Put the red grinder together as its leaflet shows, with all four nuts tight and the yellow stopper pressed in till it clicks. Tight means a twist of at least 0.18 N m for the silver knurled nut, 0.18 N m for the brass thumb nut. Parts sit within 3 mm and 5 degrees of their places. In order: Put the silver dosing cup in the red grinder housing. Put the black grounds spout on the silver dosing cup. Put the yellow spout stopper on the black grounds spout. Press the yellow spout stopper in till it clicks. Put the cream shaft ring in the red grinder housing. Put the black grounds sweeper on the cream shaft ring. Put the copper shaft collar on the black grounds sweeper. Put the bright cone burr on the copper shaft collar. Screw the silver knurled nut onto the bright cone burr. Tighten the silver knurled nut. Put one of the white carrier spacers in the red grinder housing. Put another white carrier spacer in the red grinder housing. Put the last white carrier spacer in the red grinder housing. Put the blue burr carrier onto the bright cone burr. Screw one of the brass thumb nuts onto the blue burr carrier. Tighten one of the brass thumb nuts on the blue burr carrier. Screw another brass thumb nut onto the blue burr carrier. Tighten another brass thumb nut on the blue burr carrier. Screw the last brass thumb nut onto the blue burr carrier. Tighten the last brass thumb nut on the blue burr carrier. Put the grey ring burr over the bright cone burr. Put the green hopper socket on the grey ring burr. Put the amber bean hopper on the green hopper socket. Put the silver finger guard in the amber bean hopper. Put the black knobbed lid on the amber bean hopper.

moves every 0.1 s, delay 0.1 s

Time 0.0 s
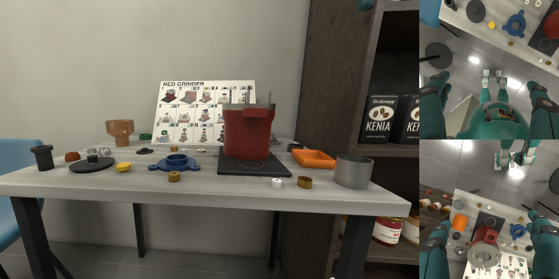C512 R539461313499600501404500472126t500425646i512574647m488574647e604439307 L458453306500600500596500529126t500575645i512426647m488426647e401429272 E483512

hold
R500497500 L500497500
R500491499e501490497 L500491499e501492499
R500483499501500500500e501481496 L501483499501500500500e501484498
R500476499e501476496 L501476499e502477496
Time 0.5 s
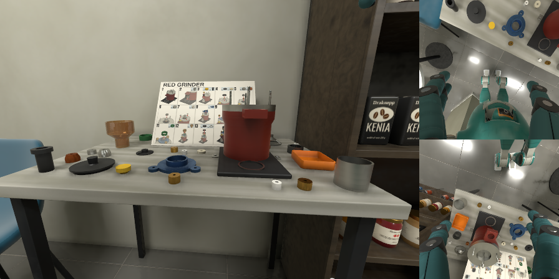C513 R536466308500600501404500472126t500425646i512574647m488574647e600446303 L455458302500600500596500529126t500575645i512426647m488426647e398436268 E483512

R500472499e499476497 L500471499e504474496
R500473500e499478497 L500473499e504475496
R500477500e500480497 L500477499e503478496
R500481499501500500500e501481497 L500481500e502480496
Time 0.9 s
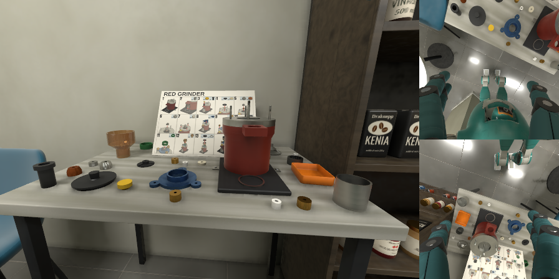C513 R536457309499600501404500472126t500425646i512574647m488574647e600438303 L455449302500600501595499530126t500575645i512426647m488426647e400428266 E483512

R500480499e501480496 L500480500501500501500e502479496
R500479500e501478495 L501479500e503478495
R500480500e501479495 L500480500500500500500e503479495
R500485501499500500500e501480494 L499484501e502482495
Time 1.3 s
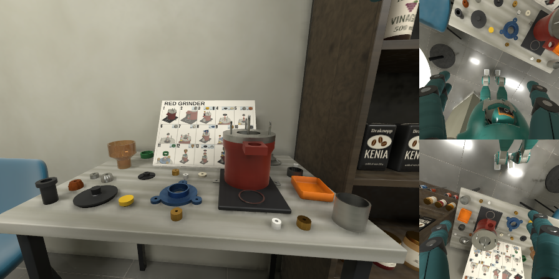C513 R540462311499600502404500472126t500425646i512574647m488574647e604443303 L459454304499600502596500529126t500575645i512426647m488426647e405433267 E483512

R500491502e502484494 L499491502499500499500e501486495
R499499503499500500500e501494498 L500501503
R499503502 L500504502499500500500
hold
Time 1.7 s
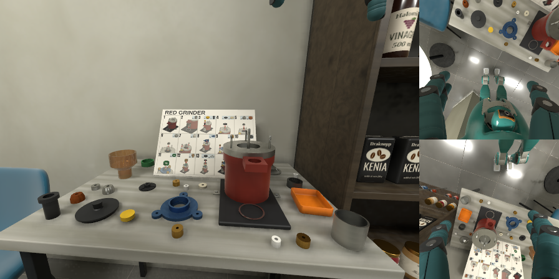C512 R539468307499600501404500472126t500425646i512574647m488574647e604445297 L458461301500600500596500529126t500575645i512426647m488426647e405436261 E483512

R501498499500500500500
L500497499
hold
hold
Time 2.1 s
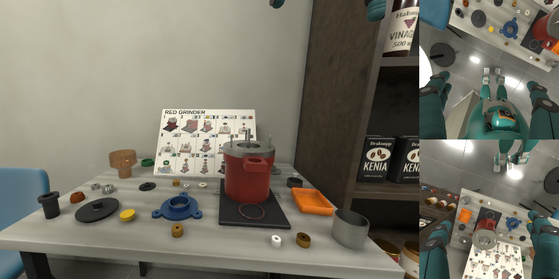C513 R539468307499600500404500472126t500425646i512574647m488574647e604446297 L458461301500600500596500529126t500575645i512426647m488426647e405436261 E483512

hold
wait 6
R504498500502499500500t500504500i500496500m500496500 L497497499
R510498500504499501500t500512500i500488500m500488500e512496489 L492495497
R519506501506497502500e526495476 L482502494e483495485
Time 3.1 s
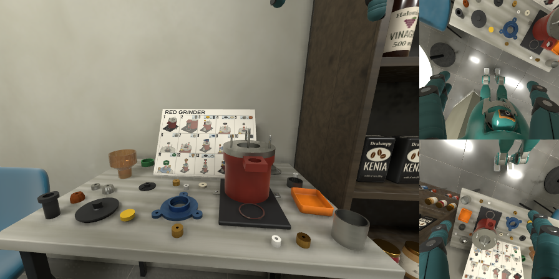C513 R540468307499600502404500472126t500426646i512573647m488573647e605446296 L458460301500600500596500529126t500575645i512426647m488426647e405436261 E483512

R527516501509496503500t500510499i500490499m500490499 L473513491e473494474
R533525500512495505500t500507500i500489500m500489500 L467522489e469493467
R536532500515493506500t500506500i500489500m500489500 L464528488e470495465
R538535500515493506500t500506500i500490500m500490500 L464531488e471501466
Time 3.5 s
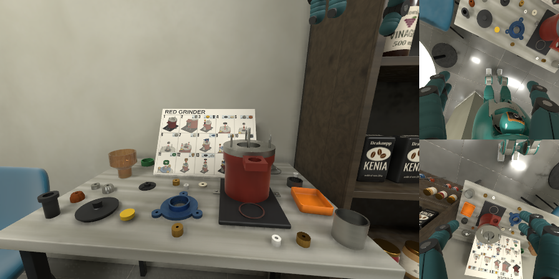C513 R551474308494599515406500467101t500440646i512558647m488558647e620445281 L447465297500600500596500529126t500575645i512426647m488426647e395433251 E483512

R538537501513494506500t500506500i500496500m500496500 L464532488
R536539502512495506500t500507500i500497500m500497500 L465533489
R533538502512495506500t500500501i500496500m500496500 L467533491
R523528501509496505500t500511500i500486499m500486499 L477525493
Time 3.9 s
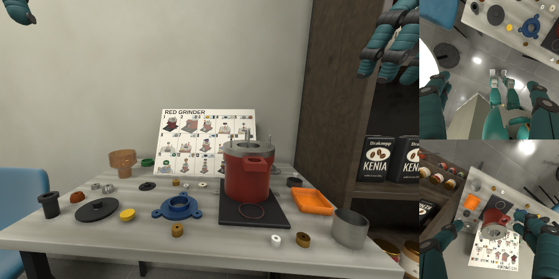C512 R566491310484593534409500458085t500447646i512549647m488549647e634441244 L431479292500600500596500529126t500575645i512426647m488426647e383437238 E483512

R513518500505498503500t500503500i500499500m500499500 L487515496
R508514501504499502500t500512499i500494500m500494500e490481482 L492511498
R508514501503499503500t500498499i500507500m500507500e478462483 L492511498
R508513500503498502500i500505500m500505500e469453488 L491511497
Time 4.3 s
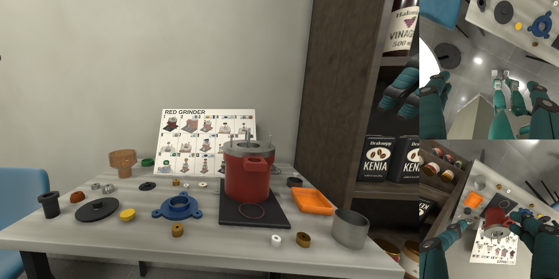C513 R574501310478588542411500454071t500454646i512543647m488543647e632437228 L424488290500600500596500529126t500575645i512426647m488426647e378441232 E483512

R508512502504498502500e476467495 L491511497
R509514503504498502500e490487500 L492512498
R511524504506497504500e494492507 L492517498
R512535503508496506500e490487519 L491524497
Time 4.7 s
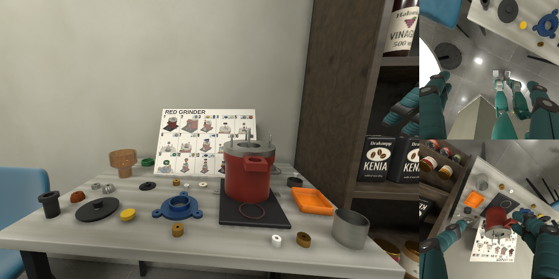C513 R577506311474585546413500451078t500452645i512547647m488547647e623423226 L420493289500600500596500529126t500575645i512426647m488426647e376443229 E483512

R512540502510497506500e498497526 L492524498
R511542504511497505500 L495517499
R509544504511496506500 L499510500
R505545505510496506500 L501506500
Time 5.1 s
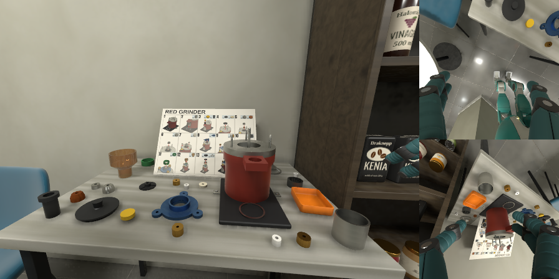C513 R582523313464576555416500446079t500452645i512547647m488547647e625424235 L417502287500600500596500529126t500575645i512426647m488426647e374447227 E483512

R501541504508496506500
R500530502505497504500
R499517502503499502500
R500508500501500500500
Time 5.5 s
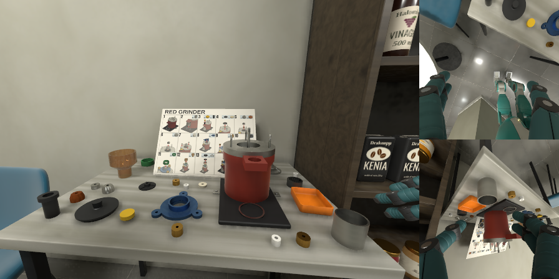C513 R583540315455565561420500441079t500452645i512547647m488547647e632439247 L417504287500600500596500529126t500575645i512426647m488426647e374447227 E483512

R500502500
hold
hold
R500501502500497500500
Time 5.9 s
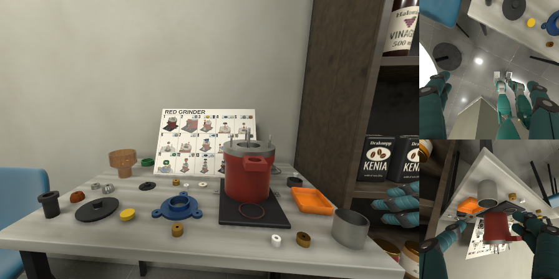C513 R583542315454564562420500440079t500452645i512547647m488547647e633441249 L417503287500600500596500529126t500575645i512426647m488426647e374447227 E483512

R500503504500494500500
R500507507500490501500
R500509508500486501500
R501511509500483500500
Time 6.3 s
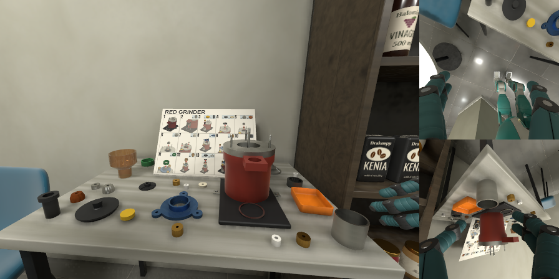C513 R582544318447564556427500432079t500452645i512547647m488547647e633442251 L417503287500600500596500529126t500575645i512426647m488426647e374447227 E483512

R500512511500481500500
R499515511500479500500
R496519509499485500500
R493523508499493500500
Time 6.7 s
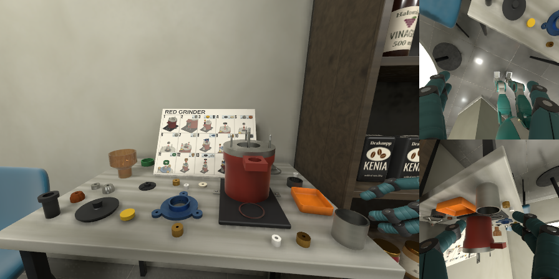C513 R582550322434564539449500414079t500452645i512547647m488547647e633449260 L417503287500600500596500529126t500575645i512426647m488426647e374447227 E483512

R490524507
R489524506
R492519504e501520507
R495512502t500505500i500497500m500497500
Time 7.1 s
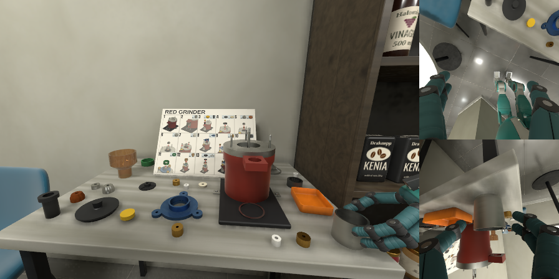C513 R578560325432564537452500412079t500452645i512547647m488547647e633459266 L417503287500600500596500529126t500575645i512426647m488426647e374447227 E483512

R498506501t500513500i500488500m500488500
R498501501
Rt500512500i500488500m500488500
Rt500502500i500498500m500498500
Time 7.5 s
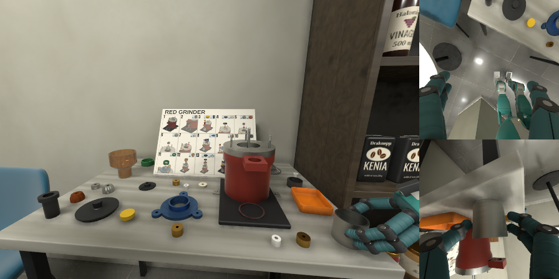C513 R577562326433564537452500412057t500463645i512537647m488537647e633463267 L417504287500600500596500529126t500575645i512426647m488426647e374447227 E483512

Rt500513497i500490498m500490498
Rt500525493i500481496m500481496
Rt500533488i500474493m500474493
hold
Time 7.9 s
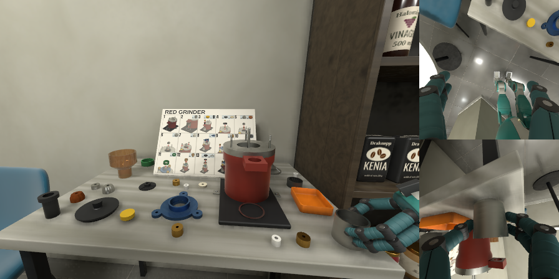C513 R577562326433564537452500412048t500468645i512533646m488533646e634463267 L417504287500600500596500529126t500575645i512426647m488426647e374447227 E483512

Rt500533487i500473492m500473492
hold
Rt500532488
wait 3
Re502502496
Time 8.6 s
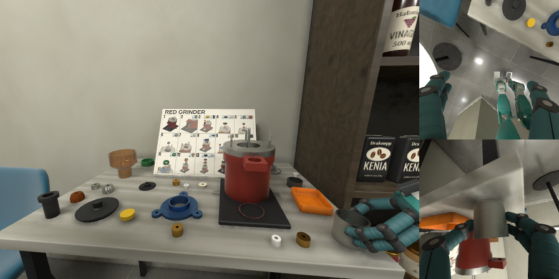C513 R577562326433564537452500412048t500468645i512533646m488533646e634463267 L417504287500600500596500529126t500575645i512426647m488426647e374447227 E483512

hold
R501500499500500500500e502503496
Re503504494
R501500500 L500500500
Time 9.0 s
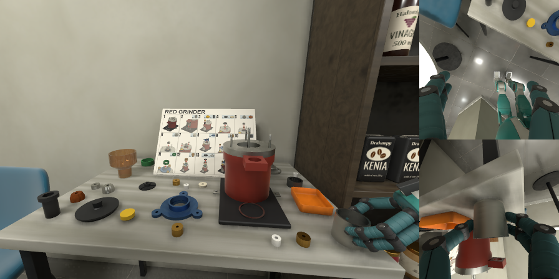C513 R577562326433564537452500412048t500468645i512533646m488533646e634463266 L417503287500600500596500529126t500575645i512426647m488426647e374447227 E483512

Re502504496
hold
Re503505493
R501500500
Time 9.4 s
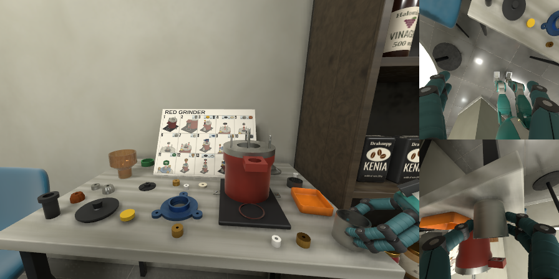C513 R577562326433564537452500412048t500468645i512533646m488533646e635465264 L417504287500600500596500529126t500575645i512426647m488426647e374447227 E483512

Re503505493
Re504507491
hold
R500497500e502501494
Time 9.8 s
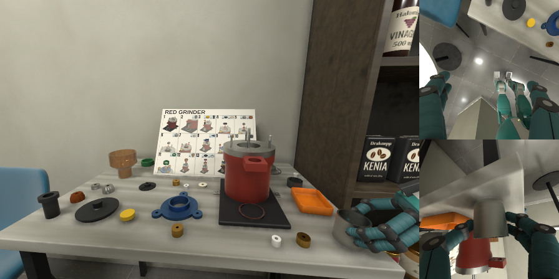C513 R577562325432564536452500412048t500468645i512533646m488533646e637468261 L417504287500600500596500529126t500575645i512426647m488426647e374447227 E483512

R500491501
R501486500500501500500
R500481501
R499481500
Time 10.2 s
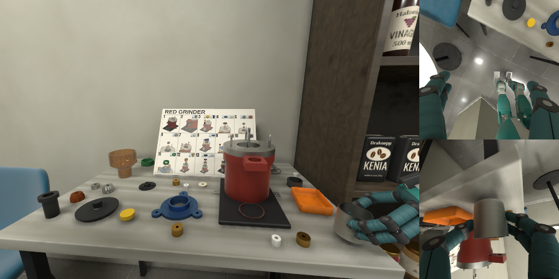C513 R577557326433564537452500412048t500468645i512533646m488533646e637465260 L417503287500600500596500529126t500575645i512426647m488426647e374447227 E483512

R498480500
R491477501500501500500e473457524
R478470504500502500500e471455521
R468468507501503500500e479469511
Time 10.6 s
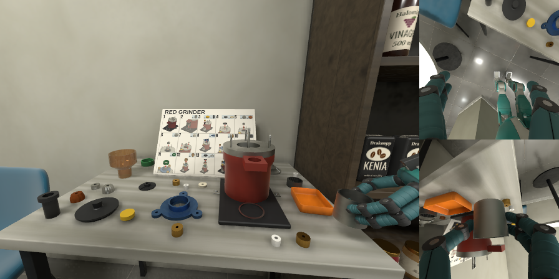C513 R573548326433564537451500413048t500468645i512533646m488533646e630450266 L417503287500600500596500529126t500575645i512426647m488426647e374447227 E483512

R459477506500503500500
R461488506500504500500
R472497503500507500500
R477503497498507501500
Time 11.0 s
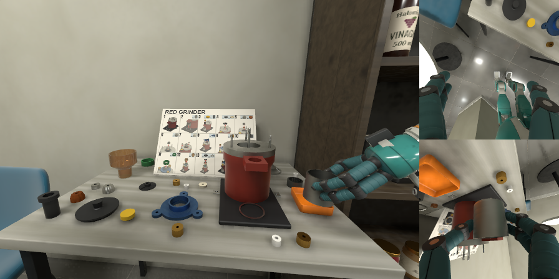C513 R558540329436564542446501416048t500468645i512533646m488533646e627445268 L417504287500600500596500529126t500575645i512426647m488426647e374447227 E483512

R482503498499508501500e524550482
R487501503501510500500e520552482
R486503504502514499500e513565483
R478508501501518500500e505583489
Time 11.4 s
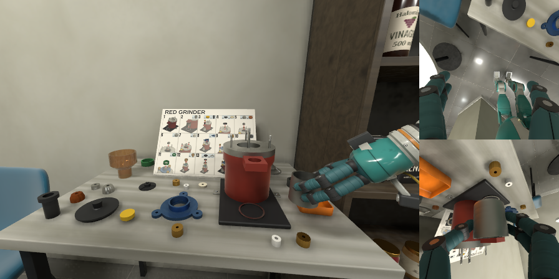C513 R551541328442565550435500424047t500468645i512533646m488533646e637465260 L417504287500600500596500529126t500575645i512426647m488426647e374447227 E483512

R476510500500522500500
R474511500500525500500
R473515500500528500500
R472516506500528500500
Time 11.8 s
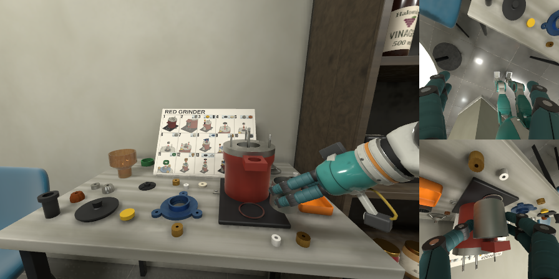C513 R541546329462564567413500451047t500468645i512533646m488533646e633503258 L417503287500600500596500529126t500575645i512426647m488426647e374447227 E483512

R473517512500525499500
R478516521499517499500
R485513530
R493510528
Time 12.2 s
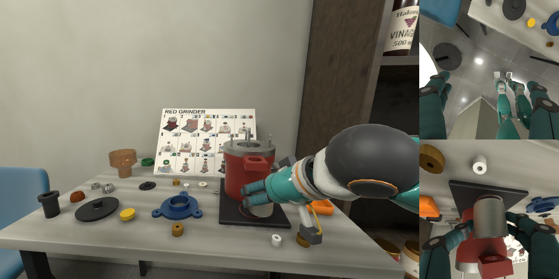C513 R531552336485564575402500480047t500468645i512533646m488533646e610531265 L417503287500600500596500529126t500575645i512426647m488426647e374447227 E483512

R497506519
R498503509
R499501503
R500500500
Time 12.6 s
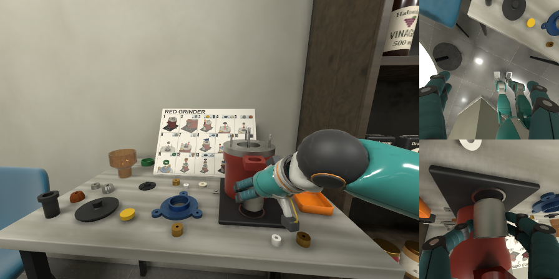C513 R529555344485564575402500480047t500468645i512533646m488533646e605532270 L417503287500600500596500529126t500575645i512426647m488426647e374447227 E483512

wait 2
R500501500
R500504500
R500506499
R500506499
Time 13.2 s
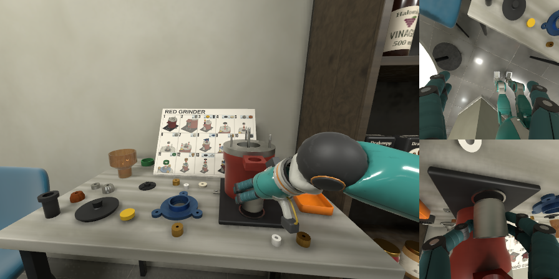C513 R529556344485564575402500480047t500468645i512533646m488533646e605532269 L417503287500600500596500529126t500575645i512426647m488426647e374447227 E483512

R500505499
R500505500
R500506500
R500506499
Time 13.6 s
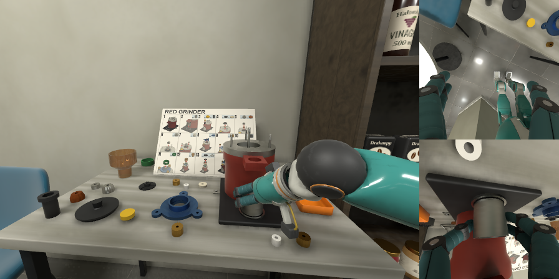C513 R529558344485564575402500480047t500468645i512533646m488533646e605533268 L417503287500600500596500529126t500575645i512426647m488426647e374447227 E483512

R500504499
hold
hold
R501501499
R501502498
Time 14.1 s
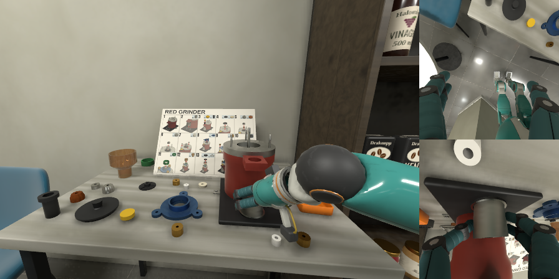C513 R529559344485564575402500480047t500468645i512533646m488533646e605533268 L417503287500600500596500529126t500575645i512426647m488426647e374447227 E483512

hold
Rt500525492i500480495m500479495
Rt500509498i500493499m500493499
Rt500499500i500501500m500501500
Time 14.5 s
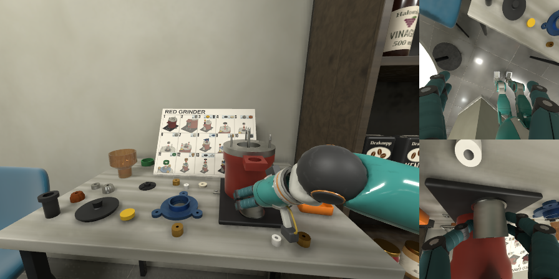C513 R529559343484564575402500480048t500468645i512533646m488533646e605533267 L417503287500600500596500529126t500575645i512426647m488426647e374447227 E483512

Rt500498500i500502500m500502500
Rt500497500i500503500m500503500
Rt500497500i500504500m500504500
Rt500493500i500506500m500506500
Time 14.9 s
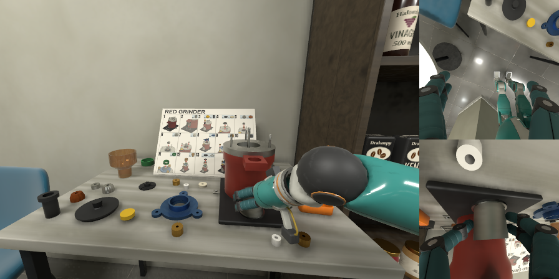C513 R530560343485565575402500480054t500465645i512536646m488536646e605533267 L417503287500600500596500529126t500575645i512426647m488426647e374447227 E483512

Ri500504500m500504500
hold
hold
hold
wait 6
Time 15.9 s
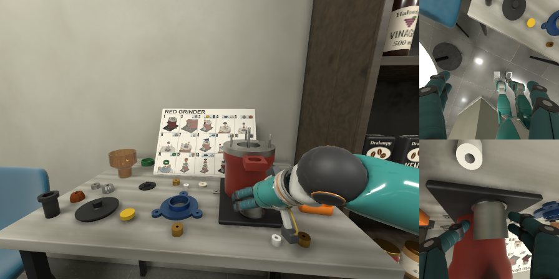C513 R530560343485564575402500480064t500459645i512540646m488540646e605533267 L417503287500600500596500529126t500575645i512426647m488426647e374447227 E483512

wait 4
R501500494 L498497498t500492500i500509500m500509500
R503500487 L496496494t500488500i500512500m500512500
R505499476 L490504487t500489500i500511500m500511500
R507497467499500500500 L484516481500499500500t500491500i500511500m500511500
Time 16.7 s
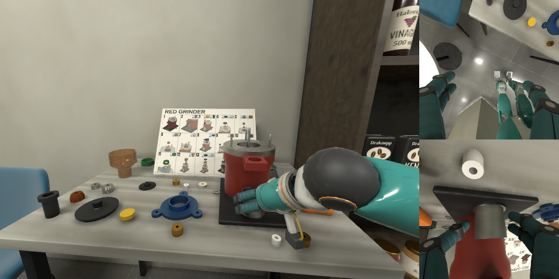C513 R530560339485564575402500480064t500459645i512540646m488540646e606534266 L416502286500600500596500529112t500566646i512436647m488436647e373447225 E483512

R508481469494501499500 L481527477t500493500i500511500m500511500
R508465476488501497500 L480533475t500494500i500511500m500511500
R509458482484500496500 L479537476500499500500t500494500i500511500m500511500
R512457484483499496500 L480538477t500494500i500511500m500511500
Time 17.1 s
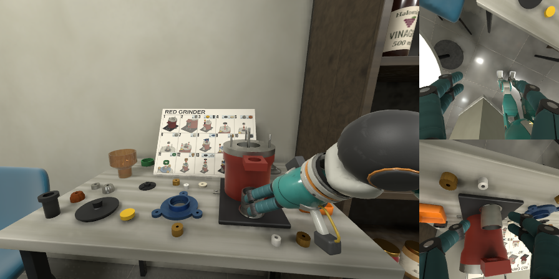C513 R534550326487573567402500481065t500459645i512540646m488540646e610532265 L407515275500600500595500530091t500557646i512449647m488449647e370450214 E483512

R516458486483499496500e500471535 L482539478t500493500i500511500m500511500
R520459487483500496500e510455535 L484539480t500492500i500504500m500504500
R526460490483500496500e522441528 L488537485t500491500i500505500m500505500
R532462492482500496500e530433516 L491533489500499500500t500491500
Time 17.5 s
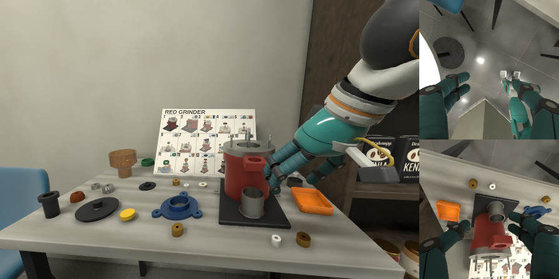C513 R541532319490588547402500480065t500459645i512540646m488540646e611519279 L400532266500600500595500530072t500548646i512459647m488459647e368453203 E483512

R537466494482500496500e534430501 L495525494t500500499
R540468496483500497500e534429487 L498515498t500489498i500512498m500512498
R538474498483500497500e526436483 L500507499t500499500i500501500m500501500
R534480498483500497500e518446483 Lt500486499i500508499m500508499
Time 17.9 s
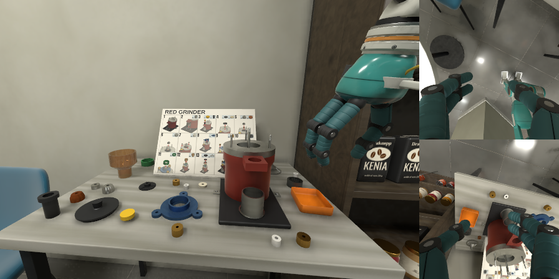C513 R558518316495597524402500480065t500459645i512540646m488540646e626489279 L398541264500600500595500531055t500539645i512467646m488467646e367455202 E483512

R531487499484501497500e510457486 Lt500500501i500495500m500495500
R527495499487501497500e508469487 Lt500501500
R517504499492500498500e504485492
R507509499496500499500
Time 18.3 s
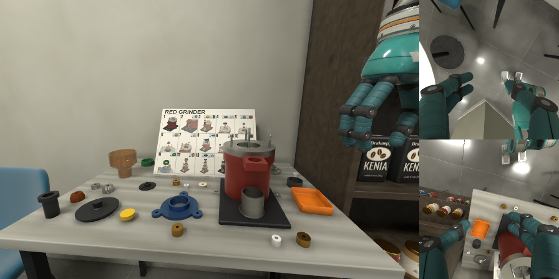C513 R570514315499600502402500481065t500459645i512540646m488540646e631470273 L398542264500600500595500531056t500537646i512464646m488464646e367455202 E483512

R502505501 Lt500501500
R500504500499500500500 L500501500500500500500
hold
hold
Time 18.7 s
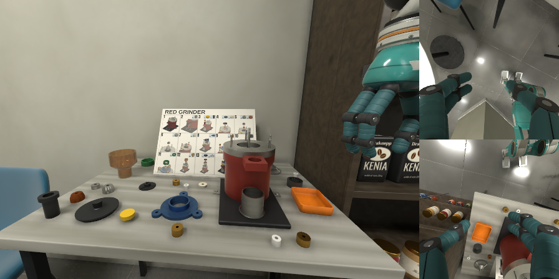C513 R571516315500600500402500480065t500459645i512540646m488540646e632470272 L398541264500600500595500531059t500538645i512463646m488463646e367455202 E483512

B501500499
B506503493
B517508482
B530514469
B542518457
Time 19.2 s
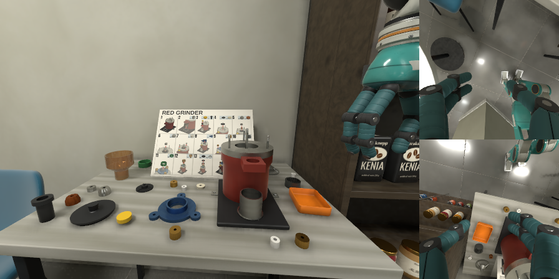C512 R571515314499600500402499482065t500459645i512540646m488540646e630469271 L397540265500600501595500530059t500538645i512463646m488463646e365454204 E483512

B550521449
B554523444
B556524442
B555523443
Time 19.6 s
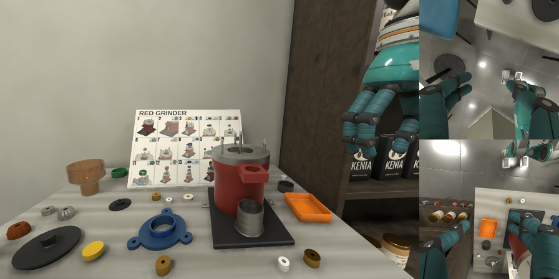C513 R574515313499600500402499483065t500459645i512540646m488540646e634468270 L400540266500600500596500529059t500538645i512463646m488463646e368453205 E483512

B550521447
B543518455
B533514465
B521510477
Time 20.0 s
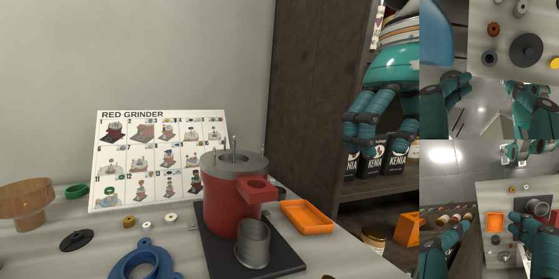C513 R570515316500600500402500482065t500459645i512540646m488540646e630469272 L396541267500600500595500530059t500538645i512463646m488463646e365454206 E483512

B509505490
hold
hold
hold
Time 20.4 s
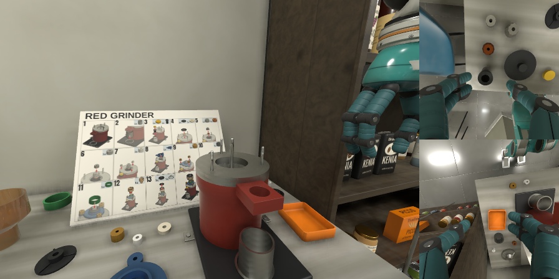C513 R567515315500600500402500480065t500459645i512540646m488540646e629469273 L395541262500600500595500532059t500538645i512463646m488463646e365454200 E483512

hold
hold
hold
hold
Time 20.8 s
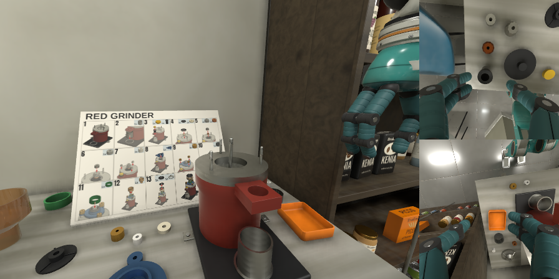C513 R567515315500600500402500480065t500459645i512540646m488540646e628469273 L395541263500600500595500532059t500538645i512463646m488463646e364454200 E483512

hold
hold
L497504498
L494508495
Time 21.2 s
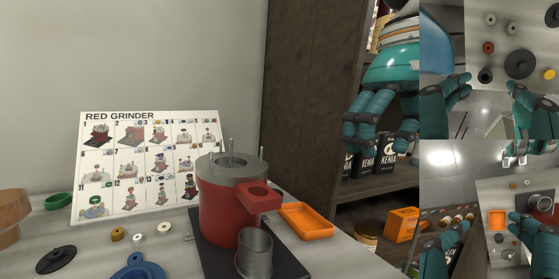C513 R567515315500600500402500480065t500459645i512540646m488540646e628469273 L395541263500600500595500532059t500538645i512463646m488463646e364454200 E483512

L494511495
L496512497
L498508499
hold
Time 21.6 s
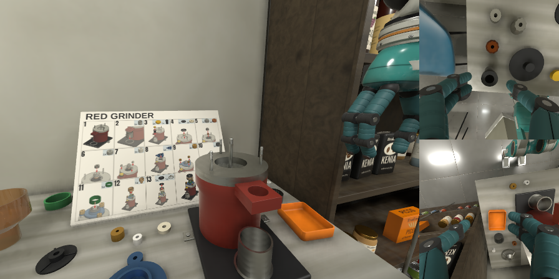C512 R571518316500600500402500481065t500459645i512540646m488540646e631472273 L395548264500600500595500531059t500538645i512463646m488463646e366457203 E483512

hold
L502505497
L504511495
L504519495
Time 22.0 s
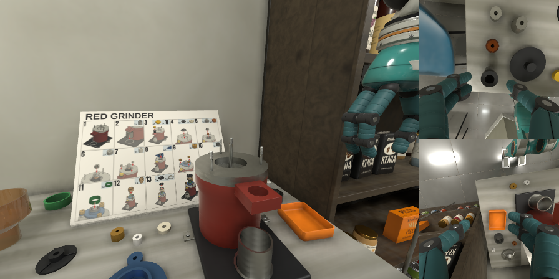C513 R567515315500600500402500480065t500459645i512540646m488540646e628469273 L393547260500600500595500532059t500538645i512463646m488463646e364455200 E483512

L503524496
L502521498
L501513500
L500506500
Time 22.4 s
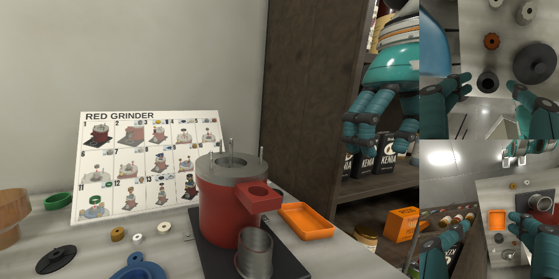C513 R567515315500600500402500480065t500459645i512540646m488540646e628469273 L394556259500600500595500532059t500538645i512463646m488463646e364459202 E483512

hold
hold
L500500500t500496500i500504501m500504501
Lt500488500i500512501m500512501
Lt500488500
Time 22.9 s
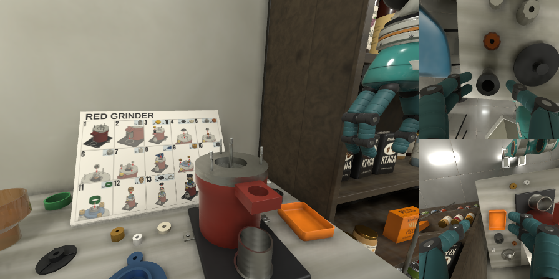C513 R567515315500600500402500480065t500459645i512540646m488540646e628469273 L394557258500600500595500532055t500536646i512465647m488465647e363460203 E483512

Lt500488500i500512500m500512500
Lt500495499i500504499m500504499
Lt500485495i500511496m500512496
Lt500474489i500520493m500521493
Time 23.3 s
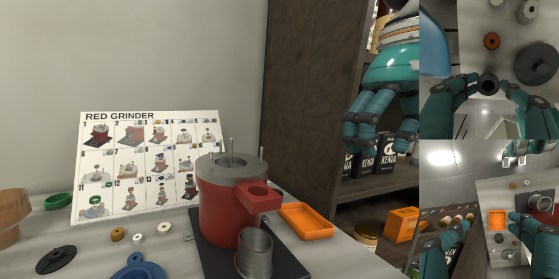C513 R567515315500600500402500480065t500459645i512540646m488540646e628469273 L394557258500600500595500532034t500526646i512475647m488474647e363460203 E483512

Lt500469485i500524491m500525490
Lt500475489i500519494m500521493
Lt500480492i500515495m500518494
hold
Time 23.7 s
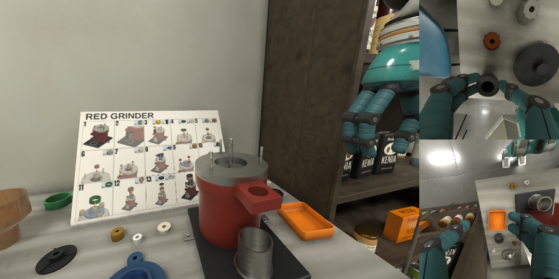C513 R567515315500600500402500480065t500459645i512540646m488540646e628469273 L394557258500600500595500532030t500523644i512477646m488475646e363460203 E483512

hold
L500494500
L502486501
L510476504
L520469507
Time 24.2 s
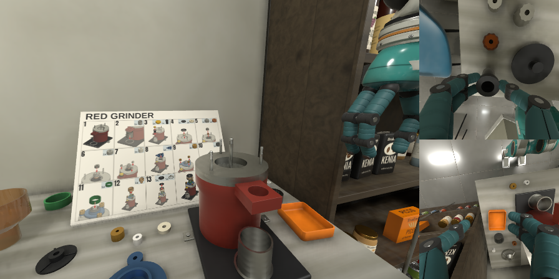C513 R567515315500600500402500480065t500459645i512540646m488540646e628469273 L395553259500600500595500532030t500523644i512477646m488475646e364458202 E483512

L532469512
L541473516e503499532
L546478518m500519494
L548481518
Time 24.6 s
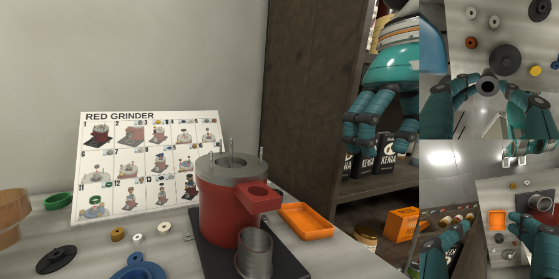C512 R571518316500600500402500481065t500459645i512540646m488540646e631472273 L413542268500600500595500531030t500523644i512477646m488475646e366459213 E483512

L548484519
L548485519
L549485519e523499552
L549485519
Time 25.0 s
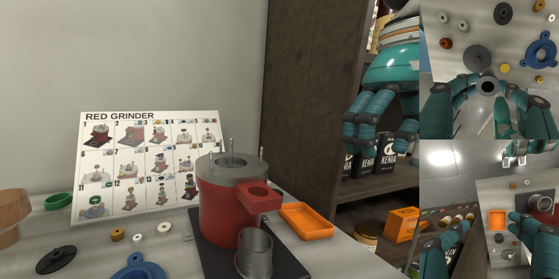C513 R567516315500600500402500480065t500459645i512540646m488540646e628469273 L431533273500600500595500532030t500523644i512477646m488475646e369459230 E483512

L549486519
L549486519
L549485519
L549485519e540493538
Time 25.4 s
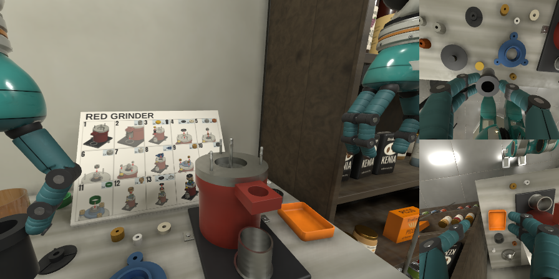C513 R567516315500600500402500480065t500459645i512540646m488540646e628469273 L452527282500600500595500532030t500523644i512477646m488475646e382458251 E483512

L549486518e542492534
L549486519e544493530
L549485519
L548486519
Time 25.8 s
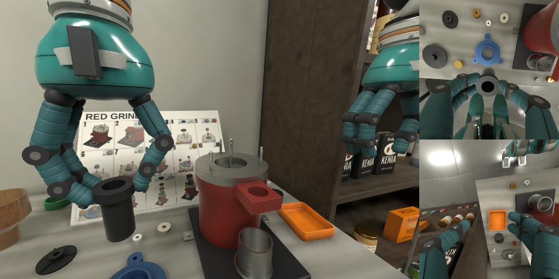C513 R567516315500600500402500480065t500459645i512540646m488540646e628469273 L474520291500600500595500532030t500523644i512477646m488475646e401455267 E483512

L548487518
L549486519500501500500
L550487519
L550490518500500499500t500478492i500516495m500520493
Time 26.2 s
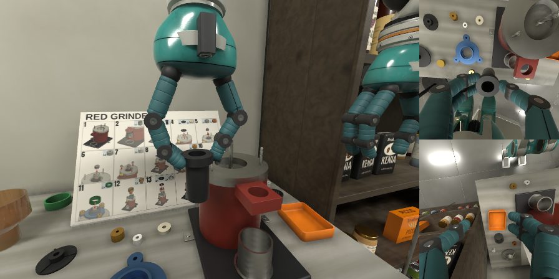C513 R567516315500600500402500480065t500459645i512540646m488540646e628470273 L495514300499600499595501531030t500523644i512477646m488475646e422453276 E483512

L546495517
L540499516t500475490i500518494m500523492
L526505511t500472487i500521492m500525490
L512509505t500471486i500522492m500526490
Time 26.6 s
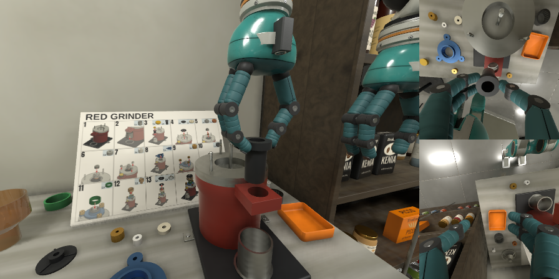C513 R567516315500600500402500480065t500459645i512540646m488540646e628470273 L514513307500600499595500532030t500523645i512477646m488475646e444453279 E483512

L503507502t500473488i500520493m500524491
Lt500479492i500515495m500520493
Lt500480493i500514496m500519494
hold
L499501500t500480492
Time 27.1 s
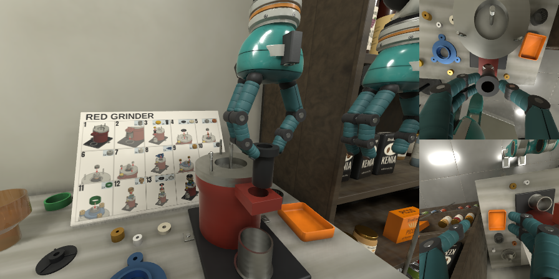C513 R567516315500600500402500480065t500459645i512540646m488540646e628470273 L516515308500600500595500532030t500523645i512477646m488475646e447455279 E483512

L499502501
L499504502
L499505502
L498505502
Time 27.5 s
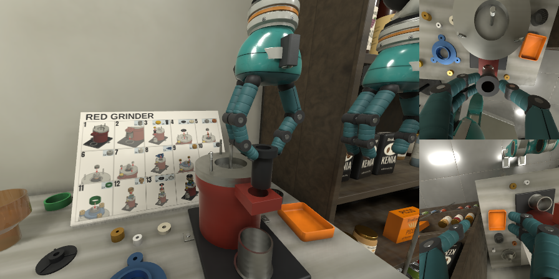C513 R567516315500600500402500480065t500459645i512540646m488540646e628470273 L515516308500600500595500532030t500524645i512477646m488475646e447455280 E483512

L498505502
L499505502
L500505501
L500506500
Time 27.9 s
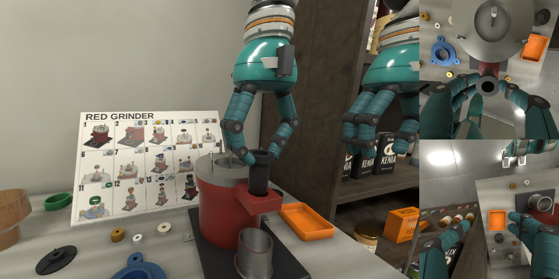C513 R567516315500600500402500480065t500459645i512540646m488540646e628470273 L515518309500600500595500532030t500524645i512477646m488475646e446457280 E483512

L500506500
L500505500
L500505500
L500506500
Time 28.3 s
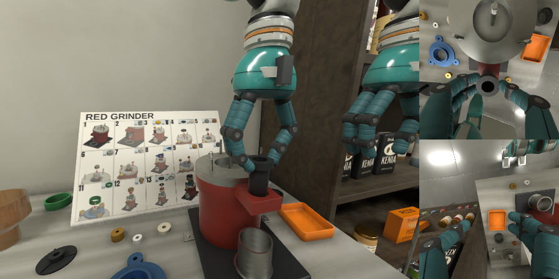C513 R567516315500600500402500480065t500459645i512540646m488540646e628470273 L515521309500600500595500532030t500524645i512477646m488475646e446458280 E483512

L500506500
L500505500
L500505500
L500506500
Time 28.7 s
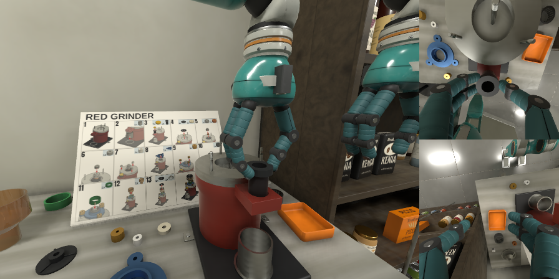C513 R567516315500600500402500480065t500459645i512540646m488540646e628470273 L515523309500600500595500531030t500524645i512477646m488475646e446460280 E483512

L500506500
L500505500
L500505500
L500506500
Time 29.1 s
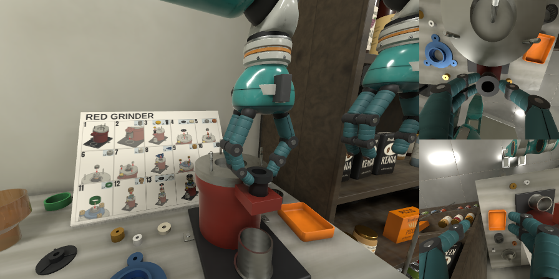C513 R567516315500600500402500480065t500459645i512540646m488540646e628470273 L515526309500600500595500531030t500524645i512477646m488475646e446461280 E483512

L500506500
L500506500
L500505500
L500505500
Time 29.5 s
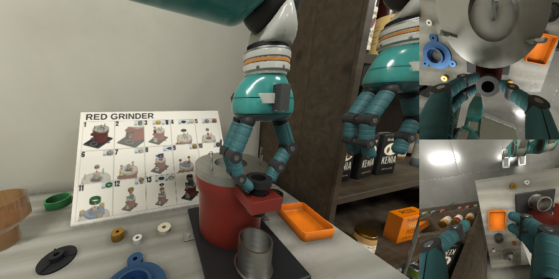C513 R567516315500600500402500480065t500459645i512540646m488540646e628470273 L515528309500600500595500531030t500524645i512477646m488475646e446462280 E483512

L500504500
hold
hold
Lt500483494i500512497m500516495
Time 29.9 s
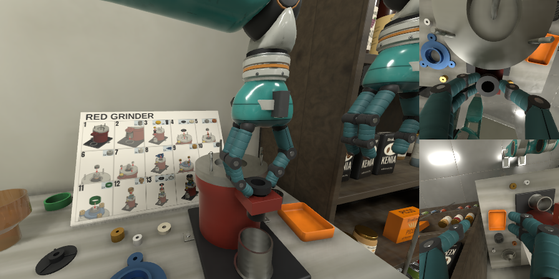C513 R567516315500600500402500480065t500459645i512540646m488540646e628470273 L515530309500600500595500531030t500524645i512477646m488475646e446463281 E483512

Lt500493498i500505499m500507498
Lt500501500i500499500m500499500
Lt500502500i500498500m500498500
Lt500502500i500497500m500497500
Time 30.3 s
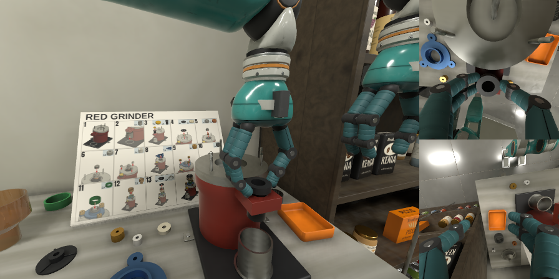C513 R567516315500600500402500480065t500459645i512540646m488540646e628470273 L515530309500600500595500531034t500526645i512476646m488474646e446463280 E483512

Lt500503500i500496500m500496500
Lt500505500i500494500m500495500
Lt500505500m500497500
hold
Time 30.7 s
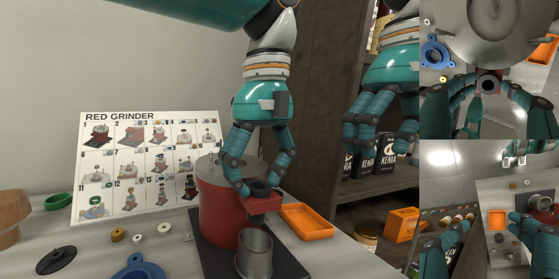C513 R567516315500600500402500480065t500459645i512540646m488540646e628470273 L515530309500600500595500531043t500530645i512471646m488469647e446463281 E483512

hold
Li500499500
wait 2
L500493500t500503500i500497500m500497500
L498486499500499500500
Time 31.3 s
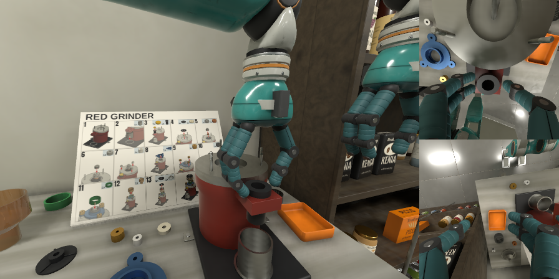C513 R567516315500600500402500480065t500459645i512540646m488540646e628470273 L515530309500600500595500531047t500532645i512469646m488469646e446463280 E483512

L486481493500495500500
L471480487500492500500
L458486483500489500500m500499500
L451494480500488501500e451489492
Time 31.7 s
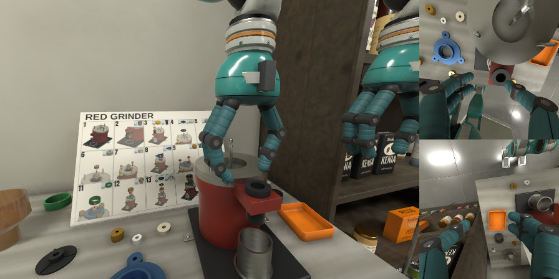C513 R567516315499600500402499480065t500459645i512540646m488540646e628470273 L506522305500600501592499540052t500535645i512466646m488466646e439458280 E483512

L449501478499488501500e449492488
L450505478499489500500
L451511479499489500500
L451517480499489501500
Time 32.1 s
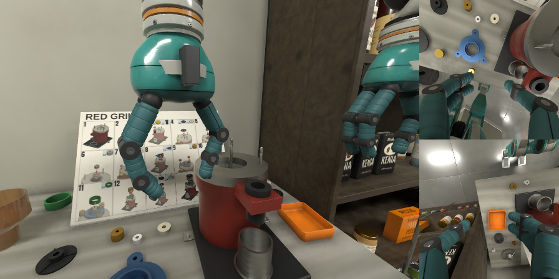C513 R567516315499600500402499480065t500459645i512540646m488540646e628469273 L485522295501600501583499555052t500535645i512466646m488466646e416455275 E483512

L453521480500489501500
L455525480500488500500
L457529482499488500500
L459532483499489500500e467512475
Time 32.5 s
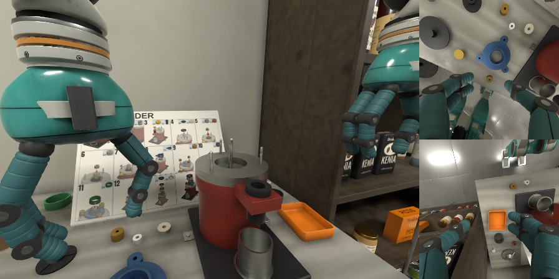C513 R567516315499600500402499480065t500459645i512540646m488540646e628469273 L464532286500600500572499569052t500535645i512466646m488466646e397459265 E483512

L460534483500488500500
L462535484500487501500
L468536486500489501500
L475536489500492500500
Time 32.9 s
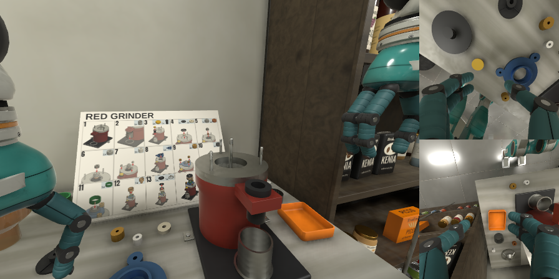C513 R567515315499600500402499480065t500459645i512540646m488540646e628469273 L447547279500600500559500581052t500535645i512466646m488466646e383465253 E483512

L485528494500495500500
L494518498500497500500
L499509500
hold
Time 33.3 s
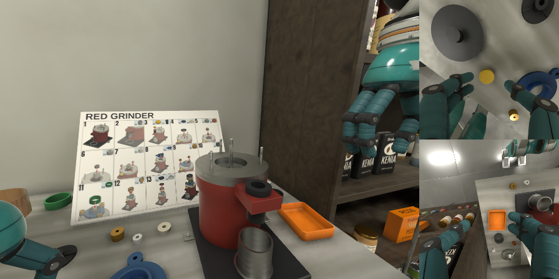C513 R567516315500600500402500480065t500459645i512540646m488540646e628469273 L442558276500600500553500585052t500535645i512466646m488466646e379472248 E483512

hold
hold
L501504498
L501510497
L501517497e503508503
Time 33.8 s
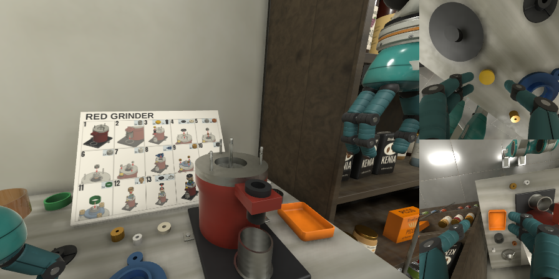C513 R567516315500600500402500480065t500459645i512540646m488540646e628469273 L442559276500600500553500585052t500535645i512466646m488466646e379473248 E483512

L501521497
L501518499
L500512500500499500500
L500505500
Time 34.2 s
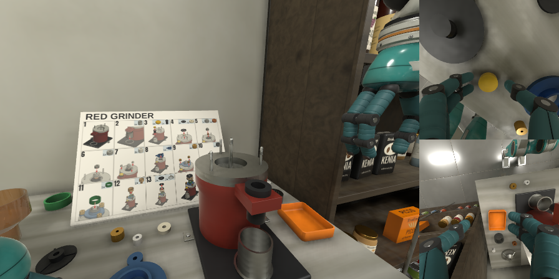C513 R567516315500600500402500480065t500459645i512540646m488540646e628469273 L442567275500600500553500585052t500535645i512466646m488466646e380477249 E483512

hold
hold
Lt500496500i500504500m500504500
Lt500489500i500512500m500512500
Lt500489500
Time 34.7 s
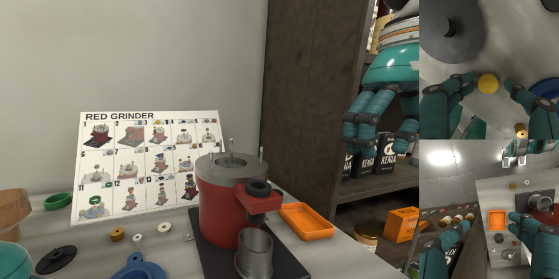C513 R567516315500600500402500480065t500459645i512540646m488540646e628469273 L442568275500600500552500585048t500533645i512468646m488468646e380478249 E483512

Lt500489500i500512500m500512500
Lt500497500i500502500m500502500
Lt500487496i500510497m500510497
Lt500476489i500518493m500518493
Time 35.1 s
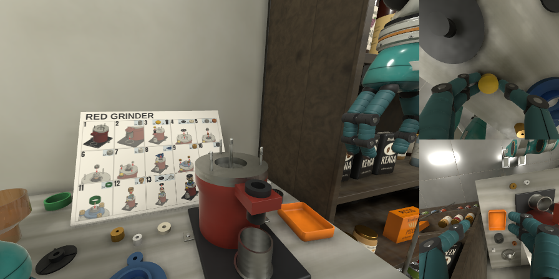C513 R567516315500600500402500480065t500459645i512540646m488540646e628469273 L442568275500600500552500585028t500523645i512478647m488478647e380478249 E483512

Lt500470485i500524490m500524490
Lt500472486
Lt500471486i500525490m500525490
Lt500472486
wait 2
L500494500
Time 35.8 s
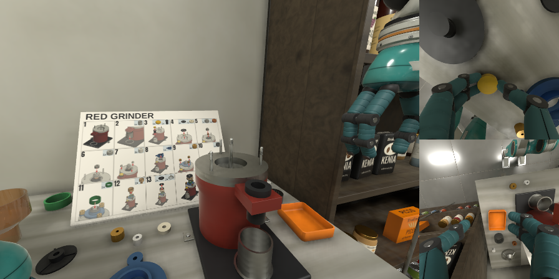C513 R567516315500600500402500480065t500459645i512540646m488540646e628469273 L442568275500600500552500585024t500520644i512479646m488479646e380478249 E483512

L502486501
L509474504
L517466507
L528464512e519481522
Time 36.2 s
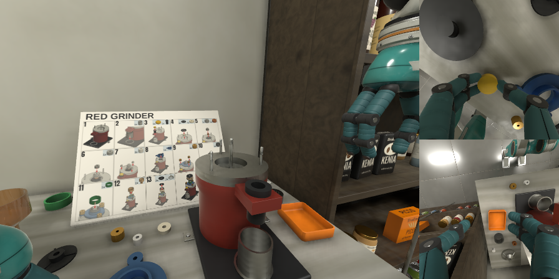C513 R567516315500600500402500480065t500459645i512540646m488540646e628469273 L444562276500600500552500585024t500520644i512479646m488479646e380475250 E483512

L537466516
L541469519
L543472519
L544475519
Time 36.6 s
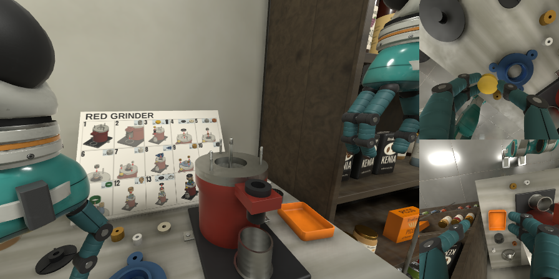C513 R567516315500600500402500480065t500459645i512540646m488540646e628469273 L458547282500600500552500585024t500520644i512479646m488479646e390468261 E483512

L545476520
L545476520
L545477520e543487520
L545477520
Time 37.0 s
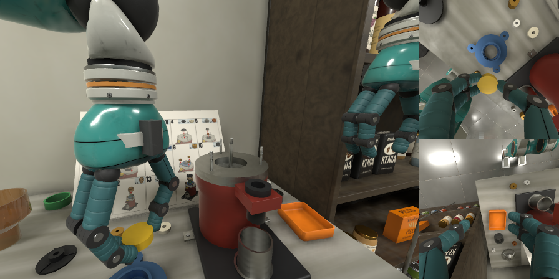C513 R567515315500600500402500480065t500459645i512540646m488540646e628469273 L478536291500600500552500585024t500520644i512479646m488480646e407464272 E483512

L545477520
L546478521
L546481521
L544485519
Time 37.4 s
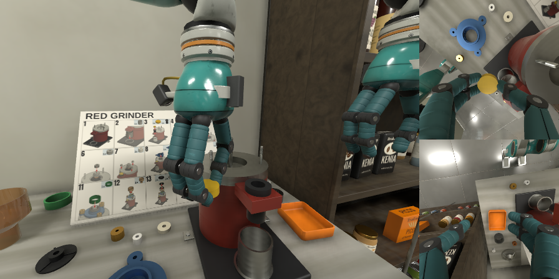C513 R567515315500600500402500480065t500459645i512540646m488540646e628469273 L498526301500600500552500585024t500520644i512479646m488480646e428459279 E483512

L539491517
L526500512
L512507506
L503507502
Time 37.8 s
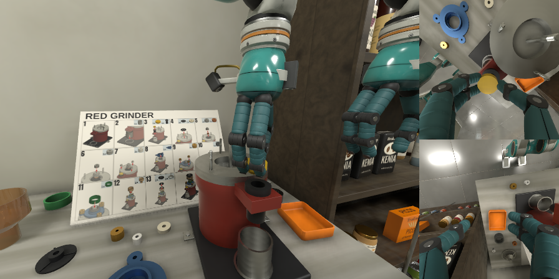C512 R571518316500600500402500481065t500459645i512540646m488540646e631471273 L517524310500600500553500585024t500520644i512479646m488480646e448461283 E483512

hold
hold
L500500500
L500501500
L500503500499500501500
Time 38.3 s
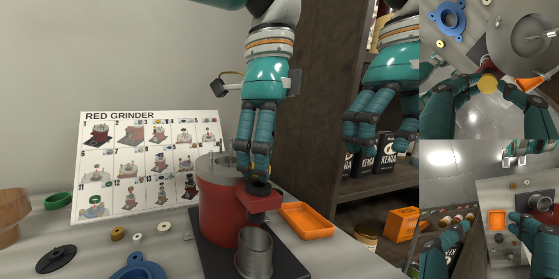C512 R571517316500600500402500481065t500459645i512540646m488540646e631471273 L518526311500600500553500585024t500520644i512479646m488480646e449462283 E483512

L501505500498500501500
L501505499498500501500
L500505499
L500506500
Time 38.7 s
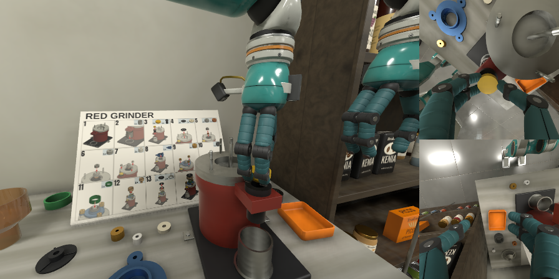C513 R567515315500600500402500480065t500459645i512540646m488540646e628469273 L515525309499600498552502585024t500520644i512479646m488480646e448461281 E483512

L500506500
L500505500
L500505500
L500500500
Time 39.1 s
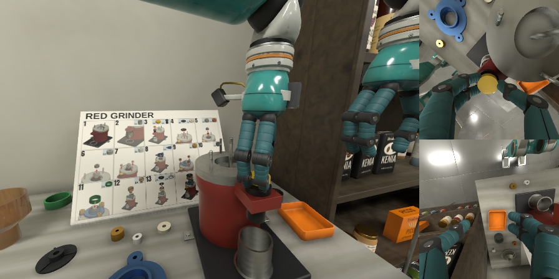C513 R567515315500600500402500480065t500459645i512540646m488540646e628469273 L515527309498600498552502585024t500520644i512479646m488480646e448462281 E483512

hold
hold
hold
hold
hold
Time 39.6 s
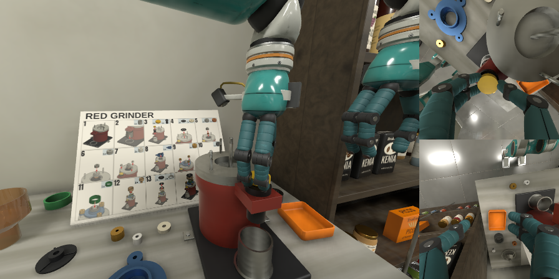C513 R567515315500600500402500480065t500459645i512540646m488540646e628469273 L515527309498600498552502585024t500520644i512479646m488480646e448462281 E483512

Lt500482493i500516495m500515495
Lt500497499i500503499m500503499
Lt500501500i500499500m500499500
Lt500502500i500497500m500498500
Lt500503500i500497500m500497500
Lt500503500i500497500m500497500
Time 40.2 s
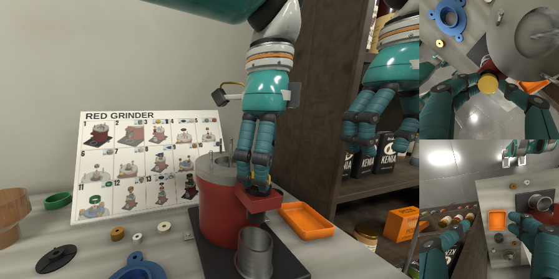C512 R571517316500600500402500481065t500459645i512540646m488540646e631471273 L518529310498600498553502585029t500523644i512477646m488478646e451464283 E483512

Lm500497500
Lt500502500i500497500m500497500
Lt500502500
Lt500502500m500498500
L501498500t500502501
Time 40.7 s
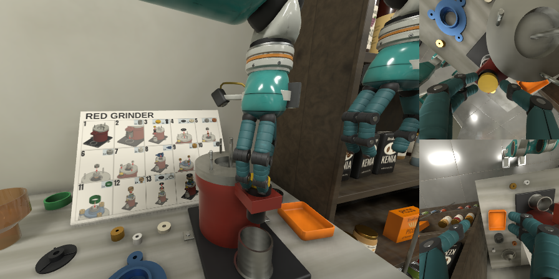C513 R567515315500600500402500480065t500459645i512540646m488540646e628469273 L515527309498600498552502585037t500527645i512473646m488473646e448462281 E483512

L501493500
L500488500501500499500
L500486501
L500489501501500499500
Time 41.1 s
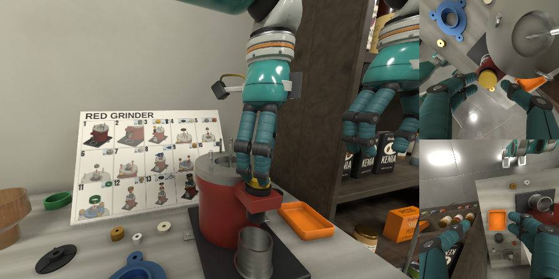C513 R567515315500600500402500480065t500459645i512540646m488540646e628469273 L515524309499600499552501585039t500529645i512473646m488472646e447460280 E483512

L500494500
hold
hold
Lt500495500i500504500m500504500
hold
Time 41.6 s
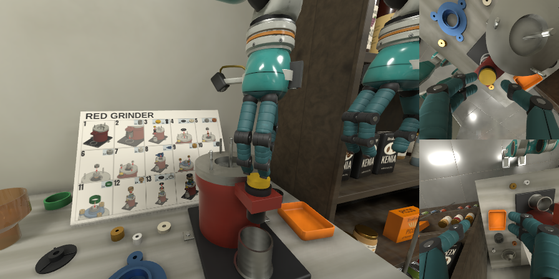C513 R567515315500600500402500480065t500459645i512540646m488540646e628469273 L515521309500600500552500585039t500529645i512473646m488472646e447459280 E483512

Lt500495500i500504500m500504500
Lt500495500i500504500m500504500
Lt500495500i500504500m500504500
Lt500495500i500504500m500504500
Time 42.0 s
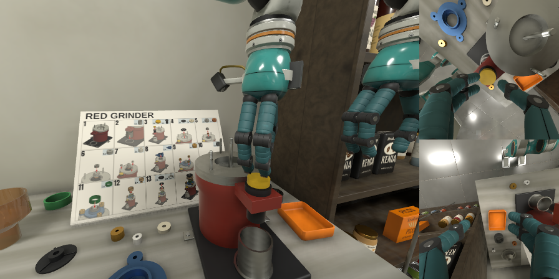C513 R567515315500600500402500480065t500459645i512540646m488540646e628469273 L515521309500600500552500585029t500523645i512477646m488477646e447459280 E483512

Lt500495500i500504500m500504500
Lt500495500i500504500m500504500
Lt500495500i500504500m500504500
Lt500495500i500504500m500504500
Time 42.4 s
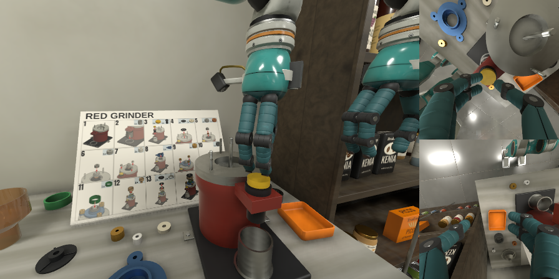C513 R567515315500600500402500480065t500459645i512540646m488540646e628469273 L515521309500600500552500585018t500516645i512482646m488482646e447459280 E483512

Lt500496500i500504500m500504500
Li500504500m500504500
Li500504500m500504500
Li500504500m500504500
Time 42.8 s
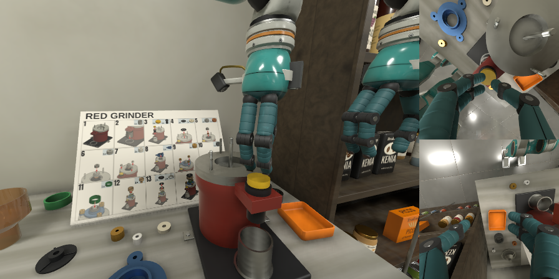C513 R567515315500600500402500480065t500459645i512540646m488540646e628469273 L515521309500600500552500585008t500511645i512486646m488486646e447459280 E483512

Lt500495498i500503499m500503499
Lt500499500i500501500m500501500
Lt500497498i500502499m500502499
Lt500492497i500506498m500506498
Lt500501500i500499500m500499500
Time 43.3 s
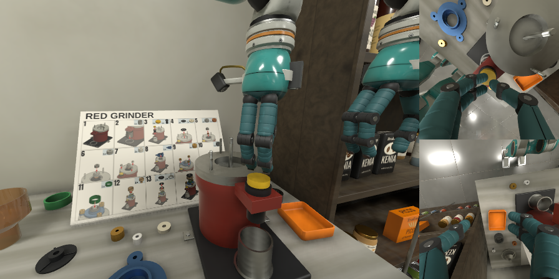C513 R567515315500600500402500480065t500459645i512540646m488540646e628469273 L515521309500600500552500585000t500508644i512491646m488491646e447459280 E483512

Lt500498500i500502500m500502500
Lt500506503i500498502m500498502
L500501500
L500503500t500504501
L500505500
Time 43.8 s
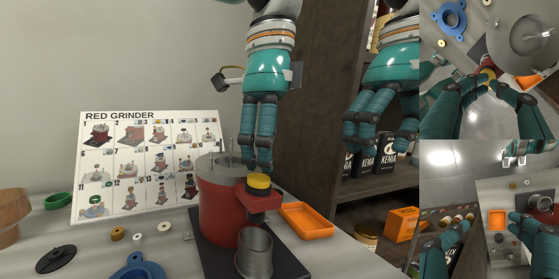C513 R567515315500600500402500480065t500459645i512540646m488540646e628469273 L515522309500600500552500585002t500510646i512491647m488491647e447459280 E483512

L500506500
L500506500
L500506500
L500506500
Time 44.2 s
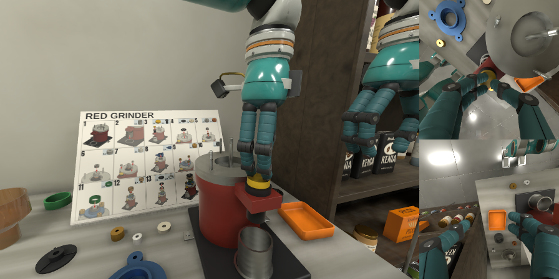C513 R567515315500600500402500480065t500459645i512540646m488540646e628469273 L515524309500600500552500585003t500510645i512491647m488490647e447460280 E483512

L500507500
L500508501
L500510501
L500511501t500500501
L500500501
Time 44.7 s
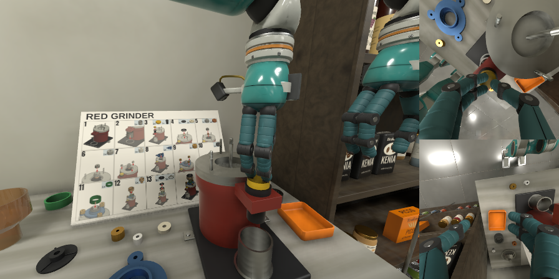C512 R571518316500600500402500481065t500459645i512540646m488540646e631471273 L519527311500600500553500585003t500510645i512491646m488491646e450463284 E483512

hold
hold
L500501500
Lt500501500
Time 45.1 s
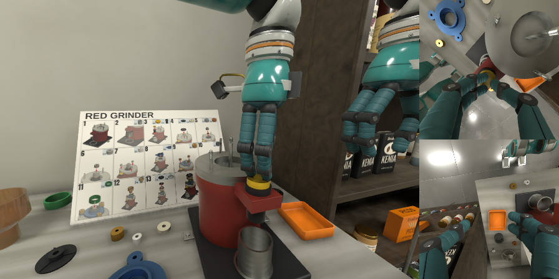C513 R567515315500600500402500480065t500459645i512540646m488540646e628469273 L515524309500600500552500585002t500510646i512491647m488490647e447460280 E483512

hold
L500500500t500505500i500496500m500497500
L500494500t500515500i500486500m500487500
L497487499500499500500t500526499i500477499m500479499
L484481497500494500500t500519500i500481500m500481500
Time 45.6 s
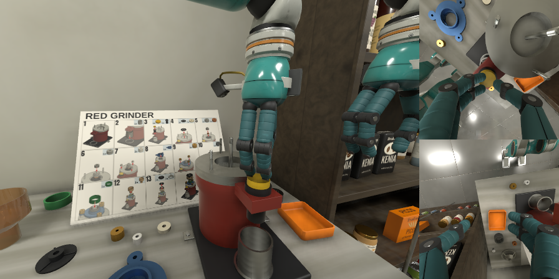C513 R567515315500600500402500480065t500459645i512540646m488540646e628469273 L515522309500600500552500585019t500519646i512483647m488484647e447460280 E483512

L468481495500490500500t500510500
L455487493500488500500t500502500
L448497494500487500500
L448509501500487500500
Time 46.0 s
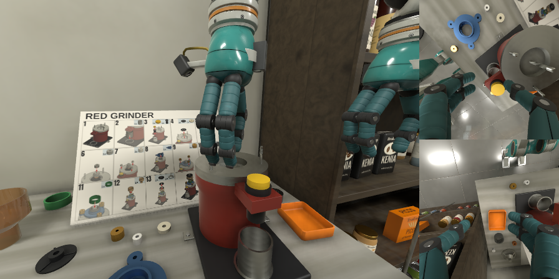C512 R570517316500600500402500481065t500459645i512540646m488540646e631471273 L503518308500600500540500592048t500534645i512468647m488469647e437457282 E483512

L452519510499487501500
L460528519499486501500
L469535527500486500500
L476539532500486500500
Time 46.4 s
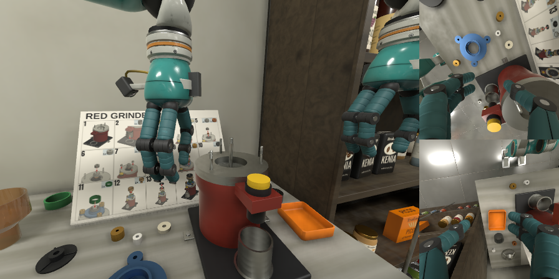C512 R571517316500600500402500481065t500459645i512540646m488540646e631471273 L484528314500600500520500598049t500534645i512468647m488468647e420461279 E483512

L482540533500487500500
L485542532500487500500
L487544531501486500500
L490543525501488500500
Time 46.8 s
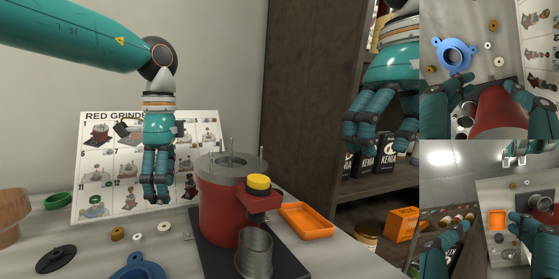C513 R567515315500600500402500480065t500459645i512540646m488540646e628469273 L472544326500600499498501600049t500534645i512468647m488468647e417470277 E483512

L492541519501492500500
L496531511501495500500
L499520504501497500500
L500509501
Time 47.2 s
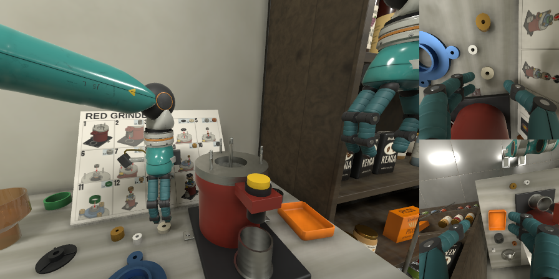C513 R567515315500600500402500480065t500459645i512540646m488540646e628469273 L469559332500600500487500599049t500534645i512468647m488468647e423480278 E483512

L500503500500499500500
L500500500
hold
hold
L500503499
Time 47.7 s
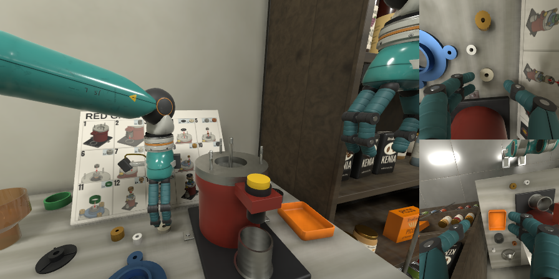C513 R567515315500600500402500480065t500459645i512540646m488540646e628469273 L469561333500600500485500599049t500534645i512468647m488468647e423482278 E483512

L500508498
L500514497
L499517498
L499515499
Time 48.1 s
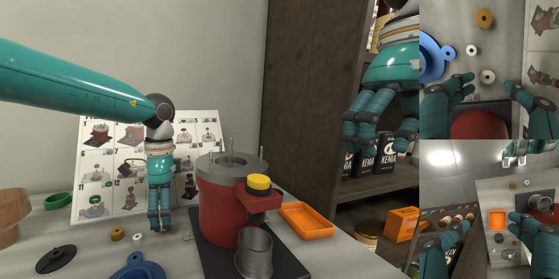C512 R571517316500600500402500481065t500459645i512540646m488540646e631471273 L473566334500600500487500599049t500534645i512468647m488468647e426486280 E483512

L500510500
L500504500
hold
Lt500496500i500504500m500504500
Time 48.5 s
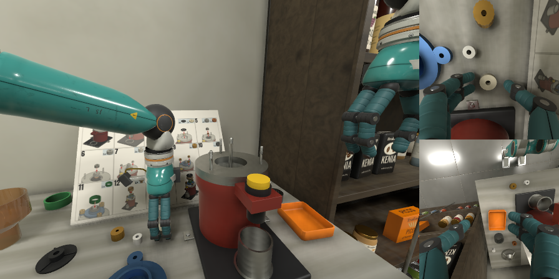C512 R571517316500600500402500481065t500459645i512540646m488540646e631471273 L472571334500600500487500599049t500534645i512468647m488468647e427488280 E483512

Lt500488500i500512500m500512500
Li500512500m500512500
Lt500488500i500512500m500512500
Lt500489500i500512500m500511500
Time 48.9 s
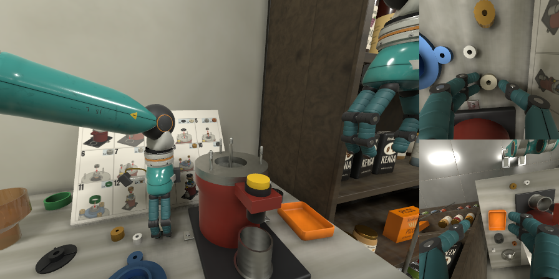C512 R571518316500600500402500481065t500459645i512540646m488540646e631471273 L472571334500600500487500599029t500523645i512477647m488478647e427488280 E483512

Lt500489496i500509497m500509497
Lt500478490i500517493m500517493
Lt500470482i500524488m500524488
Lt500471484i500523490m500522490
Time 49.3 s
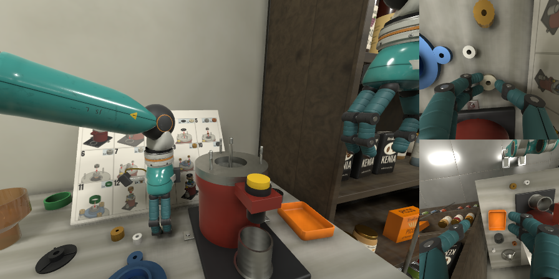C512 R571518316500600500402500481065t500459645i512540646m488540646e631471273 L472571334500600500487500599017t500517645i512483646m488483646e427488280 E483512

L500501500t500474486i500523490m500523490
L500497499m500520491
L500489499t500477488m500521491
L500474501500497500500t500476487
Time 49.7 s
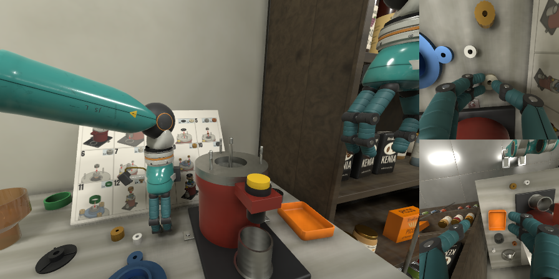C512 R570518316500600500402500481065t500459645i512540646m488540646e631471273 L473569334500600500487500599009t500513643i512486645m488487645e426488280 E483512

L501462500500494500500
L502454500500492500500
L505450500499491500500
L509449500499490500500
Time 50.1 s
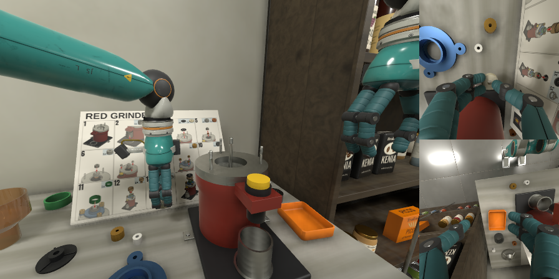C512 R571517316500600500402500481065t500459645i512540646m488540646e631471273 L473552334500600500478500597009t500513643i512486645m488487645e424479281 E483512

L513451500500489501500
L519452500500490501500
L525454501499491500500
L530459501499491500500
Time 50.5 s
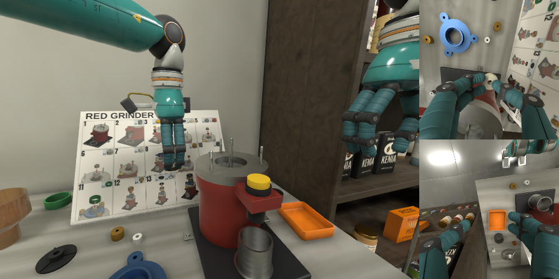C513 R567515315500600500402500480065t500459645i512540646m488540646e628469273 L477528332500600500461500592010t500513643i512486645m488487645e424465278 E483512

L536464501500491500500
L541469502500491500500
L544474502500490500500
L542481502500490500500
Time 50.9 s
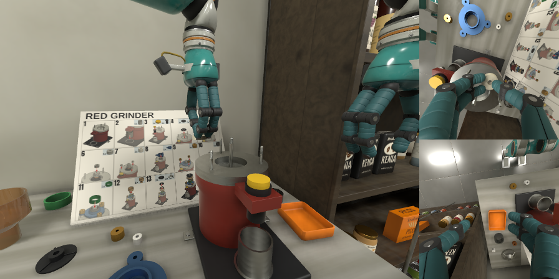C513 R567515315500600500402500480065t500459645i512540646m488540646e628469273 L493513333500600500449500586010t500513643i512486645m488487645e438457280 E483512

L538488502500491500500
L525499501500493500500
L511508500500496500500
L502508501
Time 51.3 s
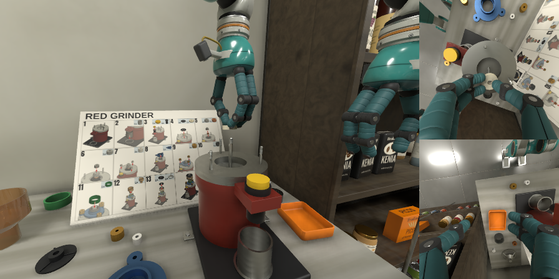C512 R571518316500600500402500481065t500459645i512540646m488540646e631471273 L510511335500600500440500580010t500513643i512486645m488487645e459457282 E483512

hold
hold
hold
L500501500501500501500
L501503499503500502500
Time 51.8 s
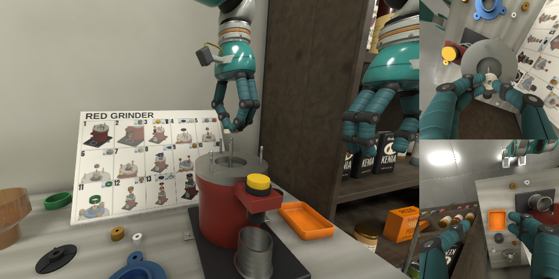C512 R571517316500600500402500481065t500459645i512540646m488540646e631471273 L510513336500600500439500580010t500513643i512486645m488487645e460458282 E483512

L501505498504500502500
L500505499
L500506500
L500506500
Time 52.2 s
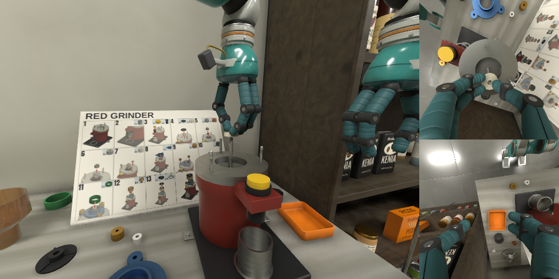C512 R571517316500600500402500481065t500459645i512540646m488540646e631471273 L511515335497600504439495579010t500514643i512486645m488487645e458458282 E483512

L500506500
L500506500
L500506500
L500505500
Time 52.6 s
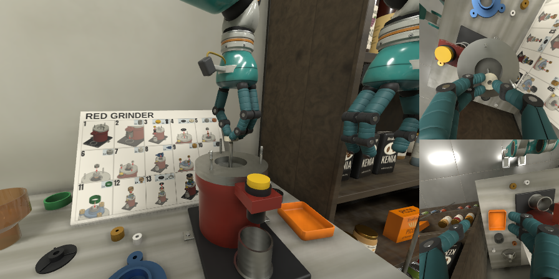C513 R567515315500600500402500480065t500459645i512540646m488540646e628469273 L507515333497600504438496579010t500514643i512486645m488487645e455457279 E483512

L500505500
L500506500
L500506500
L500506500
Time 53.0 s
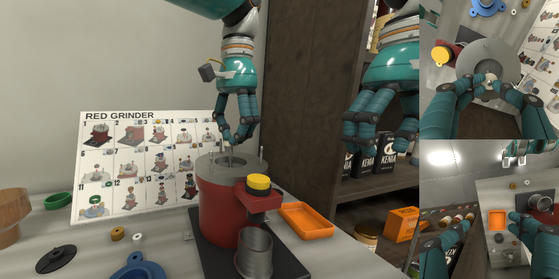C513 R567515315500600500402500480065t500459645i512540646m488540646e628469273 L507517333497600504438496579010t500514643i512486645m488487645e455458280 E483512

L500506500
L500506500
L500505500
L500505500
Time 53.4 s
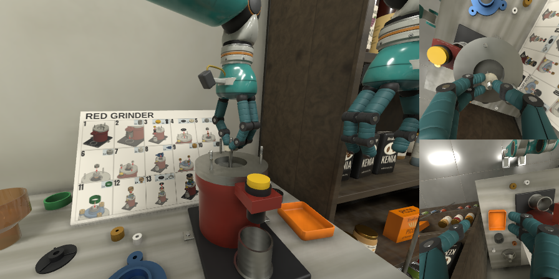C512 R571517316500600500402500481065t500459645i512540646m488540646e631471273 L511522335497600504439496579010t500514643i512486645m488487645e458462282 E483512

L500506500
L500506500
L500506500
L500505500
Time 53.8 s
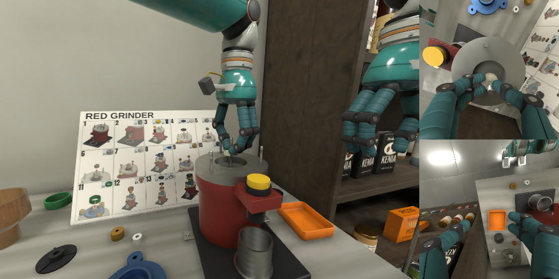C513 R567515315500600500402500480065t500459645i512540646m488540646e628469273 L507522333497600503438496579010t500514643i512486645m488487645e455461280 E483512

L500506500
L500506500
L500506500
L500505500
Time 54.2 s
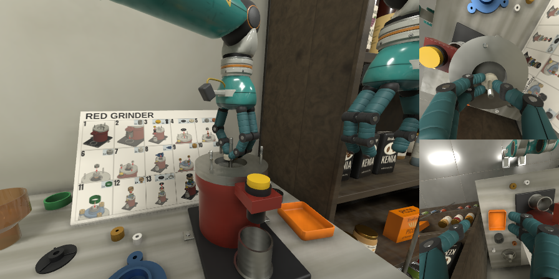C512 R571518316500600500402500481065t500459645i512540646m488540646e631471273 L511527335497600504439496579010t500514643i512486645m488487645e457465283 E483512

L500506500
L500506500
L500505500
L500504500
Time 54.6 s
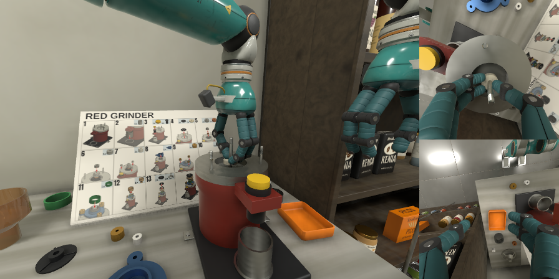C512 R571517316500600500402500481065t500459645i512540646m488540646e631471273 L511530335497600504439496579010t500514643i512486645m488487645e457466283 E483512

hold
L500501500
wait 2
Lt500476487i500519492m500519491
Lt500487493i500510496m500510495
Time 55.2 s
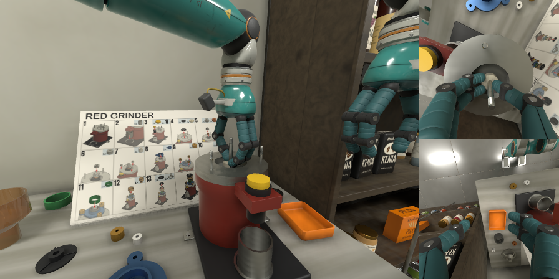C512 R571517316500600500402500481065t500459645i512540646m488540646e631471273 L511531335497600504439496579010t500514643i512486645m488487645e457467283 E483512

Lt500502500i500497500m500497500
Lt500510502i500491501m500490501
Lt500512503i500490502m500489502
Lt500509502
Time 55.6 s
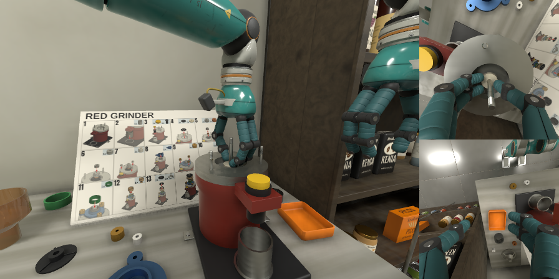C512 R571517316500600500402500481065t500459645i512540646m488540646e631471273 L511531335497600504439496579020t500519644i512481645m488482646e457467283 E483512

Li500497501m500497501
Lm500498500
Lm500498500
Lt500499500
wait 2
L501494500m500497501
L501486500
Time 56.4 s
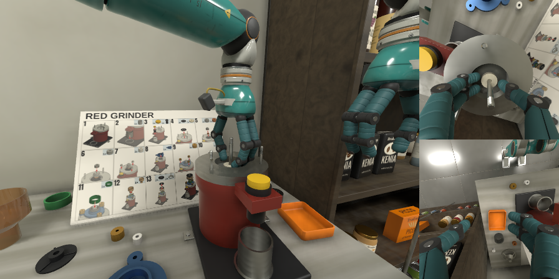C513 R567515315500600500402500480065t500459645i512540646m488540646e628469273 L507529333497600504438496579029t500524646i512477647m488478646e454464280 E483512

L500473500m500499500
L498463500t500504500i500496500m500497500
L489459498500502500500t500513500i500488500m500489500
L479462495499506500500t500516500i500485500m500485500
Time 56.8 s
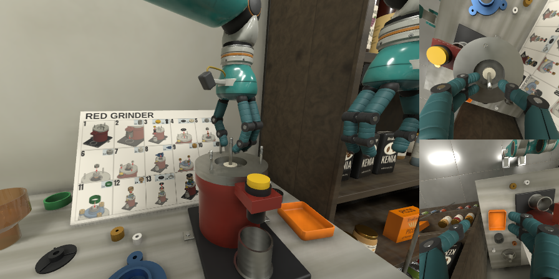C513 R567515315500600500402500480065t500459645i512540646m488540646e628469273 L507518333497600504438495579032t500525646i512476647m488475647e454459280 E483512

L465474492499510500500
L454487490499513500500
L448496489499513500500i500497500
L448501489499512500500
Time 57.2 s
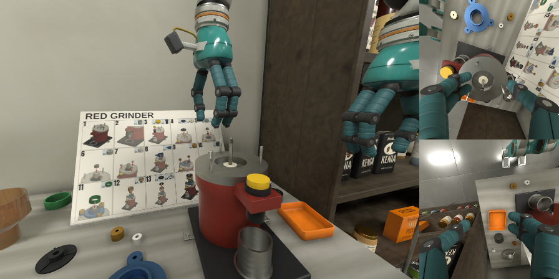C512 R570518316499600500402499481065t500459645i512540646m488540646e631471273 L496508332498600503451496587061t500540646i512462647m488461647e441454282 E483512

L449507489499511500500e450499488
L450513489499510500500e453503486
L452518490499511500500
L454523490499511500500
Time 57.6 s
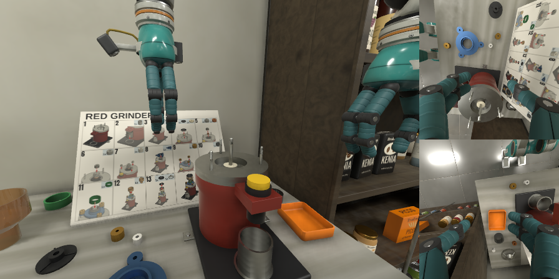C513 R567515315499600500402499480065t500459645i512540646m488540646e628469273 L470509325499600503465497594063t500540646i512461647m488461647e415452274 E483512

L456526491499511500500
L457530491499512500500
L460533492499512500500
L462536492499511500500
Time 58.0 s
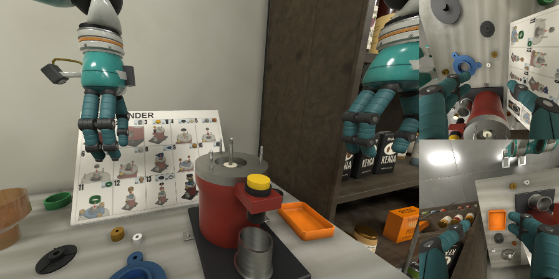C513 R567515315499600500402499480065t500459645i512540646m488540646e628469273 L451520320500600502482498598063t500540646i512461647m488461647e399458266 E483512

L464537492500511500500
L465538493500512500500
L467540493499512500500
L470542494499512500500
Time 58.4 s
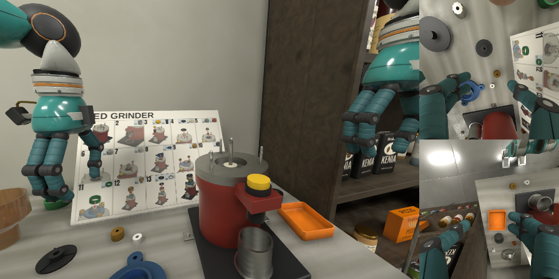C513 R567515315500600500402500480065t500459645i512540646m488540646e628469273 L435537316500600501500499600063t500540646i512461647m488460647e388466259 E483512

L476542495500510500500
L483538497500507500500
L491529499500504500500
L497518500500503500500e501506501
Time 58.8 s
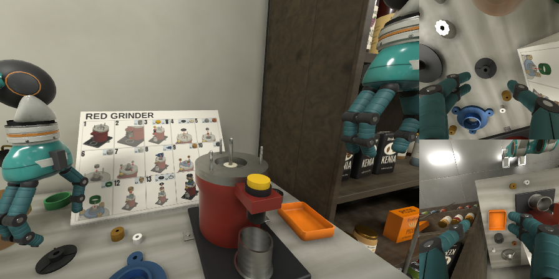C513 R567515315500600500402500480065t500459645i512540646m488540646e628469273 L424554314500600500515500599063t500540646i512461647m488460647e384475255 E483512

L499508500
hold
hold
hold
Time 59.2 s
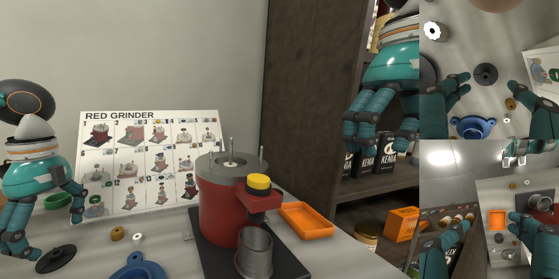C513 R567515315500600500402500480065t500459645i512540646m488540646e628469273 L423559314500600500518500598063t500540646i512461647m488460647e384477255 E483512

L501504498
L501510496500499500500
L501517495
L501520496
L501518498
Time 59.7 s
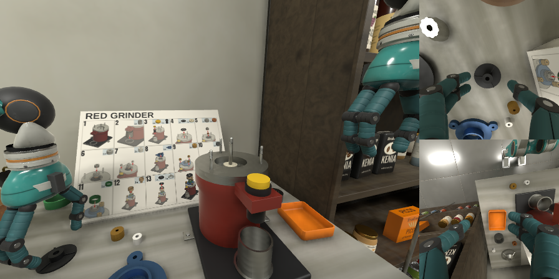C512 R571517316500600500402500481065t500459645i512540646m488540646e631471273 L427565315500600500518500598063t500540646i512461647m488460647e387481258 E483512

L500512500
L500506500
hold
hold
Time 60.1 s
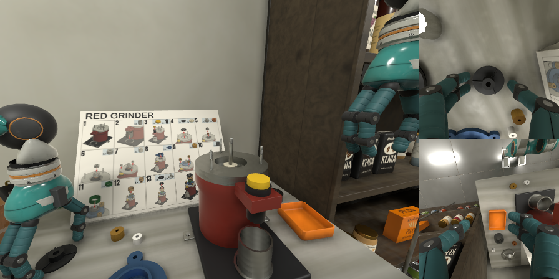C512 R571517316500600500402500481065t500459645i512540646m488540646e631471273 L427570315500600500518500598063t500540646i512461647m488460647e388484259 E483512

Lt500496500i500504500m500504500
L500502499501499500500t500488500i500512500m500512500
Lt500488500
Lt500489500i500512500m500512500
Lt500494500i500505500m500505500
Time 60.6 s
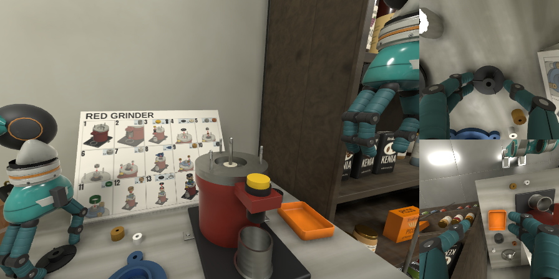C512 R571517316500600500402500481065t500459645i512540646m488540646e631471273 L427570315500600500518500598047t500531646i512468647m488467647e387484259 E483512

Lt500501500i500505500m500500499
Li500506500
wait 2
L500502501t500498499i500502499
Lt500485496i500510497m500509499
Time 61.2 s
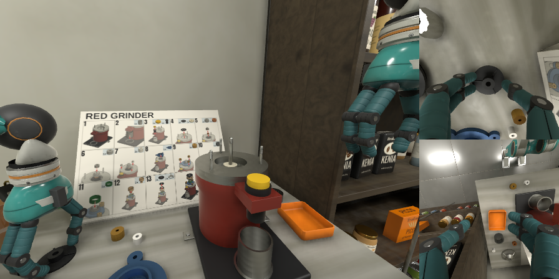C512 R571517316500600500402500481065t500459645i512540646m488540646e631471273 L427570315500600500517500598043t500530646i512471647m488470646e387484259 E483512

Lt500474491i500520494m500519496
Lt500469486i500526491m500524493
hold
hold
L499495499
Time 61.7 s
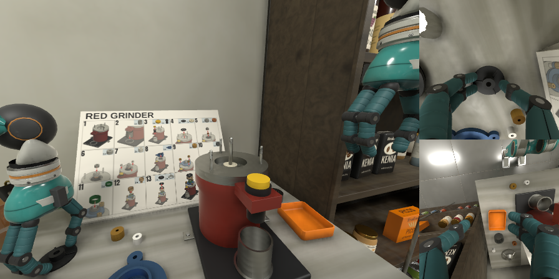C512 R571517316500600500402500481065t500459645i512540646m488540646e631471273 L427570315500600500518500598036t500525645i512472646m488473646e387484259 E483512

L500487500
L506472502500501500500
L513461503
L523456505
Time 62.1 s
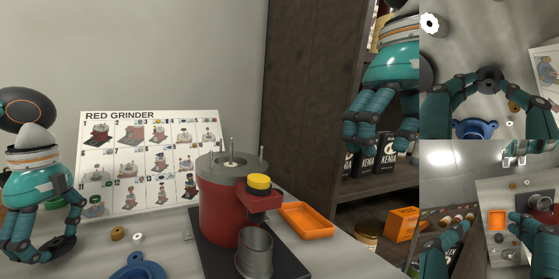C513 R567515315500600500402500480065t500459645i512540646m488540646e628469273 L425560312500600500517500599036t500525645i512472646m488473646e384478255 E483512

L532458507500501500500
L539461510
L542465510499501500500e526482522
L544469511
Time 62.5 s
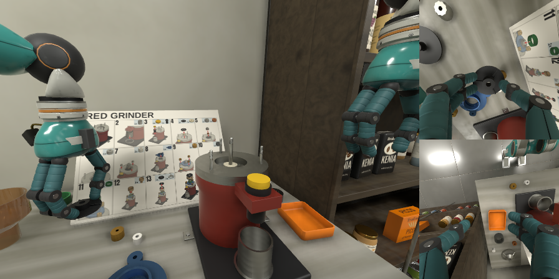C512 R571517316500600500402500481065t500459645i512540646m488540646e631471273 L443544319500600501519499598036t500525645i512472646m488473646e392473264 E483512

L546471511500501500500
L547473511500501500500
L547473512500501500500
L548473512
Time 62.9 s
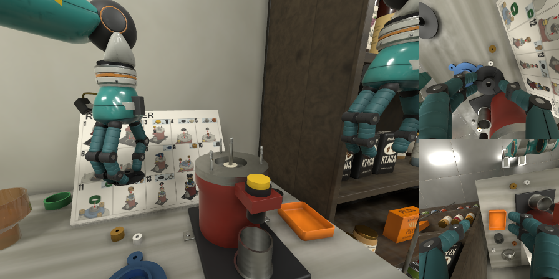C513 R567515315500600500402500480065t500459645i512540646m488540646e628469273 L460529321500600500519500598036t500525645i512472646m488473646e403464270 E483512

L548473511500501500500
L547474511
L548474512
L548475512500501500500
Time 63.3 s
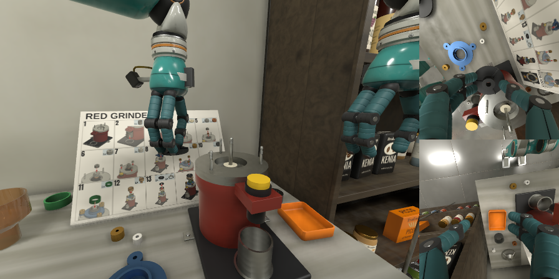C513 R567515315500600500402500480065t500459645i512540646m488540646e628469273 L481517327500600500520500598036t500525645i512472646m488473646e422459277 E483512

L548478512
L547484511501501500500
L543490510501501500500
L528500507
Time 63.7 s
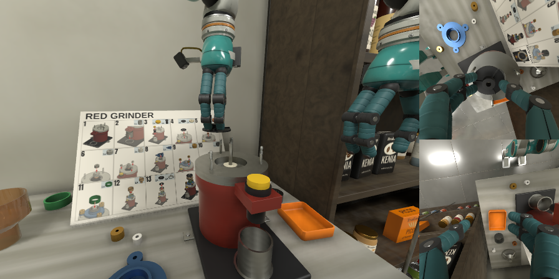C513 R567515315500600500402500480065t500459645i512540646m488540646e628469273 L501509332499600500522500598036t500525645i512472646m488473646e446455280 E483512

L513508504
L503508502
hold
hold
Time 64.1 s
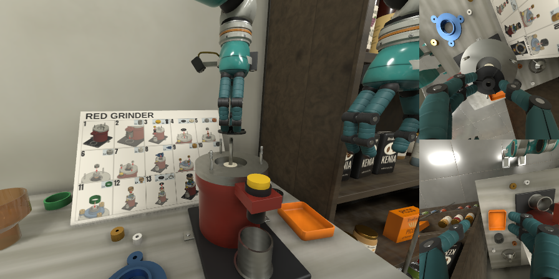C513 R567515315500600500402500480065t500459645i512540646m488540646e628469273 L507511334499600500522500598036t500525645i512472646m488473646e457456279 E483512

hold
L500501500
L499504501
L499506501
L500506501
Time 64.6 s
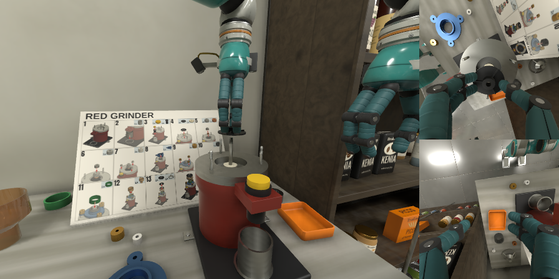C513 R567515315500600500402500480065t500459645i512540646m488540646e628469273 L507511334499600501522500598036t500525645i512472646m488473646e456457279 E483512

L500505500
L500505500
L500506500
L500506500
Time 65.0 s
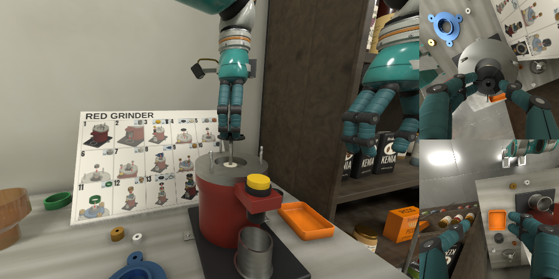C513 R567515315500600500402500480065t500459645i512540646m488540646e628469273 L507514334499600501522500598036t500525645i512472646m488473646e456458279 E483512

L500506500
L500506500
L500506500
L500505500
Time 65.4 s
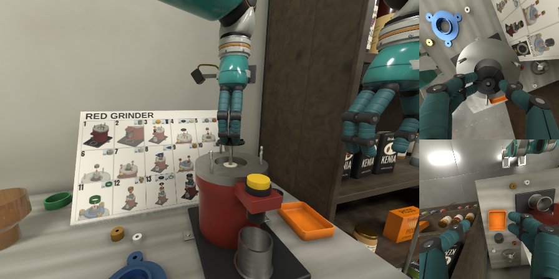C513 R567515315500600500402500480065t500459645i512540646m488540646e628469273 L507516334499600501522500598036t500525645i512472646m488473646e456460280 E483512

L500500500
hold
hold
hold
hold
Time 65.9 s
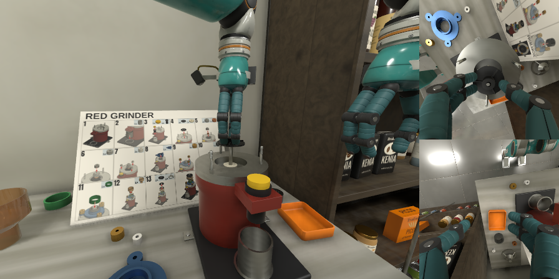C513 R567515315500600500402500480065t500459645i512540646m488540646e628469273 L507517334499600501522500598036t500525645i512472646m488472646e456460280 E483512

hold
hold
L500503500
L500505500
L500500500
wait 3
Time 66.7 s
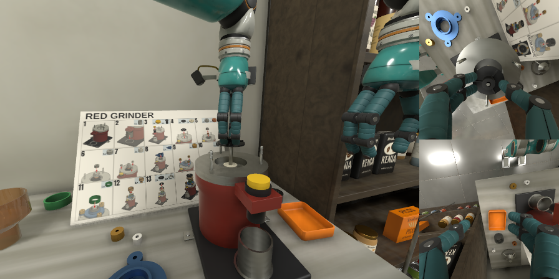C513 R567515315500600500402500480065t500459645i512540646m488540646e628469273 L507517334499600500522500598036t500525645i512472646m488472646e456460280 E483512

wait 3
L500502500
L500504500
L500505500
L500505500
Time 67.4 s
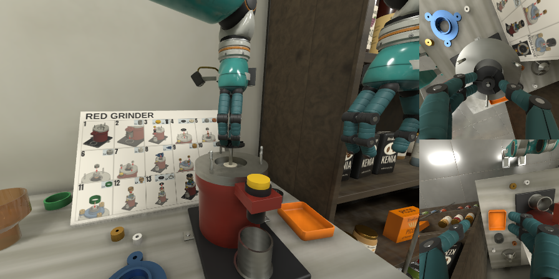C512 R571518316500600500402500481065t500459645i512540646m488540646e631471273 L510520336500600501523500597036t500525645i512472646m488472646e459462282 E483512

L500506500
L500506500
L500506500
L500506500
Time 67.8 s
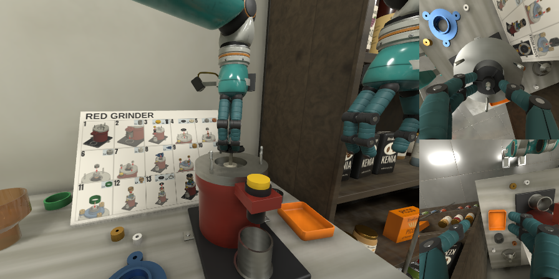C513 R567515315500600500402500480065t500459645i512540646m488540646e628469273 L507520334499600501522500598036t500525645i512472646m488472646e456461280 E483512

L500506500
L500505500
L500505500
L500506500
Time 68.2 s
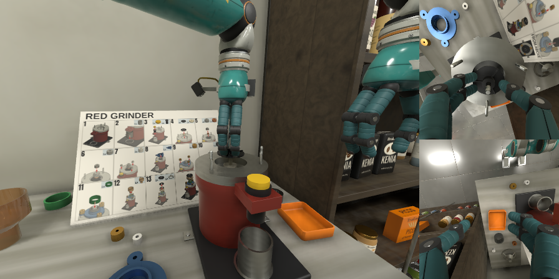C513 R567515315500600500402500480065t500459645i512540646m488540646e628469273 L507522334499600500522500598036t500525645i512472646m488472646e455463280 E483512

L500506500
L500505500
L500505500
L500506500
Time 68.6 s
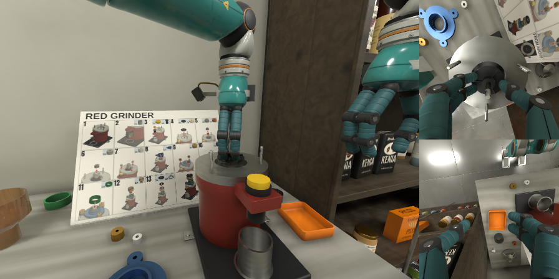C513 R567515315500600500402500480065t500459645i512540646m488540646e628469273 L507525334499600501522500598036t500525645i512472646m488472646e455464280 E483512

L500505500
L500503501
hold
L500500500
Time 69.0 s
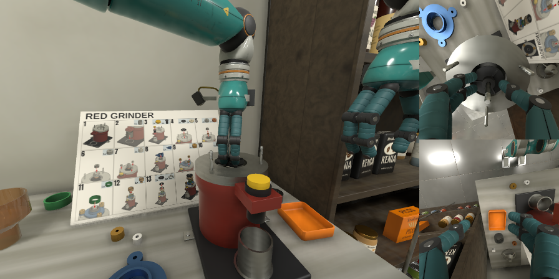C513 R567515315500600500402500480065t500459645i512540646m488540646e628469273 L507527334499600500522500598036t500525644i512472646m488472646e456465280 E483512

hold
Lt500472488i500525492m500522493
Lt500481493i500517495m500515496
Lt500496499i500505499m500504499
Lt500505501i500499500m500498500
Lt500507501i500498500m500497500
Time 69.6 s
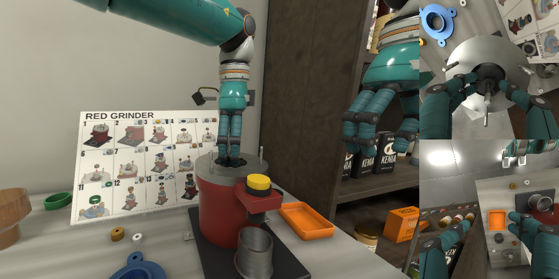C513 R567515315500600500402500480065t500459645i512540646m488540646e628469273 L507527334499600501522500598036t500525645i512472646m488472646e455465280 E483512

Lt500507501
Lt500503500
hold
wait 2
R500499500500504500500t500506500i500494500m500494500 L500494500
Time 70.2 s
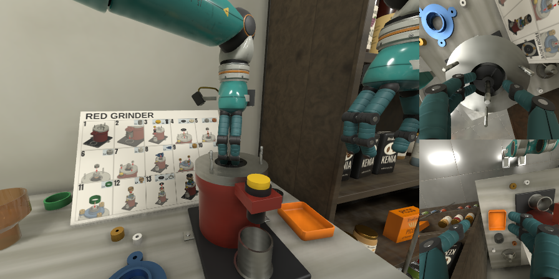C513 R567515315500600500402500480065t500459645i512540646m488540646e628469273 L507527334499600501522500598045t500531645i512470646m488470646e455465280 E483512

R500497500500508500500t500504501i500497501m500497501 L500485500
R500494500500515500500t500509500i500493500m500493500 L499471500
R500492500500523500500t500502500i500497500m500497500 L497461498
R500491500500528500500t500505500i500495500m500495500 L484462492
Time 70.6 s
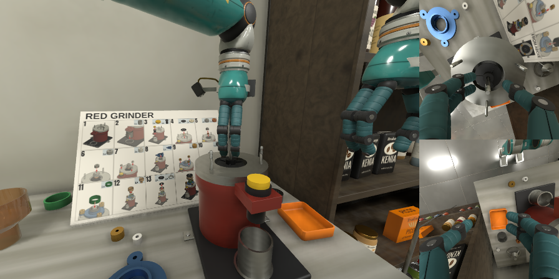C513 R567514315500600500400500492055t500464645i512536647m488536647e628468273 L507520334499600501522500598045t500531645i512470646m488470646e455461280 E483512

R500490500500530499500t500504500i500495500m500495500 L469471485
R500490500499532499500t500502500i500498500m500498500 L456482480
R500491500499532500500t500515497i500489498m500488498 L451492476
R500492500500532500500t500501500i500498500m500498500 L450498475
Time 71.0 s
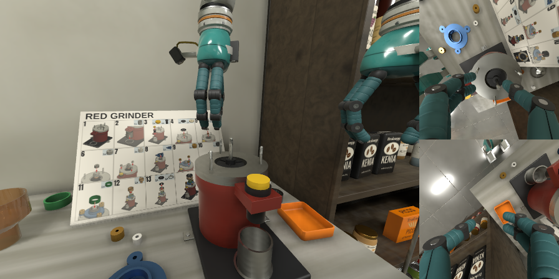C512 R571512316500600500408500538045t500469645i512531646m488531647e630466273 L499509330500600501523499597045t500531645i512470646m488470646e442456282 E483512

R500491500500532499500t500509498i500493499m500492498 L451500475
R500491500500532500500t500494502i500503501m500503501 L450501475
R500491500500532500500t500495501 L450501476
R500491500500532500500 L450501476
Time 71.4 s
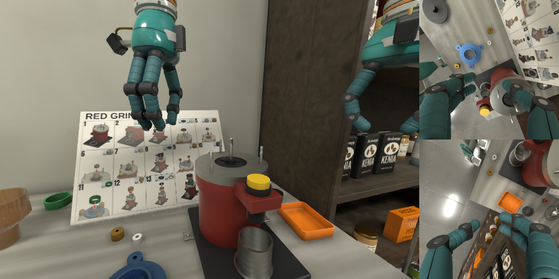C512 R571508316500600500436500577032t500476644i512525646m488525646e630461272 L477509319500600501523499597045t500531645i512470646m488470646e416455276 E483512

R500492501500531500500m500502500 L450502476
R500494500499529499500 L450502475
R500495500499525499500 L450502475
R500495500500517500500 L450502476
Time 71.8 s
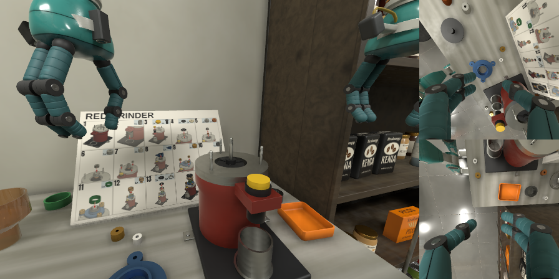C512 R571505316500600500477500597042t500470645i512528646m488529647e630459272 L455510308500600501523499597045t500531645i512470646m488470646e395455264 E483512

R500494500500509500500 L450502476e465498459
R500496500 L451503476e469497457
R500499500 L452506476
L456510478
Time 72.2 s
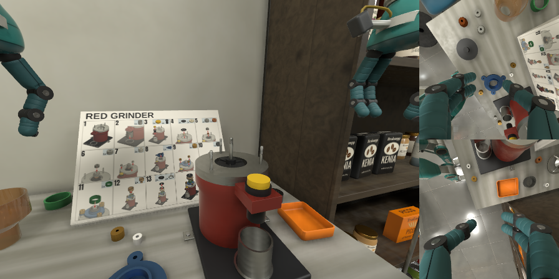C512 R570503316500600500494500600042t500470645i512529646m488529647e629458272 L433510298500600500523500597045t500531645i512470646m488470646e379455246 E483512

L462514481
L476514489500500500500
L490513496
L498508499
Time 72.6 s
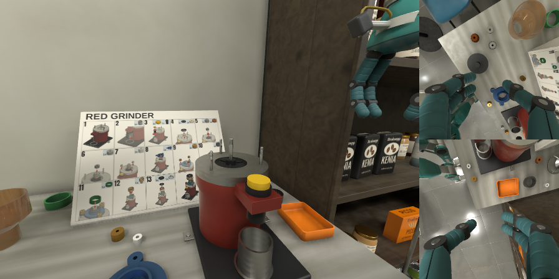C512 R570503316500600500494500600042t500470645i512529646m488529647e629458272 L417516290500600500523500597045t500531645i512470646m488470646e371457231 E483512

L499503500
hold
L500500500
hold
B500504505
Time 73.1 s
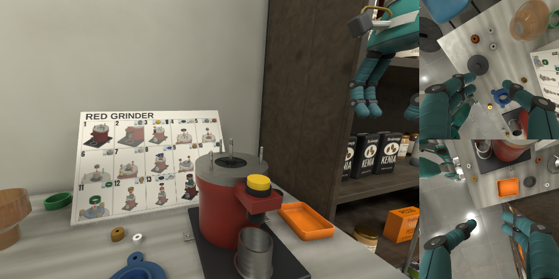C513 R567501315500600500492500600042t500470645i512529646m488529647e627456272 L413516286500600500522500598045t500531645i512470646m488470646e369455227 E483512

B501511513
B502518522
B502524529
B502529535
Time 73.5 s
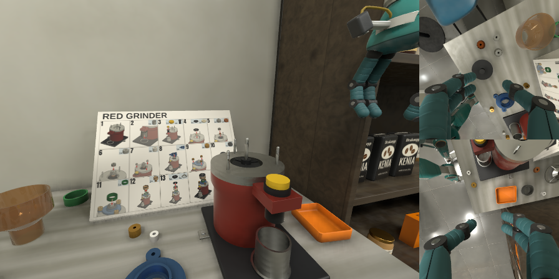C513 R568500316500600500491500600042t500470645i512529646m488529647e629455272 L414515285500600500521500598045t500531645i512470646m488470646e372454227 E483512

B503532538
B503532539
B502531538
B502528535
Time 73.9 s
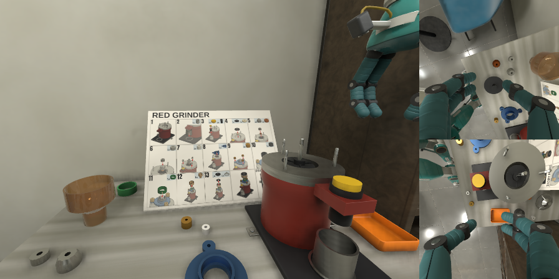C512 R567500315500600500491500600042t500470645i512529646m488529647e630455272 L414515285500600500521500598045t500531645i512470646m488470646e372454227 E483512

B502524529
B502518521
B501510513
hold
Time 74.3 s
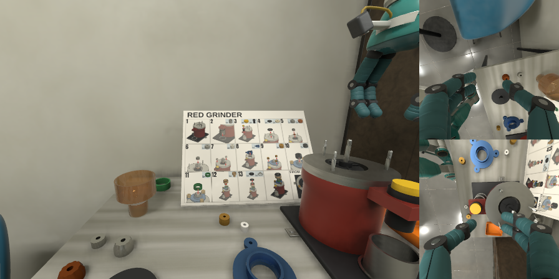C512 R570500314500600500492500600042t500470645i512529646m488529647e631456271 L417516286500600500522500598045t500531645i512470646m488470646e373455227 E483512

hold
hold
hold
hold
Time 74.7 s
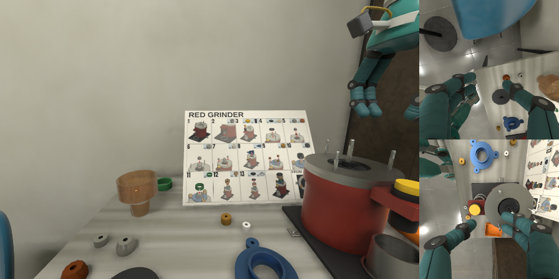C512 R571501314500600500493500600042t500470645i512529646m488529647e630456271 L417515286500600500522500597045t500531645i512470646m488470646e372455227 E483512

hold
hold
hold
E488500
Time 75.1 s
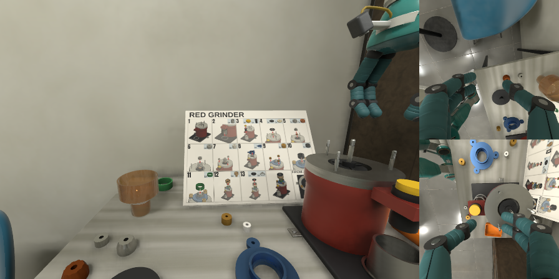C512 R571500314500600500493500600042t500470645i512529646m488529647e631456271 L418516286500600500522500597045t500531645i512470646m488470646e373455227 E483512

E461500
E430500
E407500
E404500
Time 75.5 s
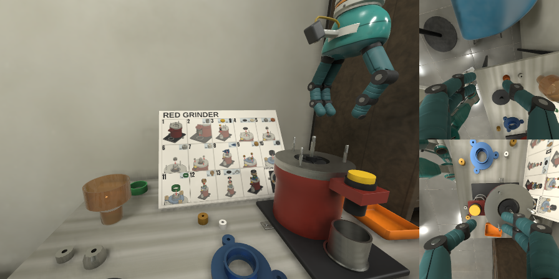C512 R556500324500600500481500598042t500470645i512529646m488529647e620455288 L407515277500600500510500599045t500531645i512470646m488470646e369454213 E473512

E423500
E454500
hold
hold
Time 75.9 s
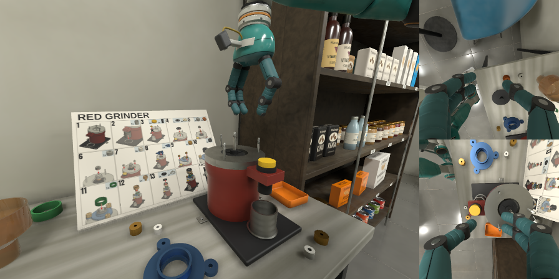C512 R524499336500600500448500585042t500470645i512529646m488529647e597455325 L400515241500600500475500597045t500531645i512470646m488470646e387454167 E455512

hold
hold
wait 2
R500496503
R500494509
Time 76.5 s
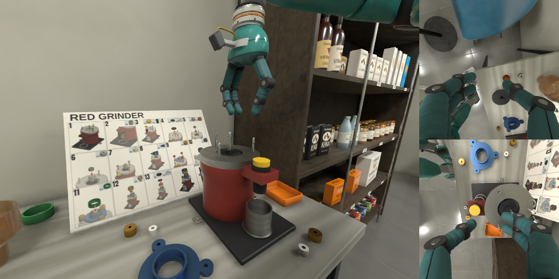C512 R521499336500600500446500584042t500470645i512529646m488529647e594455327 L400515238500600500473500596045t500531645i512470646m488470646e389454164 E454512

R500500521
R500508533
R500515541
R500519545
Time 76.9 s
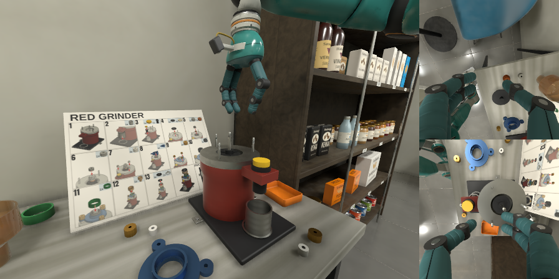C512 R522499345500600500446500584042t500470645i512529646m488529647e592459329 L400515238500600500473500596045t500531645i512470646m488470646e389454164 E454512

R501523545
R500525544
R500528543
R500531541
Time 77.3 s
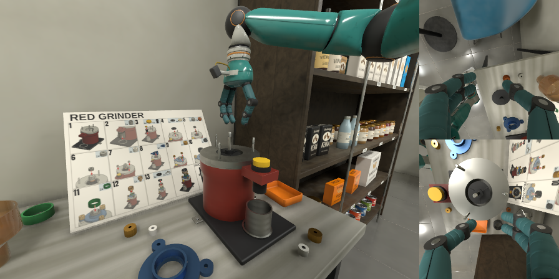C512 R522509364500600499446501584042t500470645i512529646m488529647e587468333 L400515238500600500473500596045t500531645i512470646m488470646e389454164 E454512

R500535537
R500538532
R500542527502500500500
R500546523
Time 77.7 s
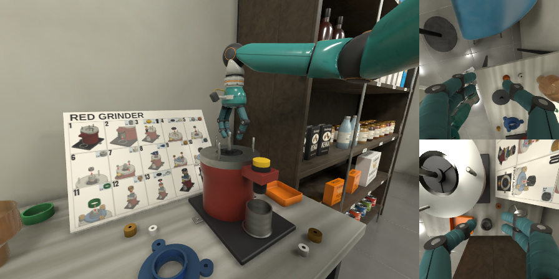C512 R522523381500600499446501584042t500470645i512529646m488529647e580478336 L400515238500600500473500596045t500531645i512470646m488470646e389454164 E454512

R501548517
R501549512
R500545508
R500539504
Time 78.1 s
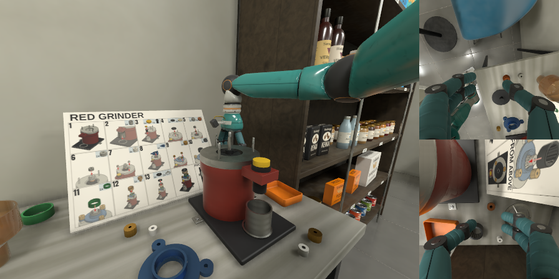C512 R523544389500600499446501584042t500470645i512529646m488529647e575487336 L400515238500600500473500596045t500531645i512470646m488470646e389454164 E454512

R500528502
R500517501
R500508500
hold
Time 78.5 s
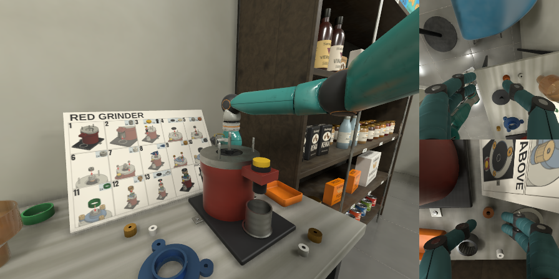C512 R522557390500600500446500584042t500470645i512529646m488529647e573494335 L400515238500600500473500596045t500531645i512470646m488470646e389454164 E454512

hold
hold
R499503498
R498507496
R498513495
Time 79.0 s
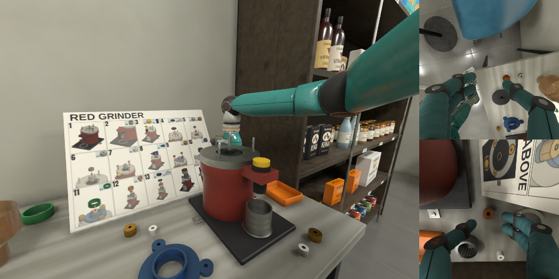C512 R522558390500600500446500584042t500470645i512529646m488529647e573494335 L400515238500600500473500596045t500531645i512470646m488470646e389454164 E454512

R498516496500501500500
R499515498
R500510499500500500500
R500505500
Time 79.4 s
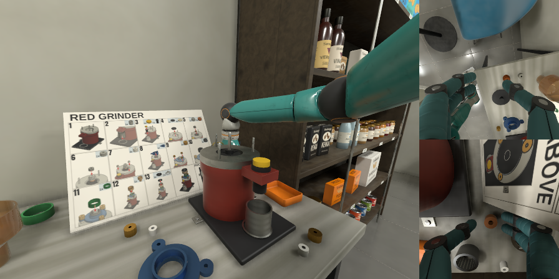C512 R522564388500600500447500585042t500470645i512529646m488529647e573497334 L400515238500600500473500596045t500531645i512470646m488470646e389454164 E454512

hold
hold
Rt500504500i500497500m500496500
Rt500512500i500489500m500489500
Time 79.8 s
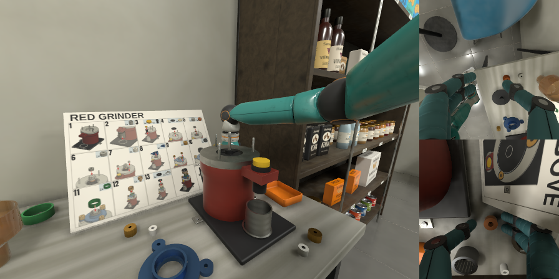C512 R522565389500600500447500585041t500470645i512528646m488528646e572498334 L400515238500600500473500596045t500531645i512470646m488470646e389454164 E454512

R500501499i500489500m500489500
Rt500511500i500489500m500489500
Rt500511497i500492498m500492498
Rt500523489i500483493m500483493
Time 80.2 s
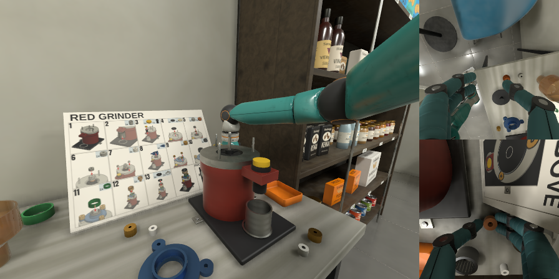C512 R522565388500600500447500585018t500482645i512517646m488517646e572498334 L400515238500600500473500596045t500531645i512470646m488470646e389454164 E454512

Rt500529483i500478490m500476489
Rt500527485i500480491m500476489
Rt500524487i500487495m500475489
Rt500519491i500498500
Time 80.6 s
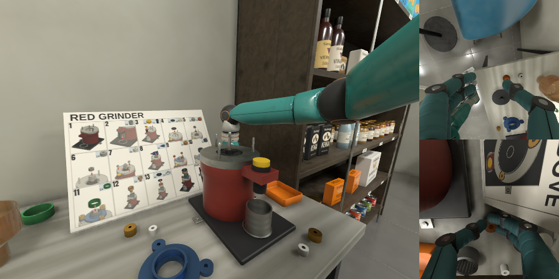C512 R522565388500600500447500585005t500489642i512504641m488518646e572498334 L400515238500600500473500596045t500531645i512470646m488470646e389454164 E454512

Rt500515493i500507504m500478491
R500500500t500515493i500510505m500480492
R500495500t500516492i500509505m500479492
R501488501m500475489
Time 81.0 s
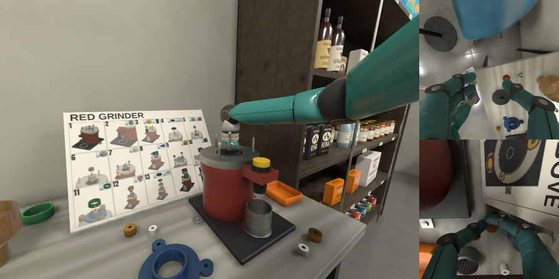C512 R522565388500600500447500585004t500490642i512502641m488521647e573497334 L400515238500600500473500596045t500531645i512470646m488470646e389454164 E454512

R505475501t500509496i500510504m500478491
R510463501t500505498i500512505m500482494e513477502
R514456499500496500500t500504499i500513505m500483494
R515452497500491500500t500504498m500477490
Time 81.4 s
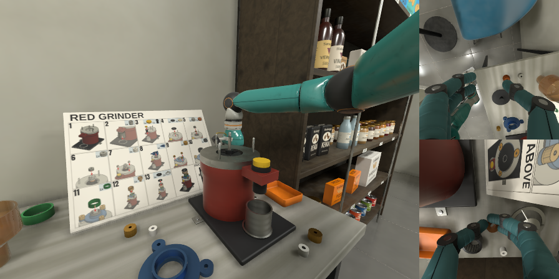C512 R525552388500600501446500584009t500489643i512508644m488521647e576492335 L400515238500600500473500596045t500531645i512470646m488470646e389454164 E454512

R512452492499487500500i500501500m500480492
R507451486499485500500t500508496i500495498
R501453478499485500500t500516493i500488495m500481493
R495456472499485500500t500521489i500486493m500477490
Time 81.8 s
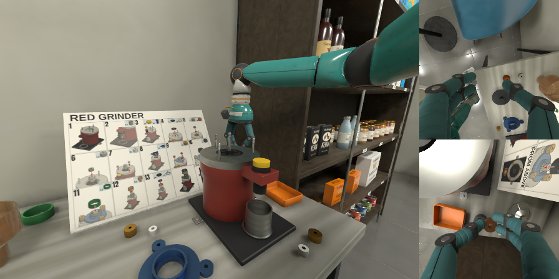C512 R529531383500600500430500572012t500485644i512511645m488517646e584480334 L400515238500600500473500596045t500531645i512470646m488470646e389454164 E454512

R490461467500485500500i500490495
R486465464500485500500t500520490i500497499m500474488
R484468461499484500500t500519491i500504503
R483471461499484500500t500518492i500505504m500474488
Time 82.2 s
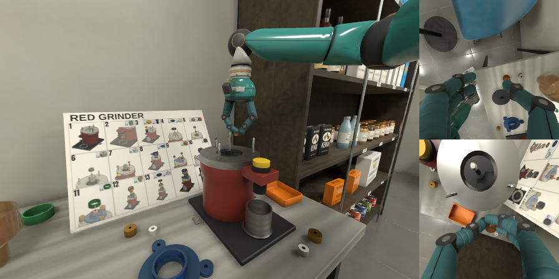C512 R524515368500600501416500554005t500488643i512502640m488519647e588471332 L400515238500600500473500596045t500531645i512470646m488470646e389454164 E454512

R483477462499484500500t500516492i500505503m500477490
R484484465499486500500t500515493i500505503m500478491e495492502
R490497477499490500500t500513494i500506502m500479491e499490500
R495506489499495500500t500512495i500506503m500480492e502495499
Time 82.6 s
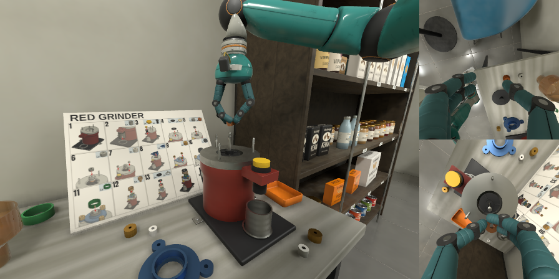C512 R517506353500600501406500534006t500488644i512504642m488519647e587467333 L400515238500600500473500596045t500531645i512470646m488470646e389454164 E454512

R498507496499498501500t500511495
Rt500511495m500477490
Rm500479491
Rt500510496i500501500m500480492
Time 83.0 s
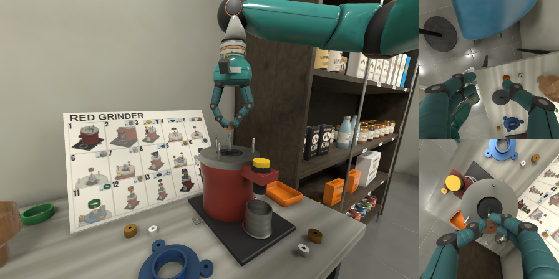C512 R516508351500600500405500531009t500488644i512508644m488519647e587465332 L400515238500600500473500596045t500531645i512470646m488470646e389454164 E454512

Rm500481492
R501501498t500510496i500502501m500480492
R501502496m500479491
R500502495
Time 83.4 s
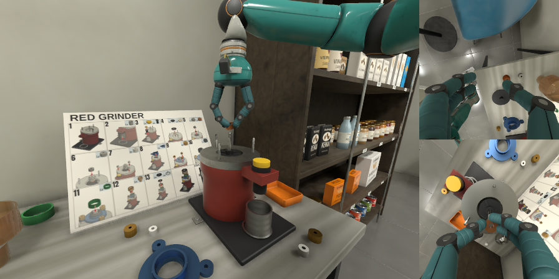C512 R517509350500600500405500531009t500487644i512508644m488519646e587465332 L400515238500600500473500596045t500531645i512470646m488470646e389454164 E454512

R500502495t500510496m500482493
R500504497m500483494
R500505500t500509496m500484494
R500506500i500502501
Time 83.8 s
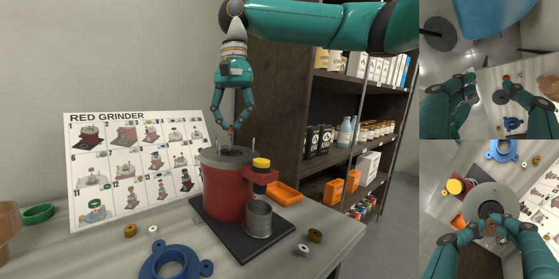C512 R516510349500600500405500531010t500487645i512509645m488519646e588465332 L400515238500600500473500596045t500531645i512470646m488470646e389454164 E454512

R500506500m500483494
R500506500t500508496m500482493
R500498500i500501500
hold
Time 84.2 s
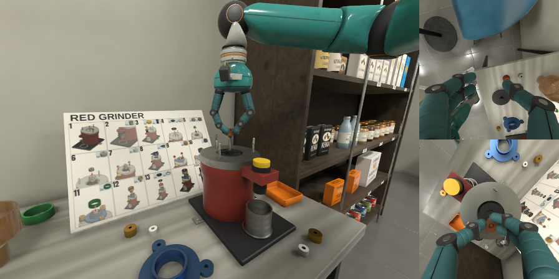C512 R516512349500600500405500531011t500487644i512509645m488519646e588466332 L400515238500600500473500596045t500531645i512470646m488470646e389454164 E454512

R501497500
hold
hold
hold
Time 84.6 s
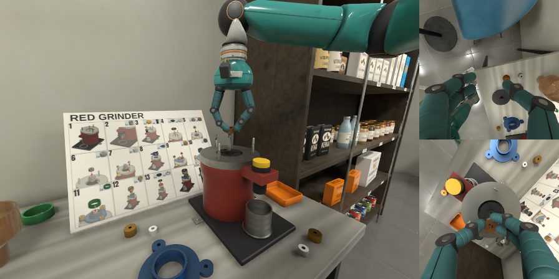C512 R516511349500600500405500531011t500486644i512510645m488518646e588465332 L400515238500600500473500596045t500531645i512470646m488470646e389454164 E454512

Rt500515494i500497499m500479491
R500498500t500516493i500496499m500478491
R500497501t500516493
Rm500478490
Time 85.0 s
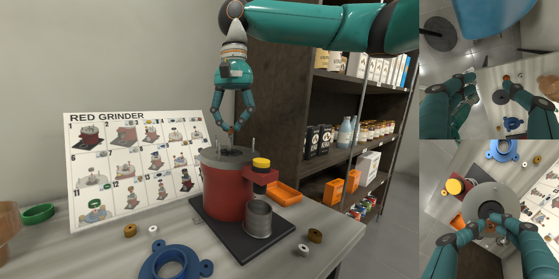C512 R517510349500600500405500531010t500486644i512508644m488518646e588465332 L400515238500600500473500596045t500531645i512470646m488470646e389454164 E454512

R500501501t500514494i500499500m500481492
R500504501t500513494i500501500
R501505500t500512495m500482493
R501506500i500502500
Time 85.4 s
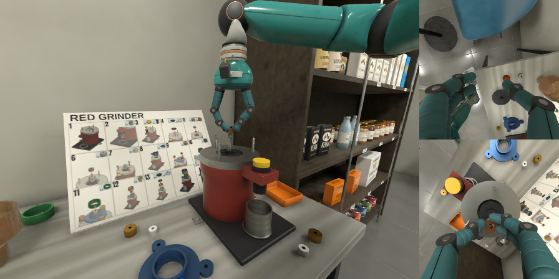C512 R517511349500600500405500531010t500486644i512508644m488518646e588466332 L400515238500600500473500596045t500531645i512470646m488470646e389454164 E454512

R500500500m500479491
hold
Ri500499500
hold
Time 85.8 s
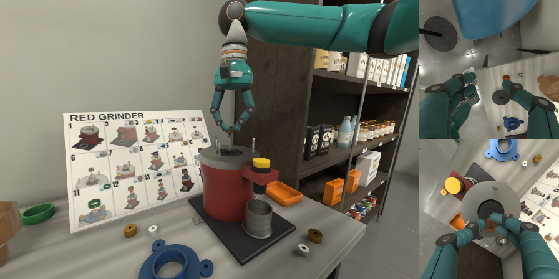C512 R517511349500600500405500531011t500486644i512510645m488518646e588465332 L400515238500600500473500596045t500531645i512470646m488470646e389454164 E454512

hold
R500500500
R500499500
R500498500
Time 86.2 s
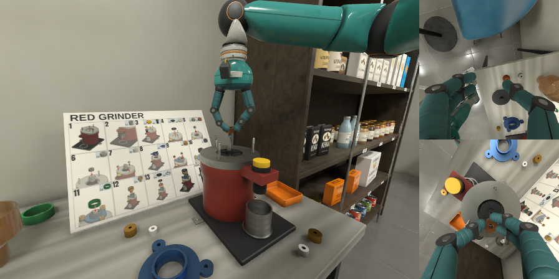C512 R517511349500600500405500531010t500486644i512509645m488518646e588465332 L400515238500600500473500596045t500531645i512470646m488470646e389454164 E454512

R500497500
R499498498
R499501497
R500504498
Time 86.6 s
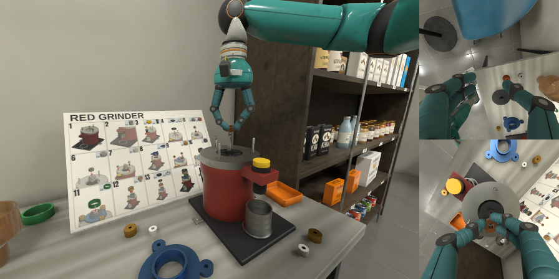C512 R516510349500600500405500531010t500486645i512509645m488518646e588465332 L400515238500600500473500596045t500531645i512470646m488470646e389454164 E454512

R500505500
R500505500
R500500500
hold
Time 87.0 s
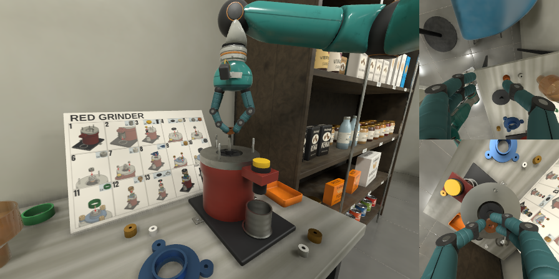C512 R516511349499600500405499531010t500486645i512509645m488518646e588466332 L400515238500600500473500596045t500531645i512470646m488470646e389454164 E454512

hold
hold
hold
hold
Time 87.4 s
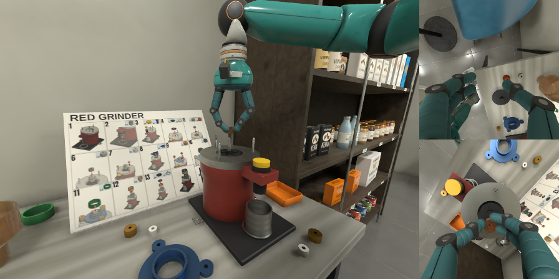C512 R516511349500600500405500531010t500486645i512509645m488518646e588466332 L400515238500600500473500596045t500531645i512470646m488470646e389454164 E454512

hold
R500499500
R500498500
R500498501
R499499502
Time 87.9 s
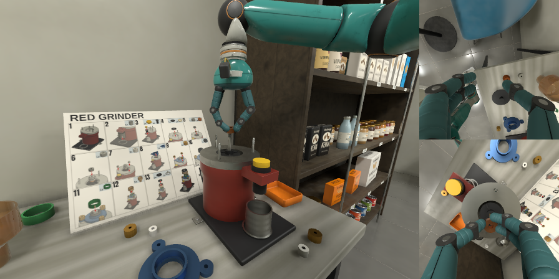C512 R516511349500600500405500531010t500486645i512509645m488517646e588466332 L400515238500600500473500596045t500531645i512470646m488470646e389454164 E454512

R499501501
R499503501
R500505500
R500506500
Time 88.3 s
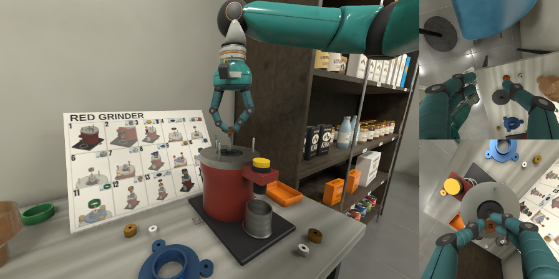C512 R516511349500600500405500531010t500486645i512509645m488517646e588466332 L400515238500600500473500596045t500531645i512470646m488470646e389454164 E454512

R500506500
R500506500
R500505500
R500505499
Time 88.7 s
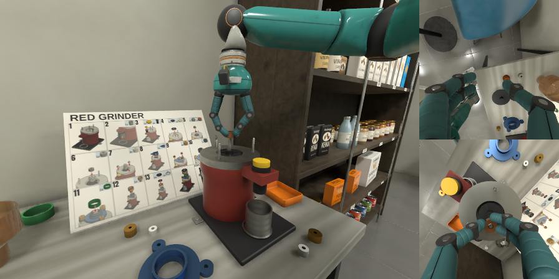C512 R516514349500600500405500531010t500486645i512509645m488517646e588467332 L400515238500600500473500596045t500531645i512470646m488470646e389454164 E454512

R500506499
R500499500
hold
hold
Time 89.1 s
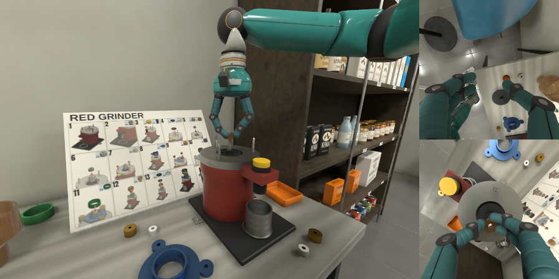C512 R516514349500600500405500531010t500486645i512509645m488517646e588467332 L400515238500600500473500596045t500531645i512470646m488470646e389454164 E454512

hold
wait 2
R500501499
R500503499
R500505499
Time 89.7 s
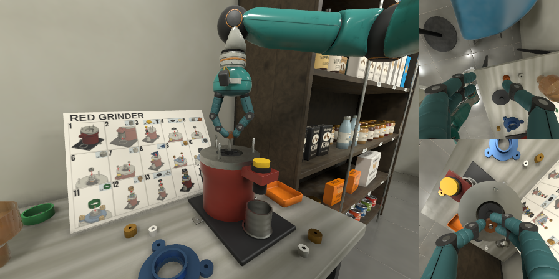C512 R516514349500600500405500531010t500486645i512509645m488517646e588467332 L400515238500600500473500596045t500531645i512470646m488470646e389454164 E454512

R500506499
R500506499
R500506499
R500507499
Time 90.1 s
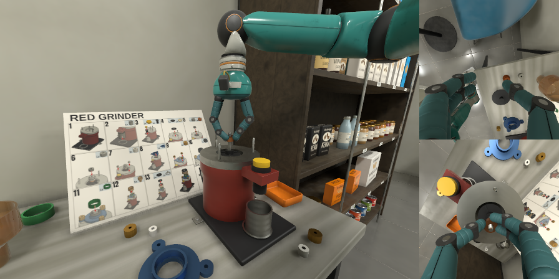C512 R516517349500600500405500531010t500486645i512509645m488517646e588468332 L400515238500600500473500596045t500531645i512470646m488470646e389454164 E454512

R500507499
R500507499
R500506499
R500506499
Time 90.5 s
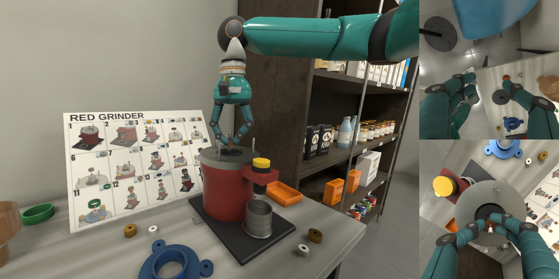C512 R516519349500600500405500531010t500486645i512509645m488517646e589469332 L400515238500600500473500596045t500531645i512470646m488470646e389454164 E454512

R500506499
R500506499
R500505499
hold
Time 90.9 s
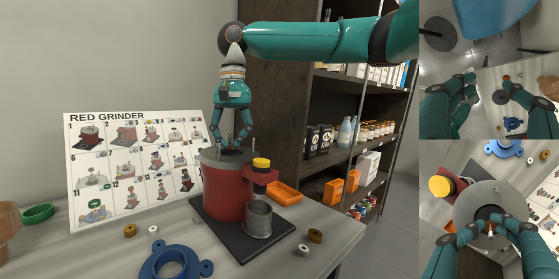C512 R516522349500600500405500531010t500486645i512509645m488517646e589469332 L400515238500600500473500596045t500531645i512470646m488470646e389454164 E454512

hold
Rm500480492
Rt500506498m500490497
Rt500499500i500501500m500500501
Rt500498500i500502500m500501500
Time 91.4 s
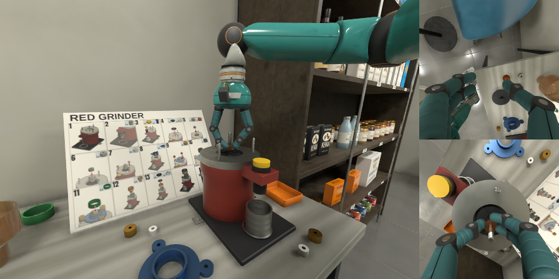C512 R516522349500600500405500531011t500486645i512509645m488518646e589470332 L400515238500600500473500596045t500531645i512470646m488470646e389454164 E454512

Rt500497500i500503500m500502499
Rt500497500i500505500m500503499
Rt500494500i500509501m500506500
Rt500494500i500509501
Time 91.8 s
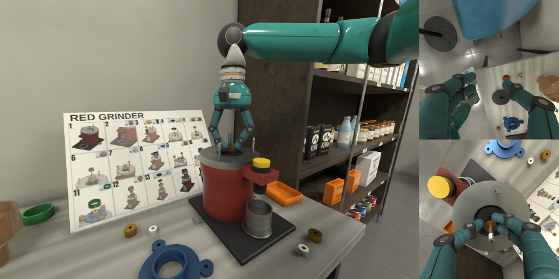C512 R516522349500600500405500531018t500482645i512513645m488521646e589470332 L400515238500600500473500596045t500531645i512470646m488470646e389454164 E454512

Ri500508501m500501500
Ri500505501
Rm500498500
hold
hold
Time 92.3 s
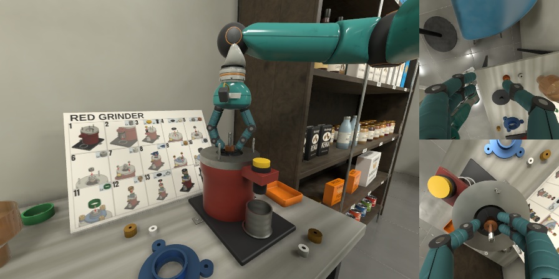C512 R516522349500600500405500531029t500477645i512522646m488523646e589470332 L400515238500600500473500596045t500531645i512470646m488470646e389454164 E454512

R500494500
R500486500t500499500
R500474501
R497466498t500495500i500505500m500505500
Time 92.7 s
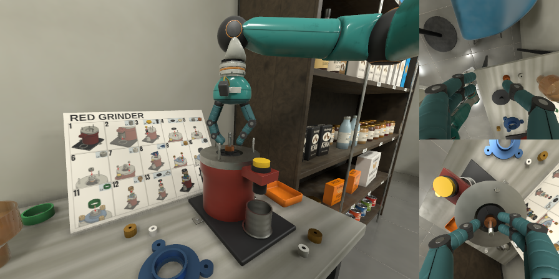C512 R516518349500600500405500531030t500476645i512522646m488523646e589469332 L400515238500600500473500596045t500531645i512470646m488470646e389454164 E454512

R483472489t500488500i500512500m500512500
R469486479500501500500e468511514
R460501474500502499500m500507500e462511515
R458510472500502500500e461507513
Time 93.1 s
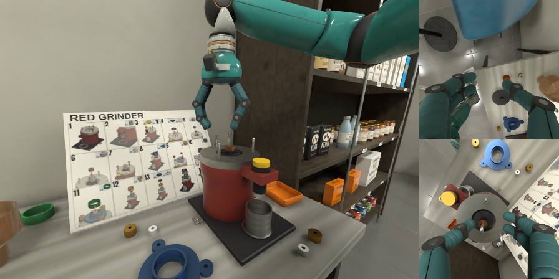C512 R507508343500600500405500532050t500466645i512533646m488533647e581469335 L400515238500600500473500596045t500531645i512470646m488470646e389454164 E454512

R458514471500502500500e458509510
R459515471500502500500e457508508
R459516471500502500500e457509505
R459519471499502500500e455516503
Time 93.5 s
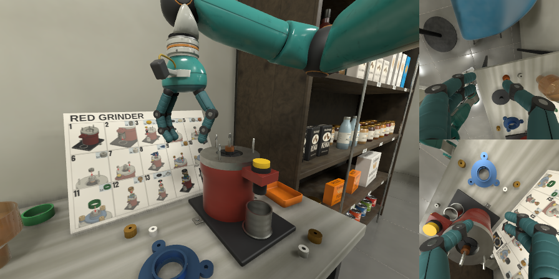C512 R489515331501600501406500535053t500464645i512534646m488534646e563473340 L400515238500600500473500596045t500531645i512470646m488470646e389454164 E454512

R458517472500502501500e456514500
R459518472500502501500e456507497
R460516472500502501500e457504494
R460517472e456509491
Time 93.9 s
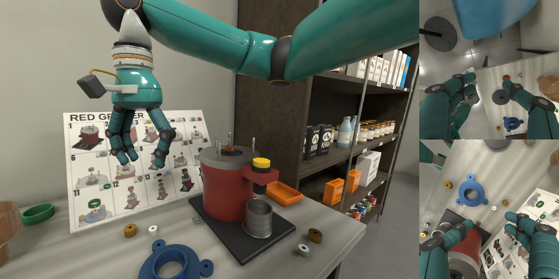C512 R470522319500600500408500538053t500464645i512534646m488534646e542477341 L400515238500600500473500596045t500531645i512470646m488470646e389454164 E454512

R459518472500502500500
R459517472
R459517471500502501500
R459518472
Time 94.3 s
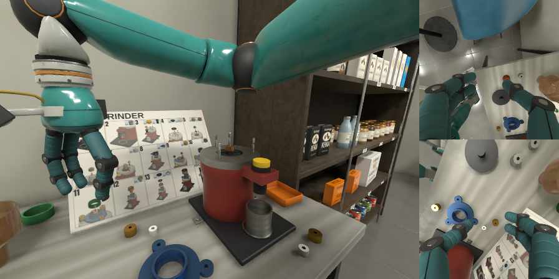C512 R452530307501600500409501540053t500464645i512534646m488534646e522482335 L400515238500600500473500596045t500531645i512470646m488470646e389454164 E454512

R460519472500502501500
R461521473
R462524473500502501500
R464526475500502501500
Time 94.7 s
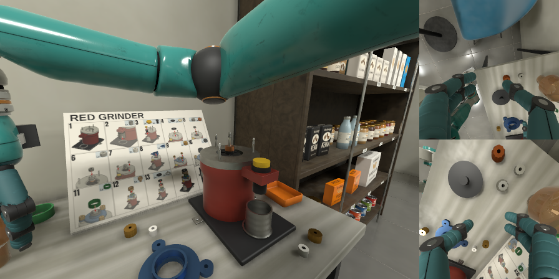C512 R434539295501600500410501543053t500464645i512534646m488534646e504487325 L400515238500600500473500596045t500531645i512470646m488470646e389454164 E454512

R470529479500502501500
R477530484
R487525491501501501500e490507486
R495517497
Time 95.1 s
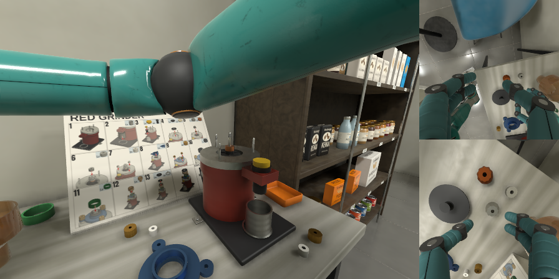C512 R422551286501600500411501545053t500464645i512534646m488534646e493493312 L400515238500600500473500596045t500531645i512470646m488470646e389454164 E454512

R499508500
hold
hold
R500505500
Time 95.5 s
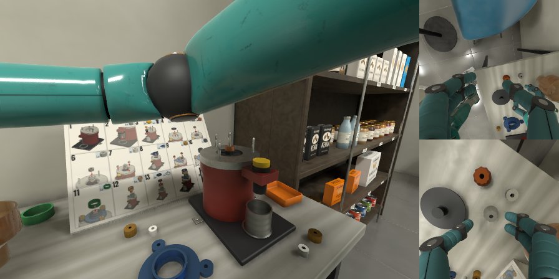C512 R422555286500600501411500546053t500464645i512534646m488534646e492494311 L400515238500600500473500596045t500531645i512470646m488470646e389454164 E454512

R499511500499500500500
R499519500
R499523500
R500520500
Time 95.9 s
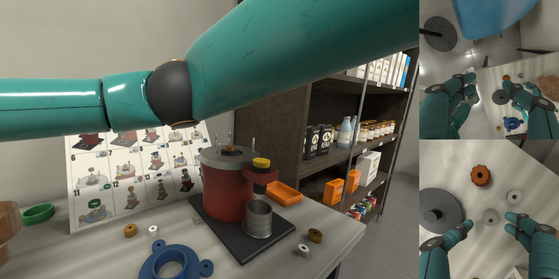C512 R421561286500600500411500546053t500464645i512534646m488534646e492496310 L400515238500600500473500596045t500531645i512470646m488470646e389454164 E454512

R500513500
R500507500
hold
hold
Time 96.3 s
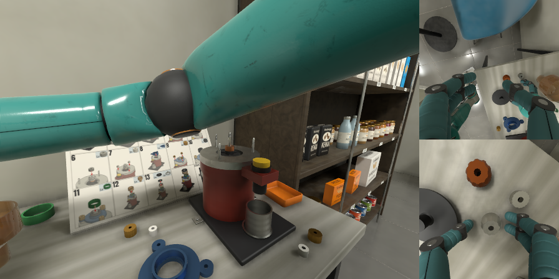C512 R421566286500600500411500546053t500464645i512534646m488534646e492499308 L400515238500600500473500596045t500531645i512470646m488470646e389454164 E454512

Rt500504500i500496500m500496500
Rt500511500i500488500m500488500
Rt500512500i500488500
Rt500511500i500488500m500488500
Rt500504499i500497499m500497499
Rt500511496i500492497m500491497
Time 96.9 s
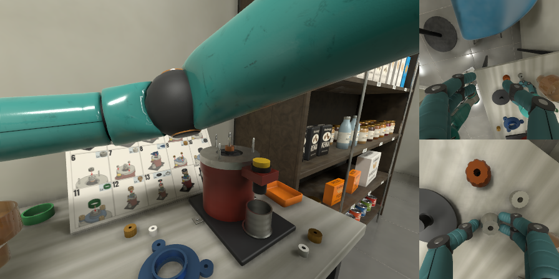C512 R421566286500600500411500546030t500476645i512523646m488523647e492499308 L400515238500600500473500596045t500531645i512470646m488470646e389454164 E454512

Rt500522490i500484494m500482493
Rt500528486i500479492m500477491
Rt500521490i500485494m500481493
Rt500519493i500486496m500482494
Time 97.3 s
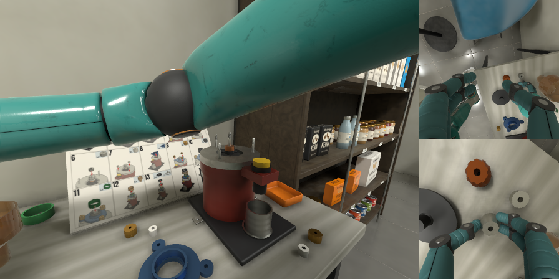C512 R421566286500600500411500546024t500479644i512519645m488522646e492499308 L400515238500600500473500596045t500531645i512470646m488470646e389454164 E454512

Rm500481494
hold
hold
R500493500
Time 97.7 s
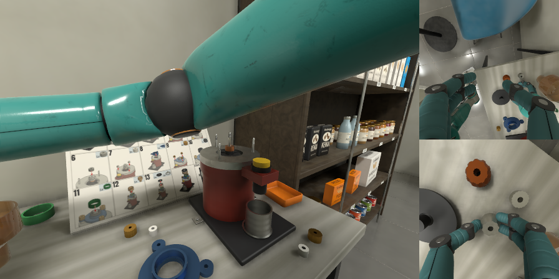C512 R421566286500600500411500546025t500479644i512519646m488522646e492499308 L400515238500600500473500596045t500531645i512470646m488470646e389454164 E454512

R501484501
R506472505
R514464510
R524461516t500523490i500484493m500479492
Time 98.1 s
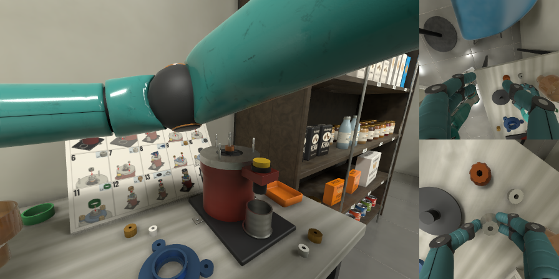C512 R422559287500600500411500546025t500479644i512519646m488522646e493496311 L400515238500600500473500596045t500531645i512470646m488470646e389454164 E454512

R532463522t500526488i500481492m500477491e526482532
R537467526t500528486i500479491m500475489e532483532
R539471527m500475490e535486530
R541475528e538488527
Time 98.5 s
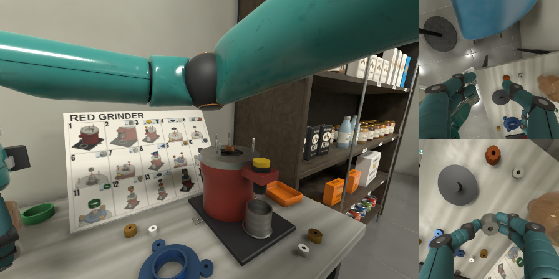C512 R435543296499600500411499546024t500479644i512519645m488522646e504489324 L400515238500600500473500596045t500531645i512470646m488470646e389454164 E454512

R542478529e541488525
R541478530
R542479530
R542478529
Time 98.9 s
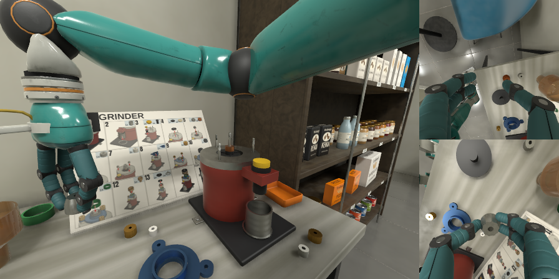C512 R453533308499600500411499546024t500480644i512519645m488522646e523484335 L400515238500600500473500596045t500531645i512470646m488470646e389454164 E454512

R542479529
R542479529
R542479529
R542478530
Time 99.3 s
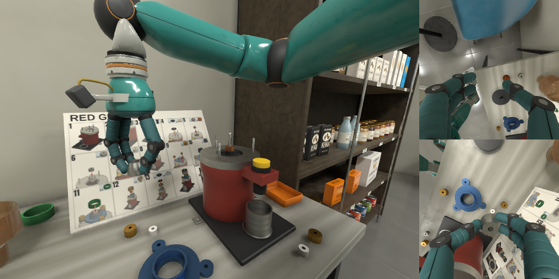C512 R472523321499600500411499546024t500480644i512519645m488522646e543478341 L400515238500600500473500596045t500531645i512470646m488470646e389454164 E454512

R542479530
R542479529
R542479529e544475492
R542480530e543473488
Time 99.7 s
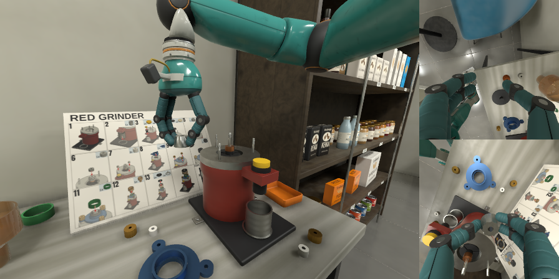C512 R491514333499600500411499546024t500480644i512518645m488522646e564469340 L400515238500600500473500596045t500531645i512470646m488470646e389454164 E454512

R542482530500501499500
R540486529
R537494525
R525500517t500527487i500480492m500474489
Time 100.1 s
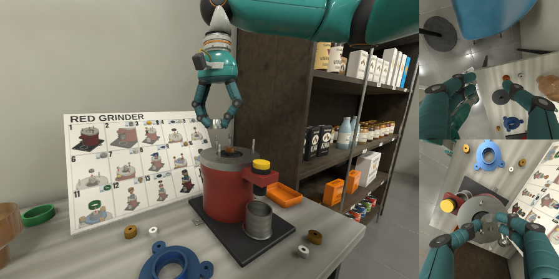C512 R509507346500600500411500546024t500480644i512518645m488522646e582459334 L400516238500600500473500596045t500531645i512470646m488470646e389454164 E454512

R512507508
R504507503
hold
hold
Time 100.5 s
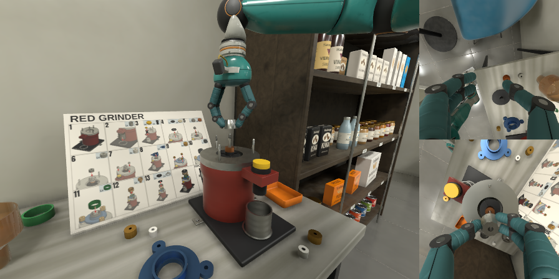C512 R516509350500600500411500546024t500480644i512518645m488522646e588456331 L400516238500600500473500596045t500531645i512470646m488470646e389454164 E454512

hold
R499501499
R499503499501500501500
R499505498501500502500
R500505498501500502500
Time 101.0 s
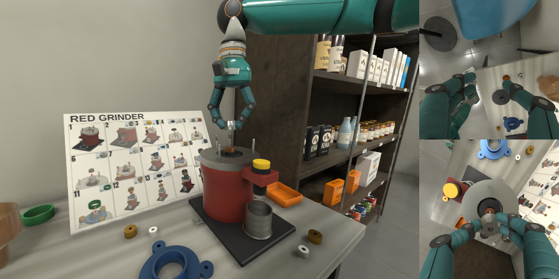C512 R516509350500600500411500546024t500480644i512518645m488522646e588456331 L400516238500600500473500596045t500531645i512470646m488470646e389454164 E454512

R500505499
R500505500500500501500
R500505500
R500505500
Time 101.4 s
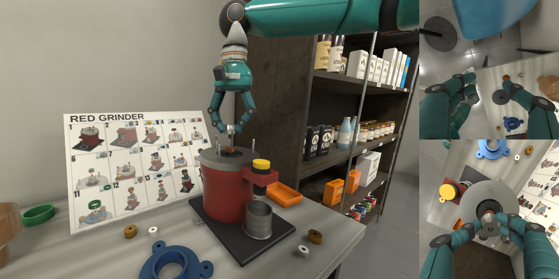C512 R516512350498600501411497546024t500480644i512518645m488522646e589456330 L400516238500600500473500596045t500531645i512470646m488470646e389454164 E454512

R500505500
R500506500
R500506500
R500505500
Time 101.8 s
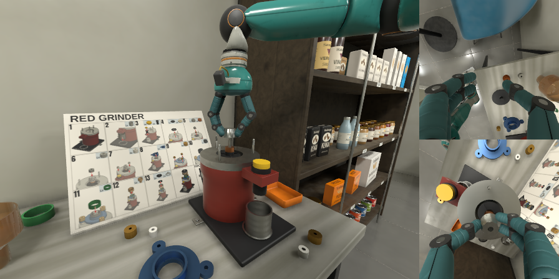C512 R516514350497600501411497546024t500480644i512518645m488522646e589456330 L400516238500600500473500596045t500531645i512470646m488470646e389454164 E454512

R500505500
R500505500
R500505500
R500505499
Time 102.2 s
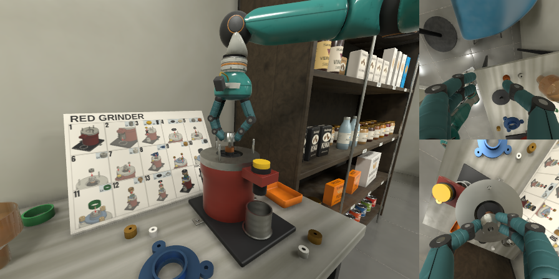C512 R516517350497600501411497546024t500480644i512518645m488522646e589457330 L400516238500600500473500596045t500531645i512470646m488470646e389454164 E454512

R500506499
R500506500
R500505500
R500505500
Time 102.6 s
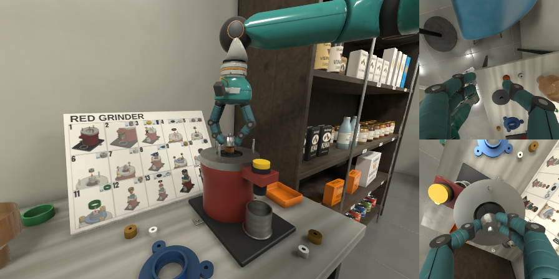C512 R516520350497600501411497546024t500480644i512518645m488522646e589458330 L400516238500600500473500596045t500531645i512470646m488470646e389454164 E454512

R500504500
R500502500
R500500500
hold
hold
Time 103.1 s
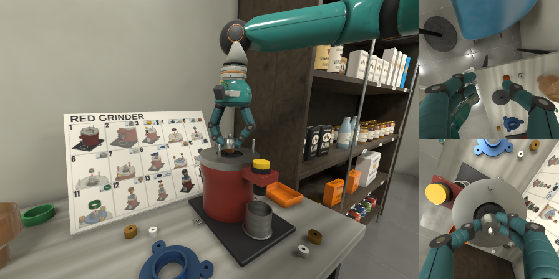C512 R516521350497600501411497546023t500480644i512518645m488522646e589458330 L400516238500600500473500596045t500531645i512470646m488470646e389454164 E454512

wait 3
Rt500515494i500489496m500485494
Rt500501500i500499500m500498500
Rt500499500i500501500m500501500
Rt500498500i500502500m500502500
Rt500497500i500503500m500503500
Rt500496500i500507500m500504500
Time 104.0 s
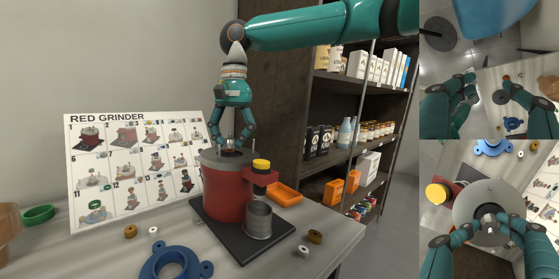C512 R516521350497600501411497546028t500477644i512520646m488524646e589458330 L400516238500600500473500596045t500531645i512470646m488470646e389454164 E454512

Rt500495500i500507500m500504500
Rt500496501i500505501
Rm500501500
hold
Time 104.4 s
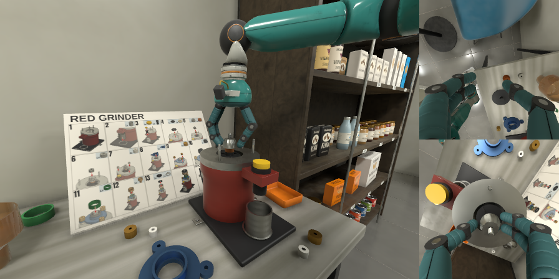C512 R516521350497600501411497546040t500471645i512528646m488528646e589458330 L400516238500600500473500596045t500531645i512470646m488470646e389454164 E454512

Ri500501500
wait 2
R500494500
R500486500t500498500i500501500m500501500
R498474499
R493468496500498500500
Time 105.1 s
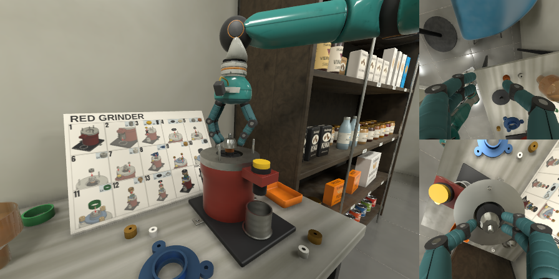C512 R516518350497600501411497546041t500471645i512529647m488528646e590457330 L400516238500600500473500596045t500531645i512470646m488470646e389454164 E454512

R478479487500496500500m500501500
R463495477500494499500
R456506473500492499500
R455511472500490500500
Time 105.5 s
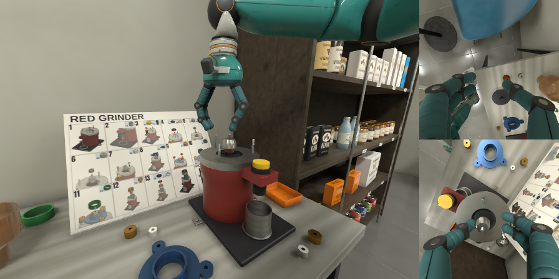C512 R507509344497600501409497541043t500469645i512529647m488529646e581461334 L400516238500600500473500596045t500531645i512470646m488470646e389454164 E454512

R457514472500491500500
R457515472500492500500
R457515472499493500500e452517505
R457516472499493500500e452514502
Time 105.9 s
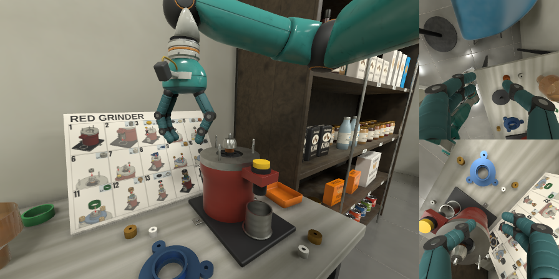C512 R488515332498600501404498529043t500469645i512529647m488530646e561472340 L400515238500600500473500596045t500531645i512470646m488470646e389454164 E454512

R458516473500493500500
R458516473500493500500
R458515473500493501500
R458516472500493500500
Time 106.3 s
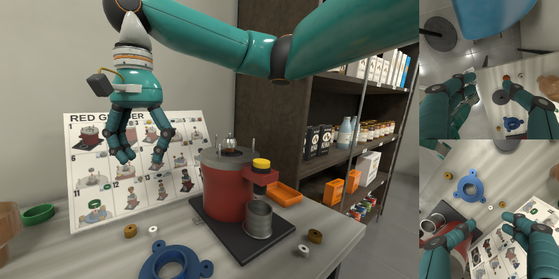C512 R469522321499600500402499518044t500469645i512529647m488530646e540478340 L400515238500600500473500596045t500531645i512470646m488470646e389454164 E454512

R458516472500493500500
R457515473500493501500
R457515473500493501500
R458516473500493500500
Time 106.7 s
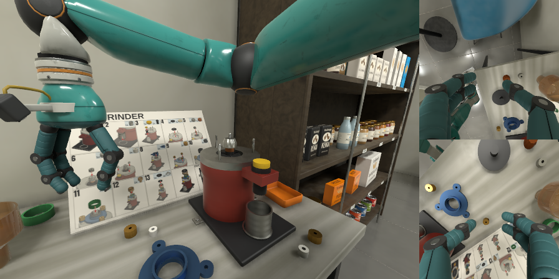C512 R450529309499600500400499508044t500469645i512529647m488530646e519483334 L400515238500600500473500596045t500531645i512470646m488470646e389454164 E454512

R458516473501493500500
R458517473501492501500
R458518473500492501500
R459519474500492501500
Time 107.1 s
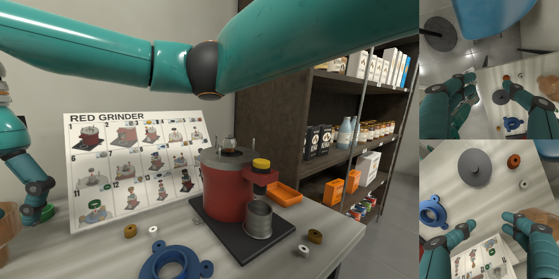C512 R431536297500600500400500497044t500469645i512529647m488530646e501486322 L400515238500600500473500596045t500531645i512470646m488470646e389454164 E454512

R460522475500491501500
R462526476500491500500e468501458
R468529480501493501500e474503459
R476529485501495501500
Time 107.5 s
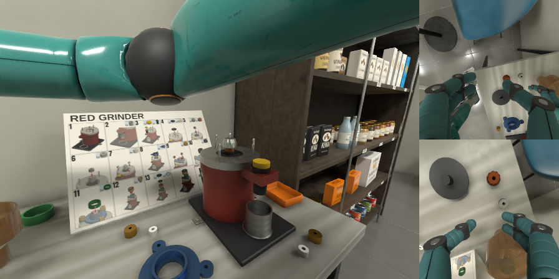C512 R413546286501600499401501484044t500469645i512529647m488530646e485487305 L400515238500600500473500596045t500531645i512470646m488470646e389454164 E454512

R487525492500496501500
R495518497
R499508500
R500502500
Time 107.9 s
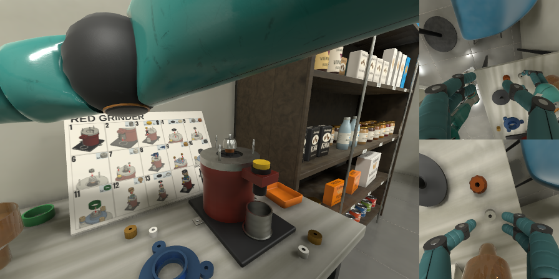C512 R407557282500600500402500478044t500469645i512529647m488530646e480491293 L400516238500600500473500596045t500531645i512470646m488470646e389454164 E454512

hold
hold
R500505501
R500510501
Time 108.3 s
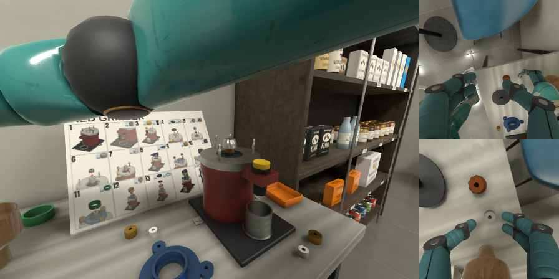C512 R407557282500600500402500478044t500469645i512529647m488530646e480491293 L400516238500600500473500596045t500531645i512470646m488470646e389454164 E454512

R500516501
R500519501
R500516500
R500510500
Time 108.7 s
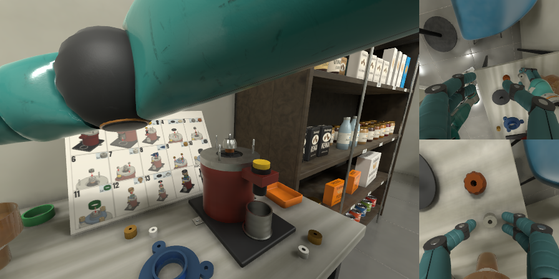C512 R407564283500600500402500478044t500469645i512529647m488530646e480494291 L400516238500600500473500596045t500531645i512470646m488470646e389454164 E454512

R500505500
hold
R500500500
Rt500504500i500496500m500496500
Rt500512500i500488500m500488500
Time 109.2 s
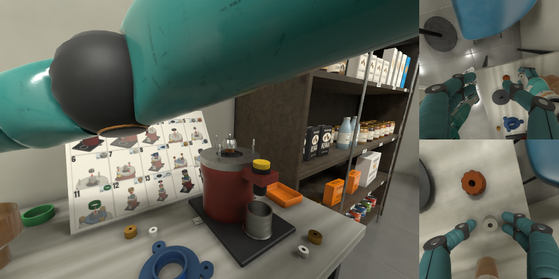C512 R407566283500600500402500478043t500469645i512529647m488530646e480495290 L400516238500600500473500596045t500531645i512470646m488470646e389454164 E454512

Ri500488500
Rt500508500i500492500
Rt500508497i500494498m500494498
Rt500503500i500497500m500497500
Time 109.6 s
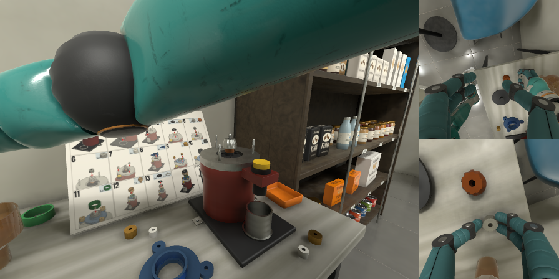C512 R407566283500600500402500478021t500481645i512518647m488519646e480495290 L400516238500600500473500596045t500531645i512470646m488470646e389454164 E454512

Rt500507497i500494498m500494498
Rt500518492i500485494m500485494
Rt500529485i500478490m500476490
Rt500524489i500483493m500480492
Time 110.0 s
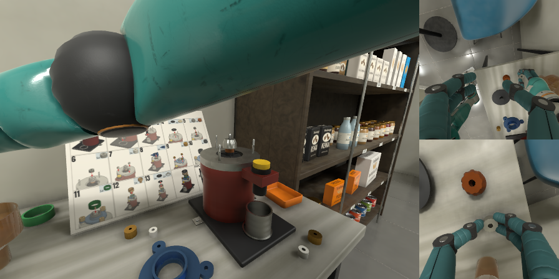C512 R407566283500600500402500478015t500484644i512513645m488517646e480495290 L400516238500600500473500596045t500531645i512470646m488470646e389454164 E454512

Rt500519492i500489496m500482493
Rt500518492
Rt500517492
Ri500490496
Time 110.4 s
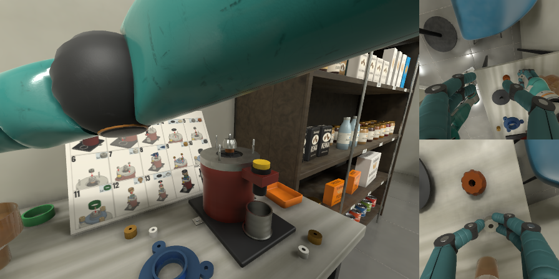C512 R407566283500600500402500478014t500485644i512513645m488518646e480495290 L400516238500600500473500596045t500531645i512470646m488470646e389454164 E454512

hold
R500499500
R500494500t500516492m500482493
R501487501500499500500t500516493
R505476504500497500500
R512467508500495500500
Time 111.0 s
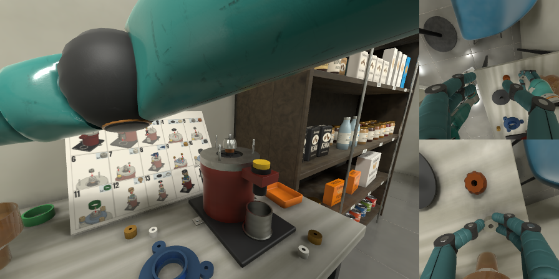C512 R407562283500600500403500477014t500484644i512513645m488518646e480494291 L400516238500600500473500596045t500531645i512470646m488470646e389454164 E454512

R521464514500493500500e517485539
R530466519500492499500t500519491i500489496m500480492
R535470522499490499500t500522490i500487495m500478491
R538473524499489499500t500524488i500485494m500476490
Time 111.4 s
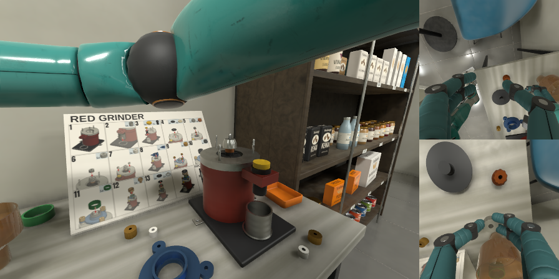C512 R417547289499600501406500466014t500485644i512512645m488518646e488489307 L400516238500600500473500596045t500531645i512470646m488470646e389454164 E454512

R540477526500490499500
R540480526500491499500
R541481526499491499500t500522489
R541481527499491499500
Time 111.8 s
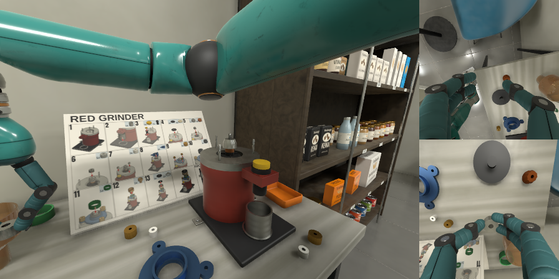C512 R435537300499600500412500453013t500485644i512512645m488518646e503485323 L400516238500600500473500596045t500531645i512470646m488470646e389454164 E454512

R542483527500492499500t500521490i500487495m500477490e540488525
R541482527500492499500e541486522
R541482527499492499500e542487519
R541482527499492499500t500520490i500488495
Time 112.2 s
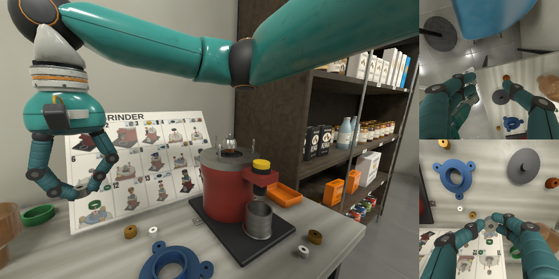C512 R453529312500600500419500442013t500485644i512512645m488518646e521481334 L400516238500600500473500596045t500531645i512470646m488470646e389454164 E454512

R541483526500492499500
R541482526500491500500t500520491m500478491
R541482527500491500500t500514494i500493497m500482493
R541482527500492499500t500513495i500494498m500483494
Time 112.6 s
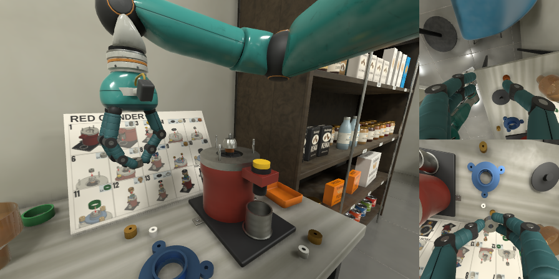C512 R471521323499600500427500432013t500485644i512512645m488518646e541475340 L400516238500600500473500596045t500531645i512470646m488470646e389454164 E454512

R540482526500492499500m500484494
R540482526500492499500
R541482527500491500500
R542483527499491500500
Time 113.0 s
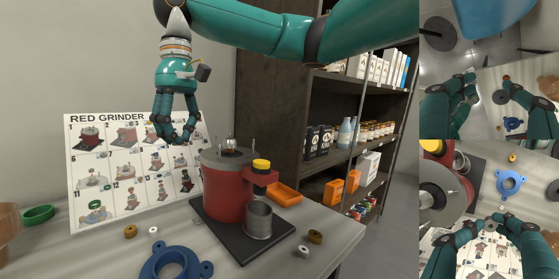C512 R489513334500600500436500423014t500484645i512512645m488518646e560468340 L400516238500600500473500596045t500531645i512470646m488470646e389454164 E454512

R542484527500490499500t500513495i500495498m500485494
R541486527500489499500
R538491526500490500500t500512495
R533497522500493500500
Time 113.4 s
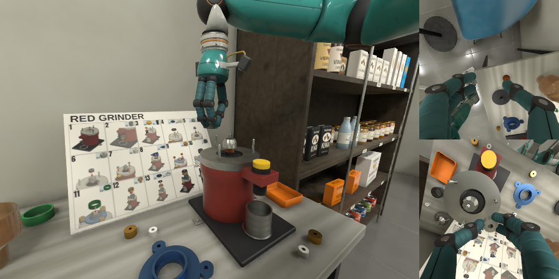C512 R508507346500600500449500414014t500484645i512512645m488518646e579460335 L400516238500600500473500596045t500531645i512470646m488470646e389454164 E454512

R522503514500496499500
R510508506500498499500
R503507502
hold
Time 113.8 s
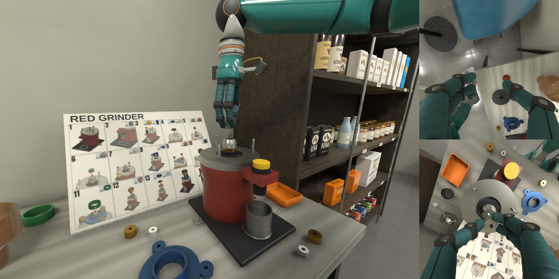C512 R516508351500600500454500411014t500484645i512512645m488518646e587456331 L400516238500600500473500596045t500531645i512470646m488470646e389454164 E454512

hold
hold
R501501500
R502503500
R503504500
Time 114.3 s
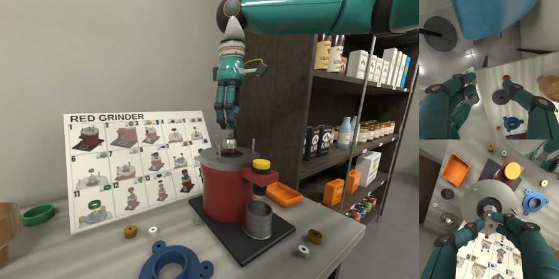C512 R516509351501600500454500411014t500484645i512512645m488518646e587456331 L400516238500600500473500596045t500531645i512470646m488470646e389454164 E454512

R502505500
R501506500
R500506500
R500505500
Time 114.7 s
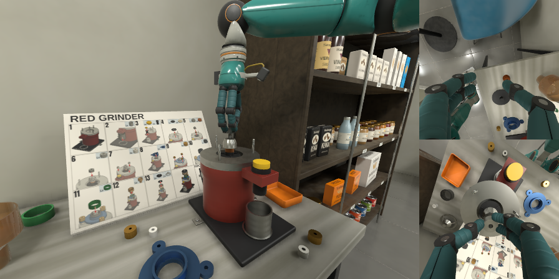C512 R517511351501600500454500411014t500484645i512512645m488518646e588456331 L400516238500600500473500596045t500531645i512470646m488470646e389454164 E454512

R500505500
R500505500
R500506500
R500506500
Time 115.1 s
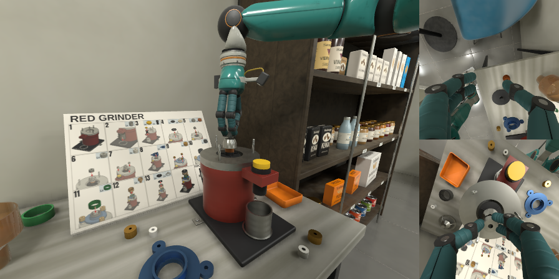C512 R517514351501600500454500411014t500484645i512512645m488518646e588457331 L400516238500600500473500596045t500531645i512470646m488470646e389454164 E454512

R500505500
R500500500t500516493i500493498m500482493
hold
hold
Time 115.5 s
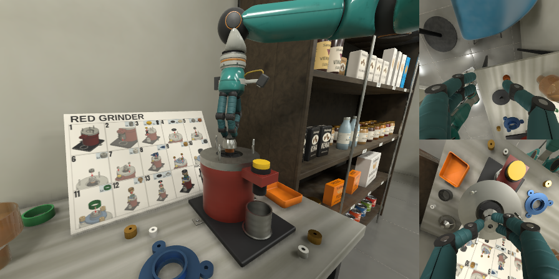C512 R517514351501600500454500411014t500484645i512512645m488517646e588457331 L400516238500600500473500596045t500531645i512470646m488470646e389454164 E454512

hold
hold
hold
R500500500500523500500i500494498
R500500499500546500500t500519491i500491497m500480492
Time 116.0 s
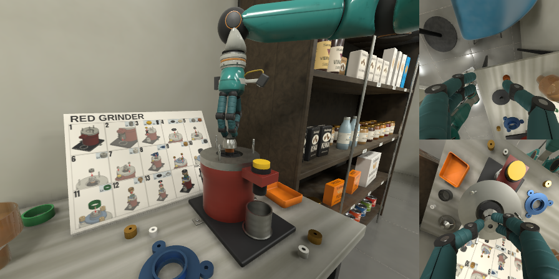C512 R517514351501600500450500413014t500484645i512512645m488517646e588457331 L400516238500600500473500596045t500531645i512470646m488470646e389454164 E454512

R499500499501554500500t500520490i500491496
R499500499501554499500t500521490i500490496m500479491
R499500500500555499500
R499500500500555500500t500523488i500488495m500476489
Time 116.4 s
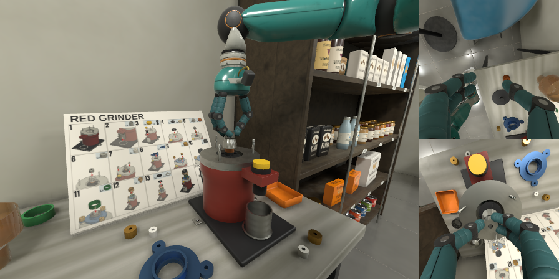C512 R517514350501600500403501476013t500484644i512511645m488517646e588457331 L400516238500600500473500596045t500531645i512470646m488470646e389454164 E454512

R499500501501555500500t500522490i500490496m500477491
R499500501500555499500t500525488i500487495m500475489
R499500502500556499500t500527485i500485493m500473487
R499500502500556499500t500528484i500484492m500471486e498496500
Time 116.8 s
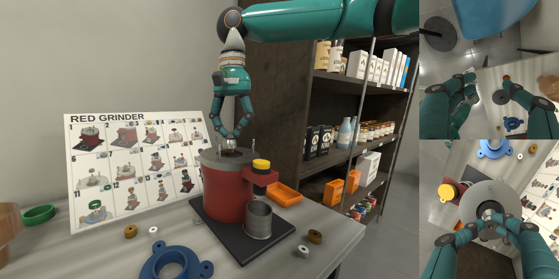C512 R516514350500600500416500555013t500485645i512511645m488517646e588457331 L400516238500600500473500596045t500531645i512470646m488470646e389454164 E454512

R499500502501555499500i500484493
R500500503501555499500i500485493
R500499503500555500500
R501499503500556500500
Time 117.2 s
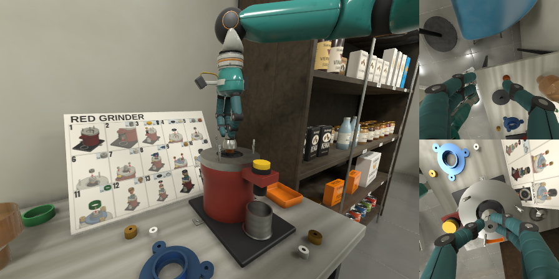C512 R515514350500600500484500599012t500485644i512510645m488517646e587457331 L400516238500600500473500596045t500531645i512470646m488470646e389454164 E454512

R501499503501556499500
R502499502501555499500
R502499502500555499500
R502499502500555499500
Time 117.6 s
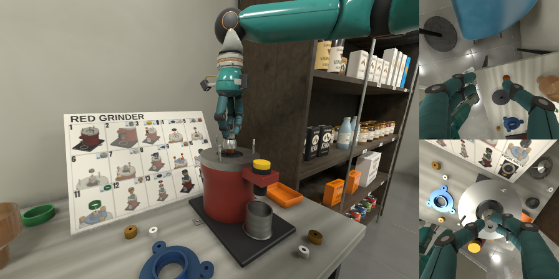C512 R515514351500600500562500578012t500485644i512510645m488517646e587457331 L400516238500600500473500596045t500531645i512470646m488470646e389454164 E454512

R503499502500555499500
R503499501500552500500t500522489i500489496m500478491
R502499500500533500500t500508497i500496499m500492498
Rt500499500i500501500m500501500
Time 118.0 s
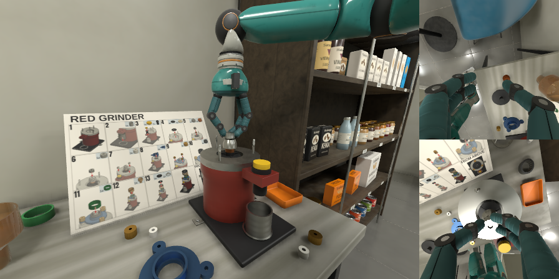C512 R516514352500600500599500513012t500484645i512510645m488517646e587457331 L400516238500600500473500596045t500531645i512470646m488470646e389454164 E454512

Rt500498500i500502500m500502500
Rt500498500i500503500m500503500
R501500499t500497500i500504500m500504500
Rt500494500i500512500m500506500
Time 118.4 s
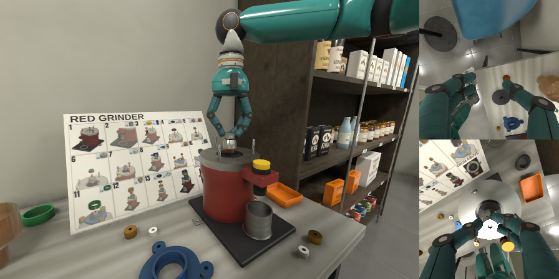C512 R516514352500600500600500509018t500481645i512512645m488520646e587457331 L400516238500600500473500596045t500531645i512470646m488470646e389454164 E454512

Ri500514501m500503500
Ri500510501
Ri500503501
hold
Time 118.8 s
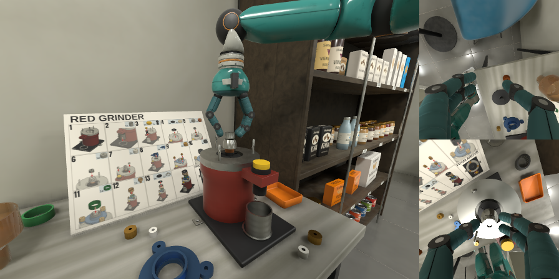C512 R516514352500600499600500509032t500475645i512525646m488524646e587457331 L400516238500600500473500596045t500531645i512470646m488470646e389454164 E454512

hold
R500500499i500499500
R500500498501496500500
R500500498501476500500
R500500498500454501500
R500500498499443501500e500497499
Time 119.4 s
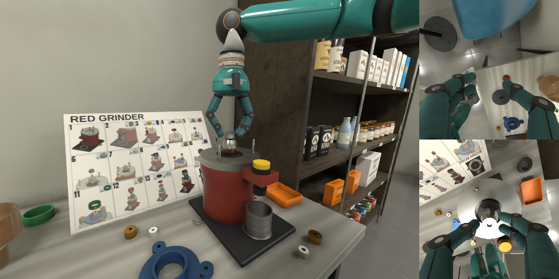C512 R516514351500600501597500524032t500475645i512524647m488524646e587457331 L400516238500600500473500596045t500531645i512470646m488470646e389454164 E454512

R501500499499442500500
R500500500500441500500
R501501500500441501500
R501500500500442501500
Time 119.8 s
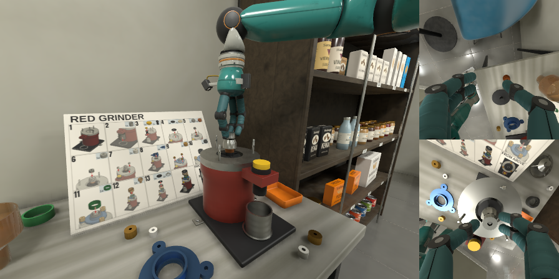C512 R516514351500600500544500590032t500475645i512524647m488524646e588456331 L400516238500600500473500596045t500531645i512470646m488470646e389454164 E454512

R501499500500442500500
R501500500500441500500
R500500501500441501500
R501500501500442500500
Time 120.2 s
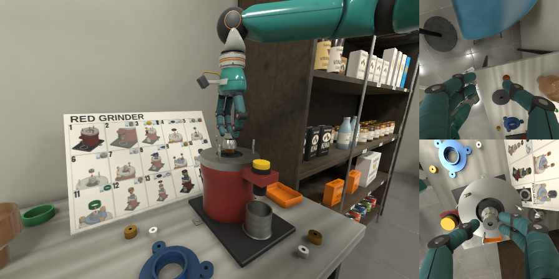C512 R516514350500600500459500591032t500475645i512524647m488524646e588457331 L400516238500600500473500596045t500531645i512470646m488470646e389454164 E454512

R501500501500442500500e499499500
R500500501500441500500
R500500501500441500500
R500500500499442500500
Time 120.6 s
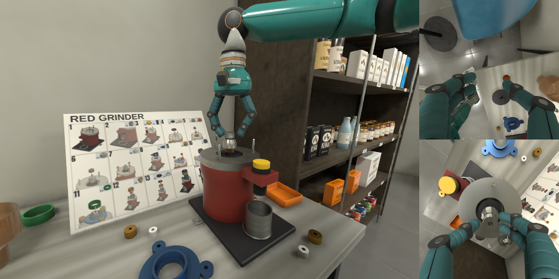C512 R517514351500600500403500526032t500475645i512524647m488524646e588457331 L400516238500600500473500596045t500531645i512470646m488470646e389454164 E454512

R500500500499442500500
R500500501500441501500
R500500501500441501500
R499500501500442500500e499498500
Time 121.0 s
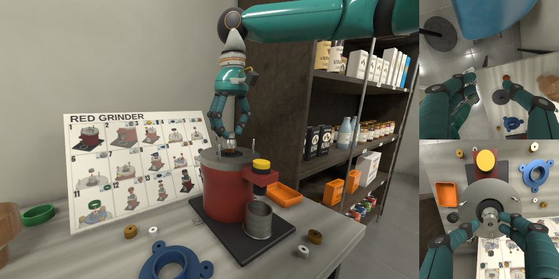C512 R516514351500600500418500442032t500475645i512524647m488524646e588458331 L400516238500600500473500596045t500531645i512470646m488470646e389454164 E454512

R499500500500442500500
R499500500500441501500
R500500500500441500500
R499500500500441500500
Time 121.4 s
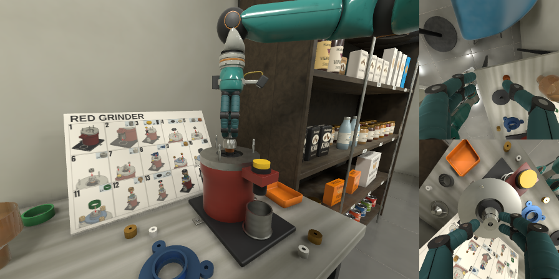C512 R516514351500600500493500400032t500475645i512524647m488524646e588457331 L400516238500600500473500596045t500531645i512470646m488470646e389454164 E454512

R499500500500441501500
R499500499500442501500
R499500499500446500500t500503500i500496500m500496500
R499500499500466500500t500511500i500489500m500489500
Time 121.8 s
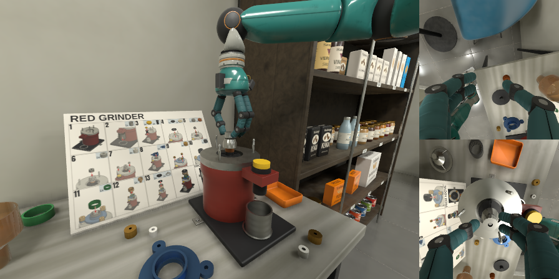C512 R516514351500600500572500431032t500475645i512524647m488524646e588458331 L400515238500600500473500596045t500531645i512470646m488470646e389454164 E454512

R500500500500488500500t500507499i500494499m500495499
R501500500500498500500t500501500i500498500m500498500
Rt500502499i500498499m500499499
R500500500t500515494i500488496m500489496
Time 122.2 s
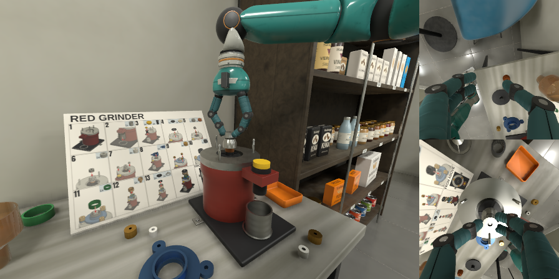C512 R516514351500600500590500456020t500481645i512518647m488518646e588459331 L400515238500600500473500596045t500531645i512470646m488470646e389454164 E454512

Rt500526488i500479492m500480493
Rt500531483i500476489m500477490
Rt500529484
Rt500529484m500478490
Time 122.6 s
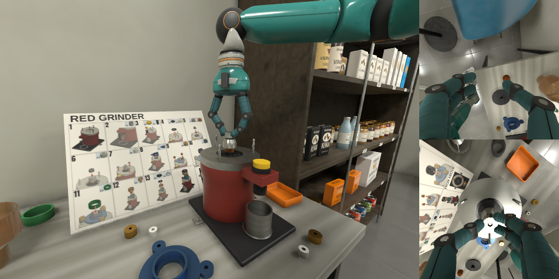C512 R516514351500600500590500456014t500484644i512515646m488515645e587459331 L400516238500600500473500596045t500531645i512470646m488470646e389454164 E454512

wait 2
R501500500500524500500
R501500501500549500500
R501500501500558500500e502495498
R501500500500559499500
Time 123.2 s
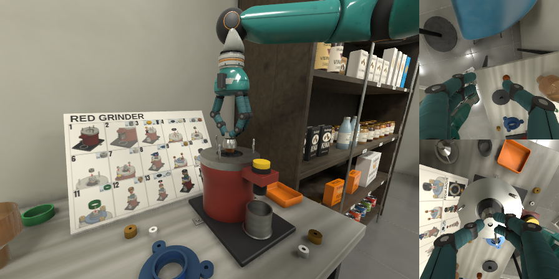C512 R516514351500600500569500427014t500484644i512515646m488515645e588459331 L400515238500600500473500596045t500531645i512470646m488470646e389454164 E454512

R501499500500559499500
R501499500500558499500
R501499500501558500500
R501499500501559500500
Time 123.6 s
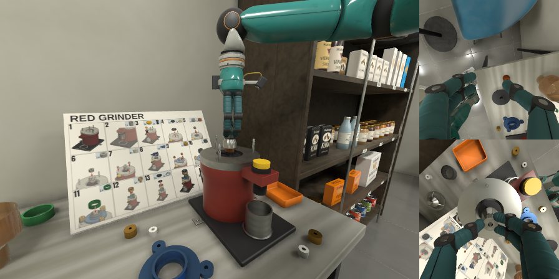C512 R516514351500600500488500401014t500484644i512515646m488515645e588458331 L400515238500600500473500596045t500531645i512470646m488470646e389454164 E454512

R501499500500559500500
R501499500500559499500
R501499500500559499500
R500499500500558500500e500496499
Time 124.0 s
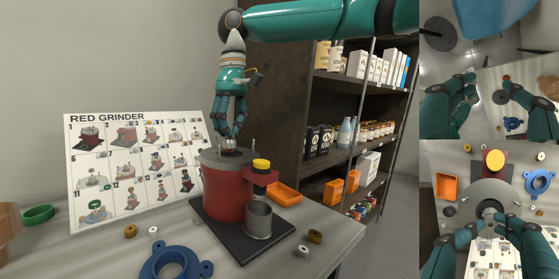C512 R517514351500600500415500447014t500484644i512515646m488515645e588457331 L400515238500600500473500596045t500531645i512470646m488470646e389454164 E454512

R500499500500558500500
R500499500500559499500
R500499500500559499500
R500499500500559499500
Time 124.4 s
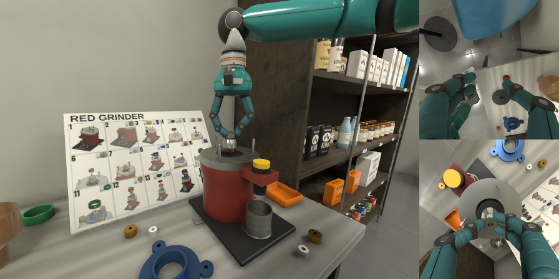C512 R517514351500600500405500531014t500484644i512515646m488515645e588456331 L400515238500600500473500596045t500531645i512470646m488470646e389454164 E454512

R500499500501559499500
R500499500501559499500
R500499500500558500500
R500499501500558500500e500495499
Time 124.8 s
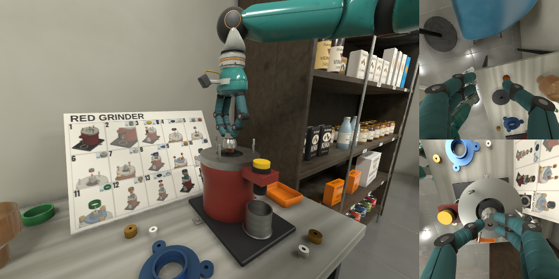C512 R516514350500600500464500593014t500484644i512515646m488515645e588457331 L400515238500600500473500596045t500531645i512470646m488470646e389454164 E454512

R500499501500559500500
R500499501500559499500
R500499501500559499500
R500499501500559499500
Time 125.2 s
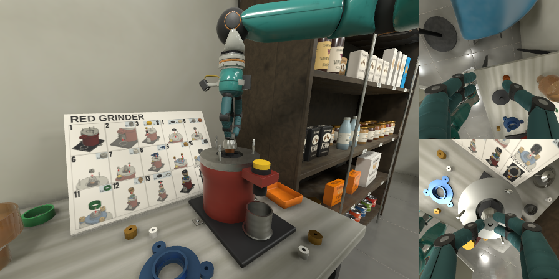C512 R516515350500600500548500587014t500484644i512515646m488515645e588456331 L400516238500600500473500596045t500531645i512470646m488470646e389454164 E454512

R500499501500559500500
R501499501500555500500t500522489i500483493m500483493
R501499501500534500500t500508497i500494498m500494498
R501499500500512500500t500499500i500501500m500501500
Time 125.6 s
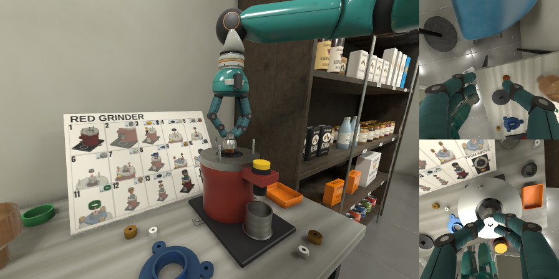C512 R516515351500600500598500520014t500484644i512515646m488515645e587456331 L400516238500600500473500596045t500531645i512470646m488470646e389454164 E454512

Rt500498500i500502500m500502500
Rt500498500i500503500m500503500
Rt500497500i500504500m500504500
Rt500495500i500507500m500506500
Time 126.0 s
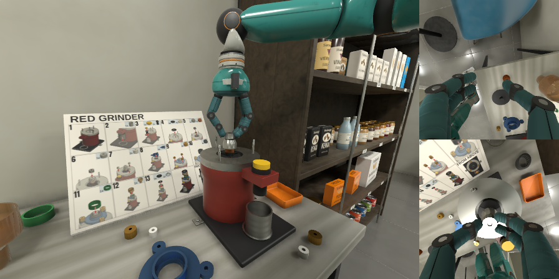C512 R516514351500600500600500509020t500480645i512517646m488517646e588456331 L400516238500600500473500596045t500531645i512470646m488470646e389454164 E454512

Rt500495500
Rt500497500m500503500
Rm500502501
hold
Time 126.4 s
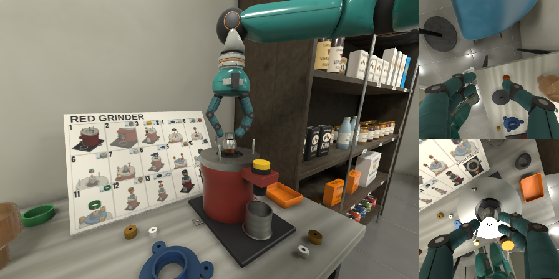C512 R516514351500600500600500510031t500475645i512524646m488523646e588456331 L400516238500600500473500596045t500531645i512470646m488470646e389454164 E454512

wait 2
R499501500500496500500
R500501500500475500500
R500500500500454500500
R500499499500444500500
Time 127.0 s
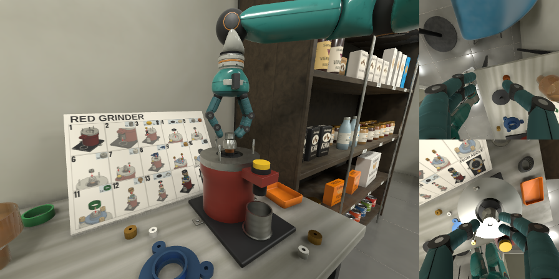C512 R516515351500600500597500525032t500475645i512524646m488524647e587457331 L400516238500600500473500596045t500531645i512470646m488470646e389454164 E454512

R500500499500442501500
R501500499500441501500
R502500500500441500500e500497499
R501500500500442500500
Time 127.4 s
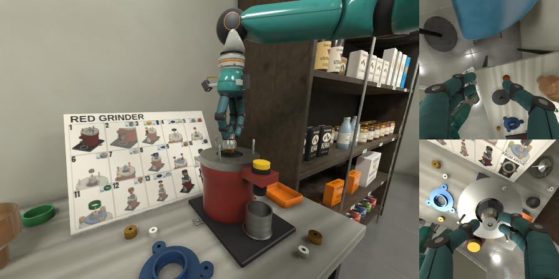C512 R516515350500600500544500590032t500475645i512524646m488524647e588457331 L400516238500600500473500596045t500531645i512470646m488470646e389454164 E454512

R500500500500442501500
R501500500500441501500
R501500501500441500500
R501500501500441500500
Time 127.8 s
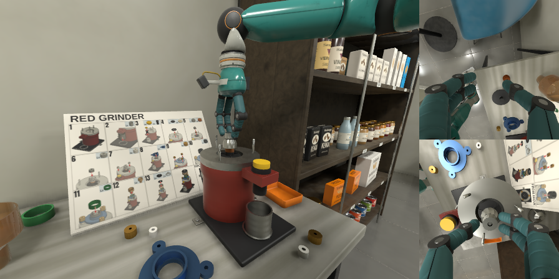C512 R516514350500600500458500591032t500475645i512524646m488524647e588456330 L400516238500600500473500596045t500531645i512470646m488470646e389454164 E454512

R500500501500442500500
R501500501500442500500
R500500501499441500500
R500500501499441500500e499498500
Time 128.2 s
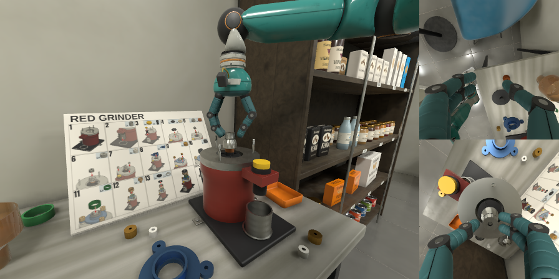C512 R517514351500600500403500526032t500475645i512524646m488524647e588457331 L400516238500600500473500596045t500531645i512470646m488470646e389454164 E454512

R500500500500442500500
R500499500500442501500
R499500500500441501500
R499501501500441501500
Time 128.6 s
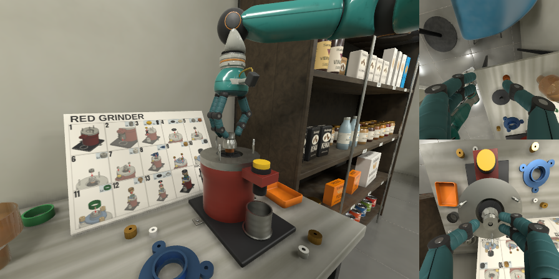C512 R517514351500600500419500442032t500475645i512524646m488524647e588457331 L400516238500600500473500596045t500531645i512470646m488470646e389454164 E454512

R499500501500441500500
R499500500500442500500
R499500500500442500500
R499500500500441501500
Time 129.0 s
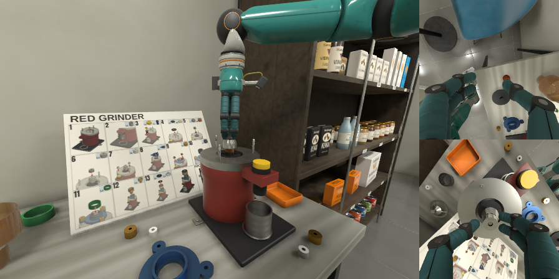C512 R516514351500600500493500400032t500475645i512524646m488524647e588458331 L400516238500600500473500596045t500531645i512470646m488470646e389454164 E454512

R499500500500441501500e501498499
R500500499500442500500
R500500499500446500500t500503501i500497501m500496500
R499501499500466500500t500511501i500489501m500489500
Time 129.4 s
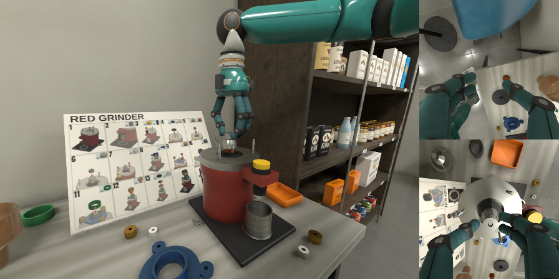C512 R516514351500600500573500431032t500475645i512524646m488524647e587458331 L400516238500600500473500596045t500531645i512470646m488470646e389454164 E454512

R499500500500487500500t500506500i500495500m500495500
Rt500509497i500493498m500492498
Rt500519491i500486494m500484494
Rt500529484i500477490m500476489
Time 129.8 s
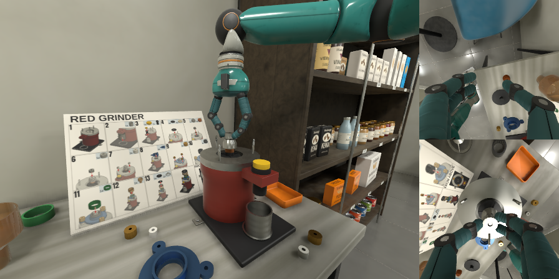C512 R516515351500600500590500457017t500483645i512517646m488517647e587459332 L400516238500600500473500596045t500531645i512470646m488470646e389454164 E454512

Rt500529484i500477490m500475489
Rt500524487i500482492m500480491
Rt500521490i500485494m500483493
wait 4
R501498500
hold
Rt500523489i500484494m500482492
Rt500525487i500482492m500479491
Rt500528485i500479491m500477490
R501498500500504500500t500529483i500478490m500476488
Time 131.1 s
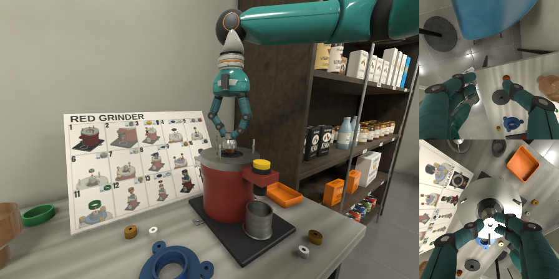C512 R516515351500600500590500457014t500484645i512515646m488515646e587459331 L400516238500600500473500596045t500531645i512470646m488470646e389454164 E454512

R501498501500525500500
R501498501500547500500i500479490
R501498501501557500500
R501498500501559500500
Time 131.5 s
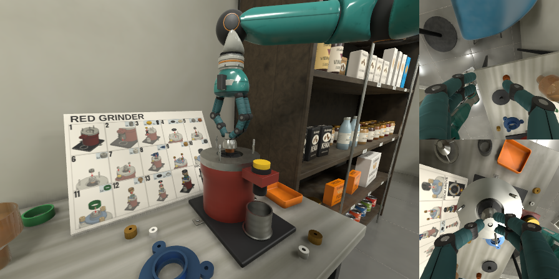C512 R516515351500600500569500428013t500484644i512514646m488515646e588459331 L400516238500600500473500596045t500531645i512470646m488470646e389454164 E454512

R502498500500559500500
R502498500500558499500
R501497500500558499500e500495499
R501497499500559500500
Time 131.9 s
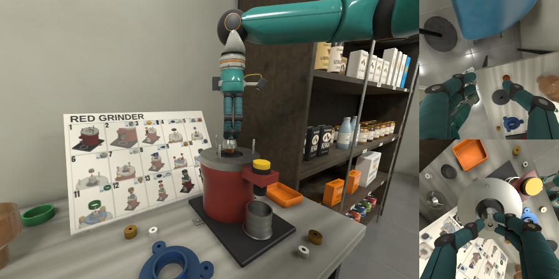C512 R516515351500600500489500401013t500484644i512514646m488515646e588459331 L400516238500600500473500596045t500531645i512470646m488470646e389454164 E454512

R501498499500559500500
R501497499500559499500
R501497499500559499500
R500497499500559500500
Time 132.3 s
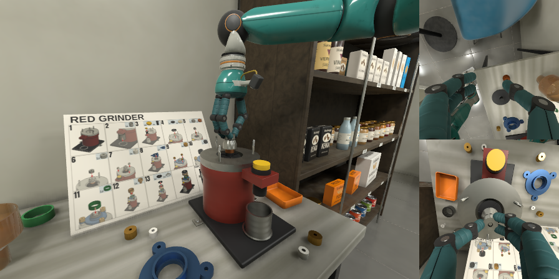C512 R517515351500600500416500446013t500485644i512514646m488515646e588458331 L400516238500600500473500596045t500531645i512470646m488470646e389455164 E454512

R500497499501558500500
R500497499500559499500
R500497499500559499500
R499497499500559499500
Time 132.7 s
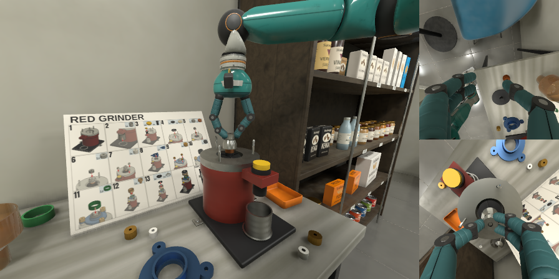C512 R517515351500600500405500531013t500484644i512515646m488515646e588457331 L400516238500600500473500596045t500531645i512470646m488470646e389454164 E454512

R499497499500559500500
R499497500500559500500e500496499
R499497500500559499500
R499497500500559499500
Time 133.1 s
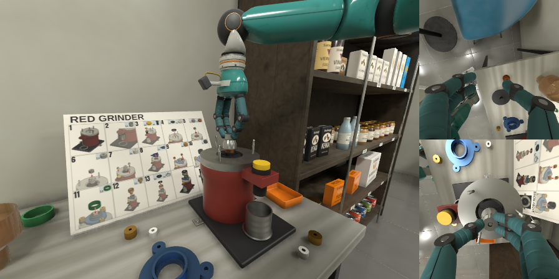C512 R516515350500600500463500593013t500484644i512514646m488515646e588457330 L400516238500600500473500596045t500531645i512470646m488470646e389455164 E454512

R499497500500558500500
R499497500500558500500
R499497501500559499500
R500497501500559499500
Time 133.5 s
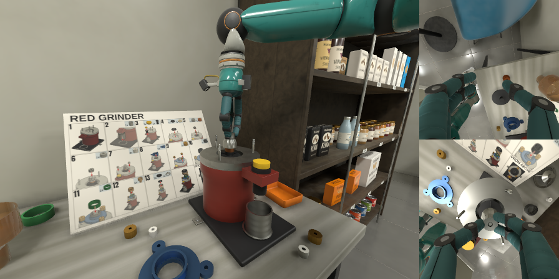C512 R516515350499600500548500588013t500484644i512514646m488515646e588456331 L400515238500600500473500596045t500531645i512470646m488470646e389454164 E454512

R500497501500559500500
R500497501500555500500t500522489i500484493m500481492
R500497501500534500500t500508497i500494498m500493498
R500497500500512500500t500499500i500501500m500501500
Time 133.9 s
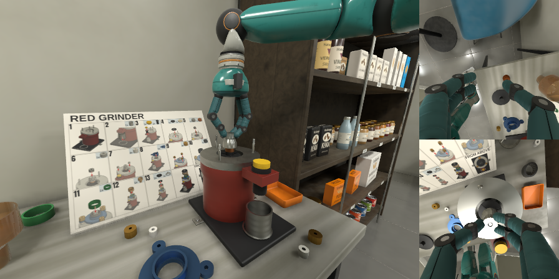C512 R516515351500600500598500520013t500484644i512514646m488515646e588457331 L400515238500600500473500596045t500531645i512470646m488470646e389454164 E454512

Rt500498500i500502500m500502500
R500498500t500498499i500503499m500503499
Rt500497499i500503499m500503499
Rt500494500i500506500m500506499
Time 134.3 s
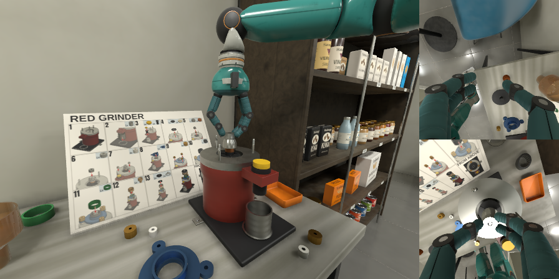C512 R516514351499600500600501509020t500481645i512517646m488518647e587456331 L400516238500600500473500596045t500531645i512470646m488470646e389454164 E454512

Rt500495501m500506500
Ri500504501m500503501
hold
hold
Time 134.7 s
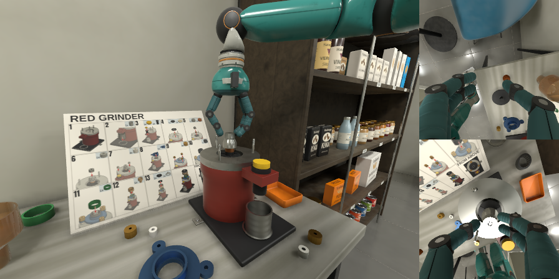C512 R516514351499600500600501510031t500476645i512523646m488524647e587456331 L400516238500600500473500596045t500531645i512470646m488470646e389454164 E454512

hold
hold
hold
R500501500
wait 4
R500501500500496500500e498497500
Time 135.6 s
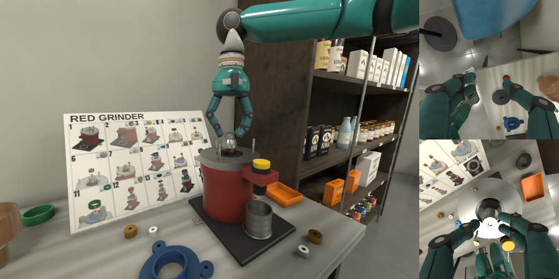C512 R516514351499600500600501510031t500476645i512523646m488524647e587457331 L400516238500600500473500596045t500531645i512470646m488470646e389454164 E454512

R500501499500475500500
R500499499500454500500
R501500499500444500500
R501500500500442501500
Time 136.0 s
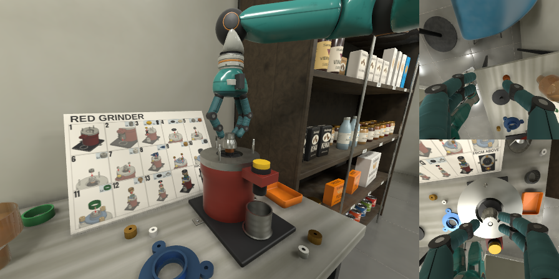C512 R516515351500600500585500553031t500476645i512523646m488524647e587456331 L400516238500600500473500596045t500531645i512470646m488470646e389454164 E454512

R501500500500441501500
R501499500500441501500
R501500499500442500500
R501500500500442500500
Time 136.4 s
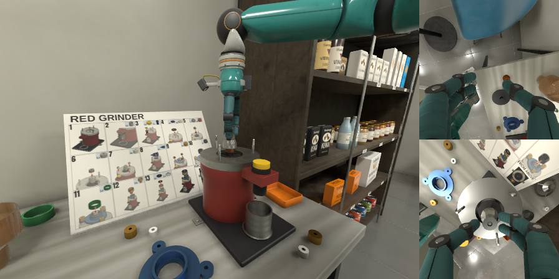C512 R516515350500600500512500599031t500476645i512523646m488524647e588457331 L400516238500600500473500596045t500531645i512470646m488470646e389454164 E454512

R500500500500441501500e500497499
R501500501500441501500
R501499501500442500500
R501500501500442500500
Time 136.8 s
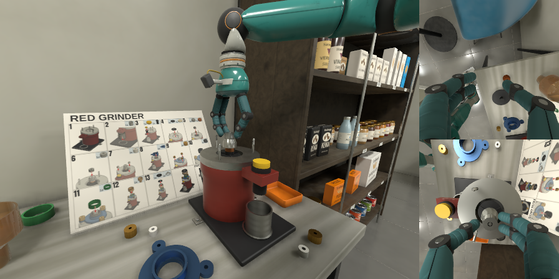C512 R516514351500600500431500573031t500476645i512523646m488524647e588456330 L400515238500600500473500596045t500531645i512470646m488470646e389454164 E454512

R500501501500441500500
R500500501500441501500
R500500500500441500500
R500500501500442500500
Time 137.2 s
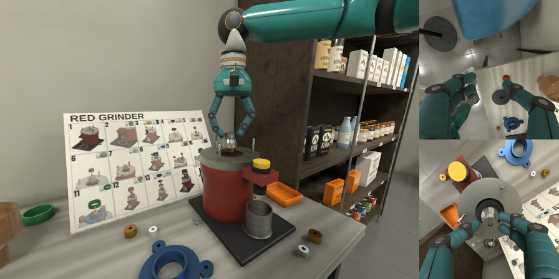C512 R517514351500600500400500493031t500476645i512523646m488524647e588457331 L400515238500600500473500596045t500531645i512470646m488470646e389454164 E454512

R499500501500442500500
R499500501500441500500e500499500
R500500500500441500500
R500499500500441500500
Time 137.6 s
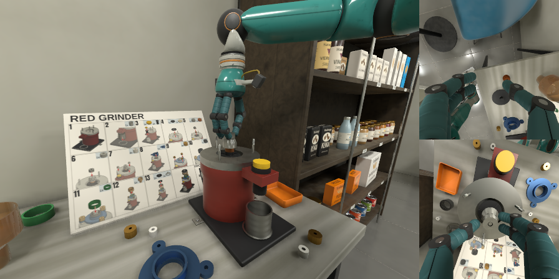C512 R516515351500600500442500418031t500476645i512523646m488524647e588457331 L400515238500600500473500596045t500531645i512470646m488470646e389454164 E454512

R499500500499441500500
R499500500499442500500
R499501500500442501500
R499500500500441501500
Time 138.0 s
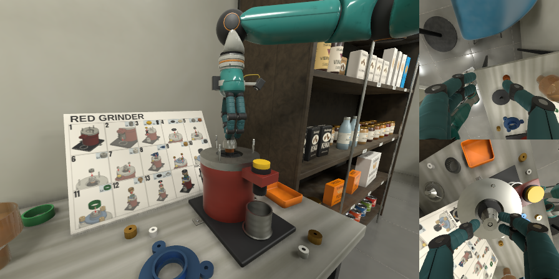C512 R516515351500600500526500403031t500476645i512523646m488524647e588459331 L400516238500600500473500596045t500531645i512470646m488470646e389454164 E454512

R499500499500441500500e499500500
R499500499500446500500t500504500i500496500m500495500
R499499500500466501500t500508500i500492500m500492500
R500500500500488501500t500508498i500494499m500493498
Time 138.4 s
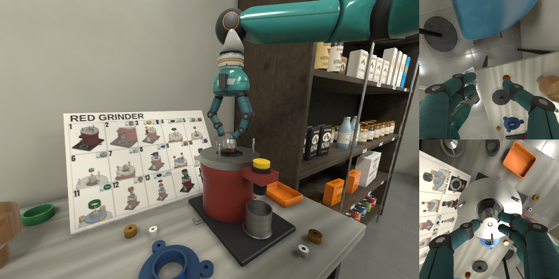C512 R516514351500600500588500452027t500478645i512522646m488521647e587459332 L400515238500600500473500596045t500531645i512470646m488470646e389454164 E454512

R501500500500498500500t500502500i500498500m500497500
R500500500i500499500m500499500
Rt500512496i500491497m500491497
Rt500524489i500482493m500481493
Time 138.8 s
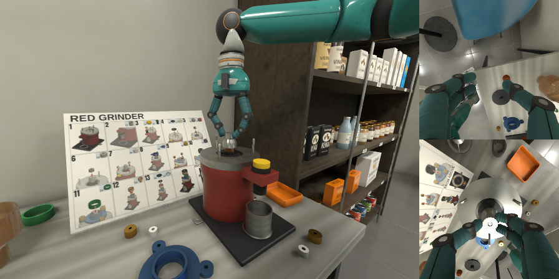C512 R516514351500600500590500457020t500481645i512517646m488518647e587459331 L400515238500600500473500596045t500531645i512470646m488470646e389454164 E454512

Rt500531483i500477489m500475488
Rt500529484i500478490m500476489
Rt500529484i500478490m500475489
hold
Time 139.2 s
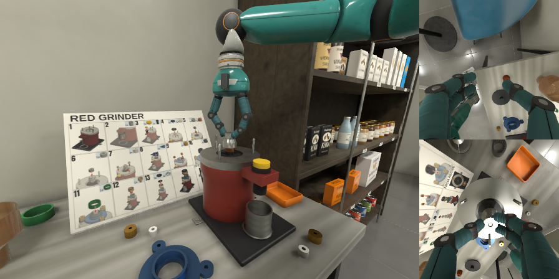C512 R516515351500600500590500457015t500484644i512515645m488516646e587459331 L400515238500600500473500596045t500531645i512470646m488470646e389454164 E454512

hold
R501499500500524500500
R501499500500548500500
R501499500500557500500
R501499500500558499500
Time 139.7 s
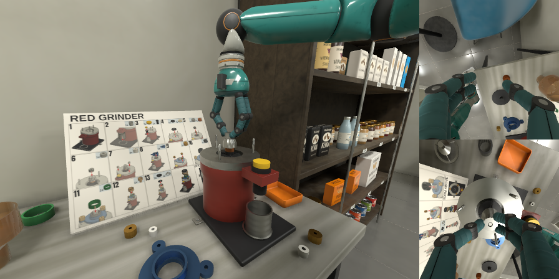C512 R516515351500600500570500428014t500484644i512515645m488516646e588458331 L400515238500600500473500596045t500531645i512470646m488470646e389454164 E454512

R501499500500558499500
R501499500500558499500
R501499499501558500500e502495498
R501499499501558500500
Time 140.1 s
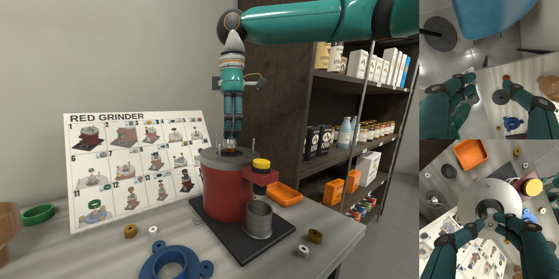C512 R516515351500600500490500400014t500484644i512515645m488516646e588458331 L400515238500600500473500596045t500531645i512470646m488470646e389454164 E454512

R501499499500558499500
R501499499499559499500
R500499499500558500500
R500499499500558500500
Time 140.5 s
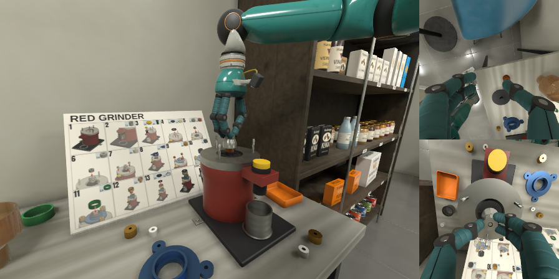C512 R517515351500600500417500444014t500484644i512515645m488516646e588457331 L400516238500600500473500596045t500531645i512470646m488470646e389454164 E454512

R500499499500558499500
R500499499500558499500e498496500
R500499499500558499500
R500499499500554500500
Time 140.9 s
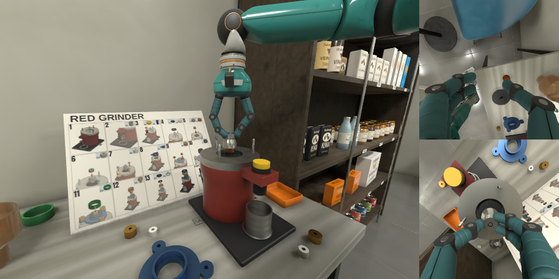C512 R517515351500600500404500527014t500484644i512515645m488516646e588457331 L400515238500600500473500596045t500531645i512470646m488470646e389454164 E454512

R500499500500534500500
R500499500
R500499500500502500500
hold
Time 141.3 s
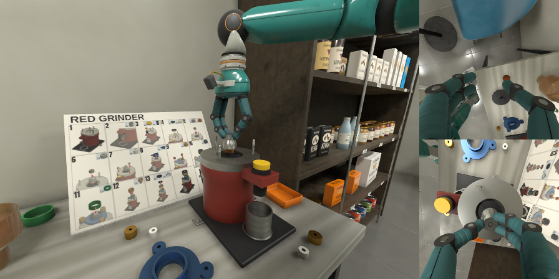C512 R516515350500600500430500571014t500484644i512515645m488516646e588457330 L400516238500600500473500596045t500531645i512470646m488470646e389455164 E454512

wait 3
R500498500
hold
hold
R500498500500509500500
R500498500500517499500
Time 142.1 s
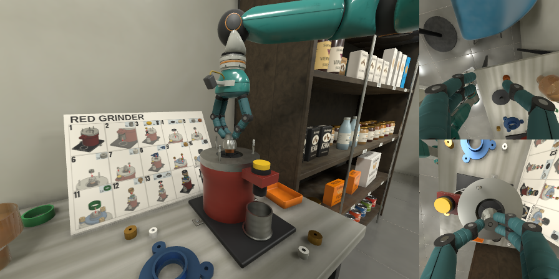C512 R516515350500600500431500573014t500484644i512515645m488516646e588457330 L400516238500600500473500596045t500531645i512470646m488470646e389454164 E454512

R500498500500520499500
R500498500500521500500
R500498500500521500500
R500498500500520500500
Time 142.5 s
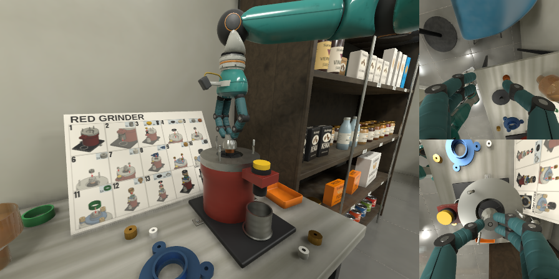C512 R516515350500600500456500590014t500484644i512515645m488516646e588457331 L400516238500600500473500596045t500531645i512470646m488470646e389454164 E454512

R500498500500520500500
R500498500500520500500
R500498500500520500500
R500498500500520500500
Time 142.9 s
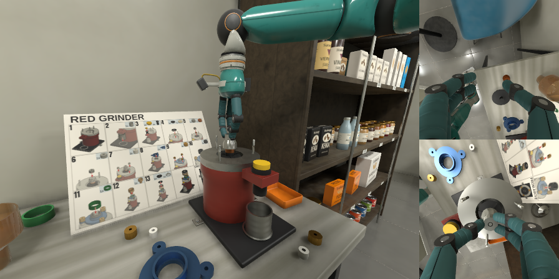C512 R516515350500600500485500599014t500484644i512514645m488516646e588457331 L400516238500600500473500596045t500531645i512470646m488470646e389454164 E454512

R500498500500520500500
R500498500500520499500
R500498500500515499500
R501498500500510500500
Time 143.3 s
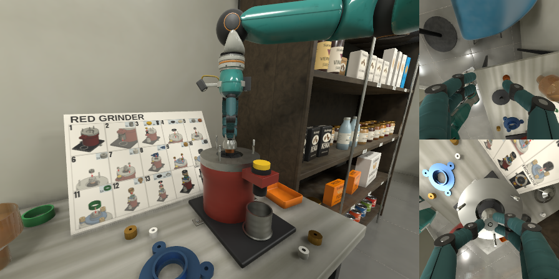C512 R516515350500600500514500599013t500484644i512514645m488516646e588457331 L400516238500600500473500596045t500531645i512470646m488470646e389454164 E454512

R501498500500508500500i500480492
R501498500500507500500
R501498500500507500500
R501498500500507500500
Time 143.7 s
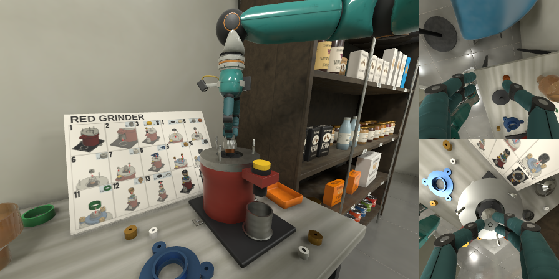C512 R516515350500600500525500597013t500484644i512513646m488516646e588457331 L400516238500600500473500596045t500531645i512470646m488470646e389454164 E454512

R501498500500507500500
R500500500500500500500
hold
hold
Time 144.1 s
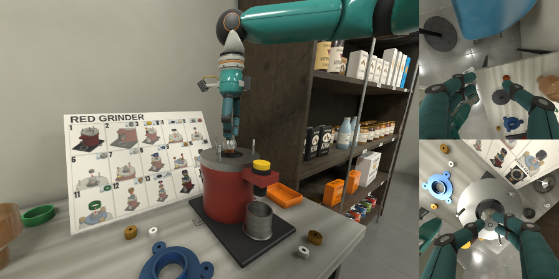C512 R516515350500600500528500596013t500484644i512513646m488516646e588457331 L400516238500600500473500596045t500531645i512470646m488470646e389454164 E454512

hold
hold
R501500500500502500500
R501500500500508500500
R500500500500515500500
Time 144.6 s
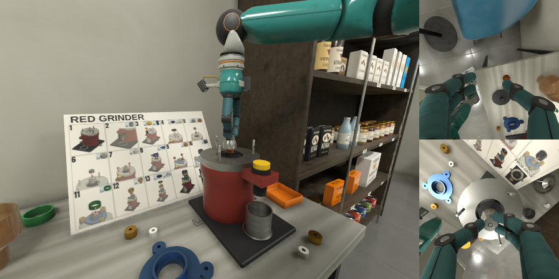C512 R516515350500600501530500595013t500484644i512513646m488516646e588457331 L400516238500600500473500596045t500531645i512470646m488470646e389455164 E454512

R500500500500519500500
R500499500500518500500
R501499500500511500500
Ri500481491m500475488
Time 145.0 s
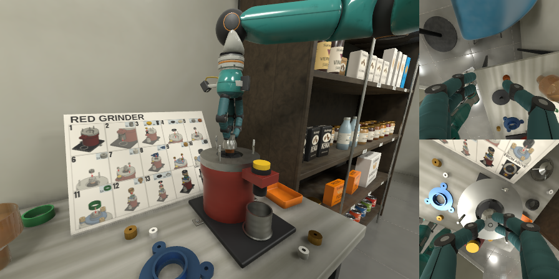C512 R515515351500600501552499585013t500484644i512513646m488516646e588457331 L400516238500600500473500596045t500531645i512470646m488470646e389454164 E454512

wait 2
Rt500515493i500490496m500487495
Rt500501500i500499500m500499500
Rt500499500i500501500m500501500
R501500499t500498500i500503500m500502500
Rt500497500i500504500m500503500
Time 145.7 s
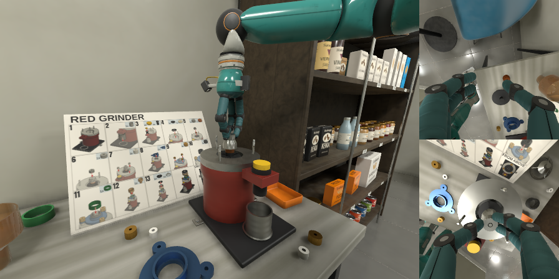C512 R515515351500600501553499585017t500482645i512513646m488518647e588457331 L400516238500600500473500596045t500531645i512470646m488470646e389454164 E454512

Rt500494500i500509500m500505500
Rt500494500i500510500
Rt500496500i500509500
Ri500503500
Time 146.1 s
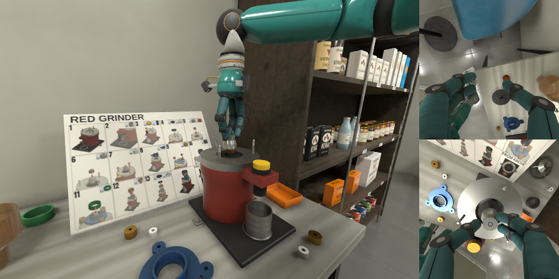C512 R516515350500600501554499584028t500477645i512522646m488523647e588457331 L400516238500600500473500596045t500531645i512470646m488470646e389454164 E454512

hold
Ri500498500
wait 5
R499501500
hold
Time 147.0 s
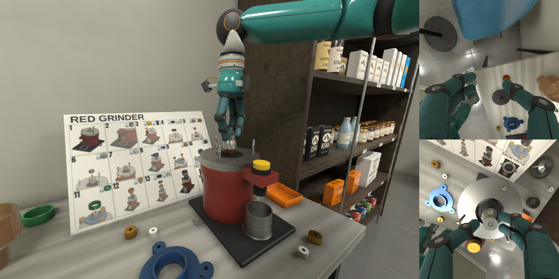C512 R516515350500600501553500585031t500475645i512524646m488524647e588457331 L400516238500600500473500596045t500531645i512470646m488470646e389454164 E454512

R500500500
hold
R500499500
R500494500
R501488503t500497500i500503500m500503499
R506485513500498500500
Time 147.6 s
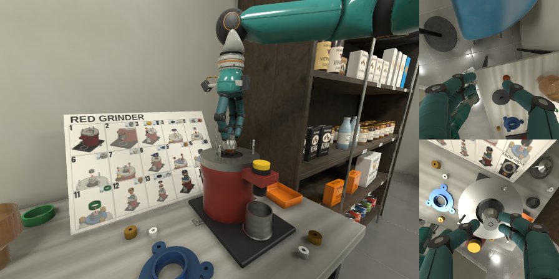C512 R515514350500600501553500585031t500475645i512524646m488524647e587457331 L400516238500600500473500596045t500531645i512470646m488470646e389455164 E454512

R512487526499496500500m500502500
R517497538499491500500
R520508545500487499500
R521514547501487499500
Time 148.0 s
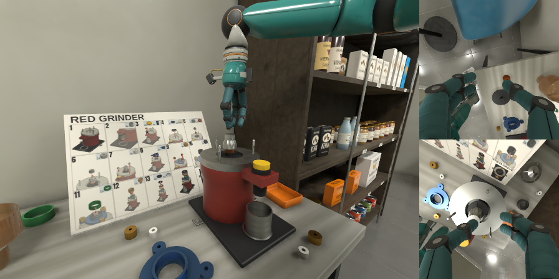C512 R520510361499600500547501588037t500472645i512526646m488526646e588456330 L400516238500600500473500596045t500531645i512470646m488470646e389454164 E454512

R521516547501488500500
R521519546500489500500
R521521546500489500500
R520524544501489500500
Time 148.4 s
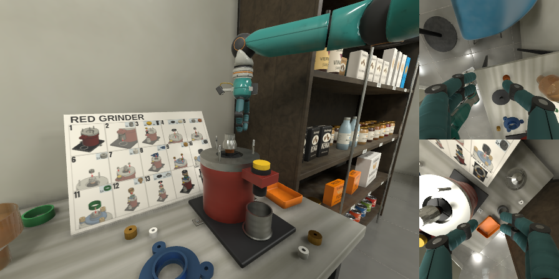C512 R530516381500600499530501595037t500472645i512526646m488526647e586461333 L400516238500600500473500596045t500531645i512470646m488470646e389454164 E454512

R519527542501488500500
R517533538501488500500e479519509
R514538534501488500500e476520508
R511543527502488499500
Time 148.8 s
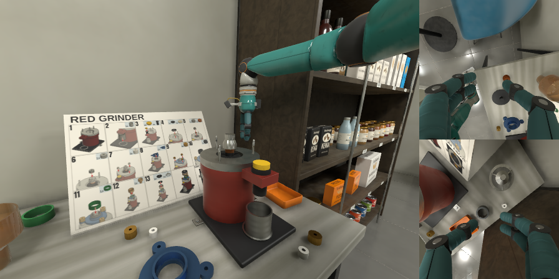C512 R538528399499600499513502599037t500472645i512526646m488526647e578470336 L400516238500600500473500596045t500531645i512470646m488470646e389454164 E454512

R508548520501489499500
R507548513501492500500
R505543507501495500500
R505530504501497500500
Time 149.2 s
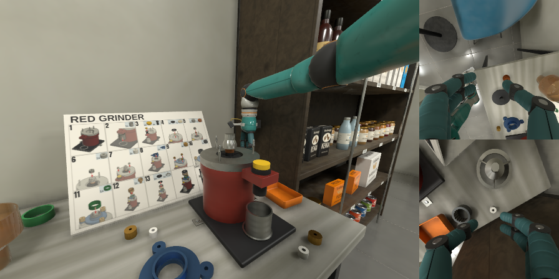C512 R543548408500600499498501600037t500472645i512526646m488526647e567481339 L400516238500600500473500596045t500531645i512470646m488470646e389454164 E454512

R504519503
R502508502
hold
hold
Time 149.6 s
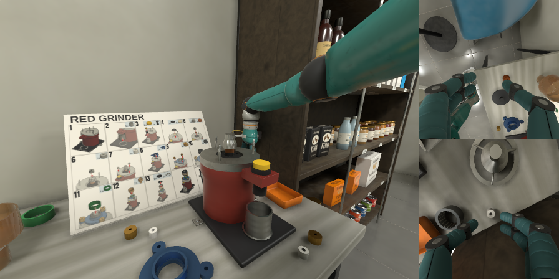C512 R544558409500600499495501600037t500472645i512526646m488526647e563486339 L400516238500600500473500596045t500531645i512470646m488470646e389454164 E454512

R500500500
R499501500
R498504500
R497508499
R497514499
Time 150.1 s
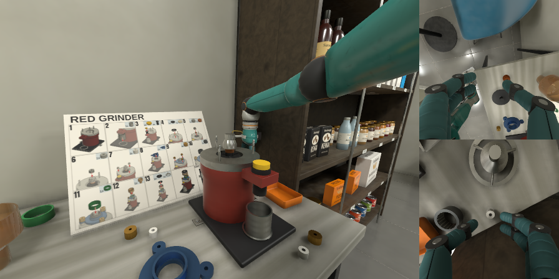C512 R544558410500600500496500600037t500472645i512526646m488526647e563487339 L400516238500600500473500596045t500531645i512470646m488470646e389454164 E454512

R497518499
R498516499
R499511499
R500505500
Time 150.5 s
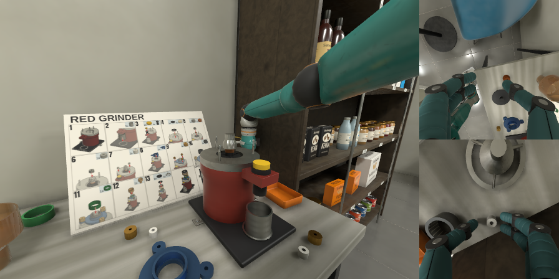C512 R543565409500600500496500600037t500472645i512526646m488526647e559490338 L400516238500600500473500596045t500531645i512470646m488470646e389454164 E454512

hold
hold
Rt500503500i500496500m500496500
Rt500511500i500489500m500488500
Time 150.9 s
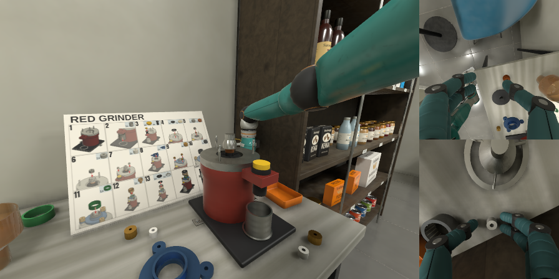C512 R543566409500600500496500600037t500472645i512526646m488526647e558491338 L400516238500600500473500596045t500531645i512470646m488470646e389454164 E454512

Ri500489500m500488500
Rt500511500i500489500m500489500
Rt500507498i500494498m500494498
Rt500517493i500486495m500486495
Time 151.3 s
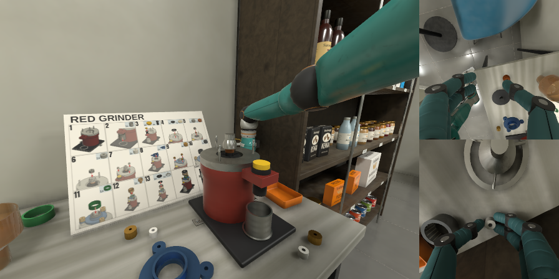C512 R543566409500600500496500600012t500485645i512514646m488514647e558491338 L400516238500600500473500596045t500531645i512470646m488470646e389454164 E454512

Rt500525487i500480491m500479490
Rt500518491i500485494m500484493
Rt500516492i500487495m500485494
Rt500515493i500488496m500487495
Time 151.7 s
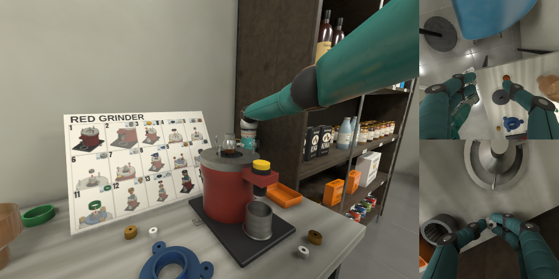C512 R543566409500600500496500600005t500489644i512511645m488511645e558491338 L400516238500600500473500596045t500531645i512470646m488470646e389454164 E454512

Rt500514494i500489496
R500499500t500513494m500488495
R500494500t500512495i500490496m500489496
R500486499t500511495i500491496m500490496
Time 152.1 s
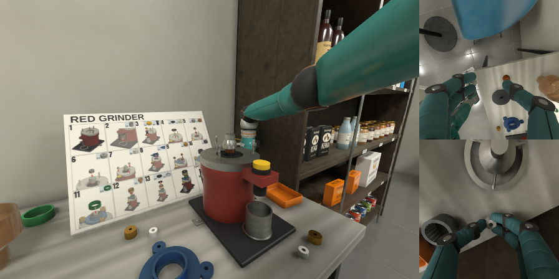C512 R543566409500600500496500600006t500488644i512511646m488511646e558491338 L400516238500600500473500596045t500531645i512470646m488470646e389454164 E454512

R497474495500501500500t500510495i500492496
R493464491500502500500t500510496i500492497m500491496
R487459483500502500500t500509496i500493497e529471499
R482458476500503500500
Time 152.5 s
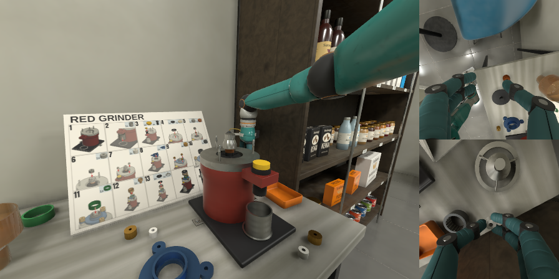C512 R541553406500600500497500600006t500488644i512511645m488511646e567485338 L400516238500600500473500596045t500531645i512470646m488470646e389454164 E454512

R479459472500504500500t500510496i500492497
R477462470499504500500t500512495i500491496m500490496
R475464468499503501500t500514493i500489495m500489495
R475465467499503501500m500488495
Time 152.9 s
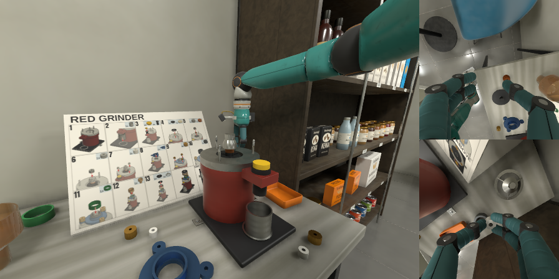C512 R531536394501600501503499600006t500488644i512511645m488511646e578473337 L400516238500600500473500596045t500531645i512470646m488470646e389454164 E454512

R475466466499503500500
R474467466499503500500
R473468466499504500500
R473469466499504500500
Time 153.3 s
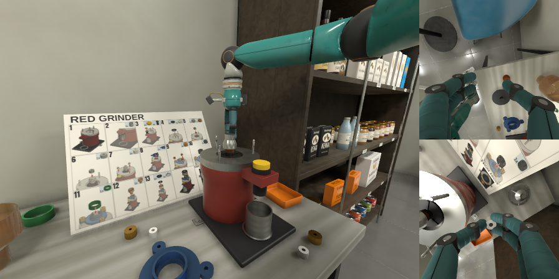C512 R520521379500600501507499600005t500488644i512511645m488511646e580466335 L400516238500600500473500596045t500531645i512470646m488470646e389454164 E454512

R474475467499504500500t500515493i500488495m500487494
R477481470500503500500e492494502
R485493479
R492504489499501500500
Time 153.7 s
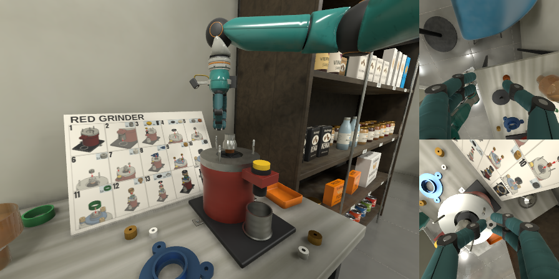C512 R509511365500600501512499599005t500488644i512511645m488511646e577463336 L400516238500600500473500596045t500531645i512470646m488470646e389455164 E454512

R497507496
hold
hold
hold
R500501500501500500500
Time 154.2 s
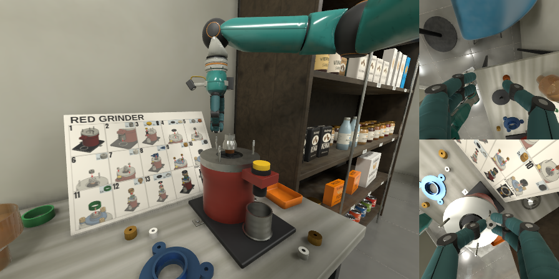C512 R508513364501600500513500599005t500488644i512511645m488511646e576464336 L400516238500600500473500596045t500531645i512470646m488470646e389455164 E454512

R500504499503500500500
R499506498504500500500
R499506499504500500500
R499505499
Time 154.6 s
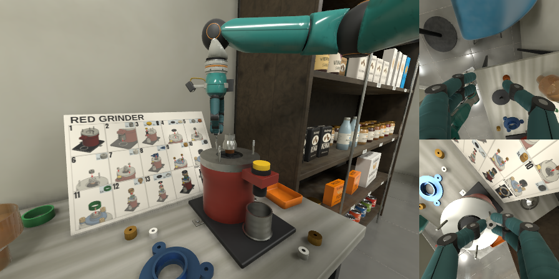C512 R508515363501600504513496599005t500488644i512511645m488511646e577464336 L400516238500600500473500596045t500531645i512470646m488470646e389455164 E454512

R500505500
R500506500
R500506500
R500506500
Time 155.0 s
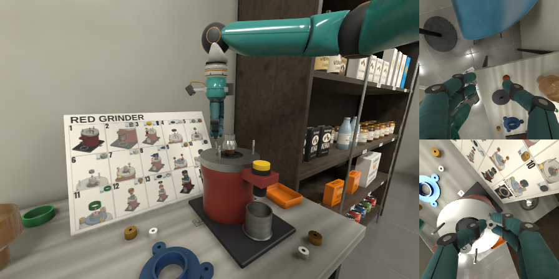C512 R508517363501600506513494599005t500488644i512511645m488511646e578465336 L400516238500600500473500596045t500531645i512470646m488470646e389455164 E454512

R500506500
R500506500
R500505499
R500505499
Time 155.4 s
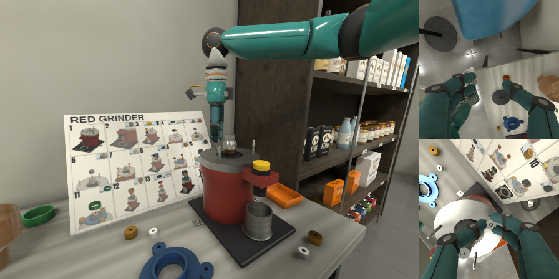C512 R508520363501600506513494599005t500488644i512511645m488511646e578466336 L400516238500600500473500596045t500531645i512470646m488470646e389455164 E454512

R500506500
R500500500
hold
hold
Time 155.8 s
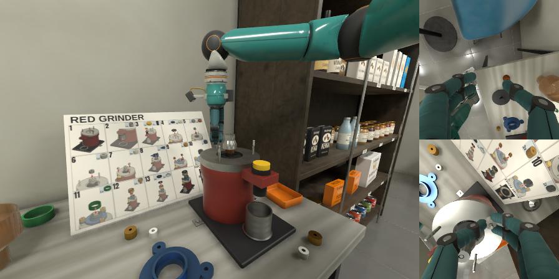C512 R508521363501600506513494599005t500488644i512511645m488511645e578466336 L400516238500600500473500596045t500531645i512470646m488470646e389455164 E454512

Ri500487494m500488495
hold
hold
hold
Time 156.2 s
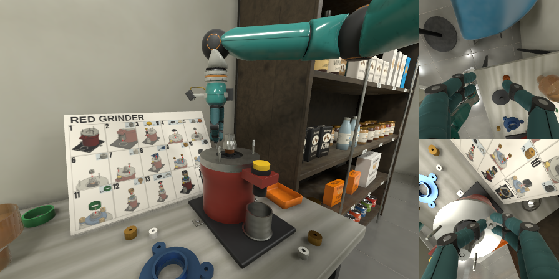C512 R508520363501600506513494599005t500488644i512511645m488511646e578466336 L400516238500600500473500596045t500531645i512470646m488470646e389455164 E454512

R500502500
R500504500
R500506500
R500506500
R500506500
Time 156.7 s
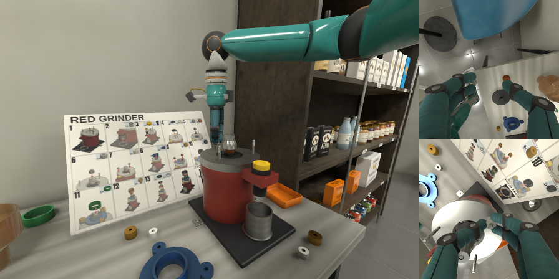C512 R508522363501600506513494599005t500488644i512511645m488511646e578466336 L400516238500600500473500596045t500531645i512470646m488470646e389455164 E454512

R500506500
R500506500
R500505500
hold
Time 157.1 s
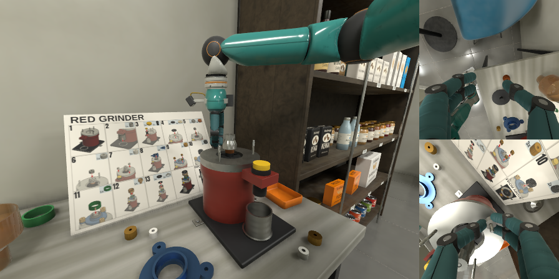C512 R508525363501600506513494599005t500488644i512511645m488511646e578467336 L400516238500600500473500596045t500531645i512470646m488470646e389455164 E454512

hold
R500500500
hold
Rt500511495i500490495m500491496
Rt500504499i500497499m500497499
Rt500499500i500501500m500501500
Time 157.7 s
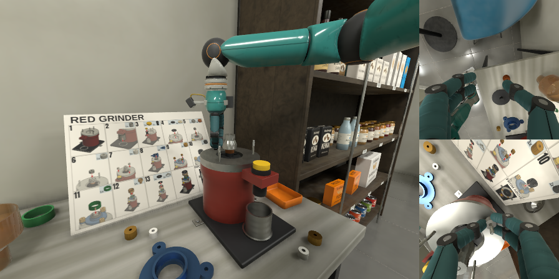C512 R508525363501600506513494599005t500488644i512511645m488511646e578468336 L400516238500600500473500596045t500531645i512470646m488470646e389455164 E454512

Rt500498500i500502500m500502500
Rt500497500i500503500m500503500
Rt500496500i500504500m500504500
hold
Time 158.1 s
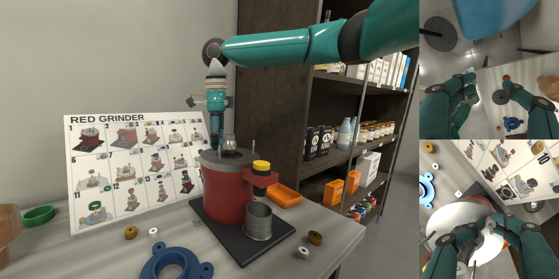C512 R508525363501600506513494599011t500485644i512513645m488513646e578468336 L400516238500600500473500596045t500531645i512470646m488470646e389455164 E454512

Ri500503500m500503500
Rt500498500i500503500m500503500
Rt500498501i500503501
Rt500498501
Rt500498501m500501501
hold
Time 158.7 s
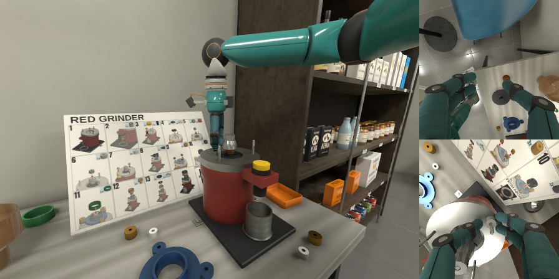C512 R508525363501600506513494599022t500480645i512519646m488519647e578468336 L400516238500600500473500596045t500531645i512470646m488470646e389455164 E454512

Rm500501500
hold
L500499501t500496500i500503500m500503500
R500495500t500498500 L501497504500502500500
R500488500 L502498509500505500500t500486497i500511498m500511498
R500476500t500499500 L504511519500509500500t500497500i500502500m500502500
R500467497500498500500 L505526528500512500500t500502501
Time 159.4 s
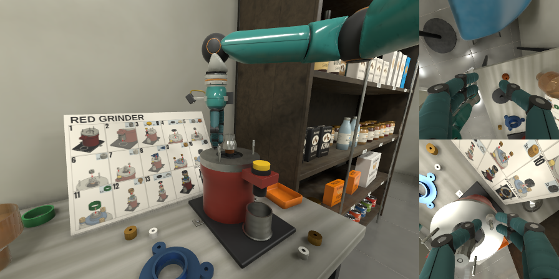C512 R508521363501600506513494599023t500479645i512519646m488519646e578467336 L400516241500600500478500598030t500523644i512476646m488476645e389455166 E454512

R500465485499492500500t500501500 L506537532500513500500
R501467471498487500500 L507542532500512500500
R503472461498484500500 L507545531501512500500
R504478455498483500500 L506546528501513500500
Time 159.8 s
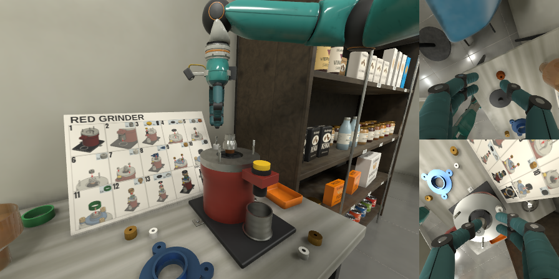C512 R508507354500600504499496600023t500479645i512519646m488519646e579461335 L403533254500600499497501600036t500527646i512474646m488474646e388464181 E454512

R504483453498483500500 L505545523500511500500e504523526
R503487454497483499500 L504541518501508501500e504520521
R502494458497484499500 L502531510501505501500
R502503464497485499500 L501521503500503500500
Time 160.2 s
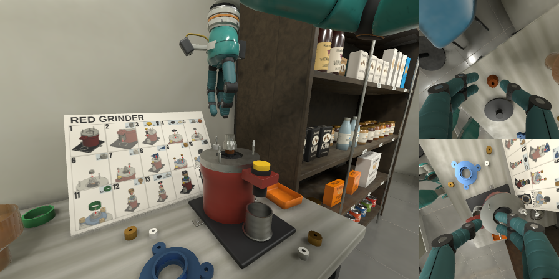C512 R510500334500600502474498596023t500480645i512519646m488519646e583457333 L405552264500600500512500599036t500527646i512474646m488474646e389474193 E454512

R501507478498490500500 L499507502501502500500
R501511491499496500500
R501508498499499500500 L500500500
hold
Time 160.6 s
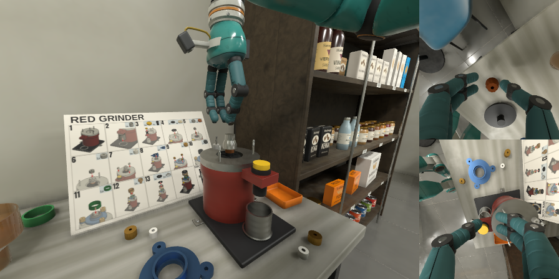C512 R510503326500600501462500592023t500480645i512519646m488519646e583457333 L405555264500600500515500599036t500527646i512474646m488474646e389477194 E454512

hold
hold
B500499497
B500497486
B500493472
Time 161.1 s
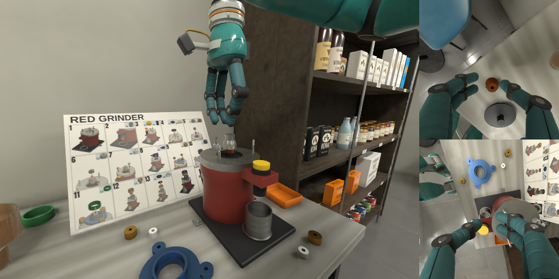C512 R510503326500600500462500593023t500480645i512519646m488519646e584457333 L405555264500600500515500599036t500527646i512474646m488474646e389477194 E454512

B499489458
B498486446
B498484437
B498482431
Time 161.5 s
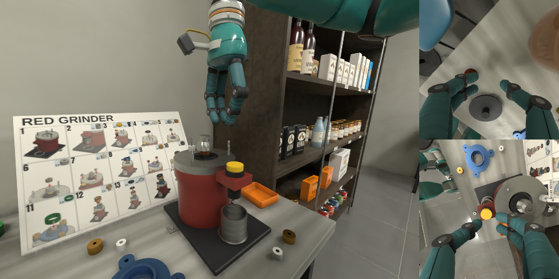C512 R510506327500600500463500593023t500480645i512519646m488519646e583459333 L404557267500600500516500599036t500527646i512474646m488474646e387479197 E454512

B498482428
B498482428
B498483432
B499485439
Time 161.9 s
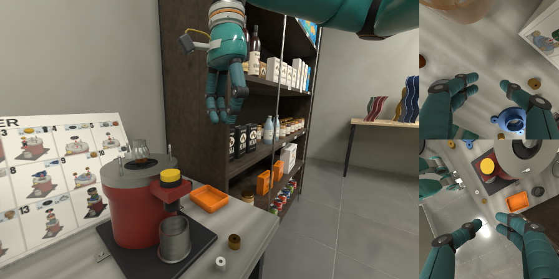C513 R513505327500600500464500593023t500480645i512519646m488519646e586459332 L407556268500600500517500599036t500527646i512474646m488474646e389479198 E454512

B499487449
B499490461
B499494474
B500497489
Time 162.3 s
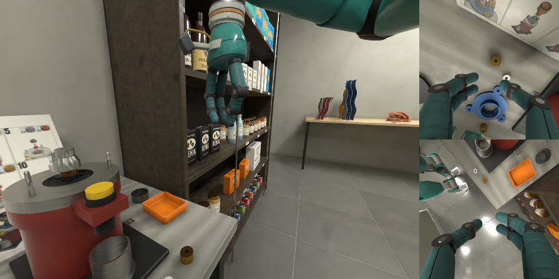C513 R510504329500600500463500593023t500480645i512519646m488519646e583457335 L404555268500600500516500599036t500527646i512474646m488474646e388477198 E454512

hold
hold
hold
hold
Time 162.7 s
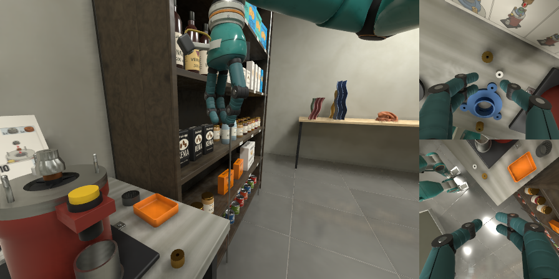C512 R506509331500600500462500592023t500480645i512519646m488519646e579463337 L401560269500600500514500599036t500527646i512474646m488474646e385483199 E454512

E501500
E515500
E542500
E576500
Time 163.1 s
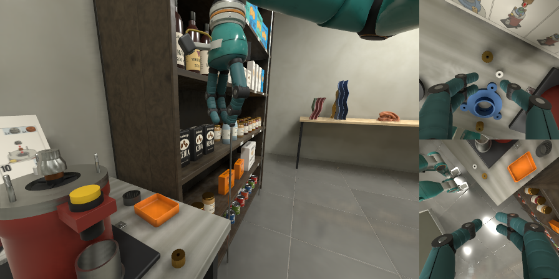C512 R506509331500600500462500593023t500480645i512519646m488519646e579463337 L401560269500600500515500599036t500527646i512474646m488474646e385483199 E455512

E606500
E626500
E630500
E619500
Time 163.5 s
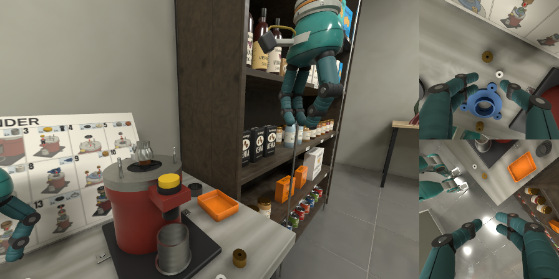C512 R541508315500600500494500600023t500480645i512519646m488519646e613462298 L422559290500600500545500589036t500527646i512474646m488474646e384482228 E478512

E594500
E559500
hold
hold
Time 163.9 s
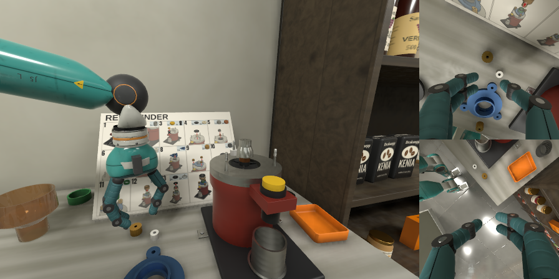C512 R579504292500600500541500591023t500480645i512519646m488519646e634458243 L462555325500600500582500557036t500527646i512474646m488474646e400478289 E503512

hold
hold
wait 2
L503499502
L507499504500499500500
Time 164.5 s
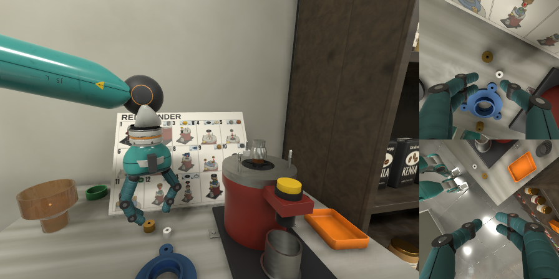C512 R583504286500600500547500588023t500480645i512519646m488519646e635458234 L468555327500600500585500552036t500527646i512474646m488474646e404478295 E505512

L513505508
L516511511500499500500
L512513508
L505511503
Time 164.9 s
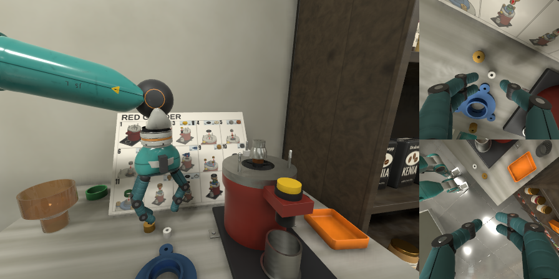C512 R583504286500600500547500588023t500480645i512519646m488519646e635458234 L473558331500600500585500553036t500527646i512474646m488474646e410480297 E505512

L501506501
L500502500
hold
hold
L500504499
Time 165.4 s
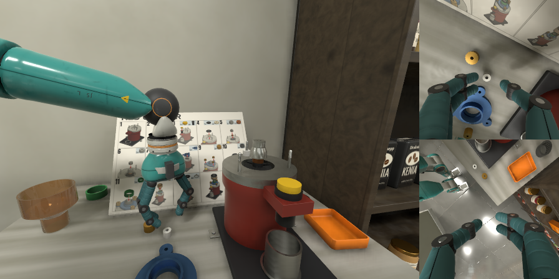C512 R583504286500600500547500588023t500480645i512519646m488519646e635458234 L475561332500600500585500553036t500527646i512474646m488474646e411482298 E505512

L500509498500499500500
L500516497
L500519498
L500517499
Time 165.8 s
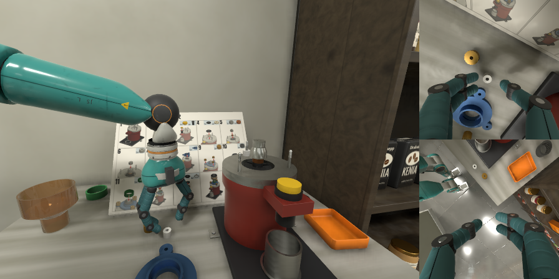C512 R583504286500600500547500588023t500480645i512519646m488519646e635458234 L474564331500600500584500554036t500527646i512474646m488474646e412484297 E505512

L500511500
L500505500
hold
hold
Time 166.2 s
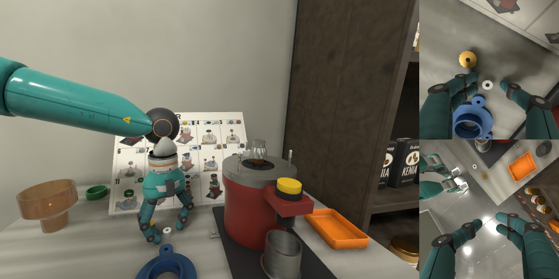C512 R583504286500600500547500588023t500480645i512519646m488519646e635458234 L474570330500600500584500554036t500527646i512474646m488474646e412487297 E505512

Lt500495500i500504501m500503501
Lt500488500i500511501m500511501
Lt500488500i500512500m500512500
Lt500498500i500506500m500506500
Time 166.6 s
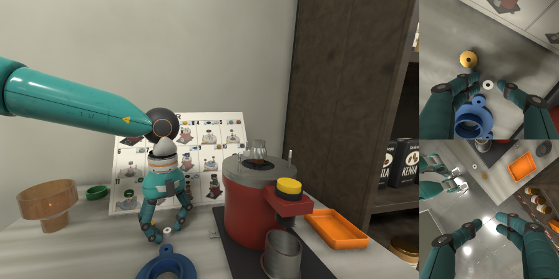C512 R583504286500600500547500588023t500480645i512519646m488519646e635458234 L474569330500600500584500554024t500520646i512479647m488479647e412487297 E505512

Lt500487495i500511496m500510496
Lt500476488i500519492m500518492
Lt500469483i500524489m500524489
Lt500475485m500521490
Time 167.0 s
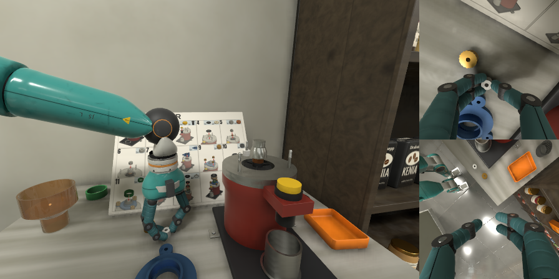C512 R583504286500600500547500588023t500480645i512519646m488519646e635458234 L474570330500600500584500554005t500510643i512488645m488488645e412487297 E505512

L500495500
L500487500500501500500t500477487m500520491
L501475501500503500500t500478487i500520490
L502466500500506500500t500479488i500520491m500519491
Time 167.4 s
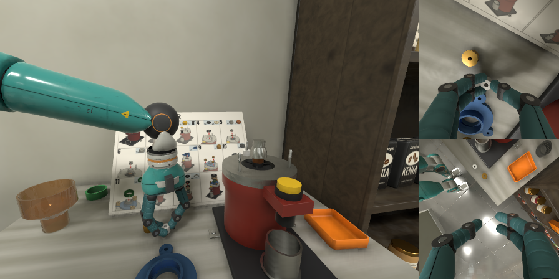C512 R583504286500600500547500588023t500480645i512519646m488519646e635458234 L474566330500600500585500553004t500509643i512488645m488488645e412485297 E505512

L505458499500508501500
L508453499500509501500i500519491
L513452498500511500500t500480489m500518492
L516454497499511500500
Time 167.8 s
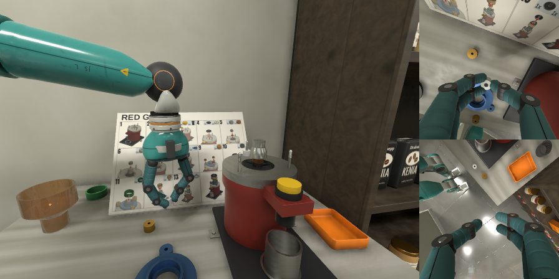C512 R583504286500600500547500588023t500480645i512519646m488519646e635458234 L477547330500600501591500542004t500509643i512488645m488488645e411476298 E505512

L522456497499510500500
L527459496500509500500
L533464495500509500500e528479507
L537467495500509500500t500481490i500518492
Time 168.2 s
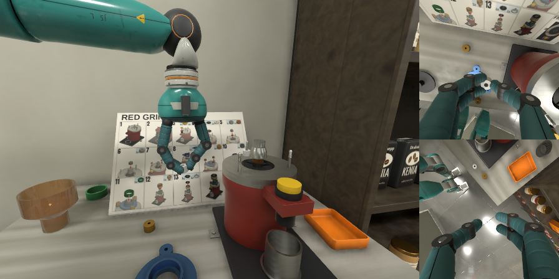C512 R583504286500600500547500588023t500480645i512519646m488519646e635458234 L488528329500600500596500528004t500509643i512488645m488488645e417467300 E505512

L539471494500510500500
L540474494500511500500
L539481494500510500500
L535489495500509500500m500517493
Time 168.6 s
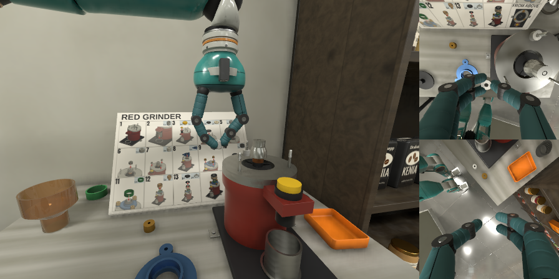C512 R583504286500600500547500588023t500480645i512519646m488519646e635458234 L505516327500600500599500513005t500510643i512488645m488488645e433460303 E505512

L522500497500507500500t500481490
L510507499
L502507500500501500500t500482490i500517492m500516492
hold
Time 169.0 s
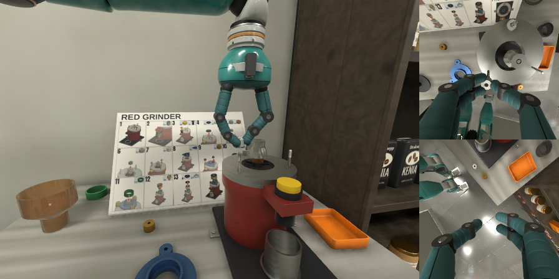C512 R583504286500600500547500588023t500480645i512519646m488519646e635458234 L513516326500600500600500505005t500510643i512488645m488488645e442460303 E505512

hold
Lt500483491i500516493m500515493
hold
L501502501500500502500
L502505501500500505500
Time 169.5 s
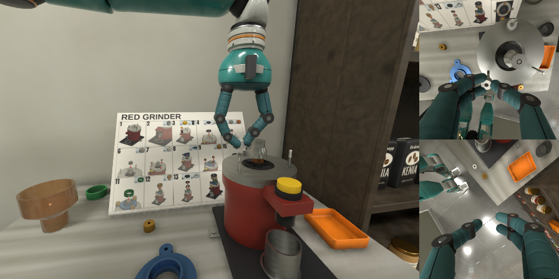C512 R583504286500600500547500588023t500480645i512519646m488519646e635458234 L513516326500600500600500504005t500510643i512488645m488488645e443460303 E505512

L503506501500500506500
L502505501500500504500
L500505501
L500506500
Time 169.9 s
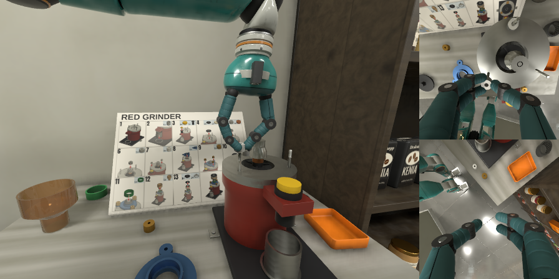C512 R583504286500600500547500588023t500480645i512519646m488519646e635458234 L514518326493600500600507504005t500510643i512488645m488488645e447460303 E505512

L500506500
L500506500
L500506500
L500506500
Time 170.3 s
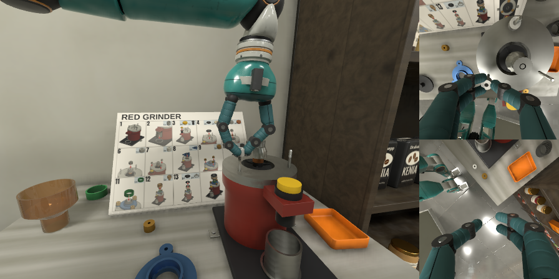C512 R583504286500600500547500588023t500480645i512519646m488519646e635458234 L514521326493600500600507504005t500510643i512488645m488488645e448461303 E505512

L500505500
L500505500
L500506500
L500506500
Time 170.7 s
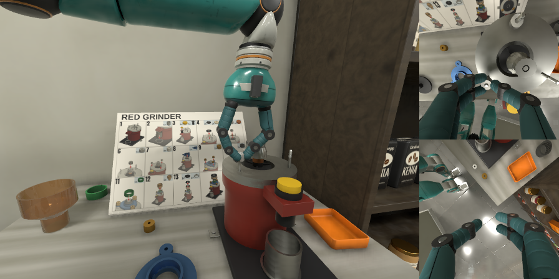C512 R583504286500600500547500588023t500480645i512519646m488519646e635458234 L514523326493600500600507504005t500510643i512488645m488488645e448463303 E505512

L500506500
L500506500
L500506500
L500506500
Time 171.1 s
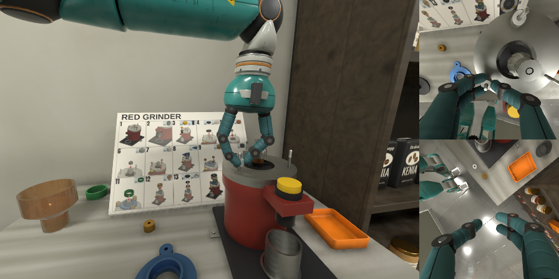C512 R583504286500600500547500588023t500480645i512519646m488519646e635458234 L514526326493600500600507504005t500510643i512488645m488488645e448464303 E505512

L500506500
L500504500
hold
hold
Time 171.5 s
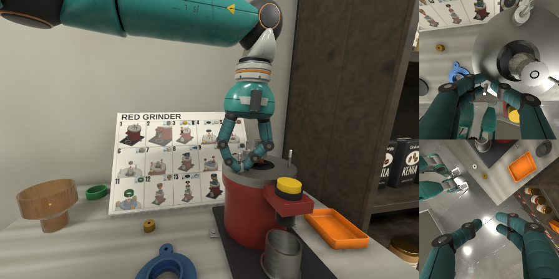C512 R583504286500600500547500588023t500480645i512519646m488519646e635458234 L514528326492600500600508504005t500510643i512488645m488488645e448465303 E505512

Lt500486493i500514494m500513494
Lt500495498i500505498m500505498
Lt500501500i500499500m500499500
Lt500502500i500498500m500498500
Lt500502500i500497500m500497500
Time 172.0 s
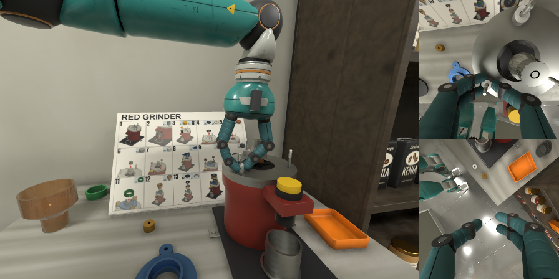C512 R583504286500600500547500588023t500480645i512519646m488519646e635458234 L514528326493600500600507504007t500512644i512487646m488488645e448465303 E505512

Lt500503500i500497500m500497500
Li500497500m500497500
hold
Li500499500m500499500
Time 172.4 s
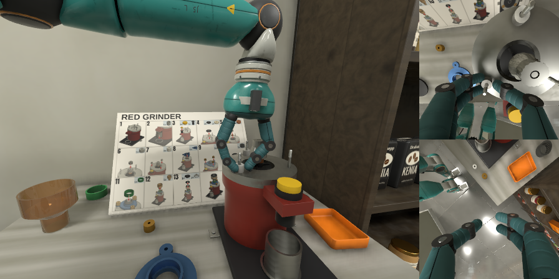C512 R583504286500600500547500588023t500480645i512519646m488519646e635458234 L514528326493600500600507504014t500515644i512484646m488484645e448465303 E505512

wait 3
L500495500
L500488500t500504500i500497500m500497500
L501475500t500510501i500492501m500492501
L503468496t500510501i500492501m500492501
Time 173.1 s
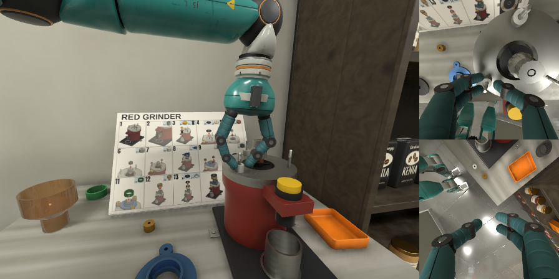C512 R583504286500600500547500588023t500480645i512519646m488519646e635458234 L514526326493600500600507504017t500516644i512482646m488483646e447464303 E505512

L513474483500502500500t500508501m500494501
L524486469500503499500i500497500m500496500
L530496462500504499500i500498500m500498500
L531503460499504499500
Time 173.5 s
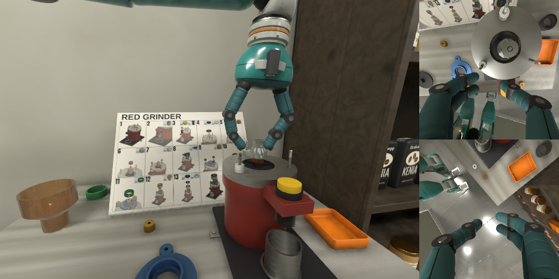C512 R583504286500600500547500588023t500480645i512519646m488519646e635458234 L520515319493600500600507502035t500526645i512475647m488475647e451459302 E505512

L531511461499503498500
L529517463500503498500
L525525468500503499500
L522533472500503499500
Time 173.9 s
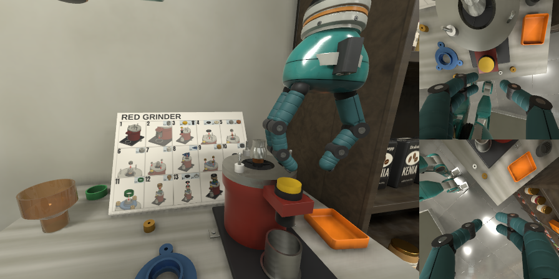C512 R583504286500600500547500588023t500480645i512519646m488519646e635458234 L533519302495600500600505497036t500527645i512474647m488474646e462460301 E505512

L517541478500504498500
L513546484500504498500
L508548490499504498500
L505548494499504498500
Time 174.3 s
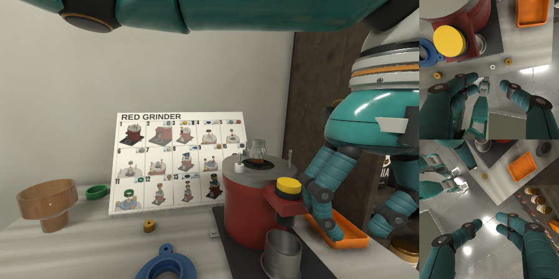C512 R583504286500600500547500588023t500480645i512519646m488519646e635458234 L541536293497600501600503491036t500527645i512474647m488474646e469470299 E505512

L503545497500503498500
L501539499
L500528500500501499500
L500517500500501499500
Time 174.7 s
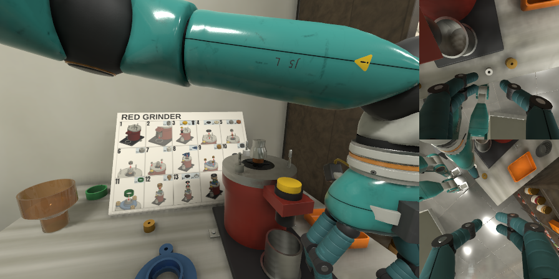C512 R583504286500600500547500588023t500480645i512519646m488519646e635458234 L543556291499600500599501487036t500527645i512474647m488474646e471481297 E505512

L500508500
hold
hold
hold
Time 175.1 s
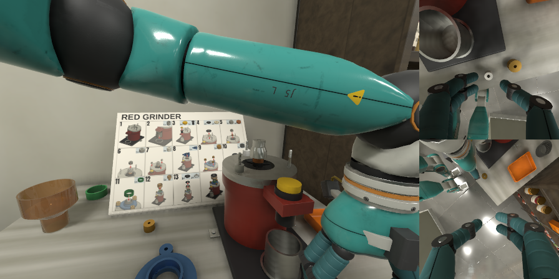C512 R583504286500600500547500588023t500480645i512519646m488519646e635458234 L543561291500600500599500486036t500527645i512474647m488474646e471484297 E505512

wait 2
L501504501
L501509501
L501516501
L502519501
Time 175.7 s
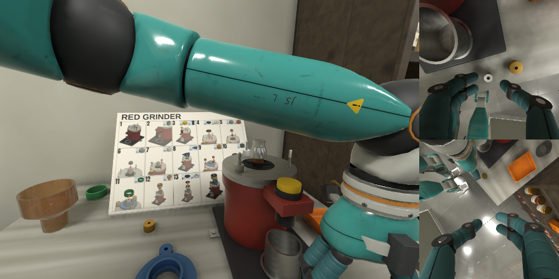C512 R583504286500600500547500588023t500480645i512519646m488519646e635458234 L543563291500600500599500486036t500527645i512474647m488474646e471485296 E505512

L501516500
L500511500
hold
hold
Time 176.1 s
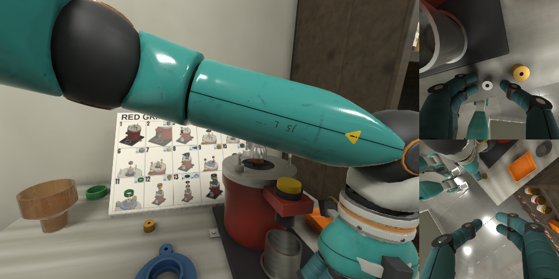C512 R583504286500600500547500588023t500480645i512519646m488519646e635458234 L543569291500600500599500486036t500527645i512474646m488474646e472489295 E505512

Lt500497500i500504500m500504500
Lt500489500i500512500m500512500
Lt500489500
Lt500490500i500511500m500510500
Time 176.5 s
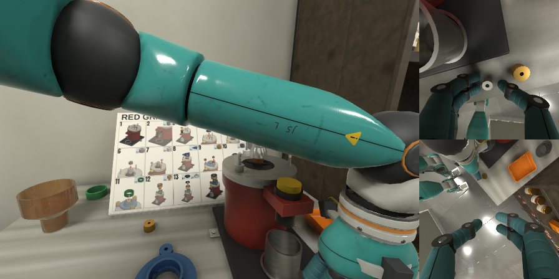C512 R583504286500600500547500588023t500480645i512519646m488519646e635458234 L543569291500600500599500486024t500521645i512480647m488481647e472489295 E505512

Lt500493498i500506498m500506498
Lt500482492i500514494m500514494
Lt500475487i500519491m500520491
Lt500482492i500514495m500516494
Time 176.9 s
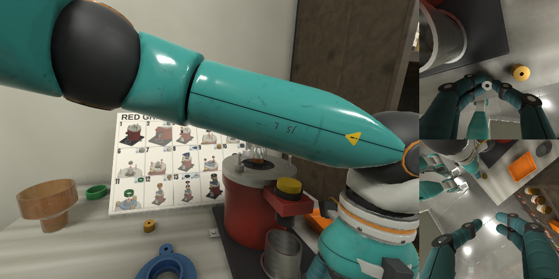C512 R583504286500600500547500588023t500480645i512519646m488519646e635458234 L543569291500600500599500486006t500511643i512489645m488488645e472489295 E505512

hold
Lt500485492i500512495
Lt500486493i500511495m500514494
L500499500t500488494i500509496m500512495
L500494500t500489495m500511496
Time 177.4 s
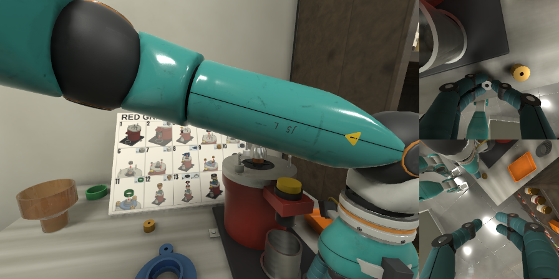C512 R583504286500600500547500588023t500480645i512519646m488519646e635458234 L543569291500600500599500486005t500511644i512489645m488488646e472489295 E505512

L500485500500499500500i500508497
L500471501500495500500t500489495m500510496
L500459502500491501500t500490496
L500450503500488500500i500507497
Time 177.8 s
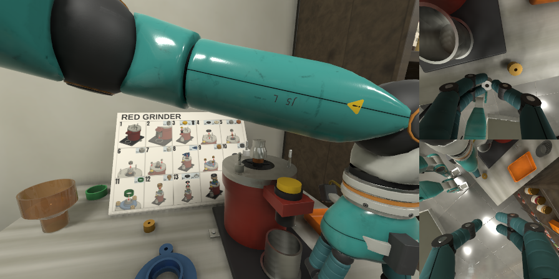C512 R583504286500600500547500588023t500480645i512519646m488519646e635458234 L543560291500600500600500491006t500512644i512489645m488488646e471485296 E505512

L499446506500487500500
L499446510500487500500
L499447514500488501500t500488494i500509496m500511495
L499449520499488501500t500487494m500512495
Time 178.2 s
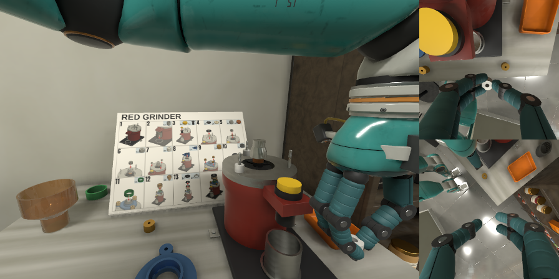C512 R583504286500600500547500588023t500480645i512519646m488519646e635458234 L543537295500600500599500510006t500512644i512489645m488488646e469473299 E505512

L499451525499488500500m500511495
L498456532500487500500t500491496i500506498m500509497
L497461538500487500500
L497471544500487500500
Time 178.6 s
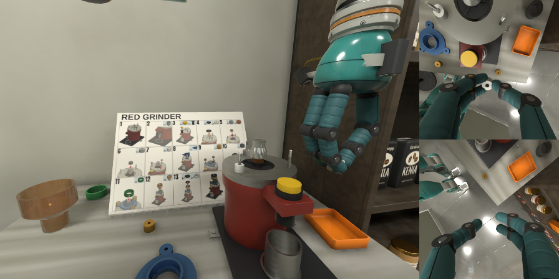C512 R583504286500600500547500588023t500480645i512519646m488519646e635458234 L542516307500600500596500529006t500512644i512489645m488488646e468461299 E505512

L497482548500488500500i500507497
L497498547500488500500
L497510541501488500500t500489495i500509496m500511495
L499516525501491500500t500487494i500510496m500512495
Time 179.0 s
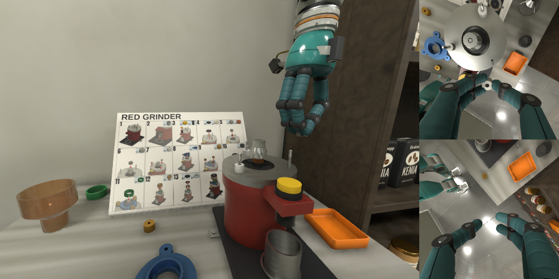C512 R583504286500600500547500588023t500480645i512519646m488519646e635458234 L540511327500600499589500547006t500512644i512489645m488488646e472458296 E505512

L500515510501495500500
L500510502t500489496i500508497m500510496
Lt500492497i500506498m500508497
hold
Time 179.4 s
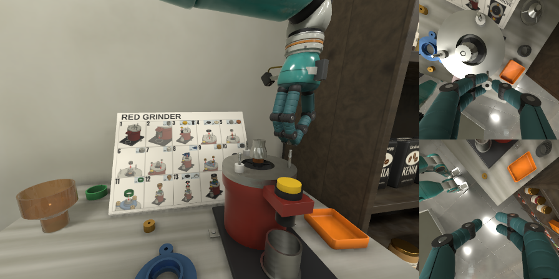C512 R583504286500600500547500588023t500480645i512519646m488519646e635458234 L540516332500600500585500552006t500512644i512489645m488488646e475461296 E505512

hold
L500501501500500501500t500493497i500505498m500507497
L500504501499500502500
L500505500498500502500
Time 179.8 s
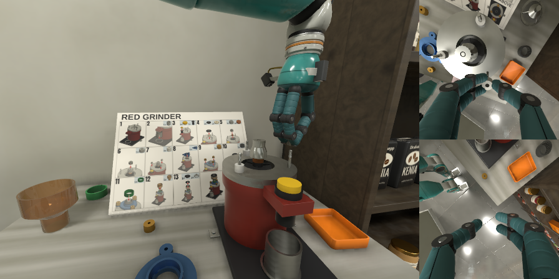C512 R583504286500600500547500588023t500480645i512519646m488519646e635458234 L540516332499600500585501552006t500512645i512489645m488488646e475461296 E505512

L499506500498500502500
L499506501
L500506500
L500505500
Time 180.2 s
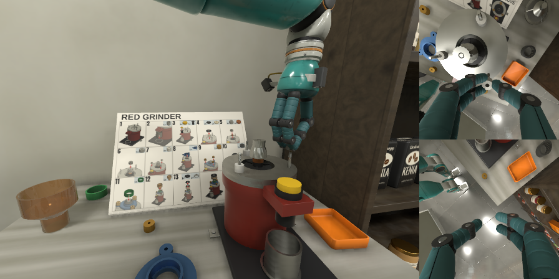C512 R583504286500600500547500588023t500480645i512519646m488519646e635458234 L540519332497600498585504552006t500512645i512489645m488488646e478462294 E505512

L500506500
L500506500
L500506500
L500505500
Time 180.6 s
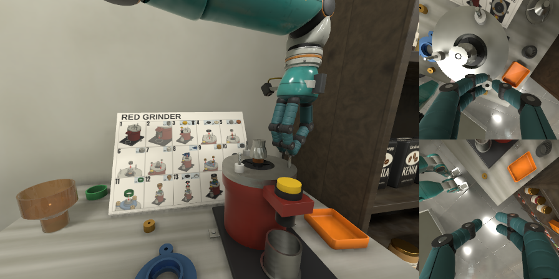C512 R583504286500600500547500588023t500480645i512519646m488519646e635458234 L540521332497600498585504552007t500512645i512489645m488488646e478464295 E505512

L500506500
L500506500
L501506500
L500500500t500490496i500508497m500509497
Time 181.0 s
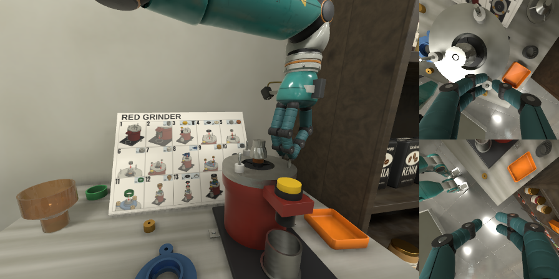C512 R583504286500600500547500588023t500480645i512519646m488519646e635458234 L540524332497600498585504552006t500512645i512489645m488488646e478465295 E505512

hold
hold
hold
hold
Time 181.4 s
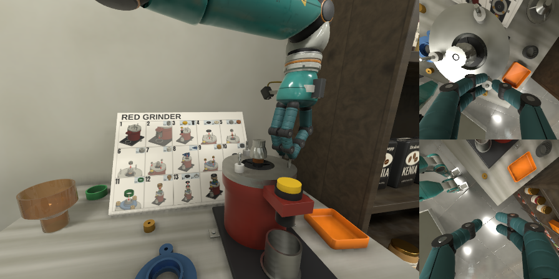C512 R583504286500600500547500588023t500480645i512519646m488519646e635458234 L540523332497600498585504552006t500512645i512490645m488488646e478465295 E505512

hold
L500501500
L500503500t500494497i500505498m500506497
L500505501
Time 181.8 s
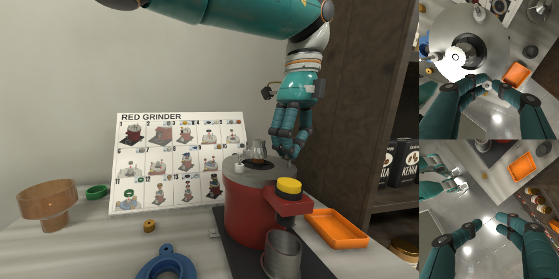C512 R583504286500600500547500588023t500480645i512519646m488519646e635458234 L540523332497600498585504552006t500512645i512490645m488488646e478465295 E505512

L500506500m500506498
L500506500t500492497m500507498
L500506501t500490496i500507497m500509497
L500505500
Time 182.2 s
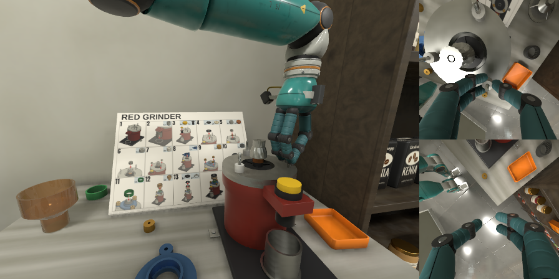C512 R583504286500600500547500588023t500480645i512519646m488519646e635458234 L540526332497600498585504552007t500512644i512489645m488488646e478466295 E505512

L500505500t500491496
L500505501m500508497
hold
L500501500
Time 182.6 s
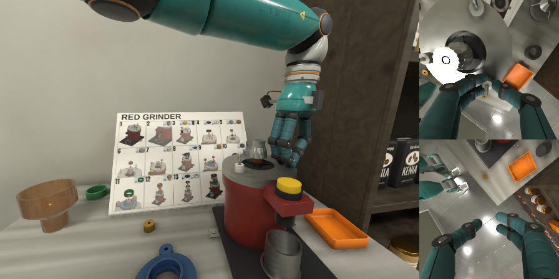C512 R583504286500600500547500588023t500480645i512519646m488519646e635458234 L540528332497600498585504552006t500512644i512490645m488488646e478467295 E505512

Lt500492497i500506497
hold
Lt500495498i500504498m500505498
Lt500499500i500501500m500501500
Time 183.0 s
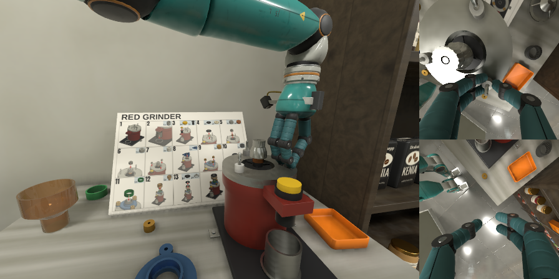C512 R583504286500600500547500588023t500480645i512519646m488519646e635458234 L540528332497600498585504552006t500512644i512489645m488488646e478467295 E505512

Lt500501500i500499500m500499500
Lt500502500i500498500m500498500
Lt500503500i500497500m500497500
Lt500505500i500495500m500495500
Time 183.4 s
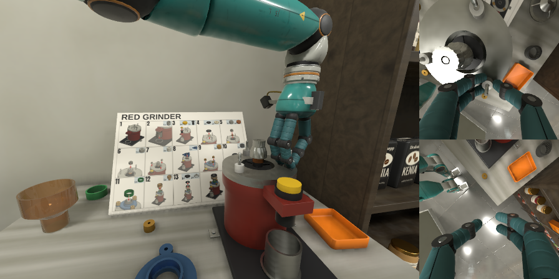C512 R583504286500600500547500588023t500480645i512519646m488519646e635458234 L540528332497600498585504552010t500514645i512488645m488486646e478467295 E505512

Lt500506500i500494501m500494500
Lt500507501m500496500
Li500497501
Lt500501500
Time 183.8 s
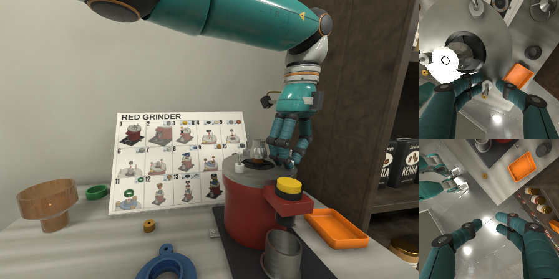C512 R583504286500600500547500588023t500480645i512519646m488519646e635458234 L540528332497600498585504552023t500521645i512482646m488481646e478467295 E505512

Lt500499500
Li500499500
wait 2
L500495500
L500487500t500504500i500495500m500495500
L499475500t500513500i500487500m500487500
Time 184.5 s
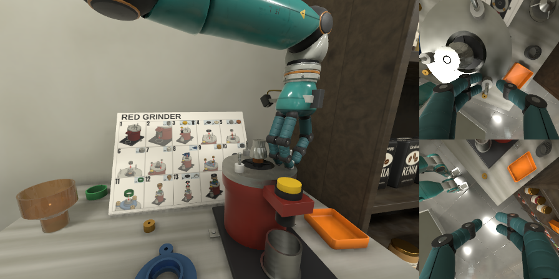C512 R583504286500600500547500588023t500480645i512519646m488519646e635458234 L540526332497600498585504552024t500521645i512480646m488480646e478467295 E505512

L496467499500502500500t500520500i500480500m500480500
L484469493500505500500t500524500i500476500m500476500
L469477487500507500500
L459487483500508499500
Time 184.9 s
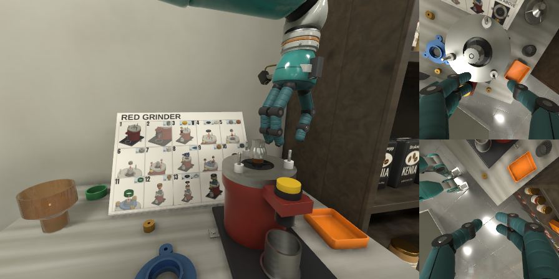C512 R583504286500600500547500588023t500480645i512519646m488519646e634458234 L535514330497600499588504548068t500544646i512458647m488458647e473460297 E505512

L454495481500508499500t500503500
L453504480500508500500
L455512481500508500500
L457520482499508500500
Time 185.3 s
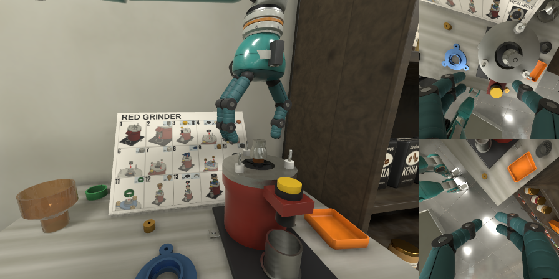C512 R583504286500600500547500588023t500480645i512519646m488519646e635458234 L516513321498600500593502537080t500549646i512452647m488452647e448458303 E505512

L459526483499509500500
L462531484499509500500
L465534485499509500500
L468537486500508500500
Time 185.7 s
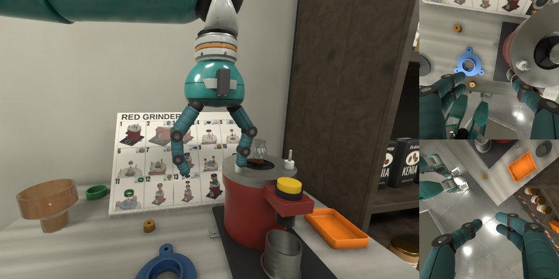C512 R583504286500600500547500588023t500480645i512519646m488519646e635458234 L498525314499600500597501524080t500549646i512452647m488452647e428464303 E505512

L470539487500508500500
L472540488500509499500
L474542490500509499500
L480542492500507500500
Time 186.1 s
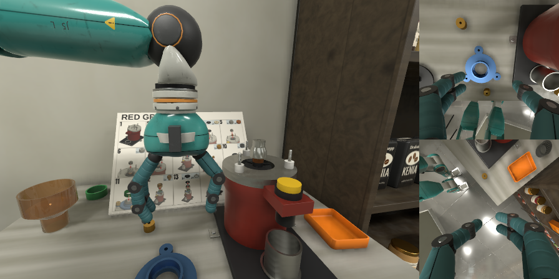C512 R583504286500600500547500588023t500480645i512519646m488519646e635458234 L485542308500600500599500511080t500549646i512452647m488452647e414472299 E505512

L487539494500506500500
L493529497500504500500
L497519499500502500500
L499509500
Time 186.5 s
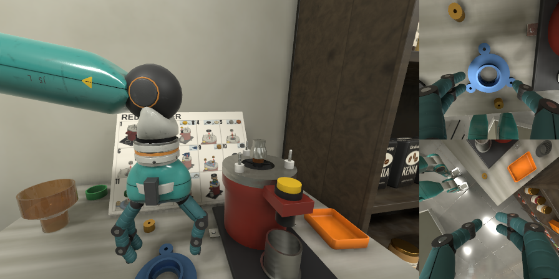C512 R583504286500600500547500588023t500480645i512519646m488519646e635458234 L480557306500600500600500503080t500549646i512452647m488452647e409481297 E505512

L500503500
hold
hold
L500504499
L501509497
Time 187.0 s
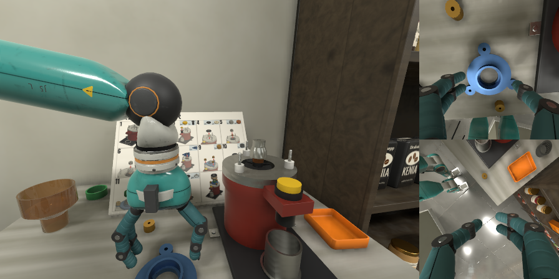C512 R583504286500600500547500588023t500480645i512519646m488519646e635458234 L480558306500600500600500503080t500549646i512452647m488452647e409482297 E505512

L501516497e502506500
L501520498
L500517499
L500511499500500499500
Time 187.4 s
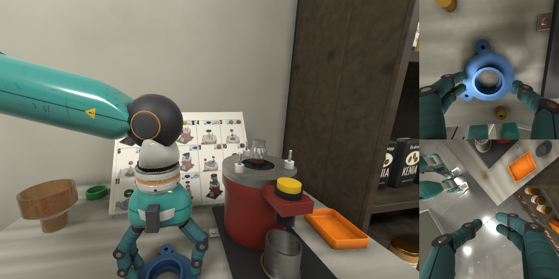C512 R583504286500600500547500588023t500480645i512519646m488519646e635458234 L481566304499600500600501503080t500549646i512452647m488452647e410485297 E505512

L500505500
hold
hold
Lt500495500i500504500m500504500
Lt500487500i500512500m500512500
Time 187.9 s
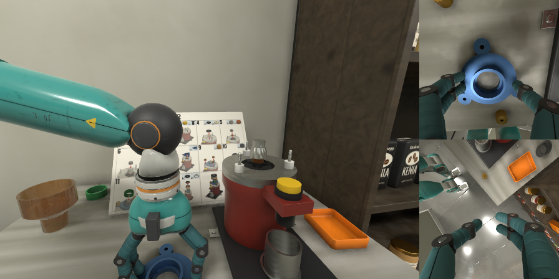C512 R583504286500600500547500588023t500480645i512519646m488519646e635458234 L481567304500600500600500503080t500549646i512452646m488452646e410487296 E505512

Li500512500m500512500
Lt500490500i500512500m500512500
Lt500497499i500503500m500503500
Lt500486497i500512499m500512499
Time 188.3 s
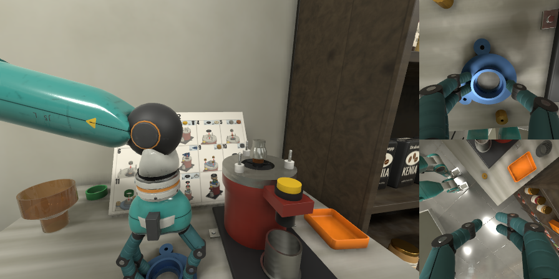C512 R583504286500600500547500588023t500480645i512519646m488519646e635458234 L481567304500600500600500503055t500536646i512464646m488463646e410487296 E505512

Lt500474492i500520496m500521496
Lt500467488i500526493m500527493
Lt500470490i500522494m500524494
Lt500471491
Lt500474492i500520495m500522495
Lt500476493i500518496m500520496
Lt500478494i500517496m500519496
L500499500t500479495i500516497m500518497
L500494500
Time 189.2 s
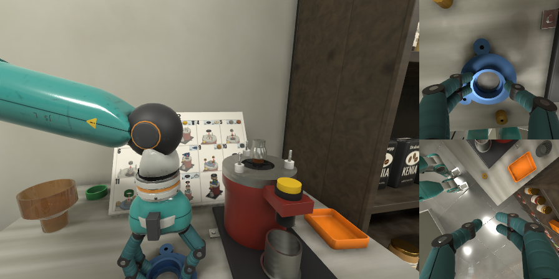C512 R583504286500600500547500588023t500480645i512519646m488519646e635458234 L481568304500600500600500503050t500533645i512467646m488466646e410487296 E505512

L500486500t500480495i500515497m500517497
L502472502500501500500
L505459503t500481495m500516497
L510451506i500514497
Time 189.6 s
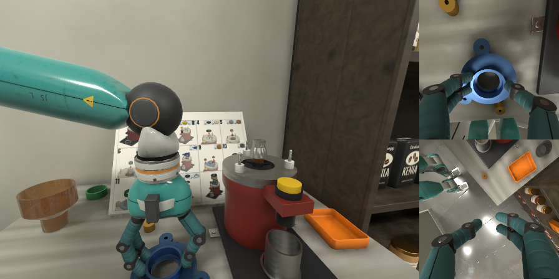C512 R583504286500600500547500588023t500480645i512519646m488519646e635458234 L481559305500600500600500502050t500533645i512467646m488466647e409484297 E505512

L514449509500501500500
L517450512
L519451513
L521451514500501500500e521473506
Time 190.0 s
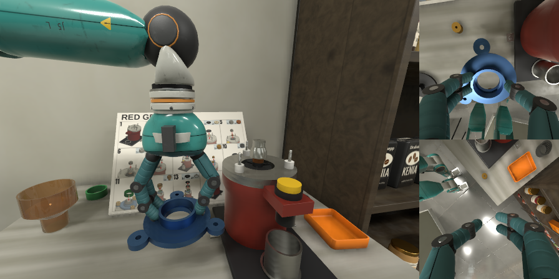C512 R583504286500600500547500588023t500480645i512519646m488519646e635458234 L487537309500600500600500501050t500533645i512467646m488465647e413473299 E505512

L522452516e524473505
L524455517500501500500e527476505
L527457519
L530461521500501500500
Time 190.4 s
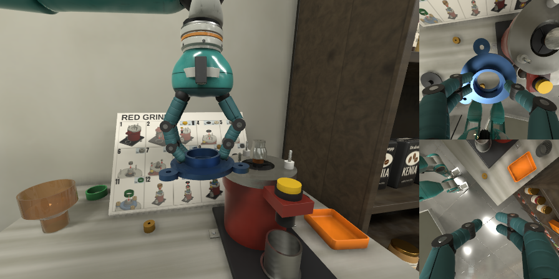C512 R583504286500600500547500588023t500480645i512519646m488519646e635458234 L497517317500600500600500500050t500533645i512467646m488466647e423462301 E505512

L534466524500501500500
L539478527500501500500
L541489528500501500500
L539503527
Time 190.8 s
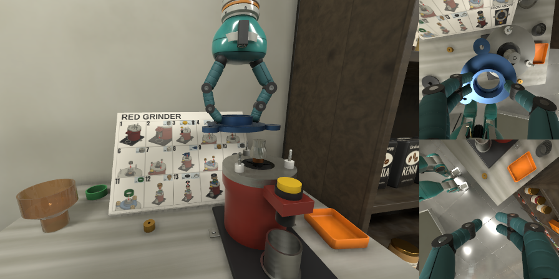C512 R583504286500600500547500588023t500480645i512519646m488519646e635458234 L513504328500600499600500499050t500533645i512467646m488466647e441455303 E505512

L533513524501501500500
L520516515
L508514506
L501509502
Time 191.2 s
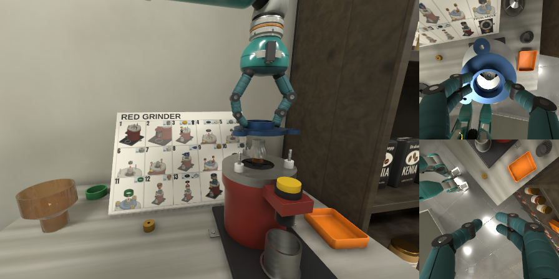C512 R583504286500600500547500588023t500480645i512519646m488519646e634458234 L525509336500600499600500498050t500533645i512467646m488466647e460457301 E505512

hold
hold
hold
L500501500
L500504500
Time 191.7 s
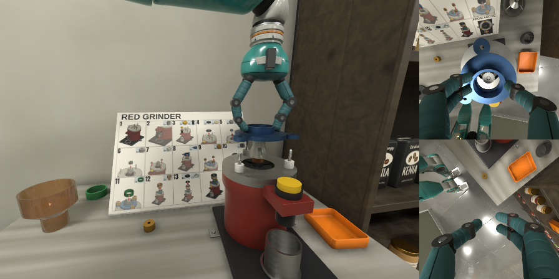C512 R583504286500600500547500588023t500480645i512519646m488519646e635458234 L525510337500600500600500498050t500533645i512467646m488466647e460458301 E505512

L500505500
L500505500500501500500
L500505500
L500505500
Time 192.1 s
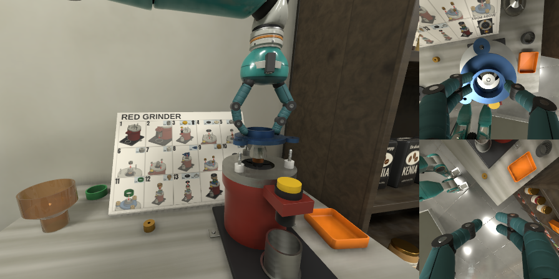C512 R583504286500600500547500588023t500480645i512519646m488519646e635458234 L525513337500600500600500497050t500533645i512467646m488466647e460459301 E505512

L500505500
L500505500
L500505500
L500505500t500482496
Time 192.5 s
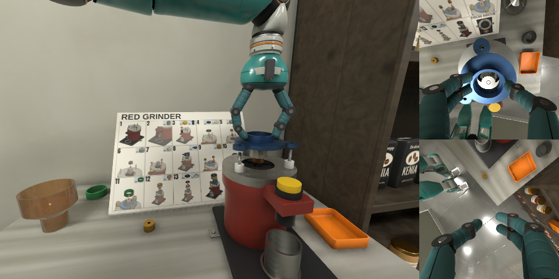C512 R583504286500600500547500588023t500480645i512519646m488519646e635458234 L525515337500600500600500497050t500533645i512467646m488466647e460461301 E505512

L500505500
L500505500
L500505500
L500505500
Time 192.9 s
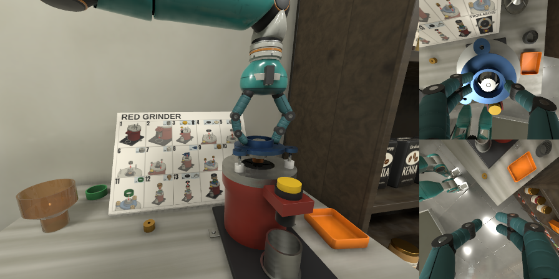C512 R583504286500600500547500588023t500480645i512519646m488519646e635458234 L525518337500600500600500497050t500533645i512467646m488466647e459462301 E505512

L500505500
L500505500i500513498m500515497
L500505500
L500505500t500482496
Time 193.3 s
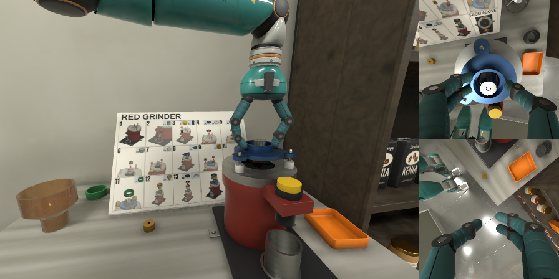C512 R583504286500600500547500588023t500480645i512519646m488519646e635458234 L525520337500600500600500497050t500533645i512467646m488466647e459463301 E505512

L500499500t500483496
hold
hold
hold
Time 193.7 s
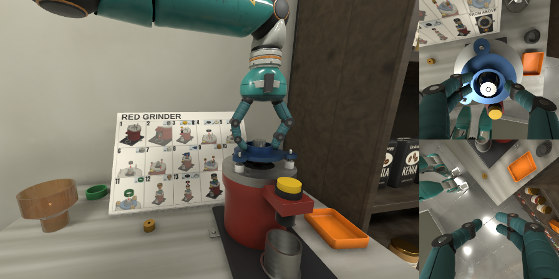C512 R583504286500600500547500588023t500480645i512519646m488519646e635458234 L525520337500600500600500497050t500533645i512467647m488466647e459463301 E505512

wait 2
L500500500
L500502500
L500504500
L500507500
L500499500
hold
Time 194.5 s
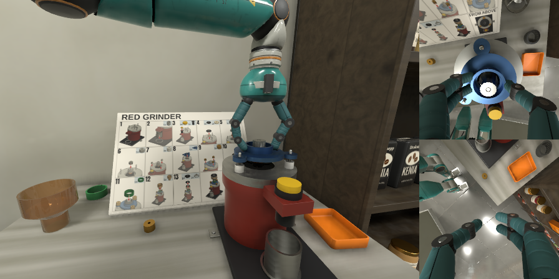C512 R583504286500600500547500588023t500480645i512519646m488519646e635458234 L525521337500600501600500497050t500533645i512467646m488466646e459464302 E505512

hold
L500499500
hold
hold
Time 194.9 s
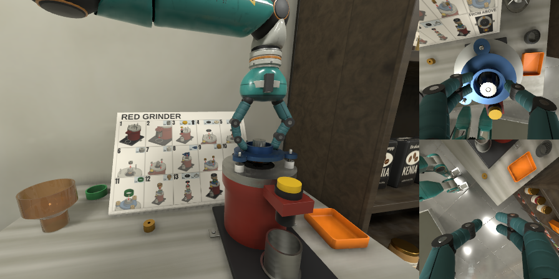C512 R583504286500600500547500588023t500480645i512519646m488519646e635458234 L525520337500600500600500497050t500533645i512467647m488466646e459463301 E505512

L500500500
L500502500
L500504500
L501506500
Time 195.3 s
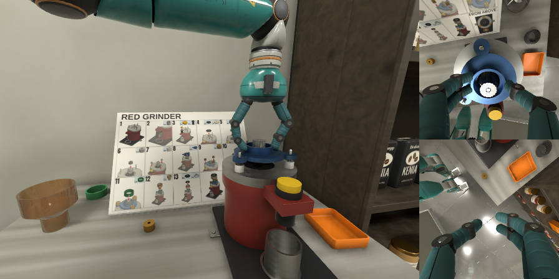C512 R583504286500600500547500588023t500480645i512519646m488519646e635458234 L525521337500600500600500497050t500533645i512467647m488466646e459464301 E505512

L501505500
L500502500
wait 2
L500502500t500490498i500508499m500509499
Lt500498500i500501500m500502500
Lt500501500i500499500m500499500
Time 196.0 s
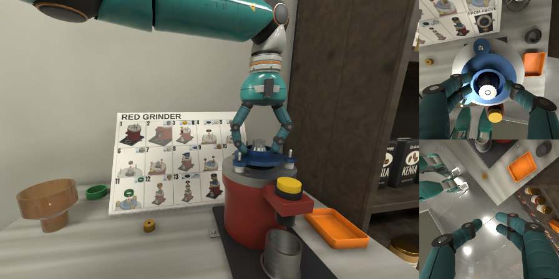C512 R583504286500600500547500588023t500480645i512519646m488519646e635458234 L525523337500600500600500497052t500535646i512466647m488465647e459465302 E505512

Lt500502500i500497500m500497500
Lt500503500i500496500m500496500
Lt500506500i500493500m500494500
Lt500507500i500492500m500492500
Li500492500m500492500
Li500493500m500493500
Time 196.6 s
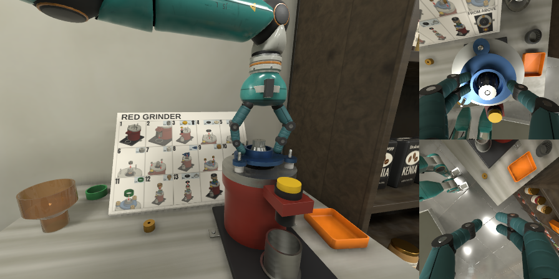C512 R583504286500600500547500588023t500480645i512519646m488519646e635458234 L525523337500600500600500497063t500541645i512461646m488460646e459465302 E505512

Lm500495500
Lm500496500
hold
Li500499501m500499501
hold
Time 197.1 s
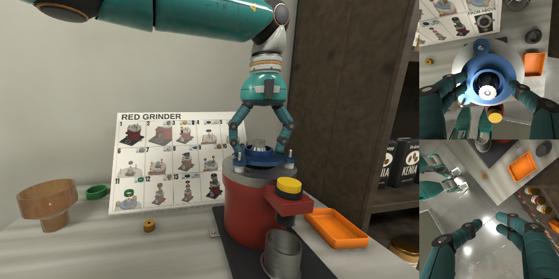C512 R583504286500600500547500588023t500480645i512519646m488519646e635458234 L525523337500600500600500497071t500543645i512456646m488454647e460465302 E505512

Li500500501m500501501
L500499500m500501500
L500494500i500501500m500501500
L496485500500499499500t500493500i500506500m500505500
L487476500500495500500t500488500i500511500m500511500
L475475500500491500500i500512500m500512500
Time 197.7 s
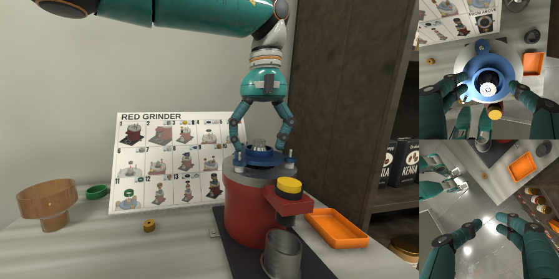C512 R583504286500600500547500588023t500480645i512519646m488519646e635458234 L524519337500600500600500497068t500542645i512457647m488456647e459463302 E505512

L461483500500488500500t500495500i500505500m500511500
L450495501499487500500t500497500i500505500m500505500
L448505501499487500500i500503499m500501499
L450513501499487500500t500491498i500508498m500505498
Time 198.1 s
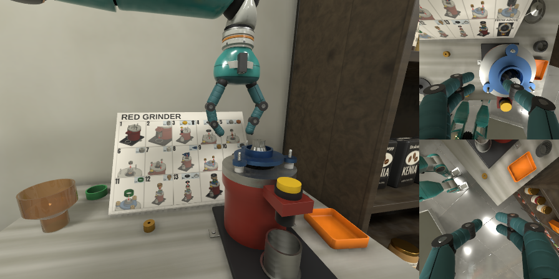C512 R583504286500600500547500588023t500480645i512519646m488519646e635458234 L509512337500600500599500514047t500532646i512467647m488468647e442459303 E505512

L453521501500487500500t500499500i500502500m500502500
L457529501500487500500t500502500
L460534500499487501500
L463537500499487501500
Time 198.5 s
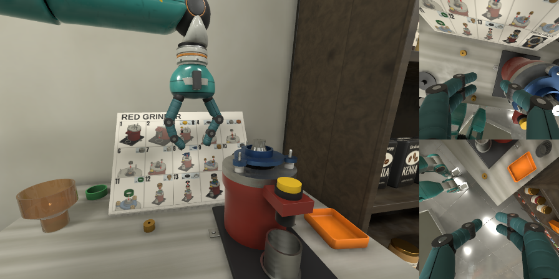C512 R583504286500600500547500588023t500480645i512519646m488519646e635458234 L488521337501600500594499533041t500529645i512471647m488470646e422463301 E505512

L465539501500487500500
L468541501500487500500
L470543500500486500500
L474544500500486500500
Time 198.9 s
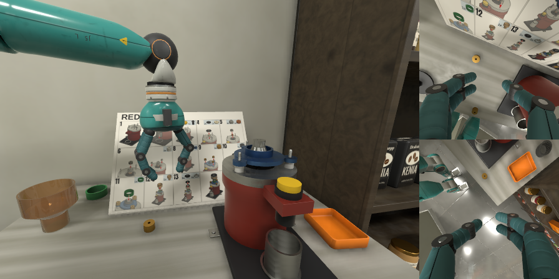C512 R583504286500600500547500588023t500480645i512519646m488519646e635458234 L472538337500600500586500551044t500531645i512470647m488470647e410471298 E505512

L480542500500489500500
L487536501500493500500
L494526501500495500500
L498515500
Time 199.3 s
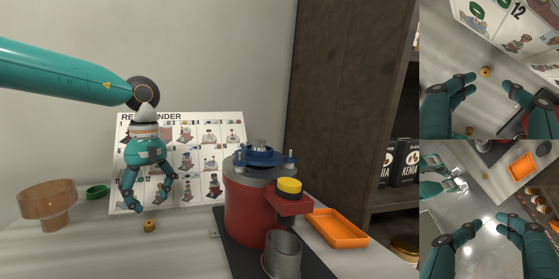C512 R583504286500600500547500588023t500480645i512519646m488519646e635458234 L463556336500600500576500565044t500531645i512470647m488470647e404480295 E505512

L500506500
L500501500
L500500500
hold
L500501499
L500505498
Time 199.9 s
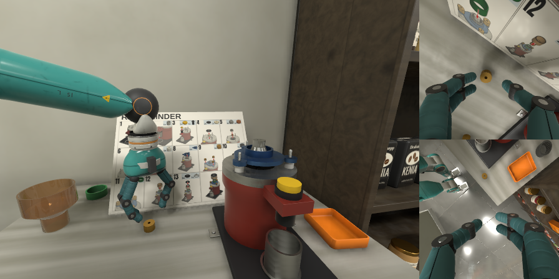C512 R583504286500600500547500588023t500480645i512519646m488519646e635458234 L463560336500600500575500566044t500531645i512470647m488470647e404482295 E505512

L499511498
L499517498
L499519498
L500516499e502504500
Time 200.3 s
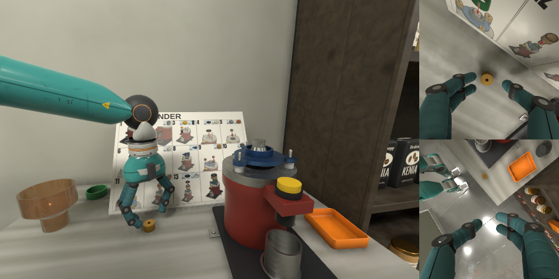C512 R583504286500600500547500588023t500480645i512519646m488519646e635458234 L462564336500600500575500566044t500531645i512470647m488470647e405484294 E505512

L500509500
L500503500
hold
hold
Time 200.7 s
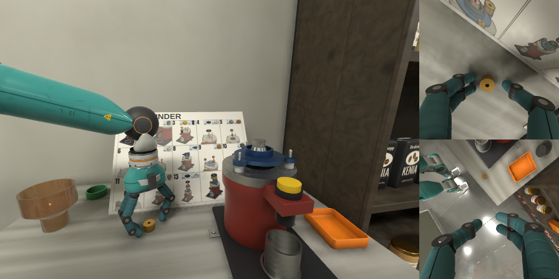C512 R583504286500600500547500588023t500480645i512519646m488519646e635458234 L462569335500600500575500566044t500531645i512470647m488470647e405485295 E505512

Lt500494500i500507500m500507500
Lt500489500i500512500m500512500
Lt500489501i500513500m500512500
Lt500489501i500506500
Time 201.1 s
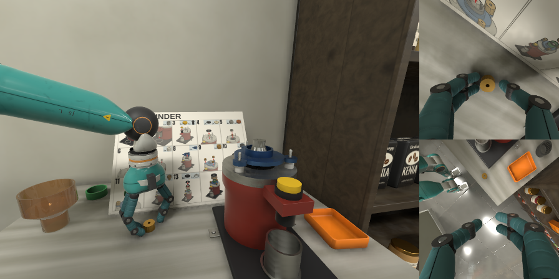C512 R583504286500600500547500588023t500480645i512519646m488519646e635458234 L462569335500600500575500566028t500523645i512478647m488478647e405485295 E505512

Lt500495500i500506500m500506500
Lt500497499i500503499m500503499
Lt500486493i500512495m500512495
Lt500476488i500518492m500519492
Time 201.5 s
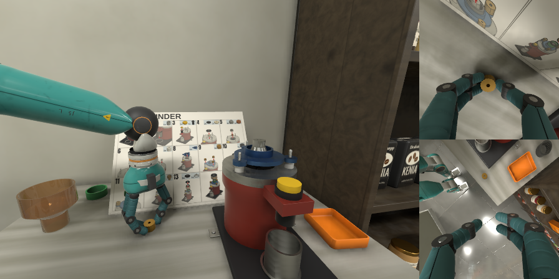C512 R583504286500600500547500588023t500480645i512519646m488519646e635458234 L462569335500600500575500566018t500518646i512484647m488482647e405485295 E505512

Lt500477488m500519492
Lt500481491i500515494m500517493
Lt500482492i500514495m500516494
Li500515495m500517494
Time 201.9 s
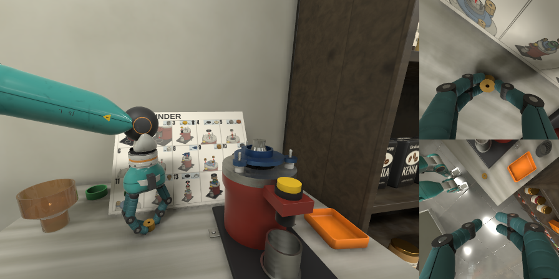C512 R583504286500600500547500588023t500480645i512519646m488519646e635458234 L462569335500600500575500566014t500516644i512485646m488484646e405485295 E505512

Li500515494m500517493
L500498500
L500492500
L501483500501498500500i500514494
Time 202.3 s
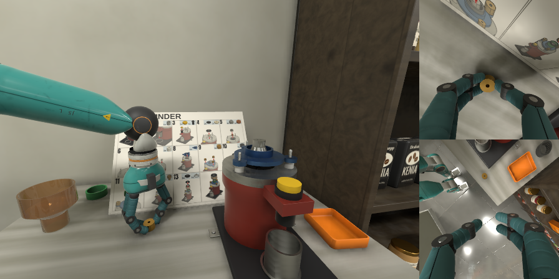C512 R583504286500600500547500588023t500480645i512519646m488519646e635458234 L462568335500600500575500566014t500516645i512485646m488484646e405485295 E505512

L505472499500494500500m500516494
L511463498500490500500
L519457497500488500500t500479490i500517493m500519492
L525457495499486500500t500476488i500519492m500521491
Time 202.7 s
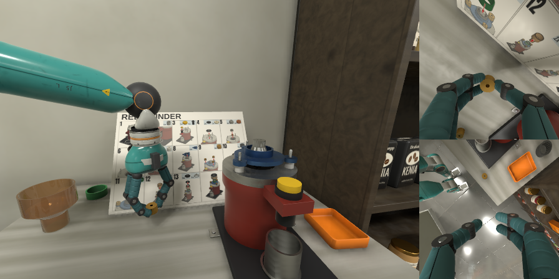C512 R583504286500600500547500588023t500480645i512519646m488519646e635458234 L466555335500600501567499574014t500516645i512485646m488484646e405480295 E505512

L531458494499483500500t500475487i500520491m500522490
L534461493500482500500t500476488
L536463493500483500500m500521491
L537465493499484500500
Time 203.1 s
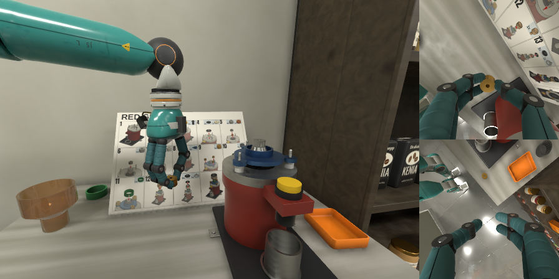C512 R583504286500600500547500588023t500480645i512519646m488519646e635458234 L480537332501600501547499588014t500516645i512486646m488484646e412472299 E505512

L538466493499484500500
L539468493500483501500
L540469493500481501500
L540471493500480500500
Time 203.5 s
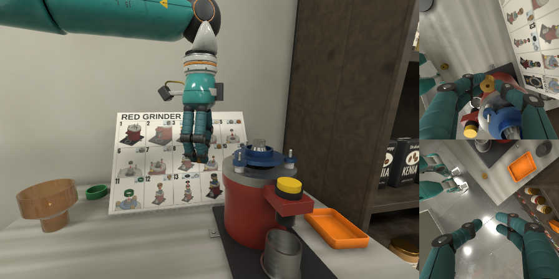C512 R583504286500600500547500588023t500480645i512519646m488519646e635458234 L496523330500600500523500597014t500516645i512486646m488484646e425465302 E505512

L539476493500483499500
L532485494500487500500
L519497496500492500500
L508505499500496500500
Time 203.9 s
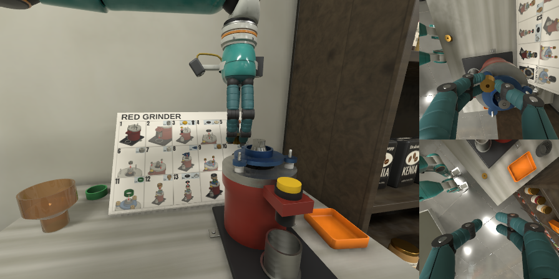C512 R583504286500600500547500588023t500480645i512519646m488519646e635458234 L512514327500600500499500600014t500516645i512486646m488484646e440460303 E505512

hold
L500501500
hold
hold
L500501500
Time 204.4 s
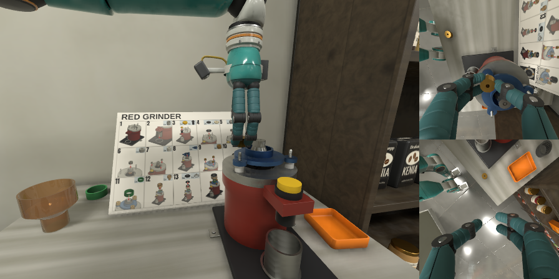C512 R583504286500600500547500588023t500480645i512519646m488519646e635458234 L513515327500600500497500600014t500516645i512486646m488484646e442461303 E505512

L500503499
L500505499
L500506499
L500506499
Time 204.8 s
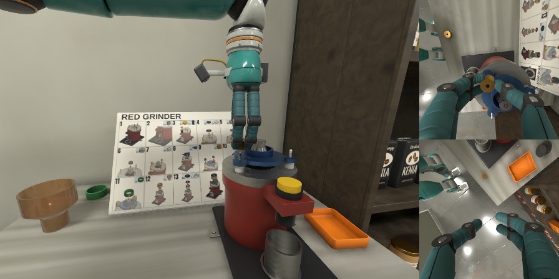C512 R583504286500600500547500588023t500480645i512519646m488519646e635458234 L513517327500600500497500600014t500516645i512486646m488484646e442461303 E505512

L500505499
L500505500
L500505500
L500506500
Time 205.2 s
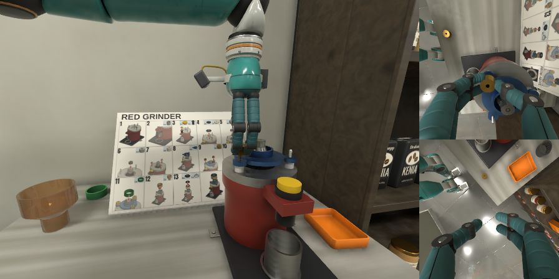C512 R583504286500600500547500588023t500480645i512519646m488519646e635458234 L513519326500600500497500600014t500516645i512486646m488484646e442463304 E505512

L500506500
L500505500
L500505500
L500506500
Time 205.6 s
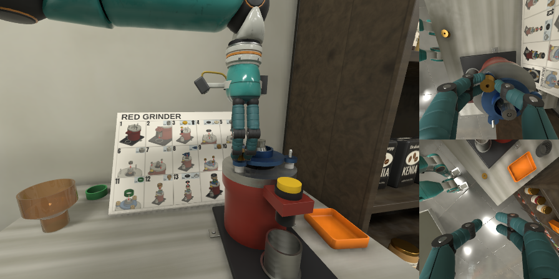C512 R583504286500600500547500588023t500480645i512519646m488519646e635458234 L513522326500600500497500600014t500516645i512486646m488484646e442464304 E505512

L500500500
hold
hold
hold
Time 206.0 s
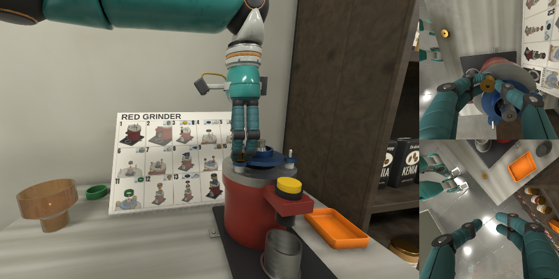C512 R583504286500600500547500588023t500480645i512519646m488519646e635458234 L513522326500600500497500600014t500516645i512486646m488484646e442464304 E505512

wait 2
L501500501500504500500
L501500501500523500500t500473485i500522490m500524488
L501500501501544500500t500472485m500525488
L501500500501555500500
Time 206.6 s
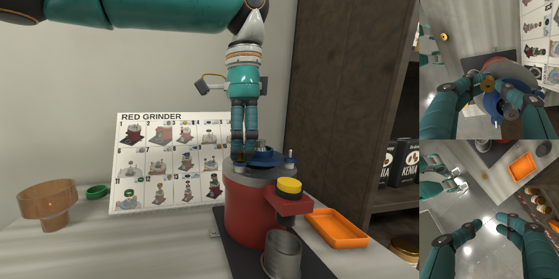C512 R583504286500600500547500588023t500480645i512519646m488519646e635458234 L513522327500600500512500599014t500516645i512486646m488484646e442464304 E505512

L502500500500557500500
L502500500500556500500
L501500500500556499500
L501500500500557499500
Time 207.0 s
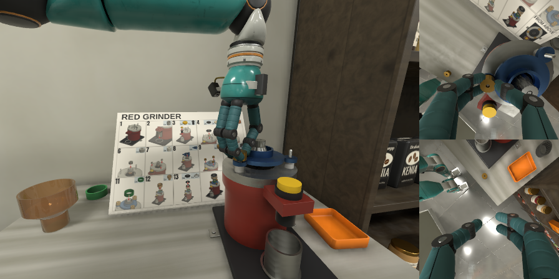C512 R583504286500600500547500588023t500480645i512519646m488519646e635458234 L513522326499600500581501558013t500516645i512486646m488485646e443465304 E505512

L501500500501557500500
L501500500501557500500
L501500500500557499500
L501500500500556499500
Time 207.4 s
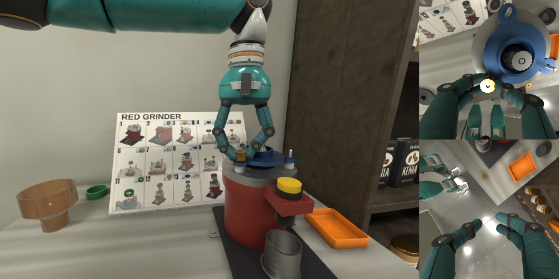C512 R583504286500600500547500588023t500480645i512519646m488519646e635458234 L513522326499600500597501477013t500516645i512486646m488485646e443466304 E505512

L501500500500556500500
L500500500500557500500
L500499500500557499500
L500499500500557499500
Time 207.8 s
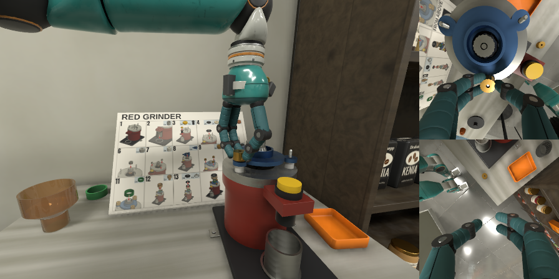C512 R583504286500600500547500588023t500480645i512519646m488519646e635458234 L513522326499600500546501411013t500516645i512486646m488485646e443466304 E505512

L500500500500557500500
L500500500500556500500
L500499500500556500500
L500499501500557500500
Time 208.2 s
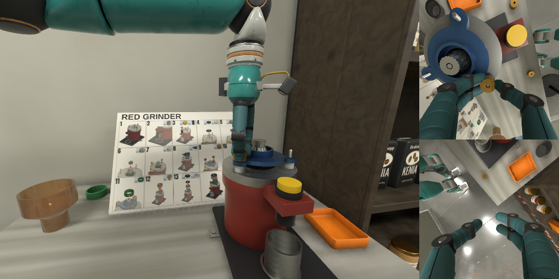C512 R583504286500600500547500588023t500480645i512519646m488519646e635458234 L513522325500600501464500407013t500516645i512486646m488485646e442467304 E505512

L500500501500553500500t500478489i500517493m500519492
L500500501500533500500t500492497i500506498m500507498
L501500500500512500500t500501500i500499500m500499500
Lt500502500i500498500m500498500
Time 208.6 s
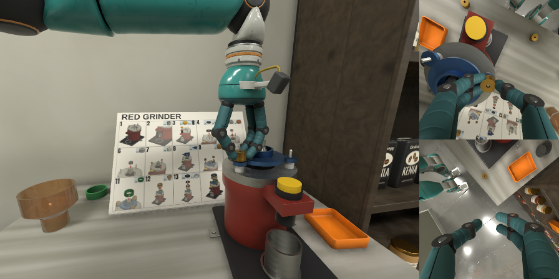C512 R583504286500600500547500588023t500480645i512519646m488519646e635458234 L513522326500600501412500452014t500517645i512486646m488485646e442467304 E505512

L500500500t500502500i500497500m500497500
Lt500503500i500496500m500496500
Lt500505500i500493500m500494500
hold
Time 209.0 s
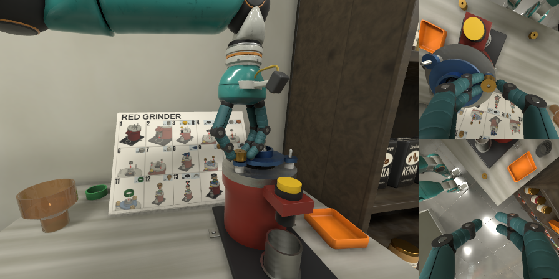C512 R583504286500600500547500588023t500480645i512519646m488519646e635458234 L513522326500600501411500454021t500520645i512483646m488481646e442467304 E505512

hold
Li500498501m500495501
hold
Lm500495501
Lm500495501
Lm500494502
hold
L501499500m500494502
L501494500m500493501
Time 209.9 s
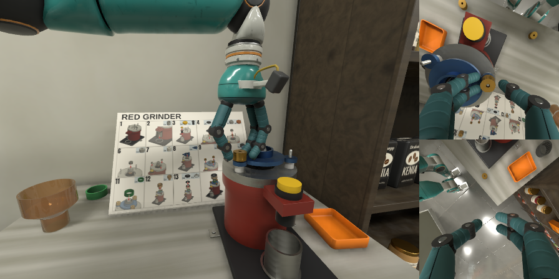C512 R583504286500600500547500588023t500480645i512519646m488519646e635458234 L512522326500600501411500454030t500525645i512477647m488478646e441467304 E505512

L500489501499496500500
L500491500499476500500m500496500
L500497499500454500500m500502500
L501500499500444500500m500504499
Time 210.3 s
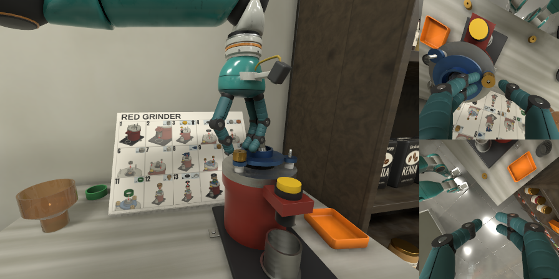C512 R583504286500600500547500588023t500480645i512519646m488519646e635458234 L512519326500600500420500441033t500525645i512477647m488472647e442465304 E505512

L501500500500442500500
L501500500500441500500
L501500500500441500500
L501500500500442500500m500501500
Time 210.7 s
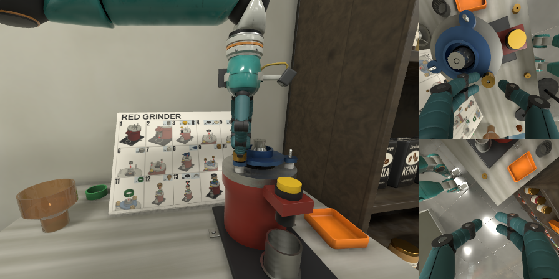C512 R583504286500600500547500588023t500480645i512519646m488519646e635458234 L513519326500600500493500400032t500525645i512477647m488475646e442465304 E505512

L501500500500442500500e500495500
L500500500500441500500
L500500501499441500500
L501499501500442500500
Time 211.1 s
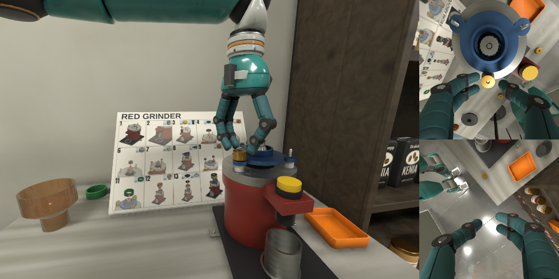C512 R583504286500600500547500588023t500480645i512519646m488519646e635458234 L513518326500600500572500431031t500525645i512477647m488476646e442463304 E505512

L501500501500442500500
L500500501500442500500
L499500501500441500500
L500500501500441500500
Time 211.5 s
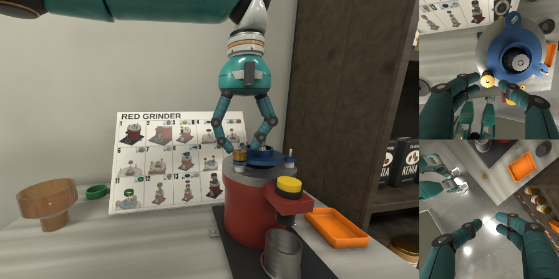C512 R583504286500600500547500588023t500480645i512519646m488519646e635457234 L513518326500600500599500511031t500525645i512477647m488476646e442462304 E505512

L500500500500442500500
L499500500500442500500
L499500500499441500500
L499500500499441500500
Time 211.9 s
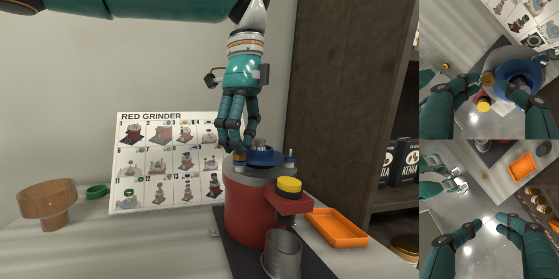C512 R583504286500600500547500588023t500480645i512519646m488519646e635457234 L513518326500600501554499584031t500525645i512477647m488476646e442461304 E505512

L499500501500442500500
L499500500500442500500
L499500500500441500500
L499500500500441500500
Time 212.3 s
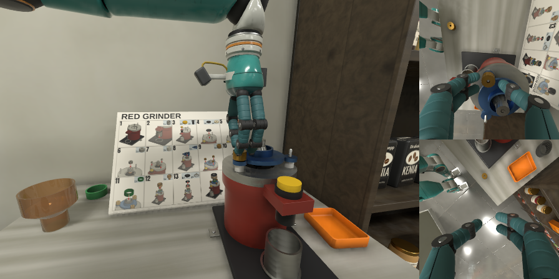C512 R583504286500600500547500588023t500480645i512519646m488519646e635457234 L513518326500600500470500595031t500525645i512477647m488476646e442460304 E505512

L500500499499442500500
L500500499499442500500
L500501499500446500500
L500505499500466500500
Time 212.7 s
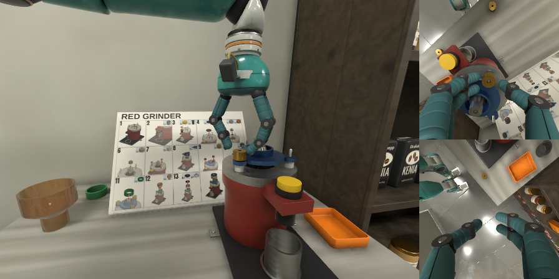C512 R583504286500600500547500588023t500480645i512519646m488519646e635457234 L513518326500600500407500537031t500525645i512477647m488476646e442459303 E505512

L500509500500487500500t500496500i500505499m500504500
L499508500t500489500i500511499m500511500
Lt500493498i500506498m500505499
L500500500t500499500i500502500m500502500
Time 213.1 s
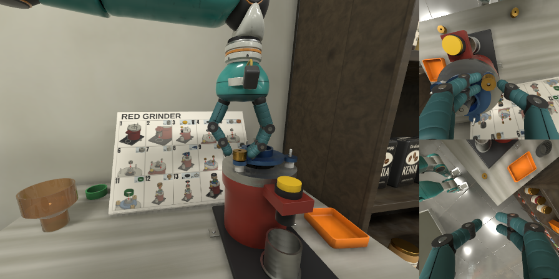C512 R583504286500600500547500588023t500480645i512519646m488519646e635457234 L512521326500600500400500507023t500520645i512481646m488480647e441460304 E505512

Lt500495498i500503499m500504499
Lt500483494i500512496m500513496
Lt500472486i500521491m500521491
Lt500470483i500523489m500523489
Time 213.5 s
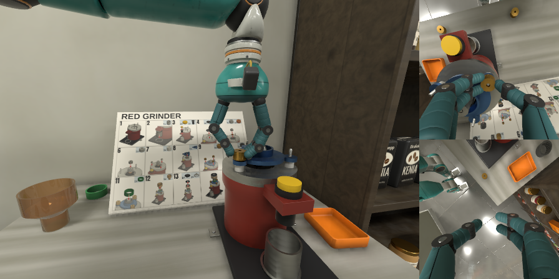C512 R583504286500600500547500588023t500480645i512519646m488519646e635457234 L512521326500600500400500507015t500517645i512485646m488484646e441460304 E505512

Li500522490m500523489
Lt500471484
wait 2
L501499500500525500500
L501499501500549500500
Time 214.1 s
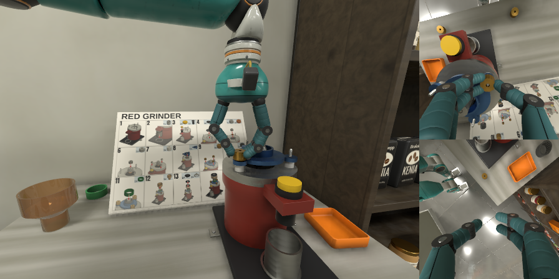C512 R583503286500600500547500588023t500480645i512519646m488519646e635457234 L512521326500600500400500508013t500516644i512485645m488485646e441460303 E505512

L502499501500558500500
L502499501500559500500e502499499
L502499500500559500500
L502499500501559500500
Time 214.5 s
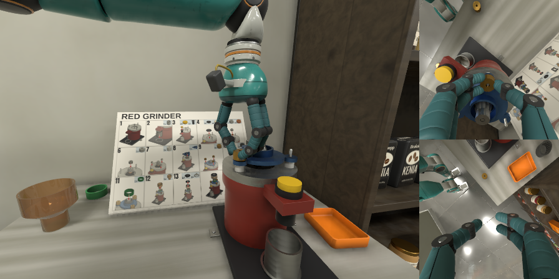C512 R583504286500600500547500588023t500480645i512519646m488519646e635457234 L512521326500600500436500576013t500515644i512485645m488485646e442461304 E505512

L502499500501559500500
L502499499500559500500
L502499499500559500500
L502499499500559500500
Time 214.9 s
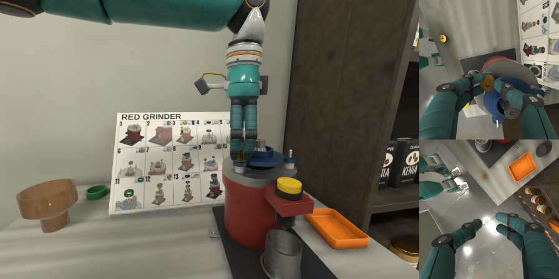C512 R583504286500600500547500588023t500480645i512519646m488519646e635458234 L513522326500600500518500598013t500515644i512485645m488485646e442462303 E505512

L501499499500559500500
L501499498500559499500
L501499498500558499500
L500499498501558500500
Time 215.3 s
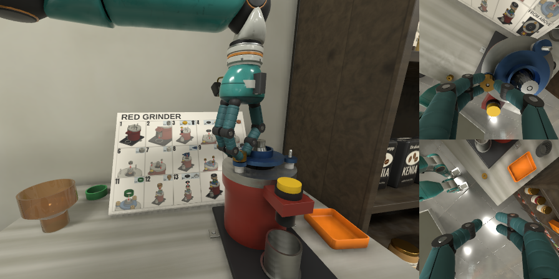C512 R583504286500600500547500588023t500480645i512519646m488519646e635458234 L513522326500600500588500548013t500515644i512485645m488485646e442464304 E505512

L500499498501559500500
L500499499500559500500
L500498499500559500500
L499498499500559499500
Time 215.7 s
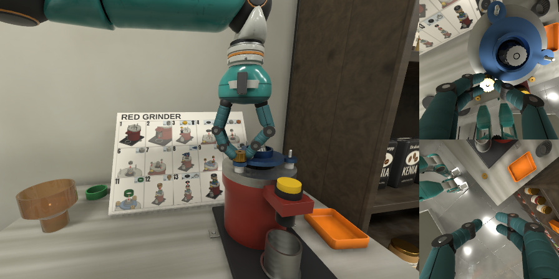C512 R583504286500600500547500588023t500480645i512519646m488519646e635458234 L513522326500600500593500463013t500515644i512485645m488485646e442465304 E505512

L499499499500558499500
L499498500500558500500
L499498500500559500500
L499498500500559500500
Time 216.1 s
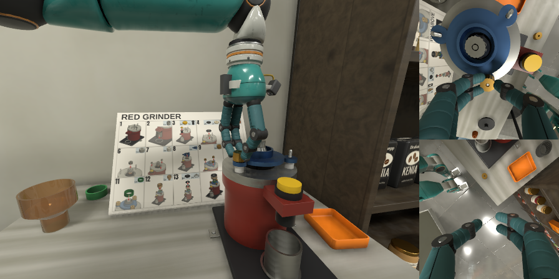C512 R583504286500600500547500588023t500480645i512519646m488519646e635458234 L513522325500600500530500405013t500515644i512485645m488485646e442466304 E505512

L499498501500559500500
L499498501500559500500
L500498501500558499500
L500498501500554499500t500478489i500517493m500518492
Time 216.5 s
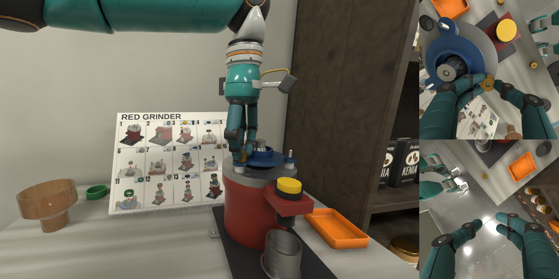C512 R583504286500600500547500588023t500480645i512519646m488519646e635458234 L513522325500600500445500416013t500515644i512485645m488485646e442466304 E505512

L500498501500534500500t500492497i500506498m500506498
L501498501500512500500t500501500i500499500m500499500
L501499500500502500500t500502500i500498500m500498500
L500499500t500502500i500497500m500497500
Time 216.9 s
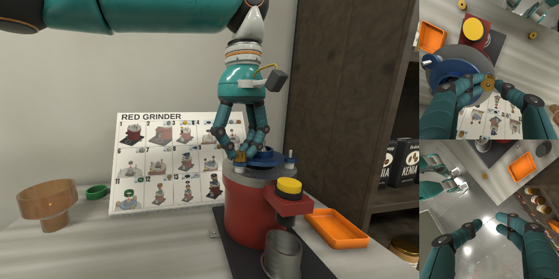C512 R583504286500600500547500588023t500480645i512519646m488519646e635458234 L513522326500600500411500455016t500518645i512485646m488484646e441467304 E505512

Lt500502499i500496500m500496500
Lt500505500i500494500m500494500
hold
Li500496501
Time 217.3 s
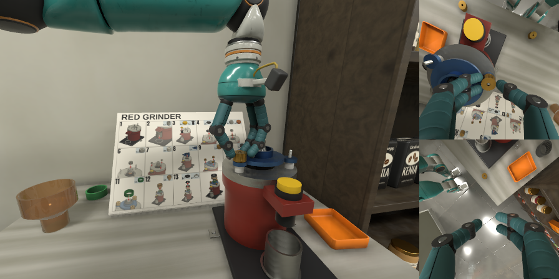C512 R583504286500600500547500588023t500480645i512519646m488519646e635458234 L513521326500600500411500455024t500521645i512480646m488480646e441467304 E505512

Lm500498501
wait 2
L500495500
L500491500500496500500
L500493500500476500500
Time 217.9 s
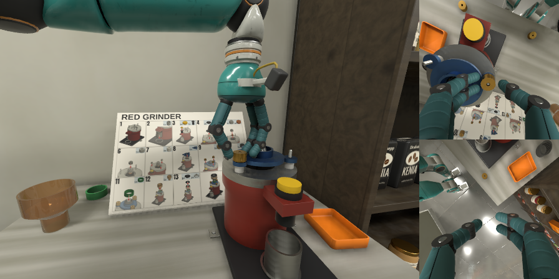C512 R583504286500600500547500588023t500480645i512519646m488519646e635458234 L513521326500600500411500455031t500524645i512476647m488476647e441466304 E505512

L500498499500454500500
L501500499500443500500
L501500500500441500500e501495500
L501500500500442500500
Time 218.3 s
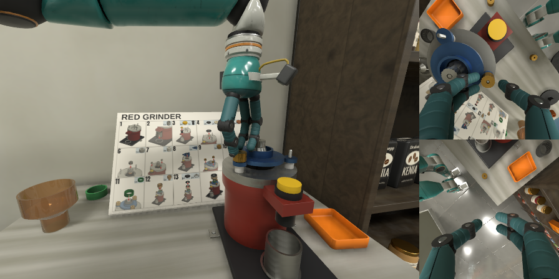C512 R583504286500600500547500588023t500480645i512519646m488519646e635458234 L513519325500600500450500413031t500524645i512476647m488476647e441465304 E505512

L501499500500442500500
L501500500499441500500
L501500500499441500500
L501500500500441500500
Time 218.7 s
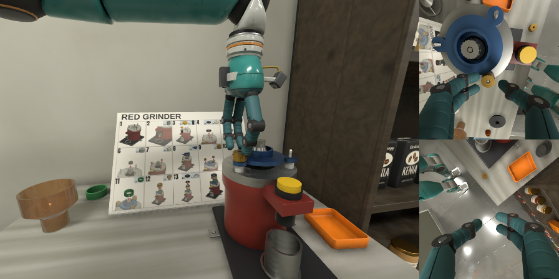C512 R583504286500600500547500588023t500480645i512519646m488519646e635458234 L513519326500600500535500406031t500524645i512476647m488476647e442463304 E505512

L501500501500442500500
L500500501500442500500
L500500501500441500500
L500499501500441500500
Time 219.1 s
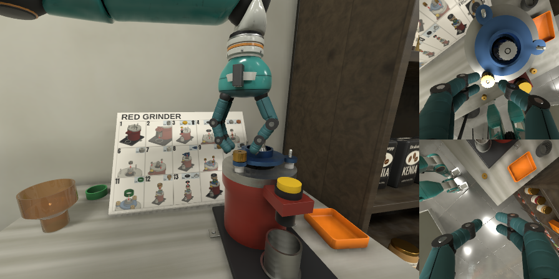C512 R583504286500600500547500588023t500480645i512519646m488519646e635458234 L513519326500600500595500468031t500524645i512476647m488476647e442463304 E505512

L500500501499441500500
L500500501499441500500
L499500500500442501500
L499500500500442501500
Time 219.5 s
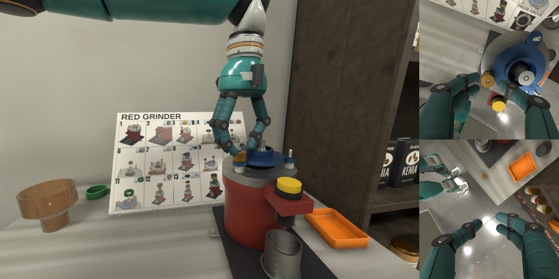C512 R583504286500600500547500588023t500480645i512519646m488519646e635458234 L513519326501600500585500553031t500524645i512476647m488476647e442462304 E505512

L499500500500441500500e499494499
L499500501500441500500
L499500501500441500500
L500501500500441500500
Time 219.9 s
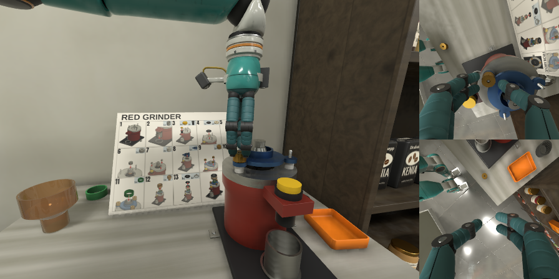C512 R583504286500600500547500588023t500480645i512519646m488519646e635458234 L513519326500600500513500599031t500524645i512476647m488476647e442460303 E505512

L500499500500442500500
L499499499499442500500
L499500499499441500500
L499500499500441500500
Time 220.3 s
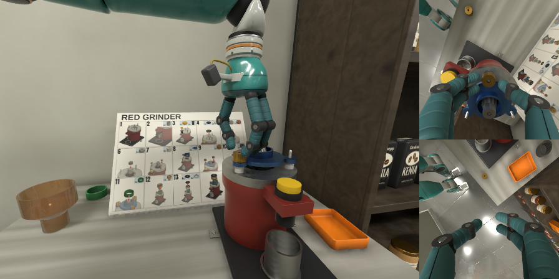C512 R583504286500600500547500588023t500480645i512519646m488519646e635458234 L513519326500600500432500573031t500524645i512476647m488476647e442459303 E505512

L499501499500445500500
L500505500500466500500
L500509500500488500500t500497501i500505500m500505500
L500508500t500490501i500511500m500511500
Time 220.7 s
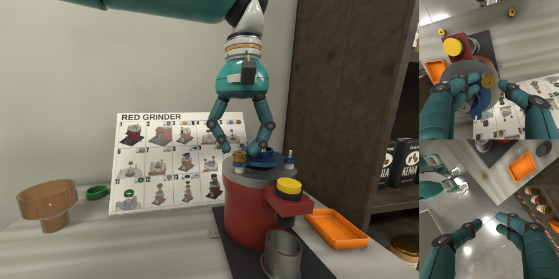C512 R583504286500600500547500588023t500480645i512519646m488519646e635458234 L512520326500600500400500509031t500524645i512476647m488476647e442458303 E505512

Lt500493498i500507498m500507498
Lt500497500i500503500m500503500
Lt500492497i500506498m500505498
Lt500480492i500515495m500515495
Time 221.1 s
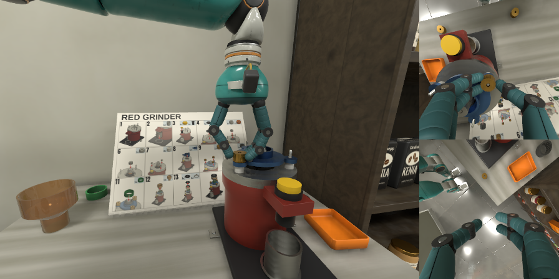C512 R583504286500600500547500588023t500480645i512519646m488519646e635458234 L512522326500600500400500507020t500519646i512482647m488483647e442459303 E505512

Lt500470484i500523490m500523490
Lt500468482i500525488m500525488
Lm500524489
Lt500470483
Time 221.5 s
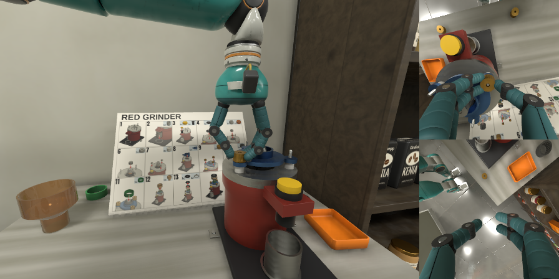C512 R583504286500600500547500588023t500480645i512519646m488519646e635458234 L512522326500600500400500507014t500516645i512484646m488485646e442459303 E505512

hold
L501498499m500523489
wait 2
L501498500500524500500
L501498500500549500500
L502498500500558500500
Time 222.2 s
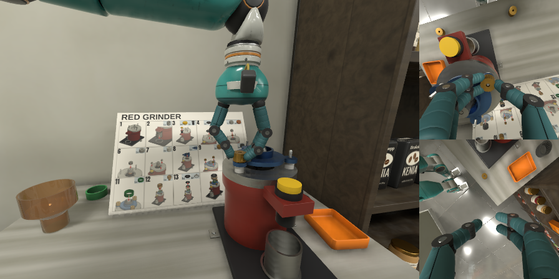C512 R583504286500600500547500588023t500480645i512519646m488519646e635458234 L512522326500600500402500521014t500516645i512484646m488485646e442459303 E505512

L502498500500559500500
L502498500500559500500
L502498500500559499500
L502498499501560499500
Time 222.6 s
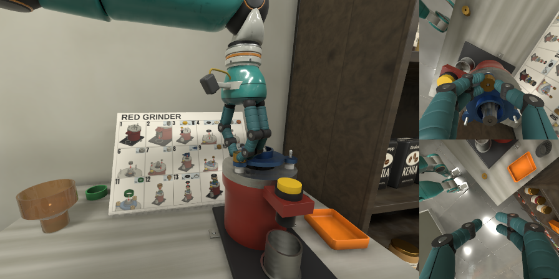C512 R583504286500600500547500588023t500480645i512519646m488519646e635458234 L513522326500600500453500588014t500516645i512485646m488485646e442461303 E505512

L502498499501560500500
L502497499500559500500
L502497499500559500500
L502498498501560499500
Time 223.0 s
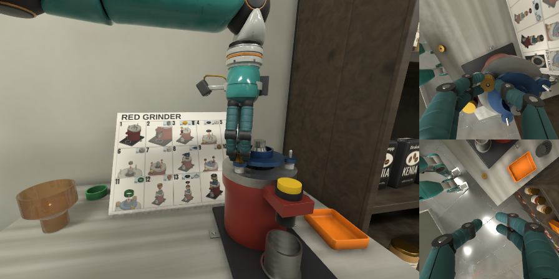C512 R583504286500600500547500588023t500480645i512519646m488519646e635458234 L513522326500600500538500592014t500516645i512485646m488485646e442463303 E505512

L501497498501559499500
L501497498500559500500e501498500
L501497498500559500500
L501497498500559500500
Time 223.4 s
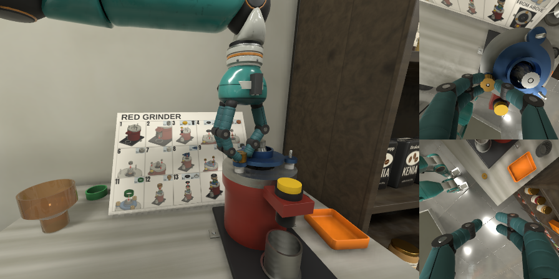C512 R583504286500600500547500588023t500480645i512519646m488519646e635458234 L513522326500600500596500529014t500516645i512485646m488485646e442463303 E505512

L500497498500559500500
L500497498500559499500
L500497499500558499500
L499497499500558499500
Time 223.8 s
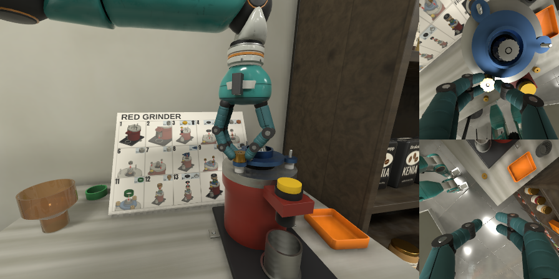C512 R583504286500600500547500588023t500480645i512519646m488519646e635458234 L513522325500600500583500444014t500516645i512484646m488485646e442464303 E505512

L499497499501559499500
L499497499501559500500
L500497500500558500500
L500497500500558500500
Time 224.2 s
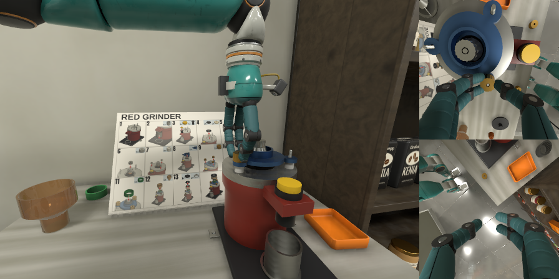C512 R583504286500600500547500588023t500480645i512519646m488519646e635458234 L513522325500600501510501400014t500516645i512485646m488485646e441465304 E505512

L500497500500559500500
L500497501500559500500
L500497501500555500500t500477488i500519492m500518492
L500497500500534500500t500492497i500506498m500506498
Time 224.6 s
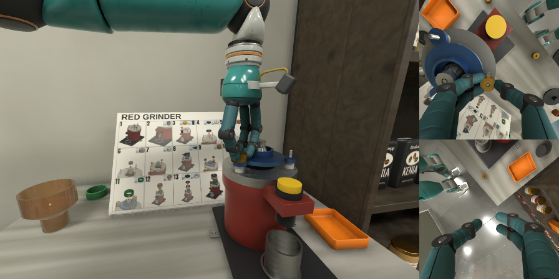C512 R583504286500600500547500588023t500480645i512519646m488519646e635458234 L513522325500600500429500429014t500516645i512485646m488485646e442466304 E505512

L501497500500512500500t500501500i500499500m500499500
Lt500502500i500498500m500498500
Lt500502500i500497500m500497500
Lt500502499i500496500m500496500
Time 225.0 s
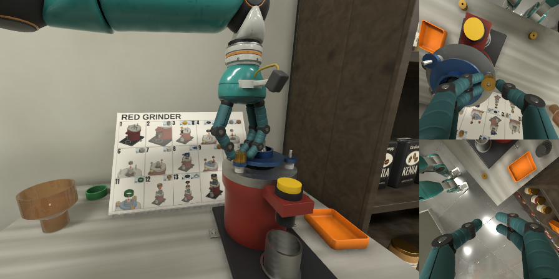C512 R583504286500600500547500588023t500480645i512519646m488519646e635458234 L513522326500600500411500454019t500520646i512483646m488484646e442466304 E505512

Lt500505499i500495500m500494500
L499501500500500500500t500505500i500496500
Lt500503500i500497500m500496500
hold
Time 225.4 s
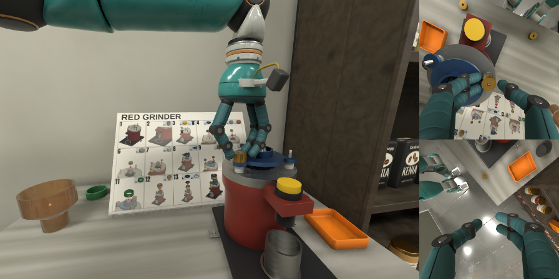C512 R583504286500600500547500588023t500480645i512519646m488519646e635458234 L513521326500600500411500454029t500524645i512478646m488478646e442466304 E505512

L500500500
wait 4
L500501500
hold
hold
hold
L500495500
L500491500500496500500m500498501
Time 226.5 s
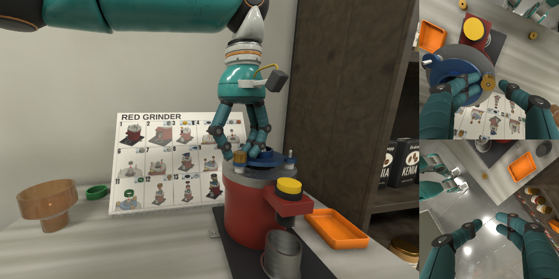C512 R583504286500600500547500588023t500480645i512519646m488519646e635458234 L512522326500600500411500454031t500525645i512477647m488477646e441466304 E505512

L500492500500476500500m500499500
L500497499500454500500
L501500499500444500500
L501500500500442500500e501495500
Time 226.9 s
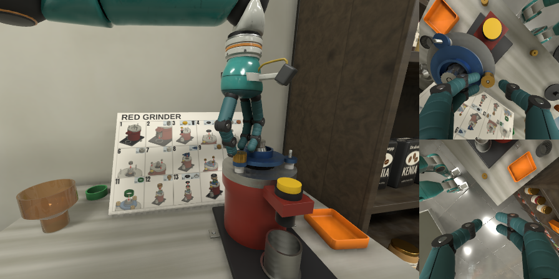C512 R583504286500600500547500588023t500480645i512519646m488519646e635458234 L513519325500600500441500419032t500525645i512477647m488476646e441465304 E505512

L501500500499441500500
L501500500499441500500
L501500500500441500500
L501500500500442500500
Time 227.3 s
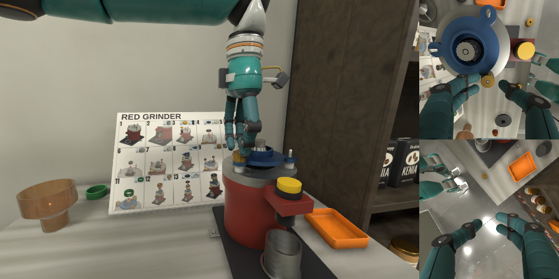C512 R583504286500600500547500588023t500480645i512519646m488519646e635458234 L513519325500600500526500403032t500525645i512477647m488476646e442463304 E505512

L500500501500442500500
L500500501500441500500
L501499501500441500500
L501500501500442500500
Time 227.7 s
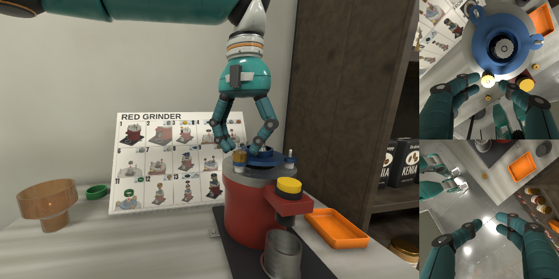C512 R583504286500600500547500588023t500480645i512519646m488519646e635458234 L513519326500600500591500458032t500525645i512477647m488476646e442462304 E505512

L500500500499442500500
L500500500499441500500
L500500501500441500500
L499500501500442501500e501493499
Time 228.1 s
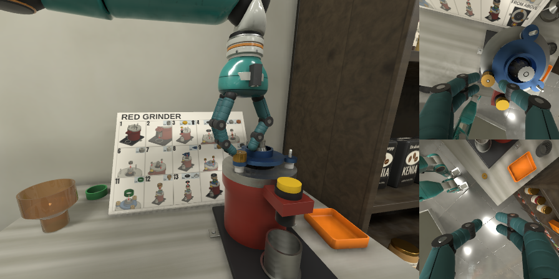C512 R583504286500600500547500588023t500480645i512519646m488519646e635458234 L513519326500600500590500544032t500525645i512477647m488476646e442461303 E505512

L499500501500442501500
L499500501500441500500
L499501500500441499500
L499500500500442500500
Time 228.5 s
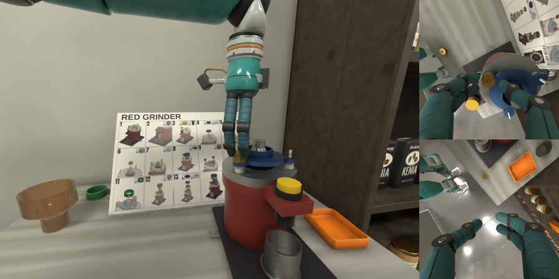C512 R583504286500600500547500588023t500480645i512519646m488519646e635458234 L513519326500600500524500597032t500525645i512477647m488476646e442459303 E505512

L499499500499442500500
L499499500499441500500
L499500500500441500500
L500500499500442500500
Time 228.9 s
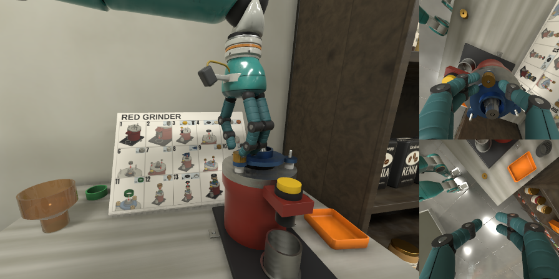C512 R583504286500600500547500588023t500480645i512519646m488519646e635458234 L512519326500600500440500580032t500525645i512477647m488476646e442458303 E505512

L500500499500442500500
L500501499499445500500
L500506499499466500500
L500509500500488500500t500497500i500504500m500504500
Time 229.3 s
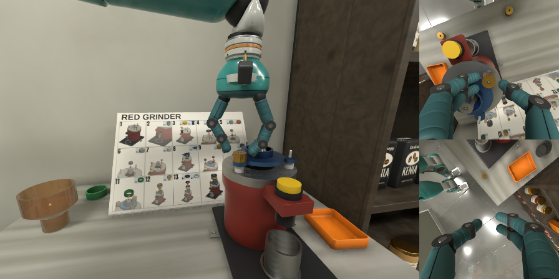C512 R583504286500600500547500588023t500480645i512519646m488519646e635458234 L512520326500600500401500512032t500525645i512477647m488476646e442456303 E505512

L500507500t500489500i500511500m500511500
Lt500498500i500502500m500502500
Lt500487496i500510497m500510497
Lt500478489i500517492m500516493
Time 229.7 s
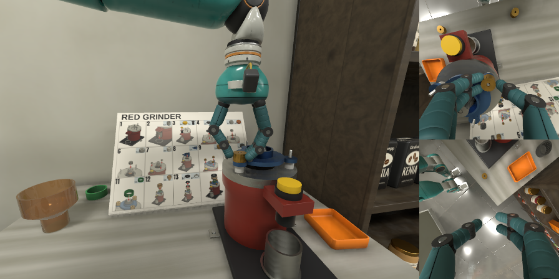C512 R583504286500600500547500588023t500480645i512519646m488519646e635458234 L512522326500600500400500507021t500520645i512482647m488482646e442457303 E505512

L500500500t500471484i500523489m500522490
hold
Lt500472485i500522491m500522491
Li500521491
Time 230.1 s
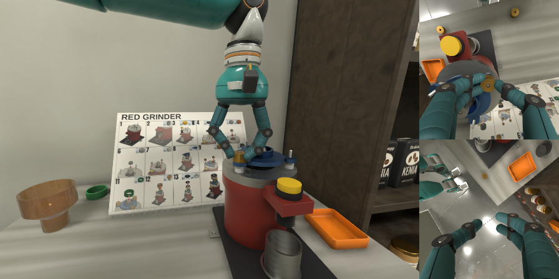C512 R583504286500600500547500588023t500480645i512519646m488519646e635458234 L512522326500600500400500507015t500516644i512485645m488484645e442457303 E505512

hold
Lm500522490
L501499500500504500500
L501499501500523500500
L501499501500544500500
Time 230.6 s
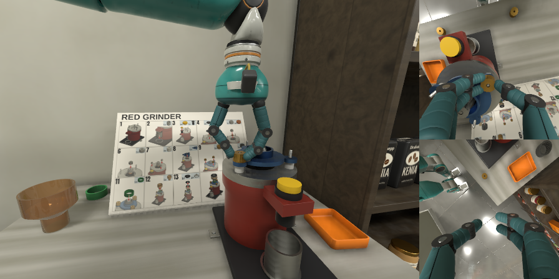C512 R583504286500600500547500588023t500480645i512519646m488519646e635458234 L512522326501600500401501514015t500517644i512486645m488484645e442457303 E505512

L501499501501554500500e501500500
L501499501501557500500
L501499501500557500500
L501499501500557500500
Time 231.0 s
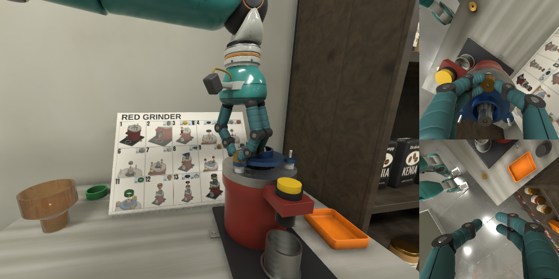C512 R583504286500600500547500588023t500480645i512519646m488519646e635458234 L512522326500600500441500581015t500517644i512486645m488484645e442458303 E505512

L501499500501556500500
L501499500501556500500
L502499500500556500500
L501499499500556500500
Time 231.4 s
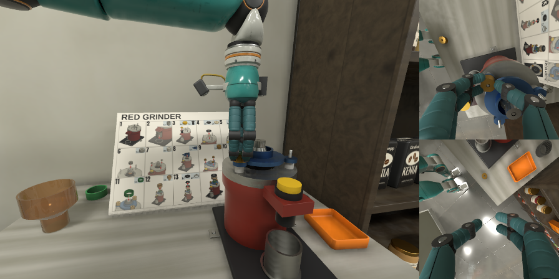C512 R583504286500600500547500588023t500480645i512519646m488519646e635458234 L513522326500600500521500598015t500516644i512486645m488484645e442460303 E505512

L501499499501556500500
L501499499501557500500
L501499499500557500500
L500499499500556500500
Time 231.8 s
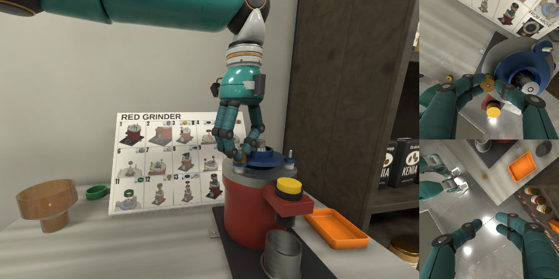C512 R583504286500600500547500588023t500480645i512519646m488519646e635458234 L513522326500600500587500549015t500517644i512486645m488484645e442462303 E505512

L500499499500556499500
L500499499500552499500
L500499499500532500500
L499499499500512500500t500477489i500517493m500519492
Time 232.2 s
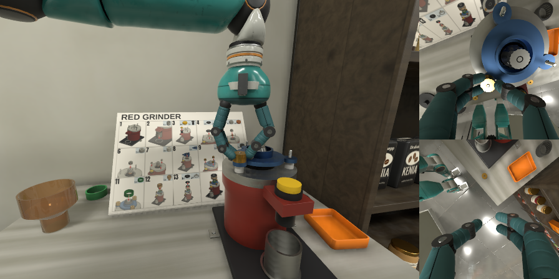C512 R583504286500600500547500588023t500480645i512519646m488519646e635458234 L513522326500600500597500474015t500517644i512486645m488484645e442463303 E505512

Lt500480491i500515494m500517493
Lt500477489i500517493m500519492
L500499499500501500500t500472485i500521491m500523490
L500499499500508500500
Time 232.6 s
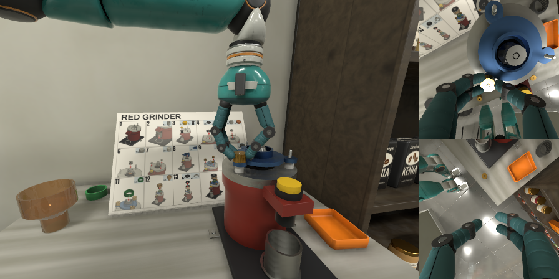C512 R583504286500600500547500588023t500480645i512519646m488519646e635458234 L513522326500600500595500469015t500517644i512486645m488484645e442464303 E505512

L499499499500515500500
L499499499500519500500
L499499499500520500500
L499499499500520499500
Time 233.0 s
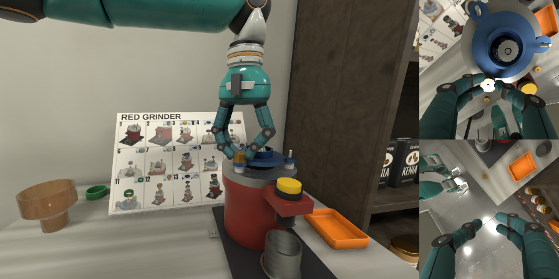C512 R583504286500600500547500588023t500480645i512519646m488519646e635458234 L513522326500600500586500448015t500517644i512486645m488484645e442464303 E505512

L499499499500520499500
L499499499500520500500
L499499499500520500500
L499499500500520500500
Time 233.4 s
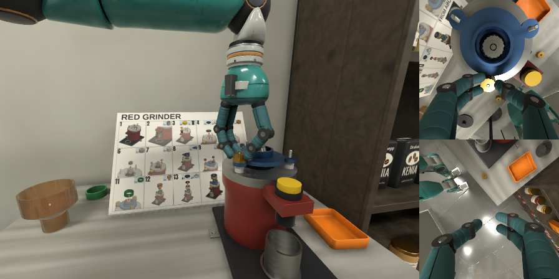C512 R583504286500600500547500588023t500480645i512519646m488519646e635458234 L513522326500600500566500425015t500517644i512486646m488484645e442464304 E505512

L499499500500520500500
L499499500500520500500
L499499500500520500500
L499499500500519500500
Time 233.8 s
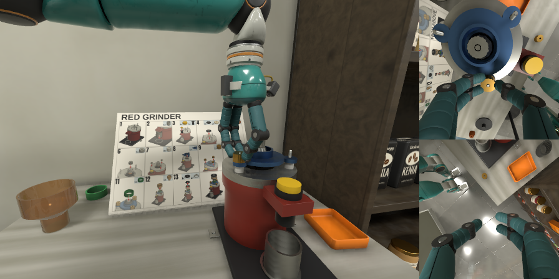C512 R583504286500600500547500588023t500480645i512519646m488519646e635458234 L513522326500600500541500409015t500517644i512486646m488484645e442465304 E505512

L499499500500520500500
L499499500500520500500
L499499500500520500500
L499499500500520500500
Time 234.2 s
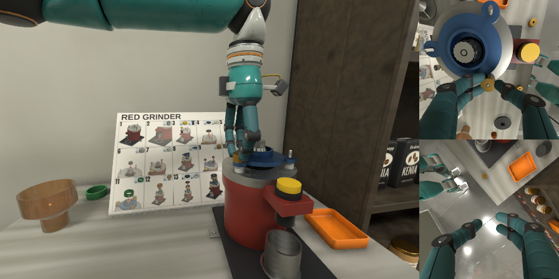C512 R583504286500600500547500588023t500480645i512519646m488519646e635458234 L513522326500600500513500401015t500517644i512485646m488485645e442465304 E505512

L499499501500519500500
L500499500500515500500
L501499500500510500500i500522489m500519491
L501499500500507500500
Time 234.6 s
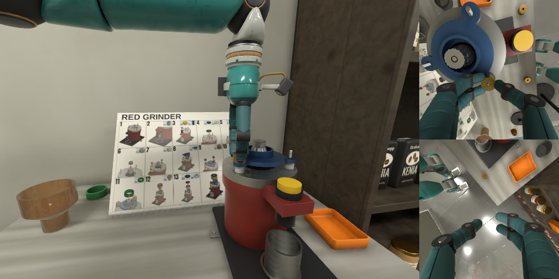C512 R583504286500600500547500588023t500480645i512519646m488519646e635458234 L513522326500600501488501401013t500516644i512485646m488487645e442465304 E505512

L501499500500507500500
L501499500500507500500
L501499500500508500500
L501499500500512500500
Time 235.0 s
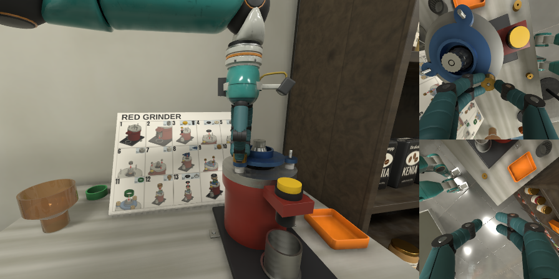C512 R583504286500600500547500588023t500480645i512519646m488519646e635458234 L513522326500600500479500402013t500516644i512485646m488487645e442465304 E505512

L500499500500517500500
L500499500500520500500
L501499500500520500500
L501499500500520500500
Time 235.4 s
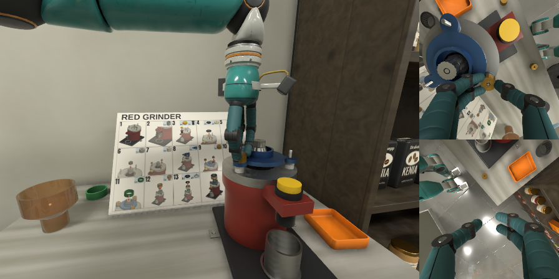C512 R583504286500600500547500588023t500480645i512519646m488519646e635458234 L512522326500600500455500411013t500516644i512485646m488488645e441465304 E505512

L501499499500520500500
L500500500500494500500i500524489m500517492
hold
hold
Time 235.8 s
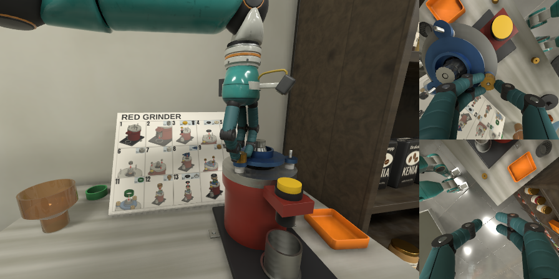C512 R583504286500600500547500588023t500480645i512519646m488519646e635458234 L512522326500600500450501413013t500516644i512485646m488488645e441466304 E505512

hold
hold
L501500500500508500500
L500500500500516500500
L500500500500518500500
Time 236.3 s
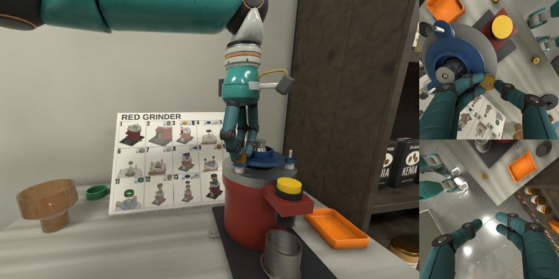C512 R583504286500600500547500588023t500480645i512519646m488519646e635458234 L512522326500600500443501417013t500516644i512484646m488488645e441466304 E505512

L501500500500517500500
L501500500500512500500
hold
hold
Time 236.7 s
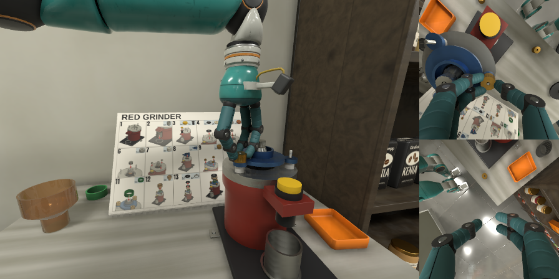C512 R583504286500600500547500588023t500480645i512519646m488519646e635458234 L512522326500600501429501430013t500516644i512484646m488488645e441466304 E505512

L501500499t500479490i500519492m500512494
Lt500492497i500507498m500504498
Lt500501500i500499500m500499500
Lt500502500i500498500m500498500
L501500499t500503500i500498500m500497500
Lt500503500i500497500m500496500
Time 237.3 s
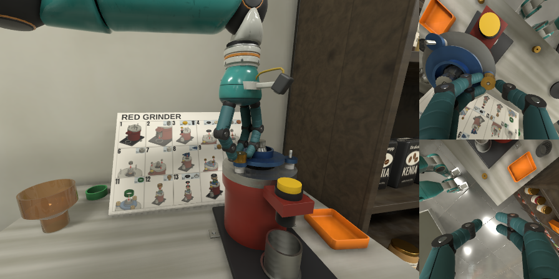C512 R583504286500600500547500588023t500480645i512519646m488519646e635458234 L512522326500600501428501430017t500519644i512482646m488487645e441466304 E505512

Lt500505501i500495500m500491501
Lm500490501
Lm500491501
Lm500497501
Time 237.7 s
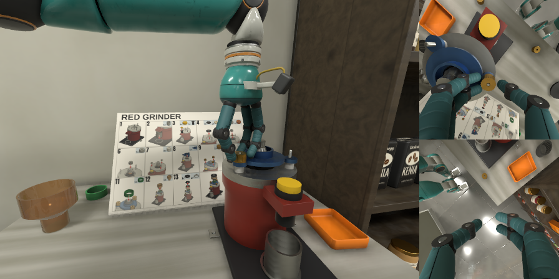C512 R583504286500600500547500588023t500480645i512519646m488519646e635458234 L512522326500600500428501431028t500523645i512478646m488479646e441466304 E505512

hold
hold
R496497500500498500500t500491500i500509500m500509500 L500494500
R491494500500494500500t500489500i500511500m500510500 L498486500500499501500
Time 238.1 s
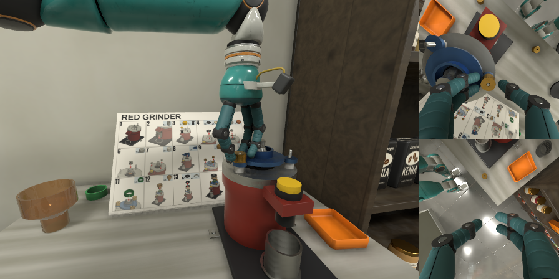C512 R583504286500600500547500588023t500479645i512519646m488520646e635458234 L512522326500600500428501431031t500524645i512477646m488476647e441466304 E505512

R479498499500490500500 L487479499500494500500
R468505499500487500500t500496500 L475477497500488500500
R459511499500480500500 L465483496500480500500
R455516499500473500500 L461490495500473500500
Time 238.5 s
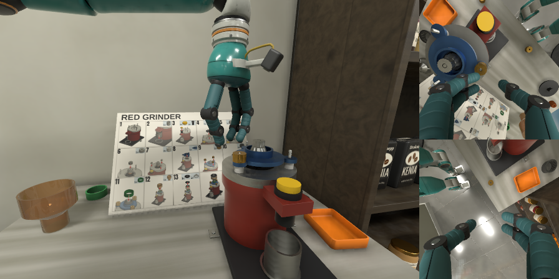C512 R572504286500600500531500595043t500469645i512529646m488529646e632461242 L505513325500600501438501422031t500524645i512476646m488476647e436462303 E505512

R454520498500472500500 L457494494499469500500
R454521498500475501500 L453495494499468500500
R454522497500477501500e470519539 L449496493500469500500
R453522497500478501500e468509536 L447498492499470501500
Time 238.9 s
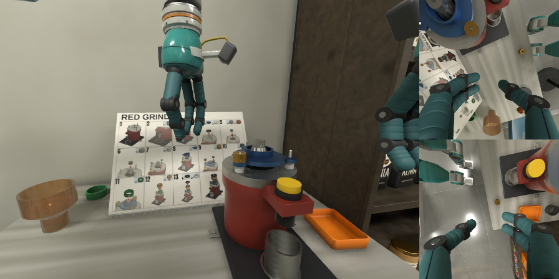C512 R552513285500600500491500600043t500469645i512530646m488529646e622472261 L485511322500600501479501402031t500524645i512476646m488476647e417459300 E505512

R454522498500479500500e465509535 L448498493499469501500
R454522499500480500500e462515533 L450500493500468500500
R454523498500479501500 L454502494500467500500
R454522498500479501500 L458503495499468500500
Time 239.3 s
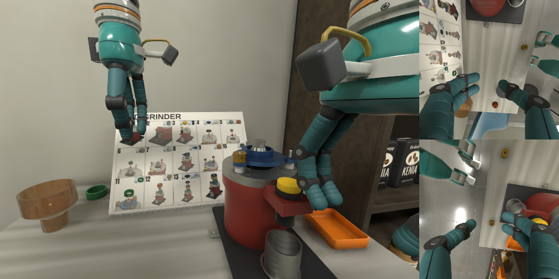C512 R532523285501600500460501592043t500469645i512530646m488529646e607477277 L463510318500600501527501404031t500524645i512476646m488476647e397458290 E505512

R455523498500479501500 L461507494499475500500e471495475
R455524498501478501500 L464510495500482500500
R455525498501476501500 L476512497500489500500
R457527498500474501500 L490513498500494500500
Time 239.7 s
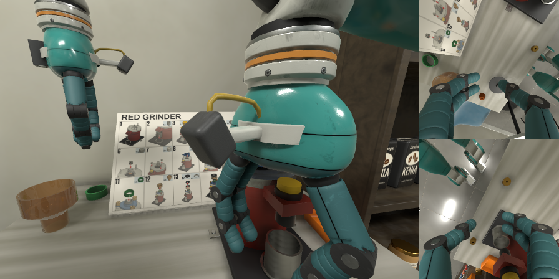C512 R512534284500600500432501573043t500469645i512530646m488529646e587485286 L447514316500600500558500419031t500524645i512476646m488476647e384456279 E505512

R460530498500474501500 L498508500
R464533498501477501500
R471534499501481501500 L500500500
R479533499500485501500
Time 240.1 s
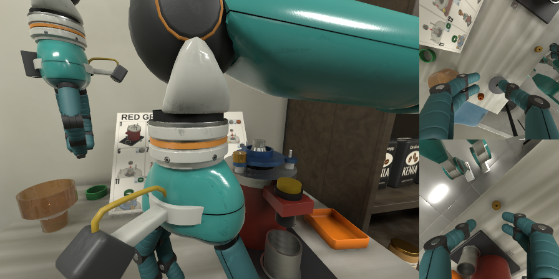C512 R495547283500600500410500544043t500469645i512530646m488529646e570492290 L445516316500600500561500421031t500524645i512476646m488476647e382457277 E505512

R489526499500490501500
R496517500501494501500
R500508500
R500502500500500500500
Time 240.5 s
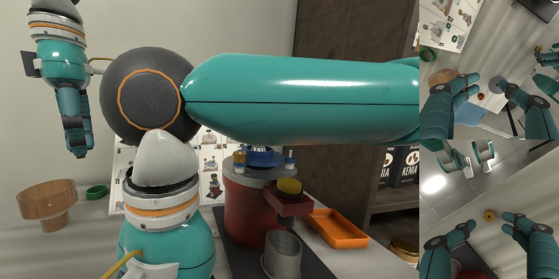C512 R490558283500600500405500531043t500469645i512530646m488529646e564498289 L445516316500600500561500420031t500524645i512476646m488476647e382457277 E505512

hold
hold
R501504500
R502509500
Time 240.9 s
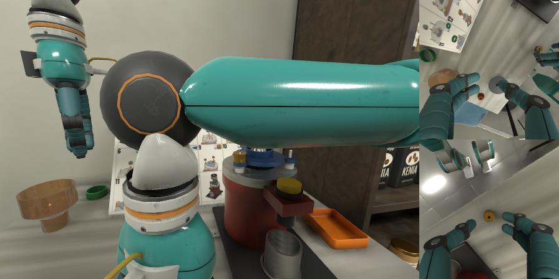C512 R490558283500600500405500532043t500469645i512530646m488529646e564498289 L445516316500600500561500420031t500524645i512476646m488476647e382457277 E505512

R502515500
R502519500
R501517500
R500511500
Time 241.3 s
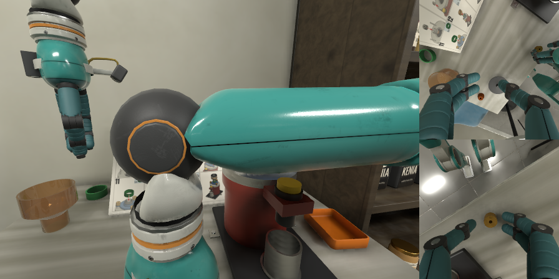C512 R491565283500600500405500532043t500469645i512530646m488529646e565501287 L445516316500600500561500420031t500524645i512476646m488476647e382457277 E505512

R500505500
R500502500
hold
Rt500504500i500496500m500496500
Rt500512500i500488500m500489500
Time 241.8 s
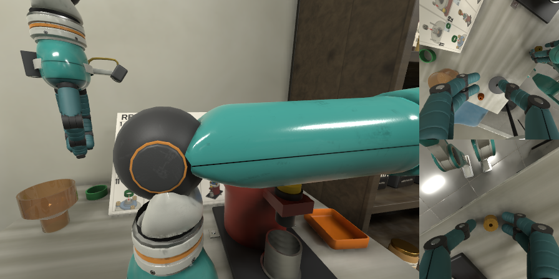C512 R491567283500600500405500532043t500469645i512530646m488529646e565503287 L445516316500600500561500420031t500524645i512476646m488476647e382457277 E505512

Rt500512500m500489500
Rt500511500i500488500m500488500
Rt500508498i500494499m500494499
Rt500518492i500487495m500486495
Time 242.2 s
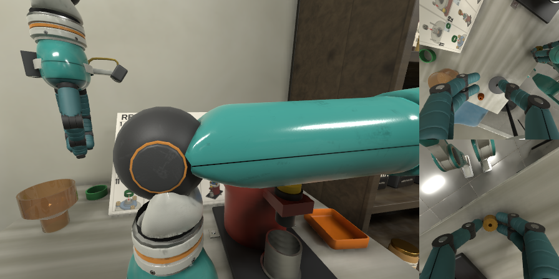C512 R491567283500600500405500532021t500481646i512518647m488519647e565503287 L445516316500600500561500420031t500524645i512476646m488476647e382457277 E505512

Rt500527485i500481491m500478490
Rt500527485i500481491m500476489
Rt500525487i500482492
Rt500519491i500487495m500480491
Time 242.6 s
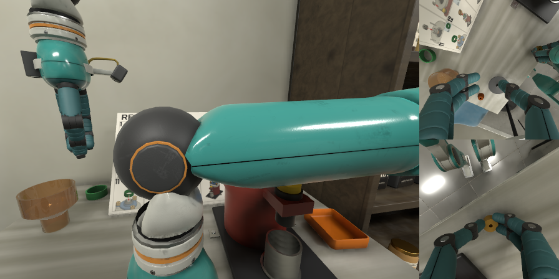C512 R491567283500600500405500532013t500485644i512513645m488518647e565503287 L445516316500600500561500420031t500524645i512476646m488476647e382457277 E505512

Rt500519492i500488496m500480492
hold
hold
R500493500
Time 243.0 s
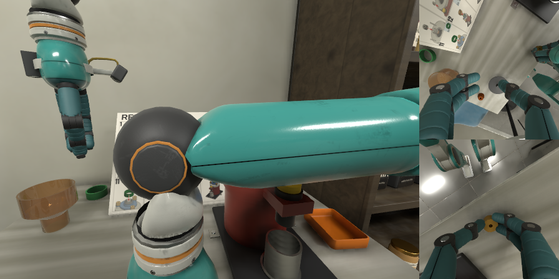C512 R491567283500600500405500532014t500485644i512513645m488518647e565503287 L445516316500600500561500420031t500524645i512476646m488476647e382457277 E505512

R500485501500499500500
R502472504500497500500t500518491i500489495m500481492
R504461508500494500500
R507455516500492500500t500521490i500487495m500478491e508468509
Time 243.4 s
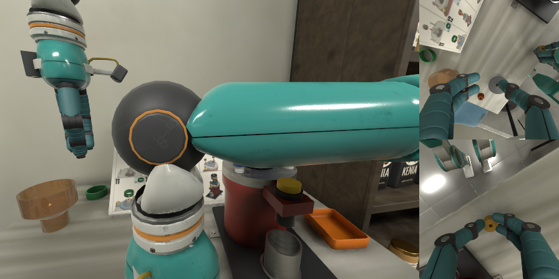C512 R492560284500600500405500530014t500485644i512513645m488518647e566499288 L445516316500600500561500420031t500524645i512476646m488476647e382457277 E505512

R510454522500490500500t500524488i500485494m500476490
R513454527500489500500t500525487i500484493m500475489
R514456529500489500500
R514457530500490500500t500524487i500485493
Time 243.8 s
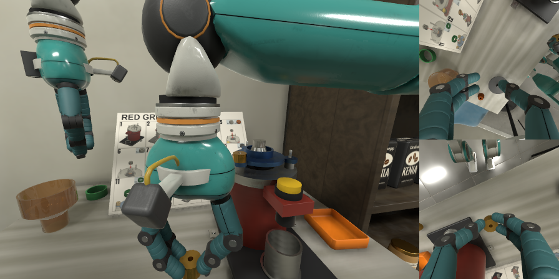C512 R496540293500600500401500516013t500485644i512512645m488518647e570486291 L445516316500600500561500420031t500524645i512476646m488476647e382457277 E505512

R515458532500490499500t500523488i500487494
R516461535500490499500
R517463537500490500500
R518467539500489500500
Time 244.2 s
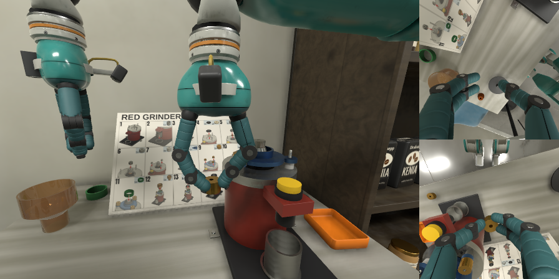C512 R502522307500600500400500500012t500485644i512511645m488518647e574474292 L445516316500600500561500420031t500524645i512476646m488476647e382457277 E505512

R520471541501489500500
R521478544501490499500
R522484547501490499500t500522489i500488495m500476489
R522492549500490500500
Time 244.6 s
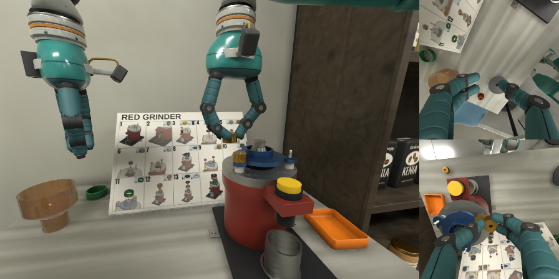C512 R511509324500600500401500484012t500485644i512511645m488518647e576467291 L446516316500600500561500420031t500524645i512476646m488476647e382457277 E505512

R523500549501490500500
R521508544501490499500
R518514538501490499500
R510515524501493500500
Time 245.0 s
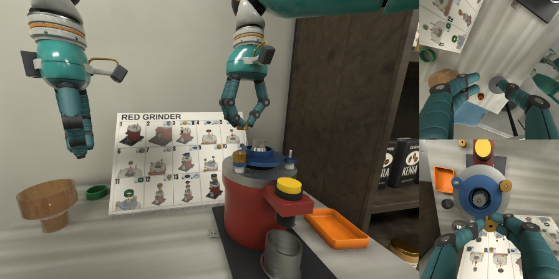C512 R521508345500600499405499470012t500485644i512511645m488518646e571465292 L446516316500600500561500420031t500524645i512476646m488476647e382457277 E505512

R504514510501496500500
R501509502 L500500500
hold
hold
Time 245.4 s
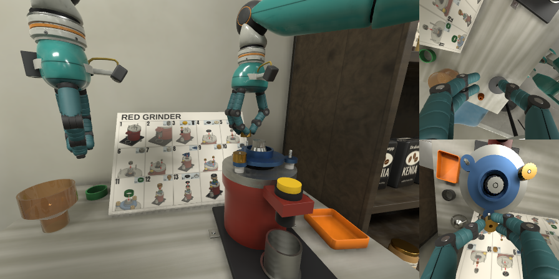C512 R524513351500600499407499463012t500485644i512511645m488518646e568467293 L446516316500600500561500420031t500524645i512476646m488476647e382457277 E505512

R500501500e502497500
R500503499e503498500
R501503498i500489495e503501499
R502504498
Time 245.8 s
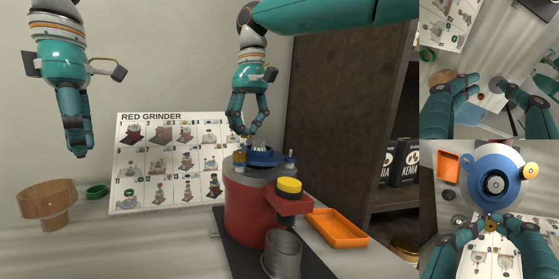C512 R524514351500600500407500463012t500485644i512511645m488518646e569466293 L445516316500600500561500420031t500524645i512476646m488476647e382457277 E505512

R502505498m500475488
R501507499
R500505500
R499505500
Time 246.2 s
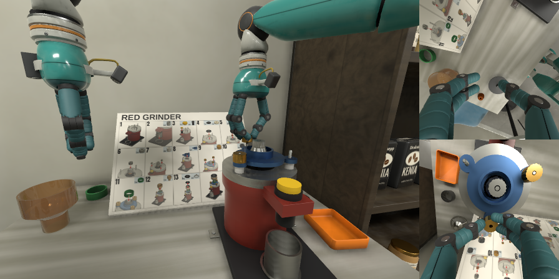C512 R524516351500600500407500463012t500485644i512511645m488518646e570468293 L445517316500600500561500420031t500524645i512476646m488476647e382457277 E505512

R500505500
R500506500
R500506500
R499506500
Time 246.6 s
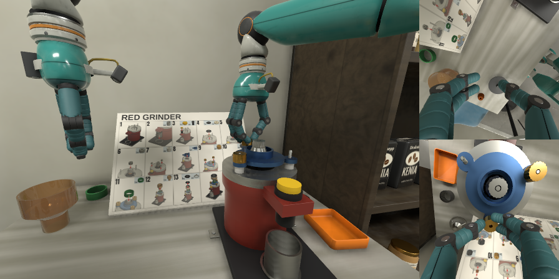C512 R524518351500600500407500463012t500485644i512511645m488518646e570469293 L445517316500600500561500420031t500524645i512476646m488476647e382457277 E505512

R500500500
hold
R499500501
hold
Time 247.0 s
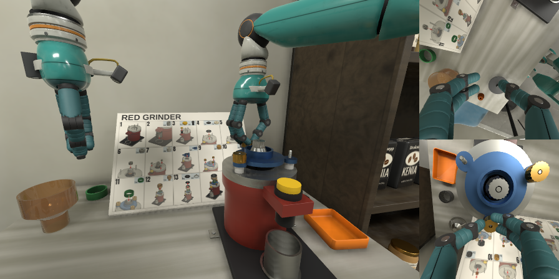C512 R524519350500600500407500463012t500485644i512511644m488518646e570470293 L445517316500600500561500420031t500524645i512476646m488476647e382457277 E505512

hold
hold
R499500500500522500500t500526486i500488495m500473487
R498500500500545500500t500527485i500487495m500472486
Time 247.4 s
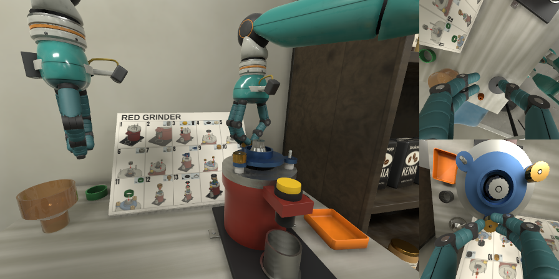C512 R524519350500600500406500467012t500485644i512511644m488518646e570470293 L445517316500600500561500420031t500524645i512476646m488476647e382457277 E505512

R498500500500554499500m500471486
R498499500500554499500
R498500501500554500500e498498500
R498500501500555500500
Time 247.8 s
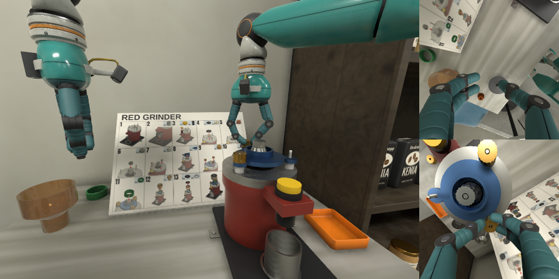C512 R524519350500600500410500543012t500485644i512510645m488518646e570471293 L445517316500600500561500420031t500524645i512476646m488476647e382457277 E505512

R499499501500555499500
R499500502500554499500
R500500502500554500500
R500499502500554500500e500499500
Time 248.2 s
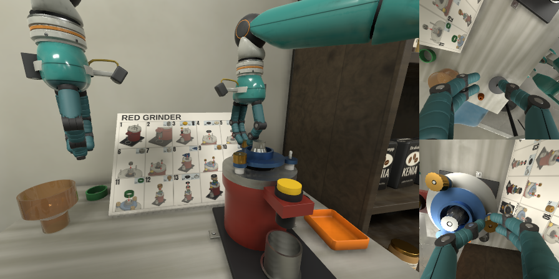C512 R523519348500600500470500595012t500485644i512510645m488518646e569471291 L446516314500600500560500420031t500524645i512476646m488476647e382457276 E505512

R501499502500554500500
R501499501500554499500
R501499501500554499500
R502499501500554500500
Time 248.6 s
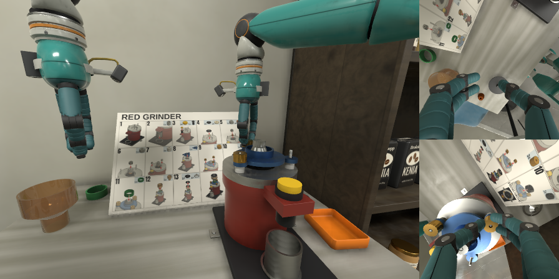C512 R522519351500600500548500588012t500485644i512510645m488518646e568472293 L445516316500600500561500420031t500524645i512476646m488476647e382457277 E505512

R502499500500554500500e499499500
R502499500499554500500
R502499500499554500500
R502499499500554500500
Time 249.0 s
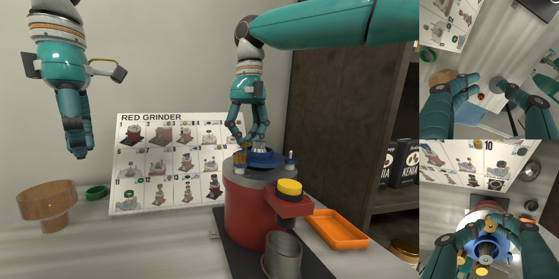C512 R523519352500600500597500526012t500485644i512510645m488518646e567472293 L445517316500600500561500420031t500524645i512476646m488476647e382457277 E505512

R502499499500554500500e502500500
R501499498500550500500t500521489i500491496m500477490
R501499498500531500500t500507497i500497499m500492497
Rt500499500i500501500m500501500
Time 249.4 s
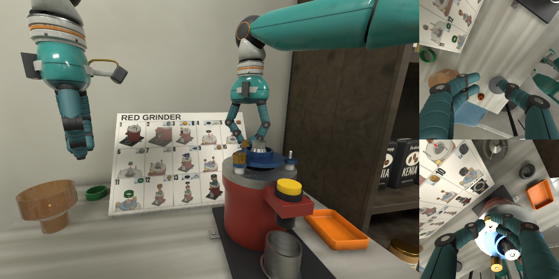C512 R524519350500600500588500453012t500485644i512510645m488518646e567472291 L446516314500600500560500420031t500524645i512476646m488476647e382457275 E505512

Rt500498500i500502500m500502500
R499500498499500500500t500498500i500504500m500503500
Rt500497500i500505500m500504500
Rt500494500i500512501m500505500
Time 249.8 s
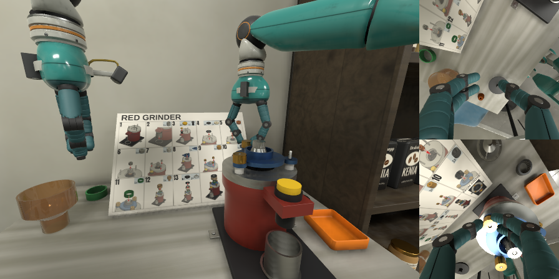C512 R524519350500600500586500449018t500481645i512512644m488520646e567473291 L446516314500600500560500420031t500524645i512476646m488476647e382457275 E505512

Rt500494500i500514502m500502500
Ri500512502
Ri500504501
Ri500499500
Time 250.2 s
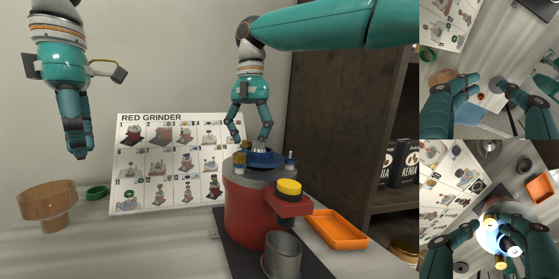C512 R524519350500600499586500449032t500475645i512526646m488523646e567473291 L446516314500600500560500420031t500524645i512476646m488476647e382457276 E505512

Ri500498500m500500501
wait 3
R499494499501500500500
R499489497501496500500
R500491497501476500500
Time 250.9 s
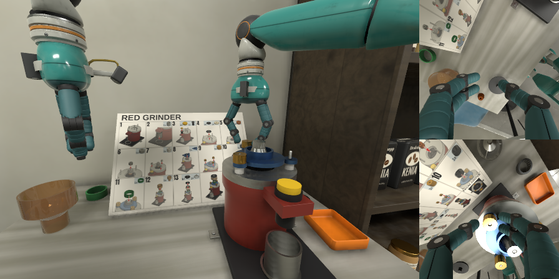C512 R524518350500600500586500449032t500475645i512524647m488524647e568472291 L446516314500600500560500420031t500524645i512476646m488476647e382457276 E505512

R500497499500454500500
R500500499499444500500
R499501499500442500500e502496501
R500501499500442500500
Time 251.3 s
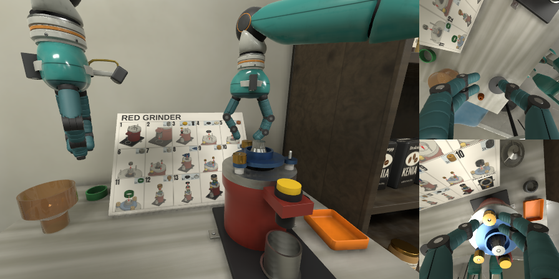C512 R524516349500600500600500504032t500475645i512524647m488524647e568471291 L446516314500600500560500420031t500524645i512476646m488476647e382457276 E505512

R501500499500442500500
R501499500500441500500
R501500500500441500500
R501500500500442500500e501496500
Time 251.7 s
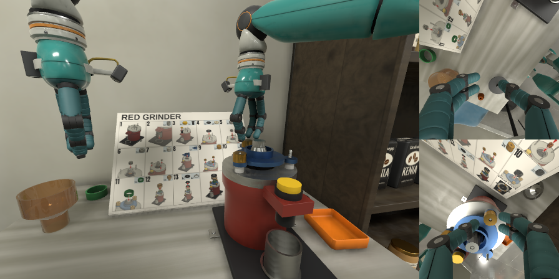C512 R523516350500600500560500580032t500475645i512524647m488524647e569471293 L445516316500600500561500420031t500524645i512476646m488476647e382457277 E505512

R501500500500442500500
R501500500500442500500
R501501500499442500500
R500500500500441500500
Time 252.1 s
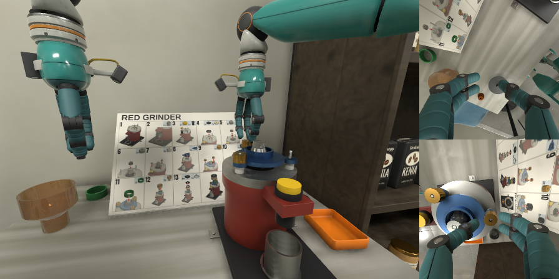C512 R524516350500600500477500597032t500475645i512524647m488524647e570470293 L445517316500600500561500420031t500524645i512476646m488476647e382457277 E505512

R500499500500441500500e501496500
R501500501500442500500
R500500501500442500500
R500501501500442500500
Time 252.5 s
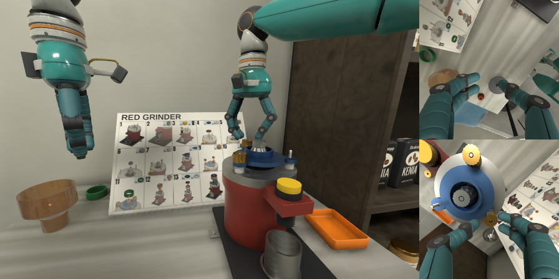C512 R524516351500600500410500545032t500475645i512524647m488524647e570469293 L445517316500600500561500420031t500524645i512476646m488476647e382457277 E505512

R500500501500442500500
R500500501500442500500e499496500
R500500500500441499500
R500499501500441499500
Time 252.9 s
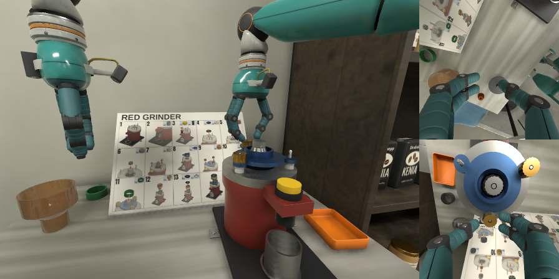C512 R524516351500600500408500460032t500475645i512524647m488524647e570469293 L445517316500600500561500420031t500524645i512476646m488476647e382457277 E505512

R499501501499442500500
R499500501500442500500
R499500500500442500500
R499500500500442500500e501496500
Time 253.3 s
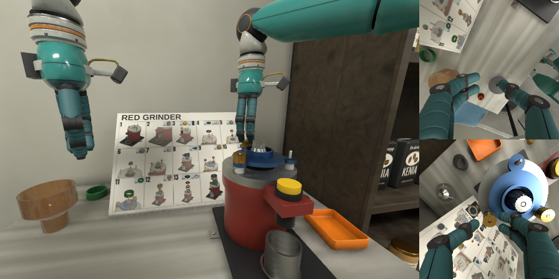C512 R524516351500600500473500404032t500475645i512524647m488524647e569469293 L445517316500600500561500420031t500524645i512476646m488476647e382457277 E505512

R499501499500446500500
R500505500500466500500
R500509500500488500500t500503501i500496500m500495500
R500507500500498500500t500511501i500489500m500494500
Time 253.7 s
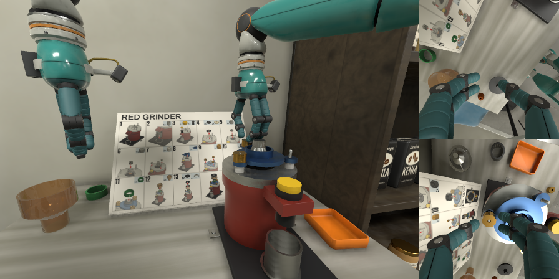C512 R523517351500600500543500410032t500475645i512524647m488524647e569468293 L445516316500600500561500420031t500524645i512476646m488476647e382457277 E505512

Rm500494499
Rt500506500i500495500m500494500
Rt500500499i500500499m500494500
R500501499t500514494i500490496m500492497
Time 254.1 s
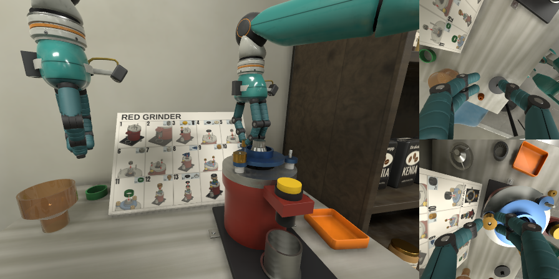C512 R523519351500600501545500411019t500481647i512517647m488517647e569469293 L445516316500600500561500420031t500524645i512476646m488476647e382457277 E505512

Rt500525488i500482492m500485493
Rt500529486i500480492m500484492
Rt500531483i500478490m500481491
Rt500532482i500477489m500479490
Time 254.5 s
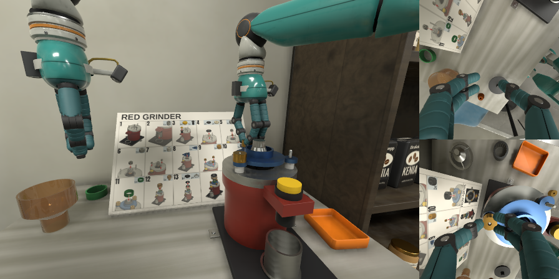C512 R523519351500600501545500411014t500483645i512515646m488514646e569469293 L445517316500600500561500420031t500524645i512476646m488476647e382457277 E505512

hold
hold
R501499499500524500500
R501499499500549500500
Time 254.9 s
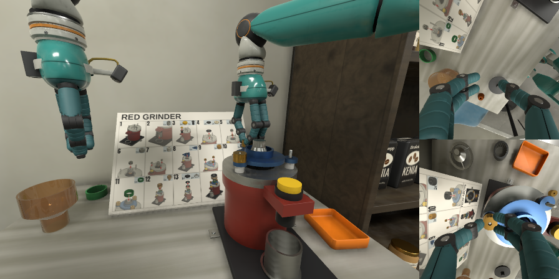C512 R523519351500600501541501409014t500484645i512514646m488514646e569469293 L445516316500600500561500420031t500524645i512476646m488476647e382457277 E505512

R501499499500558500500
R501499499500559500500e501499500
R501499499500559500500
R501499499500559500500
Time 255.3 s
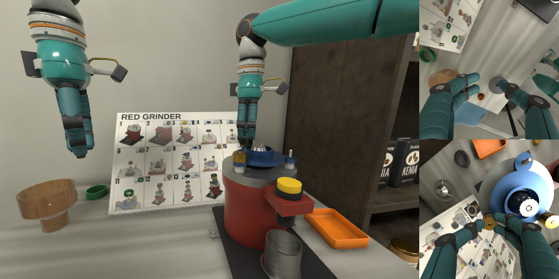C512 R524519351500600500458500409014t500484645i512514646m488514646e569469293 L445516316500600500561500420031t500524645i512476646m488476647e382457277 E505512

R501499499500559500500
R500499498500559500500e501499499
R500499498500559500500
R500499499500558500500
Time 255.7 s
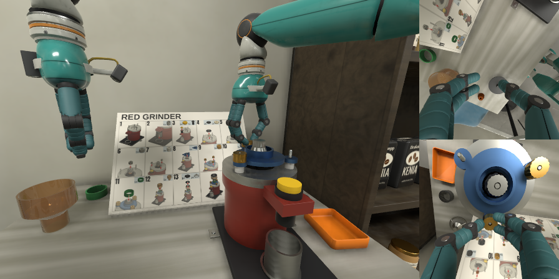C512 R524519351500600500403500475014t500484645i512515646m488515646e569470293 L445516316500600500561500420031t500524645i512476646m488476647e382457277 E505512

R500499499500558500500
R500499499500558500500e501499500
R500499499500559500500
R500499499501559500500
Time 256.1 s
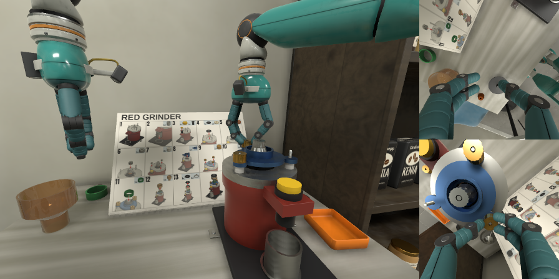C512 R524519351500600500419500558014t500484645i512515646m488515646e569471293 L445517316500600500561500420031t500524645i512476646m488476647e382457277 E505512

R500499499500558500500
R500499499500558500500
R499499500500559500500e499499500
R500499500500559500500
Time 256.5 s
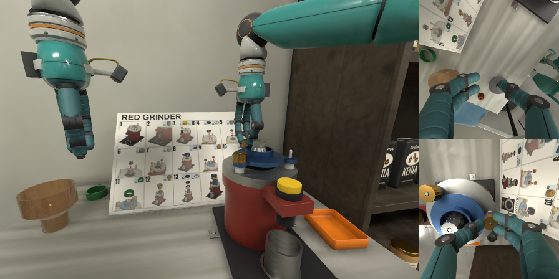C512 R524519350500600500493499600014t500484645i512515646m488515646e570472293 L445517316500600500561500420031t500524645i512476646m488476647e382457277 E505512

R500499500500558500500
R500499500500558500500
R500498500500559500500e498499501
R500498500500559500500
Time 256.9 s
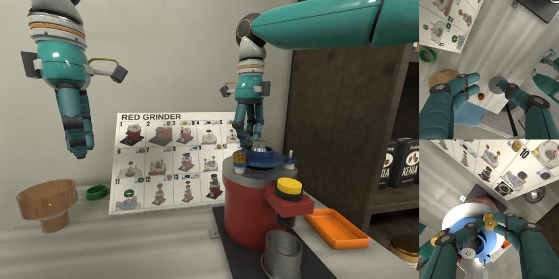C512 R523519351500600500572500569014t500484645i512515646m488515646e569473293 L445517316500600500561500420031t500524645i512476646m488476647e382457277 E505512

R500498500500558500500t500530483m500478489
R501498500500558500500
R501498500500558500500e499500500
R501498500500555500500t500524489i500482493m500483493
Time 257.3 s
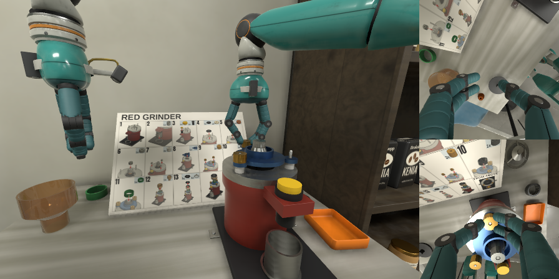C512 R523519351500600500599500489014t500484645i512515646m488514646e568474293 L445517316500600500561500420031t500524645i512476646m488476647e382457277 E505512

R501498499500534500500t500508497i500494498m500494498
R500498499500512500500t500499500i500501500m500501500
R500499499500502500500t500498500i500502500m500502500
R500499499t500498500i500503500m500503500
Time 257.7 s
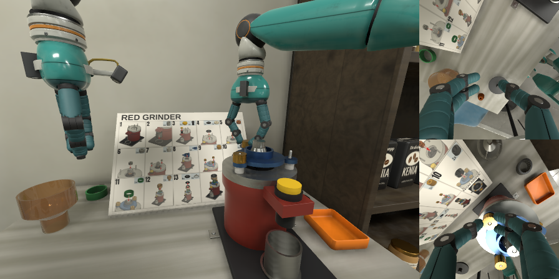C512 R523519351500600500586500449018t500481646i512516646m488516646e568474293 L445517316500600500561500420031t500524645i512476646m488476647e382457277 E505512

Rt500497500i500504500m500504500
Rt500495499i500507500m500506500
hold
Ri500503500m500504500
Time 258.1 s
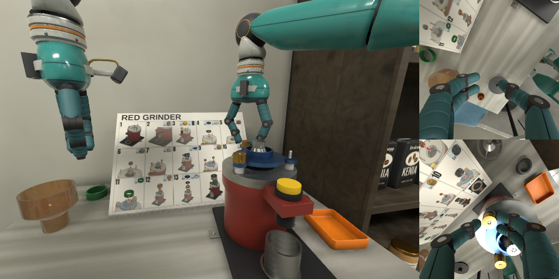C512 R523519351500600500586500449027t500477645i512522646m488521646e568474293 L445517316500600500561500420031t500524645i512476646m488476647e382457277 E505512

Rt500499500i500501500
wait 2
R500495500
R500491500500496500500
R499493500500476500500
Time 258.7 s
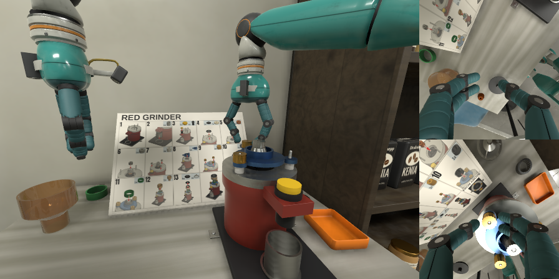C512 R523518351500600500586500450031t500475645i512523646m488524646e568474293 L445517316500600500561500420031t500524645i512476646m488476647e382457277 E505512

R499497500500454500500
R499499500500443500500
R500500499500441500500e502495500
R501500499500442500500
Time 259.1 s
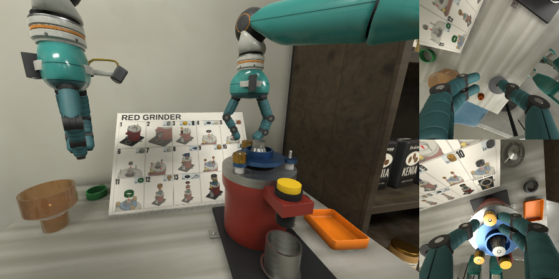C512 R523516351500600500600500505031t500475645i512523646m488524646e568472293 L445517316500600500561500420031t500524645i512476646m488476647e382457277 E505512

R501500499500442500500
R501501499499442500500
R501500500500441500500
R501500500500441500500e502496500
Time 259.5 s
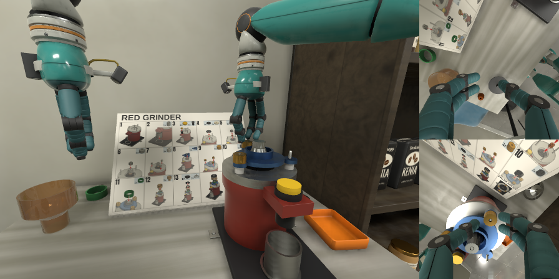C512 R523517350500600500560500580031t500475645i512523646m488524646e569471293 L445517316500600500561500420031t500524645i512476646m488476647e382457277 E505512

R501500500500442500500
R501499500500442500500
R501500500500441500500
R501500500500441500500
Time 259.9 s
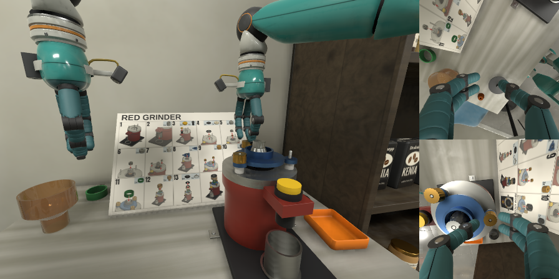C512 R524516350500600501476499597031t500475645i512523646m488524646e569470293 L445517316500600500561500420031t500524645i512476646m488476647e382457277 E505512

R500500501500441500500e500496500
R500500501499442500500
R500499501500442499500
R500500500500441500500
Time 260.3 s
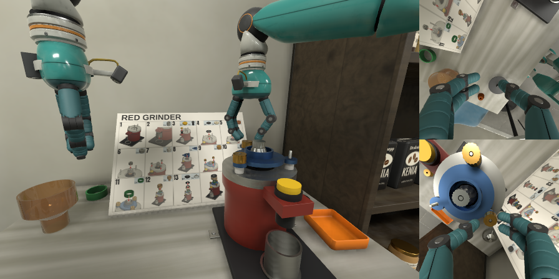C512 R524517351500600500410500544031t500475645i512523646m488524646e569469293 L445517316500600500561500420031t500524645i512476646m488476647e382457277 E505512

R500500501500441500500
R500500501500442500500
R499500501500441500500e499496500
R500500501500441500500
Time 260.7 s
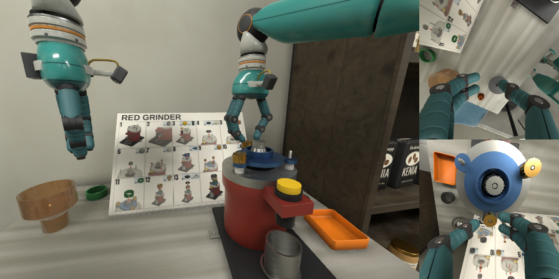C512 R524517351500600500409500458031t500475645i512523646m488524646e569470293 L445517316500600500561500420031t500524645i512476646m488476647e382457277 E505512

R500500501500442500500
R499501500500442500500
R499500500500441500500
R499500500500441500500e499496501
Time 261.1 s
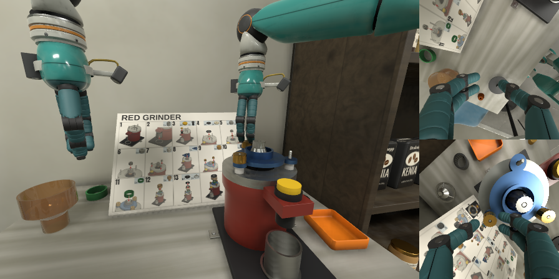C512 R524517351500600500474500403031t500475645i512523646m488524646e569469293 L445517316500600500561500420031t500524645i512476646m488476647e382457277 E505512

R499501500500445500500
R500505500500466500500
R500509499500488500500t500504500i500496500m500496500
R500507500t500511500i500489500m500489500
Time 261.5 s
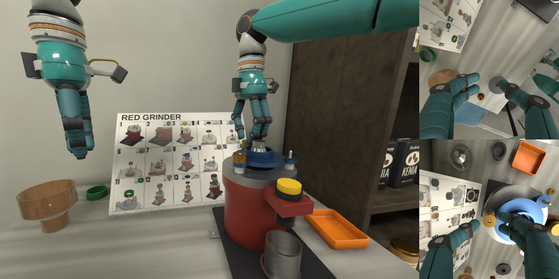C512 R523517351500600500546500411031t500475645i512523646m488524646e569468293 L445517316500600500561500420031t500524645i512476646m488476647e382457277 E505512

R500502500t500507498i500494499m500495499
Rt500502500i500498500m500498500
Rt500503499i500498499m500498499
Rt500516494i500488496m500488496
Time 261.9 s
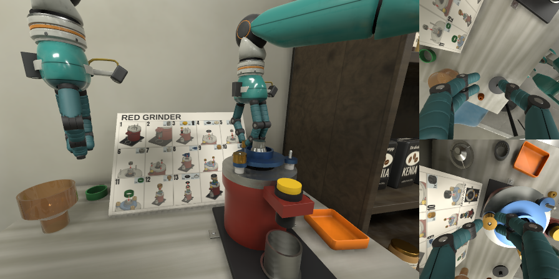C512 R523519351500600500547500412020t500481645i512517646m488518646e569469293 L445517316500600500561500420031t500524645i512476646m488476647e382457277 E505512

Rt500527487i500479492m500479492
Rt500531483i500477490m500477490
hold
hold
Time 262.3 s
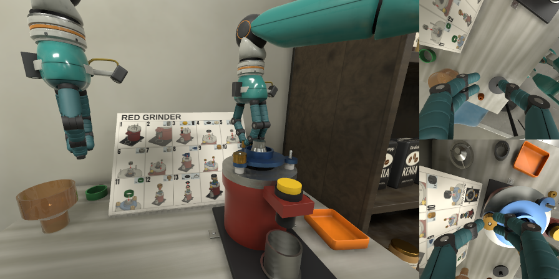C512 R523519351500600500547500412014t500483645i512514645m488514645e569469293 L445517316500600500561500420031t500524645i512476646m488476647e382457277 E505512

R500499500500524500500
R500499500500549500500
R501499500500558500500
R501499499500558500500e501498500
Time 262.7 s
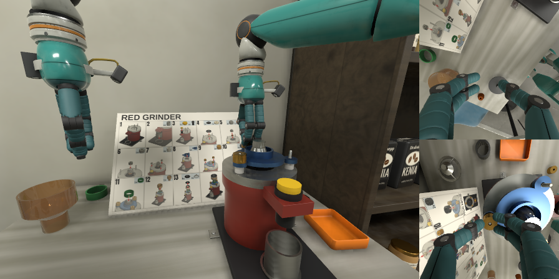C512 R523519351500600500502500400013t500484644i512514645m488514645e569470293 L445517316500600500561500420031t500524645i512476646m488476647e382457277 E505512

R501499499500559500500
R500499499500559499500
R500499499500558499500
R500499499501558500500
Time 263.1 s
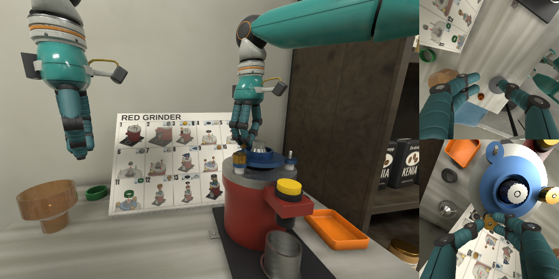C512 R524519349500600500424500435013t500484645i512514646m488514645e569470290 L446516314500600500560500420031t500524645i512476646m488476647e382457276 E505512

R500499499501559500500e503499500
R500499499500559500500
R500499499500559500500
R500499499500559500500
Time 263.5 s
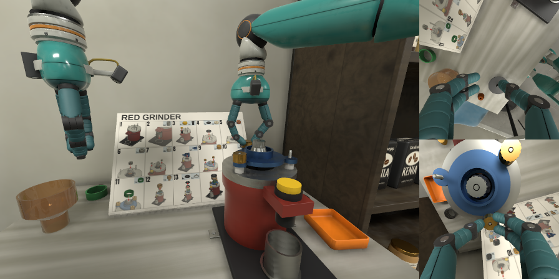C512 R524519351500600500401500517013t500484644i512514646m488514645e569471293 L445517316500600500561500420031t500524645i512476646m488476647e382457277 E505512

R500499499500559500500e500500500
R500499499500559500500
R499499500500559500500
R499499500500559500500
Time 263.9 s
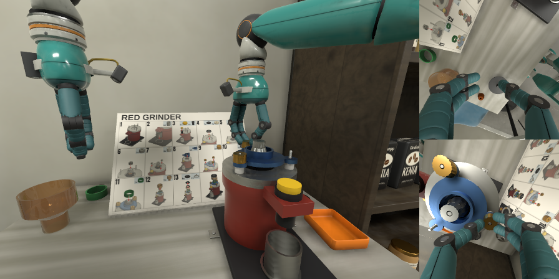C512 R524519351500600500451500587013t500484644i512514646m488514645e569472292 L445517316500600500561500420031t500524645i512476646m488476647e382457277 E505512

R500499500500558500500e500499500
R500499500500558500500
R500499500500559499500
R500499500500559499500
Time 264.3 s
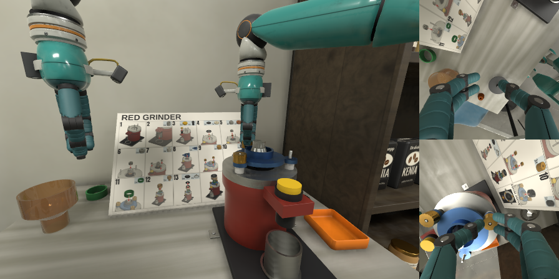C512 R523520351500600500535500594013t500484644i512514646m488514645e569472292 L445517316500600500561500420031t500524645i512476646m488476647e382457277 E505512

R500499500500559500500
R500499500500559500500e500500500
R500499500500559500500
R500499500500559500500
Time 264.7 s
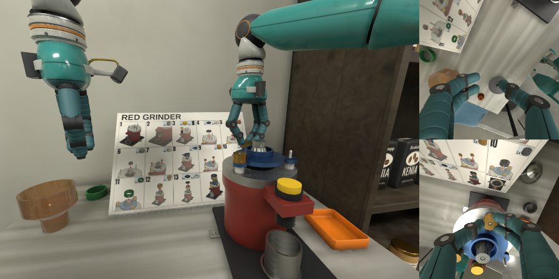C512 R523519351500600500595500532013t500484644i512514646m488514645e568473293 L445517316500600500561500420031t500524645i512476646m488476647e382457277 E505512

R500498500500558500500
R500499500500554500500t500523489i500483493m500483493e500500500
R500499500501534500500t500508497i500494498m500494498
R500498500501513500500t500499500i500501500m500501500
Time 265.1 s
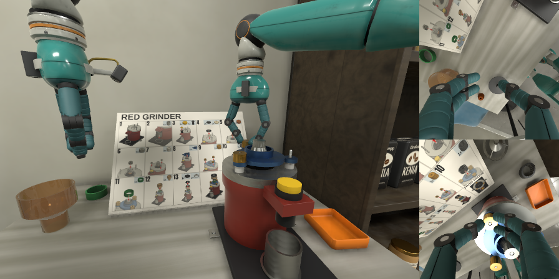C512 R523519351500600500588500453014t500484645i512514646m488515646e568474293 L445516316500600500561500420031t500524645i512476646m488476647e382457277 E505512

R500499500500502500500t500498500i500502500m500502500
Rt500497500i500503500m500503500
Rt500497500i500504500m500504500
Rt500495500i500507500m500506500
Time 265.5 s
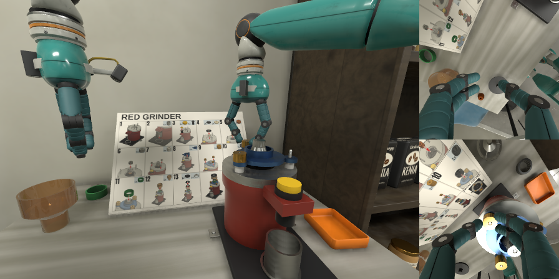C512 R523519351500600500586500449020t500480645i512517646m488518646e568474293 L445516316500600500561500420031t500524645i512476646m488476647e382457277 E505512

hold
hold
hold
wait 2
R500495500
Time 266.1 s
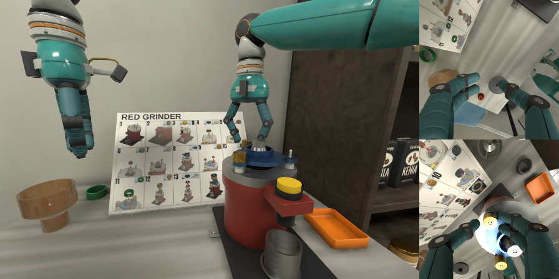C512 R523519351500600500586500449031t500476645i512524646m488523646e568474293 L445516316500600500561500420031t500524645i512476646m488476647e382457277 E505512

R500491500500496500500t500499500
R500492500500476500500
R500497499500454500500
R500500499500444500500
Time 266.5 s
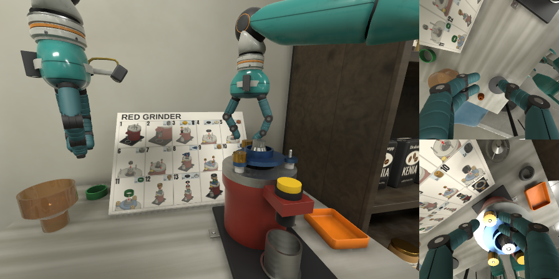C512 R523516351500600500596500472031t500475645i512524646m488523646e568472293 L445516316500600500561500420031t500524645i512476646m488476647e382457277 E505512

R500501499500442500500
R500500499499441500500e501495499
R500500499499441500500
R501499500500441500500
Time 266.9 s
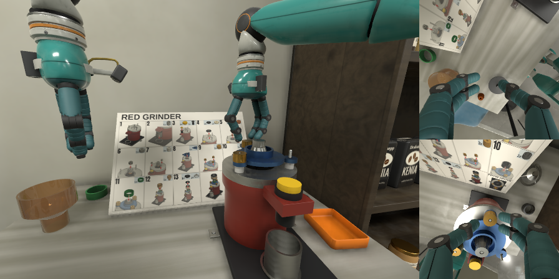C512 R523516351500600500583500556032t500475645i512524646m488523646e568472293 L445516316500600500561500420031t500524645i512476646m488476647e382457277 E505512

R501501499500442500500
R501500500500442500500
R501500500500441500500e502496500
R501500500500441500500
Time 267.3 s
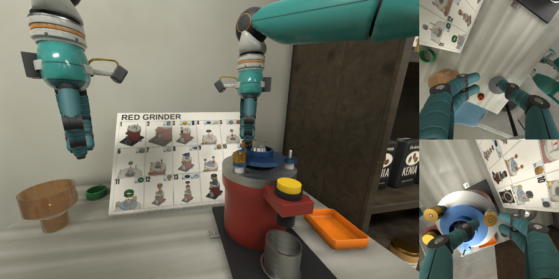C512 R523517350500600500510500600032t500475645i512524646m488523646e569471293 L445517316500600500561500420031t500524645i512476646m488476647e382457277 E505512

R501499500500442500500
R501500500499442500500
R501500501499441500500
R500500501500441500500e500496500
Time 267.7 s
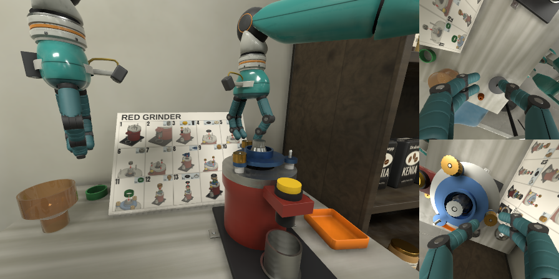C512 R524517351500600500429500571032t500475645i512524646m488523646e569470293 L445517316500600500561500420031t500524645i512476646m488476647e382457277 E505512

R500500501500441500500
R500499501500442500500
R500500500500442500500
R500500501500441500500
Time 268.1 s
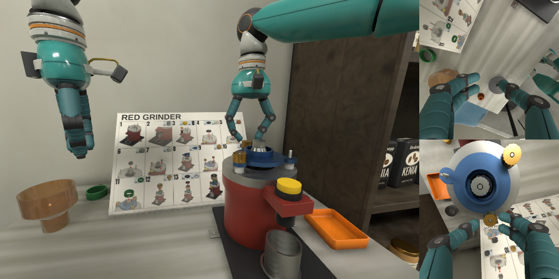C512 R524516351500600500400500490032t500475645i512524646m488523646e569469293 L445517316500600500561500420031t500524645i512476646m488476647e382457277 E505512

R500500501500441500500e499496500
R499500501500442500500
R499500500500442500500
R499501500500441500500
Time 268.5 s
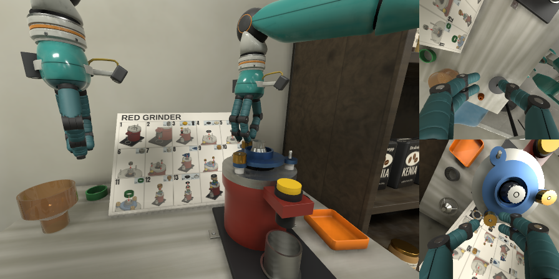C512 R524517351500600500444500417032t500475645i512524646m488523646e569469293 L445517316500600500561500420031t500524645i512476646m488476647e382457277 E505512

R499500501500441500500
R499500500500442500500
R499501500500446500500e500497500
R500505500500466500500
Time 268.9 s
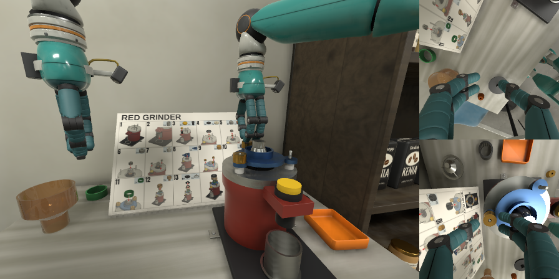C512 R523517351500600500528500404032t500475645i512524646m488523646e568469293 L445517316500600500561500420031t500524645i512476646m488476647e382457277 E505512

R500509500500487500500t500503500i500497500m500497500
Rt500511500i500489500m500489500
R500502500t500503500i500498500m500498500
R500500500t500513495i500490497m500490497
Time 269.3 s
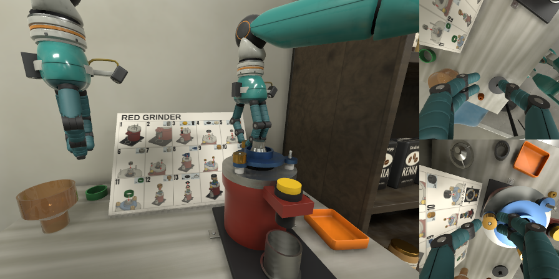C512 R523519351500600500547500412021t500480645i512518646m488518646e569470293 L445517316500600500561500420031t500524645i512476646m488476647e382457277 E505512

Rt500523489i500483493m500483493
Rt500529484i500478490m500477490
Ri500480491
Rt500528485i500479491m500478490
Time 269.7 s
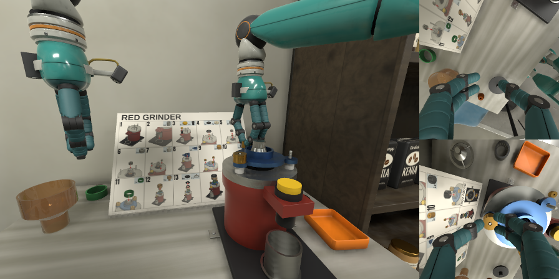C512 R523520351500600500547500412015t500483644i512515645m488515645e569470293 L445517316500600500561500420031t500524645i512476646m488476647e382457277 E505512

hold
hold
R501499500500522500500
R501499500500545500500
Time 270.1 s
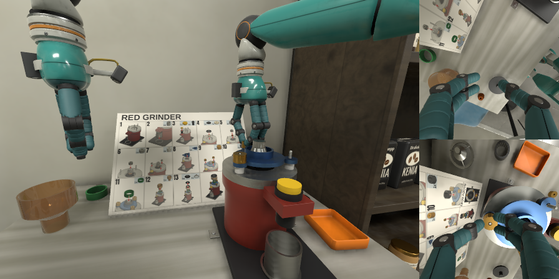C512 R523520351500600500543500410014t500484644i512515645m488515645e569470293 L445517316500600500561500420031t500524645i512476646m488476647e382457277 E505512

R501499500500553500500
R501499499500553500500e502499500
R501499499501553500500
R501499499500553499500
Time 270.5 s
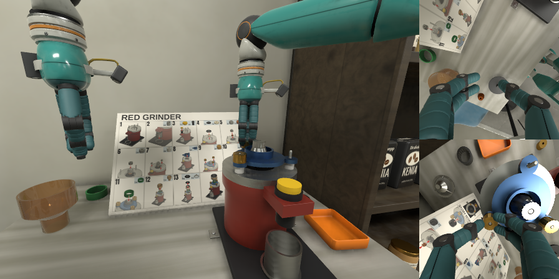C512 R524520351500600500467500406014t500484644i512515645m488515645e569470293 L445517316500600500561500420031t500524645i512476646m488476647e382457277 E505512

R501499499500553500500
R501499499500553500500
R501499499500553500500e502498500
R500499499500553500500
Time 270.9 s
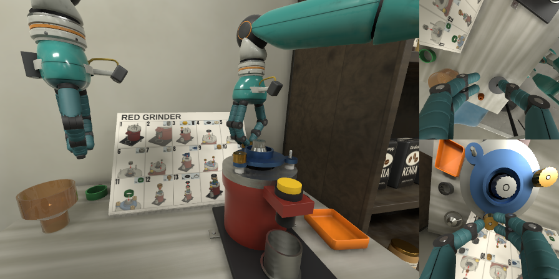C512 R524520351500600500409500458014t500484644i512515645m488515645e569471293 L445517316500600500561500420031t500524645i512476646m488476647e382457277 E505512

R500499498501553500500
R500499498500554500500
R500499499500554500500
R499499499500553499500e499499499
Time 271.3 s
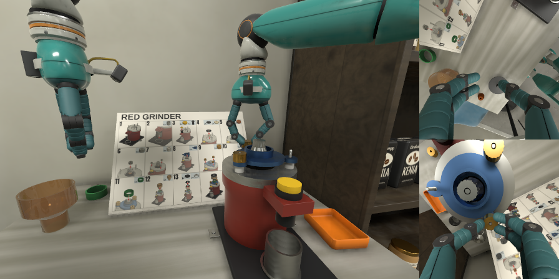C512 R524519351500600500407500536014t500484644i512515645m488515645e570471293 L445516316500600500561500420031t500524645i512476646m488476647e382457277 E505512

R499499499500553500500
R499499499500553500500
R499499499500553500500
R499499499500550500500
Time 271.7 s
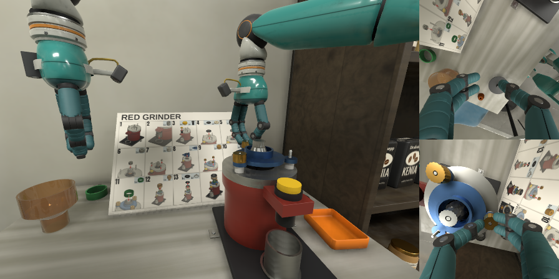C512 R524520351500600500461500592014t500484644i512515645m488515645e570472293 L445517316500600500561500420031t500524645i512476646m488476647e382457277 E505512

R500499500500531500500
R500499500500511500500
hold
hold
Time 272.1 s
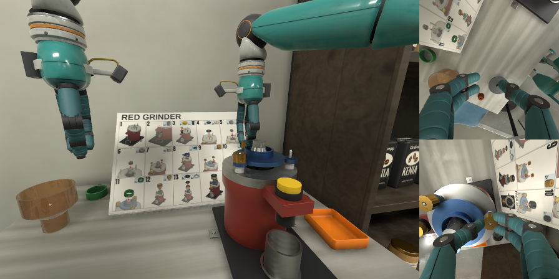C512 R524520350500600500498500600014t500484644i512515645m488515645e569473293 L445517316500600500561500420031t500524645i512476646m488476647e382457277 E505512

hold
hold
R500498500
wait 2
R500498500500509500500e500495500
R500498500500518500500
R500498500500521500500
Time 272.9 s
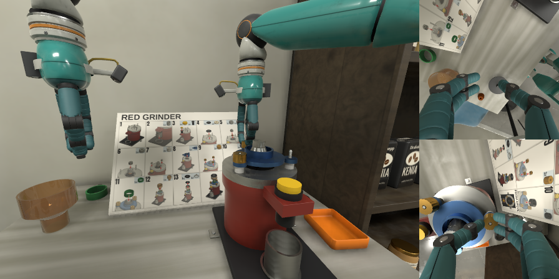C512 R524520350500600500506500600014t500484644i512515645m488515645e569473293 L445516316500600500561500420031t500524645i512476646m488476647e382457277 E505512

R500498500500521500500
R500498500500520500500
R500498500500520500500
R500498500500521500500
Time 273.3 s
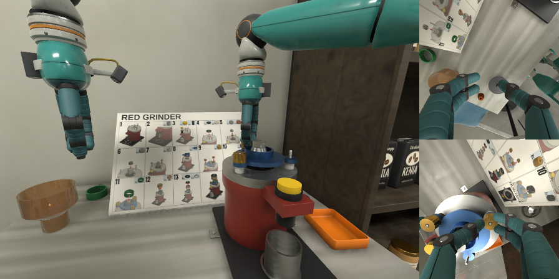C512 R523520350500600500536500593014t500484644i512515645m488515645e569473293 L445517316500600500561500420031t500524645i512476646m488476647e382457277 E505512

R500498500500521500500
R500498500500521500500
R500498500500520500500
R500498500500520500500
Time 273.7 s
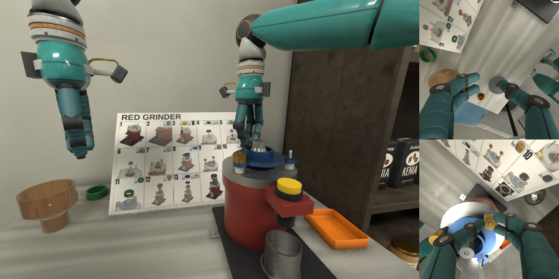C512 R523520351500600500563500577014t500484644i512515645m488515645e569474293 L445517316500600500561500420031t500524645i512476646m488476647e382457277 E505512

R500498500500521500500t500526486i500478490
R500498500500521500500
R500498500500521500500e500496500
R500498499500521500500
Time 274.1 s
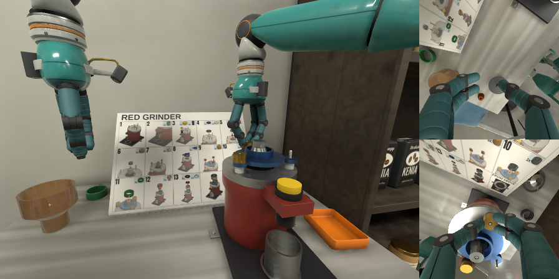C512 R523520351500600500584500554013t500484644i512514645m488515645e568474293 L445517316500600500561500420031t500524645i512476646m488476647e382457277 E505512

R501498499500520500500
R501498499500515500500
R500498499500510499500
R500498499500508499500
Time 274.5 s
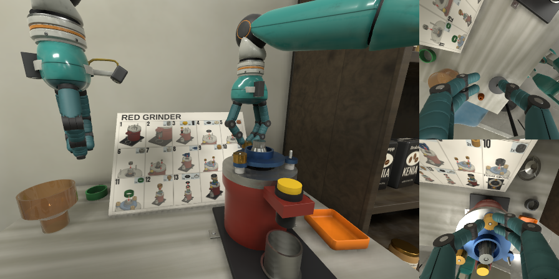C512 R523520351500600500595500532013t500484644i512513645m488515645e569474292 L445517316500600500561500420031t500524645i512476646m488476647e382457277 E505512

R500500499500499500500
hold
hold
R501500499500500500500
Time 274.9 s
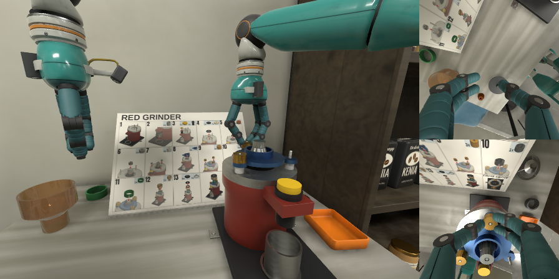C512 R523520351500600500595500531013t500485643i512514645m488515645e568474293 L445517316500600500561500420031t500524645i512476646m488476647e382457277 E505512

hold
R500500499500501500500
R500500499500508500500
R500500499500515500500
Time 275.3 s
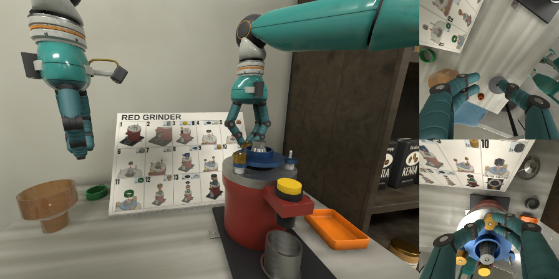C512 R523520351499600501595501530013t500485643i512514645m488515645e569474292 L445517316500600500561500420031t500524645i512476646m488476647e382457277 E505512

R500499499500518499500
R500499499500518499500
R501500499500512500500t500525487m500476489
hold
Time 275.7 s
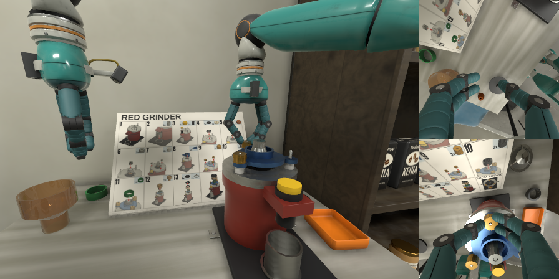C512 R523520351500600501600500506013t500485643i512513645m488516646e568475292 L445517316500600500561500420031t500524645i512476646m488476647e382457277 E505512

hold
R500500500500500500500
hold
hold
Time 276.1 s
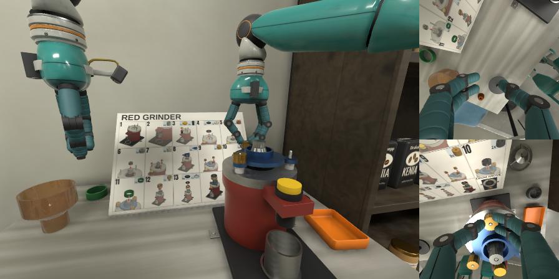C512 R523520351499600501600501506013t500485643i512513645m488516646e568475292 L445517316500600500561500420031t500524645i512476646m488476647e382457277 E505512

hold
Rt500521490i500483491m500479490
Rt500509497i500493497m500491497
Rt500499500i500501500m500501500
Rt500498500i500502500m500502500
Rt500497500i500503500m500502500
R500500499t500497500i500504500m500503500
Rt500497500m500503500
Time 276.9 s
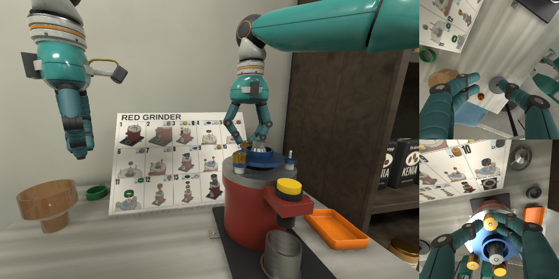C512 R523520351499600501600501505019t500481644i512516646m488519646e568475293 L445517316500600500561500420031t500524645i512476646m488476647e382457277 E505512

Rt500499500i500503500
Rt500501500
hold
Rt500501500i500502500
Rt500497501i500503500m500501500
Rt500496501i500503500
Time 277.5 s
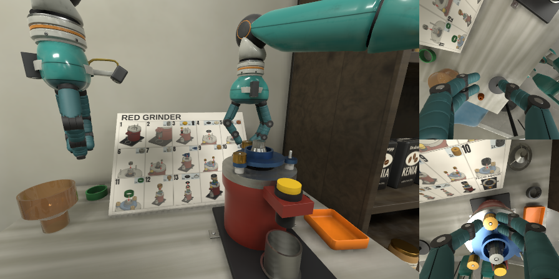C512 R523520351499600501600501505023t500481644i512520646m488522646e568475293 L445517316500600500561500420031t500524645i512476646m488476647e382457277 E505512

Rt500496501m500502500
Rt500497501i500502501
hold
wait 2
R500501500499501499500
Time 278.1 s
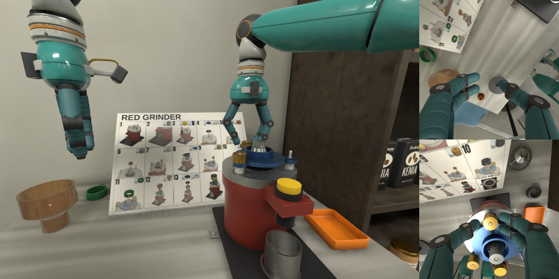C512 R523520351499600501600501505031t500476645i512524647m488524646e568475293 L445517316500600500561500420031t500524645i512476646m488476647e382457277 E505512

hold
hold
hold
R500493500
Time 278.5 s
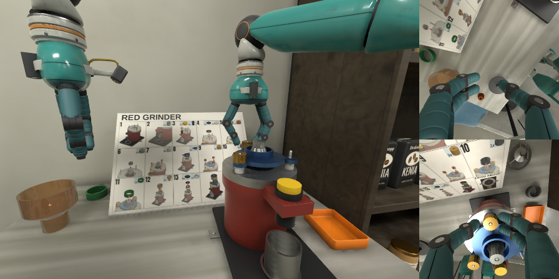C512 R523520351500600500600500504031t500476645i512524647m488524646e567475293 L445517316500600500561500420031t500524645i512476646m488476647e382457277 E505512

R501486498500498500500t500495500i500504500m500504500
R505479492500490500500t500493500i500506500m500506500
R509477486500479500500
R512482481500471500500e526489495
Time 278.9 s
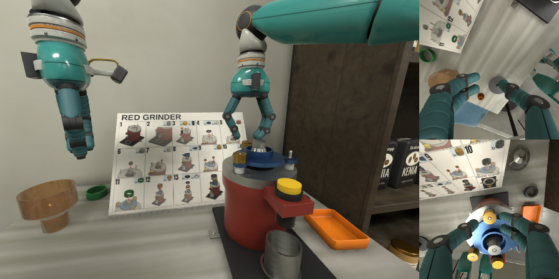C512 R524514350500600500599500511038t500472645i512527647m488527646e569472293 L445517316500600500561500420031t500524645i512476646m488476647e382457277 E505512

R514491478500468500500e530490493
R517496474499467500500e534490490
R519498470499466500500e536491487
R520500467499466501500e537496485
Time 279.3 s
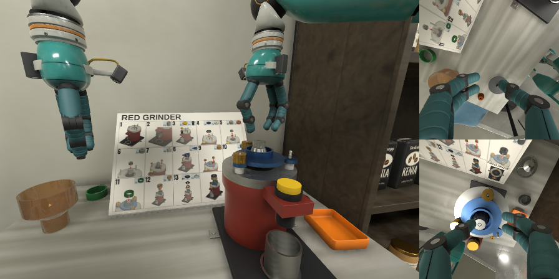C512 R530509340500600501584499554044t500469645i512530647m488530646e582468290 L445517316500600500561500420031t500524645i512476646m488476647e382457277 E505512

R521501465499466501500
R521503465499466500500
R521503465499466500500
R521504465499467500500
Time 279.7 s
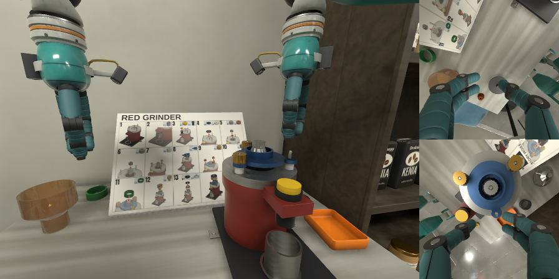C512 R539510325500600501546499589044t500469645i512530647m488530646e598468282 L445517316500600500561500420031t500524645i512476646m488476647e382457277 E505512

R522505466499467500500
R521507467499466500500
R520510467499466500500
R518517470499466500500
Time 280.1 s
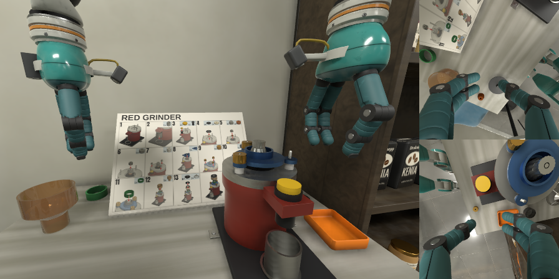C512 R549511308500600501497499600044t500469645i512530647m488530646e611469271 L446516314500600500560500420031t500524645i512476646m488476647e382457276 E505512

R516524474499466500500
R512529480499466500500
R509530486500466500500e512509486
R506529491500466501500
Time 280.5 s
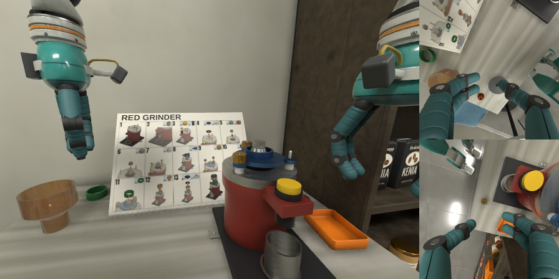C512 R556521297500600500448500585044t500469645i512530647m488530646e620473262 L446516314500600500560500420031t500524645i512476646m488476647e382457276 E505512

R504528493500466500500
R503529494500466500500
R502532495500466500500
R501534497500466501500
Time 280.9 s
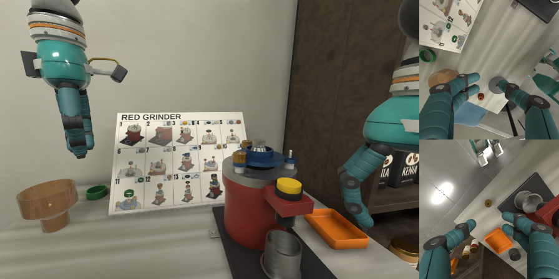C512 R558535296500600500412500548044t500469645i512530647m488530646e623478260 L445516316500600500561500420031t500524645i512476646m488476647e382457277 E505512

R501536498500467501500
R501535499501469500500
R500533499501472500500
R499525499500480500500
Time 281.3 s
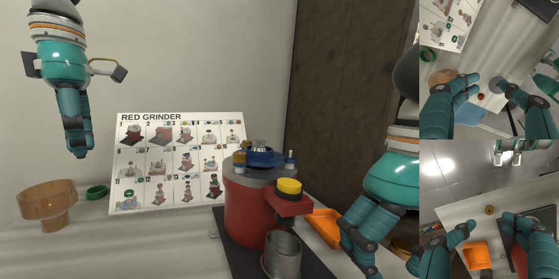C512 R558550295500600500400500500044t500469645i512530647m488530646e623485259 L445517316500600500561500420031t500524645i512476646m488476647e382457277 E505512

R500515500500489500500
R501507500500495500500
R500502500
hold
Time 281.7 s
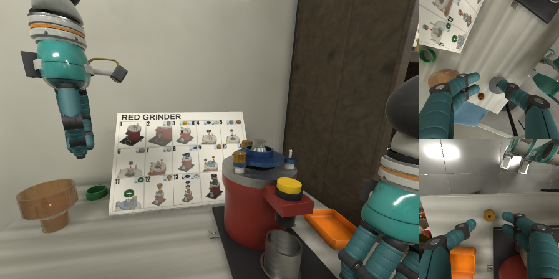C512 R558558295500600500402500480044t500469645i512530647m488530646e622489259 L445517316500600500561500420031t500524645i512476646m488476647e382457277 E505512

hold
R500504500
R501509501
R502516501
R502519500
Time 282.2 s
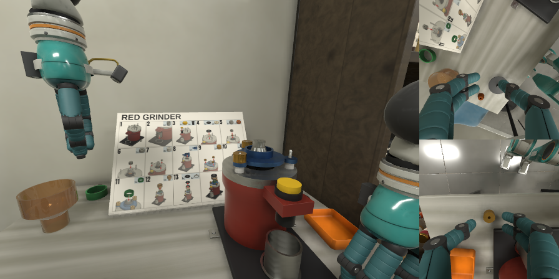C512 R558560295500600500402500479044t500469645i512530647m488530646e622490259 L445517316500600500561500420031t500524645i512476646m488476647e382457277 E505512

R501517500
R500511501
R500505500
hold
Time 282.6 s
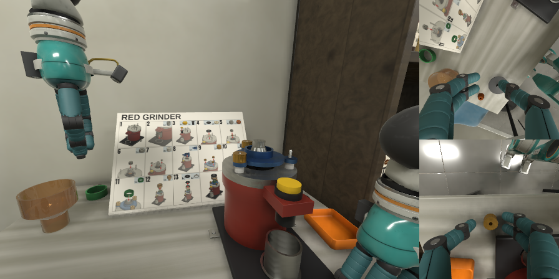C512 R559566295500600500402500480044t500469645i512530647m488530646e621493258 L445517316500600500561500420031t500524645i512476646m488476647e382457277 E505512

hold
Rt500508500i500491500m500492500
Rt500512500i500488500m500489500
Rt500512500i500487499m500489500
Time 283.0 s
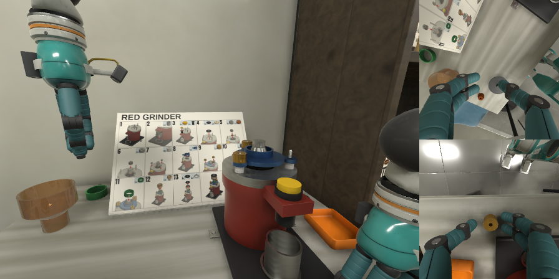C512 R559567295500600500402500480036t500473645i512526647m488526646e621494258 L445517316500600500561500420031t500524645i512476646m488476647e382457277 E505512

Rt500510500i500494499m500490500
Rt500505500i500495500m500496500
Rt500501500i500499500m500500499
R500501500t500512495i500491497m500491497
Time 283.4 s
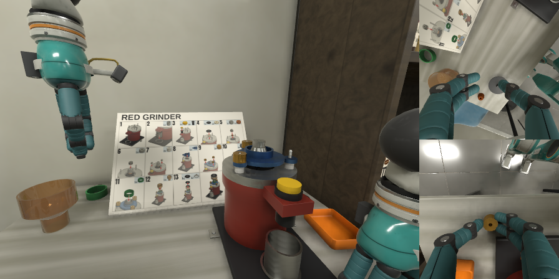C512 R559567295500600500402500480019t500482646i512517647m488519647e621494258 L445517316500600500561500420031t500524645i512476646m488476647e382457277 E505512

Rt500523489i500483493m500482493
Rt500522489i500483493m500482493
Rm500482493
hold
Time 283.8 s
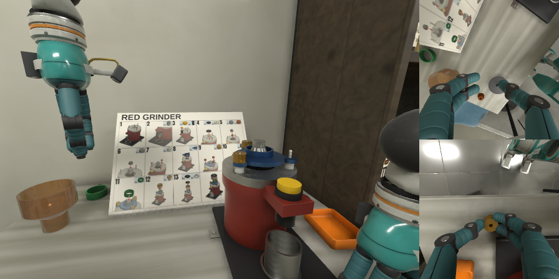C512 R559567295500600500402500480015t500485644i512514646m488518646e621494258 L445517316500600500561500420031t500524645i512476646m488476647e382457277 E505512

Rt500519491
Rt500520491m500481493
hold
hold
R500494500
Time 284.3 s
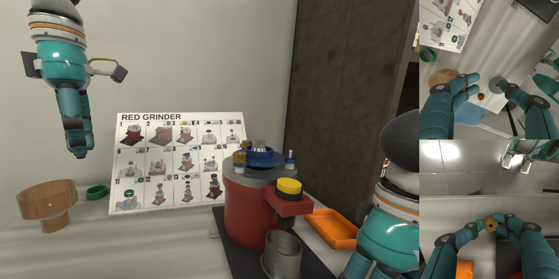C512 R559567295500600500402500480014t500485645i512514645m488518646e621494258 L445517316500600500561500420031t500524645i512476646m488476647e382457277 E505512

R500487500t500519491i500487495
R500476501501496500500
R499465502500492500500
R498457505500489500500t500522490i500485494m500480492
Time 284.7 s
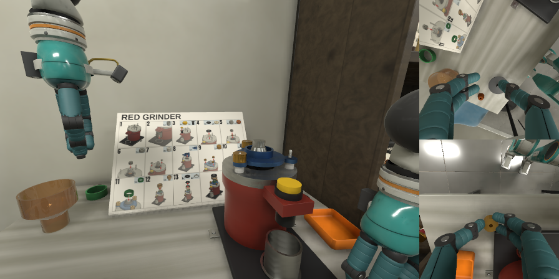C512 R559559295500600501403500476014t500485644i512514646m488518646e622491258 L445517316500600500561500420031t500524645i512476646m488476647e382457277 E505512

R497453508500487500500t500524488i500483493m500477491
R495452513500487500500t500526485i500481491m500475489
R492453517500487500500t500526486i500482492
R490457521500487500500t500525486m500476489
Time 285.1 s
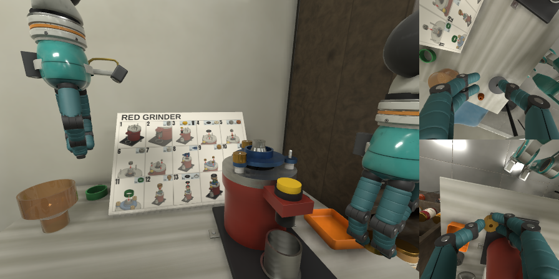C512 R557539299500600501409500458013t500485644i512513645m488518646e622481261 L445517316500600500561500420031t500524645i512476646m488476647e382457277 E505512

R488460525499487500500t500525487
R486464531500488500500
R484468535500488500500
R482471537500487499500
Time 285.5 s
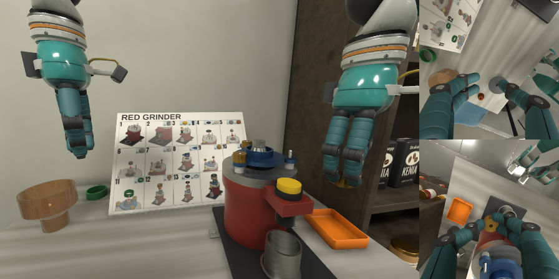C512 R551522311499600500419500441013t500485644i512512645m488518646e615474270 L445517316500600500561500420031t500524645i512476646m488476647e382457277 E505512

R481474538501486499500t500524487i500484493
R482481536501486500500
R485489532500487500500
R491500521501491500500
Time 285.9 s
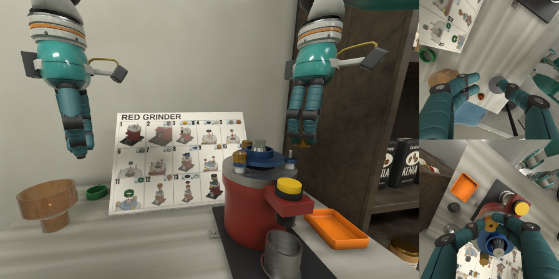C512 R543512327500600500433500426013t500485644i512512645m488518646e602470281 L445517316500600500561500420031t500524645i512476646m488476647e382457277 E505512

R496507509501496500500
R499507502
hold
R500500500501500500500
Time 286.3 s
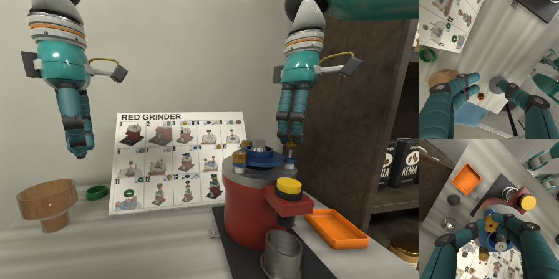C512 R541513331500600500438500422013t500485644i512512645m488518646e597471284 L445517316500600500561500420031t500524645i512476646m488476647e382457277 E505512

hold
hold
R501502500
R501504499
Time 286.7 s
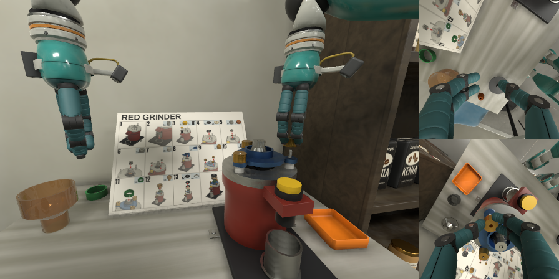C512 R541514331500600501438500422013t500485644i512512645m488518646e597471283 L445517316500600500561500420031t500524645i512476646m488476647e382457277 E505512

R501505499
R501505500
R501506500
R500506500
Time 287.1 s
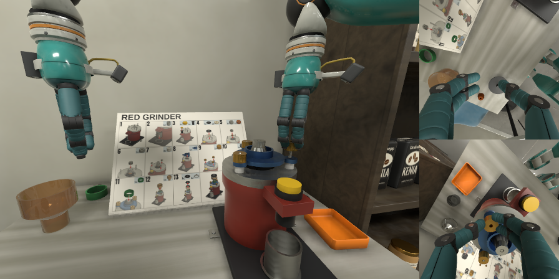C512 R542516331500600501438500422013t500485644i512512645m488518646e598472283 L445517316500600500561500420031t500524645i512476646m488476647e382457277 E505512

R500506500
R500505500
R500505499
R499505500
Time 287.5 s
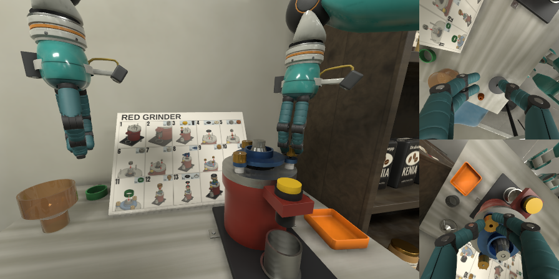C512 R542518331500600500438500422013t500485644i512512645m488518646e598473283 L445517316500600500561500420031t500524645i512476646m488476647e382457277 E505512

R500506500
R500505500
R500499500
hold
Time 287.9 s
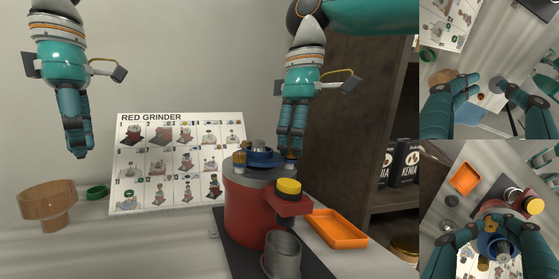C512 R542519331500600501438500422013t500485644i512511645m488518646e598474283 L445517316500600500561500420031t500524645i512476646m488476647e382457277 E505512

Ri500486494m500475489
hold
hold
hold
R499500499500524500500t500527485i500484493m500473487
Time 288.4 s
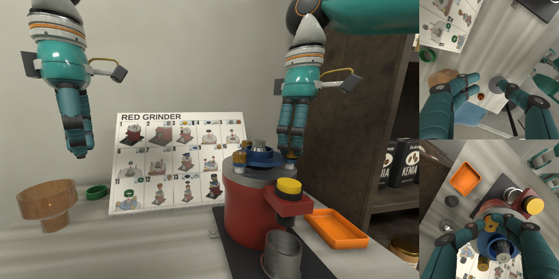C512 R542519331500600500438500422013t500485644i512511645m488518646e598474283 L445517316500600500561500420031t500524645i512476646m488476647e382457277 E505512

R499500499500548500500
R499500499500557500500
R498500499500558499500
R498500499500558499500e499499501
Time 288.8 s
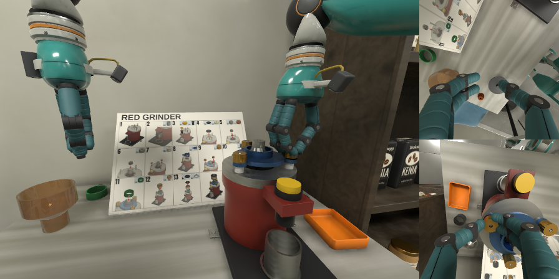C512 R542519330500600500402500478012t500485644i512511645m488518646e598475283 L445516316500600500561500420031t500524645i512476646m488476647e382457277 E505512

R498500500500558500500
R498500501500559500500
R498500501500559500500
R499500501500558500500e498499501
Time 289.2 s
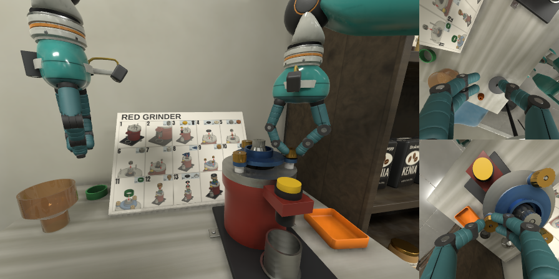C512 R541519330500600500421500561012t500485644i512511645m488518646e597475283 L445516316500600500561500420031t500524645i512476646m488476647e382457277 E505512

R499499502500558500500
R499499502500558500500
R500500502500558500500
R500499503500559500500
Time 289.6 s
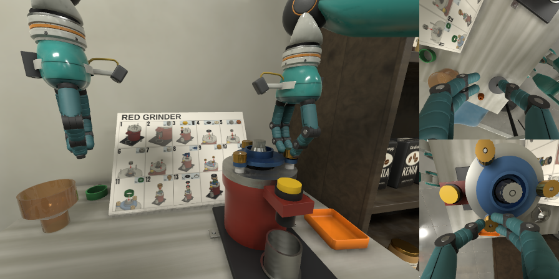C512 R540519330500600501496499600012t500485644i512511645m488518646e597476283 L445517316500600500561500420031t500524645i512476646m488476647e382457277 E505512

R501499503499559500500e498500501
R501499502499558500500
R502499502500558500500
R502499502500558500500
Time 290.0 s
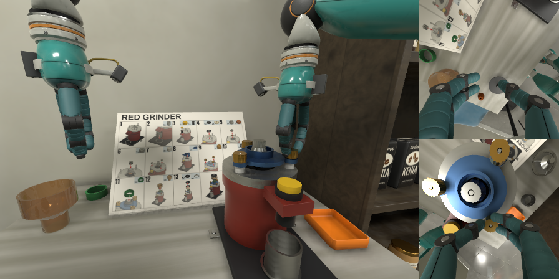C512 R540519331500600500574500567012t500485644i512511645m488518646e596477284 L445517316500600500561500420031t500524645i512476646m488476647e382457277 E505512

R502499501500558500500e500500500
R503499501500558500500
R503499500500555500500t500522489i500488495m500478490
R502499500499534500500t500508497i500496499m500492498
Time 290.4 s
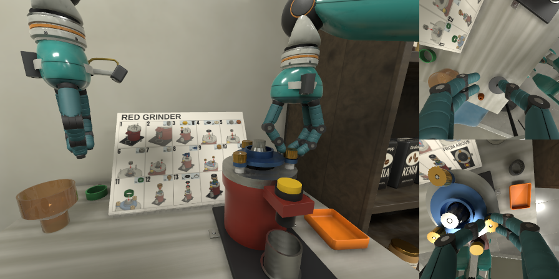C512 R540519332500600501599500487012t500485644i512511645m488518646e596478284 L445517316500600500561500420031t500524645i512476646m488476647e382457277 E505512

R501500500499512500500t500499500i500501500m500501500
R500500499500502500500t500498500i500502500m500502500
R500500499t500498500i500503500m500503500
Rt500497500i500504500m500504500
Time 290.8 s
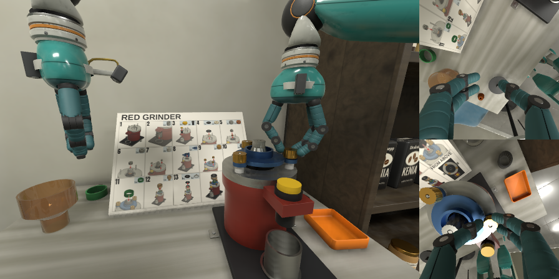C512 R541519332500600500594500467017t500482645i512512645m488520646e595478284 L445517316500600500561500420031t500524645i512476646m488476647e382457277 E505512

Rt500494500i500511501m500506500
Ri500513501m500503500
Rm500501500
Ri500503500
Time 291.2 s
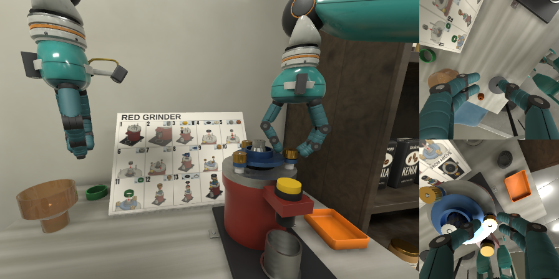C512 R541519331500600500594500467029t500477645i512523646m488524646e595478284 L445517316500600500561500420031t500524645i512476646m488476647e382457277 E505512

Rt500497501i500499500
hold
Rt500496501
Rt500496501
hold
R499499500t500495501
R499494499e501492500
R499490498500496500500e503485500
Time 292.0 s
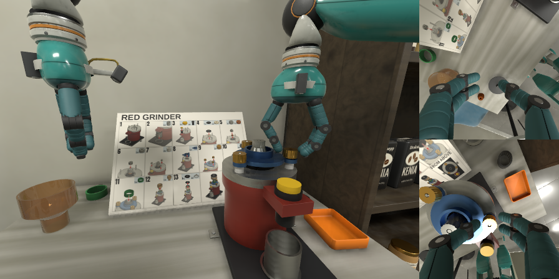C512 R541519331500600500594500467031t500476645i512524646m488524646e595478284 L445517316500600500561500420031t500524645i512476646m488476647e382457277 E505512

R500493498500475500500e503485499
R501498499500454500500t500501500e502493499
R500499499500444500500t500502500
R500501499500442500500
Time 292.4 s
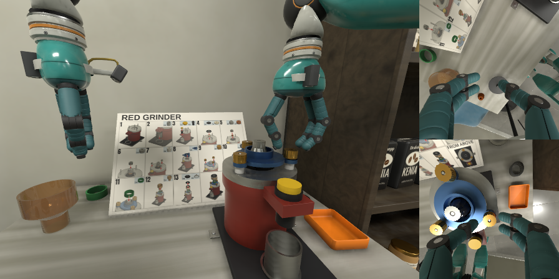C512 R541516331500600500599500513034t500473646i512524646m488524646e596473283 L445517316500600500561500420031t500524645i512476646m488476647e382457277 E505512

R500500499500441500500t500502500
R501500499500441500500
R501500500500441500500e502497499
R501500500500442500500
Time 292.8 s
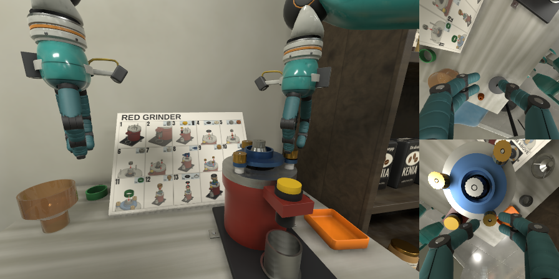C512 R541517330500600500552500585032t500475646i512524646m488524646e597474283 L445517316500600500561500420031t500524645i512476646m488476647e382457277 E505512

R501499500500442500500
R501500500500442501500
R501500500500441501500
R501500500500441500500
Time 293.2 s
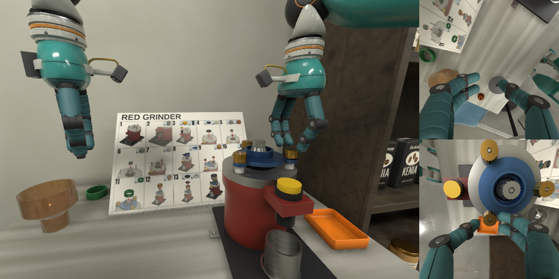C512 R541516330500600500468499595031t500475646i512524646m488524646e597473283 L445517316500600500561500420031t500524645i512476646m488476647e382457277 E505512

R501500501500442500500e500496500
R501500501500442500500
R501500501500441500500
R500500501500441500500
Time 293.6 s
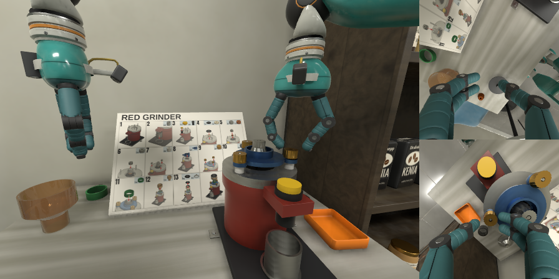C512 R542516331500600500407500536031t500475646i512524646m488524646e597472283 L445517316500600500561500420031t500524645i512476646m488476647e382457277 E505512

R499500501500441500500
R499500501500442500500
R500500500500442500500e500496500
R500500500500441500500
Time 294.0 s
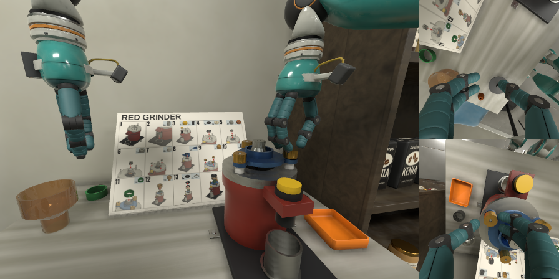C512 R541517331500600500413500451031t500475646i512524646m488524646e597473283 L445517316500600500561500420031t500524645i512476646m488476647e382457277 E505512

R500500501501441500500
R499501501500441500500
R499500500500442500500
R499499500500442500500
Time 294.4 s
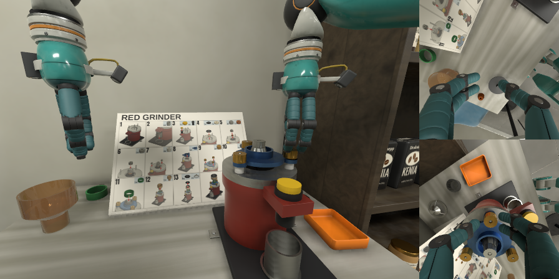C512 R541517331500600500483500401031t500475646i512524646m488524646e597472283 L445517316500600500561500420031t500524645i512476646m488476647e382457277 E505512

R499500500500441500500e501497500
R499501499500445500500
R500505499500466500500
R500508500500488501500t500505500i500497501m500497501
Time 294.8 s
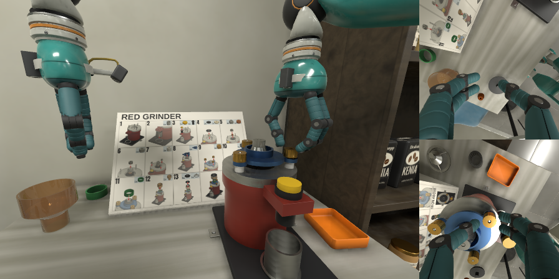C512 R541517331500600500560500420031t500475646i512524646m488524646e597471284 L445516316500600500561500420031t500524645i512476646m488476647e382457277 E505512

R500507500t500511500i500489501m500489501
R500503500t500506500m500489500
Rt500501500i500494500m500494500
Rt500507497i500496498m500496498
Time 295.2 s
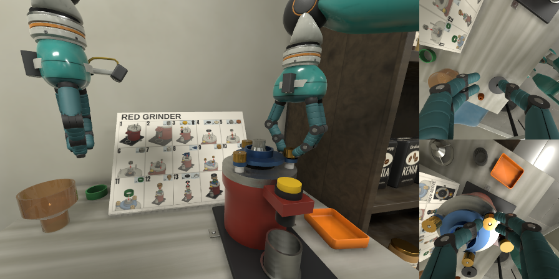C512 R541519331500600500564500423019t500481646i512516648m488517647e597473283 L445516316500600500561500420031t500524645i512476646m488476647e382457277 E505512

Rt500518492i500489495m500489495
Rt500526488i500483492m500483492
Rt500527487i500482492m500482492
Rt500527486i500481491m500480491
Rt500530484i500479490m500478490
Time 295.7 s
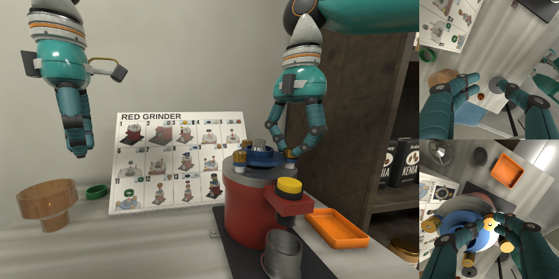C512 R541519331500600500563500423014t500484645i512514646m488515646e597473283 L445516316500600500561500420031t500524645i512476646m488476647e382457277 E505512

Rt500530483i500478490m500477490
Rm500477489
hold
R501499500500504499500
R501499500500525499500
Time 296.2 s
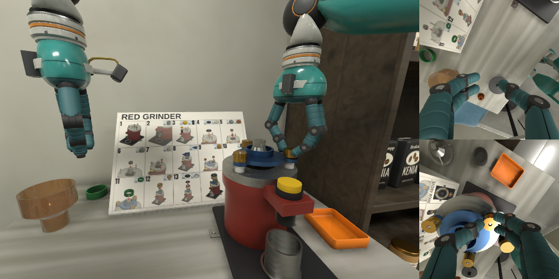C512 R541519331500600500563500422014t500484645i512514646m488515646e597473283 L445516316500600500561500420031t500524645i512476646m488476647e382457277 E505512

R501499500500547500500
R501499500500556500500
R501499500500558500500t500530483e501498499
R501499500500559500500
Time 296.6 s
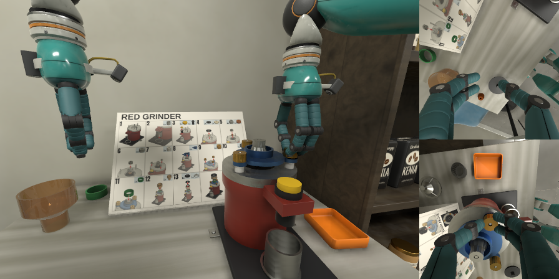C512 R541519331500600500500500400014t500484645i512514646m488515646e597473283 L445516316500600500561500420031t500524645i512476646m488476647e382457277 E505512

R501499499500559500500
R501499499500559499500i500478489
R501499500500558499500
R501499500500558500500e501499500
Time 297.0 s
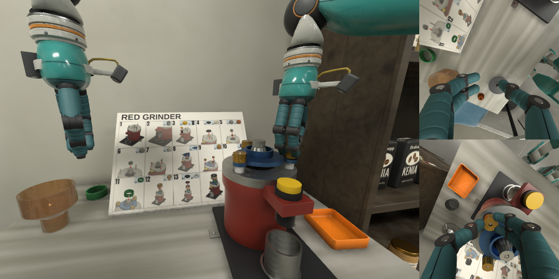C512 R541519331500600500423500437014t500484645i512514646m488515646e597474283 L445517316500600500561500420031t500524645i512476646m488476647e382457277 E505512

R500499500500559500500
R500499500500559500500
R500499500500559500500
R500499500500559499500e500499500
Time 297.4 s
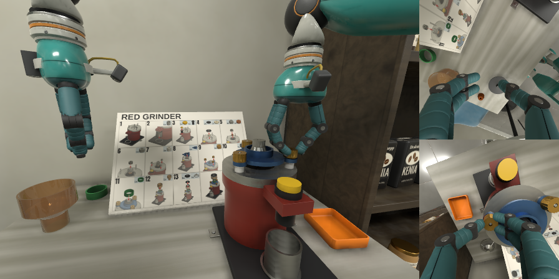C512 R541519330500600500402500519013t500484645i512514646m488515646e597474283 L445516316500600500561500420031t500524645i512476646m488476647e382457277 E505512

R500499500500559499500
R500499500500559500500
R500499501500559500500
R500499501500558500500e499499500
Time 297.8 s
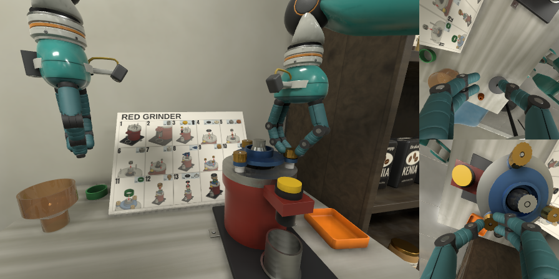C512 R541519330500600500452500588013t500484645i512514646m488515646e597475283 L445516316500600500561500420031t500524645i512476646m488476647e382457277 E505512

R501499501500558500500
R501499501500559500500
R501499501500559499500
R501499501499559499500
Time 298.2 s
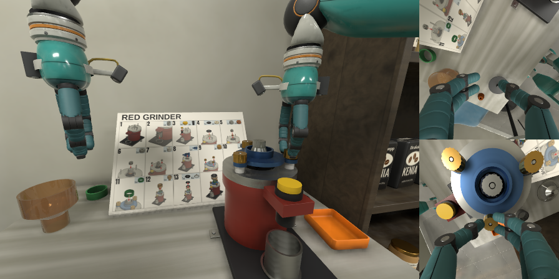C512 R541520330500600501537500593013t500484645i512514646m488515646e597476283 L445517316500600500561500420031t500524645i512476646m488476647e382457277 E505512

R501499501500559500500e500499500
R501498501500559500500
R501498501500559500500
R501499501500559500500
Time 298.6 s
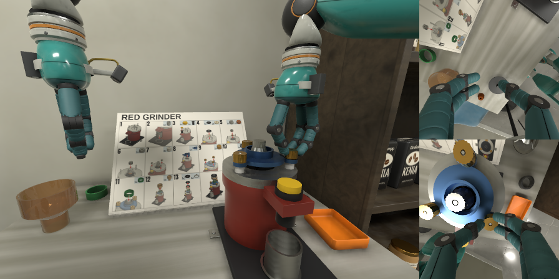C512 R540520331500600500595500530013t500484645i512514646m488515646e596476283 L445517316500600500561500420031t500524645i512476646m488476647e382457277 E505512

R502498500500555500500t500523488i500483492m500482492
R502498500500534500500t500508497i500494498m500494498
R501499500500512500500t500499500i500501500m500501500
Rt500499500i500502500m500502500
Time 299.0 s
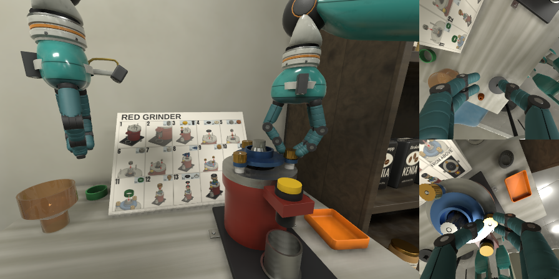C512 R541519331500600500595500468015t500483645i512514646m488516646e596478283 L445517316500600500561500420031t500524645i512476646m488476647e382457277 E505512

Rt500498500i500503500m500503500
Rt500497500i500504500m500504500
Rt500494500i500508500m500506500
hold
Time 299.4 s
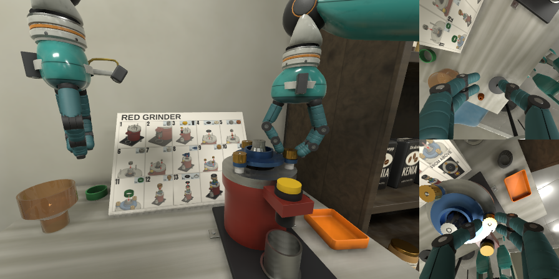C512 R541519331500600500595500467023t500479646i512518646m488519646e596478283 L445517316500600500561500420031t500524645i512476646m488476647e382457277 E505512

Rt500497500i500504500
hold
Rt500498500
Rt500497500
hold
Rt500496501
hold
R499499500
R499495500t500496501e500493501
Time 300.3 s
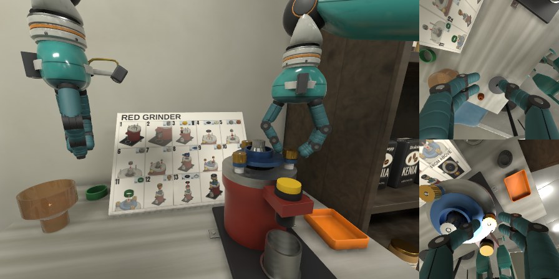C512 R541519331500600500595500468030t500476645i512523646m488523646e596478283 L445517316500600500561500420031t500524645i512476646m488476647e382457277 E505512

R499491500500496500500
R500493500500476500500t500496501
R500497500500454500500t500501500
R500500499500443500500
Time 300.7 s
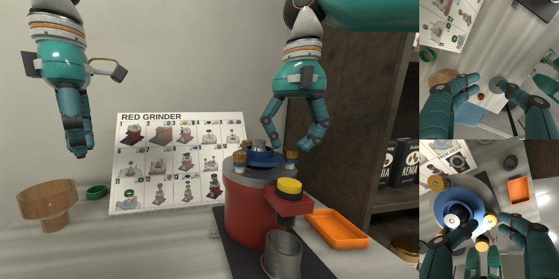C512 R541517331500600500600500492034t500473646i512523646m488523646e596475284 L445516316500600500561500420031t500524645i512476646m488476647e382457277 E505512

R500500499500441500500
R501500499500442500500
R501500499500442500500t500501500
R501500499500441500500e502496499
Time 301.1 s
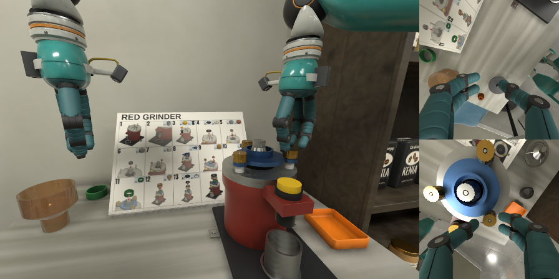C512 R541516330500600500570500572032t500474646i512523646m488523646e596475284 L445516316500600500561500420031t500524645i512476646m488476647e382457277 E505512

R501500500500441500500
R501500500500442500500
R501500500500442500500
R501500500500441500500
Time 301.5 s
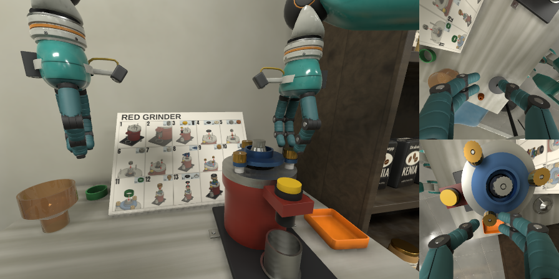C512 R541517330500600500489500599032t500475646i512523646m488523646e597474283 L445517316500600500561500420031t500524645i512476646m488476647e382457277 E505512

R501500501500441500500e501496499
R501500501500441500500
R500499501500442500500
R500501501500442500500
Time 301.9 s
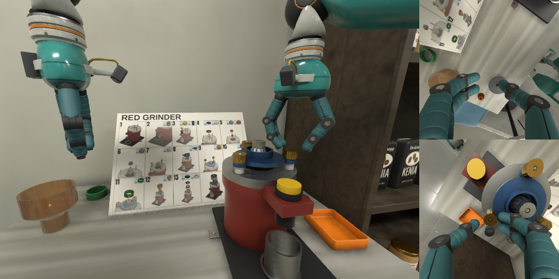C512 R542517330500600501416500554032t500475646i512523646m488523646e597473283 L445517316500600500561500420031t500524645i512476646m488476647e382457277 E505512

R500500501500441500500
R500500501500441500500
R500500501500441500500
R500500501500441500500e500496500
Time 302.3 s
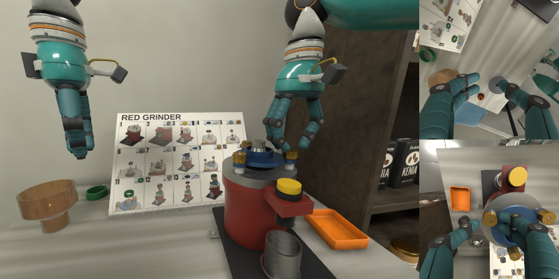C512 R542517331500600500405500470032t500475646i512523646m488523646e597474283 L445517316500600500561500420031t500524645i512476646m488476647e382457277 E505512

R499500500500442500500
R499499500500442500500
R499500500500441500500
R499500501500441500500
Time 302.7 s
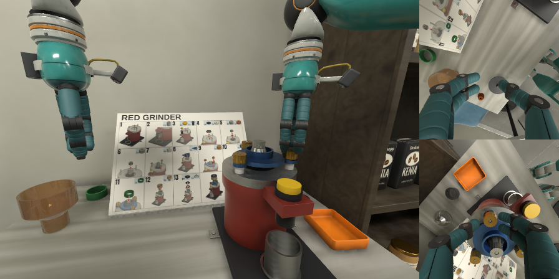C512 R541517331500600500463500407032t500475646i512523646m488523646e597473283 L445517316500600500561500420031t500524645i512476646m488476647e382457277 E505512

R499500500500442500500
R499500500500442500500
R500501500500445500500e501497500
R500505500500466500500
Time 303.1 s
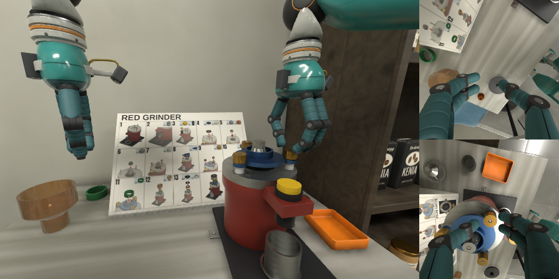C512 R541517331500600500547500412032t500475646i512523646m488523646e596473284 L445517316500600500561500420031t500524645i512476646m488476647e382457277 E505512

R500509499500488500500t500505500i500496500m500496500
R500507499t500511500i500489500m500489500
R500503500t500508498i500495499m500494499
Rt500503500i500498500m500498500
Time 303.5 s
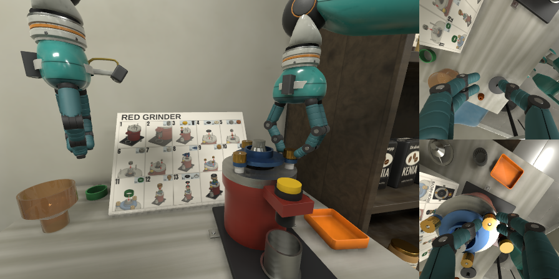C512 R541519331500600500564500423020t500481646i512518646m488518647e597473283 L445517316500600500561500420031t500524645i512476646m488476647e382457277 E505512

R500500500500500500500t500503499i500499500m500498499
Rt500515494i500489497m500487496
Rt500526487i500480492m500479491
Rt500531482i500477489m500475488
Rt500526487i500483492m500480491
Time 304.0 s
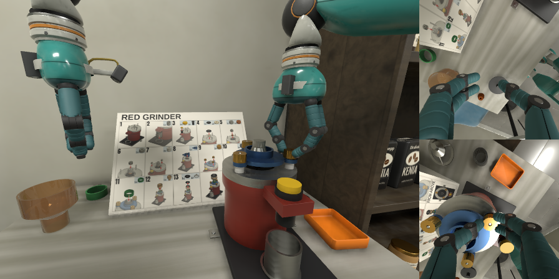C512 R541519331500600500564500423015t500484645i512514646m488516646e597473283 L445517316500600500561500420031t500524645i512476646m488476647e382457277 E505512

R500499500500504500500t500521490i500486494m500483494
R501499500500524500500
R501499500500546500500
R501499500500557500500
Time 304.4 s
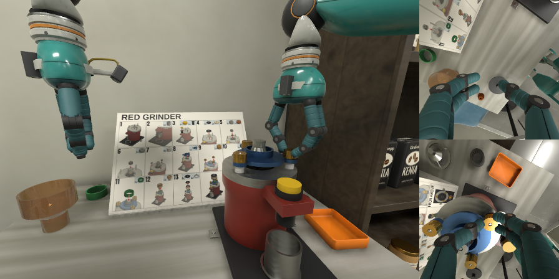C512 R541519331500600500552500414014t500484645i512514645m488516646e597474283 L445517316500600500561500420031t500524645i512476646m488476647e382457277 E505512

R501499500500559500500t500523489i500485493m500482492e501499499
R501499499500559500500t500526487i500482492m500479491
R501499499500558500500t500528485i500480491m500477490
R501499499500558499500t500529484i500479490m500476489
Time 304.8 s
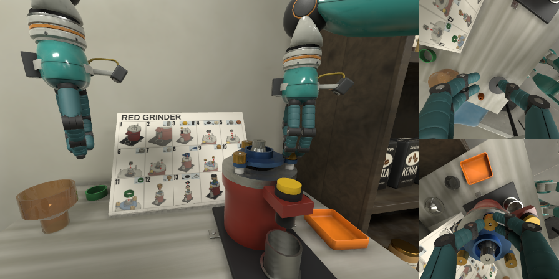C512 R541520331500600500468500405014t500484645i512514645m488516646e597474283 L445517316500600500561500420031t500524645i512476646m488476647e382457277 E505512

R501499499500559499500
R500499499500559500500e501499500
R500499499500559500500
R500499499500559500500
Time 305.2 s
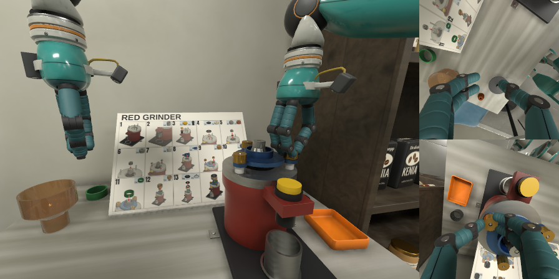C512 R542520331500600500407500464013t500485645i512514645m488516646e597475283 L445517316500600500561500420031t500524645i512476646m488476647e382457277 E505512

R500499499500559500500
R500499499500559500500
R500499500500558499500e499499501
R499499500499558499500
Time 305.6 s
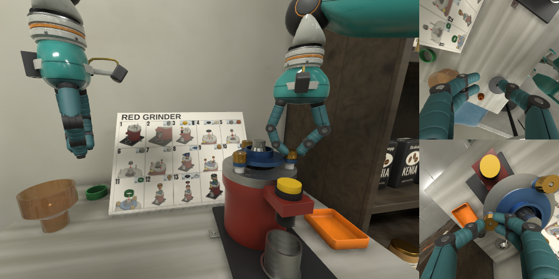C512 R541520330499600501413499550013t500485645i512514645m488516646e597476283 L445516316500600500561500420031t500524645i512476646m488476647e382457277 E505512

R499499500500559500500
R500499500500559500500
R500499500500559500500e499499500
R500499501500559500500
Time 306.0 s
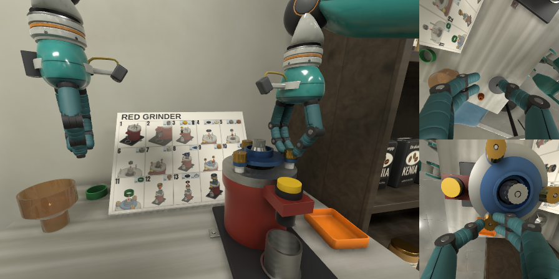C512 R541519330500600500483500599013t500485645i512514645m488516646e597477283 L445516316500600500561500420031t500524645i512476646m488476647e382457277 E505512

R500499501500559500500
R500499501499559500500
R500499501499559500500e500497501
R501499501500559500500e502489500
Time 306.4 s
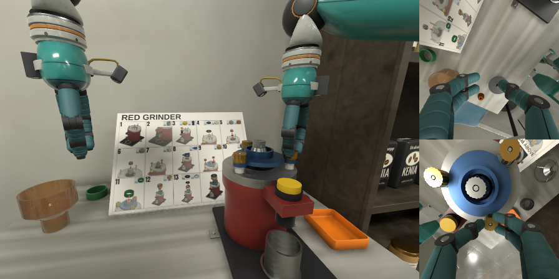C512 R540520330500600500565500576013t500485645i512514645m488516646e596478283 L445517316500600500561500420031t500524645i512476646m488476647e382457277 E505512

R501499501500559500500
R501499501500559500500
R501499500500554500500t500522489i500484493m500481492e500499500
R501499500500534500500t500508497i500494498m500493498
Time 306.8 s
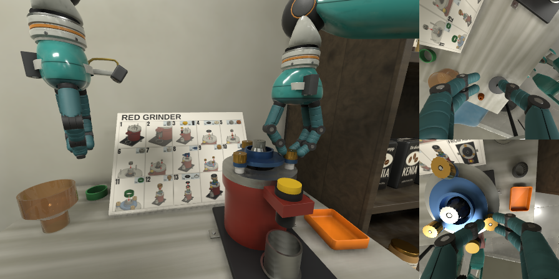C512 R540520331500600500600500497013t500485645i512514645m488516646e596476283 L445517316500600500561500420031t500524645i512476646m488476647e382457277 E505512

Rt500499500i500501500m500501500
R500499500500502500500t500498500i500502500m500502500
R500499500t500498500i500503500m500503500
Rt500497500i500504500m500504500
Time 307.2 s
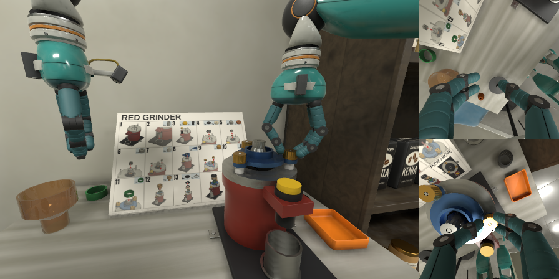C512 R541520331500600500595500467018t500482645i512515646m488517647e596476283 L445517316500600500561500420031t500524645i512476646m488476647e382457277 E505512

Rt500494500i500507500m500506500
Rt500495500
Ri500504501m500503500
hold
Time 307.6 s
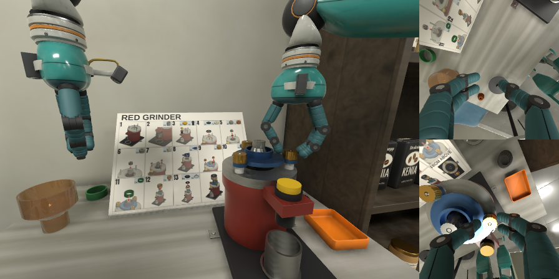C512 R541519331500600500595500467028t500478645i512522646m488523647e596475283 L445517316500600500561500420031t500524645i512476646m488476647e382457277 E505512

Rt500497501
Rt500496501
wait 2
R499495500t500495501
R499491500500496500500
R499493500500476500500
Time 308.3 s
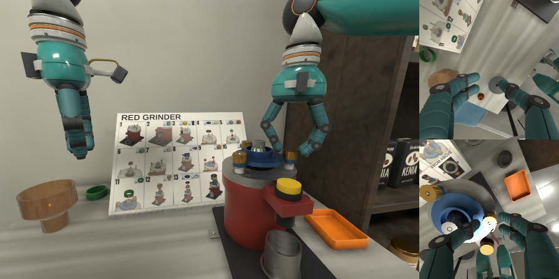C512 R541518331500600500595500468032t500475646i512523647m488524647e596475283 L445517316500600500561500420031t500524645i512476646m488476647e382457277 E505512

R500498499500454500500t500501500
R501500499500444500500
R501500499500443500500
R500500499500443500500e502496499
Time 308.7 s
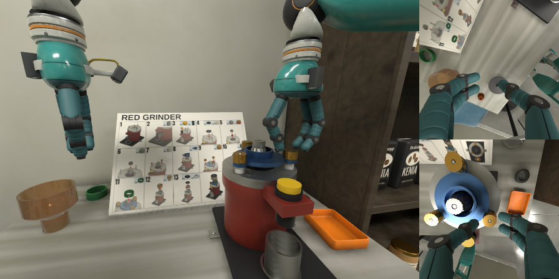C512 R541517331500600500594500534033t500474646i512523647m488524647e596474284 L445517316500600500561500420031t500524645i512476646m488476647e382457277 E505512

R500500499500442500500t500501500
R501500500500442500500
R502500500500442500500
R502500500500442500500
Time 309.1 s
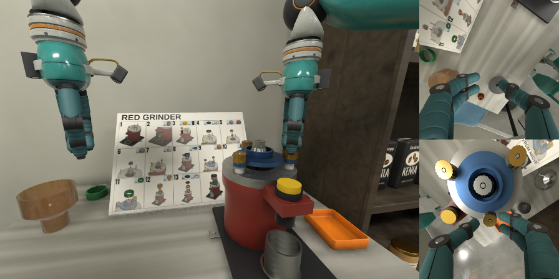C512 R541517330500600500534500594032t500475646i512523647m488524647e597473283 L445517316500600500561500420031t500524645i512476646m488476647e382457277 E505512

R501500500500442500500
R501500500500443500500
R501500500500443500500e501496500
R501500501500442500500
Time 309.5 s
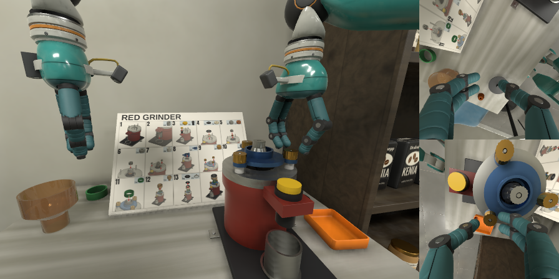C512 R541517330500600500451500587032t500475646i512523647m488524647e597474283 L445517316500600500561500420031t500524645i512476646m488476647e382457277 E505512

R500499501500442500500
R500500501500442500500
R500500501500442500500
R500500501500442500500
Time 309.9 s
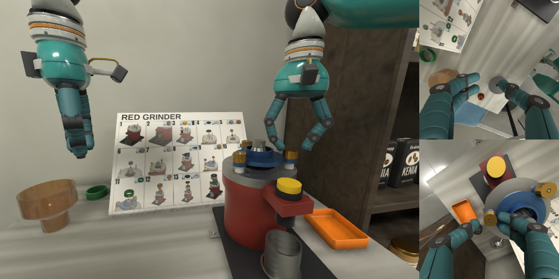C512 R542517331500600501402500518032t500475646i512523647m488524647e597473283 L445517316500600500561500420031t500524645i512476646m488476647e382457277 E505512

R500500501500442500500e500496500
R500500500500442500500
R500499500500443500500
R499501500500443500500
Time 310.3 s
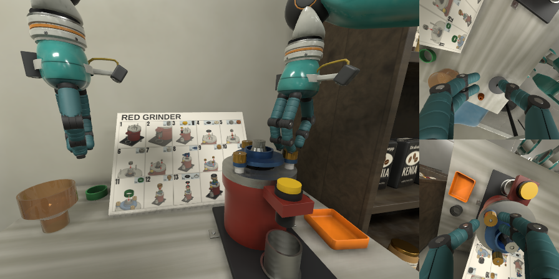C512 R542517331500600501423500436032t500475646i512523647m488524647e597472283 L445517316500600500561500420031t500524645i512476646m488476647e382457277 E505512

R499501501500442500500
R499500501500442500500
R499500500500442500500
R499500499500442500500e500496500
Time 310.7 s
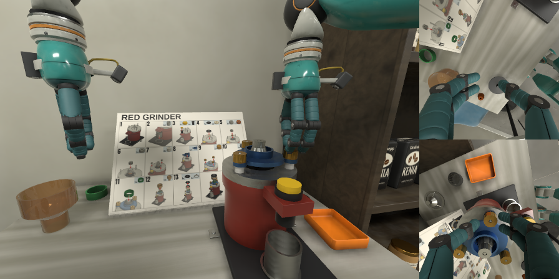C512 R541517331500600500499500400032t500475646i512523647m488524647e597472283 L445517316500600500561500420031t500524645i512476646m488476647e382457277 E505512

R499501499500446500500
R500505500500467500500
R500509500500488500500t500505500i500495500m500496500
R500507500t500511500i500489500m500489500
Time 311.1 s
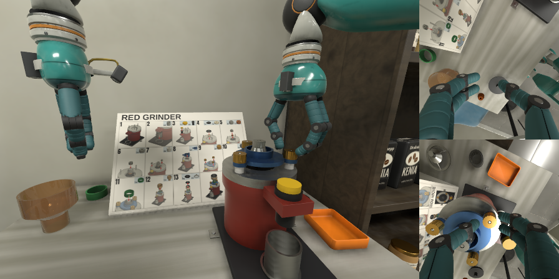C512 R541519331500600500557500418031t500475646i512523647m488524647e597472283 L445517316500600500561500420031t500524645i512476646m488476647e382457277 E505512

Rt500509497i500494498m500494498
Rt500503500i500497500m500498500
Rt500506498i500496499m500496499
Rt500518493i500487496m500486496
Rt500528486i500479491m500478491
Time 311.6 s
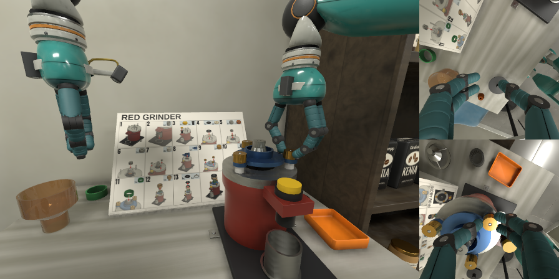C512 R541520331500600500558500418019t500482646i512516646m488518646e597473283 L445517316500600500561500420031t500524645i512476646m488476647e382457277 E505512

Rt500523489i500483493m500482493
Rt500523489
hold
Rt500524488i500483493m500482493
Rt500527486i500481491m500479491
Rt500530484i500479490m500477490
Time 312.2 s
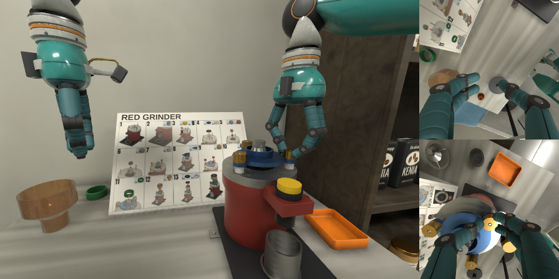C512 R541520331500600500558500418015t500484645i512514646m488516646e597473283 L445517316500600500561500420031t500524645i512476646m488476647e382457277 E505512

R500499500500503500500t500531482i500477489m500476489
R500499500500522500500
R501499500500543500500
R501499500500552500500
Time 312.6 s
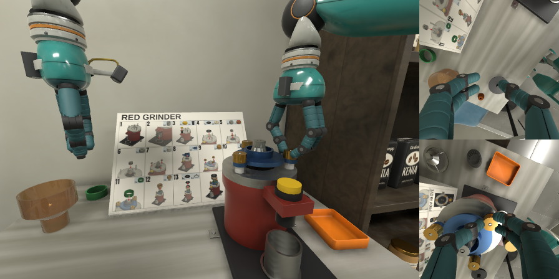C512 R541520331500600500546500411014t500484645i512514646m488516646e597473283 L445517316500600500561500420031t500524645i512476646m488476647e382457277 E505512

R501499499500554500500e502499499
R501499499500554500500
R501499499500554499500
R501499499500554499500
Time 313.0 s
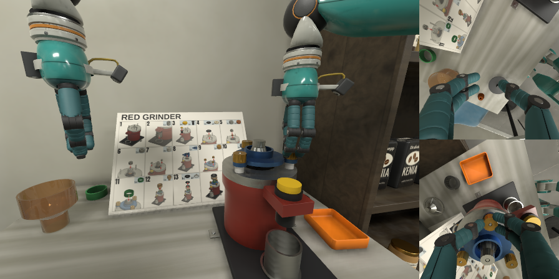C512 R541520331500600500469500405014t500484645i512514646m488516646e597474283 L445517316500600500561500420031t500524645i512476646m488476647e382457277 E505512

R501499499500555500500
R501499499500555500500e501498499
R500499499500554500500
R500499499500554499500
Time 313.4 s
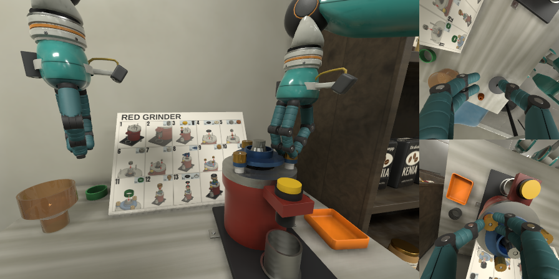C512 R542520331500600500409500458014t500485645i512514646m488516646e597474283 L445516316500600500561500420031t500524645i512476646m488476647e382457277 E505512

R500499499500554499500
R500499499500554500500
R500499499500554500500e501499500
R500499500500554500500
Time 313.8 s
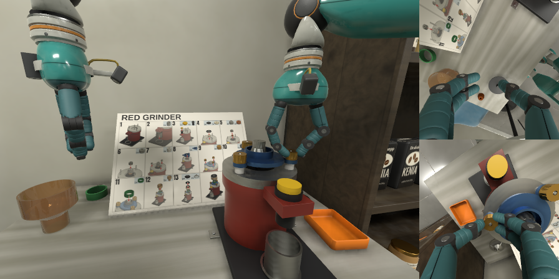C512 R541520330500600500407500537014t500485645i512514646m488516646e597475283 L445517316500600500561500420031t500524645i512476646m488476647e382457277 E505512

R500499500500551499500
R500499500500532499500
R501499500500512500500
hold
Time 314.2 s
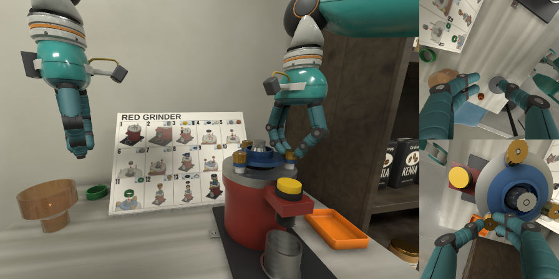C512 R541520330500600500451500587014t500485645i512514646m488516646e597475283 L445517316500600500561500420031t500524645i512476646m488476647e382457277 E505512

hold
R501499500500508500500
R500499500500516500500
R500498500499519500500
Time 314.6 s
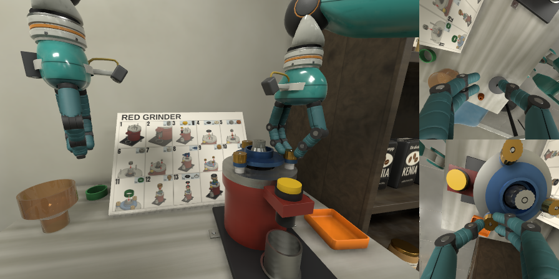C512 R541520330500600501457499590014t500485645i512514646m488516646e598476283 L445517316500600500561500420031t500524645i512476646m488476647e382457277 E505512

R501498500499520500500t500529483
R501499500500520499500
R500499500500520499500
R501498500500520500500
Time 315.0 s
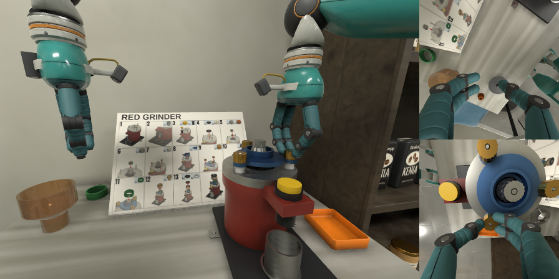C512 R541520330500600500485500599014t500484645i512514646m488516646e597476283 L445517316500600500561500420031t500524645i512476646m488476647e382457277 E505512

R501498500500520500500e501497500
R501499500500521500500
R501498500500521500500
R501498500500520500500
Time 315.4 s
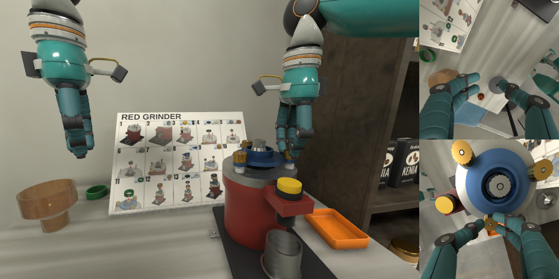C512 R541520330500600501516499599014t500485645i512514646m488516646e597476283 L445517316500600500561500420031t500524645i512476646m488476647e382457277 E505512

R501499500499520500500
R501498500499520500500
R501498500500520500500
R501498500500521500500
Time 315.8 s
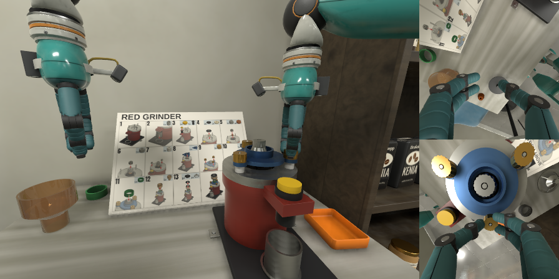C512 R541520330500600500544500590013t500485645i512514646m488516646e597476283 L445516316500600500561500420031t500524645i512476646m488476647e382457277 E505512

R501498500500521500500
R501498500500520500500
R501498500500519500500e500497500
R501498500500515500500
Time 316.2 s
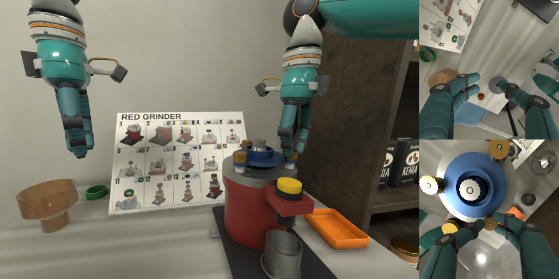C512 R540520330500600501569500572013t500485645i512514646m488516646e597477283 L445516316500600500561500420031t500524645i512476646m488476647e382457277 E505512

R501498500500511500500
R501499500500508500500
R501499500500507500500
R500500500500500500500t500529484m500475488
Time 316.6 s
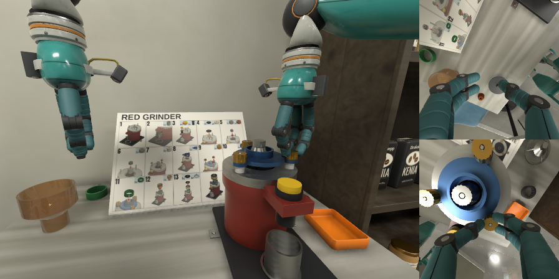C512 R540520330500600501580500559013t500485645i512513646m488516646e597476283 L445517316500600500561500420031t500524645i512476646m488476647e382457277 E505512

hold
hold
hold
hold
R500500500500502500500
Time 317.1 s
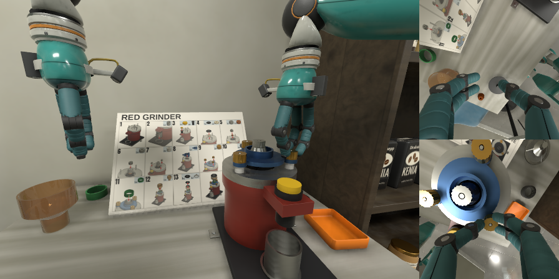C512 R540520331500600501580500560013t500485645i512513646m488516646e596477283 L445517316500600500561500420031t500524645i512476646m488476647e382457277 E505512

R500500500500508500500
R500500500500515500500
R500500500500519500500
R500500500500518500500
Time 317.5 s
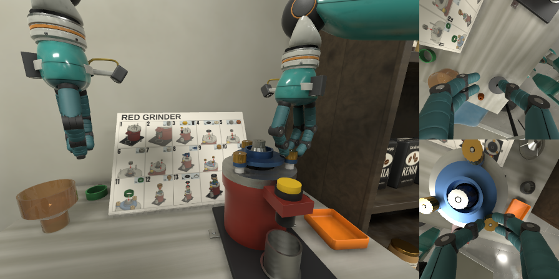C512 R540520331500600501588500548013t500485645i512513646m488516646e596477283 L445517316500600500561500420031t500524645i512476646m488476647e382457277 E505512

R501500499500512500500
hold
Ri500480490
hold
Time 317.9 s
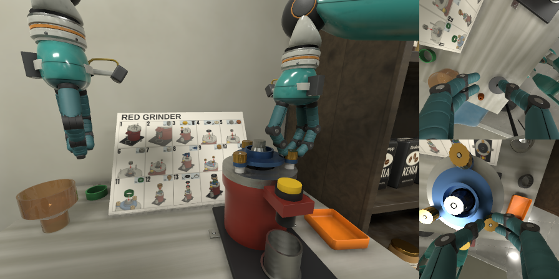C512 R540520331500600501593499536013t500485645i512512646m488517646e596477283 L445517316500600500561500420031t500524645i512476646m488476647e382457277 E505512

R500500500500500500500
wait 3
Rt500525487i500482492m500477490
Rt500511496i500492497m500490497
Rt500499500i500501500m500501500
Rt500498500i500502500m500501500
Rt500497500i500503500m500502500
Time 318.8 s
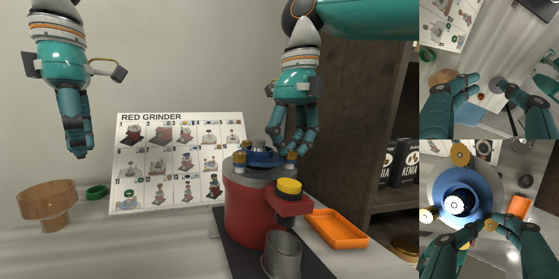C512 R540520331500600501593499536015t500483645i512513646m488518647e596477284 L445517316500600500561500420031t500524645i512476646m488476647e382457277 E505512

Rt500497500i500504500m500503500
Rt500494500i500509500m500506500
Ri500510500
Ri500507500m500502500
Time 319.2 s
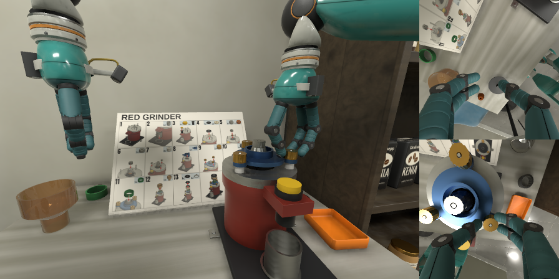C512 R540520331500600501593499536024t500479645i512518646m488522647e596477284 L445517316500600500561500420031t500524645i512476646m488476647e382457277 E505512

Ri500502500
hold
hold
R500493499500501500500
R502485501499500500500t500495500i500505500m500505500e501488500
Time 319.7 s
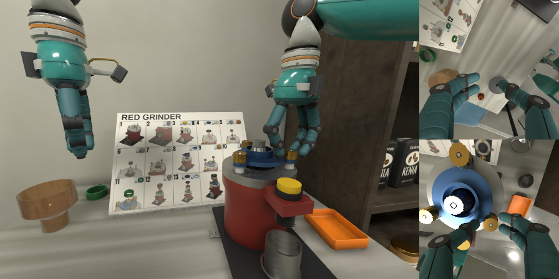C512 R540520331500600501593499536032t500476645i512524646m488524647e596477283 L445517316500600500561500420031t500524645i512476646m488476647e382457277 E505512

R509476509499496500500t500486500i500513500m500513500e500481501
R517474518500491500500t500482500i500518500m500518500e500476500
R526487528500489500500t500486500e500480500
R532504535500489500500i500508500e498492501
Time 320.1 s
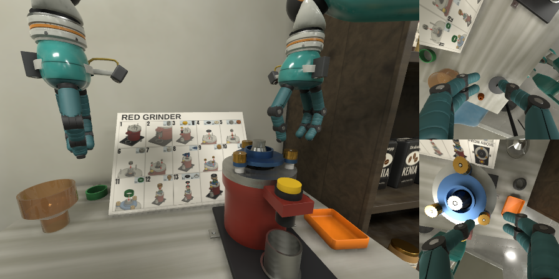C512 R544511334500600500591500541054t500464645i512535646m488535647e596470284 L445516316500600500561500420031t500524645i512476646m488476647e382457277 E505512

R532524534500488500500e496507503
R528534530501487500500
R524543525500487500500
R520547522501487500500
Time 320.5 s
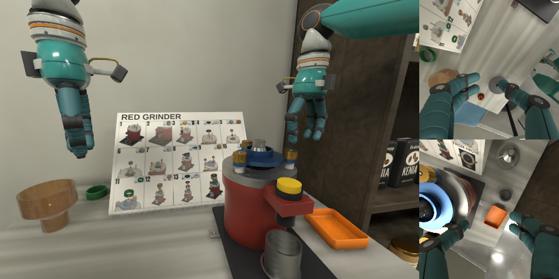C512 R557519349499600500582501557069t500456645i512542646m488542647e594471285 L445516316500600500561500420031t500524645i512476646m488476647e382457277 E505512

R517550520501487499500
R515551517501487499500
R511549514501489500500
R509545510501492500500
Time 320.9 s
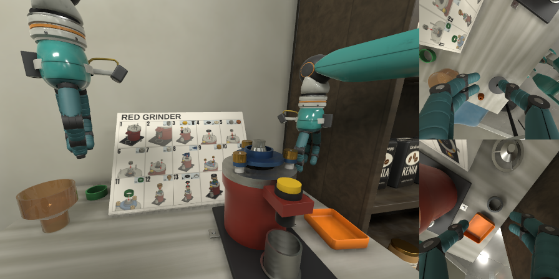C512 R565540358500600500570501572069t500456645i512542646m488542647e588480287 L445516316500600500561500420031t500524645i512476646m488476647e382457277 E505512

R505534505500494500500
R501521502500496500500
R500509500
R500503500
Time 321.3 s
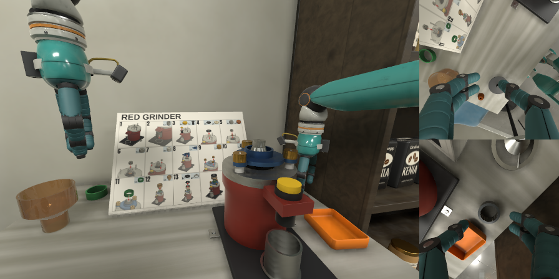C512 R568555360499600499562501578069t500456645i512542646m488542647e582487288 L445516316500600500561500420031t500524645i512476646m488476647e382457277 E505512

hold
hold
R498504500
R497509499
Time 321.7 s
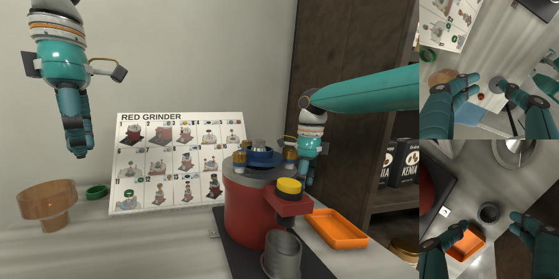C512 R568556360499600500562501578069t500456645i512542646m488542647e582488288 L445516316500600500561500420031t500524645i512476646m488476647e382457277 E505512

R497516499500500499500
R498520499
R498518499
R499511500501500500500
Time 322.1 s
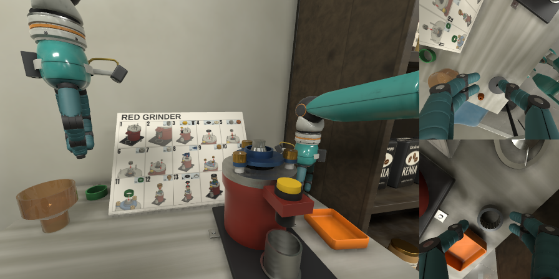C512 R567562360500600500562500578069t500456645i512542646m488542647e579491288 L445517316500600500561500420031t500524645i512476646m488476647e382457277 E505512

R500505500
hold
R500500500
Rt500505500i500495500m500496500
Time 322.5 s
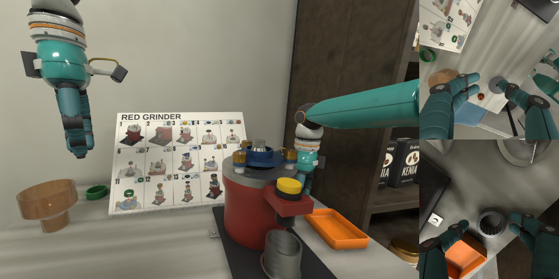C512 R567565360500600500562500578069t500456645i512542646m488542647e579493288 L445516316500600500561500420031t500524645i512476646m488476647e382457277 E505512

Rt500512500i500488500m500488500
Rt500512500i500488500m500488500
Rt500512500i500488500m500488500
Rt500504500i500497500m500497500
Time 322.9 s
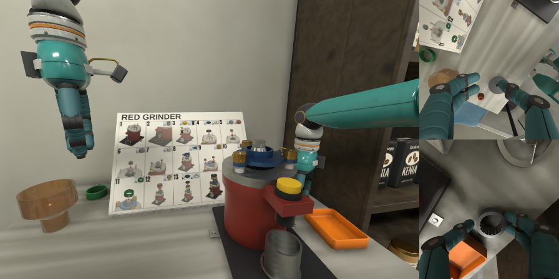C512 R567565360500600500562500578048t500467645i512532646m488532647e579493288 L445516316500600500561500420031t500524645i512476646m488476647e382457277 E505512

Rt500511497i500492498m500492498
Rt500523492i500483496m500483495
Rt500530487i500477493m500476492
hold
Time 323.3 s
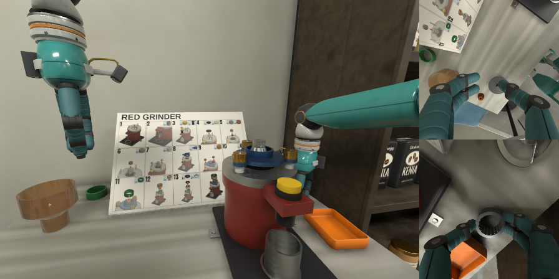C512 R567565360500600500562500578041t500471645i512529646m488530646e579493288 L445517316500600500561500420031t500524645i512476646m488476647e382457277 E505512

Rt500531487i500474492m500473492
hold
hold
R500493500m500473491
R500484500
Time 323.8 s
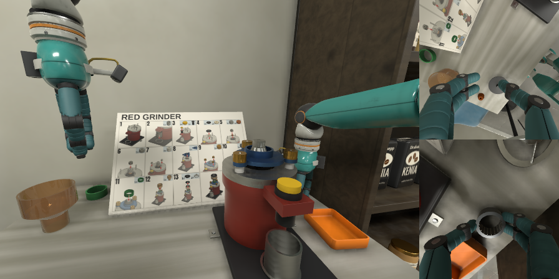C512 R567565360500600500562500578040t500472644i512529646m488530646e579493288 L445516316500600500561500420031t500524645i512476646m488476647e382457277 E505512

R500470500
R499459499
R496450498
R492447496e511473501
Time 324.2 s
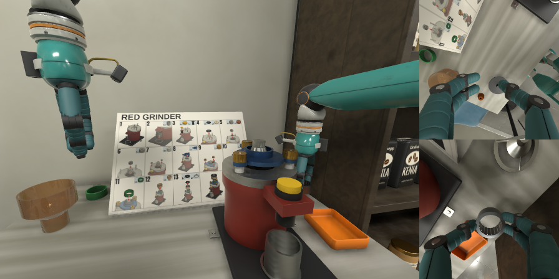C512 R566550360500600501562499578040t500472644i512529646m488529646e584487287 L445516316500600500561500420031t500524645i512476646m488476647e382457277 E505512

R487447493e509472500
R483449490e506475500
R478453486e504479500
R472457483e501481501
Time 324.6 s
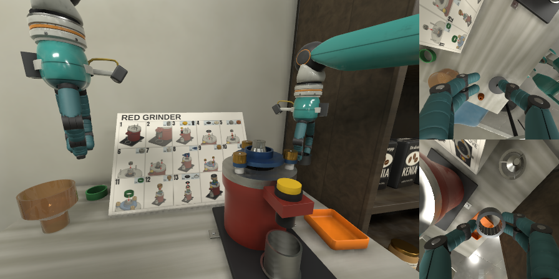C512 R560528356500600501562499578040t500472644i512529646m488529646e588476287 L445517316500600500561500420031t500524645i512476646m488476647e382457277 E505512

R466462480e498484502
R462468478e495487503
R459473476e492489504
R458476475e489490504
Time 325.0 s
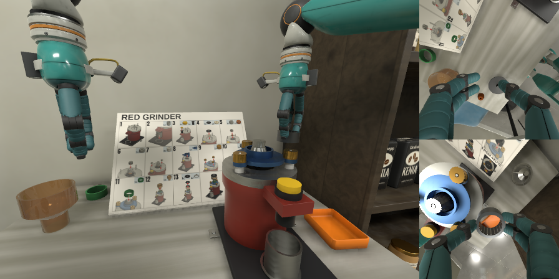C512 R545512347500600501562499578040t500472644i512529646m488529646e588469288 L445517316500600500561500420031t500524645i512476646m488476647e382457277 E505512

R459482476e487492504
R463490478e488487503
R476501485e493492502
R489507493e497500501
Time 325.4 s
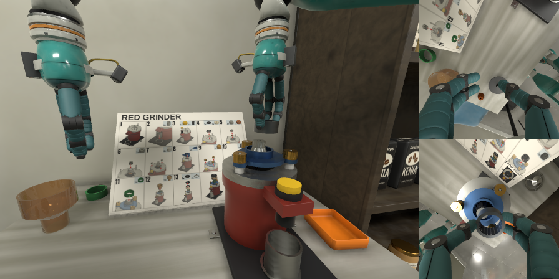C512 R528506337501600501562499578040t500472644i512529646m488529646e583465289 L445517316500600500561500420031t500524645i512476646m488476647e382457277 E505512

R497508498499500501500e500504501
hold
hold
hold
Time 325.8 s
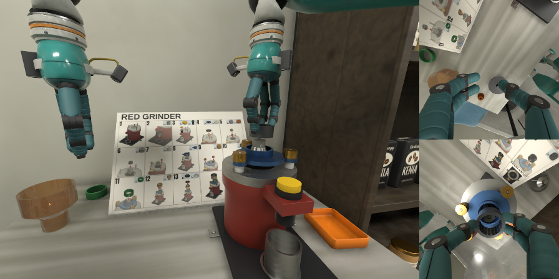C512 R526508336500600500562500578040t500472644i512529646m488529646e583465289 L445516316500600500561500420031t500524645i512476646m488476647e382457277 E505512

hold
R500502500
R499504499501500499500
R498506499
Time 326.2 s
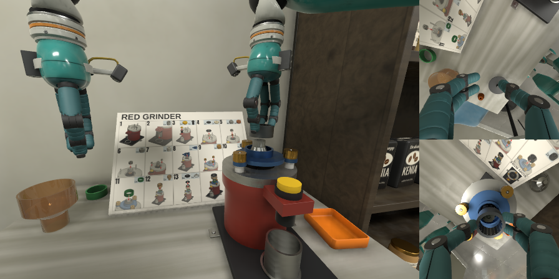C512 R526509336500600500562500578040t500472644i512529646m488529646e583465289 L445516316500600500561500420031t500524645i512476646m488476647e382457277 E505512

R498506499
R499505499501500500500
R499504500501500499500
R499505500
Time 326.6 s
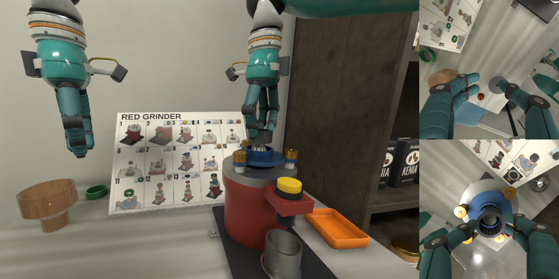C512 R526511336501600502562498578040t500472644i512529646m488529646e583466289 L445516316500600500561500420031t500524645i512476646m488476647e382457277 E505512

R499505500
R500505500
R500505500
R500506500
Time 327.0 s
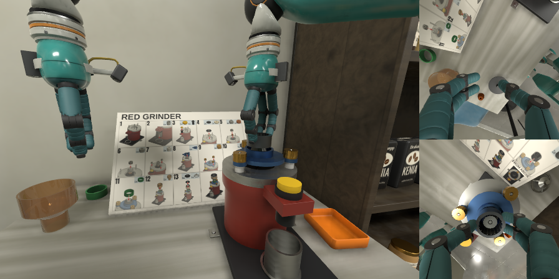C512 R526514336502600502562498578040t500472644i512529646m488529646e583467290 L445516316500600500561500420031t500524645i512476646m488476647e382457277 E505512

R500506500
R500505499
R500504499t500530489i500474491
hold
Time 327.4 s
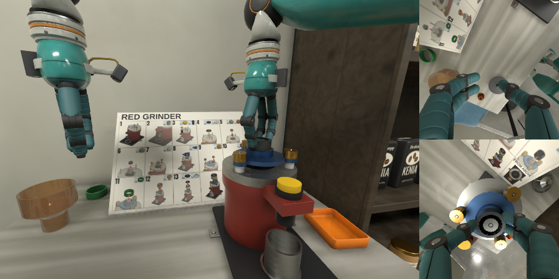C512 R526516336502600502562497578040t500472644i512529646m488529646e583469290 L445516316500600500561500420031t500524645i512476646m488476647e382457277 E505512

R500501500
hold
hold
Rt500522493i500481495m500481495
Rt500507499i500494499m500494499
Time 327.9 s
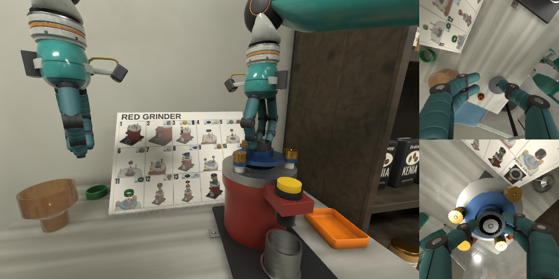C512 R526517336502600502562497578040t500472645i512529646m488529646e583469290 L445516316500600500561500420031t500524645i512476646m488476647e382457277 E505512

Rt500499500i500501500m500501500
Rt500498500i500502500m500502500
Rt500497500i500503500m500503500
Rt500496500i500504500m500504500
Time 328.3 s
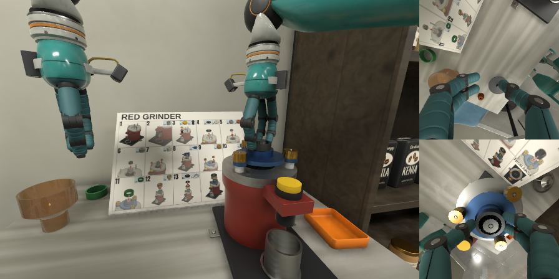C512 R526517336502600502562497578045t500469645i512531646m488532647e583469290 L445516316500600500561500420031t500524645i512476646m488476647e382457277 E505512

Rt500495500i500505500m500504500
Ri500503500
Rm500501500
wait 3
R500494500 L499500502500497500500t500506500i500495500m500495500
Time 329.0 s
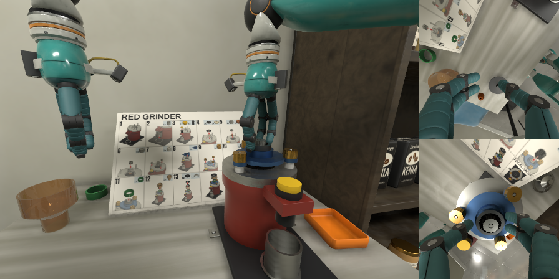C512 R526517336502600502562497578054t500464645i512535646m488535647e583469290 L445516316500600500561500420031t500524645i512476646m488476647e382457277 E505512

R502488499 L497502505500493500500t500514500i500486500m500487500
R512483491 L493511509500487500500t500521500i500479500m500479500
R523482482 L491521513500482500500t500518500i500481500m500481500
R533486475 L491527513500480500500
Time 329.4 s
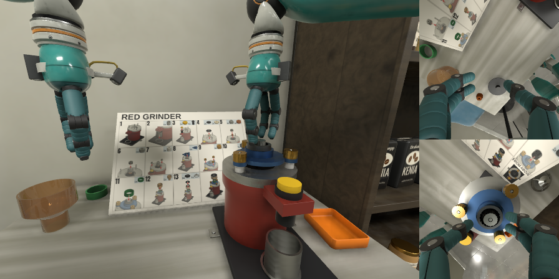C512 R528512334502600502562497578054t500464645i512535646m488535647e585467289 L444518318500600500569500427056t500537645i512465647m488464647e381458277 E505512

R539492469 L492529512500482500500t500505500
R541496467499500501500e545496472 L495523508500487500500
R541498467e543495469 L498514504500492500500
R542499467e540494466 L499507501
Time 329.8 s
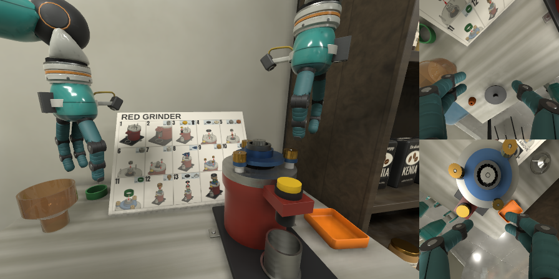C512 R544508321501600502562497578054t500464645i512535646m488535647e603465279 L440530323500600500585500447078t500548645i512453646m488453647e381463278 E505512

R542501467
R541500468499500500500
R541501467
R542500468
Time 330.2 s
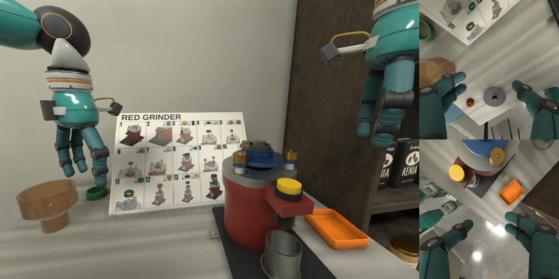C512 R562508307501600502562498578054t500464645i512535646m488535647e621463263 L440532323500600500587500450079t500548645i512453646m488453647e382464278 E505512

R542501468499500501500
R541501467
R541500467499500500500
R541501467
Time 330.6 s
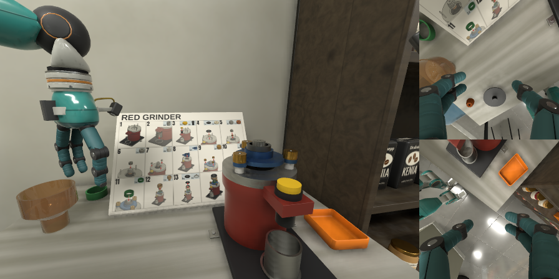C512 R580509293500600502562499578054t500464645i512535646m488535647e633457240 L440532323500600500587500450079t500548645i512453646m488452647e381464278 E505512

R541502467
R541503468499500500500
R541505469
R537510471e488477455
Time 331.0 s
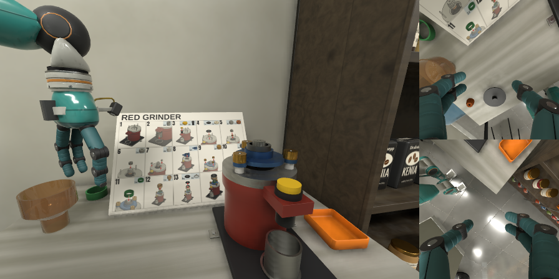C512 R598510278500600501562499578054t500464645i512535646m488535647e634445214 L440532323500600500587500450079t500548645i512453646m488452647e381464278 E505512

R531513475
R519513485
R508512494
R502508498
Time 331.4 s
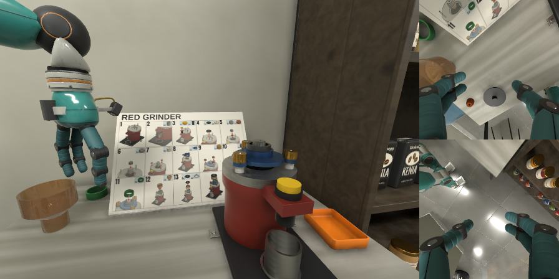C512 R611514268500600501562499578054t500464645i512535646m488535647e630437199 L440532323500600500587500450079t500548645i512453646m488452647e381464278 E505512

R500503500
hold
hold
B501501500
B508505501
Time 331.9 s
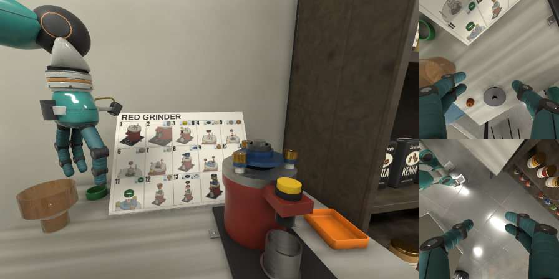C512 R612517268501600500562499578054t500464645i512535646m488535647e630437199 L440532323500600500587500450079t500548645i512453646m488452647e382464278 E505512

B520512503
B533520505
R498500504499500500500 B542526506
R498500503 B545528506
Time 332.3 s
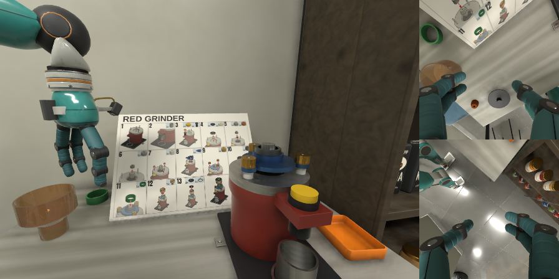C512 R612520269500600501563499578054t500464645i512535646m488535647e629441201 L441534326500600500586500449079t500548645i512453646m488453647e381467282 E505512

B542526505
B534521504
B521514503
B508505501
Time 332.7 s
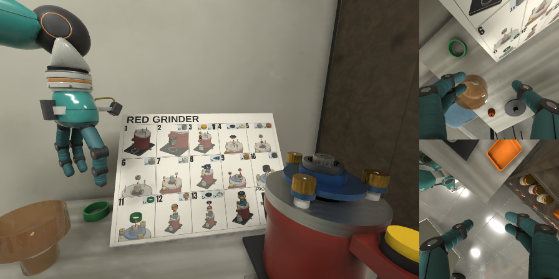C512 R610518269500600500562500578054t500464645i512535646m488535647e628439199 L439534325500600500586500449079t500548645i512453646m488452647e380465279 E505512

hold
hold
hold
hold
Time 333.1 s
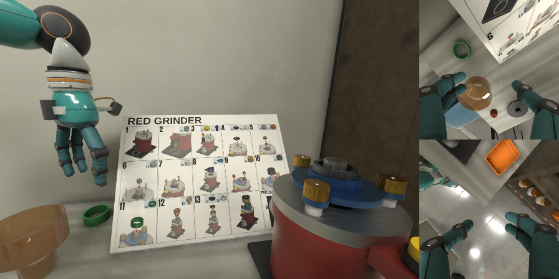C512 R615520261500600500563500577054t500464645i512535646m488535647e632441192 L444535319500600500586500448079t500548645i512453646m488452647e384467275 E505512

hold
hold
hold
hold
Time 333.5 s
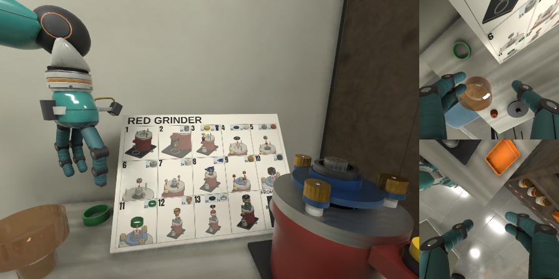C512 R613518263500600500563500577054t500464645i512535646m488535647e630438194 L442533321500600500586500449079t500548645i512453646m488452647e383465277 E505512

L499499500
L498494500
L494488500
L480486501
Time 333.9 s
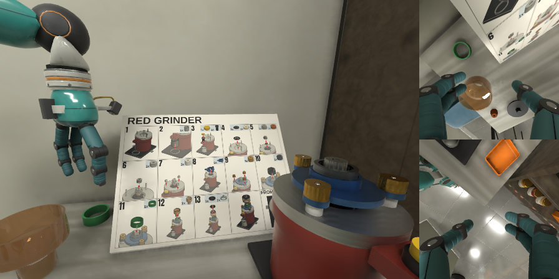C512 R612518263500600500563500577054t500464645i512535646m488535647e630438194 L441532321500600500586500449079t500548645i512453646m488452647e382464277 E505512

L466488503
L457498508
L458511514
L474526524
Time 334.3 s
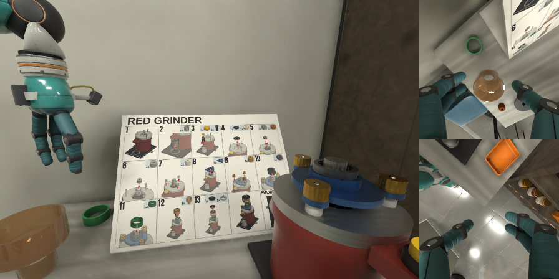C512 R612518263500600500563500577054t500464645i512535646m488535647e630438194 L428528323500600500586500449079t500548645i512453646m488452647e377461270 E505512

L493536532
L507541535
L513541533e524523527
L513540527
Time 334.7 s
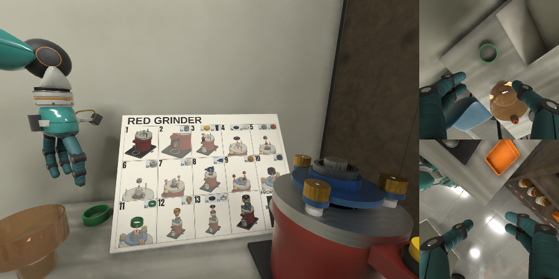C512 R613518263500600500563500577054t500464645i512535646m488535647e630438194 L423541335500600499586499449079t500548645i512453646m488452647e381469276 E505512

L510538522
L506530512
L503519505
L502509501
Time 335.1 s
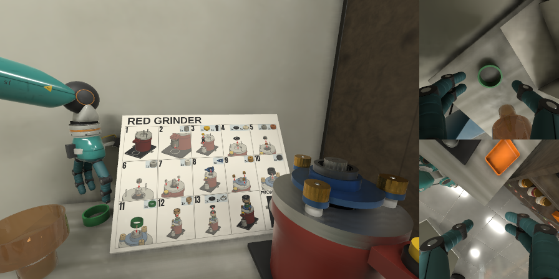C512 R612518263500600500563500577054t500464645i512535646m488535647e630438194 L427557344500600499586500448079t500548645i512453646m488452647e389478284 E505512

hold
hold
hold
L499504498
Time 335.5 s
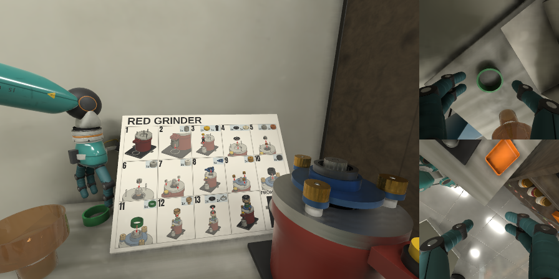C512 R612518263500600500563500577054t500464645i512535646m488535647e630438194 L427560344500600500586500448079t500548645i512453646m488452647e390479284 E505512

L499509495
L499516494
L499520495
L499518497
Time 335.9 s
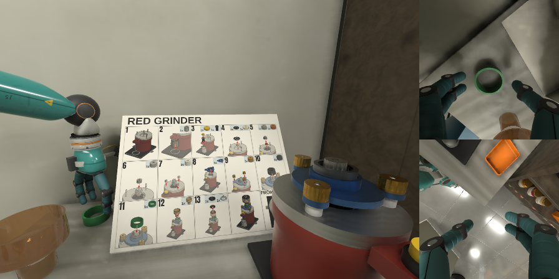C512 R612518263500600500563500577054t500464645i512535646m488535647e630438194 L427565343500600500586500448079t500548645i512453646m488452647e389481283 E505512

L500512500
L500506500
hold
hold
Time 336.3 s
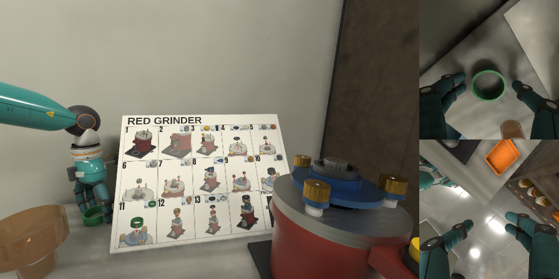C512 R612518263500600500563500577054t500464645i512535646m488535647e630438194 L426569342500600500586500448079t500548645i512453646m488452647e390484283 E505512

Lt500495500i500505500m500504500
Lt500487500i500512500m500511500
Li500512500m500511500
Lt500489500i500512500m500512500
Lt500497500i500503500m500503500
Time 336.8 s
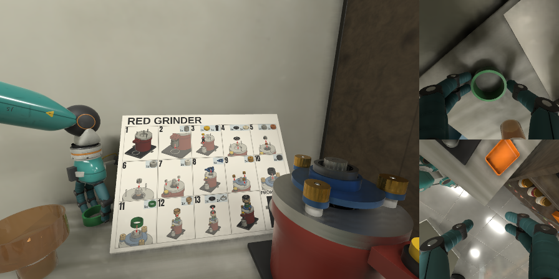C512 R612518263500600500563500577054t500464645i512535646m488535647e630438194 L426569342500600500586500448057t500537646i512463646m488462647e390484283 E505512

Lt500487497i500510498m500510498
Lt500474492i500518496m500519496
Lt500467488i500525493m500526493
hold
Lt500468488i500527493m500528492
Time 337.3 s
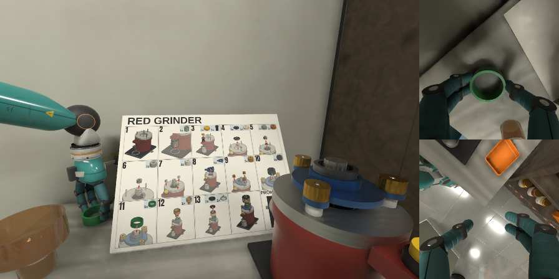C512 R612518263500600500563500577054t500464645i512535646m488535647e630438194 L426569342500600500586500448049t500532645i512467646m488465646e390484283 E505512

Lt500469489i500526493
Lm500527493
hold
L500499500t500471490i500524494m500526494
L500494500m500525494
L500486500
L500473500
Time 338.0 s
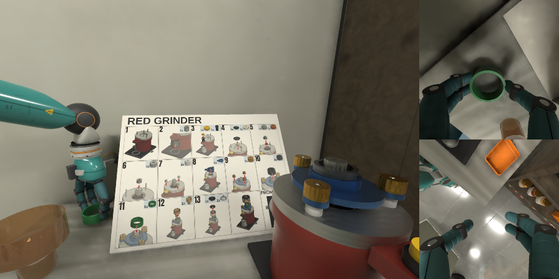C512 R612518263500600500563500577054t500464645i512535646m488535647e630438194 L426567342500600500586500448049t500532645i512467646m488465646e390483283 E505512

L500461499
L500452500
L500448500
L500447499
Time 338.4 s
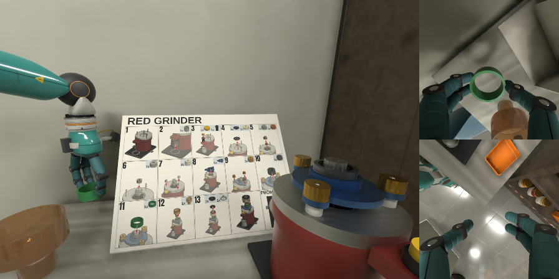C512 R612518263500600500563500577054t500464645i512535646m488535647e630438194 L427549342500600500586500448049t500532645i512467646m488465646e387476282 E505512

L501447499e497474496
L506447498
L511448496
L518452493
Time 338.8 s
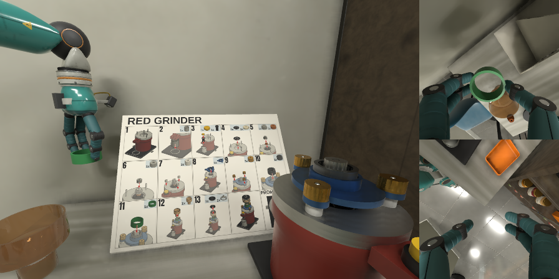C512 R612518263500600500563500577054t500464645i512535646m488535647e630438194 L428526342500600500586500449049t500532645i512467646m488465646e386465280 E505512

L526456490t500472491i500523494
L535464487
L541472486
L546482484
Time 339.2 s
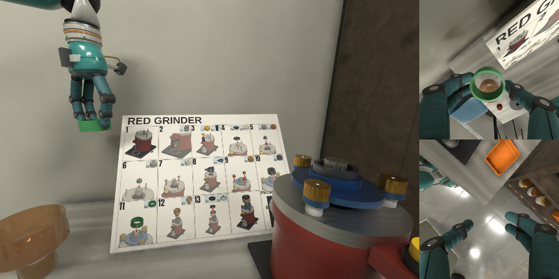C512 R612518263500600500563500577054t500464645i512535646m488535647e630438194 L441508337500600500586500449049t500532645i512467646m488465646e389458282 E505512

L549489483e523492515
L550495483
L550498482
L550500482
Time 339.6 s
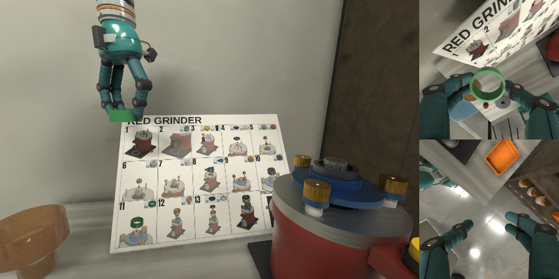C512 R612518263500600500563500577054t500464645i512535646m488535647e630438194 L462504329500600500586500449049t500532645i512467646m488465646e399455288 E505512

L551501482
L551501483
L550501483500501500500
L550500482
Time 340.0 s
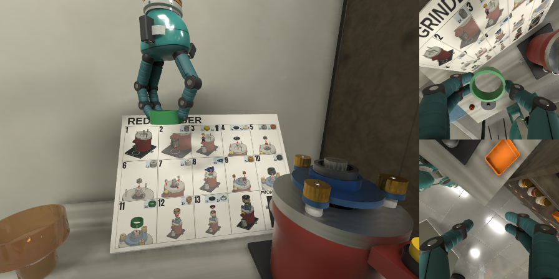C512 R612518263500600500563500577054t500464645i512535646m488535647e630438194 L485504322500600500586500449049t500532645i512467646m488465646e413455296 E505512

L551500482
L551501482e544496507
L550501482e544495504
L550501482
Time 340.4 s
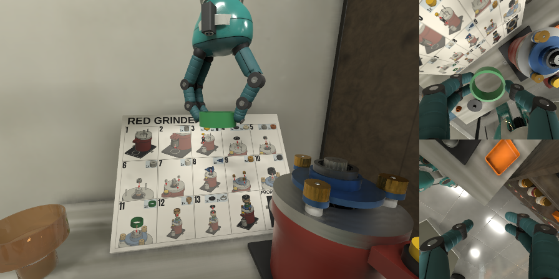C512 R612518263500600500563500577054t500464645i512535646m488535647e630438194 L507505314500600500585500448049t500532645i512467646m488465646e432454300 E505512

L550501483
L550503483
L549505483
L545509484
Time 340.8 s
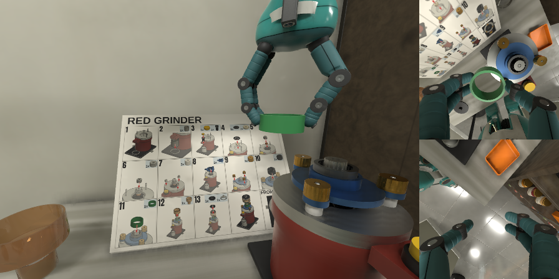C512 R612517263500600500563500577054t500464645i512535646m488535647e630438194 L529505306500600500585500448049t500532645i512467646m488465646e453453299 E505512

L539512486
L525514491
L511512496
L503507499
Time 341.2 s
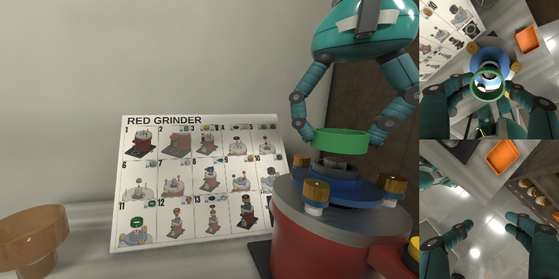C512 R612518263500600500563500577054t500464645i512535646m488535647e630438194 L543511301499600500585501448049t500532645i512467646m488465646e469455296 E505512

hold
hold
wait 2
L500502501
L501504503
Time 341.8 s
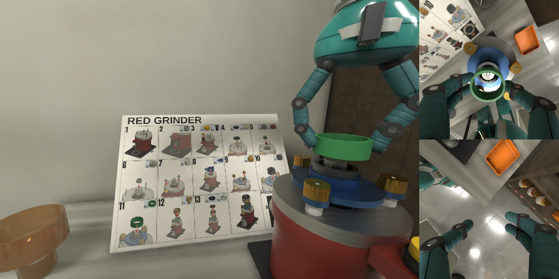C512 R612517263500600500563500577054t500464645i512535646m488535647e630438194 L544512301500600500585500448049t500532645i512467646m488465646e469456295 E505512

L502505503
L502505503
L501505503
L501505503
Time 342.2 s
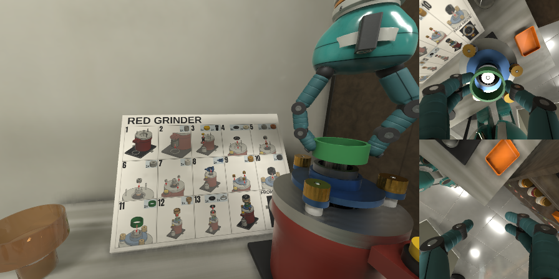C512 R612517263500600500563500577054t500464645i512535646m488535647e630438194 L544514302500600500585500448049t500532645i512467646m488465646e470458295 E505512

L502505502
L502505501
L501505500
L500505500
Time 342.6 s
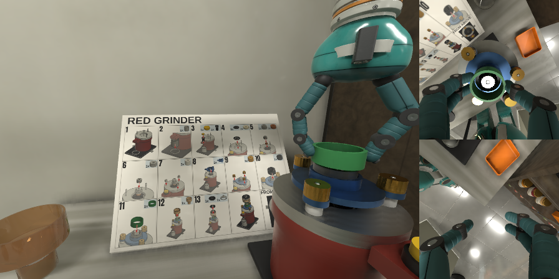C512 R612517263500600500563500577054t500464645i512535646m488535647e630438194 L545516303500600500585500448049t500532645i512467646m488465646e471459295 E505512

L500505500
L500507500
L500499500
hold
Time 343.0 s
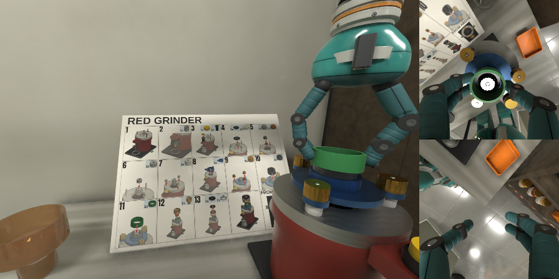C512 R612517263500600500563500577054t500464645i512535646m488535647e630438194 L545517303500600501585500448049t500532645i512467646m488466646e471460295 E505512

L500500500
hold
hold
hold
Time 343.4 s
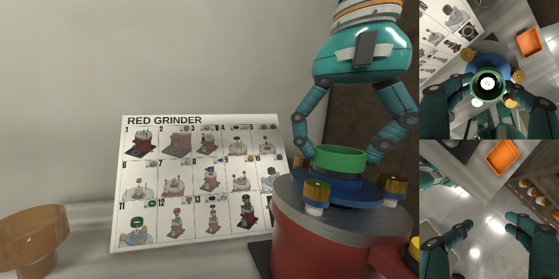C512 R612517263500600500563500577054t500464645i512535646m488535647e630438194 L545517303500600500585500448049t500532645i512467646m488466646e471459295 E505512

hold
L499501498
hold
L498501500
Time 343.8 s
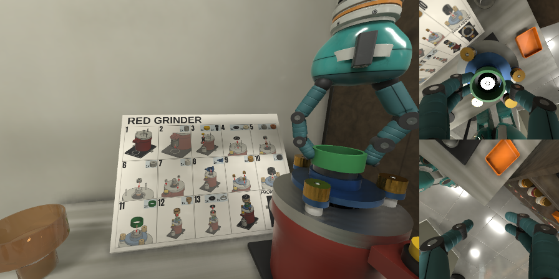C512 R612517263500600500563500577054t500464645i512535646m488535647e630438194 L545517303500600500585500448049t500532645i512467646m488466646e471459295 E505512

L499500502
L500501503
L501501502
L502502501
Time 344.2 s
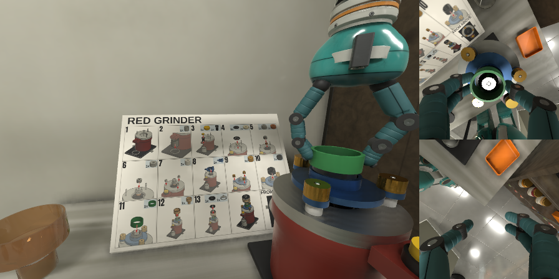C512 R612517263500600500563500577054t500464645i512535646m488535647e630438194 L544517303500600500585500448049t500532645i512467646m488466646e470460296 E505512

L503502501
L503502499
L502501498
L501501497
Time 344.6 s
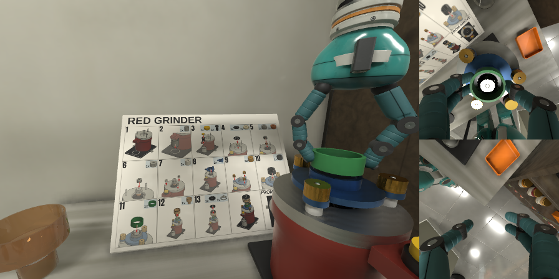C512 R612517263500600500563500577054t500464645i512535646m488535647e630438194 L545518303500600500585500448049t500532645i512467646m488466646e471460295 E505512

L499501497
L497502498
L497502499
L497501501
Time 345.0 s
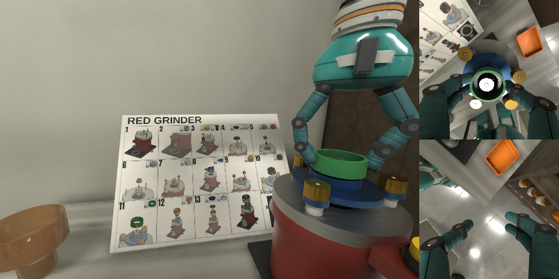C512 R613517263500600500563500577054t500464645i512535646m488535647e630438194 L545519302500600501585500448049t500532645i512467646m488466646e471460295 E505512

L498501502
L500502501
L502502501
hold
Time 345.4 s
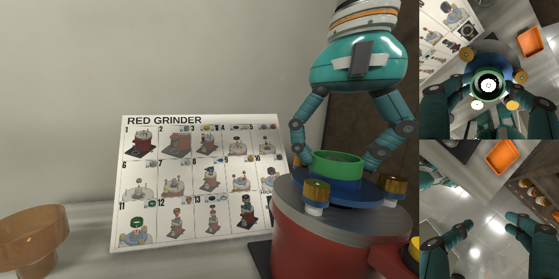C512 R612517263500600500563500577054t500464645i512535646m488535647e630438194 L544519303500600500585500448049t500532645i512467646m488466646e470461296 E505512

hold
Lt500476493i500520495m500520495
Lt500490498i500508499m500509499
Lt500501500i500499500m500499500
Lt500502500i500498500m500498500
Lt500503500i500497500m500497500
Lt500503500i500497500m500497500
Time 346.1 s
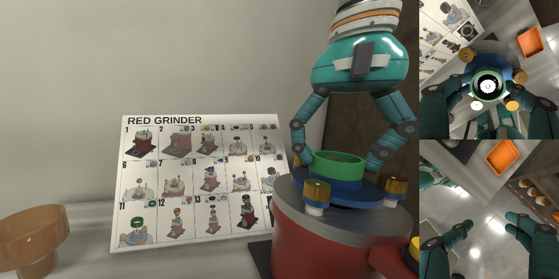C512 R612517263500600500563500577054t500464645i512535646m488535647e630438194 L545519303500600500585500448053t500535645i512465646m488464647e471461296 E505512

Lt500508500i500493500m500494500
Lt500506500i500495500m500496500
hold
hold
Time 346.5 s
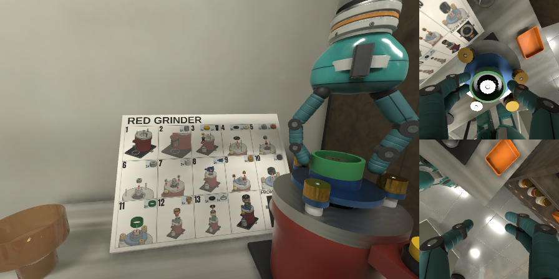C512 R612517263500600500563500577054t500464645i512535646m488535647e630438194 L545519303500600500585500448065t500541645i512460646m488459647e471461296 E505512

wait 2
L500493500
L498485500t500504500i500496500m500497500
L487479500500499500500t500512500i500487500m500488500
L473477501500497500500t500519500i500480500m500480500
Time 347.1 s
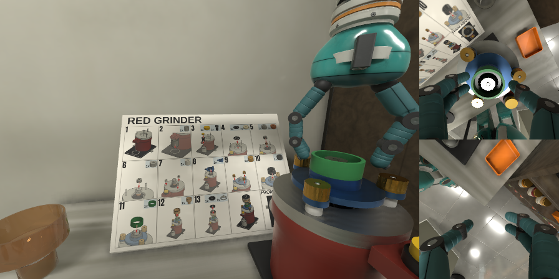C512 R612517263500600500563500577054t500464645i512535646m488535647e630438194 L544516303500600500585500448067t500543645i512459646m488458647e470459295 E505512

L459481503500494500500t500522501i500477500m500479500
L449489503500492500500t500515501i500483500m500483500
L445496504499492500500t500510500
L444499504499493500500t500506500
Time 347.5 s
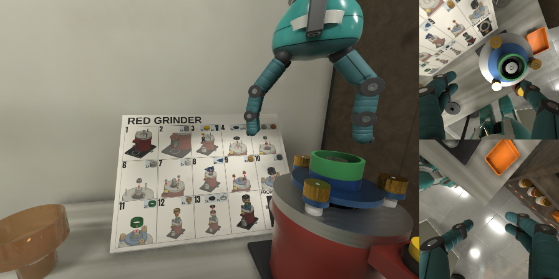C512 R612518263500600500563500577054t500464645i512535646m488535647e630438194 L528508304500600501589500455115t500566646i512434647m488435647e454455299 E505512

L444500503500494501500t500503499i500499500
L445502503500494501500
L445505503499494501500t500499500
L445507503499494501500
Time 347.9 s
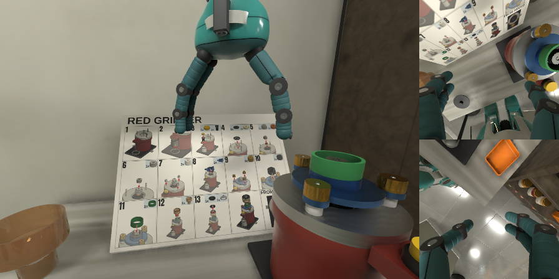C512 R613517263500600500563500577054t500464645i512535646m488535647e630438194 L504508305501600501593500464123t500571645i512430646m488431647e429455300 E505512

L446509503499494500500e449501484
L446511503500494500500
L446513503500493501500
L447514504500493501500
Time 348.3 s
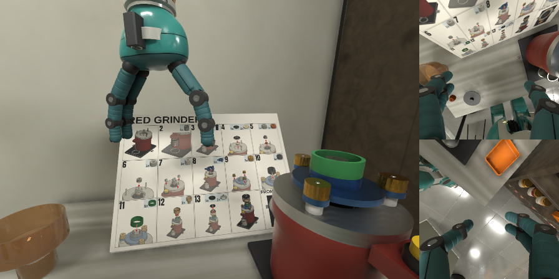C512 R613517263500600500563500577054t500464645i512535646m488535647e630438194 L480512306501600500596499473123t500570646i512430646m488431647e406456293 E505512

L448517503499494500500
L448519503499494500500
L449520503500493501500
L449521503500493501500e469499467
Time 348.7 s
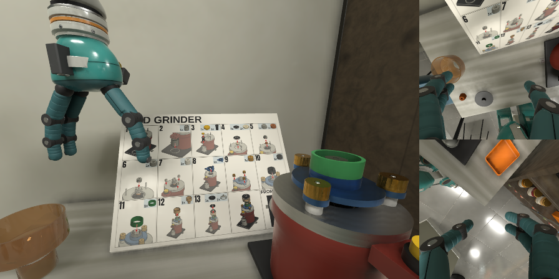C512 R612517263500600500563500577054t500464645i512535646m488535647e630438194 L456519308501600500598499483123t500570646i512430646m488431647e387459281 E505512

L450523503500493500500e473498467
L452525503500492500500e477498469
L456527503500493500500e483501475
L463525503501495500500
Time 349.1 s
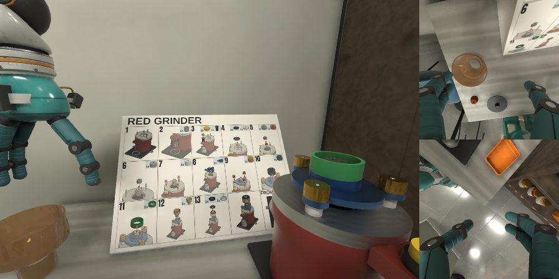C512 R612518263500600500563500577054t500464645i512535646m488535647e630438194 L434530309500600499600500494123t500570646i512430646m488431647e375459267 E505512

L477523501
L490516501500499500500
L498508500
L500503500
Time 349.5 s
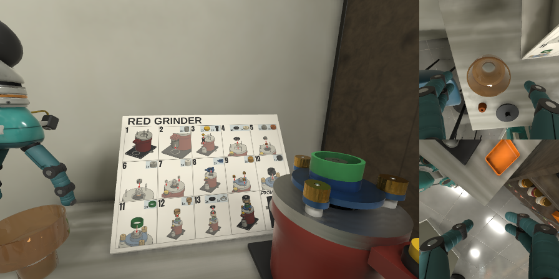C512 R613518263500600500563500577054t500464645i512535646m488535647e630439194 L423540310501600500600499498123t500570646i512430646m488431647e371460261 E505512

hold
hold
L500505498
L501511496
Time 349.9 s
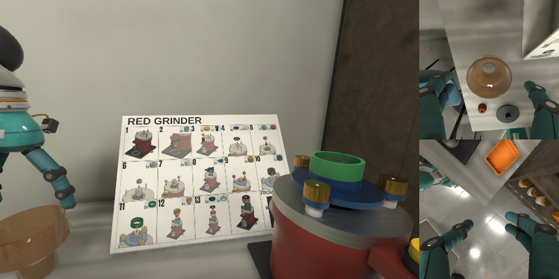C512 R612518263500600500563500577054t500464645i512535646m488535647e630439194 L423541310500600500600500499123t500570646i512430646m488431647e371461261 E505512

L501519496
L500524497
L500521498
L500514499
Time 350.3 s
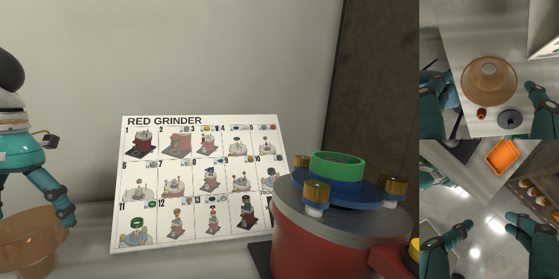C512 R612518263500600500563500577054t500464645i512535646m488535647e630439194 L423549308500600499600500498123t500570646i512430646m488431647e371464262 E505512

L500507500
L500502500
hold
Lt500496500i500505500m500503500
Lt500488500i500512500m500511500
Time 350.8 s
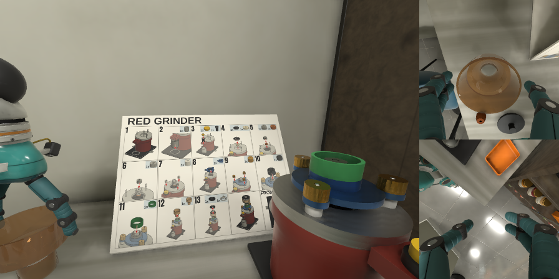C512 R612518263500600500563500577054t500464645i512535646m488535647e630439194 L423552308500600500600500498123t500570646i512431646m488431647e371465263 E505512

Li500512500m500511500
Lt500492499i500512500m500510499
Lt500495499i500511500m500510499
Lt500495500i500505500m500504500
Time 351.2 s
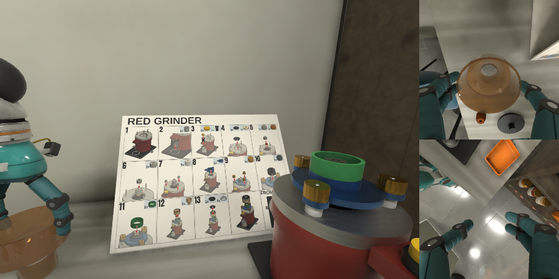C512 R612518263500600500563500577054t500464645i512535646m488535647e630439194 L423552308500600500600500498096t500558646i512445647m488444647e371465263 E505512

Li500501500m500505500
Lt500493502i500509501m500510501
Lt500479501i500521500m500521500
Lt500466498i500529497m500528498
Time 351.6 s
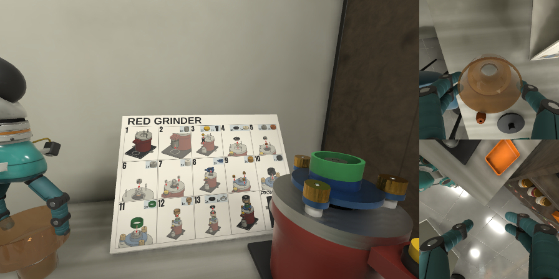C512 R612518263500600500563500577054t500464645i512535646m488535647e630439194 L423552308500600500600499498091t500556646i512449647m488448647e371465263 E505512

Li500527497
Lt500462495i500530496m500530496
hold
Lt500464496
Lt500466496i500529496m500528497
L500499500t500470498i500526497m500525498
L500494500t500473499i500524498m500523499
L501486500t500474499i500522498m500522498
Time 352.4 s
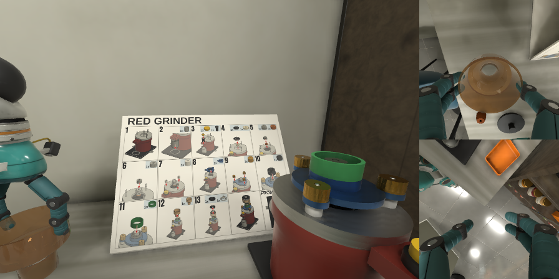C512 R612518263500600500563500577054t500464645i512535646m488535647e630439194 L423551308500600499600500498089t500556645i512451647m488449647e371465263 E505512

L506473500t500476499i500521498m500521498
L513462500500500501500m500520499
L523459499t500477500i500520499
L534462498i500519499m500519499
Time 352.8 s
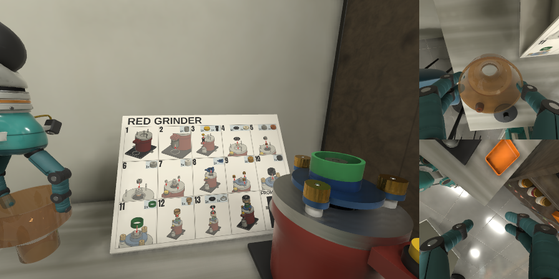C512 R612518263500600500563500577054t500464645i512535646m488535647e630439194 L427538308500600500600500499089t500556645i512451647m488450647e371462262 E505512

L541466499t500478500m500518499e517494524
L545470498e521494528
L547474498e526496531
L549477498
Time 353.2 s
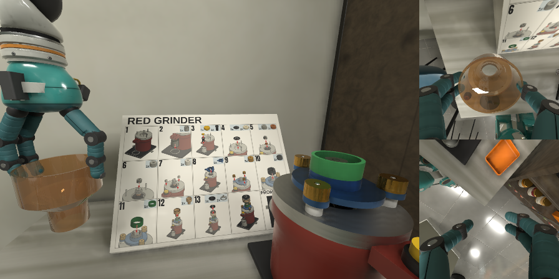C512 R612518263500600500563500577054t500464645i512535646m488535647e630438194 L446524307500600500600500499089t500556645i512451647m488450647e379459271 E505512

L550479498
L550480498
L550480498
L550480498
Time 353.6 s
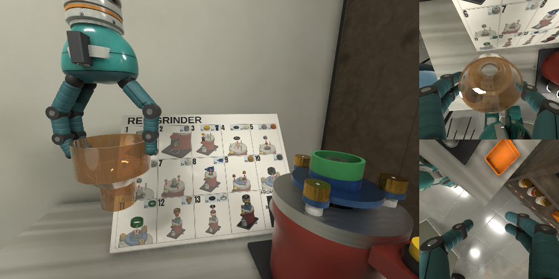C512 R612517263500600500563500577054t500464645i512535646m488535647e630438194 L468515306499600500600501499089t500556645i512451647m488450647e394458286 E505512

L551480498e546489522
L551480498e547487518
L550480498e547488514
L549480498
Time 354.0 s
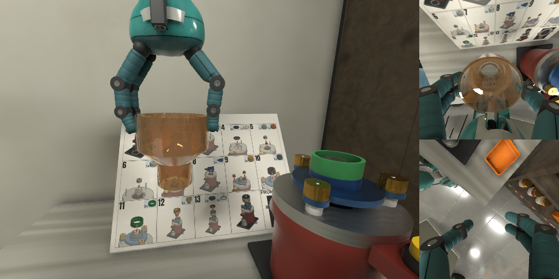C512 R612517263500600500563500577054t500464645i512535646m488535647e630438194 L490506305499600500600501499089t500556645i512451647m488450647e414453295 E505512

L550481497
L550481497
L550480498
L551481498
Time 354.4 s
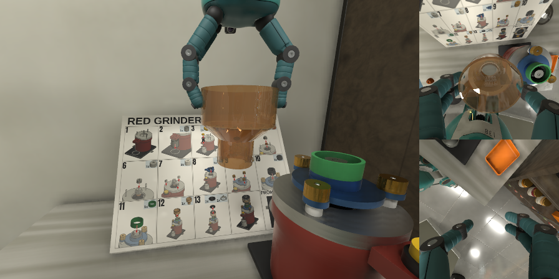C512 R612518263500600500563500577054t500464645i512535646m488535647e630438194 L512498304499600500600501499089t500556645i512451647m488450647e436449299 E505512

L551482498
L551485497
L548491497
L542497498
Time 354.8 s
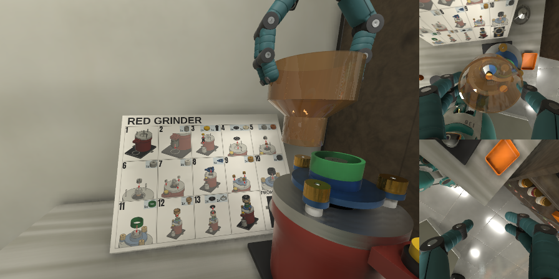C512 R612518263500600500563500577054t500464645i512535646m488535647e630438194 L534491303499600500600501499089t500556645i512451647m488450647e459445296 E505512

L527505499
L512510500
L503507501
L500502501
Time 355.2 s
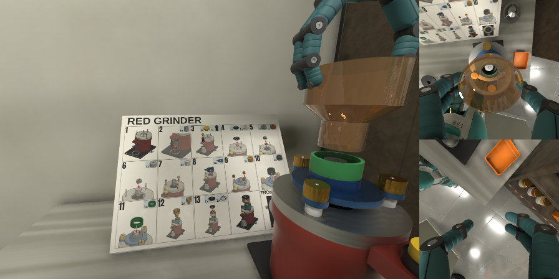C512 R612518263500600500563500577054t500464645i512535646m488535647e630438194 L544493303499600500600501499089t500556645i512451647m488450647e472446292 E505512

hold
hold
L500501500
L499503500
L499505499
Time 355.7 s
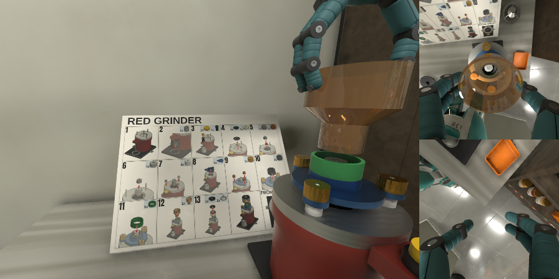C512 R612518263500600500563500577054t500464645i512535646m488535647e630438194 L544493303500600500600500499089t500556645i512451647m488450647e472446292 E505512

L499505499
L499505499
L500505500
L500505500
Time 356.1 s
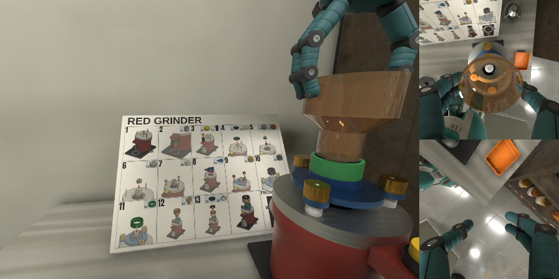C512 R612518263500600500563500577054t500464645i512535646m488535647e630438194 L544496303500600500600500499089t500556645i512451647m488450647e471447292 E505512

L500505500
L500506500
L500506500
L500505500
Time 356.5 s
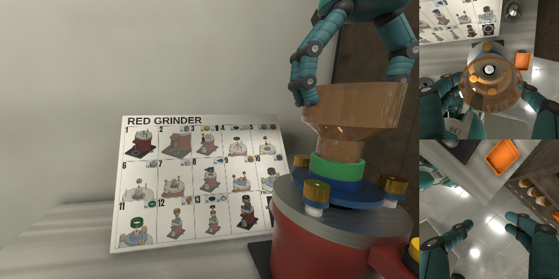C512 R612518263500600500563500577054t500464645i512535646m488535647e630438194 L544498303500600500600500499089t500556645i512451647m488450647e471448293 E505512

L500503500
L500500500
hold
hold
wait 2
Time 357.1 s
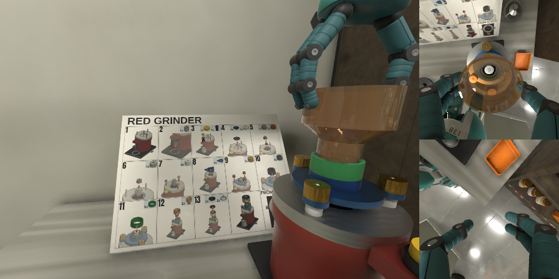C512 R612518263500600500563500577054t500464645i512535646m488535647e630438194 L544499303500600500600500499089t500556645i512451647m488450647e471449293 E505512

hold
Lt500487501i500511500m500511500
Lt500498500i500502500m500502500
Lt500501500i500499500m500499500
Lt500502500i500498500m500497500
Lt500503500i500497500m500497500
Lt500505500i500493500m500494500
Lt500506500i500489500m500490500
Lt500504500m500492500
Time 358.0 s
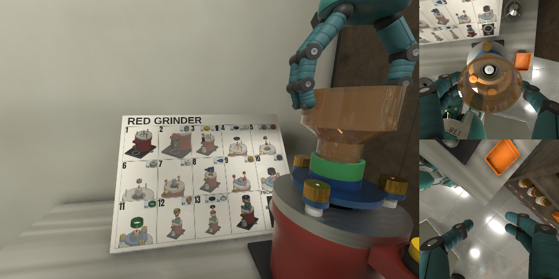C512 R612518263500600500563500577054t500464645i512535646m488535647e630438194 L544499303500600500600500499098t500561645i512446647m488445647e471449293 E505512

Lt500501500i500495500
hold
hold
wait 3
R500494501t500505500i500495500m500495500 L500494500
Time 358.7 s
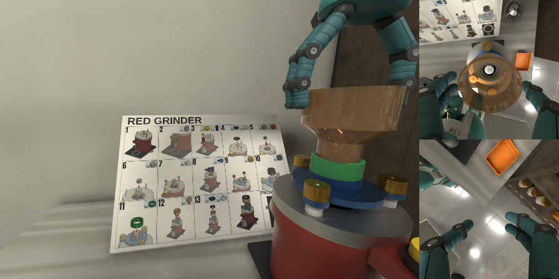C512 R612518263500600500563500577054t500464645i512535646m488535647e630438194 L544499303500600500600500499110t500564645i512437647m488438647e471449293 E505512

R498486502 L499486500
R493474507t500505500i500495500m500495500 L493476500
R488465512t500505500i500495500m500495500 L484471501
R482461519t500501500i500499500m500499500 L469476504
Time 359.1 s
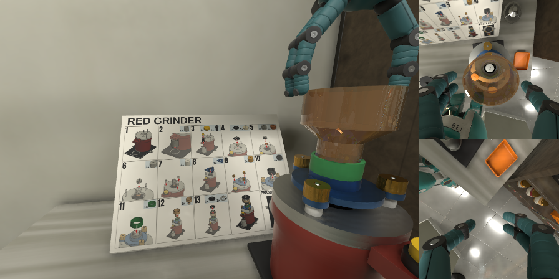C512 R611511265500600500563500577046t500468645i512531646m488531647e630438194 L543493303500600500600500499110t500564645i512437647m488438647e470446292 E505512

R477461525t500509498i500493499m500493499 L455486506
R473462528t500502500i500498500m500497500 L448494506
R471464529t500509498i500493499m500492498 L447498506
R470467531t500498501i500501500m500501500 L447501506
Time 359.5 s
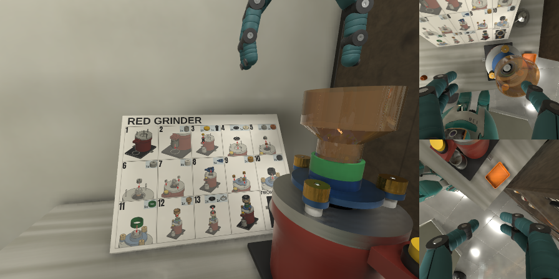C512 R602494274500600500563500578034t500475644i512526646m488526646e634445208 L525486305500600500600500499110t500564645i512437647m488438647e453443296 E505512

R469469533500501499500 L448503505
R469470534m500503501e485507563 L448507505e473504501
R471471536i500501501e478491553 L448509506e451508495
R473474539e474482545 L449512505e448507491
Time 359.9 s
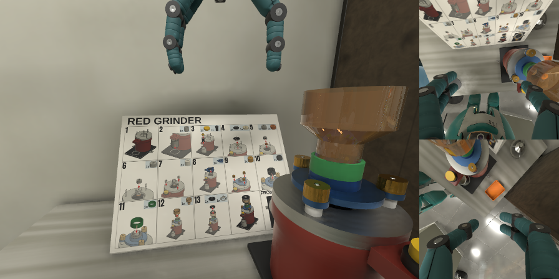C512 R589480288500600500564500577036t500473645i512526646m488526646e632452236 L502487307499600500600501499110t500564645i512437647m488438647e431445297 E505512

R475478542e472480541 L449517505
R479478545e469475534 L451515506
R483484547e467475530 L452520505e475505489
R486489550e464476527 L453523505e459514482
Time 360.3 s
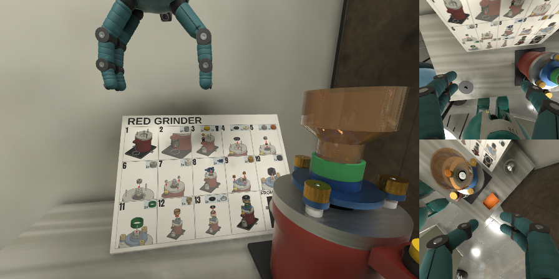C512 R578469306500600499564500577036t500473645i512526647m488526647e619443254 L480494309500600500600500499110t500564645i512437647m488438647e409449292 E505512

R491494553e461480527 L452525504e459517479
R494494554e459483527 L454522505e461511475
R498505554501501499500e456497531 L456529504e467511476
R499514551 L463529504
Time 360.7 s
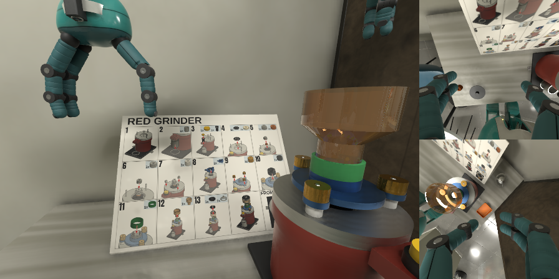C512 R574465329500600499564501577036t500473645i512526647m488526647e602434266 L459504311500600500600500499110t500564645i512437647m488438647e391455283 E505512

R500522547 L471527504
R500535540 L482523502
R500544533 L492516501
R501551523 L499509500
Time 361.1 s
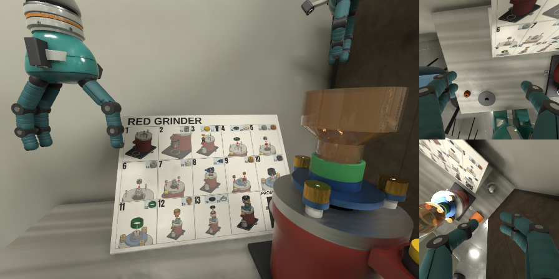C513 R573473350500600499564500577036t500473645i512526647m488526647e584439281 L447515314500600499600500499110t500564645i512437647m488438647e383458276 E505512

R501554515
R501554508
R500554503e518523500
R500555501
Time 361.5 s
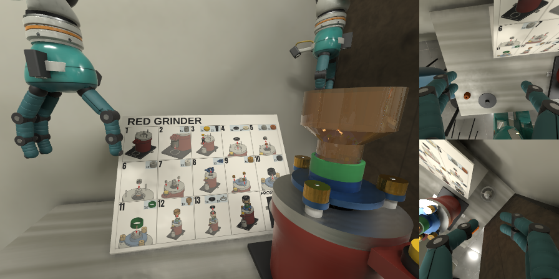C513 R573496358501600500564500577036t500473645i512526647m488526647e582451285 L446518314500600500600500499110t500564645i512437647m488438647e382459276 E505512

R500555500500500501500
R500554500
R500553499
R500554499
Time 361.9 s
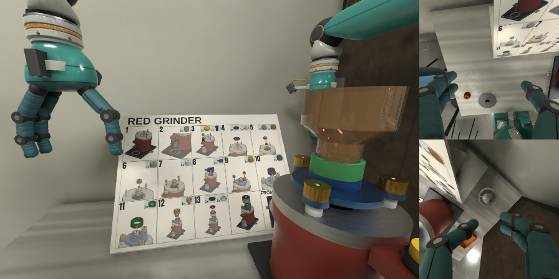C512 R573520357500600500565500576036t500473645i512526647m488526647e587463284 L446518313500600500600500499110t500564645i512437647m488438647e382460275 E505512

R500553499
R497550499
R495544499e494521501
R495532499e495514501
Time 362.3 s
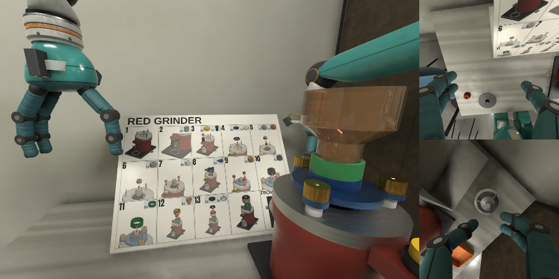C512 R573543356500600499565500576036t500473645i512526647m488526647e587475284 L446518313500600500600500499110t500564645i512437647m488438647e382460275 E505512

R495519499e496509501
R497509500
R499503500
hold
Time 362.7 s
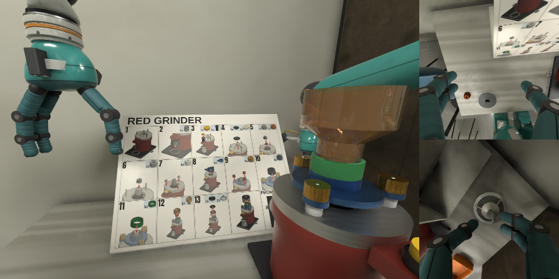C512 R571552356500600500565500576036t500473645i512526647m488526647e585480285 L446518313500600500600500499110t500564645i512437647m488438647e382459275 E505512

hold
R499503501
R498508501
R497515501
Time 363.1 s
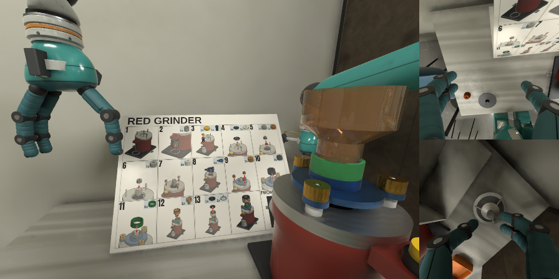C512 R571553356500600500565500576036t500473645i512526647m488526647e584480285 L446518313500600500600500499110t500564645i512437647m488438647e382460276 E505512

R498518501
R499516500500501501500
R500511500
R499505500
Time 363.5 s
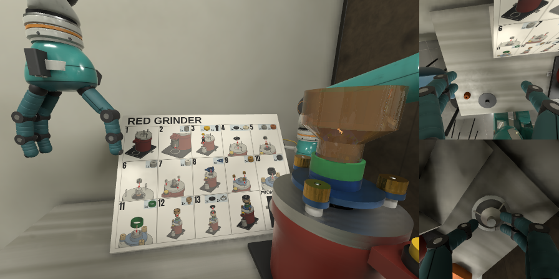C512 R570560357500600500565500576036t500473645i512526647m488526647e582485285 L446518313500600500600500499110t500564645i512437647m488438647e382460276 E505512

hold
hold
Rt500504500i500495500m500496500
Rt500512500i500487500m500488500
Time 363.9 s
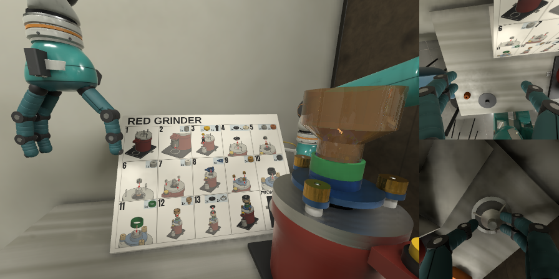C512 R570561357499600500566501575036t500473645i512526647m488526647e581485285 L446518313500600500600500499110t500564645i512437647m488438647e382460276 E505512

Rt500512500i500487500m500488500
Rt500511500i500492500m500488500
Rt500508497i500493497m500494498
Rt500518492i500485494m500485494
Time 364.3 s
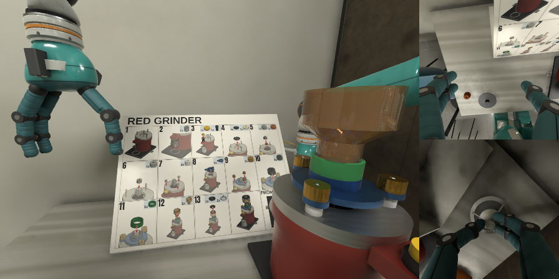C512 R570561357499600500566501575011t500486645i512514647m488514647e581485285 L446518313500600500600500499110t500564645i512437647m488438647e382460276 E505512

Rt500520490i500483493m500484493
Rt500520490i500486494m500481492
Rt500516492i500495498
Rt500511494i500504502m500485494
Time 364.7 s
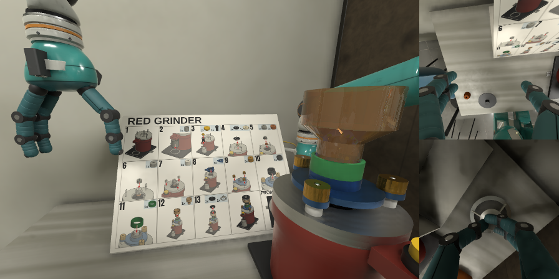C512 R570561357500600500566500575000t500491644i512500641m488514646e581485285 L446518313500600500600500499110t500564645i512437647m488438647e382460276 E505512

Rt500508496i500501501m500488495
R501500500t500507497i500501501m500489496
R501494500t500506497m500488495
R501486500
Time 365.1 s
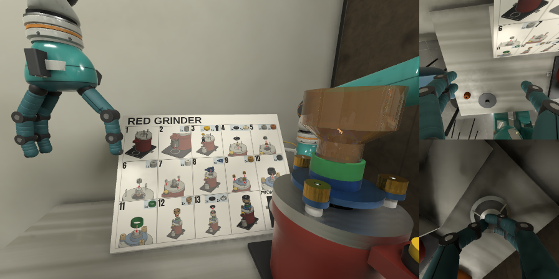C512 R570561357500600500566500575000t500490644i512501642m488514646e581485285 L446518313500600500600500499110t500564645i512437647m488438647e382460276 E505512

R505473498
R510462496500499500500
R512453496500497500500t500508497i500499500m500486495e521470494
R510449497500495500500e516468495 L500500500
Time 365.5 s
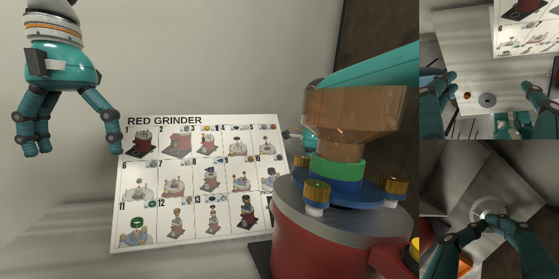C512 R573548355500600500565500576000t500490644i512501642m488514646e587479284 L446518313500600500600500499110t500564645i512437647m488438647e382460275 E505512

R508446497500494500500t500510496i500498499m500485494e511470495
R506445498499493500500e505472495
R506445499499492500500t500509496m500487495
R505447498499492500500t500508497i500499500m500488496
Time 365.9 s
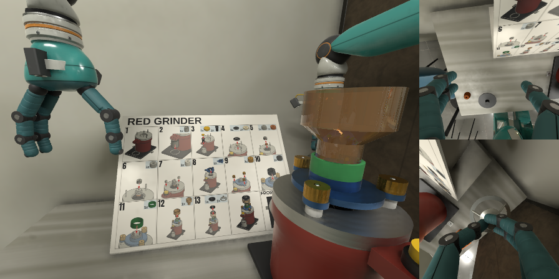C513 R576524356500600500556500583000t500490644i512500642m488514647e593465283 L446517314500600500600500499110t500564645i512437647m488438647e382459276 E505512

R503444496500492500500t500507497i500501500m500489496
R501446492500492500500t500506498m500488496
R498448486500492500500t500505498i500501500m500490496
R492450481500491500500e507472489
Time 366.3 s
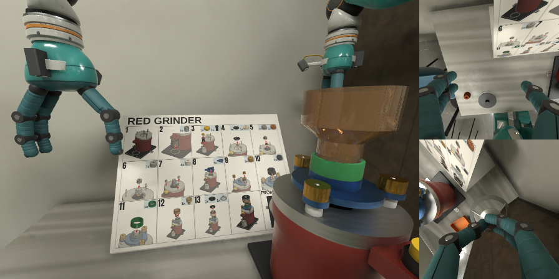C512 R577501351499600500546500589000t500490644i512501642m488514647e593455280 L446518313500600500600500499110t500564645i512437647m488438647e382460276 E505512

R487455474500490500500t500504499i500501501m500490497
R481462468499490500500
R476471462499491500500
R473479459499492500500t500503499i500502501m500492497
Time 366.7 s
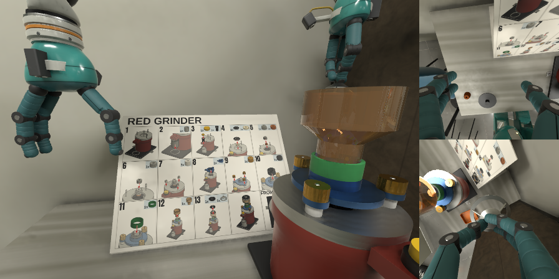C512 R571482339500600501533500595001t500490645i512501642m488514647e598444274 L446518313500600500600500499110t500564645i512437647m488438647e382460276 E505512

R471486457499492500500t500501499i500503501m500493497e514488484
R469491455499492501500i500505502m500494498
R468494455499492501500t500500499i500506503m500495498
R468496456499491501500t500501500i500505502
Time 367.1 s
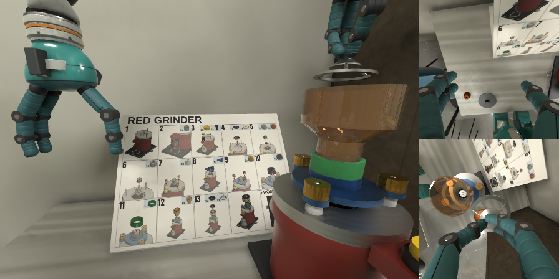C512 R558476320500600501520499598002t500489645i512502643m488514647e605439267 L446518313500600500600500499110t500564645i512437647m488438647e382460276 E505512

R470502459499492500500t500503499i500502501m500492497
R474507464499494500500t500506498i500499499m500490496
R483510477499496501500t500505498
R492511489499498501500t500504499m500492497
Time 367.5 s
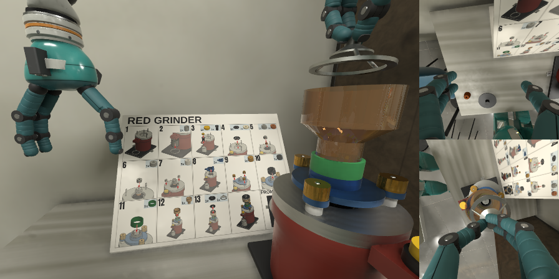C512 R546478303501600501509499600002t500489645i512502643m488514647e606437265 L446518313500600500600500499110t500564645i512437647m488438647e382459276 E505512

R498508497t500503499i500502501m500493497
Rt500502500i500503502m500493498
Rm500494498
Rt500502499m500495498
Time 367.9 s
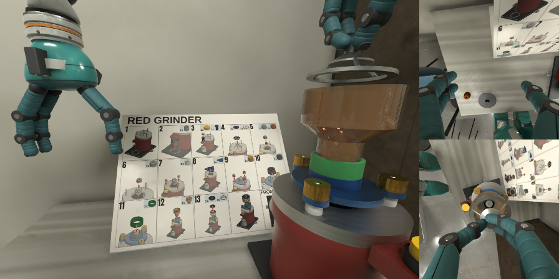C512 R544480302500600500509500600002t500489645i512502643m488514647e607438265 L446518313500600500600500499110t500564645i512437647m488438647e382459276 E505512

Rt500501499i500505501m500495498
R500502499
R500505498500500499500i500505502m500496499
R500506498i500502502m500494498e500498499
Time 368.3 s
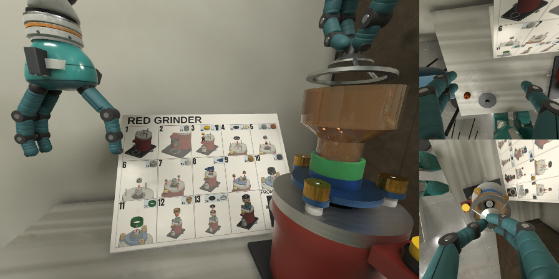C512 R545481302500600500509500600003t500489645i512503643m488514647e607438265 L446518313500600500600500499110t500564645i512437647m488438647e382459276 E505512

R500505498500500499500t500503499i500499500m500492497
R501504498
R501506499500500499500i500501500
R500505500t500502500
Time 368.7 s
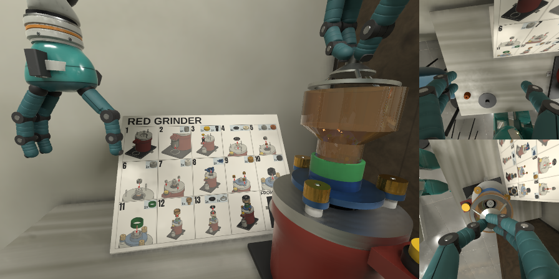C512 R545484301502600500509500600002t500489645i512502643m488514647e607439265 L446518313500600500600500499110t500564645i512437647m488438647e382460276 E505512

R499505500i500502501m500493498
R500506500m500494498
R500506500t500501499i500504502m500495498
R500505500m500496498
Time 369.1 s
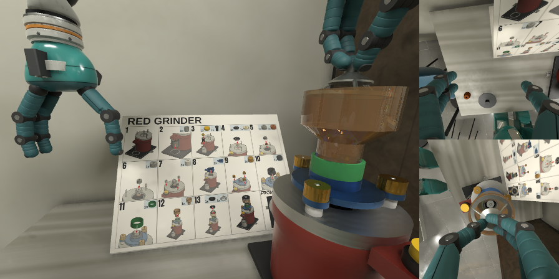C512 R545486301502600500509500600003t500488646i512502643m488514647e607440265 L446518313500600500600500499110t500564645i512437647m488438647e382460276 E505512

R500505500i500504502
R500506500m500495498
R500506499t500502500i500502501m500494498
R500505499t500503499i500501500m500493497
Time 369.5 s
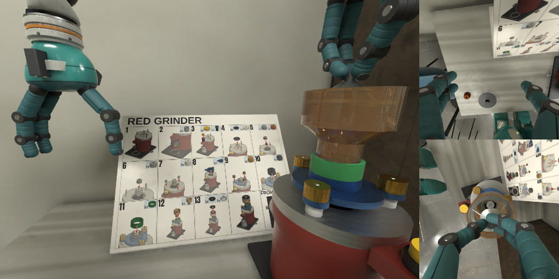C512 R545489301502600500509500600003t500488645i512503643m488514647e608441265 L446518313500600500600500499110t500564645i512437647m488438647e382460276 E505512

R500505500
R500506501t500502499m500494498
R500506500i500502501m500494498
R500505500
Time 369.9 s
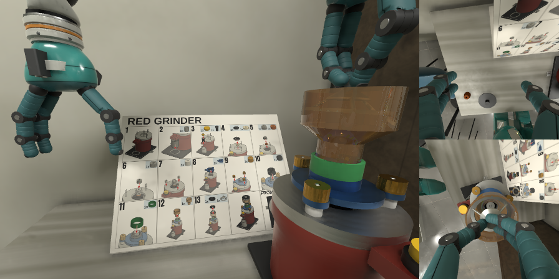C512 R545491301502600500509500600003t500489645i512502643m488514647e608442265 L446518313500600500600500499110t500564645i512437647m488438647e382460276 E505512

R500505500m500493498
R500505500i500501501
R500506500
R500506500i500502501m500494498
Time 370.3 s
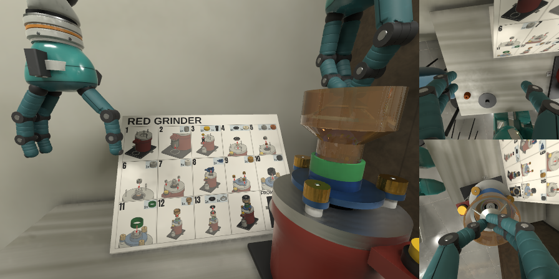C512 R545494301502600500509500600003t500489645i512502643m488514647e608443266 L446518313500600500600500499110t500564645i512437647m488438647e382460276 E505512

R500505499m500495498
R500505500t500501499i500504501
R500504500t500501500m500496499
R500500500t500502500i500502501m500495499
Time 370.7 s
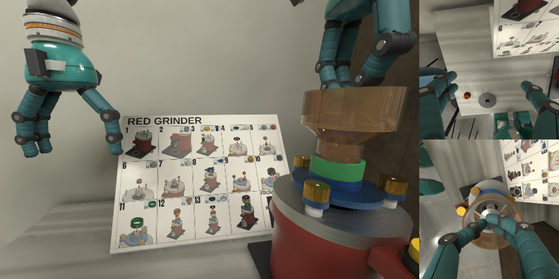C512 R545495301502600500509499600003t500488645i512502643m488513647e608444266 L446518313500600500600500499110t500564645i512437647m488438647e382460276 E505512

Rt500505499i500501501m500493498
hold
R500500500t500504498
Ri500501500
Ri500500499
Rt500503499m500495498
Rt500501500i500500501m500498500
Rt500499500i500501501m500501500
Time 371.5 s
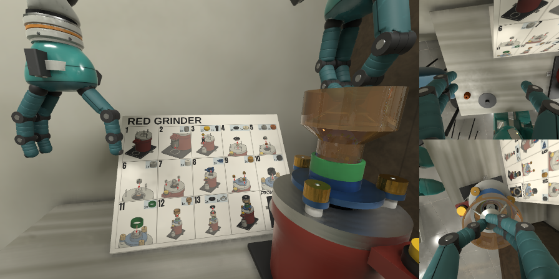C512 R545495301502600500509500600002t500488645i512502642m488514647e608444266 L446518313500600500600500499110t500564645i512437647m488438647e382460276 E505512

Rt500498500i500503501m500502500
Rt500497500i500504500m500504500
Rt500496500i500506501m500504500
Rt500495500i500513502m500505499
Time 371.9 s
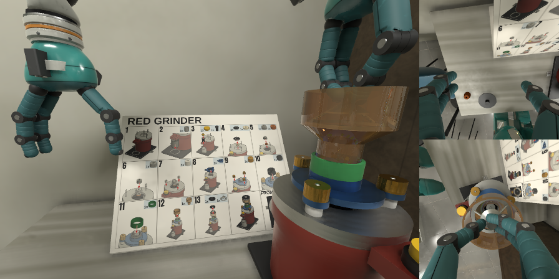C512 R545495301502600500509500600008t500486645i512504643m488517647e608444266 L446518313500600500600500499110t500564645i512437647m488438647e382460276 E505512

Rt500496500i500516503
Rt500497500i500513503m500501500
Ri500505502m500498500
Ri500500501
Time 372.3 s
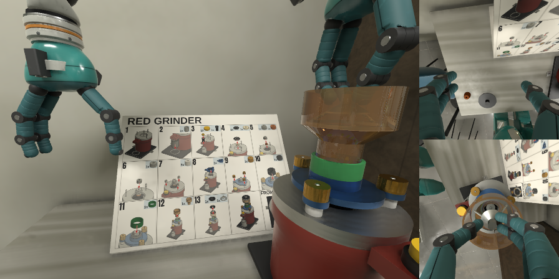C512 R545495301502600500509500600022t500481645i512519646m488521647e608444266 L446518313500600500600500499110t500564645i512437647m488438647e382460276 E505512

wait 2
R501500501
R501500502t500504500i500496500m500496500
R501500501t500505500i500495500m500495500
Rt500505500i500495500m500495500
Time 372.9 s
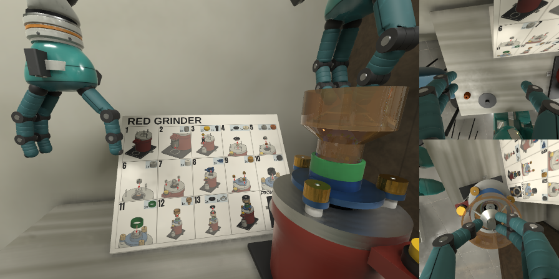C512 R545495301502600500509500600019t500481645i512518647m488518647e608444266 L446518313500600500600500499110t500564645i512437647m488438647e382460276 E505512

Rt500503499i500497499m500498499
Rt500512495i500490496m500491496
Rt500516493i500487495m500487495
Rt500509496i500493497m500491497
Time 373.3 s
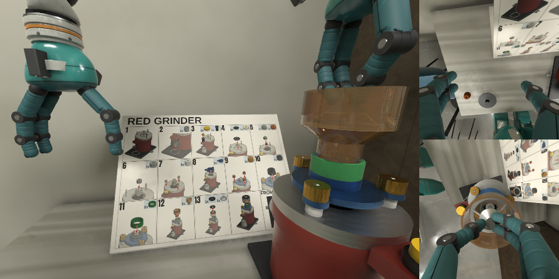C512 R545495301502600500509500600008t500488644i512511646m488513646e609444266 L446518313500600500600500499110t500564645i512437647m488438647e382460276 E505512

R499500500t500509496m500490496
R498500500
Ri500496499m500490497
Rt500507497i500497499m500493498
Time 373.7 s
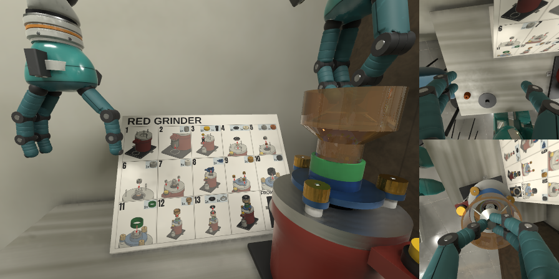C512 R545495301502600500509500600004t500489644i512509645m488513646e608444266 L446518313500600500600500499110t500564645i512437647m488438647e382460276 E505512

Rt500502499i500499499m500497499
Rt500499500i500501500m500501500
Rt500498500i500502500m500502500
Rt500497500i500503500m500503500
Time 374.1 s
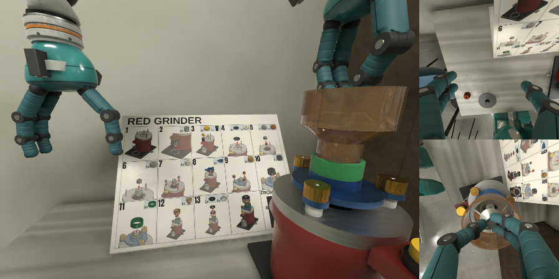C512 R545495301502600500509500600007t500488644i512510645m488514646e608444266 L446518313500600500600500499110t500564645i512437647m488438647e382460276 E505512

Rt500497500i500503500m500503500
Ri500503500
hold
Rt500498500i500503500
Rt500497501i500503501
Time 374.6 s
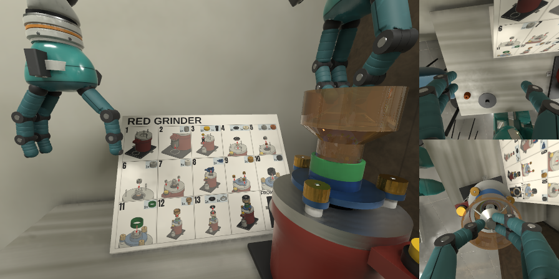C512 R545495301502600500509500600014t500484644i512514645m488517646e608444266 L446518313500600500600500499110t500564645i512437647m488438647e382460276 E505512

Ri500504501
Ri500503501m500501500
Rt500498500i500502501
R500499500
R500494500t500499500
R499486500t500495500i500505500m500505500
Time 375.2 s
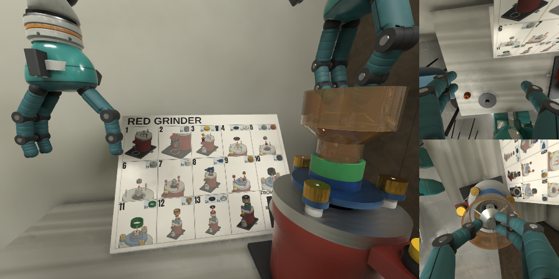C512 R545495301502600500509500600020t500481645i512518646m488518646e608444266 L446518313500600500600500499110t500564645i512437647m488438647e382460276 E505512

R494476498500499500500t500490500i500511500m500510500
R486470494500498500500i500510500
R472475487500496500500
R459484481500493500500
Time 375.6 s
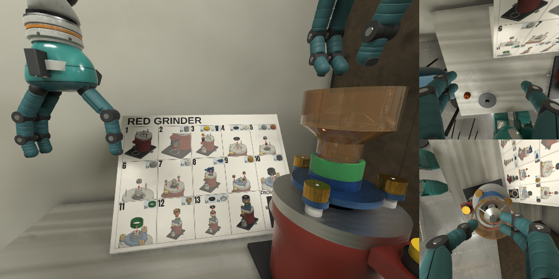C512 R540484299502600500507500600038t500472645i512527646m488527646e605440266 L446518313500600500600500499110t500564645i512437647m488438647e382460275 E505512

R453492478500493500500e468487515
R451496477500493501500e465486514
R451500477499493501500
R452504478499494500500
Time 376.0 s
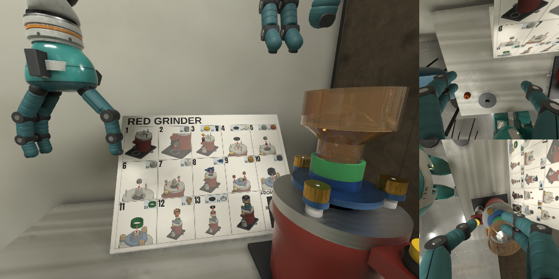C512 R519481290502600501496500600040t500471645i512528647m488528646e592434272 L446518313500600500600500499110t500564645i512437647m488438647e382460275 E505512

R453508478500494501500
R454513478500494501500
R455518478500494501500
R456522480500494501500
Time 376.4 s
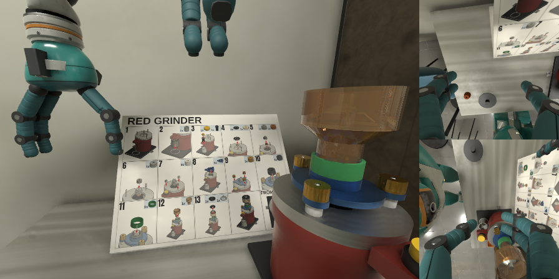C512 R499485280502600500486500599041t500471645i512529647m488528646e574432279 L446518313500600500600500499110t500564645i512437647m488438647e382460276 E505512

R458526481500493501500
R460530481500493501500e459508505
R463533482500494501500
R464535483500494501500
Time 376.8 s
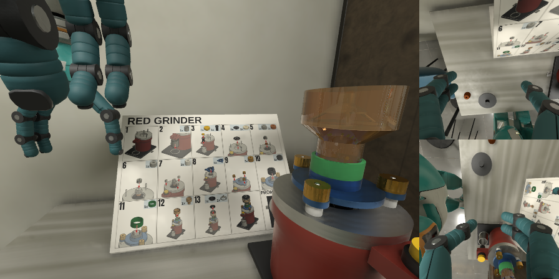C512 R480498272501600500477500597041t500471645i512529646m488528646e555436282 L446518313500600500600500499110t500564645i512437647m488438647e382460276 E505512

R466537483500494501500
R467538484500494501500
R467538484500494501500
R468540485500493501500
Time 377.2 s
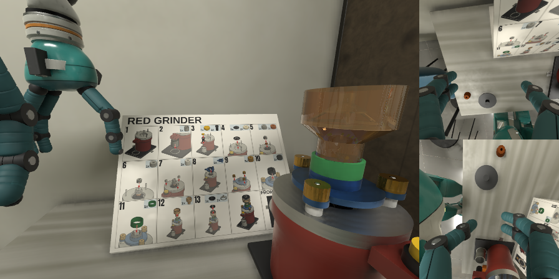C512 R465514266501600500468500595041t500471645i512529646m488528646e538443283 L446518313500600500600500499110t500564645i512437647m488438647e382459276 E505512

R470541486500493501500
R473543486500493501500e469524492
R475545488500493501500e472525491
R478546490500494501500e474528490
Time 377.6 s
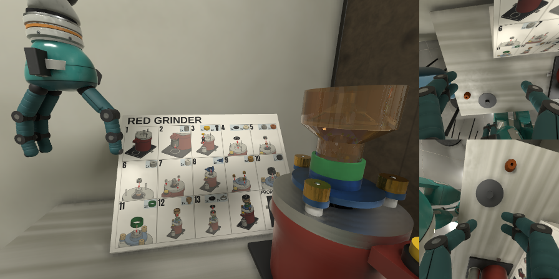C512 R452532260501600500458500591041t500471645i512529646m488528646e522454280 L446518313500600500600500499110t500564645i512437647m488438647e382460276 E505512

R484544492500495501500
R490540494500496501500
R495530497500497501500
R498519499
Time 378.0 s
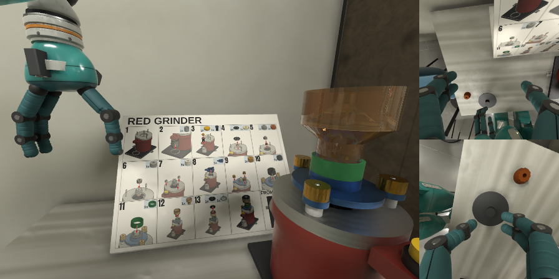C512 R446551257501600500452500588041t500471645i512529646m488528646e513467277 L446518313500600500600500499110t500564645i512437647m488438647e382460276 E505512

R500509500
hold
hold
hold
R500504500
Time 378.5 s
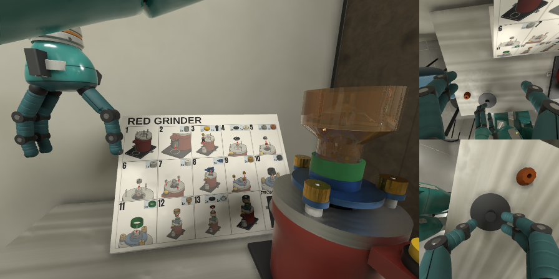C512 R446555257500600500451500587041t500471645i512529646m488528646e512470276 L446518313500600500600500499110t500564645i512437647m488438647e382460276 E505512

R501510501
R501517500
R501521500500499500500
R500518500
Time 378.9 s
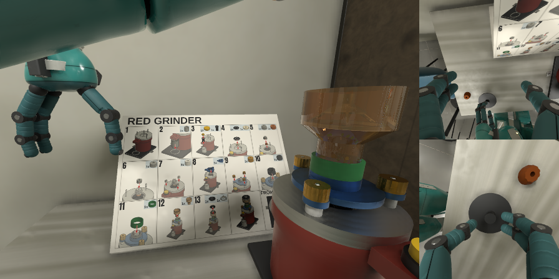C512 R446559257500600500451500587041t500471645i512529646m488528646e512473276 L446518313500600500600500499110t500564645i512437647m488438647e382460276 E505512

R500512500
R500506500
hold
hold
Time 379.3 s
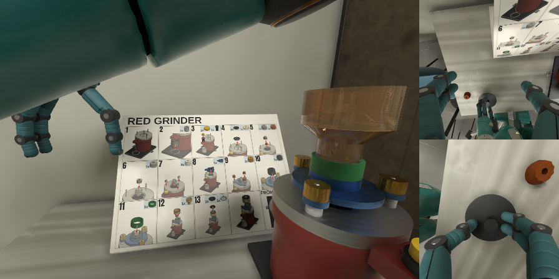C512 R446565257500600500451500587041t500471645i512529646m488528646e511477275 L446518313500600500600500499110t500564645i512437647m488438647e382460276 E505512

Rt500504500i500496500m500496500
Rt500511500i500488500m500489500
Rt500511500i500488500m500489500
Rt500511500i500488500m500489500
Rt500507498i500494498m500495498
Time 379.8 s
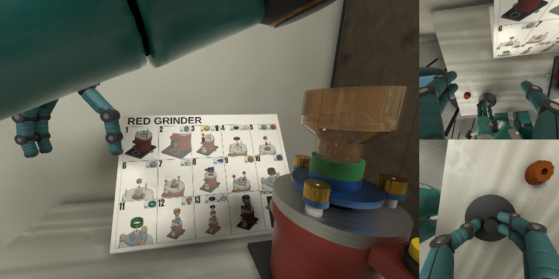C512 R446565257500600500451500587024t500479645i512520647m488520646e511477275 L446518313500600500600500499110t500564645i512437647m488438647e382460276 E505512

Rt500517493i500487495m500487495
Rt500527485i500481491m500478490
Rt500527484i500481491m500475489
Rt500522489i500485494m500477491
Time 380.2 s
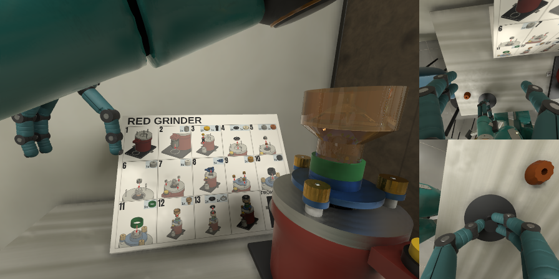C512 R446565257500600500451500587012t500486644i512511645m488517646e511477275 L446518313500600500600500499110t500564645i512437647m488438647e382460276 E505512

Rt500518492i500489495m500480492
hold
hold
R500493500
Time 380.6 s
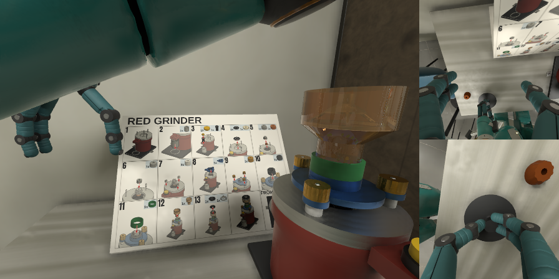C512 R446565257500600500451500587011t500486644i512511645m488517646e511477275 L446518313500600500600500499110t500564645i512437647m488438647e382460276 E505512

R501484500e502487502
R503471502e506478505
R506460503e510473507
R511452505e516470509
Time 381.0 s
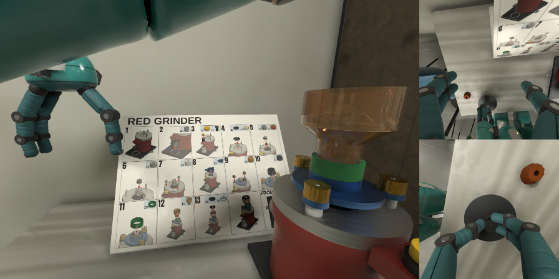C512 R446558257500600500451500587011t500486644i512511644m488517646e513471276 L446518313500600500600500499110t500564645i512437647m488438647e382460275 E505512

R516449508t500520490i500488495m500479491e522468510
R520450510e525469510
R523452512t500523488i500486494m500476490e529470510
R526453513t500525486i500483492m500474488
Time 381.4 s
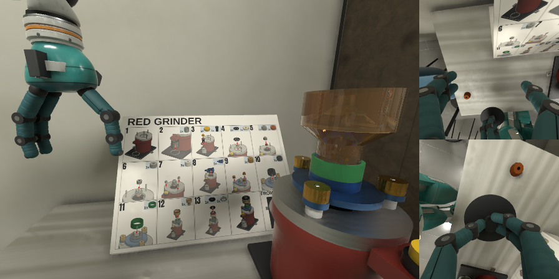C513 R454536261499600500450499587011t500486644i512511644m488517646e522457282 L446518314500600500600500499110t500564645i512437647m488438647e383459276 E505512

R529454514t500527485i500482492m500473488
R531455515i500483492
R531457515
R531458516500501499500
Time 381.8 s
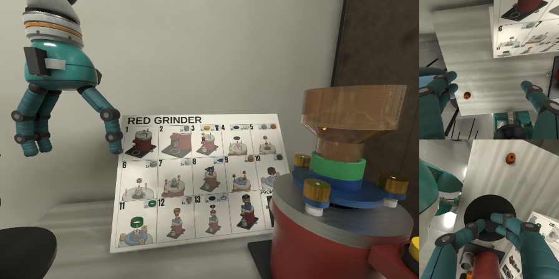C512 R465515266499600500450499587010t500486644i512510644m488517646e537446284 L446518313500600500600500499110t500564645i512437647m488438647e382459276 E505512

R532458516e536477497
R533459516
R534460516
R537463518
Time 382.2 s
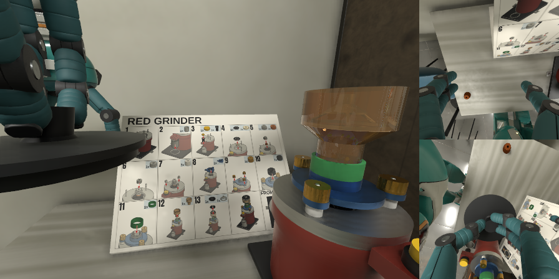C512 R480497272499600501451499587010t500486644i512510644m488517646e554437283 L446518313500600500600500499110t500564645i512437647m488438647e382459275 E505512

R539465520
R541470520
R544474521t500526486m500472487
R546480522t500521489i500487494m500476489
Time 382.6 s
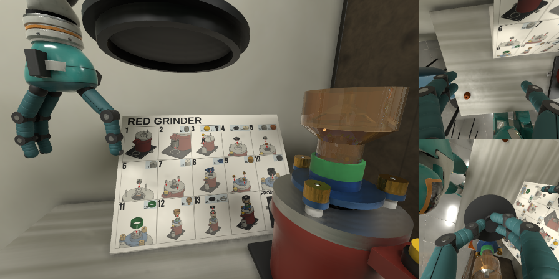C512 R497482280499600500451499587010t500486644i512510644m488517646e571433280 L446518313500600500600500499110t500564645i512437647m488438647e382460275 E505512

R548485523t500517492i500490496m500479491e539500487
R549491523
R550496524
R550500524
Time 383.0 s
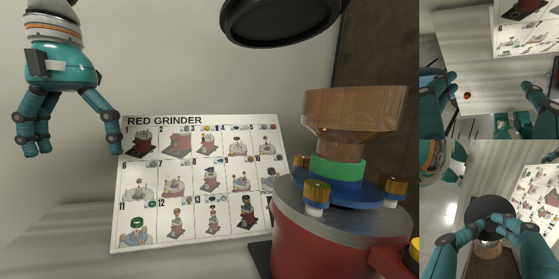C512 R518475290499600500451500587011t500486644i512511645m488517646e589434274 L446518313500600500600500499110t500564645i512437647m488438647e382460276 E505512

R549503523i500490496
R545508522
R539512519
R525514512
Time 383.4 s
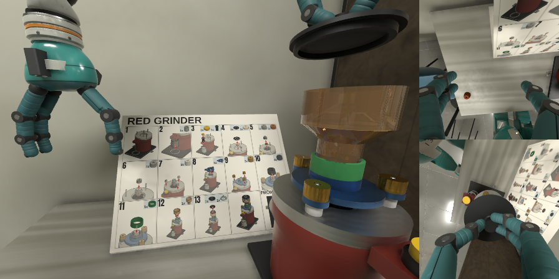C512 R540476299499600500451500587011t500486644i512511645m488517646e604440268 L446518313500600500600500499110t500564645i512437647m488438647e382460275 E505512

R511513505
R502508501
hold
R500500500
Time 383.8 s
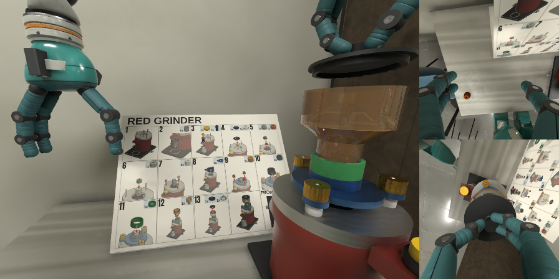C512 R547481303500600500451500587011t500486644i512511645m488517646e608443266 L446518313500600500600500499110t500564645i512437647m488438647e382460276 E505512

hold
R500500500
R499502499e502497497
R498504498501500501500
R498504497
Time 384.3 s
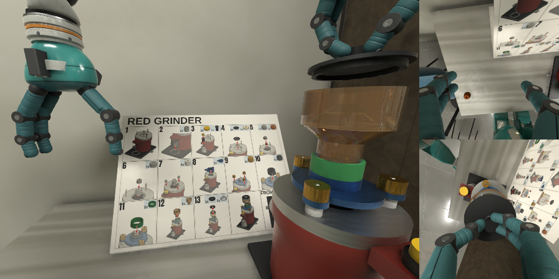C512 R546482302500600501451499587011t500486644i512511645m488517646e608443266 L446518313500600500600500499110t500564645i512437647m488438647e382460275 E505512

R498505497501500501500
R498504498501500502500
R498505498
R498505498501500501500
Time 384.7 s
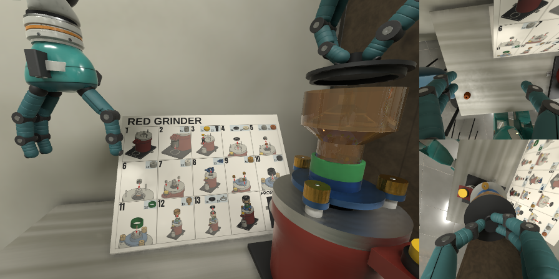C513 R546484303497600502451497587011t500486644i512511645m488517646e610443266 L446517314500600500600500499110t500564645i512437647m488438647e383459276 E505512

R499505499
R500505499
R500506500
R500506500
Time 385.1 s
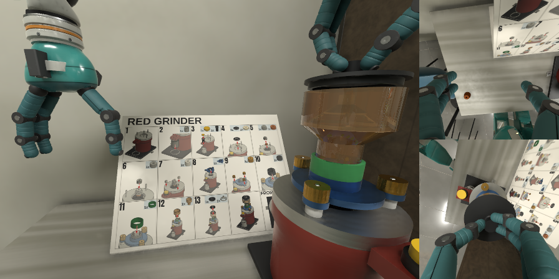C513 R545486302497600503451496587011t500486644i512511645m488517646e611444266 L446517314500600500600500499110t500564645i512437647m488438647e383459276 E505512

R500505500
R500505500
R500505500i500491497m500478490
R500504500
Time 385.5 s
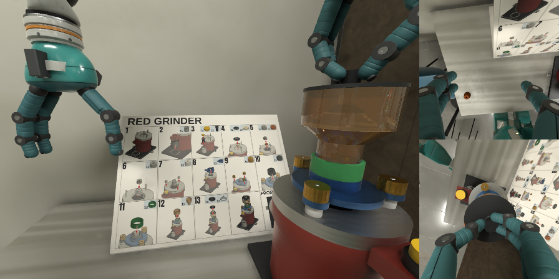C513 R545488302497600503451496587011t500486644i512511645m488517646e611445266 L446517314500600500600500499110t500564645i512437647m488438647e383459276 E505512

R500500500t500520490i500488495m500476489
hold
hold
hold
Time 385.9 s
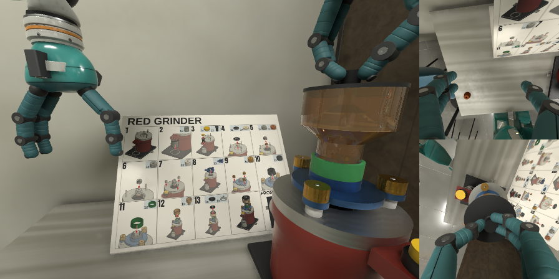C513 R545488302497600503451496587011t500486644i512510645m488517646e611445266 L446517314500600500600500499110t500564645i512437647m488438647e383459276 E505512

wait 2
Rt500513494i500493497m500485494
Rt500502499i500499499m500497499
Rt500499500i500501500m500501500
Rt500498500i500502500m500502500
Rt500497500i500503500m500503500
Rt500495500i500508500m500504500
Rt500495501i500510501m500504500
Rt500496501i500507501m500502500
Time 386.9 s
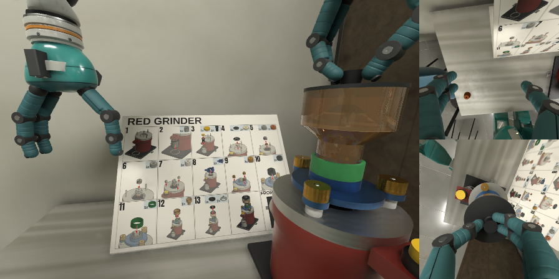C513 R545488302497600503451496587020t500481644i512515645m488521646e611445266 L446517314500600500600500499110t500564645i512437647m488438647e383459276 E505512

Ri500504501
Rm500499500
Rt500499500
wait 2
R500495500
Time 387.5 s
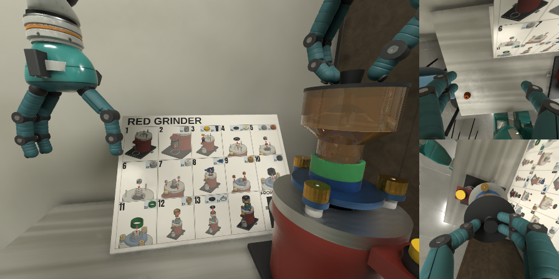C513 R545488302497600503451496587028t500477645i512522646m488522646e611445266 L446517314500600500600500499110t500564645i512437647m488438647e383459276 E505512

R501488500t500495500i500505500m500505500
R506480503t500487500i500513500m500513500
R513474506t500485500i500515500m500515500
R525476511499500499500
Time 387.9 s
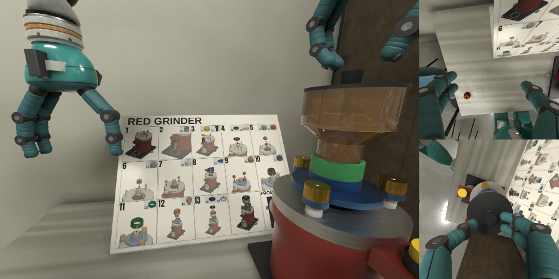C513 R547482303497600503451496587044t500469645i512530646m488530647e611443266 L446517314500600500600500499110t500564645i512437647m488438647e383459276 E505512

R536481515
R542486517499500499500
R544489518e511495486
R544492518500500498500e508491487
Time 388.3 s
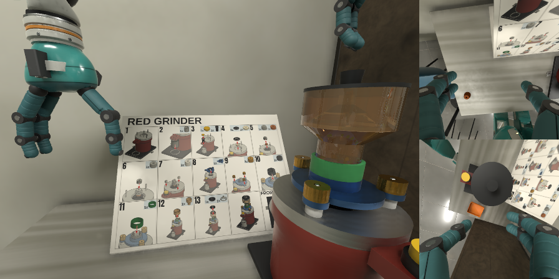C513 R563474309498600501451498587059t500461645i512537646m488538646e614442262 L446517314500600500600500499110t500564645i512437647m488438647e383459276 E505512

R543495518500500498500e506496490
R539501516e505501495
R533507513499500499500
R521508508
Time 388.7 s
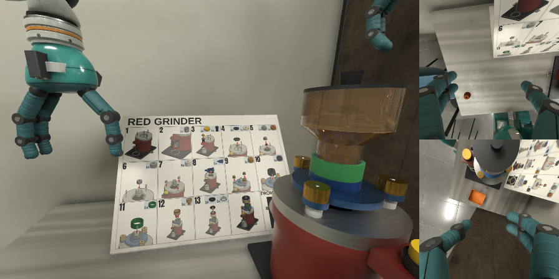C513 R581473316499600500451499587059t500461645i512538646m488538646e618441257 L446518314500600500600500499110t500564645i512437647m488438647e383459276 E505512

R509509504
R502506501
R500502500
hold
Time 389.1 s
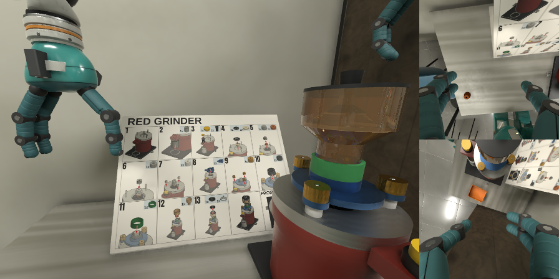C513 R585476318499600500450500587059t500461645i512538646m488538646e619443257 L446517314500600500600500499110t500564645i512437647m488438647e383459276 E505512

hold
hold
hold
hold
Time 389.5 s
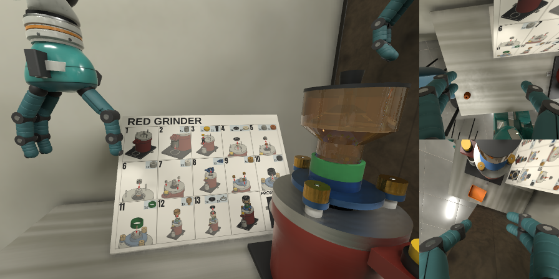C513 R585476318499600500451500587059t500461645i512538646m488538646e619443257 L446517314500600500600500499110t500564645i512437647m488438647e383459276 E505512

hold
hold
hold
hold
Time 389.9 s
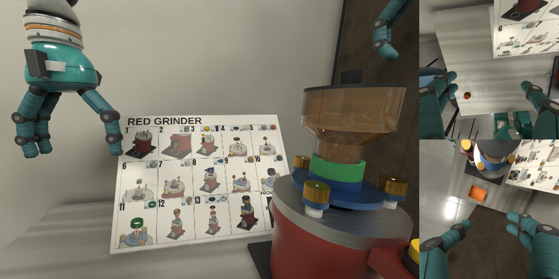C513 R585476318499600500451500587059t500461645i512538646m488538646e619443257 L446517314500600500600500499110t500564645i512437647m488438647e383459276 E505512

done
